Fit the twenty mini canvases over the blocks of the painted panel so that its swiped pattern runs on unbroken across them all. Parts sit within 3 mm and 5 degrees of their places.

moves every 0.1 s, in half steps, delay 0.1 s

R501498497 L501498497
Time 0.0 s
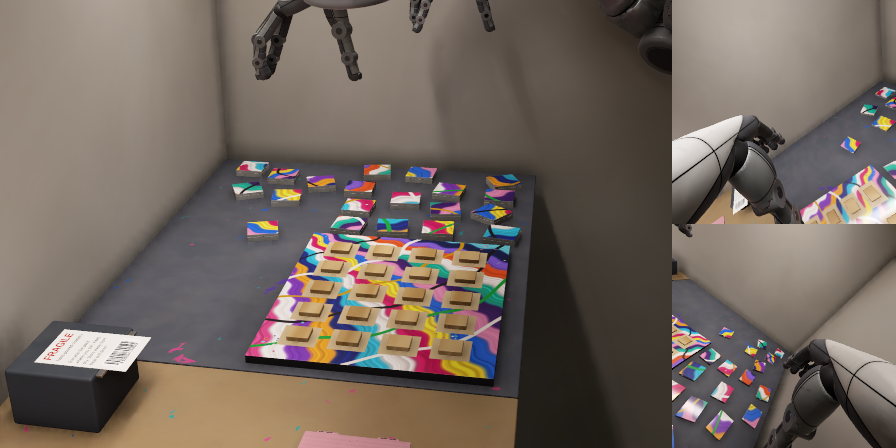C524 R548589664500600500402500521103t509490633i525612635m507613635r489613631e640593649 L489583572500600500598500478104t509510633i525388635m506387635r489387631e503529479

B502504500
L503498497 B508515500
R500496494 B516528499
B522540499
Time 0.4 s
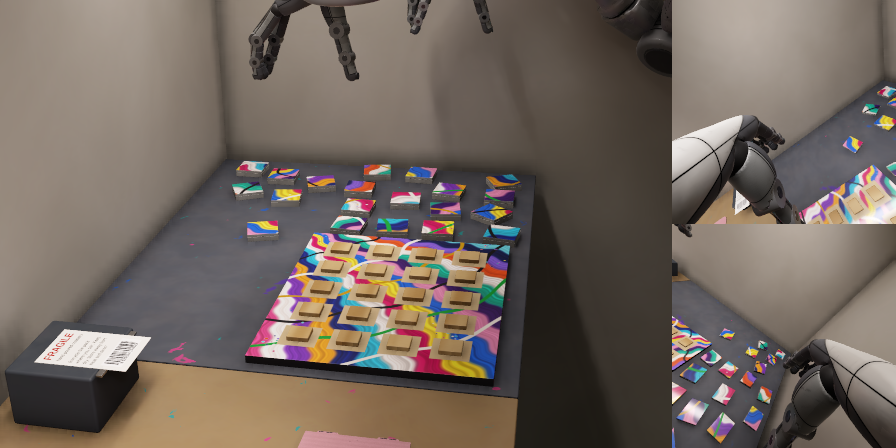C524 R546590662500600499402500522103t509490633i525612635m507613635r489613631e638593647 L487582570500600499598500478104t509510633i525388635m507387635r489387631e501529477

B526546499
B527548499
B524544500
B519535500
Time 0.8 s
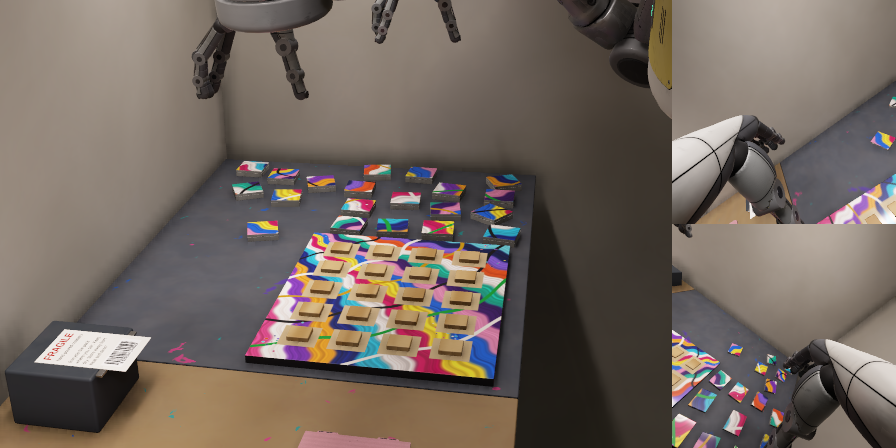C524 R529589643500600500402500522103t509490633i525612635m507613635r489613631e624593631 L470583550501600500598499478104t509510633i525388635m506387635r489387631e486529460

B512522499
hold
hold
hold
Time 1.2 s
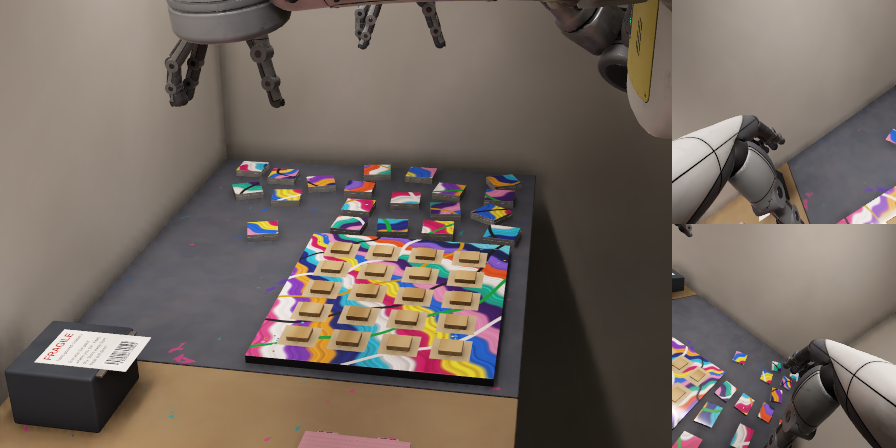C524 R524589636500600500402500522103t509490633i525612635m507613635r489613631e617593621 L465583544500600500598500478104t509510633i525388635m506387635r489387631e478529452

hold
hold
hold
hold
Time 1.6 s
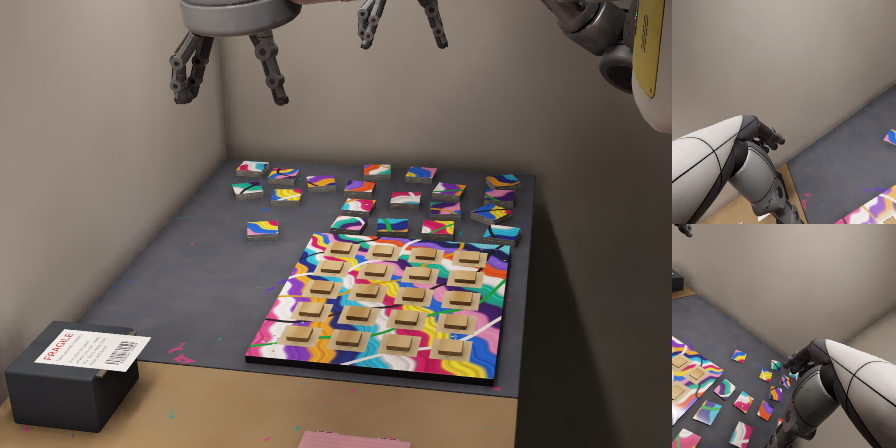C524 R525589638500600500402500522103t509490633i525612635m507613635r489613631e617593622 L465583545500600500598500478104t509510633i525388635m506387635r489387631e479529452

hold
hold
hold
hold
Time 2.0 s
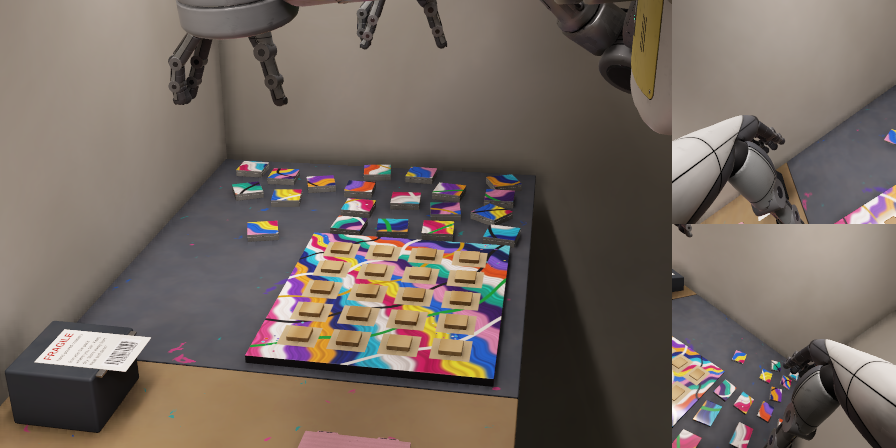C524 R525589637500600500402500522103t509490633i525612635m507613635r489613631e617593622 L466582546500600500598500478104t509510633i525388635m506387635r489387631e479529453

Rr500498500
Rr499474500
Ri501500500r499442481
Rr500438454
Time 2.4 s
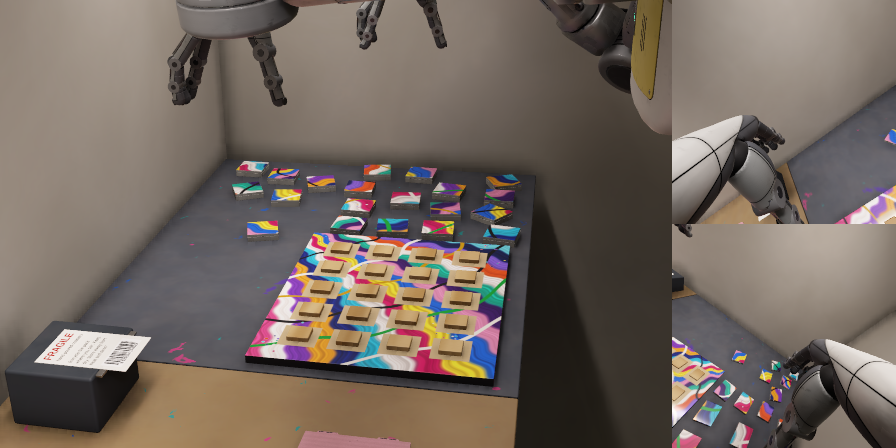C524 R524589637500600500402500522103t509490633i525612635m507613635r488595632e617593622 L465583545500600500598500478104t509510633i525388635m506387635r489387631e479529452

Rr501463446
Rr502488465
hold
Rr501499493
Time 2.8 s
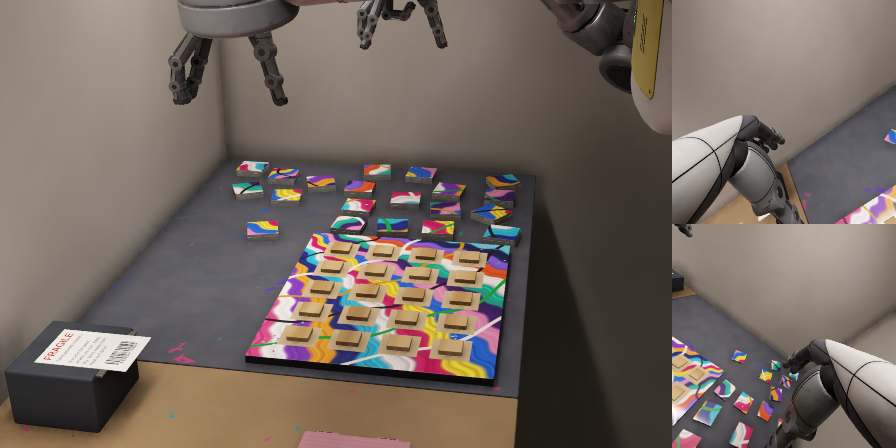C524 R525589637500600500402500522103t509490633i526612635m507613635r489543577e617593622 L466582545500600500598500478104t509510633i525388635m506387635r489387631e479529452

Rt501504501i500498501m500498500 L502498493
R503500501500502500500t501507501i500494501m500494500 L504500486500502500500
R504504507499506498500t502510500i500491500m500491500 L506504473499508498500
R510512518499512496500t502510500i500492499m500490500 L509510444499516496500
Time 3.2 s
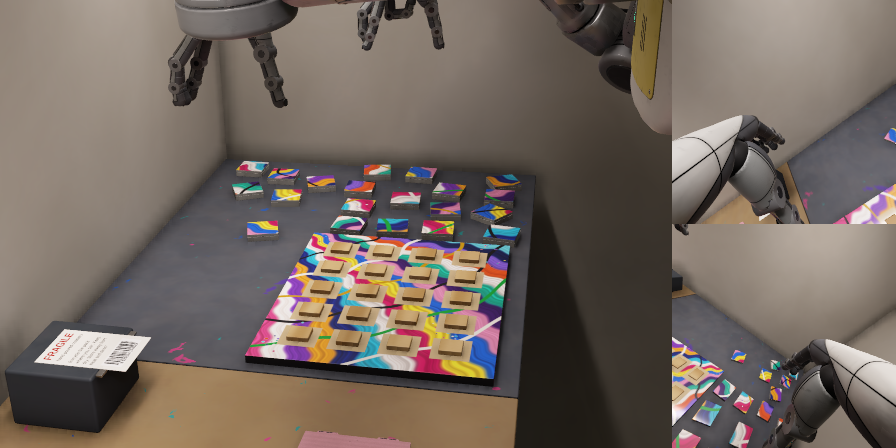C524 R525590638500600500403500523095t510496634i526606637m506609635r490543571e617593622 L466583544500600500597500477104t509510633i525388635m507387635r489387631e478529451

R513518527500516494500t502510500m500490500 L510514413498522492500
R514524536499522492500t502510500i500495499m500490500 L513520384497528490500
R517528545497526490500t502510500i500493500m500489500 L517524369496534489500e514516355
R518532549496528489500t501504500i500490500m500495500 L520528361496538489500
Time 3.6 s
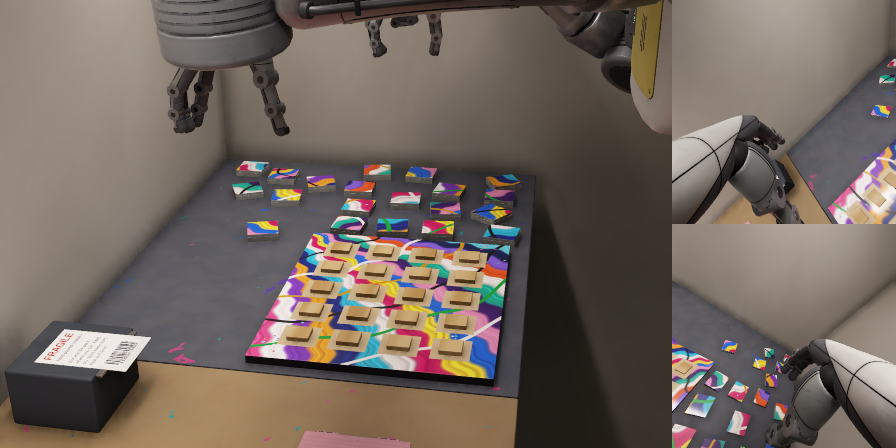C524 R527595646505600498407506537072t512509634i526598635m506595635r490543571e618593621 L468587524505600497591494459104t509510633i525388635m507387635r489387631e478530431

R518532551496528489500t501504500i500494500m500495500 L520528361494538489500
R521532552495528491500i500495500m500496500 L519526364493538490500
R520532550495528491500t500504500i500498500m500497500 L518524368493536490500
R516530543498524492500t501514499i500493500m500493499r500501498 L518522381493532490500
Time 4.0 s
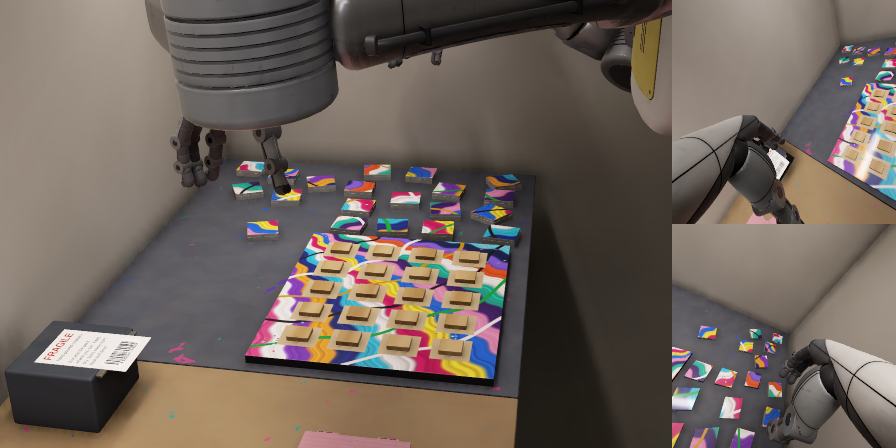C524 R531602657512599491418515555059t513514634i526590635m506588635r490543571e617593622 L473593494510599491575486435104t509510633i525388635m507387635r489387631e487531399

R514522536498520494500t500501500i500499500m500499500r500501500 L514520401493526492500
R510516526498516494500t499497500i500499500r500500501 L510516425494520496500
R508510518499510496500i500502500 L506510448497514497500
R504506511499506498500 L505504469
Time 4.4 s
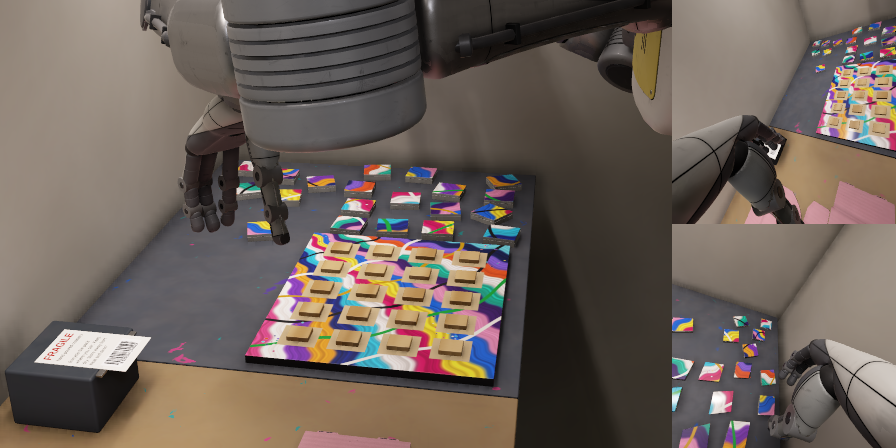C524 R534607663515598487426520565052t513518634i526587635m506586635r490544571e616593622 L476597476512598485563481424104t509510633i525388635m506387635r489387631e498528380

R504502505 L504502486499502498500
L503500495
hold
hold
hold
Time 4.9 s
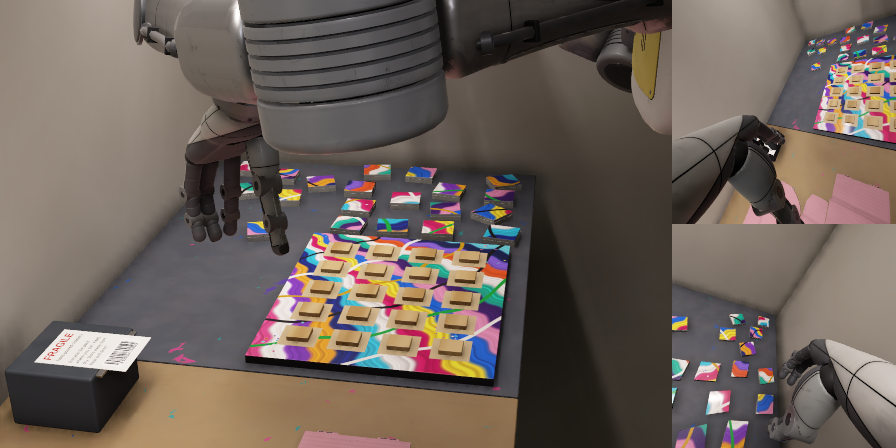C524 R534608665515598486428521566056t513515634i526588635m506587635r490543572e616593622 L476598472513598484560479423104t509510633i525388635m506387635r489387631e501527377

hold
R503496495 L503498497
hold
L503498495
hold
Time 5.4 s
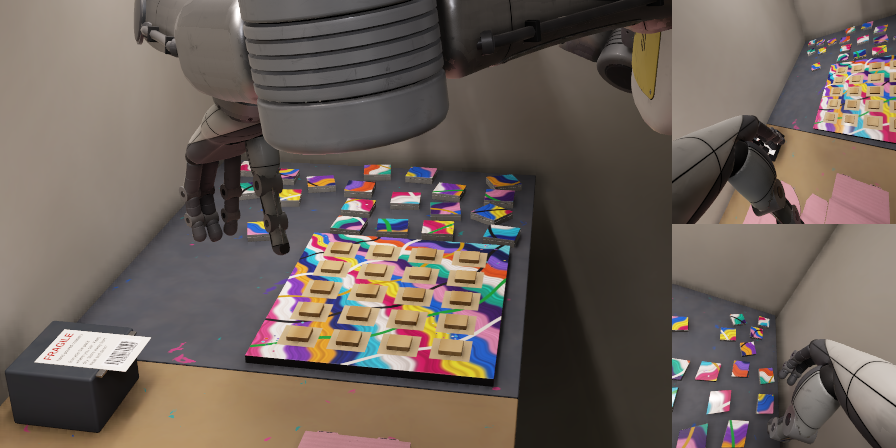C524 R534608665515598486428521566056t513515634i526588635m506587635r490543572e616593622 L476597472513598484560479423104t509510633i525388635m506387635r489387631e501527376

hold
R501498497 L502498499
R495498491500494500500
R487502479499486498500
R471508457497470497500
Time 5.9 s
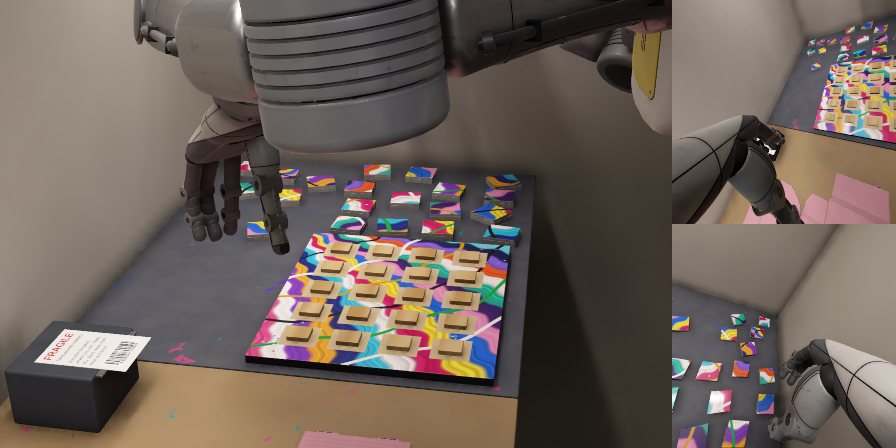C524 R534608664516598486427521565056t513515634i526588635m506587635r490543572e616593622 L476597472513598484560479423104t509510633i525388635m506387635r489387631e501527376

R453512431496454495500
R435516410496438493500
R421520393496426493500
R417522386498422492500e428498506
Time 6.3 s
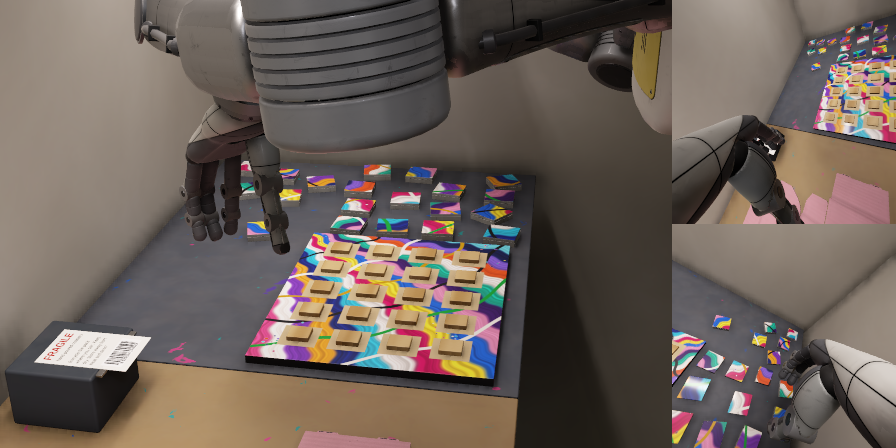C524 R524611651524597491411526538056t513515634i526588635m506587635r490543572e611592624 L476597472513598484560479423104t509510633i525388635m506387635r489387631e501527376

R418522383499422490500e416498502
R420522383499420490500e407494498
R421522385499422492500
R431520396500432494500
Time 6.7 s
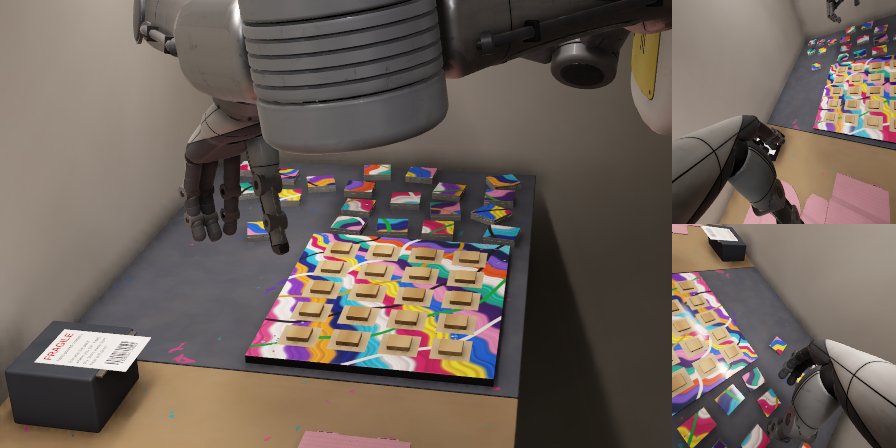C524 R506616627533594508408534482056t513515634i526588635m506587635r490543572e594591624 L476597472513598484560479423104t509510633i525388635m506387635r489387631e501527376

R443516413501442496500
R458510436501456497500
R471506455501470497500
R485504473500482500500
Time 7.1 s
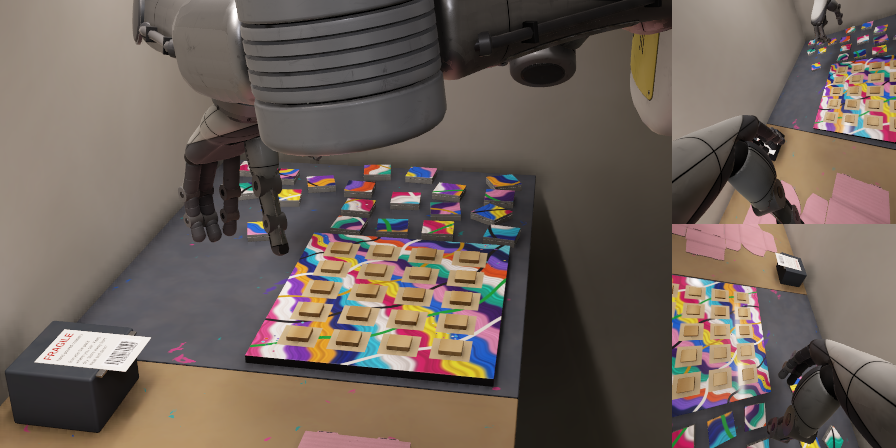C524 R493620609531592523426539445056t513515634i526588635m506587635r490543572e578589622 L476597472513598484560479423104t509510633i525388635m506387635r489387631e501527376

R494502487500490500500
hold
R502498499
hold
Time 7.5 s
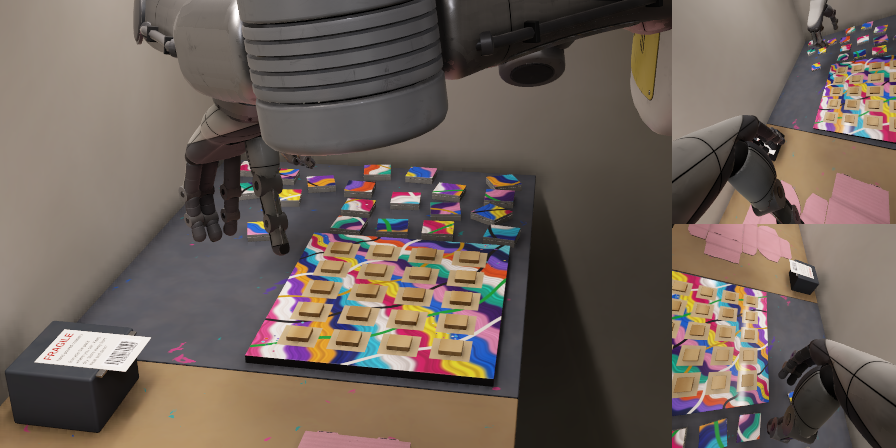C524 R491621605529592527432540438056t513515634i526588635m506587635r490543572e574589621 L476597472513598484560479423104t509510633i525388635m506387635r489387631e501527376

hold
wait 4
R503500510499502503500
R501504523497506503500
R500510546496514506500
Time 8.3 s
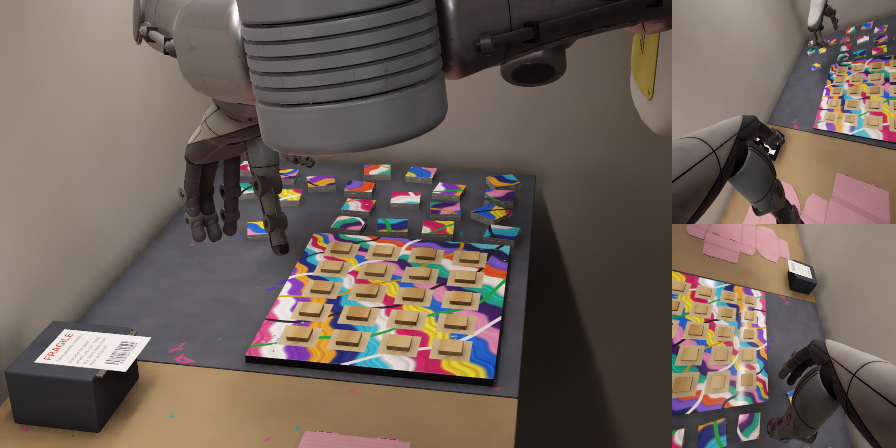C524 R491621606529592526431539439056t513515634i526588635m506587635r490543572e574589621 L476597472513598484560479423104t509510633i525388635m506387635r489387631e501527376

R502516571493520511500
R502524598490528516500
R501534615489532518500e533508504
R502546623492534520500e527510498
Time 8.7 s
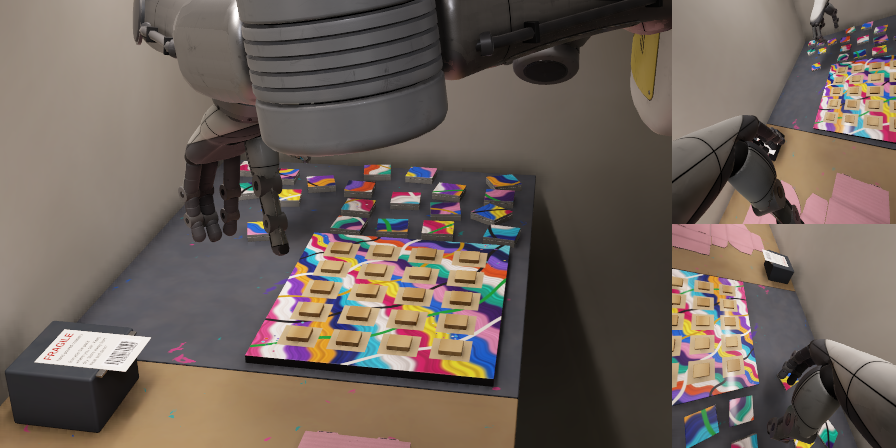C524 R490626623524596514418528450056t513515634i526588635m506587635r490543572e581589623 L476597472513598484560479423104t509510633i525388635m506387635r489387631e501527376

R502556623494536521500
R501568621494536521500
R500576618497534522500
R502574604498530520500
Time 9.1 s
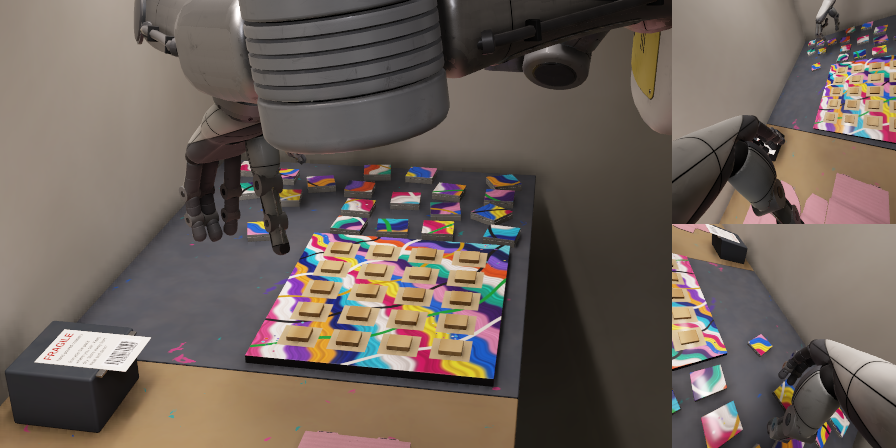C524 R489638647514599503406515469056t513515634i526588635m506587635r490543572e585591623 L476597472513598484560479423104t509510633i525388635m506387635r489387631e501527376

R503566587499526517500
R502550565502520514500
R501536544503514510500
R501520523502508506500
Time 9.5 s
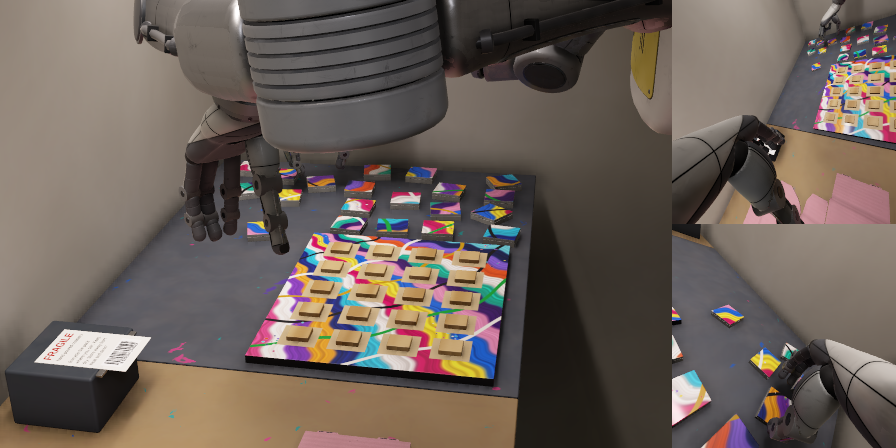C524 R489653668502600499401502489056t513515634i526588635m506587635r490543572e582591622 L476597472513598484560479423104t509510633i525388635m506387635r489387631e501527376

R501508508
R500500500503502501500
R501498497
hold
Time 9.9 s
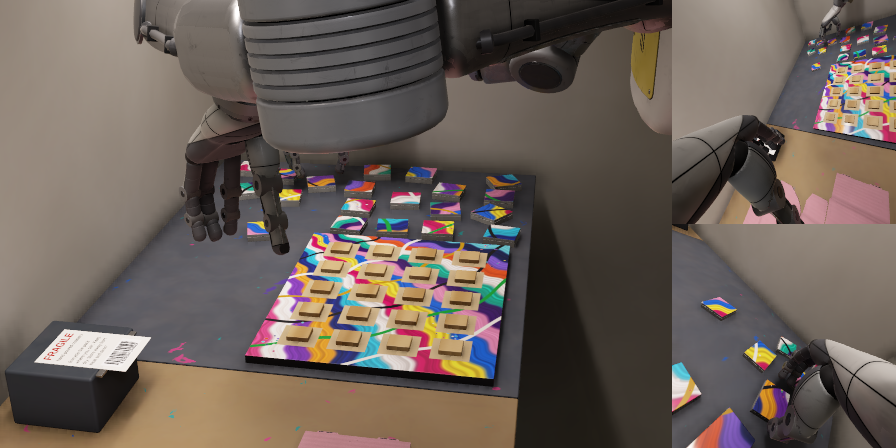C524 R488656670500600500400500492056t513515634i526588635m506587635r490543572e581591621 L476597472513598484560479423104t509510633i525388635m506387635r489387631e501527376

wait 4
R499496496
hold
hold
hold
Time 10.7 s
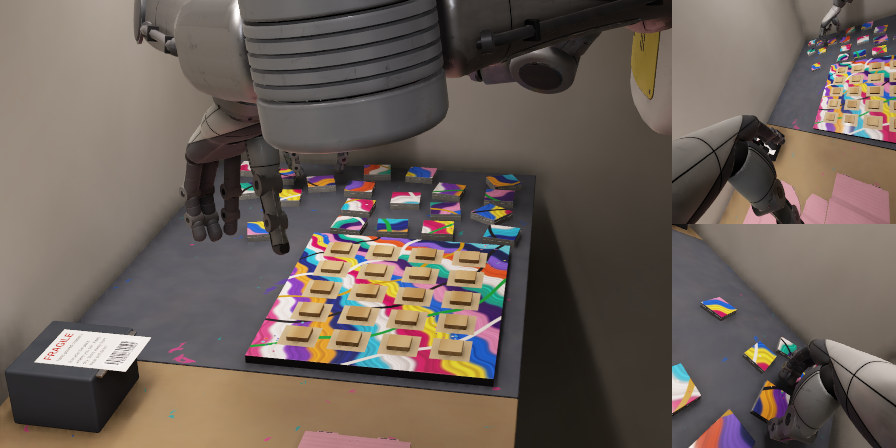C524 R488656670500600500400500492056t513515634i526588635m506587635r490543572e581591621 L476597472513598484560479423104t509510633i525388635m506387635r489387631e501527376

R503510497500498500500
R503522497
R501524497
R502518499
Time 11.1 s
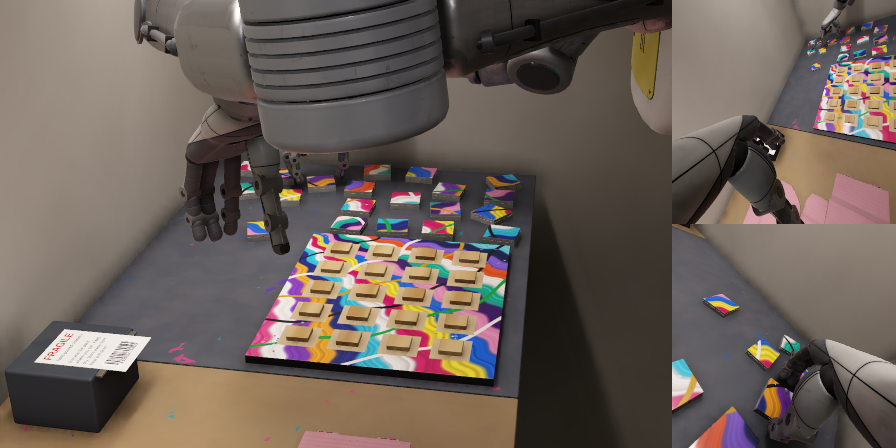C524 R488658669500600500400500491056t513515634i526588635m506587635r490543572e580591620 L476597472513598484560479423104t509510633i525388635m506387635r489387631e501527376

R502512499
R501508497
R503508497
R503510497m500501500
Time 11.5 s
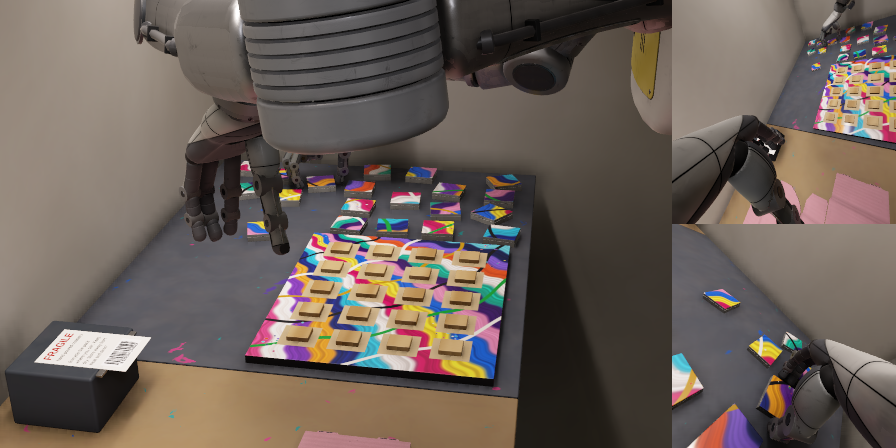C524 R488661670500600500400500491056t513515634i525588635m506586635r490543572e578591620 L476597472513598484560479423104t509510633i525388635m506387635r489387631e501527376

hold
Rm501502500
Rm501502501
hold
Rt500502501i500498501m500499501
R506502498t501505500i500495500m500496500
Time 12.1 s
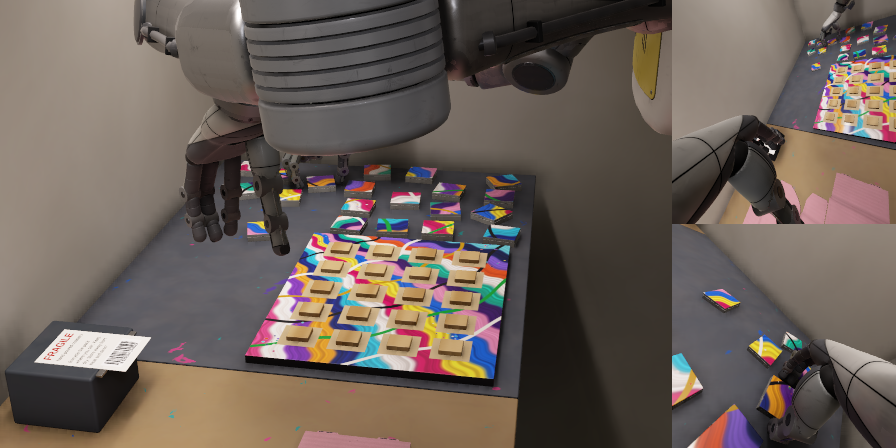C524 R488661670500600500400500492057t513514634i526587635m507587635r490543572e577591620 L476597471513598484560479423104t509510633i525388635m506387635r489387631e501527376

R506496498m500495500
Rt501505500i500495500m500495500
Rt499500500i500499500m499500500
Rt501514498i499494499m499495499r500500498
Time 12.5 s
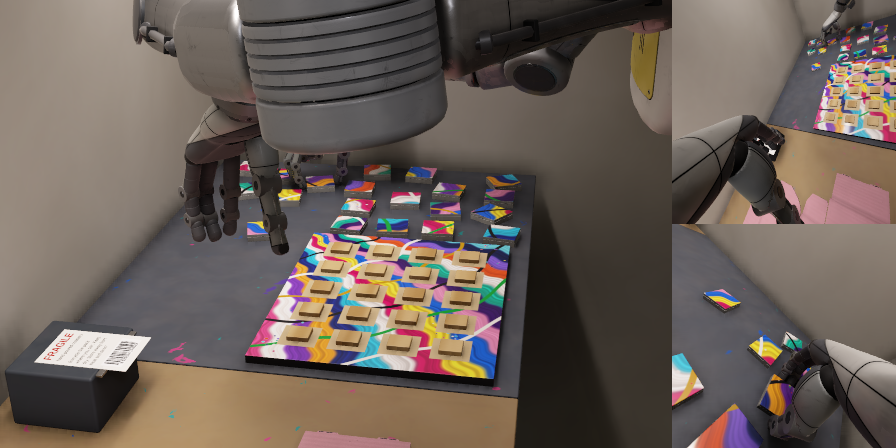C524 R488661670500600500400500491049t513518634i526583636m507583635r490543572e578592620 L476597472513598484560479423104t509510633i525388635m506387635r489387631e501527376

R503492497t502528494i499487498m499488497r500500497
R503482497t503534490i499484496m500484495r500500497
R503474497t502529492i499485497m500486496r500500497
R503464491500496500500t502527493i498484497m500485496r500500497
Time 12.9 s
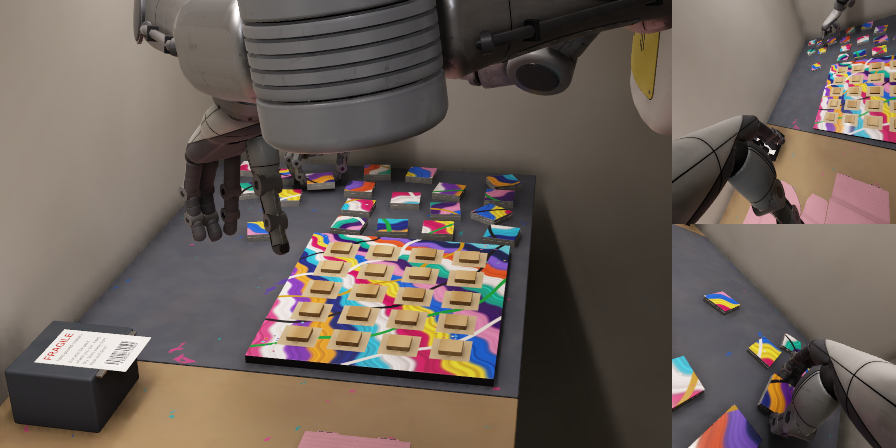C524 R488659669500600500400500492045t514521634i526582635m507582635r490543568e579592620 L476597472513598484560479423104t509510633i525388635m506387635r489387631e501527376

R501456477500492500500t501524495i498486498m500487497r500500497
R499454452500486500500t501520496i499488499m500489498r500500497
R501460424500478500500t501517497i499491499m500491498r500501497
R500474397498470501500t500513498i499493499m499493499r500501497
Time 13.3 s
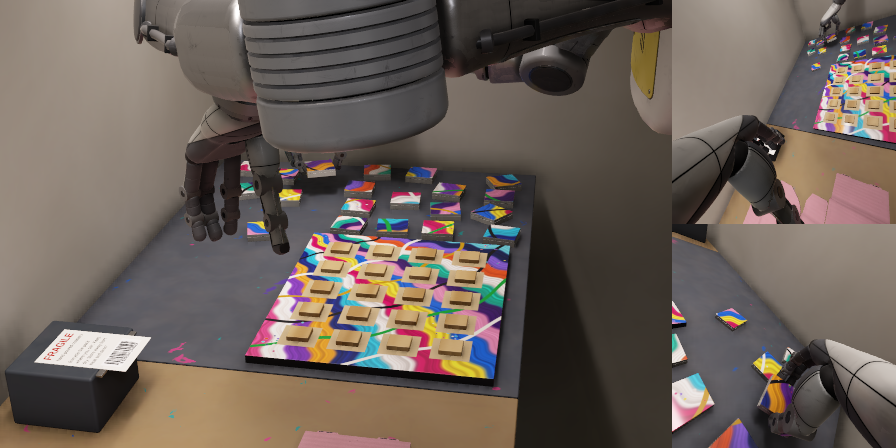C524 R488650662500600501401500483045t514520634i526582636m507582635r490543565e585592621 L476597472513598484560479423104t509510633i525388635m506387635r489387631e501527376

R499490379498466501500t500510499i499494499m499495499r500501497
R498498370498462501500t500509499i500495499
R498498370498462501500t500509499m500496499r499501498e505524475
R500500370497462499500t500511499r499502499
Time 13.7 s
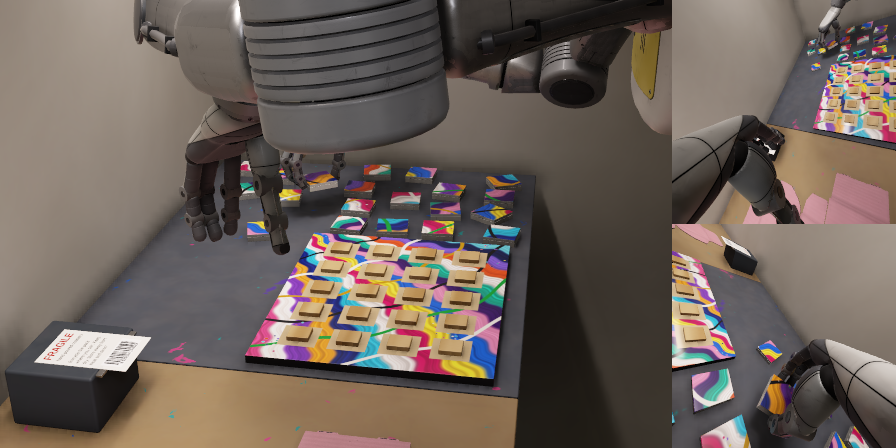C524 R488648637500600501409500459047t513519634i526581635m506582635r490545561e591597618 L476597472513598484560479423104t509510633i525388635m506387635r489387631e501527376

R500500370497462499500t500512498m500495498
R500498370498460501500t500513498
R498498370498462501500t500513498i499494499
R498500370497462499500t500514498i499493499m500493499
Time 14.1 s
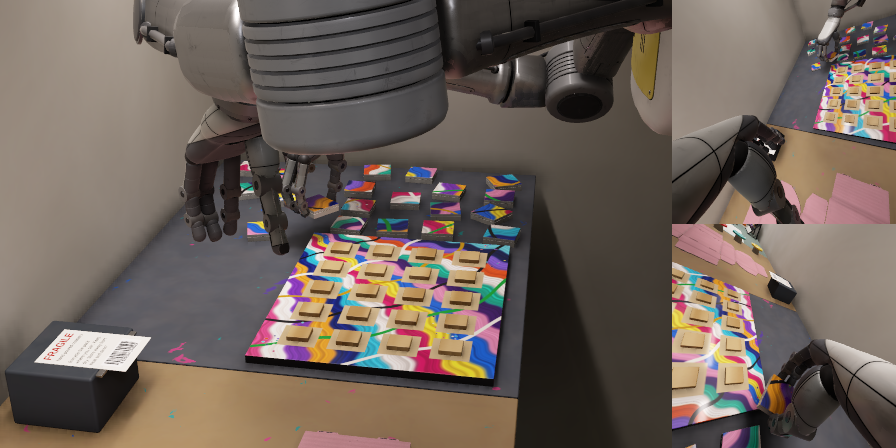C524 R488648612499600501422500437046t513519634i526582635m507582635r489546560e592601613 L476597472513598484560479423104t509510633i525388635m506387635r489387631e501527376

R498500370497462499500t500516497i499492499e467516471
R499498372498462501500t500516497e464516467
R500498370498462501500t500516497e460514467
R501500372500462500500t500514497e454512467
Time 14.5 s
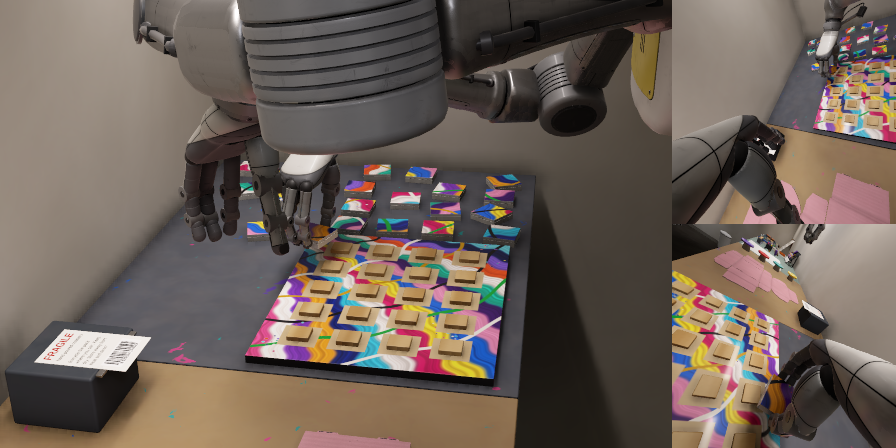C524 R488648581499600500446500416046t513520634i526582635m507582635r489546560e587604607 L476597472513598484560479423104t509510633i525388635m506387635r489387631e501527376

R500504376500462500500t500514498i499493499e450510463
R500512389497468499500t500513498e452510463
R500516408497474499500t500514498e459508465
R501516432498480501500t500514498e469506470
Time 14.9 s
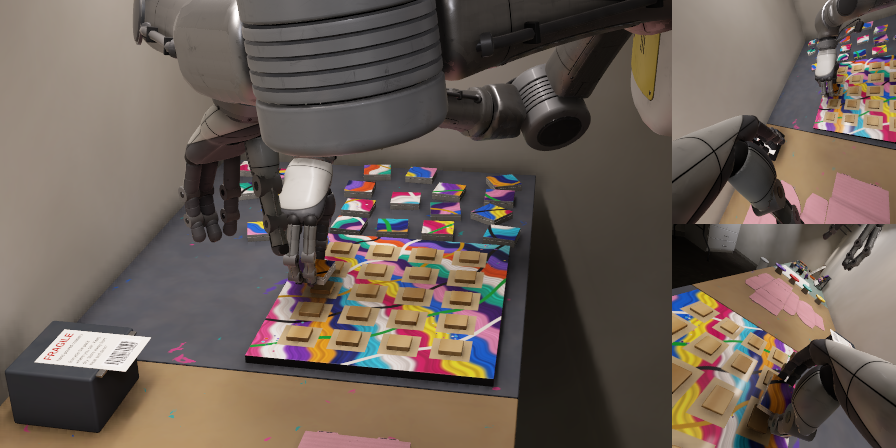C524 R488650558500600501467500406046t513519634i526582635m507582635r489546560e578607600 L476597471513598484560479423104t509510633i525388635m506387635r489387631e501527376

R502512453498486501500t500514498
R502508474500492500500t500514498
R502504487500496500500t500514498
R501500497498498501500t500514498
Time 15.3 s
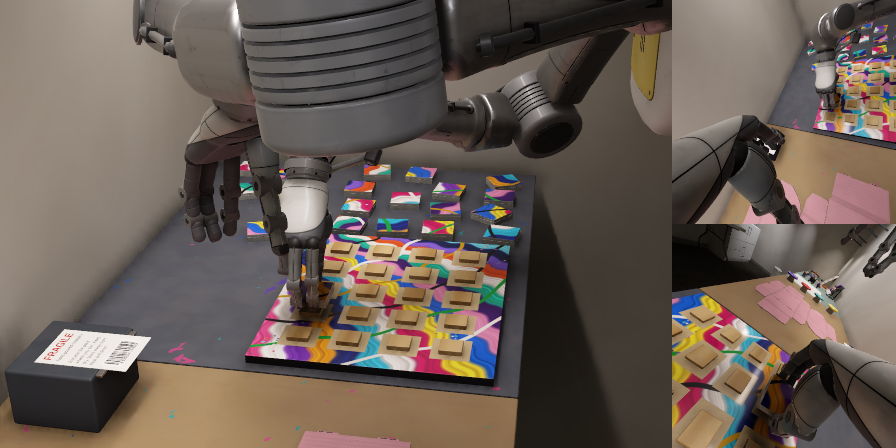C524 R487653546500600500478500402046t513519634i525582635m507582635r489546560e573608595 L476597471513598484560479423104t509510633i525388635m506387635r489387631e501527376

Rt500514498
Rt499514498
R503500501t499514498
Rt499514498
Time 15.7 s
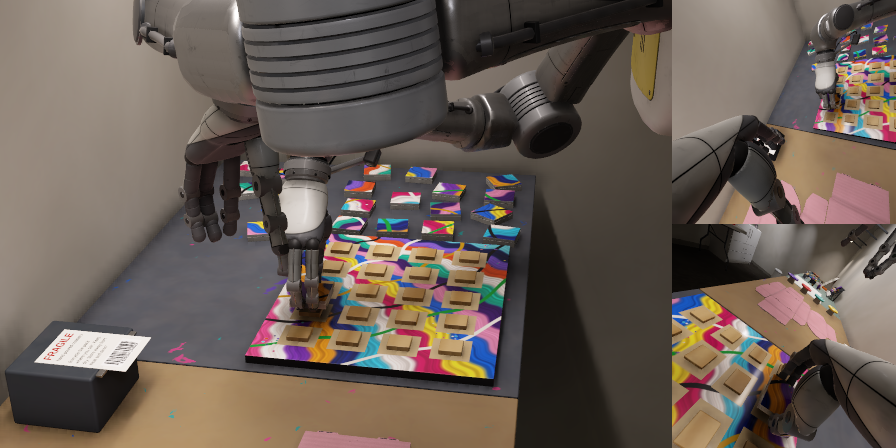C524 R487653546500600500479500402046t513519634i525582635m507582635r489546560e573608595 L476597471513598484560479423104t509510633i525388635m506387635r489387631e501527376

Rt499514498
R503498501t499513498
R503500503t499513498
Rt499513498
Rt499513498m500494498
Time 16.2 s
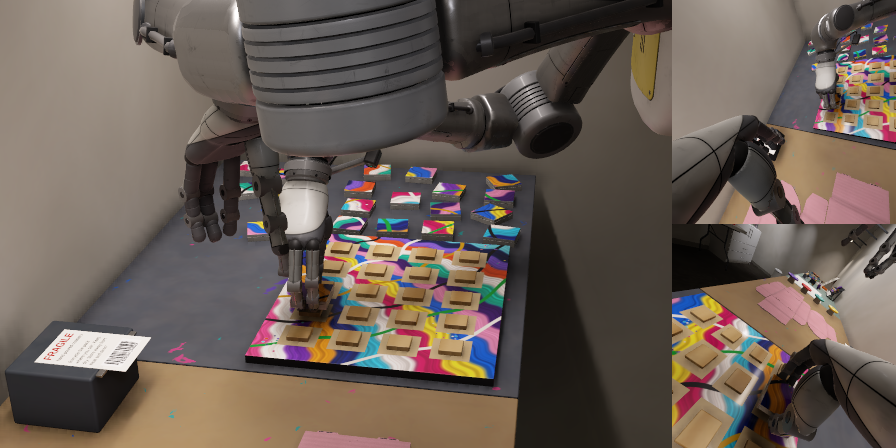C524 R487653546500600500479500402046t513519634i525582635m507582635r489546560e573608595 L476597471513598484560479423104t509510633i525388635m506387635r489387631e501527376

R503498501t499513498
Rt499513498
R503504501t499514498
R501512502t499515497m500493498
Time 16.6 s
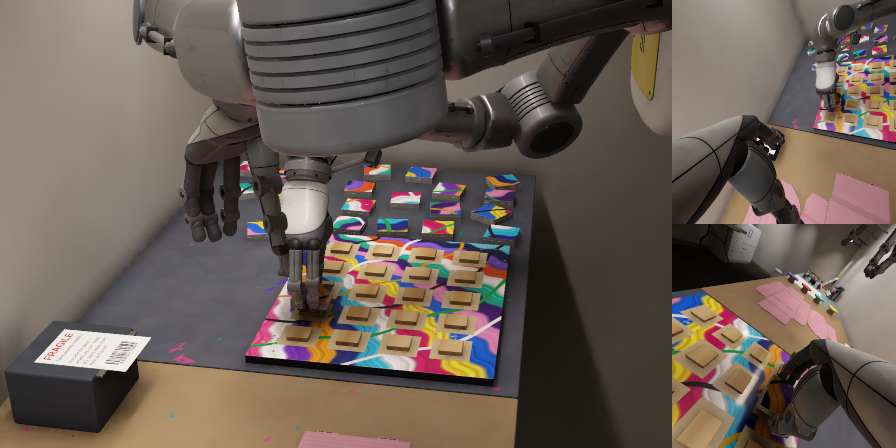C524 R488653546500600500479500402046t513519634i525582635m507582635r489546560e573608595 L476597471513598484560479423104t509510633i525388635m506387635r489387631e501527376

R501518502t499515497
R501516502t499515497
R503512501t499507499i500496499m500496499
R503508501t500500501i500499500m499500500
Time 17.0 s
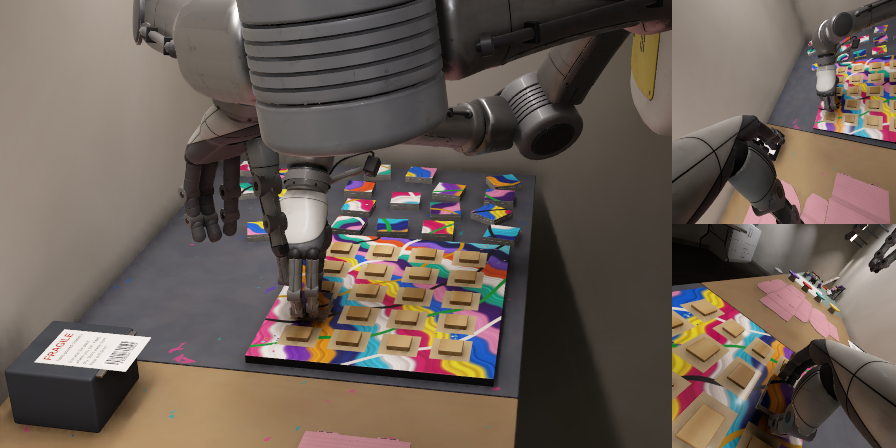C524 R487657546500600500479500402046t513519634i525582635m507582635r489546560e573608594 L476597471513598484560479423104t509510633i525388635m506387635r489387631e501527376

R503502501t500499500i500501500m500501500
R503494501
R503486501t500500499i500501500m500501500
R502478499t500499500i500501500m500501500
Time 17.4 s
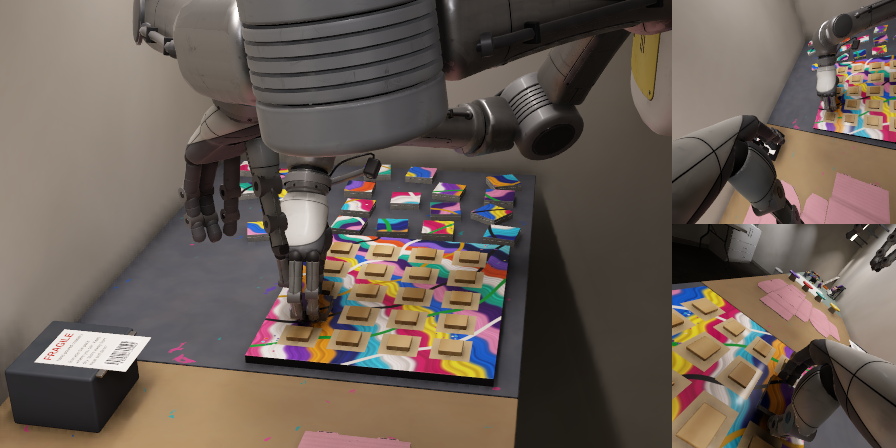C524 R487657546500600500479500402049t513517634i526583635m507583635r489546560e573608594 L476597471513598484560479423104t509510633i525388635m506387635r489387631e501527376

R506468504t499497500i500504500m500504500
R511460513t499496500
R521464531t500497500m500502500r500498504
R537476555500498500500t500499500r500499506
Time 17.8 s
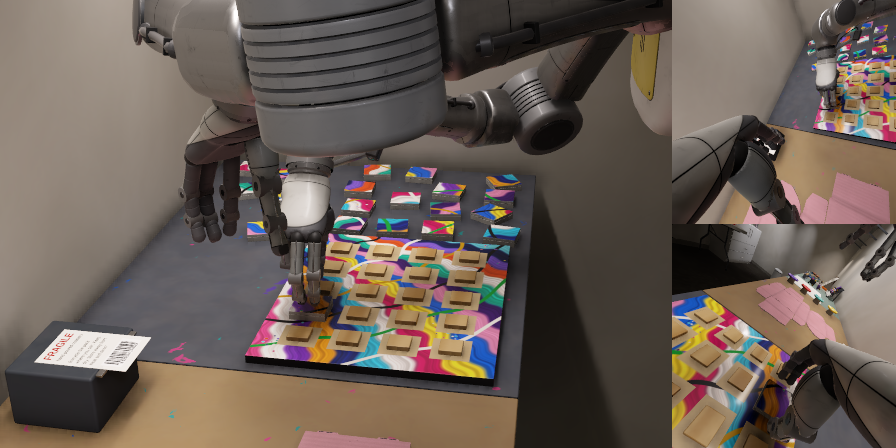C524 R488650548500600500479500402056t513514634i526587635m507587635r489546560e574607596 L476597471513598484560479423104t509510633i525388635m506387635r489387631e501527376

R554488582500496500500r500499506e549488547
R569496602500494500500r500499506e564482555
R576500612499494498500r501499505e571474559
R575500617499494498500e569468558
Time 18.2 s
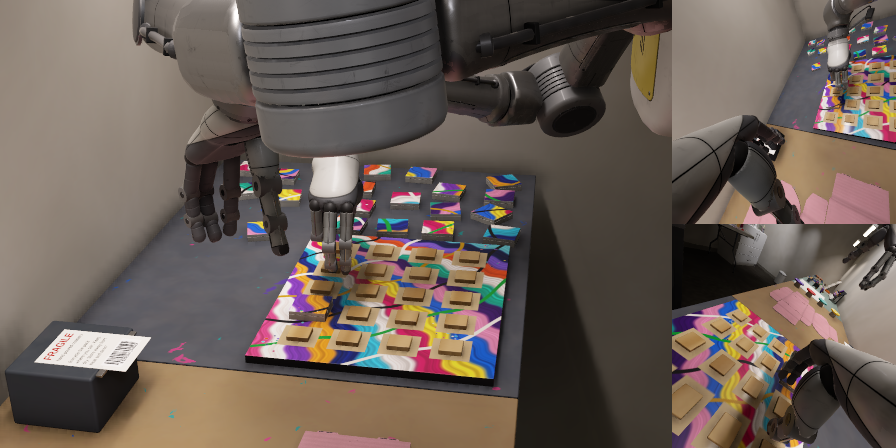C524 R501648567499600500482500402057t513514634i526587635m507587635r489544569e585604607 L476597472513598484560479423104t509510633i525388635m506387635r489387631e501527376

R575500617r500499502
R575500615501494497500
R575500615502494499500
R575500615500494500500
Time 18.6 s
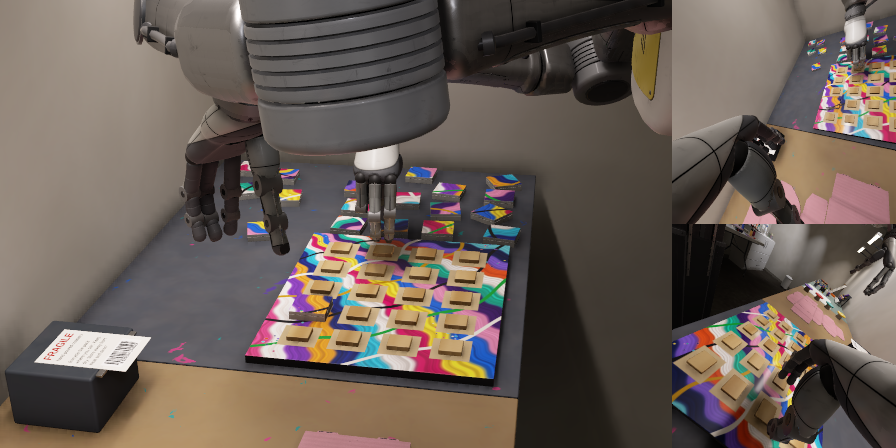C524 R516648593499600500486500401057t513514634i526587635m507587635r489543571e602596619 L476597472513598484560479423104t509510633i525388635m506387635r489387631e501527376

R577500614499494498500e551460534
R575500615501494497500e545462528
R570506606
R561514592502496499500
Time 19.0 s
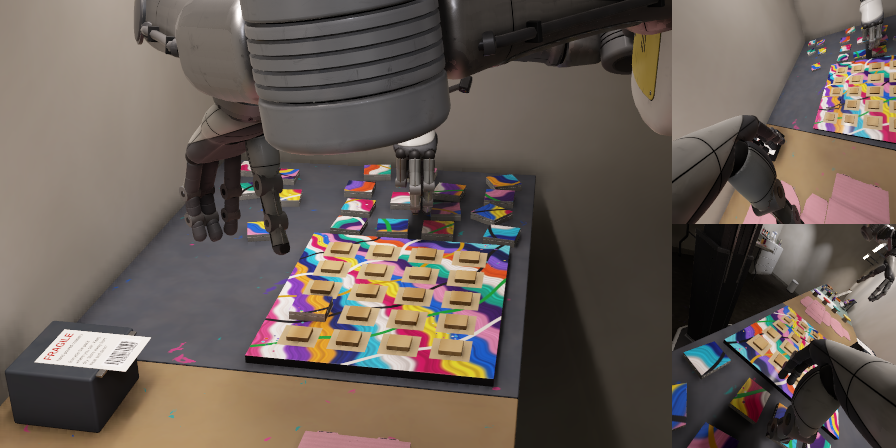C524 R532649618499600500490500400057t513514634i526587635m507587635r489543571e615587627 L476597472513598484560479423104t509510633i525388635m506387635r489387631e501527376

R549518573
R536516552501496497500
R522512531
R511506515
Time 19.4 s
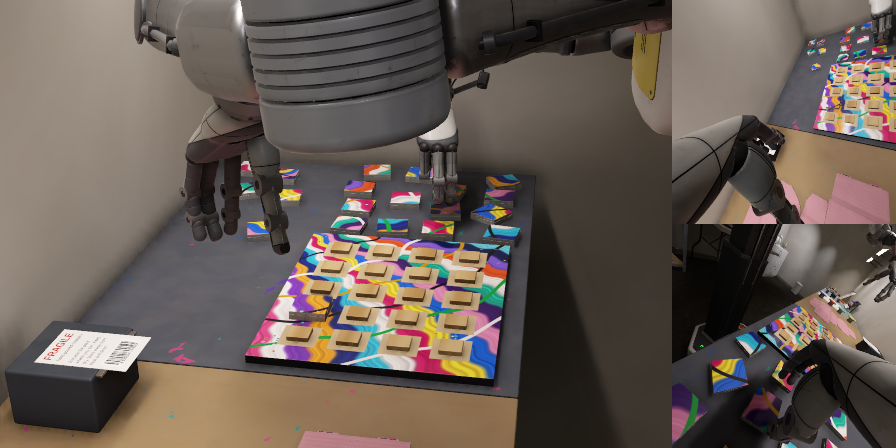C524 R541652632500600500493500400057t513514634i526587635m507587635r489543571e619582630 L476597472513598484560479423104t509510633i525388635m506387635r489387631e501527376

R506502504
hold
hold
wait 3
R501496496
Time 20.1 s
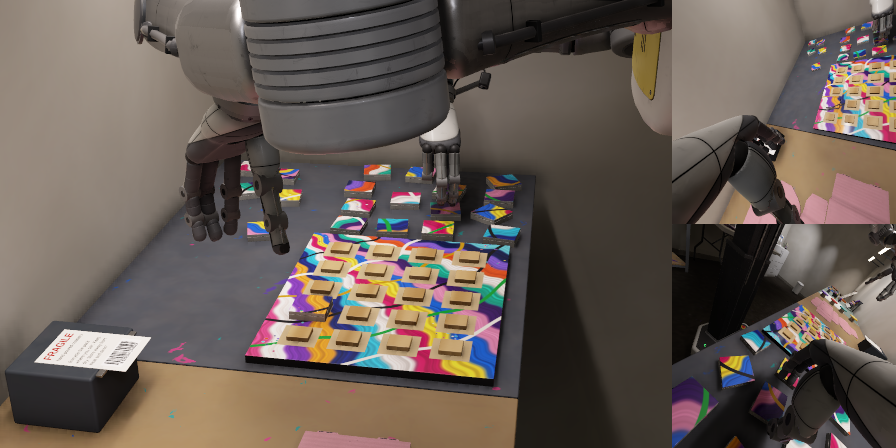C524 R543653634500600500493500400057t513514634i526587635m507587635r489543571e619582631 L476597472513598484560479423104t509510633i525388635m506387635r489387631e501527376

hold
R501498497
hold
hold
R502516499
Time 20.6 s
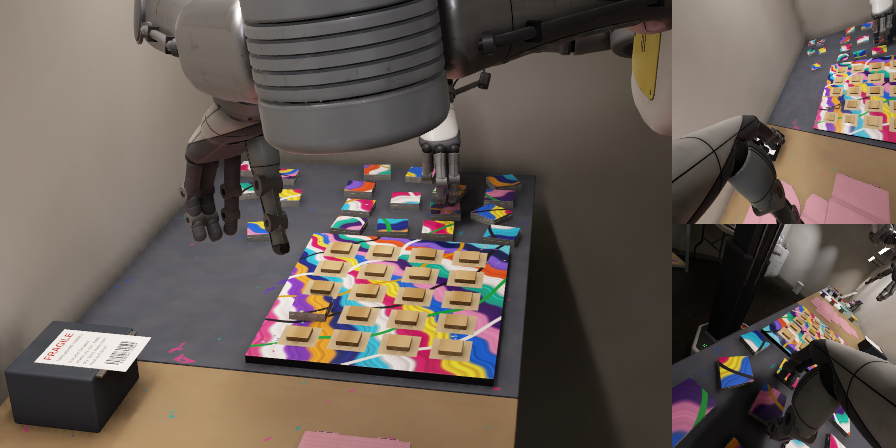C524 R542653634500600500493500400057t513514634i526587635m507587635r489543571e619582631 L476597472513598484560479423104t509510633i525388635m506387635r489387631e501527376

R504532499499500503500
R504530499
R502522499t500502500i500498500m500498500
R499514498t501505500i500495500m500495500
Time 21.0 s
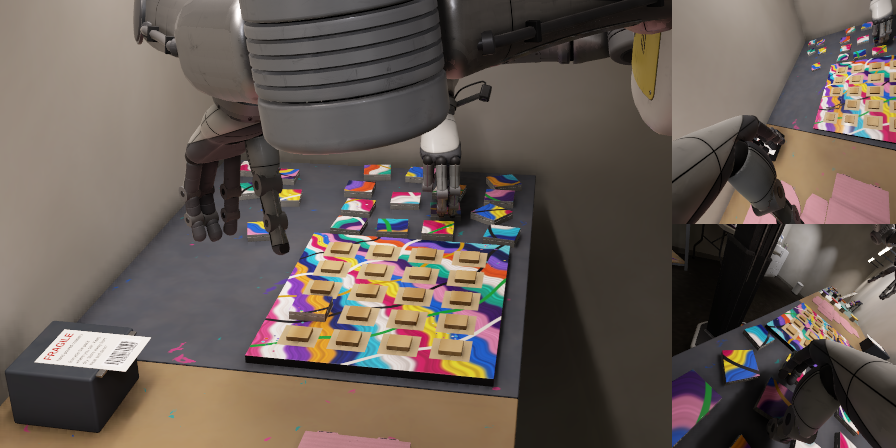C524 R543659634499600499493499400057t513514634i526587635m507587635r489543571e618584629 L476597472513598484560479423104t509510633i525388635m506387635r489387631e501527376

R501508497i500495500
R501504497t501505500i500495500m500495500
Rt500501500i500499500m499500500
R502498499t501514498i499494499m500494499r500501498
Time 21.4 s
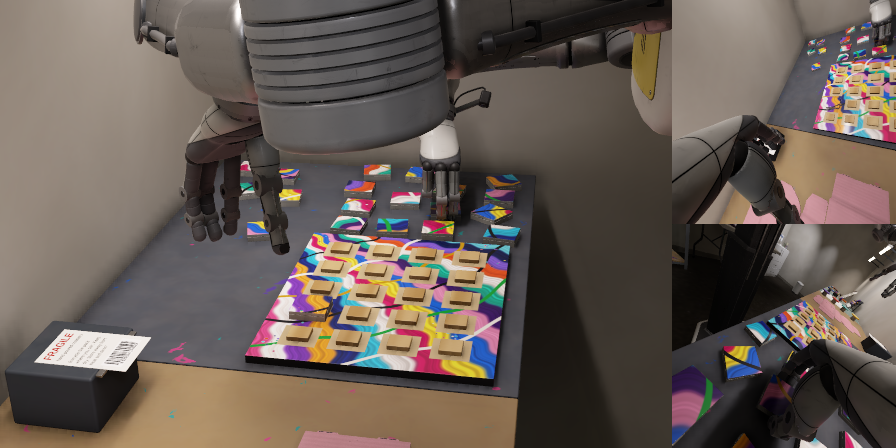C524 R543661634499600500493500400049t513517634i526582635m507582635r489543571e617585628 L476597472513598484560479423104t509510633i525388635m506387635r489387631e501527376

R502494499t502528494i499487498m500488497r500500497
R502486499t503533491i498484497m500484495r500500497
R501476497t502528493i499486497m499486496r500500497
R501464489500506500500t502526494i499485497r500500497
R497456478500516500500t501522495i499488498m499488497r500500497
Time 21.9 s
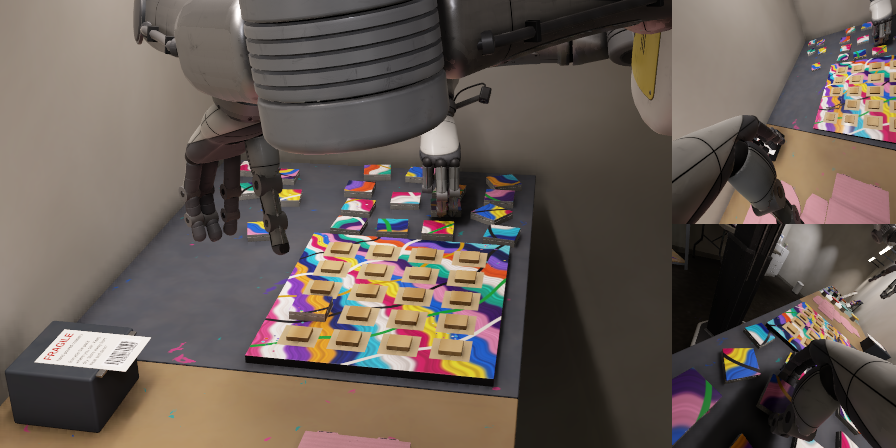C524 R543659634499600500493500400045t514520634i526582635m507582635r489543568e618584629 L476597472513598484560479423104t509510633i525388635m506387635r489387631e501527376

R490454455500534500500t501519496i499490498m500490497r500501497
R484460432500554500500t500515497i499492499m500492498r500501497
R478476406500572500500t500513498i499493499m500493499r500501497e563538448
R475490388500586500500t500512498r500501497e566562418
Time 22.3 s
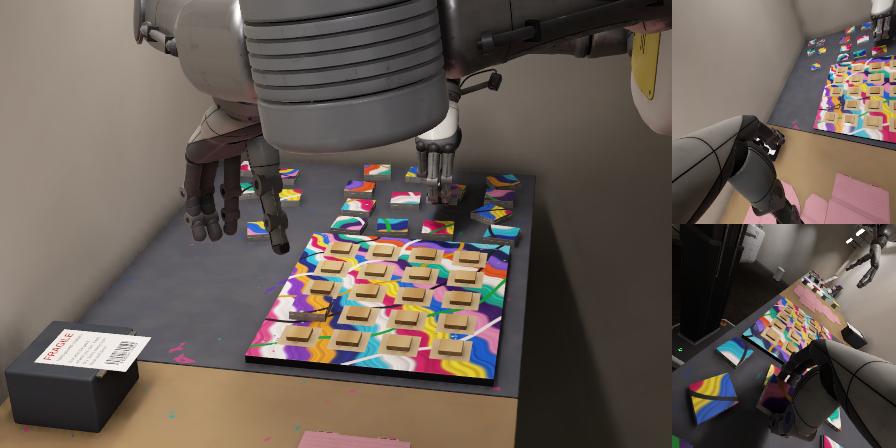C524 R540650625500600500469500405046t513519634i526581635m507582635r489544564e627584627 L476597472513598484560479423104t509510633i525388635m506387635r489387631e501527376

R472496381498592501500t500512498e557582391
R470500380499592503500t500513498r500501498e541598359
R468502380501592504500t500513498r500501499e518608320
R468504382501592504500t500514498e494604286
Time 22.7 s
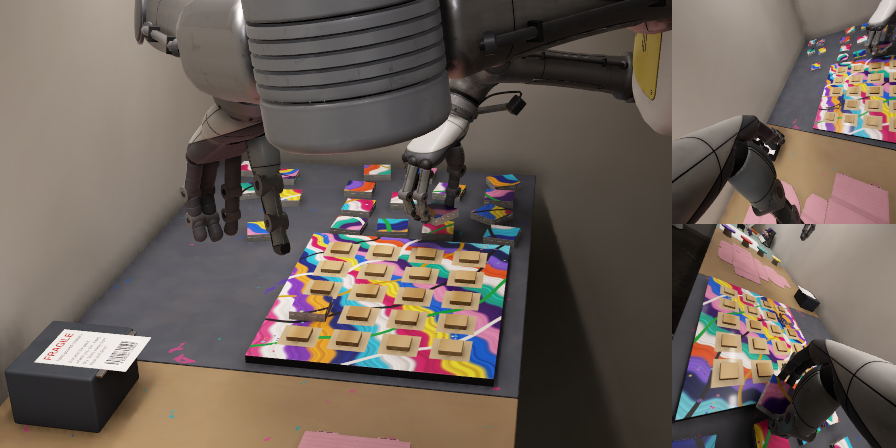C524 R535649604501600500422501438046t513519634i526581635m507582636r489545561e639600605 L476597472513598484560479423104t509510633i525388635m506387635r489387631e501527376

R474510393501582502500t500514498r500501500e478580287
R479516410500568500500t500514498e478544333
R482516432502552499500t500514498e483518394
R489514453503536501500t500514498m500493498e489508439
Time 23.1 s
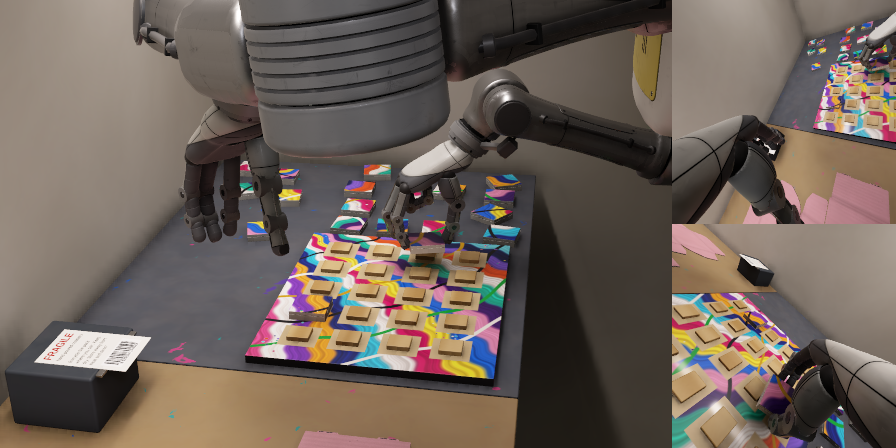C524 R529651578500600499400500503046t513519634i526581635m507582636r489547560e637617564 L476597471513598484560479423104t509510633i525388635m506387635r489387631e501527376

R494510475501520502500t500514498e495504472
R498506488500510500500t500514498e496502495
R501502496t500514498
Rt500514498
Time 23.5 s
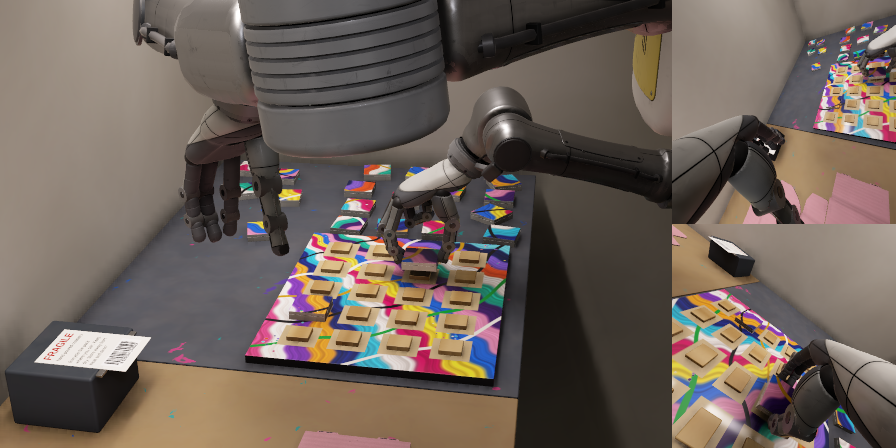C524 R527653572500600500402500522046t513519634i526581635m507581635r489547560e636618555 L476597472513598484560479423104t509510633i525388635m506387635r489387631e501527376

Rt500515498
Rt500515498
Rt500515498
Rt500514498
R503500503t500514498
R504500505t500514498
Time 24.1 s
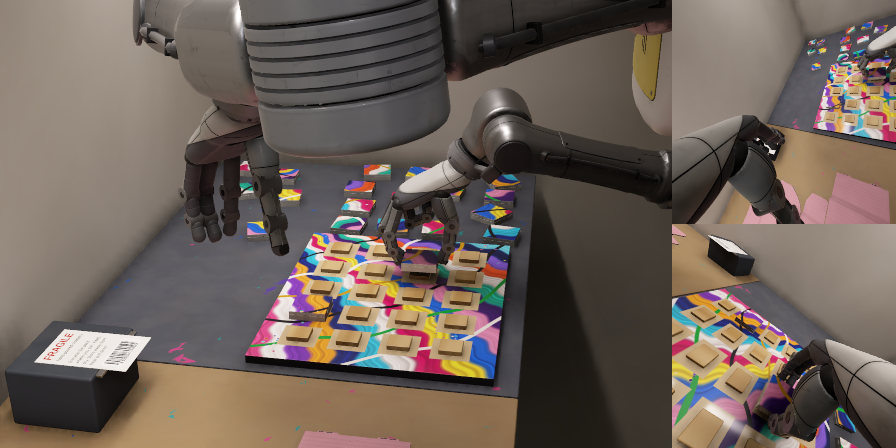C524 R527653571500600500402500522046t513519634i526581635m507581635r489547560e636618555 L476597471513598484560479423104t509510633i525388635m506387635r489387631e501527376

Rt500514498
Rt500514498
Rt500513498
Rt500513498
R500504500t500513498i500494499
R501512502t500514498e500498515
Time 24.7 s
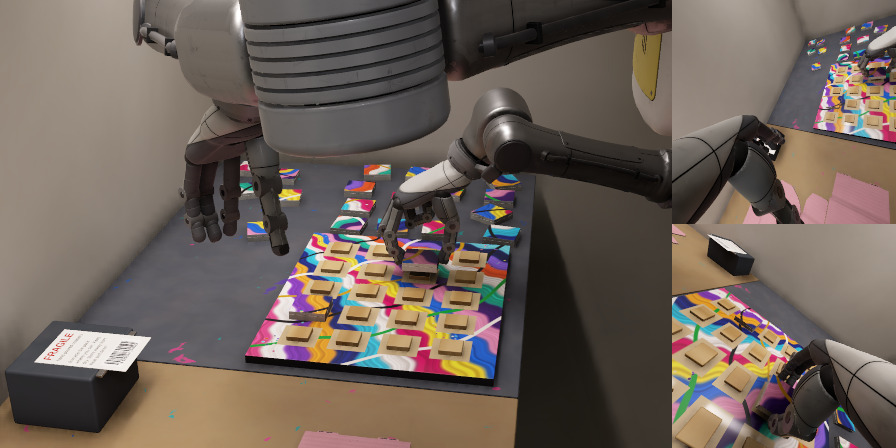C524 R527653572500600500402500522046t513519634i526581635m507581635r489547560e637618556 L476597471513598484560479423104t509510633i525388635m506387635r489387631e501527376

R501518502t500514498e504498524
R503518501t500514498e504498526
R503512501t500507499i500497500m500496499e504498524
R503508501t500499500i499500500m500500501e503496522
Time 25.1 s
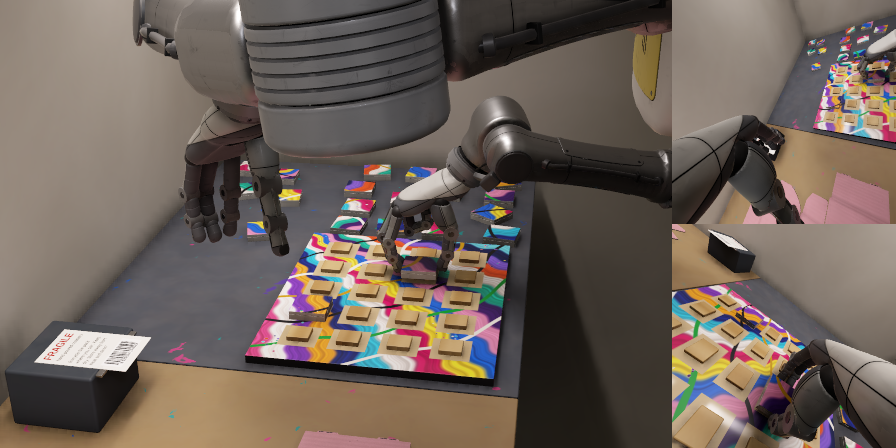C524 R527657572500600500402500522046t513519634i526581635m507581635r489547560e638617560 L476597471513598484560479423104t509510633i525388635m506387635r489387631e501527376

Ri500501500m500501500e500498519
R502496499
R502486499t500499500i500501500m500501500
R503478501i500501500m500501500
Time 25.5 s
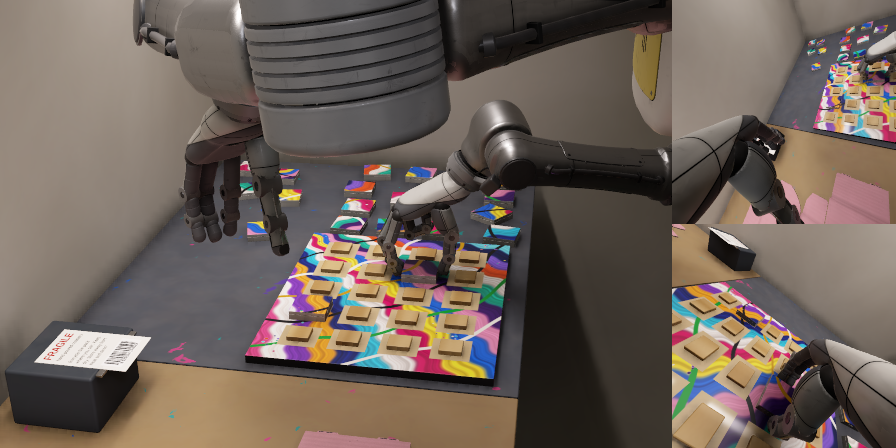C524 R527658572500600500402500522049t513517634i526582635m507583636r489547560e638617563 L476597471513598484560479423104t509510633i525388635m506387635r489387631e501527376

R506470504t500497500i500503500m500503500
R509460514t499497500i500504500m500504500
R519464532t500498500r500498505
R533478557r500497507
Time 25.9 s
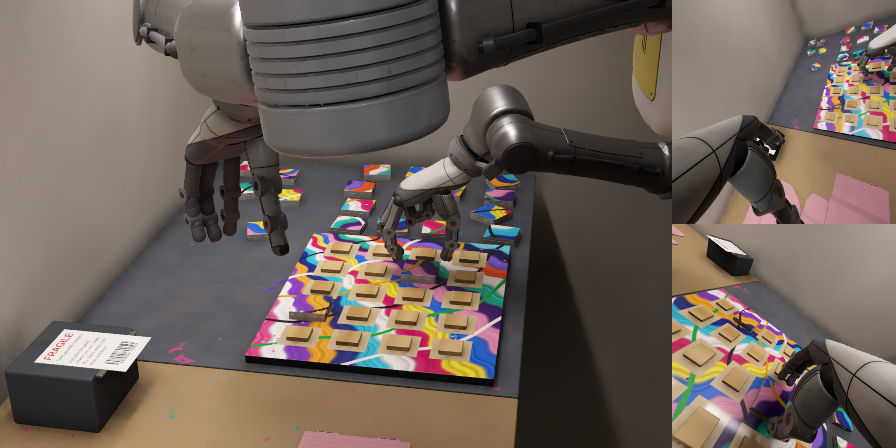C524 R527651573500600500402500522055t513515634i526585635m507586636r489547560e638616565 L476597471513598484560479423104t509510633i525388635m506387635r489387631e501527376

R547492581r500497507
R558498603m499500500r500499506
R566500613
R567500617
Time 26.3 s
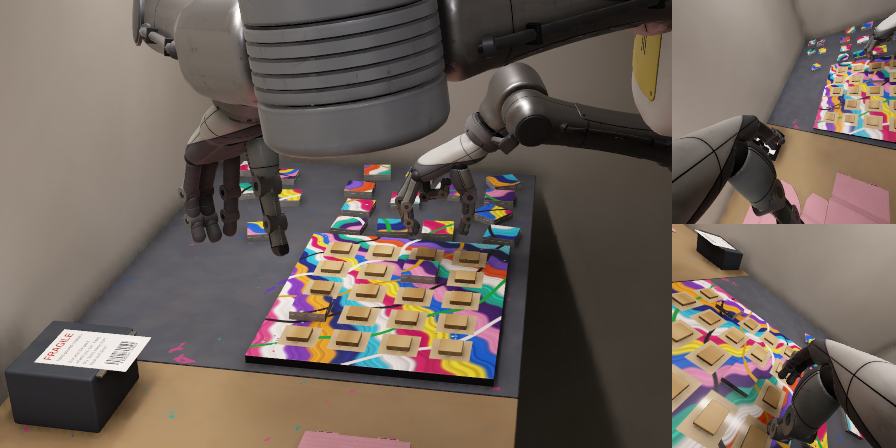C524 R536649590500600500402500521057t513514634i526587635m507587636r489543569e647610577 L476597471513598484560479423104t509510633i525388635m506387635r489387631e501527376

R566498615500502500500r500500501
R566498615
R566500615
R566502613
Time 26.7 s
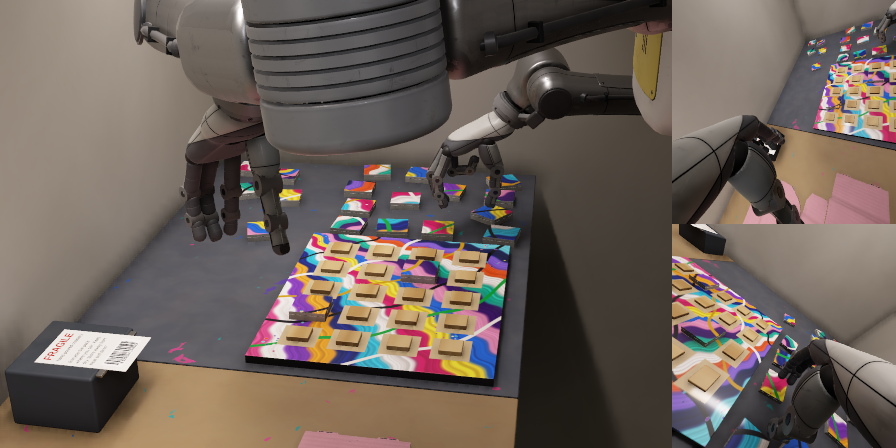C524 R550649615500600499402500522057t513514634i526587635m507587636r489544571e661596592 L476597472513598484560479423104t509510633i525388635m506387635r489387631e501527376

R562506606
R555514594502502499500
R544518572
R531514551
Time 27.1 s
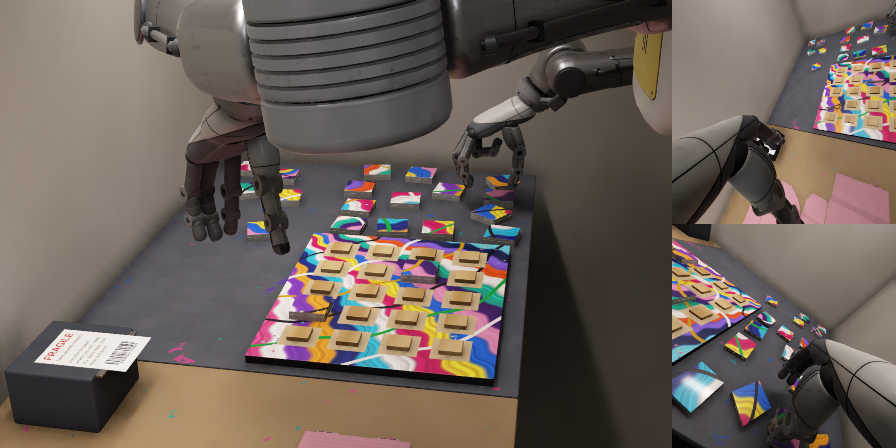C524 R563651639500600499403500522057t513514634i526587635m507587636r489544571e668580604 L476597472513598484560479423104t509510633i525388635m506387635r489387631e501527376

R521510531
R511506515
R506502504
hold
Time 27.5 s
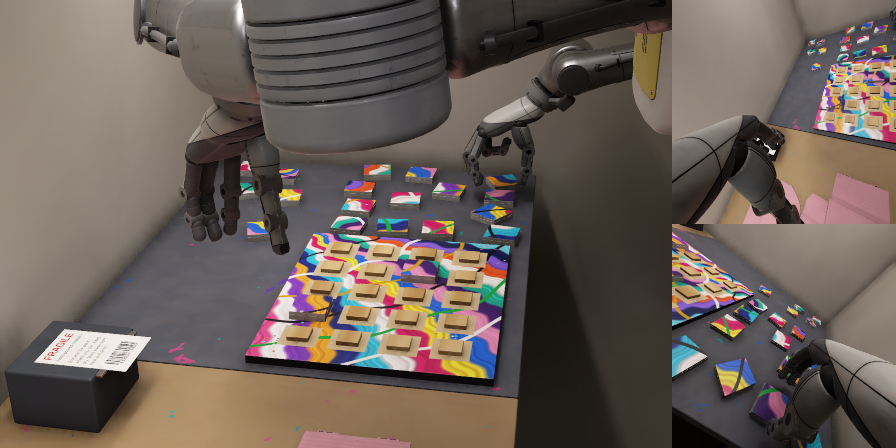C524 R568653647500600499403500523057t513514634i526587635m507587636r489544571e668576608 L476597472513598484560479423104t509510633i525388635m506387635r489387631e501527376

R502498499
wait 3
R501498497
R501498496
R501498496
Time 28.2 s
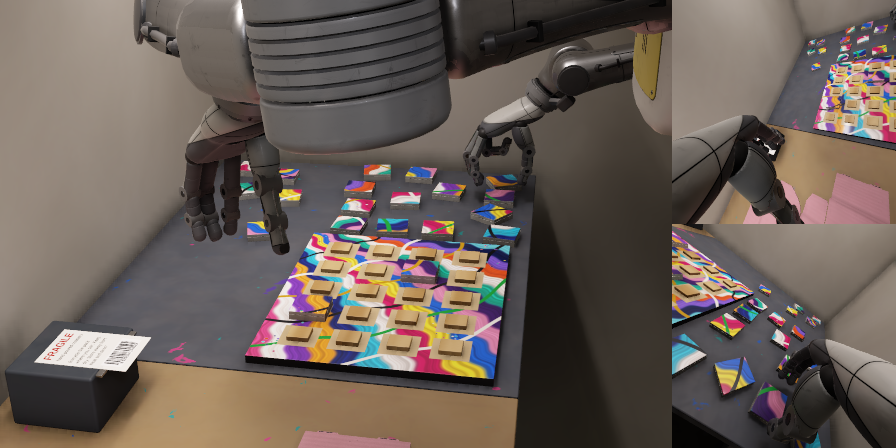C524 R568653647500600500403500523057t513514634i526587635m507587636r489544571e668576608 L476597472513598484560479423104t509510633i525388635m506387635r489387631e501527376

hold
hold
R502514499
R502530499
R502530499
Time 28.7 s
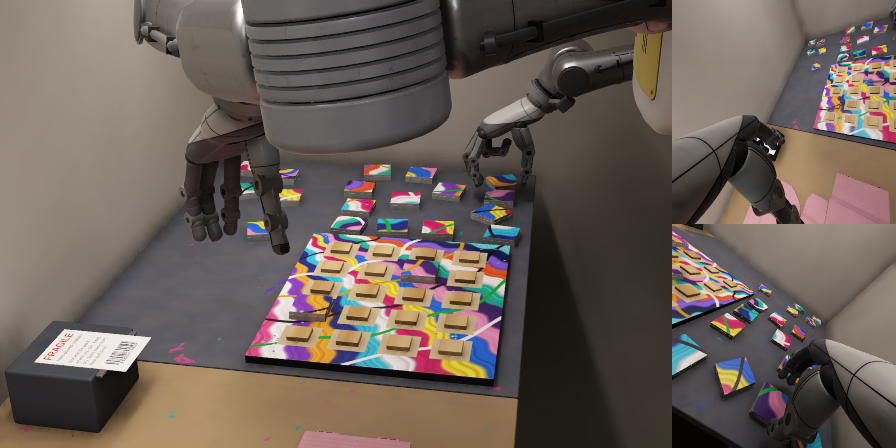C524 R568655647500600500403500523057t513514634i526587635m507587636r489544571e668577607 L476597472513598484560479423104t509510633i525388635m506387635r489387631e501527376

R502522499t500502500i500498500m500498500
R501514497t501505500i500495500m500494500
R501506497
R502502499t501505500i500495500m500495500
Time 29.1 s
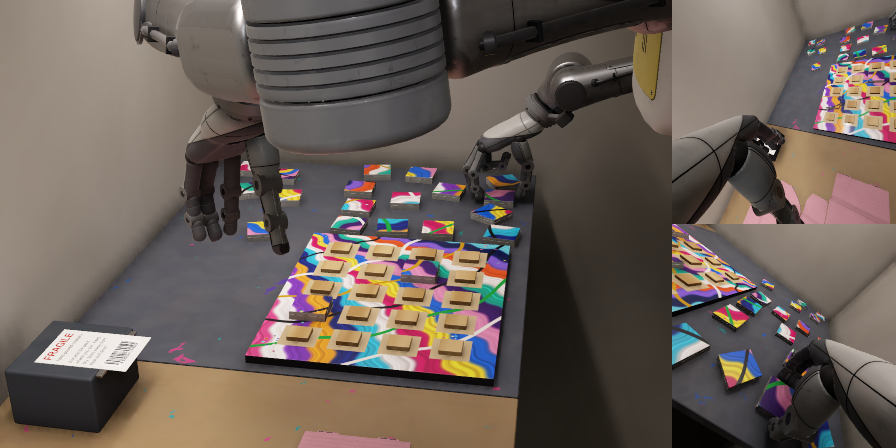C524 R568660647500600500403500523053t513516634i526585635m506585636r489544571e666580606 L476597472513598484560479423104t509510633i525388635m506387635r489387631e501527376

R502502499t500501500i500499500m500499499
R504500499t501513498i499494499m500493498r500500499
R504496499t502526495i498489498m500488497r500500497
R502486499t502530492i498486497m500486495
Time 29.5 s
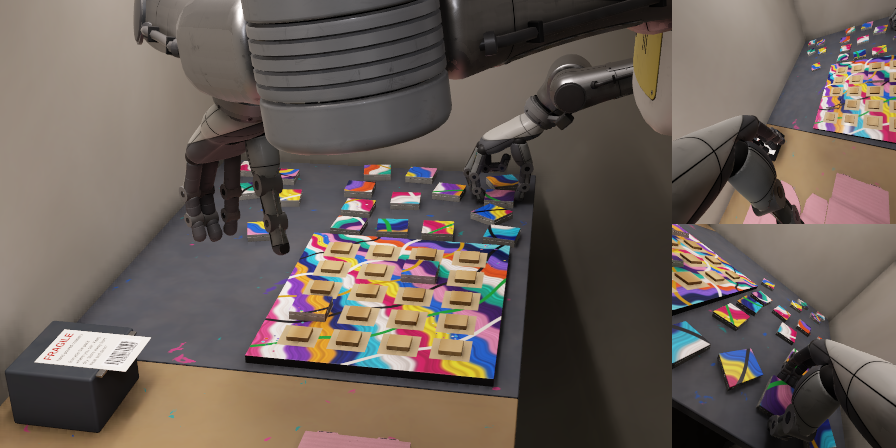C524 R568661647500600500403500523047t513518634i526582635m507582635r489544571e666580606 L476597472513598484560479423104t509510633i525388635m506387635r489387631e501527376

R501476497t502526494i499487498m500487496r500500497
R498464488501496502500t502524495r500500497
R494456475501490502500t501521496i499488498m499488497r500500497e511478509
R487454452500478500500t501518497i499490499m499490498r500501497e508468518
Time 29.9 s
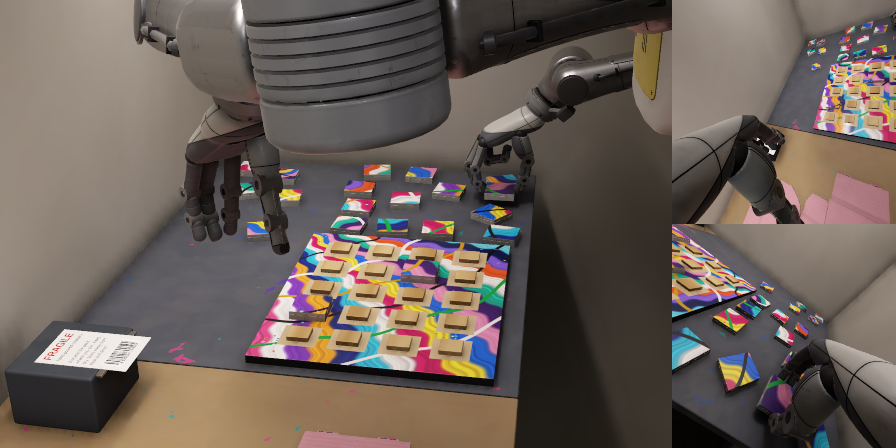C524 R568656646500600500402500522045t513520634i526581635m507581635r489544567e668577607 L476597472513598484560479423104t509510633i525388635m506387635r489387631e501527376

R479458427500464500500t501515498i499492499m500491499r500501497e502460531
R470474400500452500500t500513498i499494499m500493499r500501497
R466492381500444500500t500511498i500495499m500494498r500501497
R463498371498440501500t500509499i500496500m500495499
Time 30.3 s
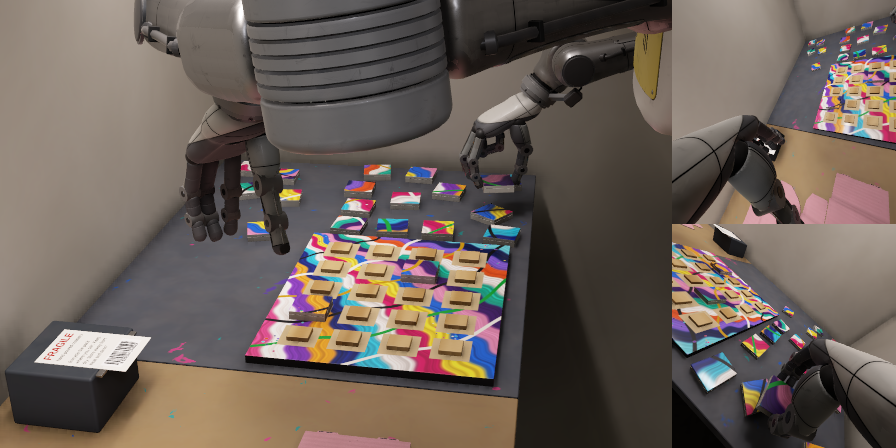C524 R563648631500600501400500497046t513518634i526581636m507581636r489545563e669570612 L476597472513598484560479423104t509510633i525388635m506387635r489387631e501528376

R463498371498438501500t500508499r500501499
R463498371497438499500t500511499r500501499e436502550
R463498373497440499500t500511499i499496499e426518543
R461498372498438501500t500510499e414528540
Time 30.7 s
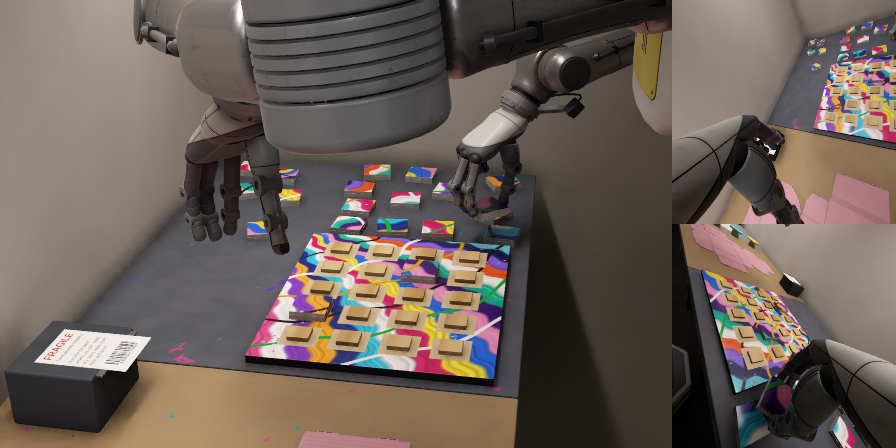C524 R556648607500600501409500458047t513518634i526581636m507581636r489546561e659569622 L476597472513598484560479423104t509510633i525388635m506387635r489387631e501527376

R463498371498438501500t500509499e403540531
R463498371498438501500t500508499m499495499r500500501e394550522
R463502373497440499500t500509498e385560510
R466510387497446499500t500510498e387562496
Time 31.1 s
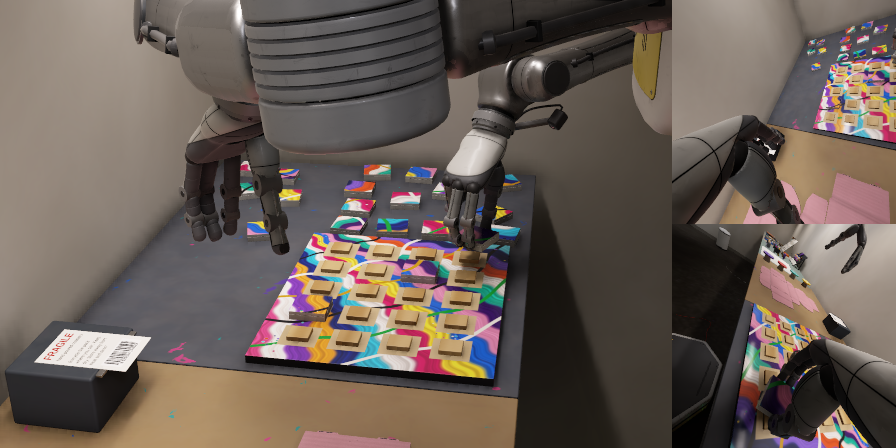C524 R547648576500600502442501419047t513518634i526581636m507581636r489546560e639577627 L476597472513598484560479423104t509510633i525388635m506387635r489387631e501527376

R472516406498456501500t500511498i500495499m500494498r500500499
R479516429498466501500t500514498i500494499m500493498
R486514450498476501500t500515498i500493499m500492498
R493510471497486499500t501516498
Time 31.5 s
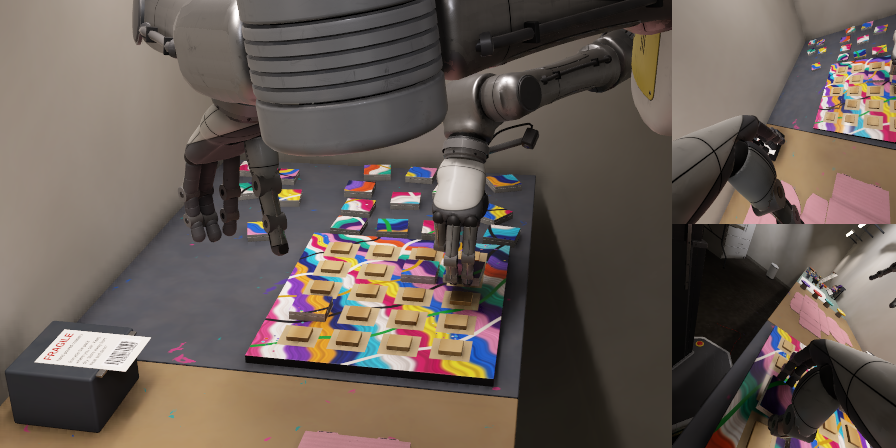C524 R541652556500600501472501404046t513518634i526581635m507581636r489546560e619589625 L476597472513598484560479423104t509510633i525388635m506387635r489387631e501527376

R497504484497494499500t500516498
Rt500515498
Rt500514498i499494499m500493498
Rt500513498
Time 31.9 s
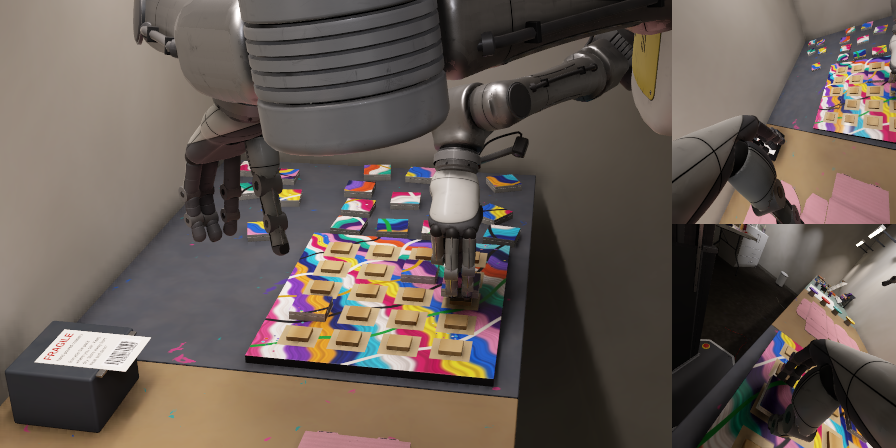C524 R539653551500600500479500402046t513518634i526581635m507581636r489546560e614591624 L476597472513598484560479423104t509510633i525388635m506387635r489387631e501527376

Rt500512498i499495499m500494498
Rt500512498
Rt500512498
R503500501t500514498i500494499m499493498
Rt500516497i500493499m499492498
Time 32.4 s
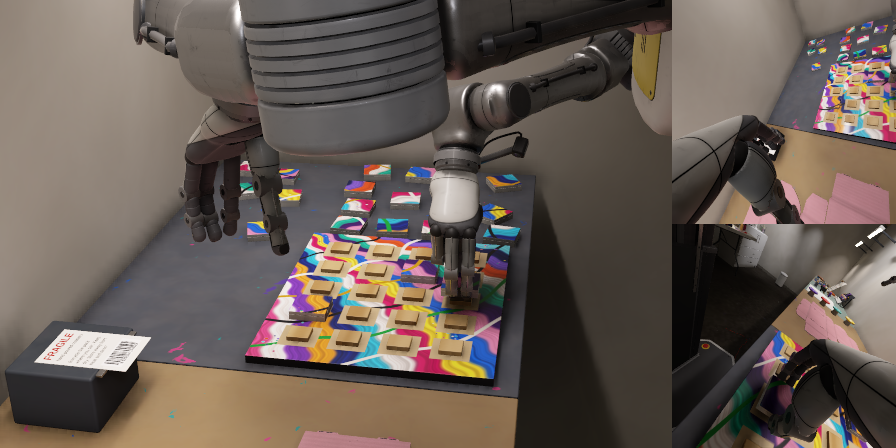C524 R539653552500600500478500402046t513518634i526581635m507581635r489546560e614591624 L476597472513598484560479423104t509510633i525388635m506387635r489387631e501527376

Rt500517497
Rt500517497i499493499m500492498
Rt500516497
Rt500515497
R504504499t500515498
R504512499501498502500t500515498
R504516499t500516497
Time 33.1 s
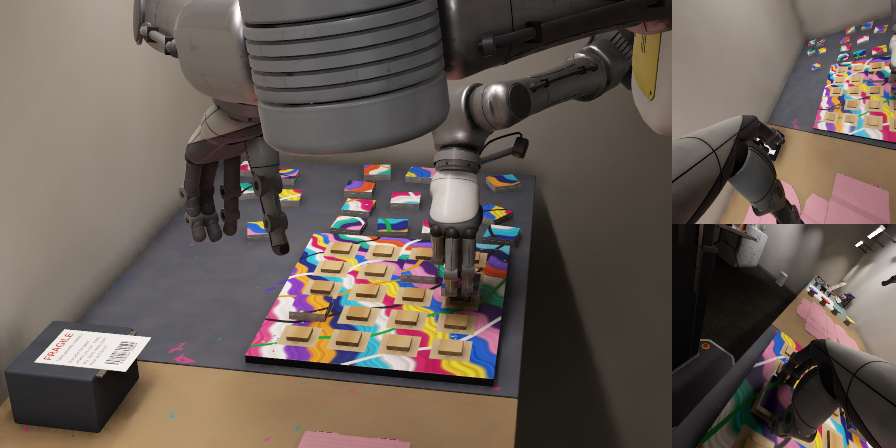C524 R540653552500600500478500402046t513519634i526581635m507581635r489546560e615591624 L476597472513598484560479423104t509510633i525388635m506387635r489387631e501527376

R502516499t500516497
R502514499t500508499i500497499m500496499
R502508499t500499500i500499500m500499500
Ri500501500m500501500
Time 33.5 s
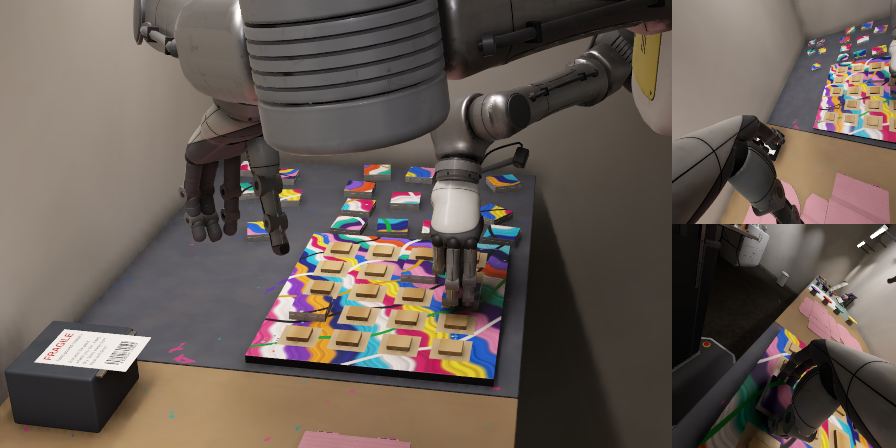C524 R540657552499600500479500402046t513518634i526581635m507581635r489546560e615592623 L476597472513598484560479423104t509510633i525388635m506387635r489387631e501527376

R502496499
R502486499t500499500i500501500m500501500
R502478499i500501500m500501500
R504468505500496500500t499497500i500503500m500504500
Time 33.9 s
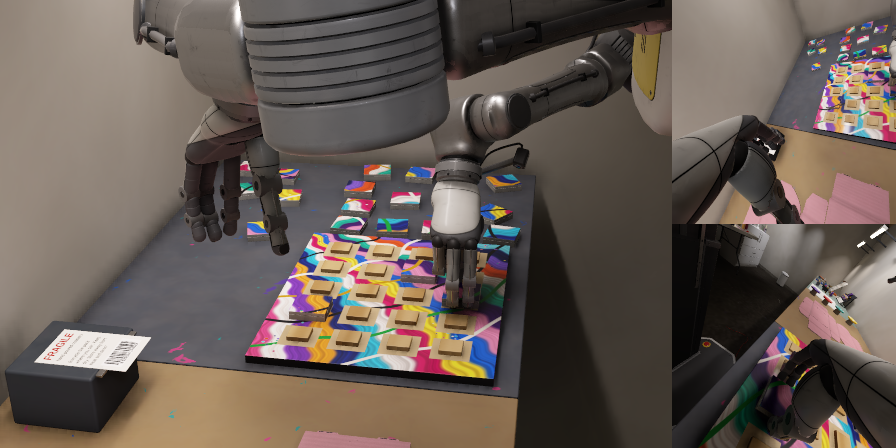C524 R540657552499600500479500402050t513516634i526582635m507583635r489546560e615592623 L476597472513598484560479423104t509510633i525388635m506387635r489387631e501527376

R509460514500490500500i500504500
R517464534500476500500i500504500m500504500r500498504e482452542
R527480563500454500500r500497507e472430555
R538492593499434498500t500501500m500501500r500497507e463414562
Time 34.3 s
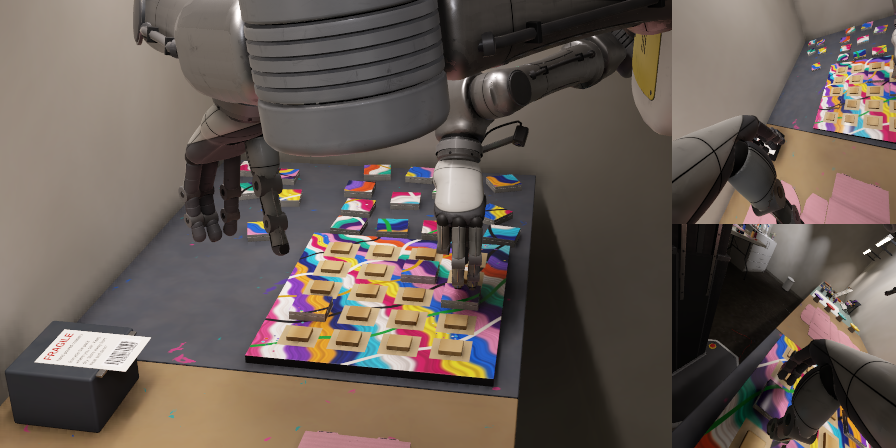C524 R542649555499600500488500401056t513514634i526586635m507587636r489546561e613586629 L476597472513598484560479423104t509510633i525388635m506387635r489387631e501527376

R548498617499416498500r500499506e460410557
R554498628501406497500r500500504
R557498631501404497500r500501503
R554504623501410497500
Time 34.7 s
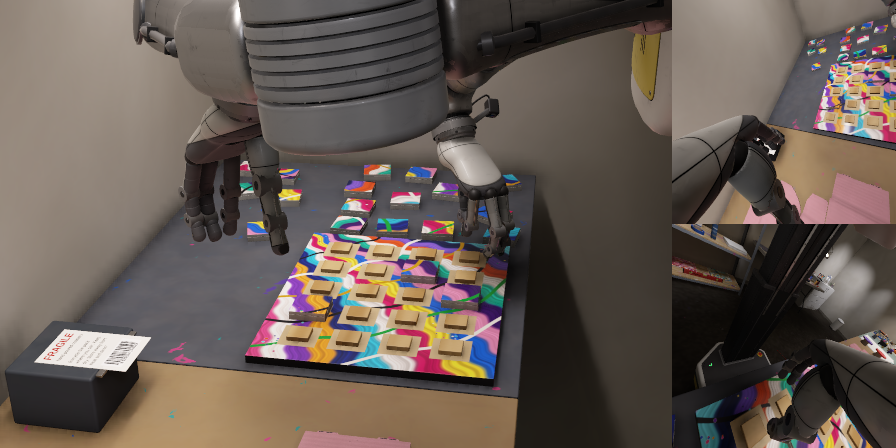C524 R551649579498600500546501411057t513514634i526587635m507588636r489543569e607567641 L476597472513598484560479423104t509510633i525388635m506387635r489387631e501527376

R548514609501420497500
R538518585501436497500
R528516560501454497500
R517512541504470499500
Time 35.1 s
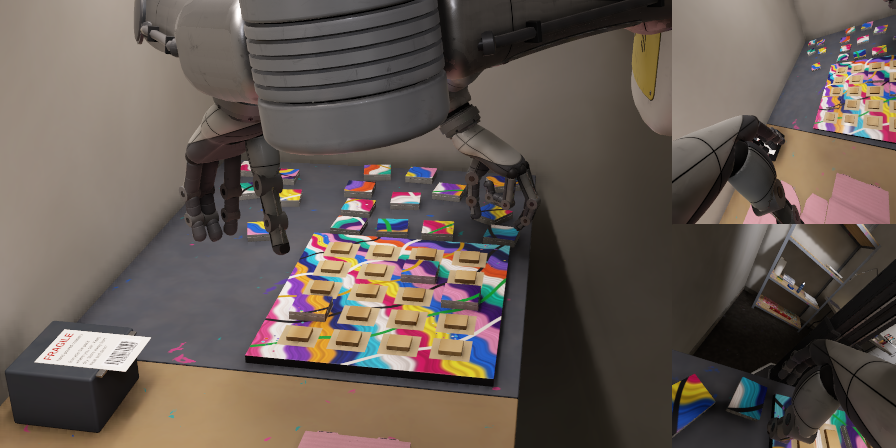C524 R560651600499600499585500448056t513515634i526587635m507588636r489544571e605558644 L476597472513598484560479423104t509510633i525388635m506387635r489387631e501527376

R509508522504484499500
R505504509502494499500
hold
hold
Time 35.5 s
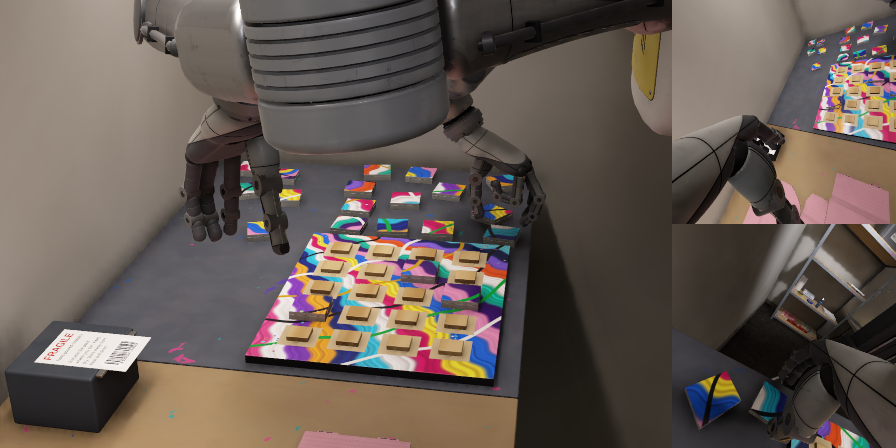C524 R563653608500600500594500465056t513515634i526587635m507588636r489544571e604558644 L476597472513598484560479423104t509510633i525388635m506387635r489387631e501527376

hold
R503516497
R503532497
R502530499
R502522499t500502500i499498500m500498500
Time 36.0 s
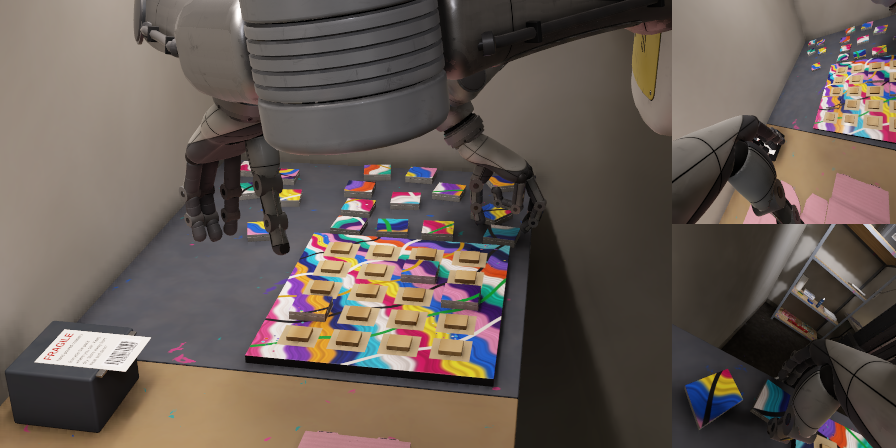C524 R563657608500600500594500465056t513515634i526587635m507588636r489544571e604560643 L476597472513598484560479423104t509510633i525388635m506387635r489387631e501527376

R501514497t501505500i499495500m500495500
R501508497i500495500m500495500
R502504499t501504500i500495500m500495500
R502502499t500506499i500498500m500497499
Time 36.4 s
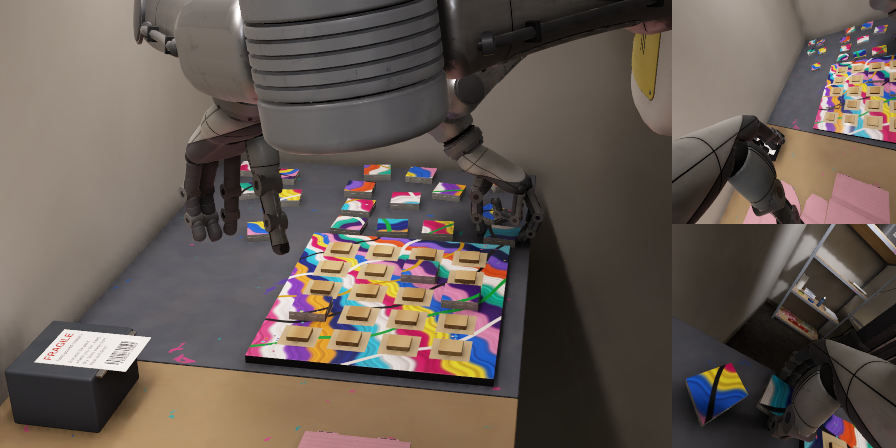C524 R563661608500600500594500465050t513517634i525584635m507584636r489544571e604563642 L476597472513598484560479423104t509510633i525388635m506387635r489387631e501527376

Rt501521496i499492499m500491497r500500498
R501496497t503533491i499485497m500485495r500500497
R501486497t503532492r500500497
R499476498500502500500t502529493i498484497m499484496r500500497
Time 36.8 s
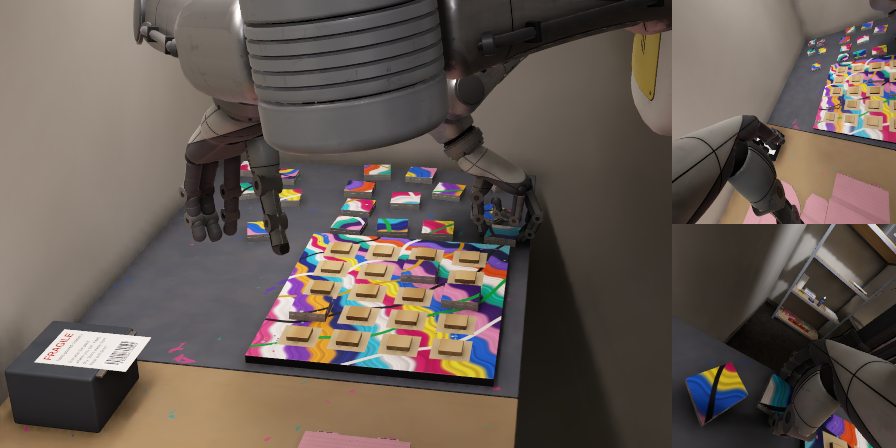C524 R563661608500600500594500465045t514520634i526582635m507582635r489544569e604563642 L476597472513598484560479423104t509510633i525388635m506387635r489387631e501527376

R496466493500506500500t502526494i498486498m499486497r500500497
R486456482500512500500t502523495i499488498m499488497r500500497
R467454462500524500500t501519497i499491499m500491498r500501497
R447460439500536500500t501515497i499493499m500492498r500501497
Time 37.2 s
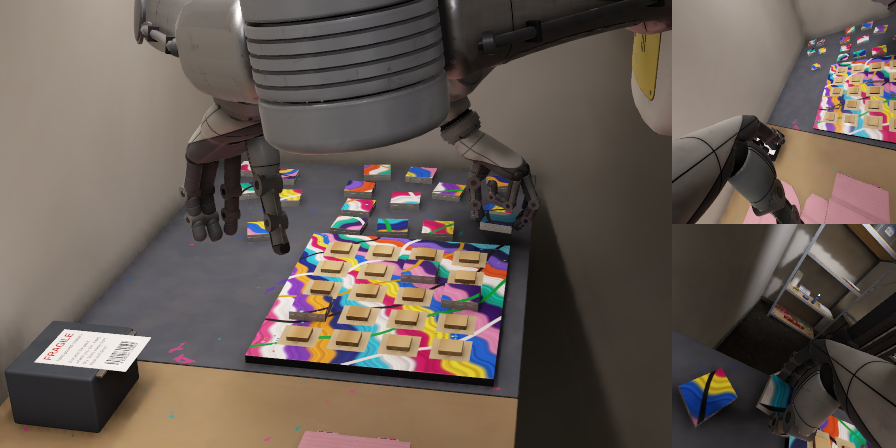C524 R560653605500600500591501458045t514520634i526582635m507582635r489544565e604559644 L476597472513598484560479423104t509510633i525388635m506387635r489387631e501527376

R427476418500548500500t501512498i499494499m500494498r500501497
R415490406500558500500t500511498i500495499m500495499r500501497
R411498399498564501500t500511499
R408498397498564501500t501514498i500493499m499493499r500501499
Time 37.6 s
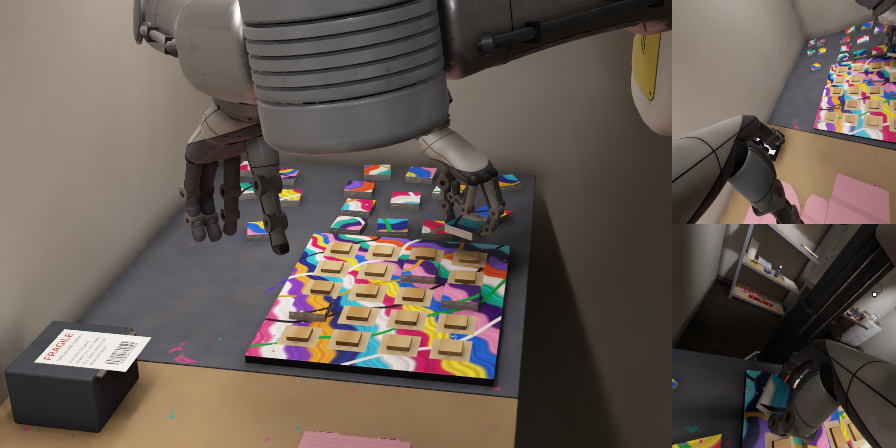C524 R544648587500600501569501427046t513519634i526582635m507582635r489545561e596566641 L476597472513598484560479423104t509510633i525388635m506387635r489387631e501527376

R410498397498564501500t501516497m499492498
R409500399499564503500t501516497i499492499
R409502399499564503500t501516497
R411502400499562503500t501515497e466570440
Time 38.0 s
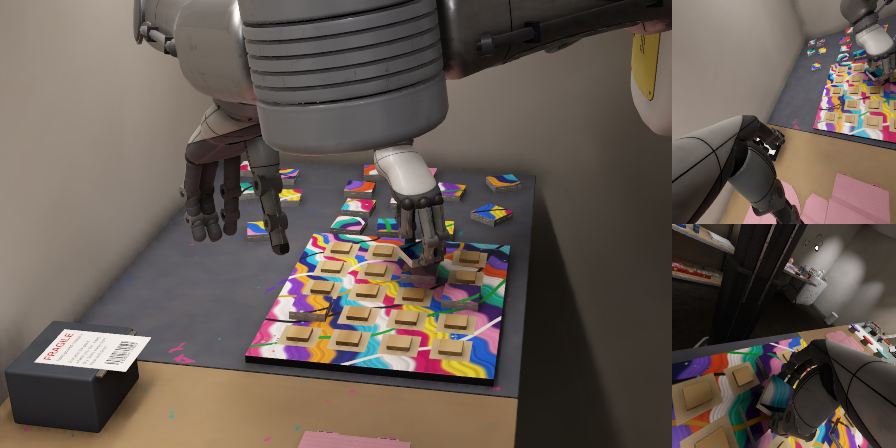C524 R526648568501600501533500406046t514520634i526582635m507582635r489546560e587579633 L476597472513598484560479423104t509510633i525388635m506387635r489387631e501527376

R421510410499556504500t501515497
R433518423501548504500t501515497i499493499
R452520442501536502500t501516497
R466516460499524503500t501516497i499492499
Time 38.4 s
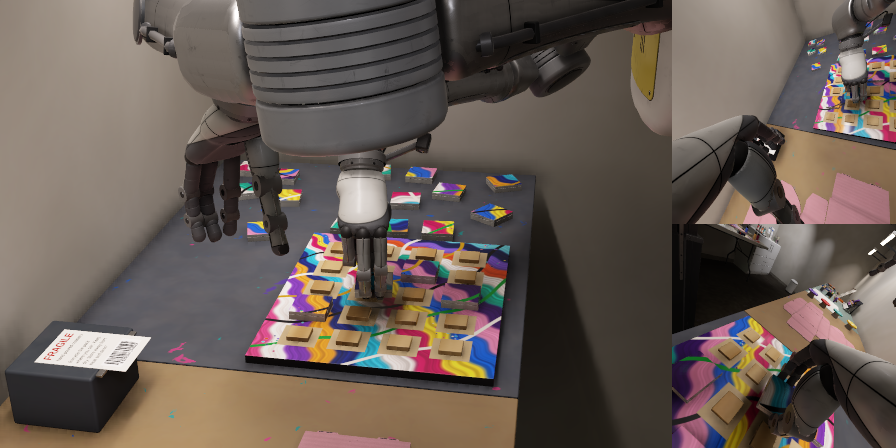C524 R507651547501600500488501401046t514520634i525582635m507582635r489546560e581592620 L476597472513598484560479423104t509510633i525388635m506387635r489387631e501527376

R483512478499514504500t501517497m500492498
R493506492501508504500t501517497
R499502498t501517497
Rt501517497
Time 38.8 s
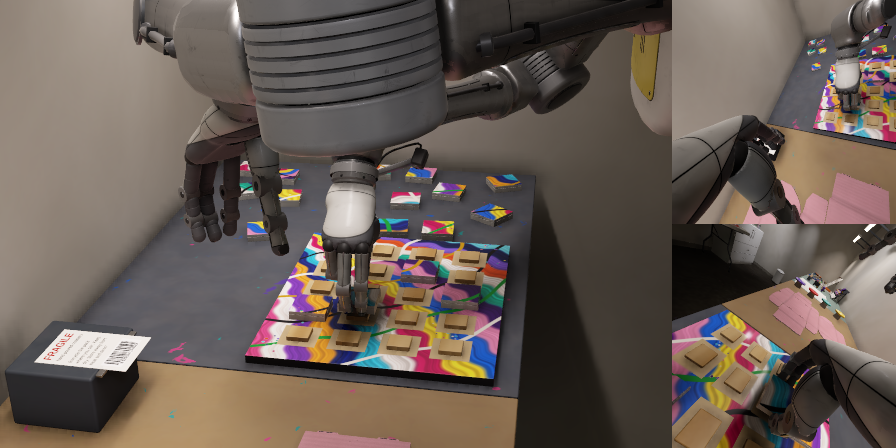C524 R503653542500600500479500402046t514520634i525582635m507582635r489546560e579597614 L476597472513598484560479423104t509510633i525388635m506387635r489387631e501527376

Rt501516497
Rt501516497
R502500499t501516497
R503508501t501516497
R503516503t500516497
R501516504t500516497
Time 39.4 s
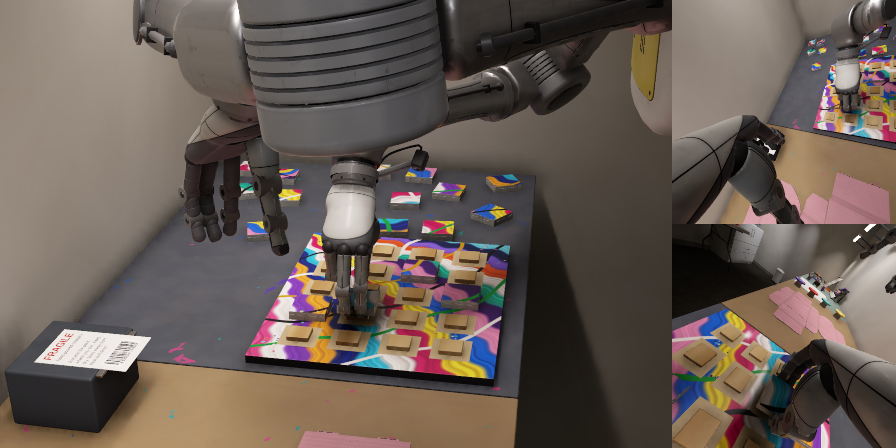C524 R503654542500600501479501402046t514520634i525582635m507582635r489546560e579598614 L476597471513598484560479423104t509510633i525388635m506387635r489387631e501527376

R501514502t500512498i500494499m500494498
R502510499t500504500i500498500m500498500
R502506499t500499500i500501500m500501500
R502498499
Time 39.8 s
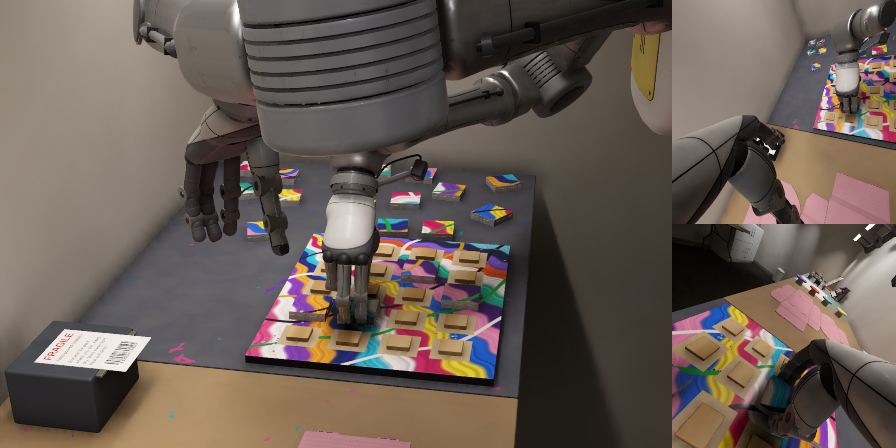C524 R503658543500600500479500402047t513519634i526582635m507582635r489546560e580598613 L476597472513598484560479423104t509510633i525388635m506387635r489387631e501527376

R503490501i500501500m500501500
R503482501t500499500i500501500m500501500
R503474501i500502500m500502500
R505464509500504500500t499496500i500504500m500504500
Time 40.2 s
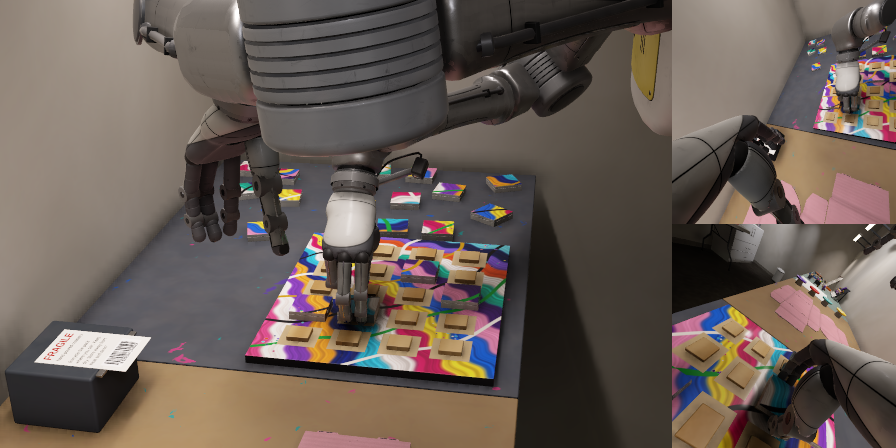C524 R503656543500600501479500402050t513517634i526584635m507584635r489546560e580598614 L476597472513598484560479423104t509510633i525388635m506387635r489387631e501527376

R507458521500508500500t500497500i500503500m500503500r500499502
R515470546500516500500r500499505
R521486573498524501500r500497507
R527496598499534503500r500498507e583482534
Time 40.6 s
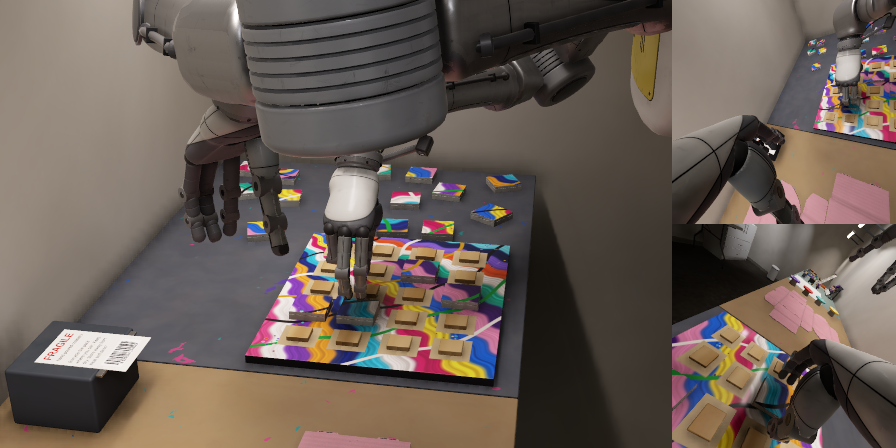C524 R505649548500600501472501404056t513514634i526587635m507587636r489545563e583595618 L476597471513598484560479423104t509510633i525388635m506387635r489387631e501527376

R531500616501540502500r500499505e595480533
R534500624503542501500r500500503e594472531
R534500624503542503500r500500502e590468526
R533500622503544503500e584468519
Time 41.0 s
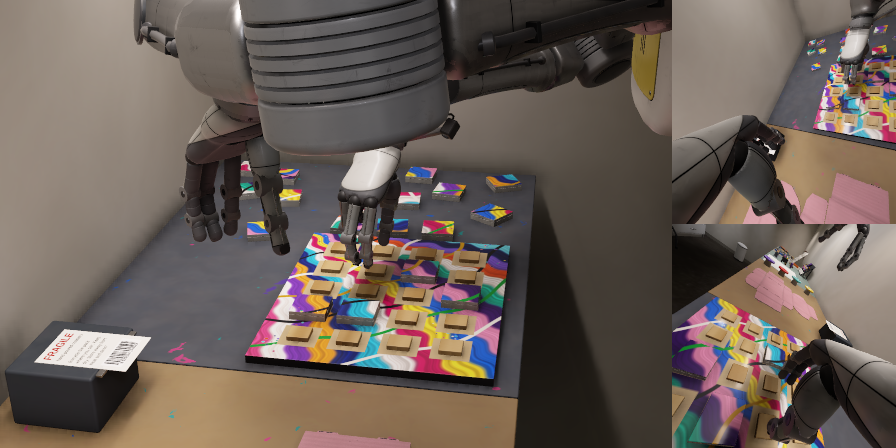C524 R511648572499600501446500416057t513514634i526587635m507587636r489543570e603590626 L476597472513598484560479423104t509510633i525388635m506387635r489387631e501527376

R533500622503544501500e576470513
R531500622503542501500e568474510
R532500624503542501500e562476503
R534500624504544501500
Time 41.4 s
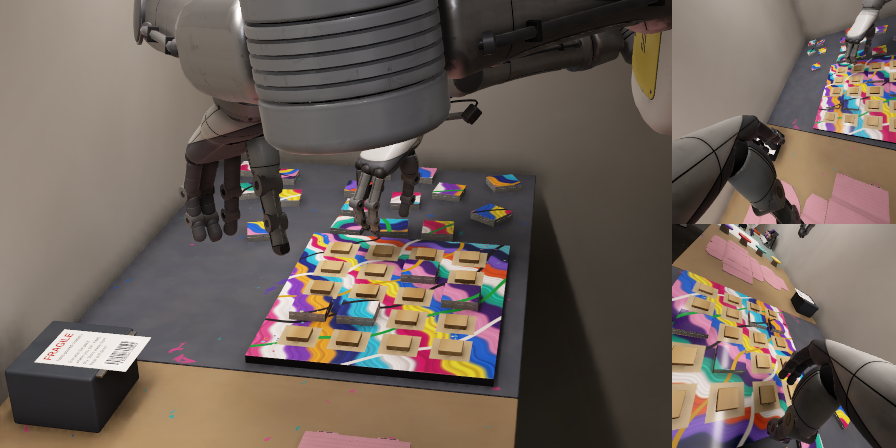C524 R517648599498600502422499437057t513514634i526587635m507587636r489543571e621582630 L476597472513598484560479423104t509510633i525388635m506387635r489387631e501527376

R533500622504544501500
R533502622504542501500
R531500622504542501500
R533500622504544501500
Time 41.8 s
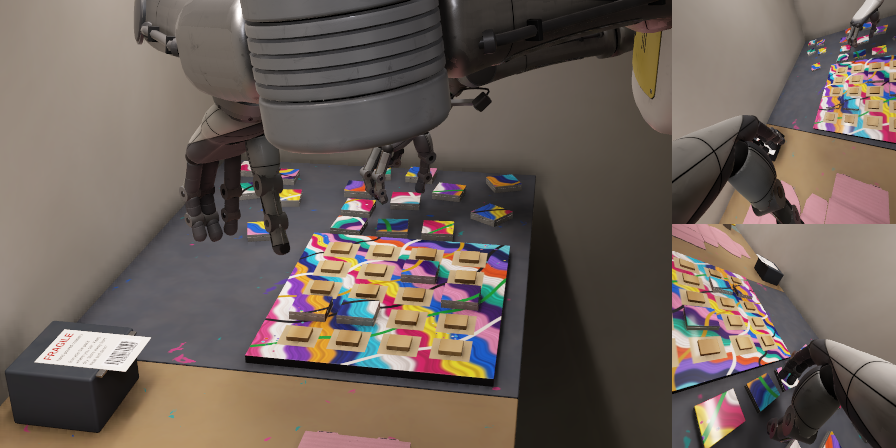C524 R524648627498600504406500466057t513514634i526587635m507587636r489543571e633578630 L476597472513598484560479423104t509510633i525388635m506387635r489387631e501527376

R533500622504544501500e517510488
R531502622504544501500
R532506618504542499500
R527512605504538499500
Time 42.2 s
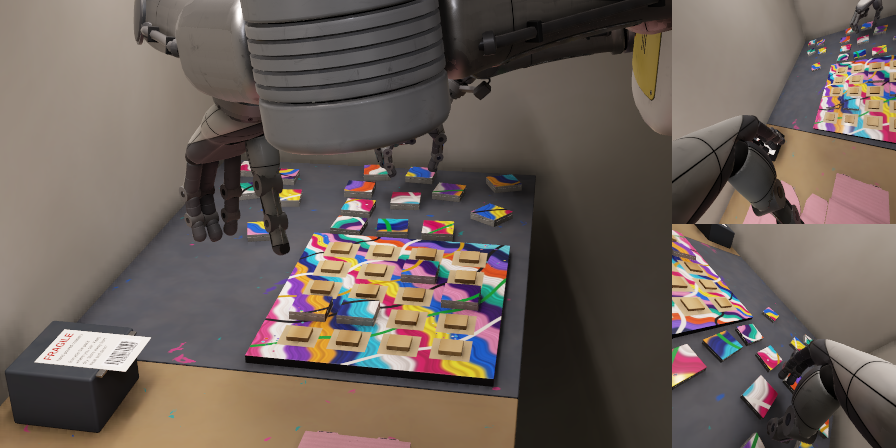C524 R530649654499600506400500498057t513514634i526587635m507587636r489543571e637578628 L476597472513598484560479423104t509510633i525388635m506387635r489387631e501527376

R522518589504532499500
R517518566504524499500
R512514542504518499500
R507510523502510499500
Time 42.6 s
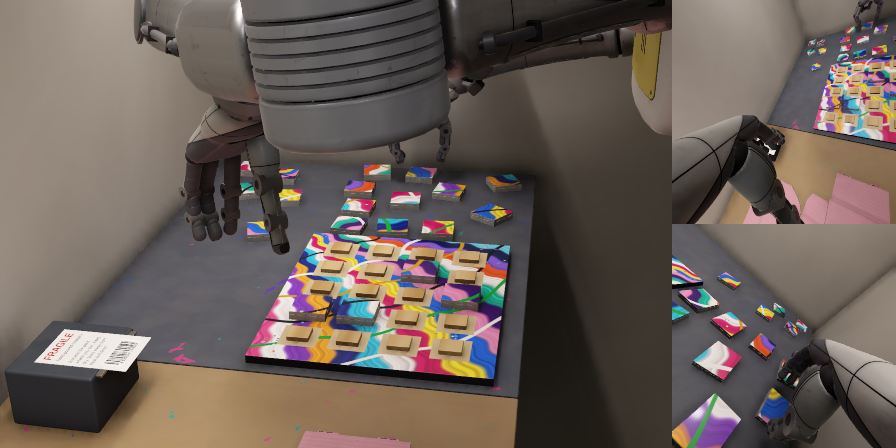C524 R535652674502600507402500522057t513514634i526587635m507587636r489543571e635580628 L476597472513598484560479423104t509510633i525388635m506387635r489387631e501527376

R503504510
R503500501503502501500
hold
hold
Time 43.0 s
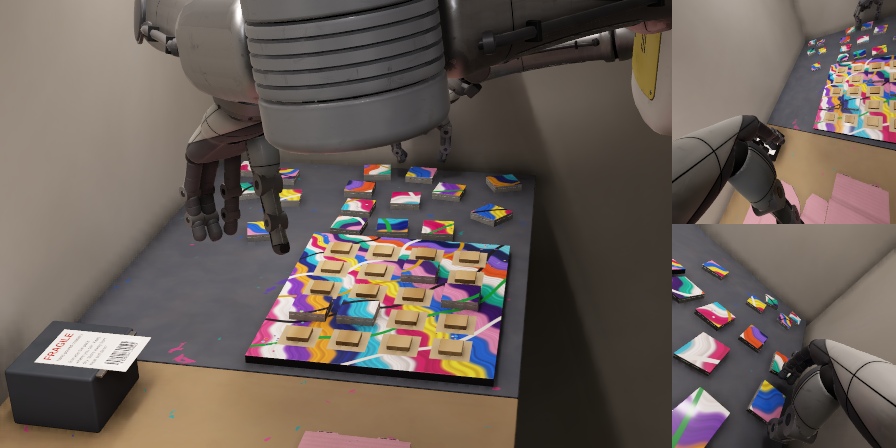C524 R536653678502600508404500526057t513514634i526587635m507587636r489543571e634581627 L476597472513598484560479423104t509510633i525388635m506387635r489387631e501527376

hold
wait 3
R501496496
hold
hold
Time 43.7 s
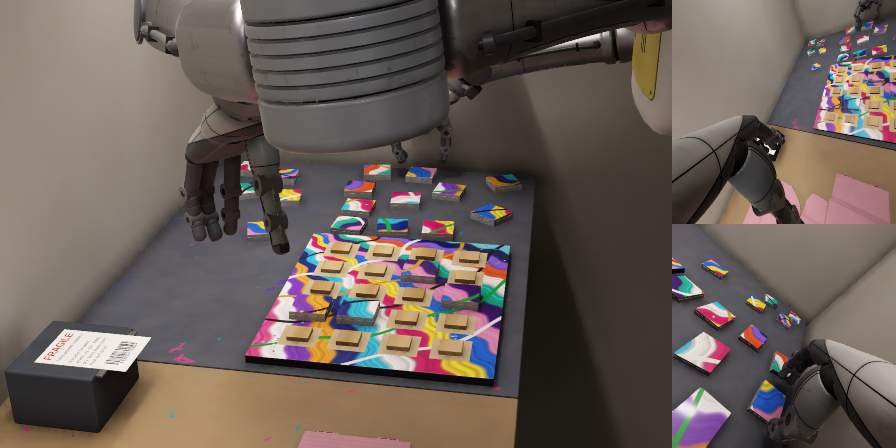C524 R536653678502600509404500527057t513514634i526587635m507587636r489543571e634582626 L476597472513598484560479423104t509510633i525388635m506387635r489387631e501527376

hold
R502514499
R500530500499502498500
R500532500
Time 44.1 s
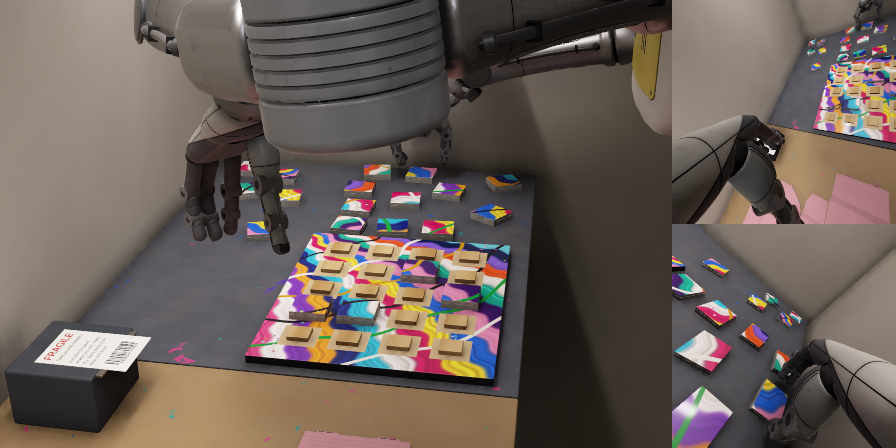C524 R536656678502600508404500527057t513514634i526587635m507587636r489543571e634582626 L476597472513598484560479423104t509510633i525388635m506387635r489387631e501527376

R499522498t500502500i500498500m500498500
R502512499t501505500i500495500m500495500
R503506497i500495500m500495500
R503504497t501504500i500495500m500495500
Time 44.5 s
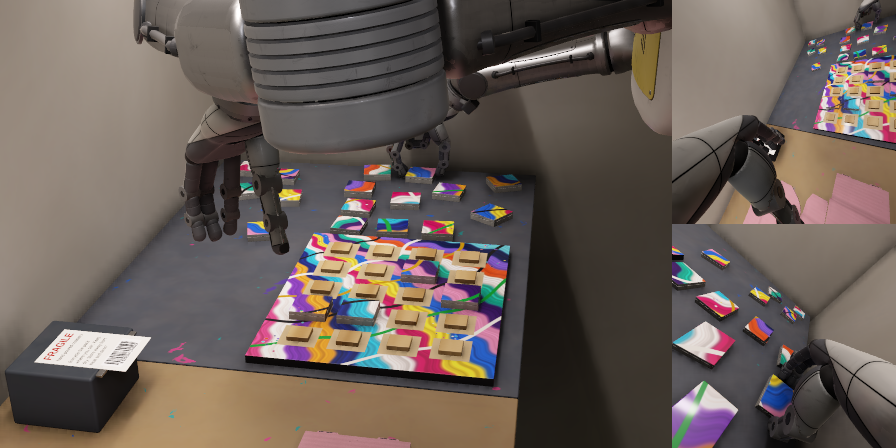C524 R536661678503600508404501528050t513517634i526584635m507584636r489543571e631585625 L476597472513598484560479423104t509510633i525388635m506387635r489387631e501527376

Rt500505500i500497500
Rt501519497i499491499m500491498r500501498
R502496499t503532492i498485497m499486495r500500497
R502488499t502531492r500500497
R501476497t502527494i499485497m499486496r500500497
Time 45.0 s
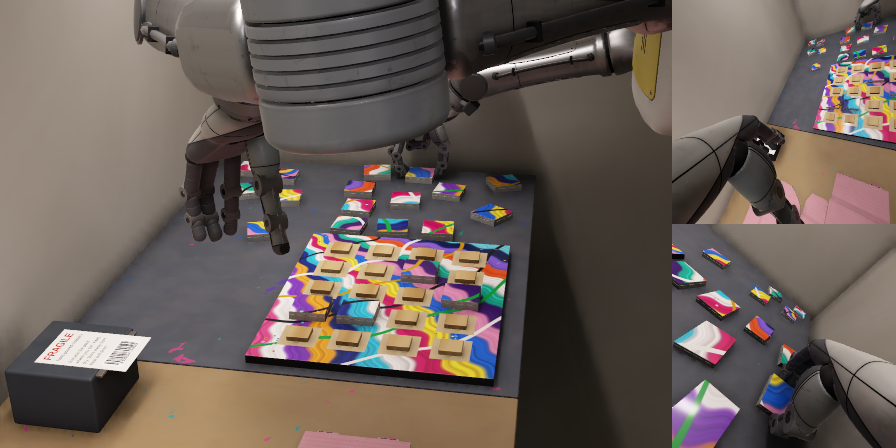C524 R536661678503600508404500528045t514520634i525582636m507582635r489544569e631585625 L476597472513598484560479423104t509510633i525388635m506387635r489387631e501527376

R503462489t501523495i499487498m500488497r500500497
R502454474t501520496i500489498m500490497r500500497
R500454448t501516497i499491499m500492498r500501497
R500458422500498500500t500513498i499493499m500493499r500501497
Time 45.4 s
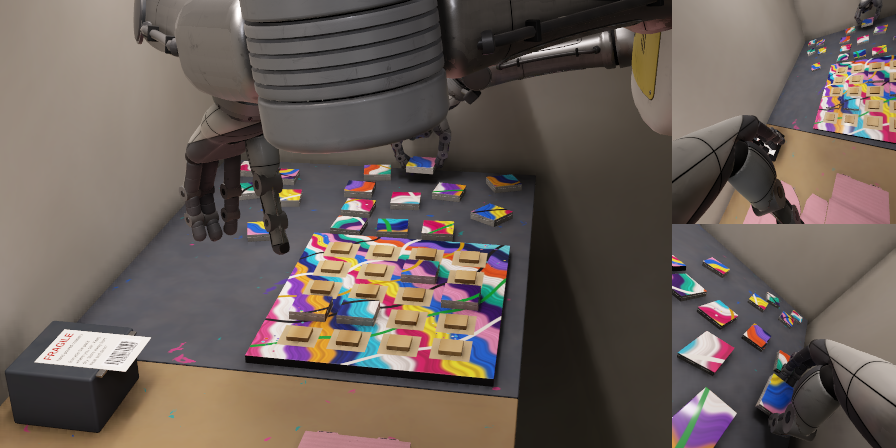C524 R536654676503600508404500528045t513520634i526581635m507581635r489544566e635583625 L476597472513598484560479423104t509510633i525388635m506387635r489387631e501527376

R500472395t500512498i499494499m500494499r500501497
R499488374t500511499r500501497e528544445
R499498366498498501500t500510499i500495499m500494499e523552436
R501500365t500511498r500501499
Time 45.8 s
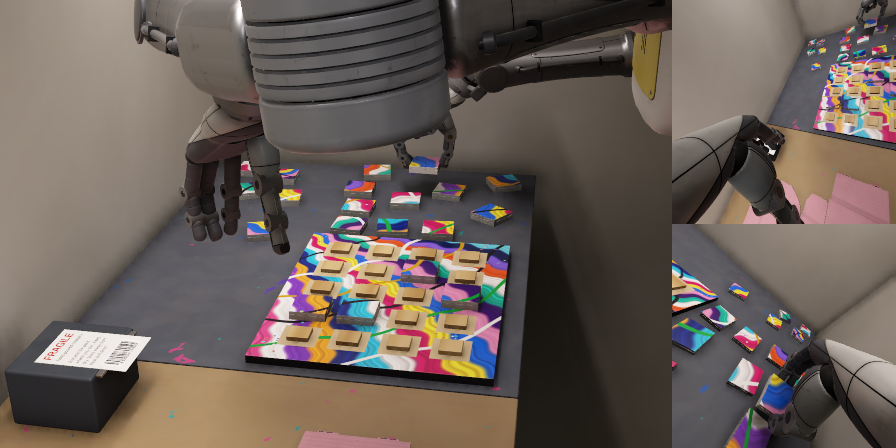C524 R536648654503600509404500527046t513519634i525581635m507582635r489545562e642588617 L476597472513598484560479423104t509510633i525388635m506387635r489387631e501527376

R499500366500498500500t500513498i500495499r500501499
R499500368500498500500t500513498
R499500366498498501500t500514498i499493499m500493498
R501500367t500514498
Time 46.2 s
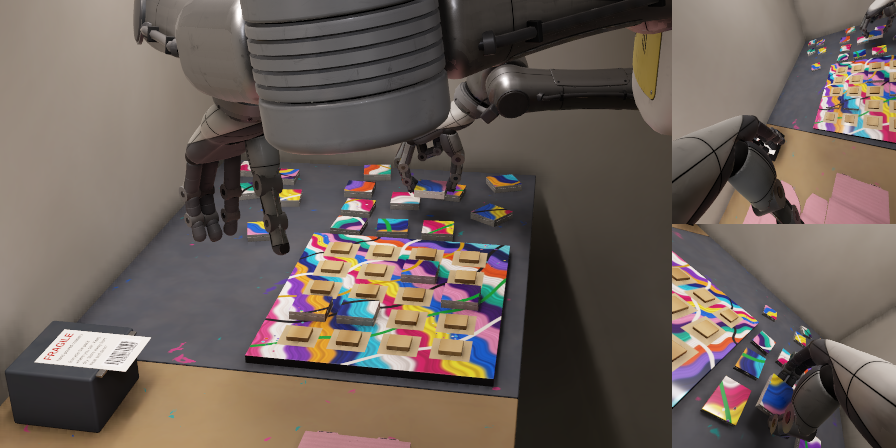C524 R536648629502600509403500526046t513519634i526581635m507582636r489546560e646599602 L476597472513598484560479423104t509510633i525388635m506387635r489387631e501527376

R501500367497496499500t500514498
R499500368t500515497m499493498
R500500370t500515497
R500498370500498500500t500515497
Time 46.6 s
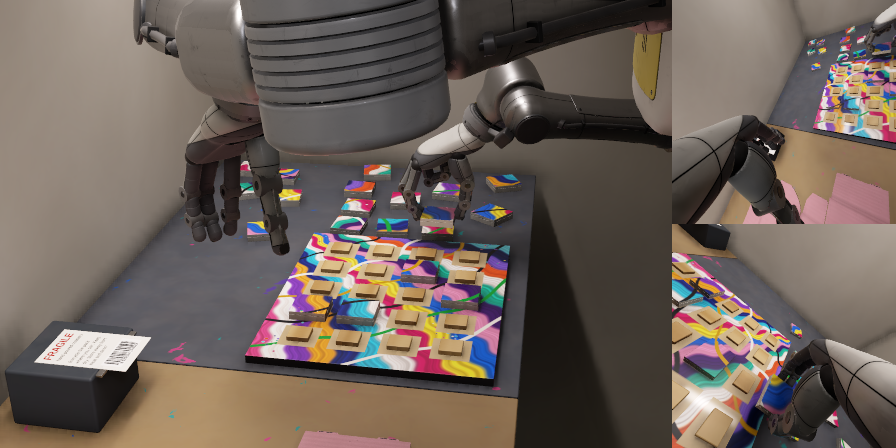C524 R536648596502600509403500524046t513519634i526581635m507581635r489546560e646608585 L476597472513598484560479423104t509510633i525388635m506387635r489387631e501527376

R500498370t500515498
R502500369t500516497i500492499m500492498
R502502369498498501500t500517497e489516426
R501506372498496501500t500517497e484510463
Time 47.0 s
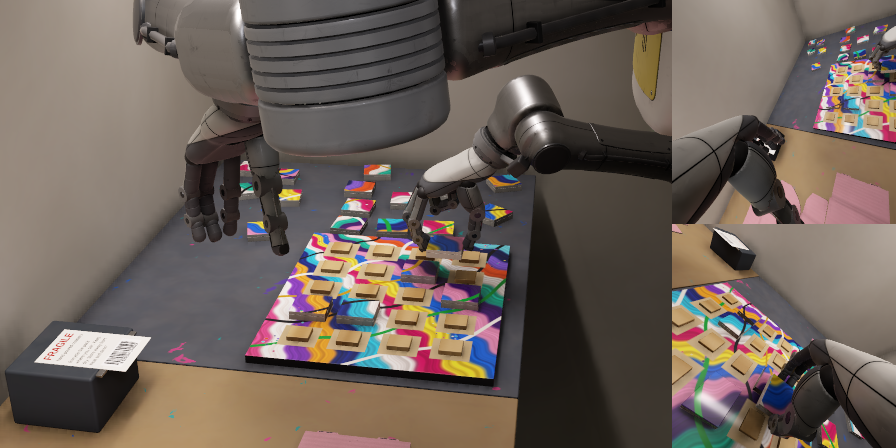C524 R536648568502600509403500524046t513519634i526581635m507581635r489546560e645614564 L476597471513598484560479423104t509510633i525388635m506387635r489387631e501527376

R500512389t500516498e477508495
R502520407497498499500t500515498i499493499e475508506
R501522432t500515498m500493498e476508512
R502516453t500514498e482506504
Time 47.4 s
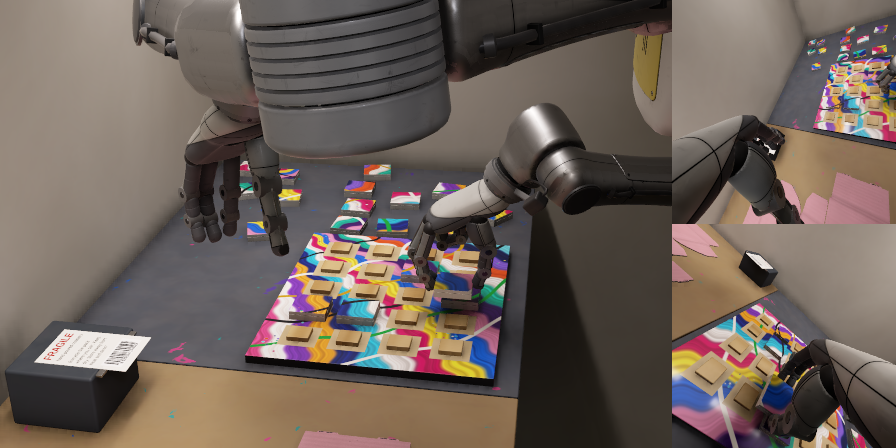C524 R536650542502600509402500522046t513519634i526581635m507581635r489546560e642616559 L476597471513598484560479423104t509510633i525388635m506387635r489387631e501527376

R502510474t500514498i499494499
R503506489t500513498m499494498
R503502497t500513498m499494499
Rt500513498
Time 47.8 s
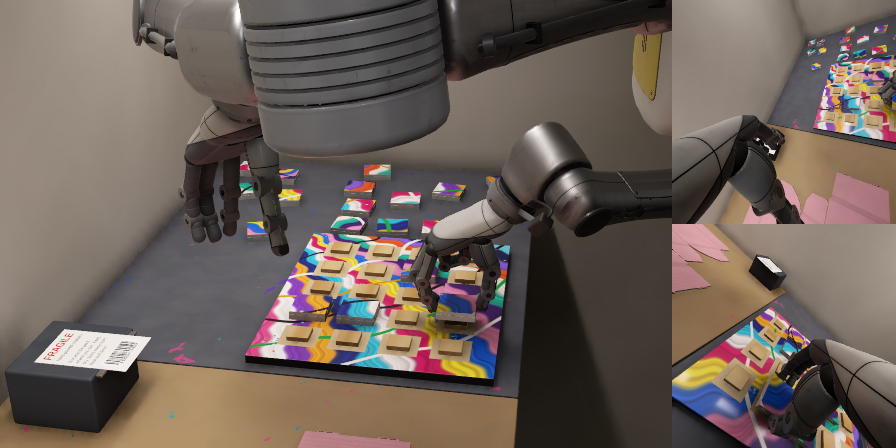C524 R536653535502600509402500522046t513519634i526581635m507581635r489546560e640616559 L476597471513598484560479423104t509510633i525388635m506387635r489387631e501527376

Rt500515498
Rt500515498m500493498
Rt500514498
Rt500514498
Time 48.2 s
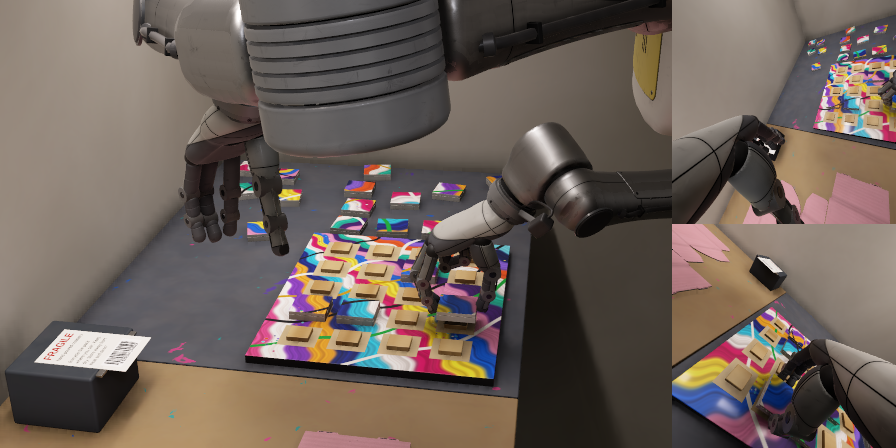C524 R536653535502600508402500522046t513519634i526581635m507582636r489546560e640616559 L476597471513598484560479423104t509510633i525388635m506387635r489387631e501527376

R503500503t500513498
Rt500513498
R503500503t500513498
Rt500513498
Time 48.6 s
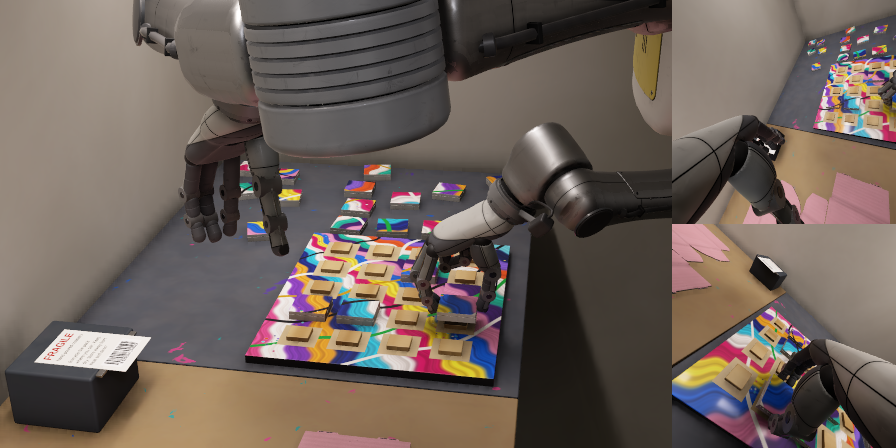C524 R536653535502600508402500522046t513519634i526581635m507581635r489546560e640616559 L476597471513598484560479423104t509510633i525388635m506387635r489387631e501527376

Rt500513498
Rt500513498
R501504502t500514498
R499512504t500514498
R499516504t500513498
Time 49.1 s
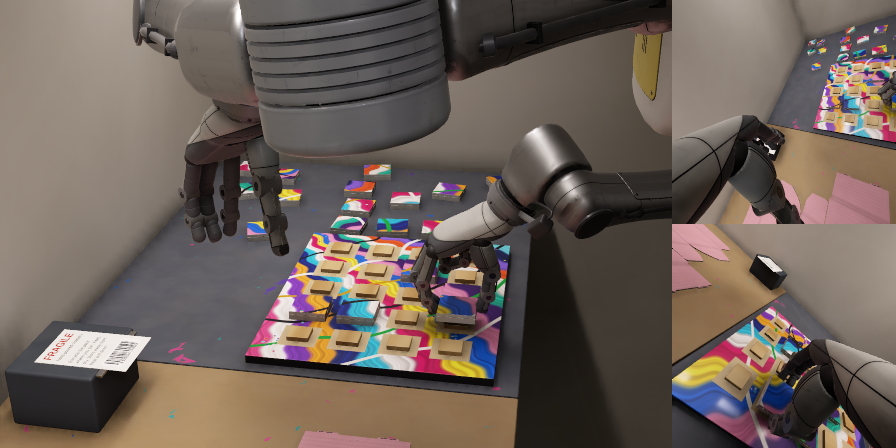C524 R536654535502600508402500521046t513519634i526581635m507581635r489546560e640616559 L476597471513598484560479423104t509510633i525388635m506387635r489387631e501527376

R501516504t500513498
R503514501t500507499i500497500m500496499
R503510501t500501500i500499500m500499500
R503504501t500499500i500501500m500501500
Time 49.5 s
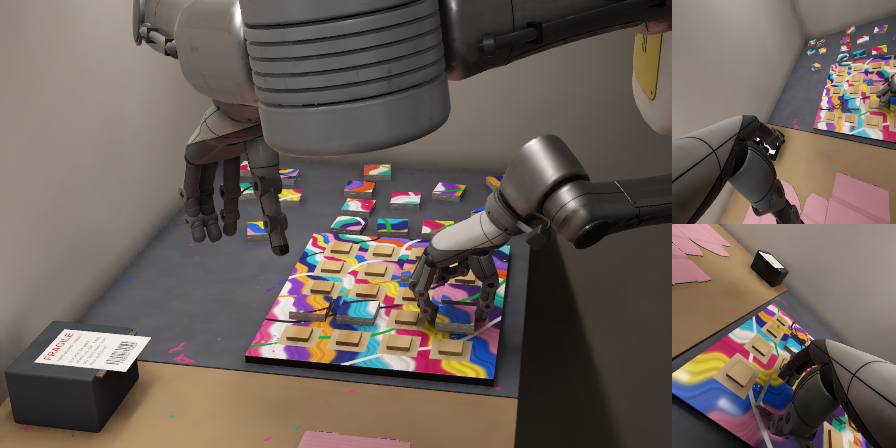C524 R536657536502600508402500522046t513518634i526581635m507581635r489546560e640616559 L476597471513598484560479423104t509510633i525388635m506387635r489387631e501527376

R503496501m500501500
R503488501i500501500m500501500
R503478501t500499500i500501500m500501500
R502470506t500497500i500503500m500503500
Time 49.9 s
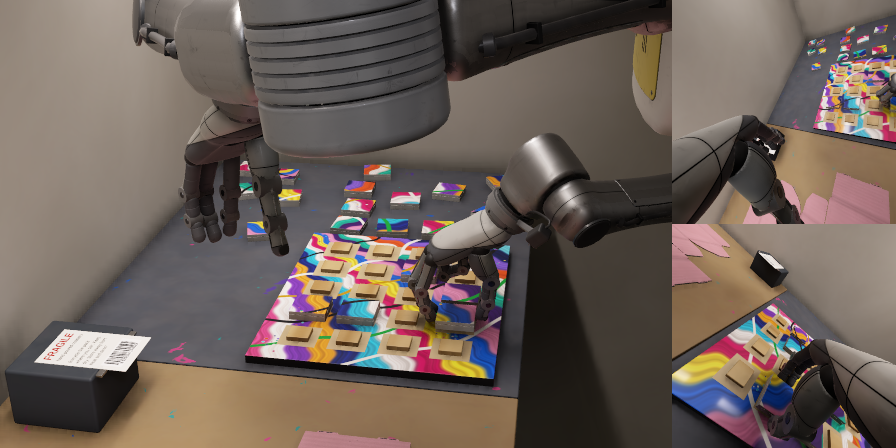C524 R536656536502600508402500522050t513517634i526583635m507583636r489546560e640616559 L476597471513598484560479423104t509510633i525388635m506387635r489387631e501527376

R502462514t499496500i500504500m500504500
R505464536500502500500t500497500r500499503
R508476565t500499500r500499506e508494544
R512490595498502501500t500501500r500499506e516484570
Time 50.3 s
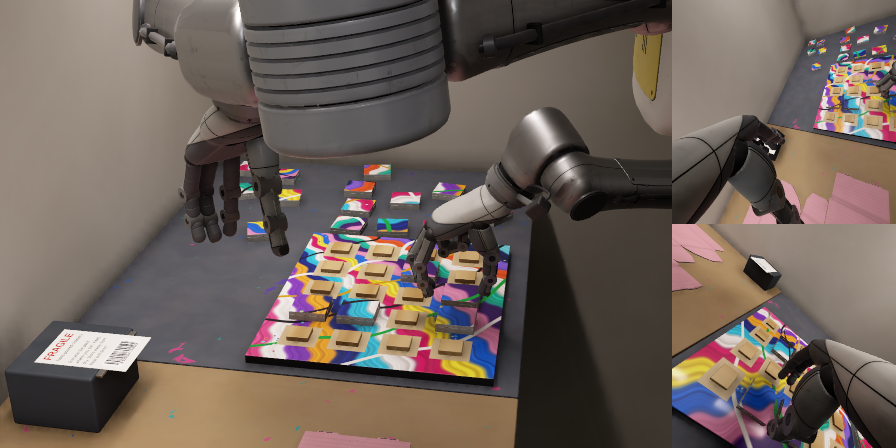C524 R536649541502600508403500522057t512513634i526587635m507587636r489546562e640616560 L476597471513598484560479423104t509510633i525388635m506387635r489387631e501527376

R514496622496504501500r500499506e526474586
R516498636496506501500r500499505e530464593
R518498639498506501500r500499504e531456595
R518498639499504503500e529448591
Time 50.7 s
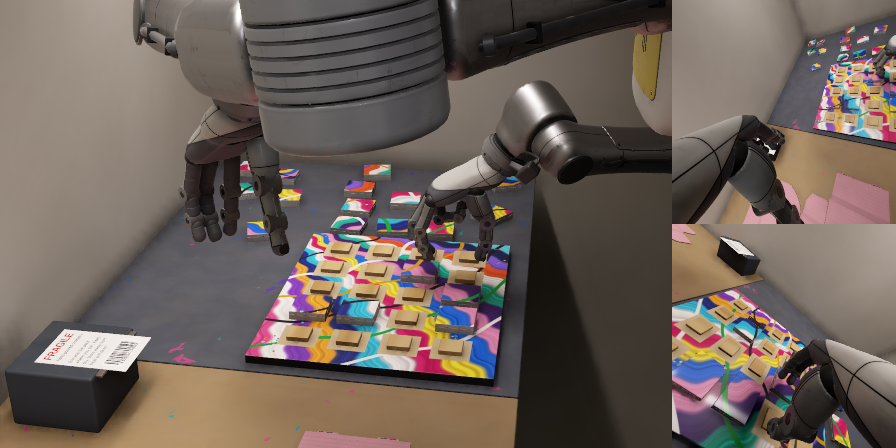C524 R539649568502600505403501525056t513514634i526587635m507587636r489544569e645610578 L476597472513598484560479423104t509510633i525388635m506387635r489387631e501527376

R515498638499504503500e528444588
R515498638501506502500e524442582
R516498640500506500500e521438577
R516500640498504501500e514436571
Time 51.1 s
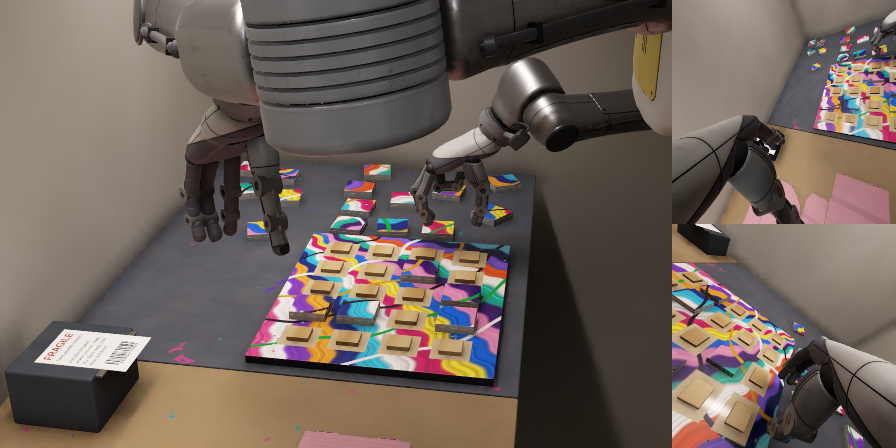C524 R541648594501600504404500528056t513514634i526587635m507587636r489544571e652598598 L476597472513598484560479423104t509510633i525388635m506387635r489387631e501527376

R517500637499504503500e511436566
R517498637499506503500
R517498637498506501500
R514502630500506500500
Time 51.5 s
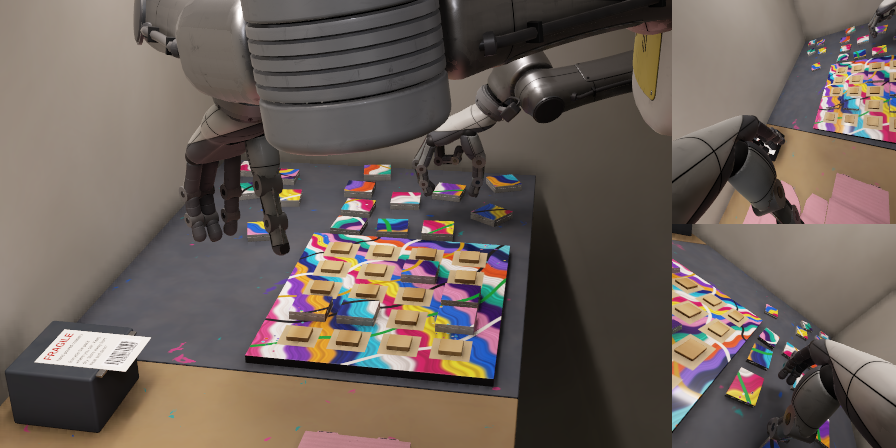C524 R544649629501600501405500531056t513514634i526587635m507587636r489544571e655583614 L476597472513598484560479423104t509510633i525388635m506387635r489387631e501527376

R513512611501504502500
R510518589501504502500
R510516564
R507510540
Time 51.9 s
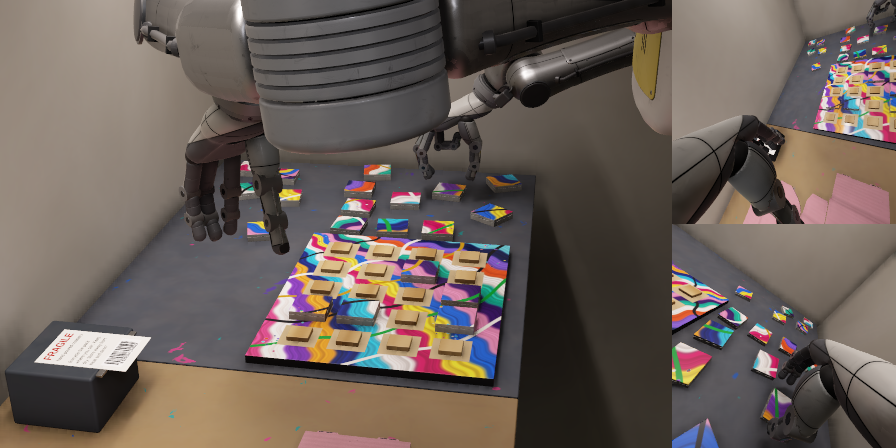C524 R546652652500600500406500534056t513514634i526587635m507587636r489544571e652573624 L476597472513598484560479423104t509510633i525388635m506387635r489387631e501527376

R504506520
R502502506500500500500
R502500499
hold
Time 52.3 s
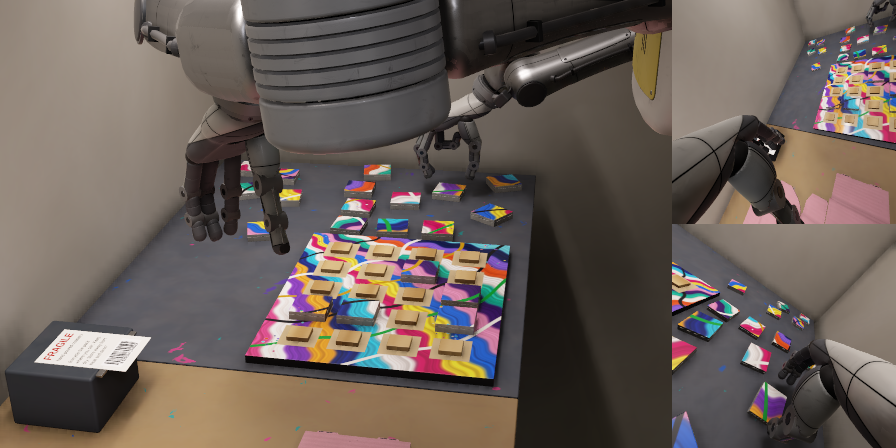C524 R547653656500600500406500534056t513514634i526587635m507587636r489544571e650572626 L476597472513598484560479423104t509510633i525388635m506387635r489387631e501527376

hold
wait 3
R501496496
hold
hold
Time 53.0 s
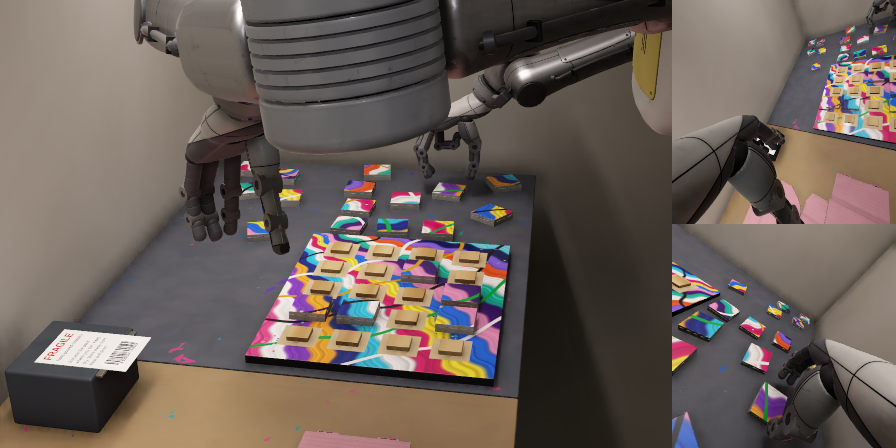C524 R546653656500600500406500534056t513514634i526587635m507587636r489544571e650572626 L476597472513598484560479423104t509510633i525388635m506387635r489387631e501527376

R501498497
hold
R501500497
R501512497
R503528497
R504530499
R502524499t500501500i500499500m500498500
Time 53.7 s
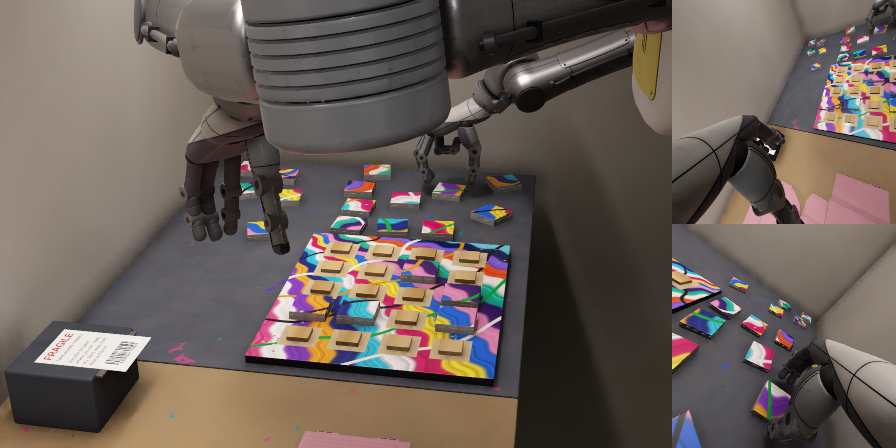C524 R547656656500600500406500534056t513514634i526587635m507587636r489544571e649574625 L476597472513598484560479423104t509510633i525388635m506387635r489387631e501527376

R501516497t501505500i500495500m500495500
R501508497m500495500
R502502499t501505500i500495500m500495500
R502502499i500498500
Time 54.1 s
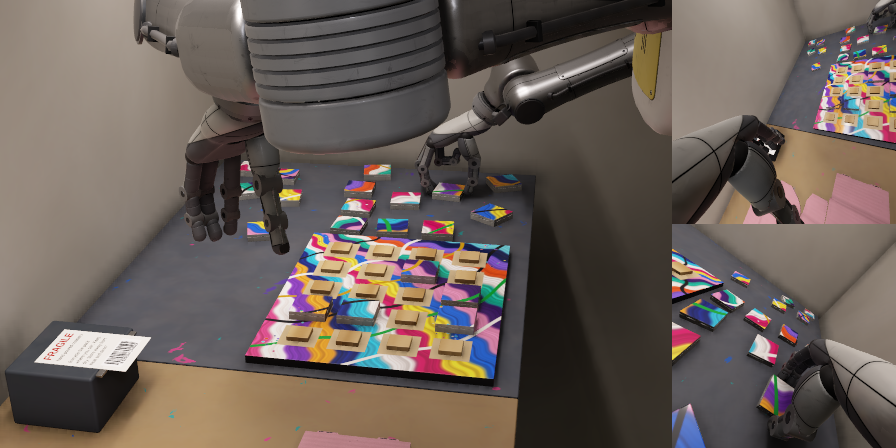C524 R547661656500600500406500534049t513517634i526583635m507583636r489544571e648577623 L476597472513598484560479423104t509510633i525388635m506387635r489387631e501527376

R502500499t501517497i499492499m499492498r500500498
R501496497t502530493i498487498m499487496r500500497
R501486497t502529493r500500497
R501476497t502526494i499486497m500486496r500500497
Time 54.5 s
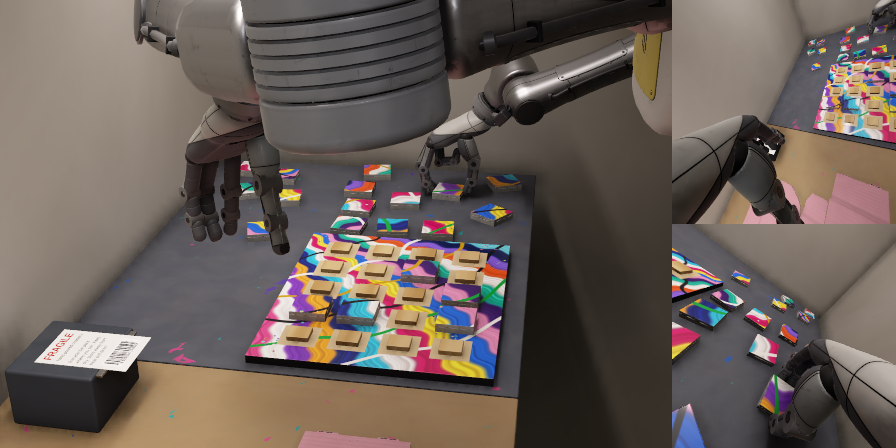C524 R547661656500600500406500534046t514520634i526582635m507582635r489544569e648577623 L476597472513598484560479423104t509510633i525388635m506387635r489387631e501527376

R499466490t501522496i499487498m500488497r500500497
R494458481t501519496i499490498m500490497r500500497
R480454458t501516497i499492499m500491498r500501497
R466456433500498500500t500513498i500493499m500493498r500501497
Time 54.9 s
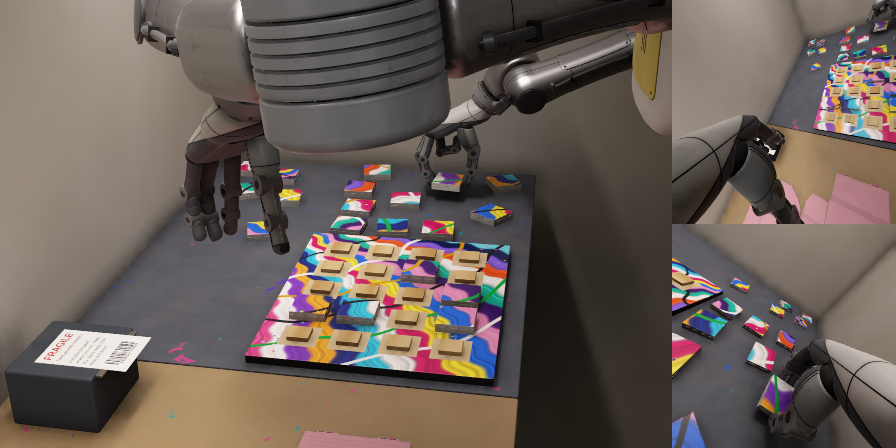C524 R546654654500600500406500535045t513519634i526581635m507581635r489544565e650574624 L476597472513598484560479423104t509510633i525388635m506387635r489387631e501527376

R454472408t500512498i500494499m500494498r500501497
R446488391500496500500t500511498
R442496384t500511499i499495500m499495499r500501498
R441498382498496501500t500513498i499494499m499494499
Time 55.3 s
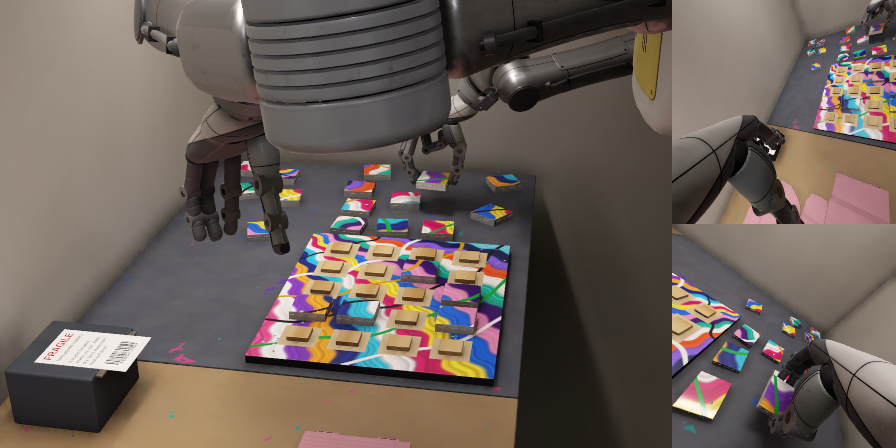C524 R536648636500600500406500533046t513519634i526581635m507581635r489545562e647582620 L476597472513598484560479423104t509510633i525388635m506387635r489387631e501527376

R441498382498494501500t500516498i499493499m499493499r500501499
R444498384t500515498
R444498384500496500500t500514498m500493498
R442498384499496503500t500513498i499494499
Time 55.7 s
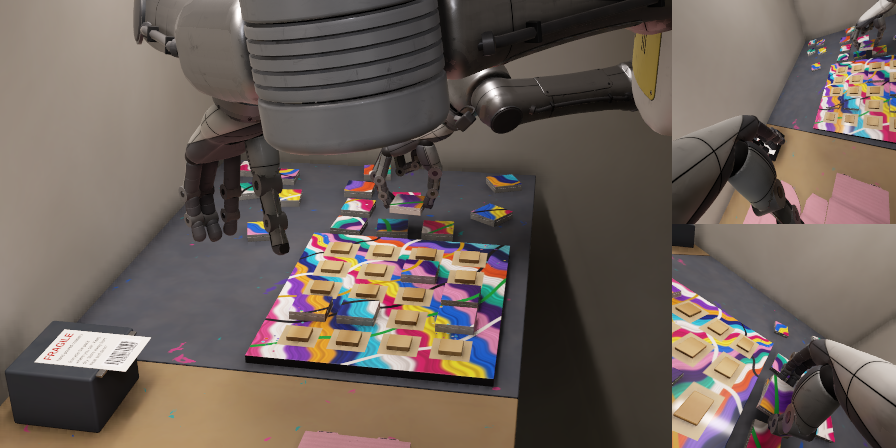C524 R525648613500600500405500531046t513519634i526581635m506581636r489546560e636597611 L476597472513598484560479423104t509510633i525388635m506387635r489387631e501527376

R442498384498496501500t500513498m500494498e426554452
R444498384500496500500t500512498e419548450
R444500384500496500500t500512498i500494499
R442500384498496501500t500513498
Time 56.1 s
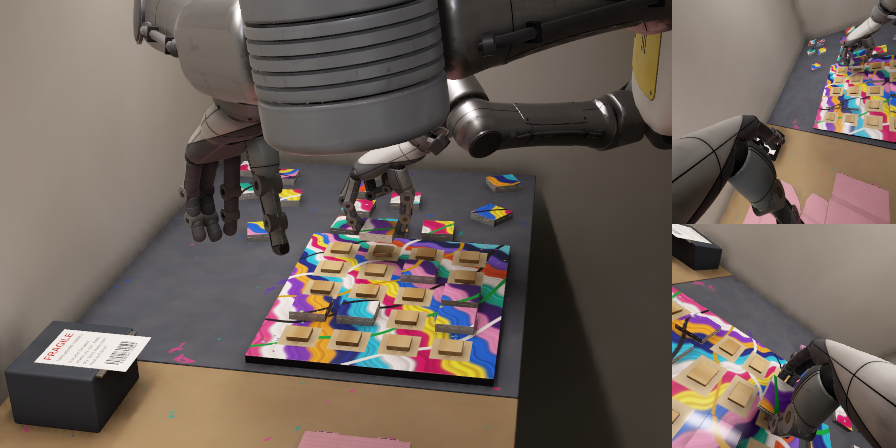C524 R511648584500600500404500528046t513519634i525581635m507581635r489546560e620609600 L476597472513598484560479423104t509510633i525388635m506387635r489387631e501527376

R442498384498494501500t500515498
R444498386t500515498i499493499m500493499
R444500386500496500500t500515498e417522430
R445502387500496500500t500514498e420514433
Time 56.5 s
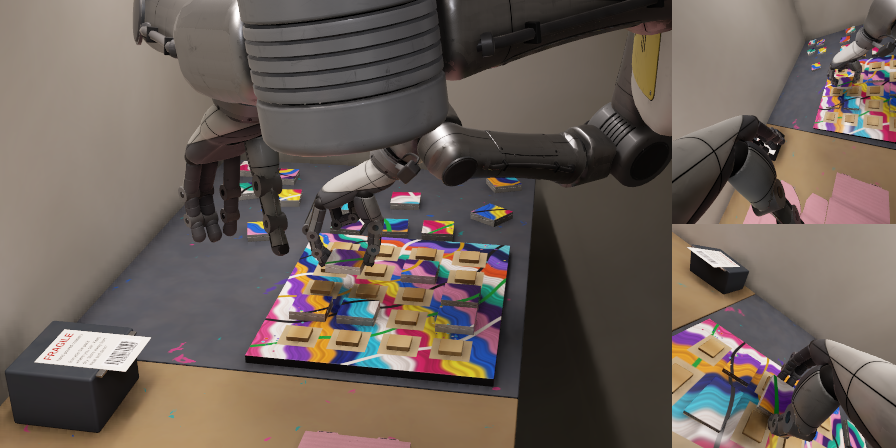C524 R499648562500600500403500525046t513519634i526581635m507581635r489546560e603618584 L476597472513598484560479423104t509510633i525388635m506387635r489387631e501527376

R451508400498496501500t499514498i500494499e430506440
R458516415499496503500t499513498m500494498e434496471
R469518436501498502500t499512498e444492491
R480514458t499512498i499495499e458492499
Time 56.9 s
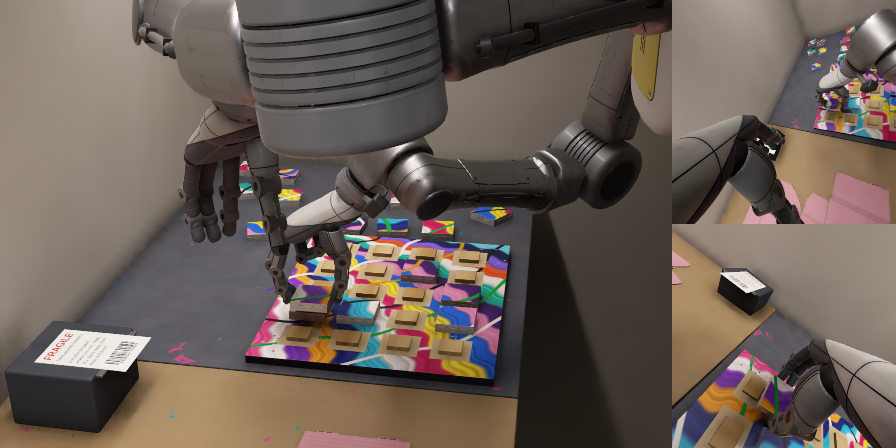C524 R487651536500600500402500522046t513519634i526581635m507581636r489546560e587619572 L476597471513598484560479423104t509510633i525388635m506387635r489387631e501527376

R490508476t499512498e471492507
R497504490t499513498e480492515
R499502498t499515497i499494499
Rt499516497i499493499m500493498
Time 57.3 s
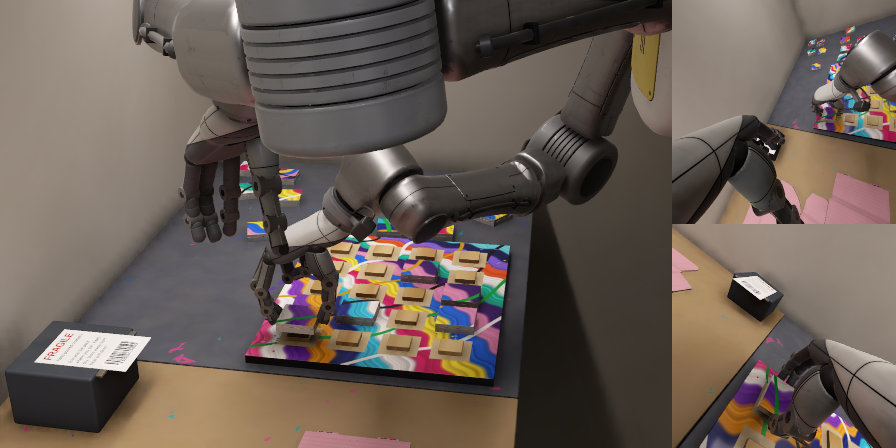C524 R483653529500600501402500522046t513519634i526581635m507581635r489546560e580618573 L476597471513598484560479423104t509510633i525388635m506387635r489387631e501527376

R503498501t499516497
Rt499516497i499492499m499492498
Rt499516497
Rt499516497
R503498503t499516497i500492499m500492498
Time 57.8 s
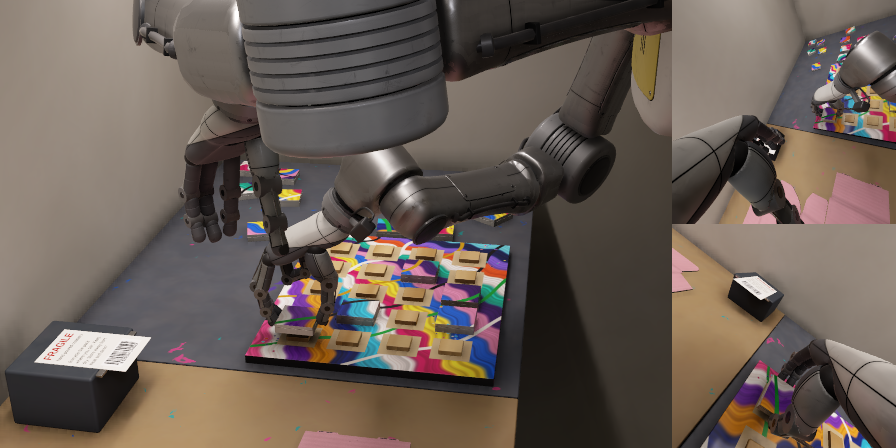C524 R483653529500600500402500522046t513519634i525581635m507581635r489546560e580618574 L476597471513598484560479423104t509510633i525388635m506387635r489387631e501527376

R504500505t499516497
R504500505t499516497
Rt499516497
Rt499515497
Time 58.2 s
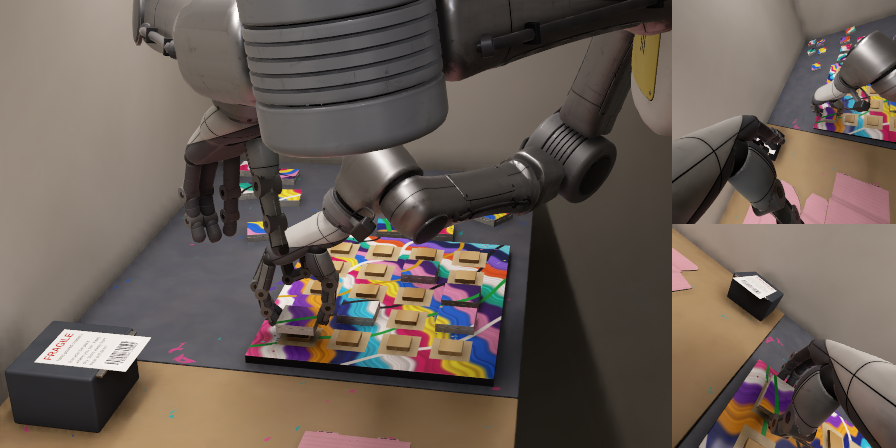C524 R483654530500600500402500522046t513519634i526581635m507581635r489546560e580618574 L476597471513598484560479423104t509510633i525388635m506387635r489387631e501527376

Rt499515497i499493499
R503500501t499515498
R503510501t499515498
R503516501t499516497
R503516501t499515497
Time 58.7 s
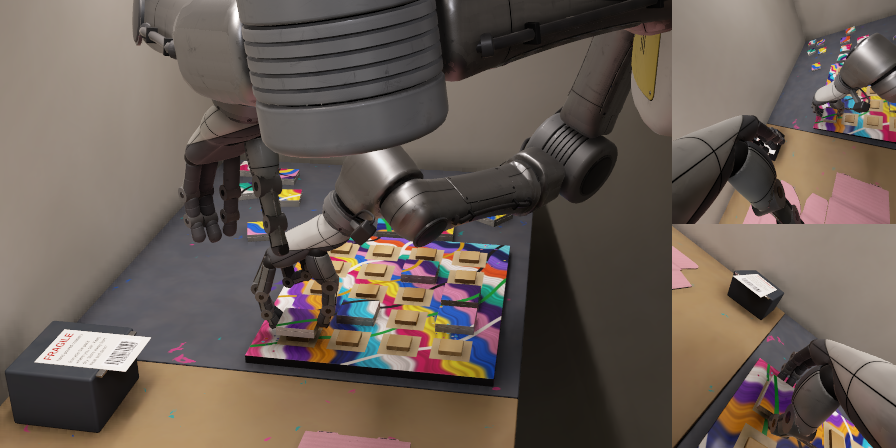C524 R483655530500600500402500522046t513519634i526581635m507581635r489546560e581618574 L476597471513598484560479423104t509510633i525388635m506387635r489387631e501527376

R503514501t499509499i499496500m500495499
R503510501t500501500i500499500m500499500
Rt500499500i500501500m500501500
R503496501
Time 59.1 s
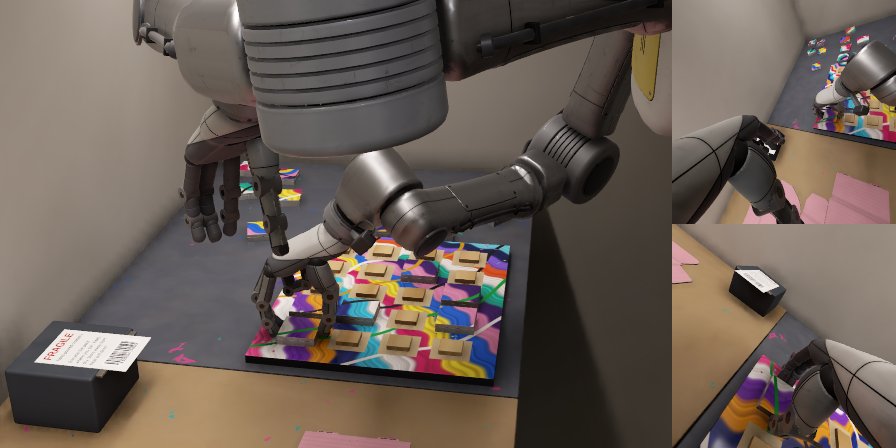C524 R483658530500600500402500522047t513518634i526582636m507582635r489546560e581618574 L476597471513598484560479423104t509510633i525388635m506387635r489387631e501527376

R503488501t500499500i500501500m500501500
R503480501i500501500m500501500
R501470504t500498500i500503500m500503500
R500460513t499497500i500504500m500504500
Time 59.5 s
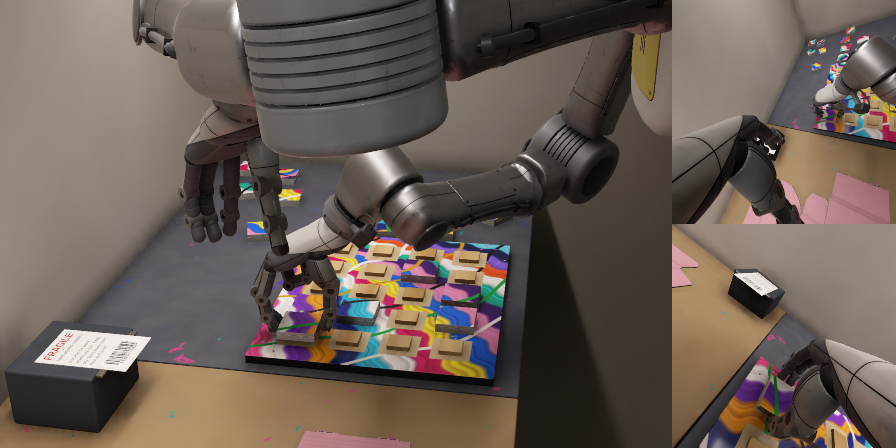C524 R483655530500600500402500522051t513516634i526583636m507584636r489546560e581618574 L476597471513598484560479423104t509510633i525388635m506387635r489387631e501527376

R499460530500498500500r500499504
R498474558t500499500r500499506e498488547
R496488585500496500500r500499506e506482565
R495494609r500499506e514478575
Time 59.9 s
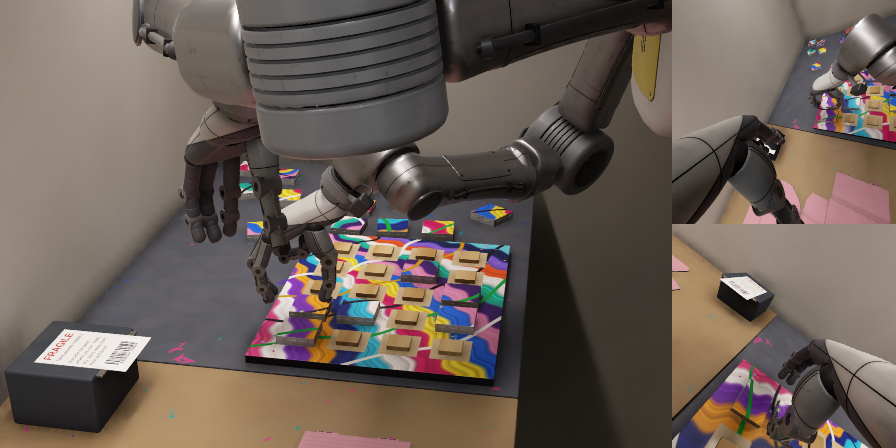C524 R482648539500600501402500521057t513514634i526587636m507587636r489545565e580616579 L476597471513598484560479423104t509510633i525388635m506387635r489387631e501527376

R494498624500496500500r500499505e518472581
R493498628498496501500r500499504e518468582
R492498626498496501500e519464578
R492498626500496500500e516460575
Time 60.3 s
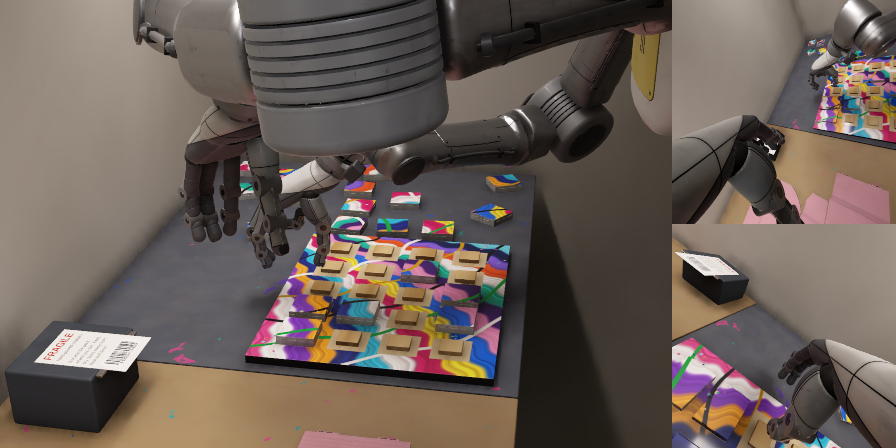C524 R480648565500600500402500517057t513514634i526587636m507587636r489544571e584611596 L476597472513598484560479423104t509510633i525388635m506387635r489387631e501527376

R493498628500496500500e514456571
R493498628501496502500e513454567
R492498626501496502500
R494498626500496500500
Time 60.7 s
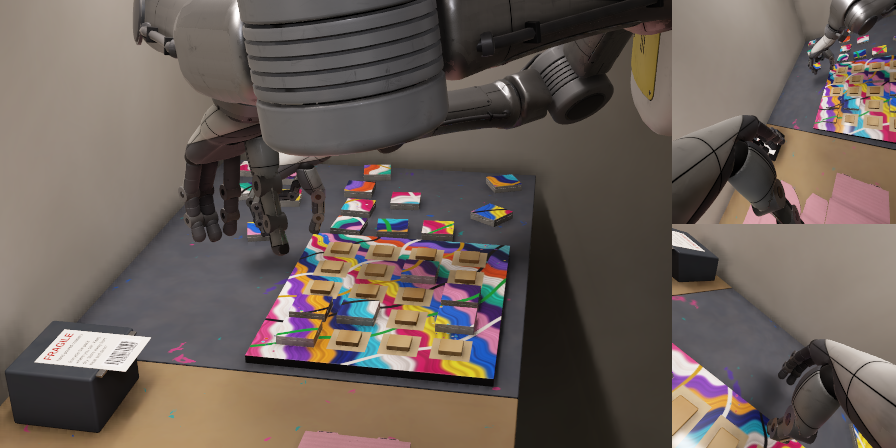C524 R478649593500600500401500514057t513514634i526587636m507587636r489544571e588601612 L476597472513598484560479423104t509510633i525388635m506387635r489387631e501527376

R494498626500496500500
R492498626501496502500
R492498626501496502500
R492498626502496499500
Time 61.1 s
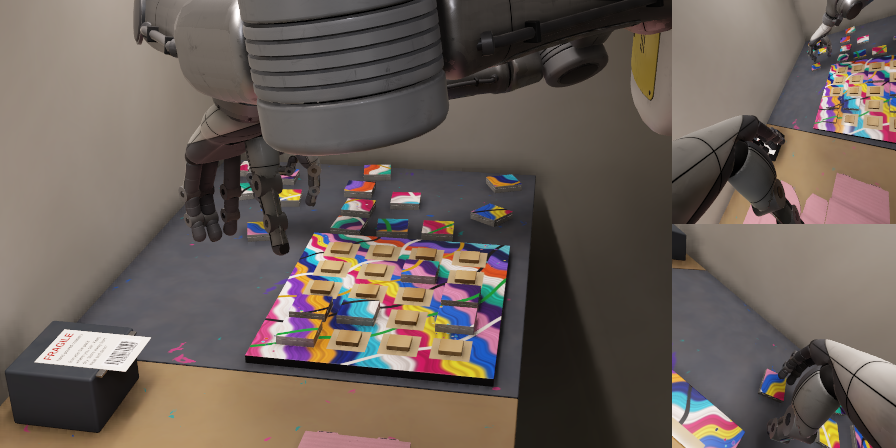C524 R476649618500600499401500511057t513514634i526587636m507587636r489544571e589590624 L476597472513598484560479423104t509510633i525388635m506387635r489387631e501527376

R494504619502496499500
R495510602501496502500
R497514583
R499514561
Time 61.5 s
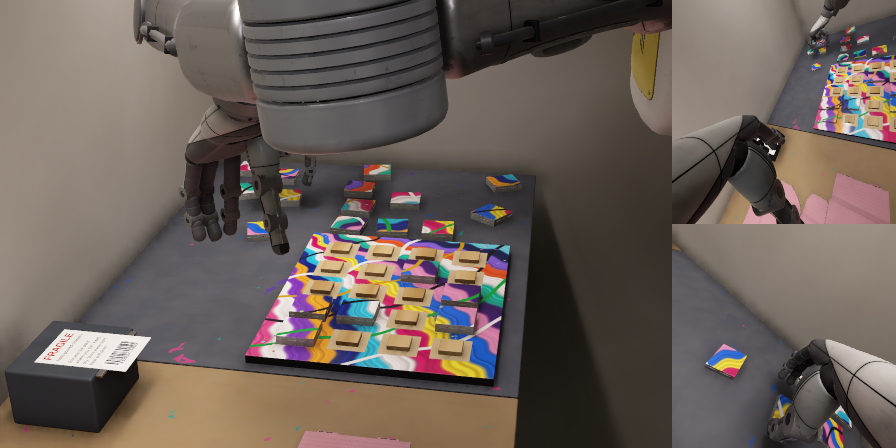C524 R474651646500600499400500507057t513514634i526587636m507587636r489544571e585580631 L476597472513598484560479423104t509510633i525388635m506387635r489387631e501527376

R500510540502498499500
R500504519
R501502508
hold
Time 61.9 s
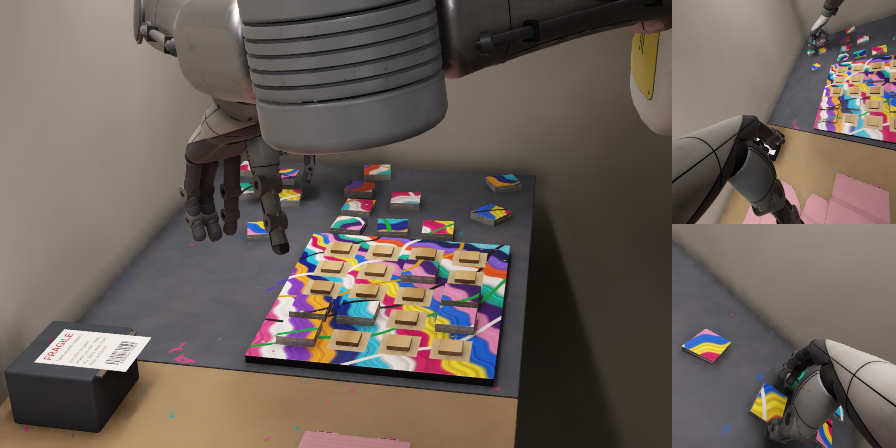C524 R473653654500600500400500506057t513514634i526587636m507587636r489544571e580578632 L476597472513598484560479423104t509510633i525388635m506387635r489387631e501527376

hold
hold
hold
R503496495
R502496493
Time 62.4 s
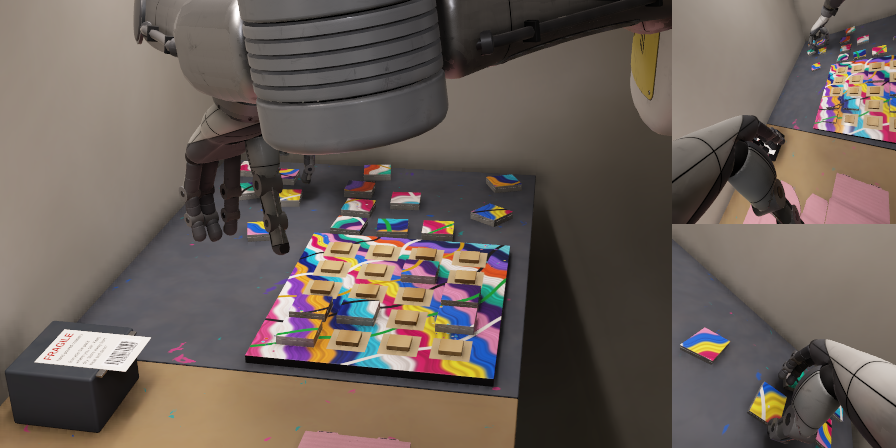C524 R473653654500600500400500506057t513514634i526587636m507587636r489544571e580578631 L476597472513598484560479423104t509510633i525388635m506387635r489387631e501527376

hold
hold
R501500497
R504514499
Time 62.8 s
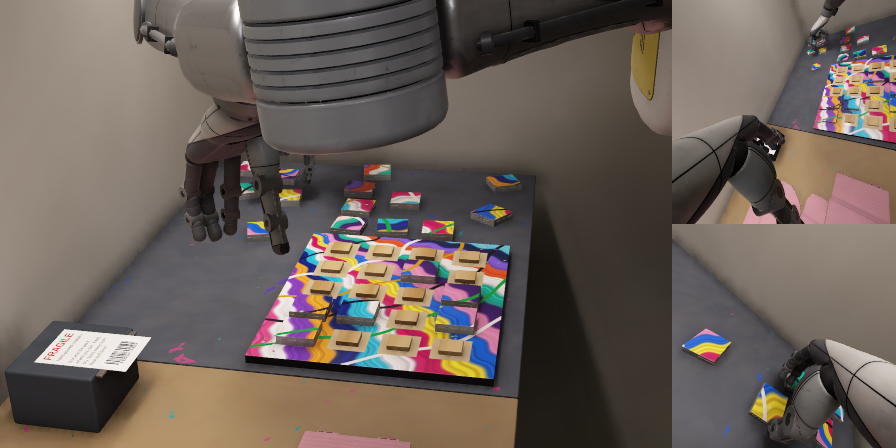C524 R473653654500600500400500506057t513514634i526587636m507587636r489544571e580578631 L476597472513598484560479423104t509510633i525388635m506387635r489387631e501527376

R506528500
R506530498
R503524497500502500500t500502500i500498500m500498500
R501514497t501505500i500495500m500495500
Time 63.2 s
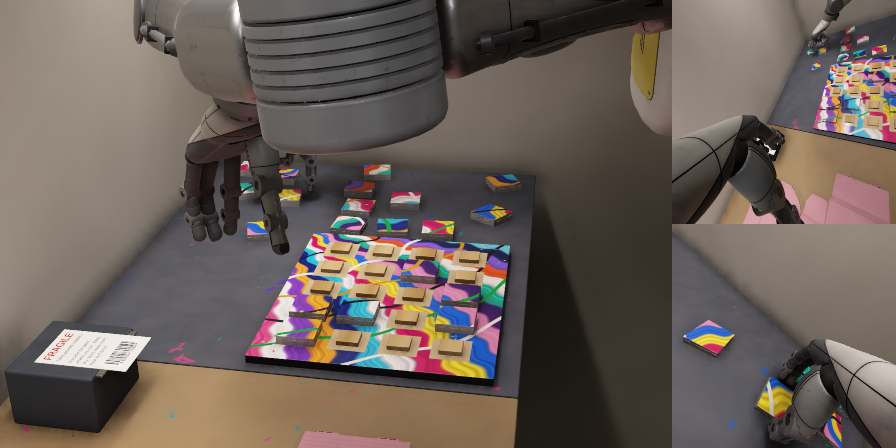C524 R474659654500600500400500506057t513514634i526587636m507587636r489544571e579580630 L476597472513598484560479423104t509510633i525388635m506387635r489387631e501527376

R502506499i500495500m500495500
R501502497t501505500i500495500m500495500
R501502497t500505499m500497499
R501498497t501519497i499491499m499492498r500500498
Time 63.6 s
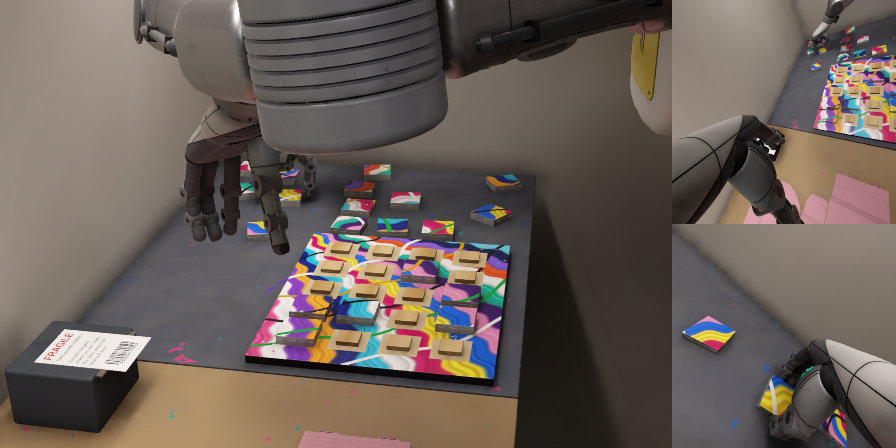C524 R473661654500600500400500507048t513518634i526582636m507582636r489544571e578581629 L476597472513598484560479423104t509510633i525388635m506387635r489387631e501527376

R502494499t503531493i498486497m499486496r500500497
R502486499t502530493r500500497
R501476497t502527494i499485497m500486496r500500497
R505464488501494502500t501523495i499488498m500488497r500500497
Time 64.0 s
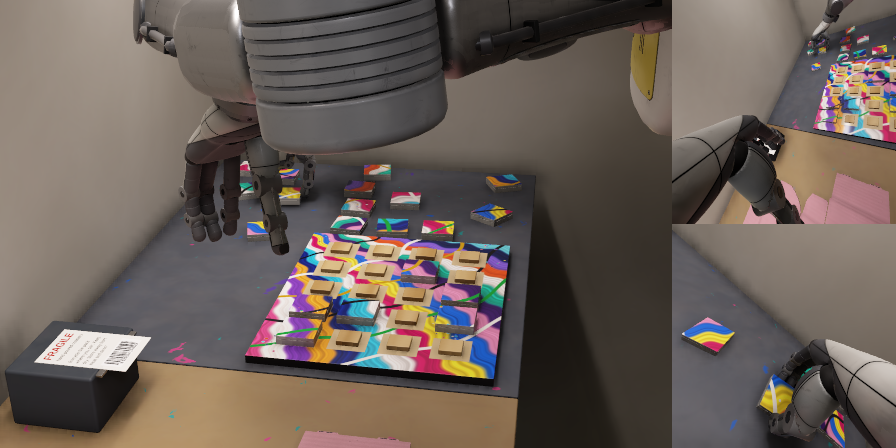C524 R473660654500600500400500507045t514520634i525581635m507582635r489544569e578581629 L476597472513598484560479423104t509510633i525388635m506387635r489387631e501527376

R512454477500486500500t501519496i499490498m500490497r500500497
R525452452500470500500t501516497i499492499m499492498r500501497
R533458426500454500500t500514498i499493499m499493499r500501497
R543474400500438500500t500512498i499494499m500494499r500501497
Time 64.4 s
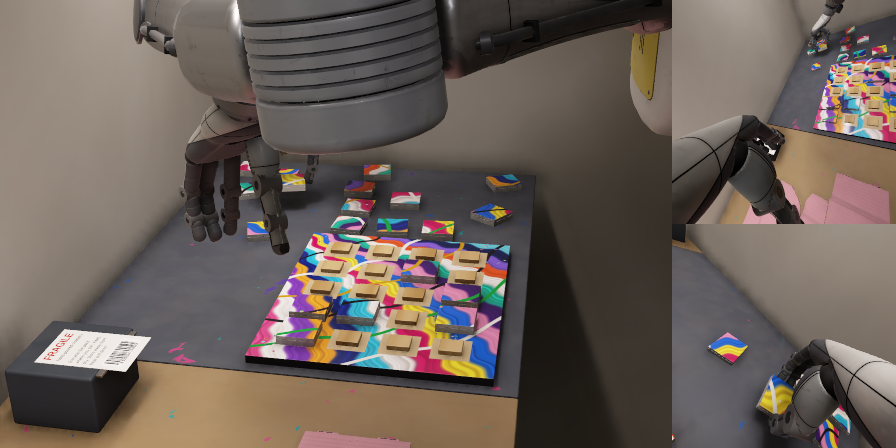C524 R477650646500600501400500490046t513519634i526581635m507581635r489544564e584576633 L476597472513598484560479423104t509510633i525388635m506387635r489387631e501527376

R552490382497426499500t500512498r500501497
R556496375497420499500t500511498
R555498371497418499500t500511498r500501498
R555498371497418499500t500513498r500501499
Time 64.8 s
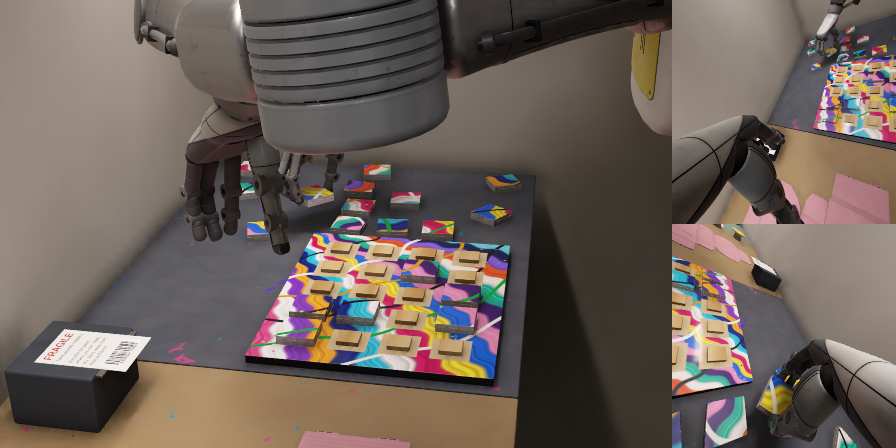C524 R488648622499600501420500440046t513519634i526581635m507581635r489546561e590570638 L476597472513598484560479423104t509510633i525388635m506387635r489387631e501527376

R555498371497418499500t500515498i500493499m499493498
R555498371497420499500t500516497
R555498371497420497500t500516497
R556498373499418496500t500516497
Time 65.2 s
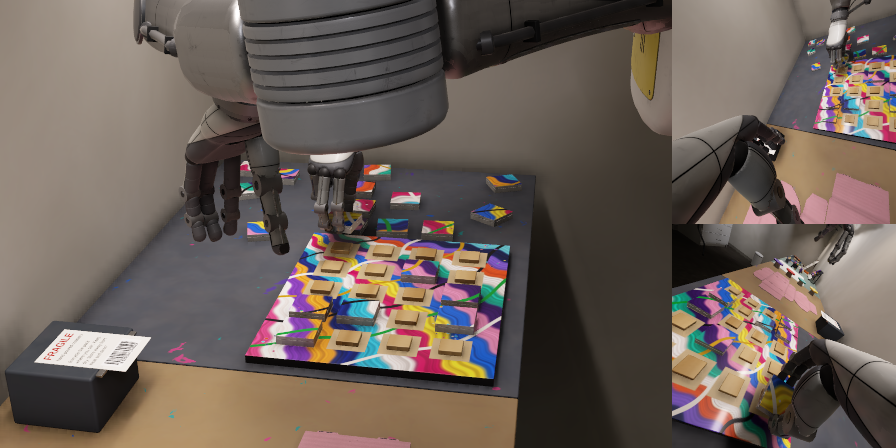C524 R498648598499600501461500408046t513519634i526581635m507581635r489546560e587571637 L476597472513598484560479423104t509510633i525388635m506387635r489387631e501527376

R554498373499418498500t500515498e438516476
R553498372499420498500t500515498
R555498371499420498500t500515498m500493498
R555498371497420499500t500515498i499493499
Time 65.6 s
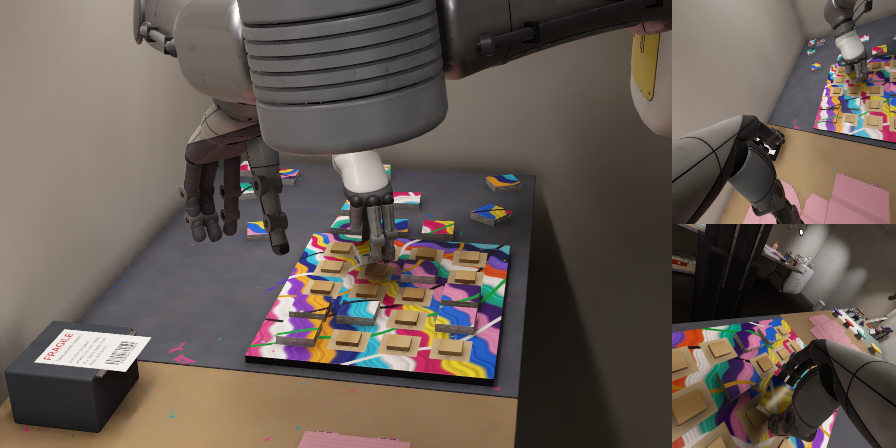C524 R511648567499600501528501404046t513519634i526581635m507581635r489547560e576574633 L476597472513598484560479423104t509510633i525388635m506387635r489387631e501527376

R556498373497420499500t500514498
R556500373499418498500t500514498
R554502375499420498500t500514498m500494499
R548508388500430500500t499514498i499494499
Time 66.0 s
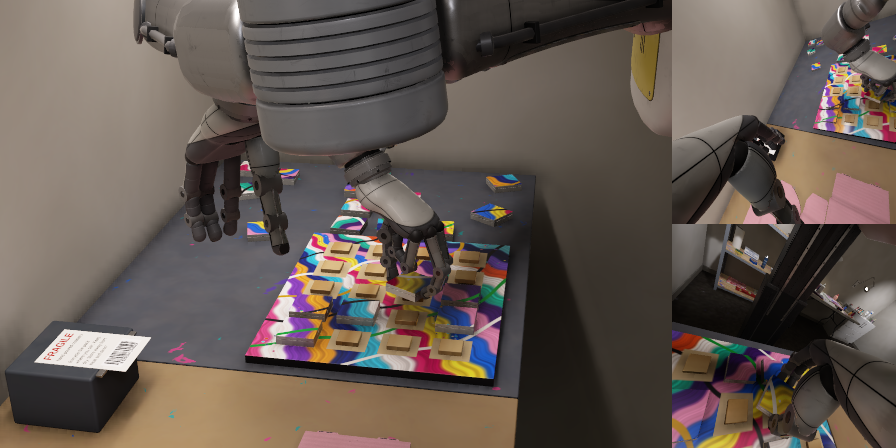C524 R522649543500600500573500432046t513519634i526581635m507581635r489547560e559581620 L476597472513598484560479423104t509510633i525388635m506387635r489387631e501527376

R540516407500442500500t499513498
R530518431500456500500t499513498
R523514453500470500500t499513498
R515508474499484498500t499513498
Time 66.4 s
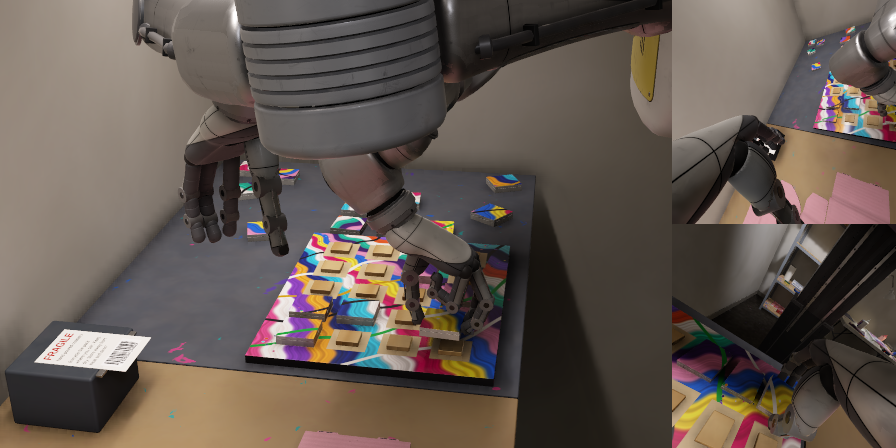C524 R531652521500600500596501473046t513519634i526581635m507581636r489547560e545587602 L476597471513598484560479423104t509510633i525388635m506387635r489387631e501527376

R507504489500492500500t499513498
Rt499513498
R504500501498500501500t499513498
Rt499513498
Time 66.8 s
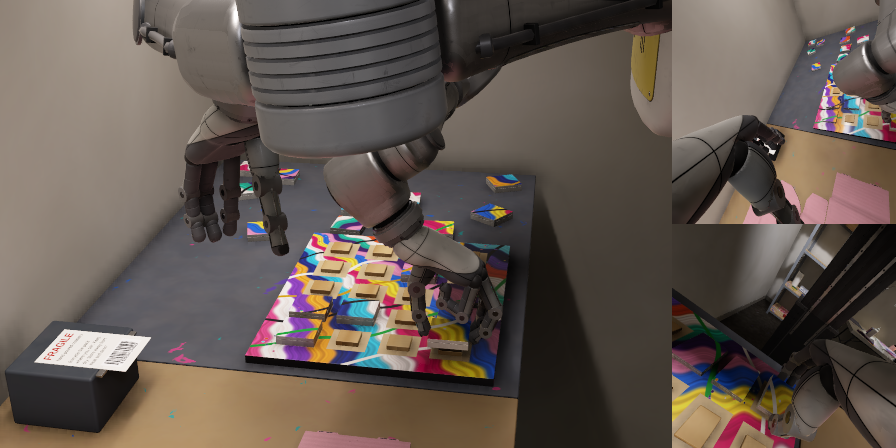C524 R532653519500600501598500479046t513519634i526581635m507581636r489547560e543588597 L476597471513598484560479423104t509510633i525388635m506387635r489387631e501527376

R503498501t499513498
Rt499513498
Rt499513498
R501500504t499513498
R502500506t499513498
Rt499513498
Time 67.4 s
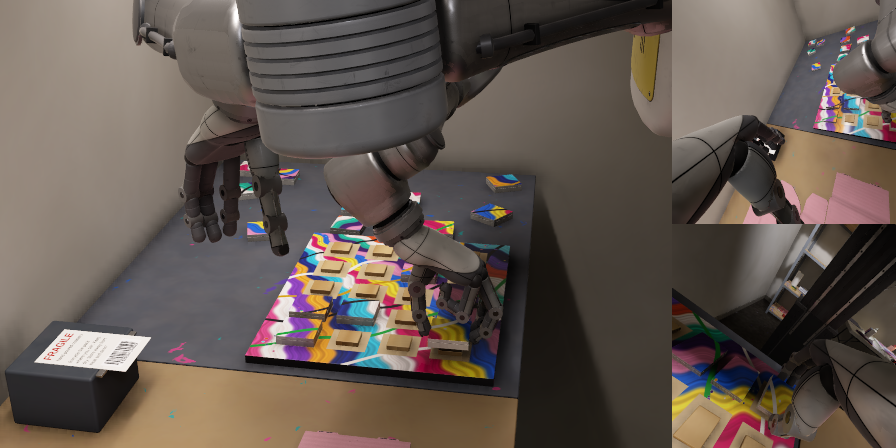C524 R532653519500600500598500478046t513519634i526581635m507581636r489547560e543588597 L476597471513598484560479423104t509510633i525388635m506387635r489387631e501527376

Rt499513498
Rt499513498
Rt499513498
R504502501t498513498
R505510503t498513498
R505516503t498513498
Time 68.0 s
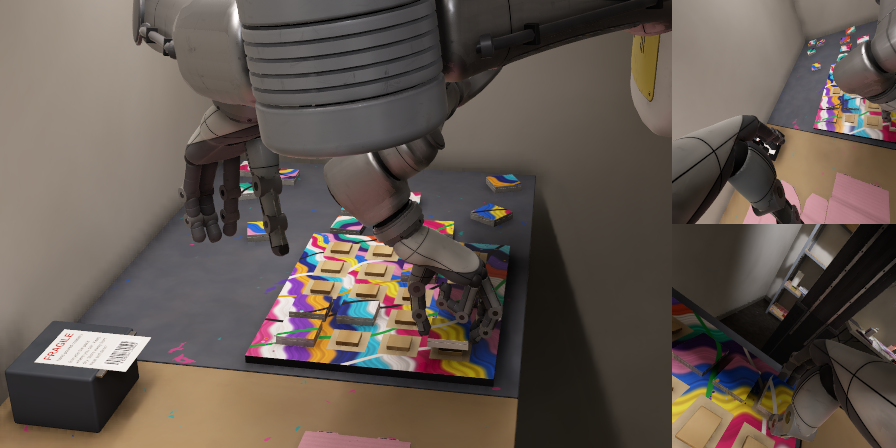C524 R532654519500600500598500478046t513519634i526581635m507581636r489547560e543589598 L476597471513598484560479423104t509510633i525388635m506387635r489387631e501527376

R505516503t498513498
R504514501t499507499i500497500m500497499
R503508501500500500500t500501500i500499500m500499500
Rt500499500i500501500m500501500
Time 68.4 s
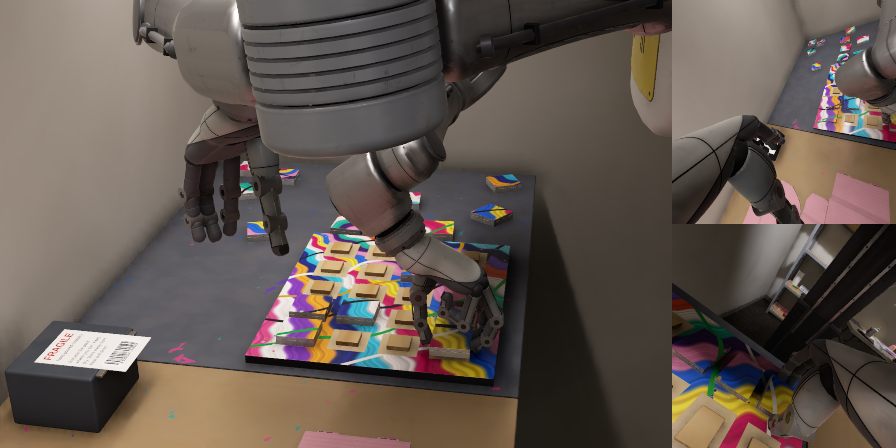C524 R533657519500600500598500478046t513519634i526581635m507582636r489547560e544590597 L476597471513598484560479423104t509510633i525388635m506387635r489387631e501527376

R503496501
R503488501t500499500i500501500m500501500
R503480501i500501500m500501500
R502470506500502500500t500497500i500503500m500503500
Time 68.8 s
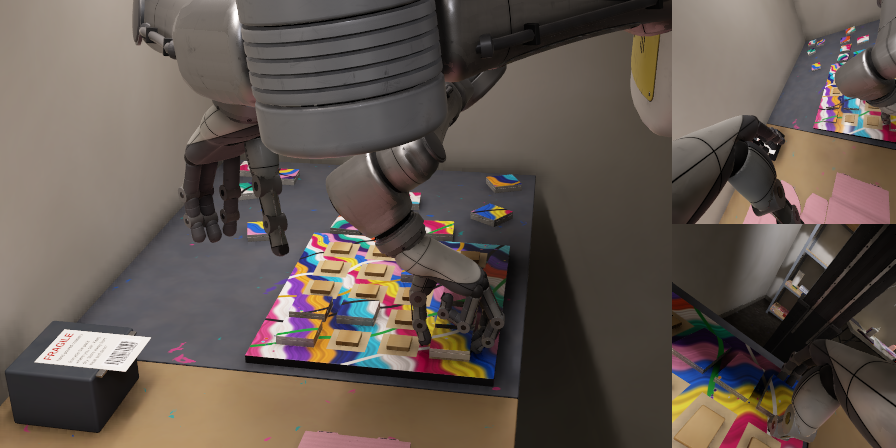C524 R533657519500600500598500478050t513517634i526583636m507583636r489547560e544590597 L476597471513598484560479423104t509510633i525388635m506387635r489387631e501527376

R502460514500506500500t499496500i500504500m500504500
R504462532500514500500t500498500r500498504
R506478559500526500500i500502500r500499506
R509490585500538500500r500499506
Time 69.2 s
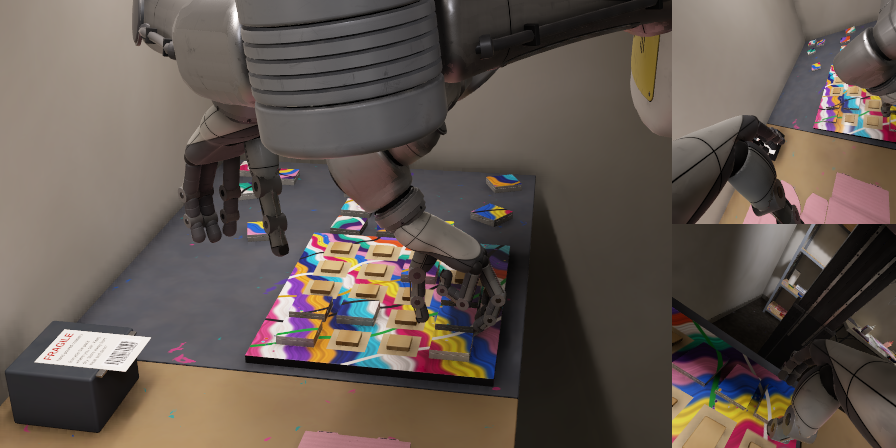C524 R533649523500600500596500473057t512513634i526586636m507587636r489546561e545586603 L476597471513598484560479423104t509510633i525388635m506387635r489387631e501527376

R510498610500548500500r500499506
R510500623500554500500r500499505
R509500627500556500500r500499504
R509500625500558500500
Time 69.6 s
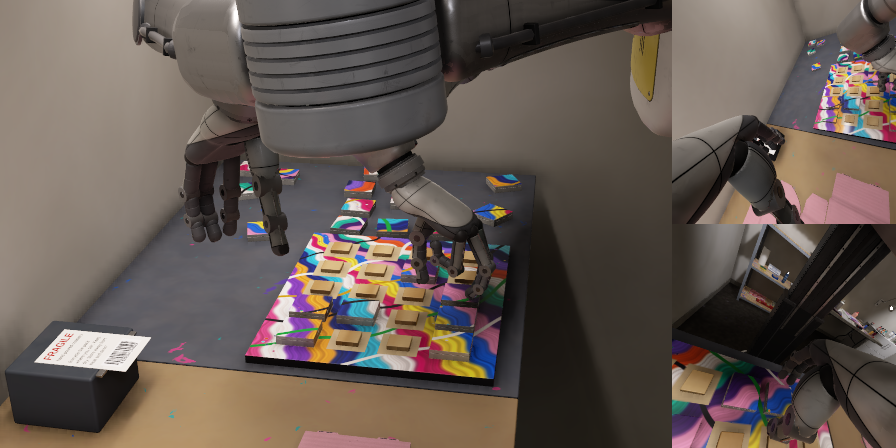C524 R534648545500600500581500442057t513514634i526587636m507587636r489544569e563580623 L476597472513598484560479423104t509510633i525388635m506387635r489387631e501527376

R511500625500558500500
R511500625500556500500
R509500625500556500500
R508500623500556500500
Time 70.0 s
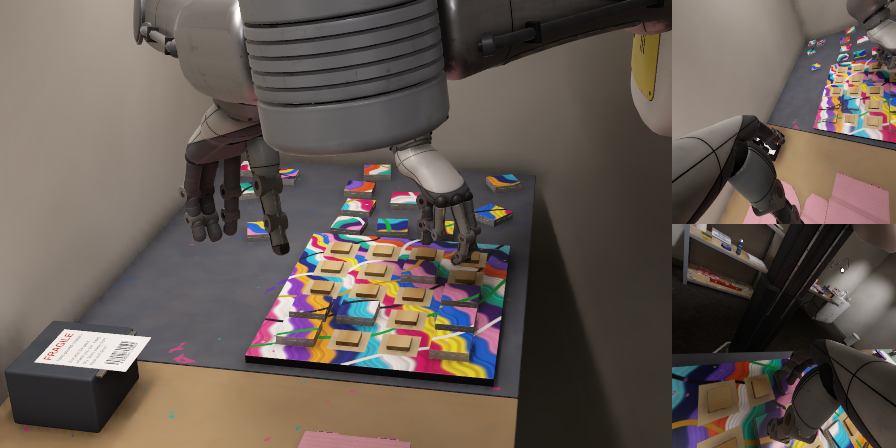C524 R536648573500600500549500413057t513514634i526587636m507587636r489544571e587567639 L476597472513598484560479423104t509510633i525388635m506387635r489387631e501527376

R508502623500556500500
R508506617503552501500
R508512603503546501500
R507516582500538500500
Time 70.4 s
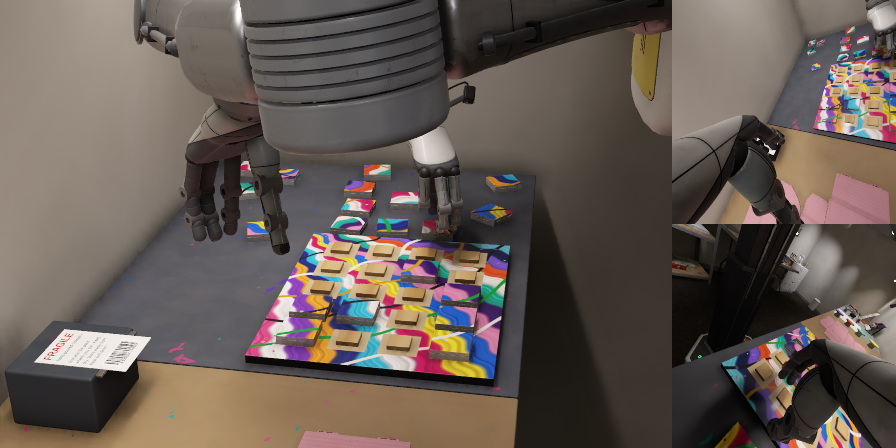C524 R537649597500600499513499401057t513514634i526587636m507587636r489544571e603554646 L476597472513598484560479423104t509510633i525388635m506387635r489387631e501527376

R506516557500528500500
R505512536502518499500
R502506518503508501500
R502502506503504501500
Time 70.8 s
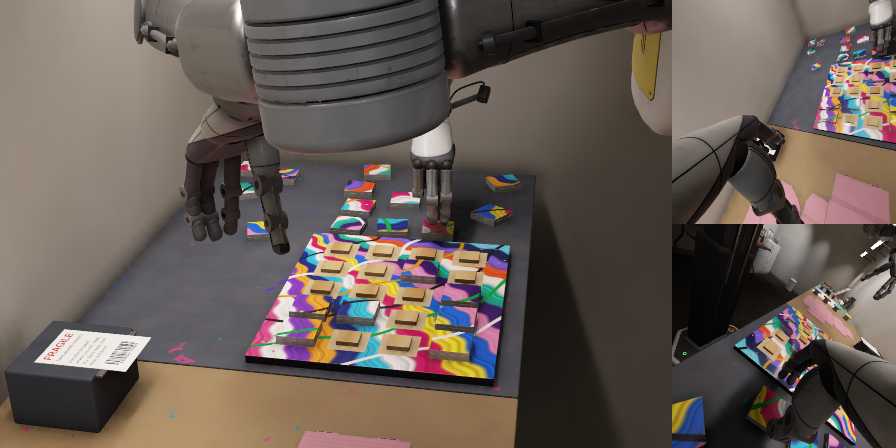C524 R538653614500600499486500401057t513514634i526587636m507587636r489544571e608552646 L476597472513598484560479423104t509510633i525388635m506387635r489387631e501527376

hold
R504498499500500500500
hold
R501498497
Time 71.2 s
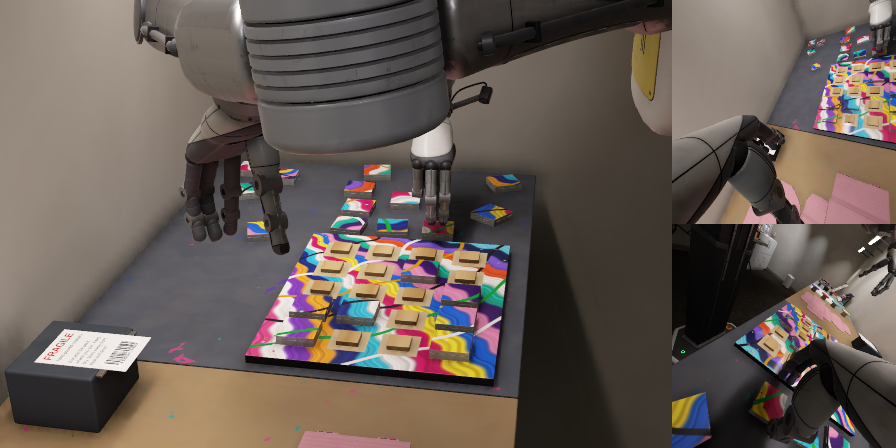C524 R538653615500600500484500401057t513514634i526587636m507587636r489544571e609552646 L476597472513598484560479423104t509510633i525388635m506387635r489387631e501527376

hold
hold
R501498496
R500498494
hold
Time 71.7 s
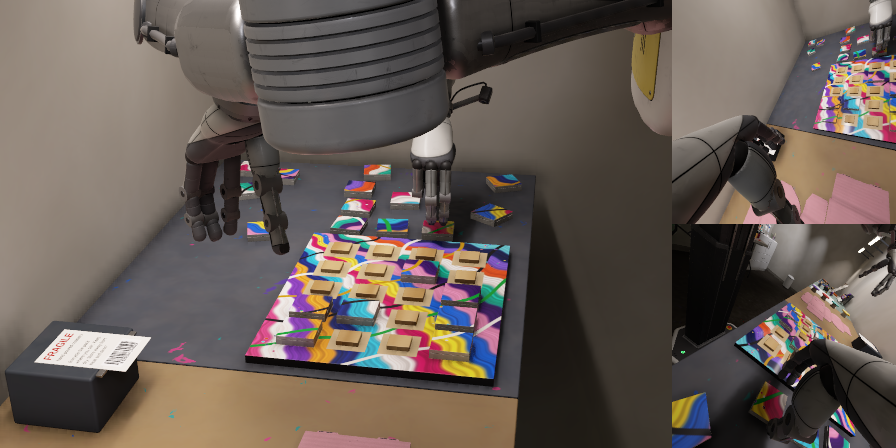C524 R538653615500600500484500401057t513514634i526587636m507587636r489544571e609552646 L476597472513598484560479423104t509510633i525388635m506387635r489387631e501527376

hold
R502500499
R503514501
R505530503
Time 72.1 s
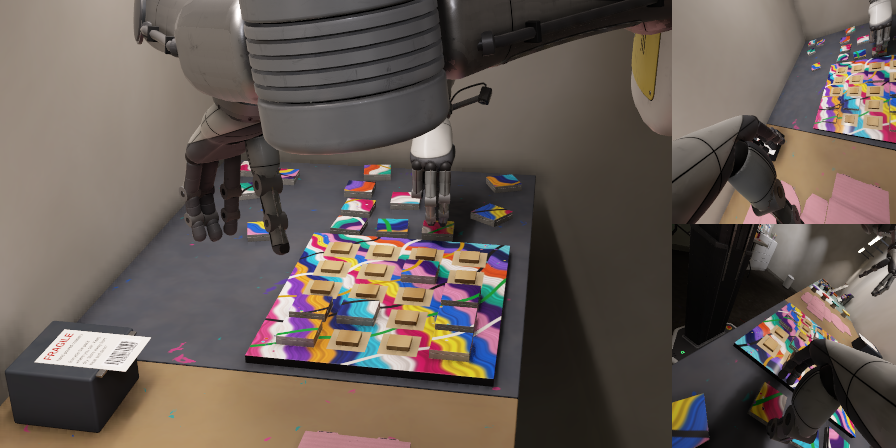C524 R538653614500600500484500401057t513514634i526587636m507587636r489544571e609552646 L476597472513598484560479423104t509510633i525388635m506387635r489387631e501527376

R504530501
R502524499t500502500i500498500m500498500
R499514498t501505500i500495500m500494500
R501506497
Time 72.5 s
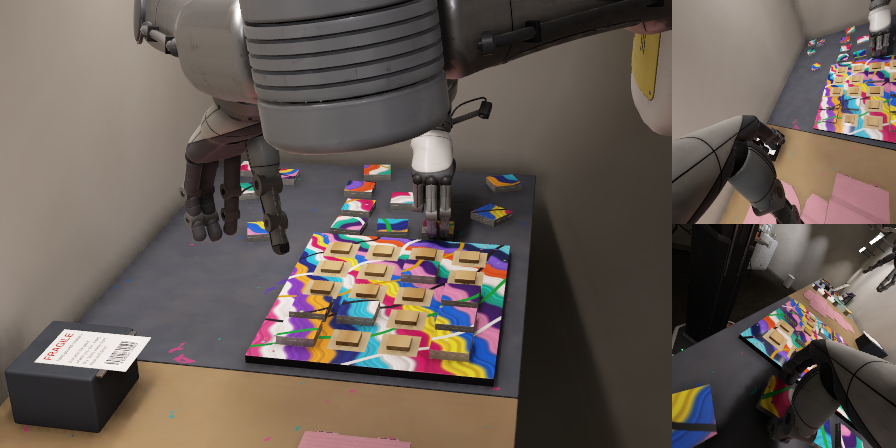C524 R538660615500600500485500401055t513515634i526586636m507586636r489544571e608557645 L476597472513598484560479423104t509510633i525388635m506387635r489387631e501527376

R501502497t501505500i500495500m500495500
R501502497t500501500i500499500m500499500
R501500497t501513498i499494499m500494498r500500499
R501494497t502526495i499489498m499488496r500500497
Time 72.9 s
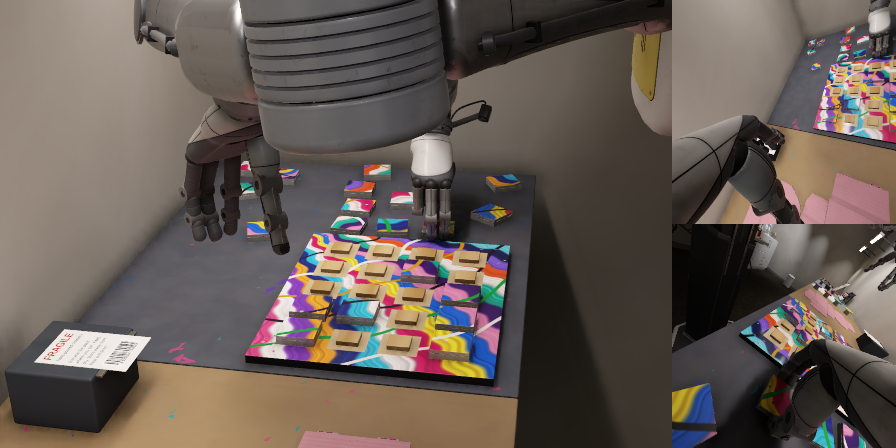C524 R538661615500600500484500401049t513517634i526582636m507582636r489544571e608558644 L476597472513598484560479423104t509510633i525388635m506387635r489387631e501527376

R501486497t502530492i499486497m499486495
R501476497t502526494i499488497m499488496r500500497
R499464490t502524495i499487498m500487497r500500497
R497456478t501521496i499489498m500488497r500500497
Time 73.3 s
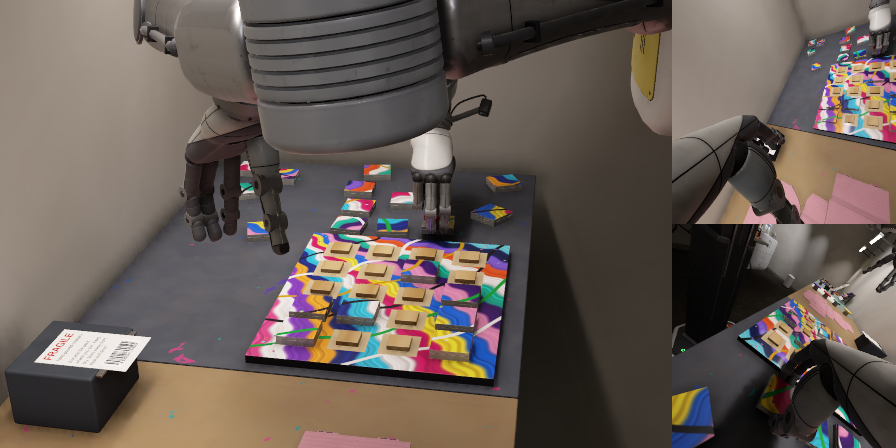C524 R538658614500600500484500401045t513520634i526581635m507581635r489544568e608556645 L476597472513598484560479423104t509510633i525388635m506387635r489387631e501527376

R492454454t501518497i499491499m500490498r500501497
R486460431t501515497i499492499m499492498r500501497e487486504
R479474408500502500500t500513498i499493499m499493498r500501497
R473490389500504500500t500512498i499494499r500501497
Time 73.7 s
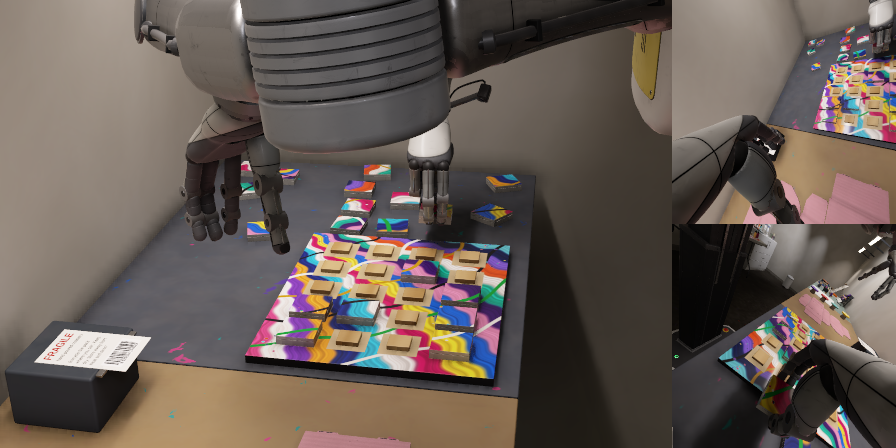C524 R535649603500600501484501401046t513519634i526581635m507581635r489545563e608551646 L476597472513598484560479423104t509510633i525388635m506387635r489387631e501527376

R472498381t500511499m500494499
R473498383498502501500t500512498r500501498
R475498382498504501500t500514498m500493499r500501499
R475498382t500515498
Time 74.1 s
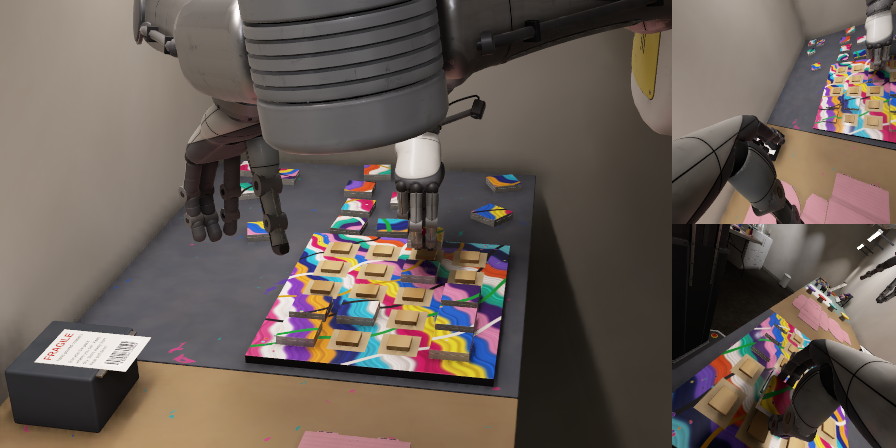C524 R529648578501600500482500402046t513518634i526581635m507581636r489546561e601562643 L476597472513598484560479423104t509510633i525388635m506387635r489387631e501527376

R475500382t500515498m500493498
R473504385499504503500t500514498
R477510396t500514498
R481516414t500513498
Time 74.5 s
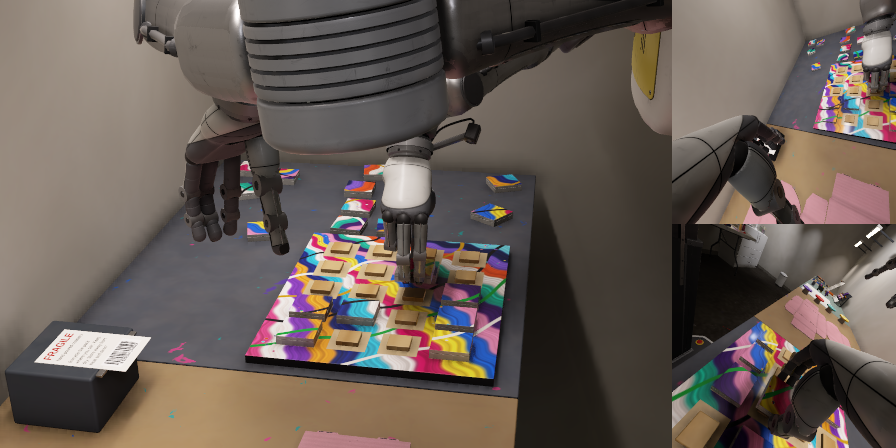C524 R523649552500600500480500402046t513518634i526581635m507581636r489546560e592578634 L476597472513598484560479423104t509510633i525388635m506387635r489387631e501527376

R488516437500502500500t500513498
R492512456t500513498
R496508476t500513498
R500504487t500513498
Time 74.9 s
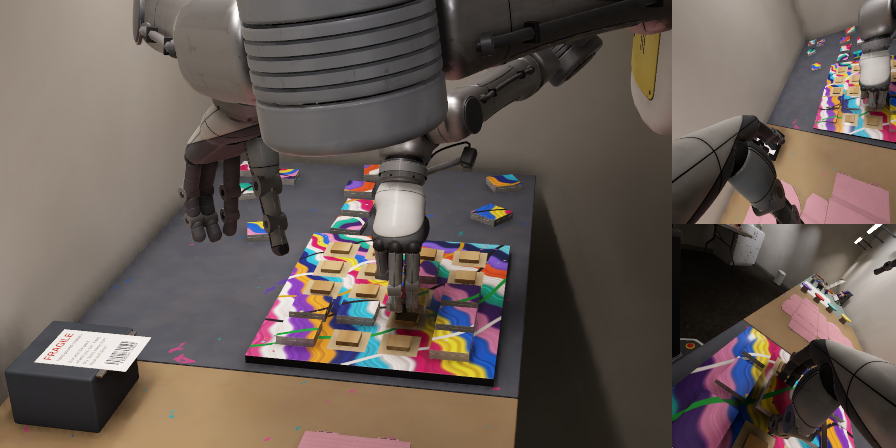C524 R520653540501600500479500402046t513518634i526581635m507581636r489546560e586589624 L476597472513598484560479423104t509510633i525388635m506387635r489387631e501527376

Rt500513498
Rt500514498
Rt500514498
Rt500514498
Rt500513498
Rt499513498
R503500503t499513498
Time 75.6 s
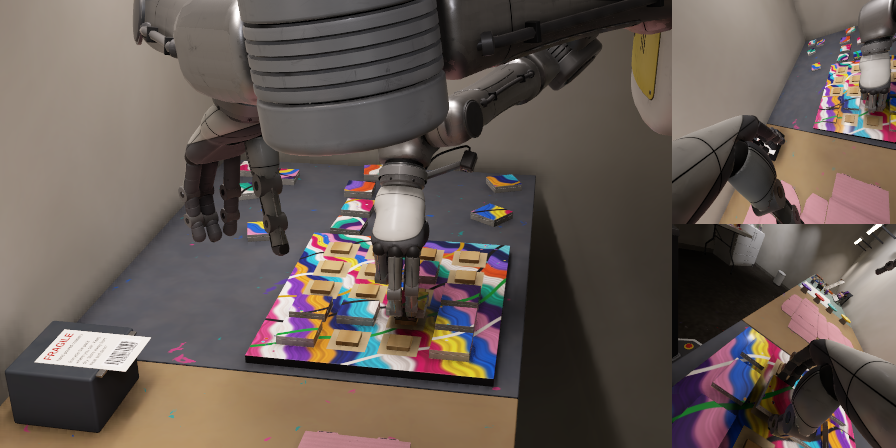C524 R520653539500600500479500402046t513518634i526581635m507581635r489546560e585590623 L476597472513598484560479423104t509510633i525388635m506387635r489387631e501527376

Rt499514498
Rt499514498
Rt499513498
Rt499513498
Rt499513498
R500504500t499514498
R500512500t499514498
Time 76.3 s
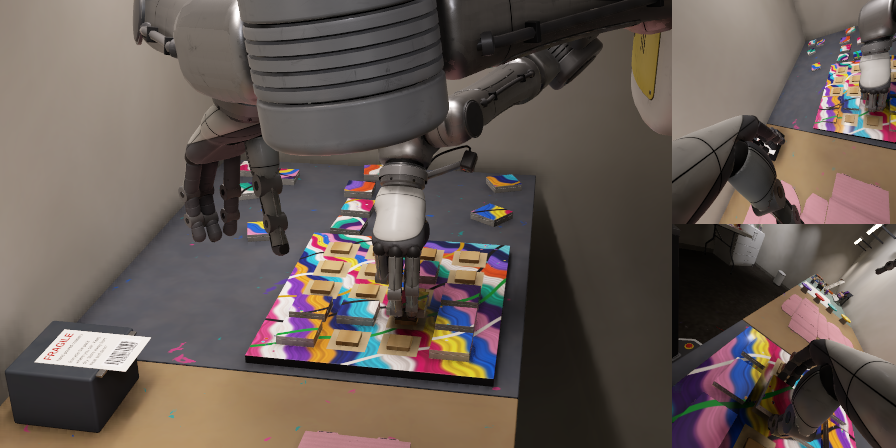C524 R520653539500600500479500402046t513518634i526581635m507581635r489546560e585590623 L476597472513598484560479423104t509510633i525388635m506387635r489387631e501527376

R500516500t499513498
R502516499t499513498
R501512497t499507499i500497500m500497499
R502508499t500501500i500500501m500500501
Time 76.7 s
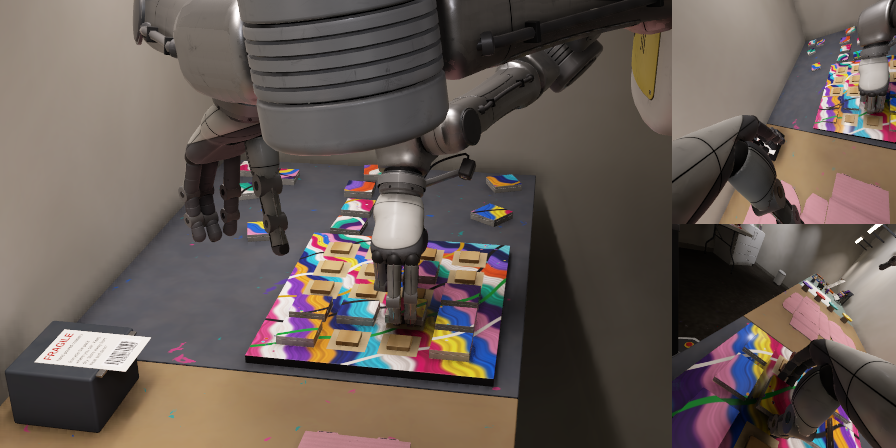C524 R520657539500600500479500402046t513518634i526581635m507581635r489546560e585591622 L476597472513598484560479423104t509510633i525388635m506387635r489387631e501527376

Rt500499500i500501500m500501500
R503496501
R502488499t500499500i500501499m500501499
R502478499t500499500i500501500
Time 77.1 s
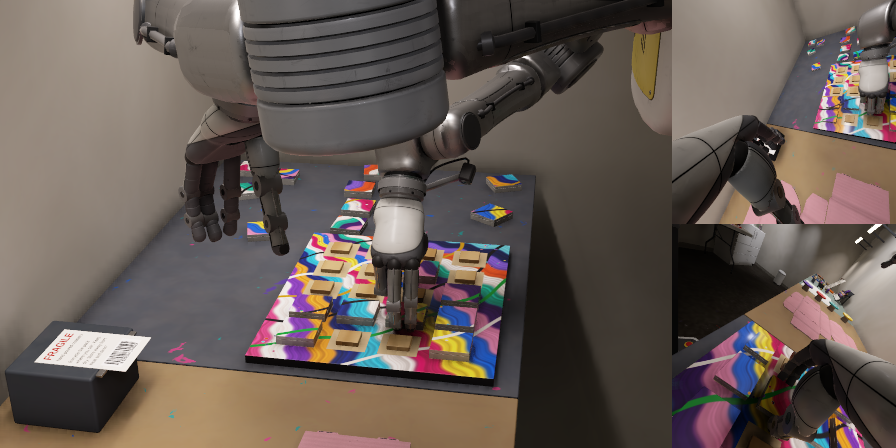C524 R520658539500600500479500402049t513517634i526582636m507582636r489546560e586592622 L476597472513598484560479423104t509510633i525388635m506387635r489387631e501527376

R502468506501496502500t500497500i500503500m500503500
R502458512500490500500t499496500i500504500m500504500
R502464533500480500500t500498500m500504500r500498504
R502478558500464500500r500499506e471440539
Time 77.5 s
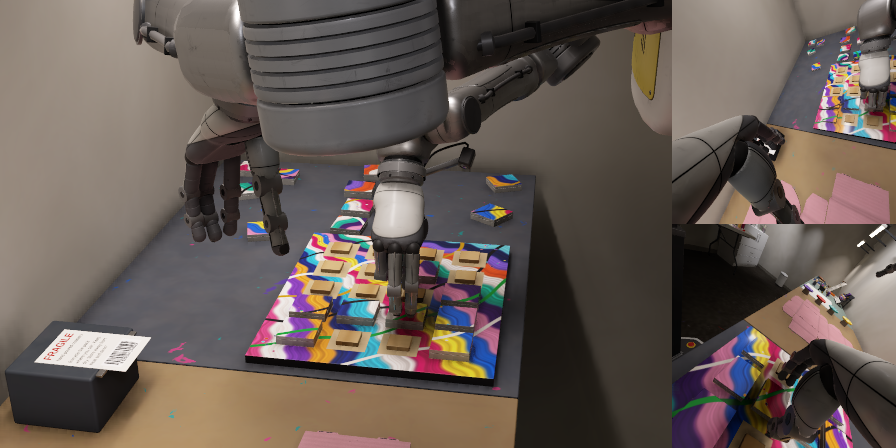C524 R520652540500600500481500402053t513515634i526585635m507584635r489546560e584588625 L476597472513598484560479423104t509510633i525388635m506387635r489387631e501527376

R502492585499448498500t500501500r500499506e463430541
R501496607499436498500r500499506
R501496620499428498500r500499505
R501496621499424498500
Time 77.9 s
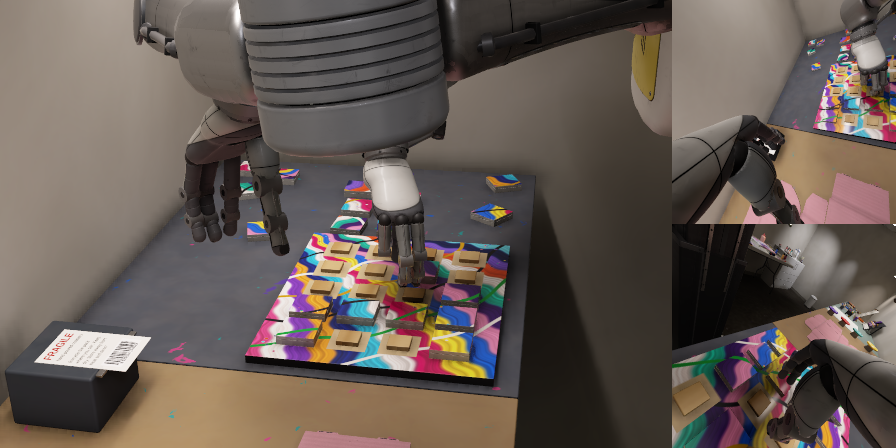C524 R520649554499600500512500401057t513514634i526587635m507588635r489545567e577573634 L476597472513598484560479423104t509510633i525388635m506387635r489387631e501527376

R501498621501424497500
R502498623502424499500
R502500623502424499500
R502502623501424497500
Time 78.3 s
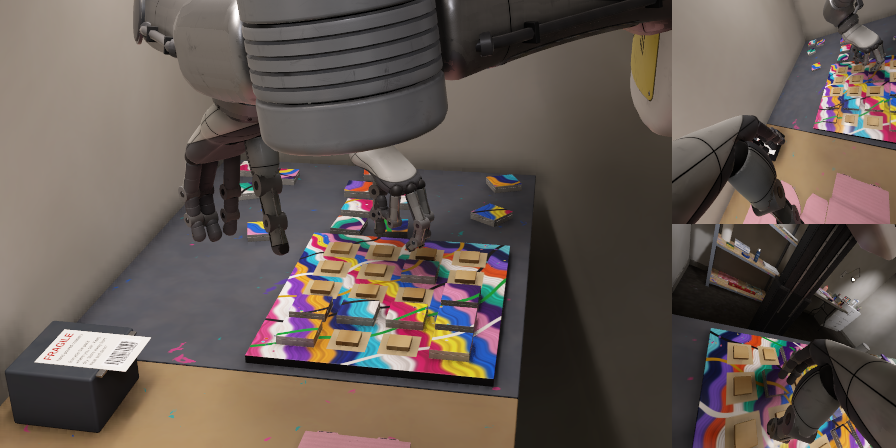C524 R519648581499600500563500422057t513514634i526587635m507588635r489544571e571563637 L476597472513598484560479423104t509510633i525388635m506387635r489387631e501527376

R501508615503428497500
R500514599504438499500
R502516577504452501500
R504514558502464499500
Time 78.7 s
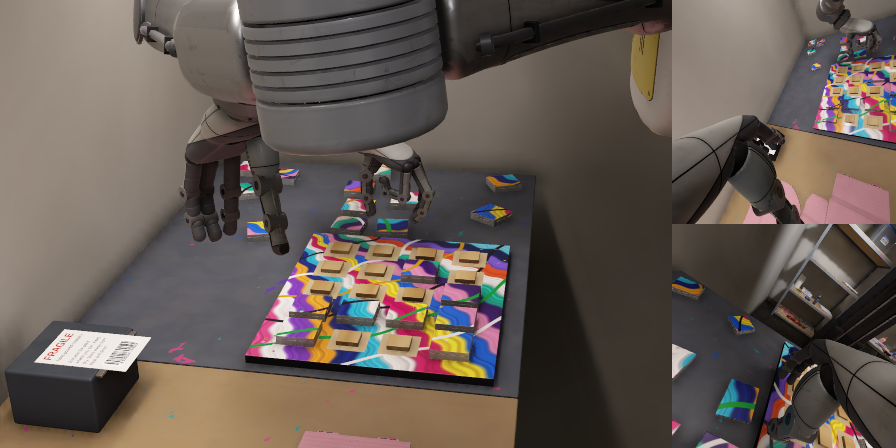C524 R519650609500600499596500471057t513514634i526587635m507588635r489544571e566560636 L476597472513598484560479423104t509510633i525388635m506387635r489387631e501527376

R504512539502476499500
R502508518503486501500
R502502506
R503500501
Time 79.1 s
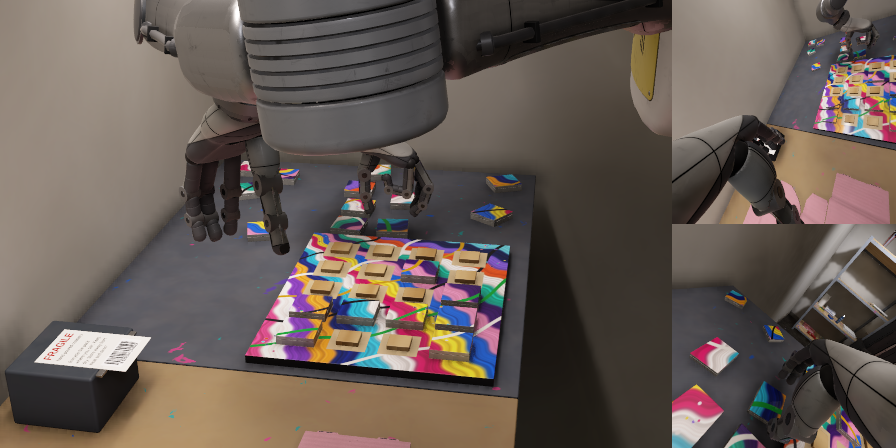C524 R519653618500600499599500490057t513514634i526587635m507588635r489544571e566560636 L476597472513598484560479423104t509510633i525388635m506387635r489387631e501527376

R503498501502500499500
hold
hold
R503516497
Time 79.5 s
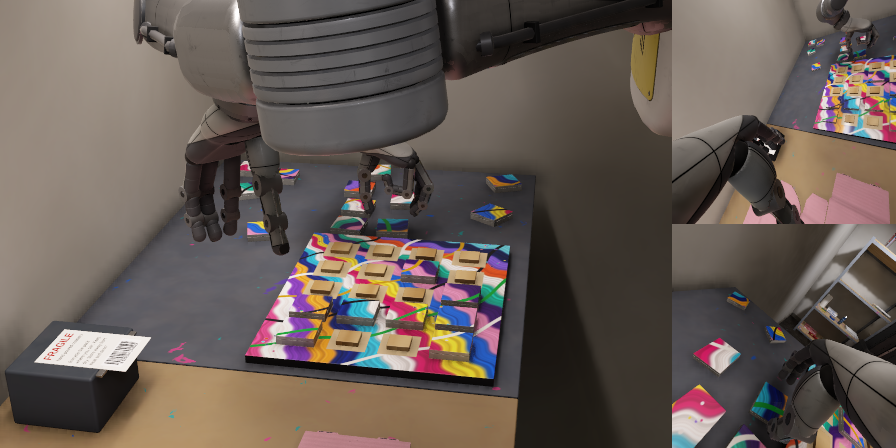C524 R519653618500600500600500491057t513514634i526587635m507588635r489544571e566560636 L476597472513598484560479423104t509510633i525388635m506387635r489387631e501527376

R503532497
R503532497
R502524499t500502500i500498500m500498500
R501514497t501505500i500495500m500495500
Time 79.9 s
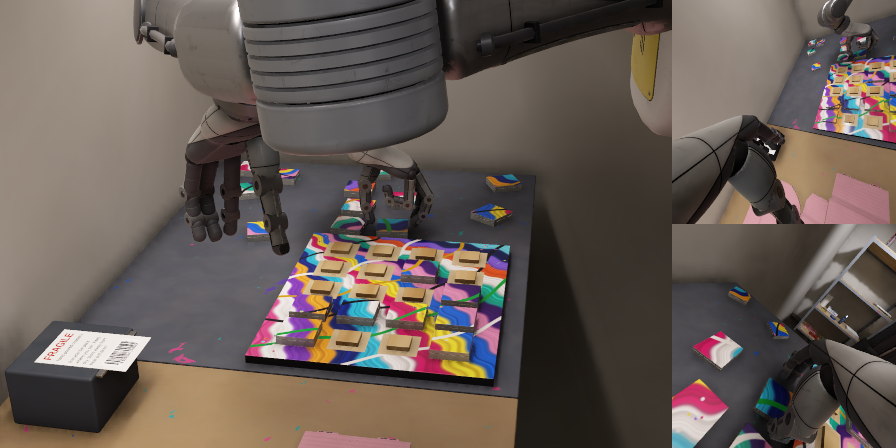C524 R519658618500600500600500491057t513514634i526587635m507588635r489544571e565563634 L476597472513598484560479423104t509510633i525388635m506387635r489387631e501527376

R502506499i500495500
R502504499t501505500i500495500m500495500
Rt500505499i500498500
Rt501520497i499491499m499491498r500500498
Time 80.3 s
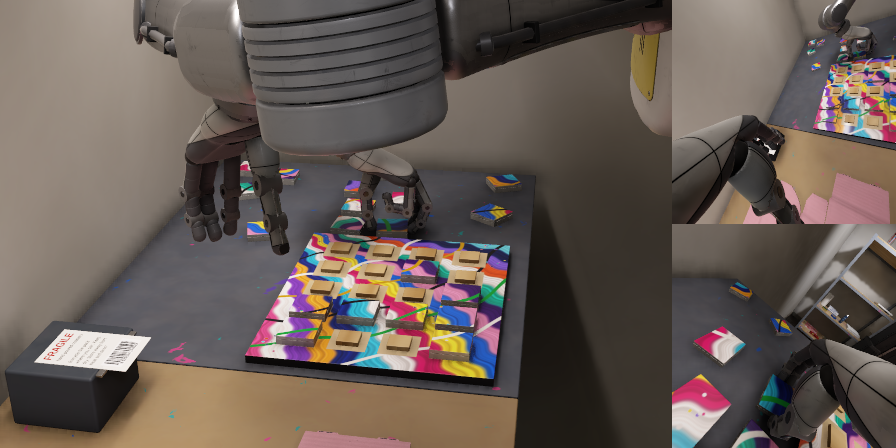C524 R519661618500600500600500491049t513518634i526583635m507583635r489544571e564565633 L476597472513598484560479423104t509510633i525388635m506387635r489387631e501527376

R502496499t503533491i498485497m499486495r500500497
R502486499t503532492m499485495r500500497
R501474497t502529493i499484497r500500497
R501464489500504500500t501524495i499486498m500487497r500500497
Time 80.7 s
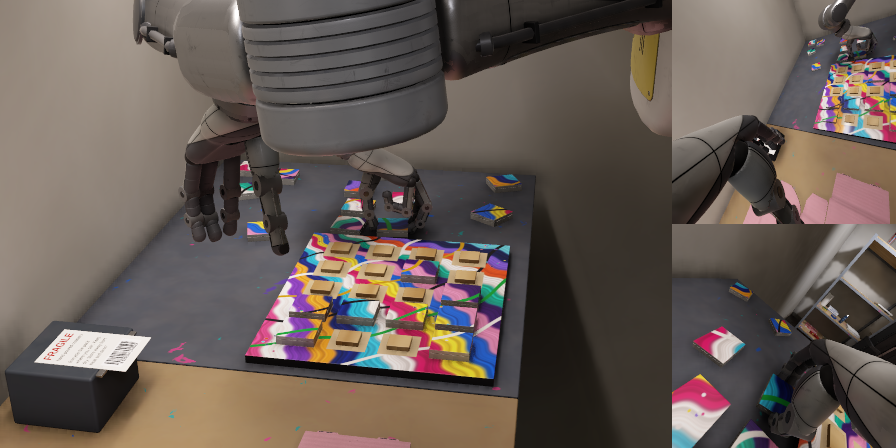C524 R519661618500600500600500491045t514521634i525582635m507582635r489544568e565565634 L476597472513598484560479423104t509510633i525388635m506387635r489387631e501527376

R497458478500512500500t501520496i499489499m500489498r500500497e494478506
R492456454500524500500t501516497i499492499m500492498r500501497
R486460431500538500500t500513498i499493499m500493499r500501497
R479474404498550501500t500509499i499495499m500495499r500501497
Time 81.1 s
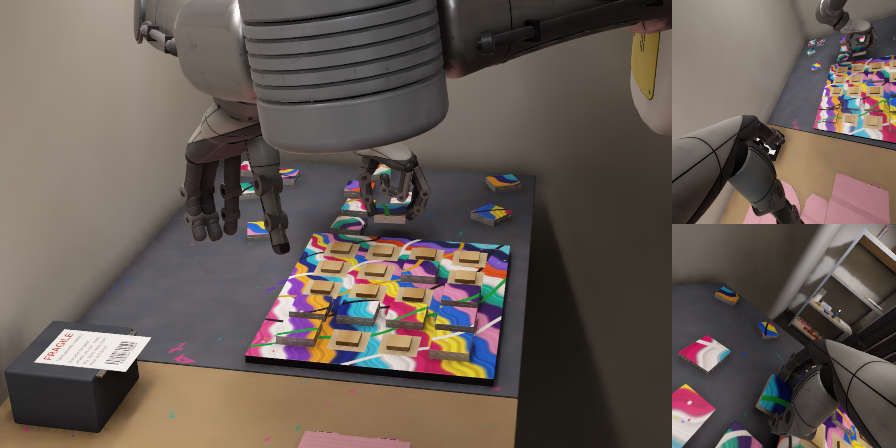C524 R518652612500600501598500481046t514520634i526582636m507582635r489544564e565560636 L476597472513598484560479423104t509510633i525388635m506387635r489387631e501527376

R476488386498560501500t500508499i500496499
R475498378497564499500t500507499m499496499r500501499
R477500377497566499500t500509499
R477500377498566501500t500511498i499495499m500495498e494530481
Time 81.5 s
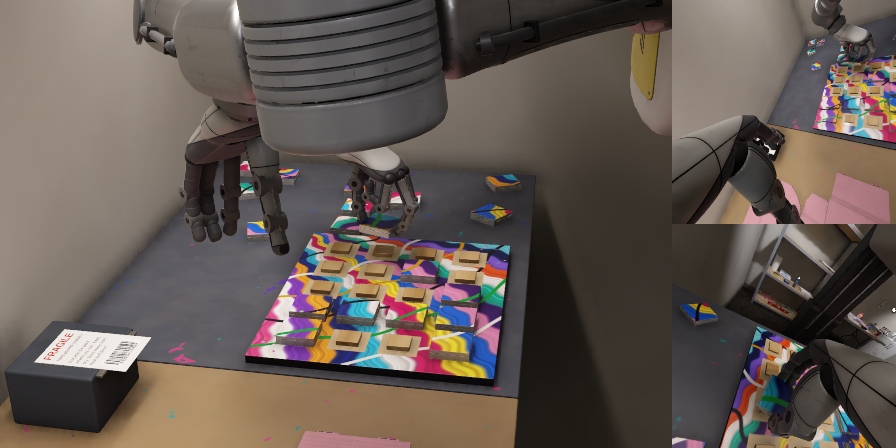C524 R513648589500600501582500442047t513519634i526582635m507582636r489546561e563564633 L476597472513598484560479423104t509510633i525388635m506387635r489387631e501527376

R477498377499564503500t500514498i499494499m500494498
R475500378499564503500t500515497i499493499m500493498r500501499
R475500378498566501500t500517497i499492499m500492498
R475502376496566501500t500517497
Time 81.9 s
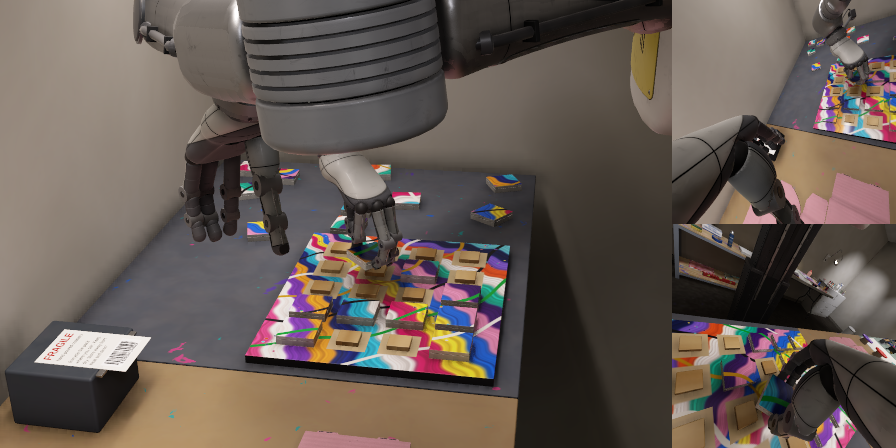C524 R508648563500600502545501411046t513519634i526581635m507582635r489546561e562571628 L476597472513598484560479423104t509510633i525388635m506387635r489387631e501527376

R477506377497564503500t500517497
R480512391499556503500t500517497
R483516409499548503500t500516497
R489518432499536503500t500516497
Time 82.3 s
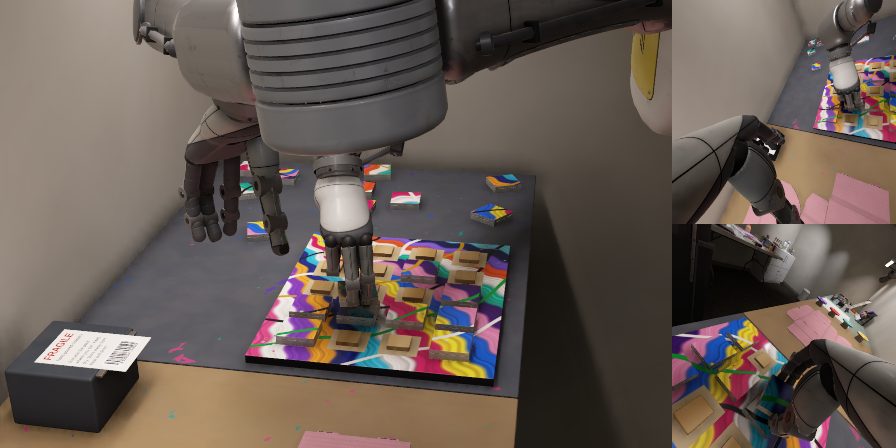C524 R502650538501600501500501400046t513519634i525581635m507582635r489547560e562583620 L476597472513598484560479423104t509510633i525388635m506387635r489387631e501527376

R493514452499526504500t500516497
R495510472499516504500t500516497
R500506487499508503500t500516497
Rt500516497
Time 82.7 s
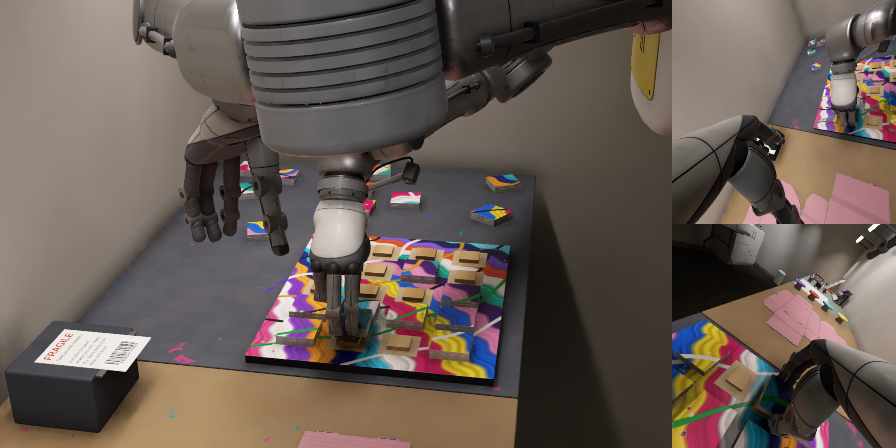C524 R500653526501600501480501402046t513519634i525581635m507582635r489547560e564592612 L476597471513598484560479423104t509510633i525388635m506387635r489387631e501527376

R502500499t500516497
Rt500516497
Rt500516497
R503500501t500516497
R501506502t500516497
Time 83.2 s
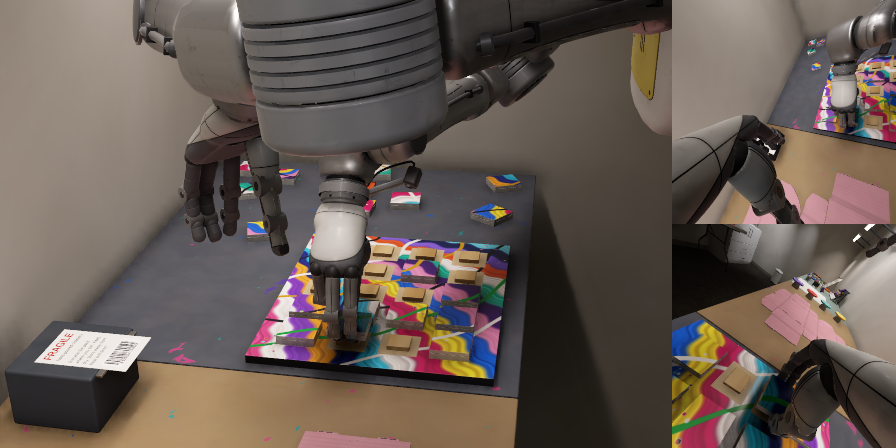C524 R500654526500600500479500402046t513519634i525581635m507582635r489547560e565593612 L476597471513598484560479423104t509510633i525388635m506387635r489387631e501527376

R501514504t500516497
R501516504t499516497
R503516501t500512498i500494499m499494499
R502512499500502500500t500504500i500498500m500498500
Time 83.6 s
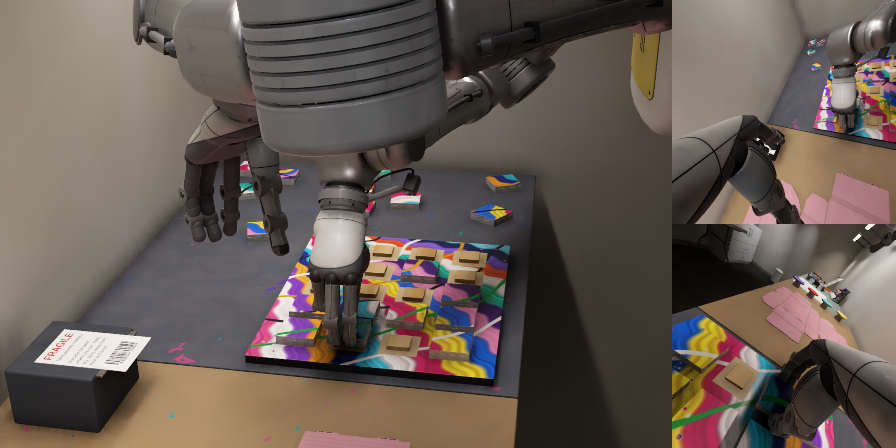C524 R499657526500600500479500402046t513519634i526581635m507582635r489547560e565594611 L476597471513598484560479423104t509510633i525388635m506387635r489387631e501527376

Rt500499500i500501500m500501500
R502496499
R502492499i500501500m500501500
R502482499t500499500i500501500m500501500
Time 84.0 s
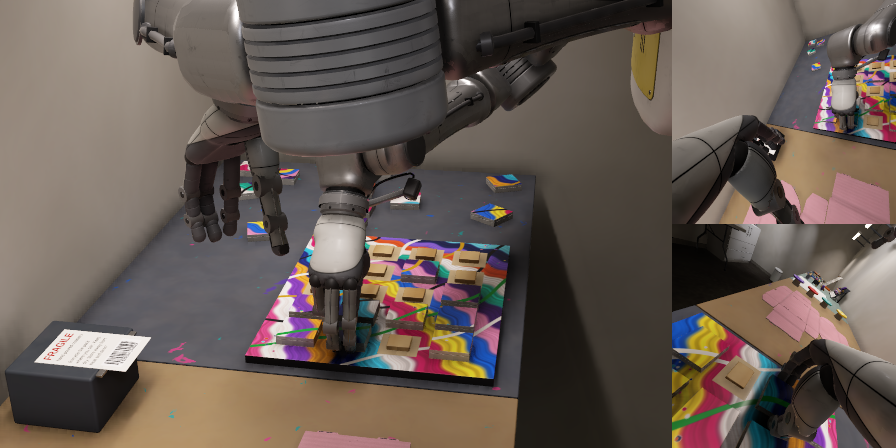C524 R499658526500600500478500403049t513517634i526583635m507583635r489547560e565594610 L476597471513598484560479423104t509510633i525388635m506387635r489387631e501527376

R503472501i500502500m500502500
R503464510500496500500t499496500i500504500m500504500
R503460522500490500500t500497500m500503500r500499502
R503470547500478500500r500497506
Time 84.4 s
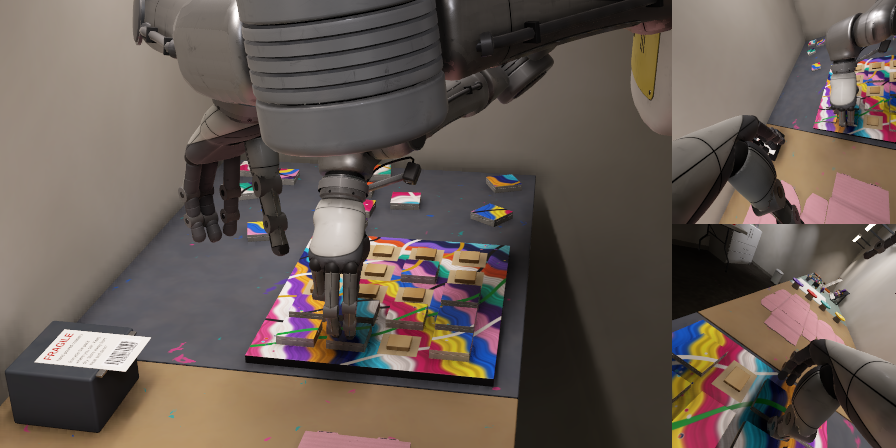C524 R500651527500600500480500402055t513515634i526586635m507586635r489547560e565592612 L476597471513598484560479423104t509510633i525388635m506387635r489387631e501527376

R505486574500466500500r500497507
R503494600500456500500r500498507e483438545
R503498619499446498500r500499505e483438539
R505498627499442498500
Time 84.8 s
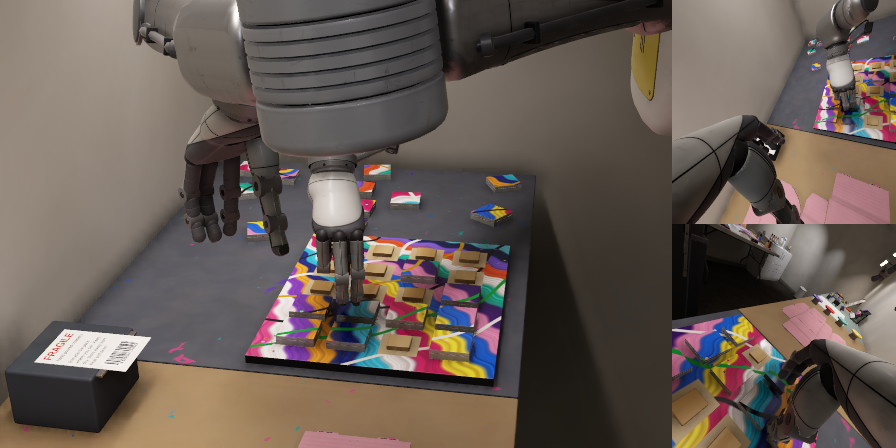C524 R500649545499600500508500400057t513514634i526587635m507587635r489543569e562581622 L476597472513598484560479423104t509510633i525388635m506387635r489387631e501527376

R505498627499442498500r500500502
R505498627501442497500
R503498627502442499500
R505498627502442499500
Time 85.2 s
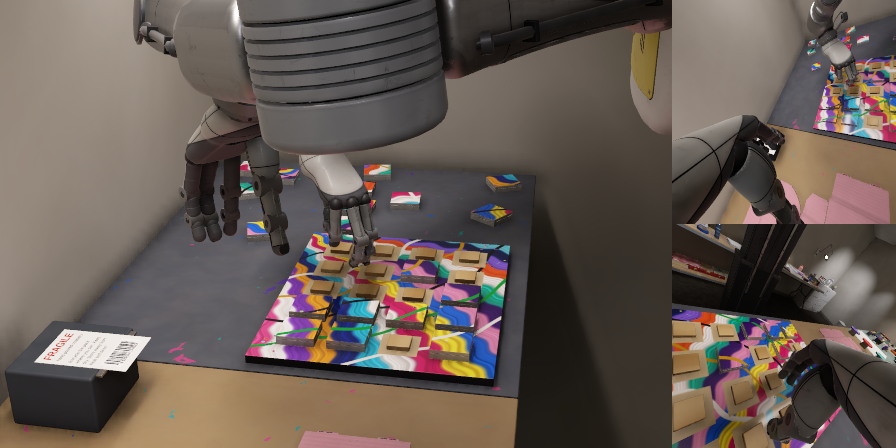C524 R500648573499600499549500413057t513514634i526587635m507587635r489543571e559570628 L476597472513598484560479423104t509510633i525388635m506387635r489387631e501527376

R505500627502444499500
R505502627503444497500
R504504625504444499500
R504510610502448499500
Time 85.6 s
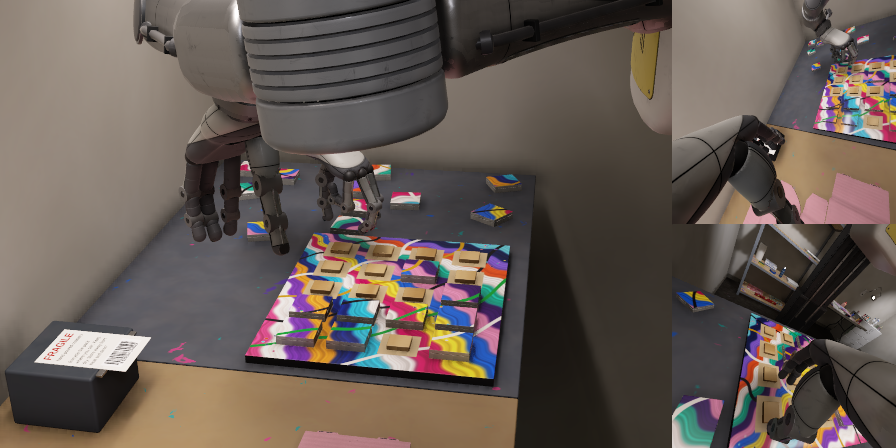C524 R500649600499600499581500441057t513514634i526587635m507587635r489543571e556564629 L476597472513598484560479423104t509510633i525388635m506387635r489387631e501527376

R507516592504456499500e475494489
R506516570504468499500e477496488
R503512549502478499500
R503510528503486501500
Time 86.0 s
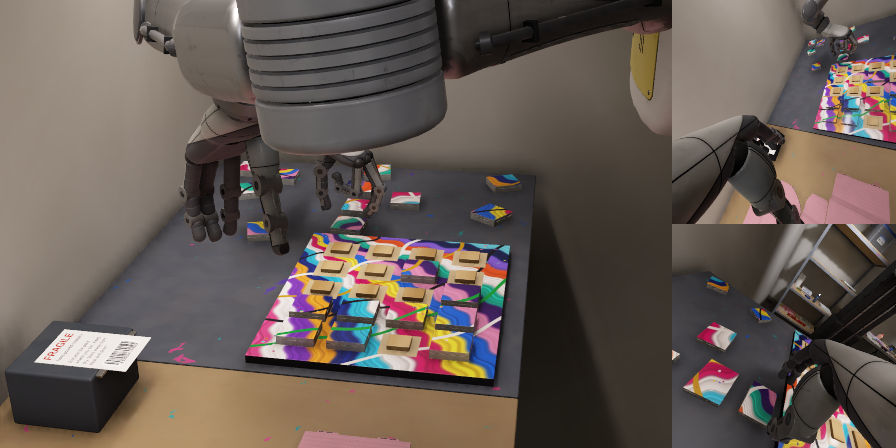C524 R501652618500600499594500466057t513514634i526587635m507587635r489543571e553562628 L476597472513598484560479423104t509510633i525388635m506387635r489387631e501527376

R502504514
R503500503502498499500
hold
R502500499
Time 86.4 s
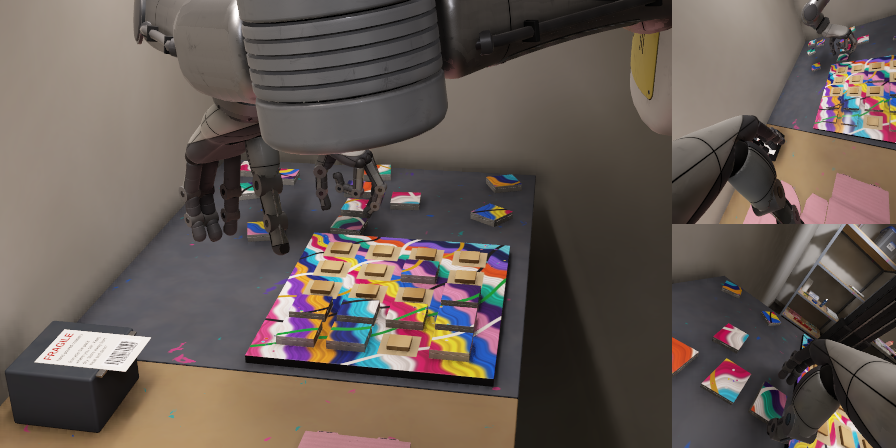C524 R501653621500600499596500471057t513514634i526587635m507587635r489543571e552563627 L476597472513598484560479423104t509510633i525388635m506387635r489387631e501527376

hold
R502500499
R504514499
R504530499
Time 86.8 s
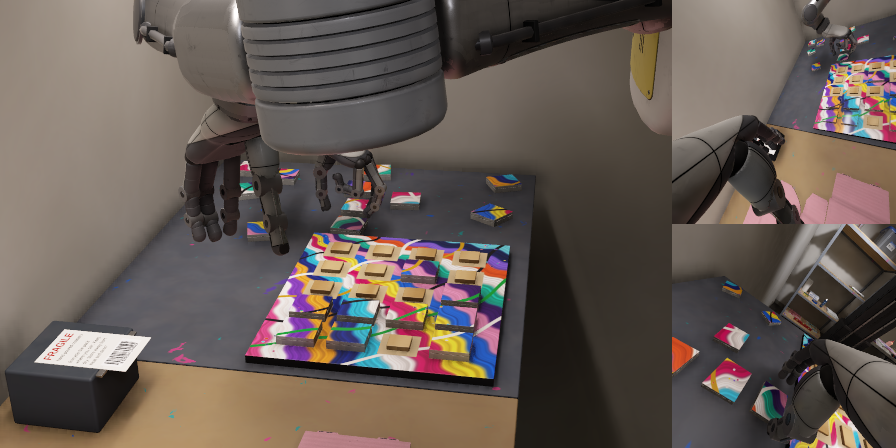C524 R501653621500600500596500471057t513514634i526587635m507587635r489543571e552563627 L476597472513598484560479423104t509510633i525388635m506387635r489387631e501527376

R503530497
R504524499t500502500i500498500m499498500
R502516499t501505500i500495500m499495500
R502506499i500495500
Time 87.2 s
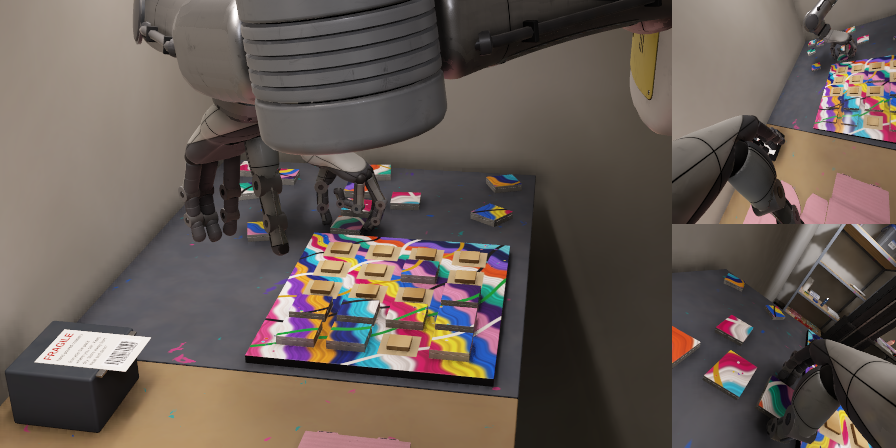C524 R501660621500600500596500471055t513515634i526586635m507586635r489543571e550567624 L476597472513598484560479423104t509510633i525388635m506387635r489387631e501527376

R502502499t501505500i500495500m500495500
R504502499t500501500i500499500m500499500
Rt501514498i499494499m500494498r500500498
R502494499t502528494i499488498m500488497r500500497
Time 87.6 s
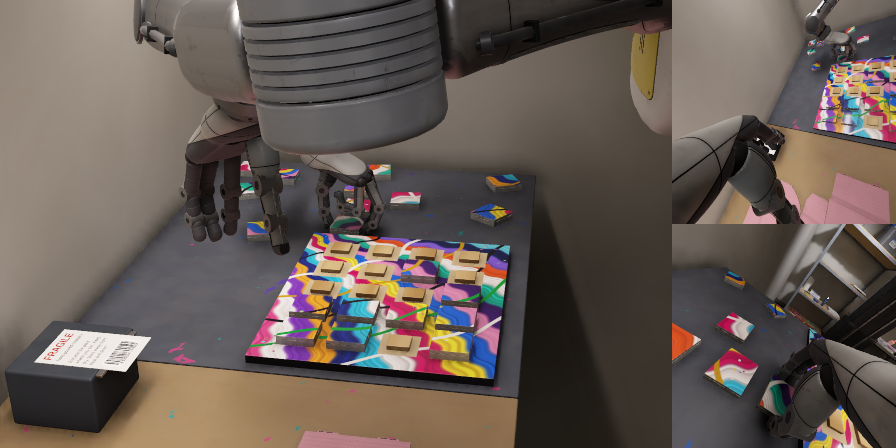C524 R501661621500600500596500471048t513517634i526582635m506582635r489543571e550567623 L476597472513598484560479423104t509510633i525388635m506387635r489387631e501527376

R502486499t503533491i498485497m500485495r500500497
R501474497t502528493i499486497m500487496r500500497
R504464494500506500500t502525494m499486496r500500497
R507456489500514500500t501522495i499487498m499488497r500500497 L504498499
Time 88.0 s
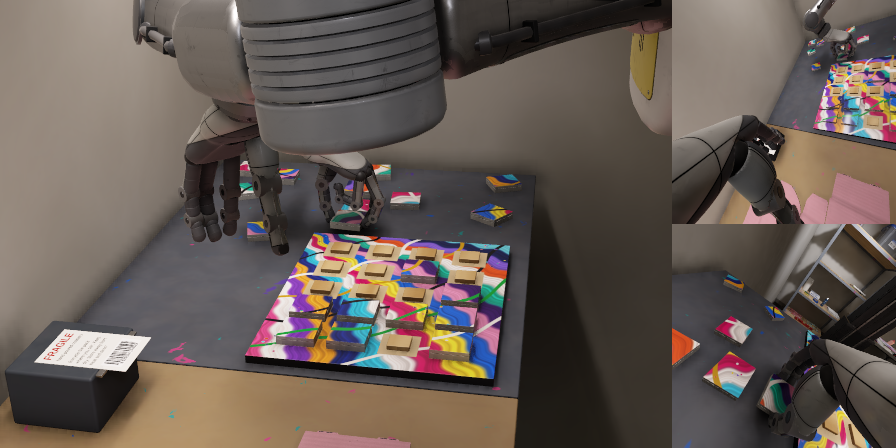C524 R501658621500600500595500470045t514520634i526582635m507582635r489543567e551566625 L476597472513598484560479423104t509510633i525388635m506387635r489387631e501527376

R512456479500528500500t501519497i499490499m500490498r500501497
R517460467500546500500t501516497i499492499m500492498r500501497
R522474457500564500500t500514498r500501497e538488528
R523490448498574501500t500512498i499494499m500494499r500501497e549494528
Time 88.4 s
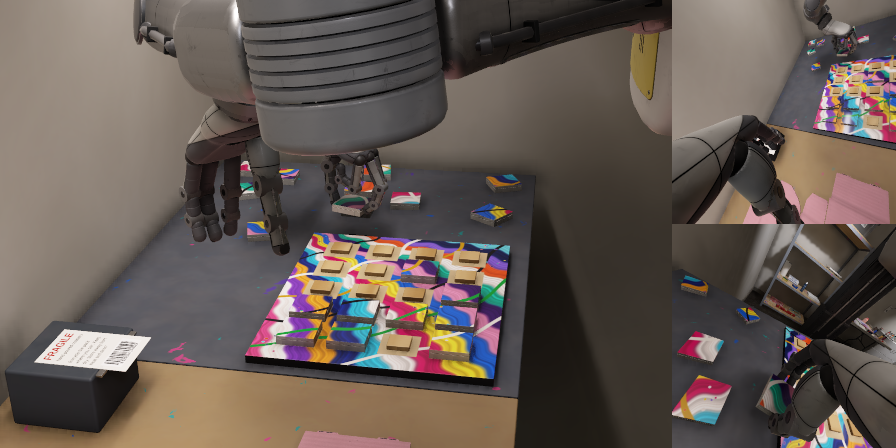C524 R503650617500600501587501451046t513519634i526581635m507582635r489544564e557562631 L476597472513598484560479423104t509510633i525388635m506387635r489387631e501527376

R525500446498580501500t500511498
R526506445498582501500t500511498i499495499r500501499
R528510443498582501500t500512498r500502499
R526512445496578501500t501514498i499493499m499493498
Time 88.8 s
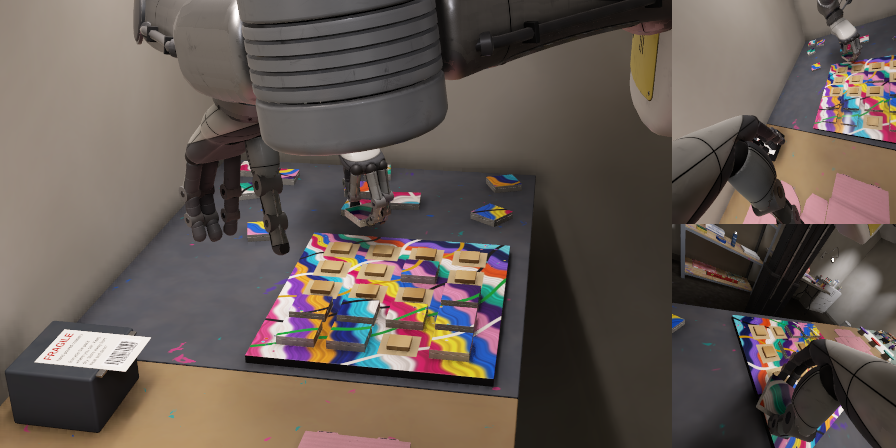C524 R509650604500600502539501408046t513519634i526581635m507581635r489546561e570561637 L476597472513598484560479423104t509510633i525388635m506387635r489387631e501527376

R524512450497570503500t501517497i499492499m499492498
R520512458499560503500t501517497e552498513
R515510468498546501500t501517497
R510508478498532501500t501517497i500492499
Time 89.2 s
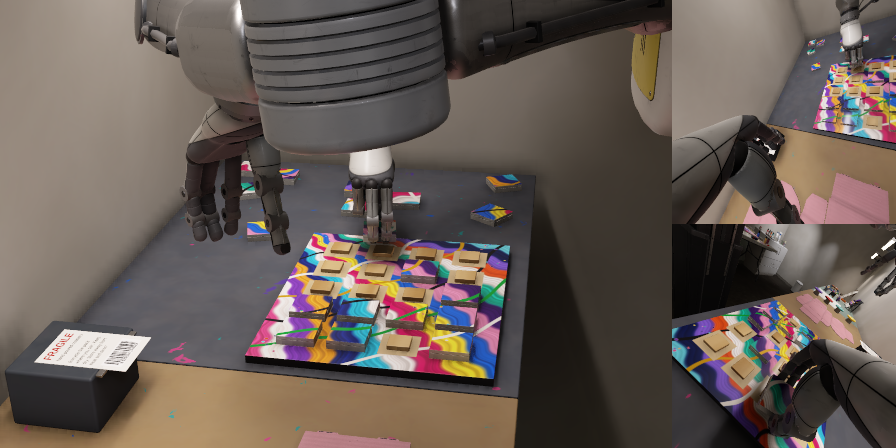C524 R513652594501600501491501400046t513519634i525581635m506581635r489547560e585561642 L476597472513598484560479423104t509510633i525388635m506387635r489387631e501527376

R506506486499518503500t501517497
R506504492499508503500t501516497
R503500497t501516498
Rt500515498
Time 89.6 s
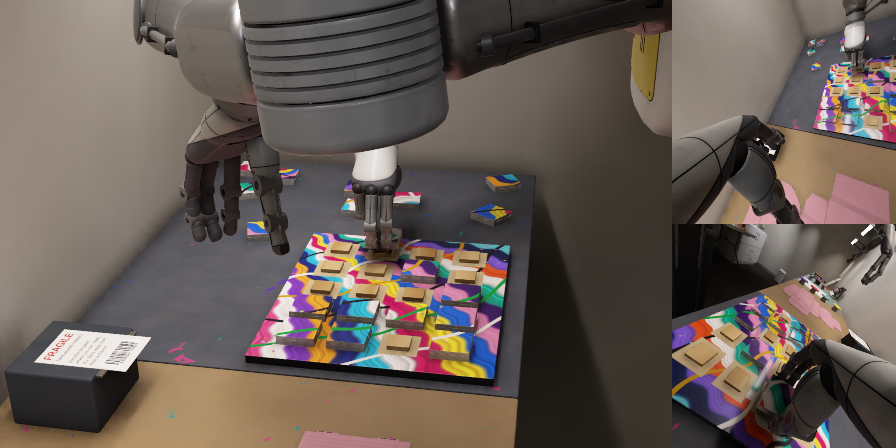C524 R514654592500600500479500402046t513519634i526581635m506581635r489547560e589561642 L476597472513598484560479423104t509510633i525388635m506387635r489387631e501527376

Rt500515498i499493499
Rt500515498m500493498
Rt500514498i499494499
Rt500513498m500494499e511526490
Rt500513498e527554479
Rt500513498e531566471
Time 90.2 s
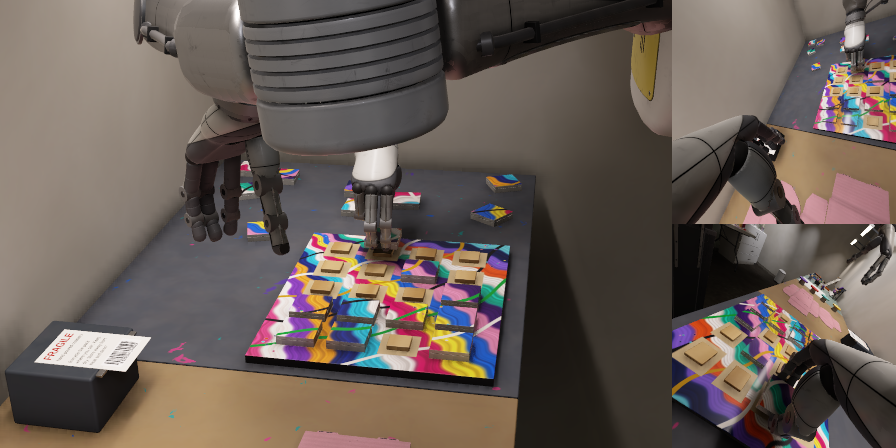C524 R514653592500600500479500402046t513519634i526581635m507581635r489547560e590563642 L476597472513598484560479423104t509510633i525388635m506387635r489387631e501527376

Rt500513498e529568467
Rt500513498e526570462
Rt500513498e524570457
Rt500513498e518568452
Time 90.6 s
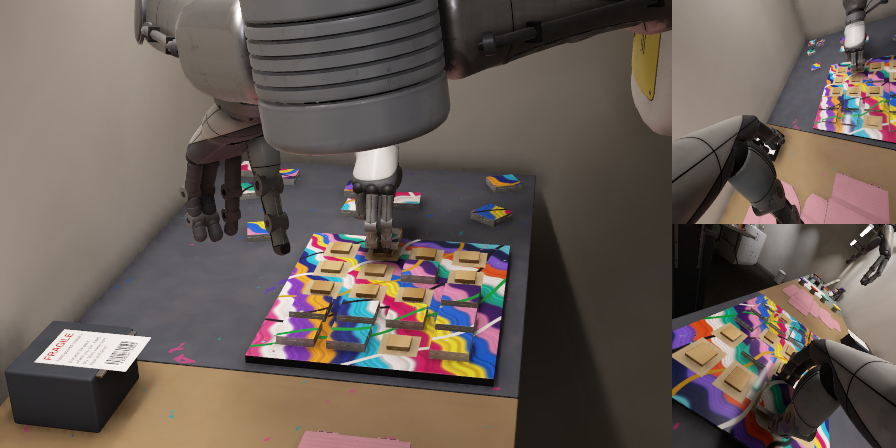C524 R514653592500600500479499402046t513519634i526581635m507581636r489547560e598578635 L476597472513598484560479423104t509510633i525388635m506387635r489387631e501527376

Rt500512498e508546466
Rt500512498
Rt500512498
Rt500513498
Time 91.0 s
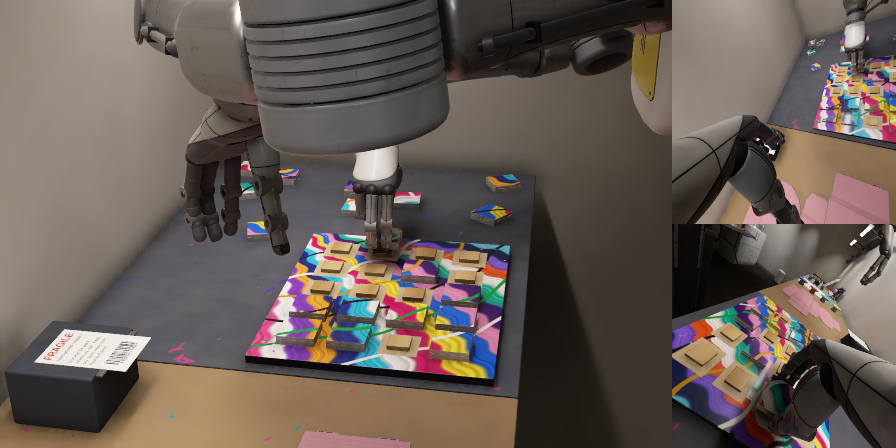C524 R514654592500600500479500402046t513519634i526581635m507581636r489547560e601587628 L476597472513598484560479423104t509510633i525388635m506387635r489387631e501527376

Rt500514498
R502500499t500514498m500493498
R504508499500502500500t500514498
R503514497t500514498
R501516497t500514498
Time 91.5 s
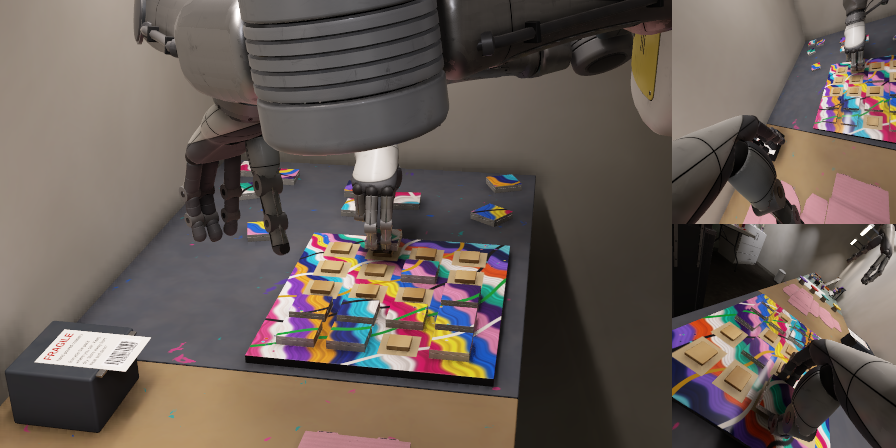C524 R514654592500600500479500402046t513519634i526581635m507581635r489547560e601587628 L476597472513598484560479423104t509510633i525388635m506387635r489387631e501527376

R502514499t500510499i500496500m500495499
R502510499t500503500i500499500m500499500
Rt500499500i500501500m500501500
R502496499
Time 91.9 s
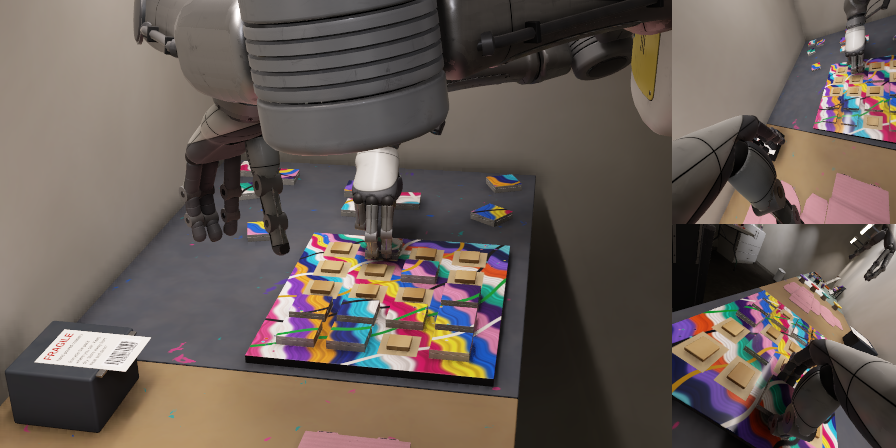C524 R514658592500600500478500402047t513518634i526581636m507582636r489547560e601589627 L476597472513598484560479423104t509510633i525388635m506387635r489387631e501527376

R502490499t500499500i500501500m500501500
R502482499i500501500m500501500
R504472501t500498500i500502500m500502500
R510462505500494500500t499497500i500504500m500504500
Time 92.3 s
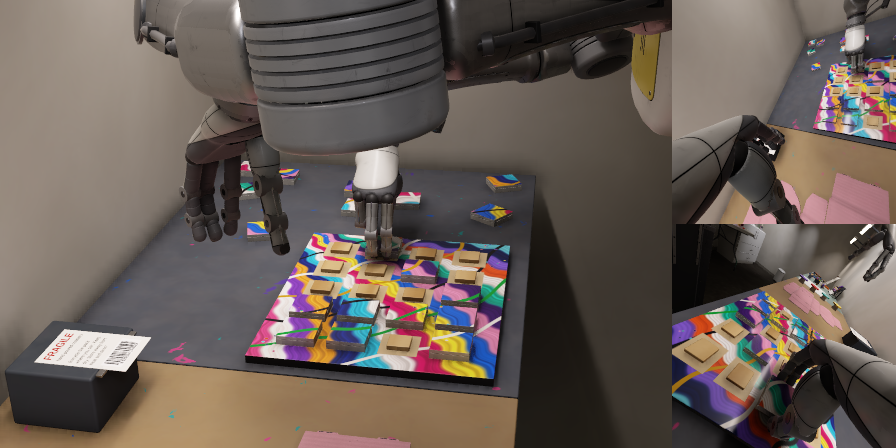C524 R514656592500600500478500402050t513516634i526583636m507583636r489547560e601588627 L476597472513598484560479423104t509510633i525388635m506387635r489387631e501527376

R522460516500488500500r500498504
R546470531500476500500t500499500r500499505
R571486551500462500500r500499506
R592494569500448500500r500499506
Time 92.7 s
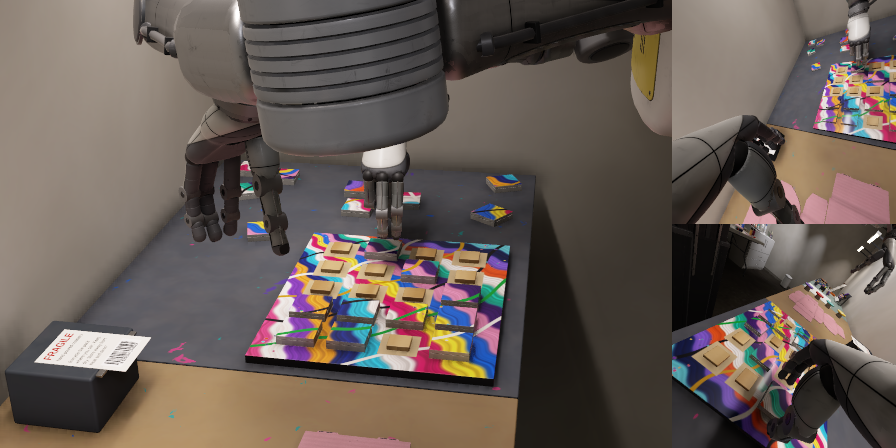C524 R519649596500600500488500401057t513514634i526587636m507587636r489546563e604582632 L476597472513598484560479423104t509510633i525388635m506387635r489387631e501527376

R609498583499438498500
R614500587501434497500r500498504
R613502583501436497500
R599510573501444497500
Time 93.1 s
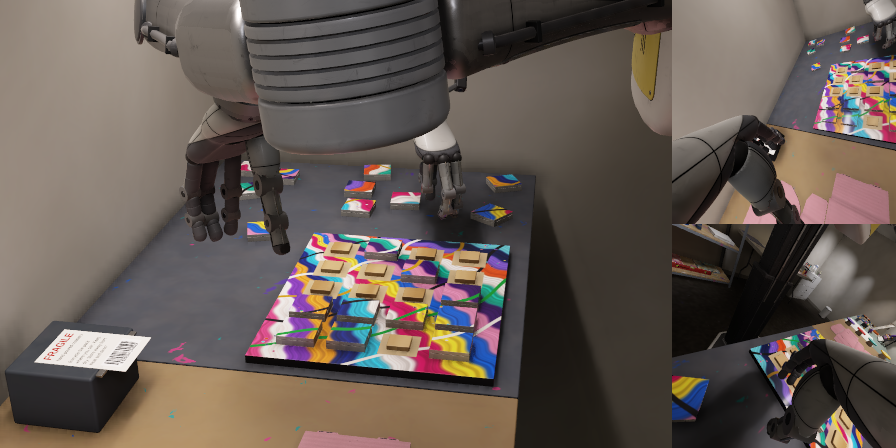C524 R541648613499600500531501405057t513514634i526587636m507587636r489544570e612570639 L476597472513598484560479423104t509510633i525388635m506387635r489387631e501527376

R582518560501454497500
R563518545501464497500
R544514532501474497500
R526510517501486497500
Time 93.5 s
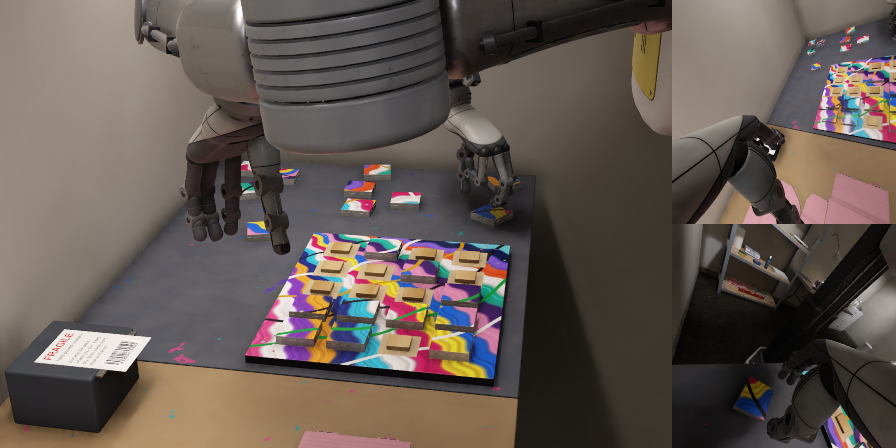C524 R559651626499600500562501422057t513514634i526587636m507587636r489543571e617563641 L476597472513598484560479423104t509510633i525388635m506387635r489387631e501527376

R513506506
R506502500500498500500
R504498499
hold
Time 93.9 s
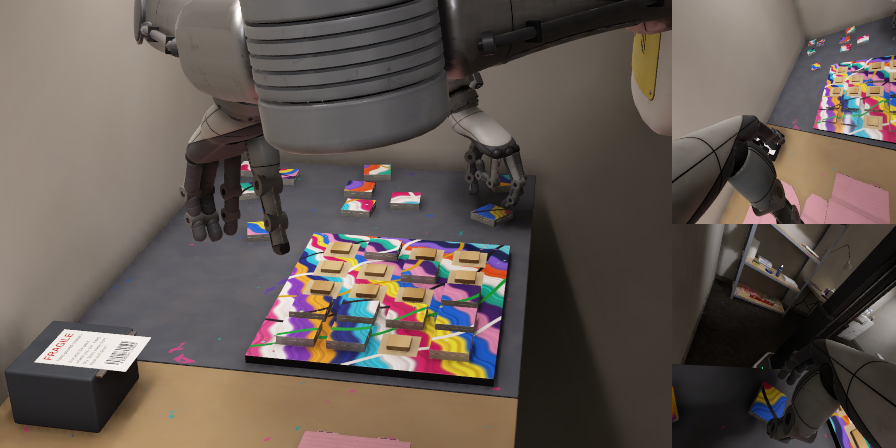C524 R562653629500600500567500426057t513514634i526587636m507587636r489543571e618562642 L476597472513598484560479423104t509510633i525388635m506387635r489387631e501527376

hold
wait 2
R499498496
hold
hold
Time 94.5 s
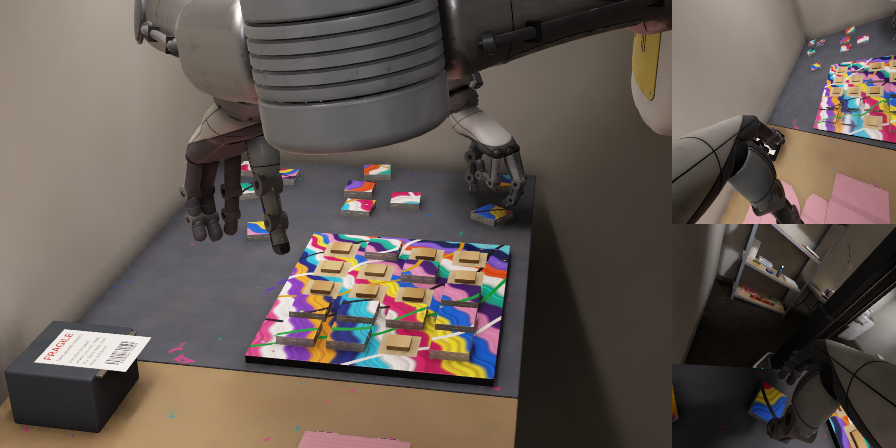C524 R562653629500600500568500426057t513514634i526587636m507587636r489543571e618562642 L476597472513598484560479423104t509510633i525388635m506387635r489387631e501527376

R503502497
R504516499
R503530501
R502530499
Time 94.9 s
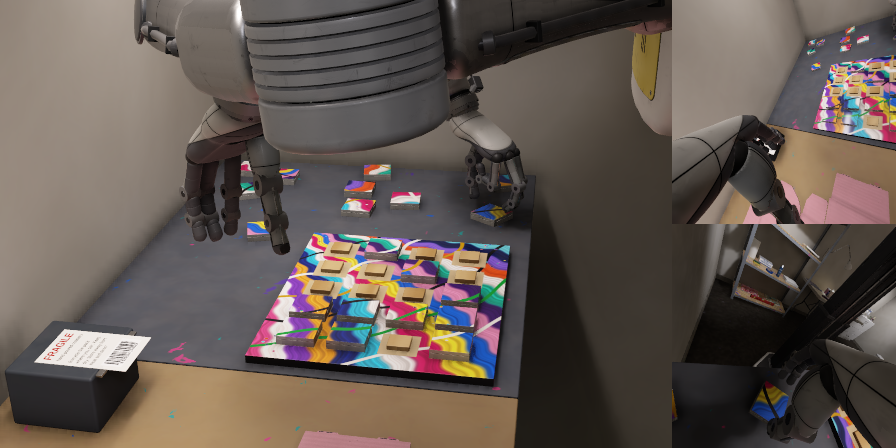C524 R562655629500600500568500426057t513514634i526587636m507587636r489543571e618563641 L476597472513598484560479423104t509510633i525388635m506387635r489387631e501527376

R502522499502500499500t500502500i500498500m500498500
R501514497t501505500i500495500m500494500
R501508497i500495500
R502504499t501505500i500495500m500495500
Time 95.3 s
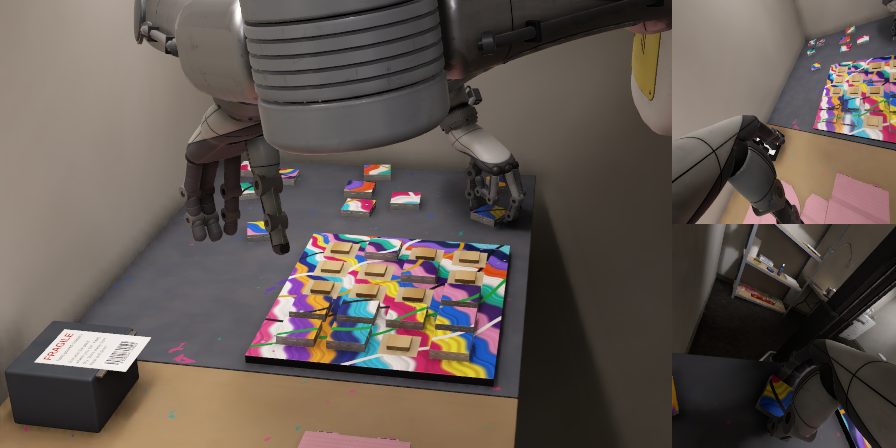C524 R562661629500600500568500426050t513517634i526584636m507583636r489543571e617567640 L476597472513598484560479423104t509510633i525388635m506387635r489387631e501527376

R502502499t500505499m500497499
R501498497t501518497i499492499m500492498r500501498
R501494497t502529493i498487497m499487496r500500497
R502486499t502527494r500500497
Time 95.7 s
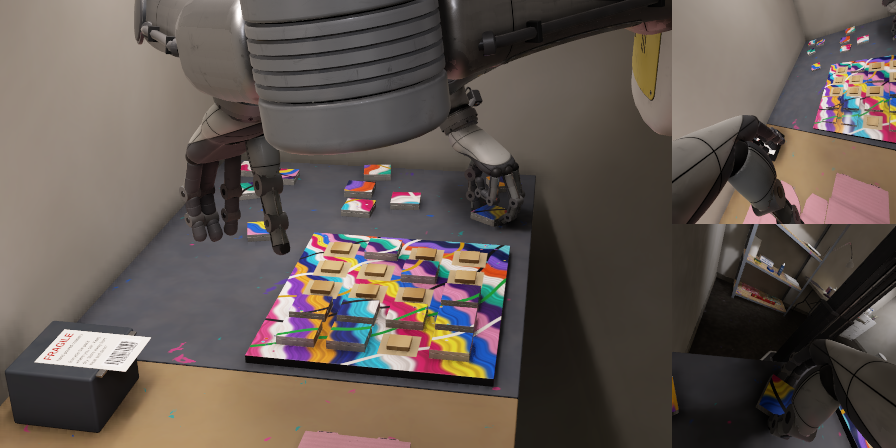C524 R562661629500600500568500426046t513519634i526581636m507582635r489544570e616568639 L476597472513598484560479423104t509510633i525388635m506387635r489387631e501527376

R501476497t502524495r500500497
R499464492500506500500t501522496i499488498m500488497r500500497
R494456483500514500500t501519496i500490498m500490497r500500497
R485456467500532500500t501517497i500491499m500491498r500501497
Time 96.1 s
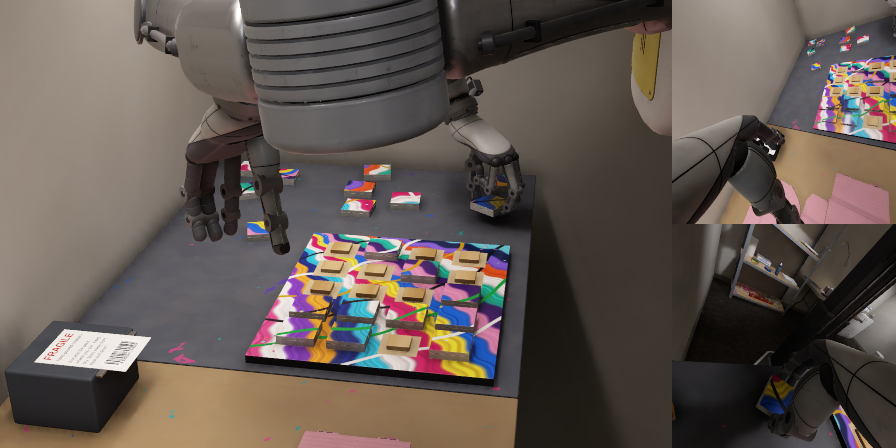C524 R562656629500600501566500425045t513519634i525581635m507581635r489544566e618565641 L476597472513598484560479423104t509510633i525388635m506387635r489387631e501527376

R475460449500550500500t500515497i499493499m500492498r500501497
R465476431498566501500t500514498m500493498r500501497
R460490421498578501500t500513498i499494499
R458496415499584503500t500513498r500501498e540534474
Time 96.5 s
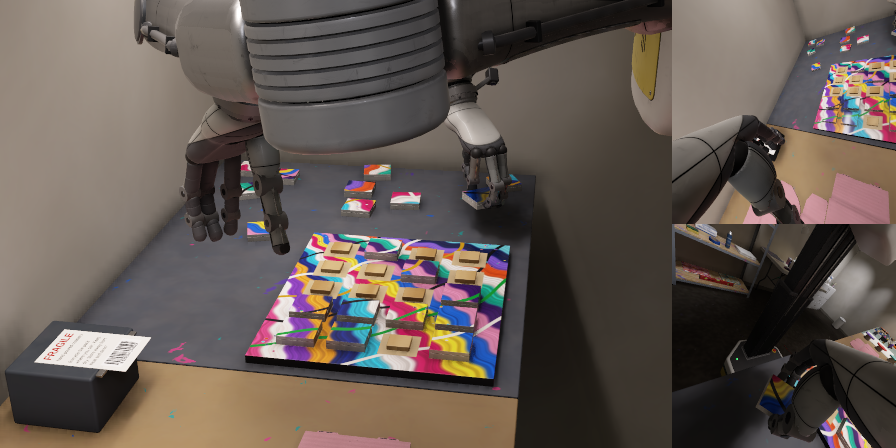C524 R555649616501600501529501404046t513519634i525581635m507581635r489545562e622562641 L476597472513598484560479423104t509510633i525388635m506387635r489387631e501527376

R455498414499584503500t500514498
R457500411501584502500t500514498i500493499r500502499
R457500411501586502500t500515498e547562451
R455500412499586504500t500515498e550588427
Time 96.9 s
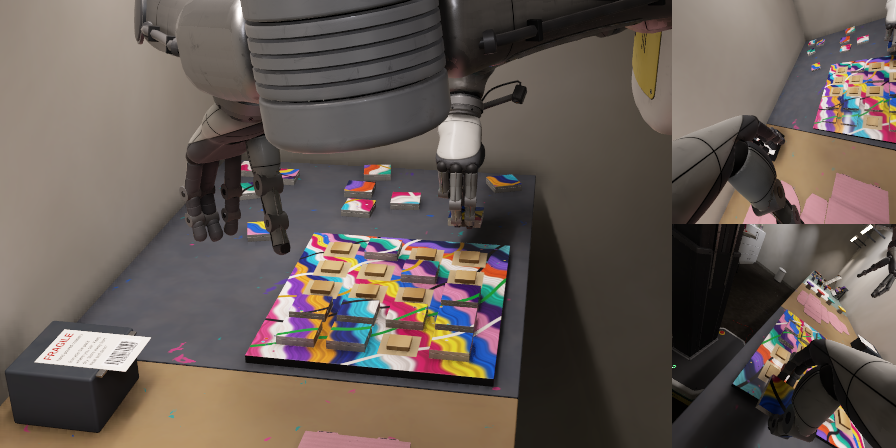C524 R547649600502600501475502403046t513518634i526581635m507581635r489546560e631570635 L476597472513598484560479423104t509510633i525388635m506387635r489387631e501527376

R455500412499584504500t500514498e546616395
R455498412501584504500t500514498m499493499e534636357
R454498410501586504500t500514498e518642322
R454504410501586504500t500514498e498634291
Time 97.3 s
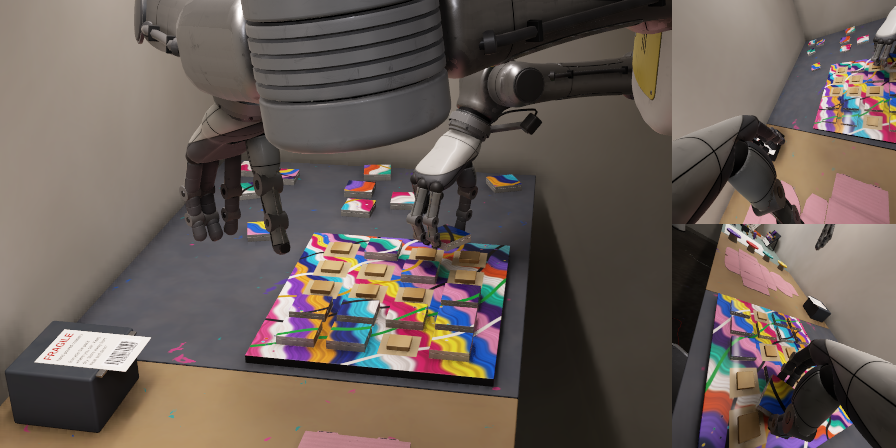C524 R537649581501600500422501437046t513518634i526581635m507581635r489547560e640593614 L476597472513598484560479423104t509510633i525388635m506387635r489387631e501527376

R455510414501584504500t500513498i499494499e479610271
R460512422503574501500t500513498m500494498e469574292
R468514433502564499500t500513498e467540351
R475514449503548501500t500512498e473520416
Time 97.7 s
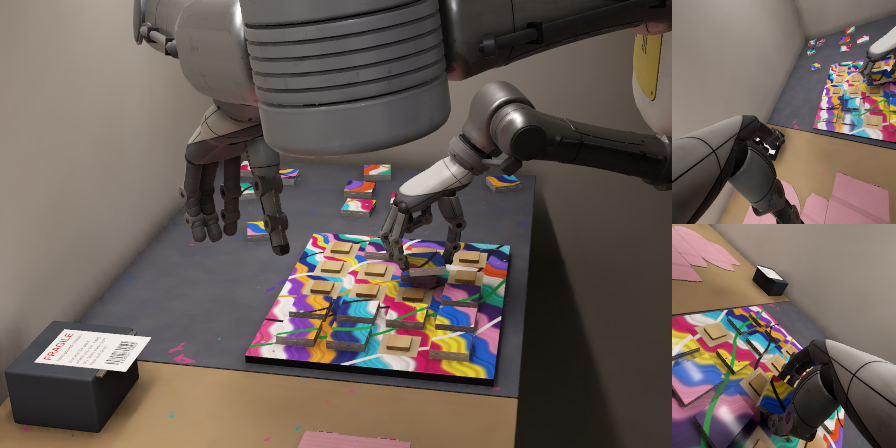C524 R528651564500600499400500493046t513518634i526581635m507581636r489547560e638616569 L476597471513598484560479423104t509510633i525388635m506387635r489387631e501527376

R483512466503532501500t500513498e480510458
R492508482501518502500t500514498m500493499e485506486
R498504492501508502500t500515497i499493499e492502502
Rt500515497m500493498e494500506
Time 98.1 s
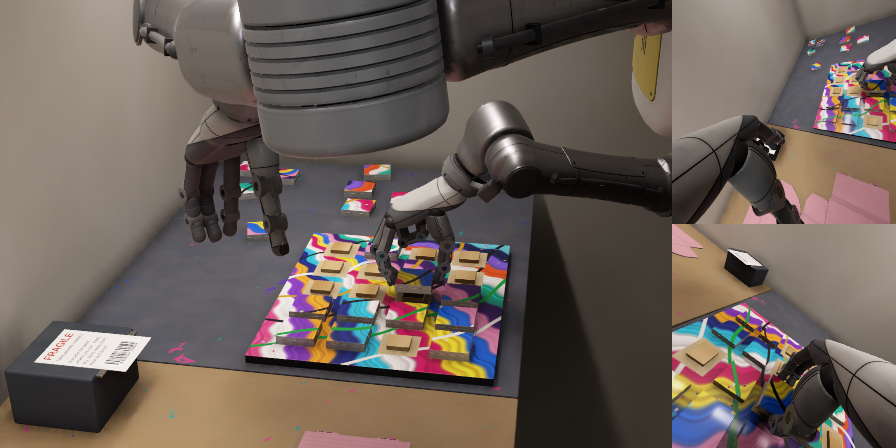C524 R523653555500600500402500521046t513518634i526581635m507581636r489547560e634619558 L476597471513598484560479423104t509510633i525388635m506387635r489387631e501527376

R502500499500500500500t500515498
Rt500514498
Rt500515498
Rt500516497
Rt500516497
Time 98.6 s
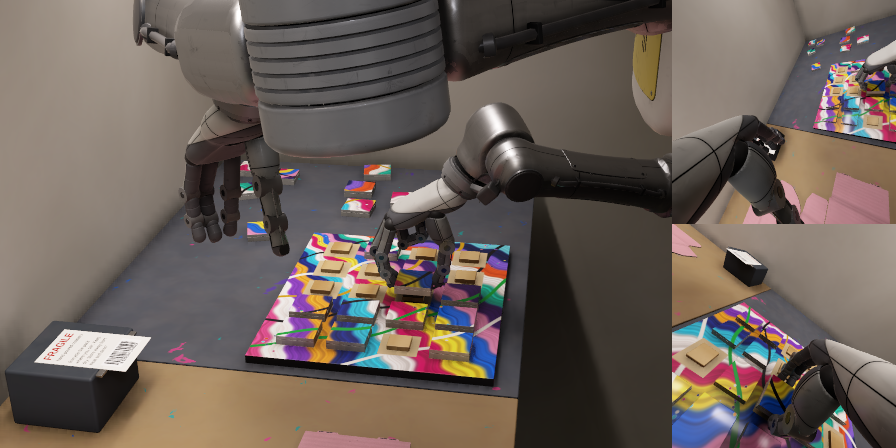C524 R523654555500600500402500521046t513519634i526581635m507581635r489547560e634618558 L476597471513598484560479423104t509510633i525388635m506387635r489387631e501527376

R503500503t500516497
R504500505t499516498m499492498
Rt499516498
Rt499516498
Rt499515497
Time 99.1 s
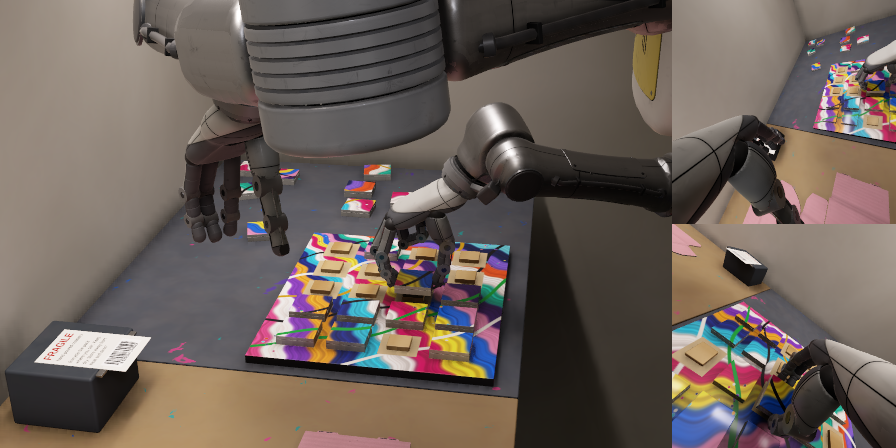C524 R523654555500600500402500521046t513519634i526581635m507581635r489547560e634618559 L476597471513598484560479423104t509510633i525388635m506387635r489387631e501527376

Rt499514497m500493498
R503502501t499513498i500494499
R500510500t499514498e496500514
R500514500500502500500t499516497i500493499m500492498e495500525
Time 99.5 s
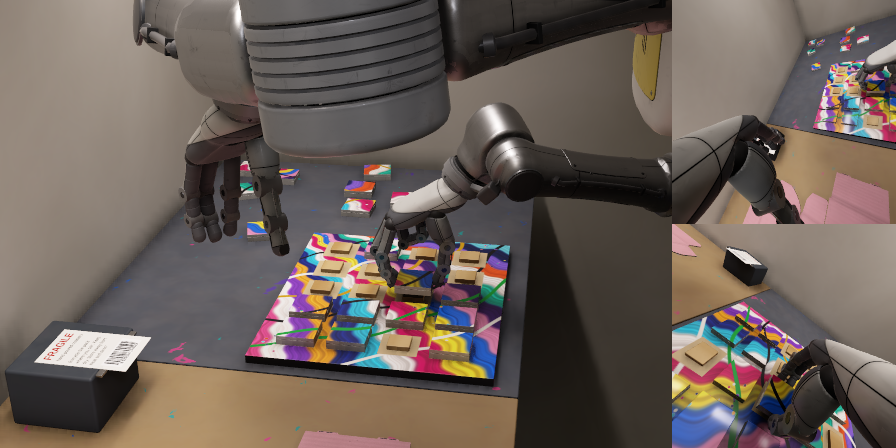C524 R523654555500600500402500521046t513518634i526581635m507581635r489547560e634618558 L476597471513598484560479423104t509510633i525388635m506387635r489387631e501527376

R503514501t499517497e496498527
R503514501t499508499i499496499m500496499e498498520
R501508502t500499500i499500500m499500500
Ri500501500m500501500
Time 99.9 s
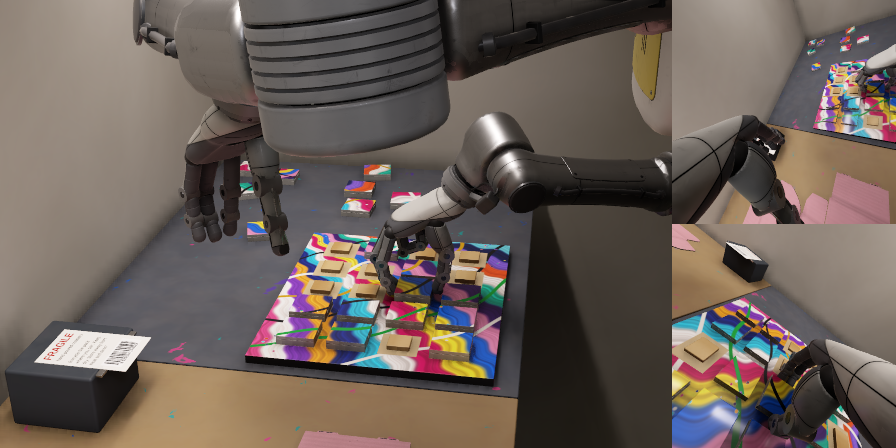C524 R523657555500600500403500522046t513518634i526581635m507581635r489547560e634618563 L476597471513598484560479423104t509510633i525388635m506387635r489387631e501527376

R501496502t500499500
R501488502t500499500i500501500m500501500
R503478501t500499500i500501500m500501500
R499468504500502500500t499497500i500503500m500503500
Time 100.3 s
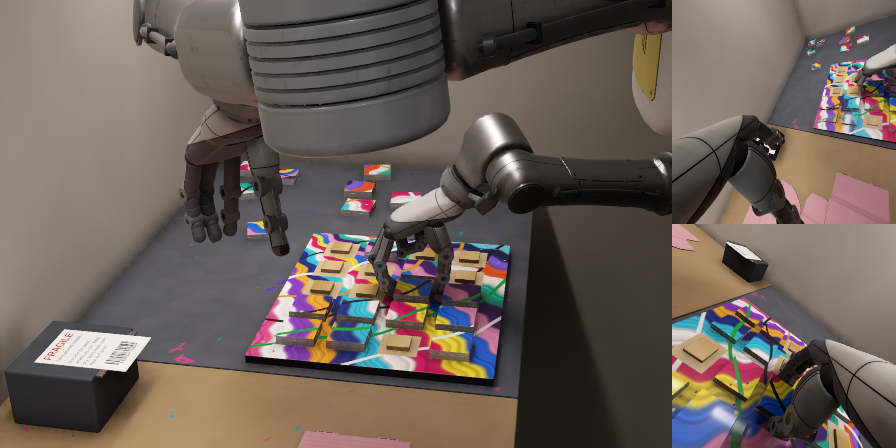C524 R523657556500600500402500522050t513517634i526582635m507583635r489547560e633618564 L476597471513598484560479423104t509510633i525388635m506387635r489387631e501527376

R493460511500506500500i500504500m500503500
R477464526500514500500t500498500m500503500r500498504e459508517
R458478547500526500500m500502500r500499505e440510530
R440490568500538500500i500501500r500499506e421514523
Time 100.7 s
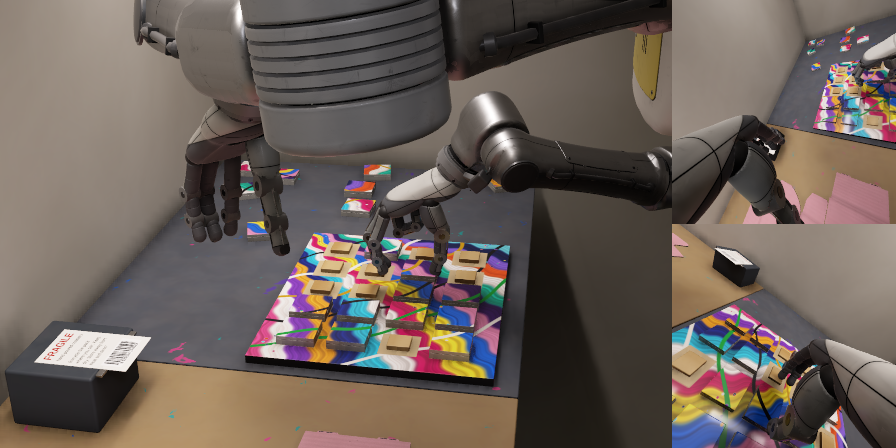C524 R521650557500600500403500526055t513514634i526586635m507586635r489547560e629619565 L476597471513598484560479423104t509510633i525388635m506387635r489387631e501527376

R425498587500550500500r500499506e404512527
R417500596500554500500e391506527
R414498597500556500500t500501500r500498504e386498532
R414496597503556501500e381492523
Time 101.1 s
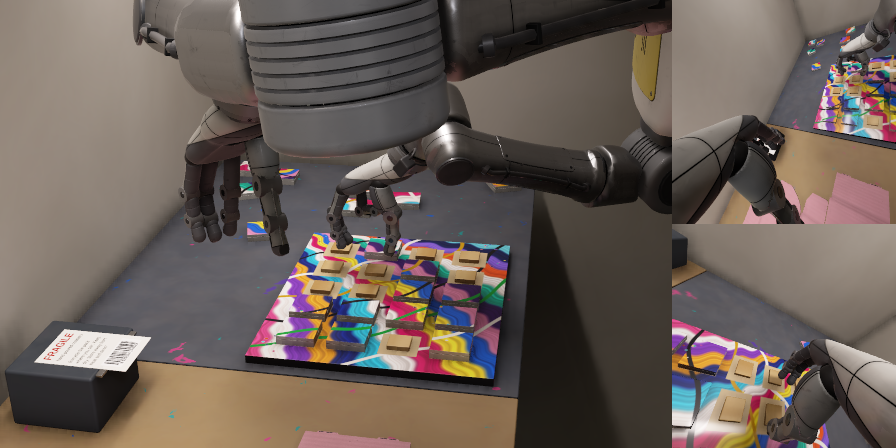C524 R507649573500600500416500554057t513514634i526587635m507587635r489545568e609621571 L476597471513598484560479423104t509510633i525388635m506387635r489387631e501527376

R414496599503556501500e380482532
R414498599503558501500e378472531
R412500600503558501500e373466518
R418506592503552501500
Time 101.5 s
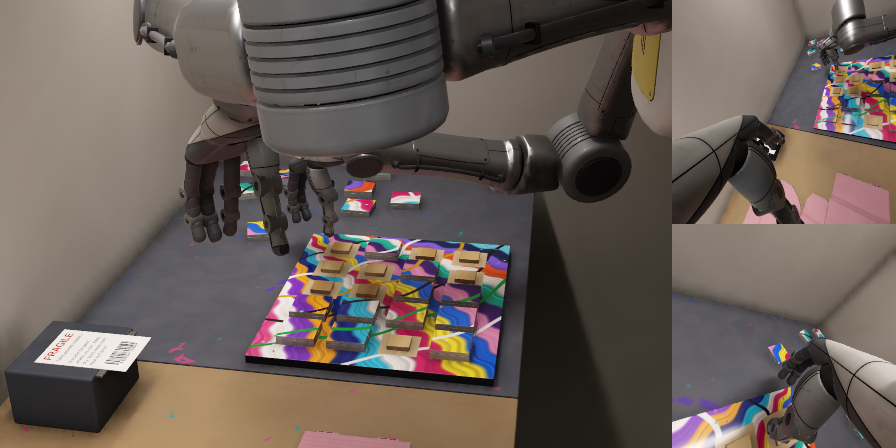C524 R487648594501600499446501584056t513514634i526587635m507587635r489543571e584618577 L476597471513598484560479423104t509510633i525388635m506387635r489387631e501527376

R431512579503544501500
R447516563503536501500
R464514545503526501500
R478510528503516501500
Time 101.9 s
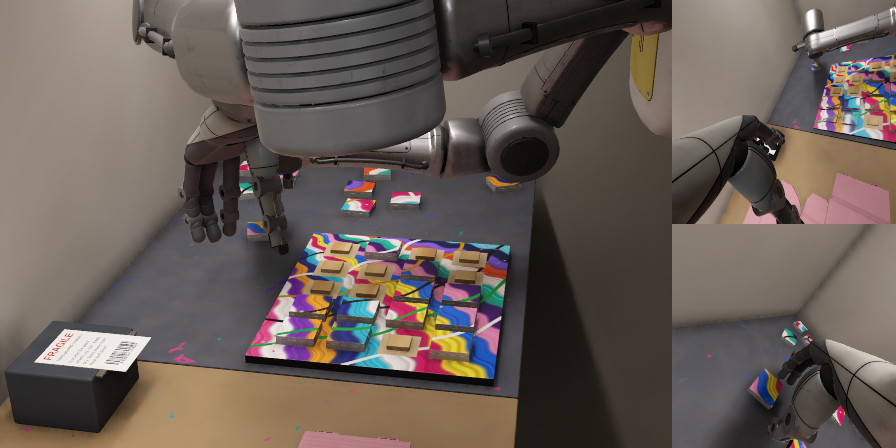C524 R470651613501600499480501598056t513514634i526587635m507587635r489543571e561609578 L476597472513598484560479423104t509510633i525388635m506387635r489387631e501527376

R490506516501510502500
R498502507
hold
R503500501
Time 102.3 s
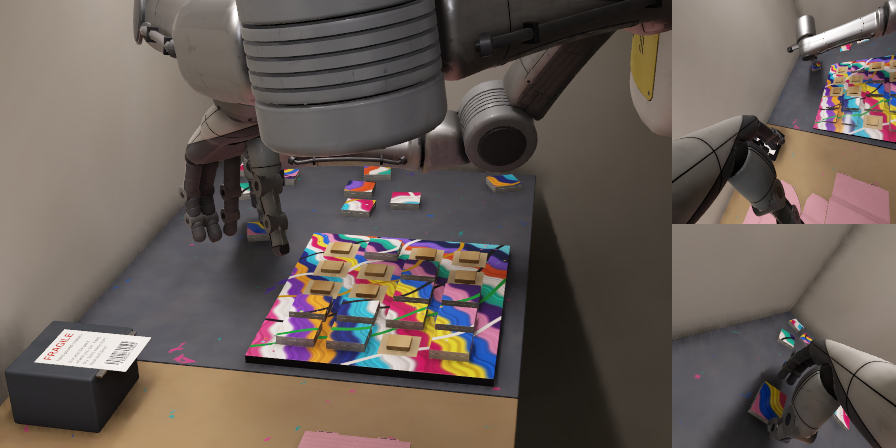C524 R465653618500600500492500600056t513514634i526587635m507587635r489543571e555606578 L476597471513598484560479423104t509510633i525388635m506387635r489387631e501527376

hold
hold
R503516501
R503532501500498500500
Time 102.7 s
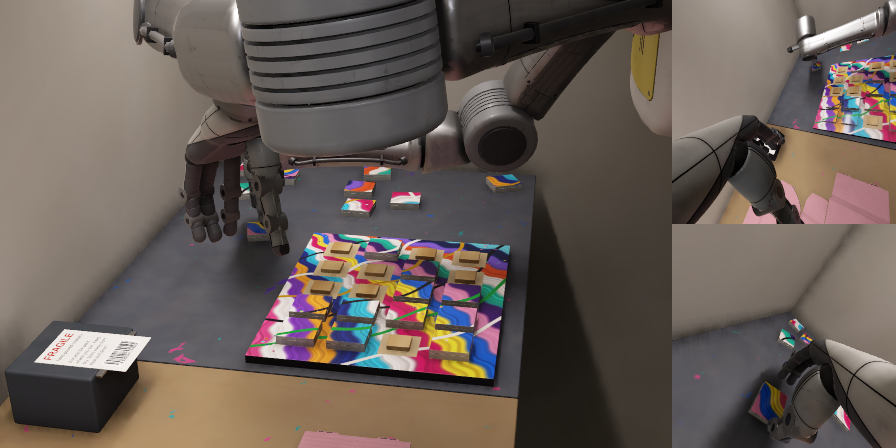C524 R465653618500600500492500600056t513514634i526587635m507587635r489543571e555606578 L476597471513598484560479423104t509510633i525388635m506387635r489387631e501527376

R501532502
R503522501500500500500t500502500i500498500m500498500
R502514499t501505500i500495500m500495500
R502508499m500495500
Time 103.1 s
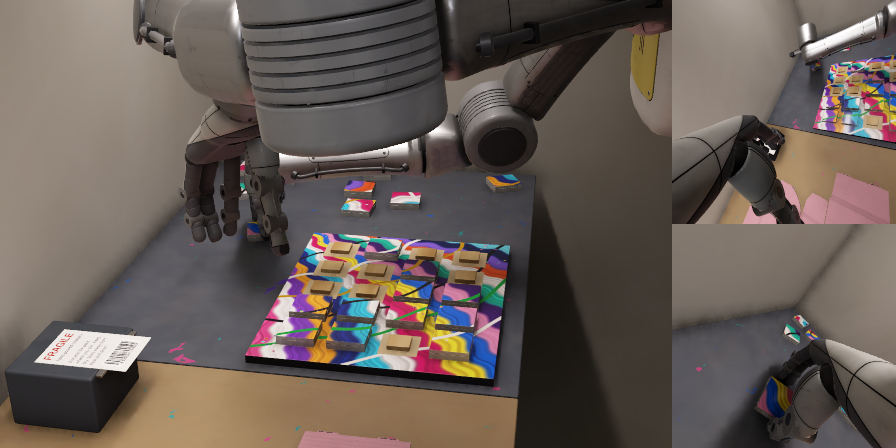C524 R465659619500600500491500600056t513514634i526587635m507587635r489543571e555606577 L476597471513598484560479423104t509510633i525388635m506387635r489387631e501527376

R502504499t501504500i500495500m500495500
Rt500506500i499497500
Rt501520497i499491499m500491498r500501498
R503496501t503533491i498486497m499486495r500500497
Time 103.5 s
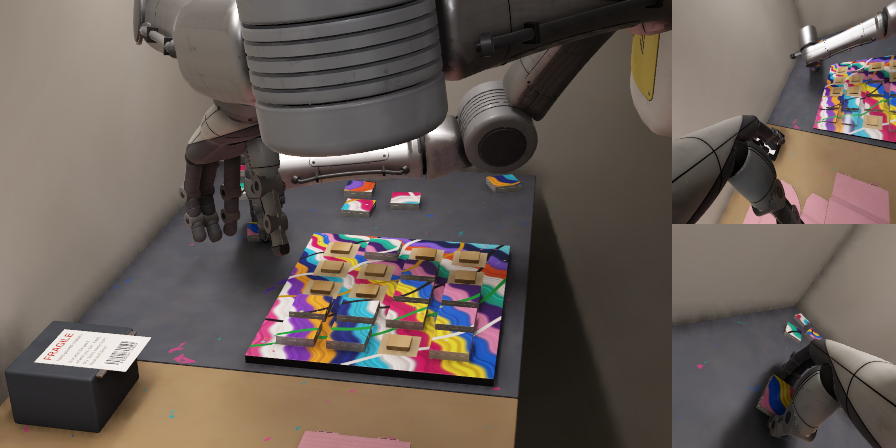C524 R465661618500600500491500600048t513518634i526582635m507582635r489543571e555606577 L476597471513598484560479423104t509510633i525388635m506387635r489387631e501527376

R503486501t502530492r500500497
R504476501500498500500t502527493i499485497m500486496r500500497
R508464498500492500500t501522495i499487498m500488497r500500497
R512456492500484500500t501519496i499489498m500489497r500500497
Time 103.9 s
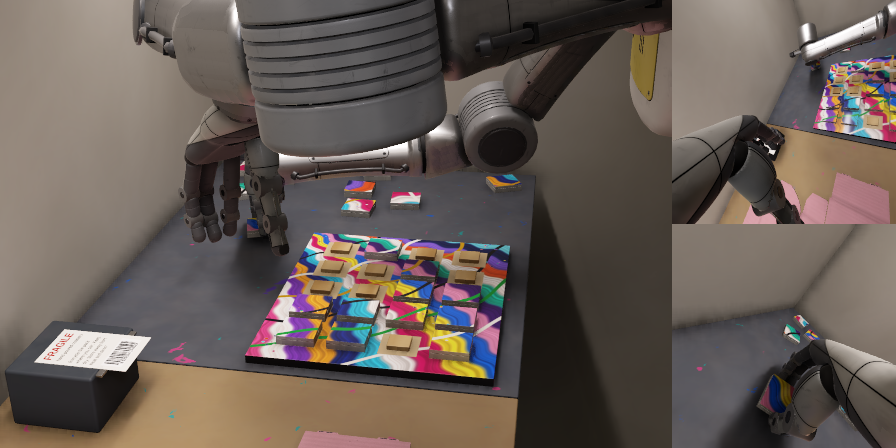C524 R465659618500600500491500600045t514521634i525582635m507582635r489543568e555607577 L476597471513598484560479423104t509510633i525388635m506387635r489387631e501527376

R522456483500466500500t501516497i499491499m499491498r500501497e543516522
R531460473500446500500t500514498i500492499m500492499r500501497e569522532
R545476463500426500500t500513498i500493499m500493499r500501497e593524541
R552490454498412501500t500512498r500501497e608518554
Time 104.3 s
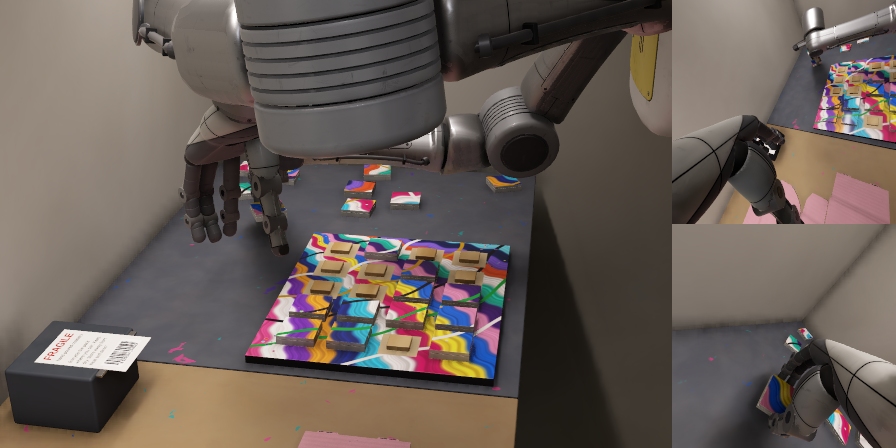C524 R469650615500600501466500594046t513519634i526582635m507582635r489544564e566611582 L476597471513598484560479423104t509510633i525388635m506387635r489387631e501527376

R556498451497406499500t500512498i499494499m500494498e609506564
R554500451497404499500t500511498i499495499r500501499e600488575
R554500451498404501500t500512498r500501499e588472585
R553500449496406501500t500514498i499494499e574456594
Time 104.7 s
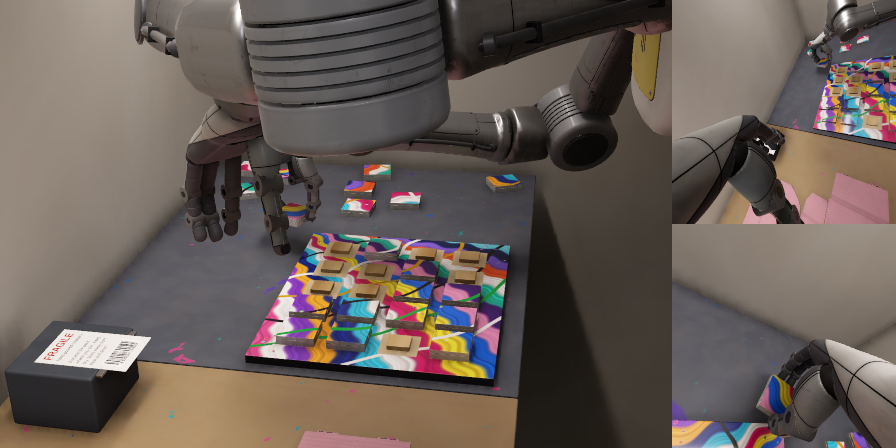C524 R480648604501600501414500551046t513519634i526581635m507582635r489545561e589612595 L476597471513598484560479423104t509510633i525388635m506387635r489387631e501527376

R555500449496406499500t501517497i499492499m499492498
R556500451497404499500t501519497m499491498
R556500451496404499500t501519497
R554500451496406499500t501518497
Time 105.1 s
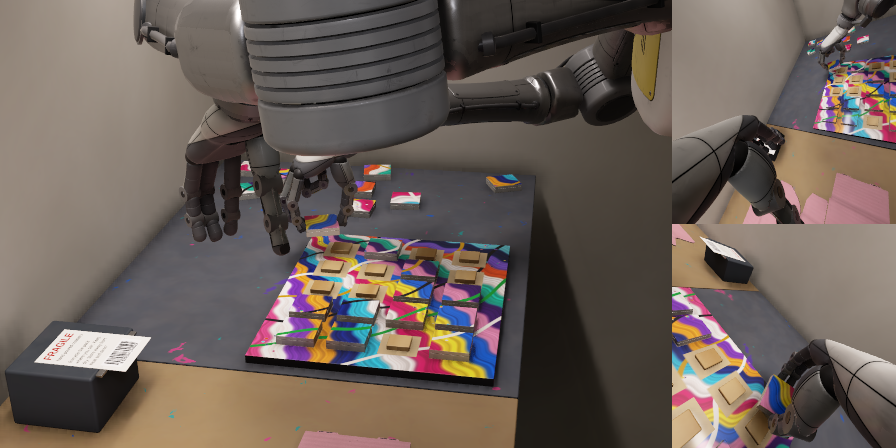C524 R492649593500600502402501482046t513519634i525581635m507581635r489546560e602600616 L476597472513598484560479423104t509510633i525388635m506387635r489387631e501527376

R554506451496406499500t500517497e471414574
R554514453497408497500t500516497m500492498e456428554
R547514457497416497500t500515497i500492499e450448533
R539512464497430499500t500515497
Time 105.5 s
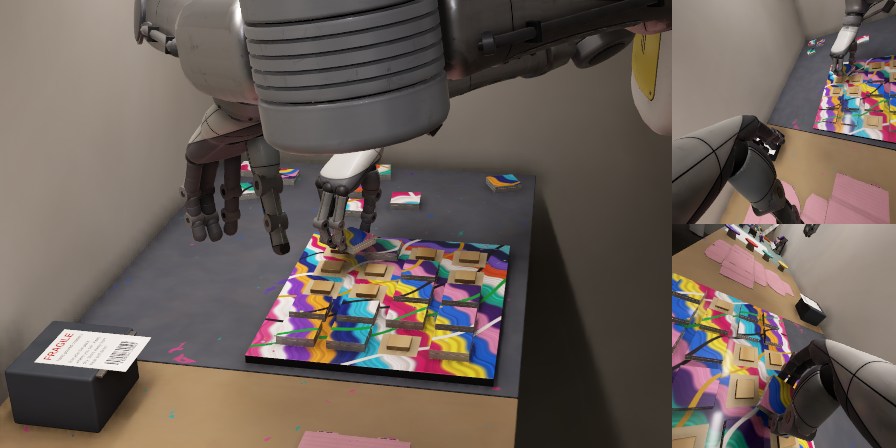C524 R503650582500600502437501422046t513519634i525582635m507582635r489546560e598583631 L476597472513598484560479423104t509510633i525388635m506387635r489387631e501527376

R529508472497448499500t500515497i500493499
R521506481497464499500t500515498i499493499
R513504489497478499500t500515498
R507502496499490498500t500516497
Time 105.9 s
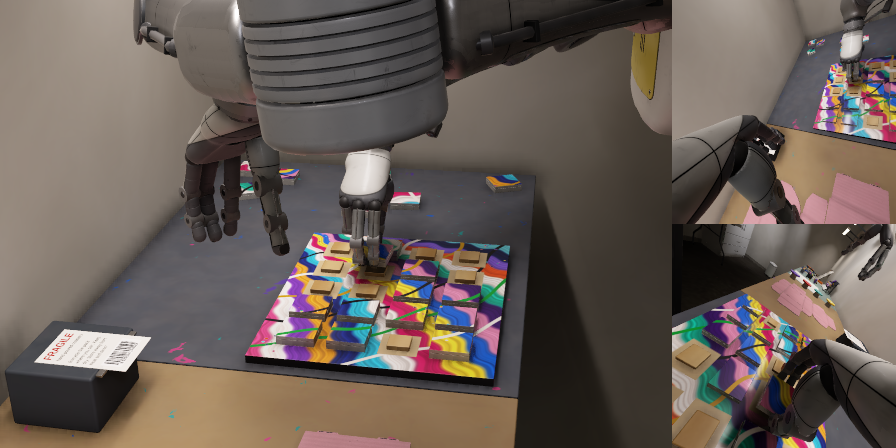C524 R509653576500600501471501404046t513519634i526581635m507582635r489546560e591578634 L476597472513598484560479423104t509510633i525388635m506387635r489387631e501527376

Rt500516497
Rt500515497
R500500500500500500500t500515497
Rt500515497
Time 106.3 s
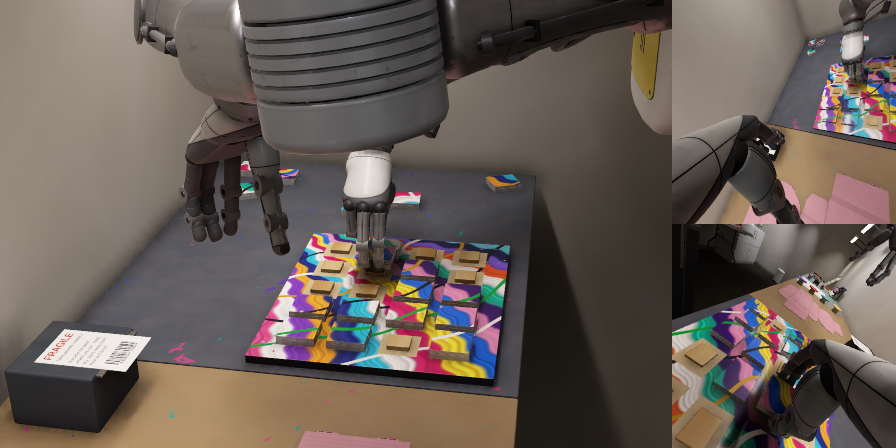C524 R511653575500600500478500402046t513519634i526581635m507582635r489546560e590578633 L476597472513598484560479423104t509510633i525388635m506387635r489387631e501527376

Rt500516497
R502506499t500517497i499492499
R501516497t500517497
R501518497t500517497
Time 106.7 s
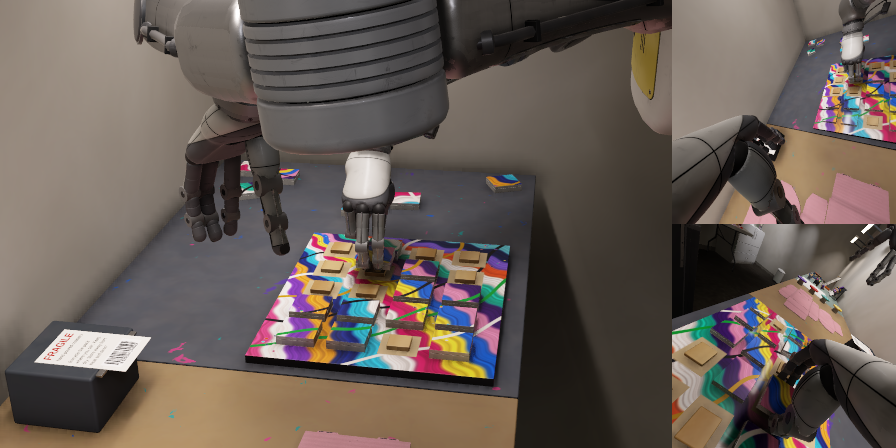C524 R510654576500600500478500402046t513519634i526581635m507582635r489546560e590579633 L476597472513598484560479423104t509510633i525388635m506387635r489387631e501527376

R502514499t500513498i500494499m500494498
R502510499t500504500i500498500m500498500
R503504497t500499500i500501500m500501500
R503498497
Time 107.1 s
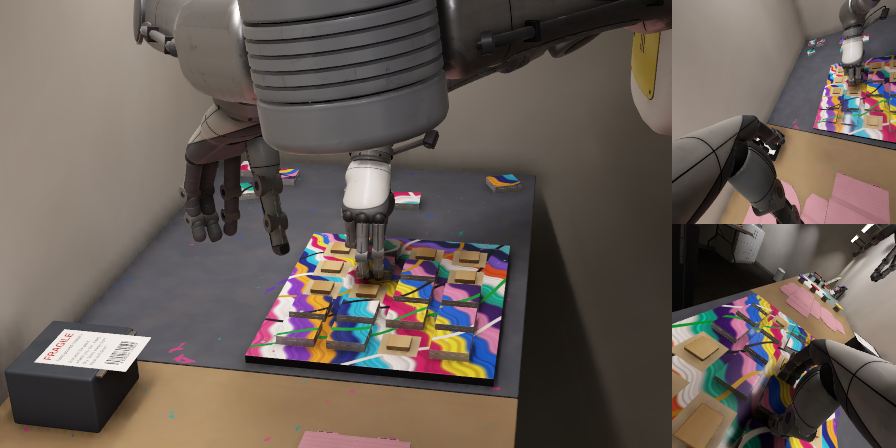C524 R510658575500600500478500402047t513519634i526582635m507582635r489546560e589580632 L476597472513598484560479423104t509510633i525388635m506387635r489387631e501527376

R501492497i500501500m500501500
R502482499t500499500i500501500m500501500
R503472501i500502500m500502500
R503464510500504500500t499496500i500504500m500504500
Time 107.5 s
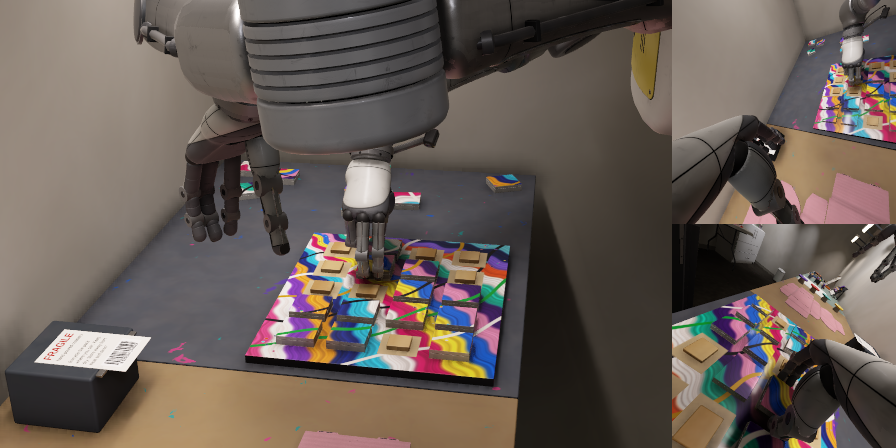C524 R510656575500600500478500402050t513517634i526583636m507583635r489546560e590580632 L476597472513598484560479423104t509510633i525388635m506387635r489387631e501527376

R503458522501510502500t500497500r500499502
R504470551501520502500r500499506
R507486580501530502500r500497507
R508494611501542504500r500498507
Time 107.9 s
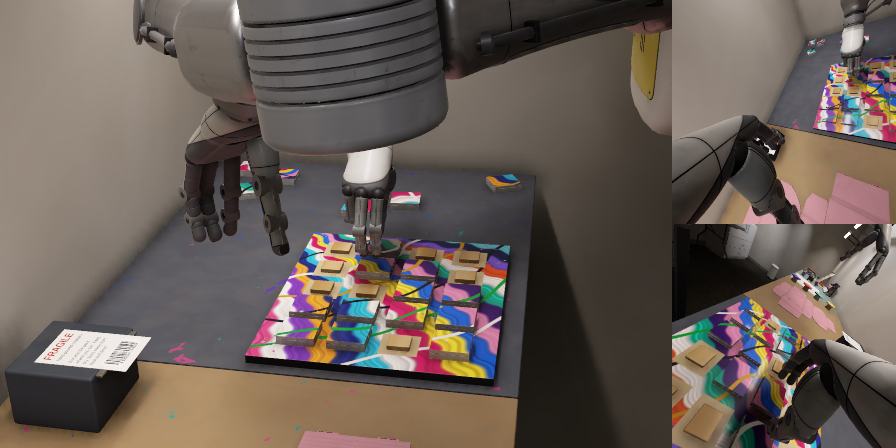C524 R511649581499600501470501404057t513514634i526587636m507587635r489545562e594574636 L476597472513598484560479423104t509510633i525388635m506387635r489387631e501527376

R511498631501550504500r500499505
R511500639501552504500
R509500640504554505500r500500502
R509498638506554504500
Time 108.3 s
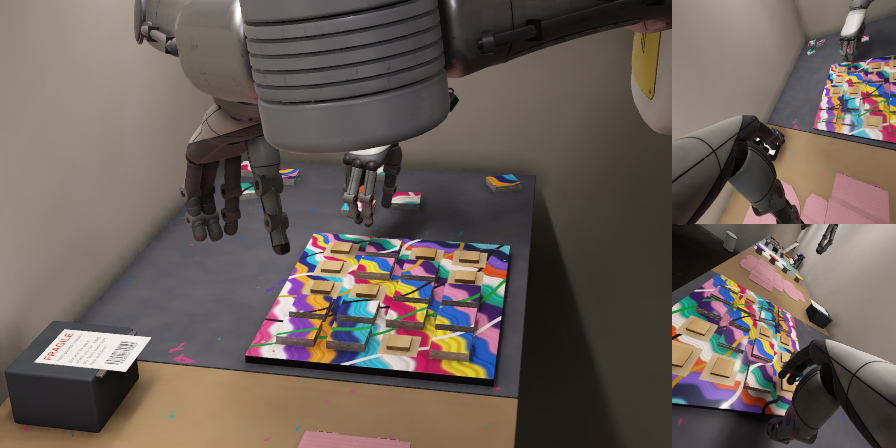C524 R512648608498600502439500421057t513514634i526587636m507587635r489543570e607566641 L476597472513598484560479423104t509510633i525388635m506387635r489387631e501527376

R509498638505554503500
R509498638507554502500
R509500638507554502500
R507500639508554504500
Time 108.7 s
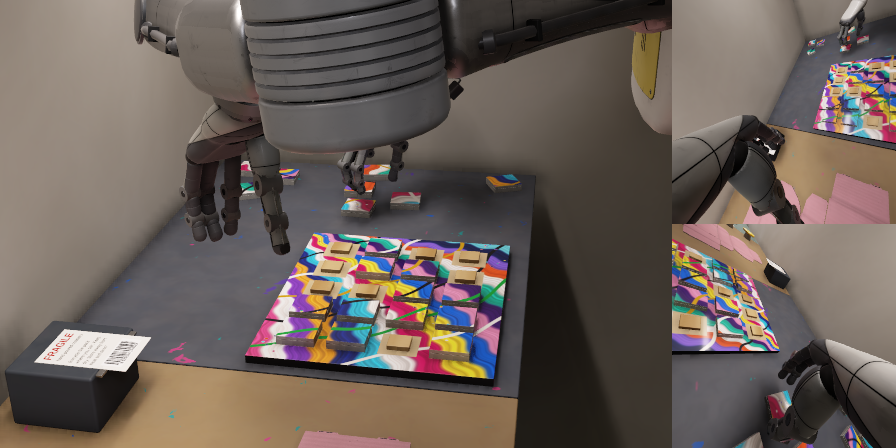C524 R513648639497600505413500451057t513514634i526587636m507587635r489543571e615562642 L476597472513598484560479423104t509510633i525388635m506387635r489387631e501527376

R508502636507552502500
R508510622507546502500
R505518601506540500500
R505518574506530500500
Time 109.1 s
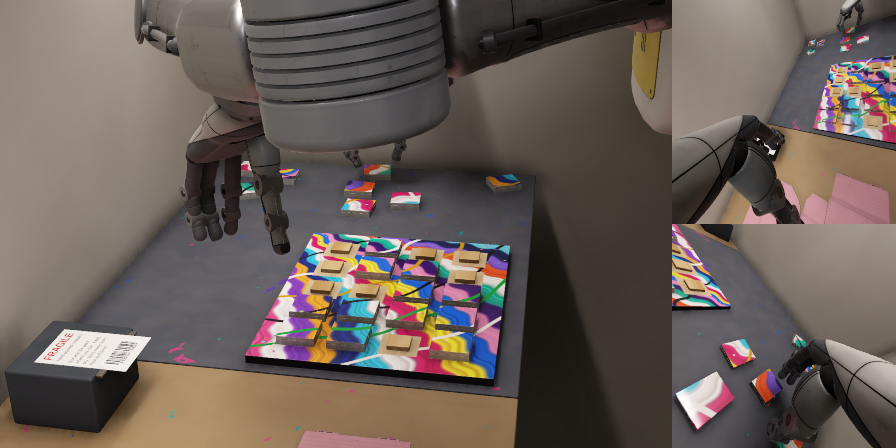C524 R515649669499600509401500487057t513514634i526587636m507587635r489543571e615564641 L476597472513598484560479423104t509510633i525388635m506387635r489387631e501527376

R503514549504520501500
R502508527504512501500
R501504510502506499500
R501502502
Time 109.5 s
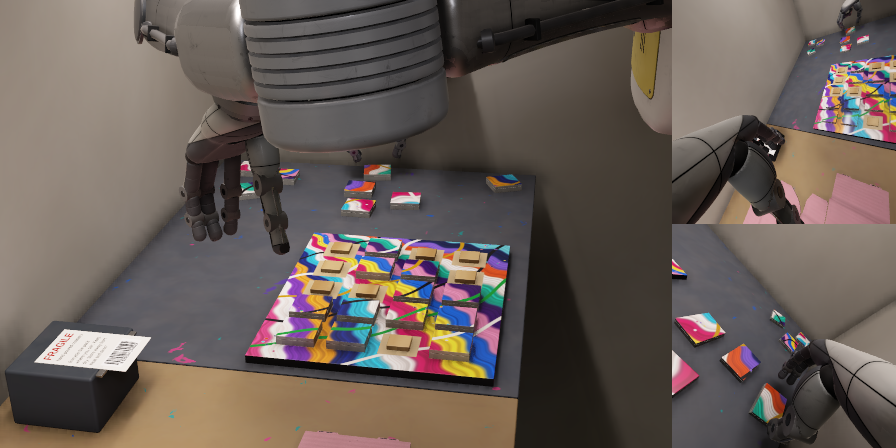C524 R515653681500599512400500504057t513514634i526587636m507587635r489543571e612568640 L476597472513598484560479423104t509510633i525388635m506387635r489387631e501527376

hold
hold
hold
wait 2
R502496493
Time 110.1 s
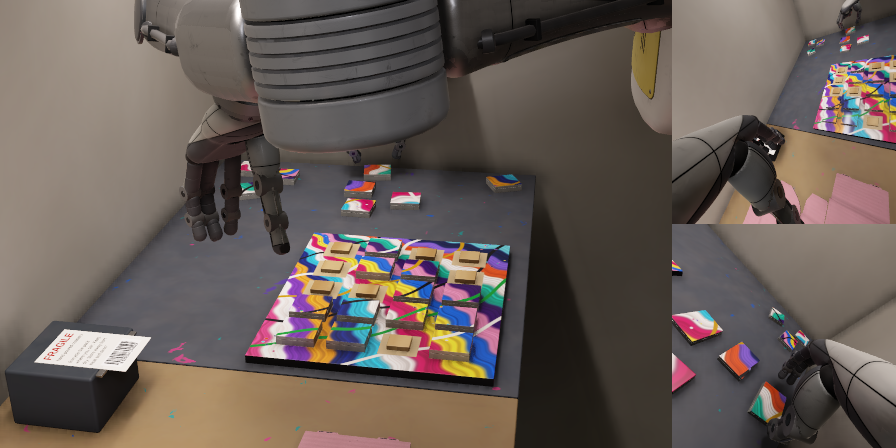C524 R515653682501599512400500505057t513514634i526587636m507587635r489543571e612568640 L476597472513598484560479423104t509510633i525388635m506387635r489387631e501527376

hold
R501496496
hold
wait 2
Re501522489
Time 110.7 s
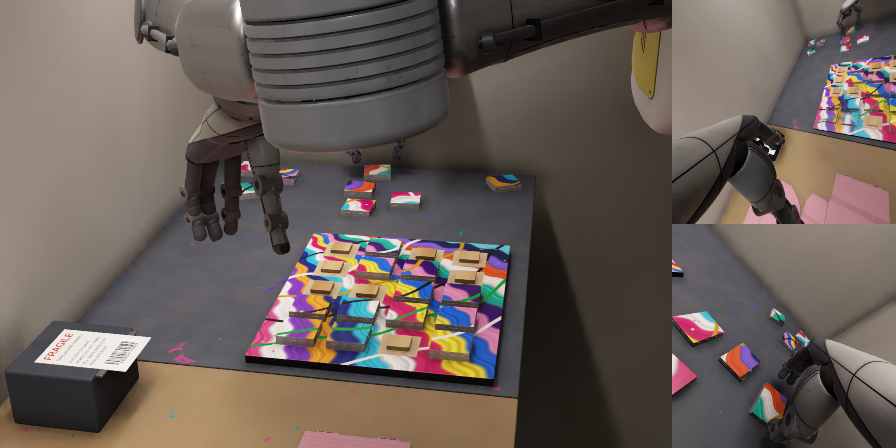C524 R515653681501599512400500505057t513514634i526587636m507587635r489543571e612568640 L476597472513598484560479423104t509510633i525388635m506387635r489387631e501527376

Re503546476
Re500558466
Re494560462
R501498497e488562458
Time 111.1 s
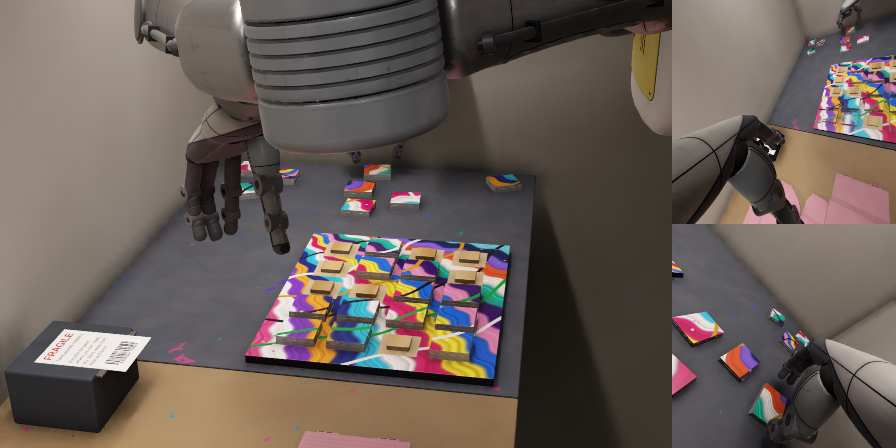C524 R515653681501599512400500505057t513514634i526587636m507587635r489543571e613576635 L476597472513598484560479423104t509510633i525388635m506387635r489387631e501527376

Re482560457
Re479552461
R501498497
hold
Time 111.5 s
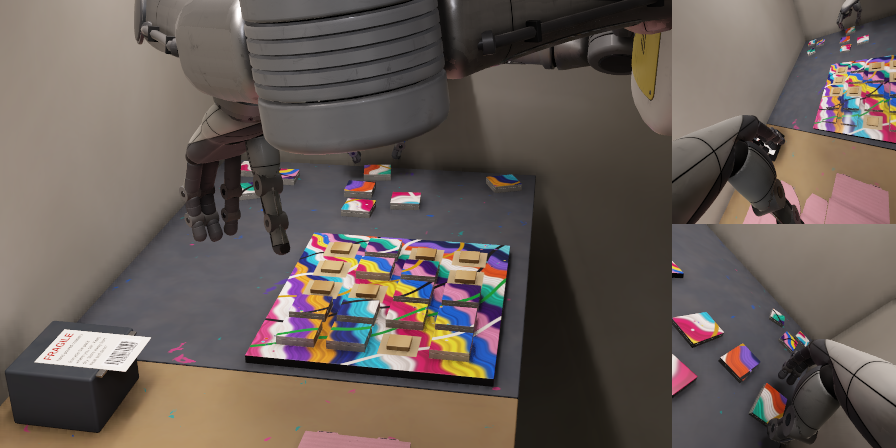C524 R515653681501599512400500505057t513514634i526587636m507587635r489543571e610589627 L476597472513598484560479423104t509510633i525388635m506387635r489387631e501527376

hold
R504514501
R504530501503500501500
R504532499
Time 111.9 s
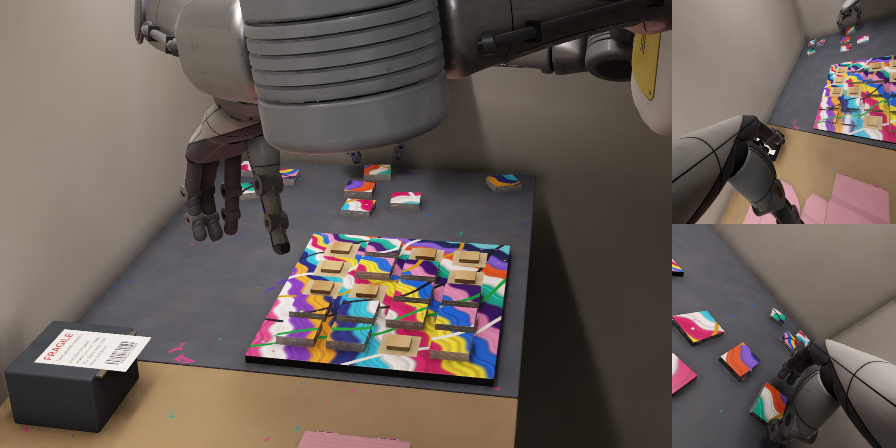C524 R515654682501599512400500505057t513514634i526587636m507587635r489543571e610590626 L476597472513598484560479423104t509510633i525388635m506387635r489387631e501527376

R502522499t500502500i500498500m500498500
R502512499t501505500i500495500m500495500
R501506497500500500500i500495500m500495500
R501504497t501504500i500495500m500495500
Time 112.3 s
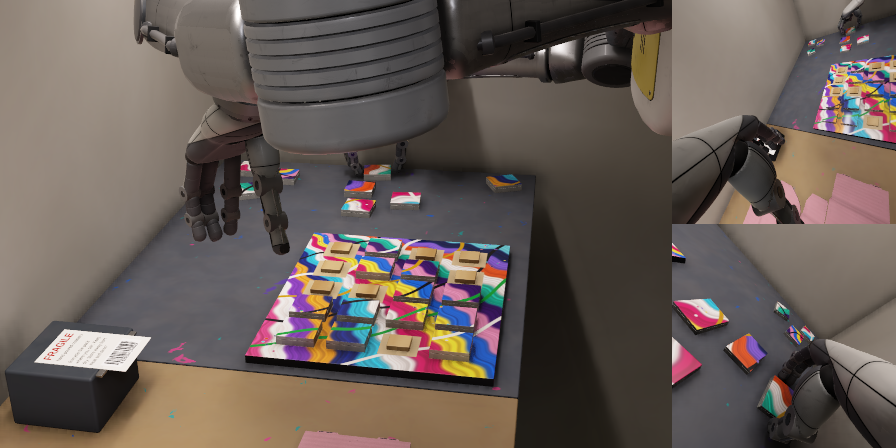C524 R515660682500599513400500505053t513516634i526585636m507585635r489543571e608591625 L476597472513598484560479423104t509510633i525388635m506387635r489387631e501527376

R501502497t500499500i500499500m500499500
R501500497t501513498i499494499m499494498r500500499
R503496497t502527494i498487497m499488496r500500497
R503488497t503534491i498484496m499485495
R501476497t502530493i499486497m500486496r500500497
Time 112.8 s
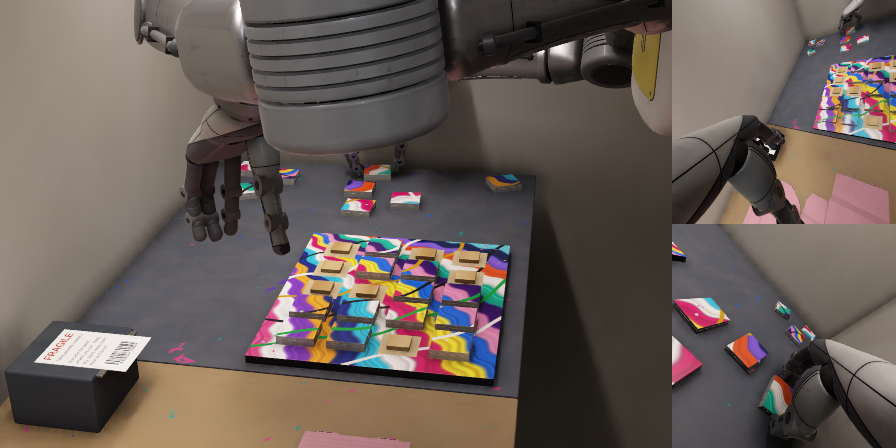C524 R515661682501599512400500505046t513519634i525581635m507581635r489543570e608591624 L476597472513598484560479423104t509510633i525388635m506387635r489387631e501527376

R503462491500504500500t502528494i499486498r500500497
R505454477500512500500t501525494i499487498m500488497r500500497
R507454451500524500500t501522496i499489499m500490498r500501497e530528469
R510460425500538500500t500518497i499491499m500491499r500501497
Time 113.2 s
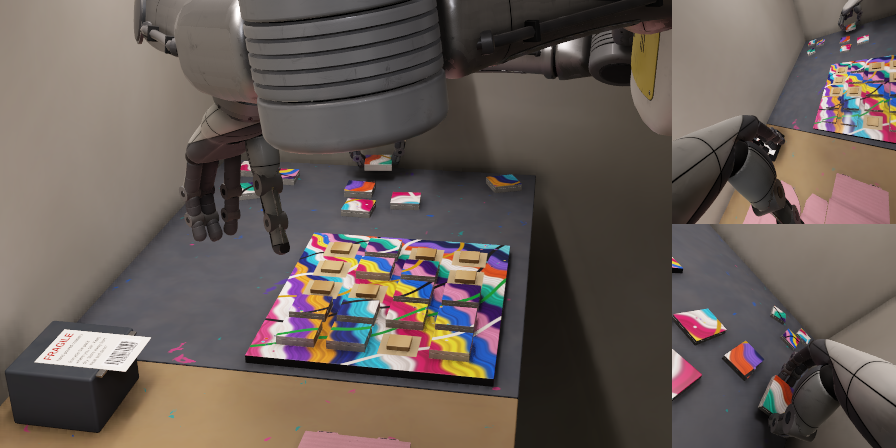C524 R516654680501599512400500509045t514520634i526581635m507581635r489543566e612591624 L476597472513598484560479423104t509510633i525388635m506387635r489387631e501527376

R514474399500552500500t500514498i499492499m499493499r500501497
R514488382500562500500t500512499i499494499m499494499r500501497
R516496375500566500500t500509499i500495499m500495499
R516500373502566499500t500508499i500496499m500496499r500501499
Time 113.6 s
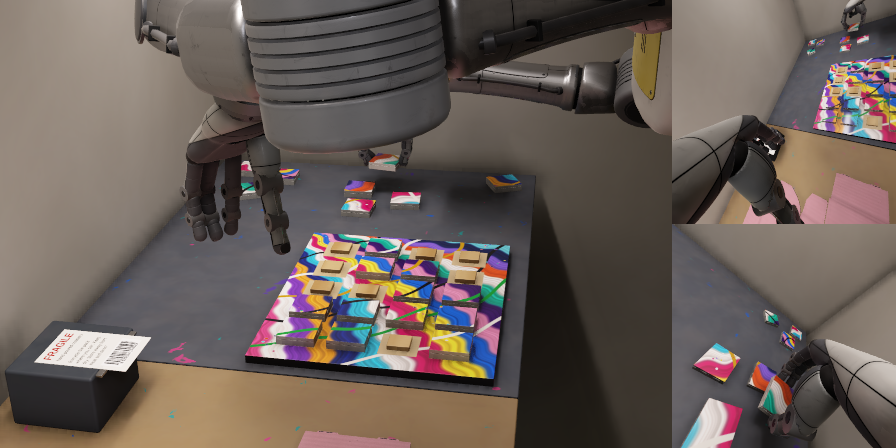C524 R519648660505599511410500544046t513519634i526581636m507581636r489545562e618605607 L476597472513598484560479423104t509510633i525388635m506387635r489387631e501527376

R516500373501566497500t500508499r500501499
R516500373499568498500t500509499
R516500373499568498500t500511498i499495499m500495498r500501500e465530404
R516502373499566498500t500513498e478512452
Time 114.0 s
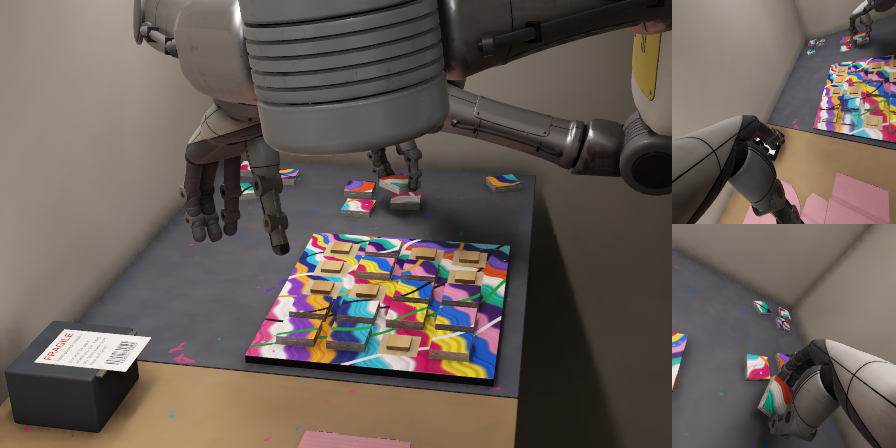C524 R523648633509599507443499582047t513518634i526581635m507581636r489546560e612620577 L476597472513598484560479423104t509510633i525388635m506387635r489387631e501527376

R519504376499566498500t500513498i499494500m500494499e471510448
R518508381499564498500t500516497i499492499m500493498e454512416
R515516390497558497500t500517497m500492498e452510402
R511520404497548497500t500516497e460504414
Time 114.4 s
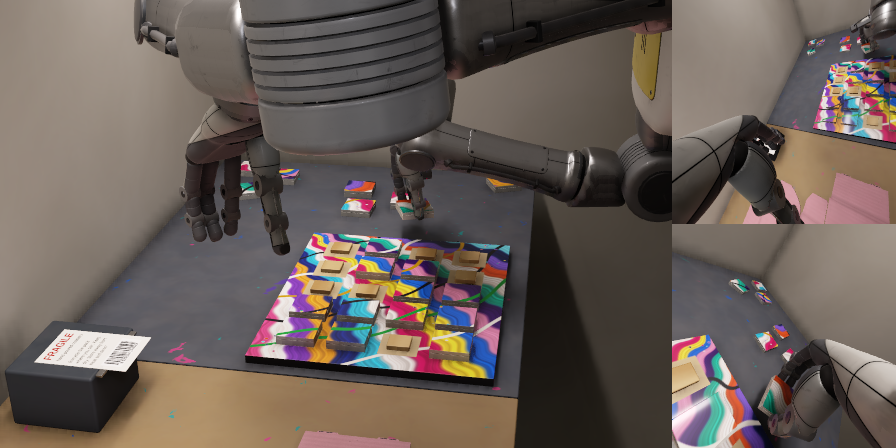C524 R526648609511599503484499599046t513519634i526581636m507582635r489547561e607622562 L476597472513598484560479423104t509510633i525388635m506387635r489387631e501527376

R508518428499536496500t500515498r500500499e473500448
R507516451499526498500t500515498i500493499m499493499e483500480
R506512473497514499500t500514498e490500495
R505508488497506499500t499514498i500494499m499494499
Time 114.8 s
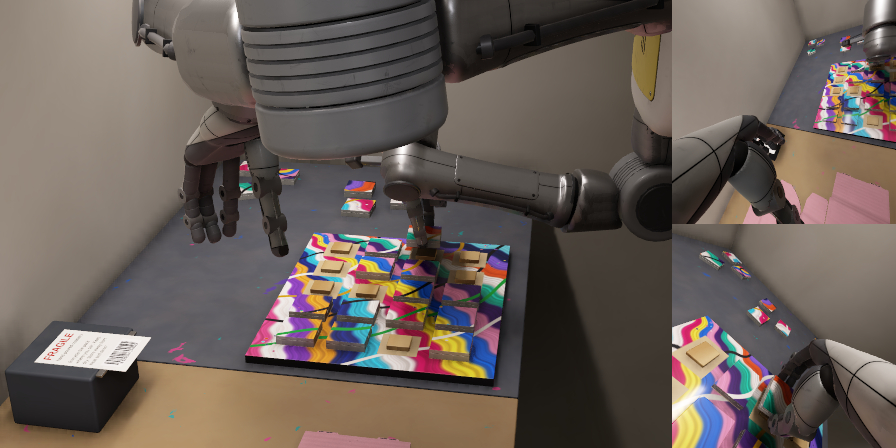C524 R529653590511599499519499598046t513519634i526581635m507581635r489547560e603623550 L476597471513598484560479423104t509510633i525388635m506387635r489387631e501527376

Rt499513498
Rt499512498i499495499m500495498
Rt499511498
Rt499511498
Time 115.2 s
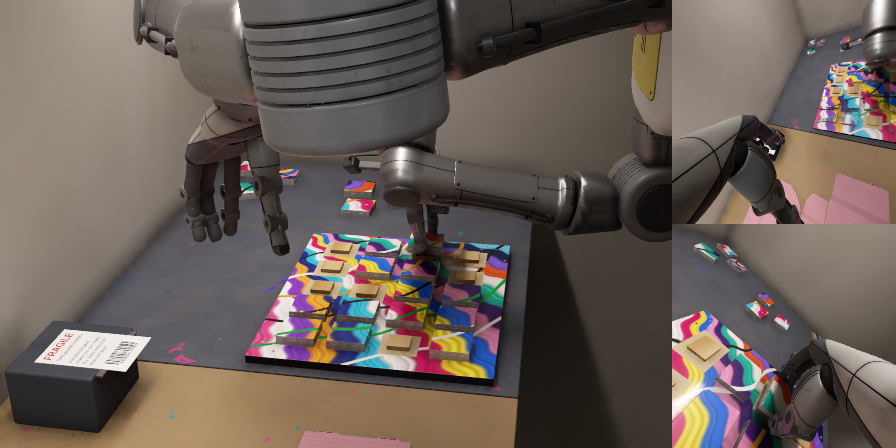C524 R529654588512599498521499598046t513519634i526581635m507581635r489547560e602623549 L476597471513598484560479423104t509510633i525388635m506387635r489387631e501527376

Rt499513498i500494499m500494499
Rt499517497i499492499m500493499
R503500503t500518497m500492498
R504502505t500518497
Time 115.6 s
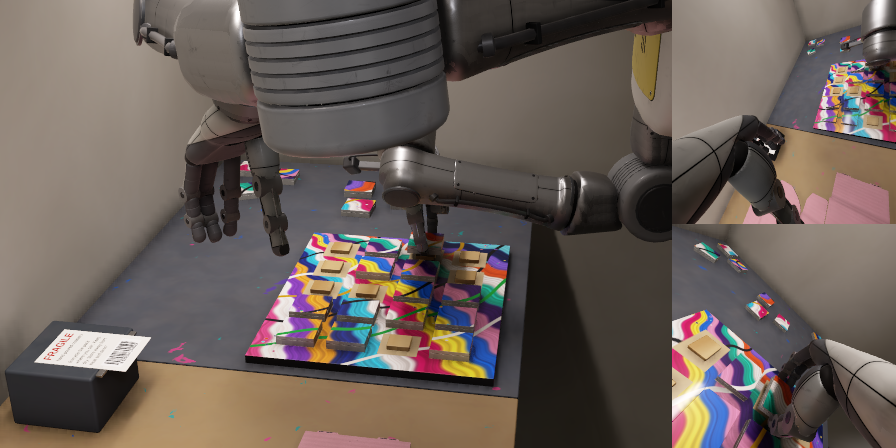C524 R529654588512599498521500598046t513519634i526581635m507581635r489547560e602623549 L476597471513598484560479423104t509510633i525388635m506387635r489387631e501527376

Rt499517497
Rt499516497
Rt499516497
Rt499516497
Rt499515498i500493499m499493499
R501504504t499515498
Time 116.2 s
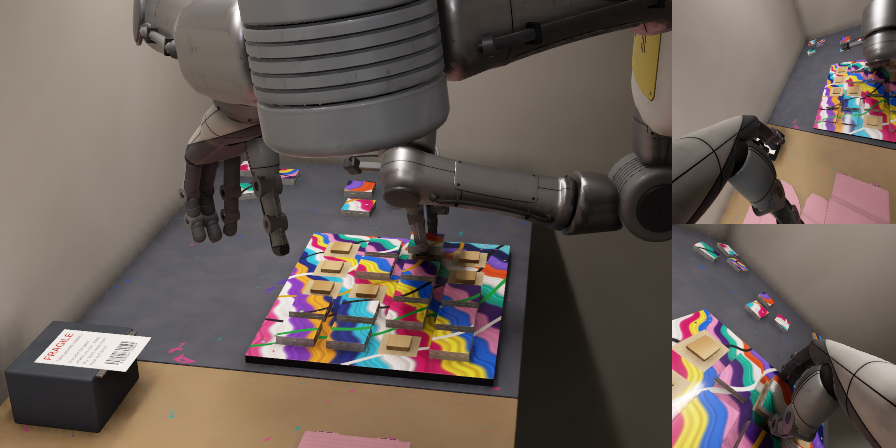C524 R529654588512599498521500598046t513519634i526581635m507581635r489547560e602623549 L476597471513598484560479423104t509510633i525388635m506387635r489387631e501527376

R499510504t499515497
R501514502t499514498m500493498
R503514501t499509499i499496500m500496499
R503510501t500502500i500499500m500499500
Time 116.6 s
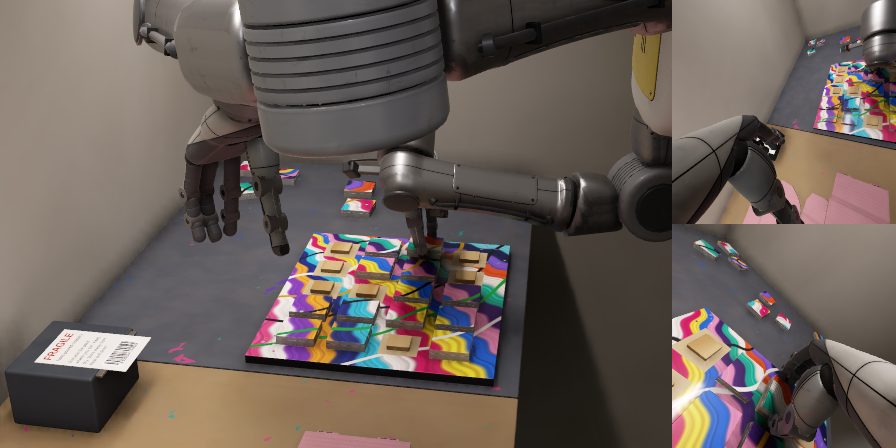C524 R529656589512599498521499598046t513519634i526581635m507581636r489547560e602623549 L476597471513598484560479423104t509510633i525388635m506387635r489387631e501527376

R503504503t500499500i500501500m500501500
R503498503
R501490504i500501500m500501500
R501480502t500499500i500501500m500501500
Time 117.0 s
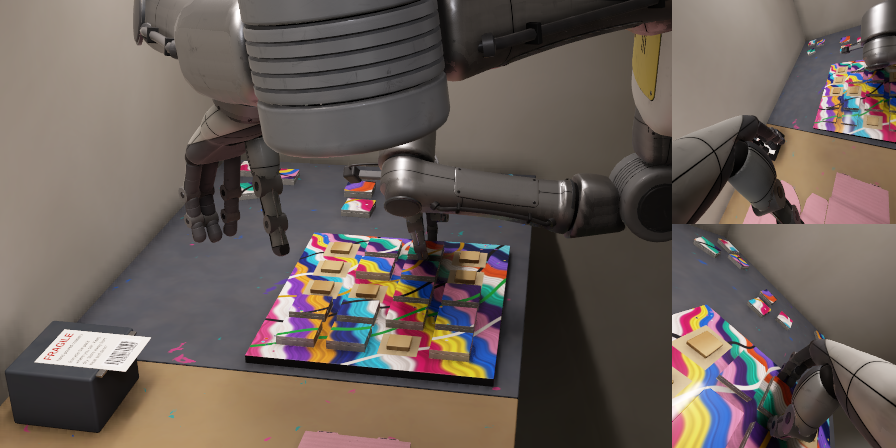C524 R529657589512599498521500598049t513516634i526582636m507582636r489547560e603623549 L476597471513598484560479423104t509510633i525388635m506387635r489387631e501527376

R501472504t500498500i500502500m500503500
R499464509501494502500t499497500i500505500m500505500r500499503
R493462519501482502500r500497506
R486474540501466502500t500499500r500497507e511500555
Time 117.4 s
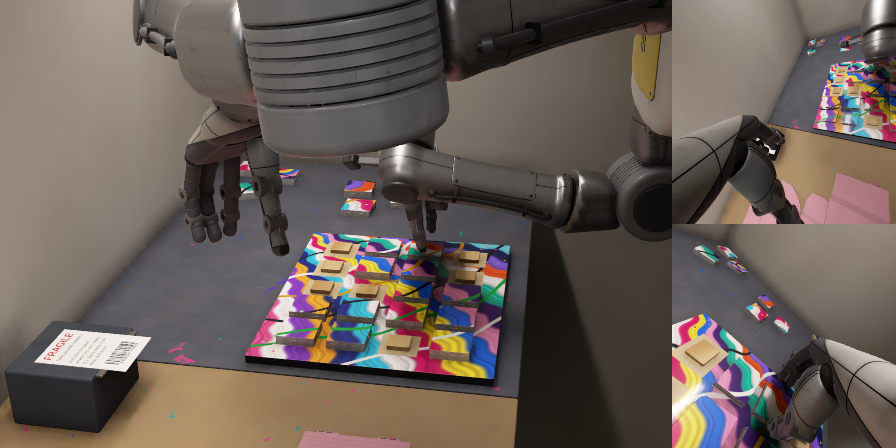C524 R529652590512599498520500598054t513515634i526585636m507585636r489546560e602623550 L476597471513598484560479423104t509510633i525388635m506387635r489387631e501527376

R478490562499450504500r500498507e526498580
R469498579497434505500r500500505e541490602
R462498592498422507500e549480619
R460498597499418509500r500500502e551468626
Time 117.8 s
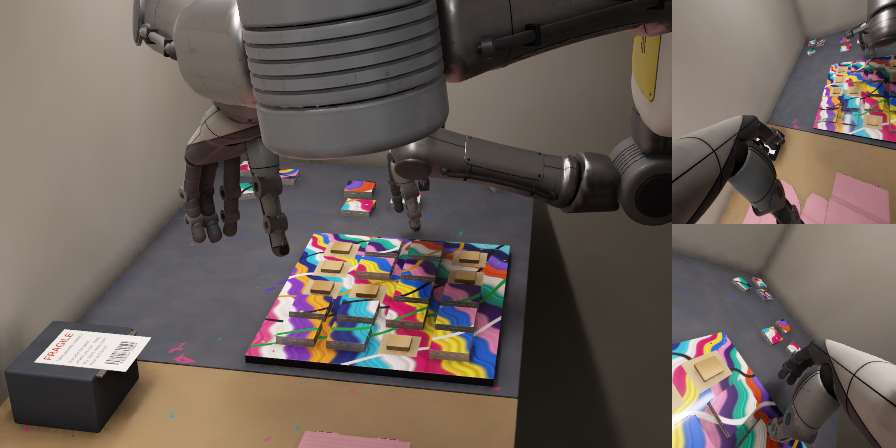C524 R523648602510599502484500599057t513514634i526587636m507588636r489543569e607622567 L476597471513598484560479423104t509510633i525388635m506387635r489387631e501527376

R460500597496416508500e549456631
R460502597494416508500e542440636
R460508593494420508500e530428633
R468512582494430506500
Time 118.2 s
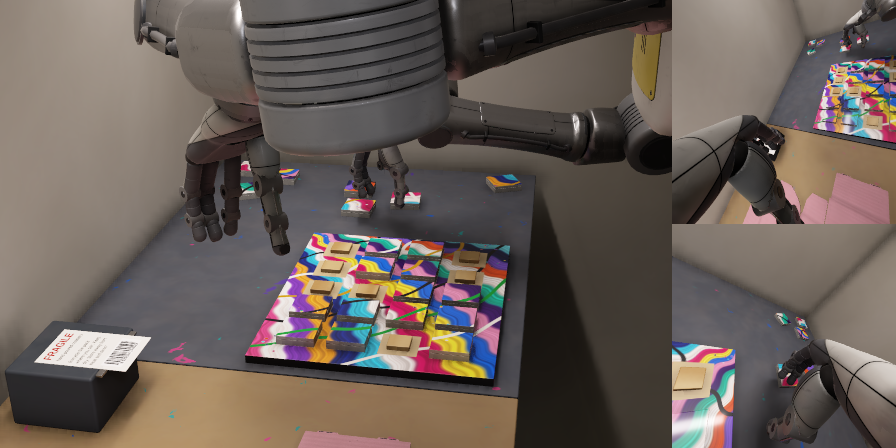C524 R513649623505600503429501570057t513514634i526587636m507588636r489543571e616613595 L476597472513598484560479423104t509510633i525388635m506387635r489387631e501527376

R474512569494444506500
R481510552496458506500
R486506536497472505500
R493504519499484503500
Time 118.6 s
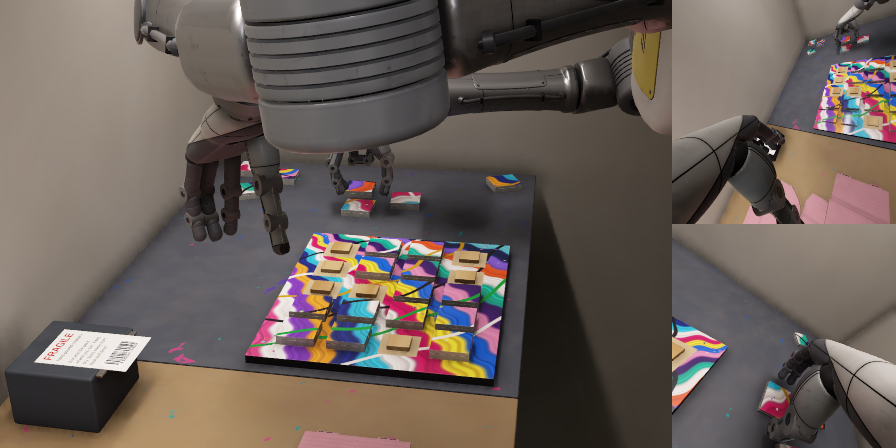C524 R507652638501600501406501533057t513514634i526588636m507588636r489543571e617598616 L476597472513598484560479423104t509510633i525388635m506387635r489387631e501527376

R498502507
R501500502499498503500
hold
hold
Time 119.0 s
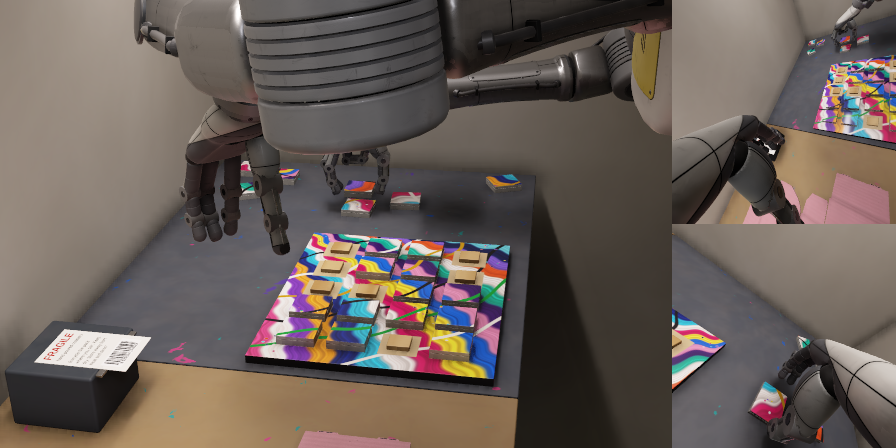C524 R505653640500600500403500526057t513514634i526587636m507588636r489543571e617595620 L476597472513598484560479423104t509510633i525388635m506387635r489387631e501527376

hold
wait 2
R503496495
hold
R501498497
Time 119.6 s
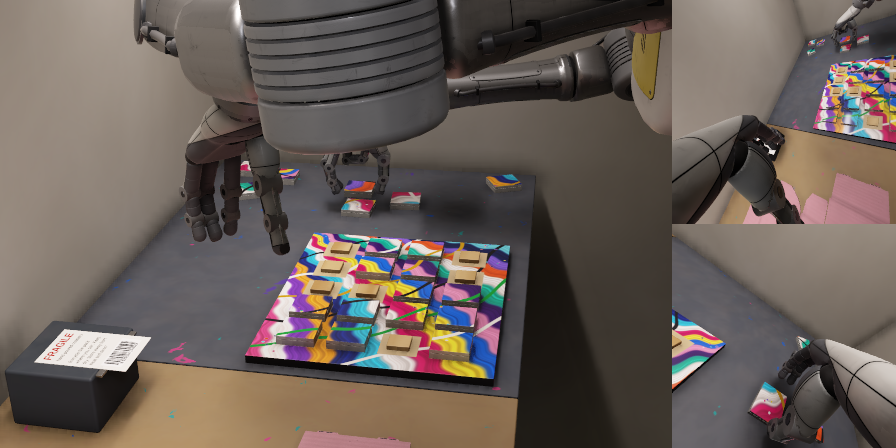C524 R505653640500600500403500526057t513514634i526587636m507588636r489543571e617595620 L476597472513598484560479423104t509510633i525388635m506387635r489387631e501527376

hold
hold
R502516499
R502532499
R502532499502500499500
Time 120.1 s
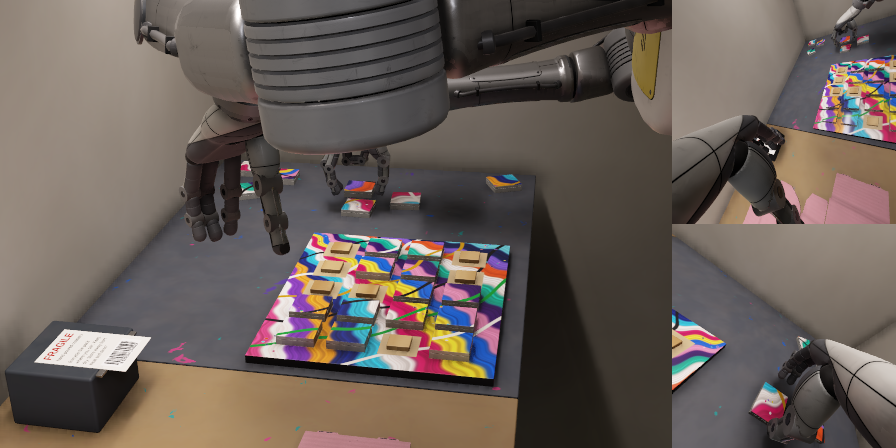C524 R505654640500600500403500526057t513514634i526587636m507588636r489543571e617596619 L476597472513598484560479423104t509510633i525388635m506387635r489387631e501527376

R502524499t500502500i500498500m500498500
R502514499t501505500i500495500m500495500
R502506499m500495500
R502504499t501505500i500495500m500495500
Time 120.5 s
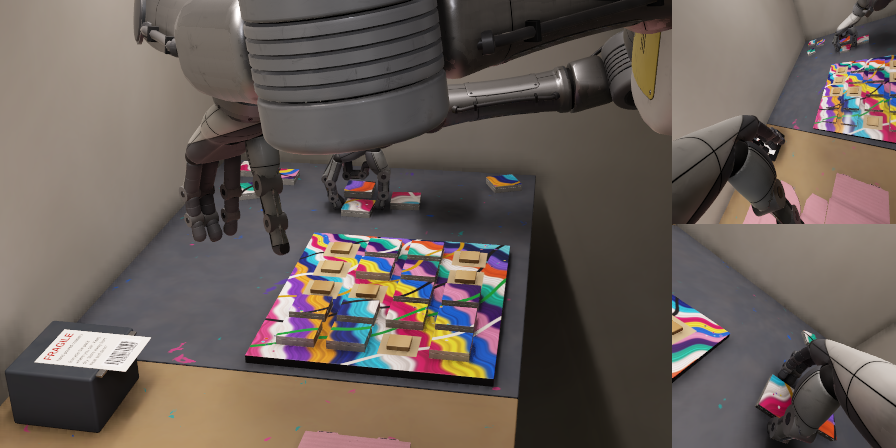C524 R505660640500600501403500526053t513516634i526585636m507586636r489543571e616598617 L476597472513598484560479423104t509510633i525388635m506387635r489387631e501527376

Rt500501500i499499500m500499500
Rt501514498i499493499m500493498r500501498
R501496497t502527494i498487498m500488496r500500497
R501486497t503531492i499485497m499485495r500500497
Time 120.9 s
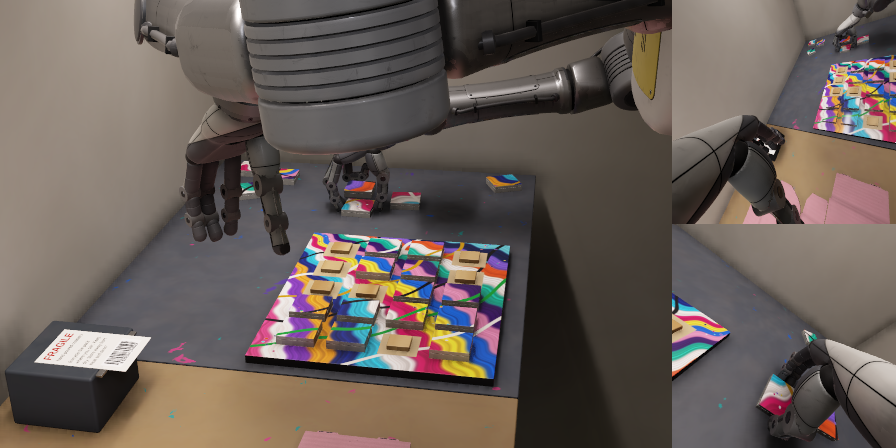C524 R505661640500600501403500526047t513518634i526582636m507582636r489543571e615598617 L476597472513598484560479423104t509510633i525388635m506387635r489387631e501527376

R501474497t502527493i499487497m499487496r500500497
R501464491t502525495i499486498r500500497
R501456479t501521496i499488498m500489498r500500497
R501454451t501518496i499490498m500490498r500501497
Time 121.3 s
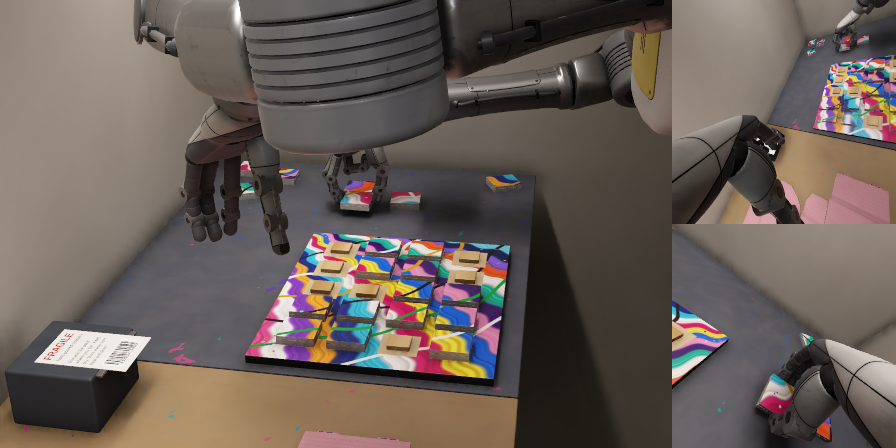C524 R505656640500600501403500526045t514520634i526582635m507582635r489544567e616597618 L476597472513598484560479423104t509510633i525388635m506387635r489387631e501527376

R503458425500498500500t500515497i499492498m500492498r500501497
R504474400t500512498i499494499m500494498r500501497
R502490382t500511499m500494499r500501497
R501498374499498498500t500513498
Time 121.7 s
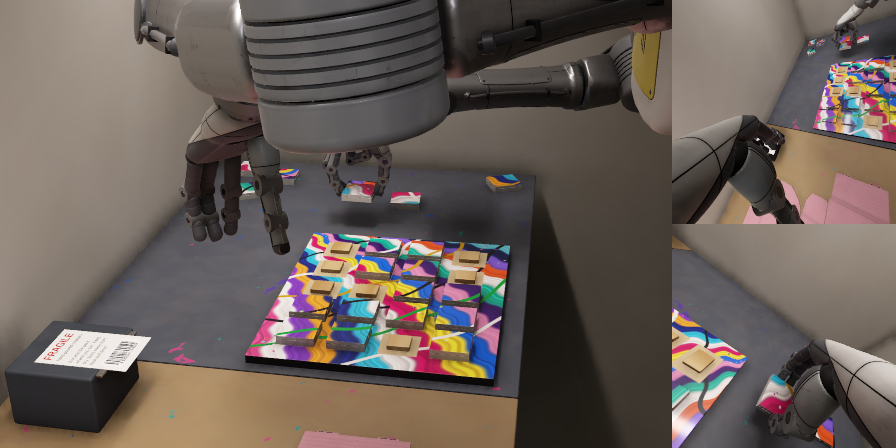C524 R506648625500600501403500525046t513519634i526581635m507581635r489545563e619600614 L476597472513598484560479423104t509510633i525388635m506387635r489387631e501527376

R501500374t500516497i500493499m500493498r500501499
R501500374498496501500t500516497r500501499
R503500373t500515497
R503502373t500515497
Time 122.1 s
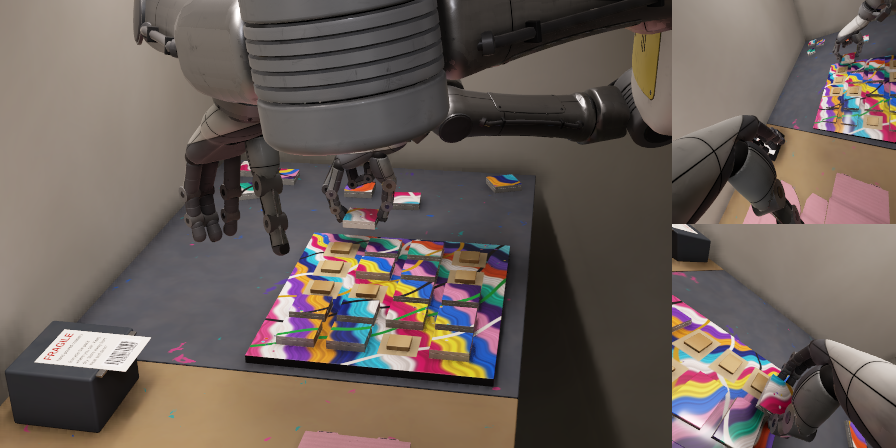C524 R506648600500600501403500524046t513519634i526581635m507582635r489546561e618609601 L476597472513598484560479423104t509510633i525388635m506387635r489387631e501527376

R503506377500498500500t500516497i499492499m499492498
R502512390t500517497e483528440
R502518409t500517497e486520450
R501518432497498499500t500517497e490514457
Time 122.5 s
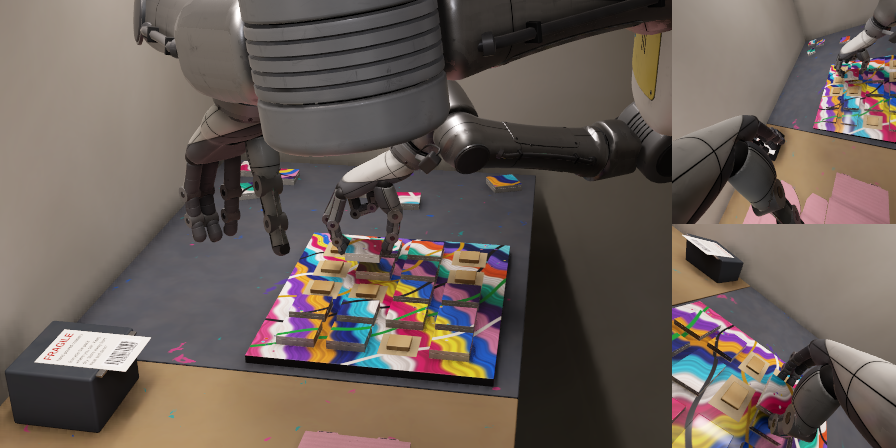C524 R506649573500600501403499523046t513519634i526581635m507582635r489546560e615617586 L476597471513598484560479423104t509510633i525388635m506387635r489387631e501527376

R504514453t500517497e494510468
R504510473t500517497
R503504489t500517497
Rt500517497
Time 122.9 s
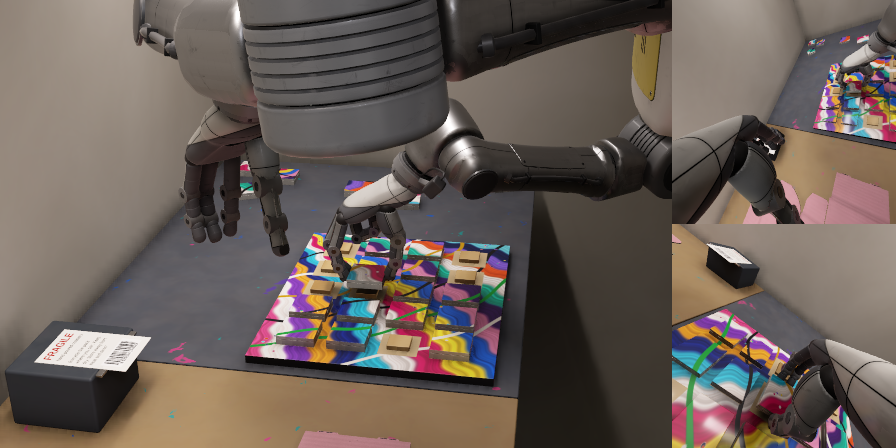C524 R507653559500600500402500522046t513519634i526581635m507582635r489546560e614619578 L476597471513598484560479423104t509510633i525388635m506387635r489387631e501527376

Rt500517497
Rt500517497
Rt500517497
Rt500517497
Rt500517497
R503500501t500517497
R503500503t500517497
Rt500517497
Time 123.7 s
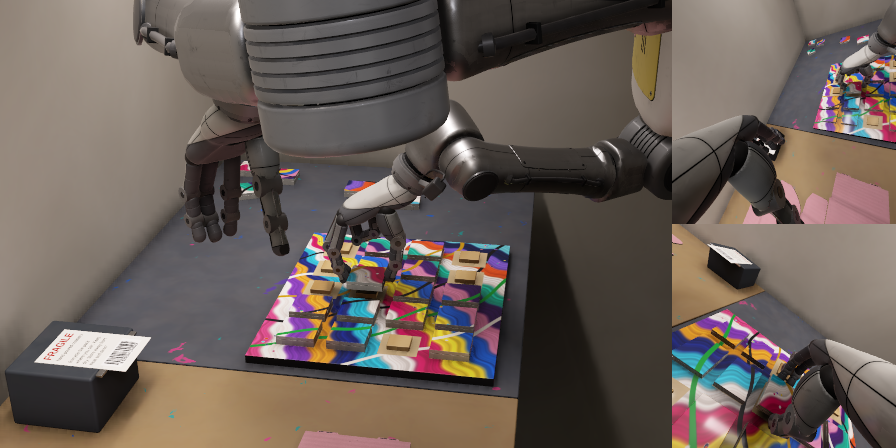C524 R507653559500600500402500522046t513519634i526581635m507582635r489546560e614619578 L476597471513598484560479423104t509510633i525388635m506387635r489387631e501527376

Rt500517497
Rt500517497
Rt499517497
R501504502t499517497
R501512502t499517497
R503516501t499517497
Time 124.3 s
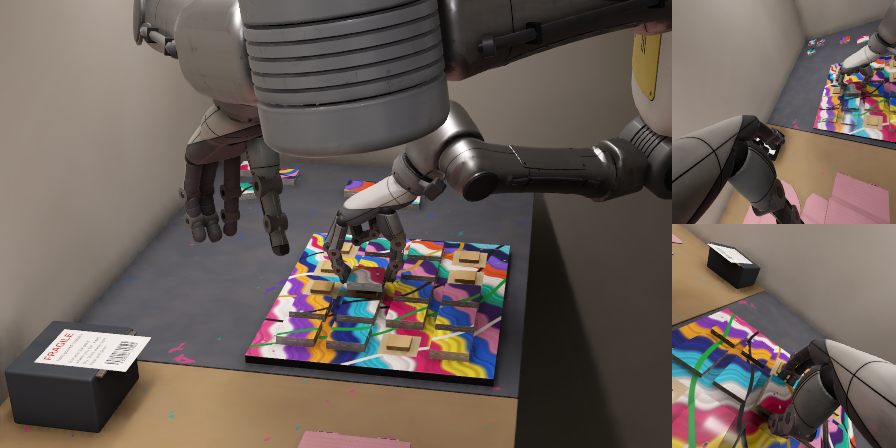C524 R507654559500600500402500522046t513519634i526581635m507582635r489546560e615619578 L476597471513598484560479423104t509510633i525388635m506387635r489387631e501527376

R503516501t499517497
R503512501t500508499i500496499m500496499
R503508501t500501500i500499500m500499500
Rt500499500i500501500m500501500
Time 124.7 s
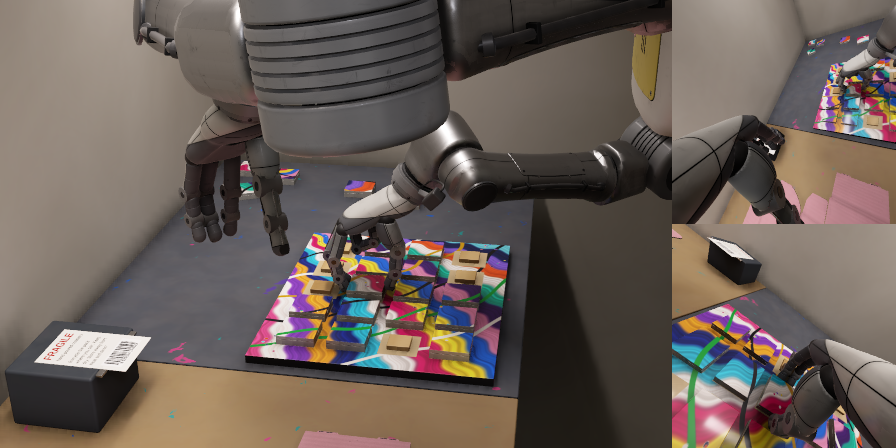C524 R507657559500600500402500522046t513519634i526581635m507582635r489546560e615619578 L476597471513598484560479423104t509510633i525388635m506387635r489387631e501527376

R500496500
R501486502t500499500i500501500m500501500
R501478502i500501500m500501500
R502468506500504500500t500497500i500503500m500503500
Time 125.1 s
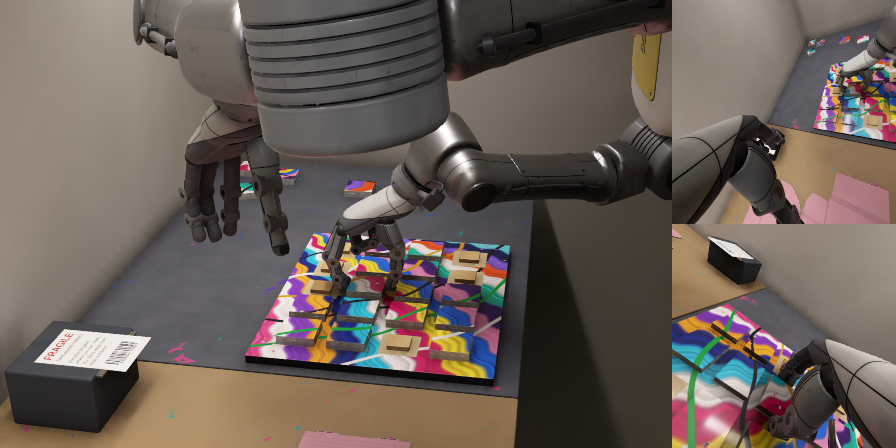C524 R507657559500600500402500522049t513517634i526583635m507583635r489546560e615619578 L476597471513598484560479423104t509510633i525388635m506387635r489387631e501527376

R502458514500506500500i500504500m500504500
R503464537500514500500r500499503
R502478565500528500500r500498506
R503490594500542500500r500497507e494500500
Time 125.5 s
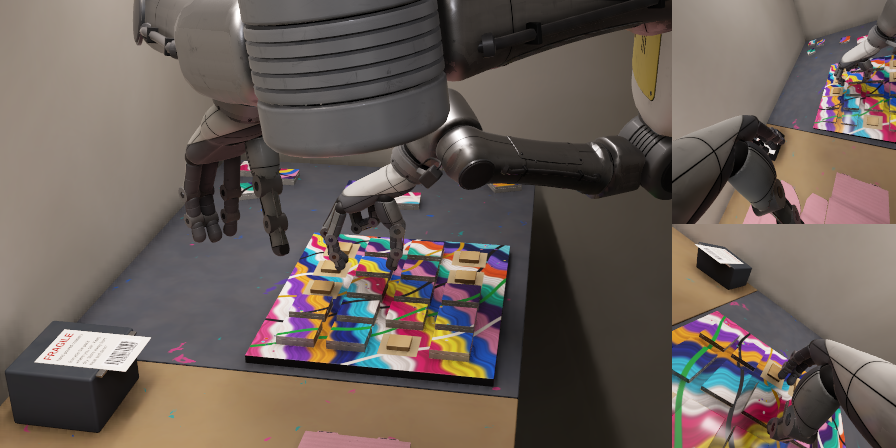C524 R506649563500600500404500527056t513514634i526587635m507587635r489546561e614619578 L476597471513598484560479423104t509510633i525388635m506387635r489387631e501527376

R503496619502552499500r500498507e490500503
R503498633502556499500
R502500638503558501500r500500503
R504500637503560501500
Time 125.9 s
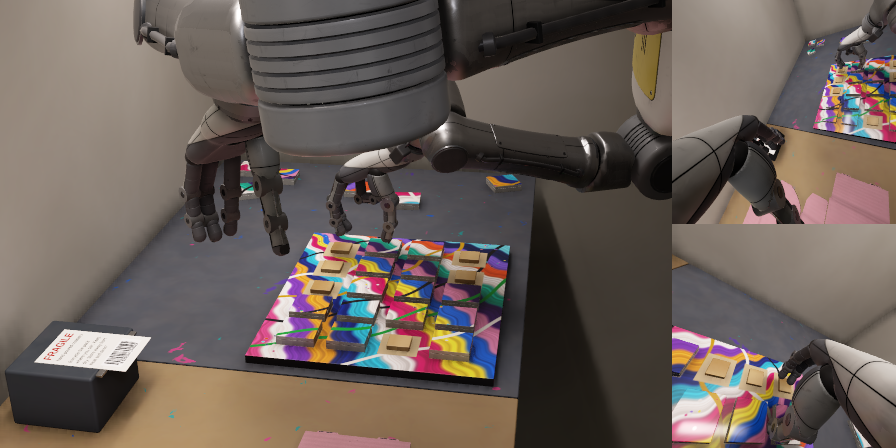C524 R506648584500600500417501555057t513514634i526587635m507587635r489543569e612619578 L476597471513598484560479423104t509510633i525388635m506387635r489387631e501527376

R504498637502560499500e454498513
R502498636502558499500r500500501e444494522
R502498638502558499500e436492525
R502500638502560499500e431488528
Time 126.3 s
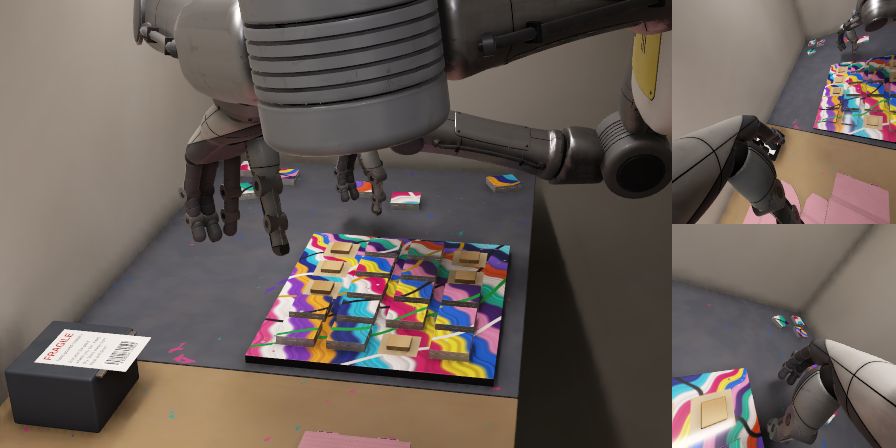C524 R506648617500600499453501588057t513514634i526587635m507587635r489543571e603619581 L476597471513598484560479423104t509510633i525388635m506387635r489387631e501527376

R502500638504560501500e425482535
R503504627504556501500e426476537
R504512610502548499500e433474534
R503516587502538499500e443476531
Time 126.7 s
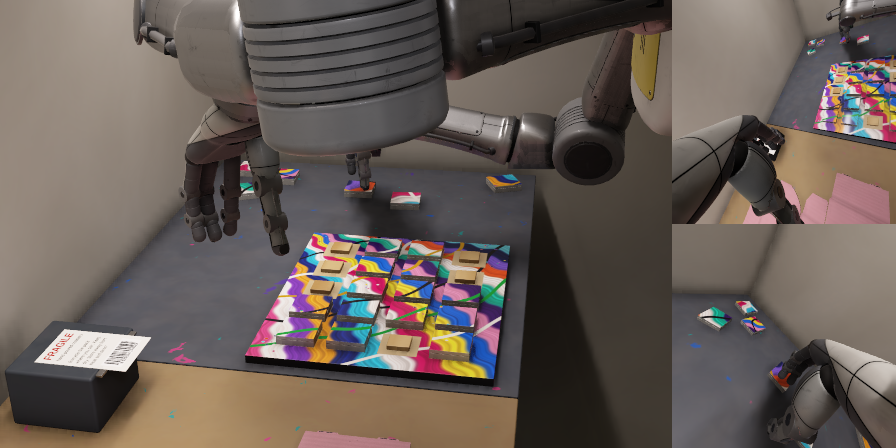C524 R506649646500600499495501600057t513514634i526587635m507587635r489543571e589615587 L476597472513598484560479423104t509510633i525388635m506387635r489387631e501527376

R504514564504528499500
R503510541504518499500
R502504520503510501500
R502502508
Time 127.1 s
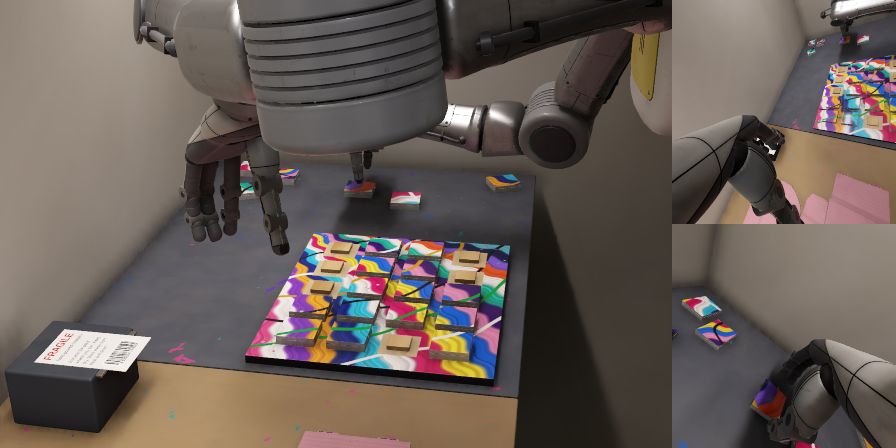C524 R507652660500600500516500599057t513514634i526587635m507587635r489543571e579611593 L476597472513598484560479423104t509510633i525388635m506387635r489387631e501527376

hold
hold
hold
hold
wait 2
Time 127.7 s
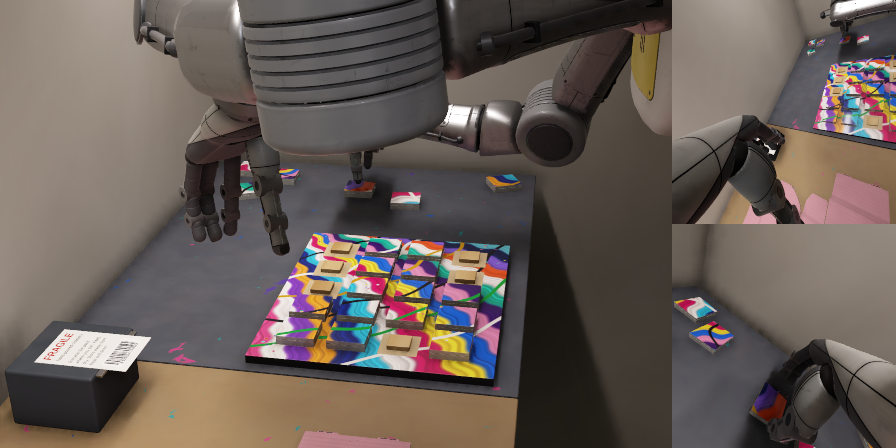C524 R506653662500600500519500598057t513514634i526587635m507587635r489543571e579611593 L476597472513598484560479423104t509510633i525388635m506387635r489387631e501527376

hold
R502516499
R502532499
R504532499
R502524499t500502500i499498500m500498500
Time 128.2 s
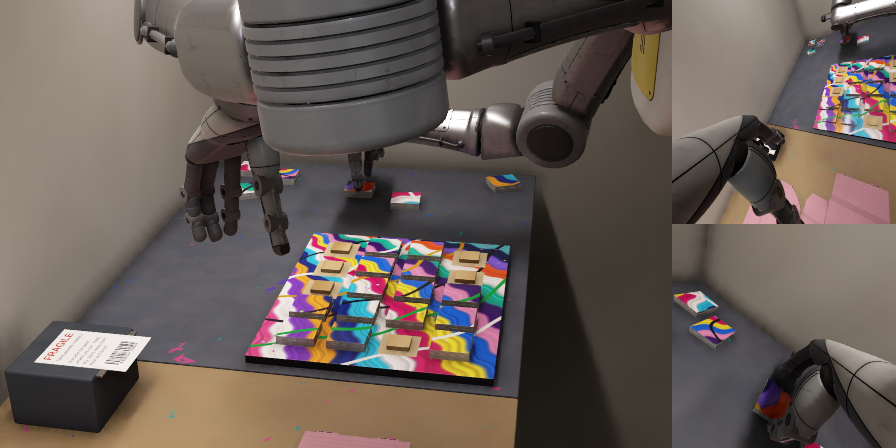C524 R506657662500600500519500598057t513514634i526587635m507587635r489543571e579611592 L476597472513598484560479423104t509510633i525388635m506387635r489387631e501527376

R502514499500502500500t501505500i499495500m500495500
R502508499i500495500m500495500
R502504499t501504500i500495500m500495500
R501502497t500500501i500499500m500499500
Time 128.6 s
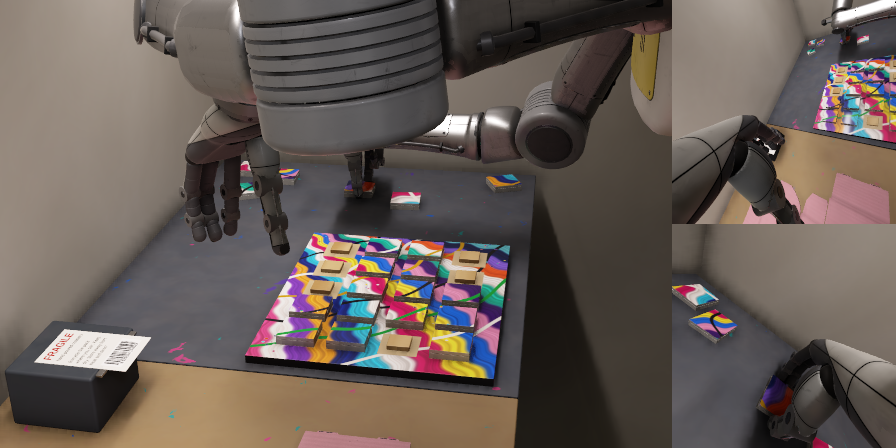C524 R506661662500600500519500598049t513517634i526583635m507583635r489543571e578611592 L476597472513598484560479423104t509510633i525388635m506387635r489387631e501527376

R501498497t501514498i499494499m500494498r500501498
R502494499t502528494i499488498m500488497r500500497
R503486501t503534491i499485497m499485496r500500497
R504476499500498500500t502528493i499486497m499487496r500500497
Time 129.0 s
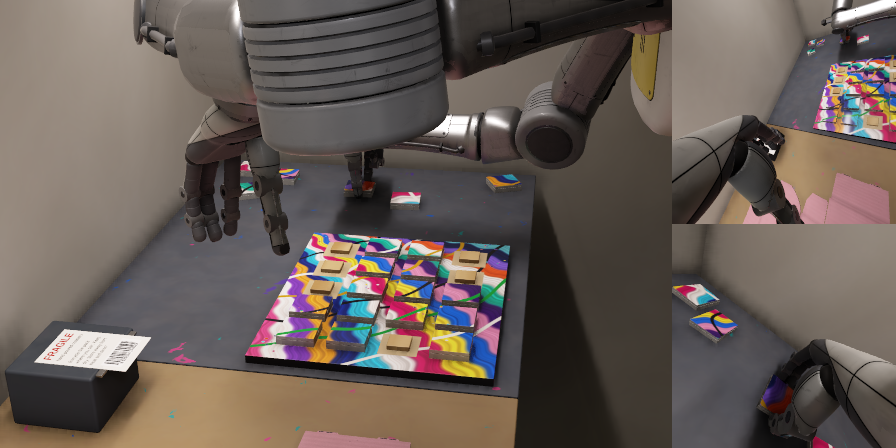C524 R506660662500600500519500598045t514520634i526582635m507582635r489543569e578611592 L476597472513598484560479423104t509510633i525388635m506387635r489387631e501527376

R504464494500492500500t502525494m499486496r500500497
R507456489500484500500t501521495i499488498m500488497r500500497
R513456481500468500500t501518497i499490499m500490498r500501497
R516460472500450500500t501516497i499492499m500492498r500501497e568508514
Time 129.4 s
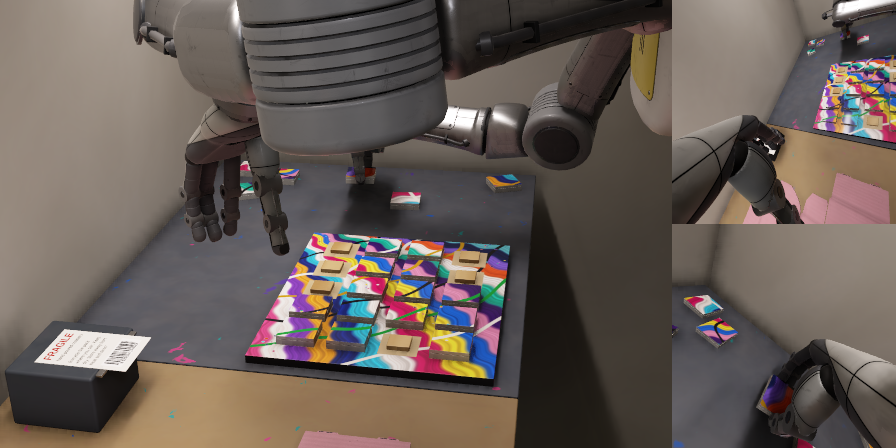C524 R507654661500600500513500599045t514520634i526581635m507582635r489543566e581612592 L476597472513598484560479423104t509510633i525388635m506387635r489387631e501527376

R523474461500432500500t501514498r500501497e595506520
R526490452498418501500t501513498i499493499m500493499r500501497e612498523
R528498449498412501500t500512498i499494499m500494499e615486532
R528498449498410501500t500511498r500501498
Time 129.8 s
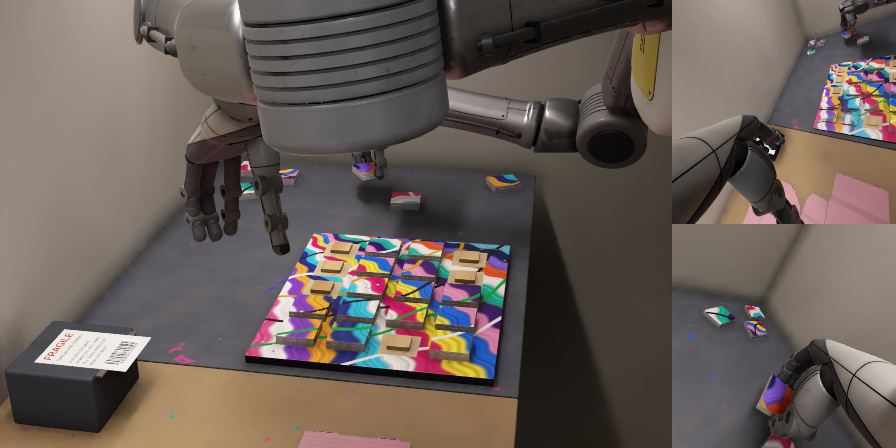C524 R512648652500600501457499590046t513519634i525581635m507582635r489545561e601613595 L476597472513598484560479423104t509510633i525388635m506387635r489387631e501527376

R530500448498410501500t500511498r500502499
R530500448498410501500t501512498i500494499
R528500449496410501500t501515498i500493499m499493498
R528498449496412501500t501517498m499492498
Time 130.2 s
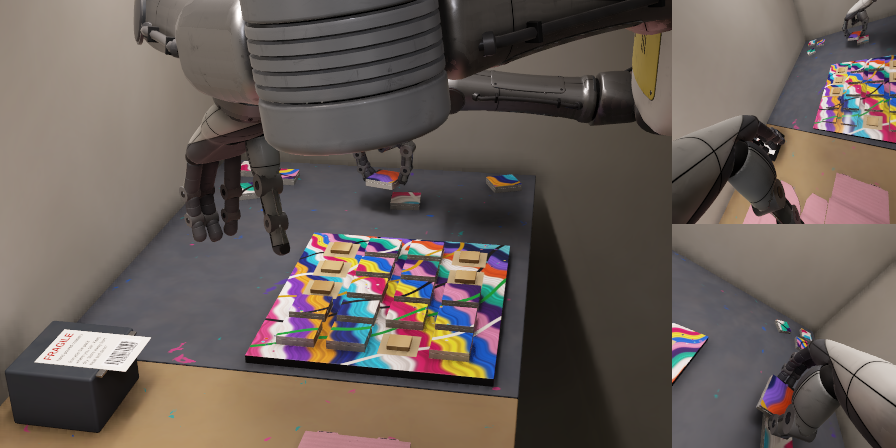C524 R518648640501600502410500544046t513519634i526581635m507581635r489547560e624605606 L476597472513598484560479423104t509510633i525388635m506387635r489387631e501527376

R528498449496412501500t501517497
R528498449496410501500t501516497
R528498449496410501500t501515498m500493498
R528498451497412499500t501514498e470400577
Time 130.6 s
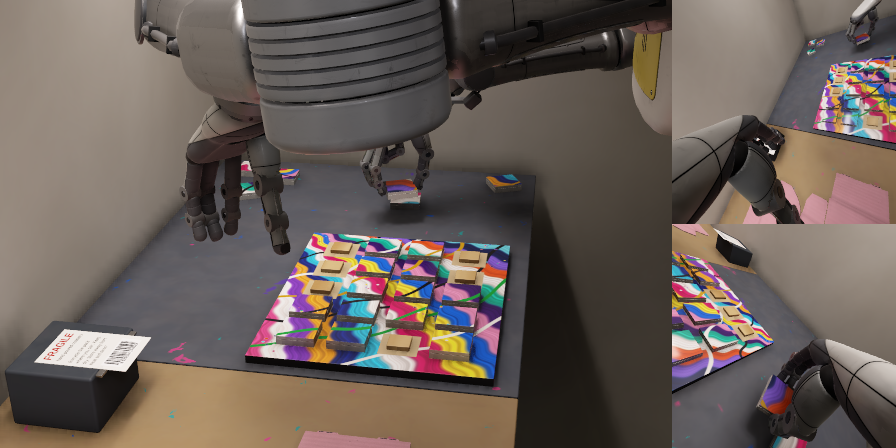C524 R523649629500600501403500478046t513519634i526581635m507581635r489547560e633584625 L476597472513598484560479423104t509510633i525388635m506387635r489387631e501527376

R528496451497412499500t501513498i499494499e457426556
R528496449497412499500t501513498m500494499e449454537
R528496449497410499500t501513498e445478524
R526496450497410499500t501513498
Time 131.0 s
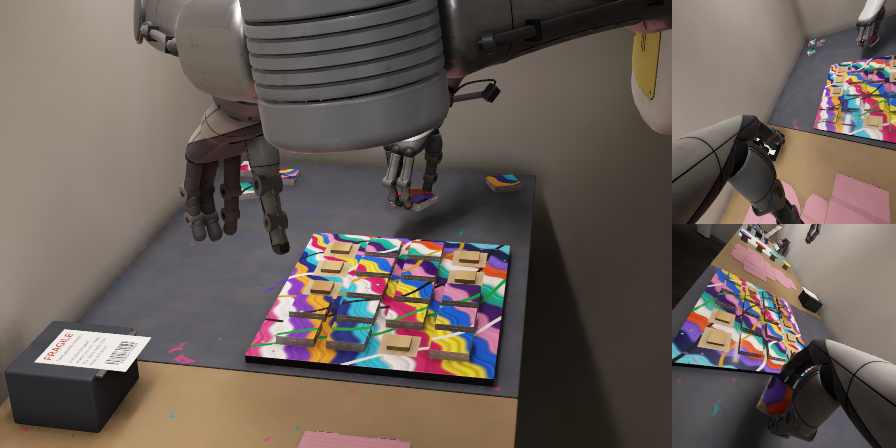C524 R529649619500600502431501428046t513519634i526581635m507581635r489547560e626567638 L476597472513598484560479423104t509510633i525388635m506387635r489387631e501527376

R525496448497412499500t501513498
R525496448497412499500t501513498
R528496449499410498500t501513498
R526498450499410496500t501513498
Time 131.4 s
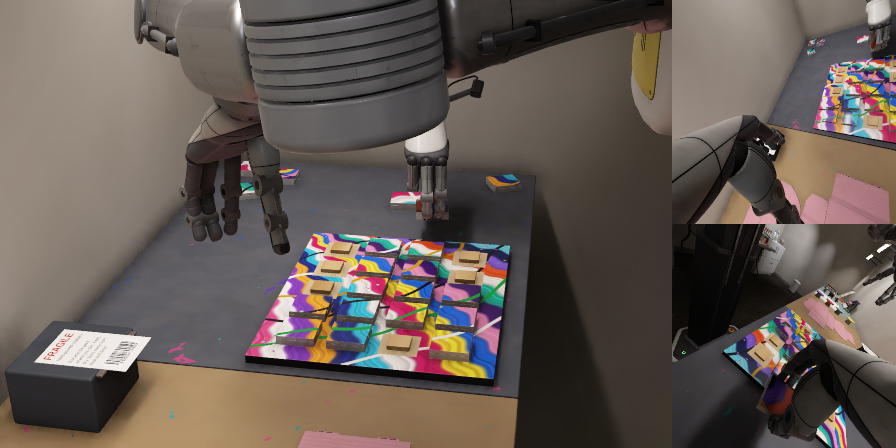C524 R534649608499600501491501400046t513519634i525581635m507582636r489547560e615567640 L476597472513598484560479423104t509510633i525388635m506387635r489387631e501527376

R525502448499412496500t501513498
R525504448499412498500t501513498
R527508447502410499500t501513498
R526512450502412499500t501513498
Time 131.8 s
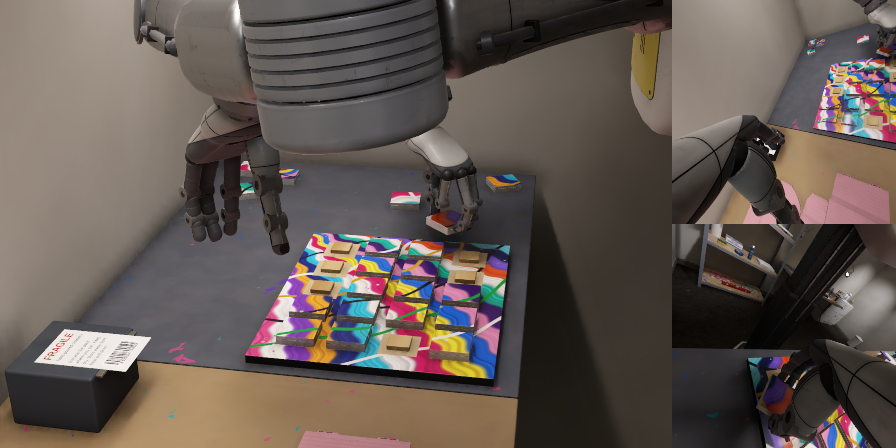C524 R541650596499600500562500422046t513519634i525581635m507582636r489547560e602571639 L476597472513598484560479423104t509510633i525388635m506387635r489387631e501527376

R521512455501422497500t501513498
R519510462501436497500t501513498
R514508470499452498500t501513498
R510506480500466500500t501513498e468506491
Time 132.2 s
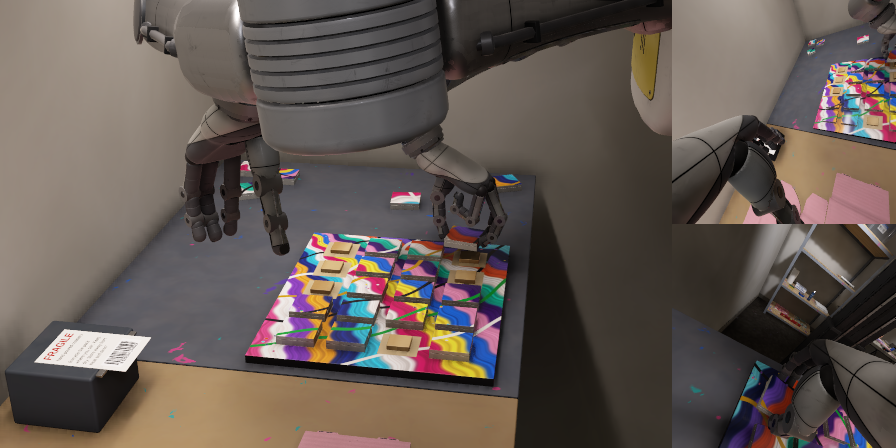C524 R546652586500600500594500465046t513519634i525581635m507582636r489547560e591576635 L476597472513598484560479423104t509510633i525388635m506387635r489387631e501527376

R506504487500480500500t501513498e473494500
R504502494500490500500t501513498e480490502
Rt501513498e488494502
Rt501513498
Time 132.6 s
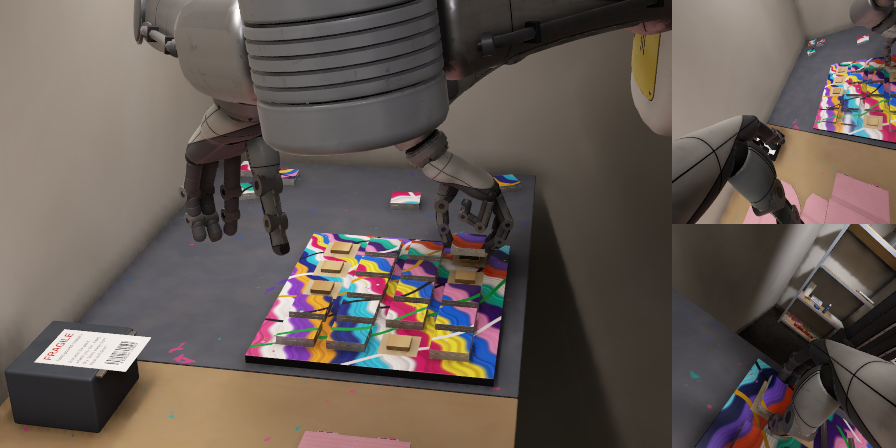C524 R547653584500600500598500479046t513519634i525581635m507582636r489547560e586576634 L476597472513598484560479423104t509510633i525388635m506387635r489387631e501527376

Rt501513498
Rt501513498
R502500499t501513498
R504508501t501513498
R505514503500502500500t501513498
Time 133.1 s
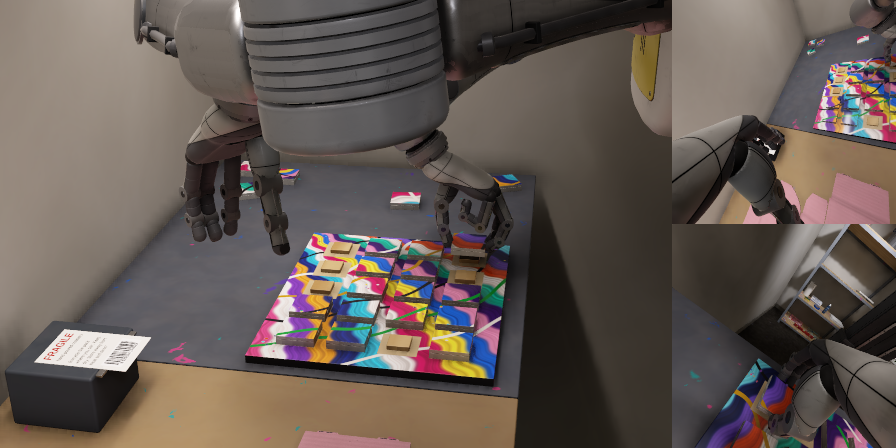C524 R547653584500600500598500479046t513519634i525581635m507582636r489547560e586576635 L476597472513598484560479423104t509510633i525388635m506387635r489387631e501527376

R505516503t501513498
R504516501t501510499i500496500m499495499
R502512499t500503500i500498500m500498500
R502506499t500499500i500501500m500501500
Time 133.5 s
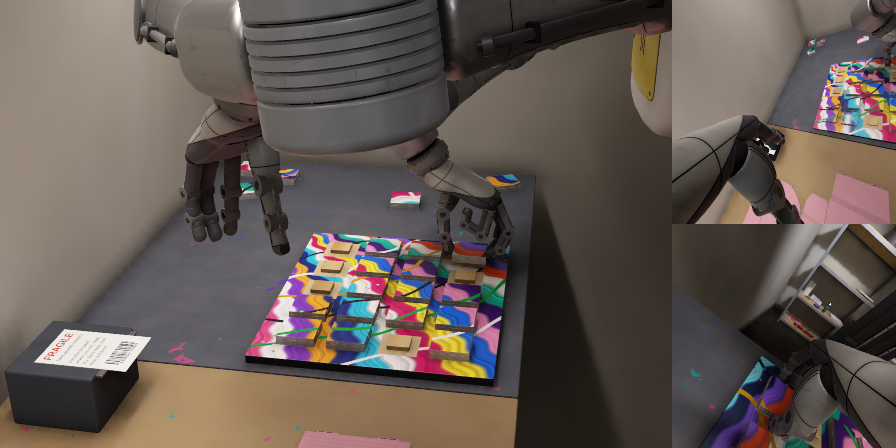C524 R547657585500600500597500478047t513519634i526582636m507582636r489547560e587577634 L476597472513598484560479423104t509510633i525388635m506387635r489387631e501527376

R504498499
R504490499t500499500i500501500m500501500
R502482499i500501500m500501500
R503474501t500499500i500502500m500502500
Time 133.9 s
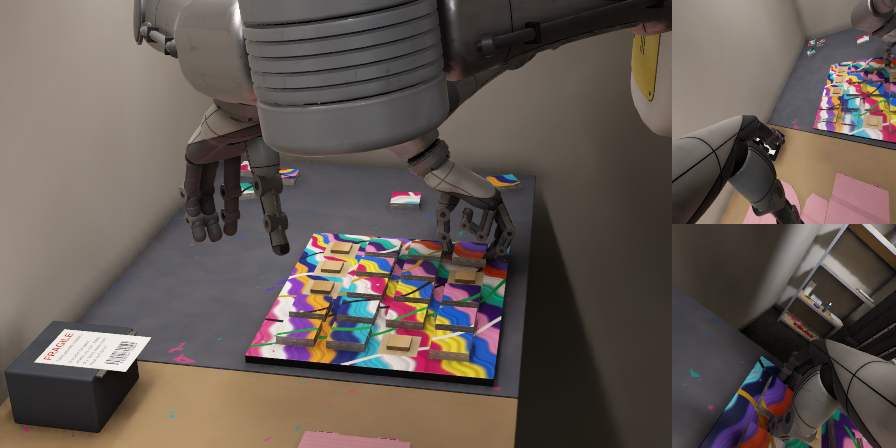C524 R547657585500600500597500478050t513517634i526583636m507583636r489547560e587577634 L476597472513598484560479423104t509510633i525388635m506387635r489387631e501527376

R500464506t499496500i500504500m500504500
R495458518t500497500m500504500r500498503
R487470544500498500500r500497507
R480486567i500501500r500497507
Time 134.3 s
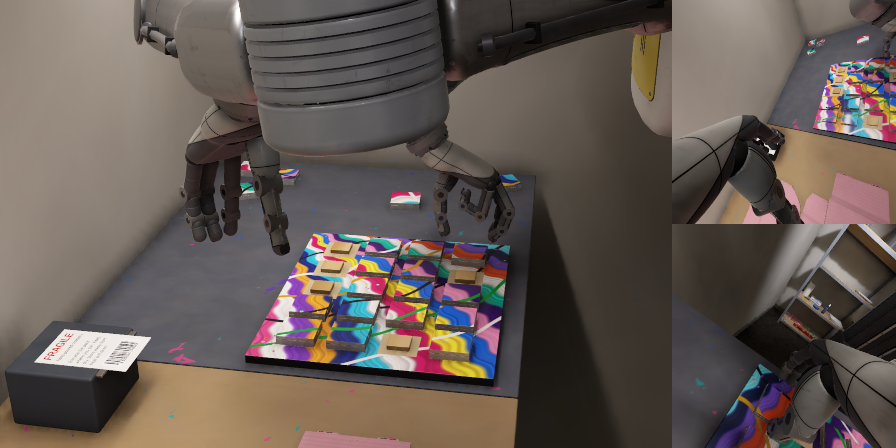C524 R546649588500600500598500478057t513514634i526586636m507587636r489546562e587573637 L476597472513598484560479423104t509510633i525388635m506387635r489387631e501527376

R473496591500498500500t500501500r500499506
R467498607502496499500r500500504
R463498615502494499500r500500503
R464498617
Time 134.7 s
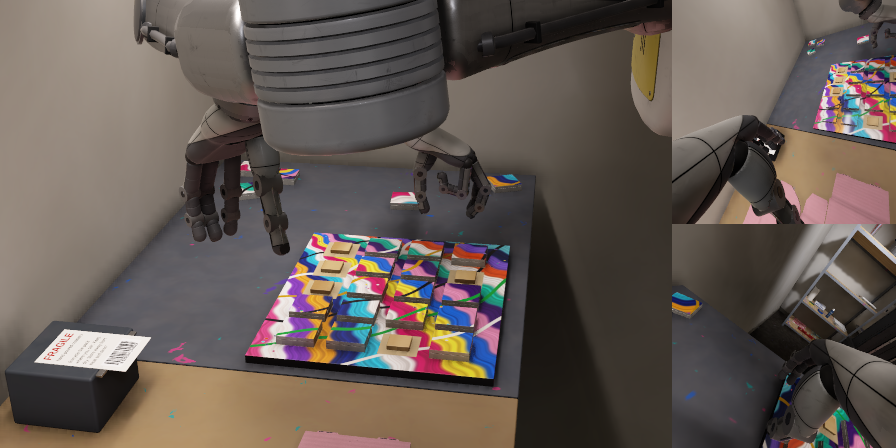C524 R539648609500600500598500480057t513514634i526587636m507588636r489544570e587565640 L476597472513598484560479423104t509510633i525388635m506387635r489387631e501527376

R465500614501496502500
R467504612503496501500r500500501
R469510600503496501500
R474516584503496501500
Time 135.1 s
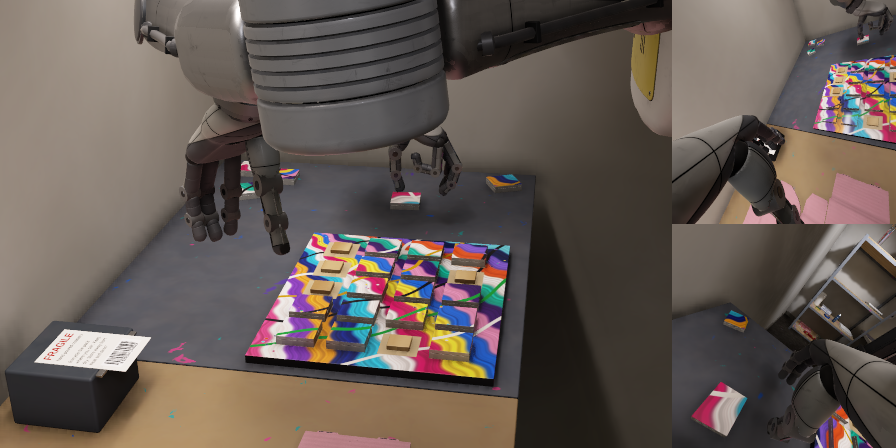C524 R531649634500600499599500483056t513514634i526587636m507588636r489544571e583561641 L476597472513598484560479423104t509510633i525388635m506387635r489387631e501527376

R480516563503496501500
R488512542
R495506523
R499504509
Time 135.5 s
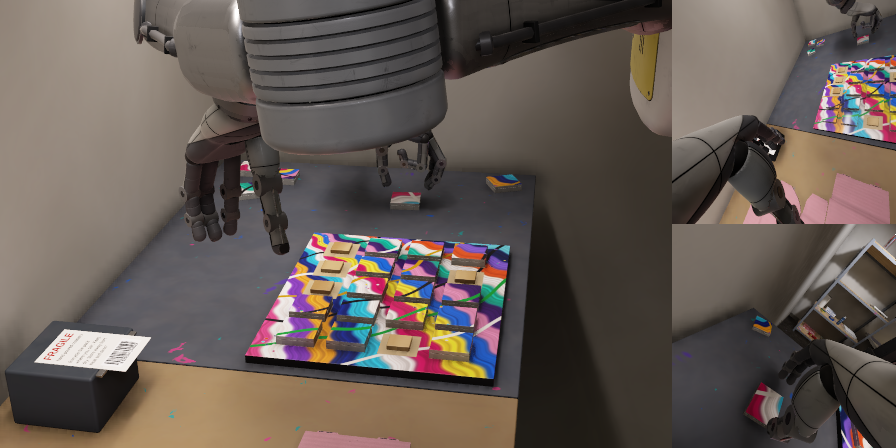C524 R527653646500600499599500485056t513515634i526587636m507588636r489544571e578563639 L476597472513598484560479423104t509510633i525388635m506387635r489387631e501527376

hold
hold
R502498499
R502498499
R501500497
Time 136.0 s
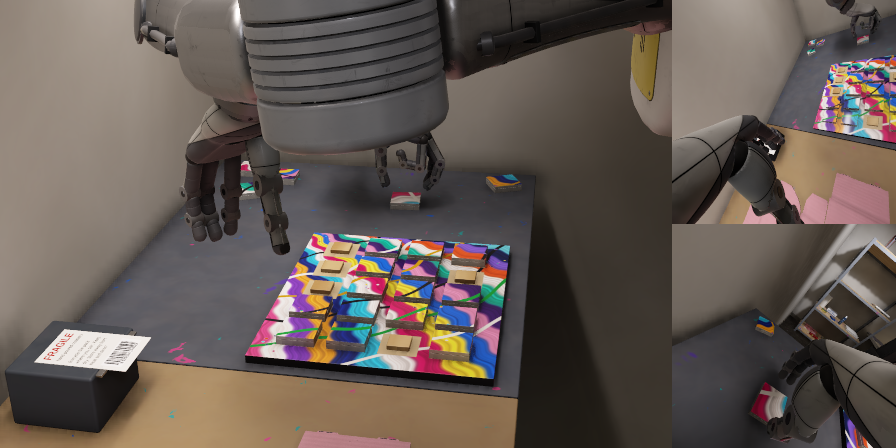C524 R527653647500600500599500485056t513515634i526587636m507588636r489544571e577563639 L476597472513598484560479423104t509510633i525388635m506387635r489387631e501527376

R501514497
R501530497500498500500
R501532497
R502524499t500502500i500498500m500498500
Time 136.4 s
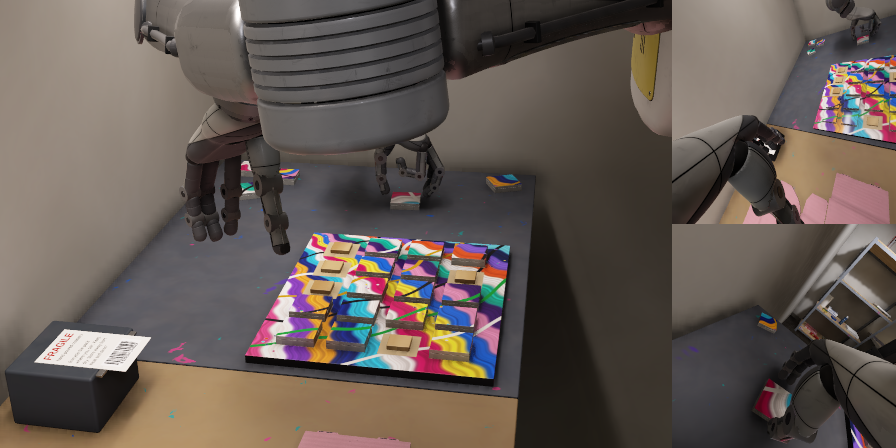C524 R527658647500600500599500486056t513515634i526587636m507588636r489544571e576565638 L476597472513598484560479423104t509510633i525388635m506387635r489387631e501527376

R502512499t501505500i500495500m500494500
R501506497i500495500
R501504497t501504500i500495500m500495500
Rt500505499m500497499
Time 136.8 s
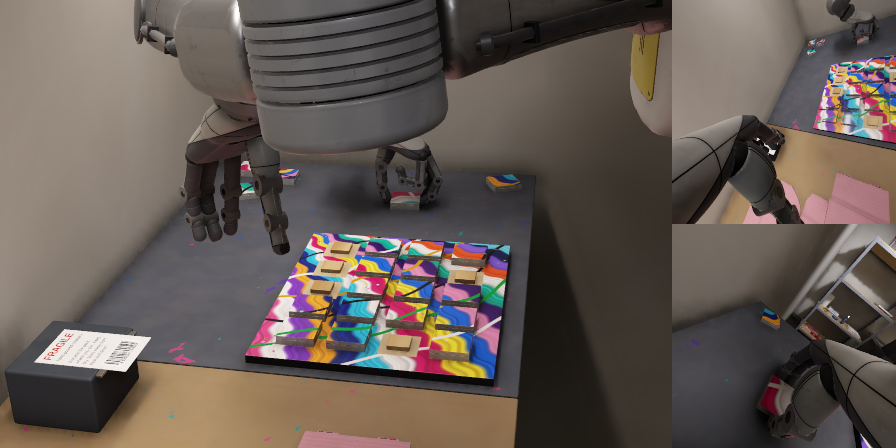C524 R527661647500600500599500486049t513518634i526583636m507583636r489544571e575568636 L476597472513598484560479423104t509510633i525388635m506387635r489387631e501527376

Rt501518497i499492499m499492498r500500497
R502494499t502529493i499487497m499487496
R502486499t502527494m499488496r500500497
R501476497t502524495m500487497r500500497
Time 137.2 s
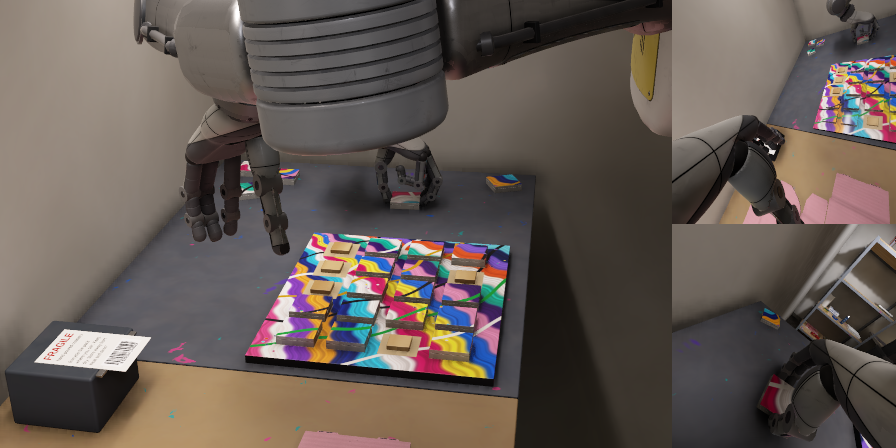C524 R527661647500600500599500486046t514520634i526582636m507582635r489544569e575568636 L476597472513598484560479423104t509510633i525388635m506387635r489387631e501527376

R501464489500504500500t501522496i499489498m500489497r500500497
R501456477500510500500t501519497i499490499m500490498r500500497
R499454450500518500500t501517497i499492499m499492498r500501497
R494460424500528500500t501515497i499493499m499493498r500501497
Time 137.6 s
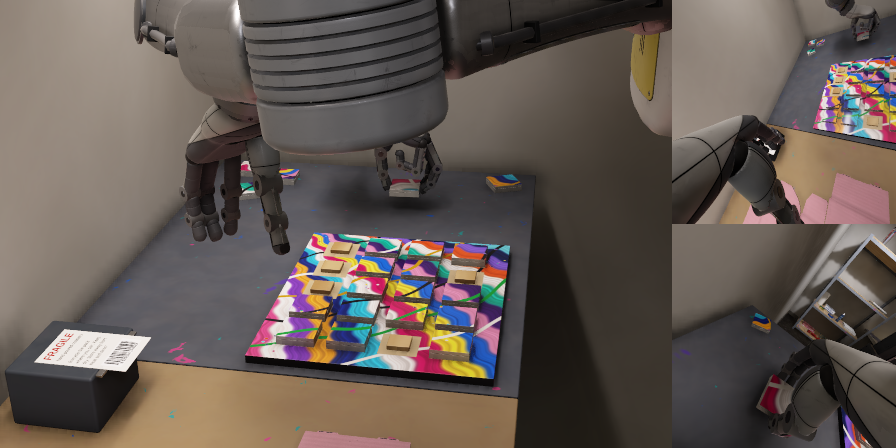C524 R526653644500600500598500481046t513519634i526581635m507581635r489544565e577564638 L476597472513598484560479423104t509510633i525388635m506387635r489387631e501527376

R493474399500538500500t500513498i499494499m500494498r500501497
R490488379498546501500t500511498r500501497
R489496369497548499500t500512498m500494499
R489498369497548499500t500513498r500501498
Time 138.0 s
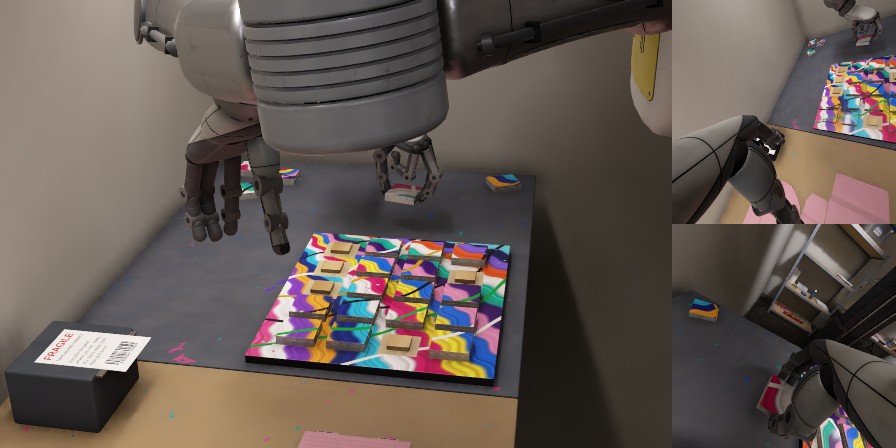C524 R524648621499600501588501453046t513519634i526581635m507582635r489545561e580565639 L476597472513598484560479423104t509510633i525388635m506387635r489387631e501527376

R489500369498550501500t501515498i499493499m499493499
R490500371498550501500t501516497
R489500369498550501500t501515498m500493498
R490500371498550501500t500515498
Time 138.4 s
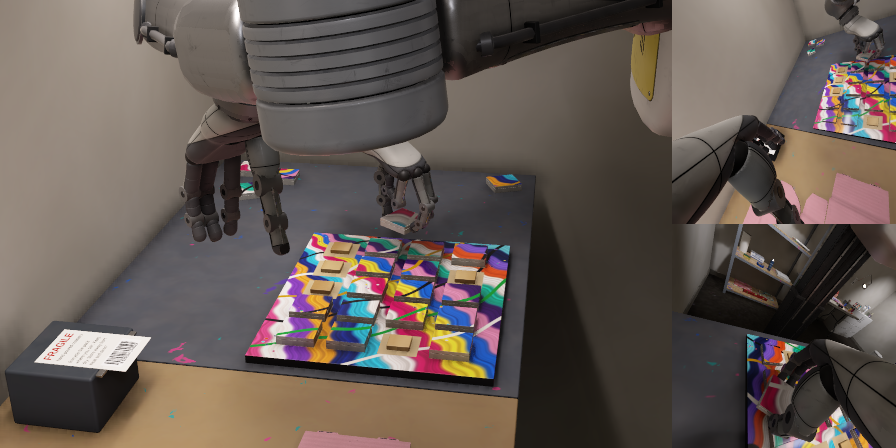C524 R522648593500600502565501424046t513519634i525581635m507582636r489546560e581572635 L476597472513598484560479423104t509510633i525388635m506387635r489387631e501527376

R489500369496548501500t500514498
R489500369496548501500t500514498
R489500369499550503500t500514498i500494499
R489500369499550503500t500514498m500494499
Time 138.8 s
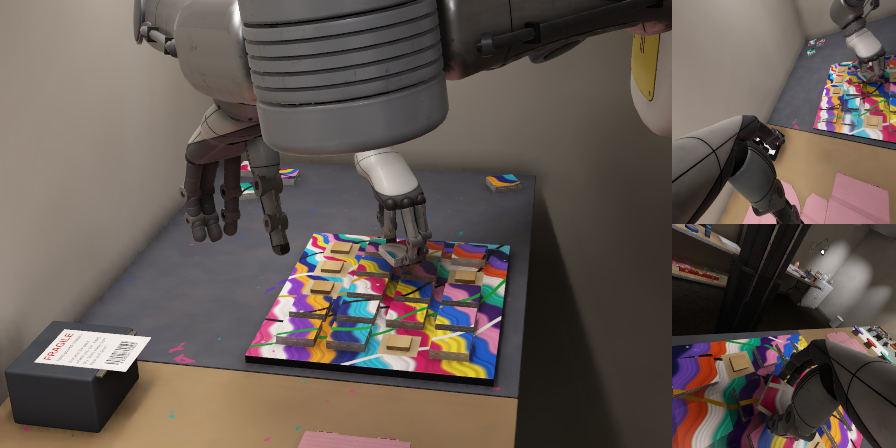C524 R520649565501600501534501406046t513519634i525581635m507581635r489546560e582582629 L476597472513598484560479423104t509510633i525388635m506387635r489387631e501527376

R489502369499550503500t500513498
R491504373499548503500t500513498
R492512385497542503500t500513498
R492518404497536503500t500513498
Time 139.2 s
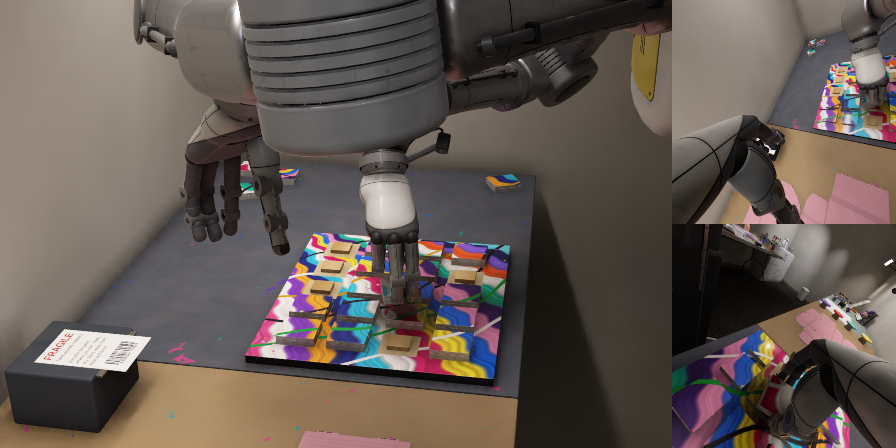C524 R518649541501600501502501400046t513519634i526581635m507582636r489546560e583596618 L476597472513598484560479423104t509510633i525388635m506387635r489387631e501527376

R495518426499528503500t500513498
R498514448501520502500t500512498
R499510471t500512498
R500506487499504503500t500512498
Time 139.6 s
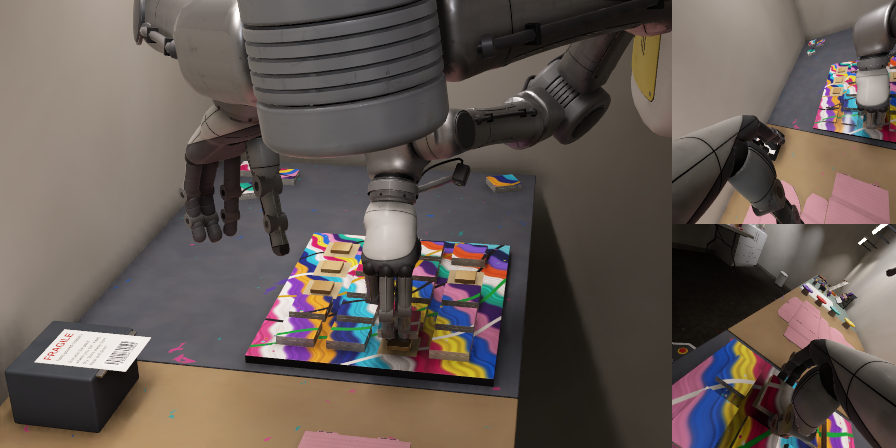C524 R516653523501600501480501402046t513519634i526581635m507582636r489546560e585606604 L476597471513598484560479423104t509510633i525388635m506387635r489387631e501527376

Rt500513498
Rt500514498
Rt500514498
Rt500514498
Rt500514498
Rt500513498
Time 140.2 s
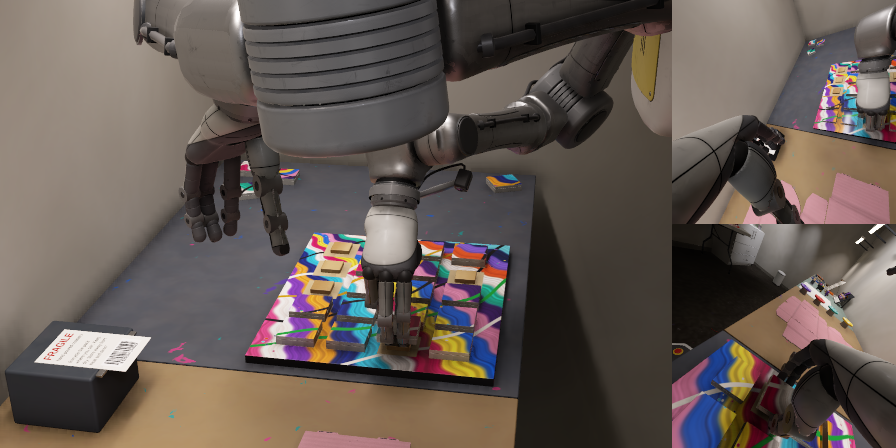C524 R516654523500600500479500402046t513519634i526581635m507582636r489546560e586607603 L476597471513598484560479423104t509510633i525388635m506387635r489387631e501527376

Rt500513498
Rt500513498
Rt500513498
Rt500513498
Rt500513498
Rt500513498
Rt500513498e512514477
Rt500513498e533534445
Rt500513498e540546422
Rt500513498i499494499e538546410
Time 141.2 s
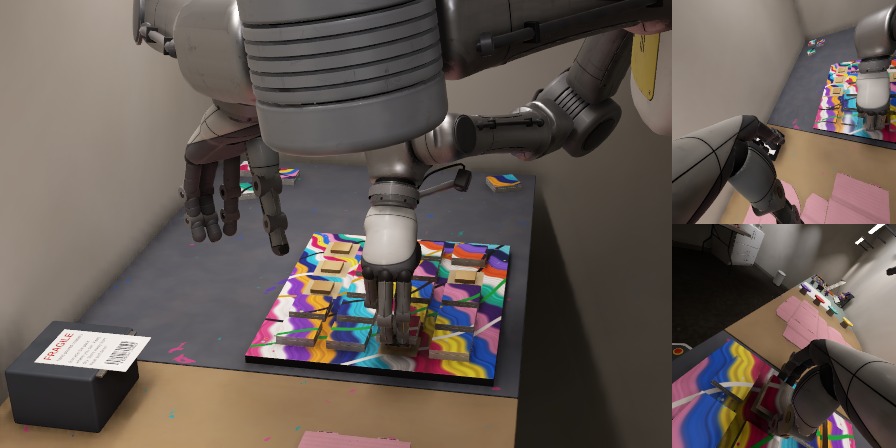C524 R516654523500600500479500402046t513519634i526581635m507582636r489546560e589611597 L476597472513598484560479423104t509510633i525388635m506387635r489387631e501527376

Rt500513498e534540403
Rt500513498e528532398
Rt500514498e523528394
Rt500514498m499493498e513518418
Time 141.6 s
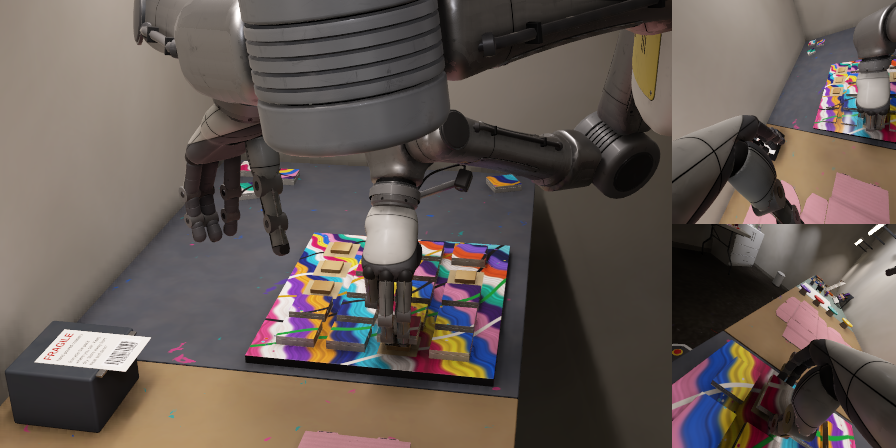C524 R516654523500600499479499402046t513519634i526581635m507582636r489546560e598620577 L476597471513598484560479423104t509510633i525388635m506387635r489387631e501527376

Rt500514498
R503498501t500514498
Rt500514498
Rt500515498i499493499
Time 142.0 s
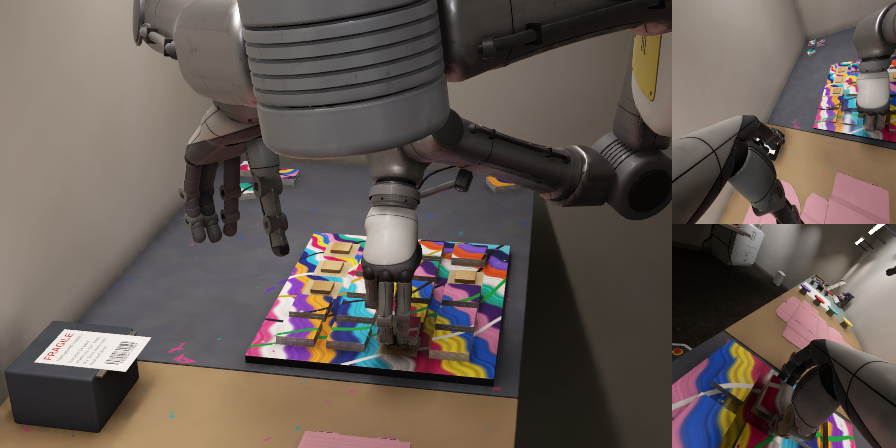C524 R516654522500600500479500402046t513519634i526581635m507581636r489546560e600622567 L476597471513598484560479423104t509510633i525388635m506387635r489387631e501527376

Rt500515498
R503504501t500514498
R503512501t500514498e498498513
R503516501500502500500t500513498i500494499e497496524
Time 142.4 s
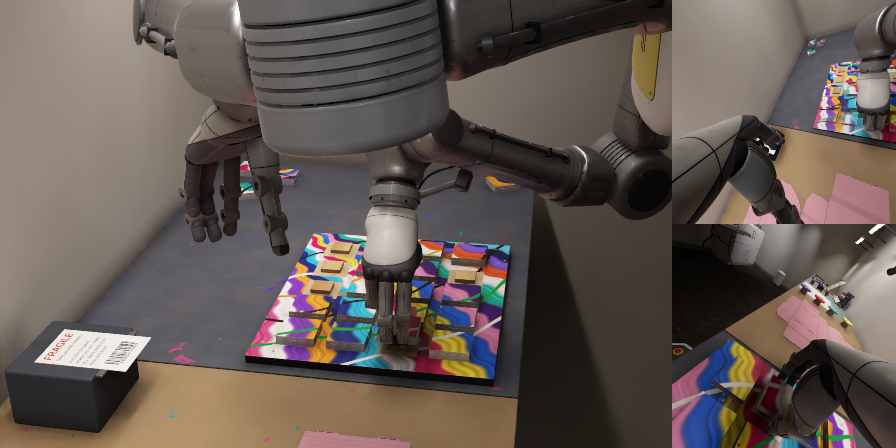C524 R516654523500600500479500402046t513519634i525581635m507581635r489546560e600622567 L476597471513598484560479423104t509510633i525388635m506387635r489387631e501527376

R503516501t500511498i500495499m500495498e497496524
R503512501t500505500i500498500m500498500
R503506501t500499500i499500500m500500501
R502500499i500501500m500501500
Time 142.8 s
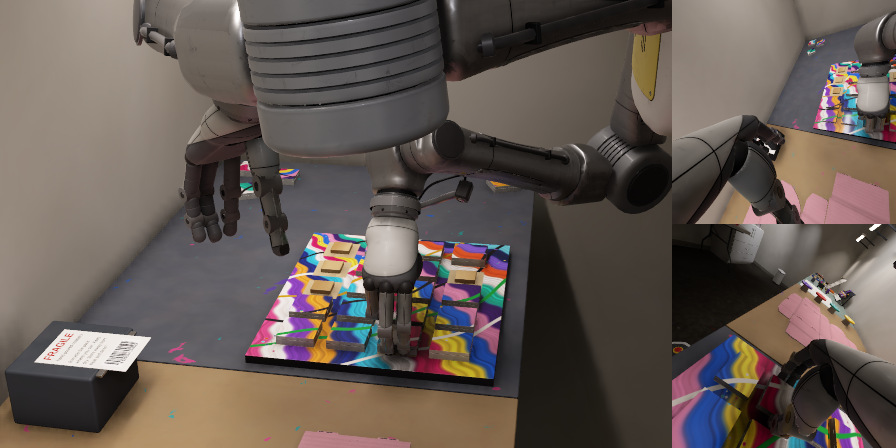C524 R516658523500600501478501402047t513518634i526582635m507582635r489546560e600621571 L476597471513598484560479423104t509510633i525388635m506387635r489387631e501527376

R502494499t500499500i500501500
R502484499t500499500i500501500m500501500
R503474501m500501500
R505466509t499496500i500504500m500504500
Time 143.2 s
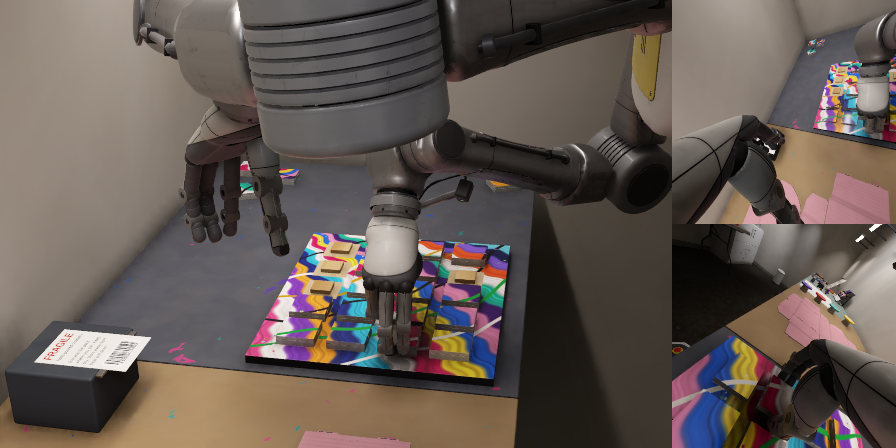C524 R516656522500600500478500402050t513517634i526583635m507583636r489546560e600621571 L476597471513598484560479423104t509510633i525388635m506387635r489387631e501527376

R511460520500504500500t499497500m500504500r500499503
R520466544500510500500r500498506
R531482570501516502500r500498508e548494525
R542494598501524502500r500498507e575490530
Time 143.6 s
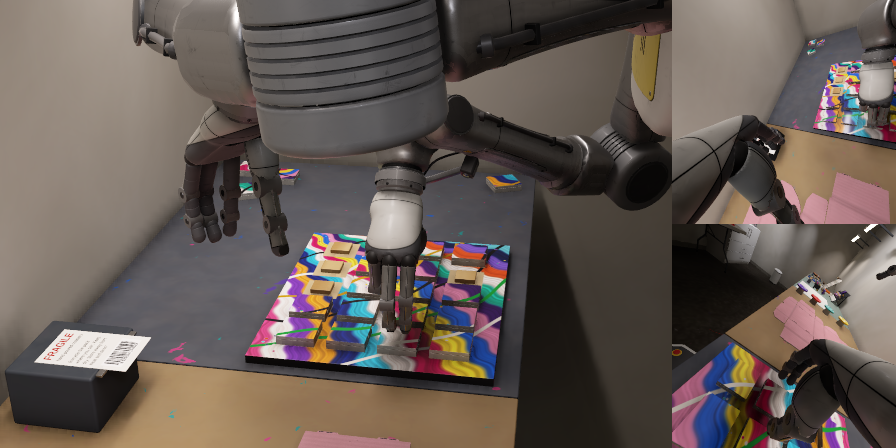C524 R517650525500600500476500403056t513514634i526587635m507587636r489545561e602621574 L476597471513598484560479423104t509510633i525388635m506387635r489387631e501527376

R553498619501528504500r500499505e590484538
R558500628501530504500t500501500r500500503e596478536
R556500629503530503500e592472531
R556500627503530503500e584468527
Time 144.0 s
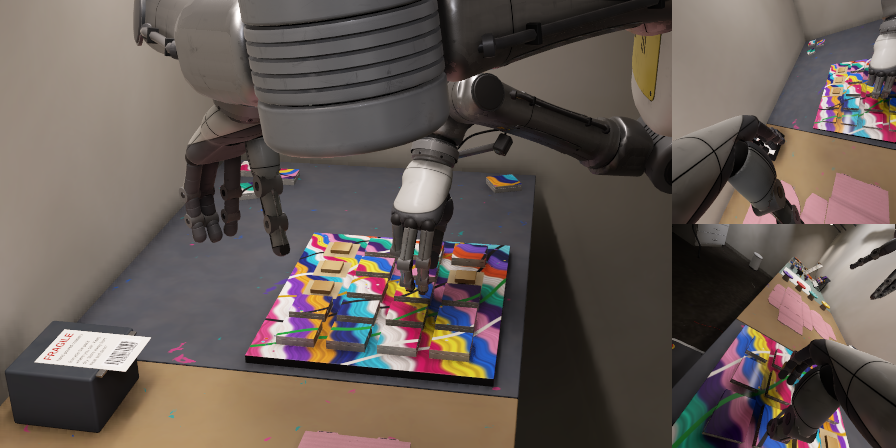C524 R528648551497600501456499410057t513514634i526587635m507587636r489543570e622617582 L476597471513598484560479423104t509510633i525388635m506387635r489387631e501527376

R556500627503530501500e579468525
R556500627503532501500e571468519
R556500627505532503500e566466515
R556500627505530503500e559466513
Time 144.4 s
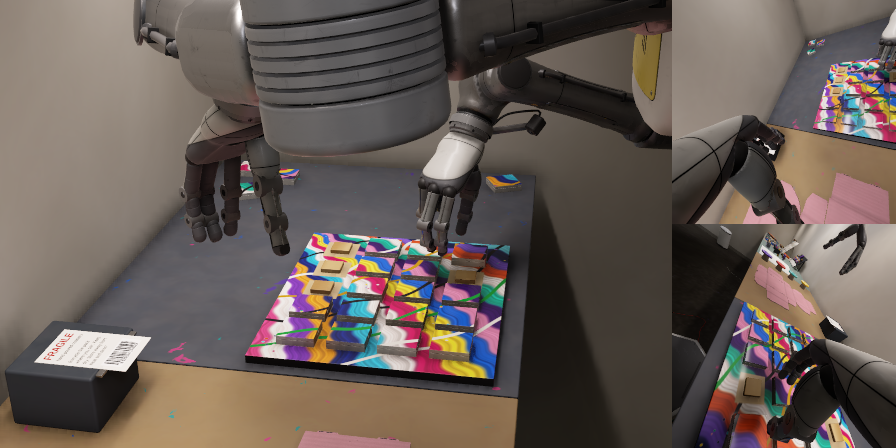C524 R540648580496600503436499423056t513514634i526587635m507587636r489544571e640610587 L476597472513598484560479423104t509510633i525388635m506387635r489387631e501527376

R556500627505530503500e550468511
R556500627505530503500e542472512
R556500627504532501500e533476512
R556500627504532501500e525478513
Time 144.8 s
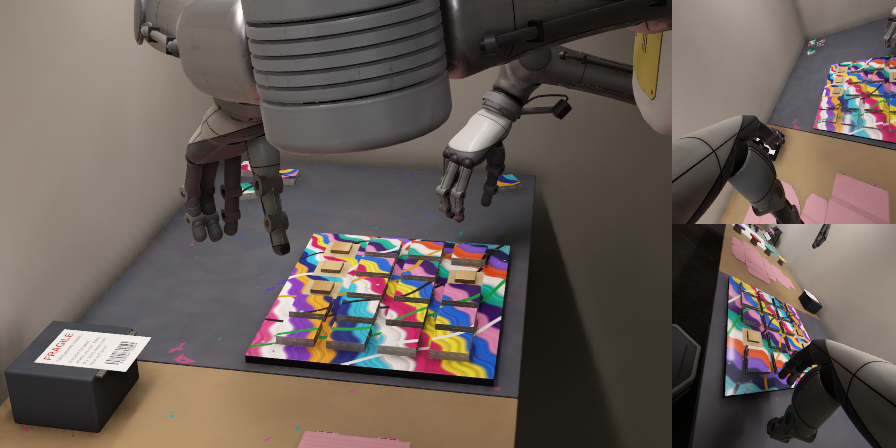C524 R551648608495600506420499440056t513514634i526587635m507587636r489544571e652603590 L476597472513598484560479423104t509510633i525388635m506387635r489387631e501527376

R554498628505530503500e517480513
R553500626504530501500e509484516
R554502623506530500500e504486520
R549508612506528500500e498492520
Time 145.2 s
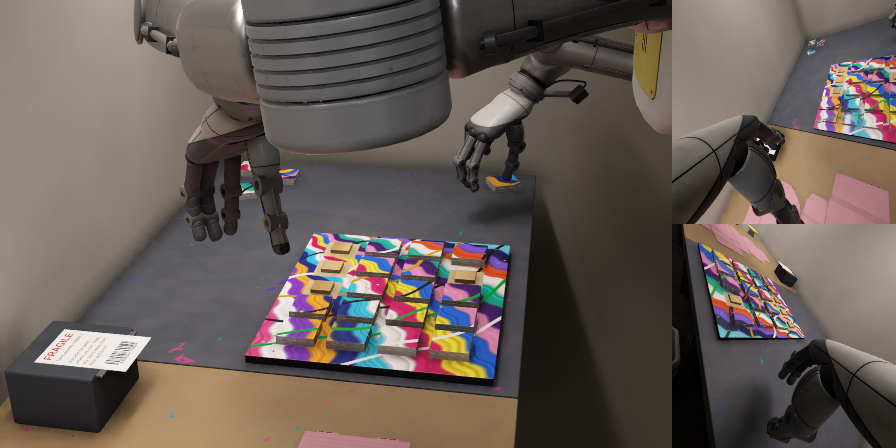C524 R561648633495599509409499458056t513514634i526587635m507587636r489544571e657598593 L476597472513598484560479423104t509510633i525388635m506387635r489387631e501527376

R541518596504524501500e491498518
R532520574504518501500e487500513
R523516551504512499500
R513510527502508499500
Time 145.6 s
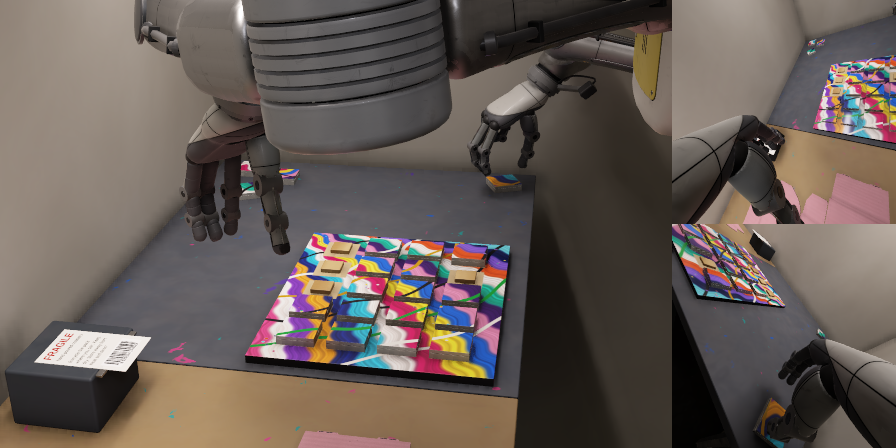C524 R572651658496599513403499477056t513514634i526587635m507587636r489544571e656596597 L476597472513598484560479423104t509510633i525388635m506387635r489387631e501527376

R506506511502504499500
R503502501
hold
hold
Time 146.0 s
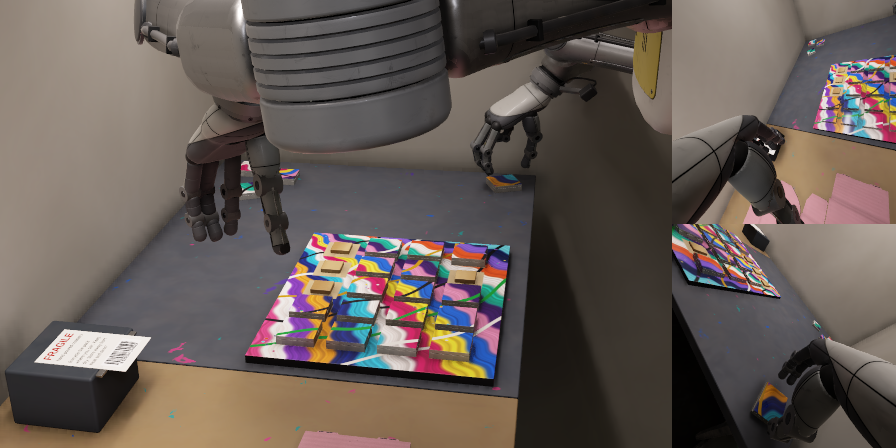C524 R574653663497599514402500481056t513514634i526587635m507587636r489544571e655596598 L476597472513598484560479423104t509510633i525388635m506387635r489387631e501527376

hold
hold
R499498498
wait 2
R501514497
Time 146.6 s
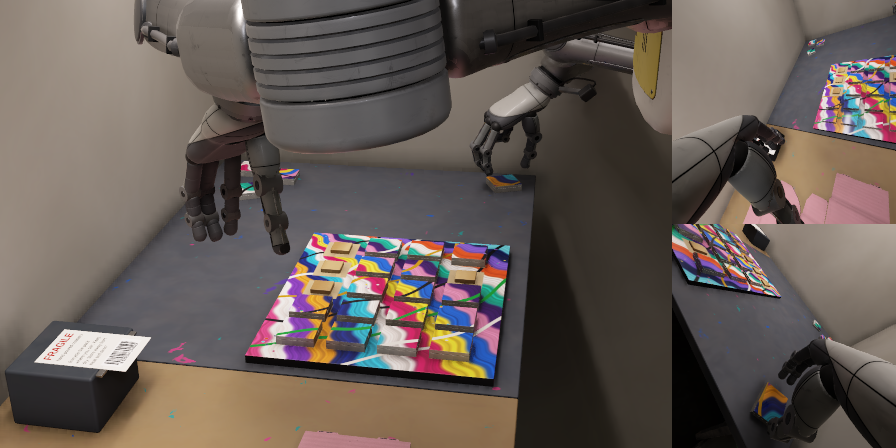C524 R573653663498599514402500481056t513514634i526587635m507587636r489544571e655596598 L476597472513598484560479423104t509510633i525388635m506387635r489387631e501527376

R499532498
R499534498
R502524499t500502500i500498500m500497500
R504514499t501505500i500495500m500494500
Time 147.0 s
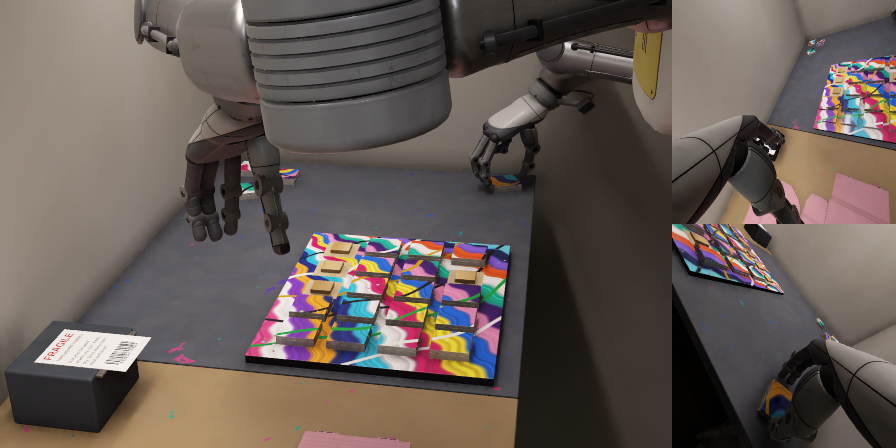C524 R573658663497599514402500481056t513514634i526587635m507587636r489544571e653598597 L476597472513598484560479423104t509510633i525388635m506387635r489387631e501527376

R501508497
R501504497t501505500i500495500m500496500
R501502497t500506499i500498500m500497499
R502500499t501518497i499492499m500492497r500500498
R502498499t502528493i499487497m499487495r500500497
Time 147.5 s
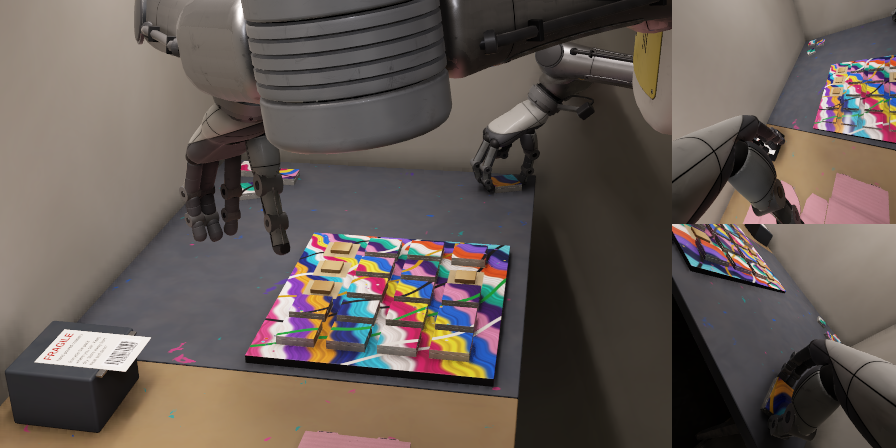C524 R573661663497599514402500481048t513518634i526583636m507582636r489544571e652598597 L476597472513598484560479423104t509510633i525388635m506387635r489387631e501527376

R502488499t502526494m499487496r500500497
R501476497t502525495i499487498m500487497r500500497
R497464490500502500500t501522495i499488498m500488497r500500497
R488456481t501520496i499490499m500489498r500500497
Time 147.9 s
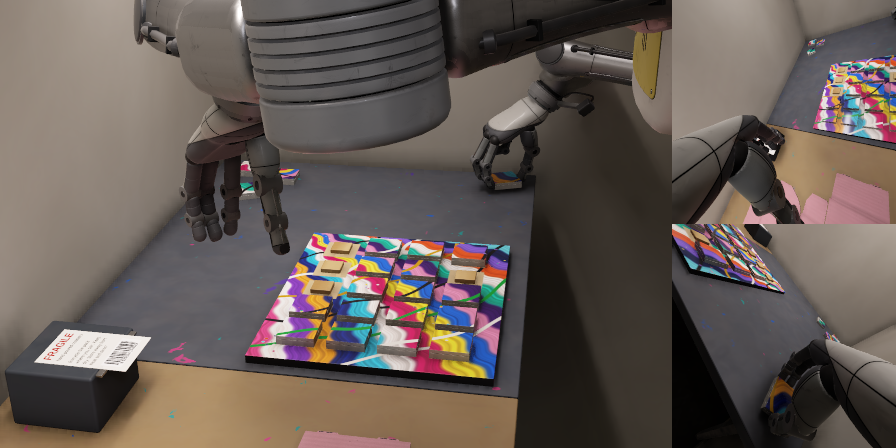C524 R573659663498599514402500481045t514520634i526581635m507581635r489544567e653598597 L476597472513598484560479423104t509510633i525388635m506387635r489387631e501527376

R468454460500504500500t501518497i499492499m499491498r500501497e499512484
R449458439500508500500t501515497i499493499m499492498r500501497
R431474415500510500500t500513498r500501497
R419488400501510502500t500512498i500494499m500493498e464548447
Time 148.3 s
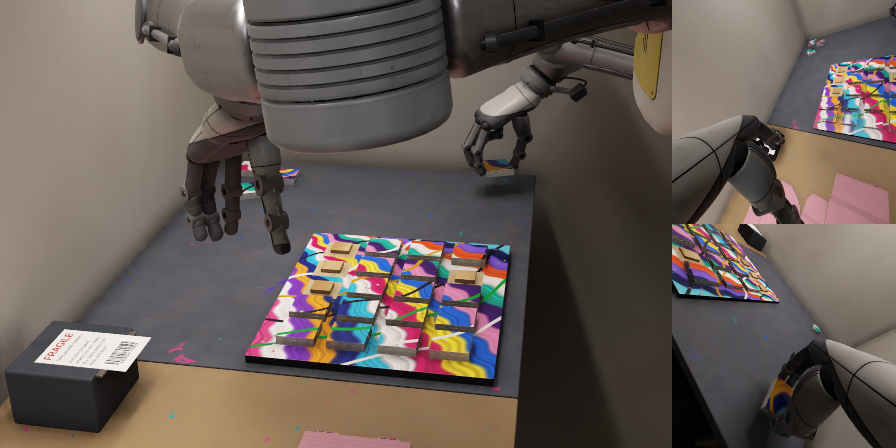C524 R568651656498599514401500484046t513519634i525582635m507582635r489544564e653600593 L476597472513598484560479423104t509510633i525388635m506387635r489387631e501527376

R416496395501512502500t500512498r500501498e450554436
R416498395500512500500t500513498e439554434
R416500395500512500500t500514498r500502499e432550432
R416500397498512501500t500514498i499494499e427546429
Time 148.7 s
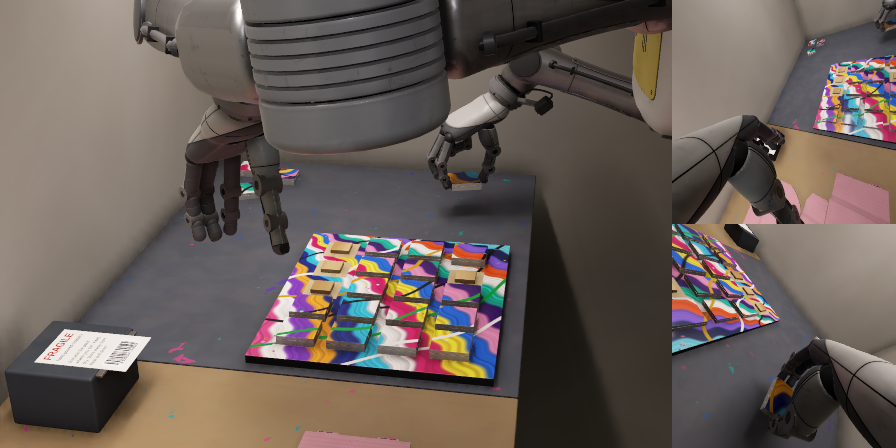C524 R548648632499599514400500493046t513519634i526581635m507581635r489546561e644611580 L476597472513598484560479423104t509510633i525388635m506387635r489387631e501527376

R416498397500510500500t500515498e437534447
R414498397500510500500t500515498e451520472
R414498397501512502500t500515497e457512497
R416500397501512502500t500514497e453512503
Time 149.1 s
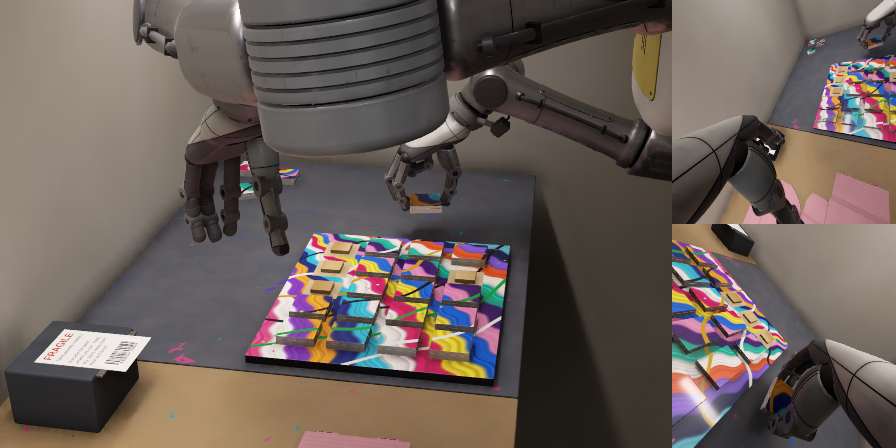C524 R529648609501599514400501502046t513519634i525581635m507581635r489547560e630618569 L476597471513598484560479423104t509510633i525388635m506387635r489387631e501527376

R418500396498510501500t500514497e443510512
R416500397498510501500t500515497i500493499m500492498e430508512
R417502399500512500500t500518497i499492499m500491498e422510504
R417504399499512503500t500519497i499491499e416506512
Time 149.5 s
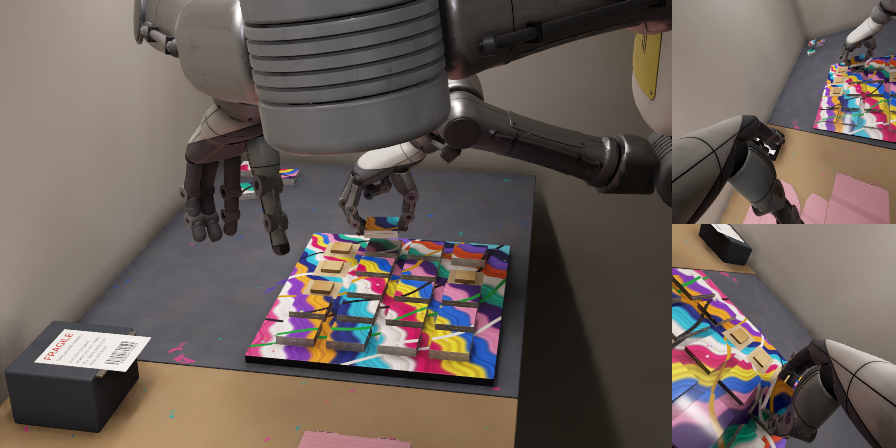C524 R511648586502599514401501511046t513519634i526581635m507581635r489547560e618620570 L476597471513598484560479423104t509510633i525388635m506387635r489387631e501527376

R427510410499510503500t500519497e420502513
R441518427498508501500t500518497e430498512
R457518445498506501500t500517497i499492499e446498503
R471514463498504501500t500516497m499492498e461496502
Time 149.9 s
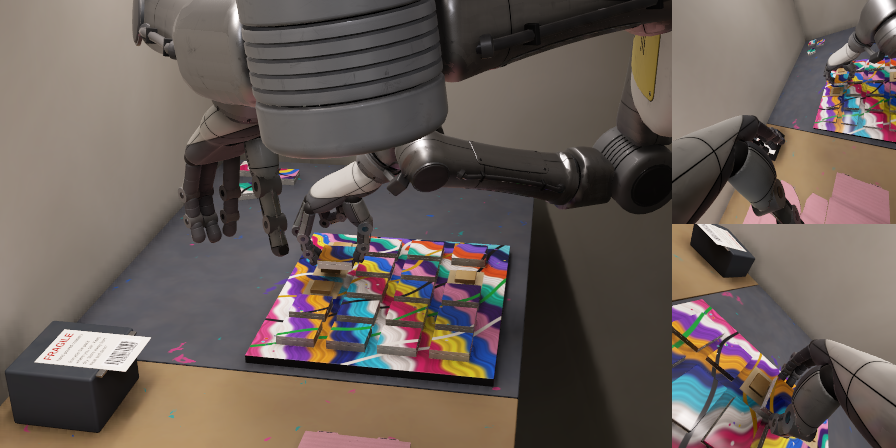C524 R494651566503599514402500519046t513519634i525581636m507582635r489547560e601621571 L476597471513598484560479423104t509510633i525388635m506387635r489387631e501527376

R485510480t500515498i500493499e474496510
R493506492t500514498e487496517
R499500498501500502500t500514498e493498511
Rt500514498m500493499
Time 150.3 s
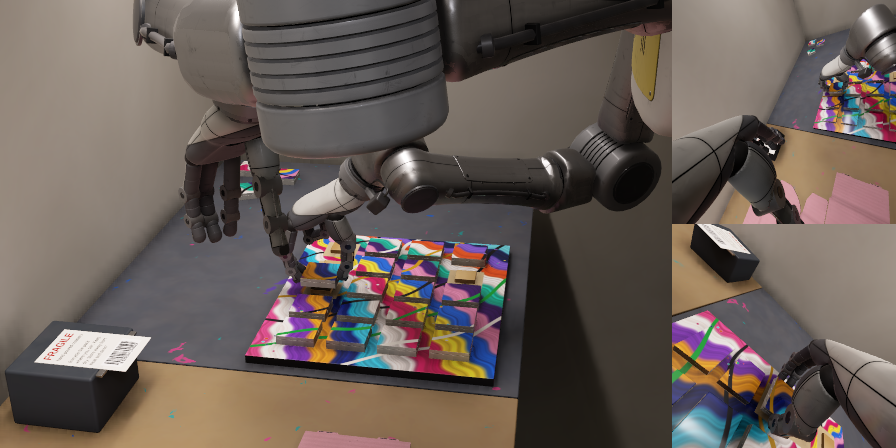C524 R490653560504599514402500521046t513519634i526582636m507582635r489547560e595620573 L476597471513598484560479423104t509510633i525388635m506387635r489387631e501527376

Rt500513498i499494499
Rt500513498
Rt500513498
Rt499512498
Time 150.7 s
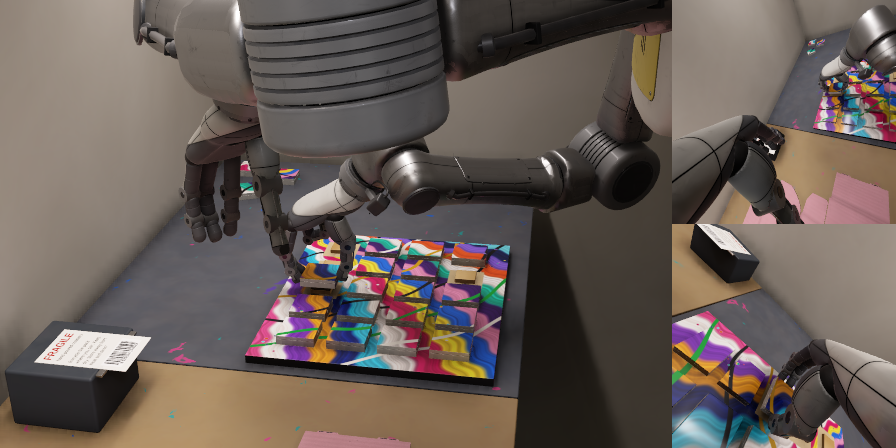C524 R490653560503599514402500521046t513519634i526581635m507581636r489547560e595620573 L476597471513598484560479423104t509510633i525388635m506387635r489387631e501527376

R503500503t499512498
R504500505t499512498m500494498
Rt499512498
Rt499513498
Rt500514498
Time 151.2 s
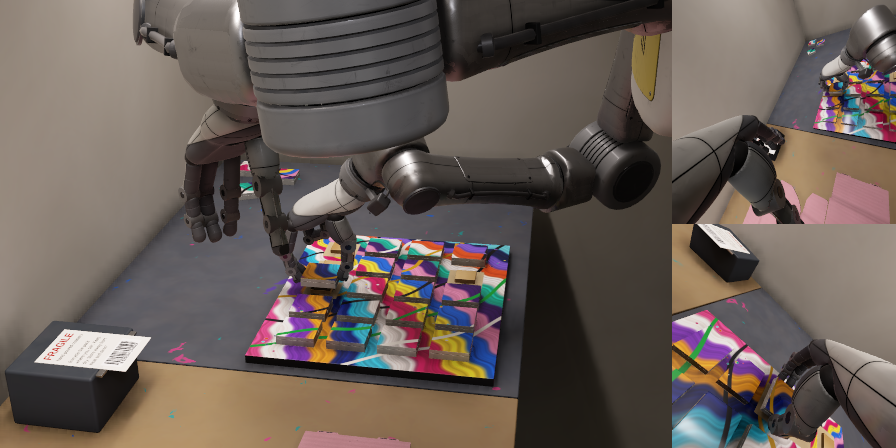C524 R490654561503599514402500521046t513519634i526581635m507581636r489547560e596620574 L476597471513598484560479423104t509510633i525388635m506387635r489387631e501527376

Rt500515498m500493499
R503502501t500515498
R503510501t500515498
R503514501t499514498
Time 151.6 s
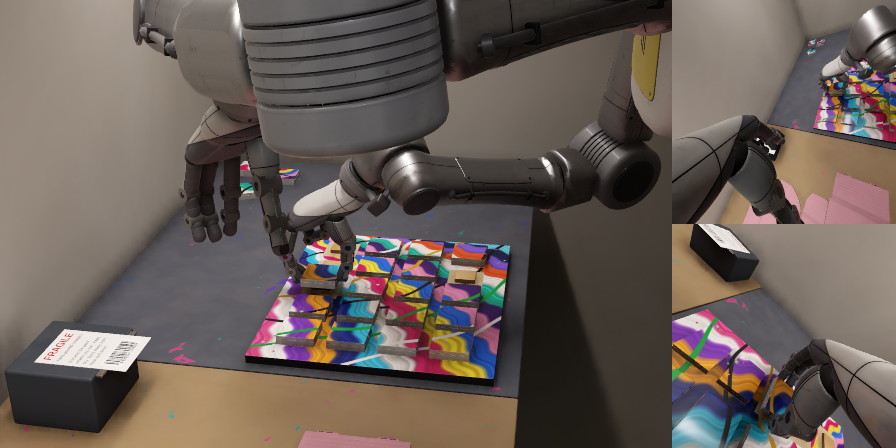C524 R490654561503599514402500521046t513519634i526582635m507582636r489547560e596620574 L476597471513598484560479423104t509510633i525388635m506387635r489387631e501527376

R503514501t499513498m499493498
R502512499498502501500t500506499i500497499m500496499
R502508499t500501500i500500501m501500500
R501502502500500500500t500499500i500501500m500501500
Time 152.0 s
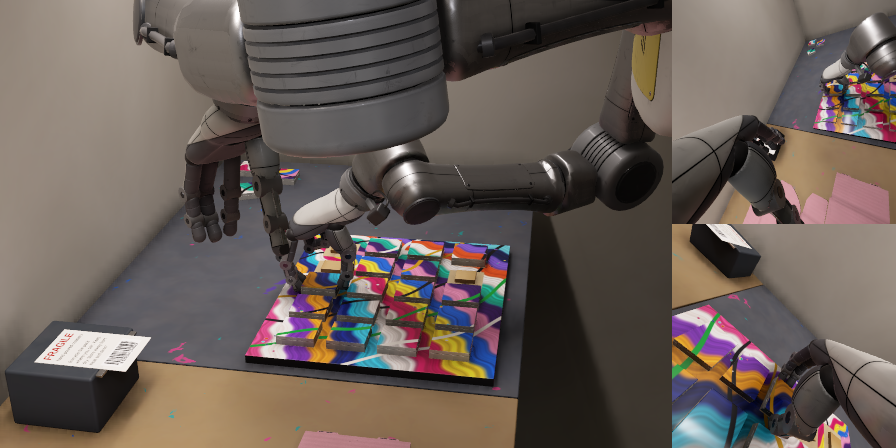C524 R490657560503599514402500522047t513518634i526582635m507582636r489547560e596621573 L476597471513598484560479423104t509510633i525388635m506387635r489387631e501527376

R501496502m500501500
R501488502i500501500m500501500
R501478502t500499500i500502500m500501500
R504468505t500497500i500504500m500503500
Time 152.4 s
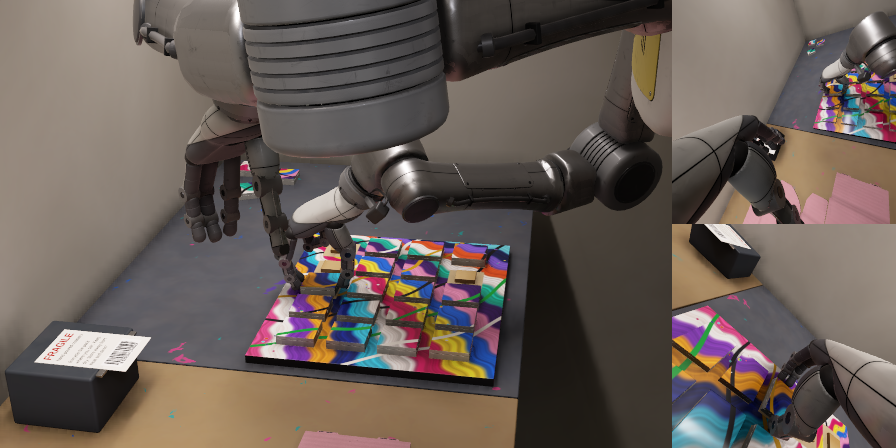C524 R490657561503599514402500522050t513517634i526583636m508583636r489547560e596621573 L476597471513598484560479423104t509510633i525388635m506387635r489387631e501527376

R506458511498500501500t499496500m500505500r500498504
R507460529t500498500r500497507
R513470553496502501500m499502499r500497507
R518478574492504502500m499500499r500499506e518488549
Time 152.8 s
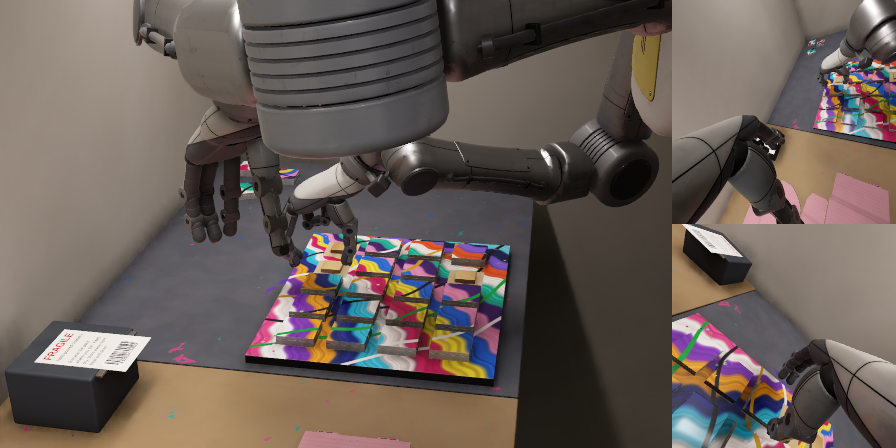C524 R490649564503599513402500522057t513514634i526587636m508588636r489545564e596620575 L476597471513598484560479423104t509510633i525388635m506387635r489387631e501527376

R522480594492504501500r500500504
R523480604490502501500r500500503
R524480608490502503500
R524482600492504502500
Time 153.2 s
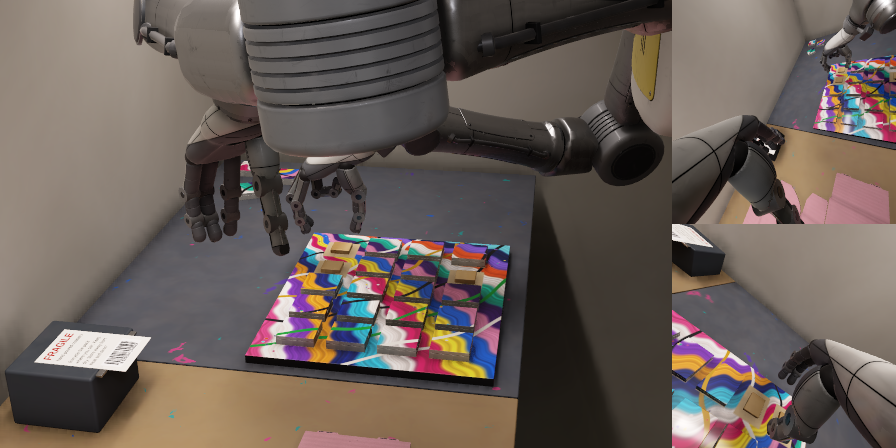C524 R494644585502600506403500524057t513514634i526587636m507588635r489544571e601617587 L476597472513598484560479423104t509510633i525388635m506387635r489387631e501527376

R519484586494504502500
R515486567494504502500
R513490546496502501500
R508494531
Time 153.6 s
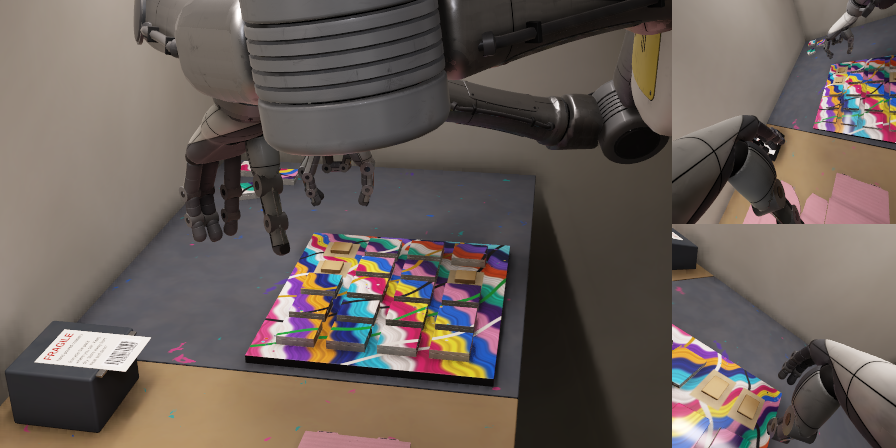C524 R498641602501600501404500527057t513514634i526587636m507588635r489544571e607612597 L476597472513598484560479423104t509510633i525388635m506387635r489387631e501527376

R505496515
R504496507
hold
hold
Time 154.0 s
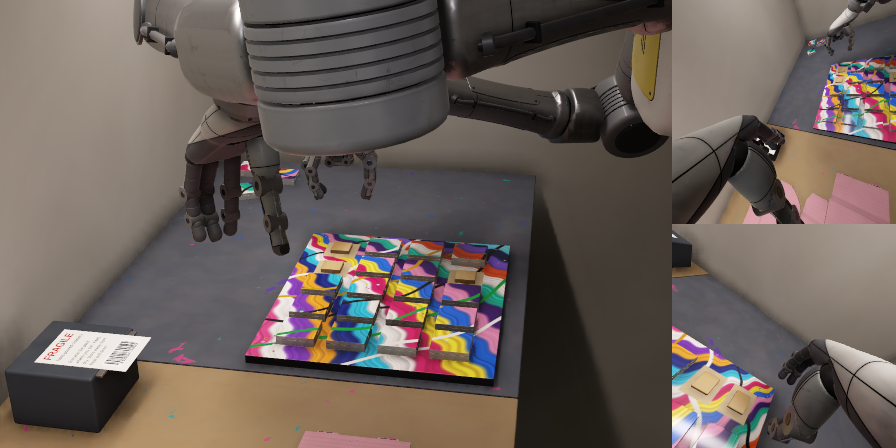C524 R499641606500600500404500527057t513514634i526587636m507588635r489544571e608611600 L476597472513598484560479423104t509510633i525388635m506387635r489387631e501527376

R502498499498500501500
hold
hold
B500497505
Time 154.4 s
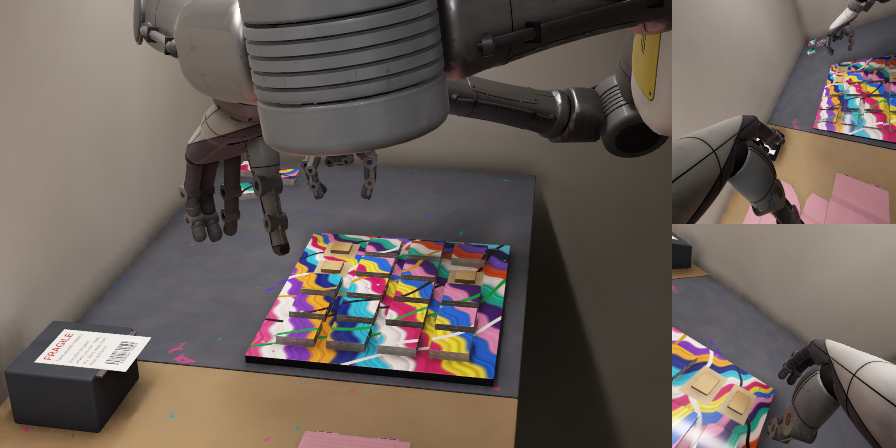C524 R499641606500600499404500527057t513514634i526587636m507588635r489544571e609611600 L476597472513598484560479423104t509510633i525388635m506387635r489387631e501527376

B500486518
B501472536
R502502506 B502461551
B503455558
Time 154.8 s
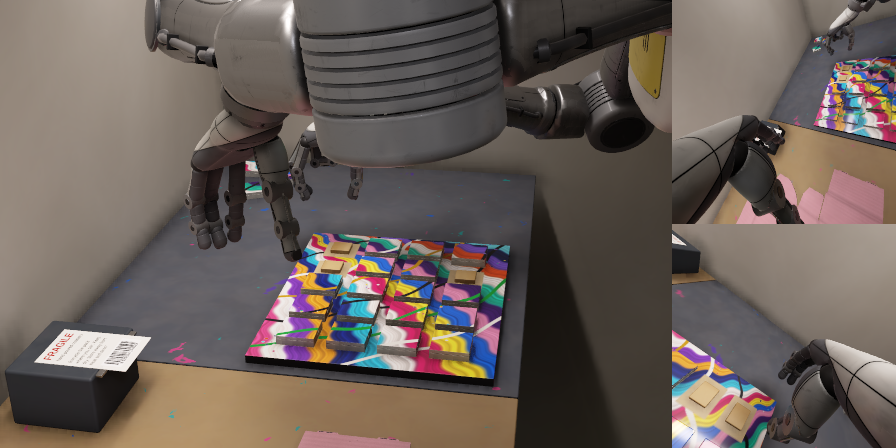C524 R493640604500600500402500521057t513514634i526587636m507588635r489544571e604611606 L478598468514598485564479426104t509510633i525388635m506387635r489387631e508527376

B503455558
B502461552
R500496494 B501471539
B501484521
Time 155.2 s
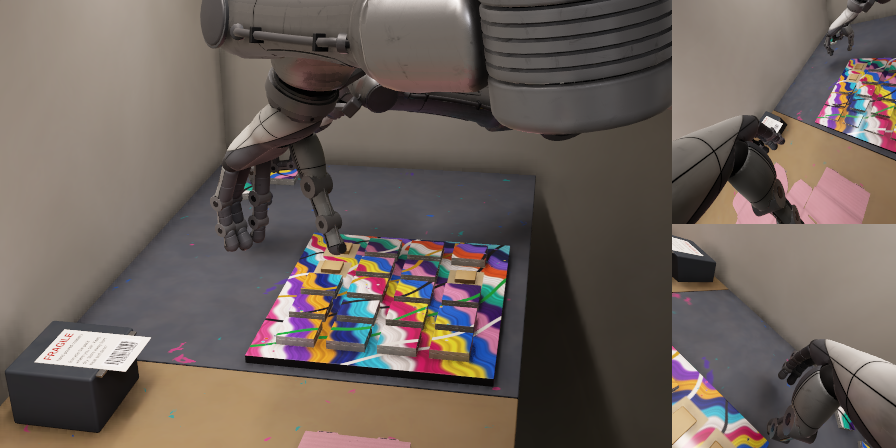C524 R477641603500600499400501503057t513514634i526587636m507588635r489544571e586611622 L487597468516598487577479439104t509510633i525388635m506387635r489387631e532527380

hold
hold
hold
hold
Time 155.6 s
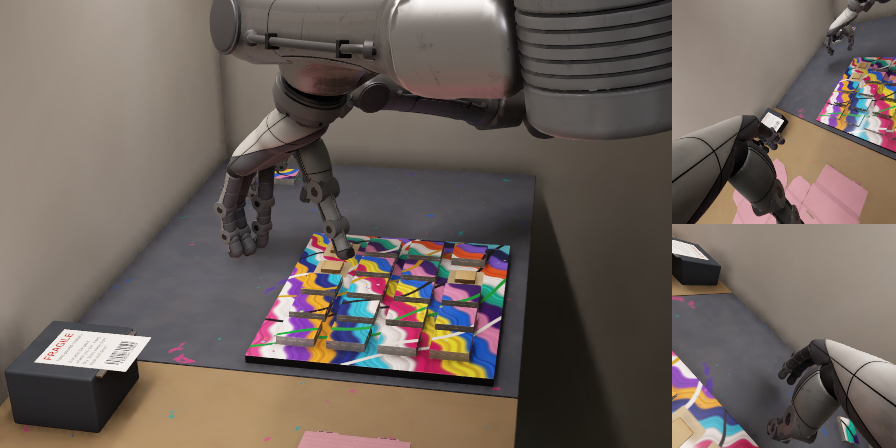C524 R475641601501600500400501500057t513514634i526587636m507588635r489544571e582611625 L488597466517598488578479441104t509510633i525388635m506387635r489387631e537527381

hold
hold
hold
hold
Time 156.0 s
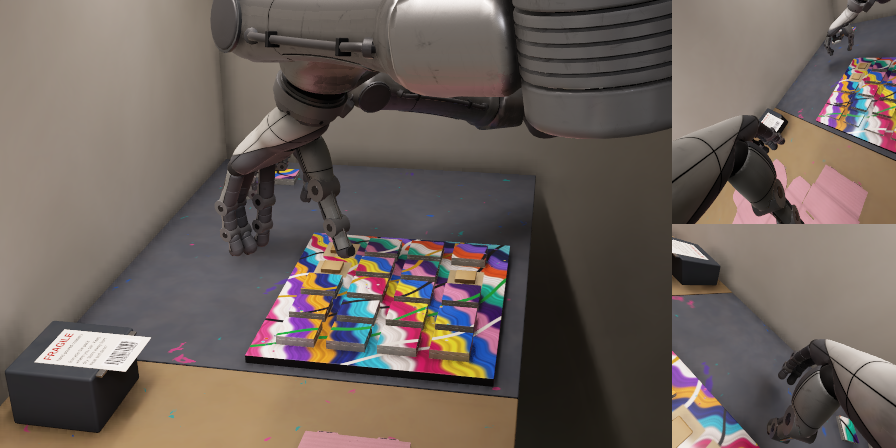C524 R475641602500600500400500501057t513514634i526587636m507588635r489544571e582611625 L488597467517598488578479441104t509510633i525388635m506387635r489387631e537527381

R502498499
R502498508500506500500
R503496522500514500500
R500494546500528500500
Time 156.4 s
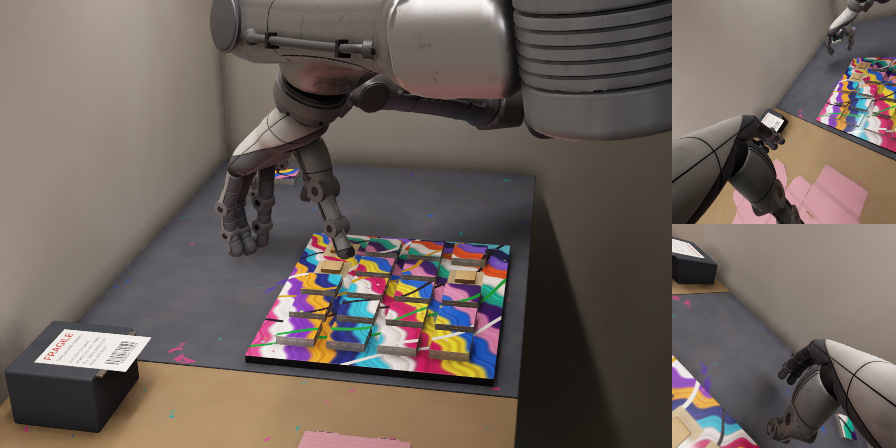C524 R475641603501600500400501504057t513514634i526587636m507588635r489544571e582611625 L488597466517598488578479441104t509510633i525388635m506387635r489387631e537527381

R497494570500544500500
R497494595500562500500
R496494613503574501500
R497500621503578501500
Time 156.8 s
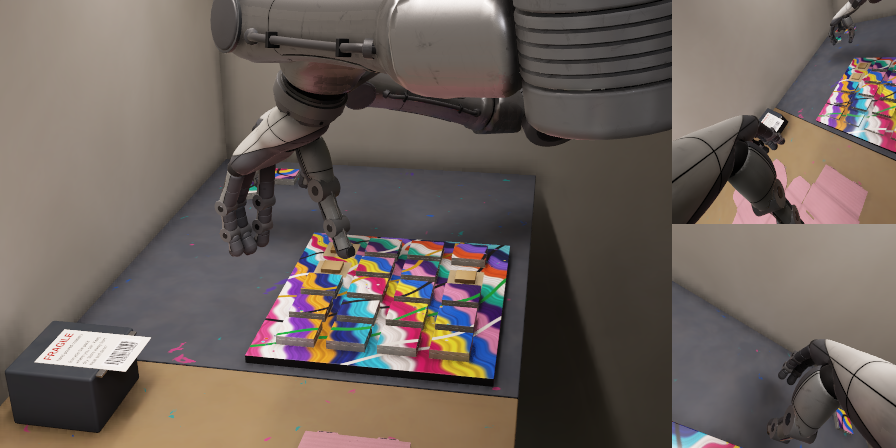C524 R474639620500600499409501541057t513514634i526587636m507588635r489544571e582613621 L488597466517598488578479441104t509510633i525388635m506387635r489387631e537527381

R497508623502578499500
R497514623502580499500e442498483
R497522621504580499500e434490490
R497528623504580499500e425484495
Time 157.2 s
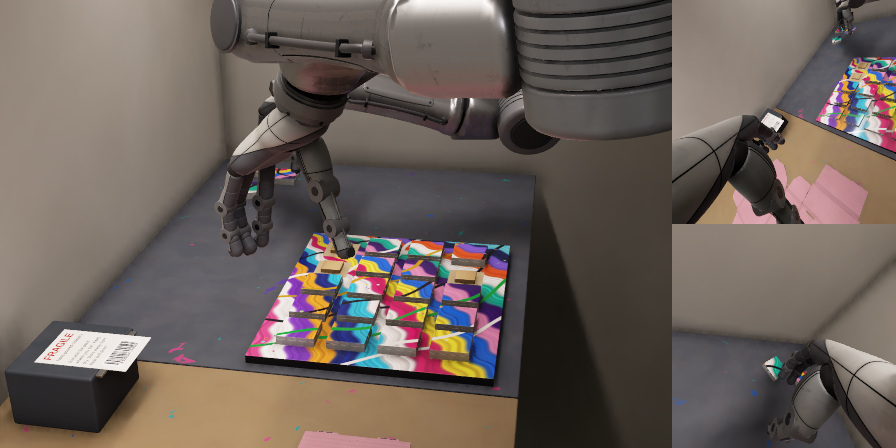C524 R472642647500600498447501585057t513514634i526587636m507588635r489544571e573614615 L488597466517598488578479441104t509510633i525388635m506387635r489387631e537527381

R496534619502578499500e416476500
R496534606504568499500
R497530589504558499500
R501522567504544501500
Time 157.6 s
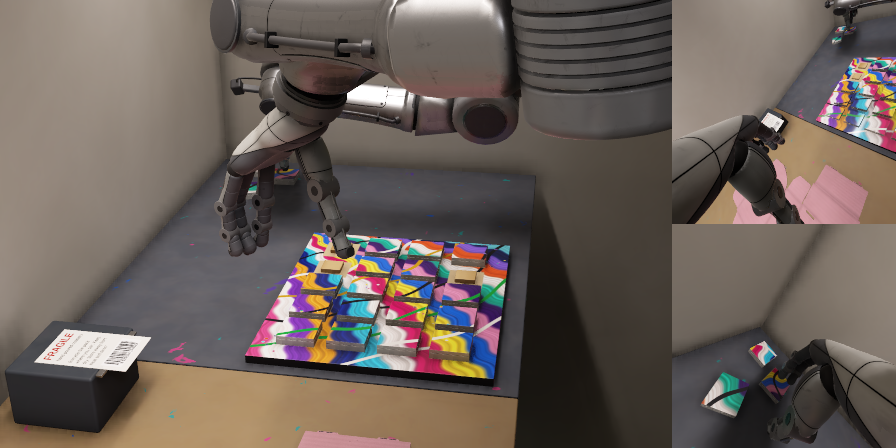C524 R471650671500600499498501600057t513514634i526587636m507588635r489544571e557609615 L488597467517598488578479441104t509510633i525388635m506387635r489387631e537527381

R502514546503530501500
R502508527503518501500
R502502512502508499500
hold
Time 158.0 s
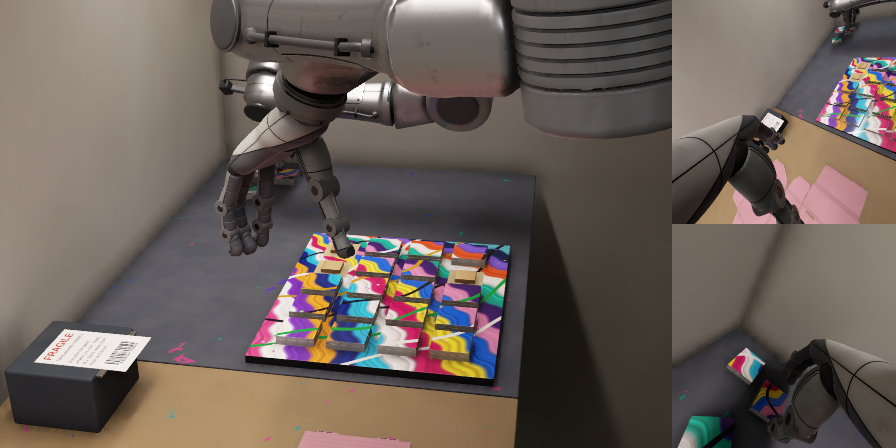C524 R471653680500600500518500598057t513514634i526587636m507588635r489544571e547604617 L488597467517598488578479441104t509510633i525388635m506387635r489387631e537527381

R500498500
hold
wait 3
R504496499
hold
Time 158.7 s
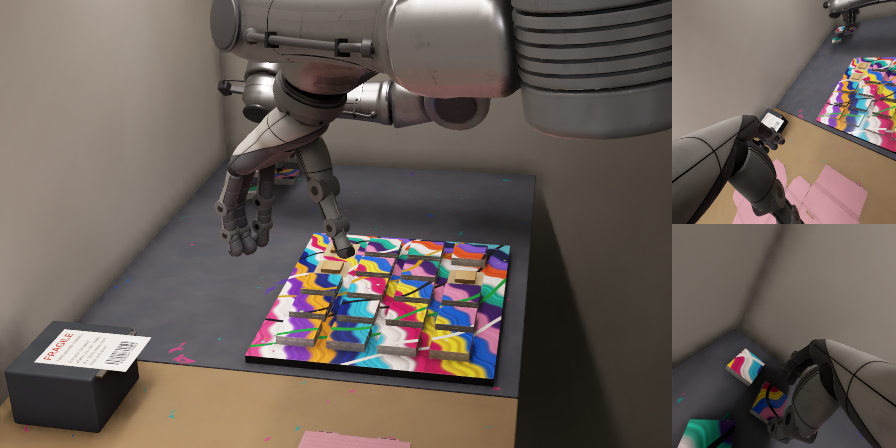C524 R471653680500600500519500598057t513514634i526587636m507588635r489544571e546604617 L488597467517598488578479441104t509510633i525388635m506387635r489387631e537527381

hold
R501498497
hold
hold
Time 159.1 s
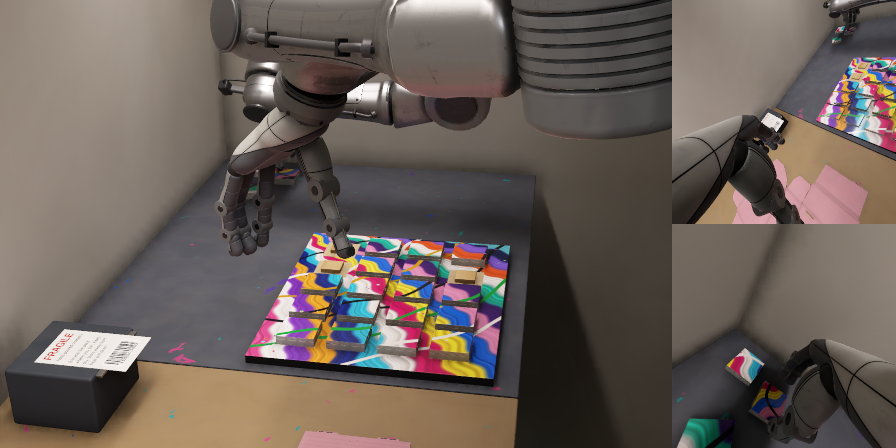C524 R471653680500600500519500598057t513514634i526587636m507588635r489544571e547604617 L488597467517598488578479441104t509510633i525388635m506387635r489387631e537527381

R503516501
R503532503500502500500
R503532501
R502524499501500502500t500502500i500498500m500499500
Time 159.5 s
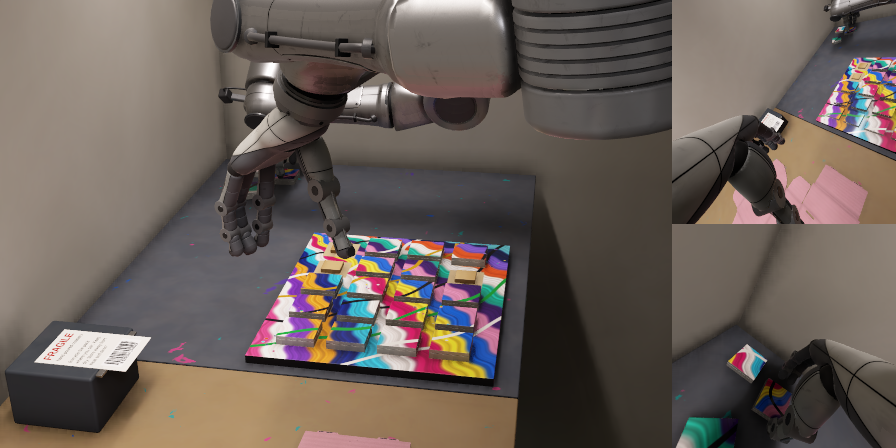C524 R471658680500600500519500598057t513514634i526587636m507588635r489544571e546604617 L488597467517598488578479441104t509510633i525388635m506387635r489387631e537527381

R502514499t501505500i500495500m500495500
R502506499i500495500
R502502499t501504500i500495500m500495500
R502502499t500505500m500498500
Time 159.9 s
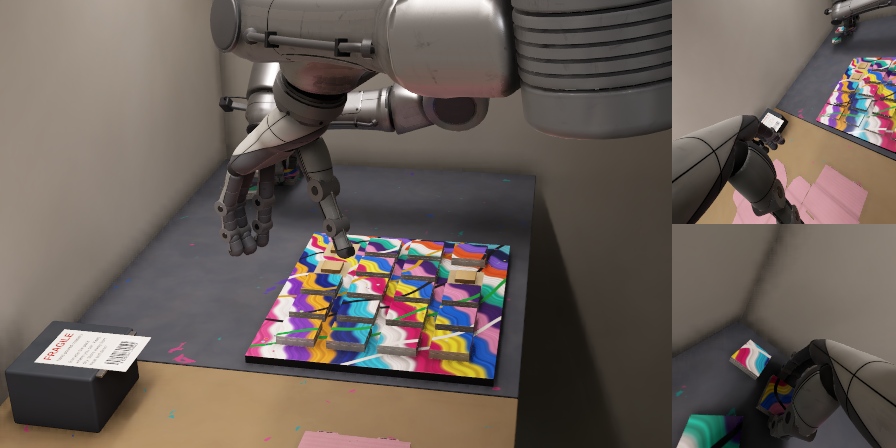C524 R470661680500600500519500598049t513518634i526583636m507583635r489544571e546604616 L488597467517598488578479441104t509510633i525388635m506387635r489387631e537527381

Rt501520496i499491498m500492498r500500498
R502496499t503533492i498485497m500486496r500500497
R504486499t503532492i498485497r500500497
R504474499t502528493i498484497m499485496r500500497
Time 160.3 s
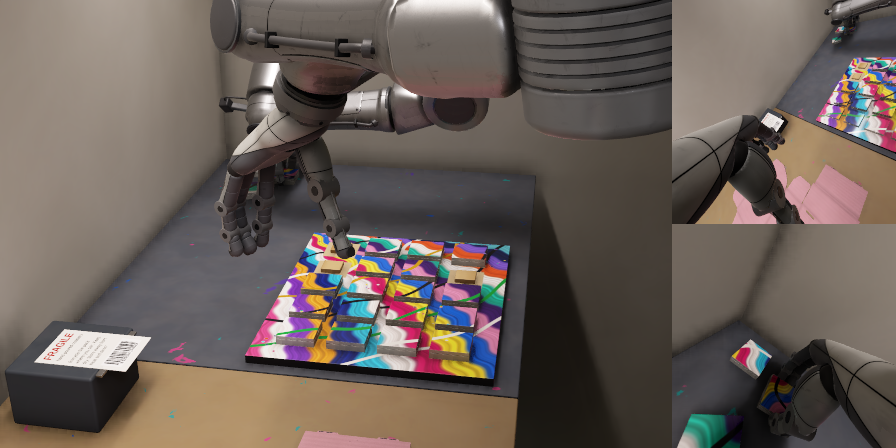C524 R470661680500600500519500598045t514520634i526582635m507582635r489544569e546604616 L488597466517598488578479441104t509510633i525388635m506387635r489387631e537527381

R505464490500496500500t502524495i499486498m499487497r500500497
R509456476500488500500t501521495i499488498m499490497r500500497
R518454450500474500500t501518496i499490498m500492498r500501497
R526458424500460500500t500514498i499492499m500493499r500501497e572536487
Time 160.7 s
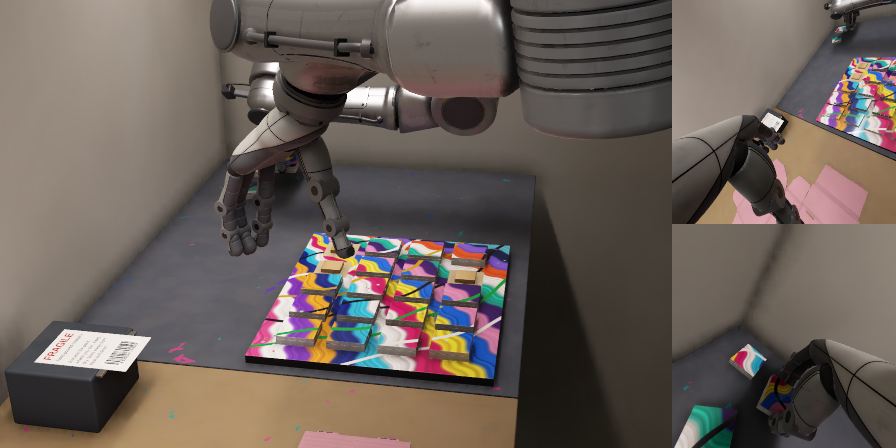C524 R472653677499600500512500599045t514520634i526581635m506582635r489544565e549606616 L488597467517598488578479441104t509510633i525388635m506387635r489387631e537527381

R535474394500446500500t500512498i500493499m500494499r500501497e593542483
R540490376499436498500t500512498m500495499r500501497e606540476
R542500369499432498500t500512498i499494499e606532476
R543502366497430499500t500512498i499494499r500501499e602522484
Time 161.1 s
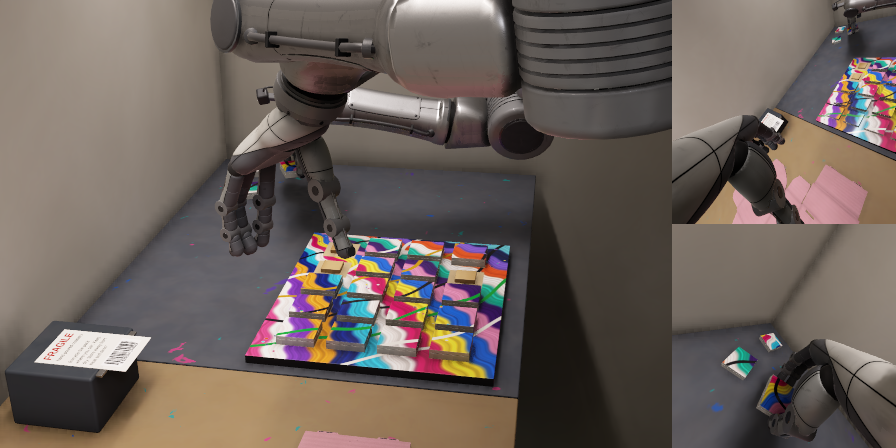C524 R478648657500600501477499597046t513519634i526581635m507582635r489545562e569615612 L488597467517598488578479441104t509510633i525388635m506387635r489387631e537527381

R543502364497430499500t500513498r500501499e598514492
R541500367498430501500t500514498i499493499m500494499e588504499
R541502367497430499500t500515498e580498506
R542504369497432499500t500515498e567492512
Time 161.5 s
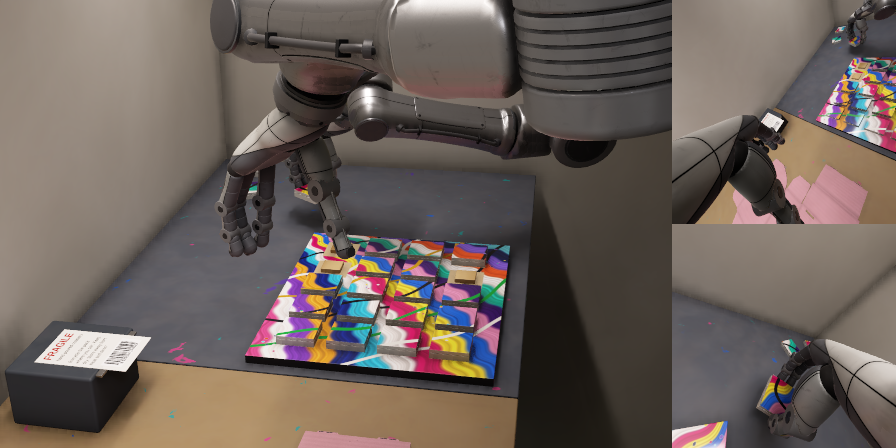C524 R488648624500600502427499568046t513519634i526581635m507582635r489546560e591618610 L488597466517598488578479441104t509510633i525388635m506387635r489387631e537527381

R538512383496438499500t500514498
R531522402496448499500t500514498
R525522427498462501500t500513498i500493499
R518518450498472501500t500513498
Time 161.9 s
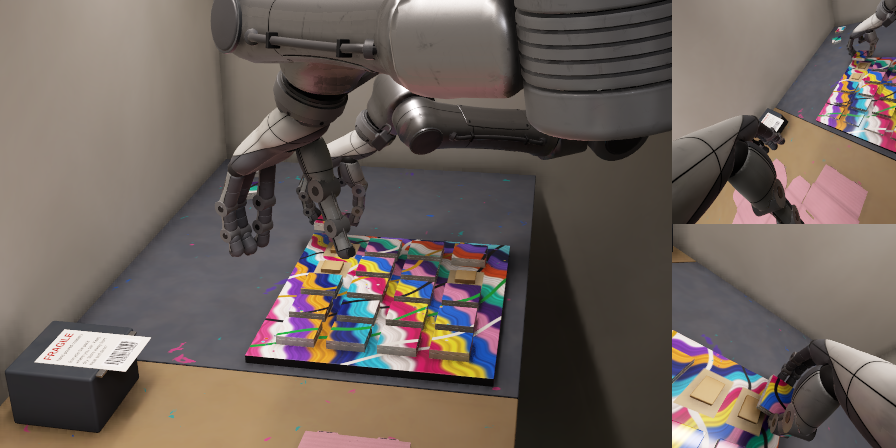C524 R496651601500600501405499532046t513519634i525581635m507582635r489546560e604616612 L488597466517598488578479441104t509510633i525388635m506387635r489387631e537527381

R510512472497484499500t500512498
R506506486497492499500t500512498i499494499
Rt500512498
Rt500512498
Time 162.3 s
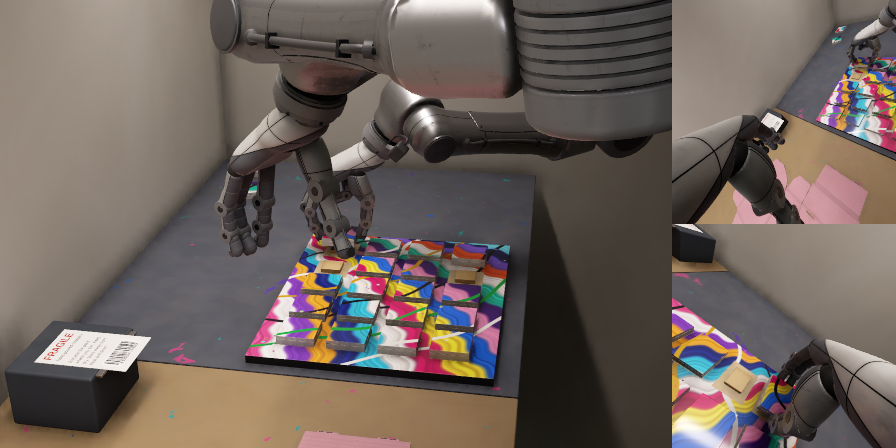C524 R497653595500600501402500522046t513519634i526581635m507582635r489546560e606615613 L488597466517598488578479441104t509510633i525388635m506387635r489387631e537527381

R503500501498500501500t500513498
Rt500513498
Rt500514498i499493499m499494498
Rt500514498
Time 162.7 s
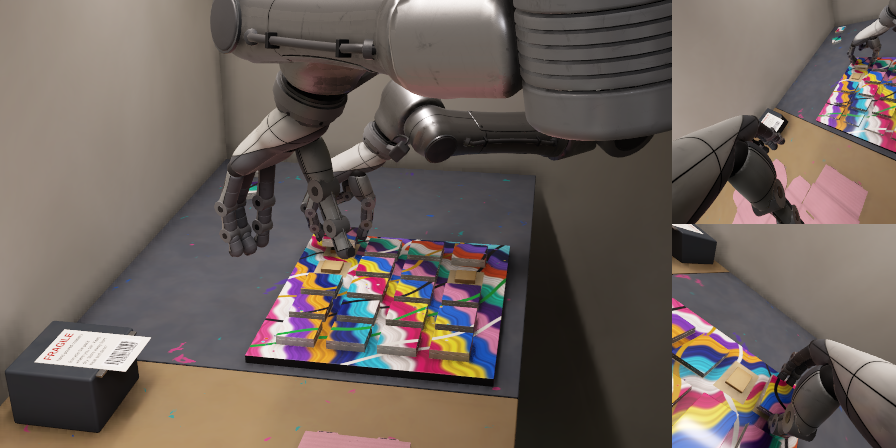C524 R498654595500600500402500522046t513519634i526581635m507582635r489546560e607615613 L488597466517598488578479441104t509510633i525388635m506387635r489387631e537527381

Rt500514498
R501498502t500514498
Rt500515497
R501500502t500515497m500493498
Rt500515497
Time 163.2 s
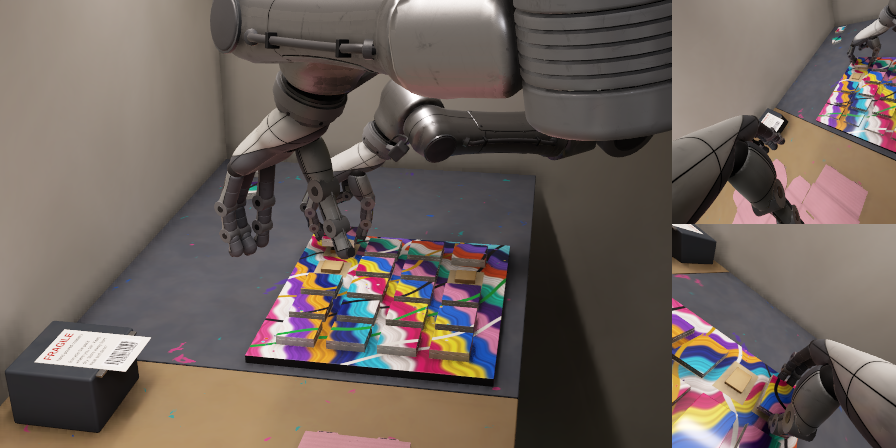C524 R497653595500600500402500522046t513519634i525581635m506582635r489546560e606615613 L488597466517598488578479441104t509510633i525388635m506387635r489387631e537527381

Rt500516498i500492499
Rt500517497
R503502501t500517497
R503508501500502500500t500516497
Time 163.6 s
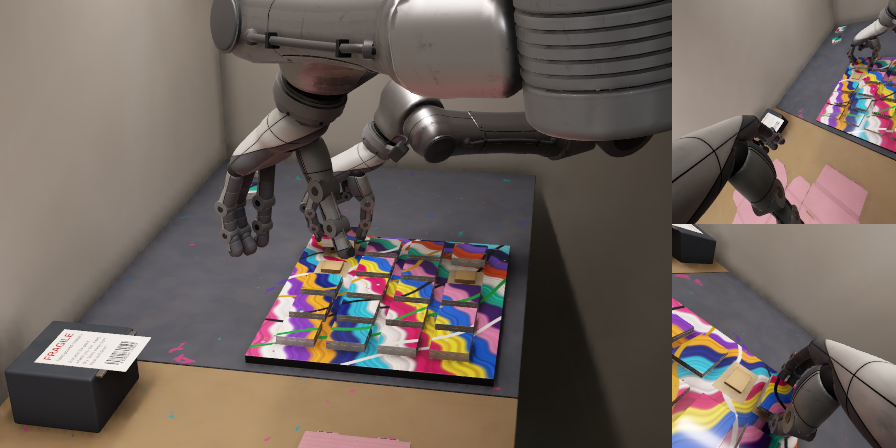C524 R497654595500600500402500522046t513519634i526581635m507582635r489546560e606615613 L488597466517598488578479441104t509510633i525388635m506387635r489387631e537527381

R504514501t500515498
R504516501500502500500t500515498
R503514501t500508499i499496499m500497499
R501508502t500501500i500501500m500500501
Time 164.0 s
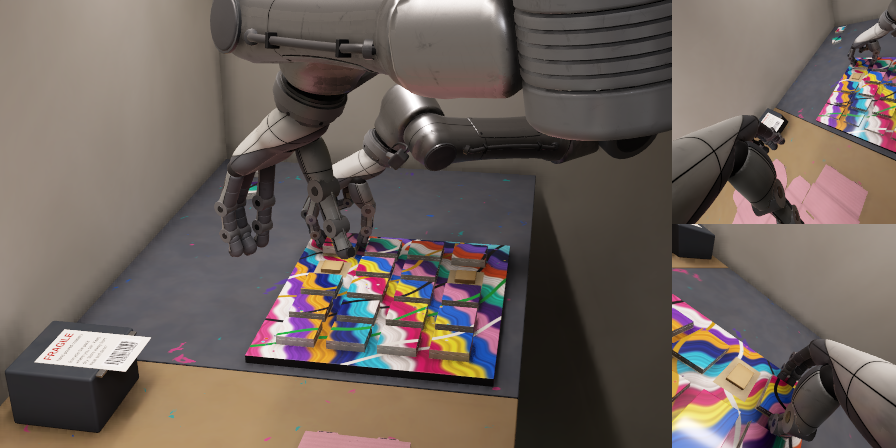C524 R498657595500600500403500523046t513519634i526581635m507582635r489546560e607616612 L488597466517598488578479441104t509510633i525388635m506387635r489387631e537527381

Rt500499500m500501500
R500496500i500501500
R500488500t500499500m500501500
R502478499i500501500m500501500
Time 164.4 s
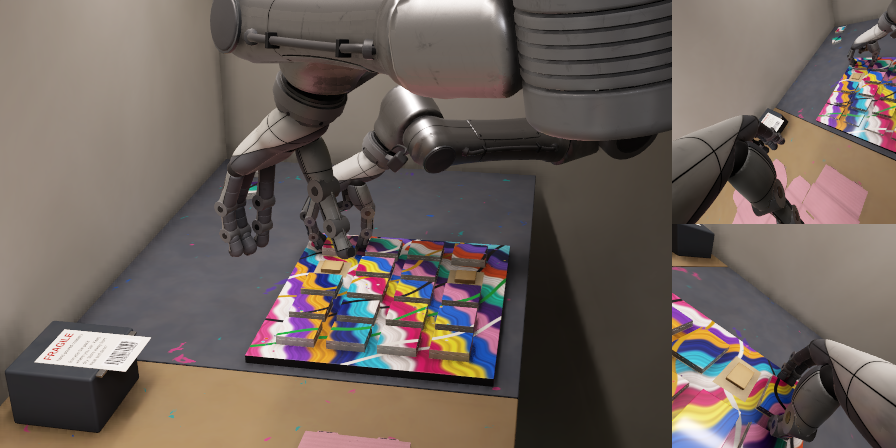C524 R497657595500600500403500523050t513517634i526583635m507583635r489546560e607616612 L488597466517598488578479441104t509510633i525388635m506387635r489387631e537527381

R500468506t500497500i500503500m500503500
R496458514i500504500m500503500
R486462534i500504500r500499504e478490535
R474478563i500502500r500497507e474482548
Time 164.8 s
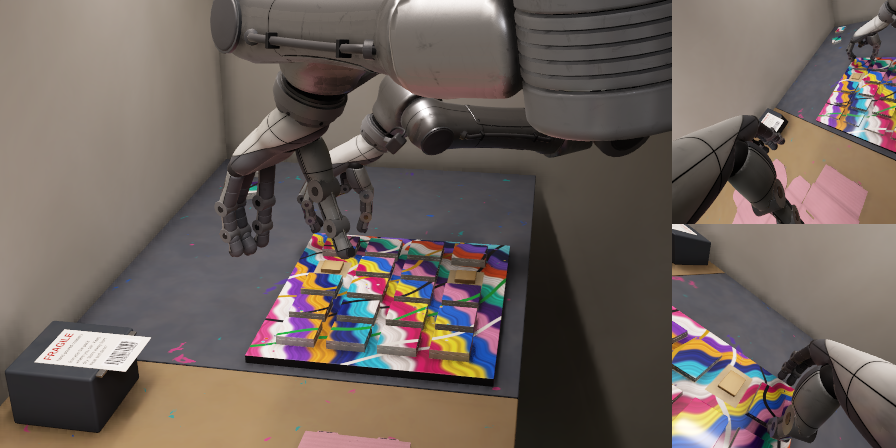C524 R496650597500600500403500523055t513515634i526586635m507586635r489546560e606615613 L488597466517598488578479441104t509510633i525388635m506387635r489387631e537527381

R464492589m500501500r500497507e470478558
R455498613r500499506e465472566
R448496626r500500504e459466568
R449496628r500500503e458462564
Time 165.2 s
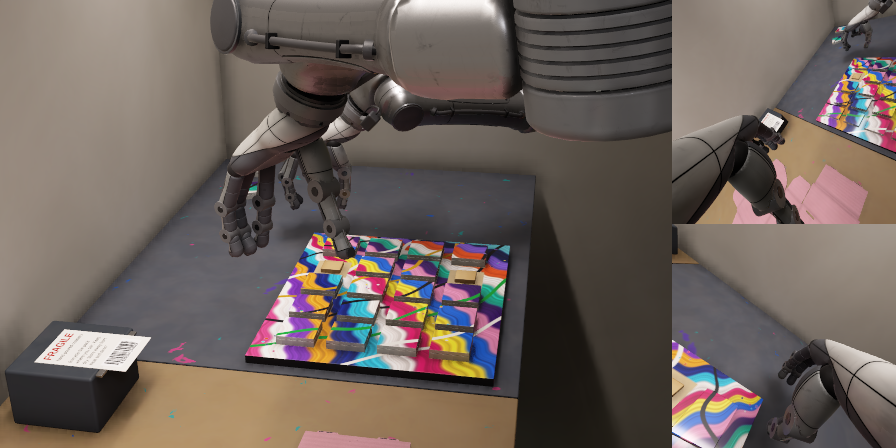C524 R487649618501600500403501523057t513514634i526587635m507587635r489543569e599610626 L488597466517598488578479441104t509510633i525388635m506387635r489387631e537528381

R449496628e456460558
R449496628r500500501e450460554
R448498626e446460549
R448498626
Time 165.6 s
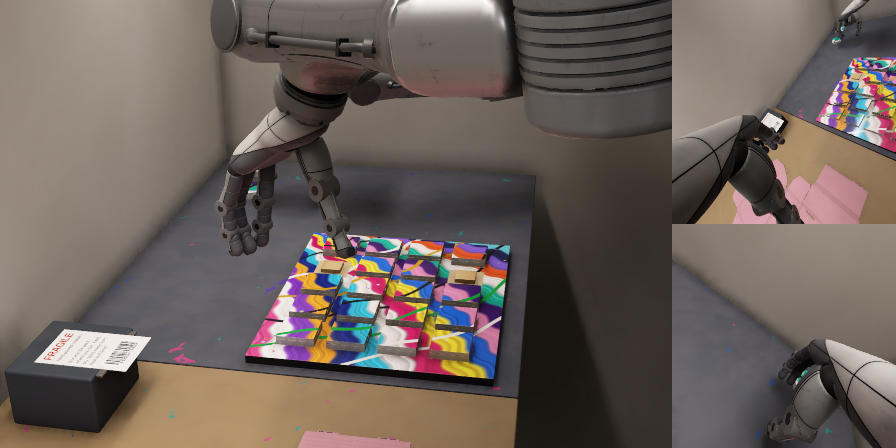C524 R475648646501600499403501523057t513514634i526587635m507587635r489543571e589601639 L488597467517598488578479441104t509510633i525388635m506387635r489387631e537527381

R447496628
R447498628
R452504618
R459512601
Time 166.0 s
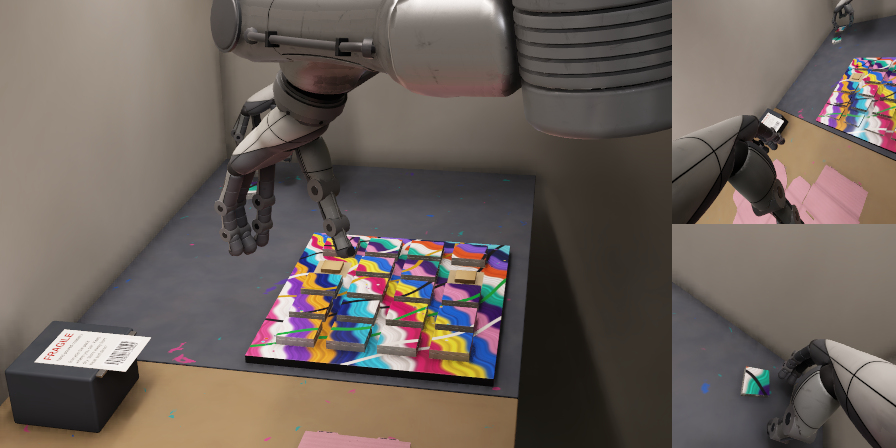C524 R463648674501600499403501523057t513514634i526587635m507587635r489543571e575591648 L488597467517598488578479441104t509510633i525388635m506387635r489387631e537527381

R469516579
R479516557
R488512533
R495506516
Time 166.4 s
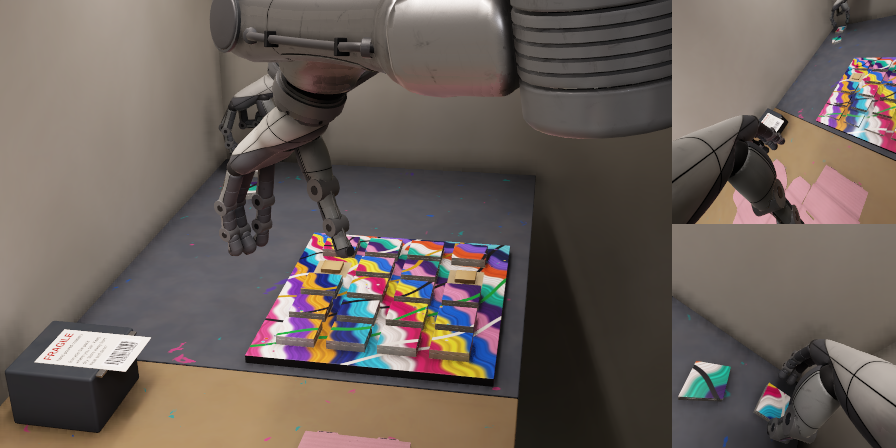C524 R456652690500600499403501523057t513514634i526587635m507587635r489543571e560584650 L488597467517598488578479441104t509510633i525388635m506387635r489387631e537527381

R500502506
R502500499
hold
hold
hold
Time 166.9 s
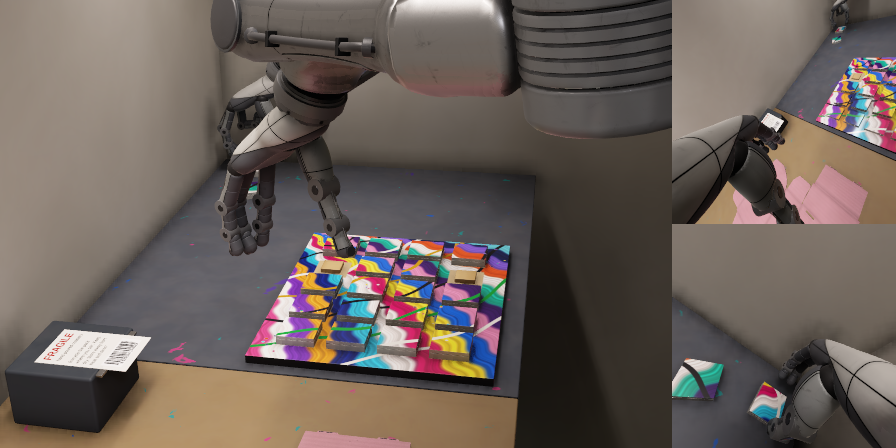C524 R455653692500600500403500523057t513514634i526587635m507587635r489543571e557583649 L488597467517598488578479441104t509510633i525388635m506387635r489387631e537527381

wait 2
R503496495
hold
R503496497
hold
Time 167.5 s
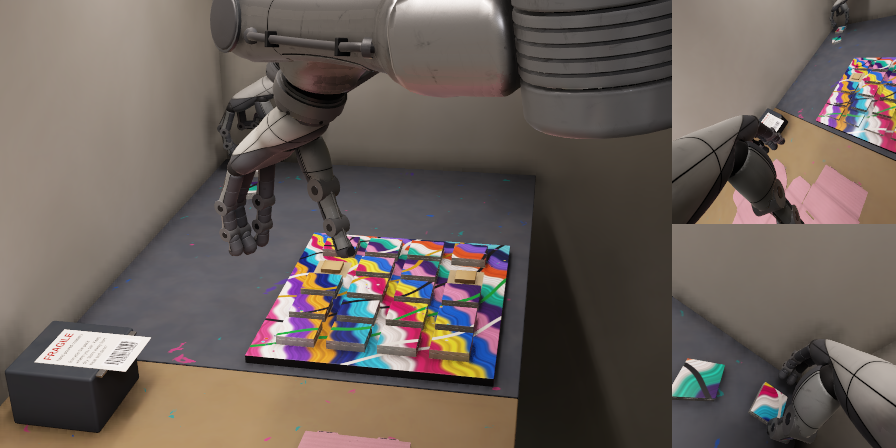C524 R455653692500600500403500523057t513514634i526587635m507587635r489543571e557584649 L488597467517598488578479441104t509510633i525388635m506387635r489387631e537527381

hold
R501514497
R501530497
R502532499
R502524499t500502500i499498500m500498500
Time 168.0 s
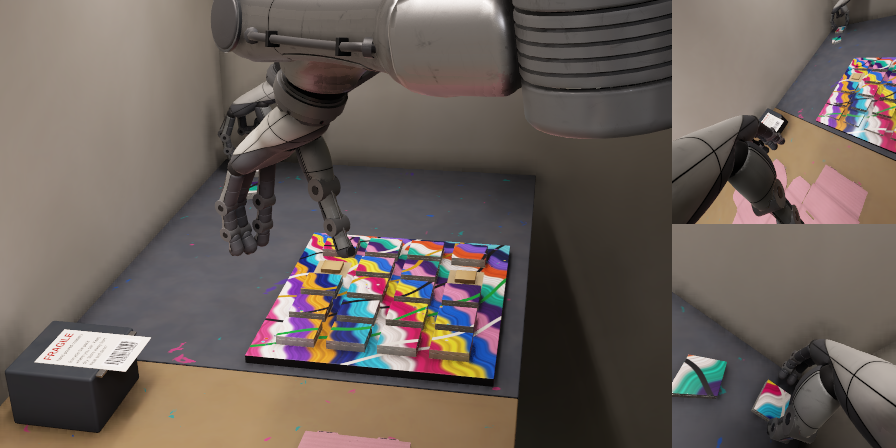C524 R455655691500600500403500523057t513514634i526587635m507587635r489543571e555584648 L488597467517598488578479441104t509510633i525388635m506387635r489387631e537527381

R501514497t501505500i499495500m500495500
R503506497i500495500m500495500
R504502499t501505500i500495500m500495500
Rt500505499
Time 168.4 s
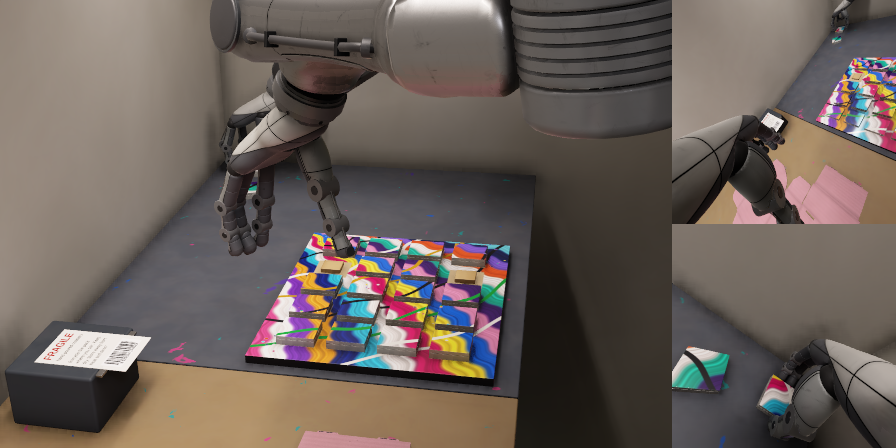C524 R455661692500600500403500523049t513518634i525583635m507583635r489543571e553585646 L488597467517598488578479441104t509510633i525388635m506387635r489387631e537527381

Rt501520496i499491498m500491497r500500498
R501494497t503532491i499485497m499486495r500500497
R501484497t502531492r500500497
R503474497t502528493m499486496r500500497
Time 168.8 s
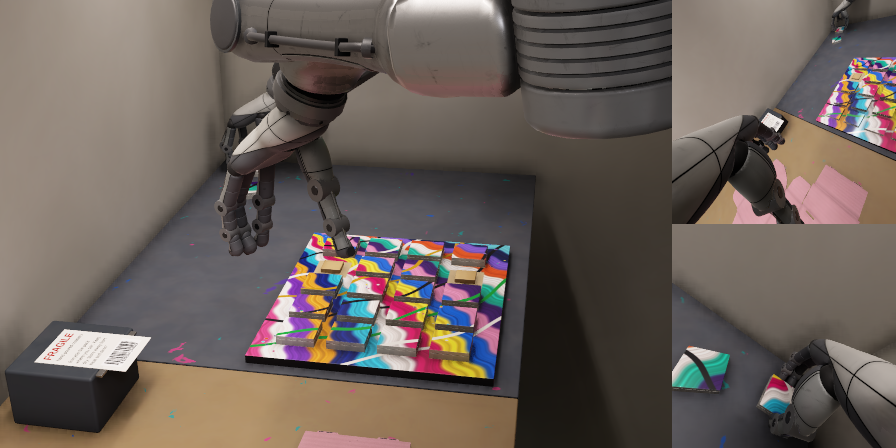C524 R455660692500600500403500523045t514520634i526582635m507582635r489543569e553585646 L488597467517598488578479441104t509510633i525388635m506387635r489387631e537527381

R507464489501494502500t502525495i498487498m500487497r500500497
R510454478501484502500t501521495i499489498m500489497r500500497
R518452457500466500500t501518497i499491499m500491498r500501497
R524458431500446500500t501515498i499492499m500493499r500501497
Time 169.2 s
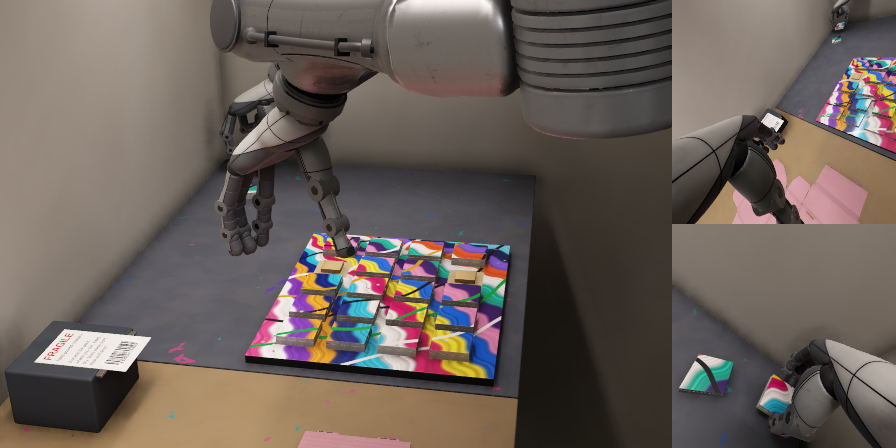C524 R456654690499600501402499518045t514520634i525582635m507582635r489544566e559584649 L488597467517598488578479441104t509510633i525388635m506387635r489387631e537527381

R533474405499426498500t500513498i499493499r500501497
R538488389499412498500t500512498i499494499m500494499r500501497
R540494382497406499500t500511498
R542498382497406499500t500511498i500495499r500501499
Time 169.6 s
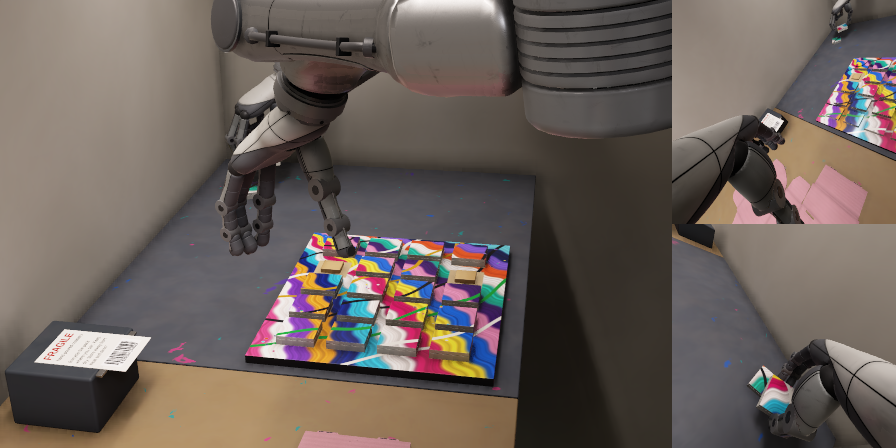C524 R463648668500600502409501459046t513519634i525582635m507582635r489545561e567580656 L488597467517598488578479441104t509510633i525388635m506387635r489387631e537527381

R541498380497404499500t500513498i500494499r500501499
R541496380497404497500t501515498i500493499m500493498
R541496380497406497500t501517497i499492499m499492498
R539496380497404499500t501517497
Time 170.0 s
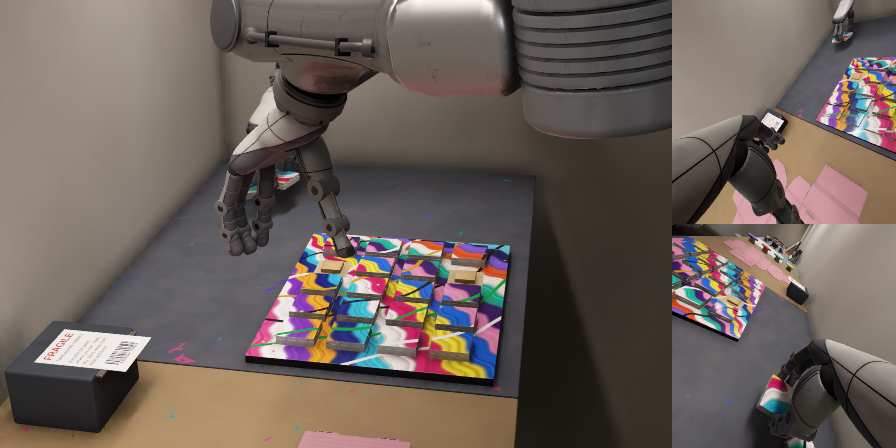C524 R472649642499600502458501409046t513519634i526581635m507582635r489546560e565578656 L488597467517598488578479441104t509510633i525388635m506387635r489387631e537527381

R540498382497404499500t501516497
R541498380497406497500t501516497m500492498
R539498380499406496500t501516497
R540498382499406498500t500516498
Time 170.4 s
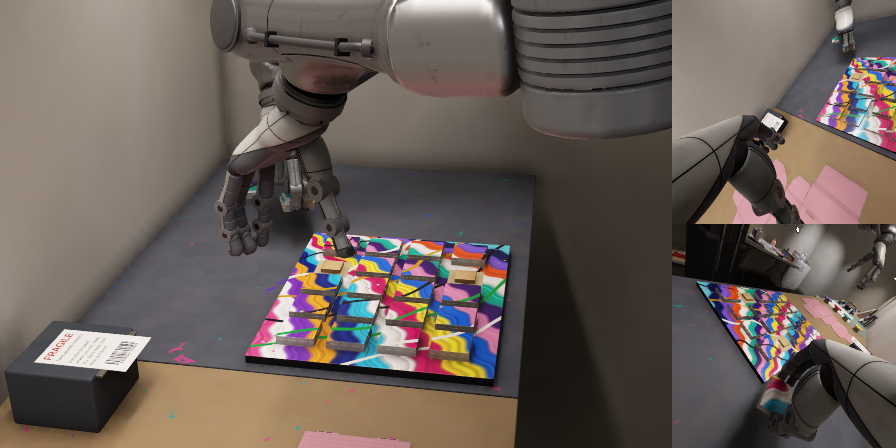C524 R481649617499600501527501404046t513519634i525582635m507582635r489546560e557580652 L488597467517598488578479441104t509510633i525388635m506387635r489387631e537527381

R542500382499406498500t500515498
R540504382499406498500t500515498
R533510395499416498500t500515497i499493499m500493498e427500448
R528516411499430498500t500514497e427486456
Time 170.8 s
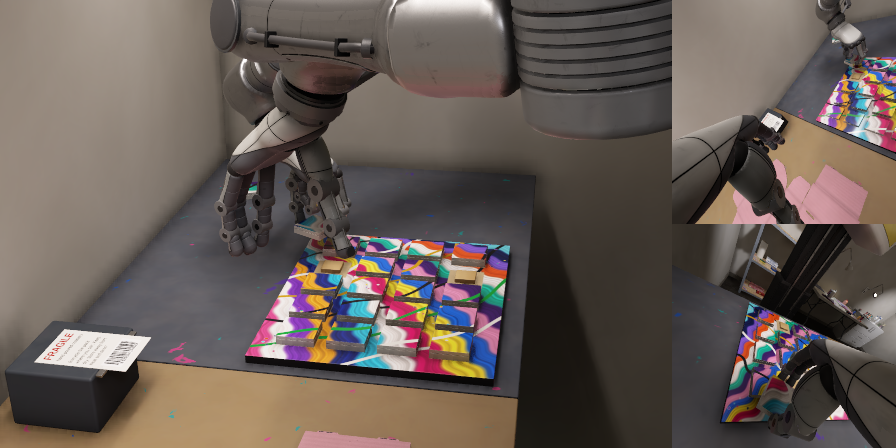C524 R489649595499600500578501437046t513519634i525581635m507582635r489546560e544583642 L488597467517598488578479441104t509510633i525388635m506387635r489387631e537527381

R523516436499448498500t500514498e440484465
R518512457499464498500t500514498e460496469
R511506475500480500500t500516497e477502476
R506504487500492500500t500517497m500493498
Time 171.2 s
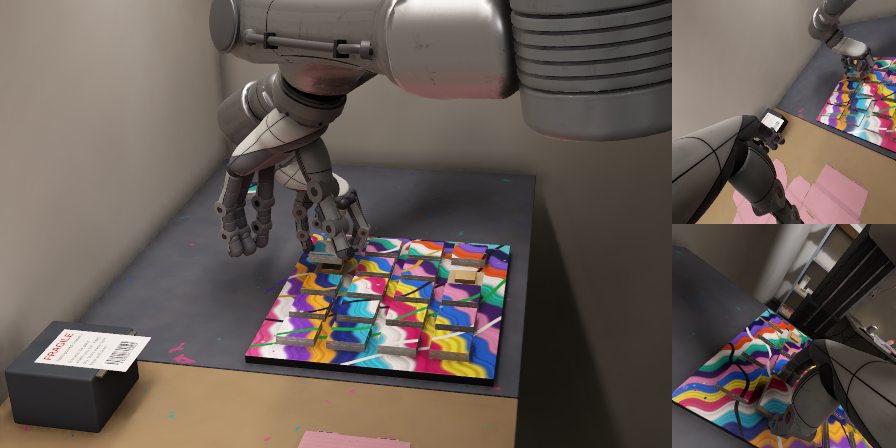C524 R493653580500600501597501474046t513519634i525581635m507581635r489546560e533581635 L488597466517598488578479441104t509510633i525388635m506387635r489387631e537527381

Rt500516497
Rt500516497
Rt500516497
Rt500516497m499492498
Rt500516497
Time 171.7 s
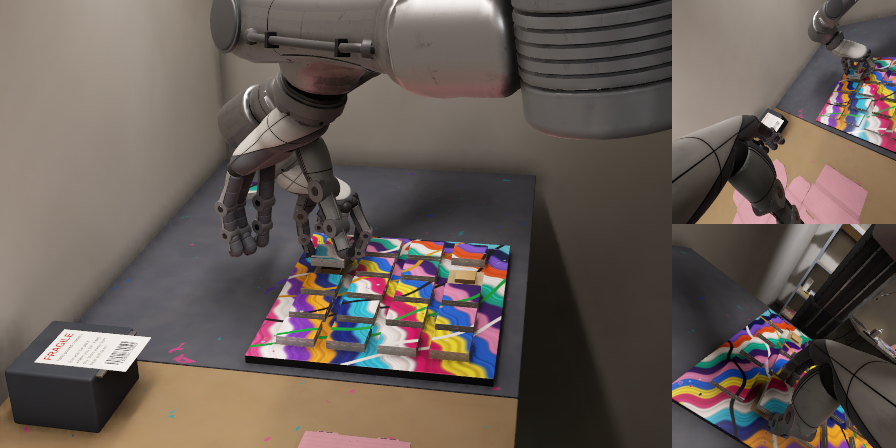C524 R494654578500600501598500478046t513519634i525581635m507582635r489546560e532581634 L488597466517598488578479441104t509510633i525388635m506387635r489387631e537527381

Rt500516497
R503498501500498500500t500516497i500492499
R503500503t500516497
Rt500516497
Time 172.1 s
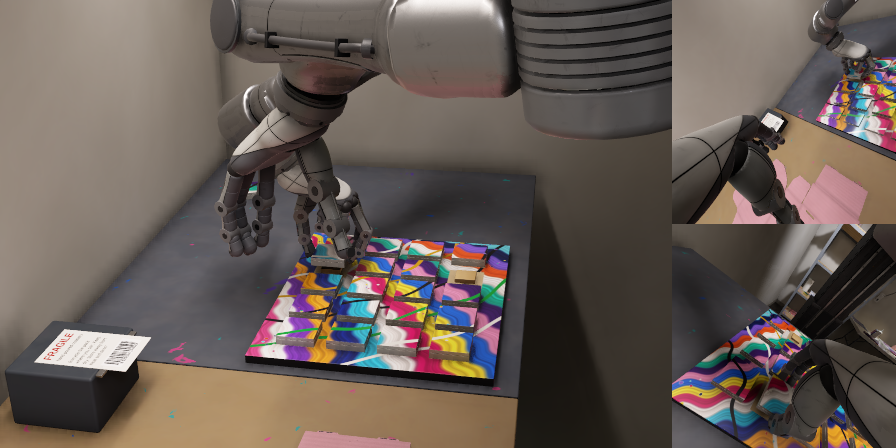C524 R494654579500600501598500479046t513519634i526581635m507582635r489546560e532581634 L488597466517598488578479441104t509510633i525388635m506387635r489387631e537527381

Rt500516497
Rt500516497
Rt500515498i499493499
R502502499t500515498
R503508501t500515498
R503514501t500515497m500493498
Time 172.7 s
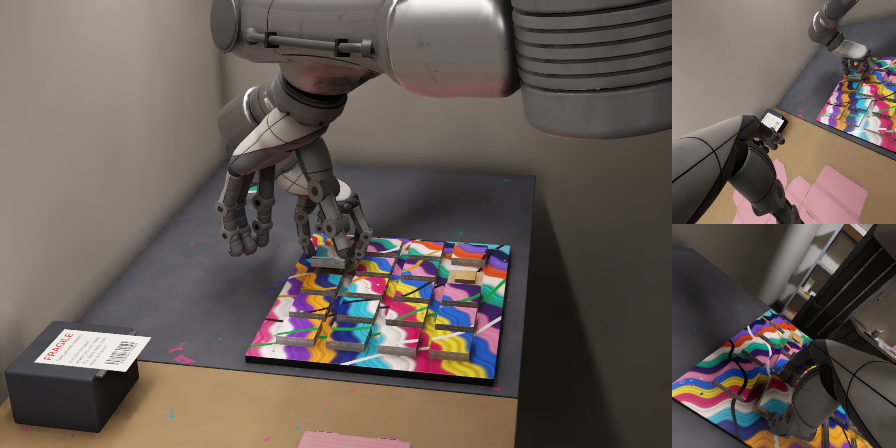C524 R494654579500600501598500479046t513519634i526581635m507582635r489546560e532581633 L488597466517598488578479441104t509510633i525388635m506387635r489387631e537527381

R503514501t500515497
R503512501t500508499i500496499m500496499
R502508499t500500501i500499500m499500500
R500502500t500499500i500501500m500501500
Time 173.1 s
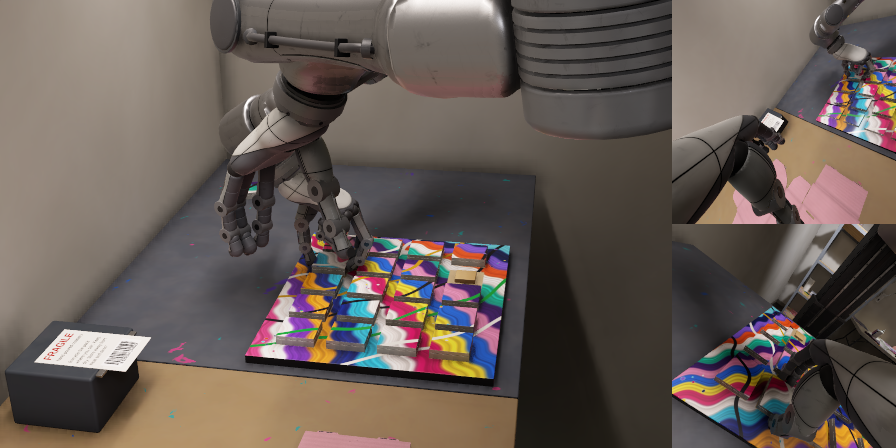C524 R494657579500600501598500479047t513519634i526582635m507581635r489546560e533583633 L488597466517598488578479441104t509510633i525388635m506387635r489387631e537527381

R500498500
R500490500t500500499i500501500m500502500
R502480499t500499500i500501500m500502501
R499468504500504500500t499497500i500504500m500504500
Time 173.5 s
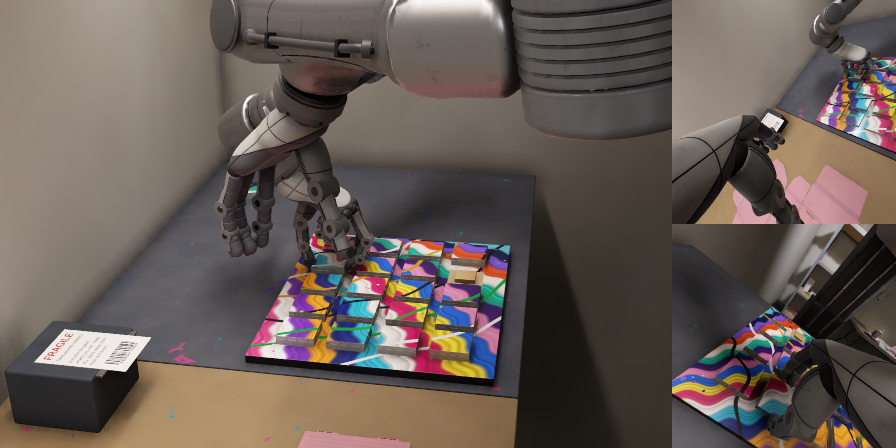C524 R494657579500600500598500479050t513517634i526583635m507583635r489546560e532582633 L488597466517598488578479441104t509510633i525388635m506387635r489387631e537527381

R497458511500510500500t499496500r500499501
R492464526500524500500t500498500r500498505
R482478548500542500500r500498508
R471490568498562501500r500499508
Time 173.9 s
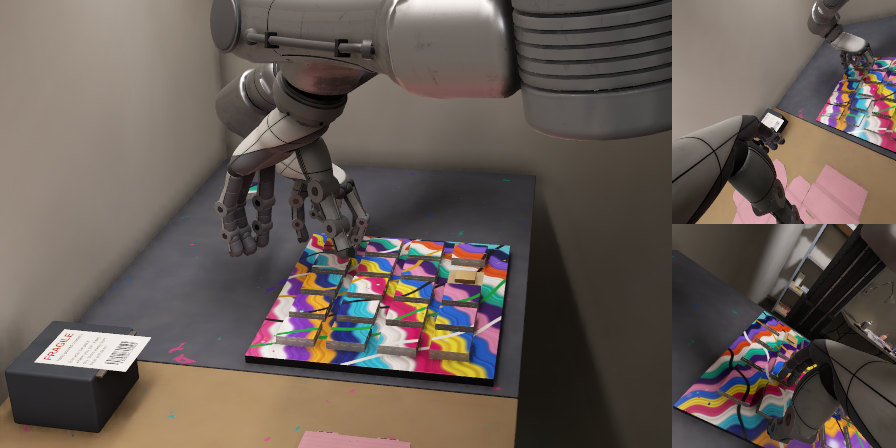C524 R492649583500600501594500466056t513514634i526587635m507587635r489544563e533579637 L488597466517598488578479441104t509510633i525388635m506387635r489387631e537527381

R463496588498578501500r500499506
R460500597500586500500
R459500600500588500500
R458498598501590502500r500500501
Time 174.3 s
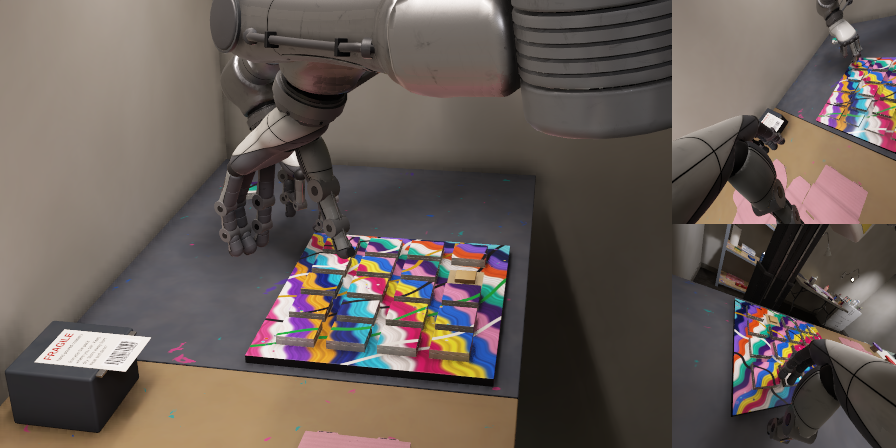C524 R483648602501600500559500419056t513514634i526587635m507587635r489543571e542576647 L488597467517598488578479441104t509510633i525388635m506387635r489387631e537527381

R458498598501590502500
R460498597501590502500
R458500598501590502500
R458500598501588504500
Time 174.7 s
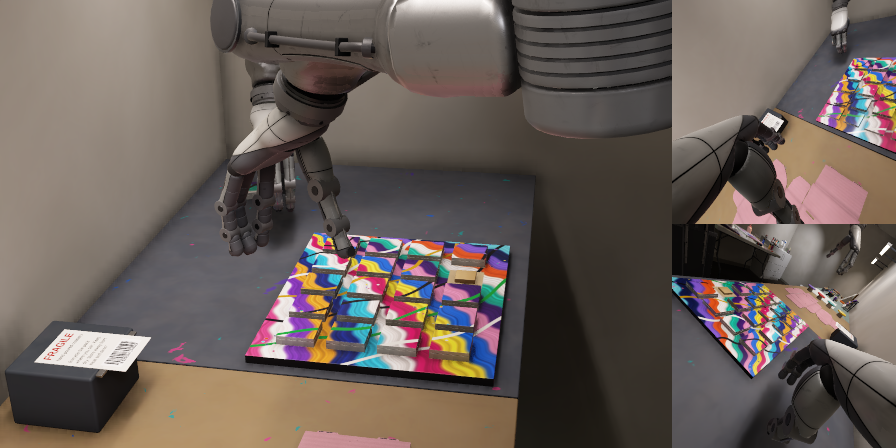C524 R475648621501600500503500400057t513514634i526587635m507587635r489543571e553573654 L488597467517598488578479441104t509510633i525388635m506387635r489387631e537527381

R458498598501588504500e533492519
R459500595501590502500
R460506597503590501500
R462510590503584503500
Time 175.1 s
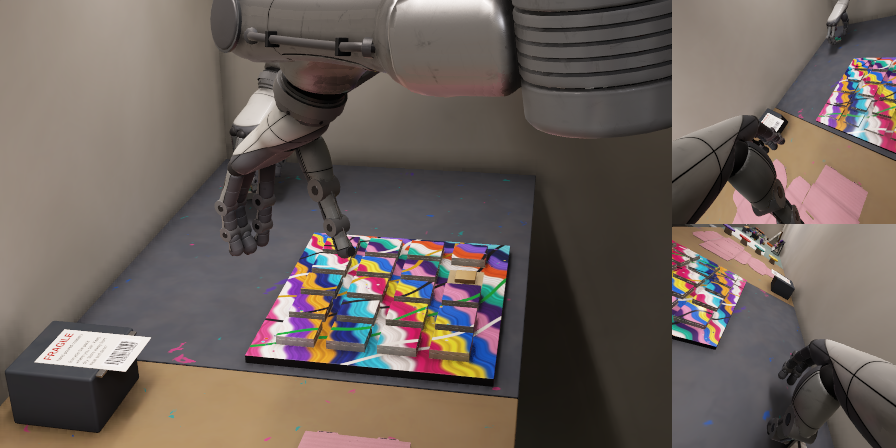C524 R464649645501600499433500426057t513514634i526587635m507587635r489543571e560571658 L488597467517598488578479441104t509510633i525388635m506387635r489387631e537527381

R466514576503572503500
R475516559503556501500
R482514542503542501500
R487508525503528503500
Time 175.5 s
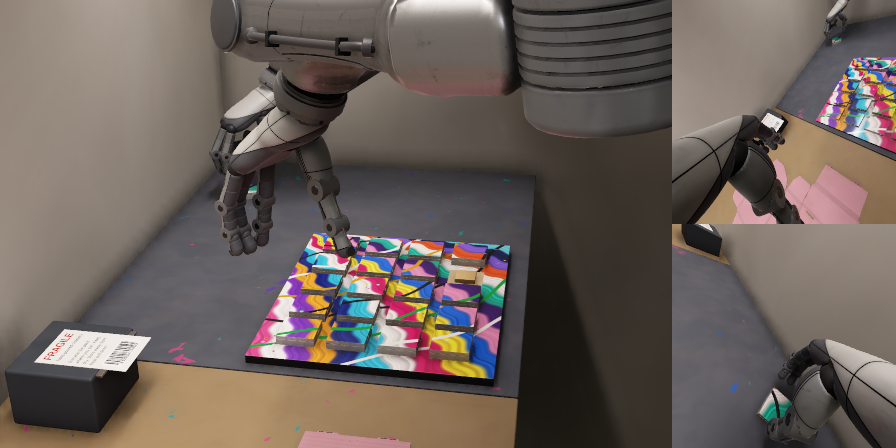C524 R457652661501600499406501467057t513514634i526587635m507587635r489543571e562573658 L488597467517598488578479441104t509510633i525388635m506387635r489387631e537527381

R493504511503514503500
R501502502501506502500
hold
hold
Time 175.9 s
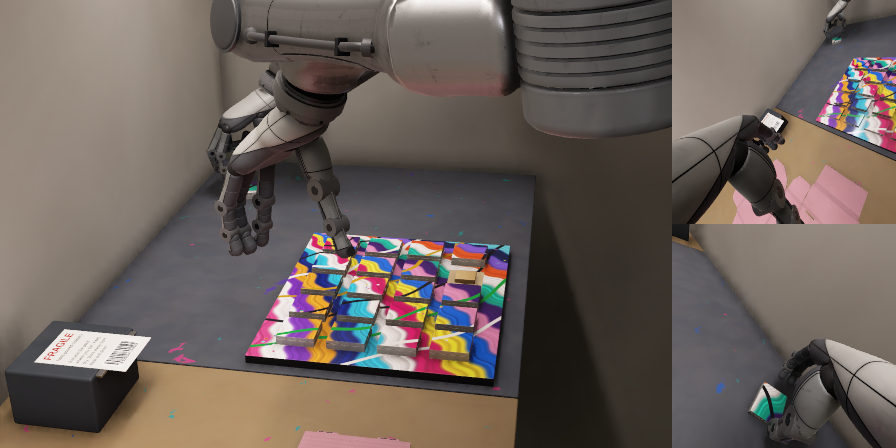C524 R455653664500600499403500477057t513514634i526587635m507587635r489543571e561575657 L488597467517598488578479441104t509510633i525388635m506387635r489387631e537527381

R501498497
hold
R501506497
R501522497502500499500
R501532497
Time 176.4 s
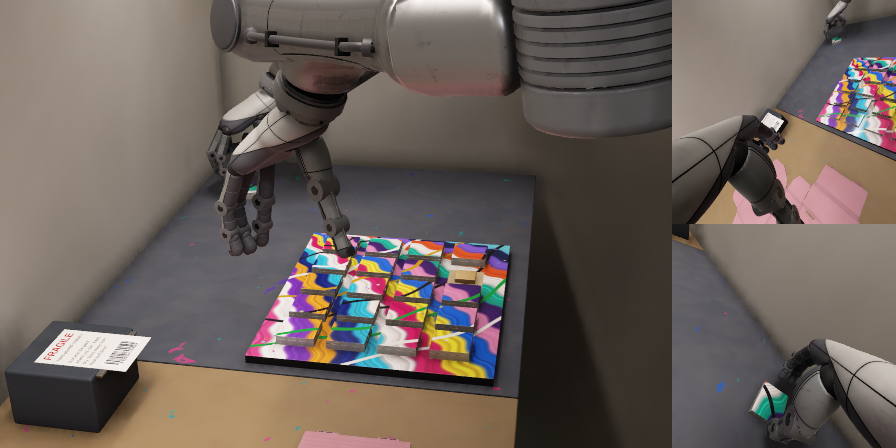C524 R455655663500600500403500477057t513514634i526587635m507587635r489543571e561576656 L488597467517598488578479441104t509510633i525388635m506387635r489387631e537527381

R501528497
R503520497t501504500i500496500m500497500
R503510497t501505500i500495500m500496500
R504504499t501505500i500495500m500495500
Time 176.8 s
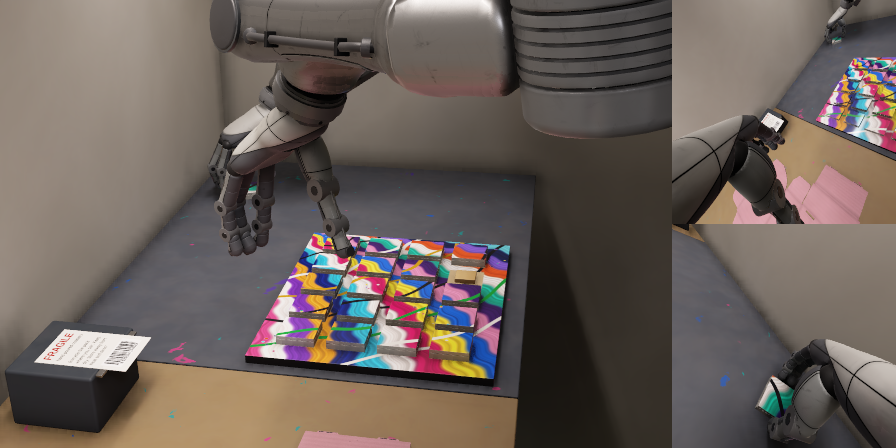C524 R455661663500600500403500477053t513516634i526585635m507585635r489543571e559579654 L488597467517598488578479441104t509510633i525388635m506387635r489387631e537527381

R502502499t501504500i500496500m500496500
Rt500507500m500498500
R501496497t501522496i499490498m500492498r500500497
R501490497t503534491i498484497m500486496
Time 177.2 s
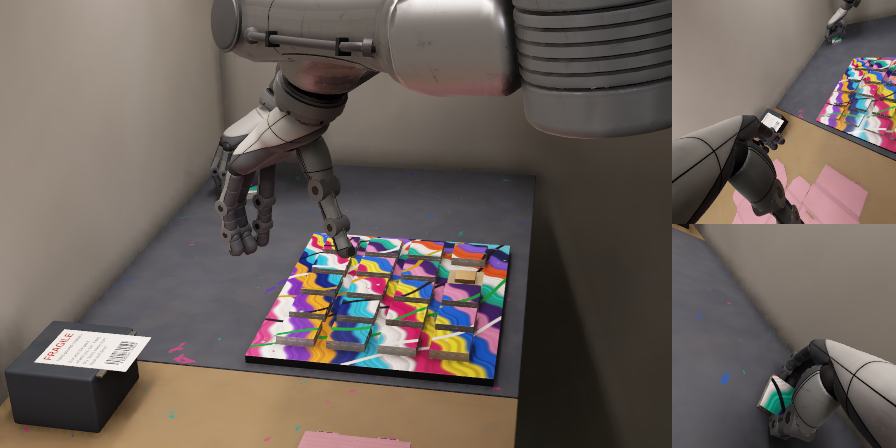C524 R455661663500600500403500477047t513518634i526582636m507583635r489543571e559579653 L488597467517598488578479441104t509510633i525388635m506387635r489387631e537527381

R502480499t502530492i498485497r500500497
R507468496500496500500t502527493r500500497
R513458487500490500500t501523495i499487498m499488497r500500497
R527454472500478500500t501519496i499489498m499490498r500500497
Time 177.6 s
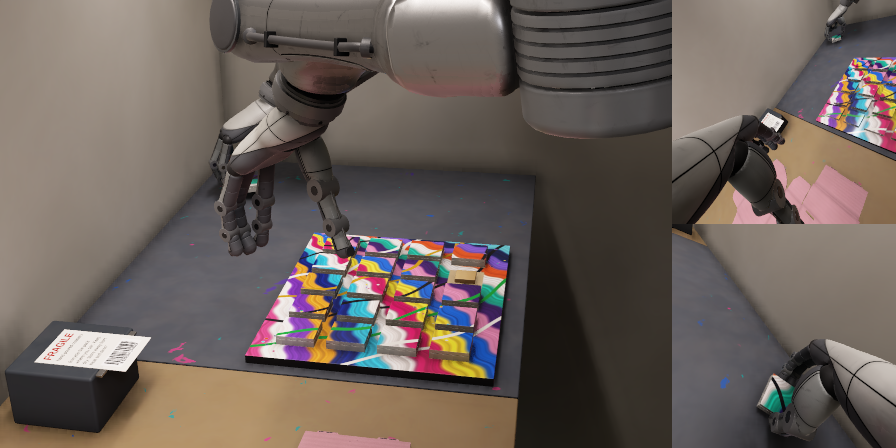C524 R455658663500600500403500475045t514521634i525582635m507582635r489543567e560578655 L488597467517598488578479441104t509510633i525388635m506387635r489387631e537527381

R545454452500462500500t501516497i499490499m499491498r500501497
R564464431500446500500t500513498i499492499m500493499r500501497
R579482414497432499500t500511498i500493499m500494499r500501497
R588494402497422499500t500511498
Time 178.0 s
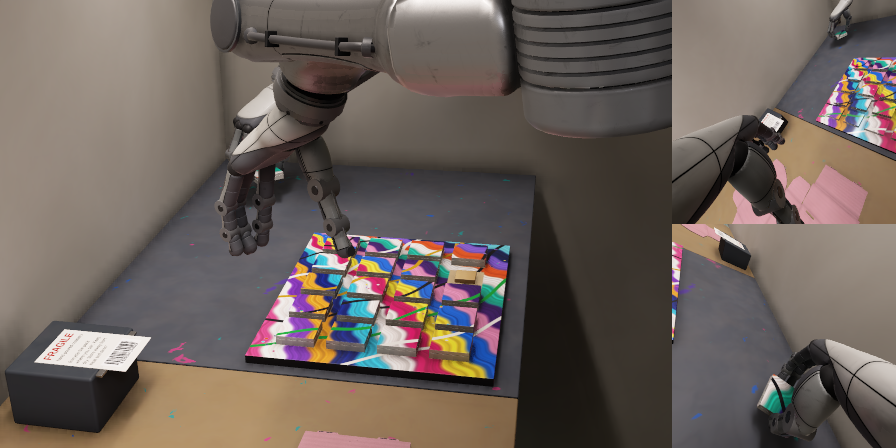C524 R466649651499600502417500445046t513520634i526582636m507582635r489544563e568571661 L488597467517598488578479441104t509510633i525388635m506387635r489387631e537527381

R591498399497420499500t500510498r500501498
R593498398497420497500t500512498i499494499
R591498399499420496500t501514498i499493499m500494498r500502499
R591498399499420498500t501517497i499492499m500493498
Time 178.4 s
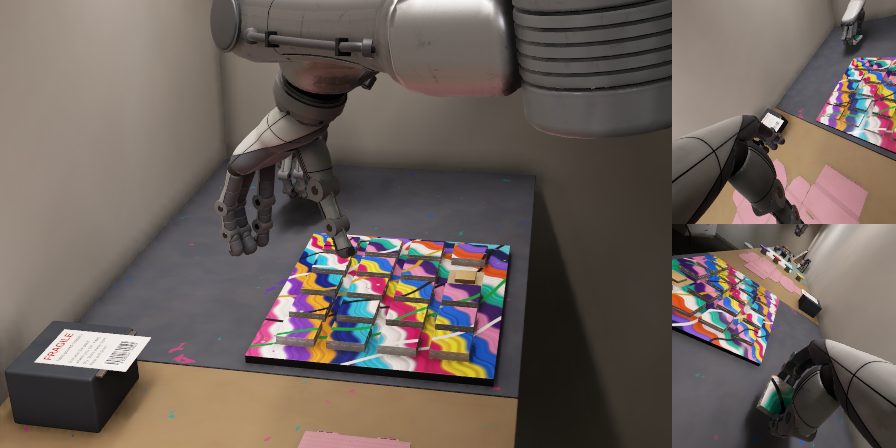C524 R486648630499600501462501408046t513519634i526581635m507582635r489545561e574568664 L488597467517598488578479441104t509510633i525388635m506387635r489387631e537527381

R591498399497418499500t501517497
R593498398497418497500t501517497
R593498398499420496500t501517497e469510489
R591500399499420496500t501516497
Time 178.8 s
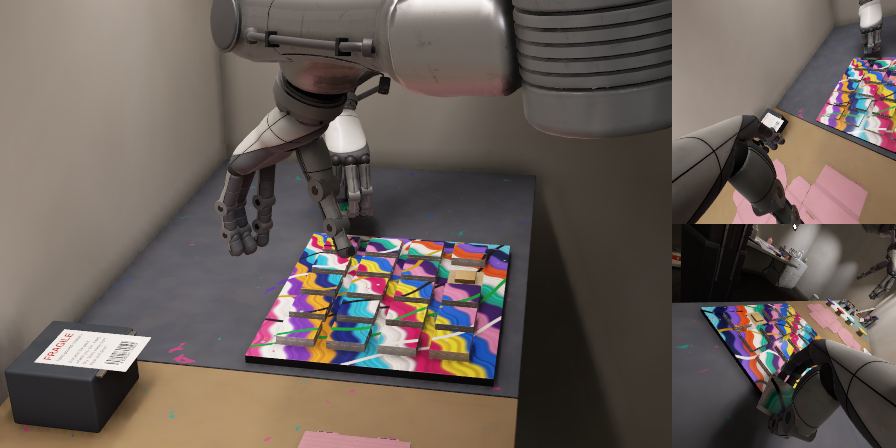C524 R506648608499600501521501402046t513519634i526581635m507582635r489547560e573568664 L488597467517598488578479441104t509510633i525388635m506387635r489387631e537527381

R590500400499420498500t501516498
R591500399499420498500t501516498
R593500398499420498500t501516498
R587506405499424498500t501515498
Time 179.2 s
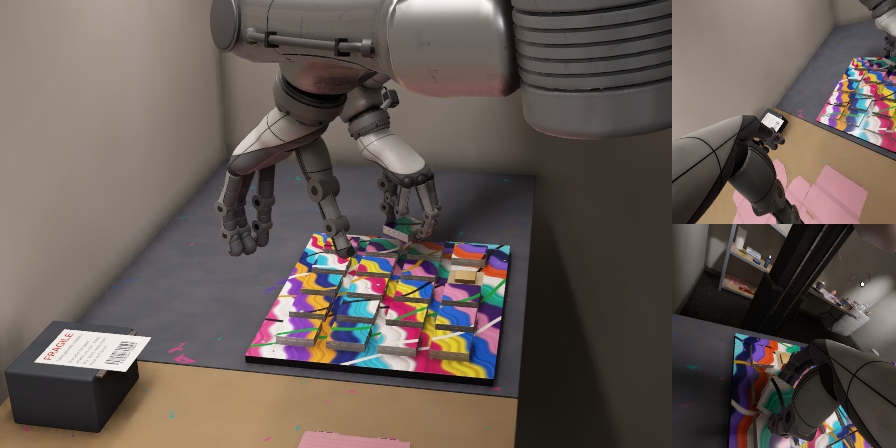C524 R526649587499600501573501431046t513519634i526581635m507582635r489547560e566573660 L488597467517598488578479441104t509510633i525388635m506387635r489387631e537527381

R574514417499434498500t501514498i499493499m499494499
R557518435499448498500t501513498
R543516452499464498500t500513498i499494499
R530512469499476498500t500513498
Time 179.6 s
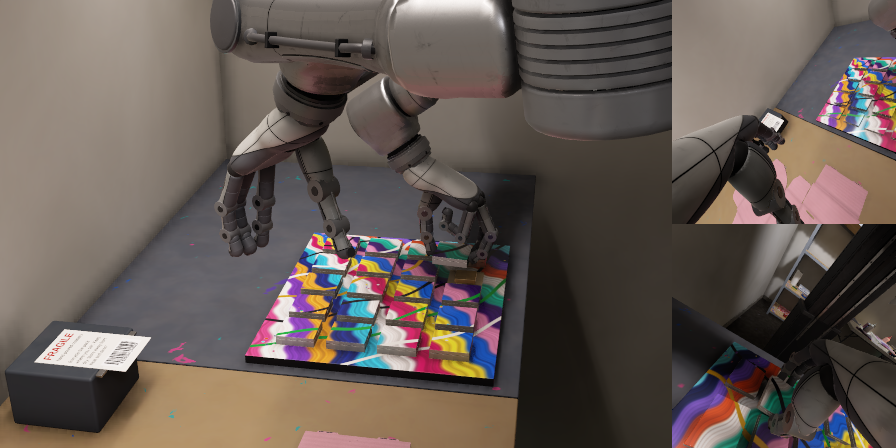C524 R540652571500600501596501470046t513519634i526581635m506582635r489547560e558584649 L488597466517598488578479441104t509510633i525388635m506387635r489387631e537527381

R516506484499488498500t500512498m500495499
R506504494500496500500t500512498
R504502499t500512498
Rt500513498m500494498
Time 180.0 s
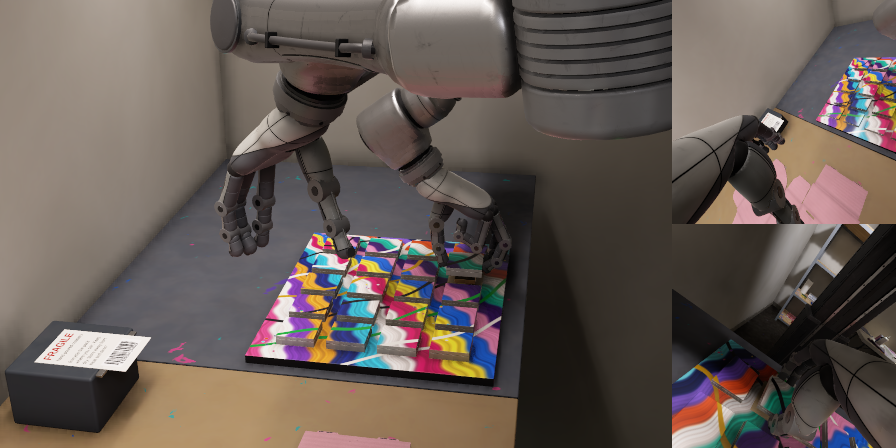C524 R543654568500600501598500479046t513519634i526581635m507582635r489547560e556588645 L488597466517598488578479441104t509510633i525388635m506387635r489387631e537527381

Rt500514498i500493499
Rt500514498
R503502501t500515498
R503510503t500515498i499493499
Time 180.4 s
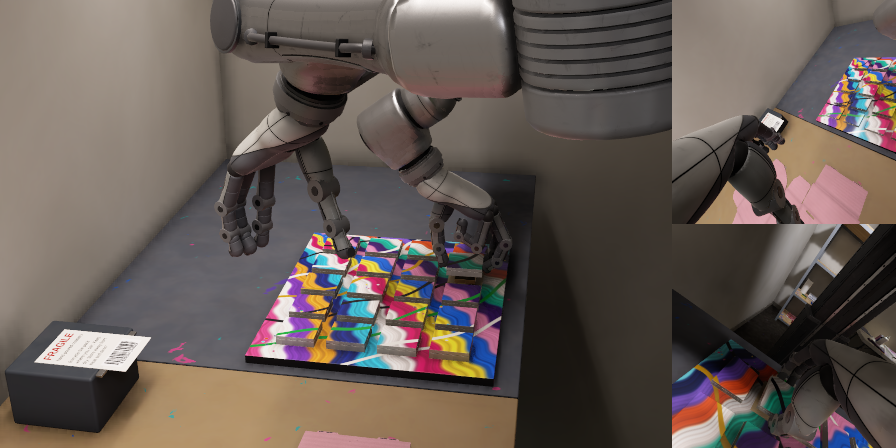C524 R543654568500600501598500478046t513519634i526581635m507582635r489547560e556588645 L488597466517598488578479441104t509510633i525388635m506387635r489387631e537527381

R503516503t500515498
R503516501t500514498
R503512501t500507499i500496499m500497499
R503508501t500500499i501500500m500499500
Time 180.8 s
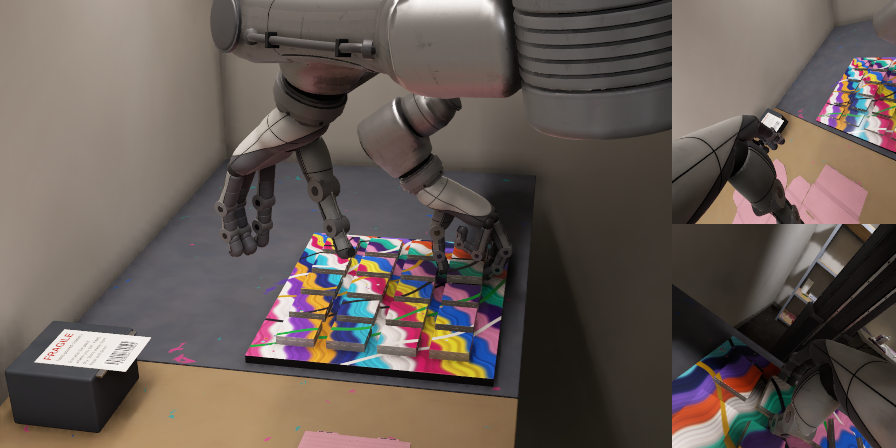C524 R543657568500600501598500478046t513519634i526581635m507582635r489547560e557589644 L488597466517598488578479441104t509510633i525388635m506387635r489387631e537527381

R504502499498500501500t500499500i500501500m500501500
R504496499
R503488501t500500501i500501500m500501500
R503478501t500499500i500502500m500502500
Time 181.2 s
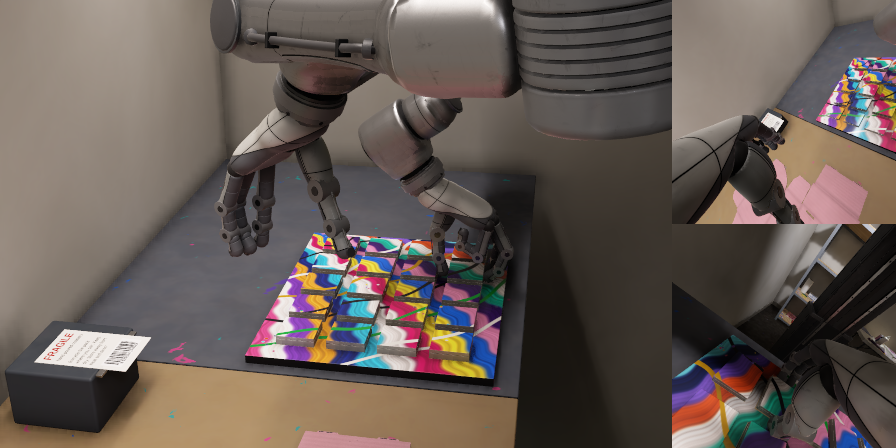C524 R544658568500600500598500478050t513517634i526582635m507583635r489547560e557589644 L488597466517598488578479441104t509510633i525388635m506387635r489387631e537527381

R499468498500504500500t500497500i500504500m500504500
R494460494500508500500i500504500m500504500r500498504
R480456483500518500500r500497507e489496497
R461456471500532500500r500497507
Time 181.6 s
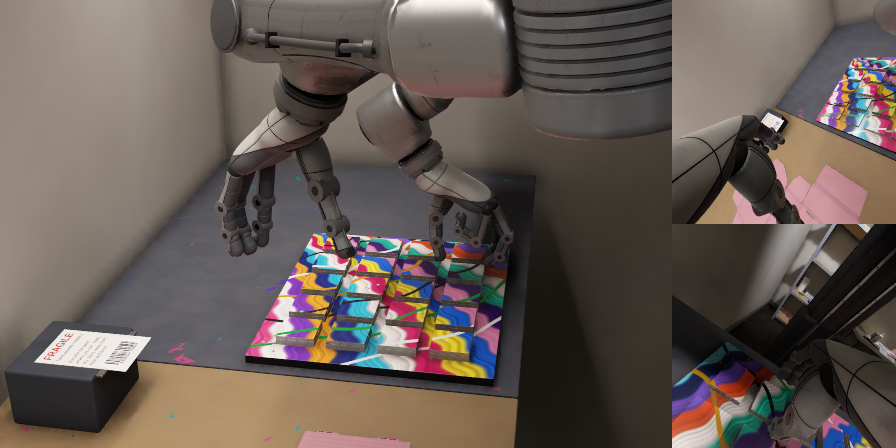C524 R542650567500600500597500474056t513514634i526587635m507587635r489545563e556587646 L488597466517598488578479441104t509510633i525388635m506387635r489387631e537527381

R442454458500548500500t500498500i499503500m500502500r500499506
R428442445500560500500t499495499i499506500m500506500r500500504
R420436440500568500500t499492499i500509500m500509500
R418438440498570501500t498490500i500510500m500511500
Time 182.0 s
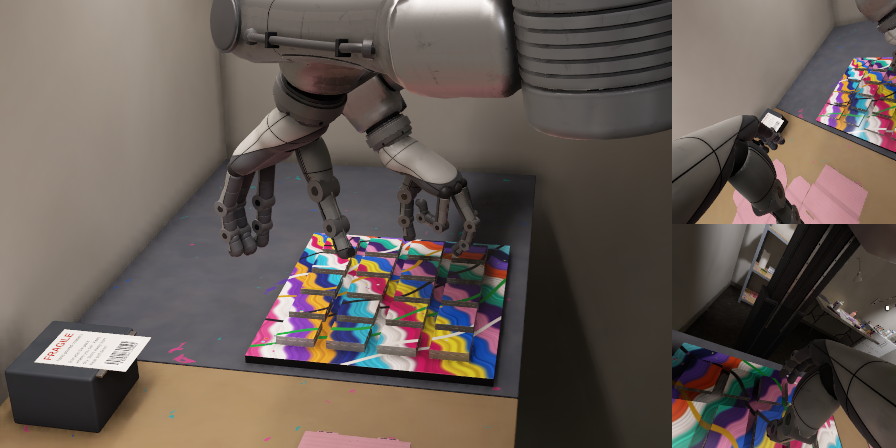C524 R531640559500600501583500444061t512512634i526590635m507590635r489543570e552587643 L488597466517598488578479441104t509510633i525388635m506387635r489387631e537527381

R425446444498566501500t498489500i500511500m500511500r500500501
R436454451498556501500i500507500m500507500e484518469
R449464460499544503500
R464474472499534503500
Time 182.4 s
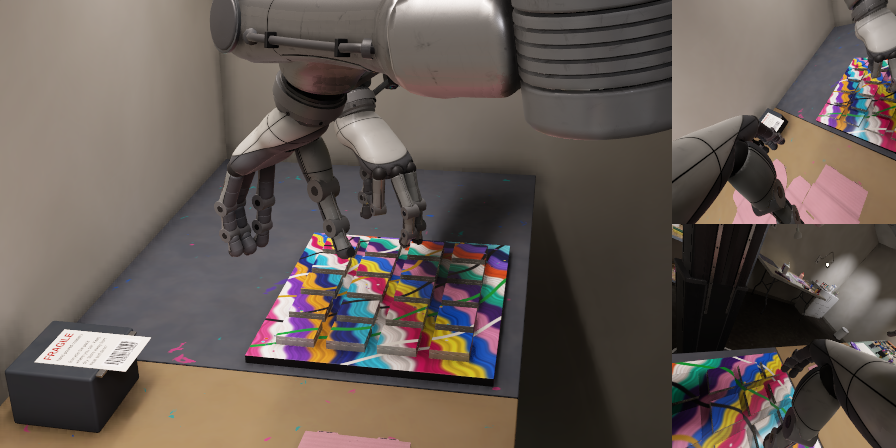C524 R514628546501600500548500412087t510500634i526603636m507603635r489544571e547589638 L488597466517598488578479441104t509510633i525388635m506387635r489387631e537527381

R477482482499522503500
R489490491501510502500
R497496497501504502500
hold
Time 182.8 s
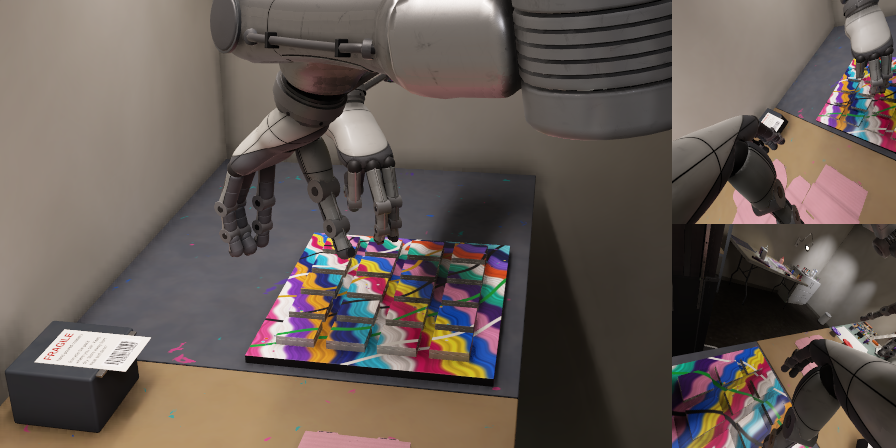C524 R508624542500600500531500405089t510498634i526603636m507604635r489544571e545591635 L488597466517598488578479441104t509510633i525388635m506387635r489387631e537527381

hold
hold
hold
hold
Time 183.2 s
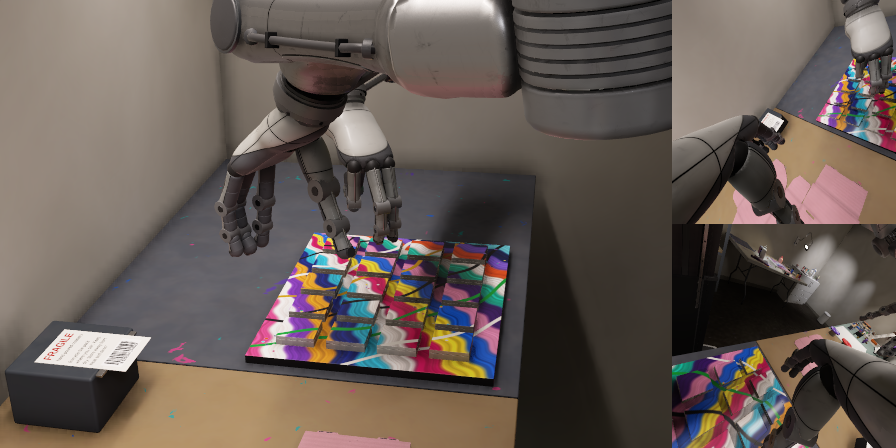C524 R508624541500600500531500405089t510498634i526603636m507604635r489544571e546591635 L488597466517598488578479441104t509510633i525388635m506387635r489387631e537527381

hold
hold
hold
hold
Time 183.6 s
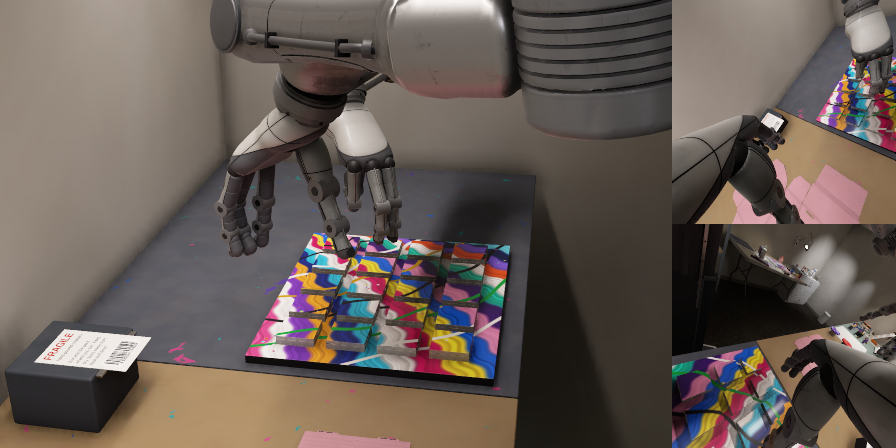C524 R508624541500600500531500405089t510498634i526603636m507604635r489544571e546591635 L488597466517598488578479441104t509510633i525388635m506387635r489387631e537527381

done
